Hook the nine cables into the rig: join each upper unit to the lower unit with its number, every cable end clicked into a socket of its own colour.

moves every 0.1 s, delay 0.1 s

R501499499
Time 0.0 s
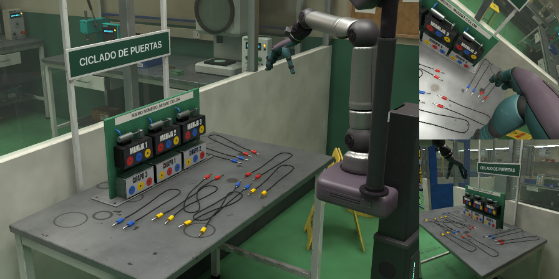C519 R568624813500600500424500565096t515488623i521606624m504606625r487607622l472604602e623575715

Rm500498500
Ri498500500m500481499r500489501l500498501
Ri496500500m500456485r500458494l502476507
Ri495500500m502445462r502437467l506446496
R501500500m502459456r503449447l507439468
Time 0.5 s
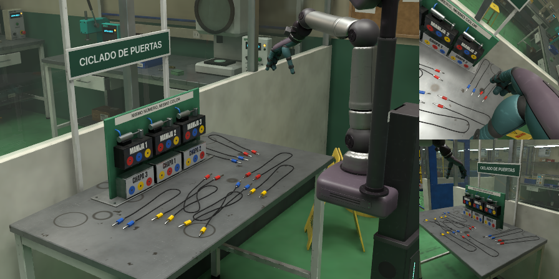C519 R568624813500600500424500565076t515488623i517605624m505553600r488551603l476563606e623575715

Ri498500500m502482469r502476456l505461455
Rr501496479l501489465
Rm500499493l500501483
Rr500500498
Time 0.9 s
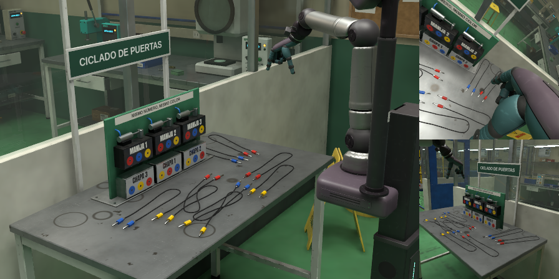C519 R568624813500600500424500565072t515488623i516605624m506544578r490539570l478539563e623575715

Rr500501496l501500497 B504501502
B516504506
Rr500500498 B531508511
Rr500500499 B545511515
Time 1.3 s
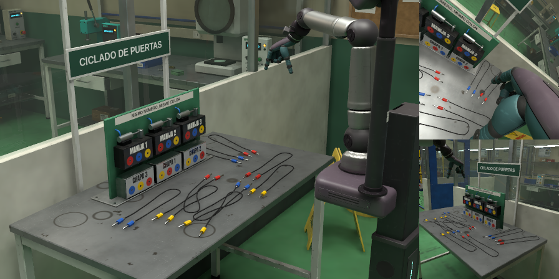C519 R562623814500600500423499564072t515488623i516605624m506543575r490540567l479539560e617575718

B553514518
B555515519
B551514518
B543511516
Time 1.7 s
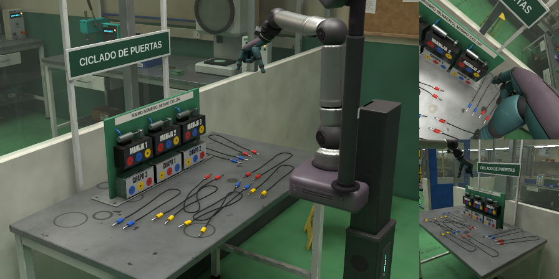C519 R532624820500600500420500559072t515488623i516605624m506543575r490540566l479539560e595575727

B531508512
B516504506
hold
hold
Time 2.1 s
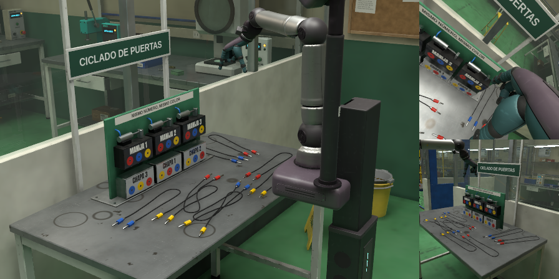C519 R521624821500600500418500558072t515488623i516605624m506543575r490540566l479539560e586575729

hold
hold
hold
hold
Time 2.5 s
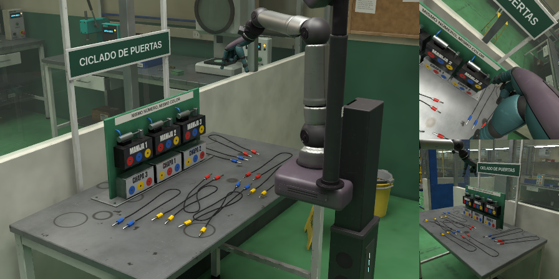C519 R522624822500600500418500558072t515488623i516605624m506543575r490540566l479539560e586575730

hold
R502499499
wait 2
R498508498499505501500t500506502i500494502
R495518496498512502500t500512501i500489501
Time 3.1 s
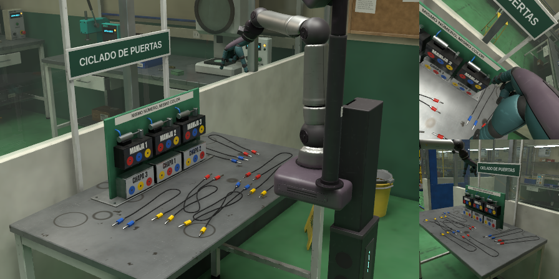C519 R522624822500600500418500558071t515488623i516605624m506543575r490540566l479539560e586575729

R491528494497522503500i500488501
R490532493496530505500t500511500i500489500
R489535492496535506500t500511500i500488500
R489538492496537507500t500512500i500488500
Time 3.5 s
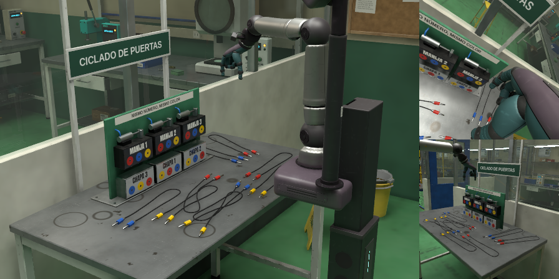C519 R519633820496600496436500577050t515502624i516590625m506543575r490540566l479539560e587575727

R488539492496538508500t500512500i500489500
R488540491497538509500t500511500i500488500
R487541491498538509500t500510500i500495500
R487542491499538509500t500503500i500495500
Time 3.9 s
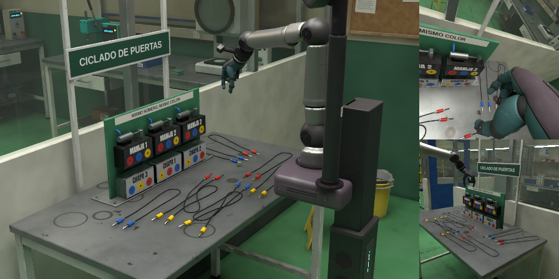C519 R514647817485599496475500597028t515516625i516575626m506543575r490540566l479539560e586575727

R487542491500539509500t500502500
R487542491501539509500t500502499i500495499
R487543491502539509500t501516497i501484496m500500497r500501498l500500498
R487544491503539508500t500505499i500494499m500500499r500500499l500500499
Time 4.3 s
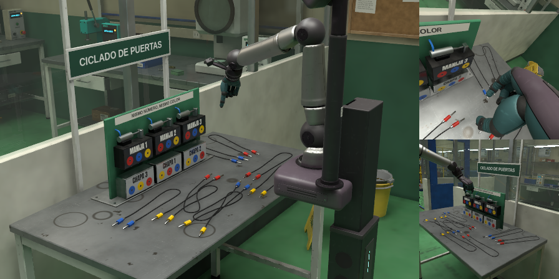C519 R509661814475597505519500598021t515521624i516571625m506543574r490540566l479539560e578576731

R487544491504539508500t501513497i501488497m500500498r500501498l500501498
R486545491505539508500t499493501i499509502m500500502r500500501l500500501
R486545491506539507500t499493502
R486546491506539507500t499491502
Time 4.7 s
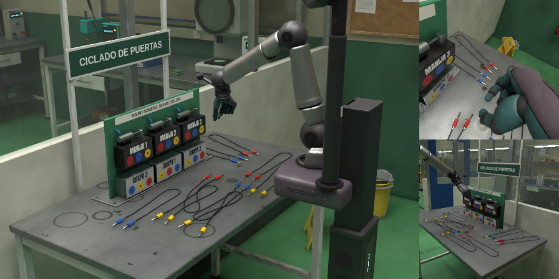C519 R504677812472594521560500580011t515528623i516565624m506543573r490540565l479539559e562581737

R486547491507539506500
R486547491507538505500
R487545492507535504500e443540512
R488542493507533503500e445543505
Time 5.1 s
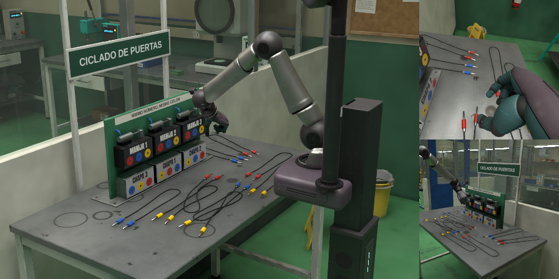C519 R499693810480590539589500546020t515522624i515571625m506543574r490540566l479539560e541592740

R489543494507533502500e437552483
R488545495507535501500e428568462
R486548496508535501500e427585454
R485549498509534501500e435599459
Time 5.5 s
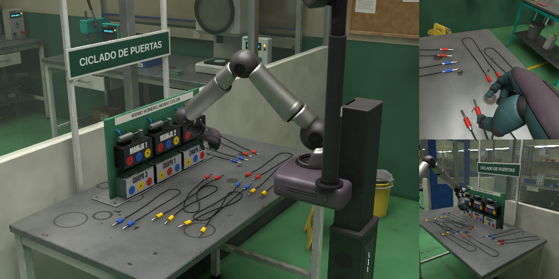C519 R496708808497586551600499507020t515522624i515571625m506543575r490540566l479539560e518613732

R487548500507527501500e452595473
R492544502e470574487
R497533503
R501519502
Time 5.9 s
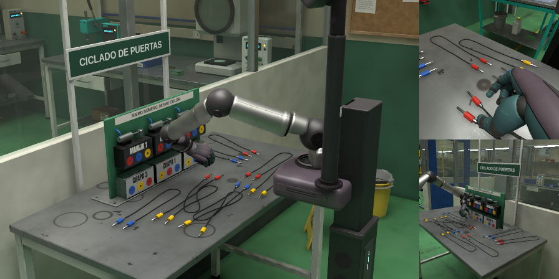C519 R491725809513582556598500478020t515522624i515571625m506543575r490540566l479539560e506639725

hold
hold
R501500500500500500500
hold
hold
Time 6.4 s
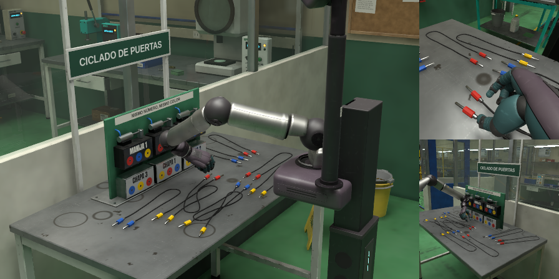C519 R491727809513582556597500478020t515522624i515571625m506543575r490540566l479539560e505641725

R501508507
R501517513
R502524518
R502525518
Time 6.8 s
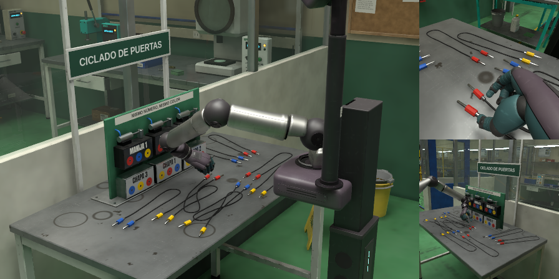C519 R491731812513582556597500478020t515522624i515571625m506543575r490540566l479539560e504645729

R503522515
R504518512
R503511508
hold
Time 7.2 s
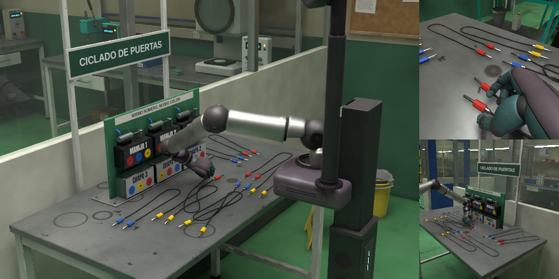C519 R492738816513582556597500478020t515522624i515571625m506543575r490540566l479539560e504651733

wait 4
R502498500
R503498500500501500500
hold
hold
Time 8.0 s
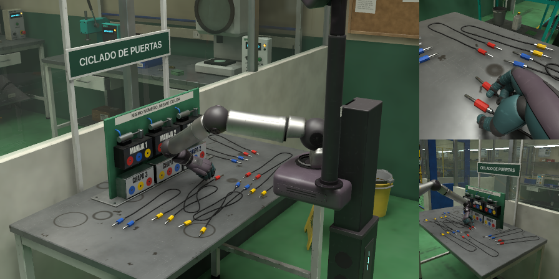C519 R492738817513582556597500477020t515522624i515571625m506543575r490540566l479539560e504651733

hold
R501500501
R501501502e499507499
R502503503e499508500
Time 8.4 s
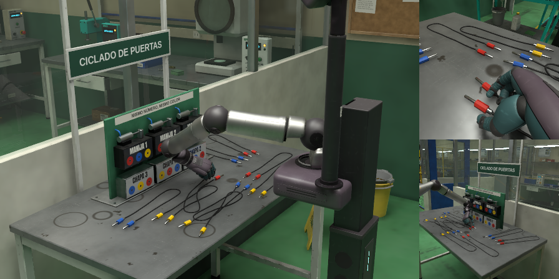C519 R493738817514582556597500477020t515522624i515571625m506543575r490540566l479539560e504652734

R502505504e499511499
R503506504e499510501
R503506504e499511500
R502505503e499510501
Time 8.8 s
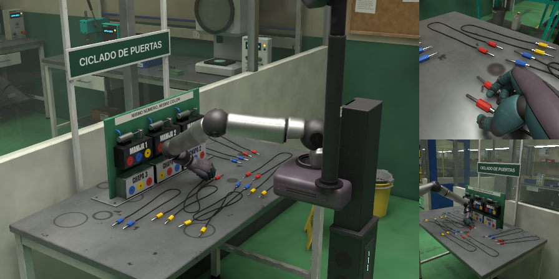C519 R493740818513582556597500477020t515522624i515571625m506543575r490540566l479539560e504655733

R502506502
R502506501
R501499500
hold
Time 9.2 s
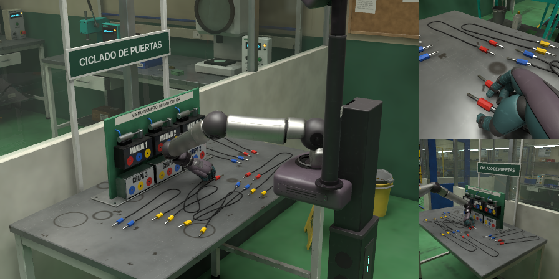C519 R493741819513582556597500477020t516522624i516571625m506543575r490540566l479539560e503656733

Rt498499500i499501500
R502499501
R502499500
hold
Rt499504500i500496500
Rt500504500
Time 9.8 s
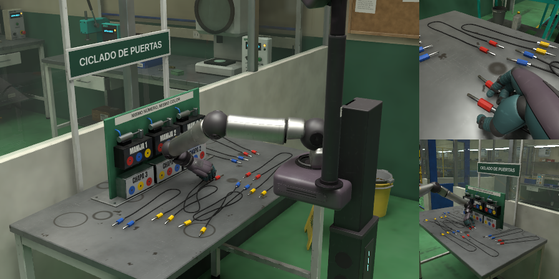C519 R493741819513582556597500477019t515523624i515571625m506543574r490540566l479539560e503656733

Rt500504500i500495500
Rt500504500i500495500
Ri500495500
Rt500504500i500495500
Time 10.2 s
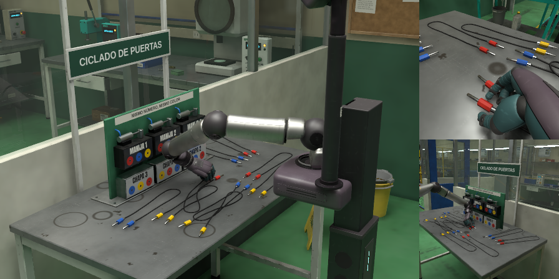C519 R493741819513582556597500477012t515527624i515566625m506543574r490540566l479539560e503656733

Rt500504500i500495500
Rt500504500i500495500
Rt500504500i501495500
Rt500504500i501495500
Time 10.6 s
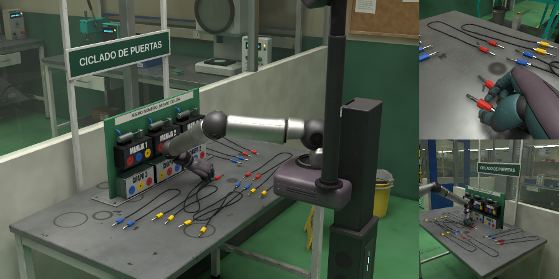C519 R493741819513582556597500477005t515531624i516560626m506543574r490540566l479539560e503656733

Rt500501500i500498500
Rt500509497i501490496m500500498r500500499l500500499
Rt501518493i503481492m500500497r500500497l501500497
Rt502524491i504477490m500500497
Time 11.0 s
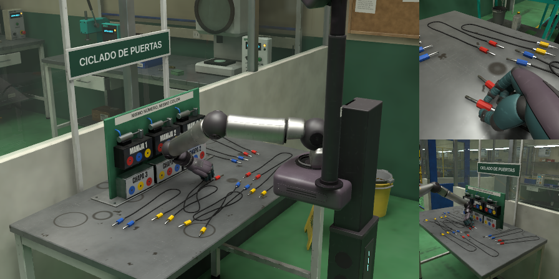C519 R493741819513582556597500477003t515533624i516558625m506543573r490540565l479539558e503656733

Rt502516495i503486495m500500497r500500497l501501497
Rt502509498i501491497m500500497r500500497l501500497
R502496500m500500497l500500498
R501483499500498501500m500500497r500500497l500500498
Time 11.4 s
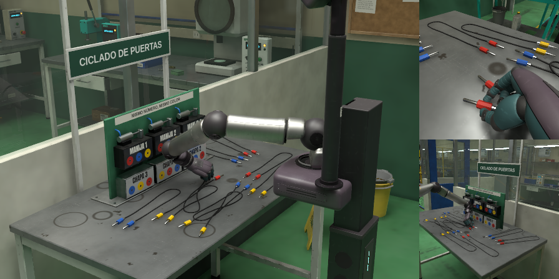C519 R493740819513582556597500477003t515533624i517558625m506543569r490540561l479539555e503656733

R501468496500495501500m500500497r500500497l500500498
R500458489500485500500
R499457483500474500500t503510497i501491497m500500497r500501498l500501498
R497465479500466500500
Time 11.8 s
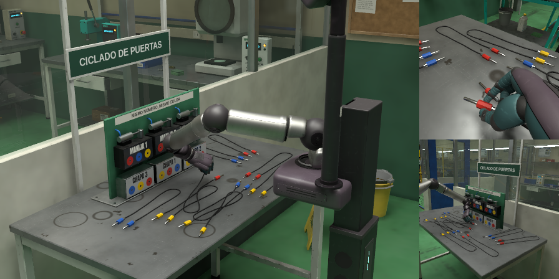C519 R492729816505582557600500491003t515533624i516558625m506544566r490540558l479540553e504644723

R496474479500463500500m500500497
R494483480500462500500t502512496i501489496m500501498r499501499l500501499
R491489482500462500500t501509497i501491497
R488495483500462500500l500501499
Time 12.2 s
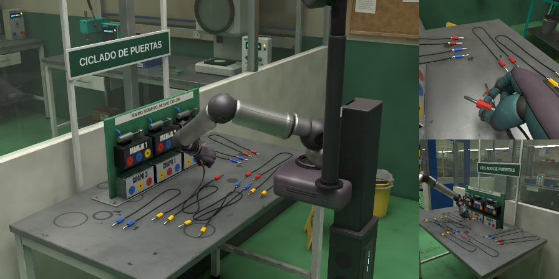C519 R489722809480582554594501535003t516533624i516558625m506544563r490541557l478541551e510631706

R486500485500463500500t502510497i502490496r500501499
R482506488500463500500t502509497i502491497
R477512493500463500500t502512496i502489496r500502499
R468519500500465501500t502509497i501491497
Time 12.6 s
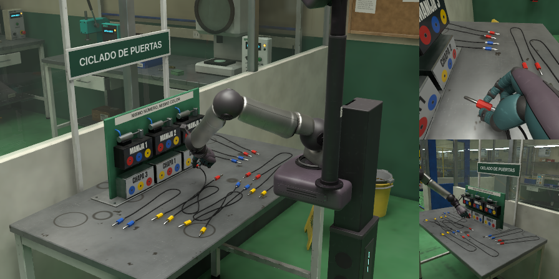C519 R482723804459582540570500571003t516533624i517558625m506545563r490542556l478542551e513628699

R463524508500470501500t502512497i501489496
R464524513500480501500t502514496i502486495
R470520514t502516495i502484494
R482512510t502519493i503482492
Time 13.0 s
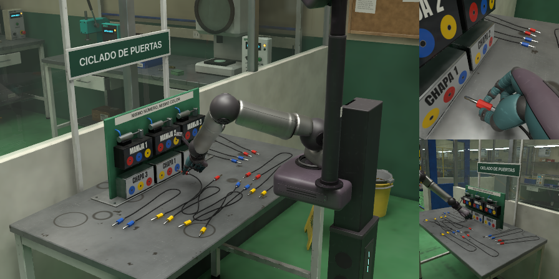C519 R469731807450582527548501588003t516533624i516558625m506545563r490543556l478542551e509634704

Rt502516495i503484494
Rt502508498i502491497m500501499
hold
Ri501491497
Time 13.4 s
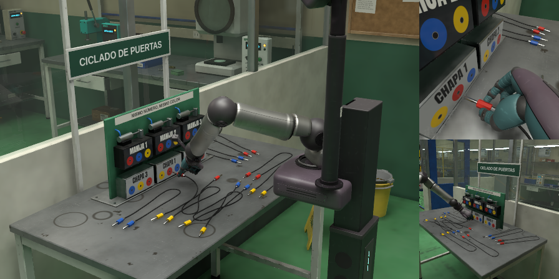C519 R467733808449582527548501588004t516533624i517558625m506545562r490543556l478542551e508636706

Rt501510497
R500499502
R499499504500500499500
R497499505499501498500
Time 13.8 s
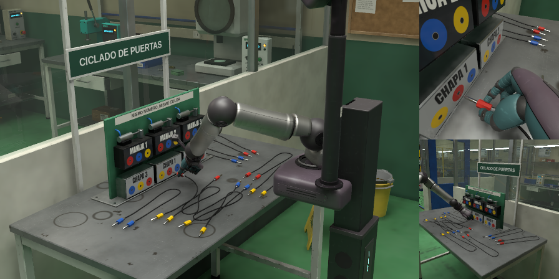C519 R466733809450582527548500588004t516533624i516558625m506546562r490543556l478542551e508636706

R497500506
R496499506499501498500
R496499505
R496499505e499497513
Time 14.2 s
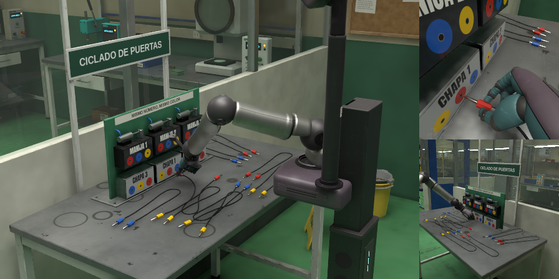C519 R465733811452584527549500587004t516533624i516558625m506546562r490543556l478542551e508635710

R495499504499500500500e499498511
R495499504e499499509
R496499504e499501506
R495499504e499502506
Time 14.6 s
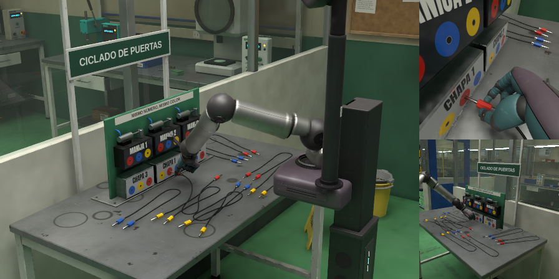C519 R463733812452584526549501587004t516533624i516558625m506546562r490543556l478542551e507634713

R495499504e499502506
R495499503e499502505
R495499503e499501505
R494498503
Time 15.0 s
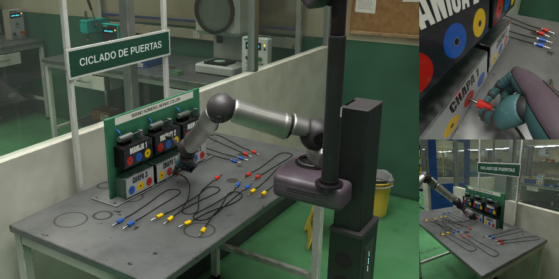C519 R461733813452584526549501587004t516533624i516558625m506546562r490543556l478542551e507635714

R494499505t502513496i502488496
R495499504t503516495i503485494
Rt503518494i503482493
Rt504521492i504480491
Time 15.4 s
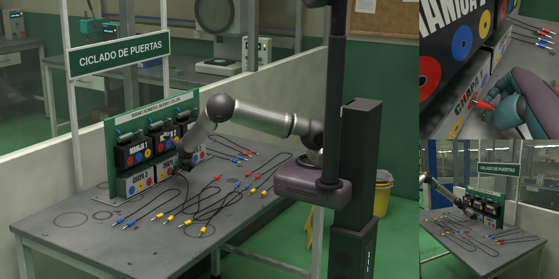C519 R460733814452584526549501587003t515533624i516558625m506546562r490543556l478542551e507635716

Rt504522492i504479491
hold
hold
Rt504522491
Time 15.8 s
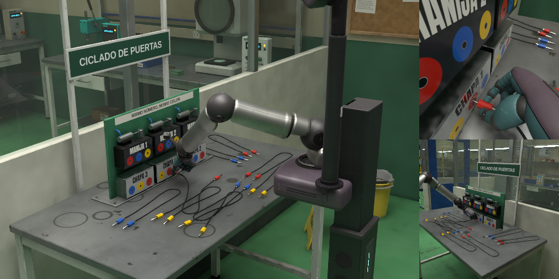C519 R460733814452584526549501587003t515533624i516558625m506546562r490543556l478542551e507635716

Rt504520492i503481492
R501500500t502509497i501491497
R502500501t500499500i500501500
R503500500t500497500i500502500
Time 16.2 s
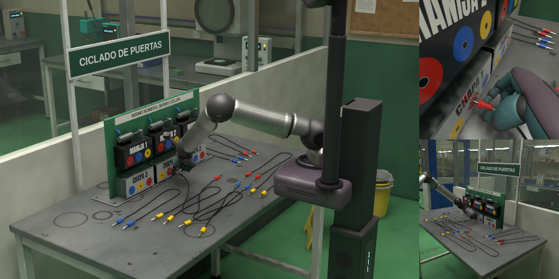C519 R460733814452584526549501587004t515532624i516558625m506546562r490543556l478542551e507635716

Rt500496500i500504500
R505500497501502501500t500495500i499507500m500500502r500499502l500499501
R507500494501505501500m500497505r500498506l501498505
R510501491502508501500m500498508r500498504l500499504
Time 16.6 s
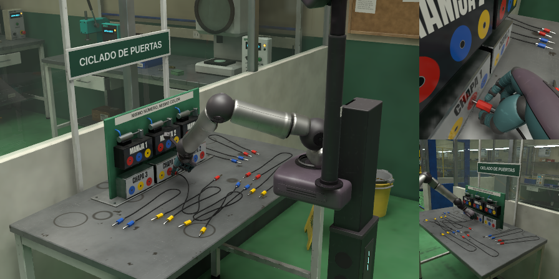C519 R461733813452583527550501586012t515527624i515565625m506545564r490542558l478541552e507636714

R511501491502509502500m500499504r500497504l500500504
R510501492502507501500m500500503r500498504l500499504
R506500496501504501500m500500502l501499504
Rl501499503
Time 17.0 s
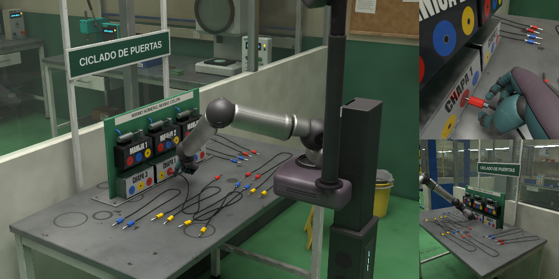C519 R463733811453582533557500582013t514526624i515567625m506543569r490539564l478539558e507638709

Rm500500502r500500502
Rm500500502
Rm500500502r500501501
Rt500504500i500496500m500501503r500501501
hold
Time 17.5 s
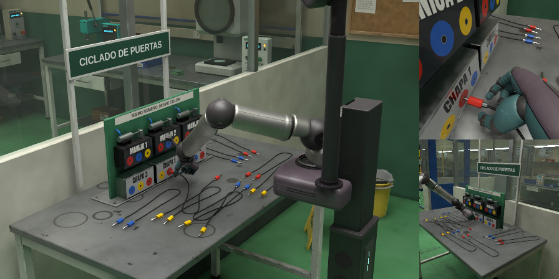C519 R463733811453582533558500582012t515527624i515566625m506543572r490540566l479539559e507638709

Ri500495500
Rt501503500i501495500
Ri500495500
Rt500503500i500495500
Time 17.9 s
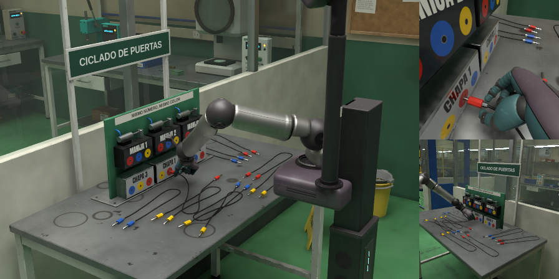C519 R463733811453582533558500582005t515531624i516559625m506544574r490540566l479539559e507638709

Ri501495500
Rt500503500i501495500
Rt500503501i500500499
Rt500501500i500497499
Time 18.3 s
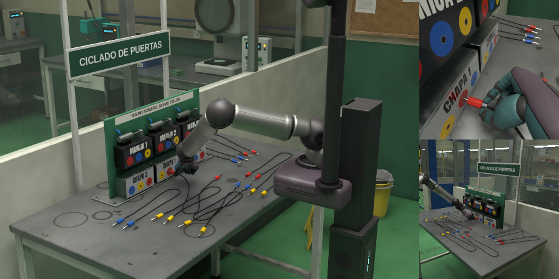C519 R464733811453582533558500582001t515534624i516557626m506544574r490540566l479539559e507638709

Rt501511496i502486494m500500498r500500498l500500499
Rt502519492i504478491m500500497r500500497l501500497
R500500500t501513495i503484494m500500497
R497499501m500500497r500500497l501501497
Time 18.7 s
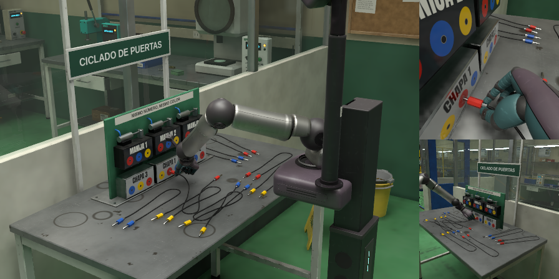C519 R463733811453582533558500582000t515536623i516555625m506544571r490540563l479539557e507638709

R493499501500499501500t501513496i502484494m500500497r500500497
R490499502t502517494i503480492m500500497l500500498
R487499502500498502500t503520492i505477489m500500497r500500497l500500498
R485499503t503524490i505473487m500500497l500500498
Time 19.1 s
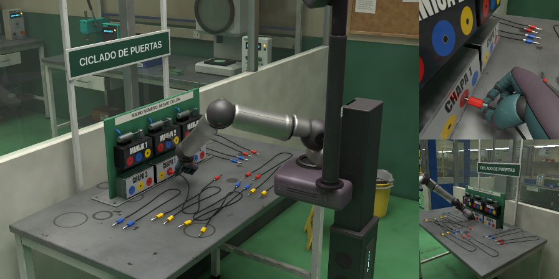C519 R463733811453582533558500581000t515537623i516555626m507544568r490540560l479540554e507639710

R484499504t503527488i506469484m500500497r500501497l500501498
R485499504t504529486i507466481m500500497l500501498
R486499503500498502500t504530485i507464480m500500497
R487499502m500501498r499501498l500501499
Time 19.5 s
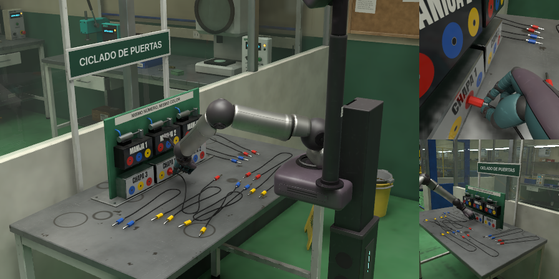C519 R461733813453582533558500581000t515539623i516556626m507544564r490541558l479541552e506639711

Rl500501499
hold
Ri508463479r500502499
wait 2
R493499501t504524489i506469484m500500501r500500501l500500501
R500499500t502506497i503488494m500501504r500498504l501498503
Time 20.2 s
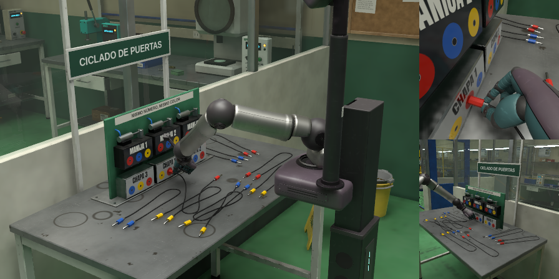C519 R461733812453582533558500581000t515539623i516557626m507545563r490543556l478542551e506639711

R503499500t501490501i500508499m500499509r500499506l501498507
R504498499t500485502i499513500m500498509r500498508l501498507
R509492493500500500500t499484502i498514500m500498505
R518484484500501499500t500492501i499510500m499500503
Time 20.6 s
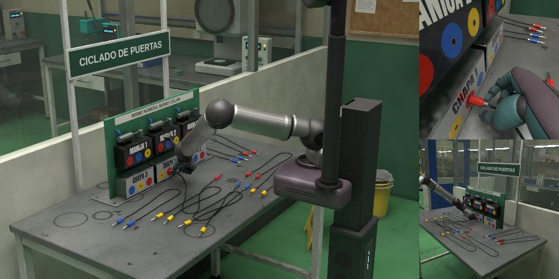C519 R462732811452581533557501582017t515524625i515570625m507543573r490540565l479539559e506638710

R525474468500495499500t500498500i500502500r500500502l500500501
R529468452500485499500i500499500
R525469441500474499500
R518475437500467500500i500498500
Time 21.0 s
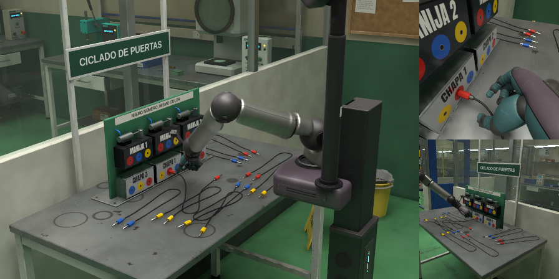C519 R469723798448582526545500589018t515524624i515571625m506544574r490540566l479539560e514627696

R508482438500463500500
R500488440500461500500e523487466
R494493442500461500500e518494472
R491497443500461500500e512500479
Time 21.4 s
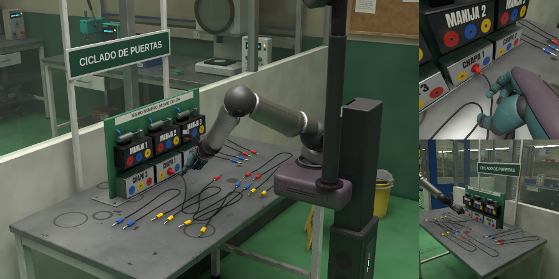C519 R470718776442582502502500600018t515524624i515570626m506544574r490540566l479539560e522621684

R487500444500461500500e507503486
R484503445500461500500e502504492
R481507446500461500500e497508497
R480511447499461500500e493512501
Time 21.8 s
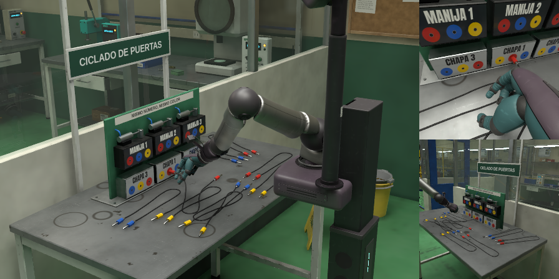C519 R464719756448582477458499591018t515524624i515570626m506544574r490540566l479539560e524622680

R478517449499462500500e488518504
R477523452499463500500e484524506
R479527460500472500500e485527503
R484528470500483500500e489526498
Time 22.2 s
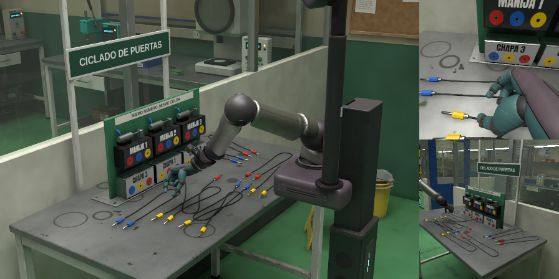C519 R457727739463582457424500566018t515524624i515570626m506544574r490540566l479539560e520629681

R490522482
hold
hold
hold
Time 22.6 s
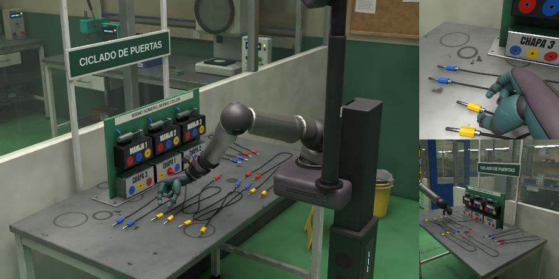C519 R454732734466582455421500561018t515524624i515570626m506544574r490540566l479539560e518634680

hold
hold
R498506496499501501500
R495513492
R493518489
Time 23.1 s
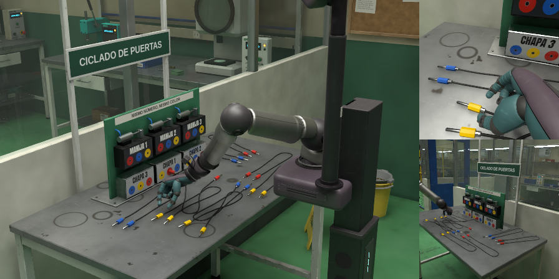C519 R453734733465582455421500561018t515524624i515570626m506544574r490540566l479539560e518636680

R492519489500501500500
R494516491
R496513492e500514493
R498508495e500510495
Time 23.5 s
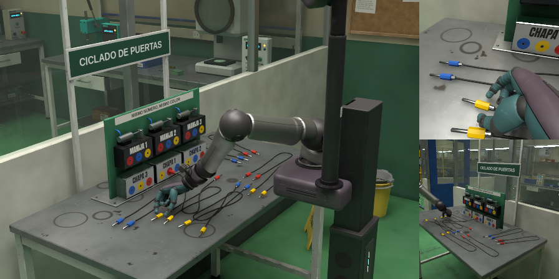C519 R451740730465582455421500562018t515524624i515570626m506544574r490540566l479539560e517640678

hold
hold
hold
Rt499505500i499495500
hold
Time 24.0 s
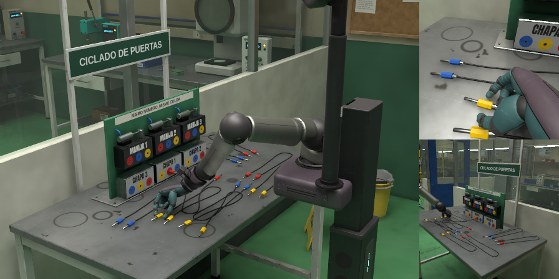C519 R450741729464582455422500562016t516526625i515569626m506544574r490540566l479539560e517641678

Ri500494500
Rt499505500i500493500
Ri501493500
Rt499505500i500493500
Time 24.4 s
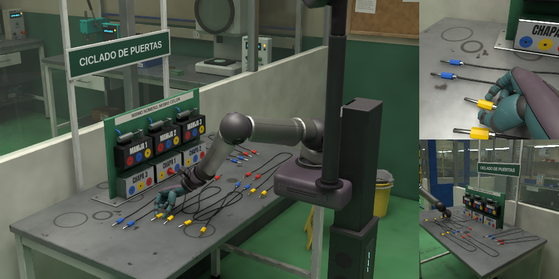C519 R450741729464582455422500562007t516530625i516562626m506544574r490540566l479539560e517641678

Rt499505500i501492500
Rt499505500i501493500
Rt499502499i500495499
Rt500511496i502488495m500500499r500500499l500500499
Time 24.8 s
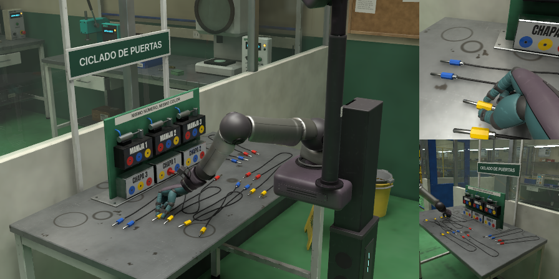C519 R450741729464582455422500562004t516532625i516558627m506544574r490540566l479539560e517641678

Rt501520493i504480491m501500497r500500497l501500497
Rt502526490i505475488
Ri503476489m500500497r500500497
Rm500500497r500500497l501500498
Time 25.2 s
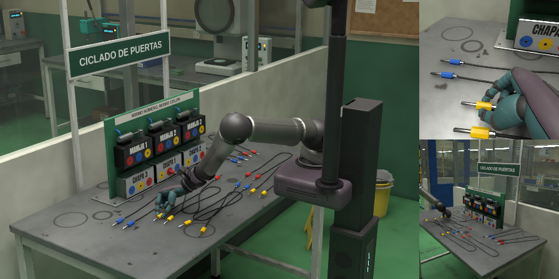C519 R450741729464582455422500562002t516533624i517556626m507544571r490540563l479539557e517641678

R502492502m500500497l500500498
R502478505m500500497r500500497l500500498
R505460514500506501500t502522492i504479491m500500497r500500497l500500498e511467501
R509446525500516501500t501515496i502486495m500500497l500501498e519453500
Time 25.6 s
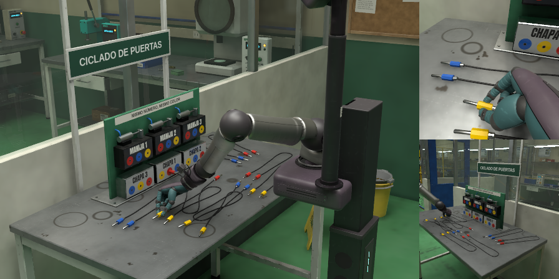C519 R450735731464582455422500563002t516533624i516556626m506544567r490540560l479539554e518636679

R512442535500526500500t501512496i502489496m500500497r500501497l500501498e526448499
R514444543500533500500m500500497l500501498e528447502
R514451548500536500500t501515495i502486495e526453506
R514458550500536500500t502517494i503483493m500501498r499501499l500501499e522460510
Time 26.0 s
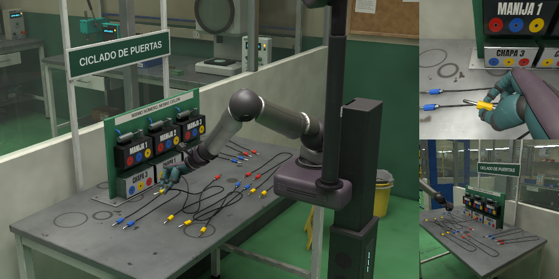C519 R454717744451582470448500585003t516533624i516557626m506544564r490541557l478541552e527619679

R514466552500537500500t502519493i504481492
R513472553500537500500t502522492i504479491r500501499l500501499
R512479553500537500500t502524491i503477489r500502499
R511485554500537500500t503525491i501475489
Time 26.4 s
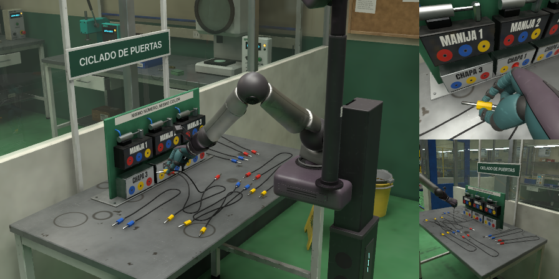C519 R458707763443582493488500599003t515533624i517557626m506545563r490542556l478542551e531609685

R509494554500537500500i504476489
R508503554500537500500t503518494i502482493
R505516553500537499500t503515495i502484494e469524525
R502530552500536499500t502511497i502488496e461537528
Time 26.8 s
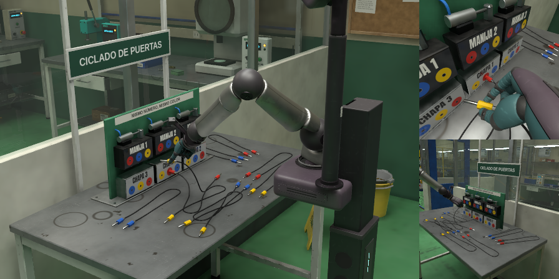C519 R460707782445582518531501595003t517533624i516557626m507545563r490543556l478542551e525611692

R499545547500530500500e458548529
R496557539500521500500t500514496i502485495
R495558527500512500500t500512496i502488495
R495550517t500513496i502487495
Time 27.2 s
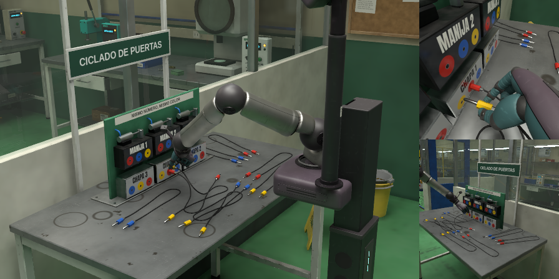C519 R459724797453582532557500582003t517533625i516557626m507545563r490543556l478542551e512628701

R497535509t500516495i503484494
R499519504t500518494i503482493
Rt500512496i502488496
hold
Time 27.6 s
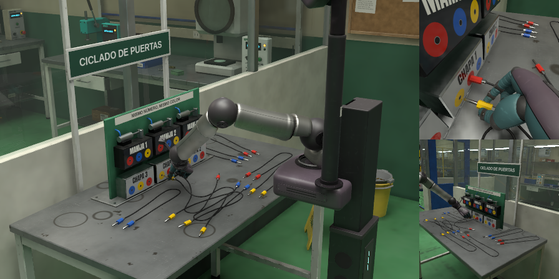C519 R458733799453582533558500581003t517533624i516557626m507545563r490543556l478542551e508636703

hold
hold
R501499503500498500500
R500498505499496500500
R499498506499496499500
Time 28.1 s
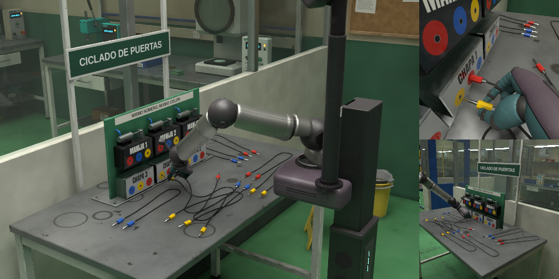C519 R457733799453582533557500582003t517533624i516557626m507545563r490543556l478542551e508636704

R497498505
R495499504500499500500
R495499504
R496499504
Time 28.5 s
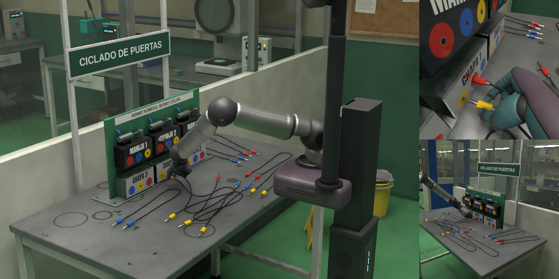C519 R456733801453583531555500584003t517533624i516557626m507545563r490543556l478542551e508636706

R496498504
R495498504
R494499503
R494499503
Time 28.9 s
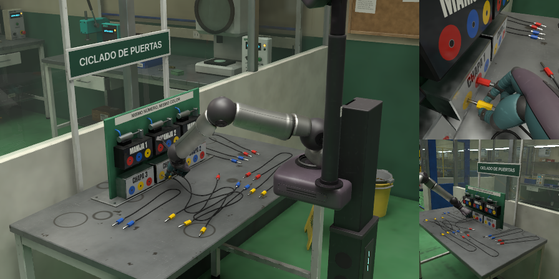C519 R454733802453583531555500583003t517533624i516557626m507545563r490543556l478542551e507636708

R493499504t500514496i502485495
R494499504t501517494i503482493
R495499504t503519493i504479491
Rt504521492i504477490
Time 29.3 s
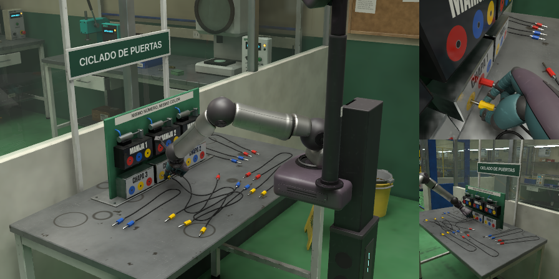C519 R452733803453583531555500583003t515534624i516558626m507545563r490543556l478542551e507637709

Rt504524491i505475488
hold
Ri503474488
Ri505475489
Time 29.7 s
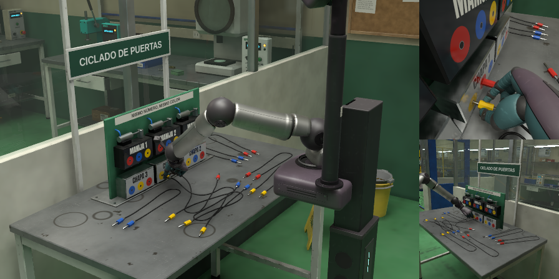C519 R452733804453583531555500583003t515533624i516557626m507545563r490543556l478542551e507637709

Rt503517494i503482493
R501499500t501505499i501495499
R502499500t500499500i500501500
Rt500496500i500503500
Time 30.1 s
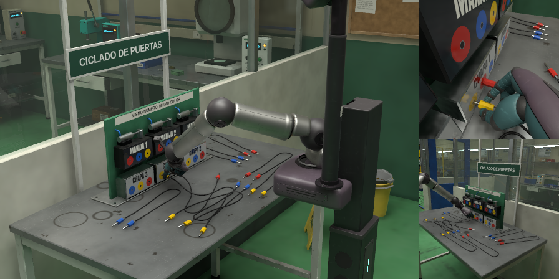C519 R452733804453583531555500584004t515533624i516559626m507545563r490543556l478542551e507637709

R503499500t500495500i499506499m500500501
R506499497500501500500t500492500i499509499m500501503r500499502l500499501
R509500494501502501500t500496500i499507499m500498506r500498506l501498505
R511500491501503501500t500499500i500503500m500498508r500498504l500498504
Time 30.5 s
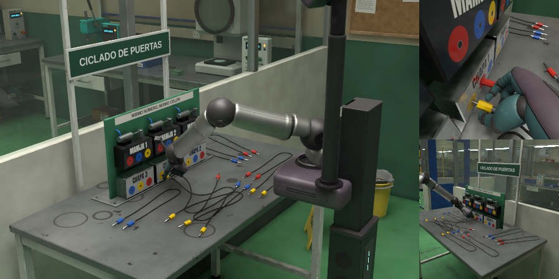C519 R453733803453582531556500583015t515525624i515567625m507545566r490542558l478541552e507637708

R512501491501503501500r500498506l501499506
R508500493m500501504r500499505
R505500497500502500500m500500502l501500504
Rm500500502
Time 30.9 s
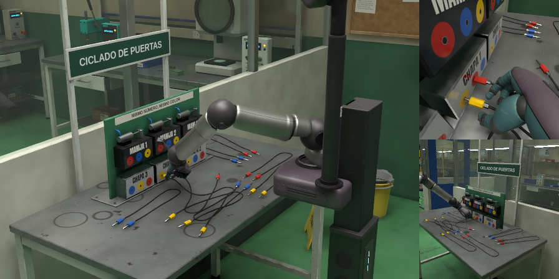C519 R456733800453582533558500582014t515526624i515567625m507544572r490540565l479539558e508637704

Rr500500501
Rm500500502r500500501
Rt500501500i500499500
R502500500t500505500i500495500
R503500499
Rt500505500i500495500
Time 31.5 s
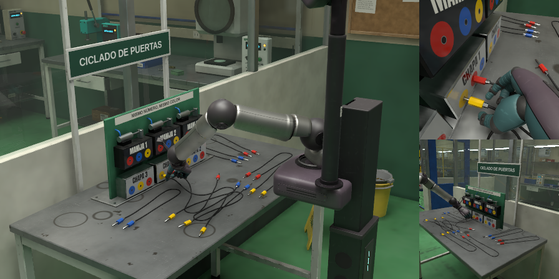C519 R456733800453582534558500581010t515529624i515565626m507543575r490540566l479539559e508638704

Rt500504500i500495500
Rt500504500i500495500
Rt500504500i501494500
Rt500504500i501494500
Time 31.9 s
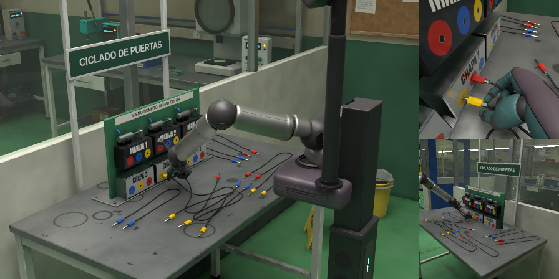C519 R456733800453582534558500581002t515534624i516559626m507544575r490540566l479539559e508637704

Rt500504500i500497500
Rt501508498i502491497m499500499
Rt502521491i504479490m500500497r500500497l500500498
Rt504532484i507468482
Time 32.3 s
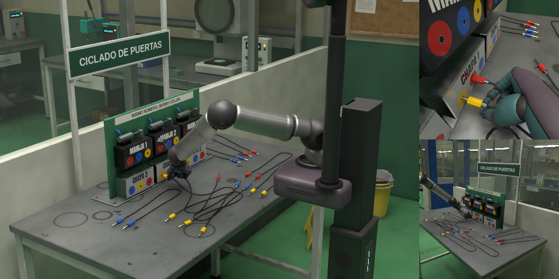C519 R456733800453582534558500581000t515537625i516556626m506544573r490540565l479539559e508637704

Rt504534482i507466480m500500497r500500497l501500497
R499499501t504533483i507466481m500500497r500500497
R496499501500499501500m500500497l501501498
R492499502t503529486i506470484m500500497r500500497l500500498
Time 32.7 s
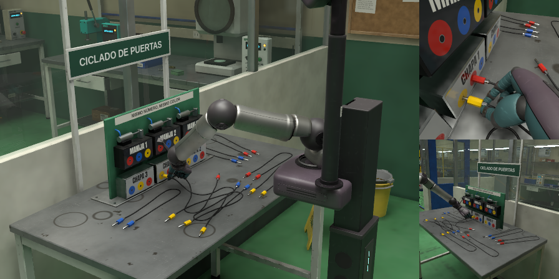C519 R456733800454582534559500581000t515539623i516556626m506544570r490540561l479540556e508638704

R489498502500498502500t504530485i507467482m500500497r500500497l500500498
R487498504t504532484i507466481m500500497l500500498
R486498505m500500497r500501497l500501498
R484498506t505531484m500500497l500501498
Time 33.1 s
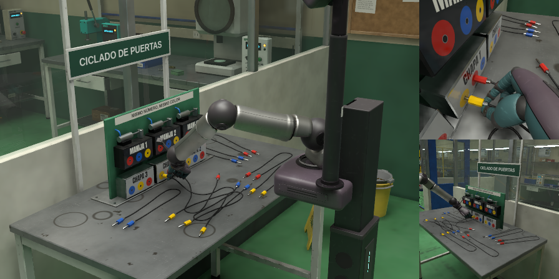C519 R454734801453582533558500581000t514540623i516557626m507544566r490541558l479540553e507638705

R483498506
R486498505m500501498r500501499l500501498
hold
R489497502500497502500
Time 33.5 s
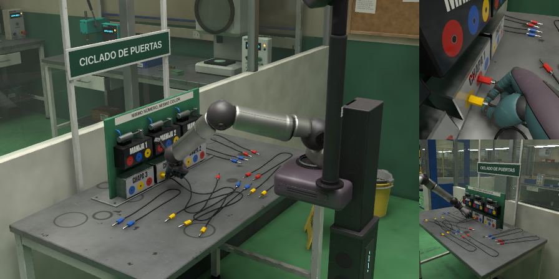C519 R453734802453582534559500581000t514540623i516557626m507545564r490542557l478541551e507639707

Rm500500499r499501499
hold
hold
R496498501t505529485r500501500e501497501
R502499500t504518492i505476489m500500502r500499502l500499501
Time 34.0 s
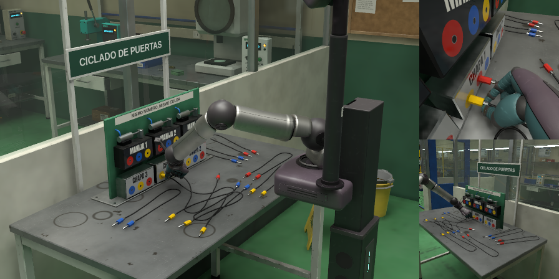C519 R453734802453582533558501581000t514540623i516557626m507545563r490542556l478542551e507639707

R504499499t501498499i501498497m500499508r500499504l501499503
R505496497t500485501i499511499m500500507r500498508l501498505
R510489490500501500500t500484501i499514499m500499505
R517481480500500499500t500486501i499513500m500500502l500499503
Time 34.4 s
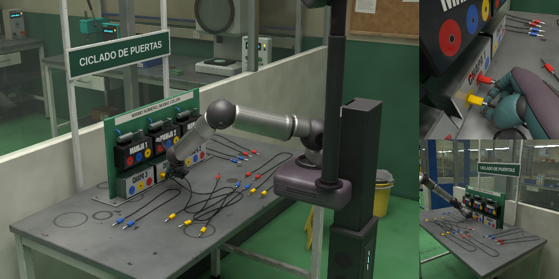C519 R454734801451581532557501582005t515533623i516562625m507544570r490541562l479540555e508637705

R522473465500493499500t500494501i500506501m500500502r500500502
R521469452500482499500t500499501i500500501m500500502r500500502l500500502
R513471443500472500500t500501500m499500502
R504477441500467500500m499500502l500500502
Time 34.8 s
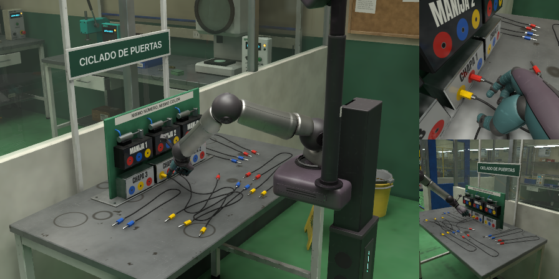C519 R459725789449582527547501588019t515523625i515571626m507544572r490540565l478539557e516626692

R494483443500464500500
R487487445500464500500m500500502
R482491446500463500500l501500501
R479495447500463500500m500500501e511500481
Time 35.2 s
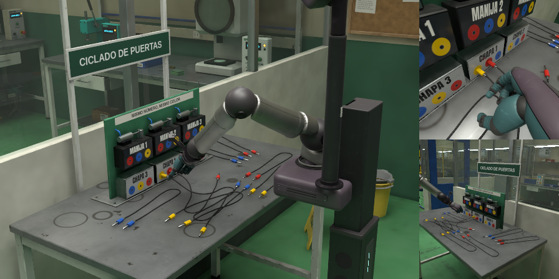C519 R456719766442582501502500600017t515524624i515570626m506544574r490540566l478539559e524621681

R476498448500463500500e506505486
R474500449500463500500
R472503450500463500500
R470505451500463501500e492509503
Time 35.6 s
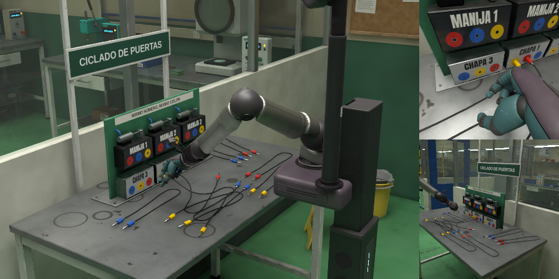C519 R448719750447582480465500594017t515524624i515570626m506544574r490540566l479539559e525623678

R468509452500463501500e487515507
R467513452500463501500e483519510
R467518454500464500500e480524513
R469522458500468500500e479527514
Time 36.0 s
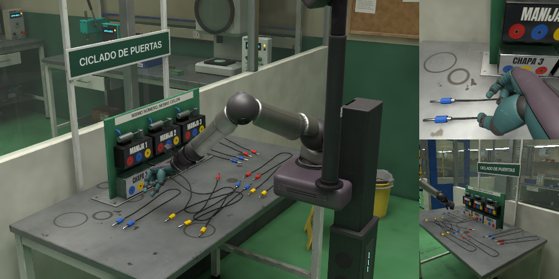C519 R437722732460582459429500570017t515524624i515570626m506544574r490540566l479539559e520628681

R475525466499478500500e483528509
R483524475
R491517487
R497508494500499501500
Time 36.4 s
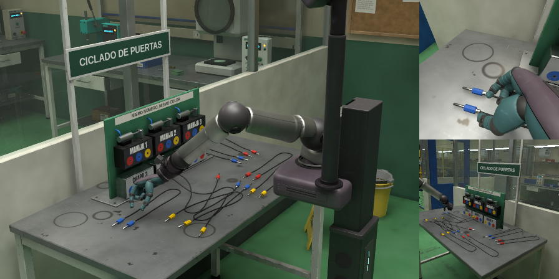C519 R429731720471582450414500550017t515524624i515570626m506544574r490540566l479539559e516636683

hold
hold
hold
R499506496
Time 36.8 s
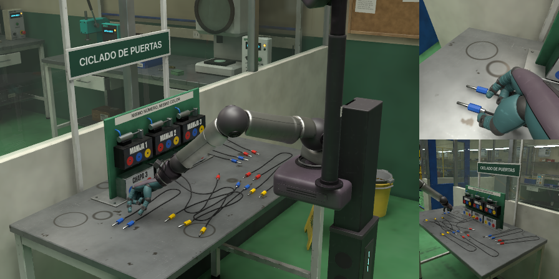C519 R429732720471582450413500550017t515524624i515570626m506544574r490540566l479539559e515637683

R496513492
R494519488
R494519488500501500500
R495517489e499516494
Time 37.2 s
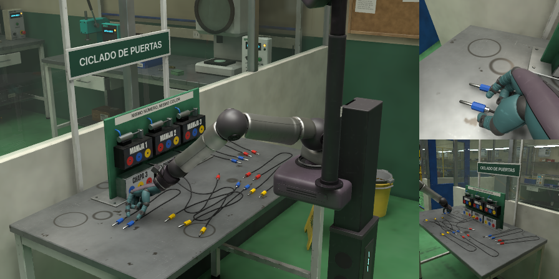C519 R426737717471582450414500550017t515524624i515570626m506544574r490540566l479539559e515641682

R496513491
R498508495
hold
hold
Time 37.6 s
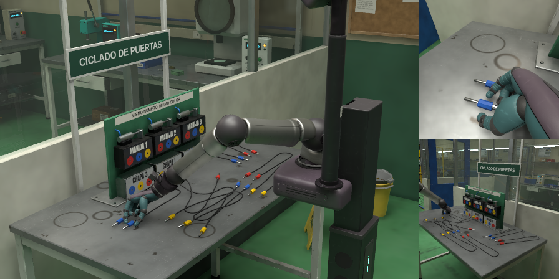C519 R425741714471582451414500551017t515525624i515570626m506544574r490540566l479539559e514644681

hold
Rt500504501i500494500
hold
Rt499504500i500493500
Rt499506500i500493500
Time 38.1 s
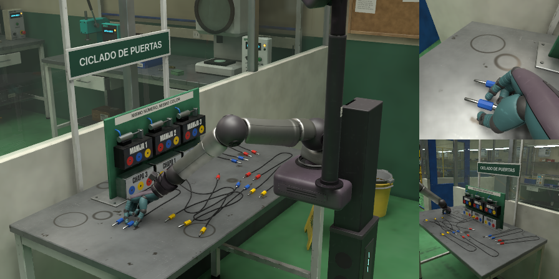C519 R425741714471582450414500551011t516527625i515564626m506544574r490540566l479539559e514644681

Rt499506499i501493499
Rt499506500i501493500
Rt499506500i501494500
Rt499505498i500496498
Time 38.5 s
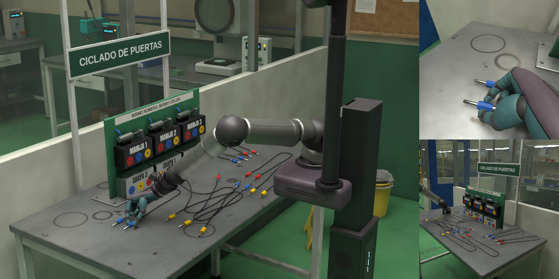C519 R425741714471582450414500551005t516531625i516558627m506544574r490540566l479539559e514644681

Rt500514495i502487494m500500497r500500498l500500498
Rt501522491i504479490r500500497
Rt501524491i504478490m500500497l501500497
Ri504478490m500500497r500500497
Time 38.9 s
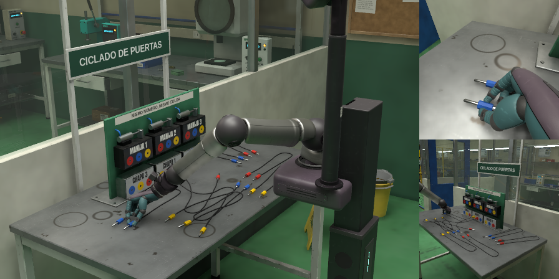C519 R425741714471582450414500551002t517533624i516557625m506544572r490540563l479539557e514644681

R502491501t500516495i503484494m500500497r500500497l501501498
R502476502500501500500t499510497i501490497m500500497l500500498
R502461504500508500500m500500497r500500497l500500498e512469495
R503452507500519500500m500500497l500500498e521459489
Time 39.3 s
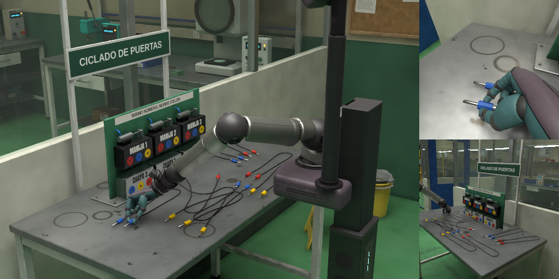C519 R425733715469582452416500555003t515533624i516558626m506544568r490540560l479540554e516639681

R505454510500529500500t501510497m500500497r500501497l500501498e526458485
R505459512500535500500t501511497i502488496m500500497l500501498
R505467514500537500500t502514495i503485494m500500497r500501498
R505473516500538500500t502516494i503483493r500501498l500501499
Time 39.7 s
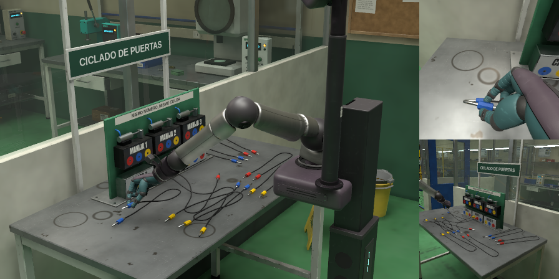C519 R426721719454582465440500580003t516533624i517558626m506544565r490541558l479541552e524625678

R506479518500538500500t502519493i503481492m500501498l500501499
R505483520500538500500t502521493i502480491r499501499
R505488521500538500500t503523491i503477489r499501499
R505493523500538500500
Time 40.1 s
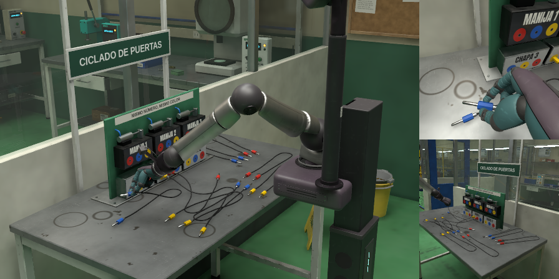C519 R426715728443582491485500599003t516533624i516557625m506545563r490542556l478542551e526618681

R505498525500538500500i504478490r500501499e487512509
R505502530500538499500t503520493i504481492
R505509535500538499500t503522492i504479490
R506516541500538500500t502515496i499485494
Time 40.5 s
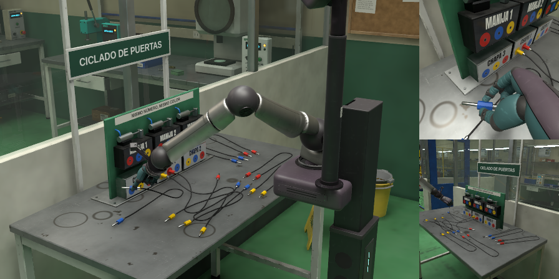C519 R427715737444582513524501597002t515534624i521557626m506545563r490543556l478542551e521623684

R507527546501534500500t503509498i496489496
R507536551501528500500t504510497i502490497
R507539550500518500500
R506535542500510500500
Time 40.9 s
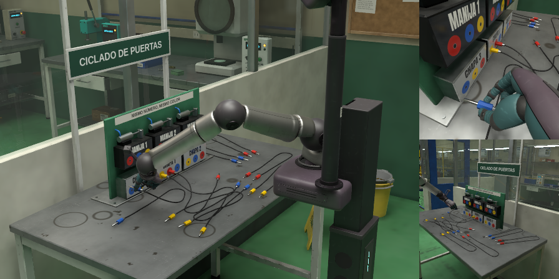C519 R429726754452582532556500583003t518533624i516558626m506545562r490543556l478542551e511637692

R505524529
R504513515
Rt499510497i501489496
hold
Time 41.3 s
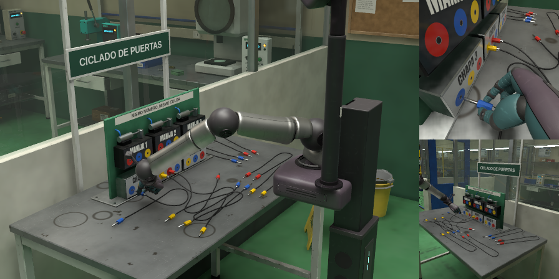C519 R431733761453582534559500581003t518533624i516558626m506545562r490543556l478542551e509642696

hold
hold
R500499501499499499500
R499498504498497497500
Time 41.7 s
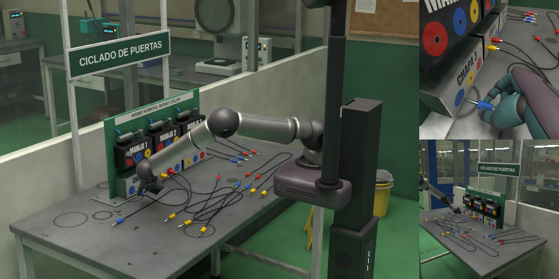C519 R431733762454582534558500581003t517533624i516558625m506545562r490543556l478542551e509642696

R498498506497496497500
R497498506
R496499504499498499500
R495499504
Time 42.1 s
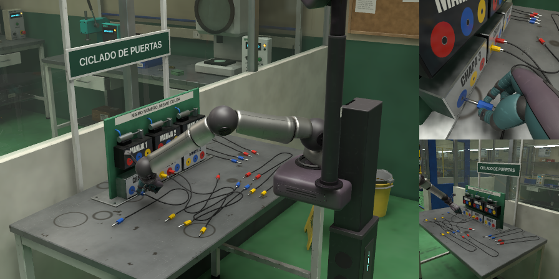C519 R429733763455584530555500583003t517533624i516558625m506545562r490543556l478542551e508641699

R495499504
R495499504
R496498504
R495498504
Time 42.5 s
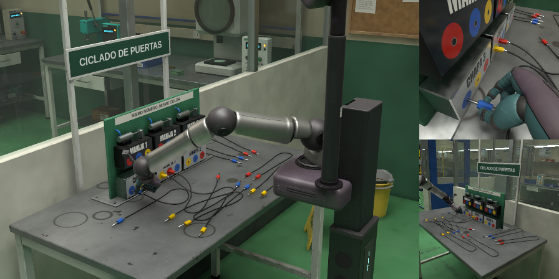C519 R427733765455584530555500583003t517533624i516558626m506545562r490543556l478542551e507643700

R495498504
R495498504
R494498505t500513496i502486494
R495499504t501516495i503483493
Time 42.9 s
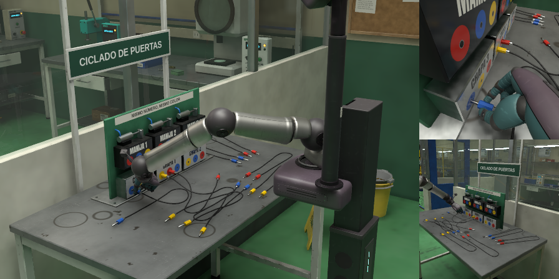C519 R425733766455584530555500583003t516533624i516557625m506545562r490543556l478542551e507644702

Rt501518494i503481492
Rt502520493i504479491
Rt502523491i504477489
hold
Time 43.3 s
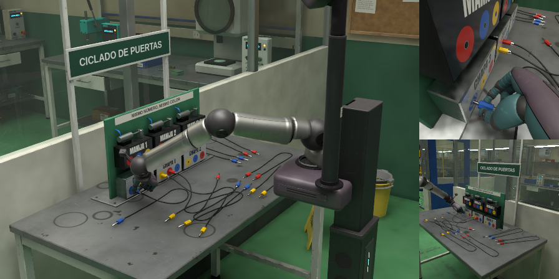C519 R425733766455584530555500583003t516533624i516557625m506545562r490543556l478542551e506645703

hold
Rt502522492
Rt501518494i501480492
R500498500t501507498i500493498
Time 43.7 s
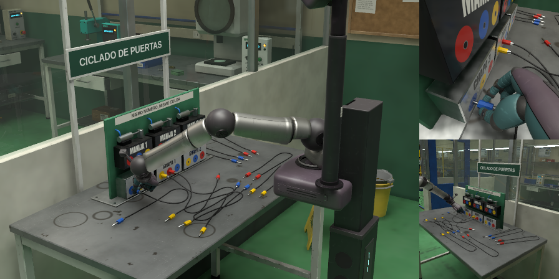C519 R425733766455584530556500583003t516534624i518557625m506545563r490543556l478542551e506645703

Rt500499500i501501500
R502499499t500497500i501503500
Rt500495500i501504500
R506500497500501501500t500494500i499507500m500499505r500499502l500500502
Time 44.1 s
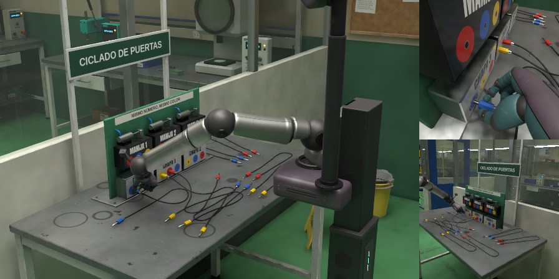C519 R425733766455584530555500583007t516531624i518561626m506545563r490543556l478542551e506645703

R509500494501502502500t499496500i498506500m500499506r500498506l500499504
R512500491501502503500m500500506r500499504l501497504
R512500490502502503500i498501500m500500506r500499507l501498505
R510500494m500499505l500500503
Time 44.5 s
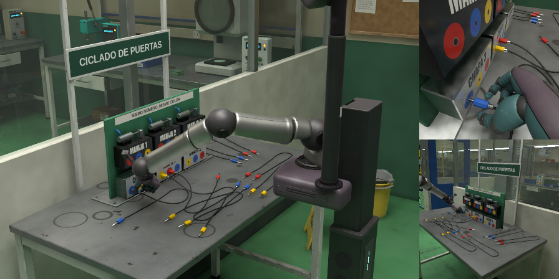C519 R428733764453583532557500582014t515527624i516567626m506544570r490541561l479539556e508643699

R506500497m500499504r500499505l500500503
R503499500500501500500m500500502r500500502
hold
Rm500500501l501500501
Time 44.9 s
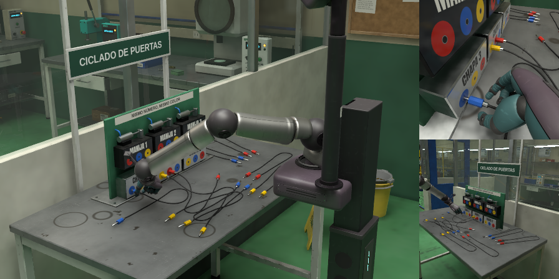C519 R429733763454582533558500582014t515527624i515567626m506543574r490540566l479539559e508643697

hold
Rt500504500i500494500
R502500500
Rt500504500i500494499
Rt500504500i501493499
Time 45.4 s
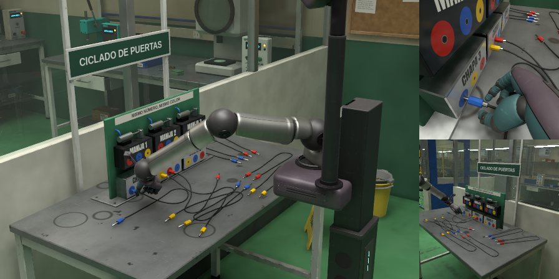C519 R429733763454582533558500582007t515530624i515561626m506543574r490540566l479539559e508643697

Ri501495500
Rt500503500
Rt500504500i500502500
hold
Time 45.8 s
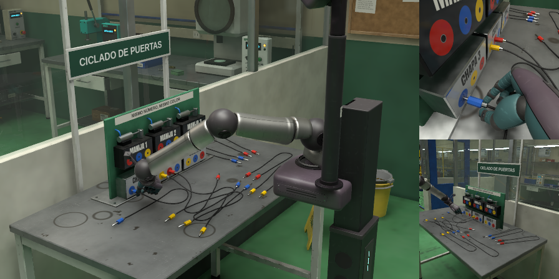C519 R429734763454582533558500582001t515534624i516558626m506543574r490540566l479539559e508643697

Rt499504500
Rt499504500
Rt500504499i500496499
Rt502516494i502483494m500500498r500500498l500500499
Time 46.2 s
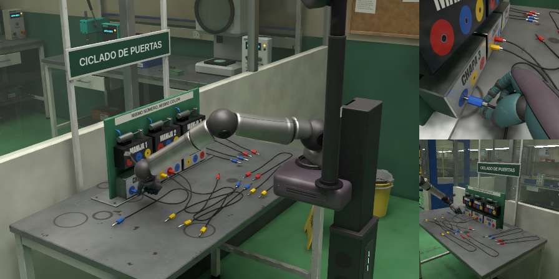C519 R429733763454582533558500582000t515537624i516560625m506543574r490540566l479539559e508643697

Rt504527487i505472487m500500497r500500497l500500497
Rt504528486i506473486m500500497
Ri506472486m500500497r500500497l501501497
Rm500500497r500500497
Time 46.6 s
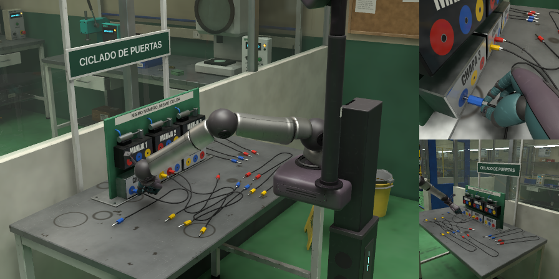C519 R429734763454582533558500581000t515540623i516557625m506544569r490540561l479540555e508643697

Rt503524489i505475488m500500497l501501498
Rt502517493i503482493m500500497r500500497l500500498
Rt501513495i502486495m500500497l500500498
Rm500500497r500501497l500500498
Ri503485494m500500497l500501498
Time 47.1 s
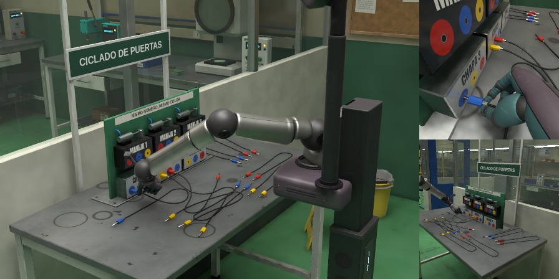C519 R429734763454582533558500581000t515539623i516557625m507544565r490541558l479541552e508643697

hold
Rm500501498r500501498l500501499
hold
R500499501
R497498501m500500499r499501499
R494498502500499501500
R492498503t502518493i503482492
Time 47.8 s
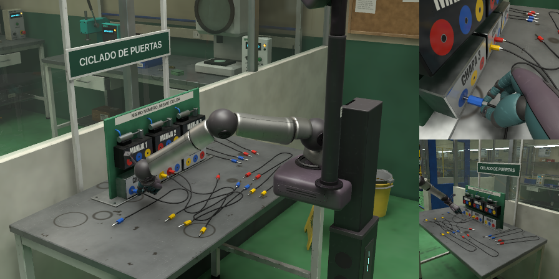C519 R429733763454582533558500581000t515539623i517557625m507545563r490542556l478542551e508644698

R490498505t503521492i504478491r500501500
R489498506t503524490i504475489
R488498507t504526487i506472486
R489498506501498502500t505529485i507468483
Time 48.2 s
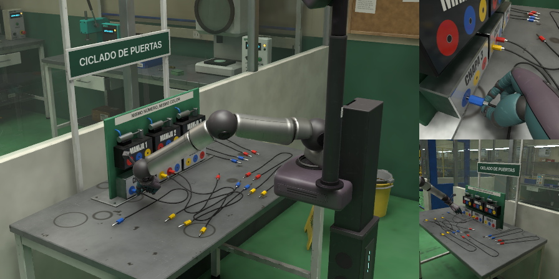C519 R427733764454582533558500581000t514541623i516558625m507545563r490543556l478542551e507646700

R491497505t505530484i507467482
hold
hold
hold
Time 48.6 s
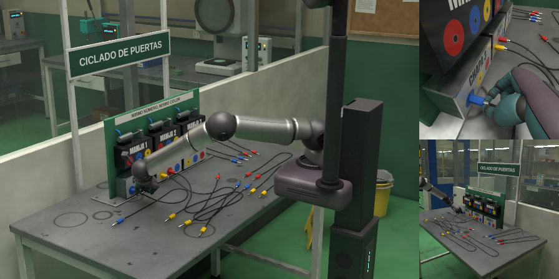C519 R426734764453582533558500582000t514541623i516558625m507545563r490543556l478542551e507646700

R498497502t505526486i506469484m500500501
R502498499t503512495i503483493m500500502r500499502l501499502
R503498498t501492500i500503499m500499507r500498506l501498506
R505496497t500484501i499511500m500497508r500498509l501498507
R514489493500501500500t500482501i499512500m500499508e505484494
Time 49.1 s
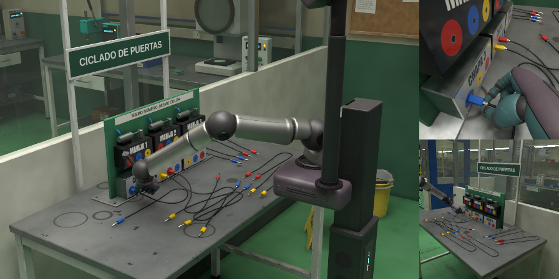C519 R426734764452581533557501582002t515535623i516562625m507543569r490541562l479540556e507645698

R527481487499505499500t500488501i499511500r500499504l500500503e509474489
R545474483499515499500t500496501i500503501m499501503
R560469480499524499500l500500501
R570469483500533499500i500498500
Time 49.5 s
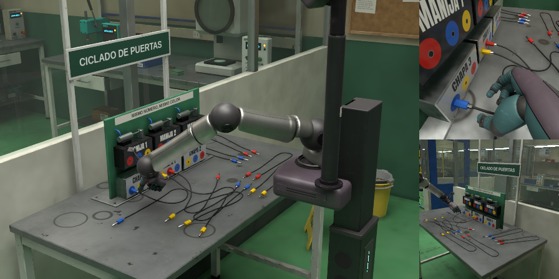C519 R439726759457582538567501574019t515523625i515571626m506543574r490540566l479539559e512635693

R574471487500537499500t500501500e518482475
R574475493500539499500e515496470
R572479497500540499500e513508467
R570482502500540499500e508514473
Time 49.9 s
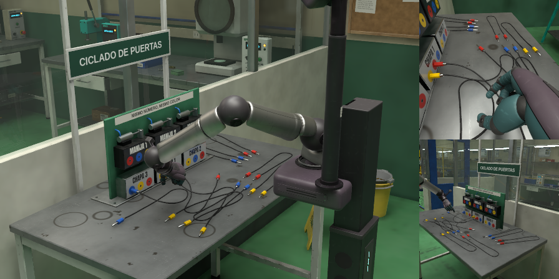C519 R464717756478582553592500539017t515524625i515570625m506543574r490540566l479539560e518630684

R569486508500540499500e504520479
R569489514500540500500e499526485
R569493520500539500500e494534490
R569499528500536500500e490533499
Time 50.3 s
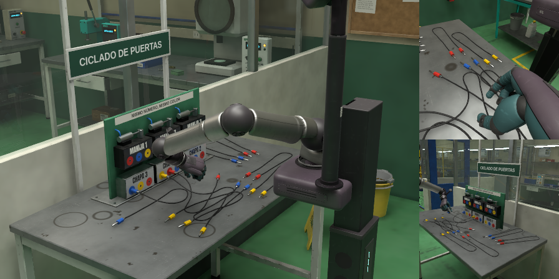C519 R488713760504582557600500494017t515524625i515570625m506543574r490540566l479539560e519637677

R569505536500531500500e486535507
R567513545500521500500e484530515
R562520551500511500500e484526519
R552529554
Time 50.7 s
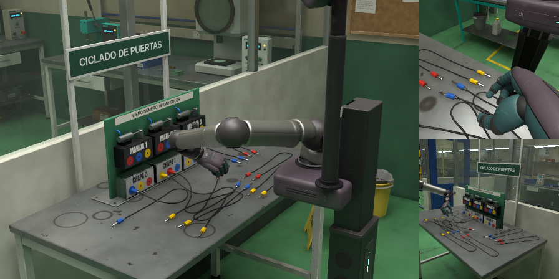C519 R511717774519582554594500466017t515524625i515570625m506543574r490540566l479539560e514647681

R541536554
R527537544
R516533531
R508521517
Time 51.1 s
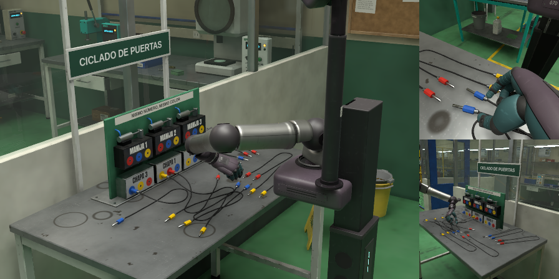C519 R521729789520582554594500465017t515524625i515570625m506543574r490540566l479539560e508655691

hold
hold
hold
hold
R503506504500499500500
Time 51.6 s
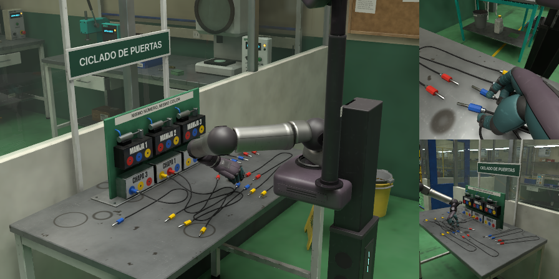C519 R522732791520582554594500466017t515524625i515570625m506543574r490540566l479539560e507657693

R505514508500498500500
R507519511500497500500
R507520512
R506518511500498501500
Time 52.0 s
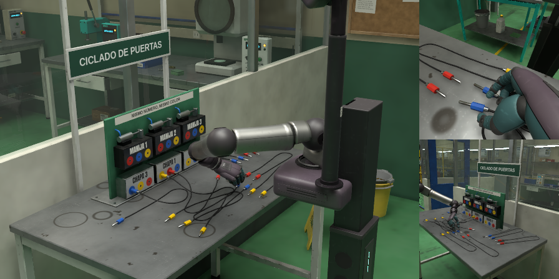C519 R524737794519582554595500468017t515524625i515570625m506543574r490540566l479539560e506660695

R505514510
R503509506
hold
R501501501500500500500
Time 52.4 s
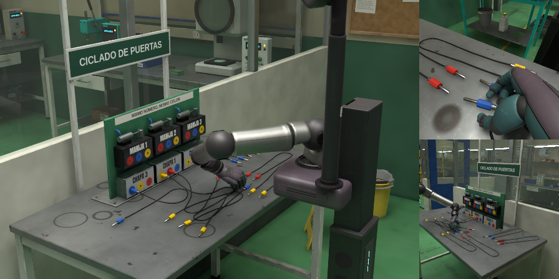C519 R524741797518582554595500469017t515524624i515570625m506543574r490540566l479539560e506662698

hold
hold
Rt499504500i500496500
hold
Rt499505500i500496500
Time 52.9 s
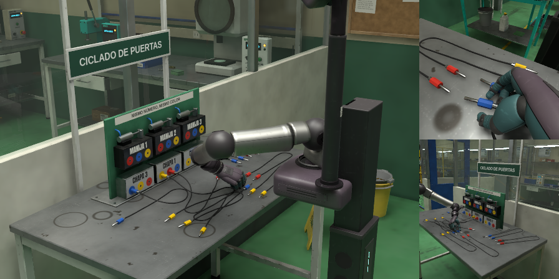C519 R524741797518582555595500469014t516526625i515567625m506543574r490540566l479539560e506663698

Rt499505500i500496500
Rt499505500i500496500
Rt499505500i500495500
Rt498506500i500495500
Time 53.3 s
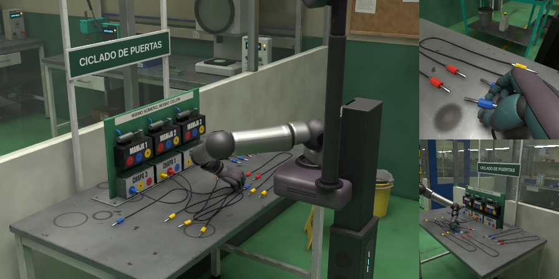C519 R524741797518582555595500469006t517532625i516563626m506543574r490540566l479539560e506663698

Rt498506499i500495500
Rt498506499i500495500
Rt499505498i501495498
Rt500514495i502487495m500500498r500500498l500500498
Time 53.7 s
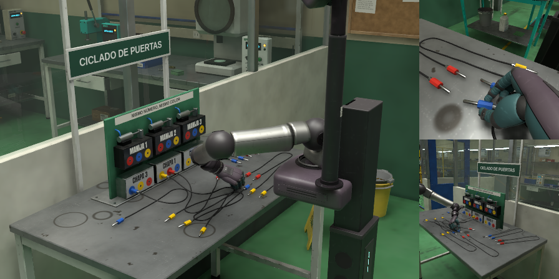C519 R524741797518582555595500469002t516534625i516560626m506543574r490540566l479539559e506663698

Rt502522491i504479491m501500497r500500497
Rt502525490i504477490l501500497
Rm500500497r500500497
R502497500t500516495i501483494m500500497r500500497l501501498
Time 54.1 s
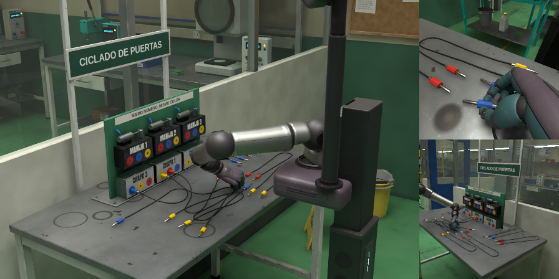C519 R524741797518582555595500469001t517536624i519560625m507543571r490540563l479539557e506663698

R501484503500499500500t500510497i498489496m500500497l501500498
R499469507500496500500m500500497r500500497l500500498
R496458516500486500500t502511497m500500497l500500498
R494456525500475500500m500500497r500501497l500500498
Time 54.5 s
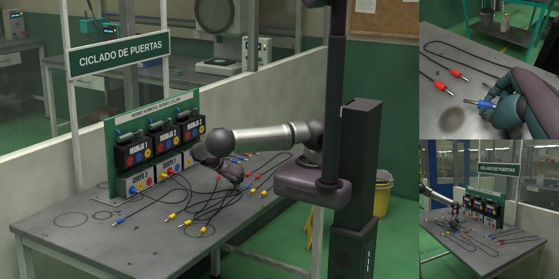C519 R523731800513582556597500477002t516535625i516560625m507543567r490540559l479540554e506658697

R491463532500467500500t502513496m500500497l500501498
R489472537500463500500t501515495i502486495m500500497l500501498
R486482541500462500500t501518494i503484494m500501498r500501499
R484489543501462500500t501520493i503482493l500501499
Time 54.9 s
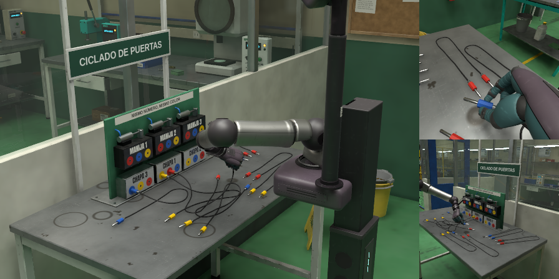C519 R519723811492582556599500514001t517535625i516560625m507544564r490541557l478541552e508648695

R481496546501462500500t502522491i504479491m500501499r499501499
R478501548501462500500t502524490i504477490r499501499
R474507551500462500500
R469513553500462501500r500502499
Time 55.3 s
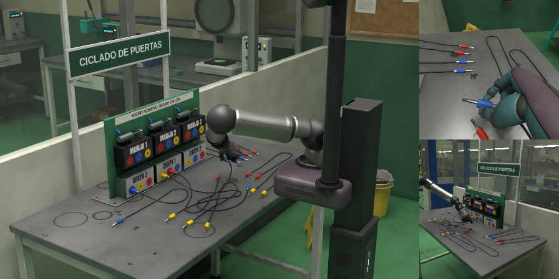C519 R510723826469583547584500555001t517536624i521559626m507545563r490542556l478542551e507639708

R463518554501466501500t502523491i499476489
R459522553501472501500
R462522543501482501500t505523491
R469519531t505523490i504477490
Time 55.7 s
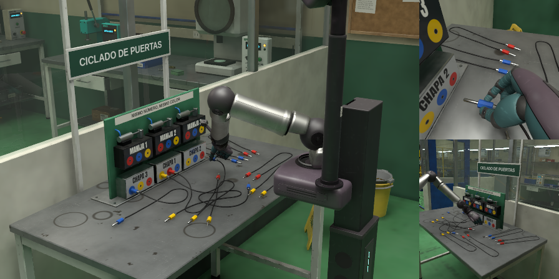C519 R497730843455582534560500580001t517536624i516559625m507545563r490543556l478542551e508633733

R481513517
hold
Rt499516494i500483493
Rt499510497i498489496
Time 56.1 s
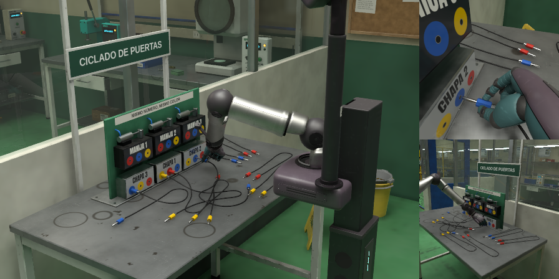C519 R492733847454582533558500581001t519536624i519560626m507545563r490543556l478542551e508637737

Ri498489496
hold
Ri501490497
hold
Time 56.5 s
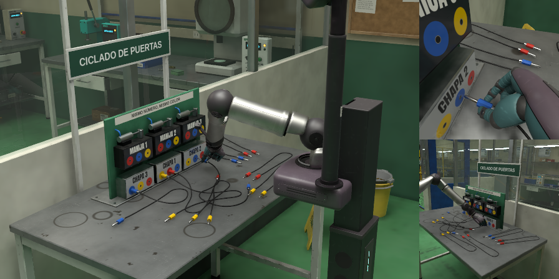C519 R492733847453582533558500581002t519535625i516560625m507545563r490543556l478542551e508637737

R501499501499497499500
R500499502498494498500
R500499503497492497500
R499499503497492497500
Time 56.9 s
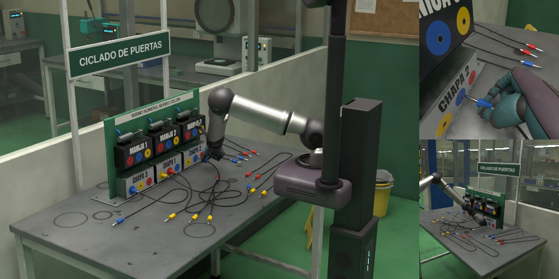C519 R492733848454584528553500585002t519535625i516560625m507545563r490543556l478542551e509634741

R500499502t499510497
R501499501499497499500
R501499500
Rt498511496i502489496
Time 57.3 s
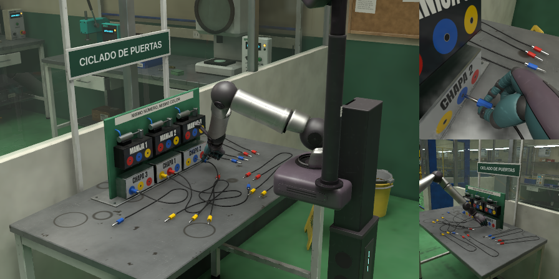C519 R491733848454585526550501587002t519535625i516560625m507545563r490543556l478542551e511631744

hold
hold
hold
R500500500500499499500
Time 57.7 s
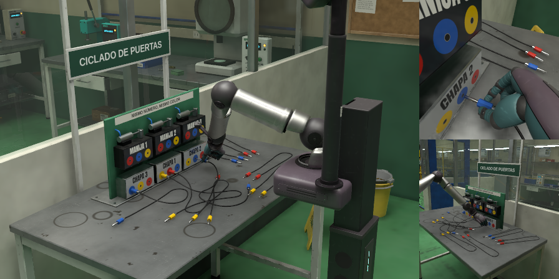C519 R491733848454585526550501587002t518535624i516560625m507545563r490543556l478542551e511631744

R499500501
R497499503
R496499504
R495498504
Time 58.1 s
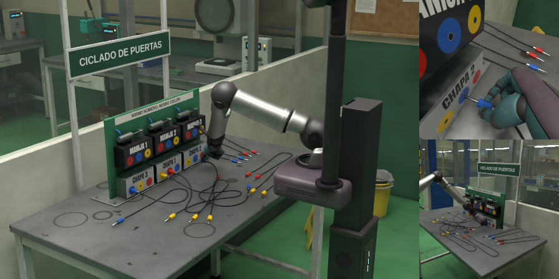C519 R490733849454585525549500587002t518535624i516560625m507545563r490543556l478542551e511632745

R495499504
R495498503
R495498503
R494498503t498511497
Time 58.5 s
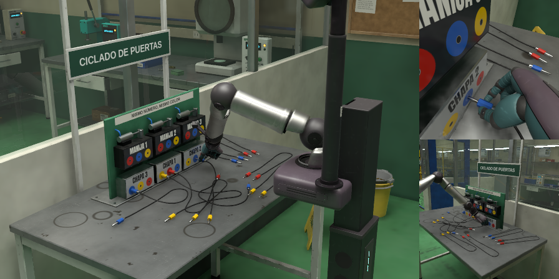C519 R488733850455585525549500587002t518535624i516560625m507545563r490543556l478542551e511633745

R494499503i502488496
R493499504t499514496i503485495
R493499504500499500500t501518494i503483494
Rt502520492i503480492
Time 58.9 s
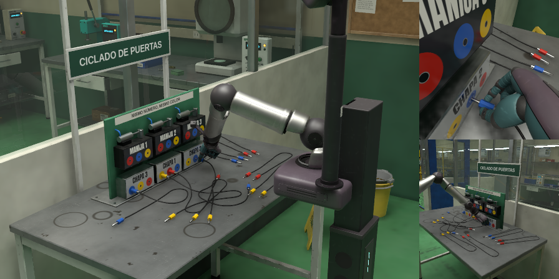C519 R487732851455585525549500587002t515535624i516560625m507545563r490543556l478542551e510634745

Rt503522491i504478490
Rt503523491i505476490
hold
Ri504477490
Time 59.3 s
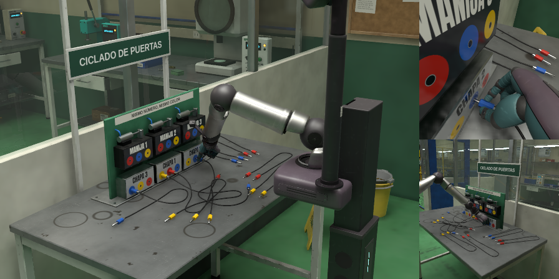C519 R486733851455586525549500587001t516536624i516559625m507545563r490543556l478542551e511634745

Rt502521492i504479491
R500500500t501510497i502490497
R501500500t500499500i499500500
R502500500t500497500i500503500
R502499499t500496500i499504500
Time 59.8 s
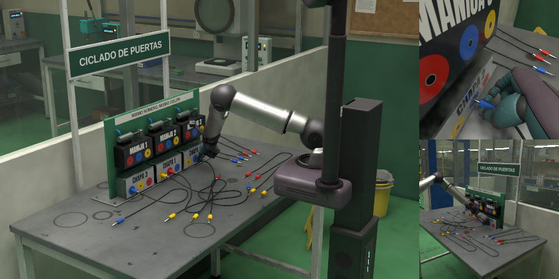C519 R486733851455586525549500587005t516533625i515561625m507545563r490543556l478542551e511634746

R505500497500502501500t500493500i500507500m500500502r500499502l500499502
R509501494502505503500i500505500m500499507r500498506l500499503
R512502491503508504500i500502500m500500506r500499504l501497504
R513502490504509504500m500500503r500498506l501499505
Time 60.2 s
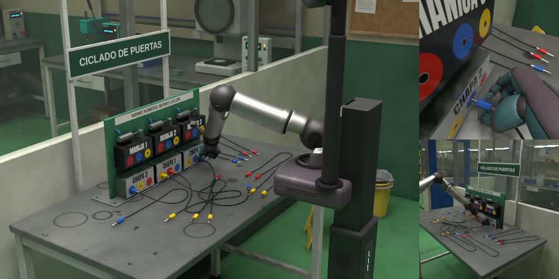C519 R488733850454584528552500585013t515527625i515567625m507544568r490542560l478540554e509636742

R511500492503507503500m500498504r500499505
Rm499499505l500500503
R504499499501502501500m499500505r500500502
R502500500m500500502r500500501l500500502
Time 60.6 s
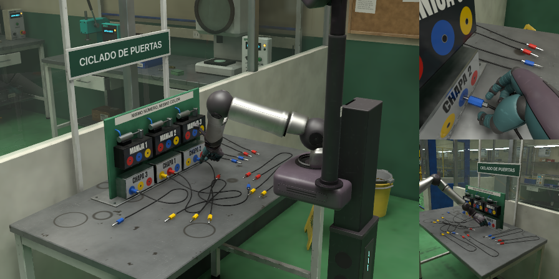C519 R491733848453582533558499582013t515526625i515567625m506543573r490541565l478539558e507639737

Rm500501501
hold
Rm500501501
Rt500503500i500498500
R501499500t500506500i500495500
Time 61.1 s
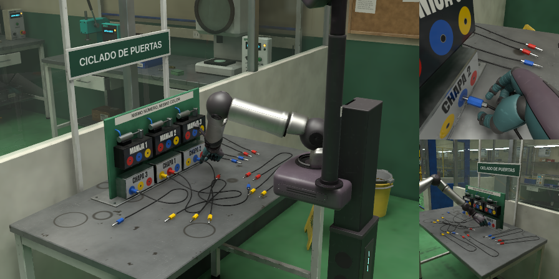C519 R491733848454582534558499581013t515527625i515567625m506544574r490541566l478539560e507639737

hold
Rt499505500i500495500
Rt500505500i501495500
Rt500505500i501495500
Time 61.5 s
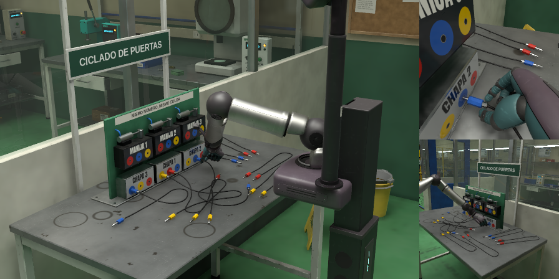C519 R491733848454582534558499581003t515534625i516561626m506544574r490541566l478539560e507639737

Rt500505500i501495500
Ri500495500
Rt500509497i501490497m500500499l501500499
Rt503522491i504478490m500500497r500500497l501500497
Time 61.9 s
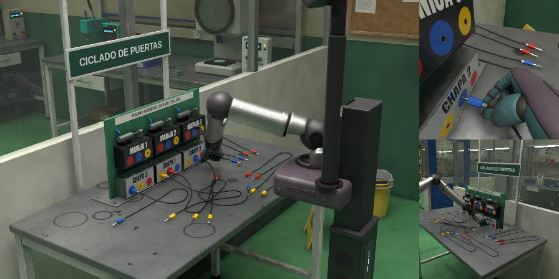C519 R491733848454582534558499581000t515537625i516557626m506544574r490541566l479539559e507639737

Rt504531484i506470483
Rt503524489i505478489m500500497r500500497
Rt501517494i503484494m500500497r500500497l501500498
Rt501516494m500500497l501500498
Rm500500497r500500497l500500498
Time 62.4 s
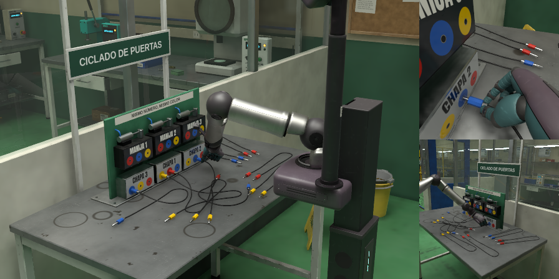C519 R491733848454582534558499581000t516538624i516556626m506544569r490540561l479539555e507639737

Rm500500497r500500497l500500498
hold
Rm500500497r500501497l500501498
hold
Rm500500497l500501498
hold
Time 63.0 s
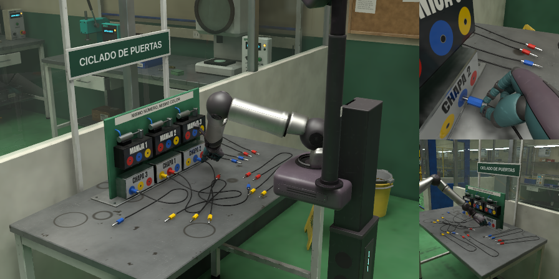C519 R491733848454582534558499581000t516538624i517557626m507544564r490541557l479541552e507639737

R498499501m500501498r499501499l500501499
R495498502500499501500
R491498503t501517494r499502499
R488498504501499502500t502520492i503479491
R486498505t503524490i504476489
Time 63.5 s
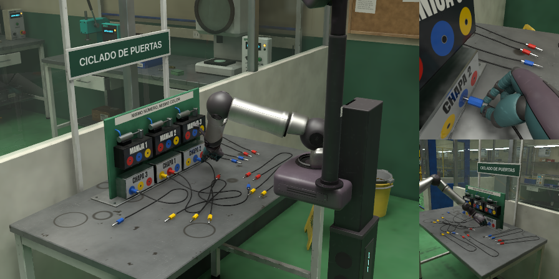C519 R490733848454582534558500581000t515538624i516557626m507545563r490543556l478542551e507640737

R483498506t503527488i504472486
R485498506501498501500t503530486i504469484
R486498505t504532483i506466481
R487498504t505533483
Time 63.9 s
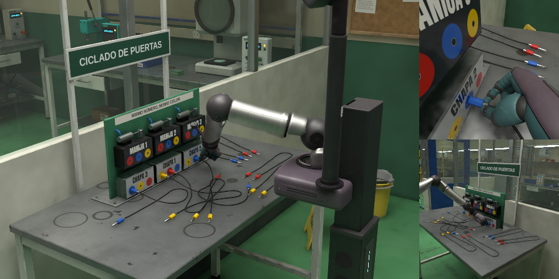C519 R488733850453582534558499581000t514540624i516557626m507545563r490543556l478542551e506642737

R487498504501498502500
hold
hold
R495499501
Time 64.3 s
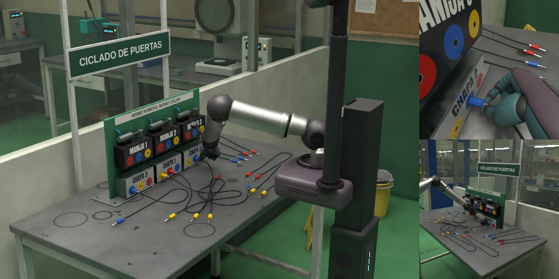C519 R488733850453581534558500581000t514540624i516557626m507545563r490543556l478542551e506642738

R502500499t505526487i506471485m500500502r500500501l500500501
R504500498t502507496i502489495m500498504r500499502l501498503
R505498497t501489500i500508499m500499505r500498505l501497505
R512491491500500500500t500484501i499512500m500499509r500498508l500499504
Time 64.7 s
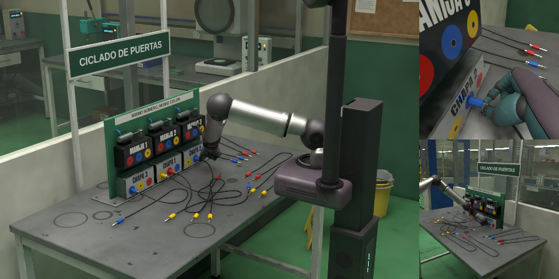C519 R488733850452581534557499582000t515539623i516558625m507544565r490542558l478540553e507640738

R523482483500500499500t499483501i499513500l500500503
R540474472500495498500t499491501r500499505l500500502
R552472463499486498500t500498500i500502500m500500502r500500502
R561474456499476499500t500501500l501500502e556414535
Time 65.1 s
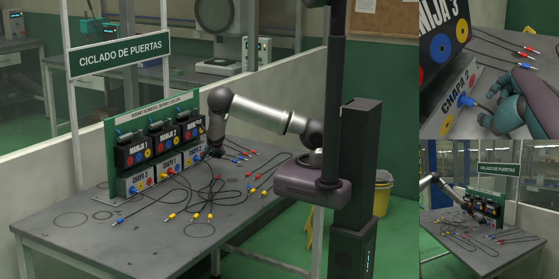C519 R496727843452581533555498584019t515523624i515571625m507543573r490540565l478539557e512625737

R561478453499468500500e568420547
R557482451499463500500l501500502e571438549
R553486451499461501500e567455547
R550491452499461501500
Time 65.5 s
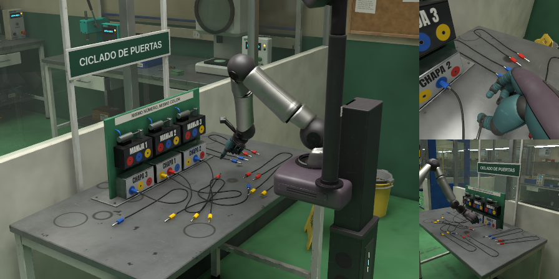C519 R516720828445582514523498597017t515524624i515570625m507543574r490540566l479539559e534602752

R548495454499461501500
R546498455499461500500
R545501457499461500500
R543504458498461500500e524509535
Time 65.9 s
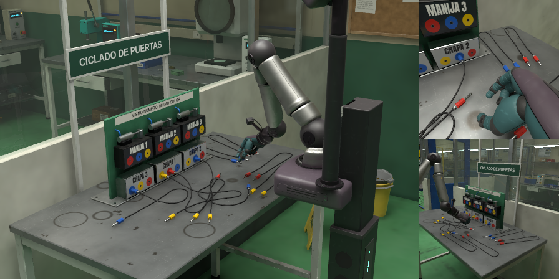C519 R532718811444582489478498598017t515524624i515570625m507543574r490540566l479539560e549598764

R541507459498461500500e517515535
R539511460498461500500
R537514461499461500500
R533520462499462500500
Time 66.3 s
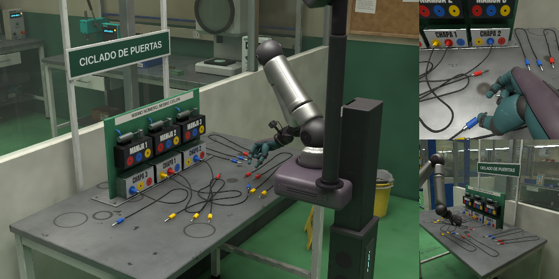C519 R545720796455582465438499578017t515524624i515570625m507543574r490540566l479539560e554603775

R528524465500465499500
R520528471500475499500
R512527477500486499500
R506520486
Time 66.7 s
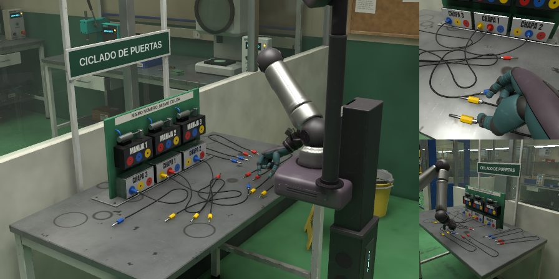C519 R554728785471582451414500551017t515524624i515570625m507543574r490540566l479539560e554613784

hold
hold
R501501499500500500500
hold
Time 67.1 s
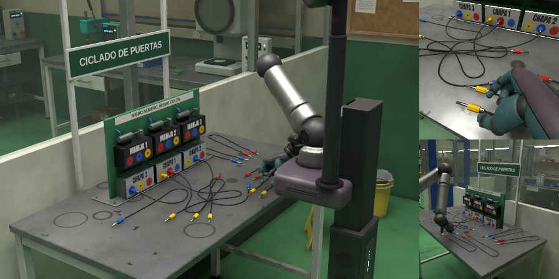C519 R555732782472582450413500549017t515524624i515570625m507543574r490540566l479539560e554615786

hold
R498506495
R495513490
R493519487499500501500
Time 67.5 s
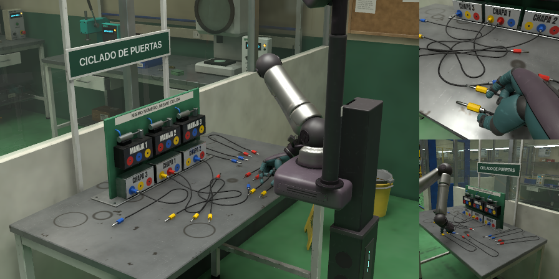C519 R554733781472582450413500549017t515524624i515570625m507543574r490540566l479539560e554616787

R493520486
R494517488
R496513490
R498508493
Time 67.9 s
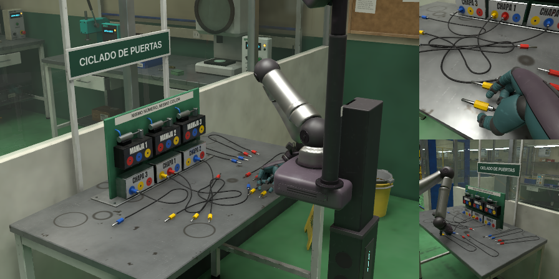C519 R552740777472582449413500549017t515524624i515570625m507543574r490540566l479539560e552622790

hold
hold
hold
Rt499504500i500495500
hold
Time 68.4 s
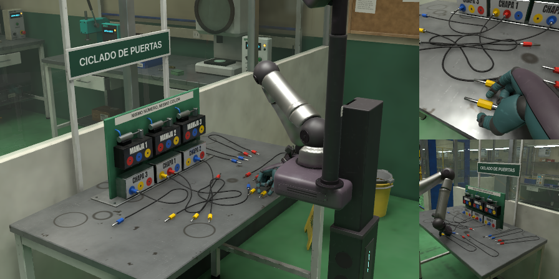C519 R551741776472582450413500549017t516524624i515570625m507543574r490540566l479539560e552623790

hold
Rt499504500i500495500
Rt499504500i500495500
Rt499504500i500495500
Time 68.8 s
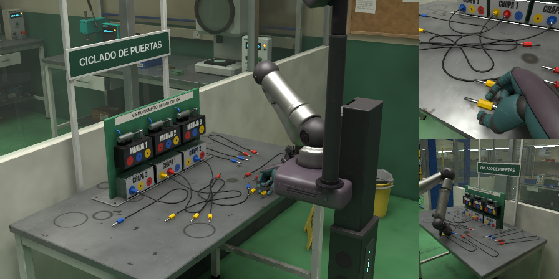C519 R551741776472582450413500549011t516528624i516565626m507543574r490540566l479539560e552623790

Rt499504500i500494500
Rt498505500i500494500
Rt499505500i501493500
Rt499503500
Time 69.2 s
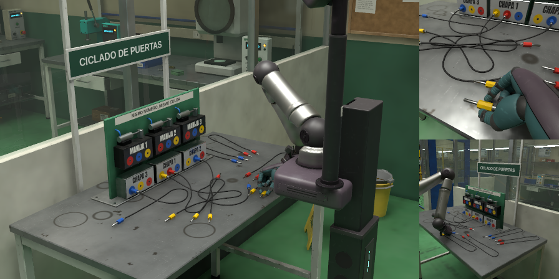C519 R551741776471582450413499549004t516532625i516560627m507543574r490540566l479539560e552623790

Rt500509497i502489496m500500499r500500499l500500499
Rt501518493i503481491m500500497r500500497l500500497
Rt501525490i504475488l501500497
Rm500500497r500500497
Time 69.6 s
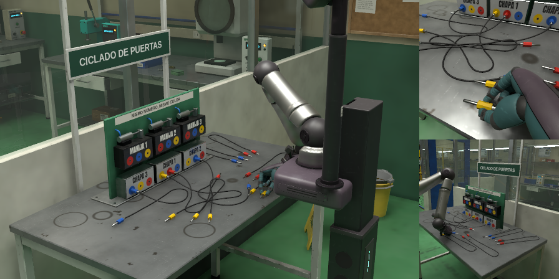C519 R551741776472582450413500549002t517533624i516557625m507543572r490540563l479539557e552623790

Rm500500497r500500497l501501498
Rm500500497l501500498
R499492502m500500497r500500497l500500498
R497478506500501500500m500500497l500500498
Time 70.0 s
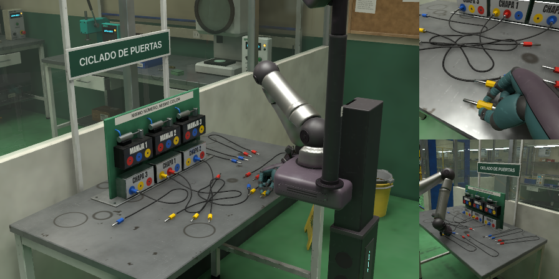C519 R551741776472582450413500549002t516534624i517557625m507544568r490540561l479539555e552623790

R492463516500508500500t501521492i503480491m500500497r500501497l500500498
R485454528500519500500t501514495i501487495m500500497l500501498
R478454539500530500500t501511497i501489497m500500497r500501498l500501498e503451459
R473459547500536500500m500501498r500501498e500456457
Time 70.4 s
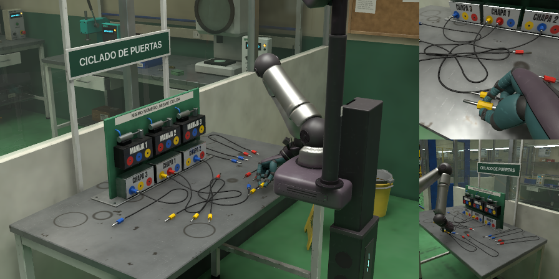C519 R547729783466582454419500559002t515533624i516558626m507544565r490541558l479540552e553608780

R470466550500538500500i502488496l500501499
R467473551500538500500t502514496i503486495m500501499r500501499l500501499
R465479551501539500500t502517494i503484493r500501499
R463484551501539500500t502519493i503482493r499502499
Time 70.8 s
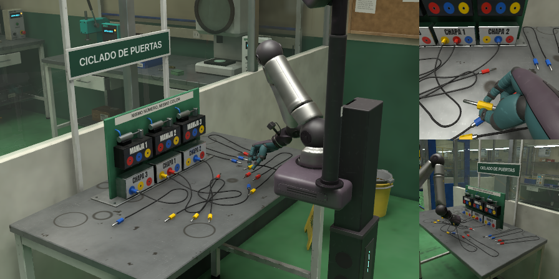C519 R536718801450582472452501588003t516533625i517557626m507545563r490542556l478541551e552597766

R460488550501539500500t503522492i503480491
R458492548501539500500t503523491i504477490e471500466
R455498546500539500500t503524491i503476489e459510464
R452503544500539500500e445523461
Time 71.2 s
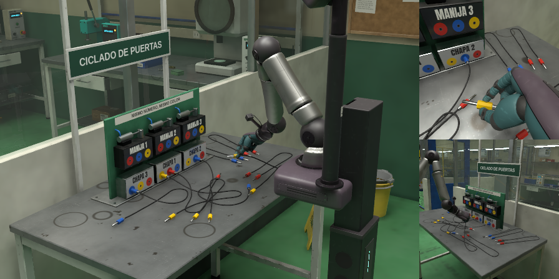C519 R523714819443582497495500600002t516534624i516558626m507545563r489543556l478542551e544596755

R447510541500539500500
R441518537500539500500
R436527528501535500500
R433535516501527500500
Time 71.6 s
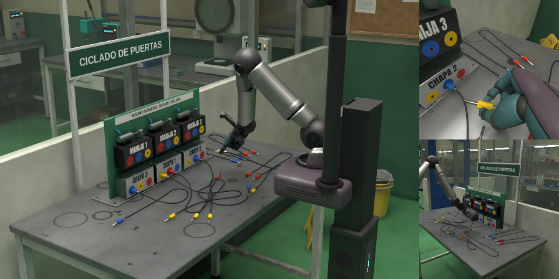C519 R506718835447582522540501592002t516534624i517558626m507545563r489543556l478542551e521612740

R440538504501518500500
R453536496
R471527494
R486515496t503517494i502483493
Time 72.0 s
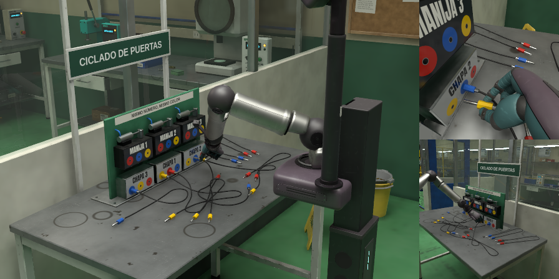C519 R486730837453582533558501582002t516534624i517558626m507545563r489543556l478542551e506638726

Rt502511496i501489496
hold
hold
Rt502511497
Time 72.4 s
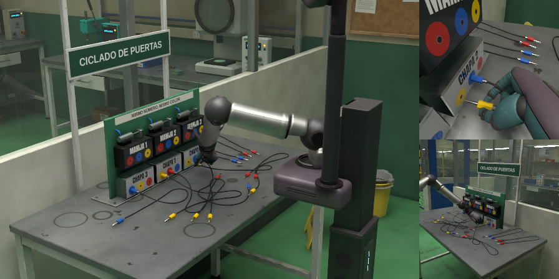C519 R484733836453582533558500582003t516534624i516558626m507545563r489543556l478542551e505640725

hold
hold
R502500502500502500500
R501500504500505500500
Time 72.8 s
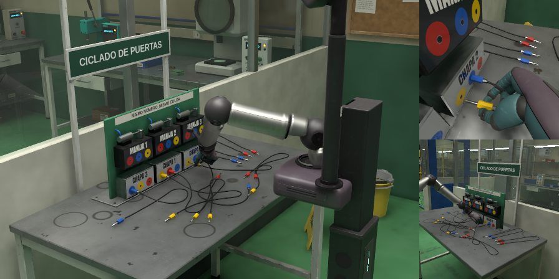C519 R484733836453582533558500582003t516533624i516558626m507545563r489543556l478542551e505641725

R499500505500505500500
R497500505
R496499505
R496499504
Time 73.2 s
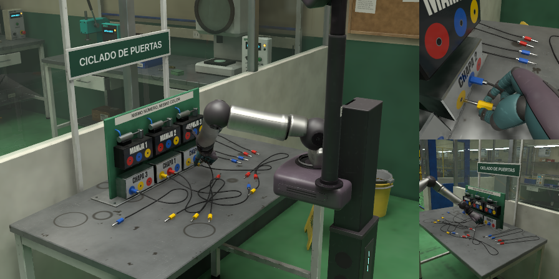C519 R483733838455582535562500579003t516533624i516558626m507545563r489543556l478542551e504644724

R495499504
R495499504
R495499504
R495499504
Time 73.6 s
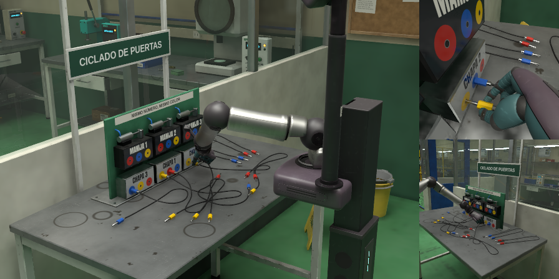C519 R481733840455582535562500579003t516533624i516558626m507545563r489543556l478542551e504645725

R495499503
R494498504t503513496i502487496
R493498504500500500500t503515495i502485495
R493499504t504519494i503481493
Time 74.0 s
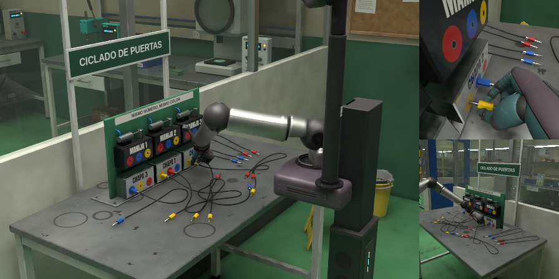C519 R480733840455582535562500579003t516534624i516558626m507545563r489543556l478542551e504647725

R496500503t504520492i504479491
Rt504522492i504476490
Rt505523491i505475489
hold
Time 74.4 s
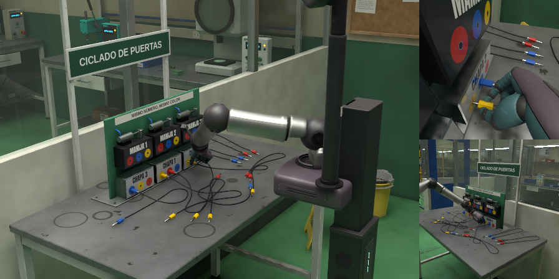C519 R479733841456582535562500578002t516535624i518558626m507545563r489543556l478542551e504647726

hold
hold
R500499501t503514495i503485494
R502499500t500502499i500497499
Rt500498500i500502500
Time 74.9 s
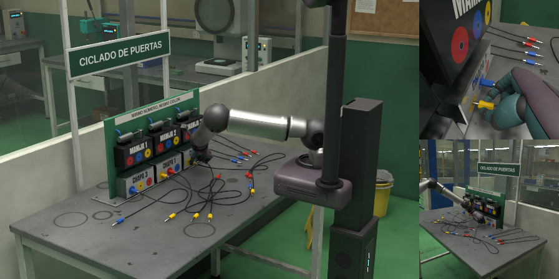C519 R479733841456582535562500578002t515534624i516559626m507545563r489543556l478542551e504647726

R503500499t500496500i499504500
R506500497500499500500t500493500i499509499m500500502r500499501l500499501
R509501494500498500500t500492500i499508499r500499502
R512501492500497500500t500497501i500505500m500499507r500498506l501498505
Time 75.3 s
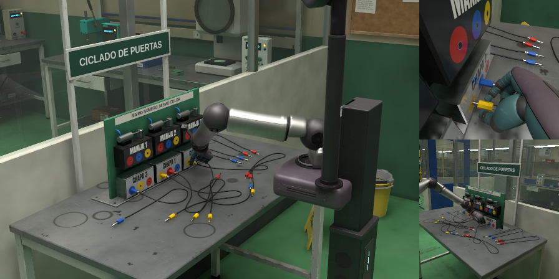C519 R480733841455582535561500579011t515529624i515565625m507545564r490543556l478541551e504646725

R512501492500496500500i500501500m499499504r500499504l501499504
R509500494t500501500i500499500m499499507r500499506l501498504
R506500497m499500505r500499505l501499503
Rm500500505
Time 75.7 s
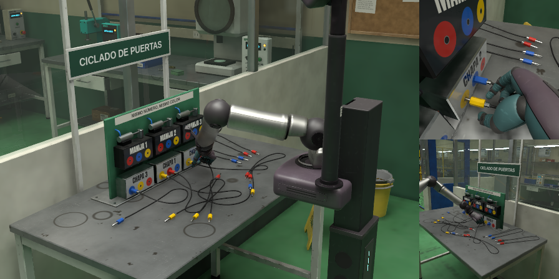C519 R483733838454582534559500581014t515527624i515568625m506543570r490541562l478539556e505643725

Rl501500502
Rr500500501
Ri500499500l500500501
Rt500504500i500495500l500501501
R502499501
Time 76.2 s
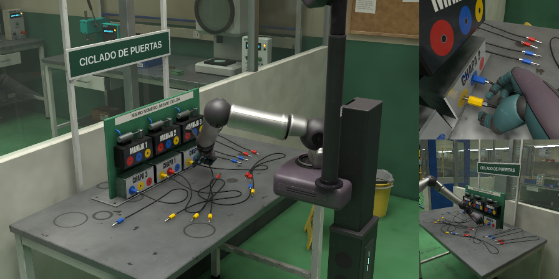C519 R483733838454582533558500581012t515527624i515567625m506543574r490540566l479539559e505643725

Rt500504500i500495500
Rt500504500i501495500
R502499500i501495500
Rt500503500i501495500
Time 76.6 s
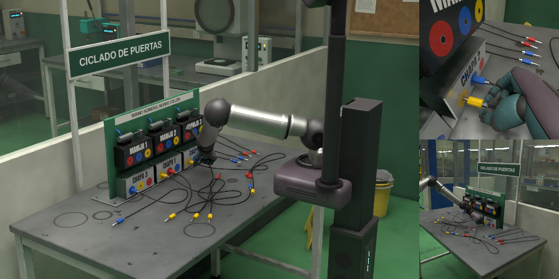C519 R483733838454582533558500581004t515533624i516560626m506543574r490540566l479539559e505642725

Rt500504500i500495500
Ri500495500
Rt500504500i500500499
Rt500505498i501492497
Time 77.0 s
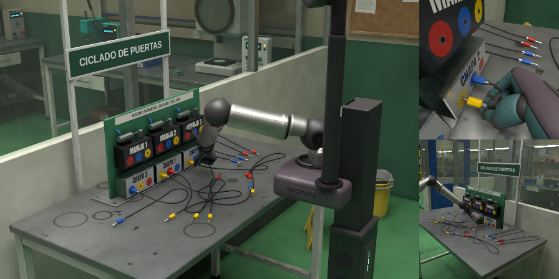C519 R483733838454582533558500581000t515535625i516557626m506543574r490540566l479539559e505642725

Rt502518493i504480492m500500498r500500498l500500498
Rt503529486i506469484m500500497r500500497
R499499501501500501500t504532484i505466481m500500497l501500497
R493498501501499501500m500500497r500500497
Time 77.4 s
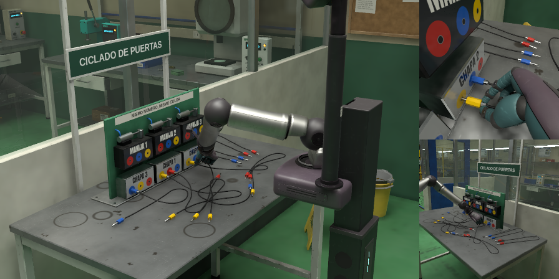C519 R483733838454582534559500581000t515538624i517555625m506544571r490540563l479539557e505642725

R491499502501499501500m500500497r500500497l501501498
R488498503501498502500i506467481m500500497l501501498
R486498504t505531484m500500497r500500497l500500498
R483498505m500500497l500500498
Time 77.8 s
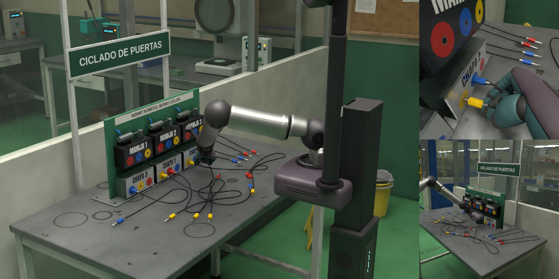C519 R482733839453581534558500581000t514538623i516555625m506544567r490540560l479540554e505644725

R482498506
R484499506i507466481m500500497r500501497l500501498
R486499504501498502500
R487499504
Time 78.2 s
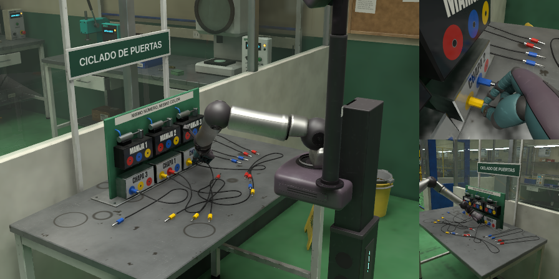C519 R480733840453582534559500581000t514539623i516556626m506544564r490541557l478541552e504645726

R487499504t505530485m500501498r500501499l500501499
hold
hold
R495500502t504527487i506469483m500500501
R502500500t503511495i503486493m500500502r500499502l501499503
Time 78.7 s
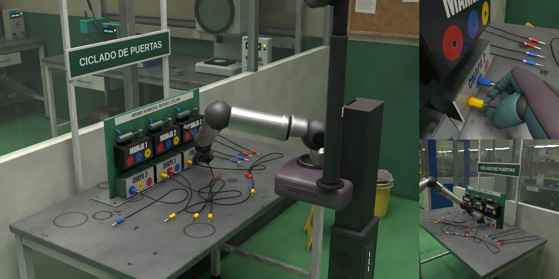C519 R480733840453581534558500581000t514539623i516556626m506545563r490542556l478542551e504645726

R504499499t501492501i500506499m500499506r500499505l501497505
R505498497t501485501i499513500m500499510r500498506l500498504
R511491491500500500500t500484501i498515500r500499503l500499503
R519483481499501499500t500489501r500500502
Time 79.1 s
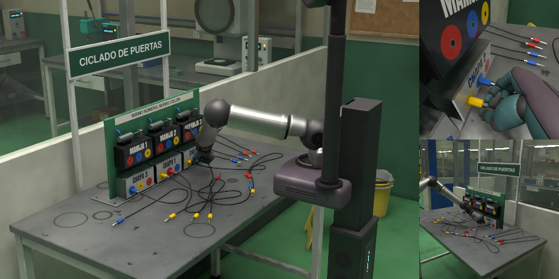C519 R481732839452581534557500582013t515527624i515567625m507544572r490540562l478539556e505642725

R526475466500495499500t500497500i500503500m500500502r500500502l501500502
R530472452500486499500
R529474440500476499500t500501500r500500502l500500502e535423498
R524478434499469499500i500499500r500500502l500500502e542424509
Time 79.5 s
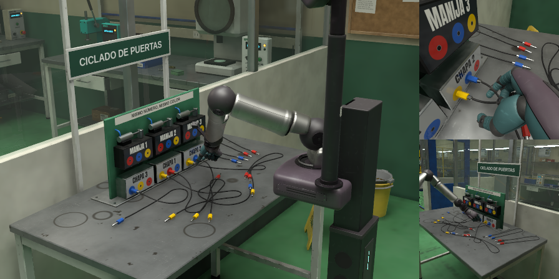C519 R490723824449581528547499588018t515524624i515570625m507544574r490540564l479539558e512623721

R516483432499465500500e542435513
R510487432499463500500
R505491433499463500500
R503494434499463500500
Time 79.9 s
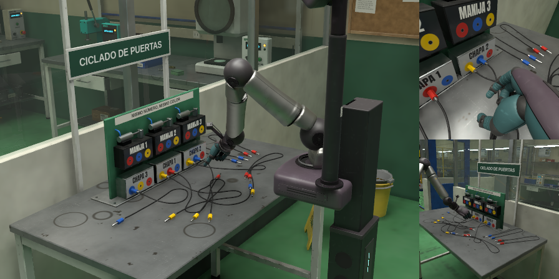C519 R494719801443582505507499600018t515524624i515570625m507544574r490540566l479539559e525604724

R500496436499463500500
R498498437499463500500e515486509
R496501438499463500500
R495504438499463500500
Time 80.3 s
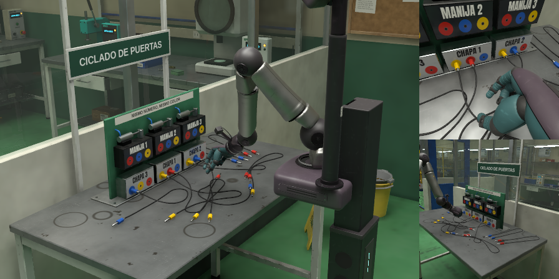C519 R493718778446582481465499594018t515524624i515570625m507544574r490540566l479539559e531598727

R494506439499463500500
R492508440500463500500e495505503
R491511441500463500500e490510500
R489515442500464500500e485514497
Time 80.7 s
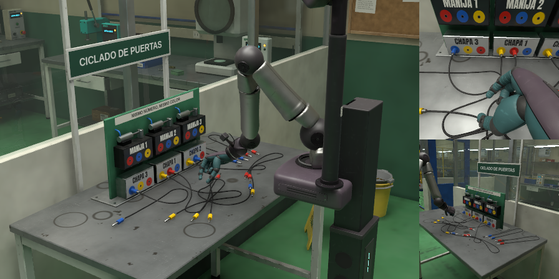C519 R490721753462582458425500567018t515524624i515570625m507544574r490540566l479539559e530598728

R489520445499466500500e482519497
R489524449499469500500e479523496
R491525459500478500500e479524495
R494524471e481522494
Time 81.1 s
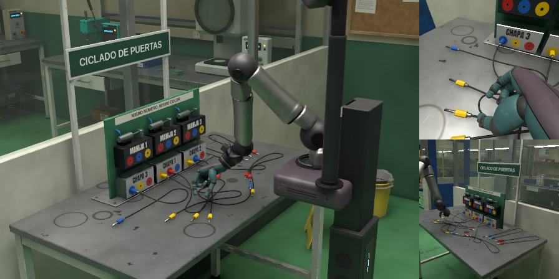C519 R487728738477582448409500541018t515524624i515570625m507544574r490540566l479539559e524605726

R497516484e487515495
hold
hold
R501500500
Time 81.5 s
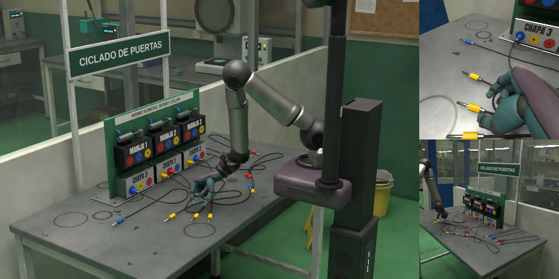C519 R486732734478582447407500538018t515524624i515570625m507544574r490540566l479539559e521609725

hold
hold
R499506496
R497513491499501500500
R496519487
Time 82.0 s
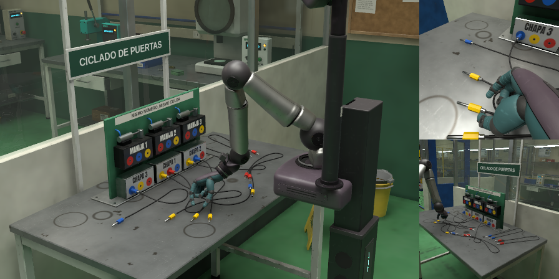C519 R486734732478582447407500538018t515524624i515570625m507544574r490540566l479539559e519611725

R496520487
R497517489
R498513492
R499508494
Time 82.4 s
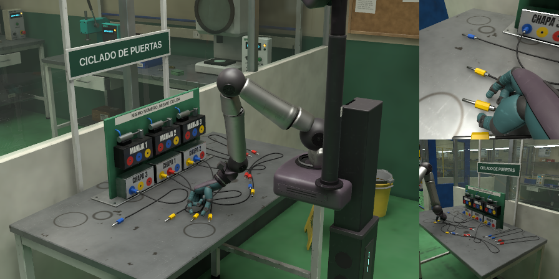C519 R484740728478582447408500539018t515524624i515570625m507544574r490540566l479539559e516616723

hold
hold
Rt500506499i501495499m500500499
Rt500514497i501486497m500500497r500501498l500500498
Rt501522494i502479494r500500497l501500497
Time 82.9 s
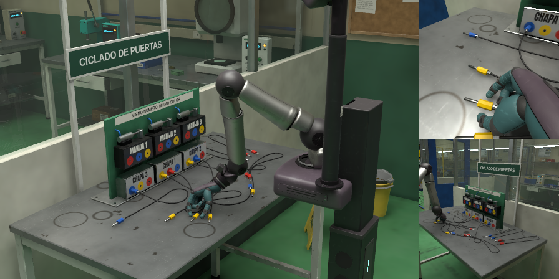C519 R484741728478582447408500539014t516526624i516567625m507544574r490540566l479539559e515617723

Rt501520494i502482494m500500497
Rt501513496i502488496m500500497r500500497l501501497
Rt500506499i501494499m500500497r500500497
Rt500503500i501497500m500500497l500500498
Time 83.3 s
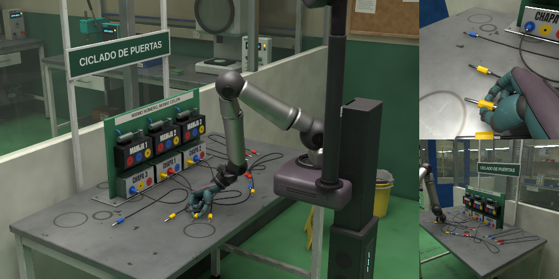C519 R484741728478582447408500539002t516535622i516560623m507544570r490540562l479540556e515617723

R501491502m500500497r500500497l500500498
R499477503t500506499i501493499m500500497l500500498e514479497
R494461508500506500500i501493498m500500497r500501497l500501498e526462493
R488448514500518500500t500507498i500492498m500500497l500501498e539451485
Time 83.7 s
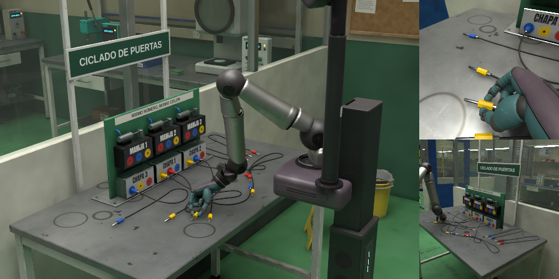C519 R483737728478582447408500539003t516534623i516560625m507544566r491540559l479540553e519611722

R484445519500528500500t500508498m500501498
R481448523500534500500i501492498m500501498r499501499l500501499
R479456524500537500500t501511497i502490497
R477462525500538500500t501513496i502487496r499501499
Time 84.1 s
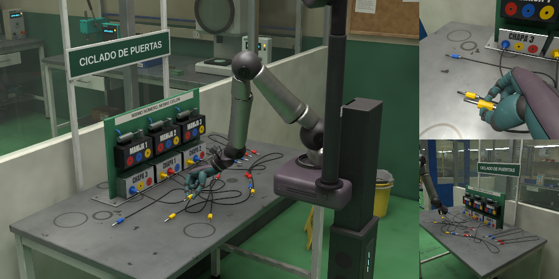C519 R477720735463582456424500565003t515534624i516560625m507545563r490541557l478541551e534595715

R476468525500538500500t502515495i502485494r500502499
R475472526500538500500t502517494i503483493
R475477526500537500500t503520493i504481492
R473482526500538500500t503521492i504480492
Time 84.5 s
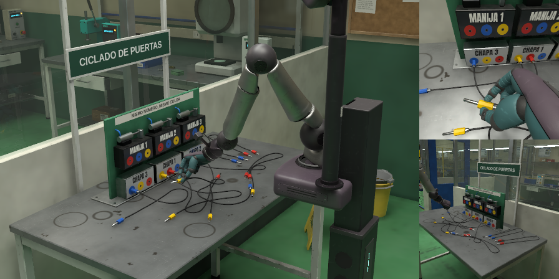C519 R468709745448582476460501592002t515535624i516559624m507545562r490543556l478542551e540594699

R471486525501537500500t503522491i502479491
R468490525501537501500e482587406
R466495524501537501500t502514494i500487494e476602424
R466503526501537501500
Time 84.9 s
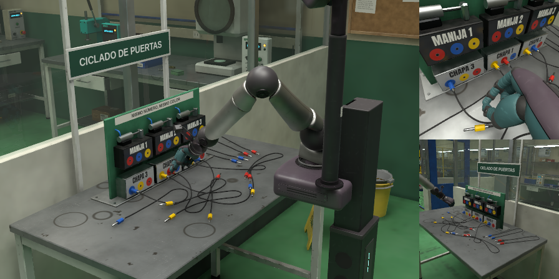C519 R458705755443582500502501600000t514543621i517551622m507545562r490543556l478542551e535617670

R471509522501532501500t501496503i498505503m499499512r500497510l501497508
R483509514t501497503i498504503
R494505507501509500500t501499502i498502502
Rt501502501i500497501
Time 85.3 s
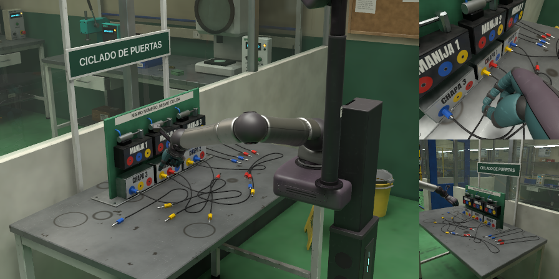C519 R449708763446582519535501594000t514540624i516555625m506544574r490540565l479539559e527640665

Rt501503500i501496500
Rt501506498i501493497
Rt502514495i503485494m500500497r500500498l500500499
R505500500500496500500t501510496i501491496m500500498
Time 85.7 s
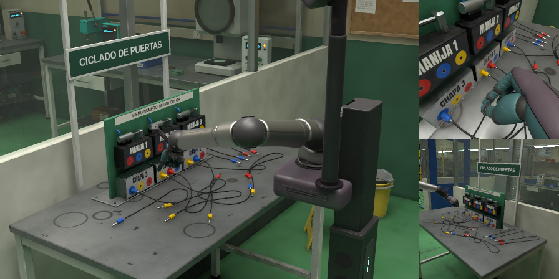C519 R449708763446582520535500594000t515542624i517552625m506544574r490540566l479539559e527641665

R511500499500491500500t501497499i500503499m500500499r500500499
R519501499500483500500t500484500i498515500m500500502r500500502l500500501
R525503498500475500500t500482501i498517501
R529507498500470500500
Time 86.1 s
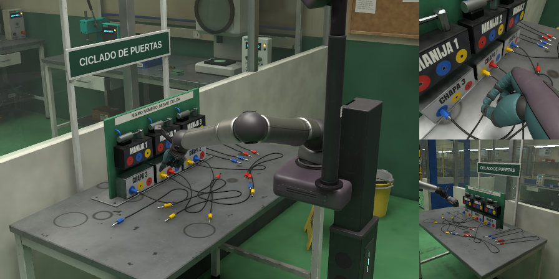C519 R453709762444582511519500598008t515530624i516564625m506544574r490540566l478539559e529629668

R530509497500468500500
R528511495500467500500
R525512492500466501500e506442605
R520518490500466502500
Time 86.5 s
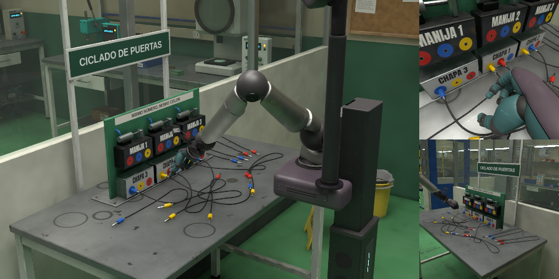C519 R462713761444583493487500599017t515524624i515569626m506544574r490540566l478539559e532601699

R515526488500468502500
R509531489499476501500
R503531491
R501524494499494500500
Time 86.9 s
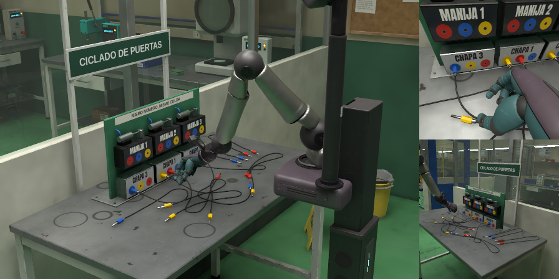C519 R466721757449582475455499589018t515524625i515569626m506544574r490540566l478539559e527601719

hold
hold
hold
hold
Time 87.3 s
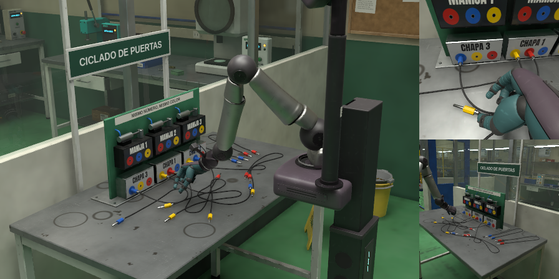C519 R466726755450582473452500588018t515524625i515569626m506544574r490540566l478539559e525604720

hold
R497504496t500503499i500497499
R493508490500501500500t501508498i501492498m500500499r500500499l501501499
R490513486t500504499i500496499m500499500r500500499l501500500
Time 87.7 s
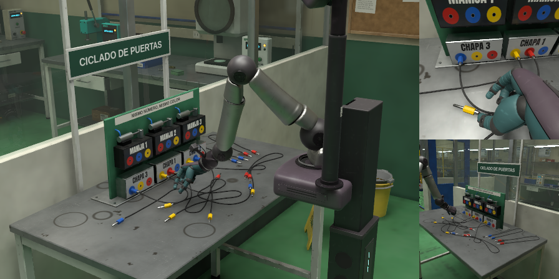C519 R465727754450582473452500588013t515527624i515566625m506544574r490540566l479539559e524605719

R489515485t501508498i501492498m500500498r500500498l500500499
R489517488t501514497i502486496m500500497r500500497l500500497
R489517490t502516496i503484495m500500497r500500497l501500497
R490516493t499493502i498509502m500500502r500500502l500500502
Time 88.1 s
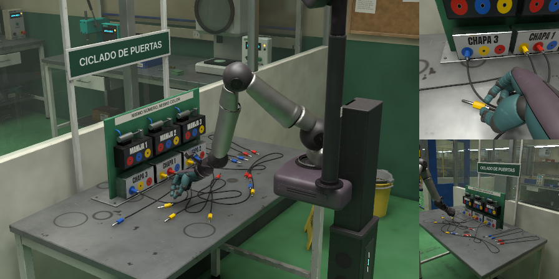C519 R461733750449582473453500588000t516540621i517552621m506544571r490540563l479539557e520610714

R492514494m500500502r500500502l500500502
R494510496m500500502r500500502l500500503
R497506498m500500501r500500501
R498504501i500502501
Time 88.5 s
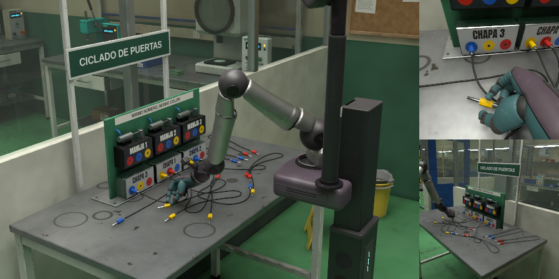C519 R458737748449582473453500588012t515528624i515566625m506544574r490540565l479539559e517614713

R499504503
R499506505
R499508506e494510501
R498509506i500499499
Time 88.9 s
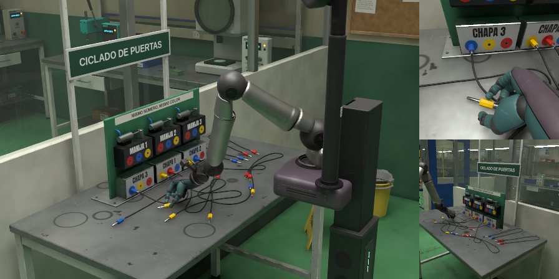C519 R457739749449582473453500588013t515527624i515567626m506543574r490540566l479539560e516617714

R498508506
R499504505
hold
Ri499503501
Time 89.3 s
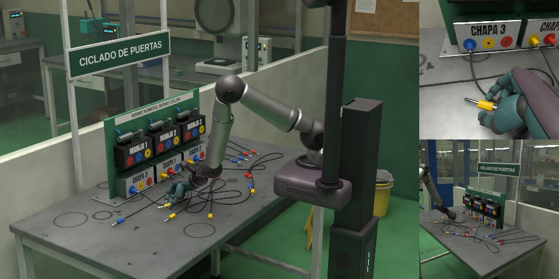C519 R456741751449582473453500588011t515527624i516564625m506543574r490540566l479539560e514619714

Ri499504501
Ri499505502
hold
Rt500504500i500499501
Ri500497500
Rt500504500i500496500
Rt500504500i500496500
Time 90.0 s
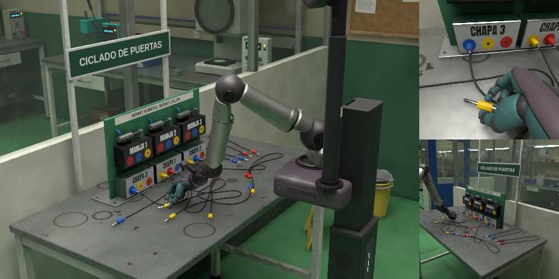C519 R456741751449582473453499588007t515531624i516561625m506543574r490540566l479539560e514619715

Ri500496500
Rt500504500i500495500
Rt500503499i500495498
Rt501513496i502485495m500500498r500501498l500501498
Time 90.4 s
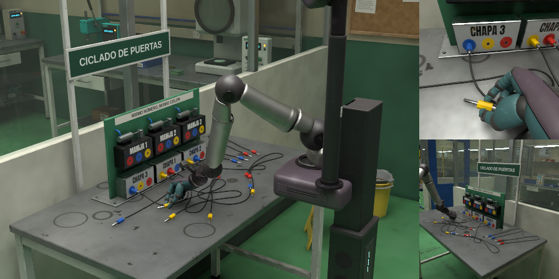C519 R456741751449582473453499588003t515533624i516559626m506543574r490540566l479539560e514619715

Rt502522492i504477490m500500497r500500497l501500497
Rt502525491i504475490m500500497l501500497
Rt502524491i504476489m500500497r500500497l501500497
Rm500500497r500500497
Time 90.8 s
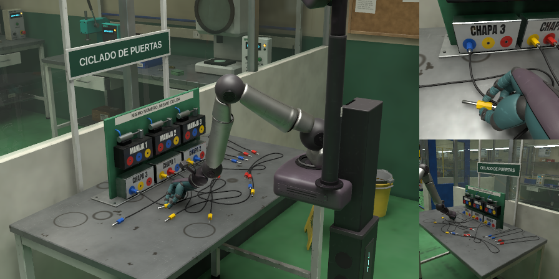C519 R456741751449582473453500588001t516534624i518558626m506544571r490540563l479539556e514619715

R498500499i502476489m500500497r500500497l500500498
R494499496m500500497r500500497l500500498
R486498492
R479495488i504476489m500500497r500501497l500501498
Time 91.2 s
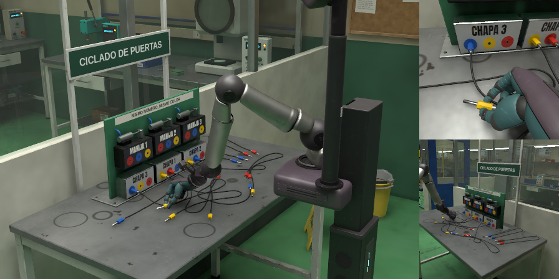C519 R454741750449582473453500588002t515534624i516557626m506544567r491540559l479539554e514619714

R472490484t502521492i503479491m500500497l500501498
R468485482t502514496i502486495m500500497
R468473483t502511497i499488496m500501498r499501499l500501499
R473456486m500501498l500501499
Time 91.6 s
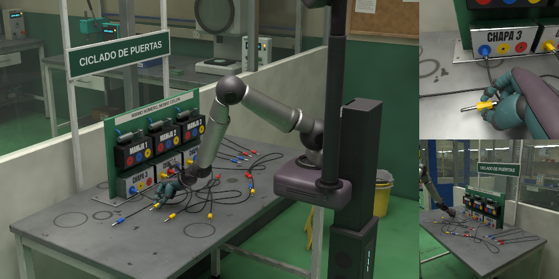C519 R444736745450582473453500588002t512534624i519557626m506544564r490541557l479541552e516618709

R478440494500501500500t504512496r499501499
R482431504t504513496i501487495r500501499l500501499
R488443512500508500500t503514496i501486495r500502499
R494466517500520500500
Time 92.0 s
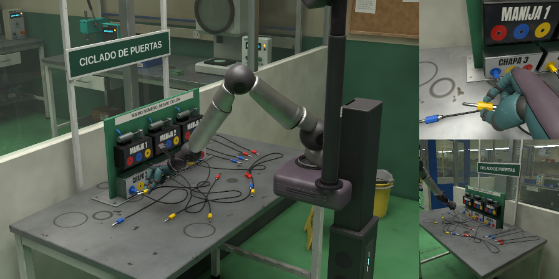C519 R436715746448582476458500591003t513533624i516557626m506545562r490543556l478542551e524606706

R499488516500530500500t503516495i503485494
R500500515500535501500t503518494i503482493
R500504515500536501500t503521493i503480492e498587412
R501508517501537502500t504523491i503478490e498593432
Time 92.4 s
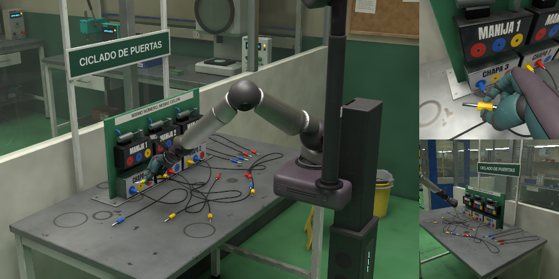C519 R436715751444582494490501600002t512533624i516557626m506545562r490543556l478542551e524624678

R502513519501537501500t505525491i505476489e495592456
R503519523502538501500
R504525528501537500500t505524491
R505533534501536500500
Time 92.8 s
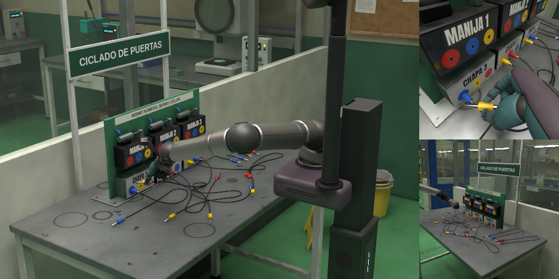C519 R436720759446582519533500594002t511534624i516557626m506545562r490543556l478542551e521653668

R505535536500530500500
R506533533500520500500
R505524524
R504513513
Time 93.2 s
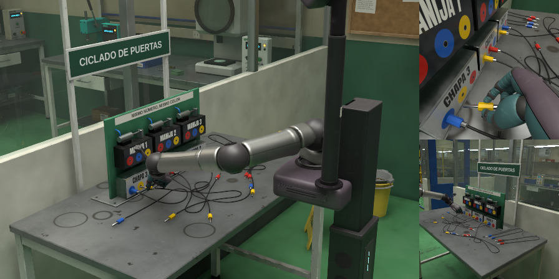C519 R438732772453582533558500582002t511534624i516557626m506545562r490543556l478542551e515667677

R502505505500501500500
hold
hold
hold
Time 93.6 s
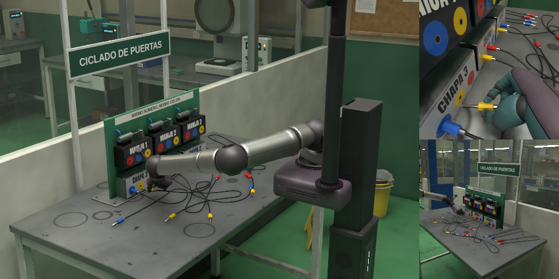C519 R438733772454582534558500581002t511534624i516557626m506545562r490543556l478542551e514668678

R501498500500505501500
R500497500500510501500
R500497500501514502500
R499497501501515502500
R499498501501514501500
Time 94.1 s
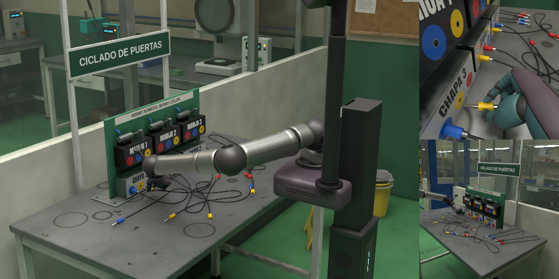C519 R438732772457581539567500574002t511534624i516557626m506545562r490543556l478542551e513670681

R498498502501512501500
hold
R500499501500504501500
hold
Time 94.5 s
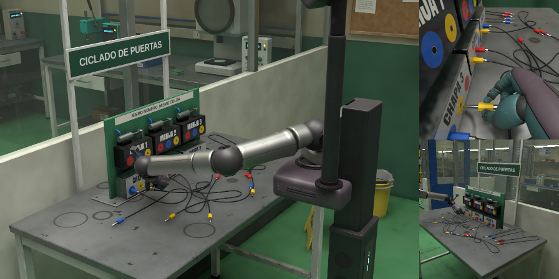C519 R437732773461580545576500565002t510534624i516557626m506545562r490543556l478542551e511671685

hold
hold
hold
R501499500501501501500
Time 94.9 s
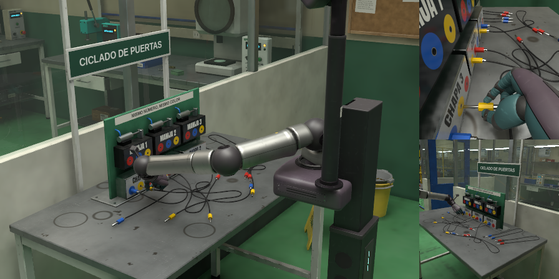C519 R437732773461580545577501564002t510534624i516557625m506545562r490543556l478542551e511671686

R500499501
R498499502501501501500t508525490
R497499504
R496498504
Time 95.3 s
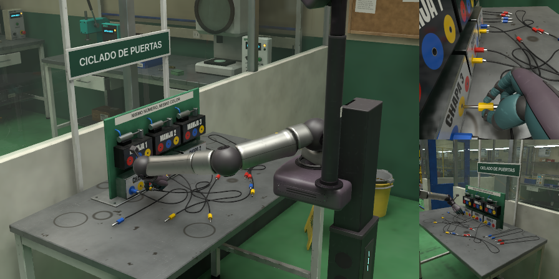C519 R436732774461579546577501564001t510534624i516557625m506545562r490543556l478542551e510672687

R496498504
R495498504
R495499504t505517493i503484492
R494499504
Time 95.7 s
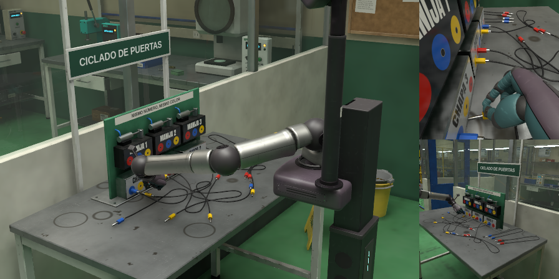C519 R434732775461579547577501563000t512541622i517549623m506545562r490543556l478542551e509672689

R496499504t502499503i499502503m500499512r500497510l501497509
hold
Rt502501502i499500502
R501499500t503506498i501495498l500500502
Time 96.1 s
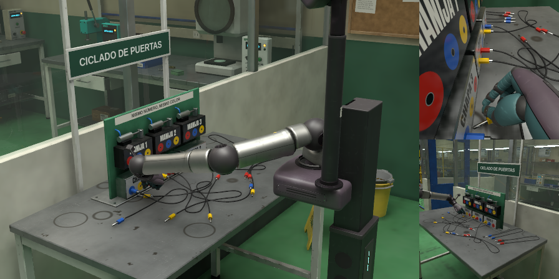C519 R433732776461579547577501563000t513540625i516552626m506543573r490540564l479539559e508672691

Rt504516494i503484494m500500498r500500498l500500498
Rt503513496i502489496m500500497r500500497l501500497
R502499500t501504499i499501500r500500498l501500498
R503498500t501498500i498507501
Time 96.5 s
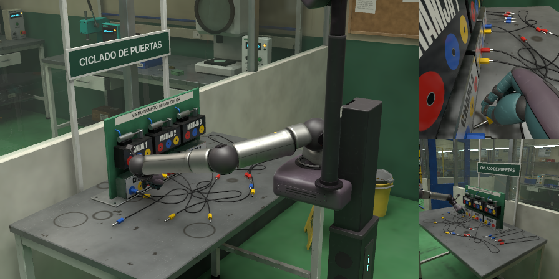C519 R433732776461579547577501563000t513539625i518549625m506544571r490540563l479539557e508672691

R505498498t501490500i498515502m500500502r500500502l500500502
R508495496t501485499i498520501m500500503
R513492492t501486499i498519500r500500502
R520484487t501492500i500511498r500500502l500500501
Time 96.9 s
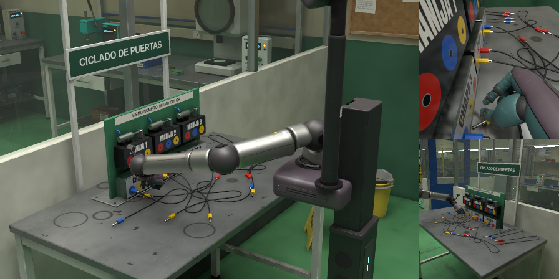C519 R434731775461579547577501564009t514529624i516563627m506544574r490540565l479539559e509671688

R527477482i500505499
R532471479
R532471479i499500500
R523479485
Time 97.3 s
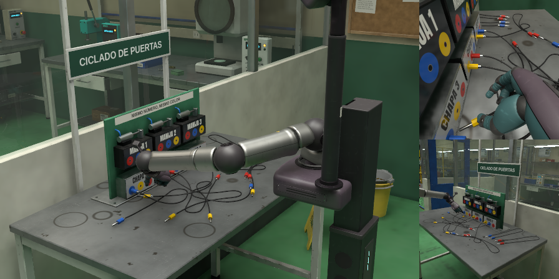C519 R442724769460579546577501564018t515523625i516570626m506544574r490540566l479539559e515665676

R513489492
hold
Rt500501500
hold
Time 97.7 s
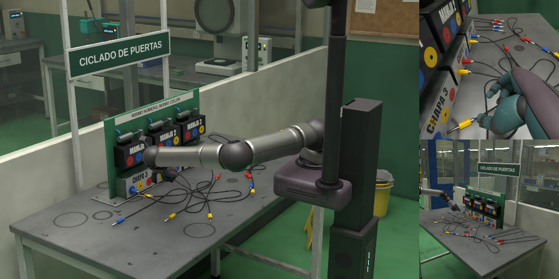C519 R447720766461579547577501564018t515523625i515570626m506544574r490540566l479539559e517663673

hold
R511490493
R521481487500499500500
R531471481500491500500e530477464
R534470483499481499500e537471460
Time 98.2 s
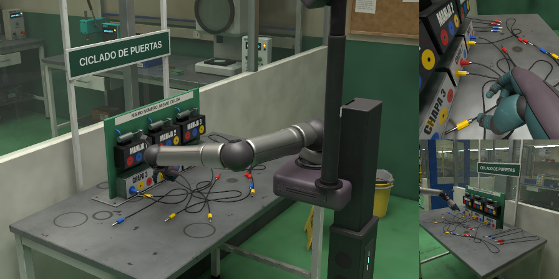C519 R450716763460579546577501564017t515524625i515570626m506544574r490540566l479539559e522658666

R523481493499473498500e531467471
R507495507499468498500e515467490
R488514519500465498500e495469512
R476527526500465498500e479468532
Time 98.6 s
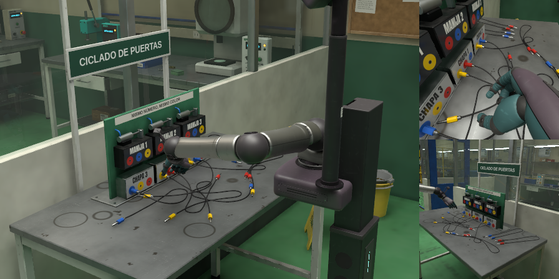C519 R456711761450581531553501585017t515524625i515570626m506544574r490540566l479539559e529647661

R469539528500467498500
R467545526500472499500
R472542519500481500500
R480535511
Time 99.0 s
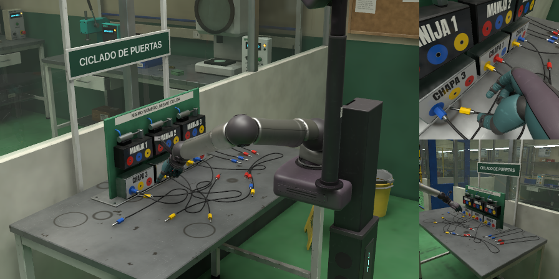C519 R444726770444582510517500599017t515524625i515570626m506544574r490540566l479539559e518640677

R489522505
hold
hold
hold
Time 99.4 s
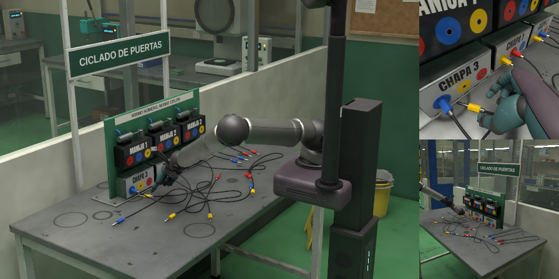C519 R441732771443582508514500599017t515524625i515570626m506544574r490540566l479539559e515644680

hold
R496506501
R491513502
R488519502
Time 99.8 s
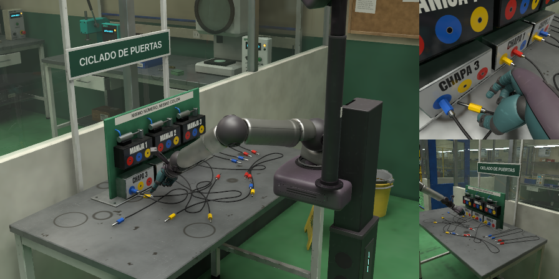C519 R440734771443582508514500599017t515524625i515570626m506544574r490540566l479539559e514646681

R488520502
R490518502
R492514502
R495508501
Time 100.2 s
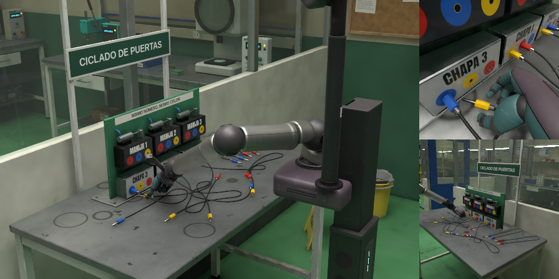C519 R436740772443582508514500599017t515524625i515570626m506544574r490540566l479539559e512654682

hold
hold
hold
Rt499505500i500495500
Ri500494500
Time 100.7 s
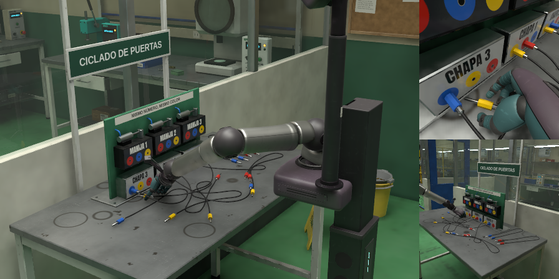C519 R435741772443582508514500599017t516525625i515570626m506544574r490540566l479539559e512655683

Rt499506500i500494500
Rt499505500i500493500
Rt499505500i500493500
Rt499506500i501493500
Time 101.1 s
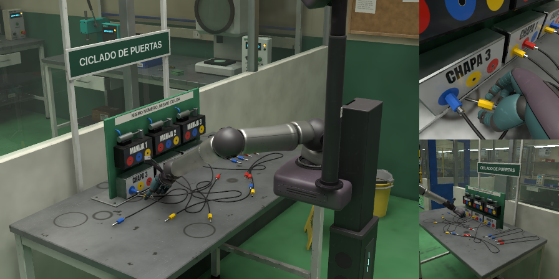C519 R435741772443582508514500599008t516531625i515563626m506544574r490540566l479539559e512655683

Rt499506499i501492499
Rt499502499i501496499
Rt500511496i502488496m500500499r500500499l500500499
Rt501520493i504480492m500500497r500500497l500500497
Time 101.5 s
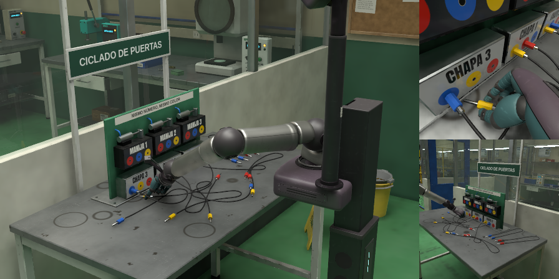C519 R435741772443582508514500599004t516532625i516559626m506544574r490540566l479539559e512655682

Rt501526490i504476489l501500497
Rm500500497r500500497
R502501501i502476489m500500497r500500497l501501498
Rt502525490m500500497l501500498
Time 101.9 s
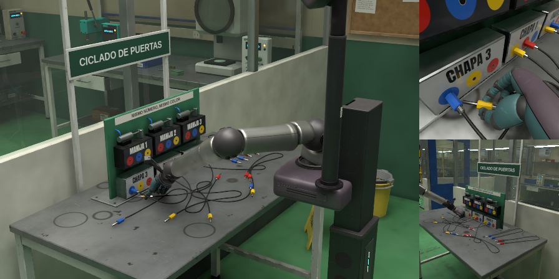C519 R435741772443582508514500599002t516534624i518557626m506544571r490540563l479539556e512655683

R503492501m500500497r500500497l500500498
R503476500m500500497r500500497l500500498
R505453499500503500500t502521492i504480491m500500497l500500498
R508433496500508500500t501514495i502486495m500500497r500501497l500501498
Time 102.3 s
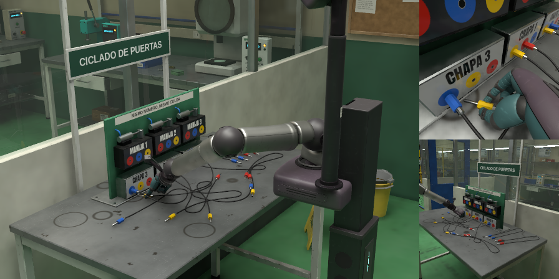C519 R435737772443582508514500599002t516534624i516557626m507544567r490540559l479540554e513650682

R512423494500515500500t500512496i501489496m500500497l500501498
R516420491500522500500t501513496i500487495
R516442492500527500500t502516495i503485494m500501498r500501499l500501499
R511481495500530500500t502518494i503482493
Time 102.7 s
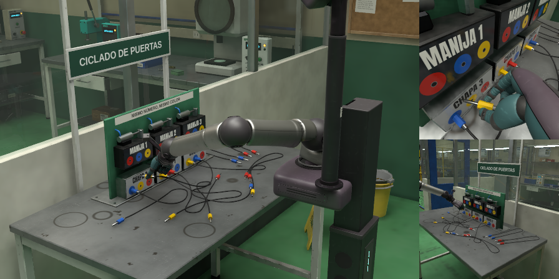C519 R439712770446582518531500595002t516534624i516558626m507544564r490541557l479541551e519644673

R504523500500527500500t502521493i503480492r499501499
R497555504500519500500t503523492i504478491r499501499l500501500
R495563507t503525490i504476489r499502499
R495557507500504500500i505475489
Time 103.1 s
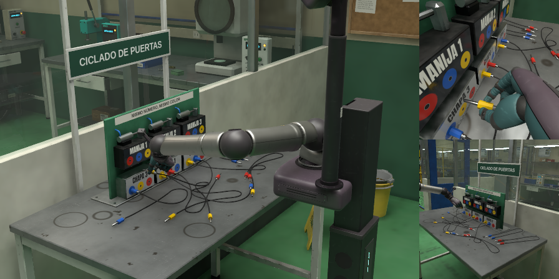C519 R440719771453582532557500582002t516535624i516558626m507545563r490542556l478542551e516659675

R496539505t503522492i504477491
R498521502t502519493i502479491
Rt502512496i501486495
Rt502511497i502488496
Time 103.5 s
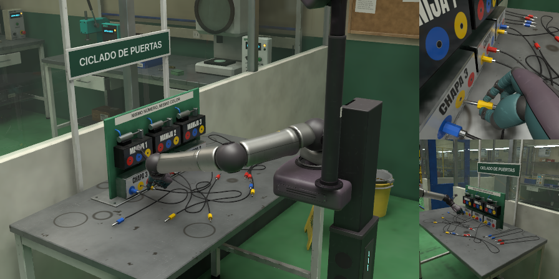C519 R438733772454582533558500581002t516534624i516558626m507545563r490543556l478542551e514666678

R502500500i502488496
hold
hold
R500499501500502500500
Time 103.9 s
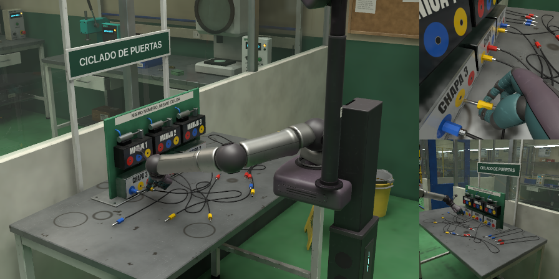C519 R438733772453582533558500581003t516533625i516558626m507545563r490543556l478542551e514666678

R499499503500504500500
R498499504
R497499504
R496499504
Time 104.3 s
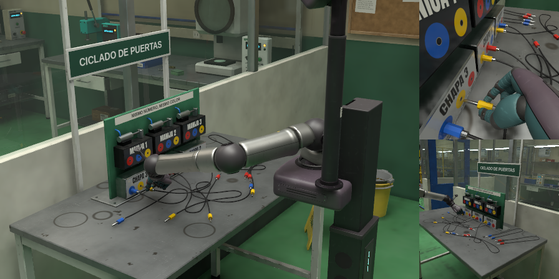C519 R437733773455582535561500579003t516533625i516558626m507545563r490543556l478542551e513667680

R495498504499500500500
R495498504
R495498504
R495499504500500500500
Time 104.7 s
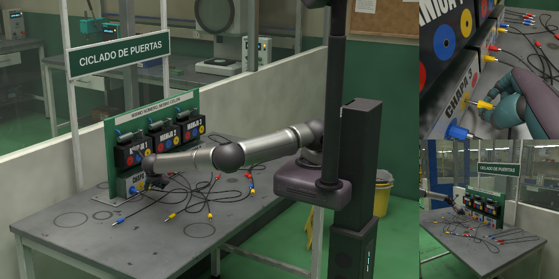C519 R435733774455582534561501579003t516533625i516558626m507545563r490543556l478542551e512667683

R495499504
R494499504
R494499504
R495499504t503516494i503484494
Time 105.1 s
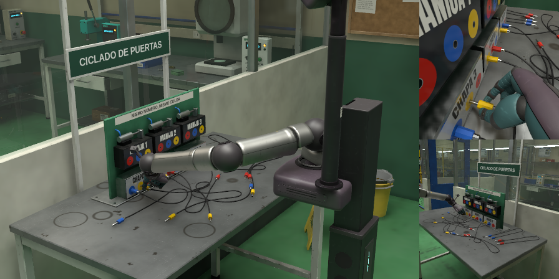C519 R433733776455583534561500579003t516534625i516558626m507545563r490543556l478542551e510668685

R497499503t503518494i503482493
Rt503520493i504480492
Rt503522491i504477490
Rt503524491i504475489
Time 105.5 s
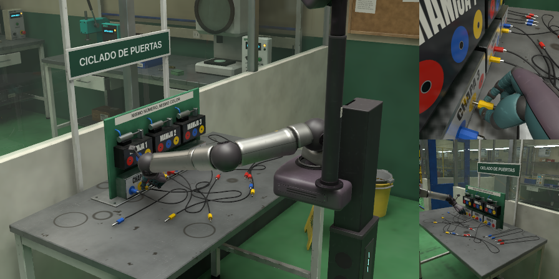C519 R433733776455583534561500579002t516535624i518559626m507545563r490543556l478542551e510668686

Ri502474488
Rt502518493i501479491
R501499500t501506498i501493498
R503499499t501499500i502501500
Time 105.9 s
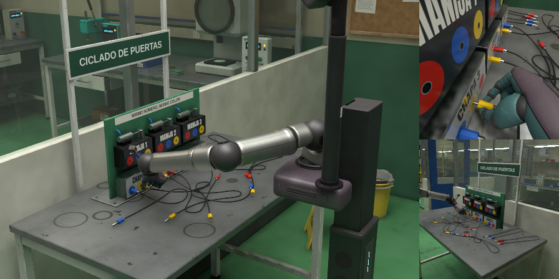C519 R432733776455583534561500579002t516534624i516558626m507545563r490543556l478542551e510668686

R503499499t501497500i501503500
R504500499t500496500i501505500
R506500497500499500500t500492500i500508500m500499505r500498504l501498503
R510500494501498500500t499495500i499507499m500499506r500499503l500499503
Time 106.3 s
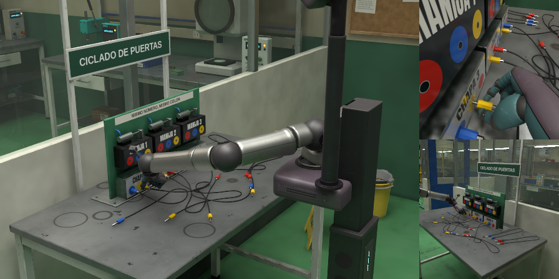C519 R433733776455582534561500579008t516531624i518563626m507545563r490543556l478542551e511668685

R512500492501497501500i498503499m500500506r500498507l500499504
R513500492501497501500t499500500m500500506r500500504l500499502e509502483
R509500494i498499500m500500505r500500504l501498504
Ri499499500m500500502r500500502
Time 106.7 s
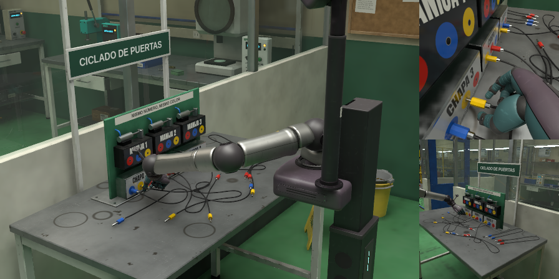C519 R436733774453582534558500581014t515527624i516568625m507544571r490541562l478540555e513668680

Rm500500502r500500502l501499503
Rr500500502
hold
Rr500499501l500500501
Rt500505500i500495500
hold
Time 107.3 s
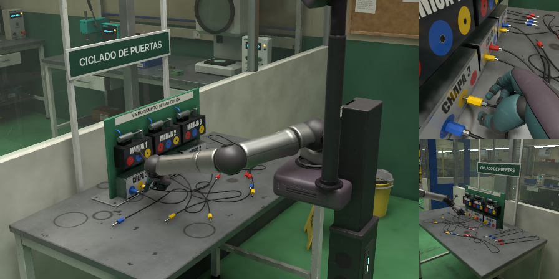C519 R437733773453582534558500581013t515527624i515567625m507544574r490541566l478539559e513668679

Rt500505500i500495500
Rt500505500i501495500
Rt500504500i501495500
Rt500504500i501495500
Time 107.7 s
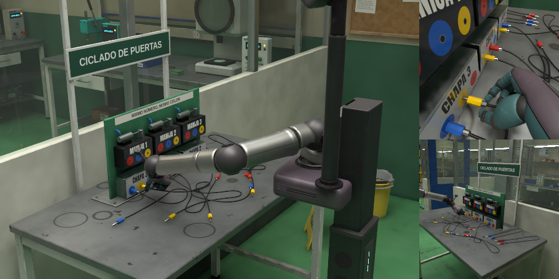C519 R437733773453582534558500581004t515533625i516560626m507544574r490540566l478539559e513668679

Rt500505500i500498500
Rt500505500i499500500
Rt500505498i501493498
Rt502517493i504480492m500500498r500500498l501501498
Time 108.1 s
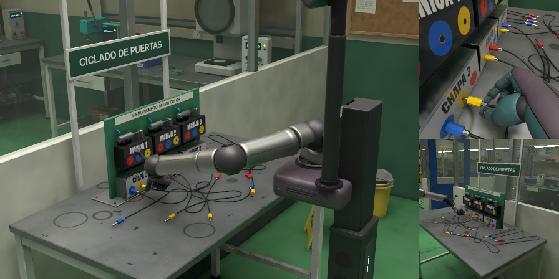C519 R437733773453582534558500581000t515537625i516559626m507544574r490540566l478539559e513668679

Rt503528486i506468484m500500497r500500497
Rt504533483i506466481m500500497l501501497
R499499501m500500497r500500497
R497499502500499501500m500500497r500500497l501500498
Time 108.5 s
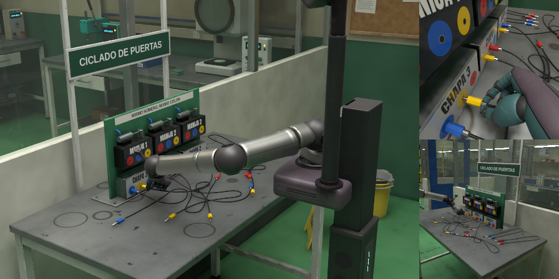C519 R437733773453582534558500581000t515539624i517556625m507544571r490540563l479540557e513668679

R494499502t503525488i505473487m500500497l500500498
R492499503t503526488m500500497r500500497l500500498
R490499504500499501500t505529486i506469484m500500497l500500498
R489499505t506532484i507466481m500500497r500501497l500501498
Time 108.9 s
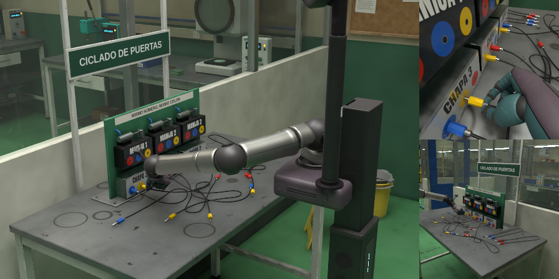C519 R436733773453582533558500581000t514539623i516557625m507544567r490540560l479540554e513668681

R488500505m500500497l500501498
R489500505m500500497r500501498l500501498
R491500504500498501500m500501498r500501498
hold
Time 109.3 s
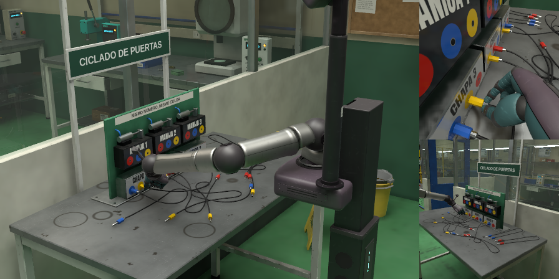C519 R434733775453582534558500581000t514540623i516557626m507544563r490541557l478541552e512668683

hold
Rr500502499l500501499
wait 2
R498500500t505527487i507469484m500500501r500500501l500500501
R503500499t503511495i503485493m499500503r499500503l501499503
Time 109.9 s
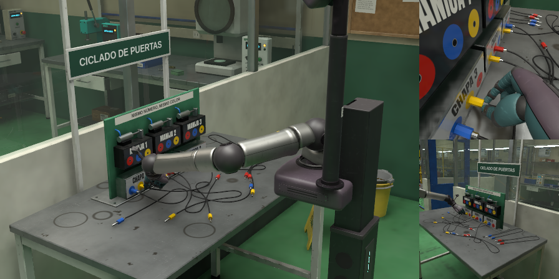C519 R434733775453582533558500582000t514540623i516557626m507545563r490543556l478542551e512668683

R504499499t501491500i500505499m500497507r500498507l501498507
R506498497t500485501i499512500m500499509r500497508l500498504
R515496492500500500500t500484501i499514500m500499507r500498506l500499502
R529494487t500489501m499501505r500499503l500500502
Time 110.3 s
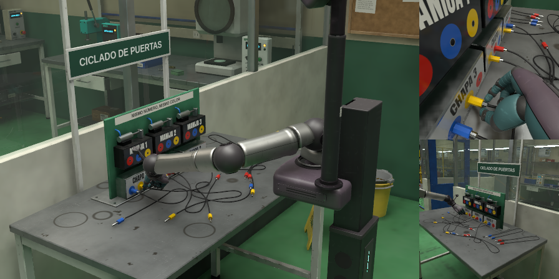C519 R435733774452581533557501582013t515527624i515567625m507544572r490540564l478540556e513667680

R547492486500496500500t500496500i500503500r500500502
R563490490500490500500m500500501
R574488501500481500500t500501500l501500502
R578489512500475499500i500499500
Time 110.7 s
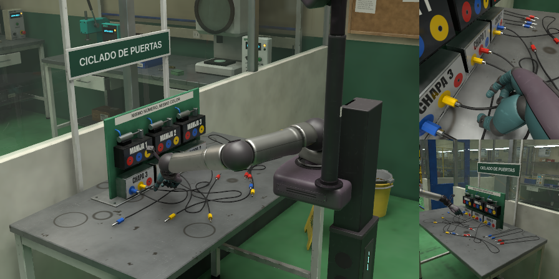C519 R456729770447581525545501589018t515524624i515570625m506544574r490540566l479540559e521656668

R574490522500472499500
R566491526501472499500l500499501
R557491528501472500500e494404603
R552490530501471500500
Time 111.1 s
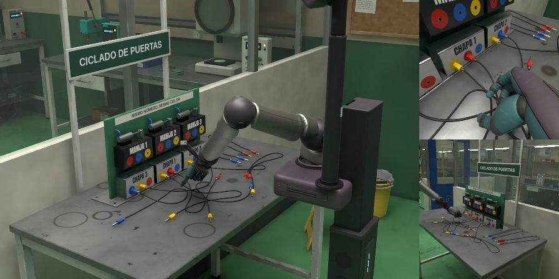C519 R476727778444582510518500598017t515524624i515570625m506544574r490540566l479539560e520621689

R550491532500470501500
R550491536500468501500e511465615
R551492541499466501500e516481611
R552494545499465501500e520494605
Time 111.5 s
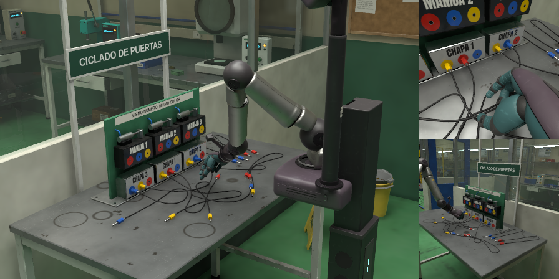C519 R495724791444582487477499597017t515524624i516570625m506543574r490540566l479539560e523606727

R553495549499464501500e523505599
R553497552499464500500e528512593
R553498553499463500500e528520584
R552500554500463499500e526528575
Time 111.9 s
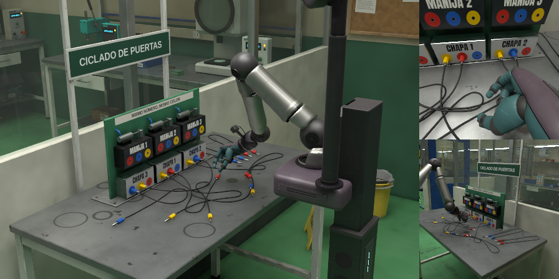C519 R509723804452581468443499582017t515524624i516570625m506543574r490540566l479539560e531609758

R550502554500463499500e523536567
R547504552500464499500e522542562
R543507550500464499500e523547557
R539510545500465500500e523550552
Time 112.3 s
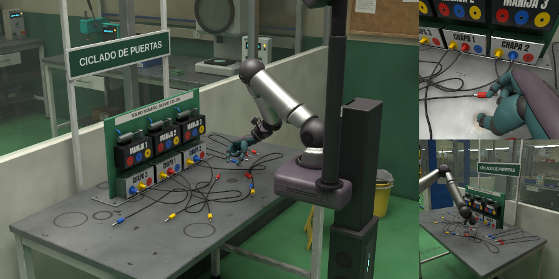C519 R527724824473582449412500547017t515524624i516570625m506543574r490540566l479539560e539622780

R534514540500466500500
R526518529500475500500
R518522518500486500500
R510517507
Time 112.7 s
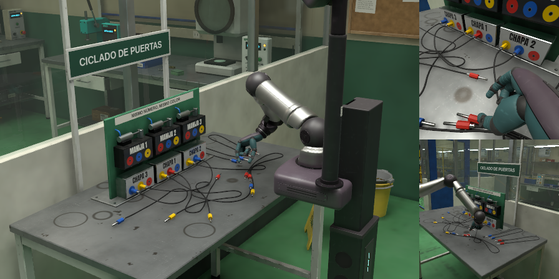C519 R536730833487582444402500522017t515524624i516570625m506543574r490540566l479539560e546637793

R505510502
hold
hold
hold
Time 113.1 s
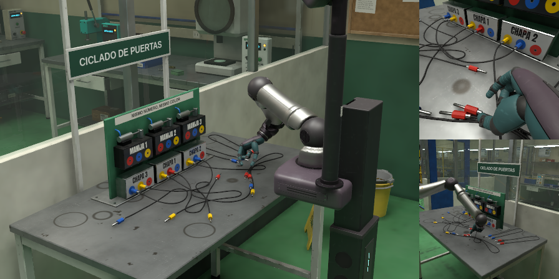C519 R537732834488582444402500521017t515524624i516570625m506543574r490540566l479539560e547639794

hold
hold
hold
R499499498
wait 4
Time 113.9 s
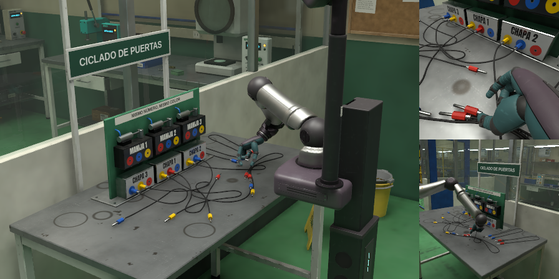C519 R537732833488582444402500521017t515524624i516570625m506544574r490540566l479539560e547639794

R497502483t500504500i500496500
R493505467
R489509454i500496500
R489511452t500507498i500493498m500500499r500500499l500500499
R492515464500500499500t499500500i499500500m499500500r499500500
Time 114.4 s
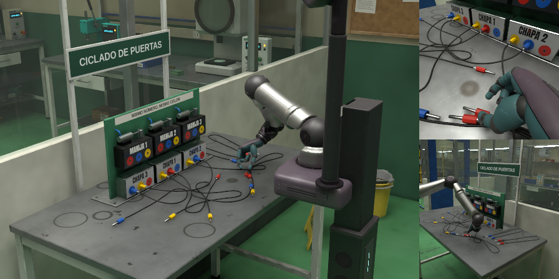C519 R534735823487582444402499521012t515528624i516566625m506543574r490540566l479539560e541635789

R496516478t501510497i501490497m500500499r500500499l500501498
R498513491t502518494i503483494m500500497r500500497l501500497
R498509497t500502500i500498500m500500501r501500500l501500500
R495505502t499490503i498510503r500500501
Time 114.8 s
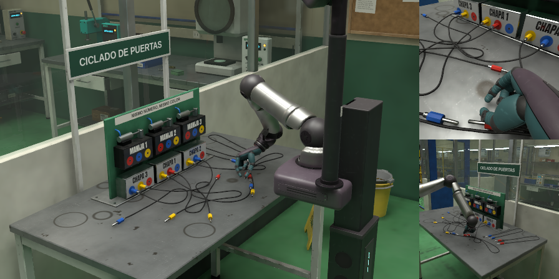C519 R532739816488582444402500521000t516541620i517553621m506543572r490540564l479539557e539636788

R492502507m500500502
R494501513t499491502l500500501
R498500516
R502500513t500499500
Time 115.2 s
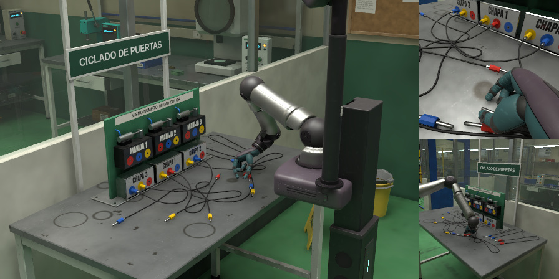C519 R530741819488582444402500521011t515528624i515565625m506544574r490540566l479539559e540638789

hold
Rt500501500
hold
hold
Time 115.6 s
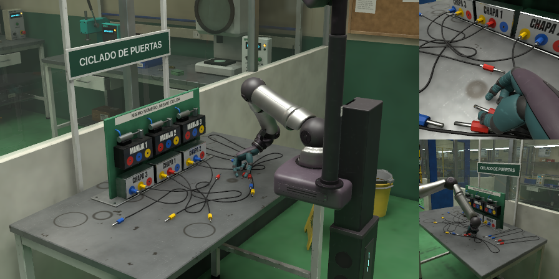C519 R531741821488582444402500521011t515528624i515565625m506544574r490540566l479539559e540639790

R500500503501504500500
R500500507501506500500
R502500511500506500500
R505500514
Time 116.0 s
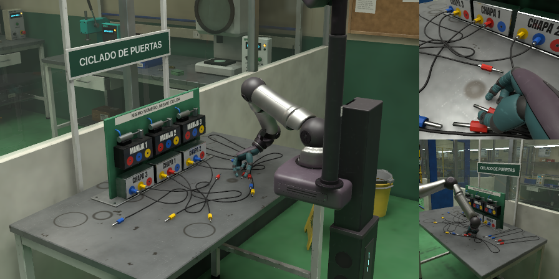C519 R530741823486582445403500525011t516528625i515565625m506544574r490540566l479539559e541639790

R506501512t498500500
R506501508
hold
R502501501
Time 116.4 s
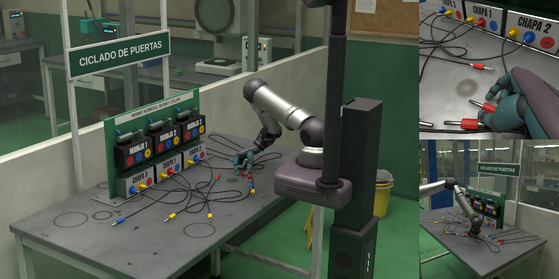C519 R532741827485582444404500527010t516529624i515565625m506544574r490540566l479539559e543641792

Rt497499500i500501501
hold
hold
hold
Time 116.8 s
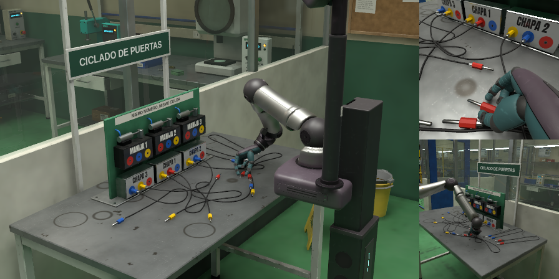C519 R532741827485582444404500527010t516529624i516565626m506543574r490540566l479539559e543641792

R502500501t497499500
R502499502i499502500
R502500504
R502502504t497498500
hold
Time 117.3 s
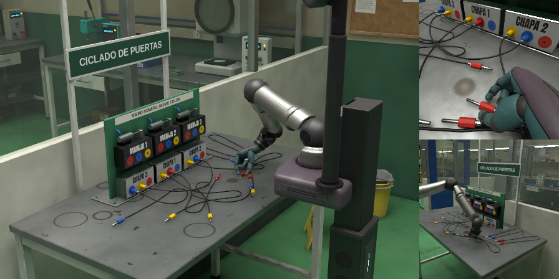C519 R532741828485582444404501527011t515529624i515566626m506543574r490540566l479539559e544641793

hold
hold
Rt498504500i500495500
Rt499505500
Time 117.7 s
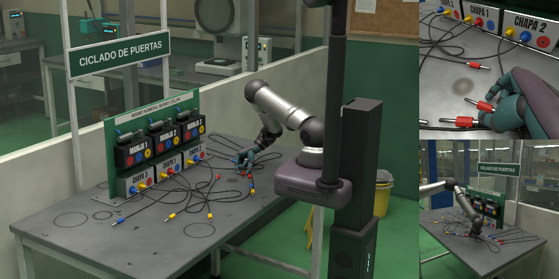C519 R532741829485582444404500527010t515529625i515564626m506543574r490540566l479539559e544641793

Ri500494500
Rt499506500i500494500
Rt499505500i501494500
Rt499500500
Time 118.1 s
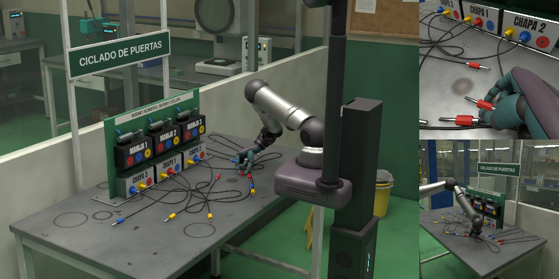C519 R532741829485582445404500527004t516533625i516560627m506543574r490540566l479539559e544641793

Rt500509497i502489496m500500499
Rt501518493i503481492m500500497r500500497l500500498
Rt501526489i504476488l501500497
Rt501525490i504477489m500500497r500500497
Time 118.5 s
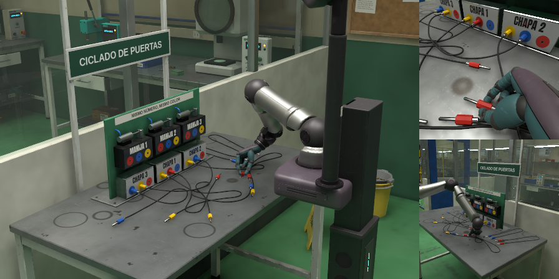C519 R533741829485582445404501527002t516534624i516558626m506543572r490540564l479539557e544641793

R499499497i504476489m500500497r500500497l501501497
R495487494m500500497r500500497
R489472489501502501500m500500497l500500498
R476459478501512501500t502518494i503483494m500500497r500500497l500500498
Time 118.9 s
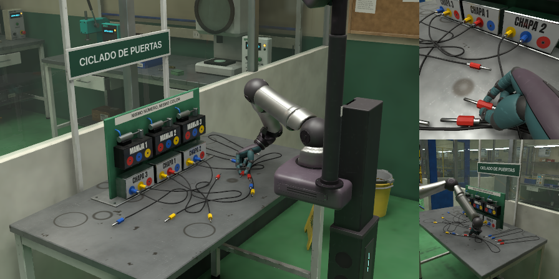C519 R531738828485582445404500528001t515534624i516558625m506544568r490540560l479540554e543638791

R464455466501524500500t502511497i502489497m500500497l500500498
R453458457500532500500i501489496m500500497r500501497l500501498
R448464452500536500500t502514496i501486495m500500497
R446471450499537500500t503517494i502483493l500501499e483444425
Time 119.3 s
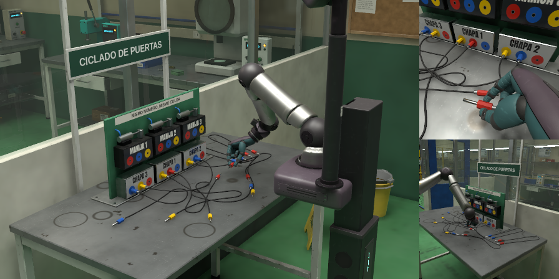C519 R516724816468582453418500557002t515533625i516558626m506544565r490541557l479540552e536617773

R445477449499538500500t503520493i503482493m500501498r500501499l500501499e486451420
R444481450500538500500t504522492i504480492e490460418
R444485451500538500500t504524491i504477490r499502499l500501499e492467415
R446489453500537500500t504524490i503476489e491479413
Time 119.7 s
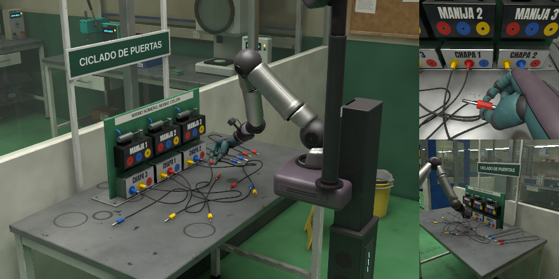C519 R496716800450582472450499587001t515535624i521558626m506545563r490542556l478542551e531602746

R448492456500536500500i500475488e488493409
R448495458500535500500t506524490i503476489e484509402
R447498461500535500500e481527392
R445501462500535500500
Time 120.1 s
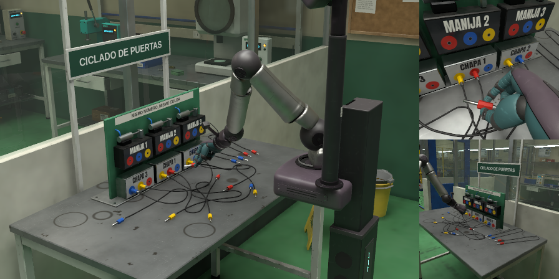C519 R478715787444582494489500599002t514535624i516558626m506545563r490543556l478542551e527602714

R443504464500536500500
R441508467501537501500
R440513471501537502500e485607420
R444523482501534501500e482603457
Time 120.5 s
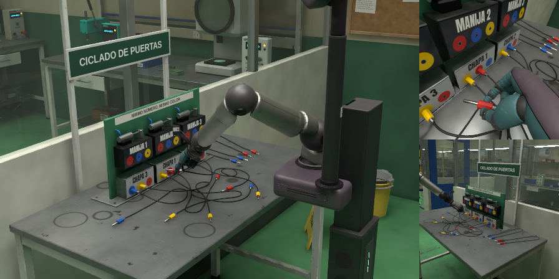C519 R459717778446582518532501595002t515535624i516558626m506545563r490543556l478542551e521630679

R454534497501530500500e476590495
R470540511501521500500
R485538519501512500500
R495526518
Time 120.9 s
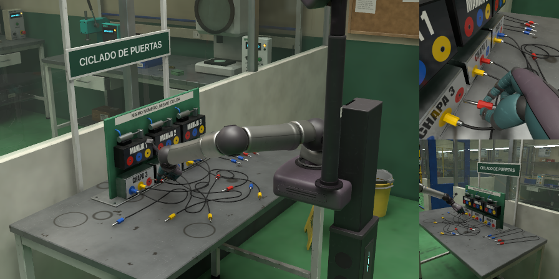C519 R446731780453582534558499582002t515535624i516558626m506545563r490543556l478542551e514655679

R500513511t506517494i503483493
Rt506511497i502489497
Rt505511497
hold
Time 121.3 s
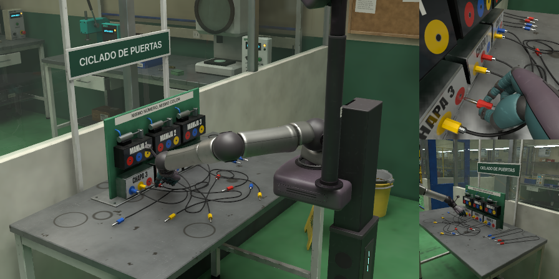C519 R446733782453582534558499582002t518534624i516559626m506545563r490543556l478542551e512658682

Rt502511497i502487496
hold
hold
R502499501
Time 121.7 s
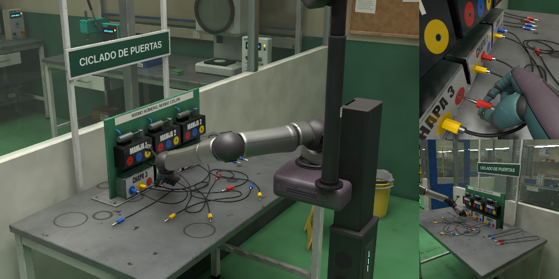C519 R446733782453582534558499582003t518534625i516559626m506545563r490543556l478542551e512658682

R502499502
hold
R502499501
Rt501511496
hold
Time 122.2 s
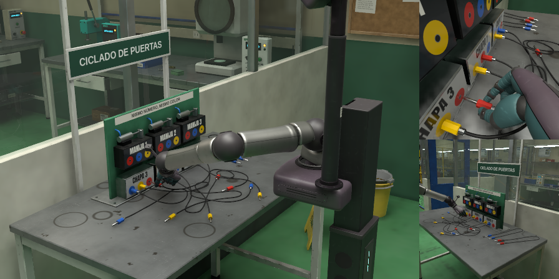C519 R446733782453582534558499582003t518534625i516559626m506545563r490543556l478542551e512658682

hold
hold
R501499501499499500500
R500498503498498498500
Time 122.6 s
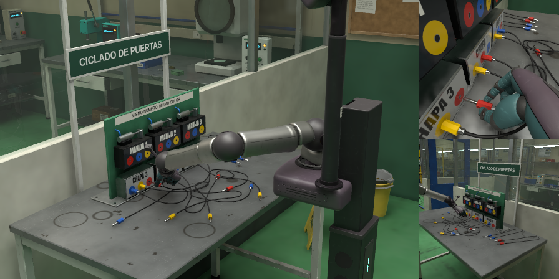C519 R446733782453582534558499582003t517534624i516559626m506545563r490543556l478542551e512658682

R499498505498497498500
R497498505498498498500
R496499504
R495499504
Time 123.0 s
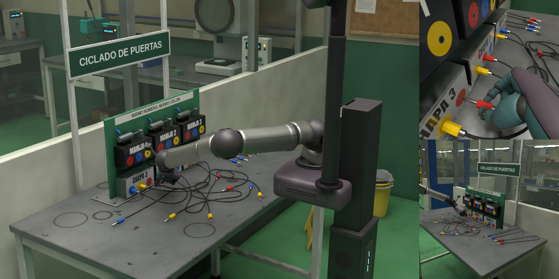C519 R445733784454584531556500583003t517534624i516559626m506545563r490543556l478542551e511656685

R495499505
R495498505
R495498504
R495498503
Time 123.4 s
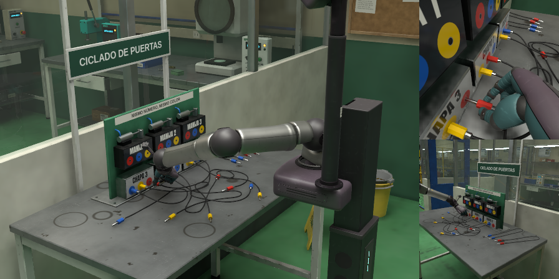C519 R443733785455584530556500583003t517534624i516559626m506545563r490543556l478542551e510656687

R495499503
R494499504
R494499504t501514496i502485494
Rt502517494i503481492
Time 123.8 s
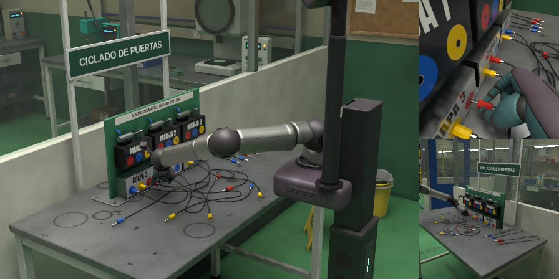C519 R441733786455584530556500583002t517534624i516559626m506545563r490543556l478542551e509657689

R498499502t502519493i503479491
R499499501t503522492i504477490
Rt504524491i505475489
hold
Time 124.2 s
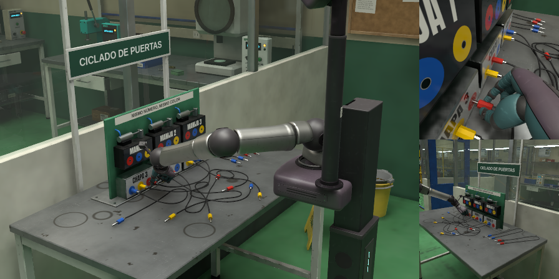C519 R440733787455584530556500583002t516534624i516558626m507545563r490543556l478542551e509657689

hold
R501499500t502514495i503485494
R502499500t500503499i501497499
Rt500498500i500502500
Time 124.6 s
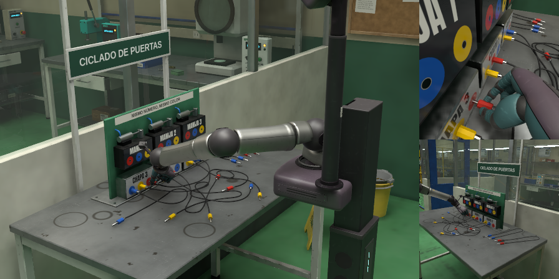C519 R440733787455584530556500583002t516534624i516559626m507545563r490543556l478542551e509657689

R503499499t500496500i500503500
R506500497501501501500t500492500i500508500m500500502r500499501l500499501
R509501494501502502500i499508499r500497503
R511501492501502502500t499496500i499505499m500499507r500498506l501498505
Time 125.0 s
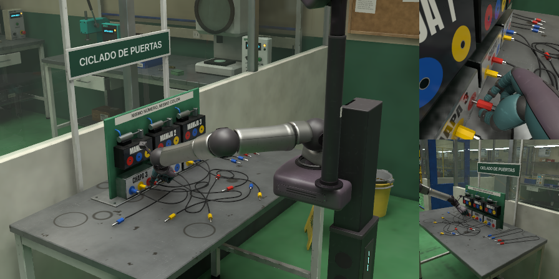C519 R441733786454583531556500583011t516529624i516565626m507545564r490542556l478541551e509658688

R511501492501502502500m500500506r500499504l501499503
R509500495501502502500i500499500m500500504r500500503l501499506
Rt500501500m500500502r500500502
Rm500500502l500499504
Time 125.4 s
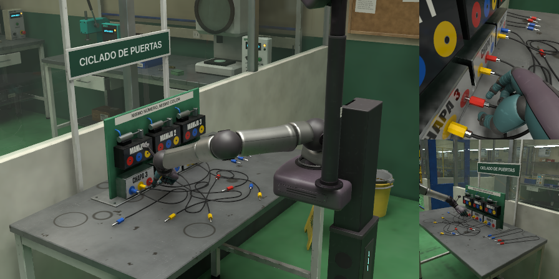C519 R444733784453582533558500581015t515526624i515568625m507544570r490540562l479540556e511658684

Rr500500502l500500502
Rm500500502r500500502
Rm500500502r500500502l501500501
R501500500t500504500i500496500m500500503r500500502
R502500500
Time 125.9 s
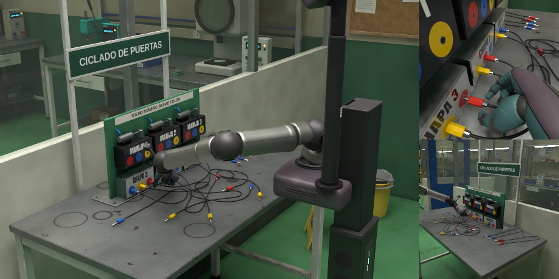C519 R444733784453582533558500581012t515528624i515567625m507544573r490540565l479539560e511658684

Rt500504500i500496500
R502500500t500504500i500495500
hold
Rt500503500i501495500
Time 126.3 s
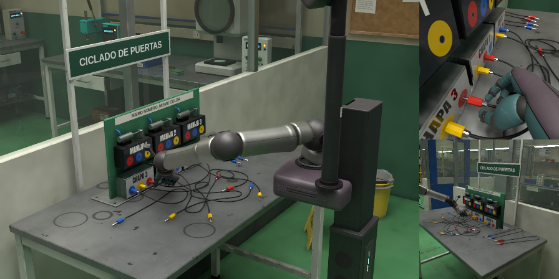C519 R444734784453582533558500581004t515533624i515561625m507544574r490540566l479539560e511658684

Rt500504500i501495500
Ri501495500
Rt500504500i499500500
Rt499500500i500498499
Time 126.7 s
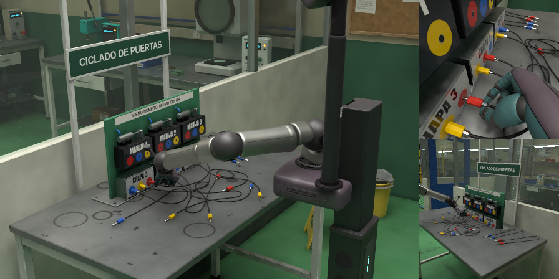C519 R444734784453582533558500581000t515536625i516558626m507544574r490540566l479539560e511658684

Rt501512496i502485495m500500498r500500499l500500498
Rt502524489i505473487m500500497r500500497l500500497
R500499501t504532483i507466481m500500497
R496499501t504532483m500500497r500500497l501500497
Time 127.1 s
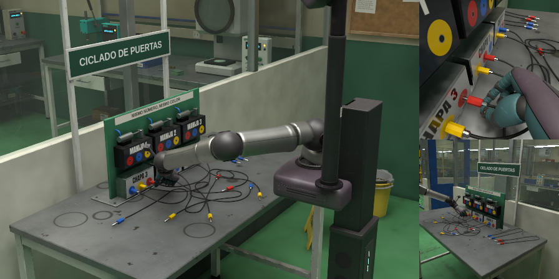C519 R444734784453582533558500581000t516539623i516555625m507544572r490540563l479539557e511658684

R493498502500499501500t504531484m500500497r500500497
R491498502m500500497l501501498
R489497503m500500497r500500497l500501498
R487497504
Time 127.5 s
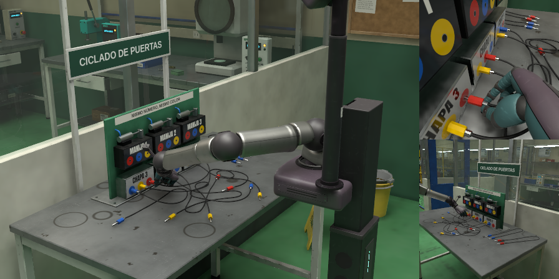C519 R443734784453582533559500581000t515540623i516556625m507544568r490540560l479540555e510659685

R487497505500498502500m500500497r500501497l500500498
R487497505
R489497504i507466481m500500497r500501498l500501498
hold
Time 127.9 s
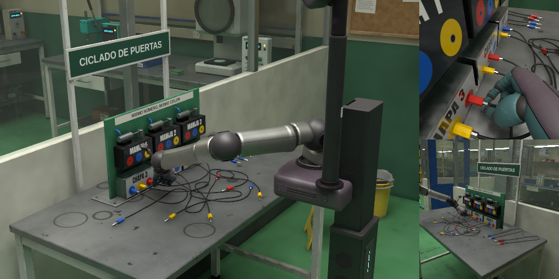C519 R441734785453582533558501581000t515540623i516556625m507544565r490541558l479540553e509660687

R491496502
Rm500501498r500501499l500501499
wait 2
R497498501t504526488i506469484m500500501r500501500
R502499499t502510495i503486493m500498504r500500503l500500502
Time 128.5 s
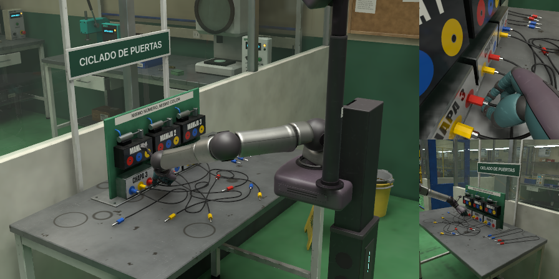C519 R441734785453582533558501581000t515540623i516556626m507545563r490542556l478542551e509660687

R504499499t501491501i500505499m499499506r500499508l501497505
R505497497t500484502i499513500m499499506l501498504
R512490492500500500500t499483502i498514501l501498506
R522483485499501499500t500489501i499511500m500500502r500499503
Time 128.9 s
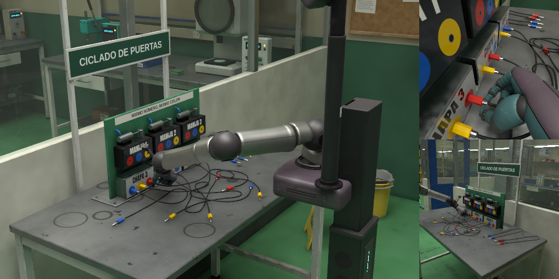C519 R442733784452581533557501582013t515527624i515567625m506544570r490541564l479539556e510658685

R536475476499502499500t500497500i500503500m500500502r500500502
R548471467i500499500m500500502
R557471461m500500502
R561473458m500500502
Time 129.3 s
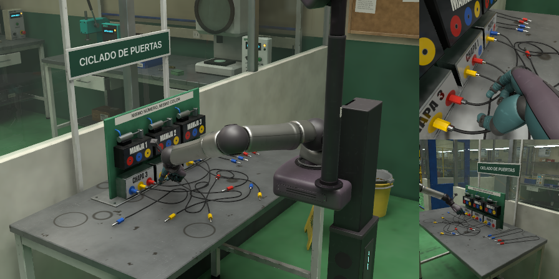C519 R456725774453582532559502581018t515524624i515570625m506544572r490541566l479539559e519647672

R561476459m500500502
R557479462m500500502
R548484469
R536489477
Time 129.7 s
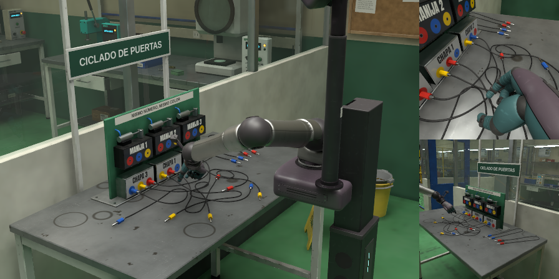C519 R477717760453582532559502581017t515524624i515570626m506543574r490541566l479539559e535638658

R522494486
hold
hold
hold
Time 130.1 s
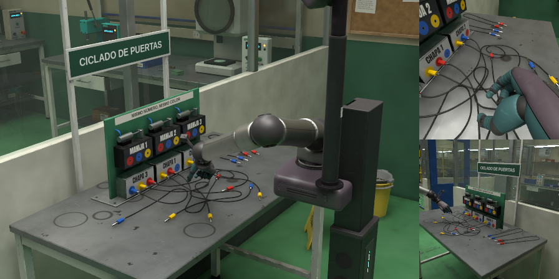C519 R480716757453582533559501581017t515524624i515570626m506543574r490541566l479539559e540636655

hold
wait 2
B504494500
B511484500
B519473500
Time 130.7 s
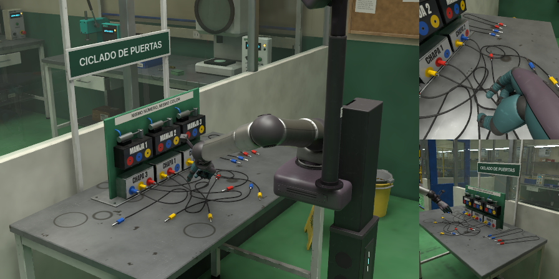C519 R481716760453582533559501581017t515524624i515570626m506543574r490541566l479539559e540636658

B525463500
B530455500
B534450500
B535448501
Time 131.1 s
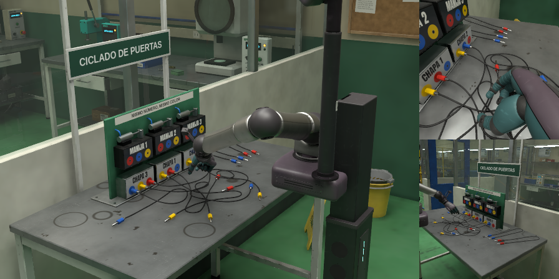C519 R481716783453582533559502581017t515524624i515570626m506543574r490541566l479539559e540636680

B535448501
B533451500
B530457500
B524464500
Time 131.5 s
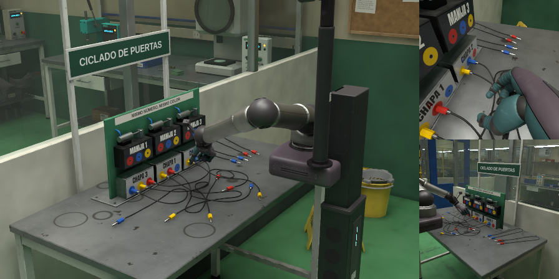C519 R481716808453582532559502581017t515524624i515570626m506543574r490541566l479539559e541636705

B518473500
B511484500
hold
hold
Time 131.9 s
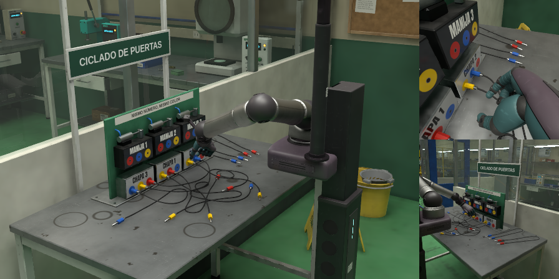C519 R481716818453582532559502581017t515524624i515570626m506543574r490541566l479539559e541636715

hold
hold
hold
hold
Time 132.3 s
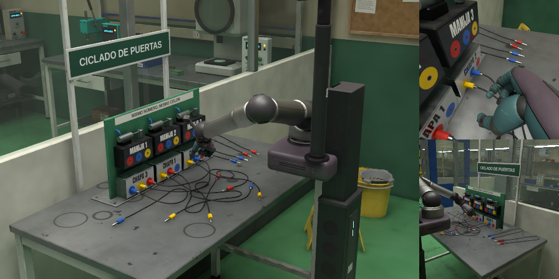C519 R481716817453582533559501581017t515524624i515570626m506543574r490541566l479539559e541636715

hold
hold
R505484500
R509467502501499500500
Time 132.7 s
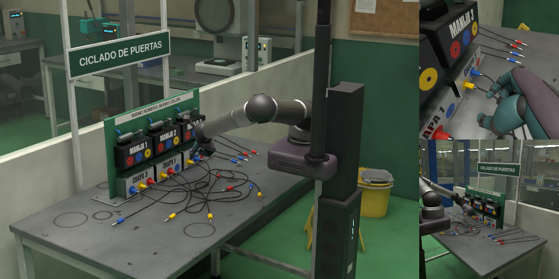C519 R482715817453582533559501581017t515524624i515570626m506543574r490541566l479539559e541636715

R516450508501493500500
R522445516500485500500
R527452525500476500500
R529465532500469500500
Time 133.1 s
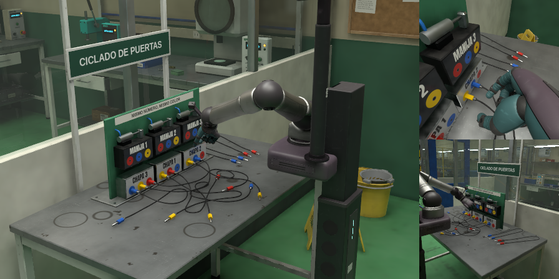C519 R489697822448582523542501591017t515524624i515570626m506543574r490541566l479539559e550618718

R529478536500465500500
R527487536501465500500
R522493532501469501500
R517496526501474501500e518453588
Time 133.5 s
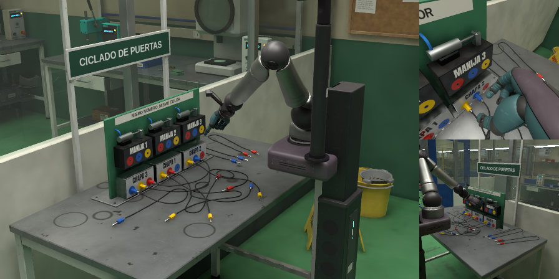C519 R496693832444583504509501600017t515524624i515570626m506543574r490541566l479539559e556590747

R514497522500477501500e519467579
R513498520500479501500e519476571
R513499521500480501500
R513500521500481501500
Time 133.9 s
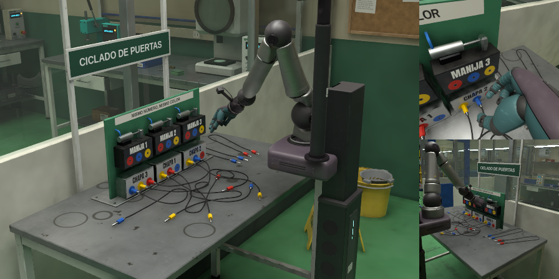C519 R500693839444582490483501599017t515524624i515570626m506543574r490541566l479539559e562580773

R513501522500482501500
R513502523500481501500
R516505529501476500500
R520509535500469500500e470517550
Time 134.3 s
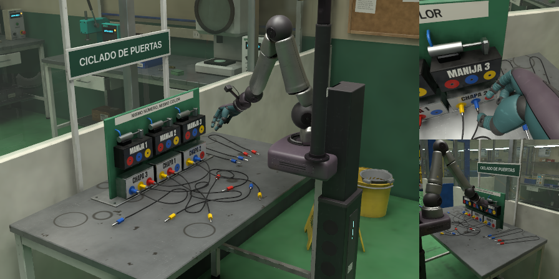C519 R505693848448582476457499590017t515524624i515570626m506543574r490541566l479539559e562580787

R523513540500464499500
R525516541499462499500
R525518540499462499500
R525519540499462500500
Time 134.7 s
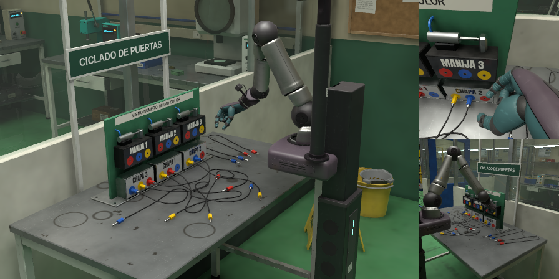C519 R512698859462582458426500567017t515524624i515570626m506543574r490541566l479539559e549590808

R524520539499462500500
R523521539499462500500
R522523538500462501500
R521525538500463501500
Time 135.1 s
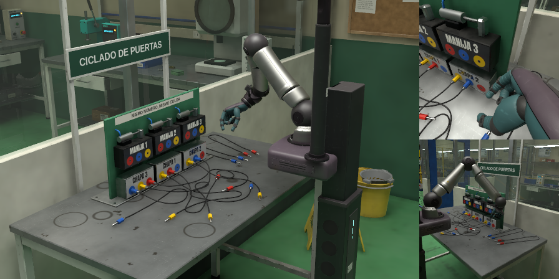C519 R521706874487582444403500523017t515524624i515570626m506543574r490541566l479539559e545607831

R520526537500463501500
R520528537500463500500
R519529535500462500500
R519532533500463500500
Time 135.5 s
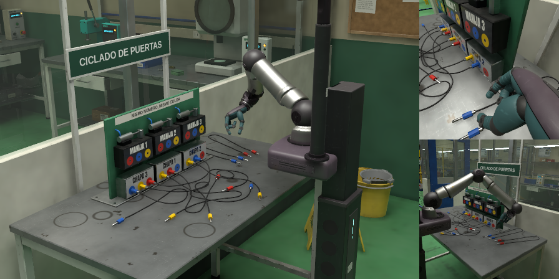C519 R528715885509582443401500485017t515524624i515570626m506543574r490541566l479539559e546627848

R518534529500464500500
R517535525500468501500
R514534518500478501500
R512531511
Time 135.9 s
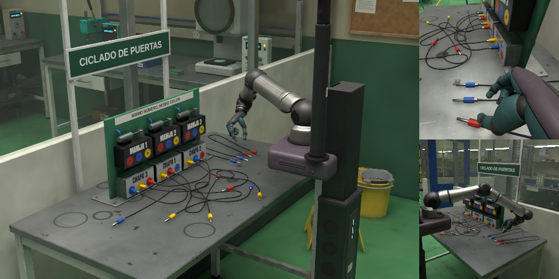C519 R535726895529582450414500449017t515524624i515570626m506543574r490541566l479539559e550650858

R508521504501496500500
R504511501
hold
hold
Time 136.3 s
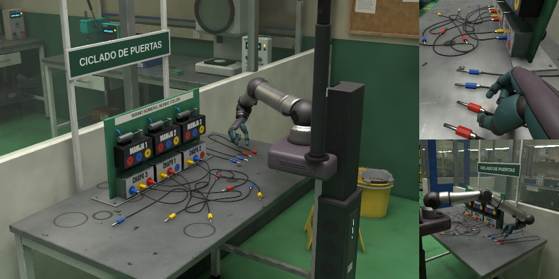C519 R536732896531582452416500446017t515524624i515570626m506543574r490541566l479539559e551655859

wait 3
R500499498
R499499497
hold
hold
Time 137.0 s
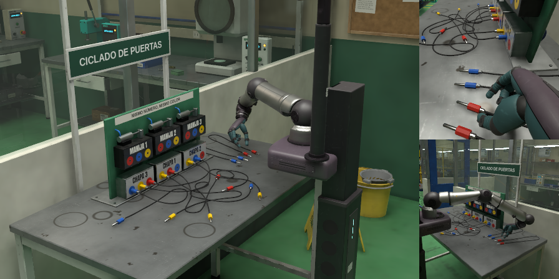C519 R536732896531582452416500446017t515524624i515570626m506543574r490541566l479539559e551655859

hold
hold
R504506494500501500500
R507513490500503500500
R509519487500503500500
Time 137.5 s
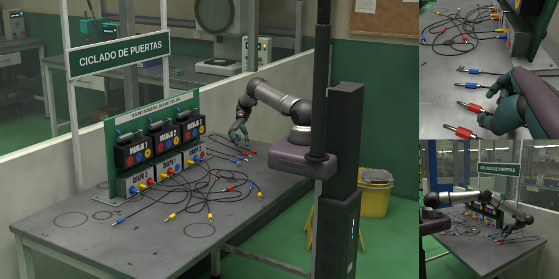C519 R537734894530582451415500447017t515524624i515570626m506543574r490541566l479539559e550654859

R509519487
R508517488500501500500
R506513491
R504508494
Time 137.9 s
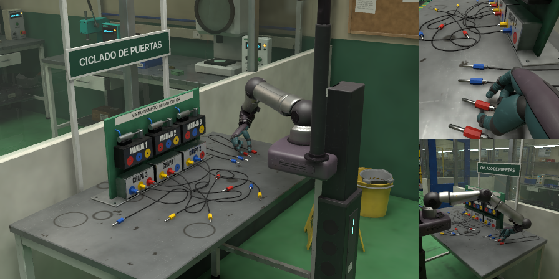C519 R540740891529582450414500449017t515524624i515570626m506543574r490541566l479539559e549655858

hold
hold
Rt499500500
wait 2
Rt499505500i500495500
hold
Ri500494500
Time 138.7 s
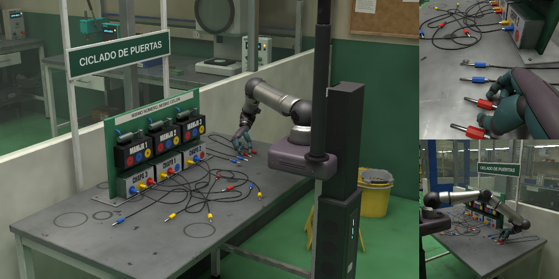C519 R540741890529582451414500449015t516526624i515568626m506543574r490541566l479539559e549655858

Rt499505500i500494500
Ri500494500
Rt499504500i500493500
Rt499505500i501493500
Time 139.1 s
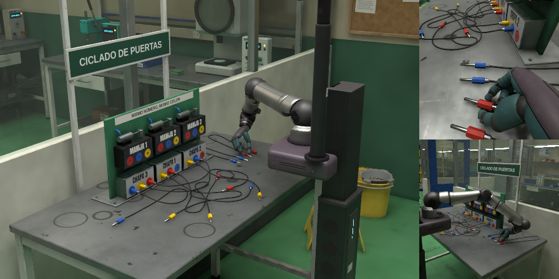C519 R540741890529582450414500449007t516531625i516563626m506544574r490541566l479539559e549655858

Rt499505500i501492500
Rt499503500i500494499
Rt500509497i502488496m500500499r500500499
Rt501518493i503480491m500500497r500500497l500500498
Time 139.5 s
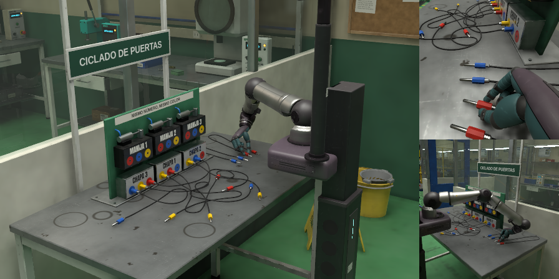C519 R540741890529582450414500449003t516532625i516559627m506544574r490541566l479539559e549655858

Rt502525490i505474488
Rt501525490i504476489m500500497r500500497l501500497
Rt502526490i505476489m500500497r500500497
R500493497t501525490m500500497l501501498
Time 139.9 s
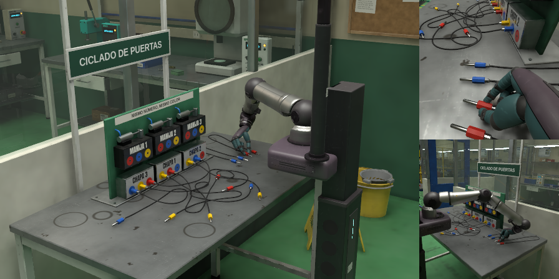C519 R540741890529582450414500449002t516533624i517557626m506544571r490541562l479539557e549655858

R498478495i504475489m500500497r500500497l500500498
R496464493500507500500t501522492i504478491m500500497l500500498
R494456490500518500500t501514496i503485495m500500497r499500497l500500498
R492456487500529500500t501512497i502487496m500500497l500501498
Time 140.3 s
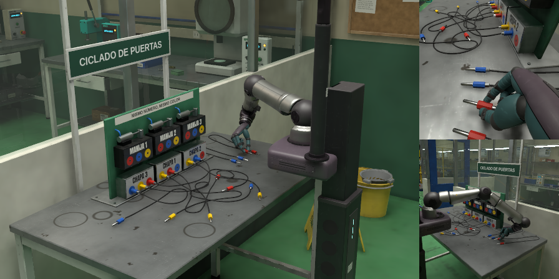C519 R538732888526582449410500456002t515534624i517558626m506544566r490540559l479539554e547645855

R491460484500535500500m500500497r500501498l500501498
R490465483500537500500t501513496r500501498
R489469482500537500500m500501498l500501499
R489472482500537500500
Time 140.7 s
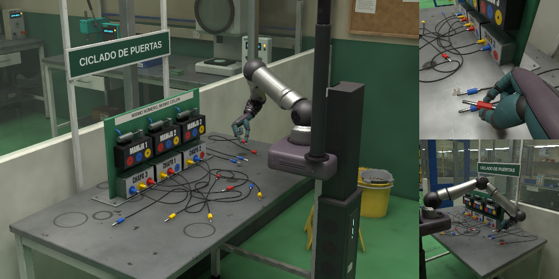C519 R535721884506582443400500491003t515533625i516558627m506544564r490541557l479540552e547627848

R489475482500537500500t502512496r500502499l500501499
R489477481500538500500
R488479480500538500500
R488481480500537500500t502514496i502486495
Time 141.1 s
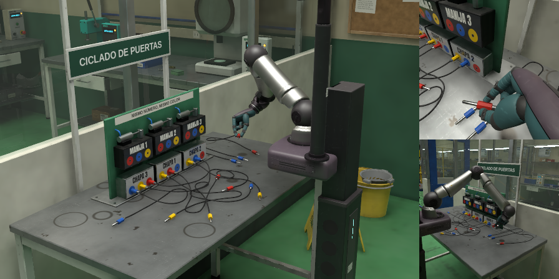C519 R529712878481582446406500534003t515533624i516558627m506545563r490543556l478542551e547611836

R487484480500537500500t502516495i502483494
R486486480500537500500t503519494i503481492
R486488480500537500500t503516495i503483494
R486490479500537500500t503518494i504481493
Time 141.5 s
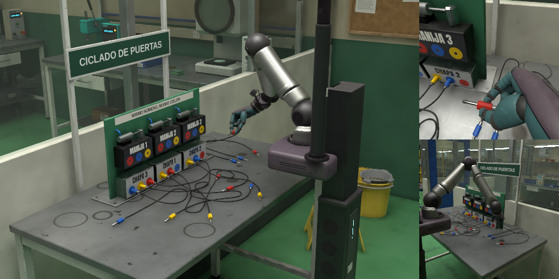C519 R524707872459582460429500571003t516533624i516557626m506545563r490543556l478542551e547598821

R486492479500537500500t502516495i502484494
R485495479500537500500t502519494i501481492
R485497480500538500500t503516495i499484493
R484501480500538500500t504514496i501486495
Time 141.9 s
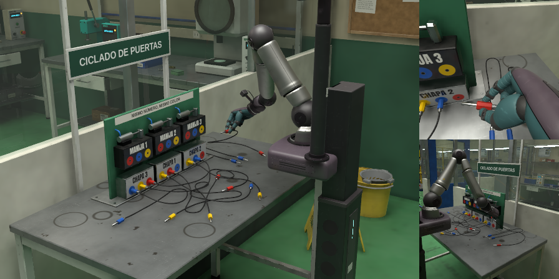C519 R518704867446582481466500594003t515533625i517557626m506545563r490543556l478542551e549589804

R484504481500538499500t504516495i503484494e476502437
R483509481500537499500t503519494i503482493e462516428
R482513482500538499500t502521492i503479491e452532415
R480519483501538500500t502523491i503477490e446553405
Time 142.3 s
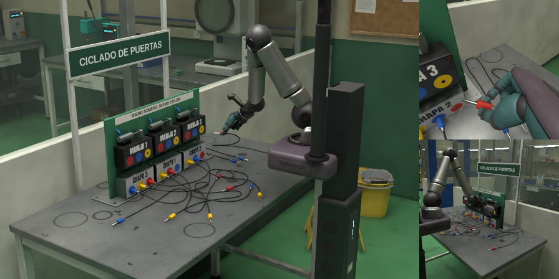C519 R512706861443582505510501600003t517534625i516558626m506545563r490543556l478542551e539592782

R478525485501538501500t503525490i505475489e446576397
R475535488501533501500i503474488
R474548492501525501500
R479553497501516501500
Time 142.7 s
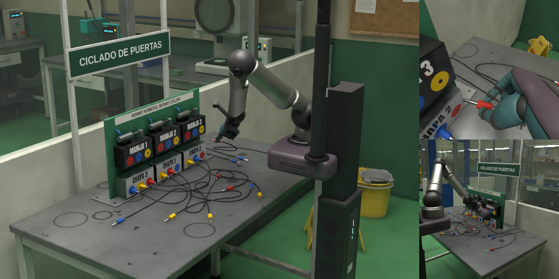C519 R505716857450582528549500587002t517534624i516557626m506545563r490543556l478542551e521619752

R487550501t502521492i504478491
R493536502t502519493i503480492
R498520502t502521492i504478491
Rt502519493i504480492
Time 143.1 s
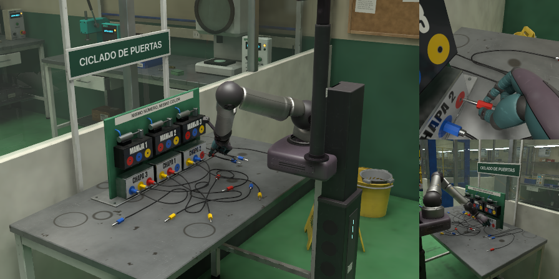C519 R500732857453582533558500582002t517534624i516557626m506545563r490543556l478542551e514636748

Rt501512496i502487495
hold
hold
Ri502487496
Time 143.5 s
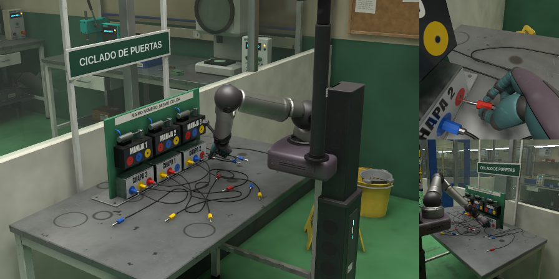C519 R500733857453582533558500582003t516533624i516558626m506545563r490543556l478542551e514636749

hold
hold
R502499501
hold
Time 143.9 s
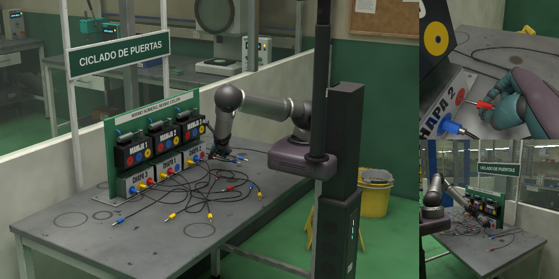C519 R500733857453582533558500582003t516533624i516558626m506545563r490543556l478542551e514636749

hold
hold
R501500501500501500500
R500500503500503499500
R499500504499505499500
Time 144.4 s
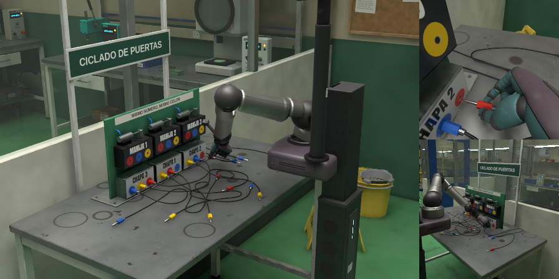C519 R500733858453582533558500581003t516533624i516558626m506545563r490543556l478542551e514637749

R498500504
R497499504
R496499504500501500500
R495499505
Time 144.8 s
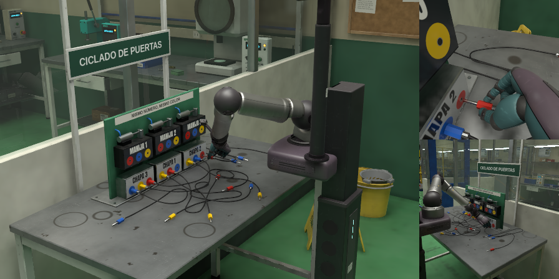C519 R499733859455583535561500579003t516533624i516558626m506545563r490543556l478542551e514639748

R495499505
R495499504
R495499504
R495499503
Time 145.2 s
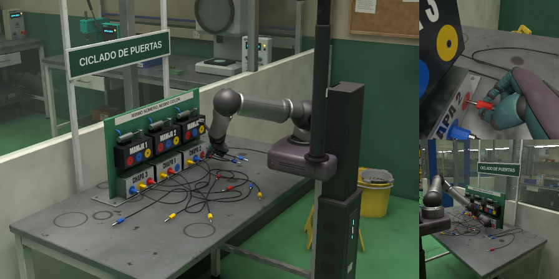C519 R496733861456583535562500579003t516533624i516558626m506545563r490543556l478542551e513640749

R494498503
R494498504t503514496i503484494
R493499505t503517494i503481492
R495500504t503520493i504478491
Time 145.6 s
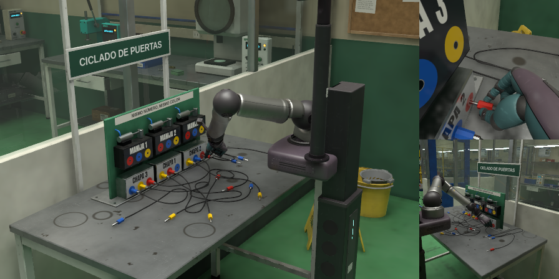C519 R495732862456583535562500578003t516534624i516558626m506545563r490543556l478542551e512641749

Rt503522492i504476490
Rt504525490i505474488
hold
Rt504524491
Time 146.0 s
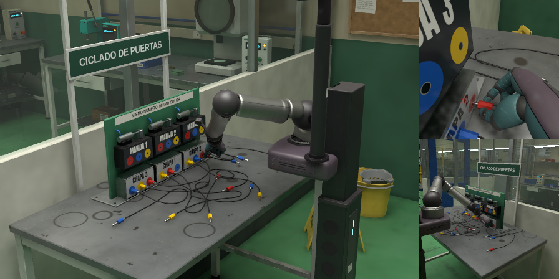C519 R494733862456583535562500578002t515534624i517558626m506545563r490543556l478542551e512641750

hold
Rt503515495i503484494
R500500501t501503499i501497499
R502500501t500498500i500502500
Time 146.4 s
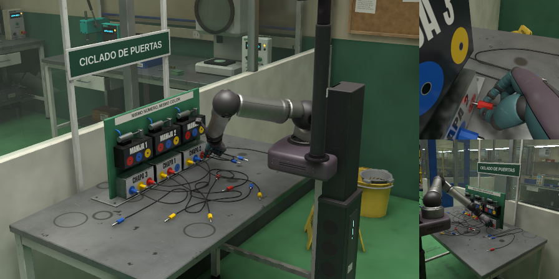C519 R494733862456583535562500578002t515534624i516558626m506545563r490543556l478542551e512641750

R502500500t500496500i499503500
R504500499t500492500i499509499m500500502r500499501l500499501
R507500496500499500500t500491500i498510499r500499502
R510501493500497500500t500496500i499506499m500499507r500498506l501498505
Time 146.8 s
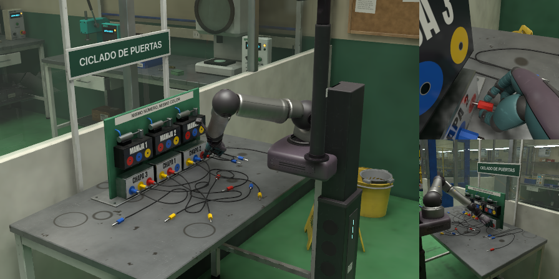C519 R495733862456583535562500579014t515526624i515566626m506545564r490542557l478541551e512640750

R511501491501496501500t500501500i500501500m500499504r500499504l501499504
R510502492t500502500m500499507
R508501495i500498500m500500505r500498503l500500502
Rm500500505r500498503
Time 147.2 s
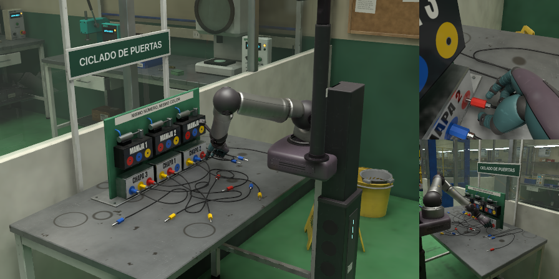C519 R497733859454582534559500581014t515527624i515568626m506543570r490541561l479540555e513638749

Rr500499503l500500502
Rl500500502
Rr500500502
Rt500503500i500496500r500501502l501500502
Rt500505500i500495500
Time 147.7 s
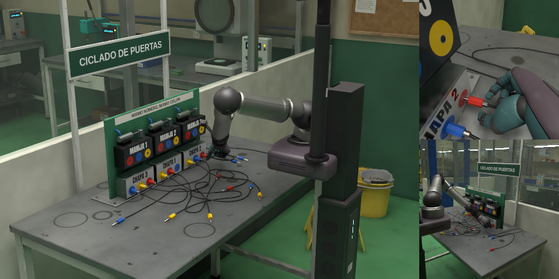C519 R498733859454582534559500581014t515527624i515567625m507543574r491539565l478539558e513638749

Ri500495500
Rt500504500i501494500
Rt500504500i501494500
Rt500504500i501494500
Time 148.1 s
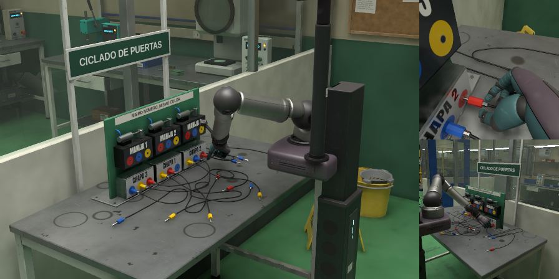C519 R498733859454582534559500581004t515533624i516559626m506544574r491540566l479540559e513638749

Rt500504500i500498500
Rt500504500i500500499
Rt500502500i500495499
Rt501511496i502485495m500500498r499500498l500500498
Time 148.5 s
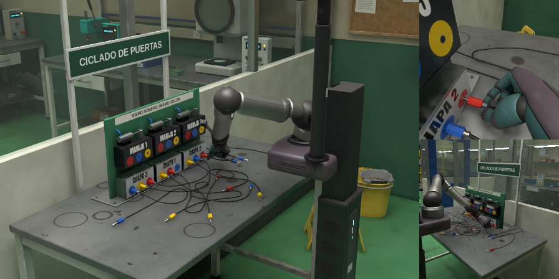C519 R498733859454582534559500581000t515536625i516558626m506544574r491540566l479540559e513638749

Rt501514494i503481493m500500497r500500497
R498499501t501515494m500500497l500500497
R495499502500499501500t501517494i503482493m500500497r500500497
R491498502t502518493i504481492m500500497r500500497l501500498
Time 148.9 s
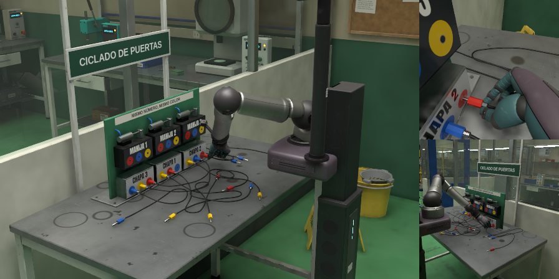C519 R498734859454582534559500581000t515536624i516555625m507544571r491540563l479540557e513638749

R488498503501498502500t503522492i505477490m500500497l501501498
R486498505t503524490i505474488m500500497r500500497l500501498
R484499506t504527488i506471485m500500497l500500498
R483498507t504529486i507466482m500500497r500500497l500500498
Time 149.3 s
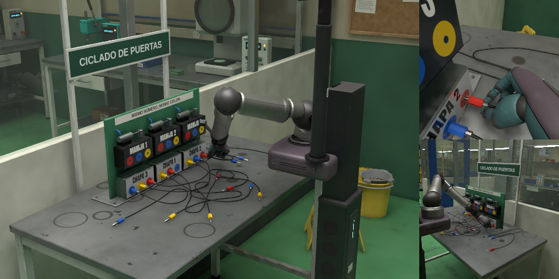C519 R497733860453582534559500581000t515539623i516557626m507544567r491540560l479541554e513639749

R484498507501498502500t505531484i508464480m500500497l500500498
R487497505r499501498l500501498
Rm500501498
hold
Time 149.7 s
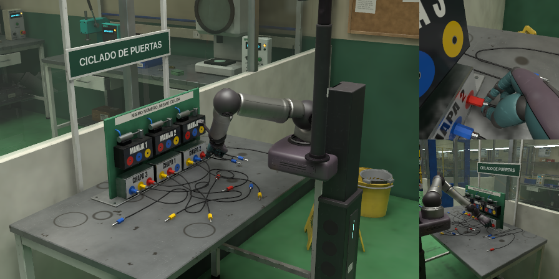C519 R495733861453582534559500581000t514540623i516557626m507544564r490540557l479541552e513640750

Rr500501499l500501499
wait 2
R495499502t504528486i507465482r500501500
R502500500t503515493i504480490m500499503r500500503l500499501
R504499499t501495500i500501498m500499504r500499508l501498505
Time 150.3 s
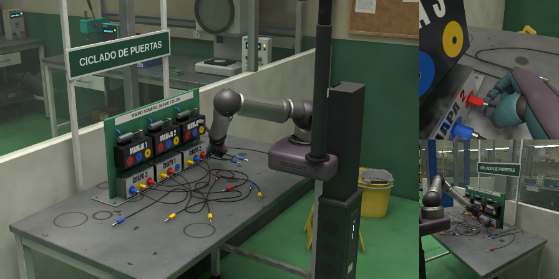C519 R495733861453581534558500581000t515540623i516557626m507545563r490542556l478542551e513640750

R505497498t500485501i499512499m500499506r500499506
R512490493500500500500t499484501i499514500l500499504
R521482489499500498500i499513500r500500502
R529476488499492498500t500496500i500504500m500500502r500500502l500500502
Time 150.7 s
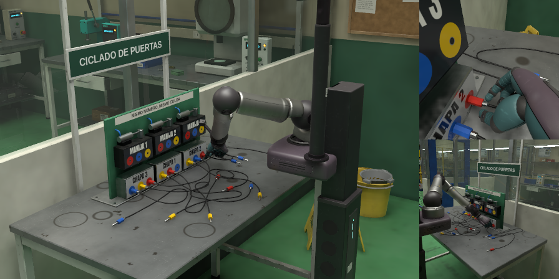C519 R497732859452581534558500582015t515526624i515569625m507544569r490541563l478540556e514636749

R532475491500481498500m500500502r500500502
R529478496500472499500i500498500m499500504r500500502l500500502e518427568
R524482499500466500500m499500502e519437581
R518486501499464501500m500500502l500500501e519452583
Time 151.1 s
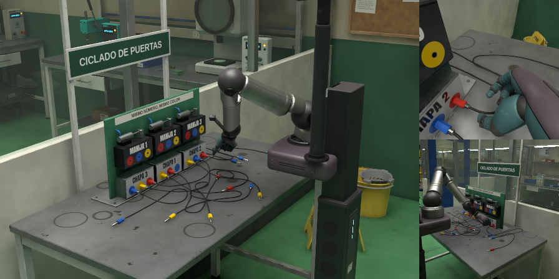C519 R507724856448582523539498592018t515524624i515570625m506543572r490541566l478540558e520613767

R514488503499463501500m500500502
R512490505499463501500
R511491507499462501500m500500501l501499501e518488569
R510493508499462501500
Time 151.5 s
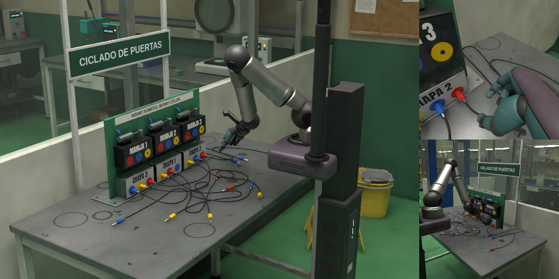C519 R511720857443582499497499600018t515524624i515570625m506543574r490541566l478540559e526604792

R509494509499463500500
R509496511500463500500
R508497512500463500500e507512545
R507498513500463500500
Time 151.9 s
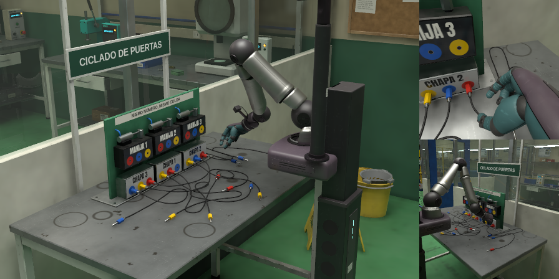C519 R513718858448582475455499589018t515524624i515570625m506543574r490541566l479539560e531605810

R506499512500463499500
R505500512500463499500
R504501511499463499500
R503501511499463500500e498526529
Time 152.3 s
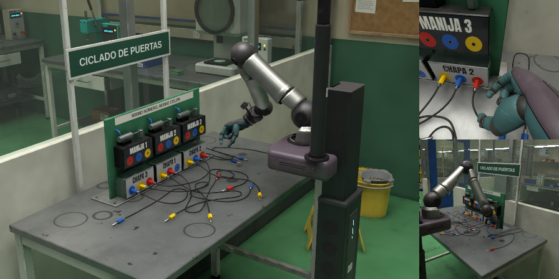C519 R516718862467582454418500558018t515524624i515570625m506543574r490541566l479539560e532612821

R502502511499464500500
R502503511500464500500
R501503511500464500500
R500504510500463500500
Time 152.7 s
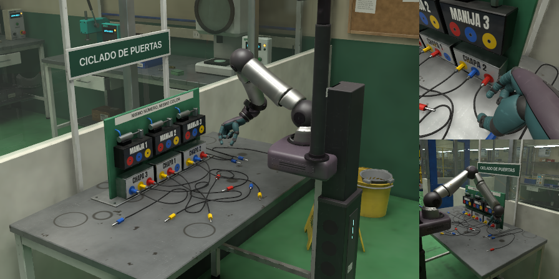C519 R517719865487582444403500524018t515524624i515570625m506543574r490541566l479539560e531621830

R500505510500463500500
R500507509500464500500
R500507509500464500500
R500509508500464500500
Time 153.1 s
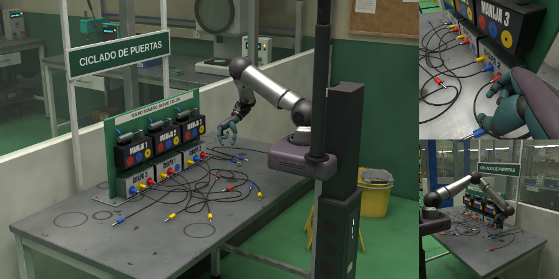C519 R517721869511582444402500481018t515524624i515570625m506543574r490541566l479539560e530631836

R500511507500464500500e498531514
R501513505500465500500e500528514
R501515504500467500500
R504519502500477500500
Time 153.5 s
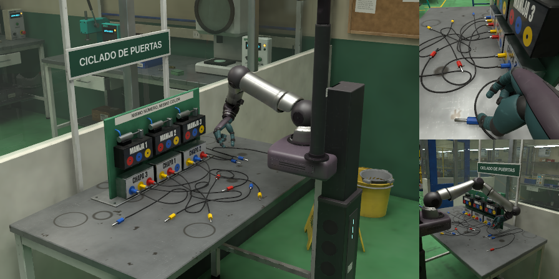C519 R518726872536582455421500438018t515524624i515570625m506543574r490541566l479539560e530640840

R505523500500487500500
R505518499
hold
hold
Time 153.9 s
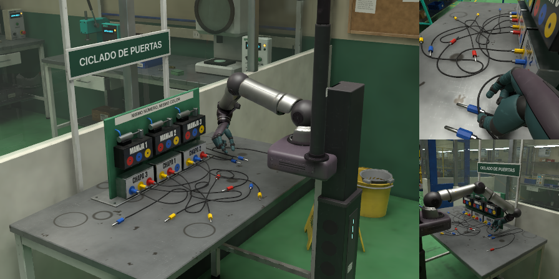C519 R520732872541582459429500430018t515524624i515570625m506543574r490541566l479539560e529646841

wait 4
R500500499
hold
hold
R504506495
R508513491
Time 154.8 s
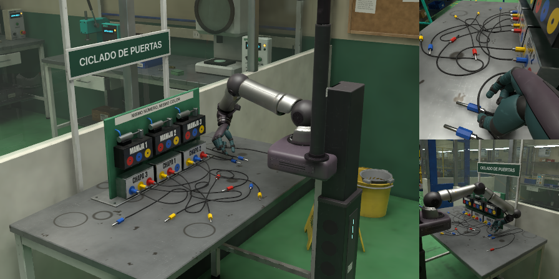C519 R520733872541582459429500430018t515524624i515570625m506543574r490541566l479539560e529646841

R511519489
R511520489
R509517490
R508514492
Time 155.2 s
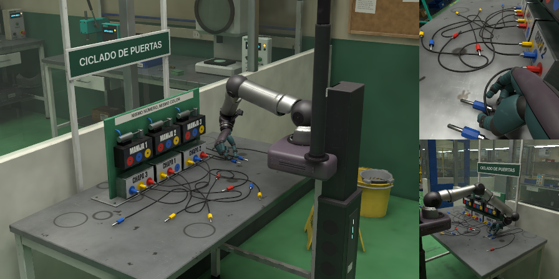C519 R523739869541582459429500430018t515524624i515570625m506543574r490541566l479539560e528648840

R505508495
hold
Rt500501500i500498500
Rt501512498i502488498m500500498r500500498l500500498
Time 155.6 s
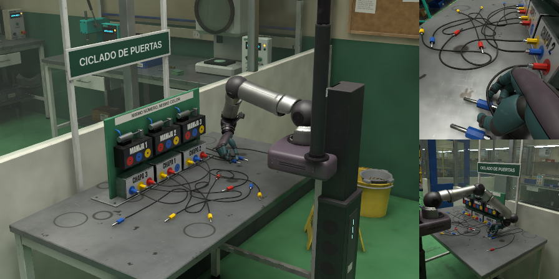C519 R524741868540582459429500430017t515524624i515570625m506543574r490541566l479539560e527649840

Rt502521494i503479494m500500497r500500497
R501501499t502523493i503478493m500500497l501500497
Rt498490502i498510502m500500502r500500502l500500501
Rt498487503i498513503m500500502r500500502
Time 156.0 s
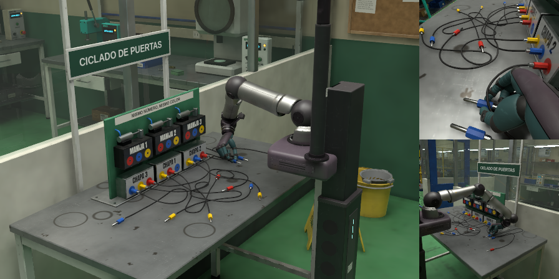C519 R524741867541582459429500430002t516534622i516560623m506543572r490540564l479539557e527649840

Rt498484503i498515503m500500502
R500498501t498487502i498513502r500500501l500500501
R498495502t498491501m500500501
R495489505
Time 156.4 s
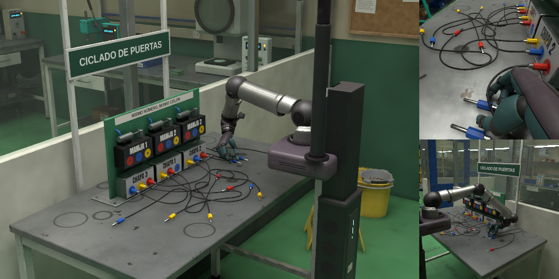C519 R524740868541582459429500430026t515518625i515575626m506543574r490540566l479539559e527649840

R493482507t499501500i499502500
R495475506500501500500t501505499i501495499
R500473501t501506499i501494499
R511479489
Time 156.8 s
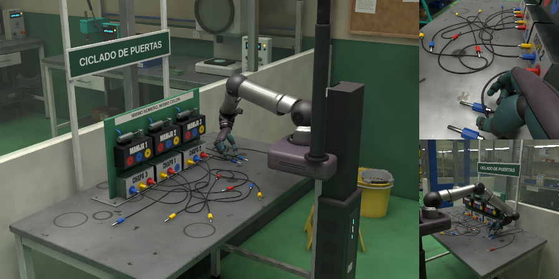C519 R522732869540582459428500430021t515522624i515572626m506543574r490540566l479539560e528645840

R520491480i500497500
R523508477t500501500
R519520481i500499500
R510525490
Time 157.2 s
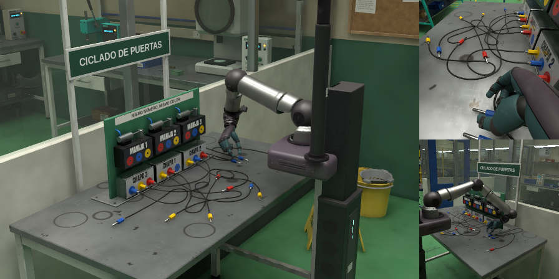C519 R528734863540582459428500430019t515523624i515571626m507543574r490540566l479539560e526641836

R502524498
R494517507
R489509512
R488504513
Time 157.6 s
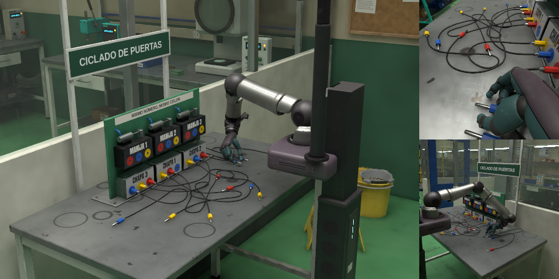C519 R527741864540582459428500430019t515523624i515570626m507543574r490540566l479539560e526646838

R490502511
R494502506
hold
hold
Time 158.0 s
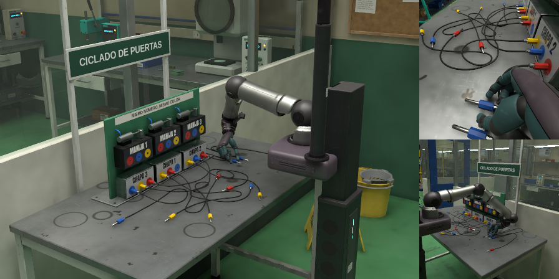C519 R524741867540582459428500430018t516523624i516570625m506543574r490540566l479539560e527649840

R500501500
Rt498501500i499501500
Ri499500500
Rt498505500i499496500
hold
Rt499505500i500495500
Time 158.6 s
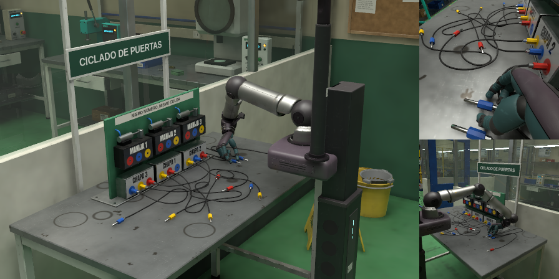C519 R524741867540582459428500430015t516526625i515568626m507543574r490540566l479539560e527649840

Rt499505500i500494500
Rt499505500i500494500
Rt499505500i500493500
Rt499505500i500493500
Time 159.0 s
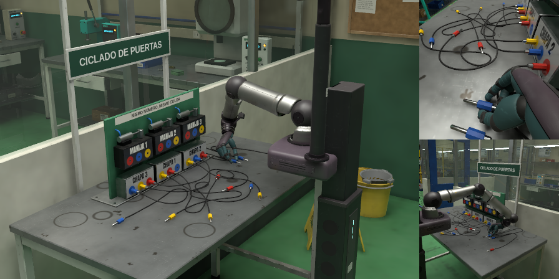C519 R524741867540582459428500430007t516531625i516564626m506543574r490540566l479539560e527649840

Rt499505499i500492499
Rt499506499i501491499
Rt499502499i500495498
Rt500511496i502486495m500500498r500500498l500500499
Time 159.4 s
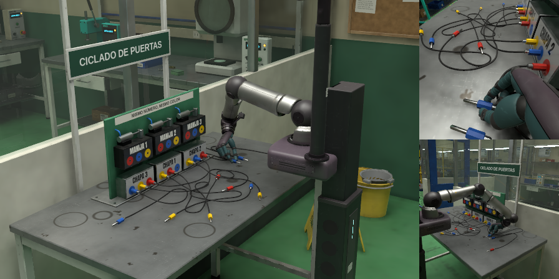C519 R524741867540582459428500430003t516533625i516560627m506543574r490540566l479539560e527649840

Rt501520493i503478491m500500497r500500497l501500497
Rt502525490i505474489m500500497
Ri505475489m500500497r500500497l501501497
Rm500500497r500500497l501501497
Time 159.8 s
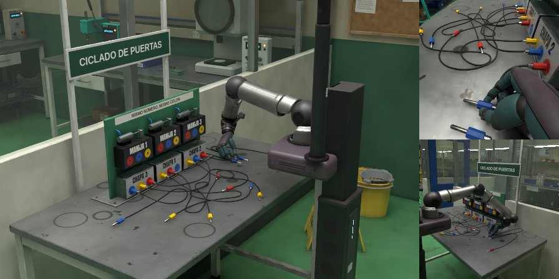C519 R524741867540582459428500430001t516534624i516558626m507544571r490540562l479539556e527649840

Rm500500497
R503500497m500500497r500500497l500500498
R506499495
R510496490m500500497r500500497l500500498
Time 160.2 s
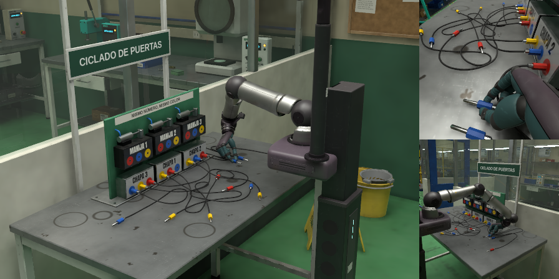C519 R524741867540582459428500430001t516534624i516558626m507544568r491540560l479540554e527648840

R515493486
R518489482t501517494i503482493m500500497r499501498l500501498
R521487479t501511497i502488496m500500497
R522486477
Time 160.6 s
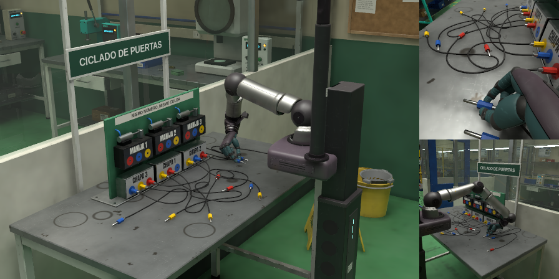C519 R530738862540582459428500430002t516534624i516558626m507544564r490541557l479541552e526643836

R523486476m500501498r500501499l500501499
R523486477e500477489
R523486477
R519473479t501513496r500502499
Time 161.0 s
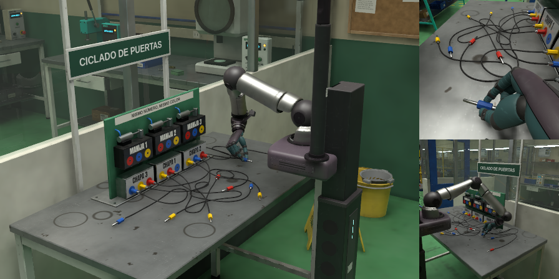C519 R537733854540582459428500430003t516533625i516558626m507545563r490542556l478542551e525635832

R513454482
R504438483499506500500
R497434483499516500500t501514496
R491439483499527500500t501512496i502488496
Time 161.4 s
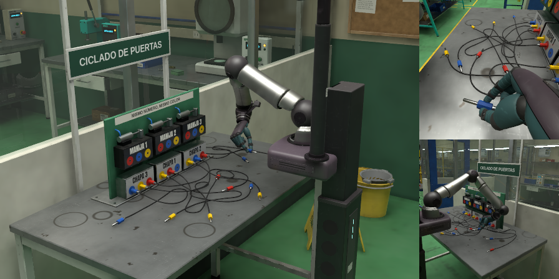C519 R539716848537582456424500435003t516534624i516558626m507545563r490543556l478542551e528620824

R487448483500534500500t501515495i502486495
R483458483500537500500t502517494i503483494
R482466483500538500500t502519493i503481492
R480473484499538500500t502521492i504479491
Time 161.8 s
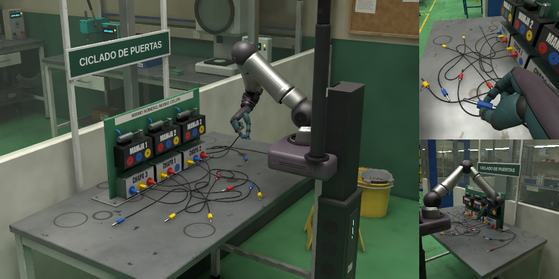C519 R533700842517582446404500471002t516534624i516558626m507545563r490543556l478542551e534605815

R479477484499538501500t502523491i504476490
R478481484500538501500t502517495i503484494
R478485484500539500500t502511497i500488496
R477488484500539500500t503514496i500486495
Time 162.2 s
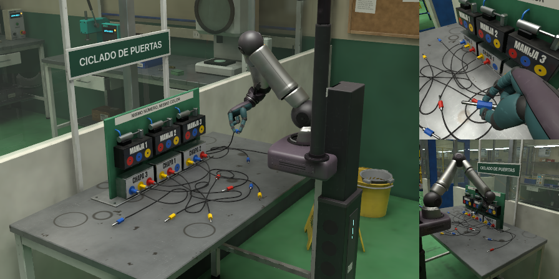C519 R524694836491582443401500516002t515534624i517558626m507545563r490543556l478542551e541594802

R476491484500539500500t503517494i502483493e527473450
R475493484500538500500t503519493i503481492e531474448
R475496484500538500500t503521492i503479491e537476448
R474499484500538500500t503524491i502477490e542478452
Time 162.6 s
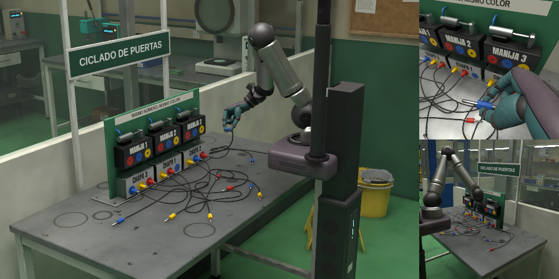C519 R513691831465582455421500562001t515535624i524557626m507545562r490543556l478542551e550585785

R474501484501538500500t504524490i500475488e543483456
R474504484501538500500t507523490e534490457
R474507484500538500500e516500451
R473511484500539499500t509524490i504476489e495515436
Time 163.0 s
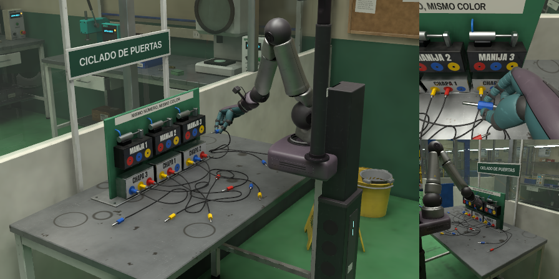C519 R504692827450582472451500587002t516534624i516558626m507545562r490543556l478542551e562581770

R472513484500539499500e480531419
R469515484501538500500t503524491i504477490
R468517484501538501500
R467522485501538501500
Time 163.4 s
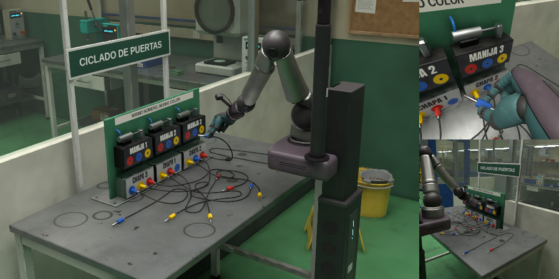C519 R494697823443582496494500600002t519535624i518558626m507545562r490543556l478542551e554593743

R467527486500538501500t500524490i502476489
R467535488500538500500
R467543489500538500500
R468553492500533499500e459576479
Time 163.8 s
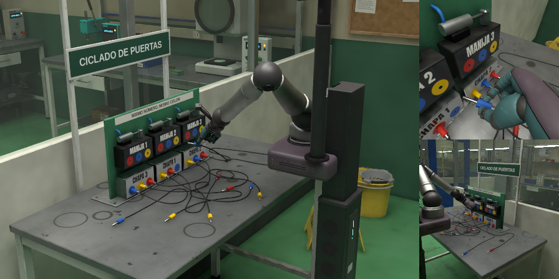C519 R482708820447582522538500593002t518535624i517558626m507545562r490543556l478542551e544618723

R471562496500525499500e458571494
R477561500500515500500
R485553503
R492535503
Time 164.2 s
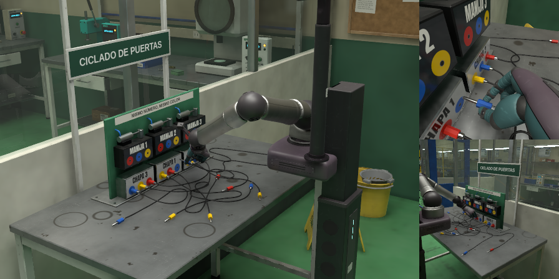C519 R473728820453582534558500581002t518535624i517558626m507545562r490543556l478542551e531640722

R498518502499500500500
R500506501
Rt501517494i502482493
Rt500511497i500488496
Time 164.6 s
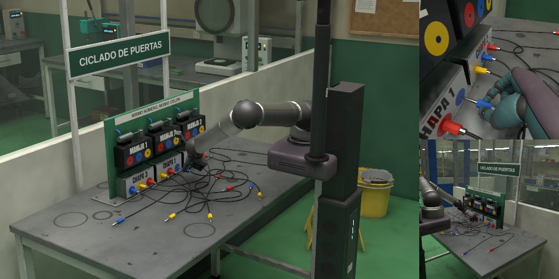C519 R472733820453582533558500581002t518535624i517558626m507545562r490543556l478542551e529643723

hold
Ri501488496
Rt501512496
hold
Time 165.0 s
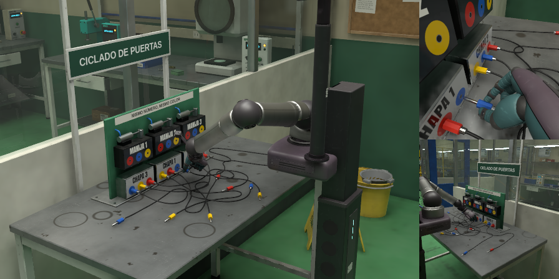C519 R472733820453582533558500581003t517534625i516559626m507545562r490543556l478542551e529643723

R502498501
hold
hold
hold
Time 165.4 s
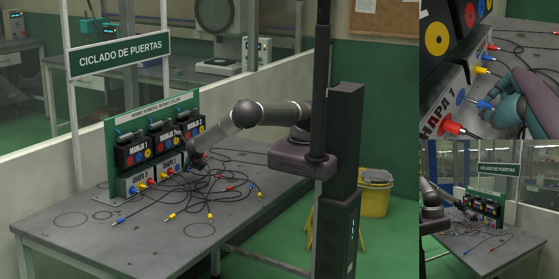C519 R472733820453582533558500581003t517534624i516559626m507545562r490543556l478542551e529643723

R501500501500500499500
R501499503498498497500
R500499505496497495500
R498499506496497496500
R497499505
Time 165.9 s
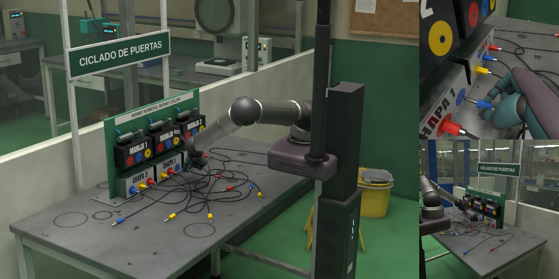C519 R472733821456585529556500583003t517534624i516559626m507545562r490543556l478542551e527640726

R496499504
R495499504
R495499504
R495499504
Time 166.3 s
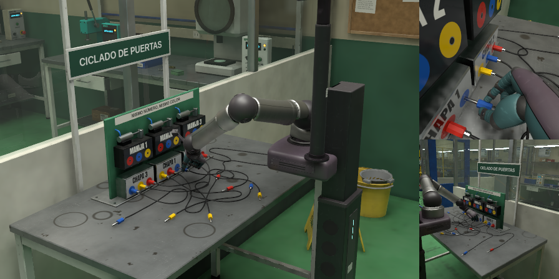C519 R470733822457585528555501583003t517534624i516559626m507545562r490543556l478542551e526639728

R495499504
R495499503
R495499503500500500500
R494499504t501514496i503485495
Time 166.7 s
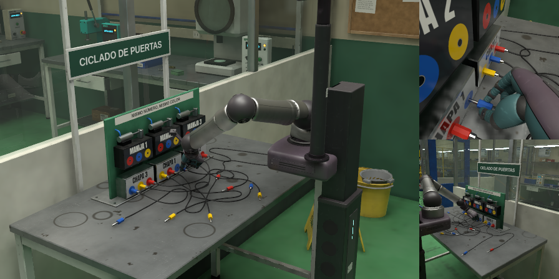C519 R469733823457586529556500583002t516534624i516559626m507545562r490543556l478542551e525640729

R493499504t501518494i503482493
Rt503520493i504479492
R497499502t503522492i504477490
Rt503523490i504474488
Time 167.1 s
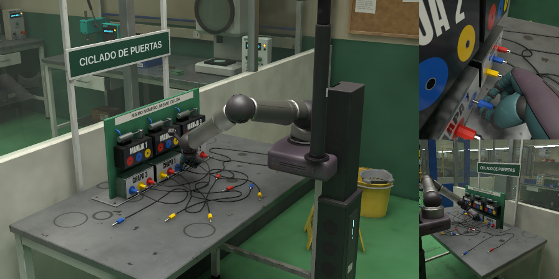C519 R467733824457586529556500583001t516535624i518559626m507545562r490543556l478542551e524640730

hold
hold
R500499500t502519493i502479491
R502500500t501507498i501492497
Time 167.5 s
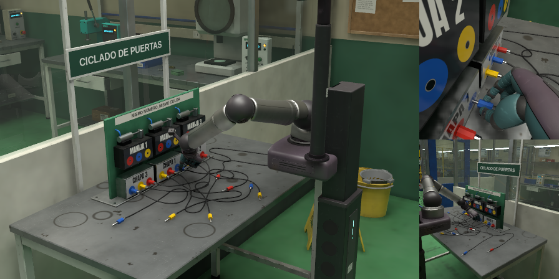C519 R467733824457586529556500583001t516535624i516559626m507545562r490543556l478542551e524640730

Rt500499500i501501500
R504500499t500497500i501503500
R506500497501501501500t500495500i500504500
R509501494502502503500t499492500i499508499m500499505r500499502l500499501
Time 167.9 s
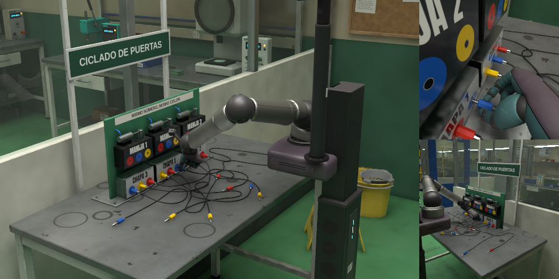C519 R468733824457585529556500583006t516532624i517562626m507545562r490543556l478542551e524640729

R511501492503502504500t500494500i499506499m500498507r500498506l500498505
R512501491504502505500t500497500i499503499m500498508r500498504l500499504
R509500495503502503500i499500500m499500506r500499507l501499506
R506500497m499501505r500499505
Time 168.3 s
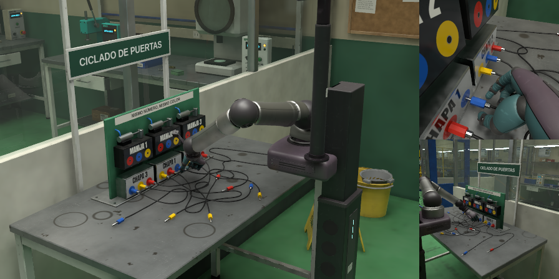C519 R471733821454582533558500582013t515526624i515568625m507543571r490541561l478540555e528644724

Rm500500502r500499505l501499504
Rm500501502r500500502l500500502
Rr500500501
hold
Rt500504500i500495500
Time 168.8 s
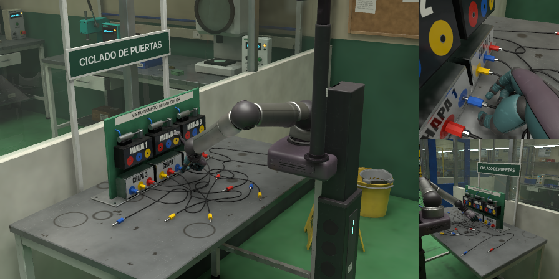C519 R471733821454582534558500581014t515526624i515568625m506544574r490540566l478539559e528644723

hold
Ri500495500
Rt499503500i500495500
Rt499503500i500495500
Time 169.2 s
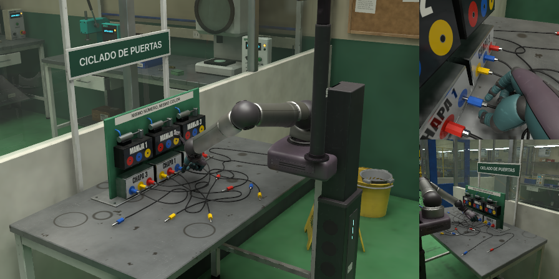C519 R471733821454582534558500581007t515531624i515562626m506544574r490540566l478539559e528644723

Rt500503500i501495500
Rt500503500i501494500
Rt500503500i501494500
Rt500503500i500500499
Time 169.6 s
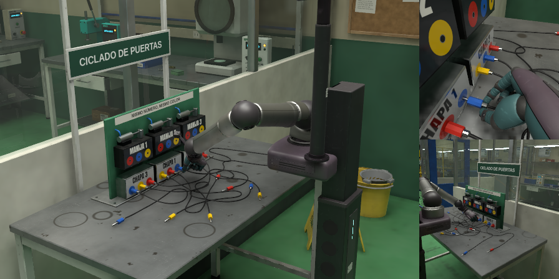C519 R471733821454582534558499581001t515534624i516557626m506544574r490540566l478539559e528644723

Rt500502500
Rt501511496i502485494m500500499r500500499l500500499
Rt503523491i505472488m500500497r500500497l501500497
Rt503524489i506471487
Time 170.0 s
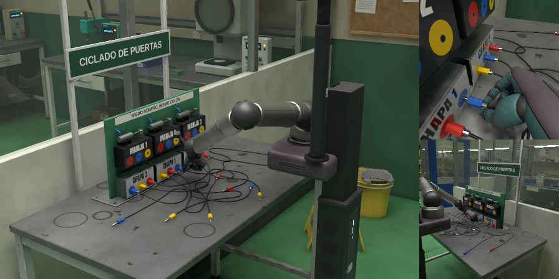C519 R471733821454582534558499581000t515536624i516555625m506544573r490540565l479539558e528644723

Rt502516494i504480492m500500497r500500497
R499499500t501514495i503483494m500500497r500500497l501500498
R496499501500499501500m500500497l501500498
R493499502t502517494i504480492m500500497r500500497l500500498
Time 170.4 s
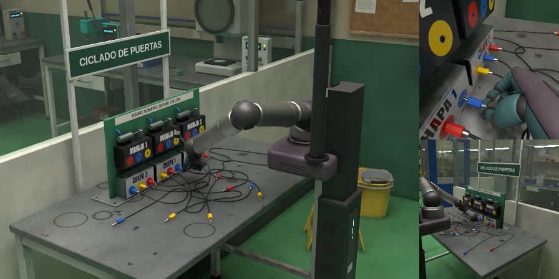C519 R471733821454582534558499581000t515536624i516555626m506544569r490540561l479539555e528644724

R490499502500499502500t502521492i504476489m500500497r500500497l500500498
R487499503t503524490i505473487m500500497l500500498
R485499505t504527489i506470485m500500497r500501497l500501498
R484499506500498502500t504529486i507467482m500500497
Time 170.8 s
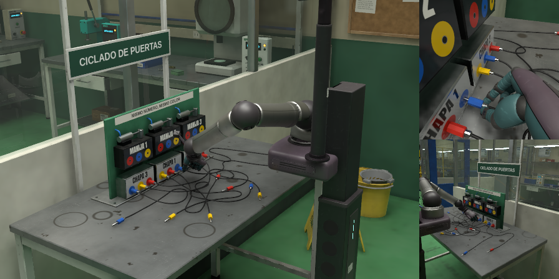C519 R471733822454582534559500581000t514537624i516555626m506544566r491540558l479540553e527645724

R483499506t505532484i508463479l500501499
R485500505m500501498r499501499l500501499
hold
Ri508461479r499501499l500501499
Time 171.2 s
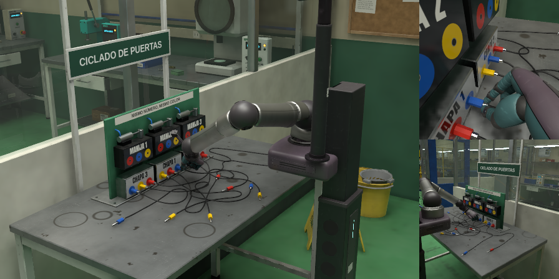C519 R468733823453582534559500581000t515539623i516557627m506545563r490542556l478541551e526645726

hold
hold
hold
hold
Re495491509
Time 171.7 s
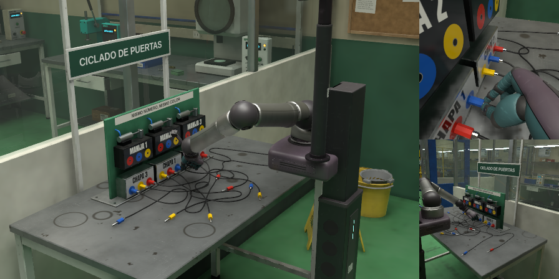C519 R468733823453582534559500581000t516542622i515558627m506545563r490542556l478542551e526645725

Re492483516
R490501503e491477520
Re491477522
Re491478523
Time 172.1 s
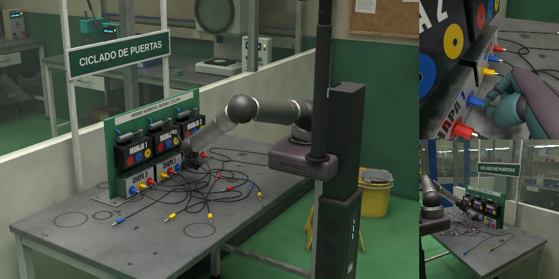C519 R468733823453582534559500581000t516542622i515558627m506545563r490542556l478542551e524638731

Re491478525
Re492478525
R492501503t503527486r500501500e493481524
R497500501t502516493i506472487m500500502r500500502l500499501
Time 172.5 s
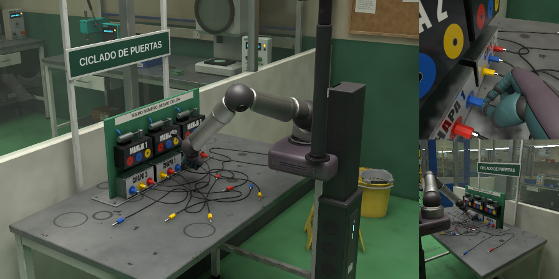C519 R468733823453582534558500581000t516542622i515558627m506545563r490542556l478542551e522630738

R502499500t500496500i502495496m500499507r500499503l501499503
R504499499t499484502i500510498m500497508r500499506l501498507
R505497497t498483502i499513499m500499508r500499505l501499505
R511490490500500500500t499484502i499514499m500500505l500499503
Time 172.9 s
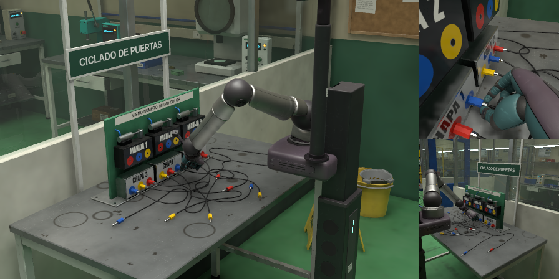C519 R469733822452581533557501582009t515529624i516565625m506543571r490541562l479540556e523628739

R519481480500500499500t500494501i499506500m500500502r500500502l500500502
R526473464500493498500t500499500i500501500m500500502r500500502
R528470450499484498500i500498501m500500501r500500502l500500502
R524472440499475498500t500501500r500500502e557465468
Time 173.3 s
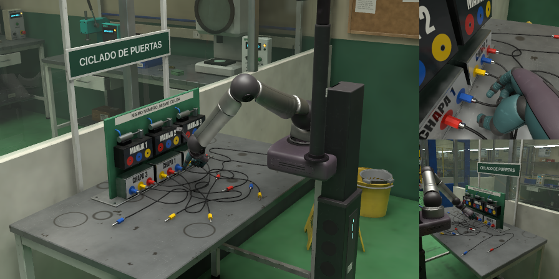C519 R475725812451582529551500586018t515523624i515571625m506543574r490541564l478539558e533620732

R517476436499469497500
R509482435499466497500r500499501l501500501
R502487436499464497500
R498491437500464497500
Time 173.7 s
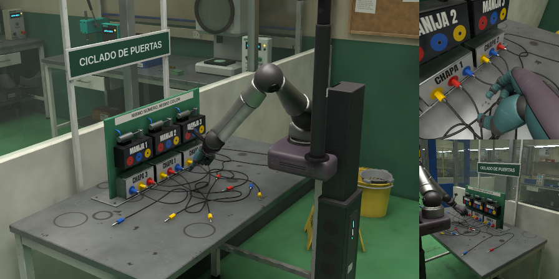C519 R479718789446584509516500599018t515524625i515570626m506543574r490540566l479539560e552611722

R494495438500464497500
R491498439500464497500
R490500444500466497500
R493500461500476498500
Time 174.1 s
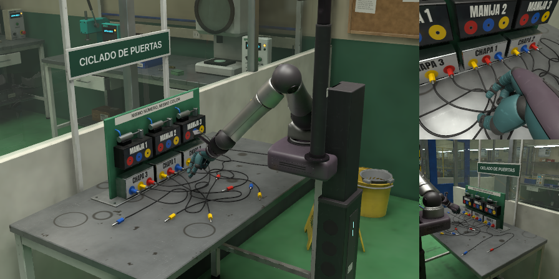C519 R476717767451586487474500597018t515524625i515570626m506543574r490540566l479539560e564612715

R496500481500487499500
hold
hold
hold
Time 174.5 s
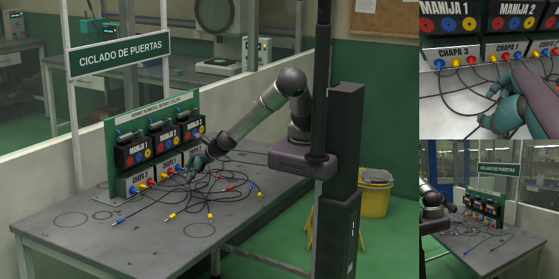C519 R475718762453587482463500593018t515524625i515570626m506543574r490540566l479539560e566613714

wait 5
R498496493501495499500
R494493484502490497500
R489493470503481495500
R485497460504475494500
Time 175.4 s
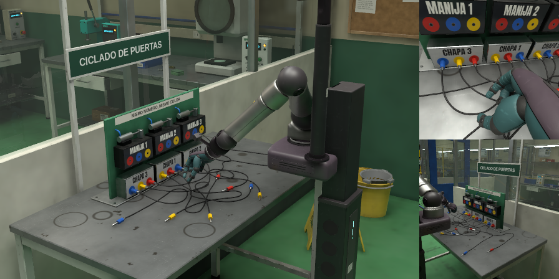C519 R474716759456588480457500590018t515524625i515570626m506543574r490540566l479539560e566610716

R482504450505470493500
R481511447505469493500
R481522449505470494500
R483531455505474495500
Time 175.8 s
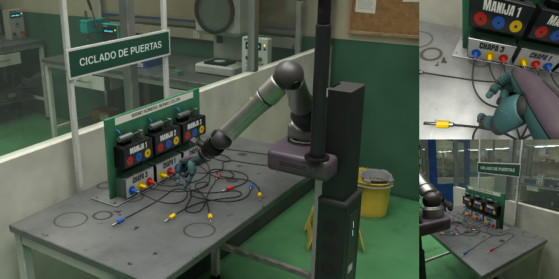C519 R467720740474593472426500568018t515524625i515570626m506543574r490540566l479539560e561609719

R488534468504483497500
R492530480
R497519491
R500509497
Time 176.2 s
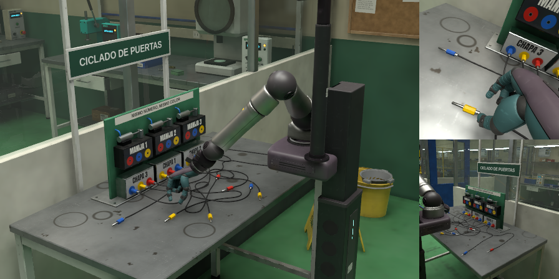C519 R464729731481594472417500556018t515524625i515570626m506543574r490540566l479539560e557619713

hold
R501500501
hold
hold
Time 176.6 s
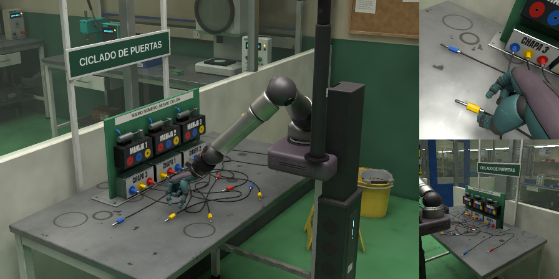C519 R464731731481594472417500556018t515524625i515570626m506543574r490540566l479539560e557621712

R499507498
R498515494499500500500
R497522492
R496523492499501500500
R497520494
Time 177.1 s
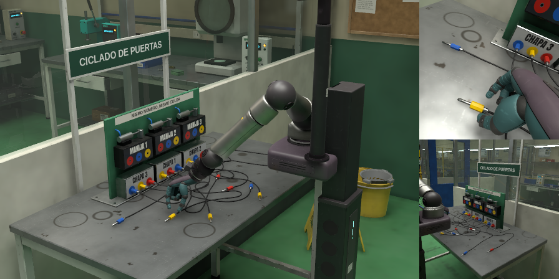C519 R463736729481594472417500556018t515524625i515570626m506543574r490540566l479539560e556627710

R497515496
R499509498
hold
hold
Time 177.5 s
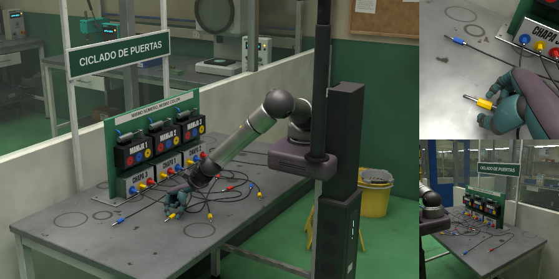C519 R462741727481594471418500557017t515524625i515570626m506543574r490540566l479539560e555630708

hold
Rt500506500i500494500
hold
Ri500493500
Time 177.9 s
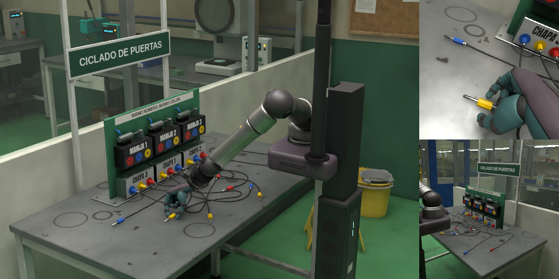C519 R462741727481594471418500557013t516527625i515567626m506543574r490540566l479539560e555630708

Rt499506500i500492500
Ri500492500
Rt500505500i501491499
Rt500506500i501490499
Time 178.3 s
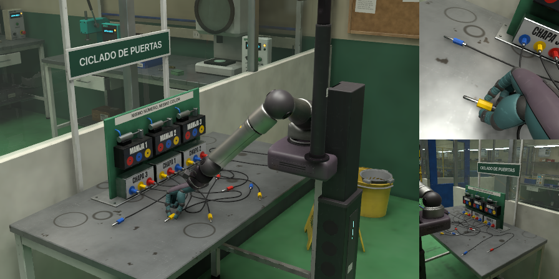C519 R462740727480594471418500557004t515533625i516560627m506543574r490540566l479539560e555631708

Rt500502499i501495499
Rt501510497i502487496m500500499r500500499l500500499
Rt502519493i504479491m500500497r500500497l500500497
Rt503526490i505474488
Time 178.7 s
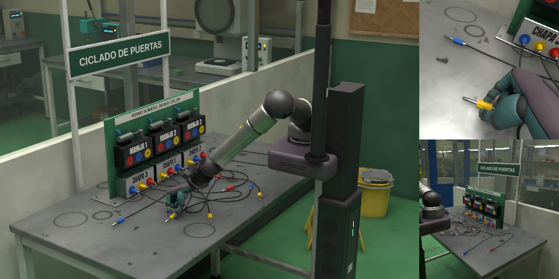C519 R462741727480594471418500557002t515533625i516557626m506543573r490540565l479539559e555631708

Rm500500497r500500497l501500497
Ri503474488m500500497r500500497l501501498
Rm500500497l501501498
Rm500500497r500500497l500500498
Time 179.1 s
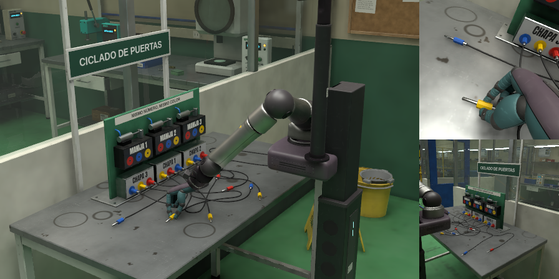C519 R462741727481594471418500557001t515534624i517557626m506544569r490540561l479540555e555630708

Re497499502
Ri503474488m500500497r500501497l500500498e494496505
Re492493507
Rm500500497r500501498l500501498e492494507
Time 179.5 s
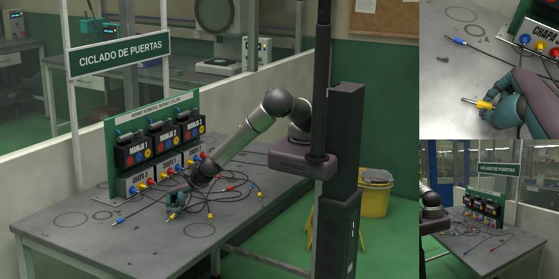C519 R462741727481594471418500557001t515534624i517557626m506544566r490541558l479540553e553629710

Re492495507
Re493496506
Rm500501498r500501499l500501499e494496506
Re494497505
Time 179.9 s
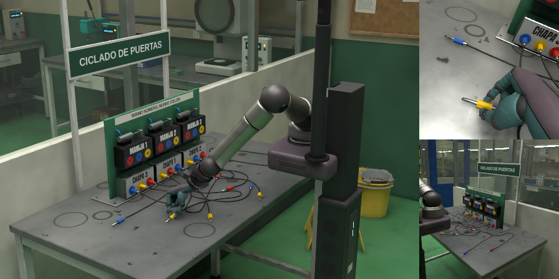C519 R462741727481594471418500557002t515534624i516557626m507544564r490541557l478541552e551626713

Re494497505
Rr499502499
Re494497506
hold
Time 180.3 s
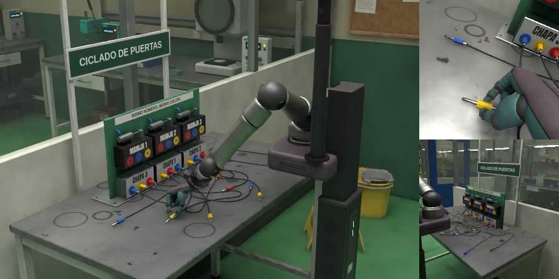C519 R462741727481594471418500557002t515534624i516557626m507545563r490543556l478542551e550624714

Re492496508
Re492495508
Re491494509
Re490494510
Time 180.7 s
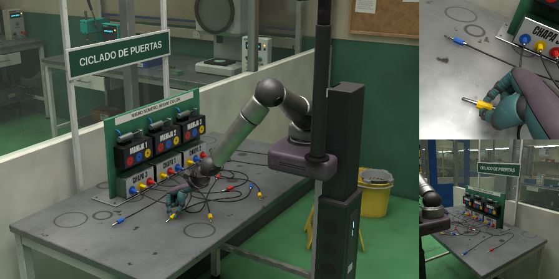C519 R462741727480594471418500557002t515534624i516557626m507545563r490543556l478542551e547622718

Re488493513
Re485492517
Re482490522
R500499502e478487529
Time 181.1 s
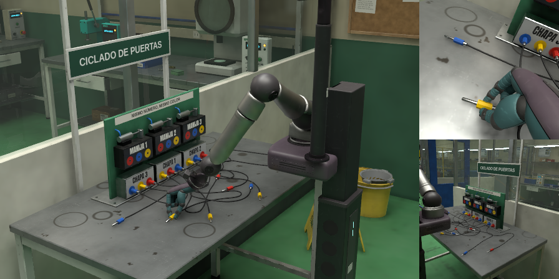C519 R462741727480594471418500557002t515534624i516557626m507545563r490543556l478542551e543619723

R495489505497500502500e477481538
R491477510493502505500t504525490i504475489e479475545
R490466517488508510500t504522492i504478491e486472546
R493462521484516513500t503515495i502485494
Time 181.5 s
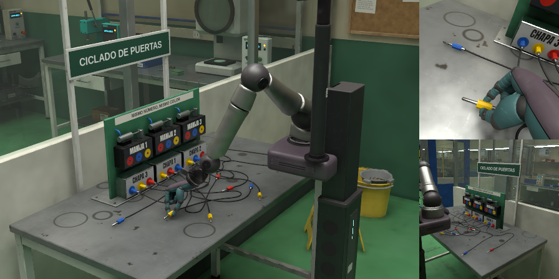C519 R459735730475591466420500559002t515534624i516557626m507545563r490543556l478542551e536611737

R498463524484523515500t502513496i502487496
R501466525485528515500
R504469526487530515500t502514496i503486495
R505472527490531514500i503485495
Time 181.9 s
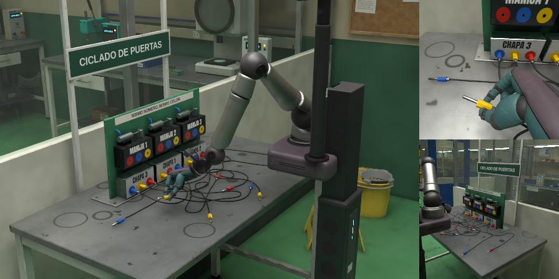C519 R457721739446576463444500583003t516533625i516558626m507545563r490543556l478542551e538605743

R506473528494533511500t502516495i503482494
R506474529497534507500t502519493i502481492
R505475530499535502500t502521492i503478491
R504476531500535497500t503523491i505476490
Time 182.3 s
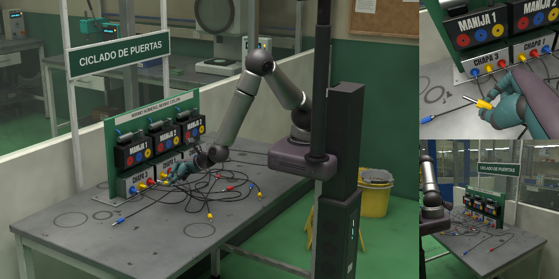C519 R458713748430569482475500597002t516534625i516558626m507545563r490543556l478542551e542602742

R502478531501534492500t503525490i505474488
R500480530500533487500
R497482531498532484500
R494483532496532482500t502525490
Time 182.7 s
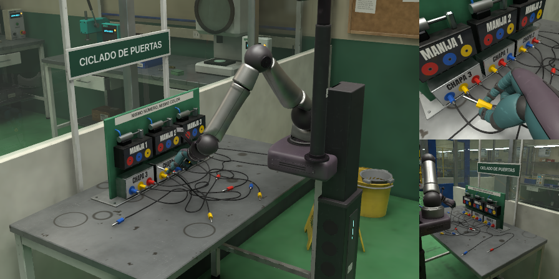C519 R458706760437577509515501599002t516534624i516557626m507545563r490543556l478542551e539600749

R490485535495531482500
R485486537493530482500
R478489540491526482500
R473491541491521483500t502518494i503481493
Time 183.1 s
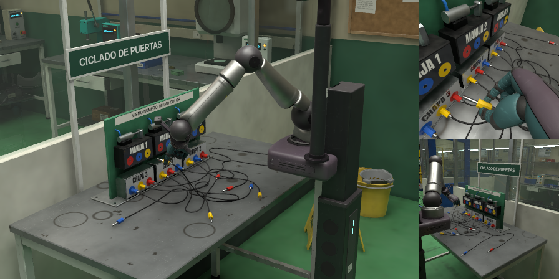C519 R454702772460589521548501588002t516534624i516557626m507545563r490543556l478542551e530604759

R472495536493513488500t502515495i503483494
R476498528t501518493i503481492e479521513
R485499516t502521493i504478491
Rt502523491i505476489
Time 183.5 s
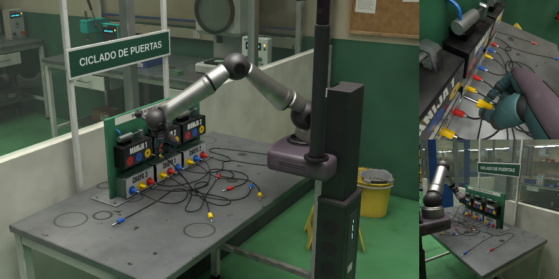C519 R446702783473594519558500581002t516534625i516557626m507545563r490543556l478542551e522611765

Rt501516495i503483494
Rt501513496i502487495
Ri502487496
hold
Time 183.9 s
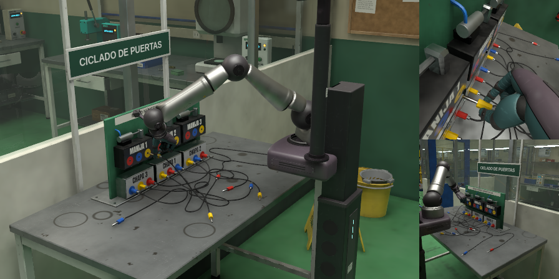C519 R445702783472594519558500581003t516534625i516558626m507545563r490543556l478542551e522611765

hold
hold
R502499499
hold
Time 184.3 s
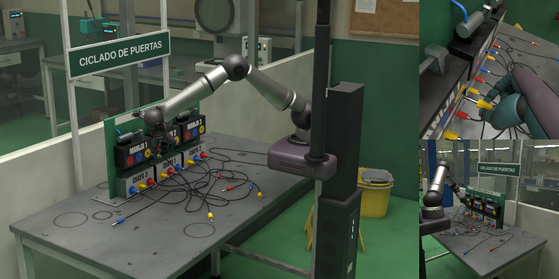C519 R445702783472594519558500581003t516534624i516558627m507545563r490543556l478542551e522611765

hold
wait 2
R501498502
R501497504499501498500
R499497505499501499500
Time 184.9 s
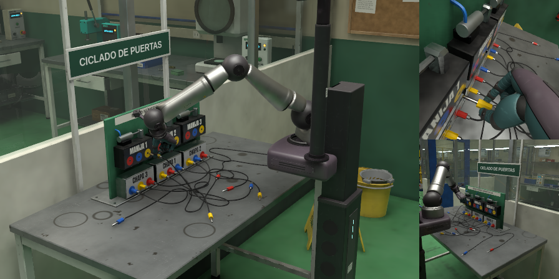C519 R446702783472594519558500581003t516534624i516558627m507545563r490543556l478542551e522612765

R498498505500501501500
R497499504501500503500
R496499504502500504500
R496499504503500504500
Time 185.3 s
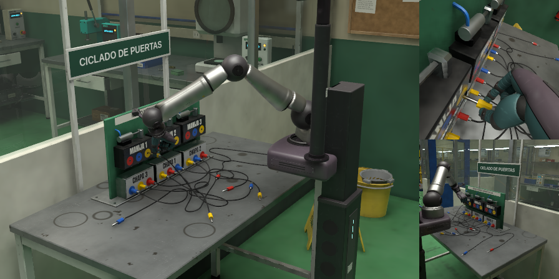C519 R444701784472594520559501581003t516534624i516558627m507545563r490543556l478542551e521612766

R496499504503500504500t500512497i502486495
R496499504503500504500
R496499503503500504500
R496499504503500504500
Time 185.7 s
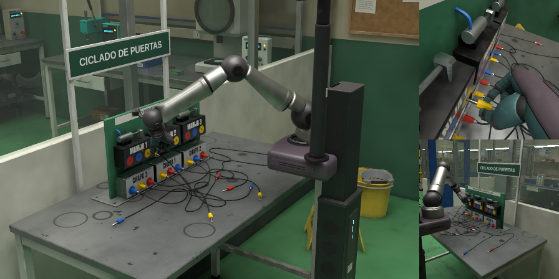C519 R442701786467592523559500581003t515533625i516558626m507545563r490543556l478542551e521613765

R495498504503500504500t502514495i503485494
R495498505503500505500t502516494i503482493
R496499505t503519493i503480492
Rt503521493i504478491
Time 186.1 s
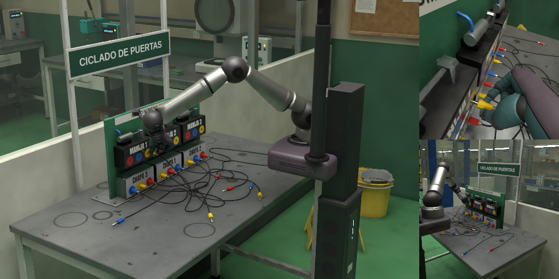C519 R440701787463589526559500581002t514534624i516558626m507545563r490543556l478542551e521613764

R499498502t504523492i505476490
Rt504525490i505473488
hold
hold
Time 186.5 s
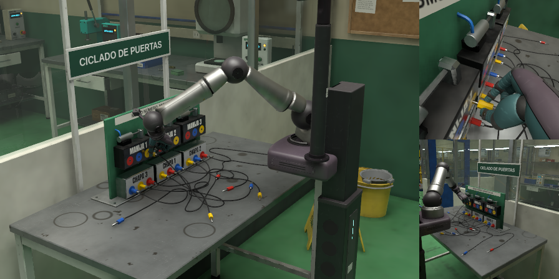C519 R440701787463589527559501581002t514535624i516558626m507545563r490543556l478542551e521613764

R501499501t503517494i503481493
R502499500t501505499i501494498
Rt500498500i500501500
R503499499501500501500t500496500i500503500
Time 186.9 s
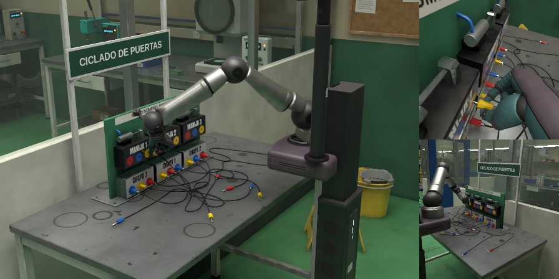C519 R440701787463589527559501581004t514533625i516559626m507545563r490543556l478542551e521613764

R506499497502500503500t500495500i499506500m500500501
R510500494504500506500t501491500i499510499m500500502r500499502l500500503
R513501491506499508500t501496500i499507499m500499507r500498506l501498505
R513502490506499509500i500503499m500499505r500499504l500499503
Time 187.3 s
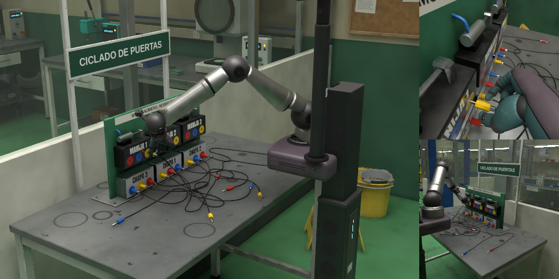C519 R443702785457585531558500581015t515526624i515568626m507544567r490541560l478540555e523611761

R510502494i500499500m500498505r500499506l501498505
R506500497502500503500m500499504r500499505
hold
Rl500500502
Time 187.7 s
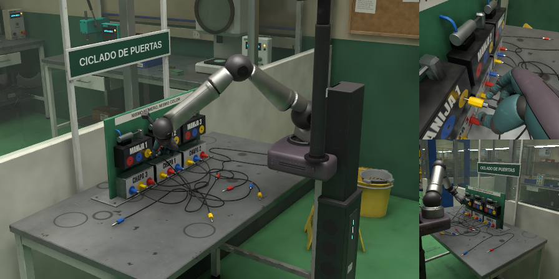C519 R444702784453582533558500581013t515526624i515568626m507542572r490540565l479539559e524610759

Rm500500502r500500501
Rm500501502
Rt500505500i500493500m499501502l501500500
R502500500
Rt500505500i501493500
Rt500504500i501493500
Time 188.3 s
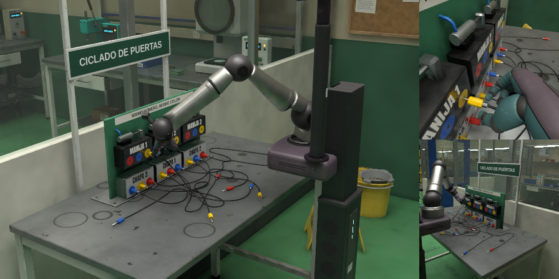C519 R444702784453582533558500581007t515531624i515562626m506543574r490540566l479539560e524610759

R502500500t500504500i501493500
Rt500504500i501493500
Rt500505500i500499499
Rt500501500i501495499
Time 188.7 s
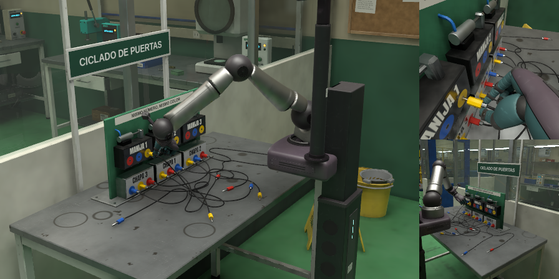C519 R445702784453582533558500581001t515534625i516557627m506543574r490540566l479539559e524610759

Rt501513495i503482493m501500499r500500499l500500499
Rt503526489i506471486m501500497r500500497l500500497
Rt504535482i507465479l501500497
Rt504536483i508464479m500500497r500500497
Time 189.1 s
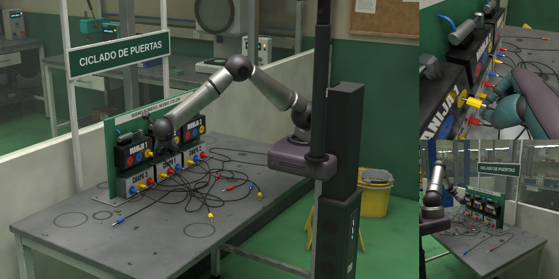C519 R445702784454582533558500581000t515535624i516553626m507543572r490540564l479539558e524611759

R499498501t504532485i507467482m500500497r500500497l501501498
R497498503501500501500t504535483i508464479m500500497l500500498
R494498505m500500497r500500497l500500498
R491497506501499502500m500500497l500500498
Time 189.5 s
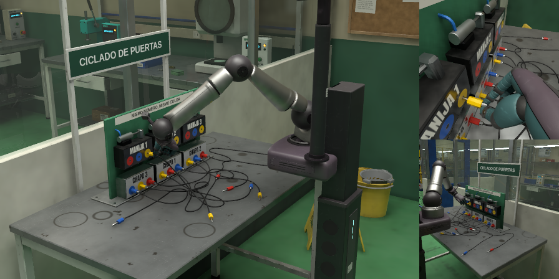C519 R444702784454582533558500581000t515537624i516554626m507543568r490540561l479540555e524611759

R489497508i508463479m500500497r500501497l500501498
R488497509e496506499
R486497510m500501497r500501498l500501498
R486497509
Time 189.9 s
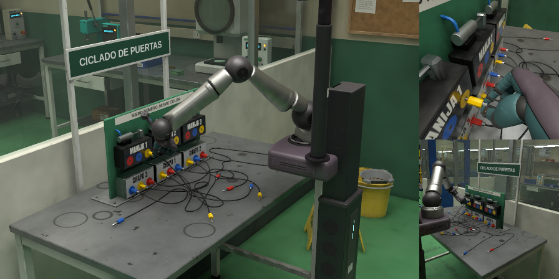C519 R443702785453582534558500581000t514538624i516555626m507543565r490541558l478540553e523612758

R489497508
Ri508461478m500501499r500501499l500501499
hold
hold
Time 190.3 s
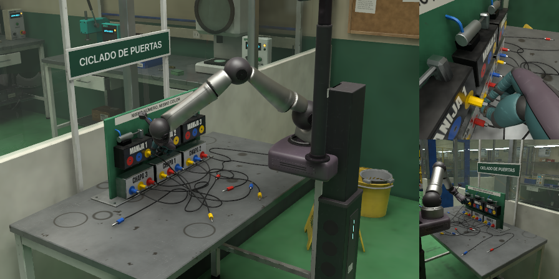C519 R442702786453582533558500581000t514539624i516556627m507545563r490542556l478542551e523613759

R497498503t505529486i507465481m500500501l500500501
R503499500t503512494i503483492m500499505r500499504
R504499498t501493500i500506498m500501507r500498508l501498504
R506498497t500487501i499514499m500499509l501498507
R516496491500500500500t500485501i499516499l501498506
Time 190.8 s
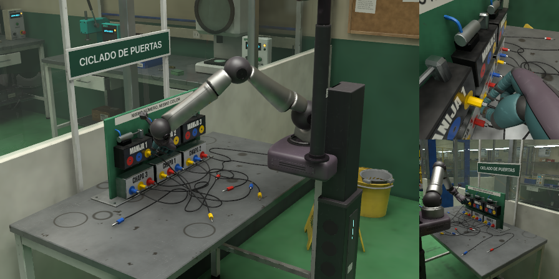C519 R442702785452581534558500581004t515533624i516560625m507545570r490540563l479540555e523612758

R529495483499502499500t500490501r500500502
R547494474499510499500t500497500i499504500m499500502r500500502l500500502
R561493468500518499500i500499501e518486484
R569493468500527500500m500500501e516489483
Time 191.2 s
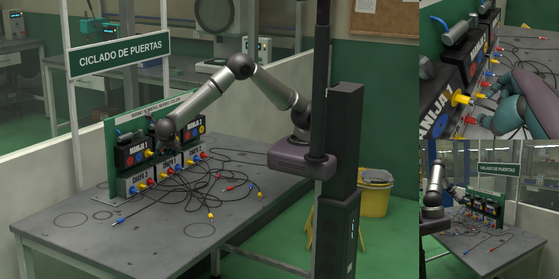C519 R452701779455582536563501578019t515524624i515571625m506544574r490540565l479539559e529607756

R571493471500533500500e513492487
R567494480500537500500
R562496488500538499500e500497508
R554498496500539499500e493497521
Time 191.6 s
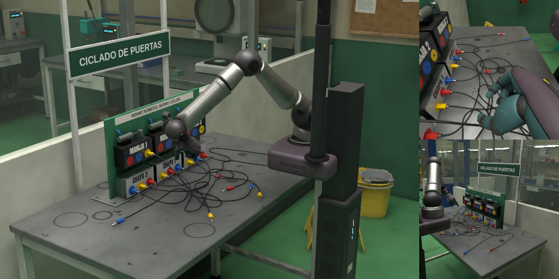C519 R476699771470582550587501550017t515524624i515570626m507544574r490540566l478539559e533604753

R549501503500539499500e488498534
R543504511500539499500e485500544
R539507519499539499500e485501550
R534513531499537499500e485503558
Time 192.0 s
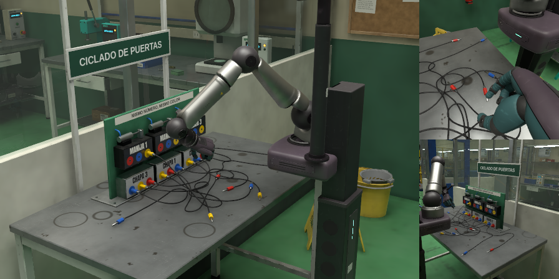C519 R492700772495582557600501508017t515524624i515569626m507544574r490540566l478539559e529603766

R530520542500534500500e486507566
R521530554500523500500e485515572
R513537562e485521568
R503543564e485526554
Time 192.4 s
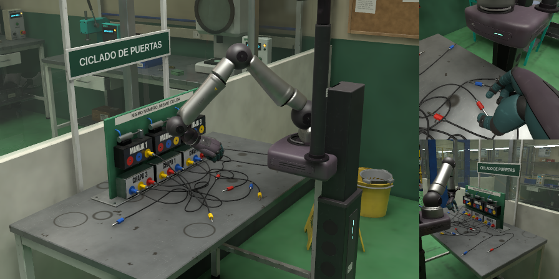C519 R502707786515582556596500473017t515524624i515569626m507544574r490540566l478539559e524607789

R498545559e484529537
R496541545
R498533532500500500500
R499521517
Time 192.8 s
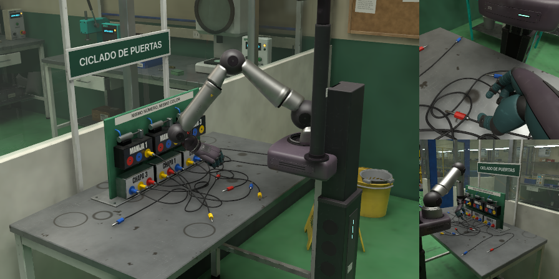C519 R501722805516582555596500471017t515524624i515569626m507544574r490540566l478539559e519616799

R501510508
hold
hold
hold
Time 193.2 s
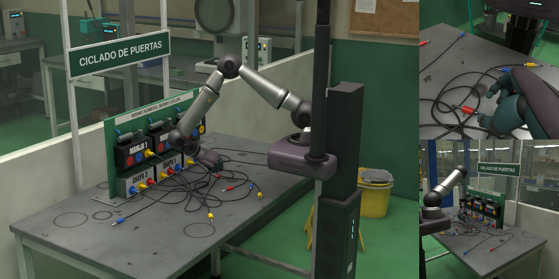C519 R501726808516582555596500471017t515524624i515569626m507544574r490540566l478539559e518618800

R502507503t500503500i500495499e497507507
R503516505t501510498i501489497m500500498r500500498l500500498e495515514
R504525507t500504499i500494499m499500500r499500500l501500500
R504529506t500499501i499503501m500500501r500500501
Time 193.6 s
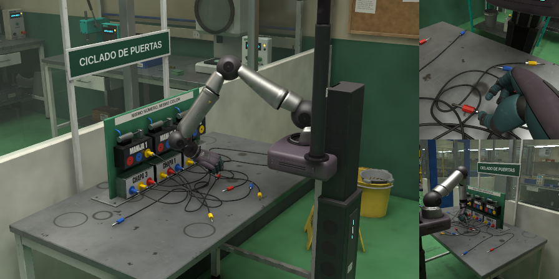C519 R502731809517582555596500471007t515531623i516561624m506544573r490540565l479539558e517621803

R503528504m500500501l500500501
R502526504t500497501
R503518508i500501500
R505511513
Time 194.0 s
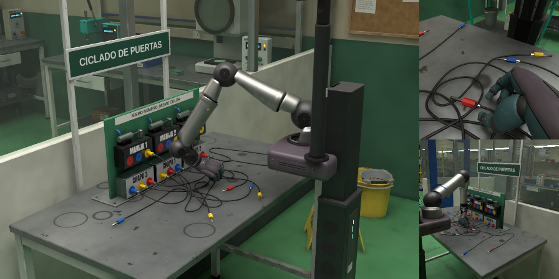C519 R502740811517582555596500471014t515526625i515567626m506544574r490540566l478539559e514628804

R506504517
R507501518
R506501516
R505501513
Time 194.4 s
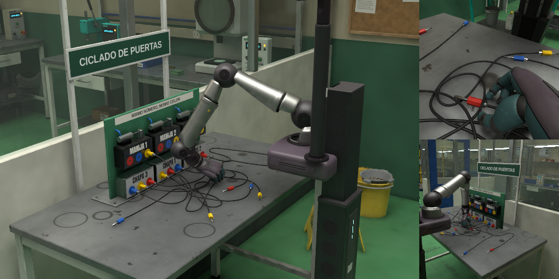C519 R504741816516582555596500471014t515527624i515567626m506544574r490540566l478539559e515628807

R504501508
hold
hold
Rt499498500
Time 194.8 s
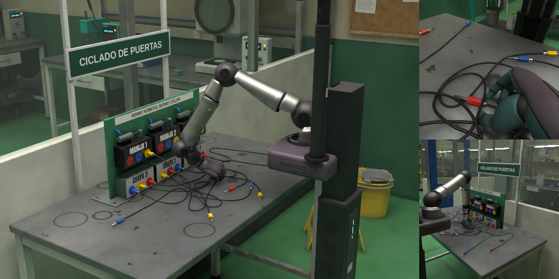C519 R505741818516582555596500471013t515527624i515567625m506544574r490540566l478539559e515627808

R501501501
hold
hold
hold
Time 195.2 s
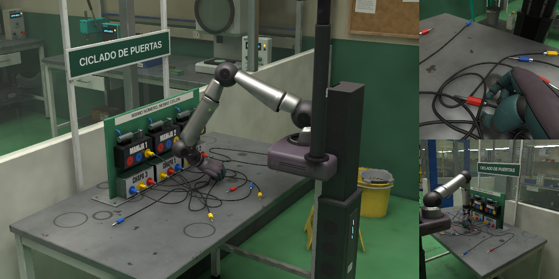C519 R505741818516582555596500471013t515527624i515567625m506544574r490540566l478539559e515628808

hold
Rt499497501
hold
hold
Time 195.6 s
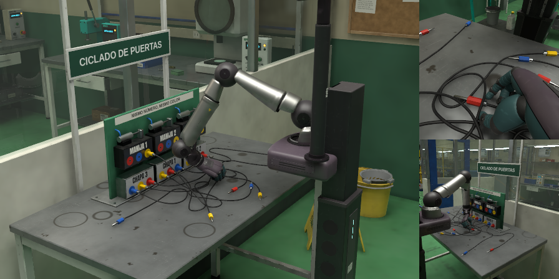C519 R505741818516582555596500471013t515527624i515567625m506544574r490540566l478539559e515628808

R502500504
R503499506t499496500
R504500509
R505502509
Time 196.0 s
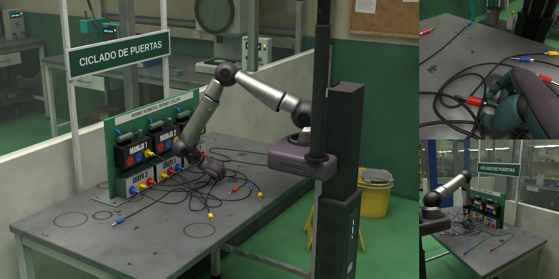C519 R505741820516582555596500472014t514526624i515567625m506544574r490540566l478539559e516627809

hold
hold
hold
hold
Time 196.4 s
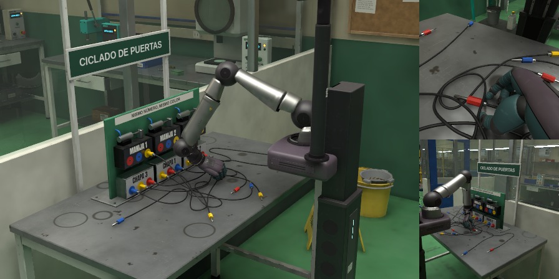C519 R506741821516582555596500472014t515526624i515567625m506544574r490540566l478539559e516627810

hold
R502500504t500498501
R503499507i500501500
R504500509
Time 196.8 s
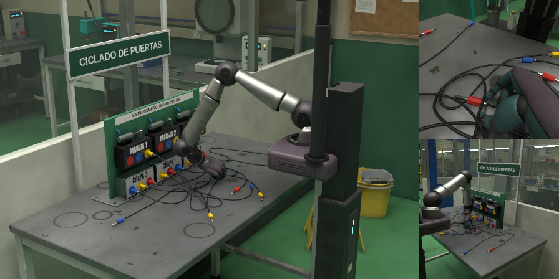C519 R506741822516582555596500471015t515526624i515567625m506544574r490540566l478539559e516627810

R505502509i499501500
R504502506
hold
hold
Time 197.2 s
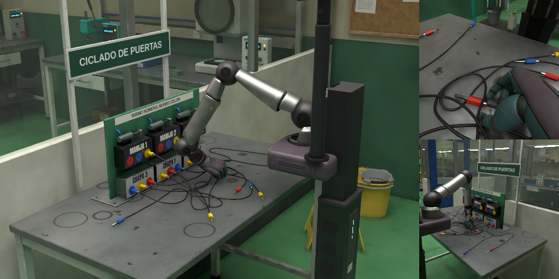C519 R507741823516582555596500472015t515526625i515567625m506544574r490540566l478539559e517627811

Rt499499501
Ri500501500
hold
R503502502t500506500i501495500
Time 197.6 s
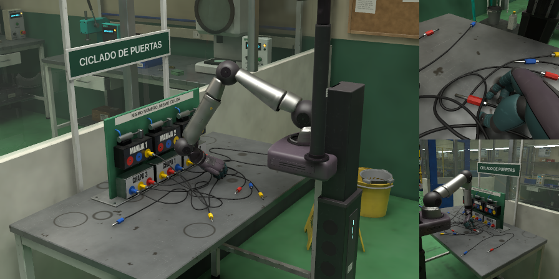C519 R507741824516582555596501472014t516527625i515568625m506544574r490540566l478539559e517626811

R504502501t499507499
R505502501t499508499i500495500
Rt498507499i500495500
Ri500495500
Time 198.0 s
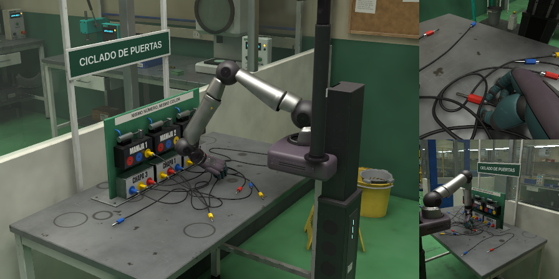C519 R507741824516582555596500472004t516534625i515563626m506544574r490540566l478539559e517626811

Rt499504500i501495500
Rt499504500i501494500
Rt499505500i501494500
R501500499498500500500t499502499i500497499
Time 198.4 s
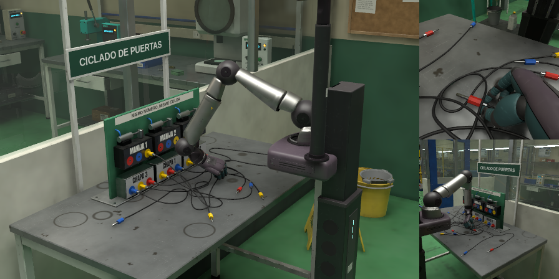C519 R507741824516582555596500471000t516537625i516559626m506544574r490540566l478539559e517626811

R500499496497500501500t500512496i502487496m500500499r500500498l501500499
R499496490493500502500t501521492i504478491m500500497r500500497l501500497
R497492482489500504500t501523491i504477490
R495488476484500505500t501516495i503485494m500500497r500500497l501500497
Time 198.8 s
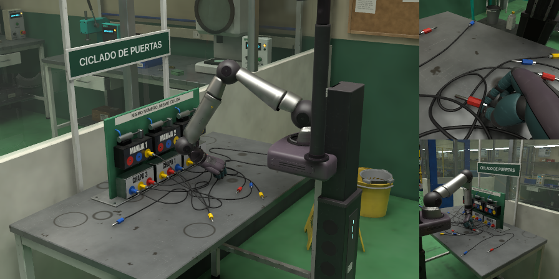C519 R507740821515586550596500471000t515538624i516556626m506544572r490540564l479539557e518624812

R493486472479500506500t501512496i502488496m500500497r500500497l500500498
R493485470475500507500m500500497r500500497l500500498e522489531
R493484470472500508500m500500497r500500497l500500498e528496544
R494483473473500508500m500500497r500500497l500501498e530503550
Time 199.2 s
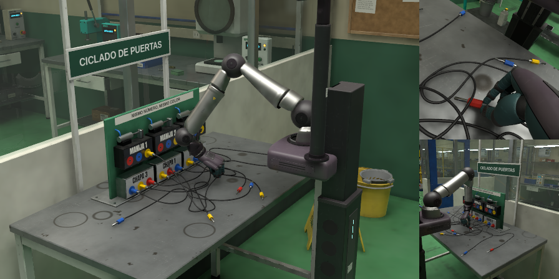C519 R504736810507597525596500471000t515538625i516556626m506544568r491540560l479539555e525620821

R495484478475500507500t501515495i503485494m500500497l500501498e529508547
R496487485482500506500t501517494i503483493m500500497r500501498l500501498e522509535
R498493491489500504500t501515495i502485494m500500497l500501498
R500497496t501513496i501488496r499501499
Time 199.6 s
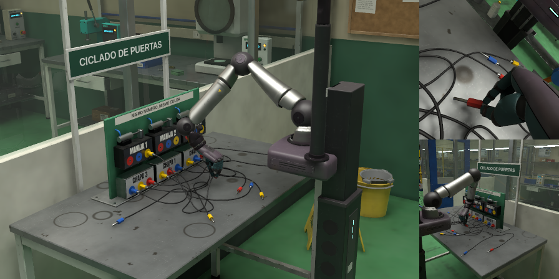C519 R501732803500600502596501472000t515538625i516556626m507544565r491540558l479541552e534622834

Ri502488496m500501498r499501499l500501499
hold
Rr500501499
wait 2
Rr500502499
R501500500
hold
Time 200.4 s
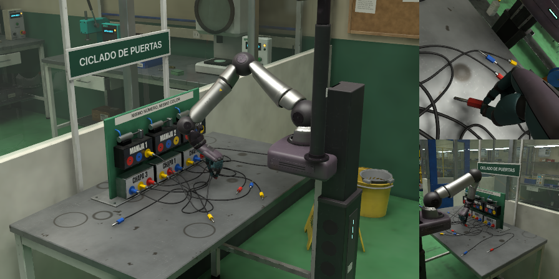C519 R501732802500600501596501472000t515538625i516556626m507545563r490543556l478542551e534622835

hold
R502504496508500497500
R502508492516500495500
R502513487524500493500
R502515485528500492500
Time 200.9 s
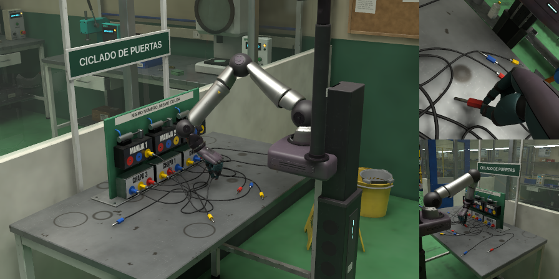C519 R502734801504599515596500471000t515538625i516556626m507545563r490543556l478542551e528624828

R503517486530500491500
R503518488530500492500
R502516491525500493500
R501512495519500495500
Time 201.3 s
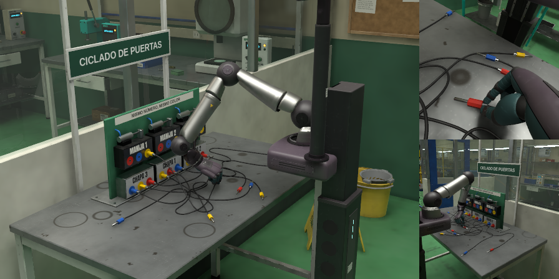C519 R502740798514587547596500471000t515538625i516556626m507545563r490543556l478542551e515631812

R501507497
hold
R502502501t501515495i503484494
Rt501518494i503482493
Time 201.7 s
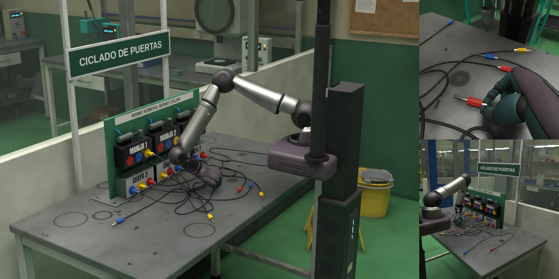C519 R502741797516582555596500471000t516538625i516556626m507545563r490543556l478542551e512633807

Rt501520492i503479491
Rt502523491i504477490
R501499500500500500500t502524490i503476489
hold
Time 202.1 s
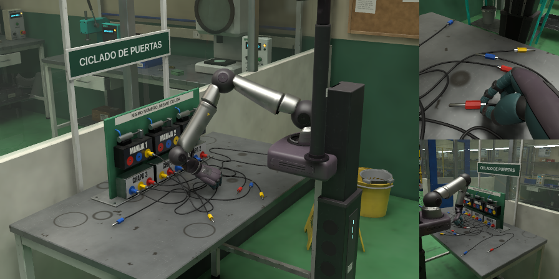C519 R502741797516582555596500471000t514539625i517555626m507545563r490543556l478542551e512633807

hold
R501500500
R501499500500500500500
hold
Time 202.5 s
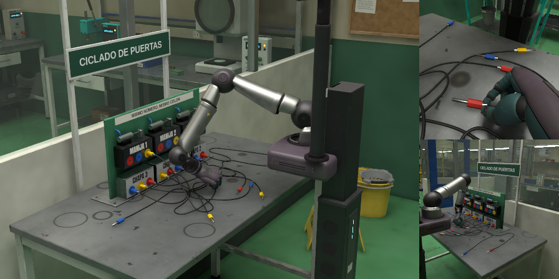C519 R502740797517581556596500471000t514539625i516555626m507545563r490543556l478542551e512633807

hold
hold
hold
Rt503520492i504480491m500500501r500499501
Rt502507496i501493496m500500502r500498503l501498502
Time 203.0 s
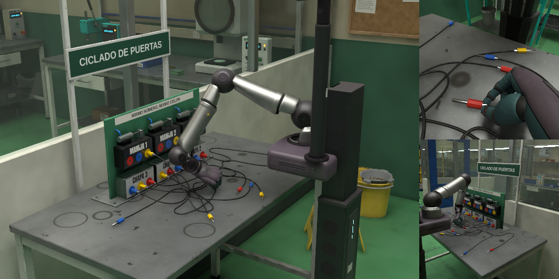C519 R502740797517581556596500471000t514539625i516555626m507545563r490543556l478542551e512633807

Rt501492499i499507499m500499506r500497505l500499504
Rt501487500i499512500m500499510r500498509l500498505
Rt501486500i499513500l500499504
Rt500491501i499508501l500500502
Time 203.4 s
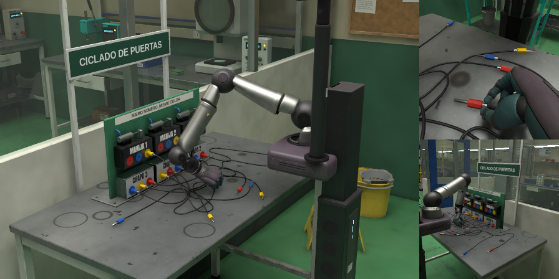C519 R502740797517581556596500471008t515530624i515563625m507544571r490540563l478540555e512633807

Rt500498500l500500502
Rm500500501
R502500501i500499500l500500502
R502501501499500501500
R502502503l501500501
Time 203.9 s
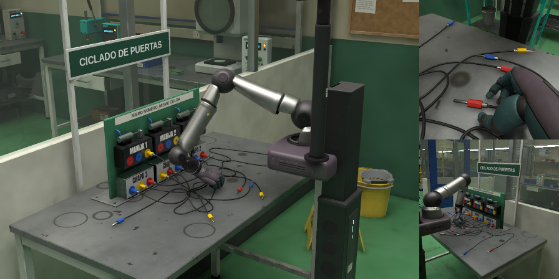C519 R502740797517581556596500471015t515526624i515568626m507544574r490540566l478540558e512633807

R503500507
R504501511
R505502514
R505502511
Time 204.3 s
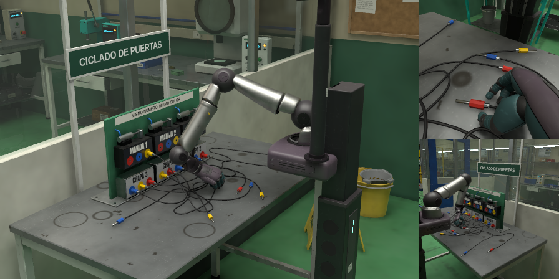C519 R503741800516582555596501471014t515526624i515567626m507544574r490540566l479540559e513633809

hold
Ri500501500
R502502502
hold
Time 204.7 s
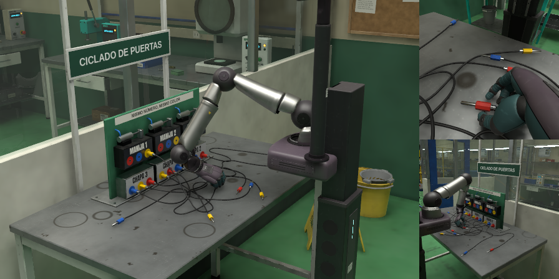C519 R504741801516582555596501471014t515526624i515567625m507544574r490540566l479540559e514632809

hold
Rt500504500i500496500
hold
Ri500496500
Rt499504500i500495500
Ri500495500
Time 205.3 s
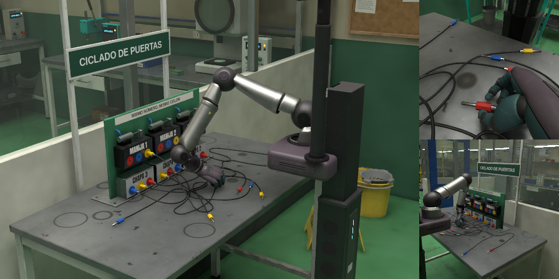C519 R504741801516582555596500471009t516530624i516564626m507544574r490540566l479540559e514632810

Rt499503500i500494500
Rt499504500i500494500
R501502501t499504500i500493500
Rt499500500i500495499
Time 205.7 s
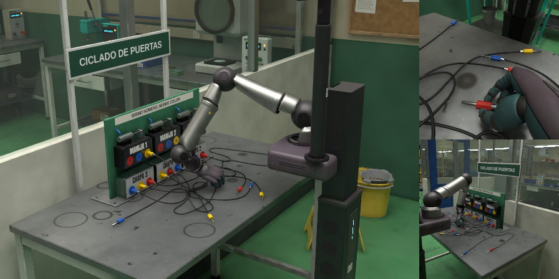C519 R504741801516582555596500471004t515533625i516560627m507544574r490540566l479540559e514632810

Rt501508497i502489496m500500499r500500499
Rt501517494i503481492m500500497r500500497l500500498
Rt502524491i504476489
Rm500500497r500500497l501500497
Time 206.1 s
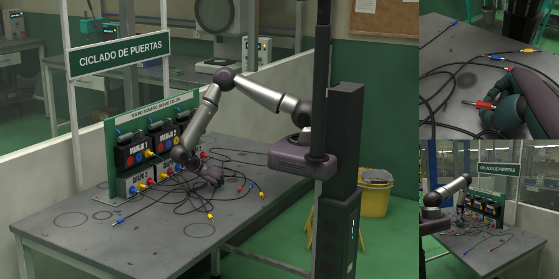C519 R504741802516582555596500471002t516534624i516558626m507544572r490540563l479540557e514632810

Rm500500497r500500497
R500495495m500500497l501501498
R496485484i502476489m500500497r500500497l500500498
R488471469500497500500t501520492i501479491m500500497l500500498
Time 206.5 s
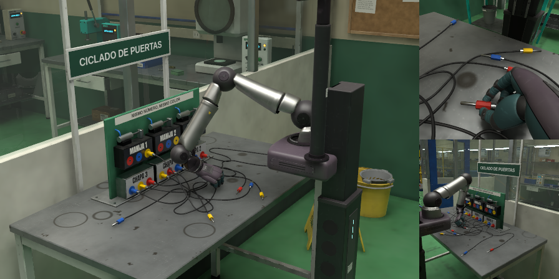C519 R503738799516582555596501471002t515534624i518558626m507544568r490540560l479540554e514632809

R481458456500493500500t502513496i500486495m500500497r500500497l500500498
R474451449500486500500t502510497i499489496m500500497l500501498
R469448447500480500500t504510497m500500497r500501498l500501498
R464449449500474500500t504512496i501487495
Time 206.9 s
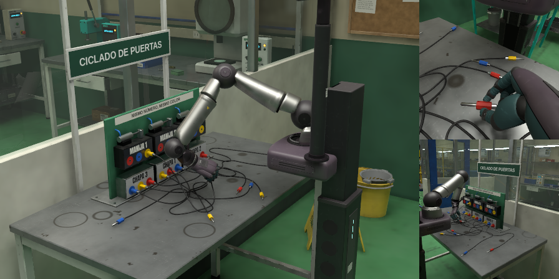C519 R494725784508582556599501484003t515534624i516558626m507544564r491540558l479541552e513626798

R460451451500471500500t503515495i502485494m500501498r499501499l500501499
R455452453500468500500t502517494i502483493r499501499
R452455457501465500500t502519493i503481492
R448459461501463500500t503522492i504479491r500502499e505493449
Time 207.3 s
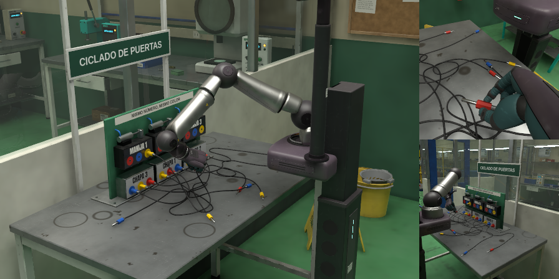C519 R478709768488582555598500521003t516534624i516558625m507545563r490541556l478542551e513623783

R445463467501463500500t503524491i505477490e509491446
R440469473501462501500e509493453
R435476481500462501500e505500467
R432487492500464501500
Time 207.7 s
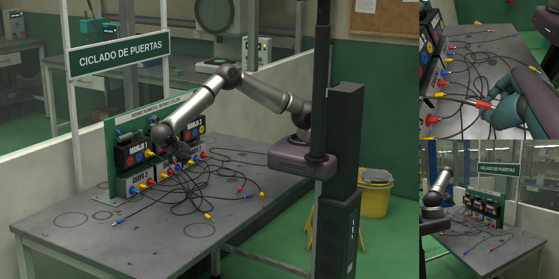C519 R457698758466582545580500560002t516534624i516558625m507545563r490543556l478542551e515621767

R430499504500469501500
R437509512501478501500
R451515516501487501500
R468514515
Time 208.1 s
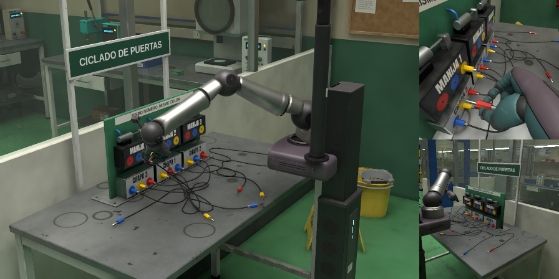C519 R435699759454582534559500580002t516534624i516558625m507545563r490543556l478542551e512628765

hold
R495504505t502520493i504480492
Rt501513496i502487496l500500499
Rt501510497i502489497
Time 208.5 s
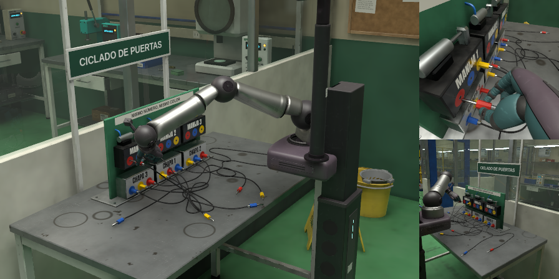C519 R431701761453582533558500581003t516534624i517559626m507545562r490543556l478542551e511631765

Ri500488496
hold
R502499501
hold
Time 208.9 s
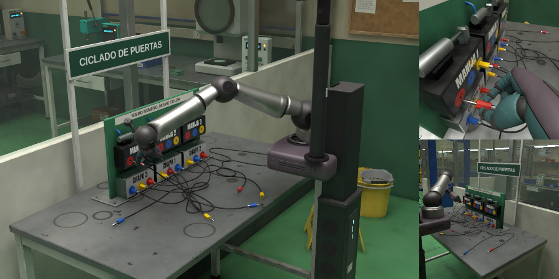C519 R431701762453582533558500581003t516534624i516558626m507545562r490543556l478542550e511631765

hold
R501499501498503498500
R500499501496506495500
R499499502496508494500
R499499502496508495500
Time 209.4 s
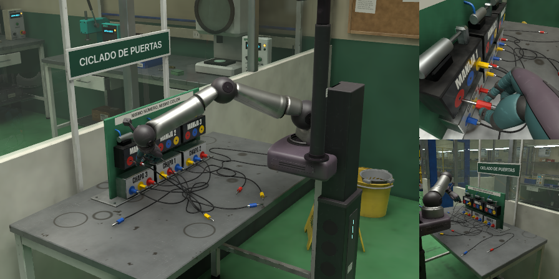C519 R430701762457584533561500579003t516534624i516558626m507545562r490543556l478542550e510635764

hold
R501498501498503498500
hold
hold
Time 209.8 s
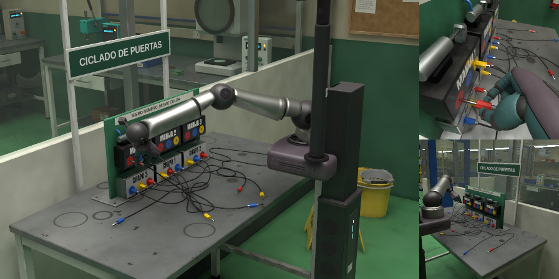C519 R430701762462587533566500575003t516534624i516558626m507545562r490543556l478542550e509639763

hold
hold
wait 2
R503499501
hold
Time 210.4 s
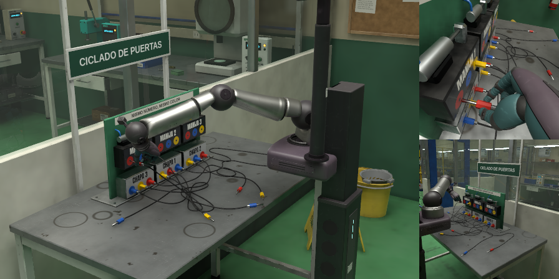C519 R430701762463587533566500575003t516534624i516558626m507545562r490543556l478542550e509639763

R502498501
hold
hold
R502499501
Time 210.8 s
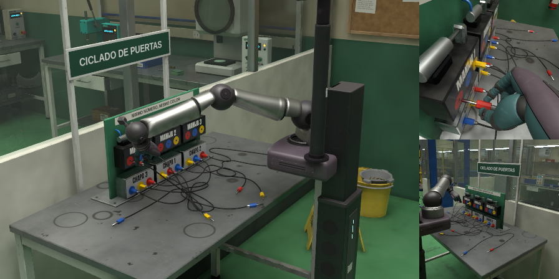C519 R430701762463587533566500575003t516534624i516558626m507545562r490543556l478542550e509638763

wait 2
R502499501500499501500
R500499501
R498499502
R496499503
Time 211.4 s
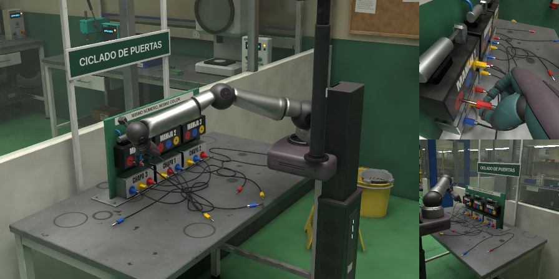C519 R430701763462587533565500576003t516534624i516558626m507545562r490543556l478542550e509638764

R496499504
R496499505
R496498505
R496498505
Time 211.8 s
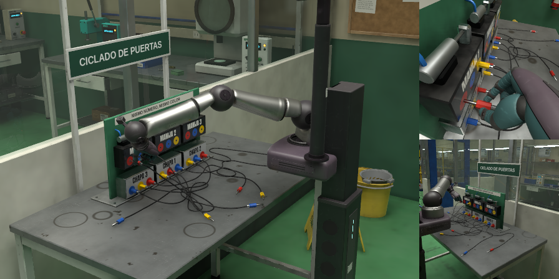C519 R428701764462587532565500576003t516534624i516558626m507545562r490543556l478542550e508640763

R496498504
R496498505
R495499506t501513496i502486495
R495499506t503516494i503482493
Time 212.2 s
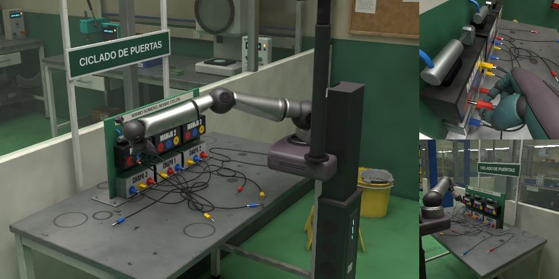C519 R426701765462587532565500576003t515534624i516559626m507545562r490543556l478542550e508642763

Rt504519493i504480491
Rt504521492i504478490
Rt505523491i505475489
Ri502475489
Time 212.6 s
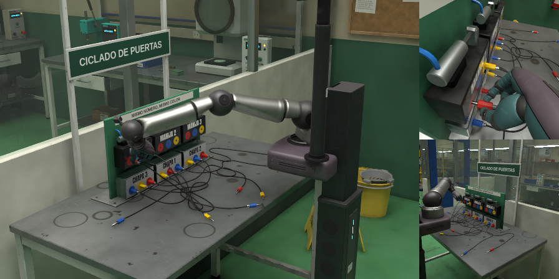C519 R425701766462587532565500576002t515535624i519558626m507545562r490543556l478542550e508644762

hold
Rt505519493i504479492
Rt502508498i501491497
R502499501t500499500i498500500
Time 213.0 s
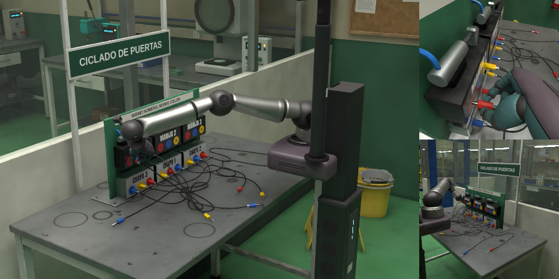C519 R425701766462587532565500576002t515535624i519559626m507545562r490543556l478542550e508644762

R502499501t499497500i496502499
R503499500t500495500i498504499
R505499497502498502500t501493500i499508499m500499504r500499504l501498502
R509500495503495504500l501498505
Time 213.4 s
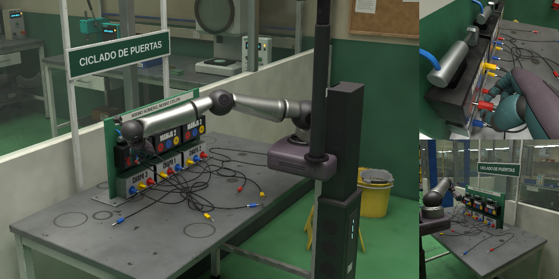C519 R425701766462587533565500576008t513531624i515562625m507545562r490543556l478542550e508642763

R512502493504493505500t501497500i499504500m500499508r500498507
R514502493504493505500m499500505l499501504
R511502495503494504500i500499500r500501503l500499504
Rm500500502r500500502l501499504
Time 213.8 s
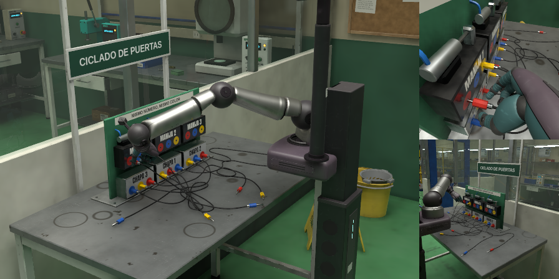C519 R428702764455583533560500580014t514526624i515568625m506544570r490541563l478540556e510634765

R503500499501499501500m500500502r500500502l501499503
Rm500500502
Rm500500502r500499501
Rm500500502r500499501
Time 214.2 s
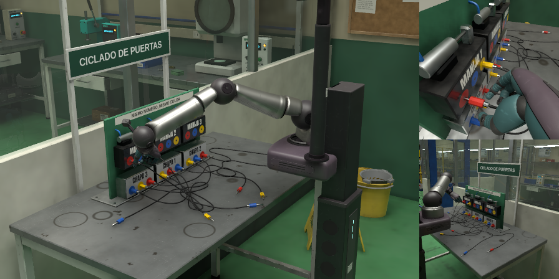C519 R429702763453582534558500581014t514526624i515567625m506543572r490541565l479539559e510633765

Rt500504500i500496500m500500502
R503498500
R504498500i500495500
Rt500503500i500495500
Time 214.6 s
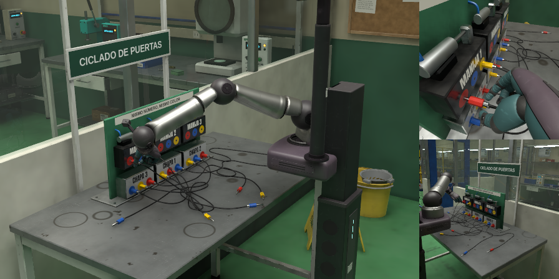C519 R429702763453582534558500581008t515530624i515563625m506543574r490540566l479539560e510633765

Ri501495500
Rt501503500i501495500
Rt500503500i500495500
Rt500503500i500495500
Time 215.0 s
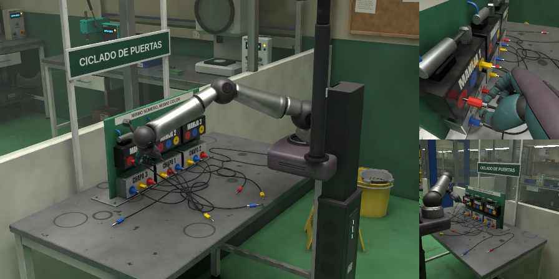C519 R429702763453582534558500581003t515533624i516558626m506543574r490540566l479539560e510633765

Rt500503500
Rt500503501i500500499
Rt500503499i501494498
Rt502516494i504481492m500500498r500500498l500500498
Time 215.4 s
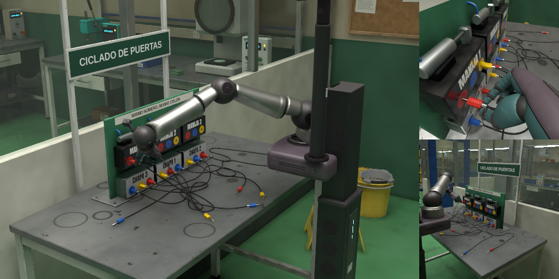C519 R429702763453582534558500581000t515535625i516557626m506544574r490540566l479539560e510633765

R501499501t503527487i506470485m500500497r500500497
R498499503500500501500t504532484i505466481m500500497l501500497
R493498505m500500497r500500497
R492498506500499502500m500500497r500500497l501501497
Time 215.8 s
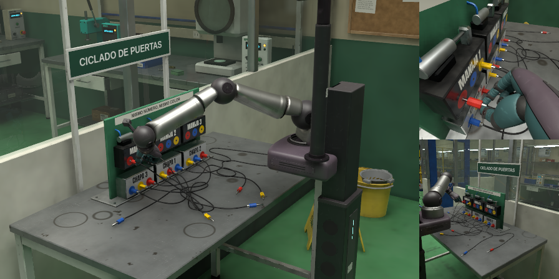C519 R429702763453582534558500581000t514537623i517554625m506544571r490540563l479539557e510633765

R490498508t505531485i507466481m500500497r500500497
R488499510m500500497r500500497l500500498
R487499512t505531484m500500497r500500497l500500498
R486500512501500501500
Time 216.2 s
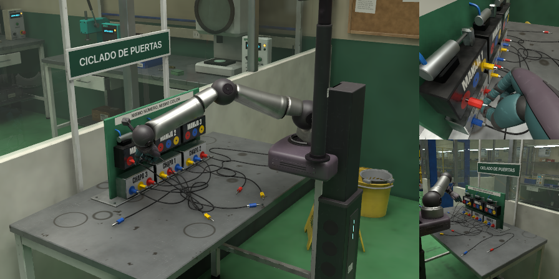C519 R427701765453581534558500581000t514538623i516554626m506544566r491540559l479540553e510635765

R490500509i508464480m500500497r500501498l500501498
R491500508
R491500508
Rt502525488i507466481m500501498r499501499l500501499
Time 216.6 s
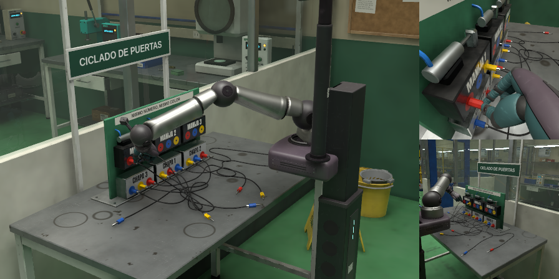C519 R426701765453581534558500581000t516542622i516555626m506544563r490541557l478541551e509636765

Rt503526487i508464480m500501499
hold
Rt502524489i507466482r500501500
R496501505t501517493i505474488m500500502r500501501l500500501
R502500501t500500499i502493496m500500504r500500502l501499504
R505499499t499485502i500511499m500500507r500499505l501498507
R505498499t498482502i499515499m500499509l500499504
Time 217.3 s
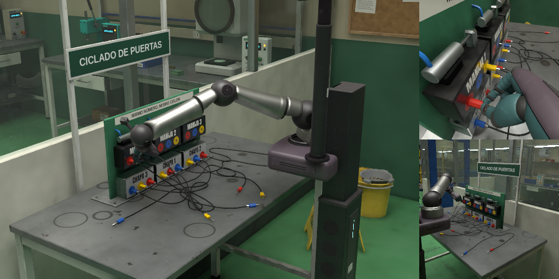C519 R427701765452581534558500581001t516535623i517558625m507544569r490541560l479540556e510634765

R506487498t498482502i498517500
R508471497500499500500t499491501i499509500r500500502l500500502
R515456494500494499500t500498500i499502500r500500502e515464504
R523449491500487499500i500499500r500500502e525446510
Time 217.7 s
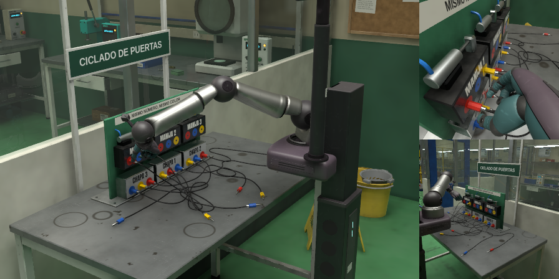C519 R429693763451581533557500582020t515523625i515571625m507544574r490541563l478540558e512628766

R529455489500478500500r500500502
R532466489500470500500t500501500i500499500r500500502l501500501
R533480490500465499500
R533490490500463499500r500499501
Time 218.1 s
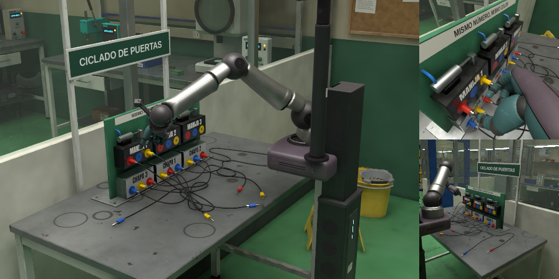C519 R438681759444581517529500596018t515524624i515570625m507544574r490541565l479540559e524606773

R532498490500463499500
R532503491500463500500
R531507491500463499500
R531511491500463499500
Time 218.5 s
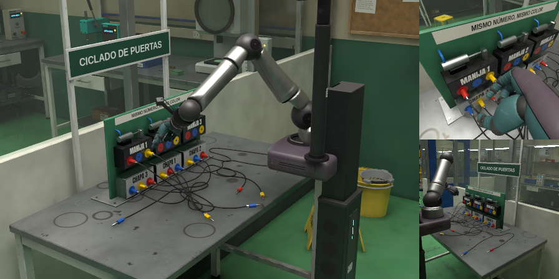C519 R448681755442581492486499599017t515524624i515570625m507544574r490540566l479540560e538593782

R530514491500463499500
R529517491500463500500
R529519490500462500500
R528521490500462500500
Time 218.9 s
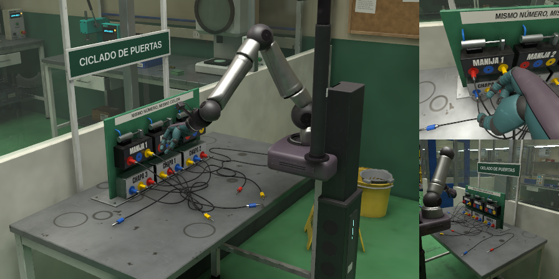C519 R458687750453581466440499580017t515524624i515570625m507544574r490540566l479540560e548587788

R528523490500462499500
R528526491500463499500
R528528490500463499500
R527529490500463499500e484522553
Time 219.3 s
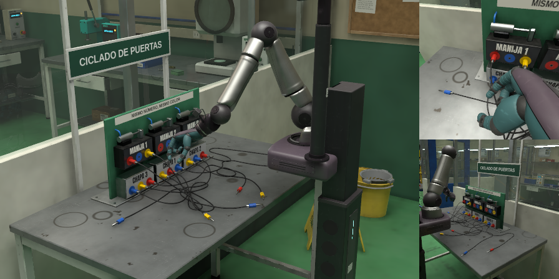C519 R467695746469582451415499552017t515524624i515570625m507544574r490540566l479540560e549587796

R526530489500462499500
R525530489500462500500
R524531489499462501500
R523533488499462501500
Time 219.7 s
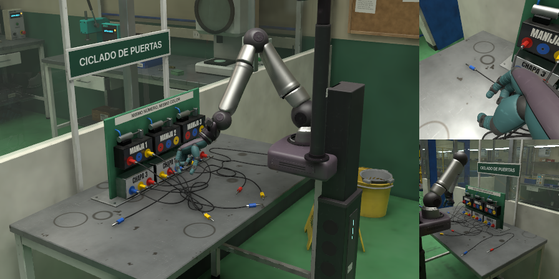C519 R476706742494582444401501511017t515524624i515570625m507544574r490540566l479540560e542599817

R522535488499463501500
R522537487500463501500
R522540486500465501500
R522542486500468501500
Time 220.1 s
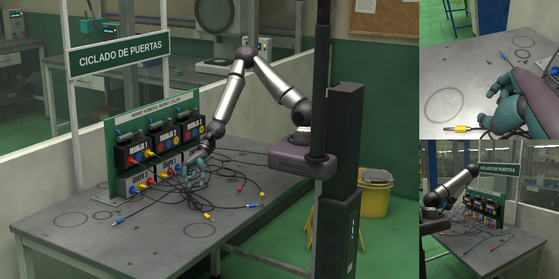C519 R484719737518582446405500468017t515524624i515570625m507544574r490540566l479540560e535620833

R519540487500477500500
R516535489500487500500
R510524493
R506512496
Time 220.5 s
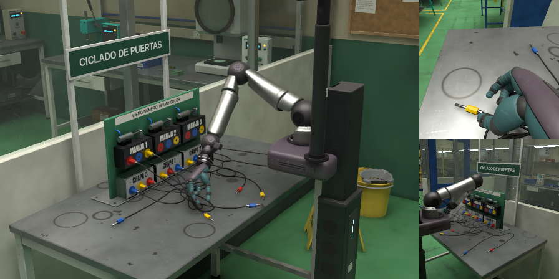C519 R490731734529582451414500449017t515524624i515570625m507544574r490540566l479540560e528634836

hold
hold
hold
hold
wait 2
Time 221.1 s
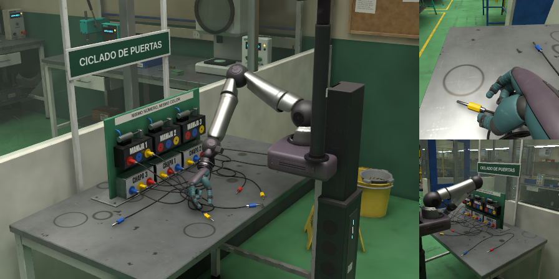C519 R490732733529582451414500449017t515524624i515570625m507544574r490540566l479540560e528635836

R500499500
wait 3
R504507496
R507514491499501500500
R508519488
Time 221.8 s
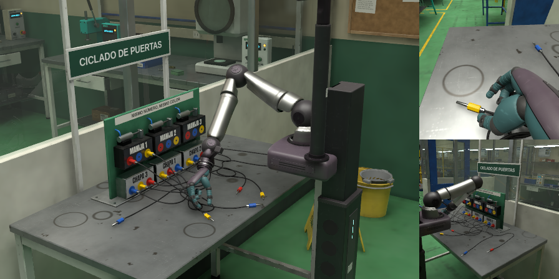C519 R491734732529582451414500449017t515524624i515570625m507544574r490540566l479540560e527637835

R509519487
R507516489
R507513491
R504508495
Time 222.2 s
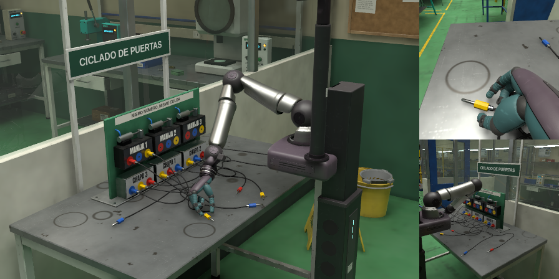C519 R493740728529582450414500450017t515524624i515570625m507544574r490540566l479540560e523642833

hold
hold
hold
Rt499504500i500496500
hold
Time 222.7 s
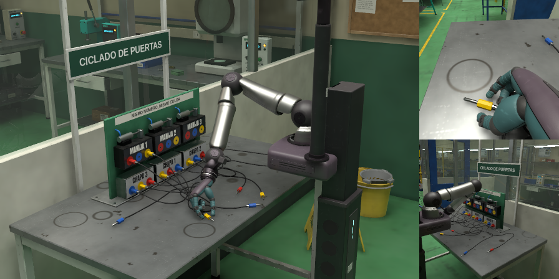C519 R493741727529582450414500450017t516525624i515570625m507544574r490540566l479540560e522643832

Ri500496500
Rt499505500i500495500
Ri500495500
Rt498504500i500495500
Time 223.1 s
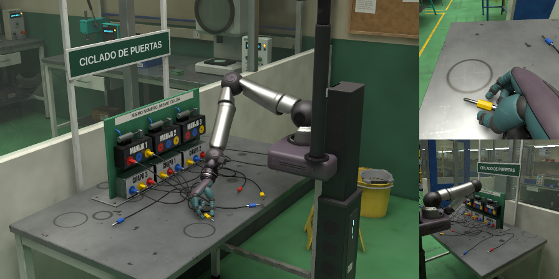C519 R493741727528582450413499450010t517529625i515566626m507544574r490540566l479540560e522643832

Rt498504500i500494500
Rt498505500i500494500
Rt498505500i500493500
Rt499506499i501492499
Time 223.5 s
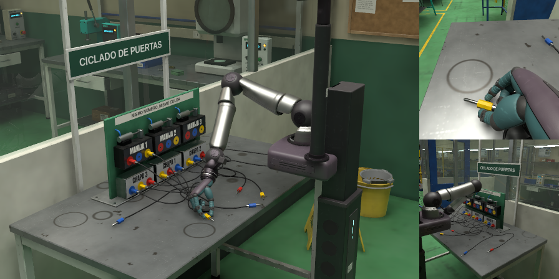C519 R493741727528582450413499450005t516533625i516562626m507544574r490540566l479540560e522643832

Rt499502499
Rt500510497i502489496l500500499
Rt500519493i503481492m500500497r500500497l500500497
Rt501526490i504475489
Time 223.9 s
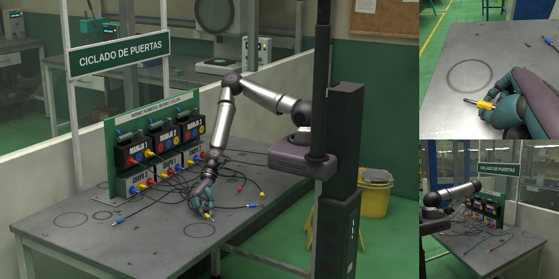C519 R493741727528582450413499450002t517534625i516559626m507544574r490540566l479540559e522643832

Rm500500497r500500497
Rm500500497r500500497l501501498
R507497500500497500500m500500497l501501498
R516489499500493500500m500500497r500500497l501501498
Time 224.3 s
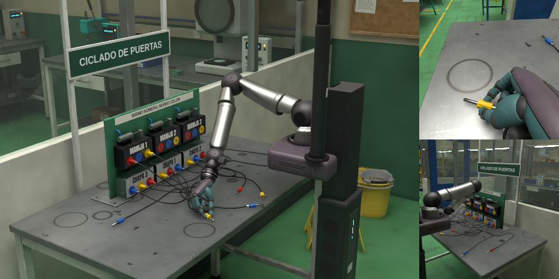C519 R493741727529582450414500450001t517535625i516558626m507544569r490540561l479540556e523643832

R524480501500485500500m500500497r500500497l500500498
R528474507500476500500t501518493i503482493m500500497l500500498
R528473514500468500500t501515495i502485495m500500497r500501497l500500498
R526474521500464500500t502518493i503482493m500500497l500501498
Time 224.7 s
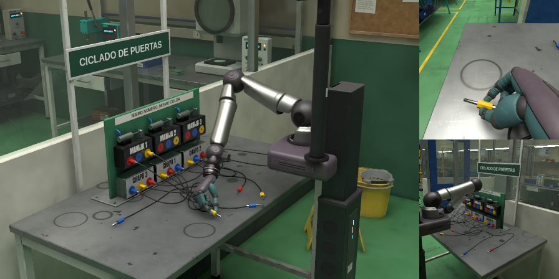C519 R502734729540582459428500430001t516535624i516559626m507544565r490540558l479541553e527640836

R523475526500462500500t501520493i503480492m500501498
R521477530500462500500t502522491i504477490m500501498r499501499l500501499
R519479534500462500500t502524490i504475489r499502499
R518480536500462500500
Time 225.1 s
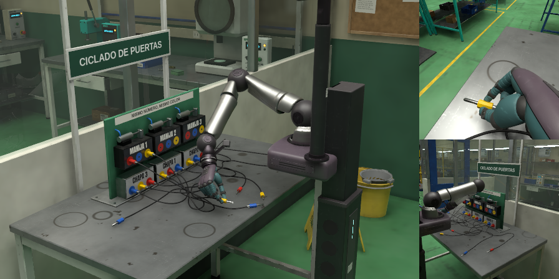C519 R509727738552582477459500409002t516535624i517559626m507545563r490541556l478542551e530641841

R517481538500461499500
R515482540500461499500t503523490i501475488r500501500
R514483542500461499500
R513483543500462500500t506523491
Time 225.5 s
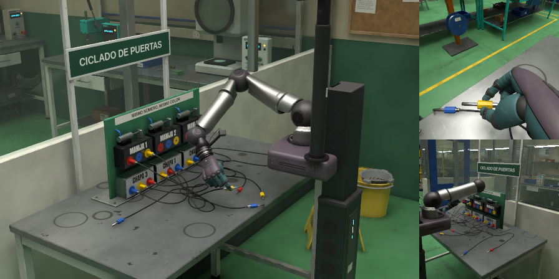C519 R515721751557582501503500400001t514536624i518559626m507545563r490543556l478542551e530641840

R513484544500462500500
R512484545500462500500
R511485547500461499500i503477489
R509486548501461499500
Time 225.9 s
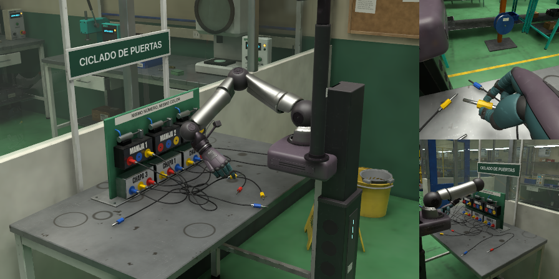C519 R518716767551583525545500411002t517534624i517558626m507545563r490543556l478542551e529638838

R508487549501461500500
R508487549501462500500
R507487550500462500500e506480496
R506487551500462500500e509466490
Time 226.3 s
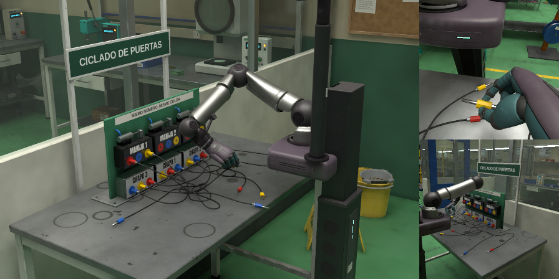C519 R520712784535582545579500439002t517535624i519558626m507545563r490543556l478542551e530633837

R505488552501462500500t504525490e512452481
R504489553501461500500e517443475
R503489554501461500500e522447478
R501489556500462500500e527458490
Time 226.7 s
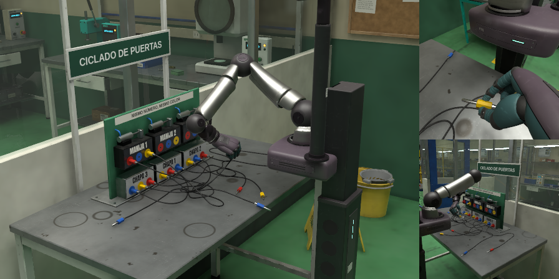C519 R521708802512582556598500479002t518535624i519558626m507545563r490543556l478542551e535616831

R499490557500462500500e531469502
R497490557500462500500e536475509
R495491557501462500500
R492491557501462500500
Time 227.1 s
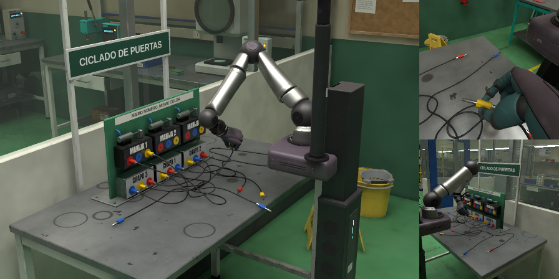C519 R518705824484582554596500528002t518535624i519558626m507545563r490543556l478542551e547606832

R488492557501462500500
R484493558500462500500e550481510
R478495558500464500500e548486511
R471496557500467501500t504525490
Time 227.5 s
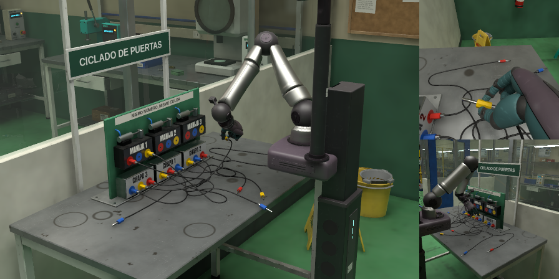C519 R512702843463582542575500566002t518534624i519558626m507545563r490543556l478542551e563600836

R470498547500474500500e523489498
R476499532e502484482
R483501517e485479465
R487504509500498500500e470476447
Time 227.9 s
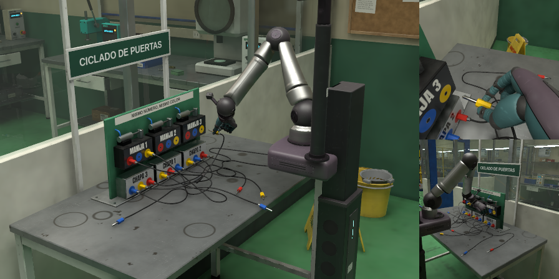C519 R503703856454583533559500581002t520534624i519558625m507545563r490543556l478542551e567595832

R488500508e465475432
R490495507501500502500e473480440
R494492505e486488463
Ri501478490
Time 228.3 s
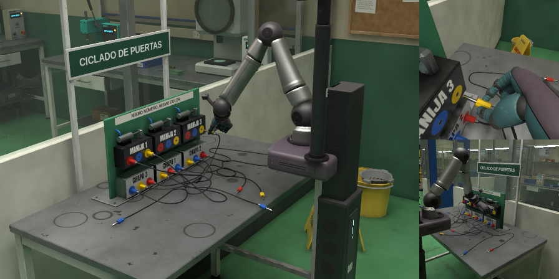C519 R500703857454582533558500582002t521534624i519558625m507545563r490543556l478542551e557588813

Rt501518494i499485494l500500499
Rt499513496i499490497
Rt497512496i501491497
hold
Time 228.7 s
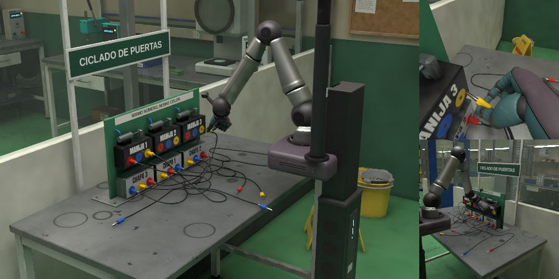C519 R499702858453582533558500581002t522535624i516559626m507545563r490543556l478542551e557588812

Ri502488496
R502501500
Rt497511497
R502501499
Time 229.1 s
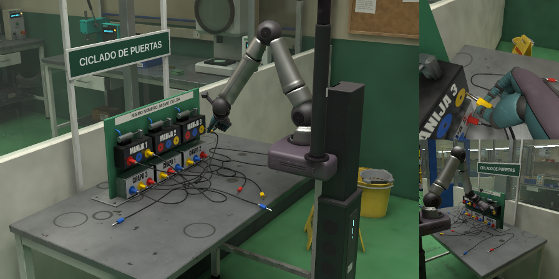C519 R499702858453582533558500581002t520535624i516559626m507545563r490543556l478542550e557588812

hold
hold
hold
R502500500499499500500e496497487
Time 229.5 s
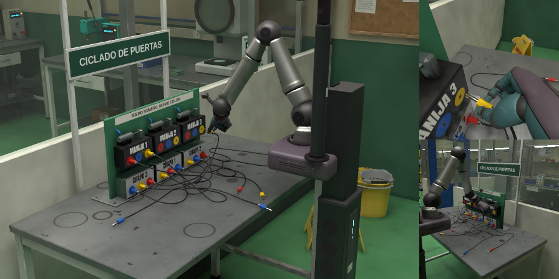C519 R500702858453582533558500581002t519535625i516559626m507545563r490543556l478542550e557588812

R502500501499498500500e495497485
R501499500t497512496
hold
hold
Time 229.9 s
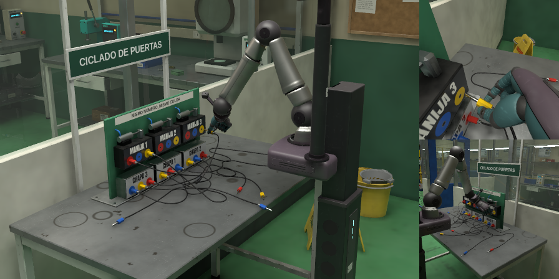C519 R500703858453582532557501582002t519535625i516559626m507545563r490543556l478542550e556587808

hold
hold
hold
hold
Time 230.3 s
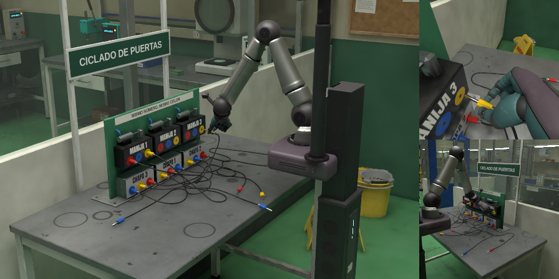C519 R500702858453582532557501582002t518535625i516559626m507545563r490543556l478542550e556587808

hold
R501497502501497500500
R501496502e506499503
Re505499503
hold
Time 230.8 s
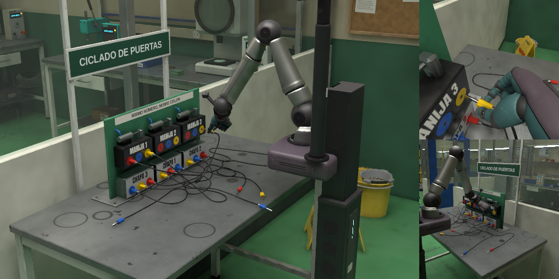C519 R499702858452582531555500584002t518535625i516559626m507545563r490543556l478542550e557587809

hold
hold
R502501500500499500500e495499488
Rt497512496e490497476
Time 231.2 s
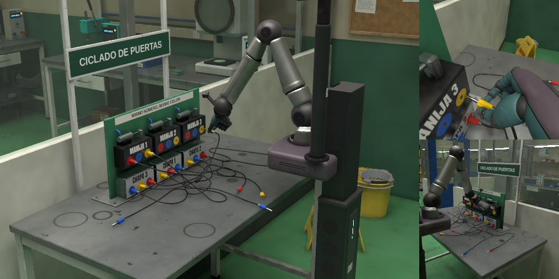C519 R500702858452582531555500584002t518535625i516559626m507545563r490543556l478542550e557587808

hold
hold
hold
hold
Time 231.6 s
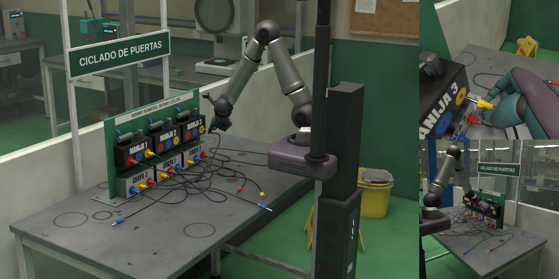C519 R500702858452582531554500584002t516535625i516559626m507545563r490543556l478542550e554586803

hold
R501499500
hold
R510501493502503504500
R523505484505506508500
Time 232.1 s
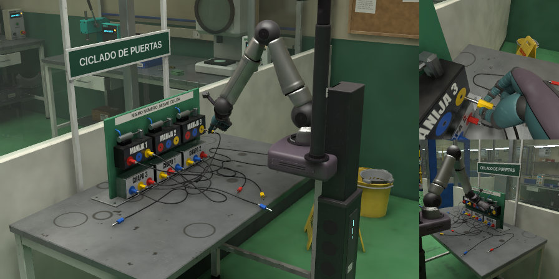C519 R500702858451581532555500584002t516535625i516559626m507545563r490543556l478542550e554586803

R525505481506507509500
R519503486
hold
hold
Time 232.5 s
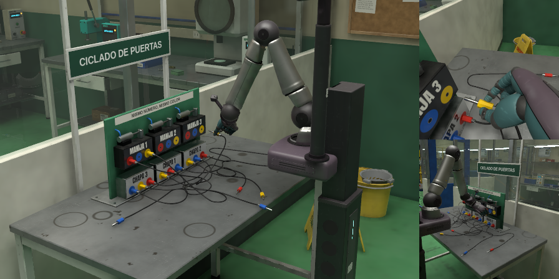C519 R506703853447576539560500580002t515535624i516559626m507545563r490543556l478542550e553586801

hold
Rt500512496
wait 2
R501500501499500499500
R498499503498500498500
R494498505497500496500
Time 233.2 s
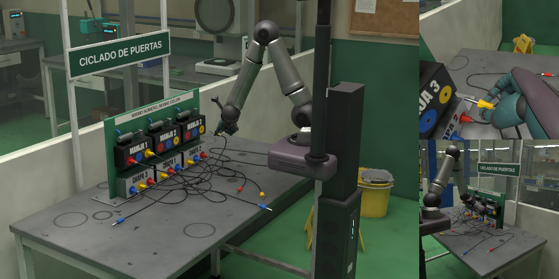C519 R506703853448576539560500580002t516535624i516559626m507545563r490543556l478542550e553586801

R492496507497499495500
R491496507497499495500e503500507
R492496507497499495500e506501514
R493497506496499496500e507501518
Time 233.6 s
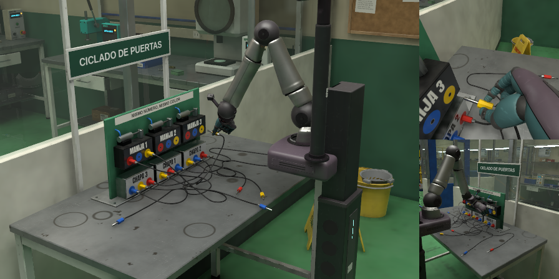C519 R503703855452580536559500581002t516535624i516559626m507545563r490543556l478542550e554586803

Re506501514
hold
Rt501512496
R501499500
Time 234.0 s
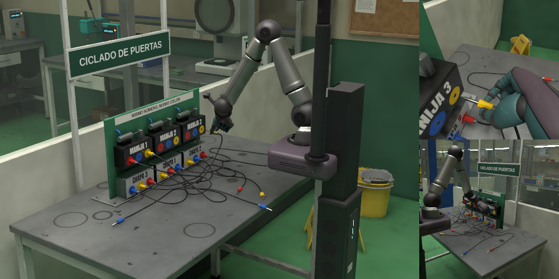C519 R502702856454583533559500581002t516535624i516559626m507545563r490543556l478542550e556586806

hold
hold
R517503490502500503500
R530506481504501506500
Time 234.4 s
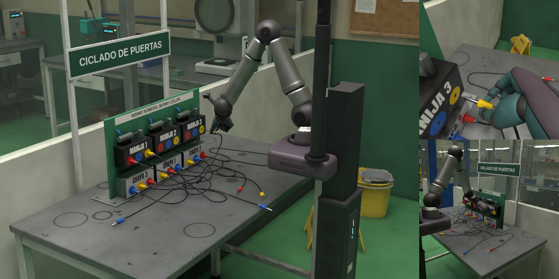C519 R502702856454582533559500581002t516535624i516559626m507545563r490543556l478542550e556586806

R528506482504501506500
R515502491
hold
hold
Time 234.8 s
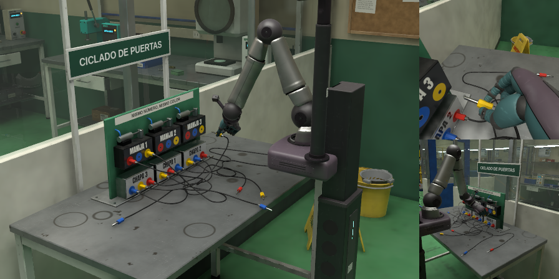C519 R509704852450578537559501580002t516535624i516559626m507545563r490543556l478542550e556585804

hold
hold
R501500501
R498499503499499499500
R494498505498499498500
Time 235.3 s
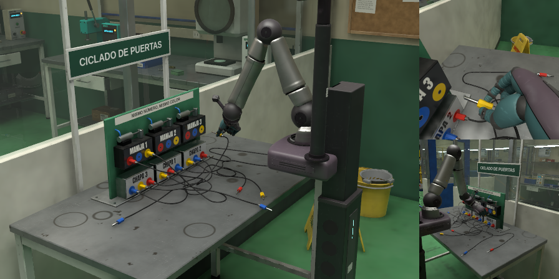C519 R509704852450579536559501580002t516535624i516559626m507545563r490543556l478542550e556586804

R492497507498498497500
R491496507498498497500
R491496507498498497500
R492497506497499497500
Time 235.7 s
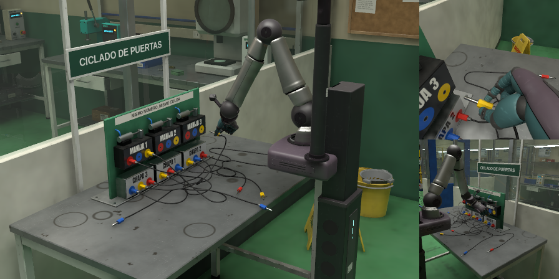C519 R506703854452581534558501582002t516535624i516559626m507545563r490543556l478542550e556586805

R494498505498499498500e503502509
R496499504499499498500e504503513
R498499503e504503512
hold
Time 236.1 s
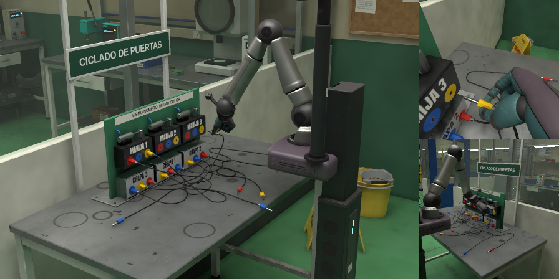C519 R503703855454583531557501582002t516535624i516559626m507545563r490543556l478542550e558586808

hold
hold
hold
R518504489502501503500
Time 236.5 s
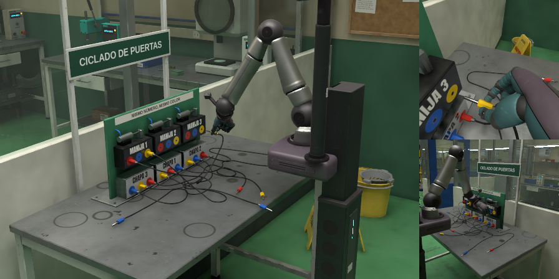C519 R503703856454583531557500582002t516535624i516559626m507545563r490543556l478542550e558586809

R532507480504501505500
R529507482504501505500
R514503491
hold
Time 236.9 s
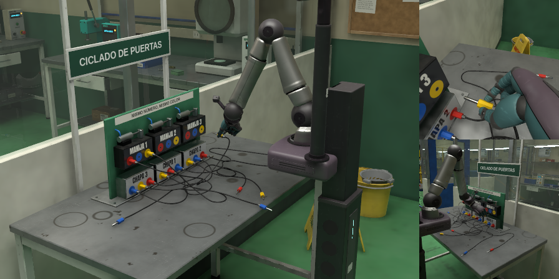C519 R511705851450580535558500582002t516535624i516559626m507545563r490543556l478542550e558586807

R500500502
hold
hold
R501499500
hold
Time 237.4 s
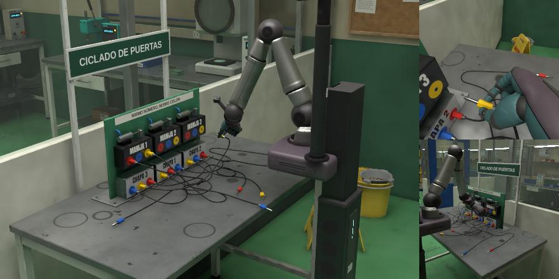C519 R510705851451580535558500582002t516535624i516559626m507545563r490543556l478542550e558586807

hold
hold
R502500500e496498504
Re492497507
Re489496509
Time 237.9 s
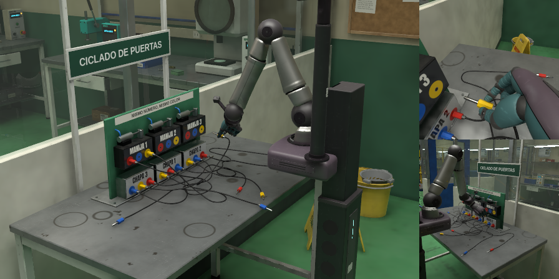C519 R510705851451579535558500582002t516535624i516559626m507545563r490543556l478542550e557585808

Re486495509
Re485495509
R501500499e483494510
Re481494512
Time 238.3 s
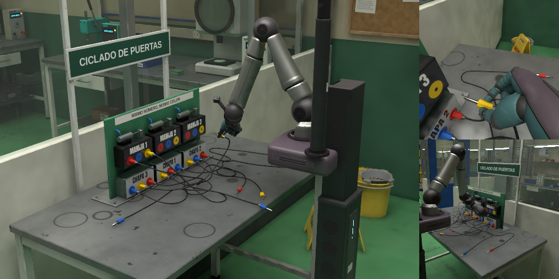C519 R510705851451580535558500582002t516535624i516559626m507545563r490543556l478542550e552584811

Re479494513
Re478495513
Re478495513
Re478496513
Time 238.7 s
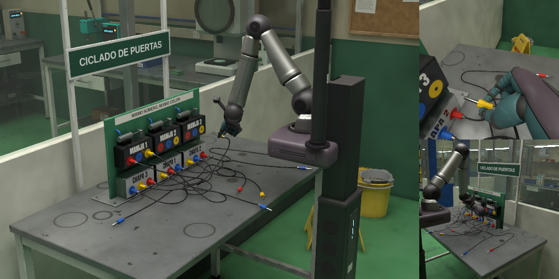C519 R510705851451580535558500582002t516535624i516559626m507545563r490543556l478542550e545582815

Re479496512
Re480497511
Re481498510
Re482498510
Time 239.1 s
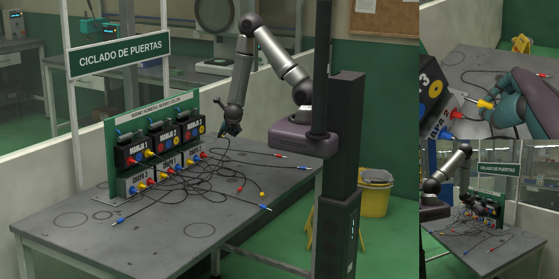C519 R510705851451580535558500582002t516535624i516559626m507545563r490543556l478542550e538581819

Re482498509
Re483499509
Re484499508
Re485499508
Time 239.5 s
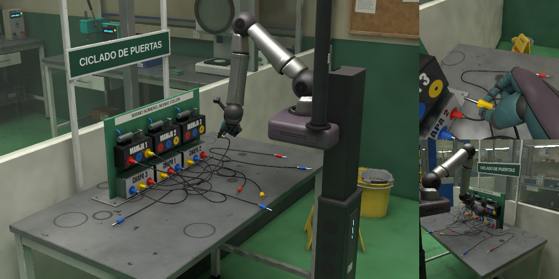C519 R510705851450579535558500582002t516535624i516559626m507545563r490543556l478542550e532580822

Re486499507
Re487499507
Re488499507
R502499500e491499505
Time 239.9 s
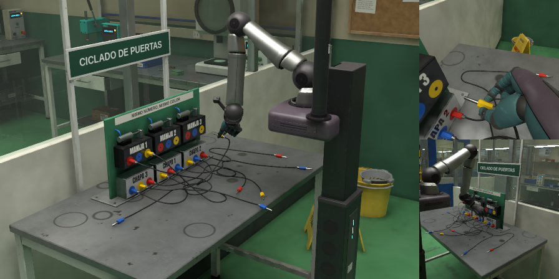C519 R510705851451580535558500582002t516535624i516559626m507545563r490543556l478542550e527580824

Re493499504
R502499500
Re497498501
hold
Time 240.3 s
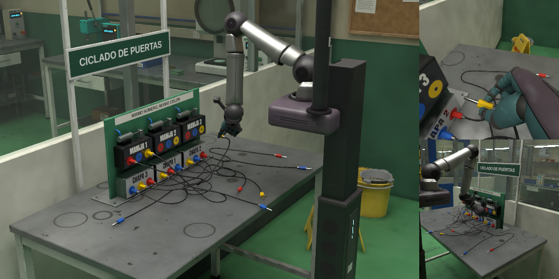C519 R510705851451580535558500582002t516535624i516559626m507545563r490543556l478542550e525580825

hold
hold
hold
R493496505498500498500
R485493511496499496500
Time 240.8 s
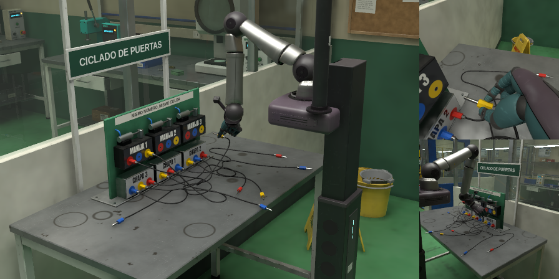C519 R510705851451580535558500582002t516535624i516559626m507545563r490543556l478542550e525580825

R478491516495498495500
R477491517495498494500
R479491516496498494500e508489502
R481492514497499495500
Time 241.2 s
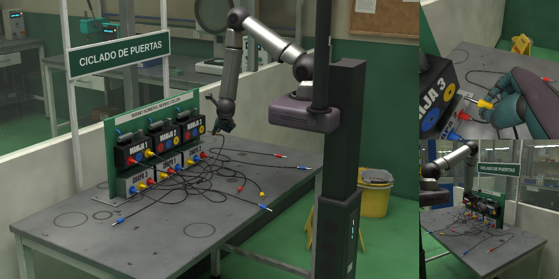C519 R501702857457585529556501583002t516535624i516559626m507545563r490543556l478542550e528575825

R487495510498499497500
hold
hold
hold
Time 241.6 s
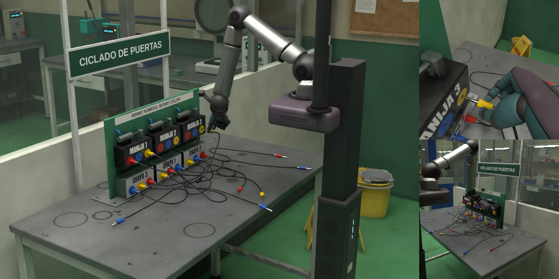C519 R499702859458587527556501583002t516535624i516559626m507545563r490543556l478542550e529574826

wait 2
R501499500499499499500
R500499501
R498499502
R497499504
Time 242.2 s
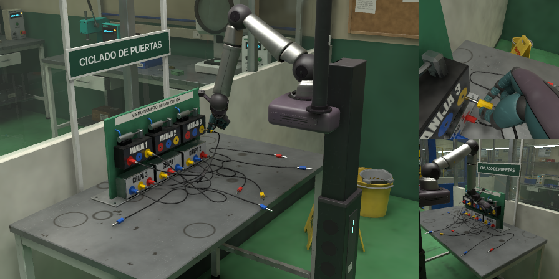C519 R498701859459587526555501584002t516535624i516559626m507545563r490543556l478542550e529573826

R496499504
R495498504
R495498504
R495498504
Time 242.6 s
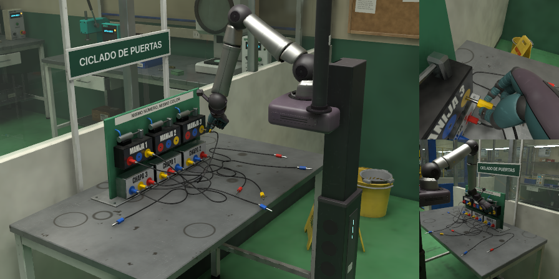C519 R496701860459587526555501584002t516535624i516559626m507545563r490543556l478542550e529574826

R495499504
R495499504
R494499505500500500500t501515495i502486495
R494499505t503518494i503482494
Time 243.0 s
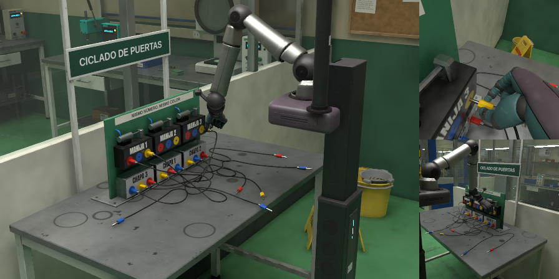C519 R495701861459587526555501583002t515535624i516559626m507545563r490543556l478542550e529574826

Rt504520492i503480492
Rt505523491i504477491
Rt505525490i505476490
Rt505524490
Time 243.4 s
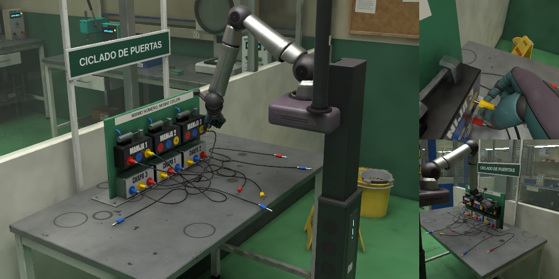C519 R494701862459588526555501583001t515536624i517559626m507545563r490543556l478542550e529574826

Ri503475489
hold
Rt504518493i504481493
R501499500t501506498i500493498
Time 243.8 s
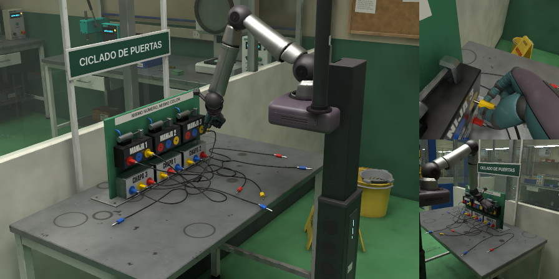C519 R494701862459587526555501583001t515536624i518559626m507545563r490543556l478542550e529574826

R501499500t499499500i498501500
R502499500t499497500i498503500
R503499499t499496500i498505500
R507500497502501502500t500492500i498508499m500499505r500498503l501498504
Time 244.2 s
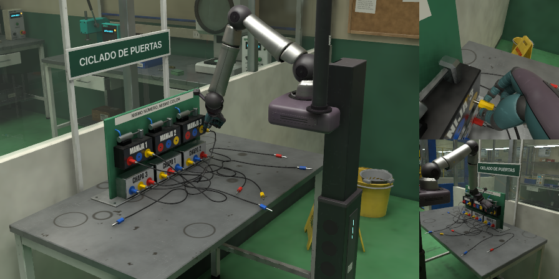C519 R494701862459587526555501583006t515532624i516562626m507545563r490543556l478542550e529574826

R510501494504502504500i499505499m500499504r500498506l500499503
R513503491505503506500t501497500m500499508r500499504l501498506
R512503490505503507500m499500505r500500502l500499503
R509502493i500499500r500500502l501498503
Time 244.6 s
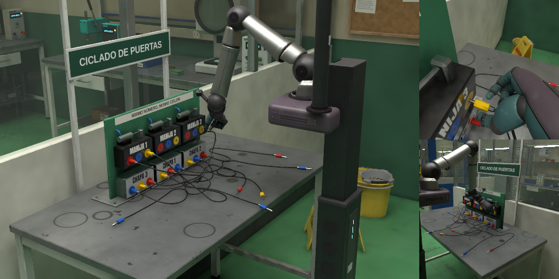C519 R497702860456584531557500582014t515526624i515568625m507543569r490541561l478540555e527576824

R505501496m500500502l501499503
Rm500500502r500500502
Rm500500502r500500502
Rm500500502r500500502
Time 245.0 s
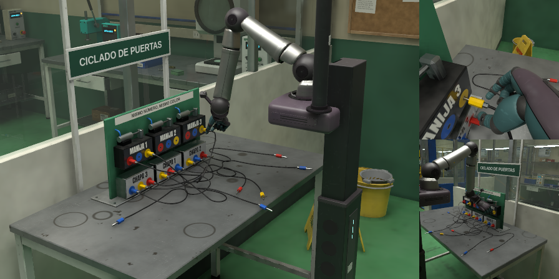C519 R498702859453582533558500581013t515527624i515567625m506543572r490541564l479538559e526576824

Rm500500502r500500502l500501501
R502499500t500505500i500495500r500499502
R503499499e502501503
Ri501495500
R502500499t500504500i501495500
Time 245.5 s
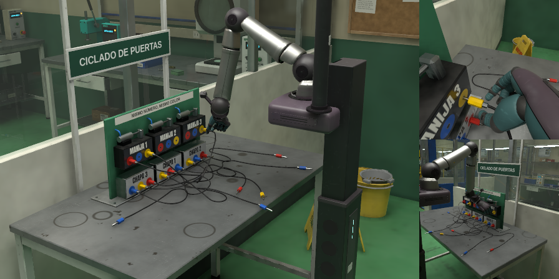C519 R498702859454582533558500581007t515531624i515563625m506543574r490540566l479539560e527576825

Rt500504500i501495500
Rt500504500i500495500
Rt500504500i500495500
Rt500504500
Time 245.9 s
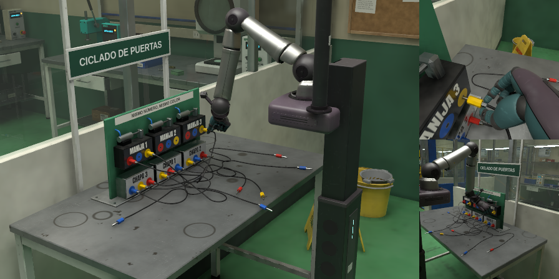C519 R498702859454582533558500581001t515535624i516558626m506543574r490540566l479539560e527576825

Rt500505499i501493498
Rt502518493i504481492m500500498r500501498l500500498
Rt503530486i506470484m500500497r500500497
Rt504533483i506468481m500500497r500500497l501500497
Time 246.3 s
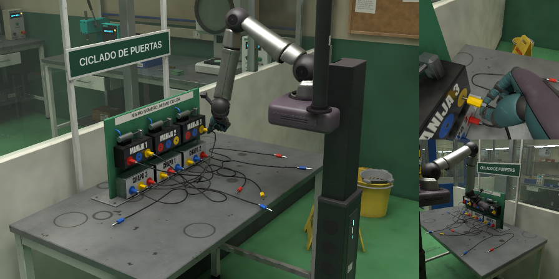C519 R499702859454582533558500581000t516537624i518556626m506543573r490540565l479539559e527577825

R499499501t503533483i504466480m500500497r500500497
R497498502500500501500t503530486i505470484m500500497r500500497l501501498
R494498503t503528487i505472485m500500497r500500497l500500498
R491497505501499502500t504531485i506468483m500500497r500500497l500500498
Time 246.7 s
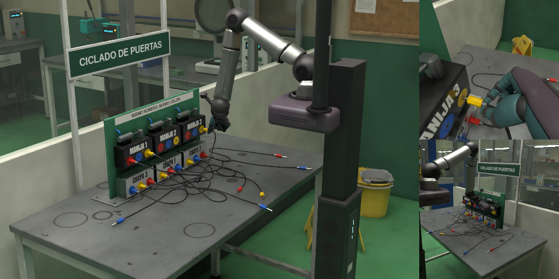C519 R498702859454582533558500581000t515538624i516555625m506543569r490540561l479540556e527577825

R488498506t505533483i507467481m500500497l500500498
R486498507m500500497r500501497l500501498
R485498508i507466481m500500497l500501498
R483498509
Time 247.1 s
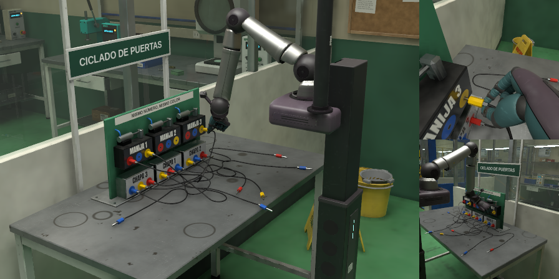C519 R498702859453582533559500581000t513539623i516555625m507544565r490541558l479541553e527577825

R482497510
Rm500501498r500501499l500501499
hold
hold
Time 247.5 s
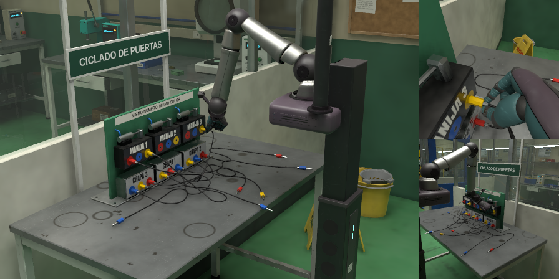C519 R495702861453582533559500581000t513539623i516556626m507545563r490542557l478542552e526577825

Rr499501499l500500499
hold
R491497504t506531484
R497498502t505522490i505476488m500500502r500500502l500499501
R503499499t503502498i501496497m500499507r500498506l501499503
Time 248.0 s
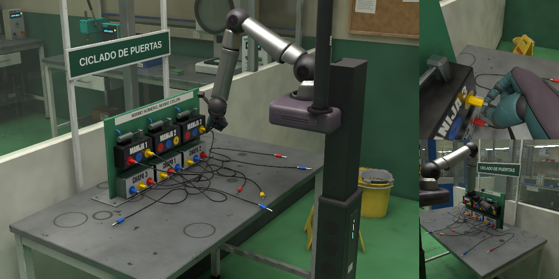C519 R496702861453582533558500581000t513539623i516556626m507545563r490542556l478541551e526577825

R504498498t501487501i499512500l501498507
R506497497t501485501i499514500m500499509r500499507l501499505
R515492491500501500500t501484501i499515500e505492500
R526486482499505499500t500493500i499506500r500500502l500500502e508486497
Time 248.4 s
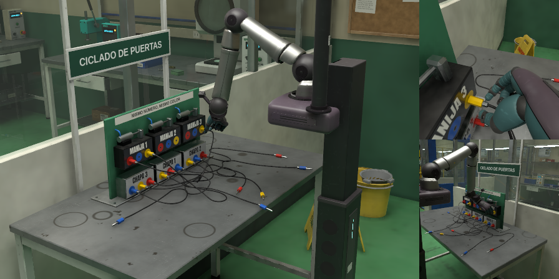C519 R497702860452581534558500582016t515525624i515569625m507543573r490540564l479540557e527576824

R539479468499512499500t500499500i500501500r500500502e508480491
R546475457499521500500i500498500l500500502e506478484
R542477450500530500500e501484482
R534481449500538500500e496493484
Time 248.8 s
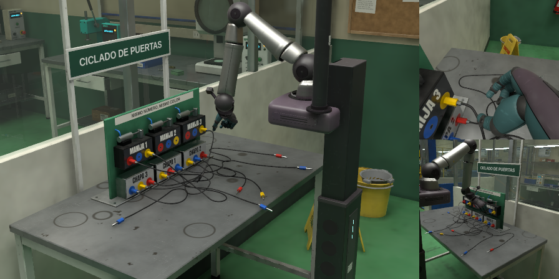C519 R510694848460582542573501568018t515524624i515570625m507543574r490540566l478540559e529569820

R524486447500543499500e492501488
R517489445499545499500l501499500
R511492442499545499500
R507493441499545500500
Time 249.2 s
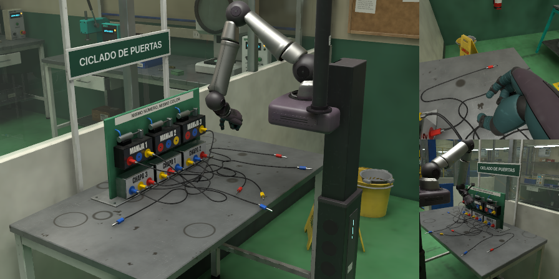C519 R518690830485582556597501524018t515524624i515570625m507543574r490540566l479539559e526570816

R502495440499546500500
R498496441499546500500
R493498442499546499500
R489499444499545500500
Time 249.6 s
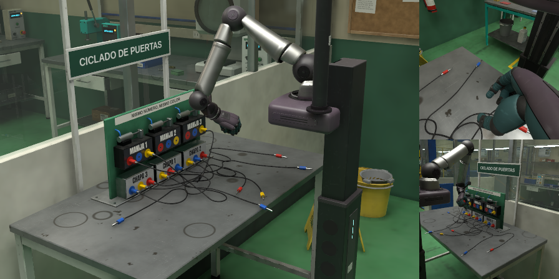C519 R519688810515582555596501472018t515524624i515570625m507543574r490540566l479539559e522575816

R486500445500545500500
R483501447500546500500
R480501448500546500500
R478502450499546500500
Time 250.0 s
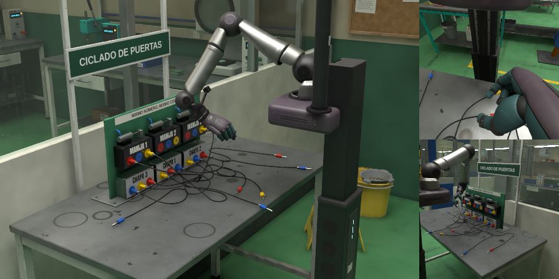C519 R514689791541582540569501428018t515524624i515570625m507543574r490540566l479539559e520581817

R476503452499546500500
R474504454499546501500
R472504456500546501500
R472505458500546501500
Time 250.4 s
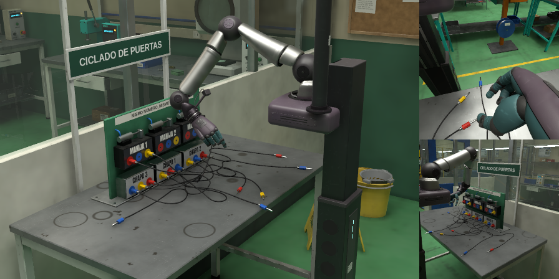C519 R506690774556582514524501403018t515524624i515570625m507543574r490540566l479539559e520584821

R471506459499546500500
R471507461499546500500
R470508463499546501500
R470509464500546501500
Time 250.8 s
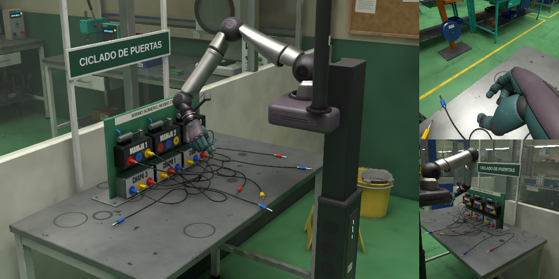C519 R495692758554582481466500406018t515524624i515570625m507543574r490540566l479539559e522586826

R468510466500546501500
R467512467500546501500
R465514470500546501500
R463516472500546501500
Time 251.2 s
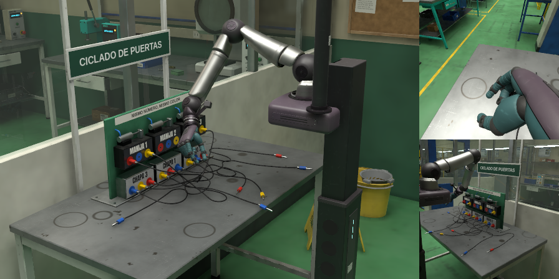C519 R484696747540582459428500431018t515524624i515570625m507543574r490540566l479539559e524590830

R458518474500546500500
R454521476500546500500
R447523479500547500500
R442525482501547500500
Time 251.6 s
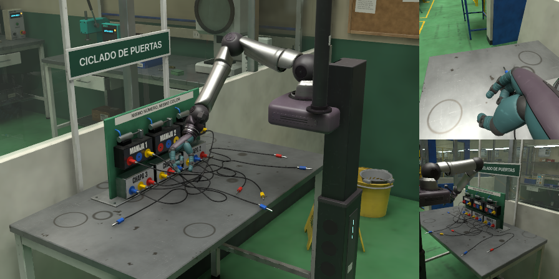C519 R468702737514582444403500476018t515524624i515570625m507543574r490540566l479539559e523609836

R437526485501547500500
R436529486501546501500
R434534487500542501500e483573450
R433540487500537501500e482561438
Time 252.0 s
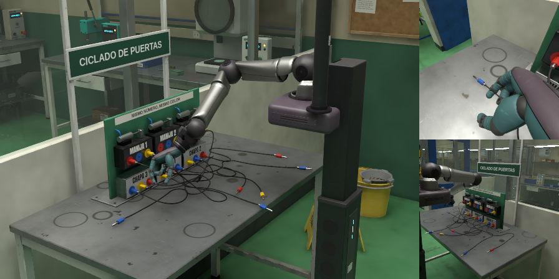C519 R445711731485582444404501527018t515524624i515570625m507543574r490540566l479539559e518636827

R435545488500529501500e483548432
R442548488501521501500e485538430
R454543490501513501500e490528439
R467534492e494520451
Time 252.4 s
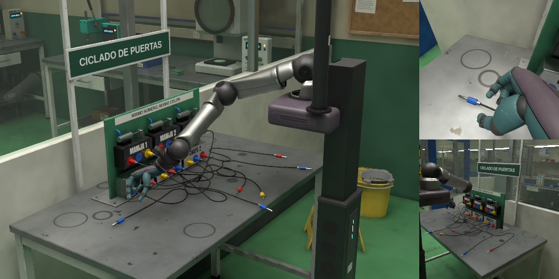C519 R424726727471582450414501551018t515524624i515570625m507543574r490540566l479539559e513649805

R481520497e497513469
R492510500501502500500
hold
hold
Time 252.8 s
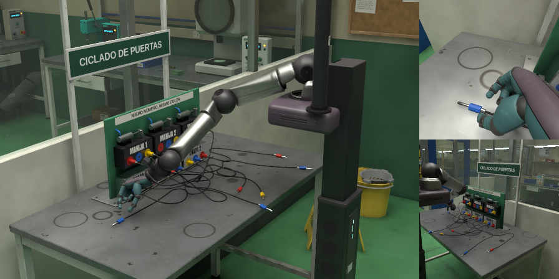C519 R419732726470582451416500554018t515524624i515570625m507543574r490540566l479539559e512652798

hold
hold
R501499500e498496497
Re494488494
Re491481492
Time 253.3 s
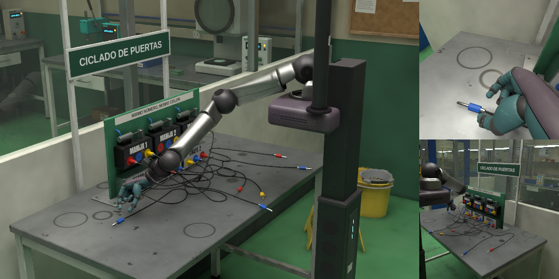C519 R418732726469582452416500554018t515524624i515570625m507543574r490540566l479539559e512651797

Re490477490
Re490476488
R500504498e492483483
R497511494500501501500e495495475
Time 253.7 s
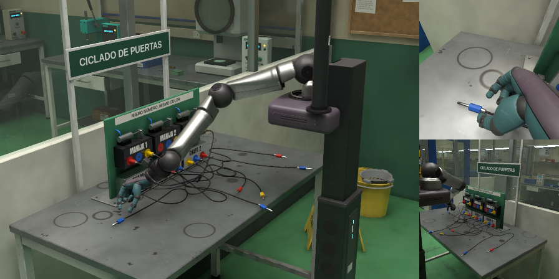C519 R418732726469582452416500554018t515524624i515570625m507543574r490540566l479539559e508644794

R495517490e500508472
R494520488
R495518490
R495515492
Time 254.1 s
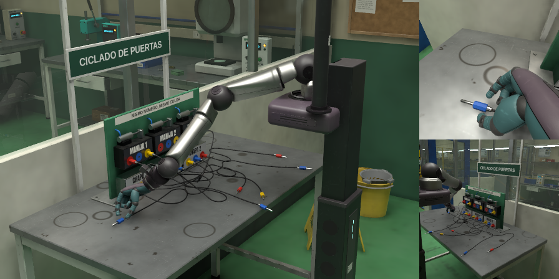C519 R416739722468582452416500555018t515524624i515570625m507543574r490540566l479539559e509647785

R497509495e502507480
R499504497
hold
hold
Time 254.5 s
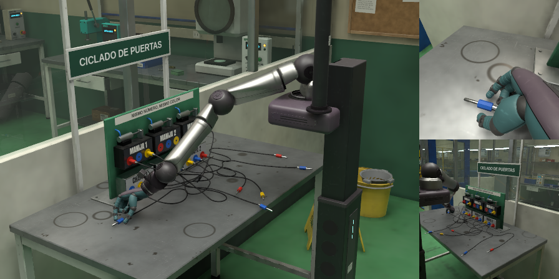C519 R415741721468582452416500555017t516524624i515570625m507543574r490540566l479539559e509648780

hold
Rt500506499i501494499r500500499
Rt500514497i502486497m500500497r500500497l500501498
Rt501522493i503479493l501500497
Rt501521493i503481493m500500497r500500497l501500497
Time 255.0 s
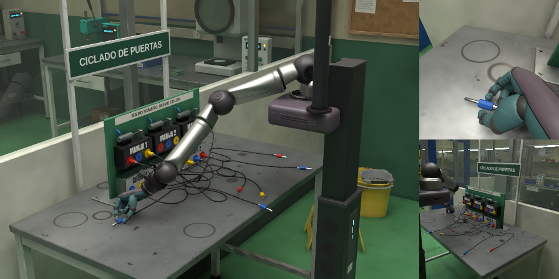C519 R415741721468582452416500554002t517534622i517559623m507543572r490540564l479539557e509648780

Rt500512497i501489497m500500497r500500497l501500498
Rt499504500i500496500m500500497r500500497l500500498
Rt499502500i500497500m500500497r500500497l500500498
Rt500504499i501495498m500500497r500500497l500500498
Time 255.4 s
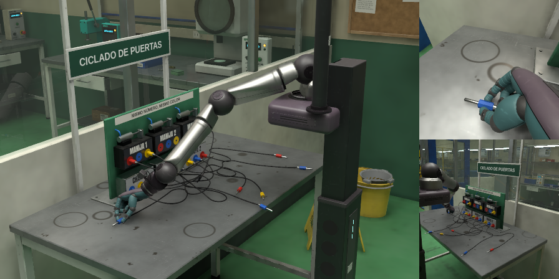C519 R415741721468582452416499555003t516534623i516560624m507543568r490540561l479539555e509648780

R502497497500498500500t500507498i501492497m500500497l500501498
R501488487500491500500t500510497i501490496m500500497r500501497l500501498
R502478475500483500500t500511496i501489496m500500497
R507468466500473500500t500503499i500496499m500501498l500501498
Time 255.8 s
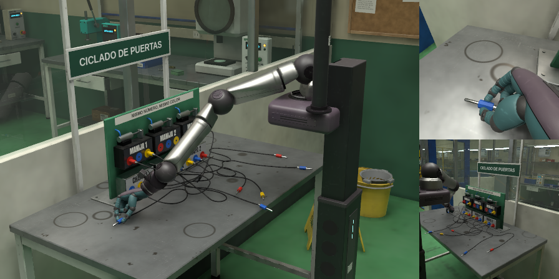C519 R415738717473582450412500547002t516534623i516559624m507543564r490541558l479540552e508646780

R515464464500467500500i501497499r500501499
R525466469500464501500i501496499m500501499l500501499
R536470477500462501500t501507498i501494498r500501499l500501500
R546476487500462500500t501509497i501491497r499501499
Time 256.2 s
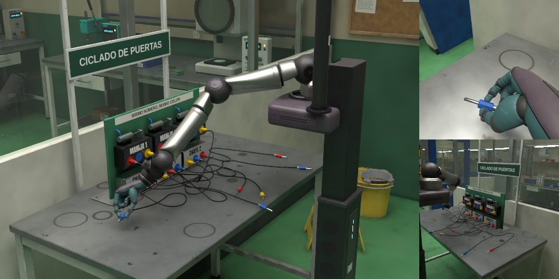C519 R424727705497582443400499504003t516534623i516560624m507545563r490542556l478541551e505634783

R554479495500462499500t501512496i502489496r499501499
R559481502500462499500t501513495i502487495
R561481507500462499500t502516495i503485494r500501500
R561480511500462499500i502484494
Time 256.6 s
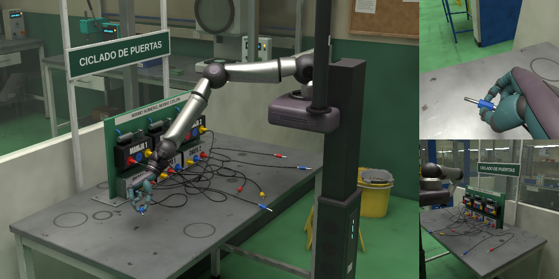C519 R441721704519582446406499466002t516535622i516559624m507545563r490543556l478542551e504621790

R561480514500461499500t501518494i503482493e501467507
R560479518500461500500i503481493e502467504
R558478522500461500500t501519493e502471503
R556478527500461499500
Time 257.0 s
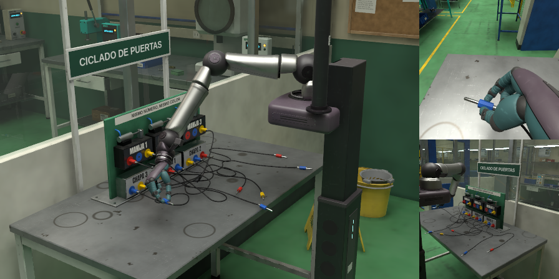C519 R461714710540582460430499429002t516535623i517559624m507545563r490543556l478542551e504610793

R554478532501461499500
R552479536501462499500
R550480541501462499500
R548481545500462499500
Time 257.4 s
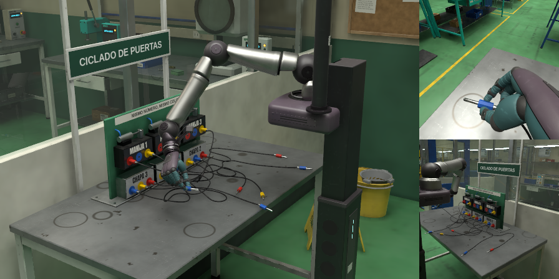C519 R479707722553583481467499406002t516535623i517559624m507545563r490543556l478542551e506602795

R546482550500461499500
R543484554500461500500
R541485557501461500500
R538487561501461500500
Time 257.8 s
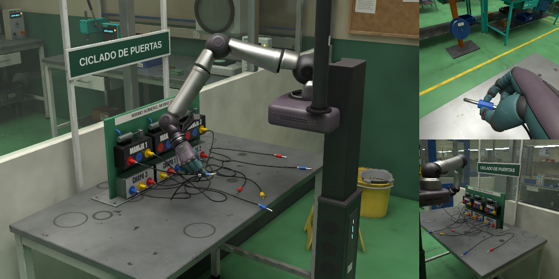C519 R494702740556583506511499401002t516535623i517559624m507545563r490543556l478542551e508595797

R536488564501461499500e505483499
R533491567501461499500t503519493i502480492
R530492568501462499500
R528494570501462500500
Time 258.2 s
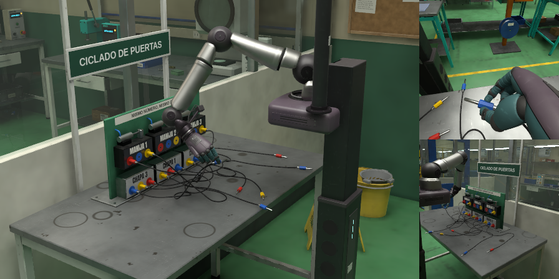C519 R505699762548583530553500415002t516535623i516559624m507545563r490543556l478542551e510589798

R526496570501462500500
R523498570501461500500
R521499569501461500500
R519500567501461500500
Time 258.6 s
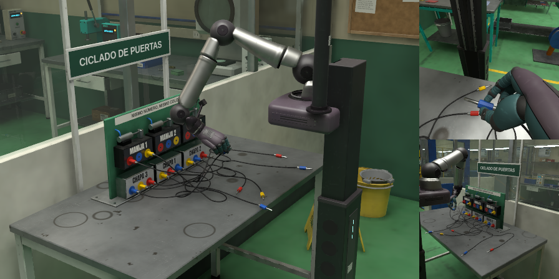C519 R512698786530583548584500446002t516535623i516559624m507545563r490543556l478542551e512583799

R517502564501461500500
R515503560501461500500
R512504556501461500500
R508504553501461500500
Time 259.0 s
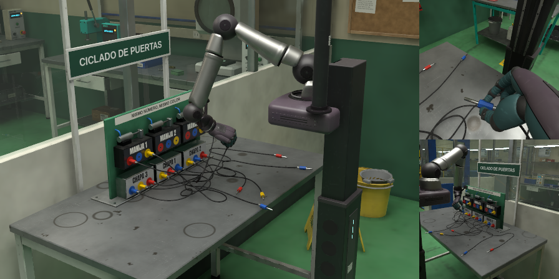C519 R517699808507582557599500488002t516535623i516559624m507545563r490543556l478542551e515578799

R503504550500462501500
R496505548500462501500
R488505548500461501500
R478505548500461500500
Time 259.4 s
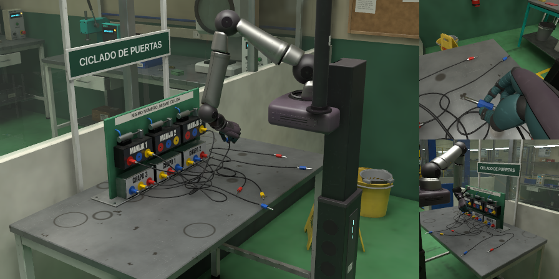C519 R515700824482582554595501531002t517535623i516558624m507545563r490543556l478542551e516575798

R468504548500461500500
R458504548500462500500
R454503545500465500500
R458502538500471501500
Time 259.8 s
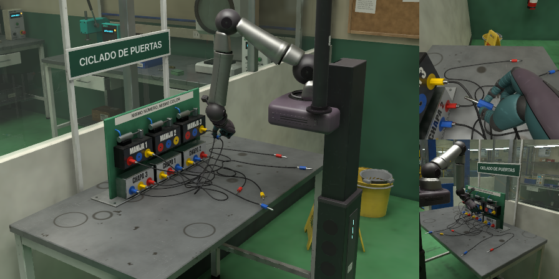C519 R501702840461582542573500568002t517535623i516558624m507545563r490543556l478542551e517575798

R468501528500479501500
R481500516500488501500
R492500507500494500500
Rt500515495i503485494r500500499
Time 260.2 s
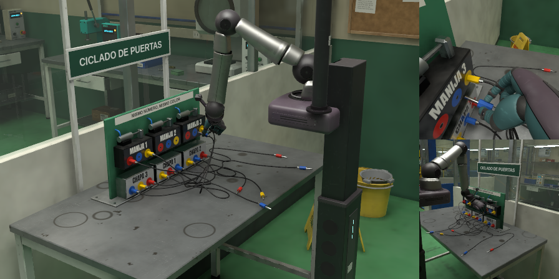C519 R493702847454582534559500581002t517535623i516558624m507545563r490543556l478542551e517575800

Rt499508498i502492497
Rt499507498i501493498
hold
Ri501494498
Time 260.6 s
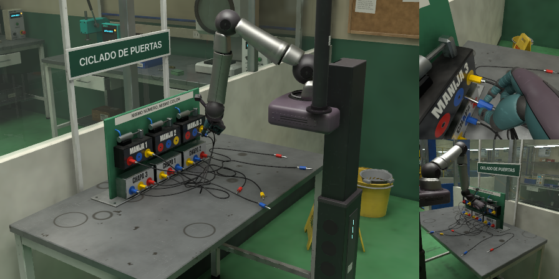C519 R492702847453582534558500581003t517533624i516559624m507545563r490543556l478542551e516575799

Rt499510497i501492497
hold
R501499501499499500500
R500499502498496498500
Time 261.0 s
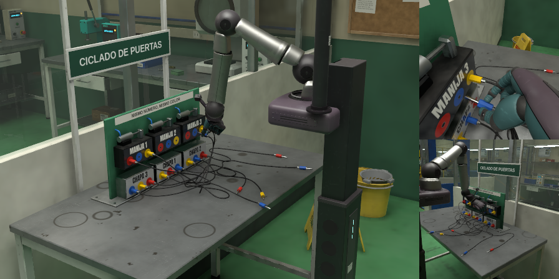C519 R492702847453582533558500581003t517534624i516559624m507545563r490543556l478542551e516575800

R499498504496493495500
R498497505495492493500
R498497506495492493500
hold
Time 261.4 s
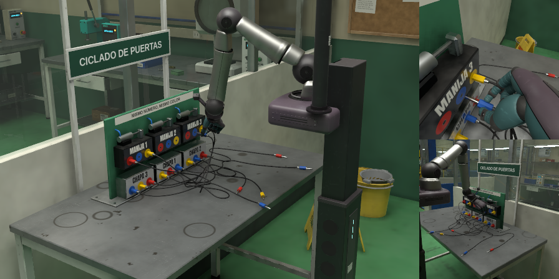C519 R491702848457587524551501586003t517534624i516559624m507545563r490543556l478542551e519573802

hold
hold
hold
hold
R501499501
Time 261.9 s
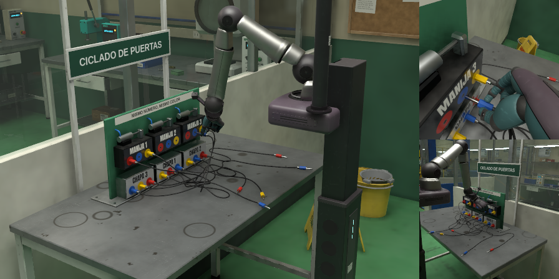C519 R491702848458587523550501587003t517534624i516559624m507545563r490543556l478542551e519572802

R500499501499500499500
R498499503
R496499503
R496499504500500500500
R496499504
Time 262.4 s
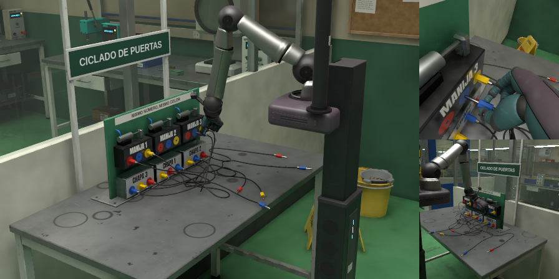C519 R490701849458588523550501587003t517534624i516559624m507545563r490543556l478542551e519572803

R496498504
R495498504t498509498
R495498504
R495499504
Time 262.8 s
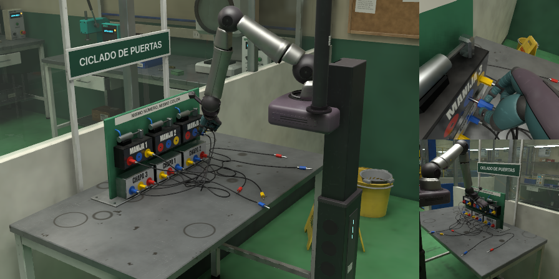C519 R488701850458588523550501587003t516533624i516559624m507545563r490543556l478542551e519572803

R495499505t500511497i502491497
R495499505t501514495i502488496
R496499504t503517494i503485495
Rt504519493i503483494
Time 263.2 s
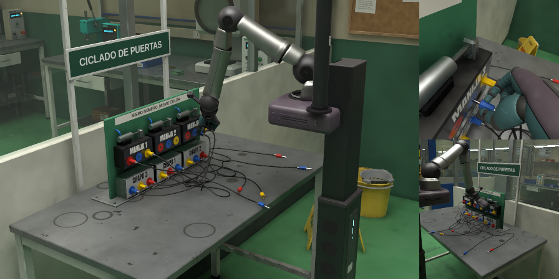C519 R486701852459588523550501587003t514534624i516559624m507545563r490543556l478542551e519573804

Rt503521492i503481492
Rt504522491i503479491
hold
Rt503520492i503482492
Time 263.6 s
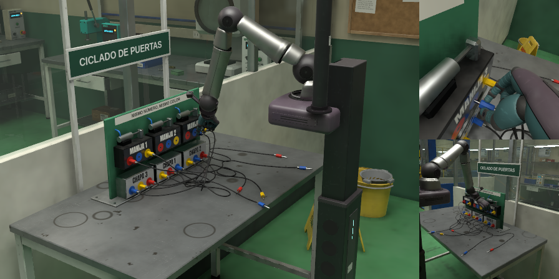C519 R486701852459588523550501587002t514535624i516558624m507545563r490543556l478542551e519573804

Rt501509497i501492497
R502500500t499498500i500501500
Rt499496500i500503500
R503500499t499494500i500505500
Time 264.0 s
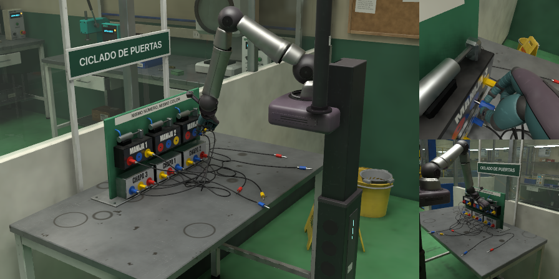C519 R486701852458588523550501587003t515534623i516559624m507545563r490543556l478542551e519573804

R506501497501502502500
R510501493503505505500
R513502490505507507500t500497501i499502501m500499505r500498504l501498502
R514502489506508507500i499502501m500498507r500499504l500499503
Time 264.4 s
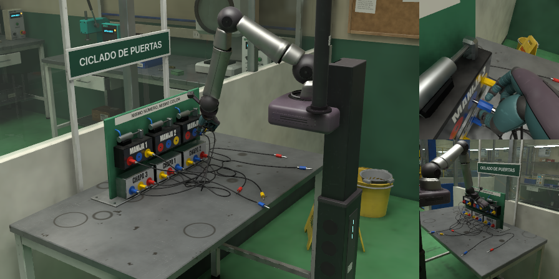C519 R488701850456586527553501585010t514529624i516564625m507544564r490542556l478541551e518574802

R512502491505506506500i499502501r500498507l501498506
hold
Ri500501500m499500502r500500504l500500502
Rm499500502r500500502l500500502
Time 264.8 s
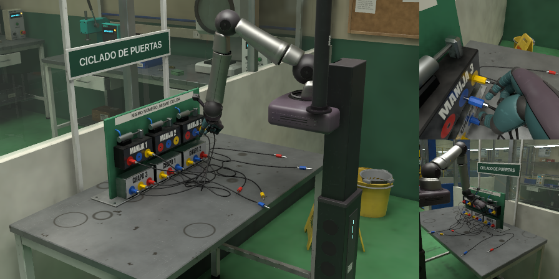C519 R490702848453582533558500582012t514527624i515566626m507543569r490540563l479539557e516576799

Rm500500502r500500502
Rm500500502r500500502
R502500500t500505500i500495500m500501503r500500502l501500502
hold
Rt500505500i500494500
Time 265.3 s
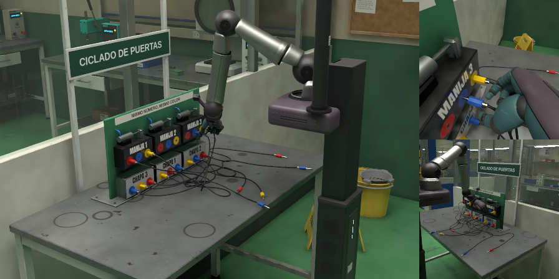C519 R491702848453582533558500582009t515529624i515565626m506543573r490541566l479539559e516576799

Rt501504500i501494500
Rt501504500i501494500
Rt500504500i501494500
Rt500504500i501494500
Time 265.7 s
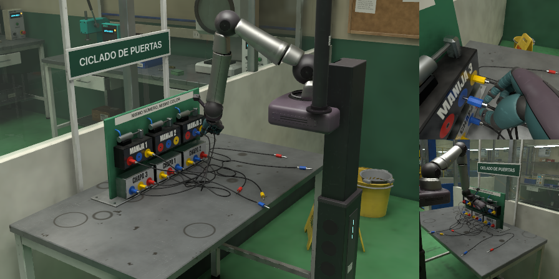C519 R491702848453582533558500582001t515535624i516558626m506543574r490541566l479539560e516576799

R501500500t500501500i500497499
Rt501512495i502486494m500500499r500500498l500500498
Rt502523490i504476488m500500497r500500497
Rt503529487i506471485l500500497
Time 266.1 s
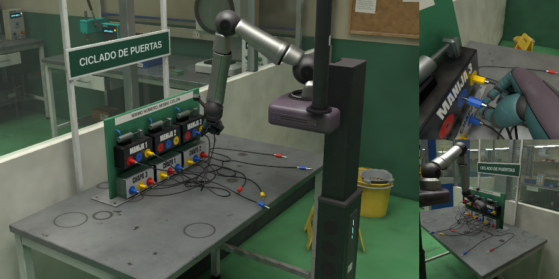C519 R491702848453582533558500582000t515536624i516555625m506543573r490541565l479539559e516576799

Rt502520492i504479490m500500497r500500497
R501499500t501517494i503482492m500500497r500500497l501501497
Rt502519493i504480492m500500497r500500497
R501499500500500500500t501515494i502483493m500500497r500500497l501501498
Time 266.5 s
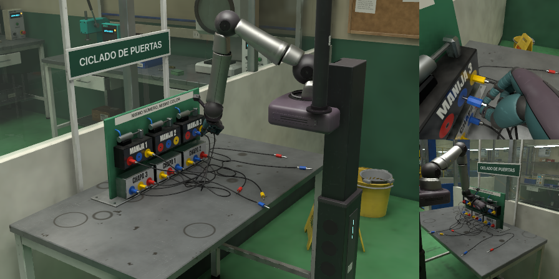C519 R491702848453582533558500582000t516537624i518555626m506544569r490540561l479540555e516576799

Rt501519493i502479491m500500497r500500497l500500498
Rt501516494i503483493m500500497l500500498
Rt501515495m500500497r500501497l500500498
Rm500500497l500501498
Rm500501498
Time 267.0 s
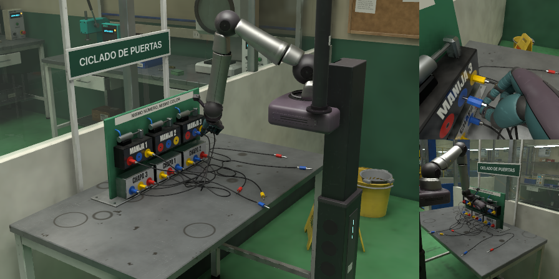C519 R491702848453582533558500582000t516536624i516555626m506544564r490541557l479541552e516576799

R500499501
R498499502m500501499r499501499l500501499
R495499503t501516494
R492498504501499501500t502520492i504479491r500501499
R489498506t503523491i505476489r500501499
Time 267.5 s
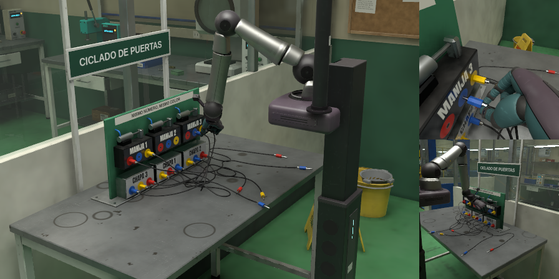C519 R490702848454582533558500581000t515537624i516555626m507545563r490542556l478542551e516576799

R487498507t503526488i505473486
R486499508t504529486i506469483
R486499507t504532484i507466481
R488499506i507465480
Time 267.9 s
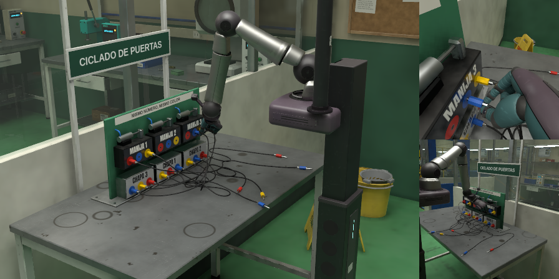C519 R488702850453582534558499582000t515538623i516556626m507545563r490543555l478542551e516577799

R490498504500499502500t505532484
R490499504
hold
hold
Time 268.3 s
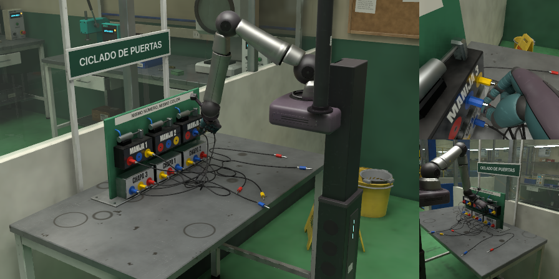C519 R488702850453582533558500581000t514538623i516556626m507545563r490543555l478542551e516577800

R496499502t505531485i507466482r500500501
R502499499t503518492i504479490m500499503r500500503l500499501
R504499499t501498499i500500498m500499504r500499504l501498505e501498501
R506498497t500486501i499512500m500499510r500499506l501497507
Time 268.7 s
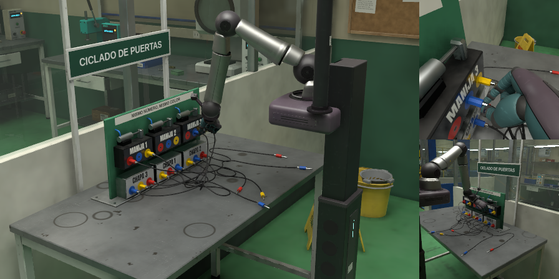C519 R488702850452581533558500582000t515538623i516557626m507544565r490542558l478541552e516576799

R513492492500501500500t500485501i499514500r500499504l501498507
R524486485500505499500t500487501i499514500
R539479480500513499500t500495500i499505499m500500502r500500502
R551477479499522499500i500501500r500500502l500500501
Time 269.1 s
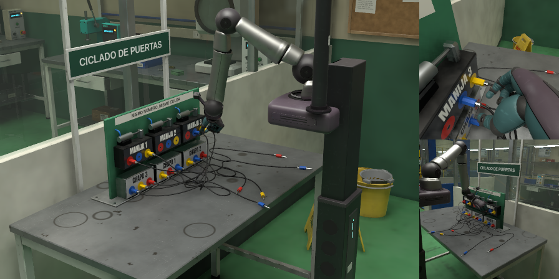C519 R497697845456582537564500577019t515523624i515571625m507544573r490541563l479539559e518572798

R553479486500531500500t500501500i500498500r500500502
R549486496500537500500r500500502
R544493506500541500500
R541498513499543500500r500499501
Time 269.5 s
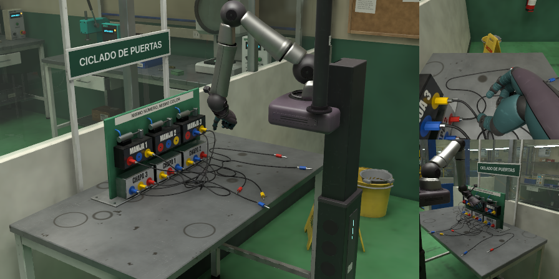C519 R512693844471581550587500549018t515524624i515570625m507543574r490541565l479539559e522567799

R540502517499544500500r500499501
R539504520499544500500
R538507522500544499500
R536509524500543499500
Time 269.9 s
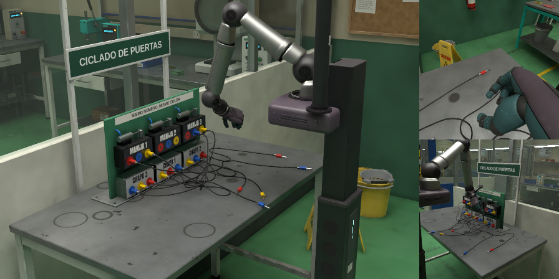C519 R526694850500582558600500500017t515524624i515570625m507543574r490540566l479539559e524570811

R534512525500543500500
R532513527500543500500
R531513528500543500500
R530514529499542500500
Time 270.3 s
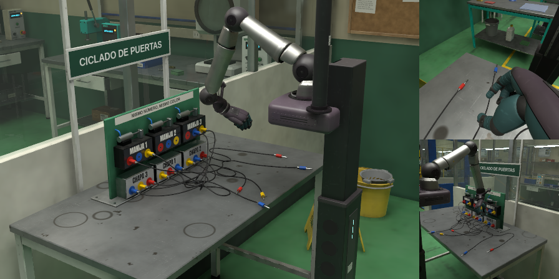C519 R537698859528582551587500451017t515524624i515570625m507543574r490540566l479539559e528577827

R529515529500542501500
R529516530500542501500
R528517531500543501500
R529519531500543500500
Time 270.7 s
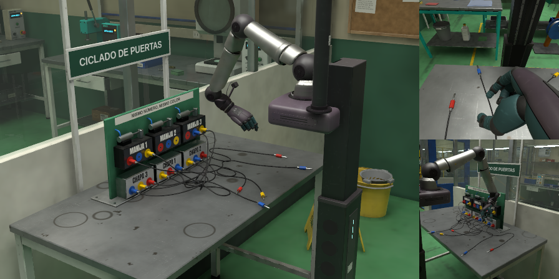C519 R549704869550582527548500412017t515524624i515570625m507543574r490540566l479539559e536587843

R529523531500543500500
R531527530500542500500
R532533529500542500500
R534539527500542501500
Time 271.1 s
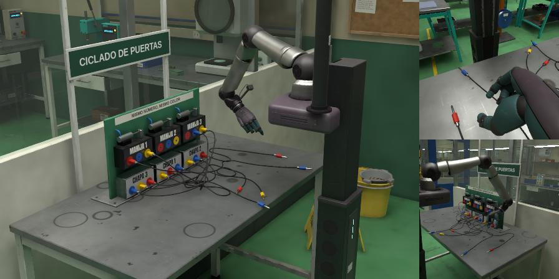C519 R558712877558582503505500400017t515524624i515570625m507543574r490540566l479539559e550602857

R534544525500541501500
R534546522501538500500
R529541517501531500500
R522532511501523500500
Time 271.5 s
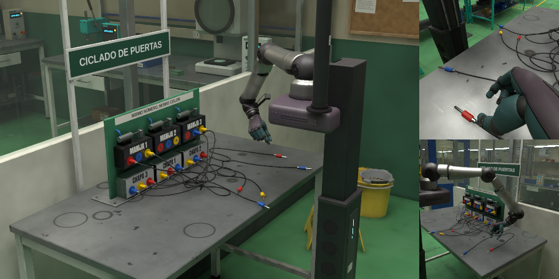C519 R569727884553582477461500408017t515524624i515570625m507543574r490540566l479539559e567623866

R513519506501514500500
hold
hold
hold
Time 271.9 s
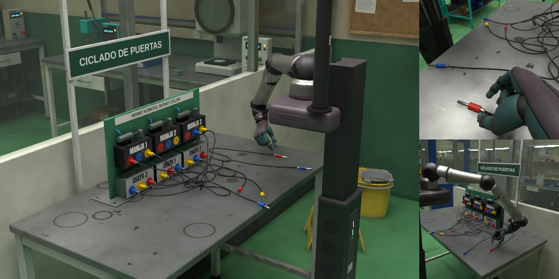C519 R572732886550582471450500414017t515524624i515570625m507543574r490540566l479539559e572630866

hold
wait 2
R499499498
hold
hold
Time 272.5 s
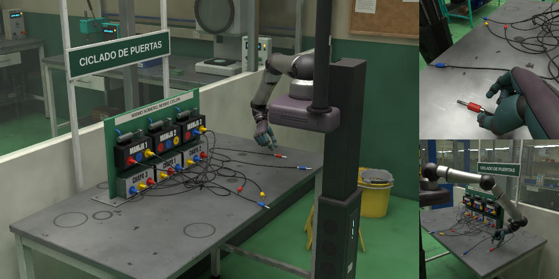C519 R572732886550582471450500413017t515524624i515570625m507543574r490540566l479539559e572630866

hold
hold
R505507496500502501500
R510514493500504501500
R514520491500505501500
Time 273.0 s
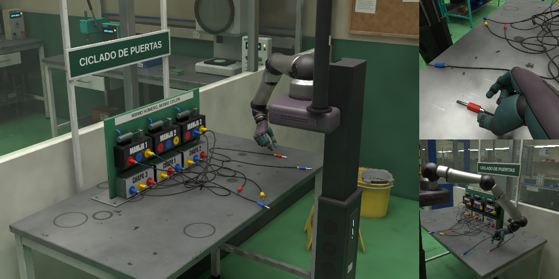C519 R573734885549582470448500414017t515524624i515570625m507543574r490540566l479539559e573631866

R514520491
R512517492500502500500
R509514493
R506508495
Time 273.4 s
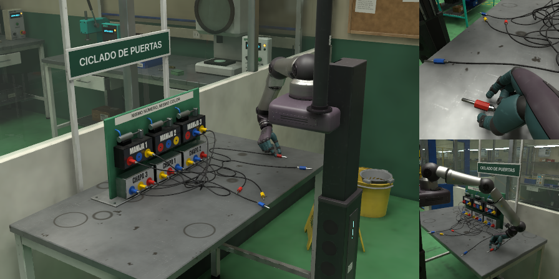C519 R577740883548582469445500416017t515524624i515570625m507543574r490540566l479539559e576635866

hold
hold
Rt499503500i500497500
Rt500509498i501491498m500500498r500500498l500501498
Rt500515497i502486497m500500497r500500497l501500497
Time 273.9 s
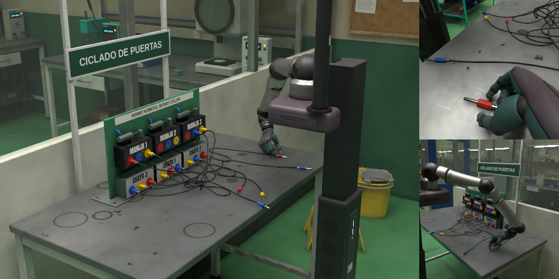C519 R577741882548582469445500416016t516525624i515569625m507543574r490540566l479539559e576635866

Rt501519494i503482494m500500497l501500497
Rt500518494i502484494m500500497r500500497l501501498
Rt500510497i501490497m500500497r500500497l501500498
Rt499503500i500497500m500500497l500500498
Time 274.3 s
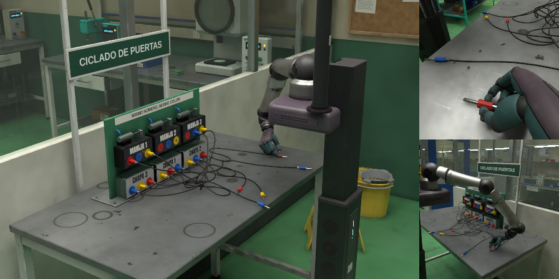C519 R578741882548582469445500416001t517535622i516559623m507544570r490540562l479540556e576636866

Rt499504499i501495499m500500497r500500497l500500498
Rt499507498i501493498m500500497l500500498
R500494494500502500500t500510497i502490497m500500497r500501497l500501498
R500482484500504500500t500512496i502488496m500500497l500501498
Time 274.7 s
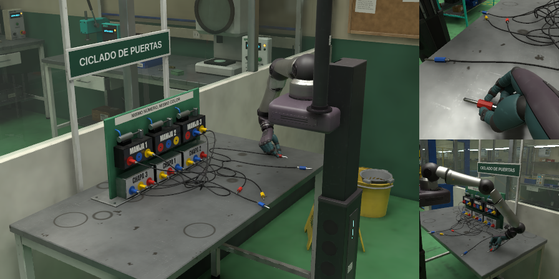C519 R578741882548582469445500416002t517534623i516560624m507544566r490540559l479540553e576635866

R497469469500508501500t500510497i501490497m500501498
R490460453501513501500t500503499i500496499m500501498r499501498l500501499
R481462442502518503500t500504499i500495498l500501499
R471469436504522504500t501507498i502492497e510433497
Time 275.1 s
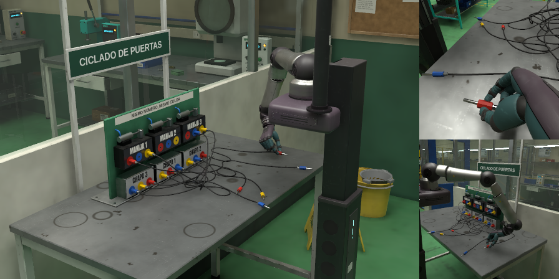C519 R575732871544583464437500422003t516534623i516560624m507545563r490541557l478541552e578614868

R462478435505524505500t501510497i502490497r500502499
R455485436506526505500t501513496i502489496
R450489438507527505500t502515495i502487495
R448489441507527505500t502517494i503484494
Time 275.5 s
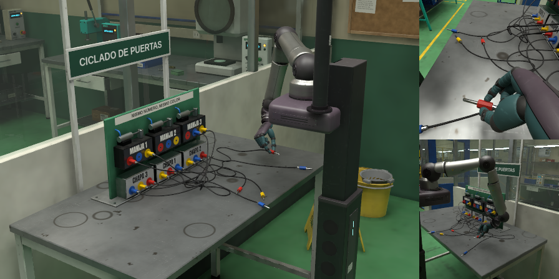C519 R562725850528587460418500442002t516535623i516559624m507545563r490543556l478542551e583597866

R446485444507526504500
R444478449506526503500t502519493i502481492e521481496
R444468455504525502500e521481495
R447458462503524501500e522478493
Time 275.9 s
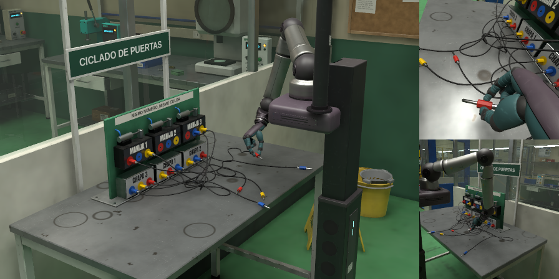C519 R542720832513591460405500470002t516535623i516559624m507545562r490543556l478542551e589590865

R451448469502522501500e525475490
R455440474502521501500e526471487
R460435480502520501500t501513496i502488496e527469484
R464431483502519501500t501507498i501494498e525467481
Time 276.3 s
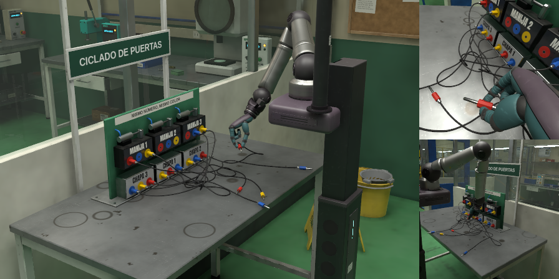C519 R525702822502592461400500495002t516535623i516559624m507545562r490543556l478542551e597580860

R467429486501519500500e525467479
R469428487501520500500t501509497i502491497e524469478
R470428485500523500500t501512496i502488496e526478482
R471428483500527501500t500514495i502486495
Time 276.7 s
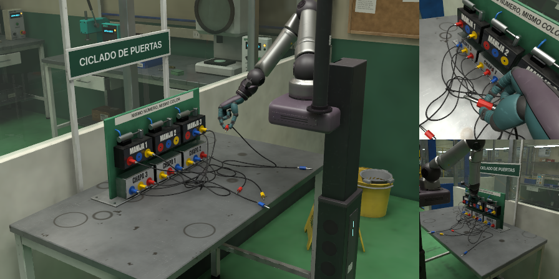C519 R513678817494593463402500518002t517535623i516560624m507545562r490543556l478542551e605569853

R473434480500531501500t501516494i503484494
R477445477500535501500t501519493i503482493
R480459475500537500500i503481492
R482471473500538501500t502520492
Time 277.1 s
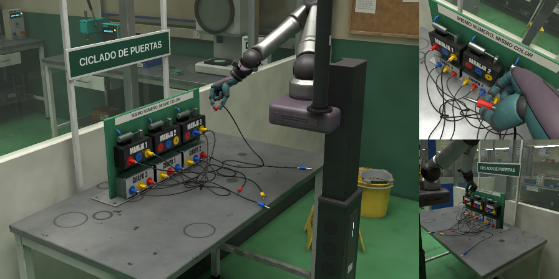C519 R504658811481593468415501552002t517535623i516559624m507545562r490543556l478542551e604567852

R484483473500538501500
R485492473501538501500
R486501473501539500500
R486508473501539500500e401493466
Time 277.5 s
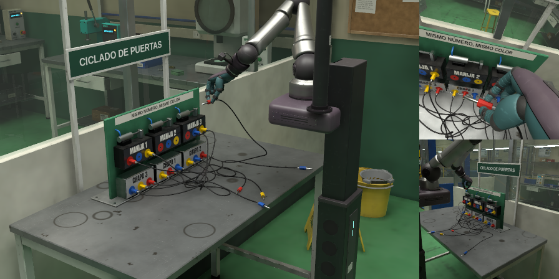C519 R497652802469593479445500584001t517535623i516559624m507545562r490543556l478542551e577560846

R486516474500539500500e402507464
R485523475500539500500e405520462
R482533476500538500500e408533461
R478544477500538499500e413545460
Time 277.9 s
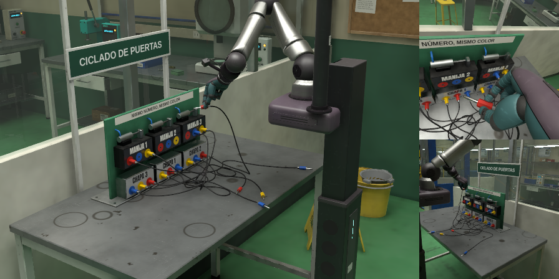C519 R491658795463593495488501599001t517535623i516559624m507545562r490543556l478542551e545565835

R475555480501535500500t501516495i503483494e421556461
R472564485501530501500t500509497i502490497e433562464
R470569492503524507500t499507498i501492498e445564466
R467570500505519515500t500509497i502490497
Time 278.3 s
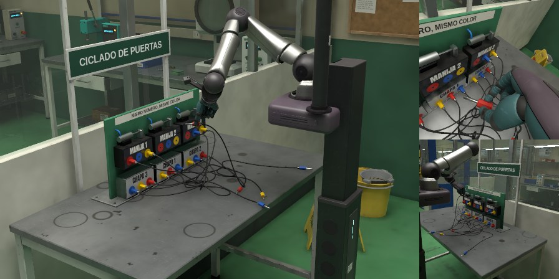C519 R482677789464593510527500596002t517535623i516560624m507545562r490543556l478542551e521585822

R462564508507517518500t500512496i502487495
R455552517507517516500t501514495i502485494
R453536523505517510500t502517494i503483493
R458520525502515506500t502519493i503481492
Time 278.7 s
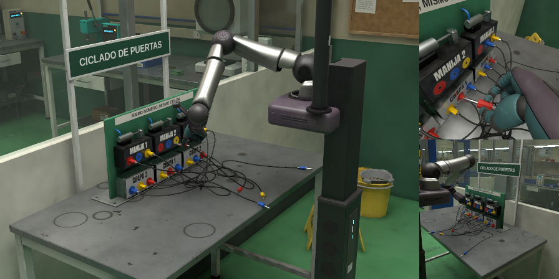C519 R468697792452584526547499588002t516535623i516559624m507545562r490543556l478542551e511602813

R470508520500511503500t502520492i504480491
R485502511
Rt501514496i502486495
R500499501t501507498i498492497
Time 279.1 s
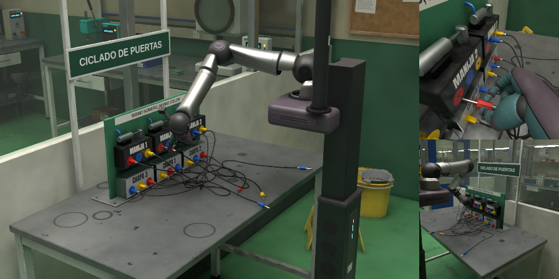C519 R458701799453582533558500582001t515535623i520559624m507545562r490543556l478542551e510606812

Rt503507498
Rt503509498
Ri501492498
hold
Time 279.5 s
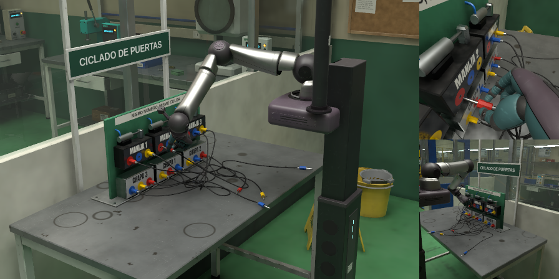C519 R458701799453582533558501582003t516534624i516559624m507545562r490543556l478542551e510606812

hold
R502498501
hold
hold
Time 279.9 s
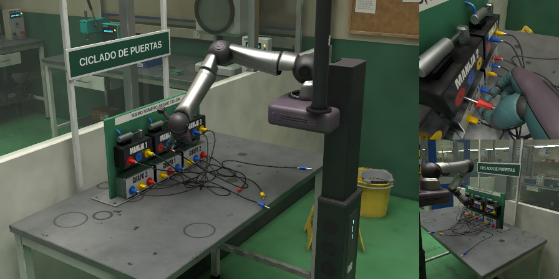C519 R458701799453582533558501582002t517535624i516560625m507545562r490543556l478542551e510606812

hold
R501500501498500496500
R500500503495500492500
R498500504493501490500
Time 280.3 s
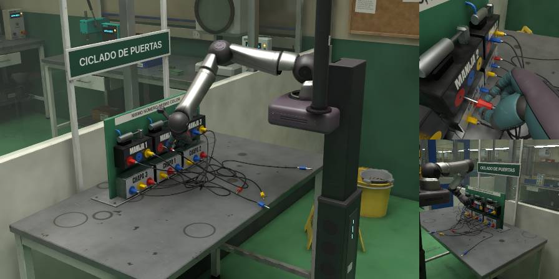C519 R458701799456584531558500582002t517535624i516560625m507545562r490543556l478542551e510606813

R498499504493500491500
R499499503495500494500
hold
hold
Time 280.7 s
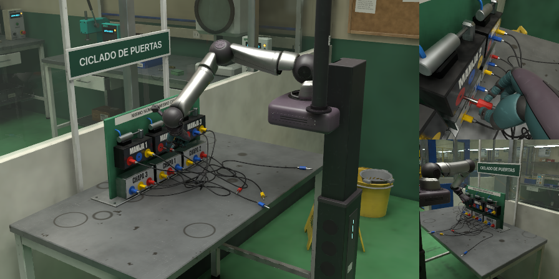C519 R457701800463589526558500581002t517535624i516560625m507545562r490543556l478542551e511606815

hold
R501499500
R500499501
R499499501501499501500
R498499502
R497499503
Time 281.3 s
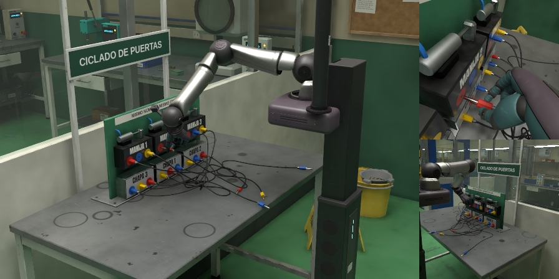C519 R456701800463589526558500582002t517535624i516560625m507545562r490543556l478542551e511606815

R496498504
R496498505
R496498505
R495499504
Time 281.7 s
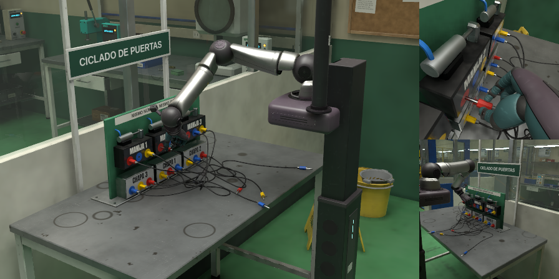C519 R454701802463589526557500582002t517535624i516560625m507545562r490543556l478542551e511606815

R495499504
R495499504
R495498505i502490497
R494498506t502512496i502486495
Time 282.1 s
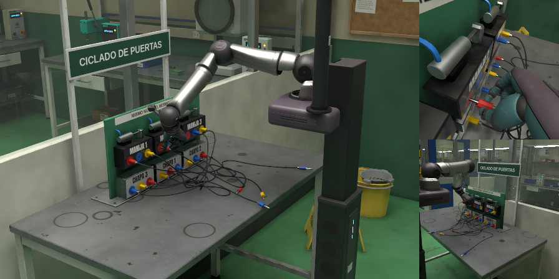C519 R453701802463589526557500582002t515535624i516560625m507545562r490543556l478542551e511607814

Rt503515495i503484494
R497499504t503517493i503482492
Rt503518493i503482492
hold
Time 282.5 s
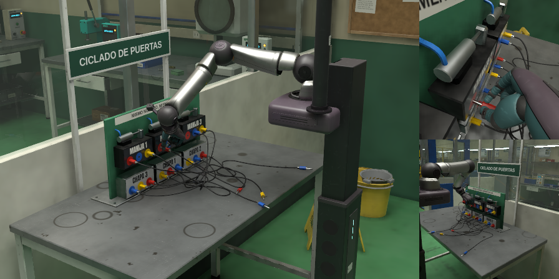C519 R452701803463589526557500582000t516538623i516556623m507545562r490543556l478542551e511607814

Rt503510496i502490496m500500501r500500501
Rt502504499i501495499m500500502r500499502l501500501
R501501501t502499500i500499500m499500504r500499503l501499502
R500500499m499499505r500499504l501499503
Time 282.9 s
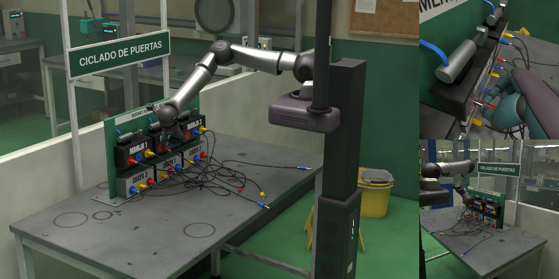C519 R451700803463589526557500582000t516538623i516556624m507544564r490542558l479541552e511607814

Rt501501500i500499500r500499504l500499503
R498500500500500501500m500500503l500499503
R497500501501500502500t500501500m500500502r500499502
R496501503502500503500m500500502
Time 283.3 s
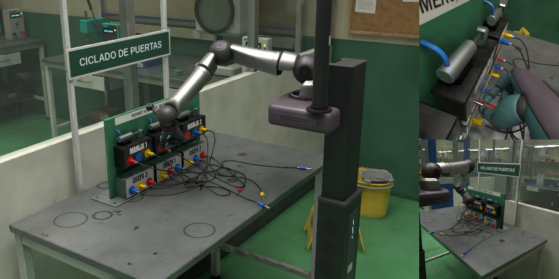C519 R451700804462589527557500582000t517538623i516557624m506544569r490541562l478540556e510607814

R496501503502500503500t498501500e499505499
R496501503501500503500e500504501
Rt498502499i500497499e500504501
Rt500503499i501496499
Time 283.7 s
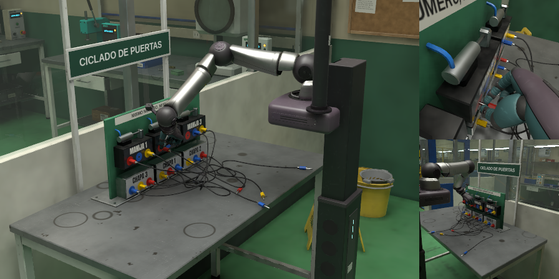C519 R449701805459587528557500582000t516539623i516556624m506543570r490541562l479540556e510608814

Rt500502500i500498500
hold
Rt500502500i500498500m500500499r500500499l500500499
hold
Rt500497500i500502500m500500501r500500501l501500501
Rt499490501i499509501m500500502r500500502l500500502
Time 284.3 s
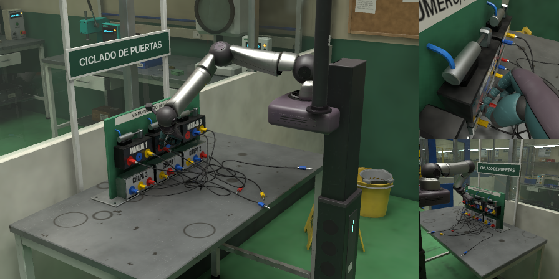C519 R449700805459587528557501582000t516540623i517555624m506543569r490541561l478540555e510608814

Rt499486501i498512501r500499503l500500503
Ri498512501m500500502r500499503
Rt500494501i499506501m500500502r500500502l500500502
Rm500500502r500500502
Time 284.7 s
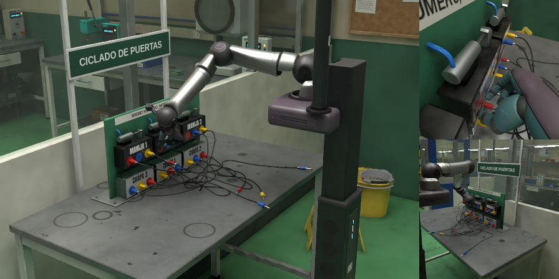C519 R449701804459587528557501582013t515527624i515567625m506544572r490540565l478540558e510608814

Rm500500502
Rl501499501
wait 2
R512499494500499500500t500498500i500501500
R524499489500496500500
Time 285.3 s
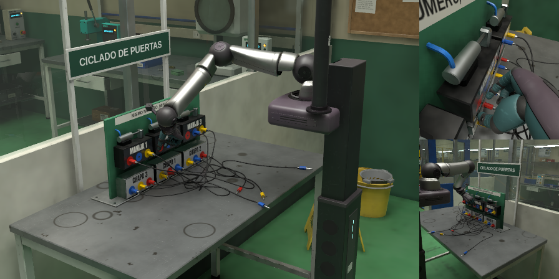C519 R449701804459587528557501582014t515526625i515568626m506543574r490540566l479539560e510608814

R536504486501491500500
R541510489501485501500
R540520495501479501500
R534528501500476500500
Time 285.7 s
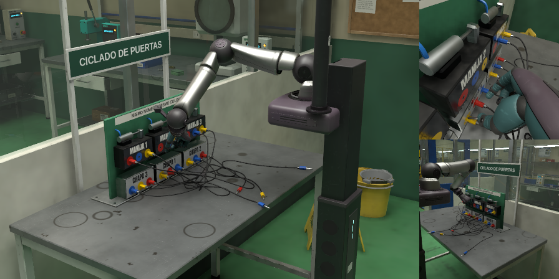C519 R460703800456586524547500588017t515524625i515569626m506543574r490540566l479539560e512604817

R523530505500480500500
R513527506500486500500
R505517504
hold
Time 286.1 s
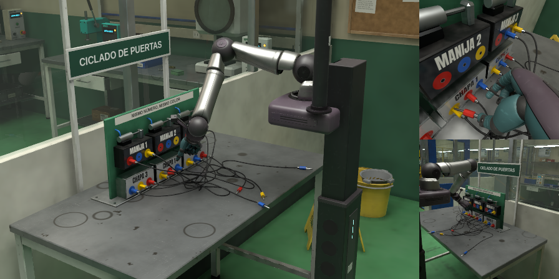C519 R467712801451586514527500596017t515524625i515569626m506543574r490540566l479539560e513606820

hold
hold
hold
R494501502499501499500
R486504502499503497500
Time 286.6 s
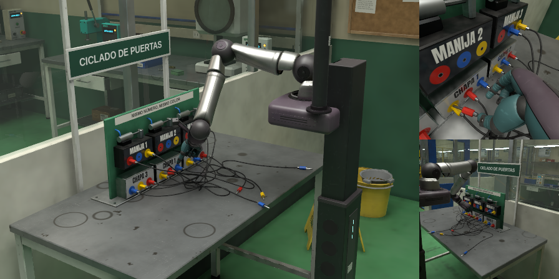C519 R466714801451586513526500597017t515524625i515569626m506543574r490540566l479539560e513607820

R480509503499504496500e497516498
R478514503499504496500e495520494
R482519503499503497500
R488522502499502498500
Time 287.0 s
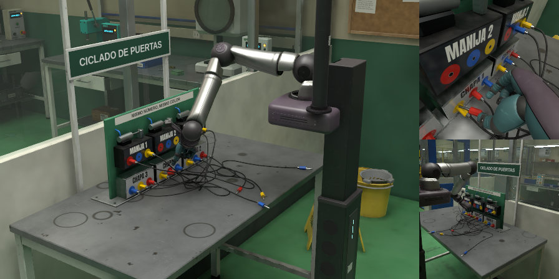C519 R460717802456588514530500595017t515524625i515569626m506543574r490540566l479539560e512612818

R495524501
R499524500499501499500
R500520500
R501515501
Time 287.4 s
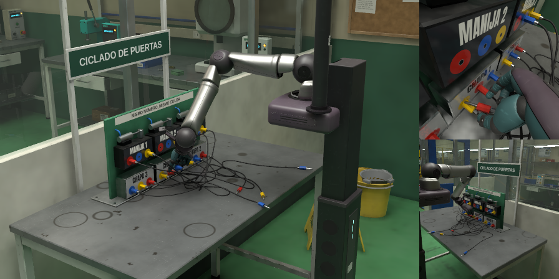C519 R457726802458589514532500595017t515524625i515569626m506543574r490540566l479539560e510619816

R501509501
hold
hold
hold
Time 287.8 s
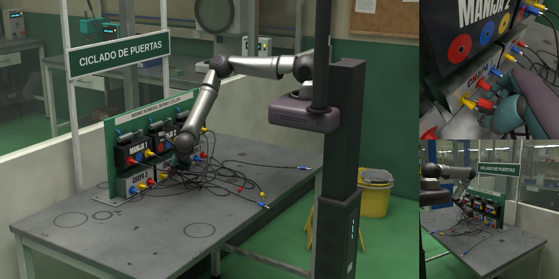C519 R457729803458590514532500595017t515524625i515569626m506543574r490540566l479539560e510620815

R502497500
hold
R502496500
R501498500
hold
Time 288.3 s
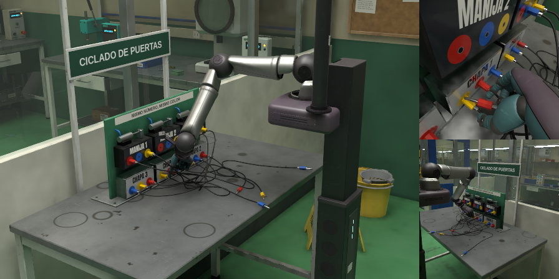C519 R457728803458590514532500595017t515524625i515569626m506543574r490540566l479539560e510620816

hold
hold
Rt500507500i500493500
R502500500
Ri500493500
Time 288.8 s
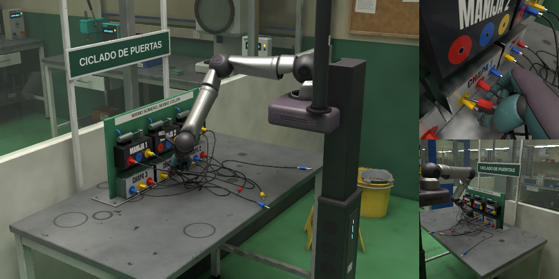C519 R457728802458590514532500595010t515529625i515564626m506543574r490540566l479539560e510620816

Rt500506500i501492500
Rt500505500i501493500
Rt500505500i501492500
Rt501506498i501492497r500500499l500500499
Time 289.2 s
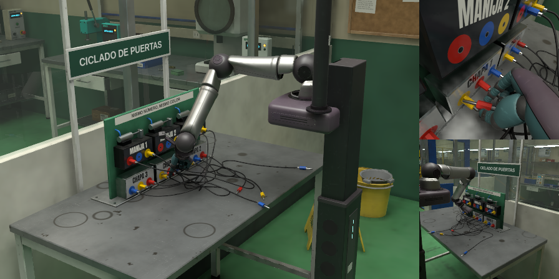C519 R457729802458590514532500595004t515532625i516559627m506543574r490540566l479539560e510620815

Rt502515494i503484493m500500497r500500497l500500498
Rt503524490i505477489l501500497
Rt503526490i505476489m500500497r500500497
Rm500500497r500500497l501501497
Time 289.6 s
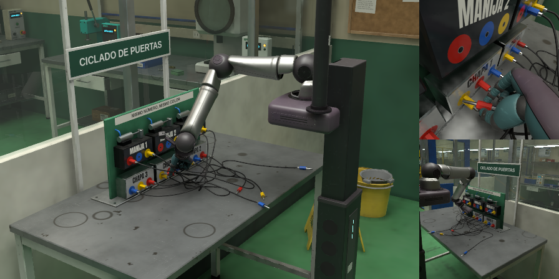C519 R457729802458590514532500595002t515533624i516557626m506544571r490540563l479539557e510620815

R502497500m500500497r500500497
R509487496501501501500m500500497r500500497l500500498
R517474491501504502500m500500497r500500497l500500498
R520461487502508504500
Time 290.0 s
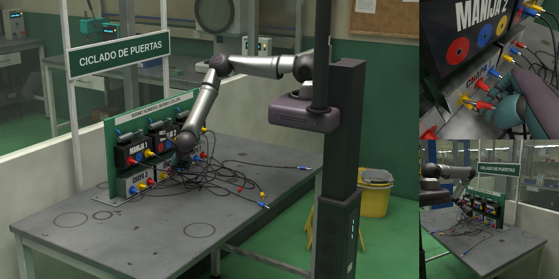C519 R459725801457589515533500594002t515533624i516557626m506544568r491540560l479539554e510618816

R518453485502513506500t503525490m500500497r500501497l500501498
R509448487503518508500
R499448491504520509500m500500497l500501498
R488459499504517507500r499501499
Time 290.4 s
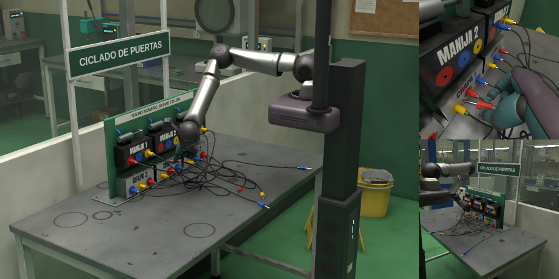C519 R463709797454585526549500587002t515534624i516557626m507544565r491540557l479540552e510609814

R482472506503511505500e498496494
R485486508502506502500m500501499r499502499l500501499
hold
hold
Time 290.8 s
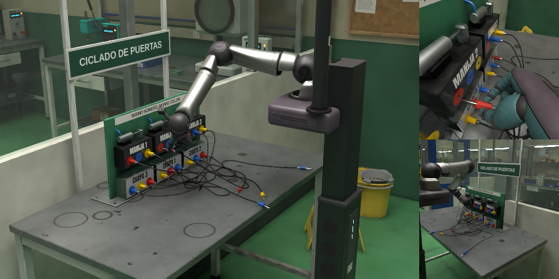C519 R458702799454582533558500581002t515534624i516557626m507545563r490542556l478542551e510607813

hold
hold
R501499501499502500500
R500499501498505498500
R499499502498507498500
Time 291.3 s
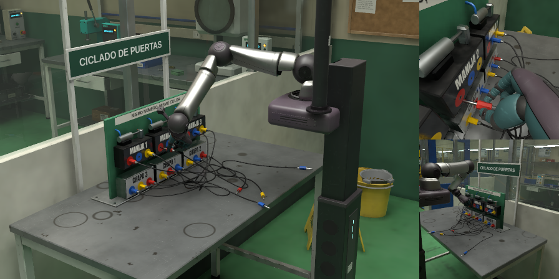C519 R457701799454582533559500581002t515534624i516557626m507545563r490542556l478542551e510608813

R498499503
R497499504
R496498505
R495498505
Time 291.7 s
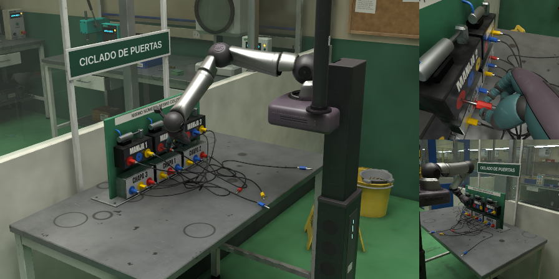C519 R456702800457584535563500577002t515534624i516557626m507545563r490542556l478542551e510609813

R495498504
R495499504
R496499504
R496499504
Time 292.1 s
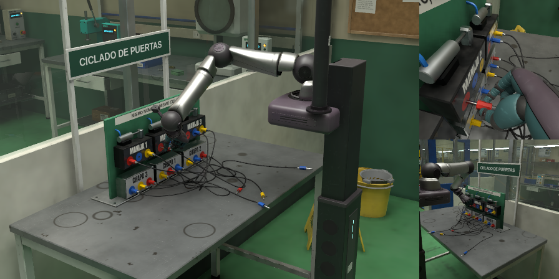C519 R454701802457584535563500577002t515534624i516557626m507545563r490542556l478542551e510609812

R495498505500500500500
R494499505
R494499505
hold
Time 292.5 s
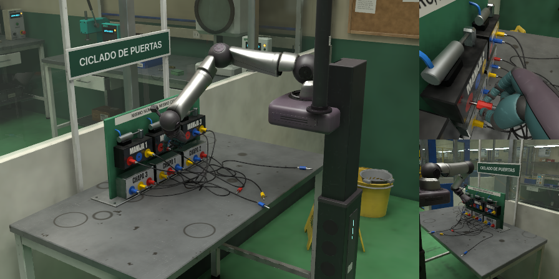C519 R453701803458584535563500577002t514534624i516557626m507545563r490542556l478542551e509609812

hold
hold
R500499501t503518494i503481493
R502499500t501506498i501493498
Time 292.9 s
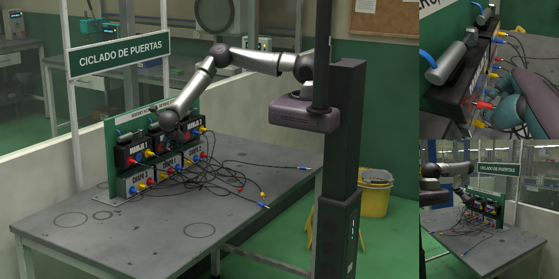C519 R452701803458584535563500577002t514534624i516558626m507545563r490542556l478542551e509609812

R502500499t500499500i500501500
R503500499t500497500i500503500
R505500497501498501500t500495500i499504499
R509500494501496502500t500492500i499509499m500498503r500500503l500499504
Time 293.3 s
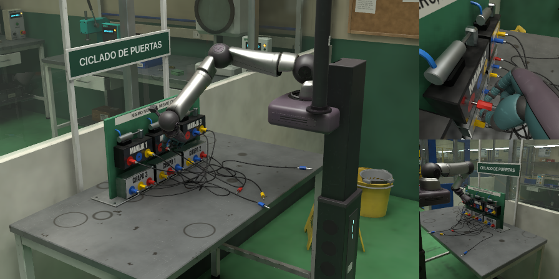C519 R453702803457584535563500578007t514531624i515561626m507545563r490542556l478542551e509609812

R512501493501495502500t501495500i500507499m500499504r500499504l500499503
R513501493501495502500t501498500i500504500m500499508r500498507l501498506
R509501495r500500504l500499503
Rm500500503r500500504l500500503
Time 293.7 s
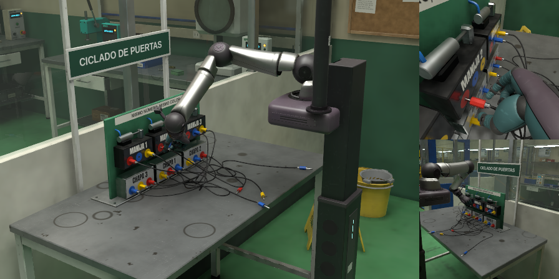C519 R456702800454582533559500581014t515526624i515568625m507543570r490541562l478540556e510608813

Rm500500502r500500502l500500502
R502499500i500499500m500500502r500500502
Rr500500502
Rm499500502l501500501
Rt500504500i500495500r500499501
hold
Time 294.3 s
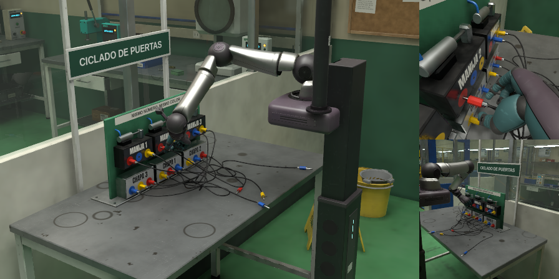C519 R456702800454582533558500581013t515527624i515567625m506543573r490541566l479540559e510608812

Rt500504500i500495500
Rt500504500i500494500
Rt500504500i500494500l500499501
Rt500504500i501494500
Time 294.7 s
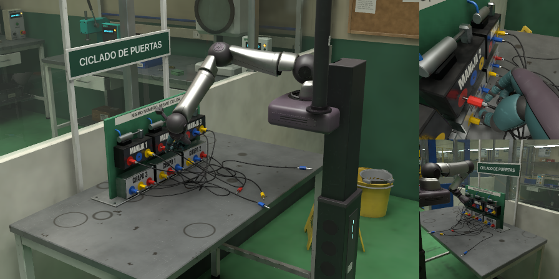C519 R456702800454582533558500581005t515532624i515560626m506543574r490540566l479540559e510608812

Rt500504500i501495500
Rt500504500i500499499
Rt500504500i500500499
Rt500506498i501490497l500500499
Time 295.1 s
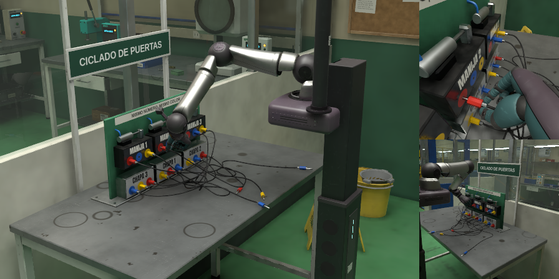C519 R456702800454582533558500581000t515535625i516558626m506543574r490540566l479539560e510608812

Rt502518493i504476491m500500497r500500497l501501498
Rt503527487i506467484l501500497
Rt503523490i505473488m501500497r500500497l501501497
Rt502520492i504477490m501500497r500500497
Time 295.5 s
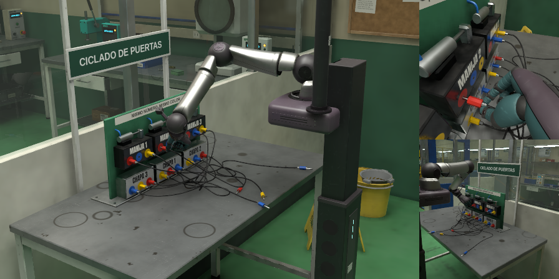C519 R456702800454582533559500581000t516537624i517555626m506543571r490540563l479539557e510608812

R501499500t502523490i505473487m500500497r500500497l501500498
Rt502522491i505474488m500500497r500500497l500500498
Rt501515495i503481493m500500497r500500497l500500498
Rm500500497l500500498
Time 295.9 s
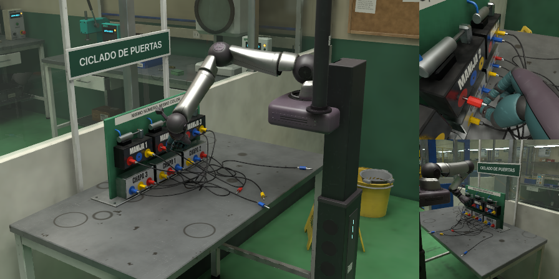C519 R456702800454582533559500581000t516537624i516555626m506543567r490540560l479540554e510608812

Rm500500497r500501497l500501498
Rt501518493i504478491m500500497l500501498
Rt502522491i505475489m500501498
Rt502525490i505472487r500501499l500501499
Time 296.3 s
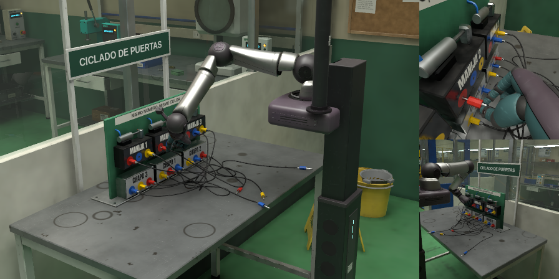C519 R456702800454582533559500581000t516537624i516555626m506544564r490541557l478541552e510608812

R500499501500499501500t503528487i506469484m500501499l500501499
R497499503t503531485i507466482r500502499
R494498505501500502500t504534483i508463479
R492498506501500502500i508463479
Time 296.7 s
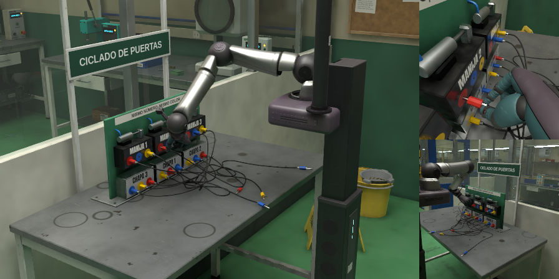C519 R456702800453582533558500581000t515537624i516555626m506545563r490543556l478542551e510608812

R490498507r499501500
R488498509
R486498510
R487499509
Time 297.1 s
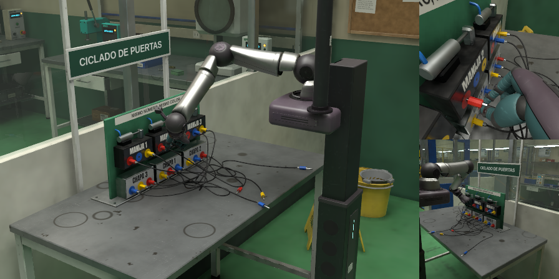C519 R454702802453581534558500581000t515538624i516555626m506545563r490543556l478542551e510608812

R490498506501499502500
R491498506
hold
hold
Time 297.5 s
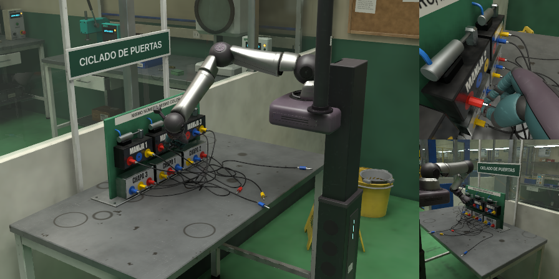C519 R453702802453581534558500581000t514539624i516556627m506545563r490543556l478542551e509608812

R497499502t505529486i507465482m500500501l500500501
R502499499t503513494i503483492m500498503r500500503l501498502
R504499498t501493500i500505498m500500506r501496506l500499504
R505498497t500486501i499513499m500499506r500497508l501498505
R512494493499500500500t500485501i499515499
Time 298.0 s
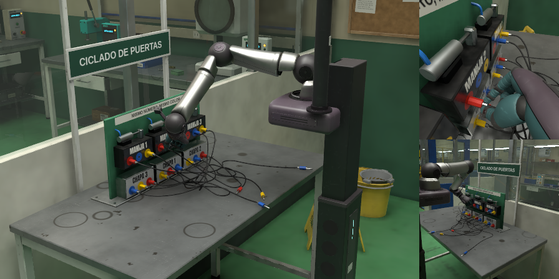C519 R454702802452580534558500581000t515536623i516558625m507544567r490541560l478540554e509608812

R522489486499500499500i499512500m500500502r500500504l500500502
R535484478t500497500i500504500m500500502l500500502
R544481470i500499500m500500502e502487500
R549481466m500500502l501499502e500487494
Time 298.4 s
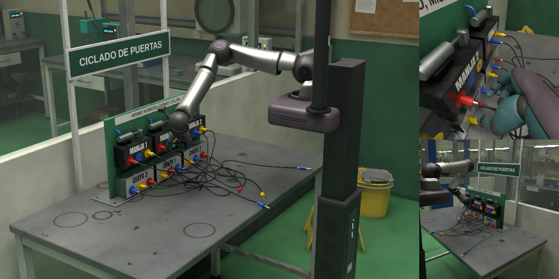C519 R463698795452581533558501582018t515524624i515571625m507543571r490540566l478539558e510604812

R548482467m500500502l501500501e499480486
R541486473m500500502l500500501e498481482
R531490480m500500502l500500501
R519495489
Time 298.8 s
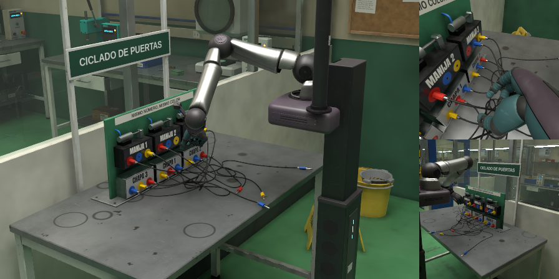C519 R476693786452581533558501582017t515524624i515570625m507543573r490540566l479539559e510598808

hold
R504499499
hold
hold
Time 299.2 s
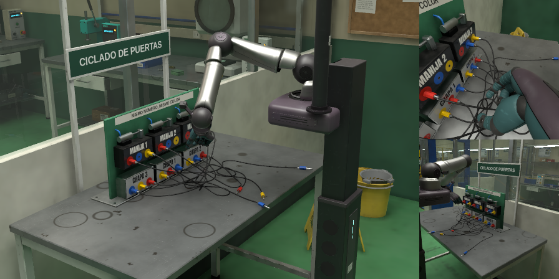C519 R479692784452581533558501581017t515524624i515570625m507543574r490540566l479539560e510597807

hold
hold
B494505500
B482513500
B470522499
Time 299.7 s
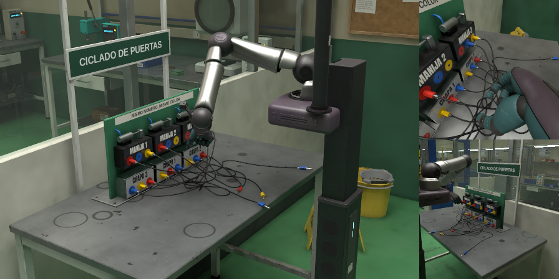C519 R480692781452581533558501581017t515524624i515570625m507543574r490540566l479539560e511597804

B460529499
B455534500
B453535500
B456533499
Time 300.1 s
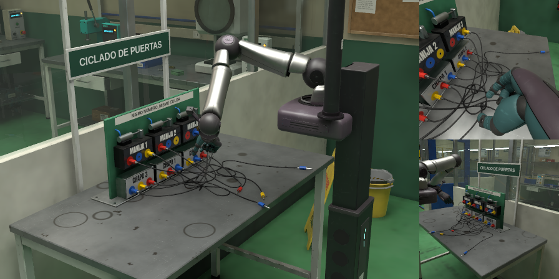C519 R489692755452581534558500581017t515524624i515570625m507543574r490540566l479539560e518597782

B462528499
B472521500
B484512500
hold
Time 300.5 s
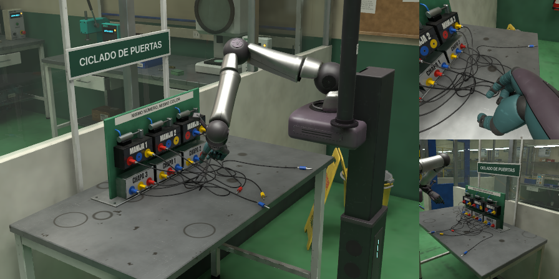C519 R493692743452581534558500581017t515524624i515570625m507543574r490540566l479539560e523597767

hold
hold
hold
hold
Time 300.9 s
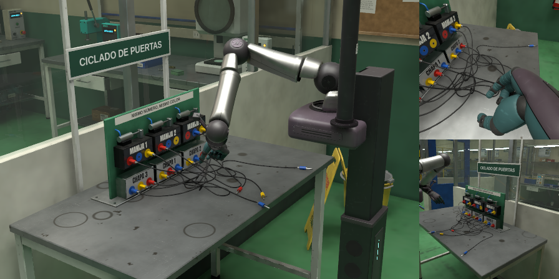C519 R492692744452581534558501581017t515524624i515570625m507543574r490540566l479539560e523597768

hold
hold
hold
R504484502e504485500
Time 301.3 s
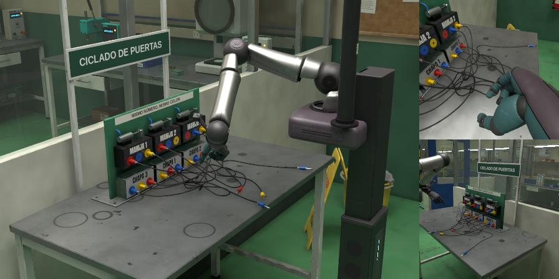C519 R492692744452581534558501581017t515524624i515570625m507543574r490540566l479539560e523597767

R507469503500498500500e510465497
R512460506500487500500e518451503
R517462510500476500500
R521468513500467499500
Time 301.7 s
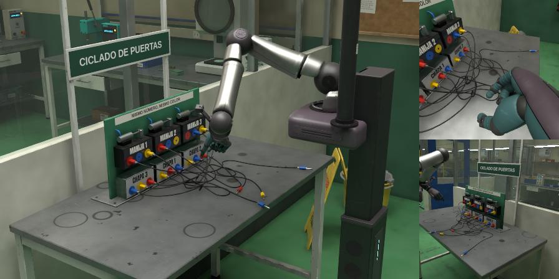C519 R496680745447581525544501590017t515524624i515570625m507543574r490540566l479539560e528584768

R522474515500464500500
R523479515500462500500
R523483516501462500500
R524486517501462500500e548464531
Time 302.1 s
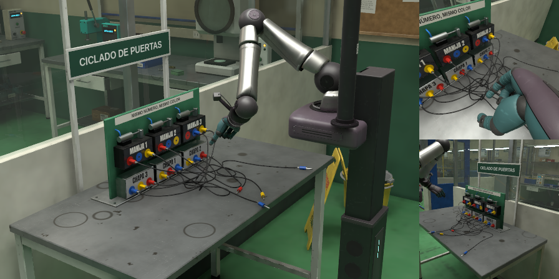C519 R502673750442581500501500600017t515524624i515570625m507543574r490540566l479539560e541569777

R525489518500462500500e555467533
R526491518500463500500e561469534
R526492519500463500500e568471532
R525494518500462500500e574476531
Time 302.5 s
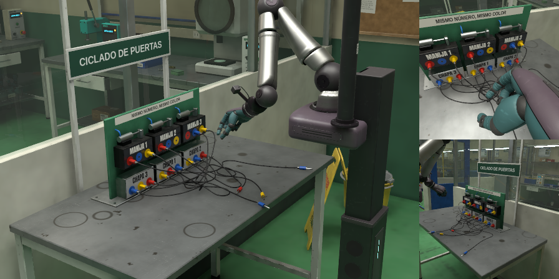C519 R509670754446581479463500593017t515524624i515570625m507543574r490540566l479539560e561558788

R525496519500462500500e580482531
R525498519500462500500e585491532
R525499520500462500500
R525500521500462500500
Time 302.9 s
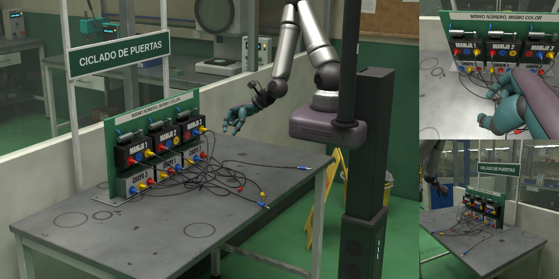C519 R518670759461581457427501568017t515524624i515570625m507543574r490540566l479539560e588553798

R525502522500461500500
R525503525501462500500
R525504528501462501500e615598545
R524504530501463501500e599611534
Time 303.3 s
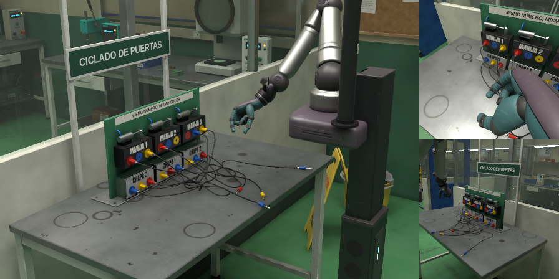C519 R527671765484582445404502529017t515524624i515570625m507543574r490540566l479539560e623571813

R523504528500463502500e569607521
R523506526500462501500
R524508524500462501500
R525510523500462500500
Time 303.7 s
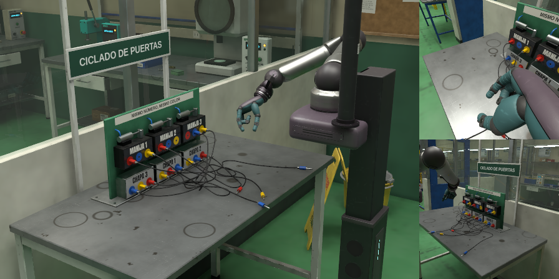C519 R537674776511582444402500481017t515524624i515570625m507543574r490540566l479539560e642603819

R525511524499462500500
R526513525499461499500e477527513
R526514526500461499500
R528516527500461499500
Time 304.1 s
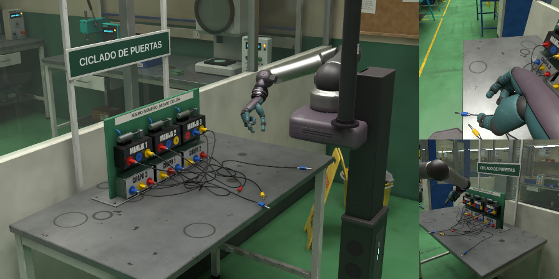C519 R546678784531582452417499445017t515524624i515570625m507543574r490540566l479539560e636613823

R529518528500461499500
R530521531500461499500
R532523534500462499500e472510509
R535527539501467500500
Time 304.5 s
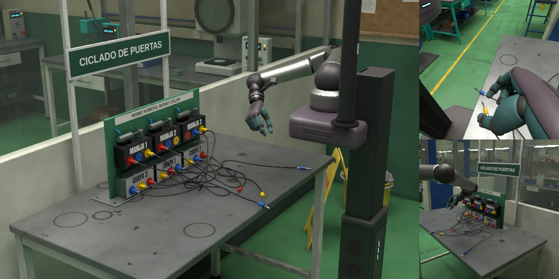C519 R557684796549582470449499414017t515524624i515570625m507543574r490540566l479539560e626616826

R539532544501473499500
R541537549501482499500
R542541552e502517499
R540544554e504520498
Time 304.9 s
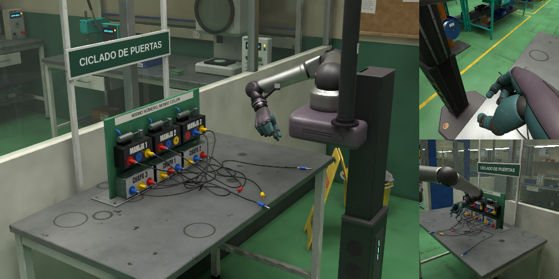C519 R571696812554582483471500404017t515524624i515570625m507543574r490540566l479539560e625621826

R539547555e501524498
R537550555e494526499
R535552553e488530499
R531553550
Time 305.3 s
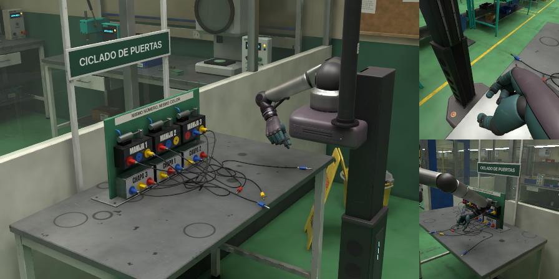C519 R585715833555582483471499404017t515524624i515570625m507543574r490540566l479539560e624630825

R528552545
R522546534
R516537522
R508523511
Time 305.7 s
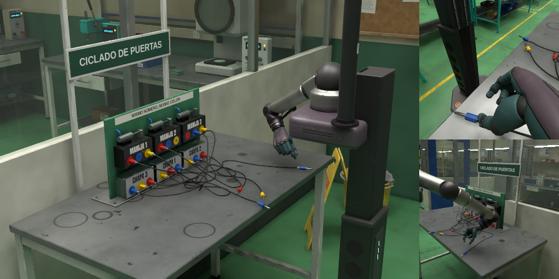C519 R592729844555582482471499404017t515524624i515570625m507543574r490540566l479539560e616640825

R503511504
hold
hold
hold
hold
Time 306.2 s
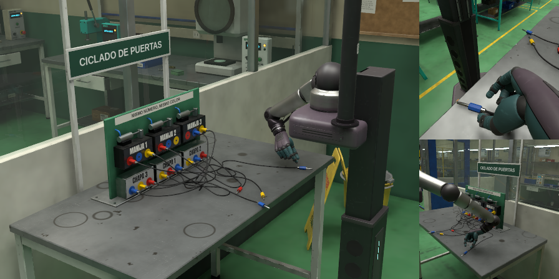C519 R593732845555582484472500404017t515524624i515570625m507543574r490540566l479539560e615642825

hold
hold
R499499498
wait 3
R504507497
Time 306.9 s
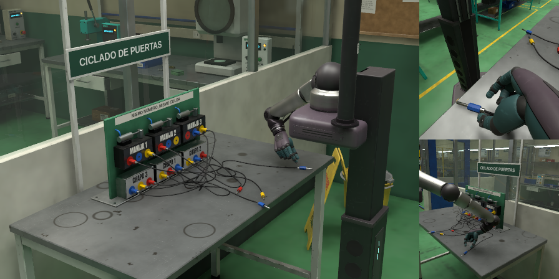C519 R593732845555582484472500404017t515524624i515570625m507543574r490540566l479539560e615642825

R509514495
R513519494
R514519494e505514495
R513517495
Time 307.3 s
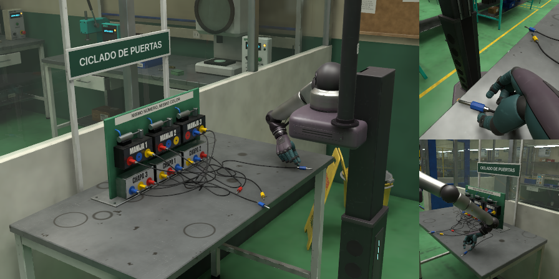C519 R597738843555582484472500404017t515524624i515570625m507543574r490540566l479539560e615645824

R510513496
R506508497
hold
hold
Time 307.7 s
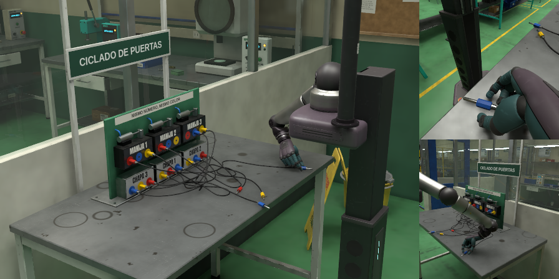C519 R598741843555582484472500404017t516524624i515570625m507543574r490540566l479539560e616647823

Rt499504500i500496500
R501501498499500501500
hold
Rt499505500i500496500
Ri500496500
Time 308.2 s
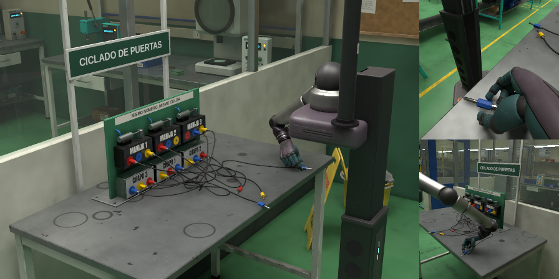C519 R599741843555582484472500404012t516527625i515566625m507543574r490540566l479539560e616647823

R501501498500500500500t499505500i500496500
Rt498505500i500496500
Rt498506499i500496500
Rt498506499i500495500
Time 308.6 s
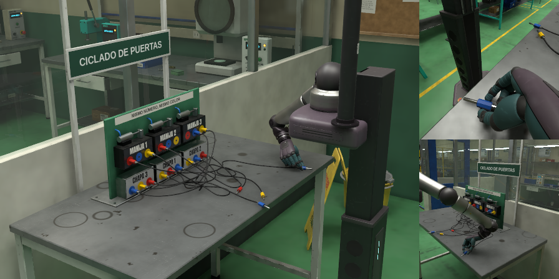C519 R599741843555582484472500404006t517532625i515562626m507543574r490540566l479539560e616647823

Rt498505500i500495500
Rt499501499i500498499
Rt500509497i502490496m500500499r500500499l500500499
Rt501518493i503481492m500500497r500500497l501500497
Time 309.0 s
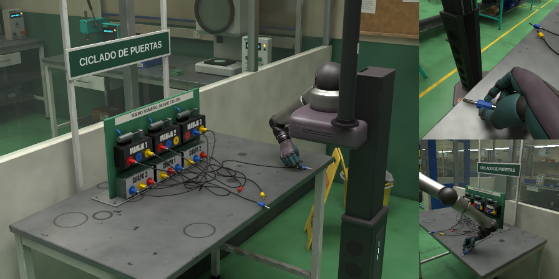C519 R599741843555582484471500404002t516534624i516559625m507543574r490540565l479539559e616647823

Rt501523491i504477491
Rm500500497r500500497l501501497
Ri504479491m500500497r500500497l501501497
R499498497t501522491m500500497
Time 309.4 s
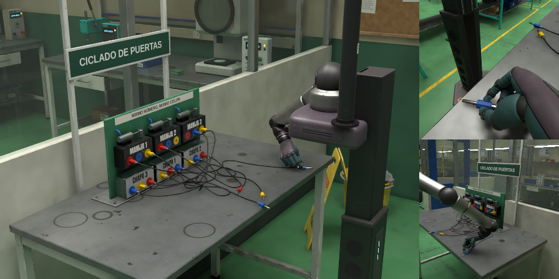C519 R599741843555582484472500404001t517535624i519559625m507544570r490540562l479540556e616647823

R493486493m500500497r500500497l500500498
R485472489500501500500
R472458481500508500500t504515495i497485494m500500497r500501497l500500498
R462453474500517500500t507508498i496491496m500500497l500501498e523477502
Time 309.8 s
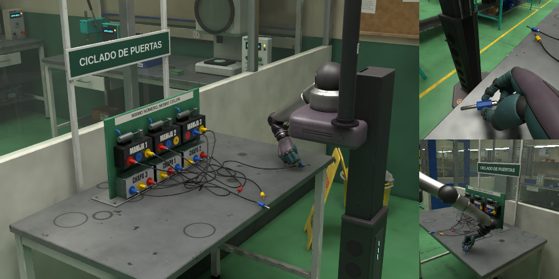C519 R594734840554582483470500405000t512536623i520559625m507544567r490540559l479540553e619642824

R455458468499527500500t508510497i497489496m500500497
R453466466499533500500t506513496i501487495m500501498r499501498l500501499
R451474465499537500500t502516494i502485494m500501498l500501499
R450479463500538500500t500518493i503483493r500501499e532500490
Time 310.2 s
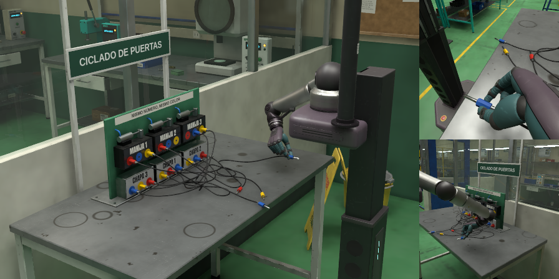C519 R578722829546582465440500420002t520535624i516559625m507544564r490541556l478541552e628637823

R446481460500538500500t500520492i504481492r500502499e533502488
R443481457500538501500t500522491i504479491e529503489
R440481455499536501500e524502490
R438480454499535501500i501478490e521499491
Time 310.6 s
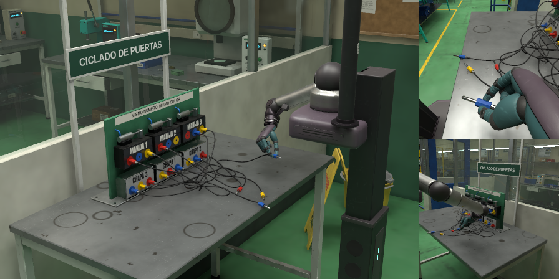C519 R556715813525582448410500457001t518535624i520559625m507545563r490543556l478542551e638637820

R438479454500535501500e515496494
R438479454500535501500e509491498
R438479455500536501500e500482504
R438481456500536501500e485471512
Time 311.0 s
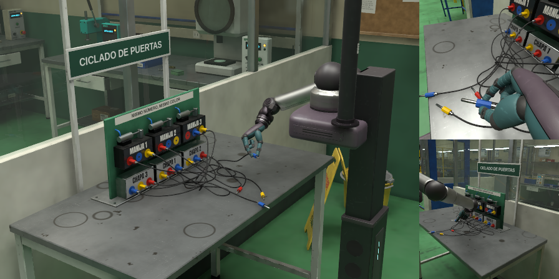C519 R537709800506582443400501490001t518536624i520559625m507545563r490543556l478542551e641634819

R444483461500533501500e469458518
R450486465500530501500
R456488469499527501500t503521491
R458490471499526501500e387399510
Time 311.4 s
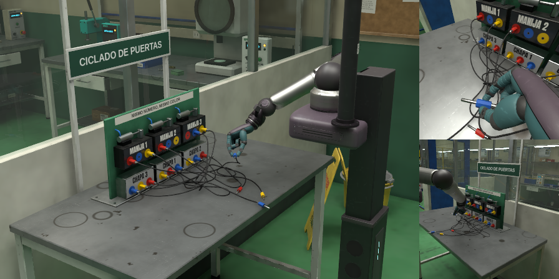C519 R519704788486582444403501526001t518536624i520559625m507545563r490543556l478542551e626615826

R460490474500526502500e373406492
R460491477501527501500t503518494i500481492e375426475
R456491477502531501500t503520492i500479490e382450462
R453492474502535500500t504522492i501478490e390469454
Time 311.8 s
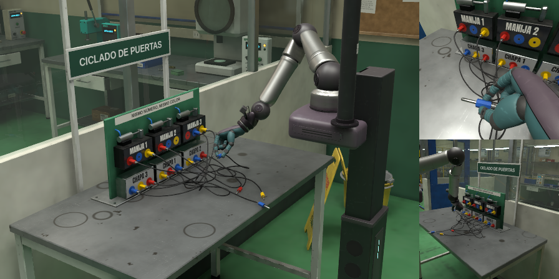C519 R504701779469581450416501554002t518535624i518559625m507545563r490543556l478542551e585589821

R451494472502538500500t503522491e394482444
R452497471502539499500i504480492e405493440
R454497471501539499500
R457498471501539499500
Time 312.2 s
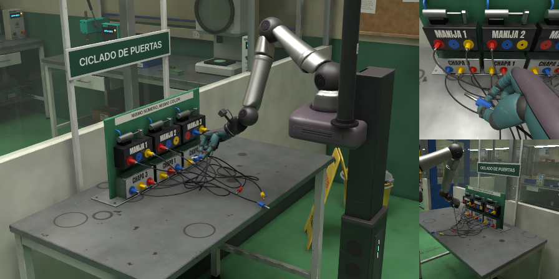C519 R486699771451581469448500585001t521536624i519559625m507545563r490543556l478542551e552584803

R460499473500539500500t499521492i501477490
R461500475500539500500
R460501479500538500500
R459502483500538499500
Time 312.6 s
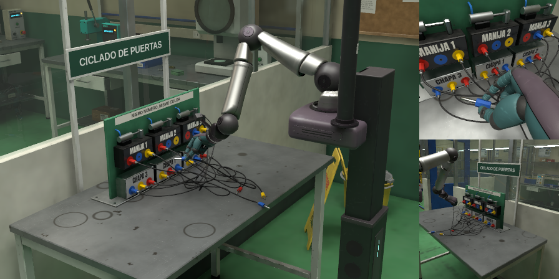C519 R471699764442581494490500600001t518535624i520559625m507545563r490543556l478542551e534590786

R455503491499538499500t503518493i499480491e468538462
R451503499499538499500t503511496i498487495e471543462
R447503509499535500500t503509497i499490496e475545463
R446502516500531500500t501509497i501492497e479547463
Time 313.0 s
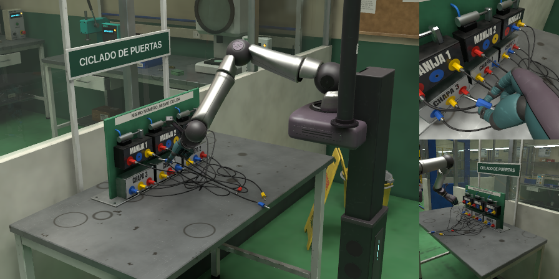C519 R454700764446582519533500594002t520535624i516559625m507545563r490543556l478542551e524604774

R450501520500526500500e483544462
R458500520500520500500t500509497i501491497e487540465
R471499516500513501500t500511497i502488496
Rt500513496i502486495
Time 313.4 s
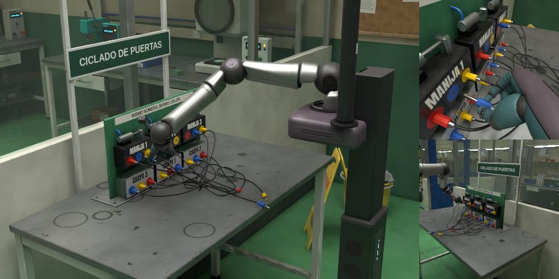C519 R439701770453582532556500583002t519535624i516560625m507545563r490543556l478542551e519617762

Rt500511497i502488496
R500498502t499509497i501490497
R501499501
hold
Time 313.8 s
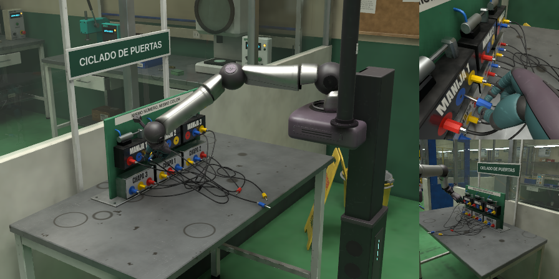C519 R438701772453582533558500581002t518535624i516560625m507545563r490543556l478542551e519618761

hold
hold
hold
R502499503497497497500
R502500505494493492500
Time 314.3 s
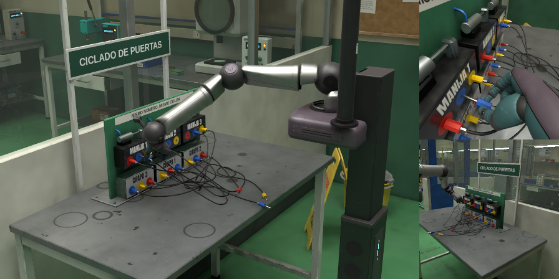C519 R438701772454583531557500582002t518535624i516560625m507545563r490543556l478542551e519618761

R500500507494493492500
R498499506496495495500
R496498505
R496498504
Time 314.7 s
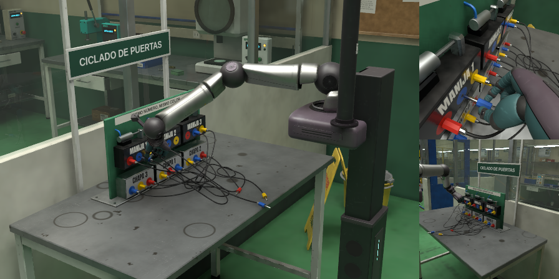C519 R437702773458587525552501585002t518535624i516560625m507545563r490543556l478542551e520618764

R496499504t499508498
R496499504
R496499505
R496498505
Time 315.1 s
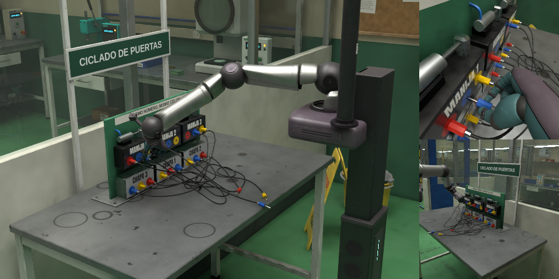C519 R435702775458587525552501585003t518534624i516559625m507545563r490543556l478542551e519619763

R496498505
R495498505t500511496i502489496
R494499505t502514495i503485495
Rt503517494i503483493
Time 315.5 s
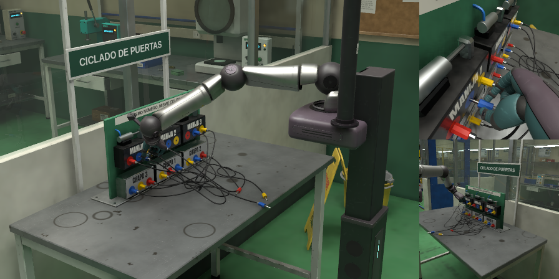C519 R434701776458587525552501585002t514535624i516560625m507545563r490543556l478542551e519620762

Rt505518493i504481492
Rt505520492i504478491
R500498502t504522492
Rt502521492i500477490
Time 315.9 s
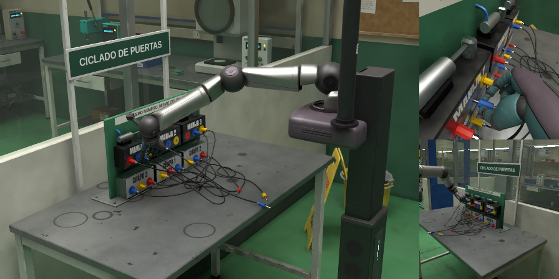C519 R433701777458587525552501585000t517535624i526556625m507545563r490543556l478542551e519621761

Rt503522491
hold
Rt506523491i503483493
hold
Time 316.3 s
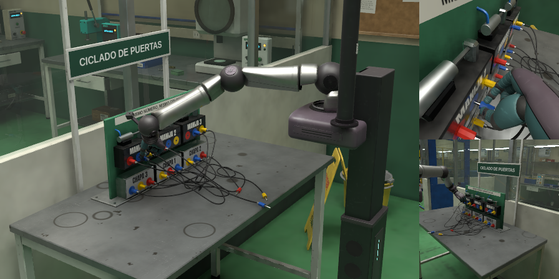C519 R432701777457587525552501585000t515536624i516556624m507545563r490543556l478542551e519620761

hold
R503502499t503511496i501491496
Rt500499500i500499500
R504502499t500497500i500502500
R505502498t499496500i499504500
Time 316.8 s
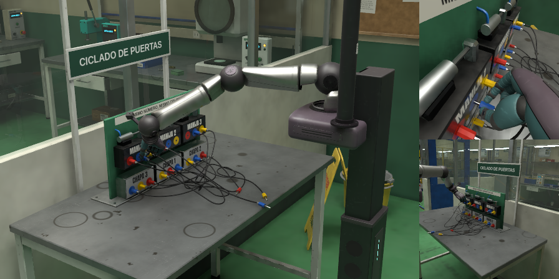C519 R432701777457587525552501586002t516534624i516558625m507545563r490543556l478542551e519620761

R507502496501502502500t499493500i499507500m500500502r500499502l500499501
R509501493503504504500t499493500i499508500m500497504r500497503l501497503
R512501491505506506500t500495500m500499507r500498506l500498505
R512501490505506506500t500499500m500500504r500499504
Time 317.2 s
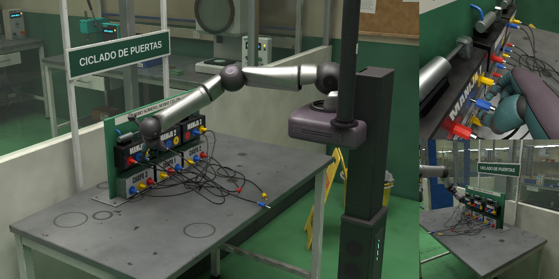C519 R435702775455585529555500584013t515527624i515566625m507542567r490540559l479539554e519620761

R510500493504504505500i500500501m500500503l500500502
Rm499500502r500500502l501500502
R503499499500501501500
Rm500500502r500500502
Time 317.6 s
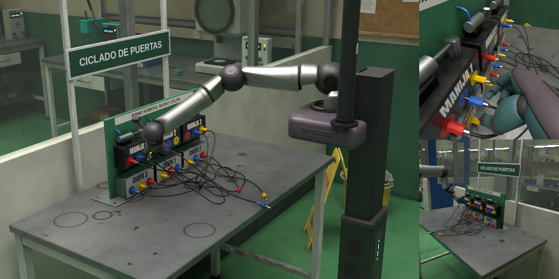C519 R437702773453582533558500582013t515527624i515567626m506543570r490541563l479539557e519620760

Rm500500502r500500502l500500502
R502499500m500500502r500500502
Rm500500502r500500502l500500502
Rt500503501i500494500m500501503r500500502
Rm500501502
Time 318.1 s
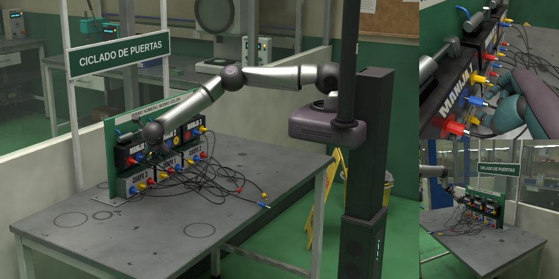C519 R437702773453582533558500581012t515527624i515566626m506543573r490540566l478539560e519620760

Rt500504500i501493499
Rt500506500i501493500
Rt500506500
Ri500501500
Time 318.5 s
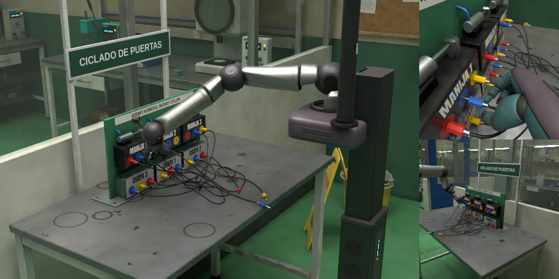C519 R437702773453582533558500581002t515534625i516559626m506543574r490540566l478539560e519620760

Rt500505500
Rt500506499
Rt500502499i500497499
Rt501509496i502485495m500500498r500500498l500500499
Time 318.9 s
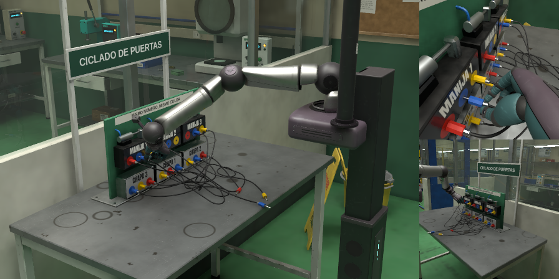C519 R437702773453582533558500581000t515537624i516560626m506543574r490540566l478539560e519620760

Rt501514494i503480493m500500497r500500497l501500497
Rt502515495i503483494m500500497
R501499501m500500497r500500497l501501497
R499498502m500500497r500500497l501501497
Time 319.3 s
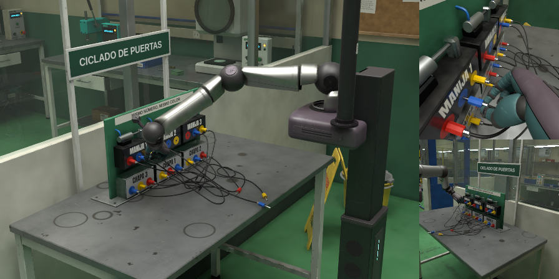C519 R437702773453582533558500581000t515538624i516557625m506544570r490540562l479540556e519620760

R497498504501500501500t502517494i503483494m500500497
R495497506t502520492i504480492m500500497r500500497l500500498
R493497508t503523490i505476489m500500497l500500498
R490497509t503526488i503472486m500500497r500501497l500500498
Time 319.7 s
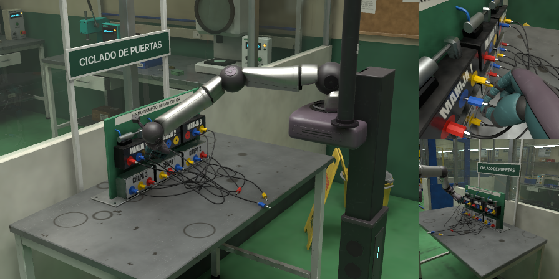C519 R437702774454582534559500581000t516539624i520557626m507544567r490540560l479540554e519621760

R487497510501499502500t503529486i502469484m500500497l500501498
R488498510t506532483i507467482m500500497r499501498
R489498510m500501498r499501498l500501499
Rm500501498l500501499
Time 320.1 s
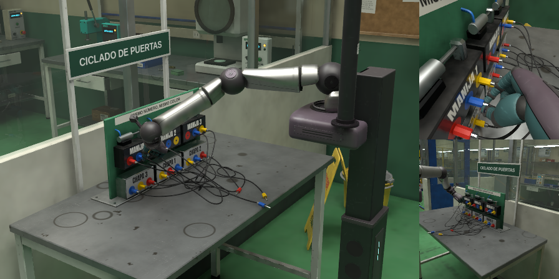C519 R434702775453582534558500581000t514540624i516557625m507544564r490542557l479541552e519623758

Rr500501499
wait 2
R498499503t505528486i506470484m500500501
R503499500t503512494i503486493m500500502r500498502l501499503
R504499499t501492500i500505499m500499506r500499505l501498507
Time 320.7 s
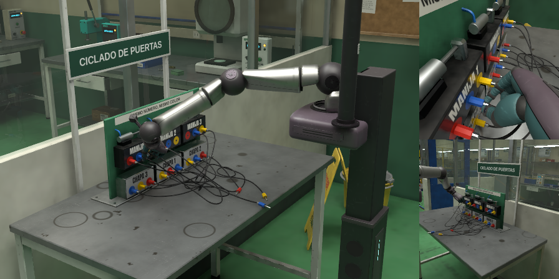C519 R434702775453581534558500581000t514540624i516557625m507545563r490542556l478542551e519622758

R505496498t501485501i499512500m500499510r500498509l500498505
R506483498500500500500t500484501i498514501
R510468497499499499500t500489501i499511501r500500504l500500502
R518457495499494499500t500497500i500503500m499500502r500500502
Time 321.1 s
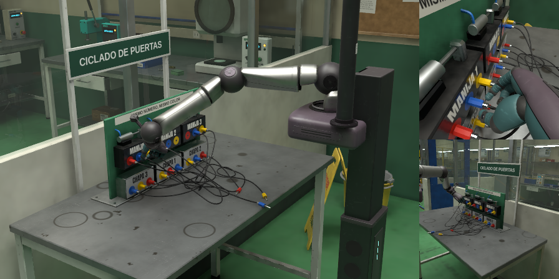C519 R435699775452581534558500581016t515525624i515569625m507544573r490540565l478539557e519617761

R529453494499488499500i500499500
R538459494500480500500l500500501
R544467495500472500500
R547479495500466500500
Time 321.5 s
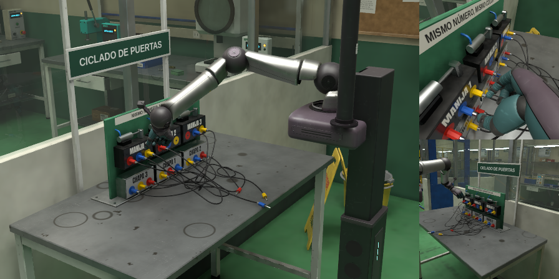C519 R443685772448581526545500589018t515524624i515570625m506544574r490540566l478540559e526597775

R548488495500463500500
R548496495500463499500l501499501e540461538
R548501495500463499500e540468536
R548505496500462499500e541474535
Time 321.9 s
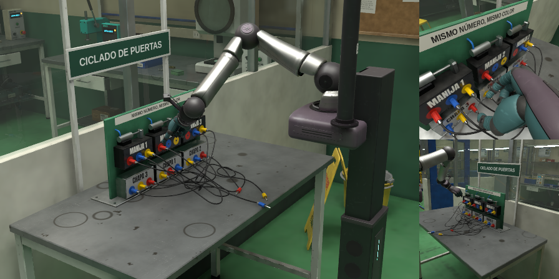C519 R458681770442581503504500600018t515524624i515570625m506544574r490540566l479539559e539582788

R548508496500462500500e541480534
R547511496499462500500e541488534
R547513495499463499500e543496537
R546515495500462499500
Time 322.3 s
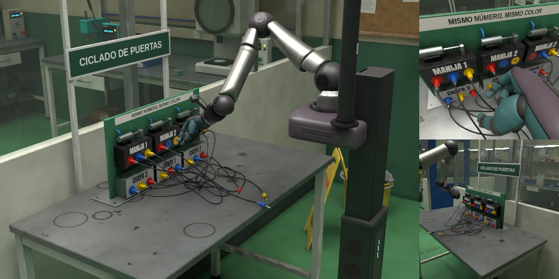C519 R474684768447582478461500592018t515524624i515570625m506544574r490540566l479539560e553577799

R545517496500462500500
R545519496500462500500
R544520496499462500500
R544522496500462500500
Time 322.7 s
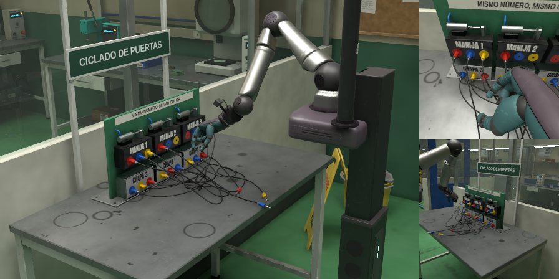C519 R491691765465582455422500562018t515524624i515570625m506544574r490540566l479539560e570581813

R543524496500462501500
R542526496500463501500
R541527496500463501500
R540528496500463500500
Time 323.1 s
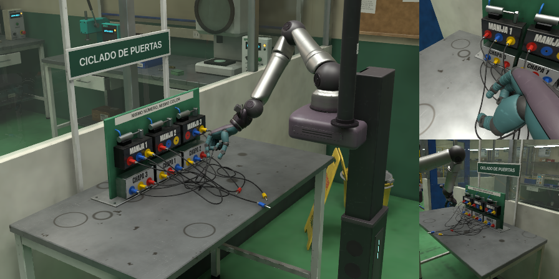C519 R505698763484582445404500528018t515524624i515570625m506544574r490540566l479539560e591597825

R540530496500462500500
R540531495500462500500
R540533494500462501500e532562501
R539534492500463500500e513552497
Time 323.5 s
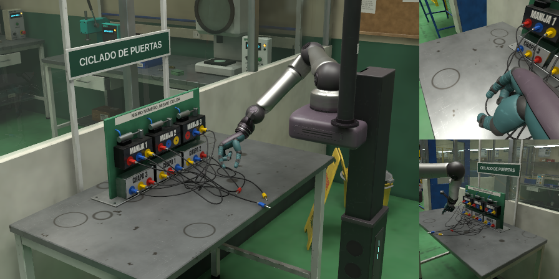C519 R519708761509582443401500484018t515524624i515570625m506544574r490540566l479539560e608621829

R539535491500463500500e498541496
R538537490500464500500
R537539489500467500500
R532538489500476500500
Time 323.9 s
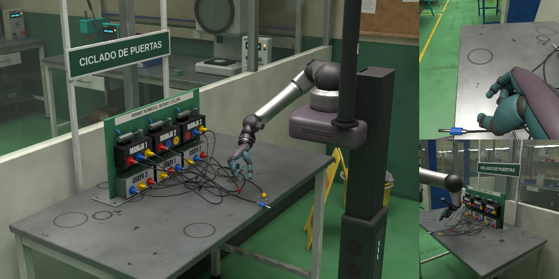C519 R533721758531582452417500445018t515524624i515570625m506544574r490540566l479539560e607634827

R525534491500486499500
R516524493
hold
R503504498500500500500
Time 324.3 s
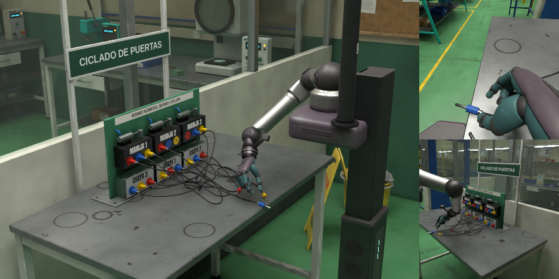C519 R541731756539582458427500432018t515524624i515570625m506544574r490540566l479539560e604639826

hold
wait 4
R502500500
hold
hold
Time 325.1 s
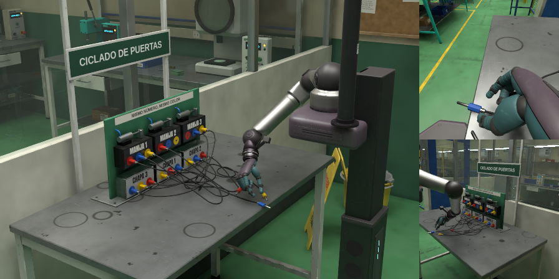C519 R541732756539582458427500432018t515524624i515570625m506544574r490540566l479539560e605639826

hold
R503507495500501500500
R506514492
R509519489
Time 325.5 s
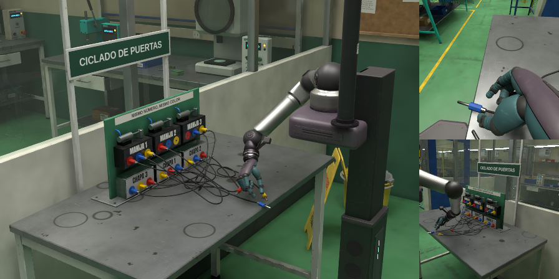C519 R542734755539582458426500432018t515524624i515570625m506544574r490540566l479539560e605641826

R509519489501501501500
R509517490e505515495
R507514491e505512496
R505509494e503508497
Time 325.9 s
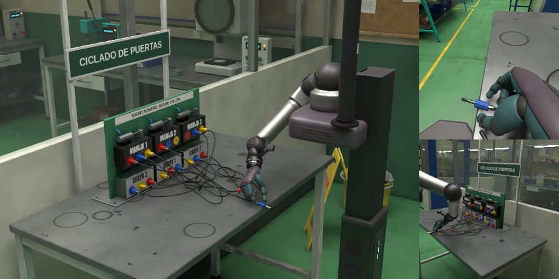C519 R545741751538582458426500433018t515524624i515570625m506544574r490540566l479539560e606645824

R503504497e500503499
R502502499500500500500e500501500
hold
hold
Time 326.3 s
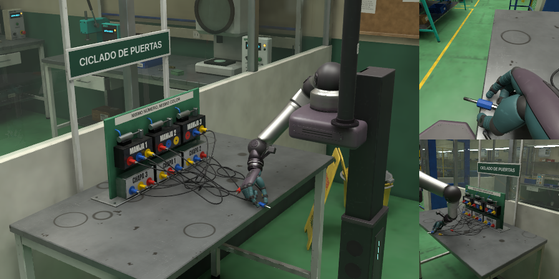C519 R545741751538582458426500433017t516524624i515570625m506544574r490540566l479539560e606646824

Rt499500500
Rt499504500i500495500
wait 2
Rt499504500i500494500
R501501499t499504500i500494500
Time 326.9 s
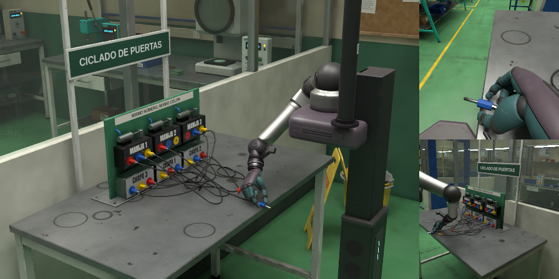C519 R545741751538582457426500433012t516528624i515567626m506544574r490540566l479539560e606646824

Rt499504500i500494500
Rt499504500i500493499
Rt499504500i500493499
Rt499504500i501493500
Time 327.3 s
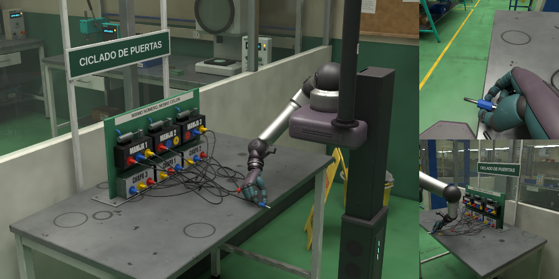C519 R545741751538582457426500433006t516531624i516561626m506544574r490540566l479539560e606646824

Rt499501500i500499500
Rt500509497i502491497m500500499r500501498l500501499
Rt501519493i503483492m500500497r500500497l500500497
Rt501524490i504478489l501500497
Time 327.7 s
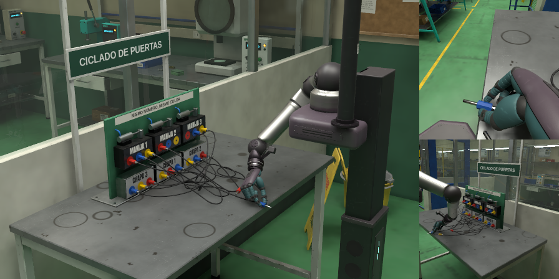C519 R546741751538582458426500433003t517532624i516558626m506544574r490540565l479539559e606646824

Rm500500497r500500497l501500497
Rt501524491i504478490m500500497r500500497l501501497
Rt501523491r500500497
R498493499m500500497r500500497l500500498
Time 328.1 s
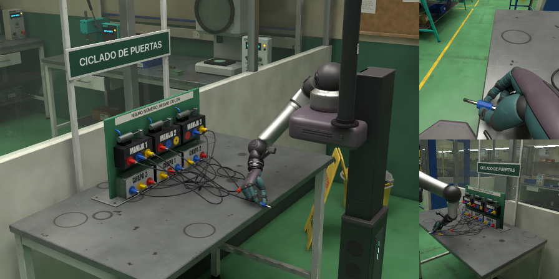C519 R546741751538582458426500433002t517534624i516557625m506544570r490540561l479540555e606646824

R494479498m500500497r500500497l500500498
R487466498500506500500t501520493i504481492l500500498
R479459499500517500500t500513496i502488496m500500497r500501498l500501498
R474460500500528500500t500510497i501490497m500500497
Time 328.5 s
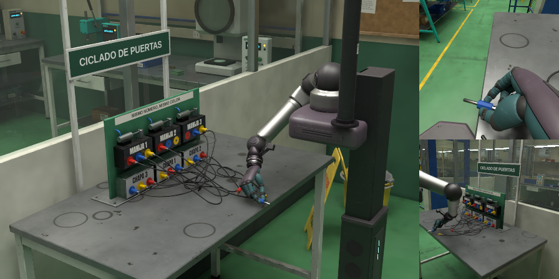C519 R543734751537582456424500436002t516534624i519558625m506544567r491540558l479540553e606639826

R471463501500534500500r500501498l500501499
R471467503499536500500t502511497i501488496m500501498r499501499l500501499
R470470505499537501500t502514496i502485495
R470473507500537501500t502512497i501488496m500501498r499502499
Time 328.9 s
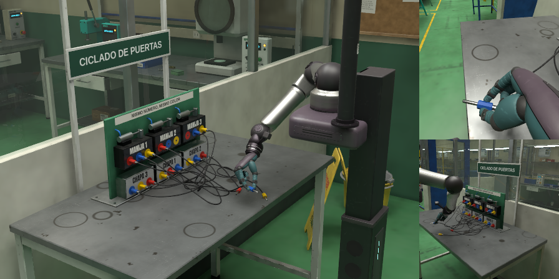C519 R530721751515582445403500474003t516533624i517558625m506545563r490541557l478541551e608627828

R470475507500537500500
R470476509500537500500t501511497i501489496
R470477510500537501500t501513496i502487495
R471479513500537501500t502516495i503485494
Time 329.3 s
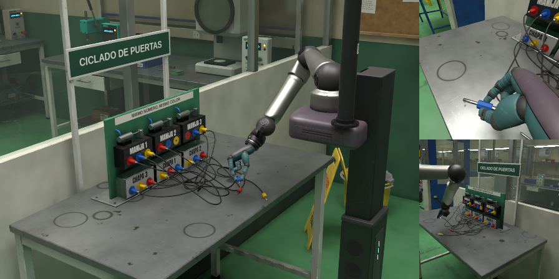C519 R521713754494582443401501512003t516533624i516558625m506546562r490542556l478542551e594610828

R473480514501537501500t502518493i503483493
R473482516501537500500t502521492i504481492
R473483517501537500500t502523491i504479490
R473484519500537500500t502523491i503477490
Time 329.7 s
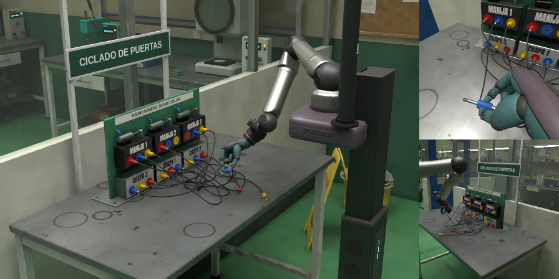C519 R510707759470582451415500552002t517534624i519558626m506545562r490542556l478542551e581604824

R474484520501537500500
R474485521501537500500e469508490
R474486522501537500500
R473488524500537500500
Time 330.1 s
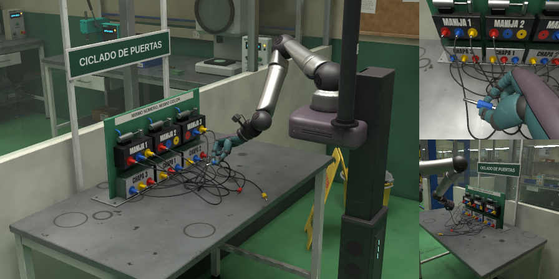C519 R499701768450582471449500586002t516534624i516558625m506545562r490542556l478542551e571605821

R473489526500537500500
R473490528500537500500
R473490529500537500500e474519487
R473492531500537500500
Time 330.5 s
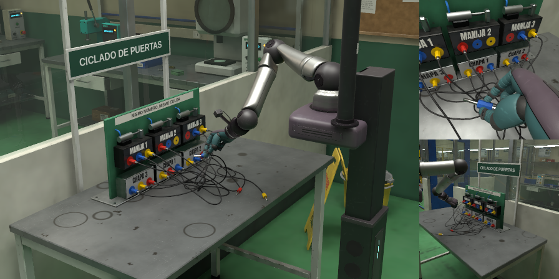C519 R490698777443582491485500599002t516534624i516558625m506545562r490542556l478542551e561609817

R473494534500537500500t502519493i504480492
R472496537500537500500t501517494i503482493
R471498540500537500500t501510497i501489496r500501499
R469502542500534500500t501509497
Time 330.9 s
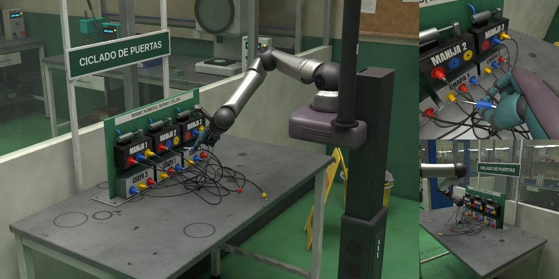C519 R480696790445582516528500596002t516534624i517558626m506545562r490543556l478542551e553616812

R466507545501529500500i501489496e478522482
R467512542501520500500e482522484
R471514535t501512497i501488496
R479511524t502515496i503486495
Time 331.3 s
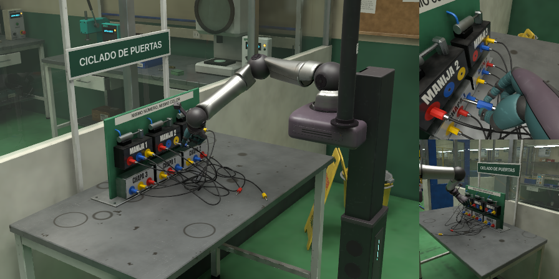C519 R469699805453582533557500582003t517533624i516558625m506545562r490543556l478542551e546622806

R489506513500501501500t502517495i503484494m500500501
Rt502519493i503481492
Rt501511496i501488495
Rt501510497i502489496
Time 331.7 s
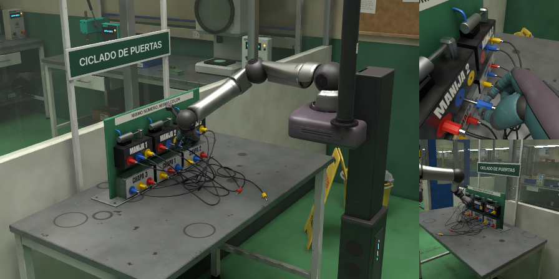C519 R465701810453582534558500581002t517534624i516558625m506545563r490543556l478542551e545624805

hold
hold
hold
hold
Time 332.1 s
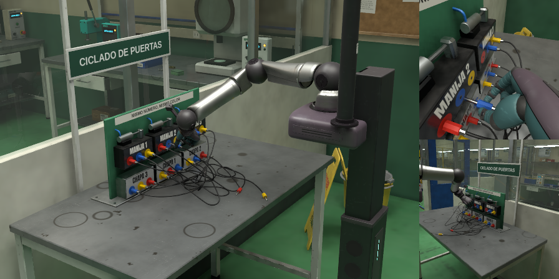C519 R465701810453582533558500581003t517533624i516558625m506545563r490543556l478542551e545624805

R502499500
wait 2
R502499501499499499500
R501499504498497497500
R500499505497496496500
R498499506
R496499505
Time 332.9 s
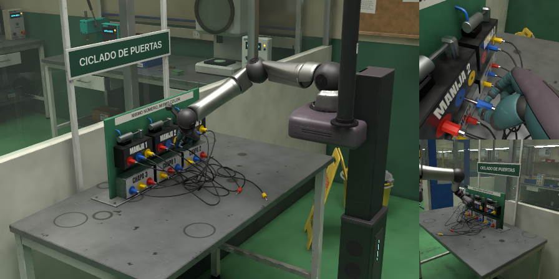C519 R465702811455584530556500583003t517533624i516558625m506545563r490543556l478542551e546623806

R495499504
R495499504
R495499503t500511497
R495498504
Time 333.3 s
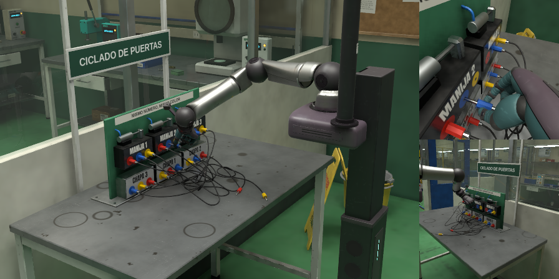C519 R463702812455584529555500583003t517533624i516558625m506545563r490543556l478542551e545623806

R495498504
R496498505
R495499505
R495499505t500514495i502486495
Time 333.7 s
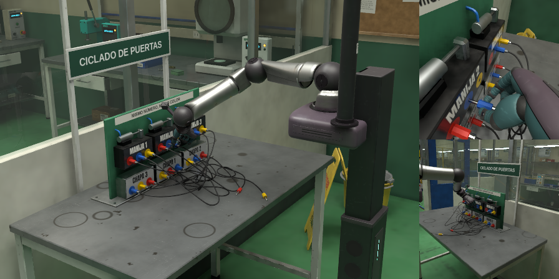C519 R461701813455585529555500583003t516533624i516558625m506545563r490543556l478542551e545623805

R496499504t502517494i503483494
R498499502t502519493i504481492
Rt502520492i504478491
Rt502522491i503476489
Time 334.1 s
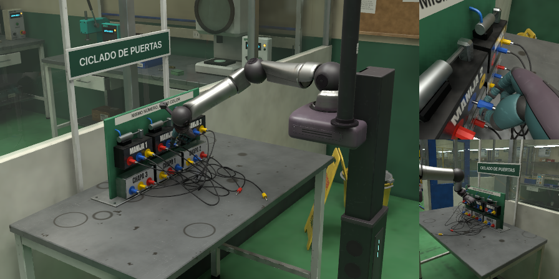C519 R460701814455585529555500583002t516534624i518558626m506545563r490543556l478542551e544623804

Ri502476489
hold
Rt502512496i501486495
R502499500t501501500i502498500
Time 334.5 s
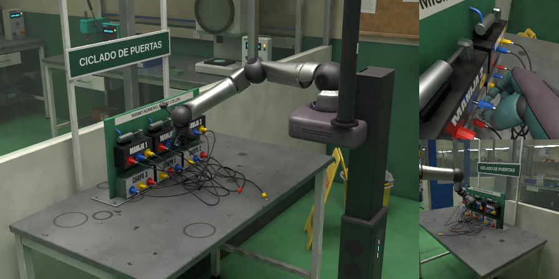C519 R460701814455585529555500583002t515534624i516558625m506545563r490543556l478542551e544623804

R503499499t501498500i501502500
Rt500496500i501504500
R504500498t500494500i501507500m500500502r500499502l500499501
R507500495501501501500t499494500i499507500m500498504r500498504l500499503
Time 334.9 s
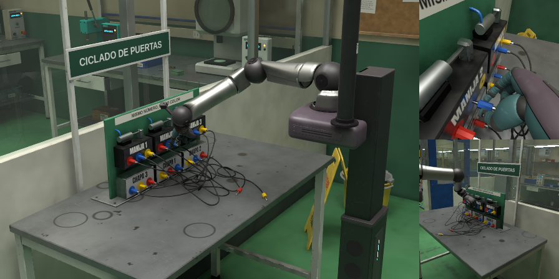C519 R460701814455584529555500583007t516531624i517561626m506545563r490543556l478542551e544623805

R510500492502502502500t499497500i498504500m500500506r500497505l500499503
R512501490502503503500m500500506r500499506l501499505
R511501492502503503500m500499506
R508501495r500500502l500500503
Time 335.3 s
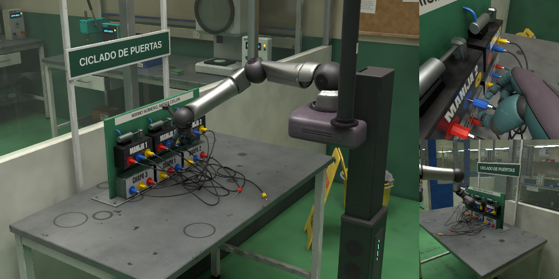C519 R463702812454583532557500582014t515527624i516567626m506545570r490540562l478540555e545623805

Rm500499503r500500502l500500502
Rm500500502r500500502
Rr500500502l500500501
Rr500500502l500500501
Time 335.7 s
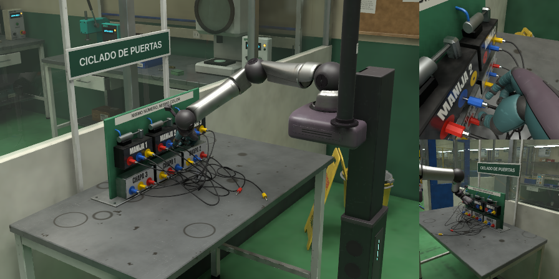C519 R464702811453582533558500581013t515527624i516567626m506543574r490541565l478540558e545624805

Rt500504501i500494500l501499501
hold
Rt500505500i500494500
Rt500506500i500494500
Rt500506500i500494500
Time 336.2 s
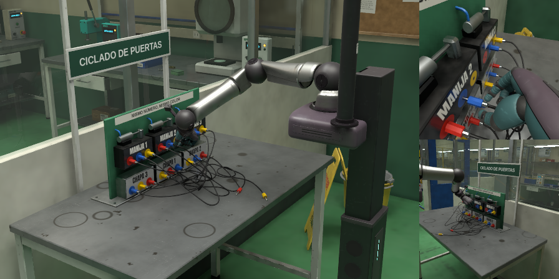C519 R464702811454582533558500581006t515531625i516561626m506543574r490540566l479539559e545624805

Rt500505500i501493500
Rt500506500i501495500
Rt500506498i501493498
R501499500t502519492i504480491m500500498r500500498l500501498
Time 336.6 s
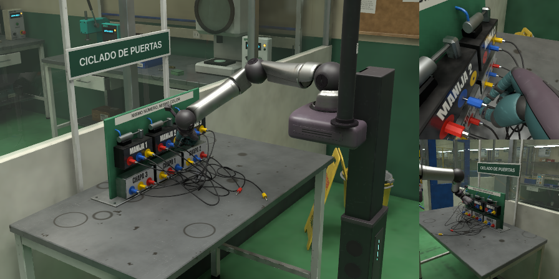C519 R464702811454582533558500581000t515536625i516557627m506543574r490540566l479539559e545624805

Rt503530485i506469483m500500497r500500497l500500497
Rt504536482i504463479m500500497l501500497
R496499502i500466480m500500497r500500497l501501498
R496499502500499501500m500500497r500500497l501501498
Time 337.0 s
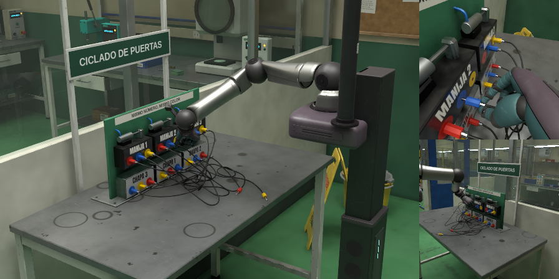C519 R464702811454582533559500581000t515537624i518554626m506543571r490540563l479539556e544624805

R495499503m500500497l500500498
R493498505501499502500i507465480m500500497r500500497l500500498
R491499506
R490499507m500500497r500501497l500501498
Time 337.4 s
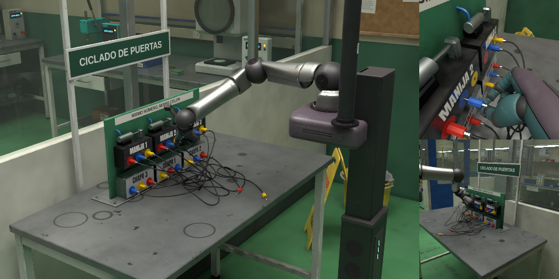C519 R463702811453582533558500581000t513537624i516555626m506543567r490540560l479540554e544624804

R491499507
R492498506t506535482m500500497r500501498l500501498
hold
R494499504
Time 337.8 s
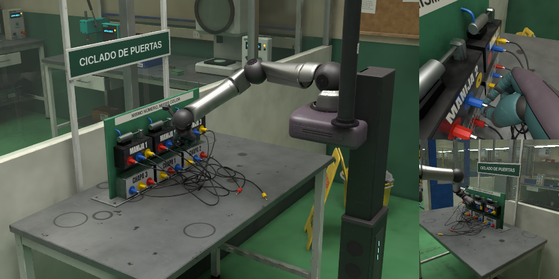C519 R461702813453582534558500581000t513538624i516555626m506544564r490541557l478541552e543624804

Rm500501499r499501499l500501499
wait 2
R499499502t506532485i507467482l500500501
R503499499t504516493i503483492m500499504r500500502l500500502e504503504
R504498498t502495499i500504498m500499505r500499506l501497505e504502504
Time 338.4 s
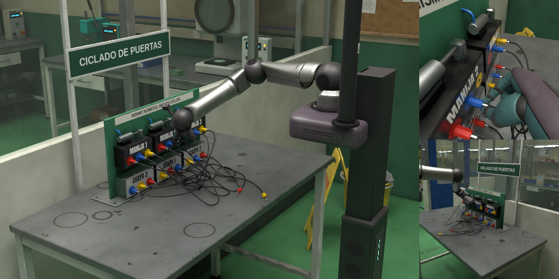C519 R461702813453581534558500581000t513538624i516555626m506544564r490542557l478542552e544624804

R506497497t502487500i499514499m500499509r500499505l501497507
R516492491500500500500t501486501i499515500r500499507
R529486484500499500500t500489501i499513501m500500505l500500504
R546481478500490499500t500496500i500504500r500499503
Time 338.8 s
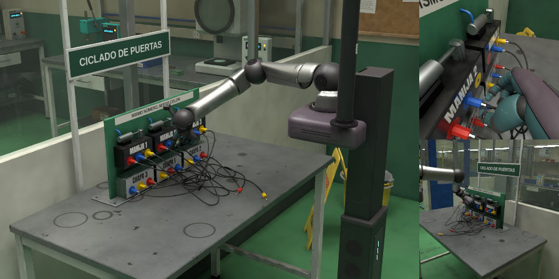C519 R464701811452581534558500582015t515526624i515568625m506543572r490541564l478539558e546623806

R558478476500480500500
R565480478500471500500t500501500i500498500m500500501e556466538
R565483480499465500500e564464536
R560487483500462499500e567462531
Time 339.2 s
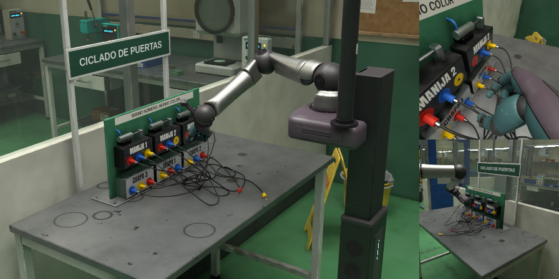C519 R482694803446581522537500593018t515524624i515570625m506543574r490540566l478539560e563612818

R556489485500461499500e571462525
R553493487500461499500
R551495488499461500500
R549498489499461500500
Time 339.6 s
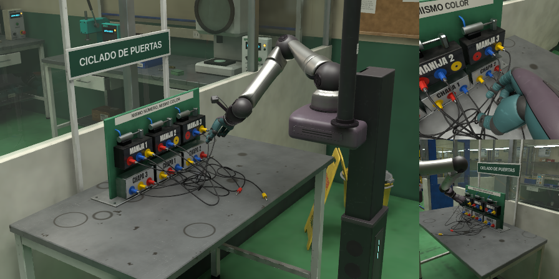C519 R502690797442581493487500599017t515524624i515569625m506543574r490540566l478539560e587599825

R547500490500461500500
R545502490500461500500e578478496
R543505491500460500500e577487492
R542508491500460500500e575499490
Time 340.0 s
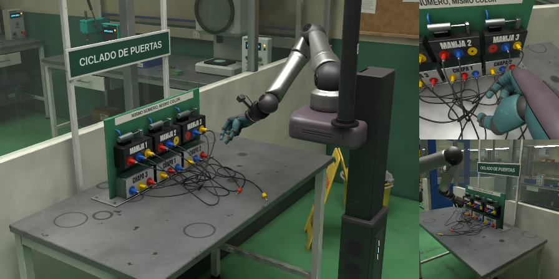C519 R515690793450581471450500586017t515524624i515569625m506543574r490540566l478539560e612591824

R541511492500460499500e571510489
R540515492500461499500
R538519492500461500500
R536525491500461500500
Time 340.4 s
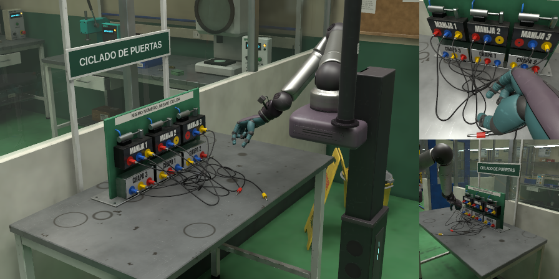C519 R530694789469582452416500555017t515524624i515569625m506543574r490540566l478539560e635596820

R534530490500461500500
R533539488500461500500
R531549486500462500500
R526560483500469500500
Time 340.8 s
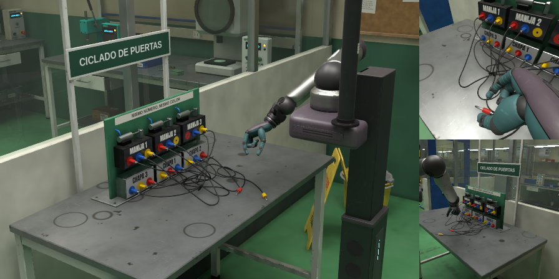C519 R543706785493582443401500512017t515524624i515569625m506543574r490540566l478539560e643614819

R521566481500479500500
R514561483500488500500
R509548486
R504529491
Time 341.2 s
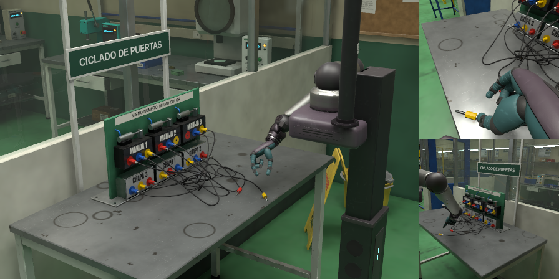C519 R550726779507582443401500488017t515524624i515569625m506543574r490540566l478539560e640631820

hold
R501504498
hold
hold
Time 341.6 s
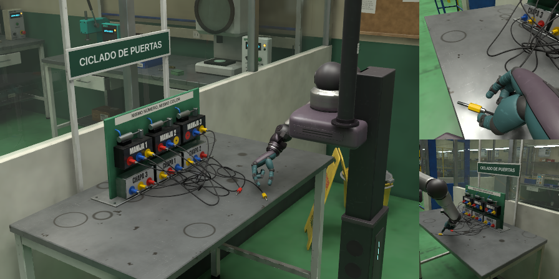C519 R551732778508582443401500487017t515524624i515569625m506543574r490540566l478539560e640634820

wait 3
R499500499
hold
R499500499
hold
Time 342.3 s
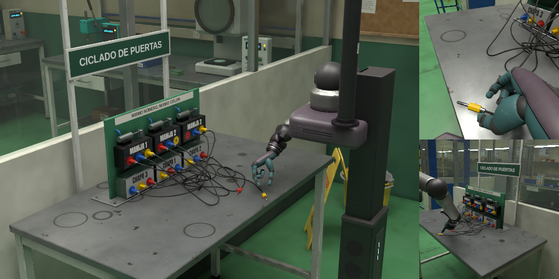C519 R550732778507582443401500487017t515524624i515569625m506543574r490540566l478539560e639634820

hold
R500506494500501500500
R501514489
R501519485500501500500
R502520485e499518496
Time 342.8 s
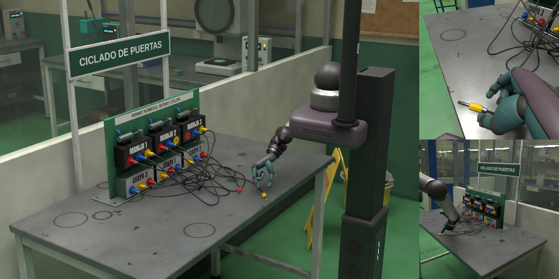C519 R550736775507582443401500488017t515524624i515569625m506543574r490540566l478539560e639637819

R502518486e500516496
R501514489e500514496
R501509493
hold
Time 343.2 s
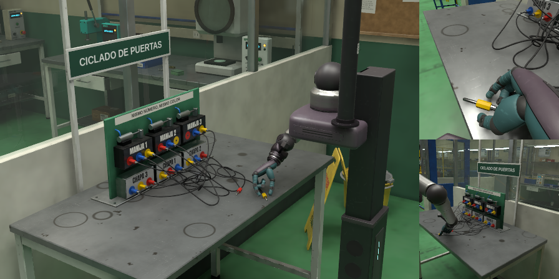C519 R551741771507582443401500488017t515524624i515569625m506543574r490540566l478539560e639642818

hold
hold
Rt499504500i500495500
hold
Rt499505500i500495500
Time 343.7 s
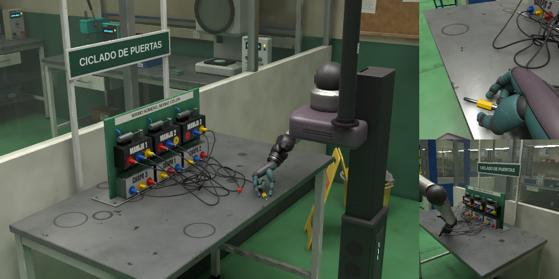C519 R551741771507582443401500488013t516526625i515566625m506543574r490540566l478539560e638642818

Rt499505500i500495500
Rt499505500i500495500
Rt498505500i500494500
Rt498505500i500494500
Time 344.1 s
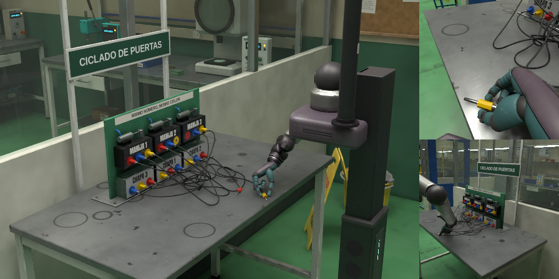C519 R551741771507582443401500488006t517531625i516561626m506543574r490540566l478539560e639642818

R501501499t498506500i500494500
Rt498504499i500497499
Rt500510496i502490496m500500499r500500499l501500499
Rt500519493i503481492m500500497r500500497l501500497
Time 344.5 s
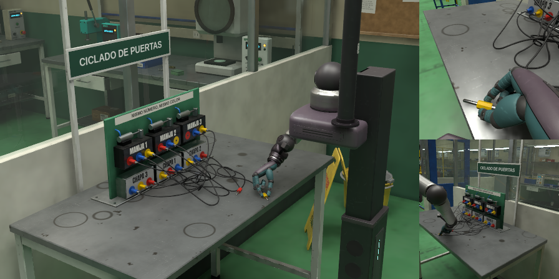C519 R551741771507582443401500488003t517533625i516559626m506543574r490540566l478539559e639642818

Rt501526490i504476489
Rt501525490m500500497r500500497
Ri504477490m500500497r500500497l501500498
R498492501m500500497l501501498
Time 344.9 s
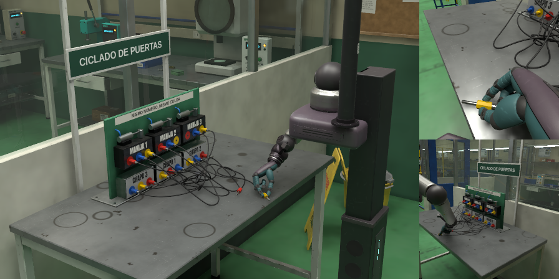C519 R551741771507582443401500488001t517534624i519558626m507543570r490540562l479539556e639642818

R495478502500501500500i501476489m500500497r500500497l500500498
R490465506500507500500t502520493i502479491m500500497r500501497l500500498
R485459509500518500500t502512496i501486495m500500497l500500498
R481460512500529500500t503510497i501488496m500500497r500501497l500501498
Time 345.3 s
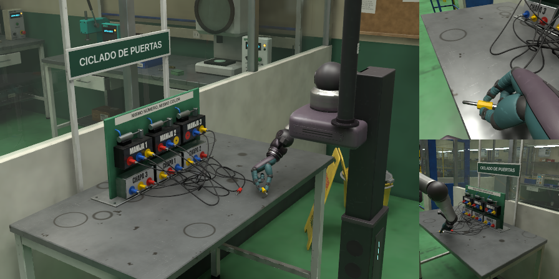C519 R548732773503582443400500495002t516534624i516558626m507544567r490540559l479540553e639634820

R477464514500535500500m500500497r500501498l500501498
R475469515500537500500t502512496
R473473516500537500500t501515495i502485494m500501498r500501499l500501499
R472476517500537500500t501517494i503483493r500501499
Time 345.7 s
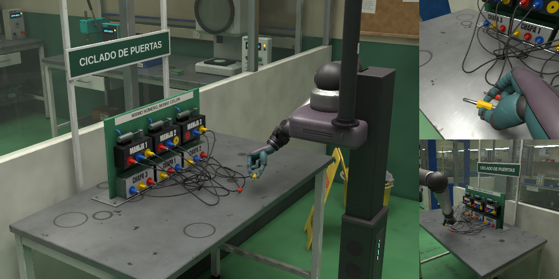C519 R539721778480582446407501536002t517534624i516558626m507544564r490541557l478541552e638623822

R470478518500537501500t501519493i504480492m500501499r500502499
R469480518501537501500t501517494i503483493
R469481518501537500500t501519493i502481492
R468482518501537500500t502521492i501478490e462511510
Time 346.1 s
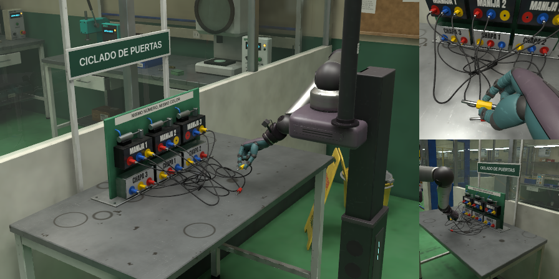C519 R527713785458582460431500572002t517534624i517558626m507545563r490543556l478542551e628619825

R467484518501537500500t502524490i503476489e459521508
R465485518500537500500e456530505
R464486519500538500500e452535503
R462487520500538500500t503523491e447539499
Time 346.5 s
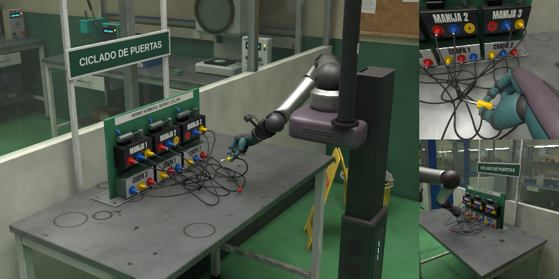C519 R515708793445582481467500595002t517535624i517558626m507545563r490543556l478542551e614627828

R461488521501538499500e443540495
R459488522501537499500e439538490
R457489523501537500500e436535485
R455490524500537500500e435531481
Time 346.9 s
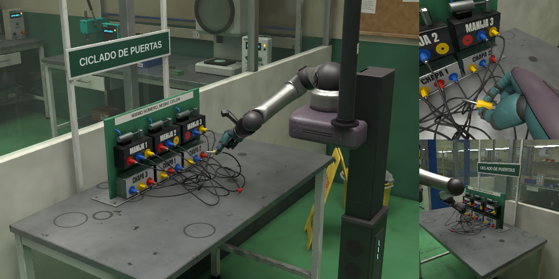C519 R501704802443582506510500599002t517534624i517558625m507545563r490543556l478542551e594639825

R452491525500538500500e432526476
R450493528500535500500t502520492i503479491e433519473
R447495531500530500500t501513496i501486495l500500499e437511472
R450496531500522500500t501510497i501489496e447503475
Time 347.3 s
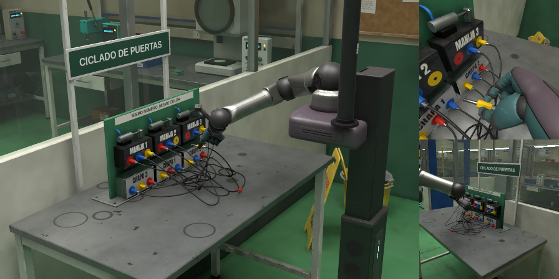C519 R484702812450582528549500587002t517534624i516558625m507545563r490543556l478542551e572646817

R459498527t501512497i502488496e462497482
R472498519t502515495i503485494e478497489
R486499511501501501500t502517494i503483493
Rt502520493i503481492
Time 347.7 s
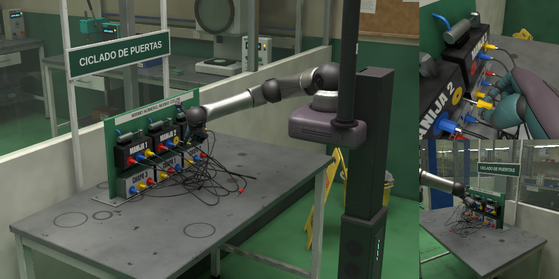C519 R473702820454582533559500581002t517534624i516558625m507545563r490543556l478542550e562646813

Rt501512496i502488496
Rt501511497i502489497
hold
hold
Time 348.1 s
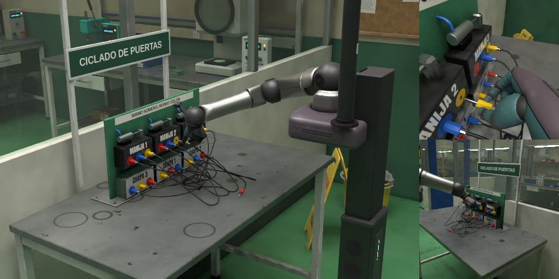C519 R472702820453582534559500581003t517534624i516559626m507545563r490543556l478542550e562646812

Ri502488496
hold
R502499500
hold
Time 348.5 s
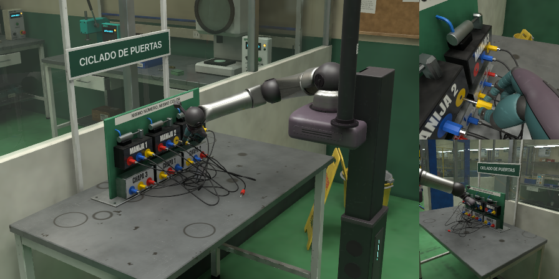C519 R472702820453582534558500581003t517534625i517558626m507545563r490543556l478542550e562646812

hold
hold
hold
hold
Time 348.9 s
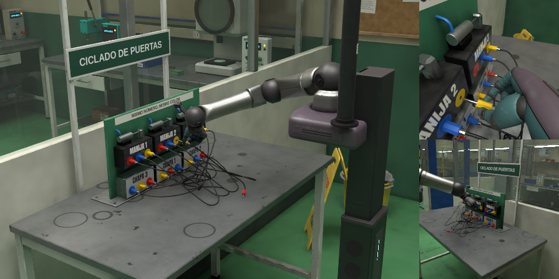C519 R473702820453582534558500581003t517534625i517558626m507545563r490543556l478542550e562646813

hold
hold
hold
hold
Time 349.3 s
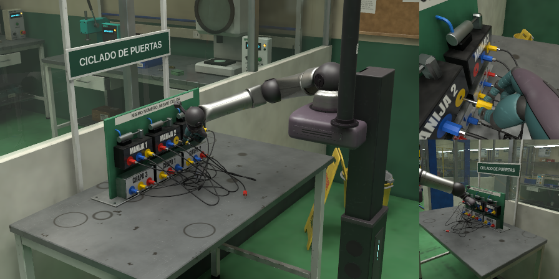C519 R473702820453582534558500581003t517534625i517558626m507545563r490543556l478542550e562646813

hold
hold
hold
hold
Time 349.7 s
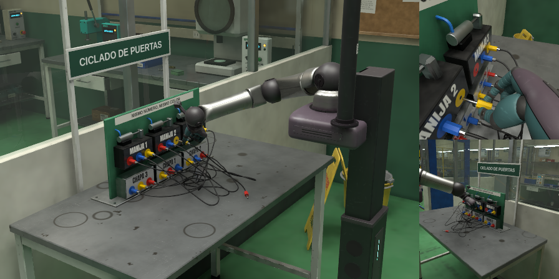C519 R473702820453582534558500581003t517534625i517558626m507545563r490543556l478542550e562646813

hold
hold
hold
R501499500499500499500
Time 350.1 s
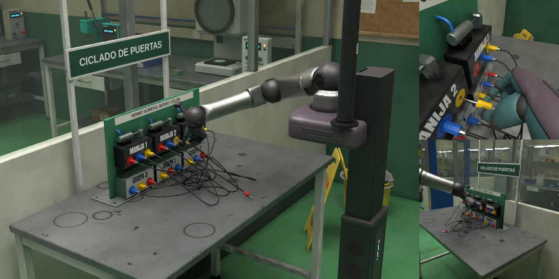C519 R473702820453582534558500581003t517534625i517558626m507545563r490543556l478542550e562646813

R501499501497501496500
R499499503495502493500
R497498504495502493500
R496498504
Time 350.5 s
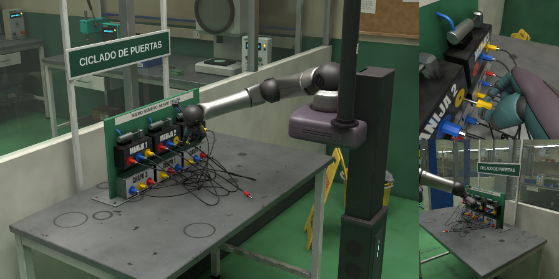C519 R472702821460586530560500580003t517534625i517558626m507545563r490543556l478542550e560645812

R496498504
R496499504
R495499504
R495499504
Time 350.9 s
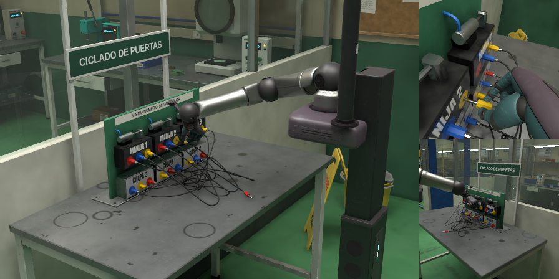C519 R470702823461587530560500580003t517534625i517558626m507545563r490543556l478542550e558644811

R495498503
R495499504
R495499504
R494499505t502513496i502485494
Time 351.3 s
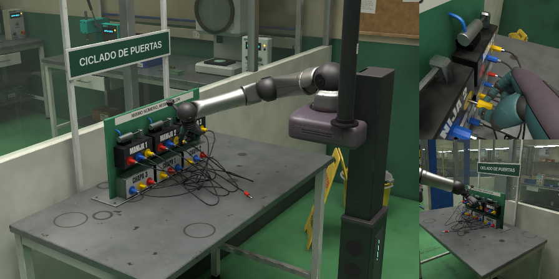C519 R469701824461587530560500580003t516534624i516559626m507545563r490543556l478542550e557643810

Rt503516495i502482493
Rt505518494i503480492
Rt505521492i504478490
Rt506523491i505476489
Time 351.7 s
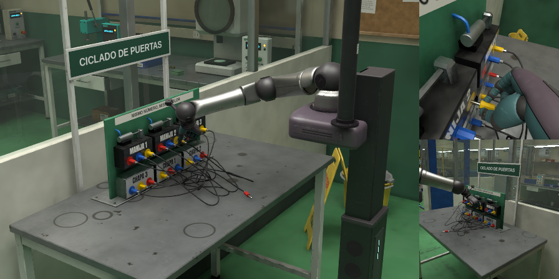C519 R468701824461587530560500580002t516534624i517558626m507545563r490543556l478542550e556643810

hold
Ri503476489
hold
Rt504520492i504480491
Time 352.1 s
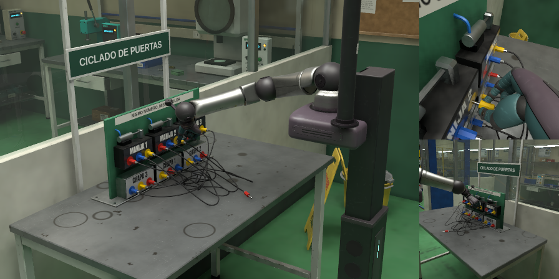C519 R467701824461587530560500580002t516534624i516558625m507545563r490543556l478542550e556643810

R501499500t501509497i501491497
R503500500t500499500i499500500
Rt499497500i498502500
R504500499t500496500i499504500
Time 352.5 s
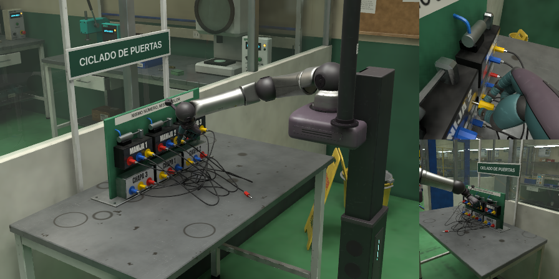C519 R468702825460587530560500580005t517532625i516559626m507545563r490543556l478542550e557643810

R506500496501500502500t499493500i498508500m500499504r500498504l501498502
R509501493503499504500i499507500l501498505
R512502491504498505500t499497500m500499508r500498507l500499504
R514502490504498506500t499500500l500499506
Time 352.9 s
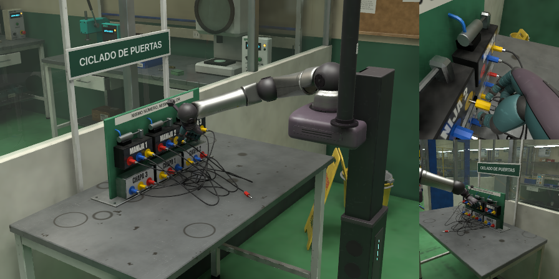C519 R470702823457585532559500581014t516526625i515567626m507544567r490541560l478540554e559644811

R512501492503499505500
Rm499500502r500500502l501500504
Rm499500502r500500502l501500502
R501499499m500500502
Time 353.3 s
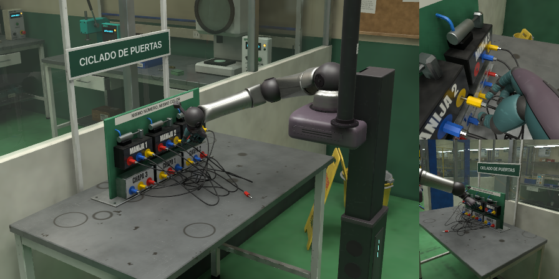C519 R472702821453582533559500581014t515526625i515568626m506543572r490541565l479539559e562645813

Rm500500502r500500502
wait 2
R501499500t500504500i500495500
R501499501t500506500i500494500
Ri500493500
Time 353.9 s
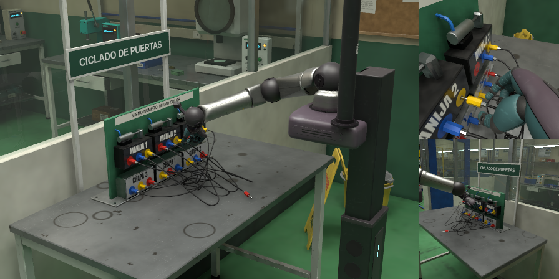C519 R472702821453582533559500581009t515529625i515564626m506543574r490541566l479539560e561645812

Rt500505500i500493500
R501499500t500505500i501493500
Rt500505500i501493500
Rt500505500i501493499
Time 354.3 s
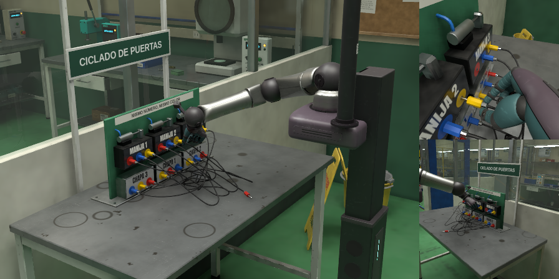C519 R472702821454582533559500581000t515535625i516557627m506543574r490541566l479539560e562645813

Rt500506498i501491497
Rt502519492i504479490m500500498r500500497l500501498
Rt504531485i507469483m500500497l500500497
Rt504535482i507465480m500500497l501500497
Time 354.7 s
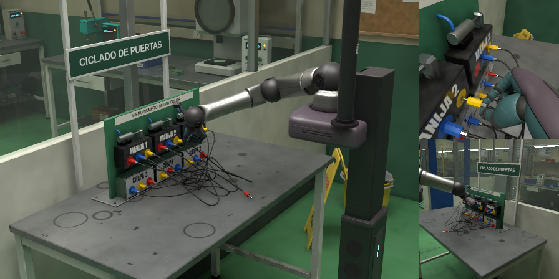C519 R472702821454582533559500581000t515536624i516554625m506543572r490541564l479539558e561645812

Rt504531485i507469483m500500497r500500497l501500498
R499498501t502523491i504476489m500500497l501501498
R496498502t501515495i503483493m500500497r500500497l500500498
R494498504501499501500m500500497r500500497l500500498
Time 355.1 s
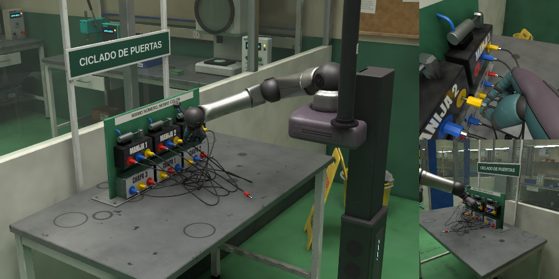C519 R472702821454582533559500581000t515537624i516555626m506543568r491541561l479540555e561645812

R492498505t502519493i504478491m500500497l500500498e497502497
R492498506t503523491i505475489m500500497r499501497l500501498
R490498507t504526489i506472486m500500497l500501498
R489499507t505529487i507468484m500501498
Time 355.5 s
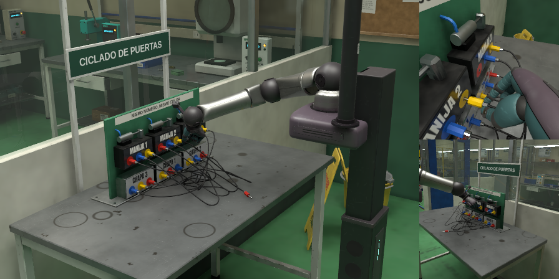C519 R471702822454582534558500581000t513538624i516556626m506544565r490541558l479540552e560645812

R488499508t505531485i507465481m500501498r500501498l500501499
Rt506533483i508464479l500501499
Ri508463479m500501499r500501499
Rr500502499
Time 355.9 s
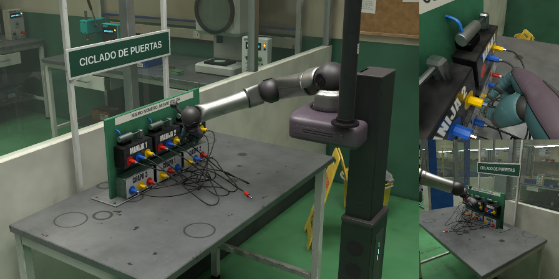C519 R469702823454582534559500581000t514539624i516555626m506545563r490542556l478542551e559645811

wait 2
R500498501t505529486i507467482m500499501r500500501
R503499499t503512494i503485492m500499505l501498502
R504499499t502493500i500506499m500499508r500498505l500499504
R507498497t501486501i499514500m500499509r500497508l500498505
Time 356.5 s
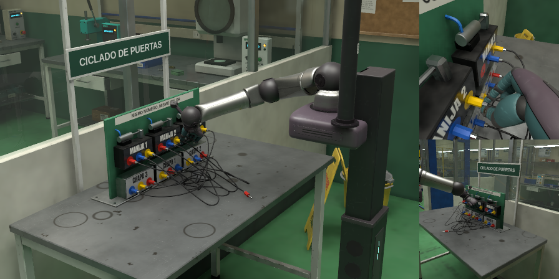C519 R469702823453582534558500581000t515538623i516556626m506544566r490543557l479540552e560645811

R515493490500500500500t500485501i499515500r500498507l500499504
R526490483499499499500m500499503r500499505l500500502
R538489477499491499500t500496500i500503500m500500502l500500502e532499518
R546490473500481499500t500500501m500500501e548496525
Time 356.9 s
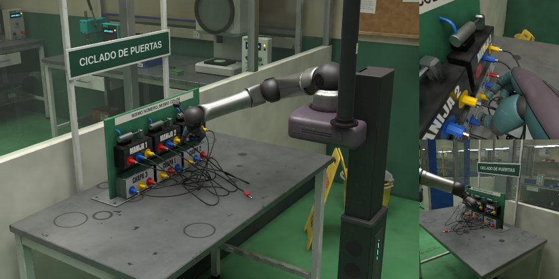C519 R474700819453582533557500582018t515523624i515571625m506543573r490540565l478540557e565645815

R548494474500472500500t500501500i500499500r500500501e560490529
R545497476500466500500l501500502e565485527
R541502478500463500500e568481524
R537504480500462500500e567477519
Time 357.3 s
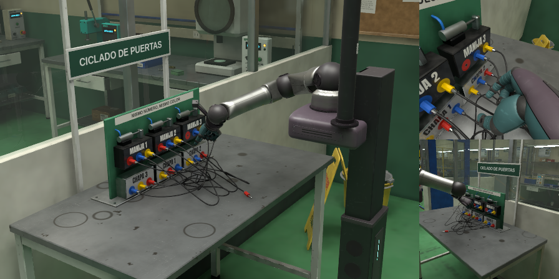C519 R489699811445582517528500596017t515524624i515570625m506543574r490540566l479539559e586641824

R534506482499463500500e565474514
R532507483499463500500e563470510
R530509484499463500500e559470505
R528510485500462500500e553467502
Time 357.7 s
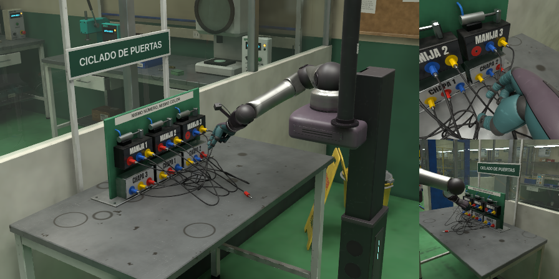C519 R500701804443582492485500599017t515524624i515570625m506543574r490540566l479539560e607631828

R526511486500462500500e546468499
R525512487500462500500e537466498
R524512487499462500500e527469497
R523513488500462500500e518473497
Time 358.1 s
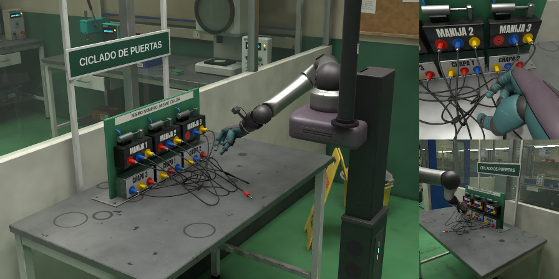C519 R510705797454582466440500580017t515524624i515570625m506543574r490540566l479539560e621621827

R521514489500462500500e508478498
R520516489500462500500
R519517489500462500500
R518517488499462500500
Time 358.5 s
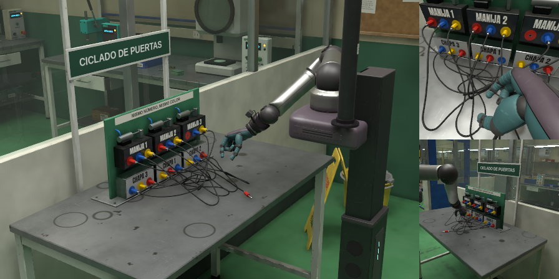C519 R516710793471582451414500551017t515524624i515570625m506543574r490540566l479539560e623615827

R518518488499463500500
R517520487500463500500
R517521486500463500500
R516523486500462500500e463510505
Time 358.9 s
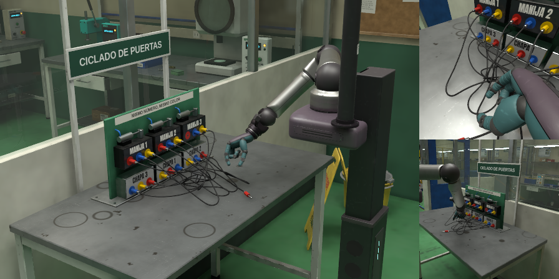C519 R523717789494582443400500509017t515524624i515570625m506543574r490540566l479539560e616617828

R515525485500463499500
R514527485500467499500
R512528486500477500500
R511528487
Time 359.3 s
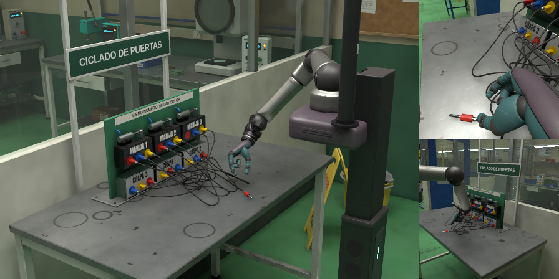C519 R529725784518582445405500469017t515524624i515570625m506543574r490540566l479539560e604621829

R508520491
R504510494500499500500
hold
hold
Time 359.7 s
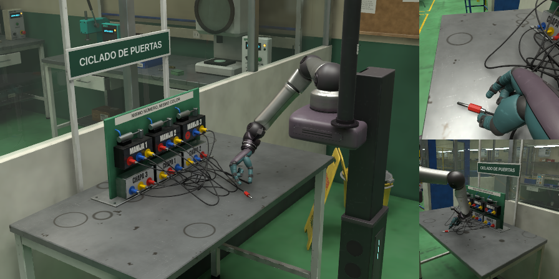C519 R531732782521582446407500462017t515524624i515570625m506543574r490540566l479539560e603626828

hold
hold
hold
R502507496
R504514491
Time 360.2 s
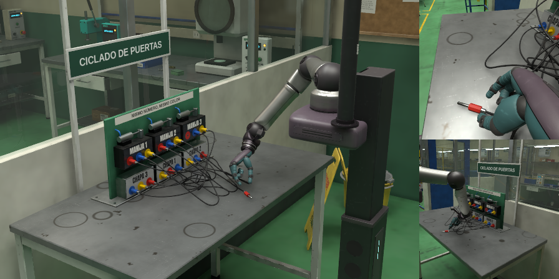C519 R531732782521582447407500462017t515524624i515570625m506543574r490540566l479539560e603626828

R505520487501501500500
R505520486
R505518488
R504514490
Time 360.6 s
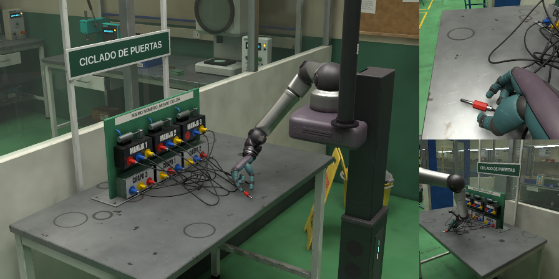C519 R533739777521582447407500463017t515524624i515570625m506543574r490540566l479539560e602631828

R503509494500500500500
R502504496
hold
Rt500503499i500496499
Rt500509498i501491498m500500497r500500497l500500498
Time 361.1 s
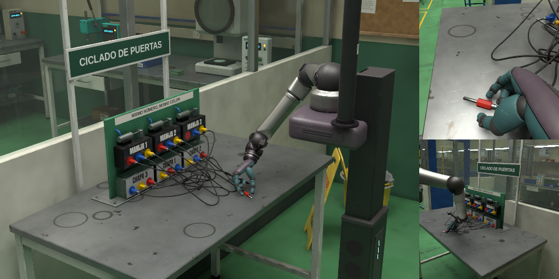C519 R533741776521582447407500463015t516525624i516568625m506543574r490540566l479539560e602633827

Rt500514497i501486497
Rt501519495i502481494m500500497r500500497l501500497
Rt500517495i502483494m500500497r500500497
Rt500510497i502491497m500500497r500500497l501500498
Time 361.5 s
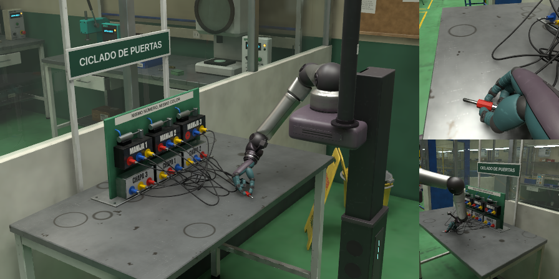C519 R533741776521582447407500463002t517534622i516559623m506543570r490540563l479539557e602633827

Rt499503500i500497500m500500497r500500497l500500498
R500492497497500499500m500500497r500500497l500500498
R500478493490500496500t499505499i500494499m500500497l500500498
R496460490484505494500m500500497r500501497l500501498
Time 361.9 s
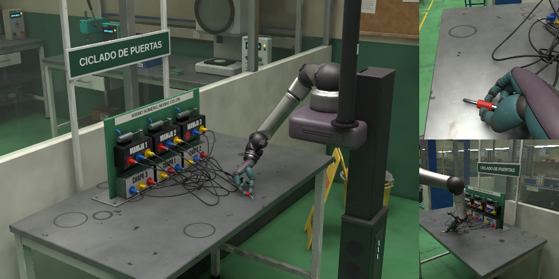C519 R533739775522580444407500463003t516533623i516560624m507543566r491540559l479539554e602632827

R489445489480512493500t500508498i501493498m500500497l500501498
R481437492481521495500t501508498m500501498l500501498
R474435497486529497500i501493498m500501498r499501499
R472440504493534499500t501510497i502490497m500501499l500501499
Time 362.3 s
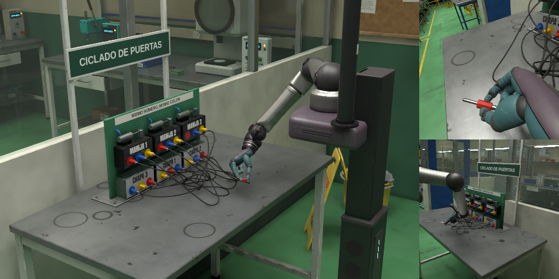C519 R527719772513565425402500483003t516534623i516560624m507544563r490541557l479541552e609626828

R474450509500537500500t501512496i502488496r499501499
R478461514506537500500t501514496i502486495r500501499
R482471517509537499500t502517494i503484493r500502499
R484479521510537497500t502519493i503482492
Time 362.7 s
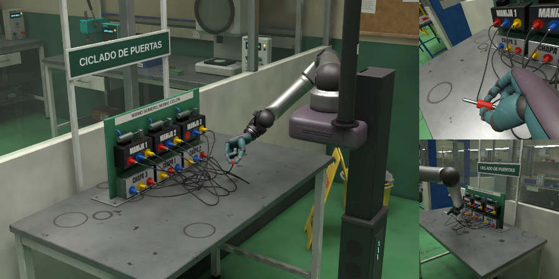C519 R518704776482567429403500525002t516535623i516559624m507545563r490542556l478542551e622618827

R486485523510537496500t502516494i503484494
R487488526509537495500t502518493i503482493
R488490527507538496500t502520492i503481492
R488491528506538496500i503479491
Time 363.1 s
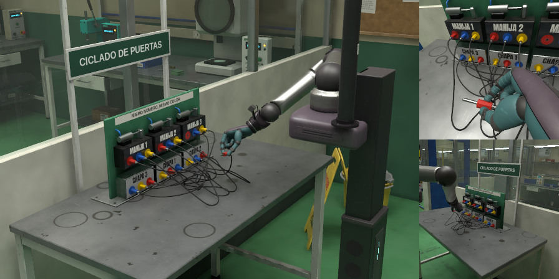C519 R512700786458575449423500564002t516535623i516559624m507545563r490543556l478542551e627620826

R487491529505538496500
R486491530504538495500
R485492531503538495500
R485493531502539496500e459524504
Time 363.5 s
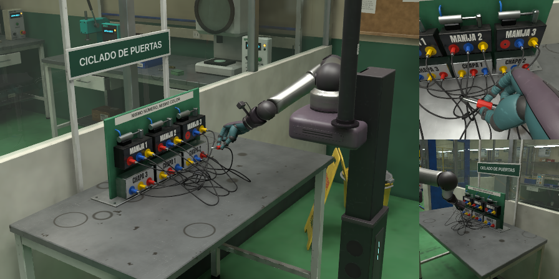C519 R507697797445580474458500591001t516535623i516559624m507545563r490543556l478542551e621627827

R485495533502539497500e456529501
R486498535501539497500e455531498
R487502538501539498500
R486505540500539499500
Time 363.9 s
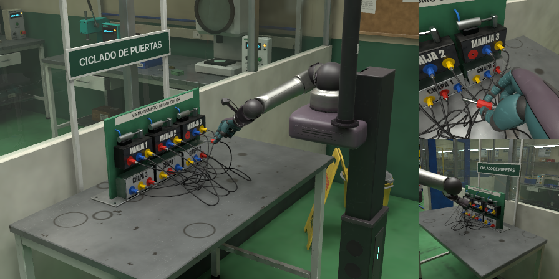C519 R502696810442582501502500600001t516535623i516559624m507545563r490543556l478542551e607636827

R484507541500539500500
R477509544500537500500e448524488
R466511546501533500500t502517494i503483493e443520485
R462511543501526500500t502514496i503485495e445514484
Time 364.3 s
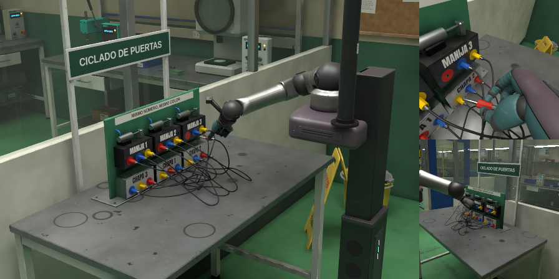C519 R495699826448582525543500590002t516535623i516559624m507545563r490543556l478542551e590644824

R464509535501518500500t502517494i503483493e453507486
R474505523500511500500t502519493i503480492e468503490
R486502512500505500500t502521492i502479491e482502494
Rt502517494i502482493
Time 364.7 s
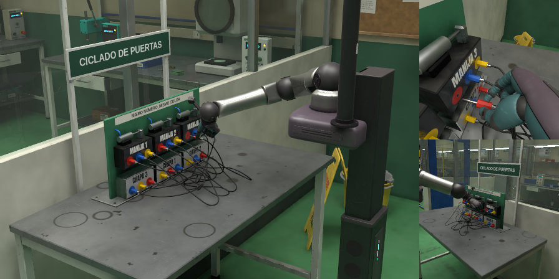C519 R484702837453582533558500581002t516535623i516559624m507545563r490543556l478542551e578646820

Rt501510497i502490497
Rt501507498i501492498
hold
hold
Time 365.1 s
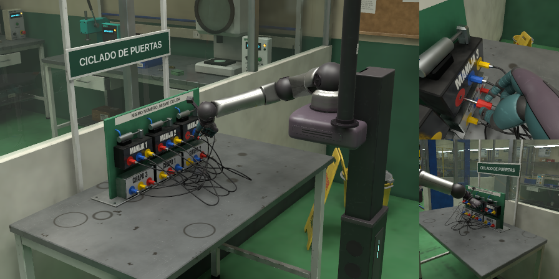C519 R484702837453582533558500581003t517534624i516560625m507545563r490543556l478542551e577646820

R500499501498500497500t500510497i501490497
R499499502497501495500
R497498504497501495500
R496498504498501497500
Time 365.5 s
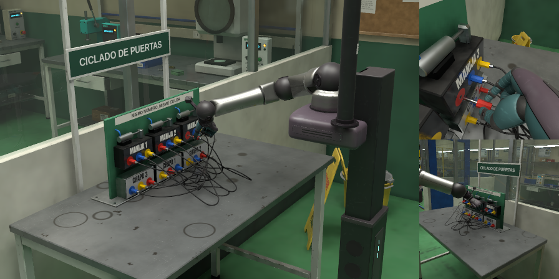C519 R484702837457585532559500581002t517535624i516560625m507545563r490543556l478542551e575645819

R495498503
R495499503
R495499503
R495499504
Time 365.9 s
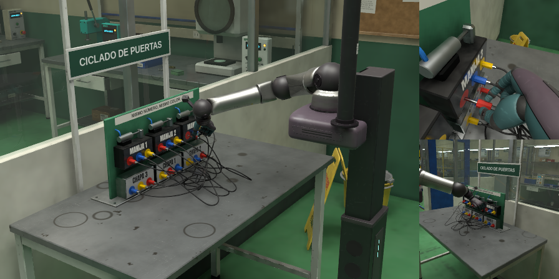C519 R482702839458585531559500581002t517535624i516560625m507545563r490543556l478542551e573644819

R495499504
R494499504
R494499504
R494499504t501511497i502487496
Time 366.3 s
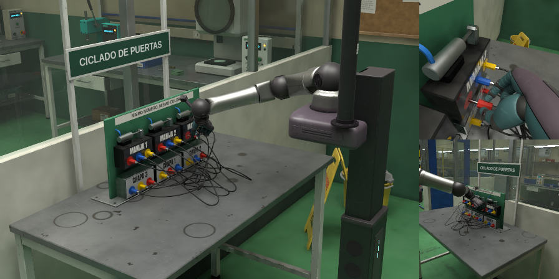C519 R480701840458586531559500581002t514535623i516560625m507545563r490543556l478542551e572644818

R495499504t503514496i503484494
Rt504516495i503481493
Rt506519493i504479491
Rt505521492i504478490
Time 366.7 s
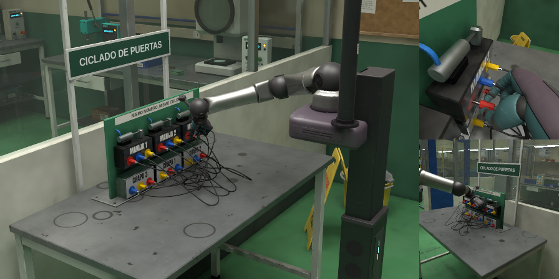C519 R479701841458586531559500581002t514535624i516559625m507545563r490543556l478542551e571643818

Rt506522491i504478490
hold
hold
Rt503520492
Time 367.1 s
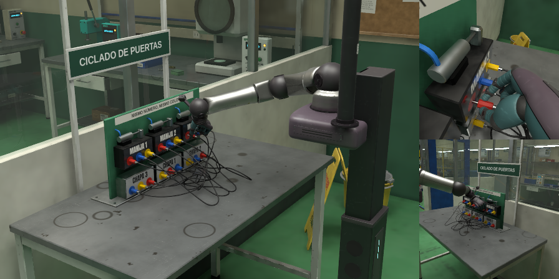C519 R479702841459586531559500580001t516535624i522558625m507545563r490543556l478542551e571643818

R500499499t501509497i498490496
Rt500499500i500501500
R501499498t500498500i500503500
R504500496501499502500t500496500i501504500
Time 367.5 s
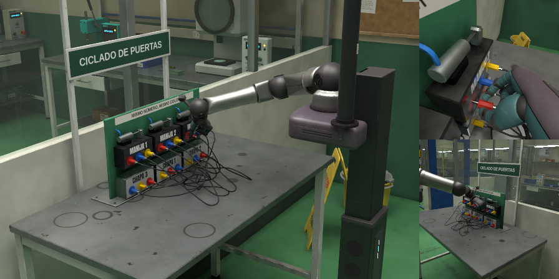C519 R479701841458585531559500581004t516533624i521561625m507545563r490543556l478542551e571643818

R508500494502499503500t500494500i499505500m500499504r500499502l500499502
R512501492503499504500i497505500m500499506r500500504l500499503
R512502492503499504500i496503500m500500506r500499504l501497504
R509501494m500500506r500497504l501499505
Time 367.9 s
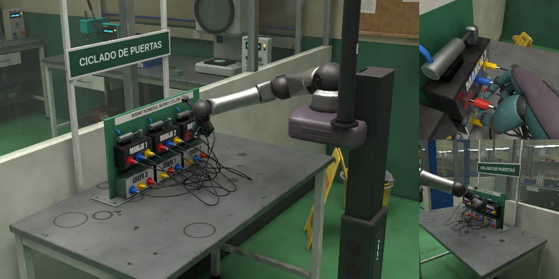C519 R482702839455583533558500581012t516528624i519566625m507544568r490543559l478540554e574644819

R505500497501500502500i497501500m499500505r500497504l500500503
Rm499500504r500499505l500500503
Ri498500500
Ri499500500r500500502
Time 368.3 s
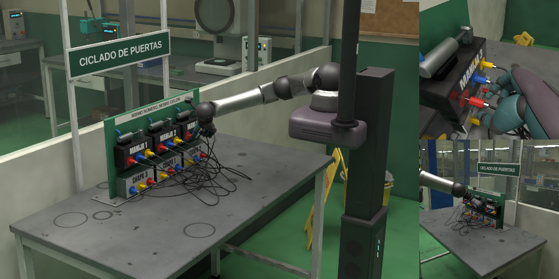C519 R483702838453582534558500581013t516527624i516567625m506544573r490540565l478539558e576645819

Rt499500500r500500501l501500501
R502500499t500503500i500496500m500500501
R502500498
Rt500503500i500496500
Rt500503500i500495500
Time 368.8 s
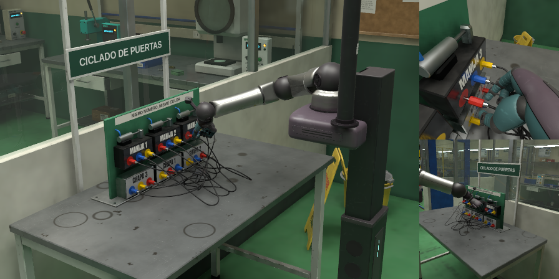C519 R483702838453582534558500581008t516530624i516564625m506544574r490540566l479539559e576645819

Ri500495500
Rt499503500i500495500
Rt499503500i500495500
Ri500499500
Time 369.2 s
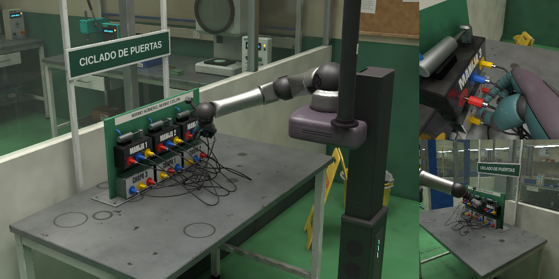C519 R483702838453582534558500581003t515533624i516559626m506544574r490540566l479539559e576645819

Rt500503501
R501499499t500503500
Rt500504500
Rt500505500
R500499501t501509497i502489496m500500499r500500499
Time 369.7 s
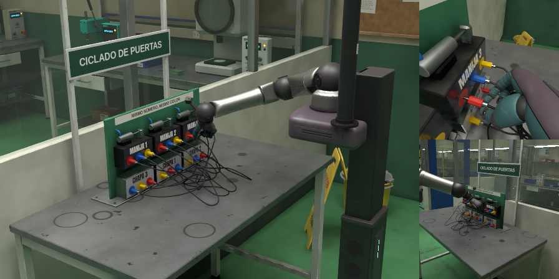C519 R483702838453582533558500581000t515536624i516559626m506544575r490540566l479539559e576645819

R498499502t502515494i503482493m500500497r500500497l500500497e499503498
R496499503501499501500
R494498503t502517494i503482493m500500497r500500497
R492499504t503520492i504479491m500500497r500500497l501501498
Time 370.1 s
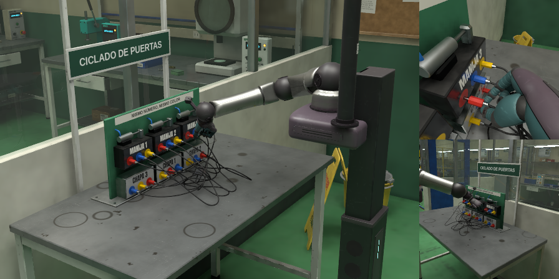C519 R483702838453582534558500581000t514538624i516557625m506544572r490540563l479539556e576645819

R490499505t504523490i505475489m500500497l501501498
R490499506t505526488i506472486m500500497r500500497l501501498
R489499506t505529486i506469484m500500497r500500497l500500498
R492499504t505532484i507467482m500500497l500500498
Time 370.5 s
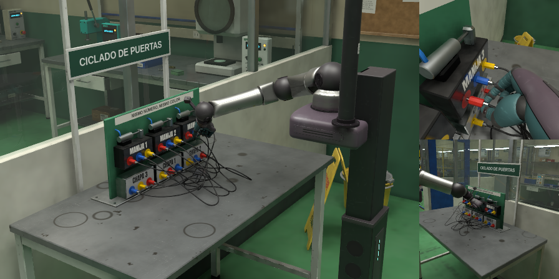C519 R481702839453582534558500581000t515539624i516557625m506544568r490540559l479540554e574645818

R494499503m500500497r500501498l500500498
Rm500500497r500501498l500501498
Rm500500497
hold
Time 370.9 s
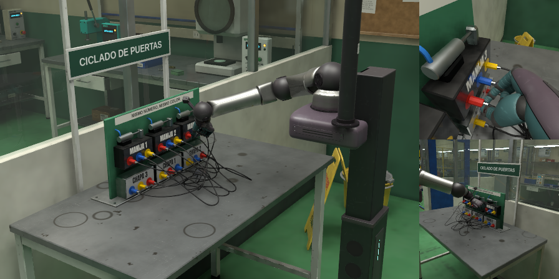C519 R480702840453582534558500581000t514539624i516557625m506545565r490541557l479541552e573645818

Rm500500498r499501499l500501499
R496499502t505531484i507468483l500501500
R499499500t502514495i503484494m500500502r500500501l500500501
R502499499t500477504i499520503m500497504r500499506l501498505
R503499498t500452500i498545499m500499509l500499505
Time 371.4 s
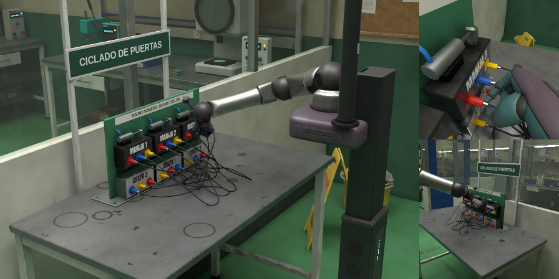C519 R480702840453581534558500581000t515537624i516559626m506544565r490541558l478541553e574645819

R505498497t501447497i499550496m500500506l500499504
R513493491t501466495i501532495m500500504r500500502
R523486486500501499500t500488497i501517496m500500504r500500502l500500502
R537476479i501515496m500500503r500500502e524495510
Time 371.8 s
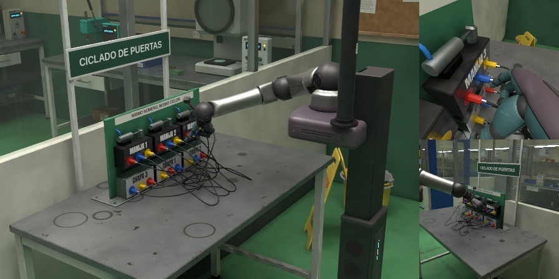C519 R482700836452581533557500582068t515487623i516598626m506543572r490540563l478540557e576644820

R548468472i500513495r500500502l500500502e530495511
R552461465i500501500r500500502e532493511
R553457462i499497501r500500502e528481512
R551455464l501499501e522462514
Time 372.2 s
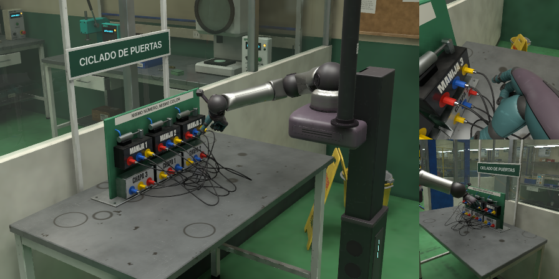C519 R499689826453582534558500581072t515488623i515607623m506543574r490540566l478540559e587641824

R548457466e516448514
R540465472e509448510
R531475479e507456507
R519485487e503473503
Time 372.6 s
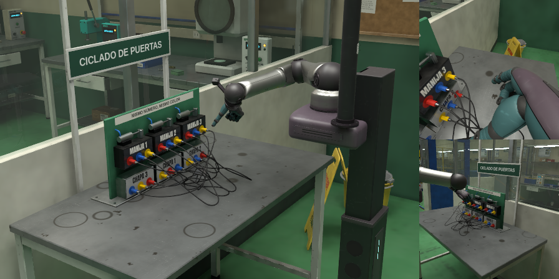C519 R512676816453581534558500582072t515488623i515606623m506543574r490540566l479539559e591625827

Re502485502
hold
hold
hold
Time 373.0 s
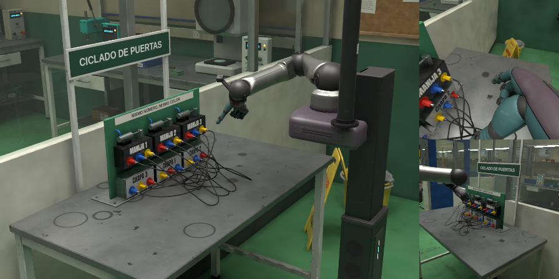C519 R515675815453582534558499581072t515488623i515606623m506543574r490540566l479539559e592622828

hold
hold
hold
hold
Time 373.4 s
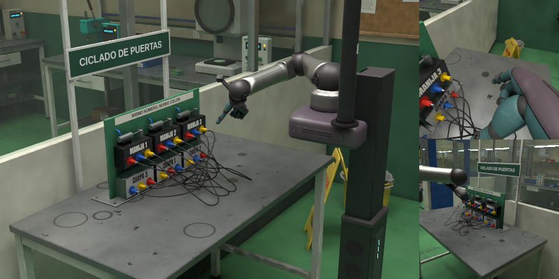C519 R515675815453582534558499581072t515488623i515606623m506543574r490540566l479539559e592622828

hold
hold
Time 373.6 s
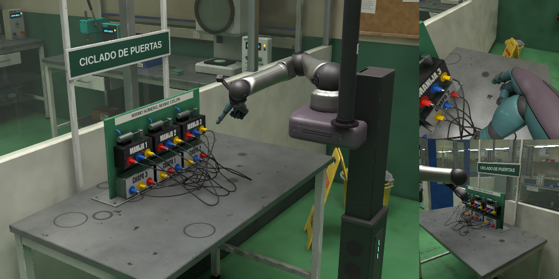C519 R515675815453582534558499581072t515488623i515606623m506543574r490540566l479539559e592622828

hold
hold
hold
hold
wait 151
done
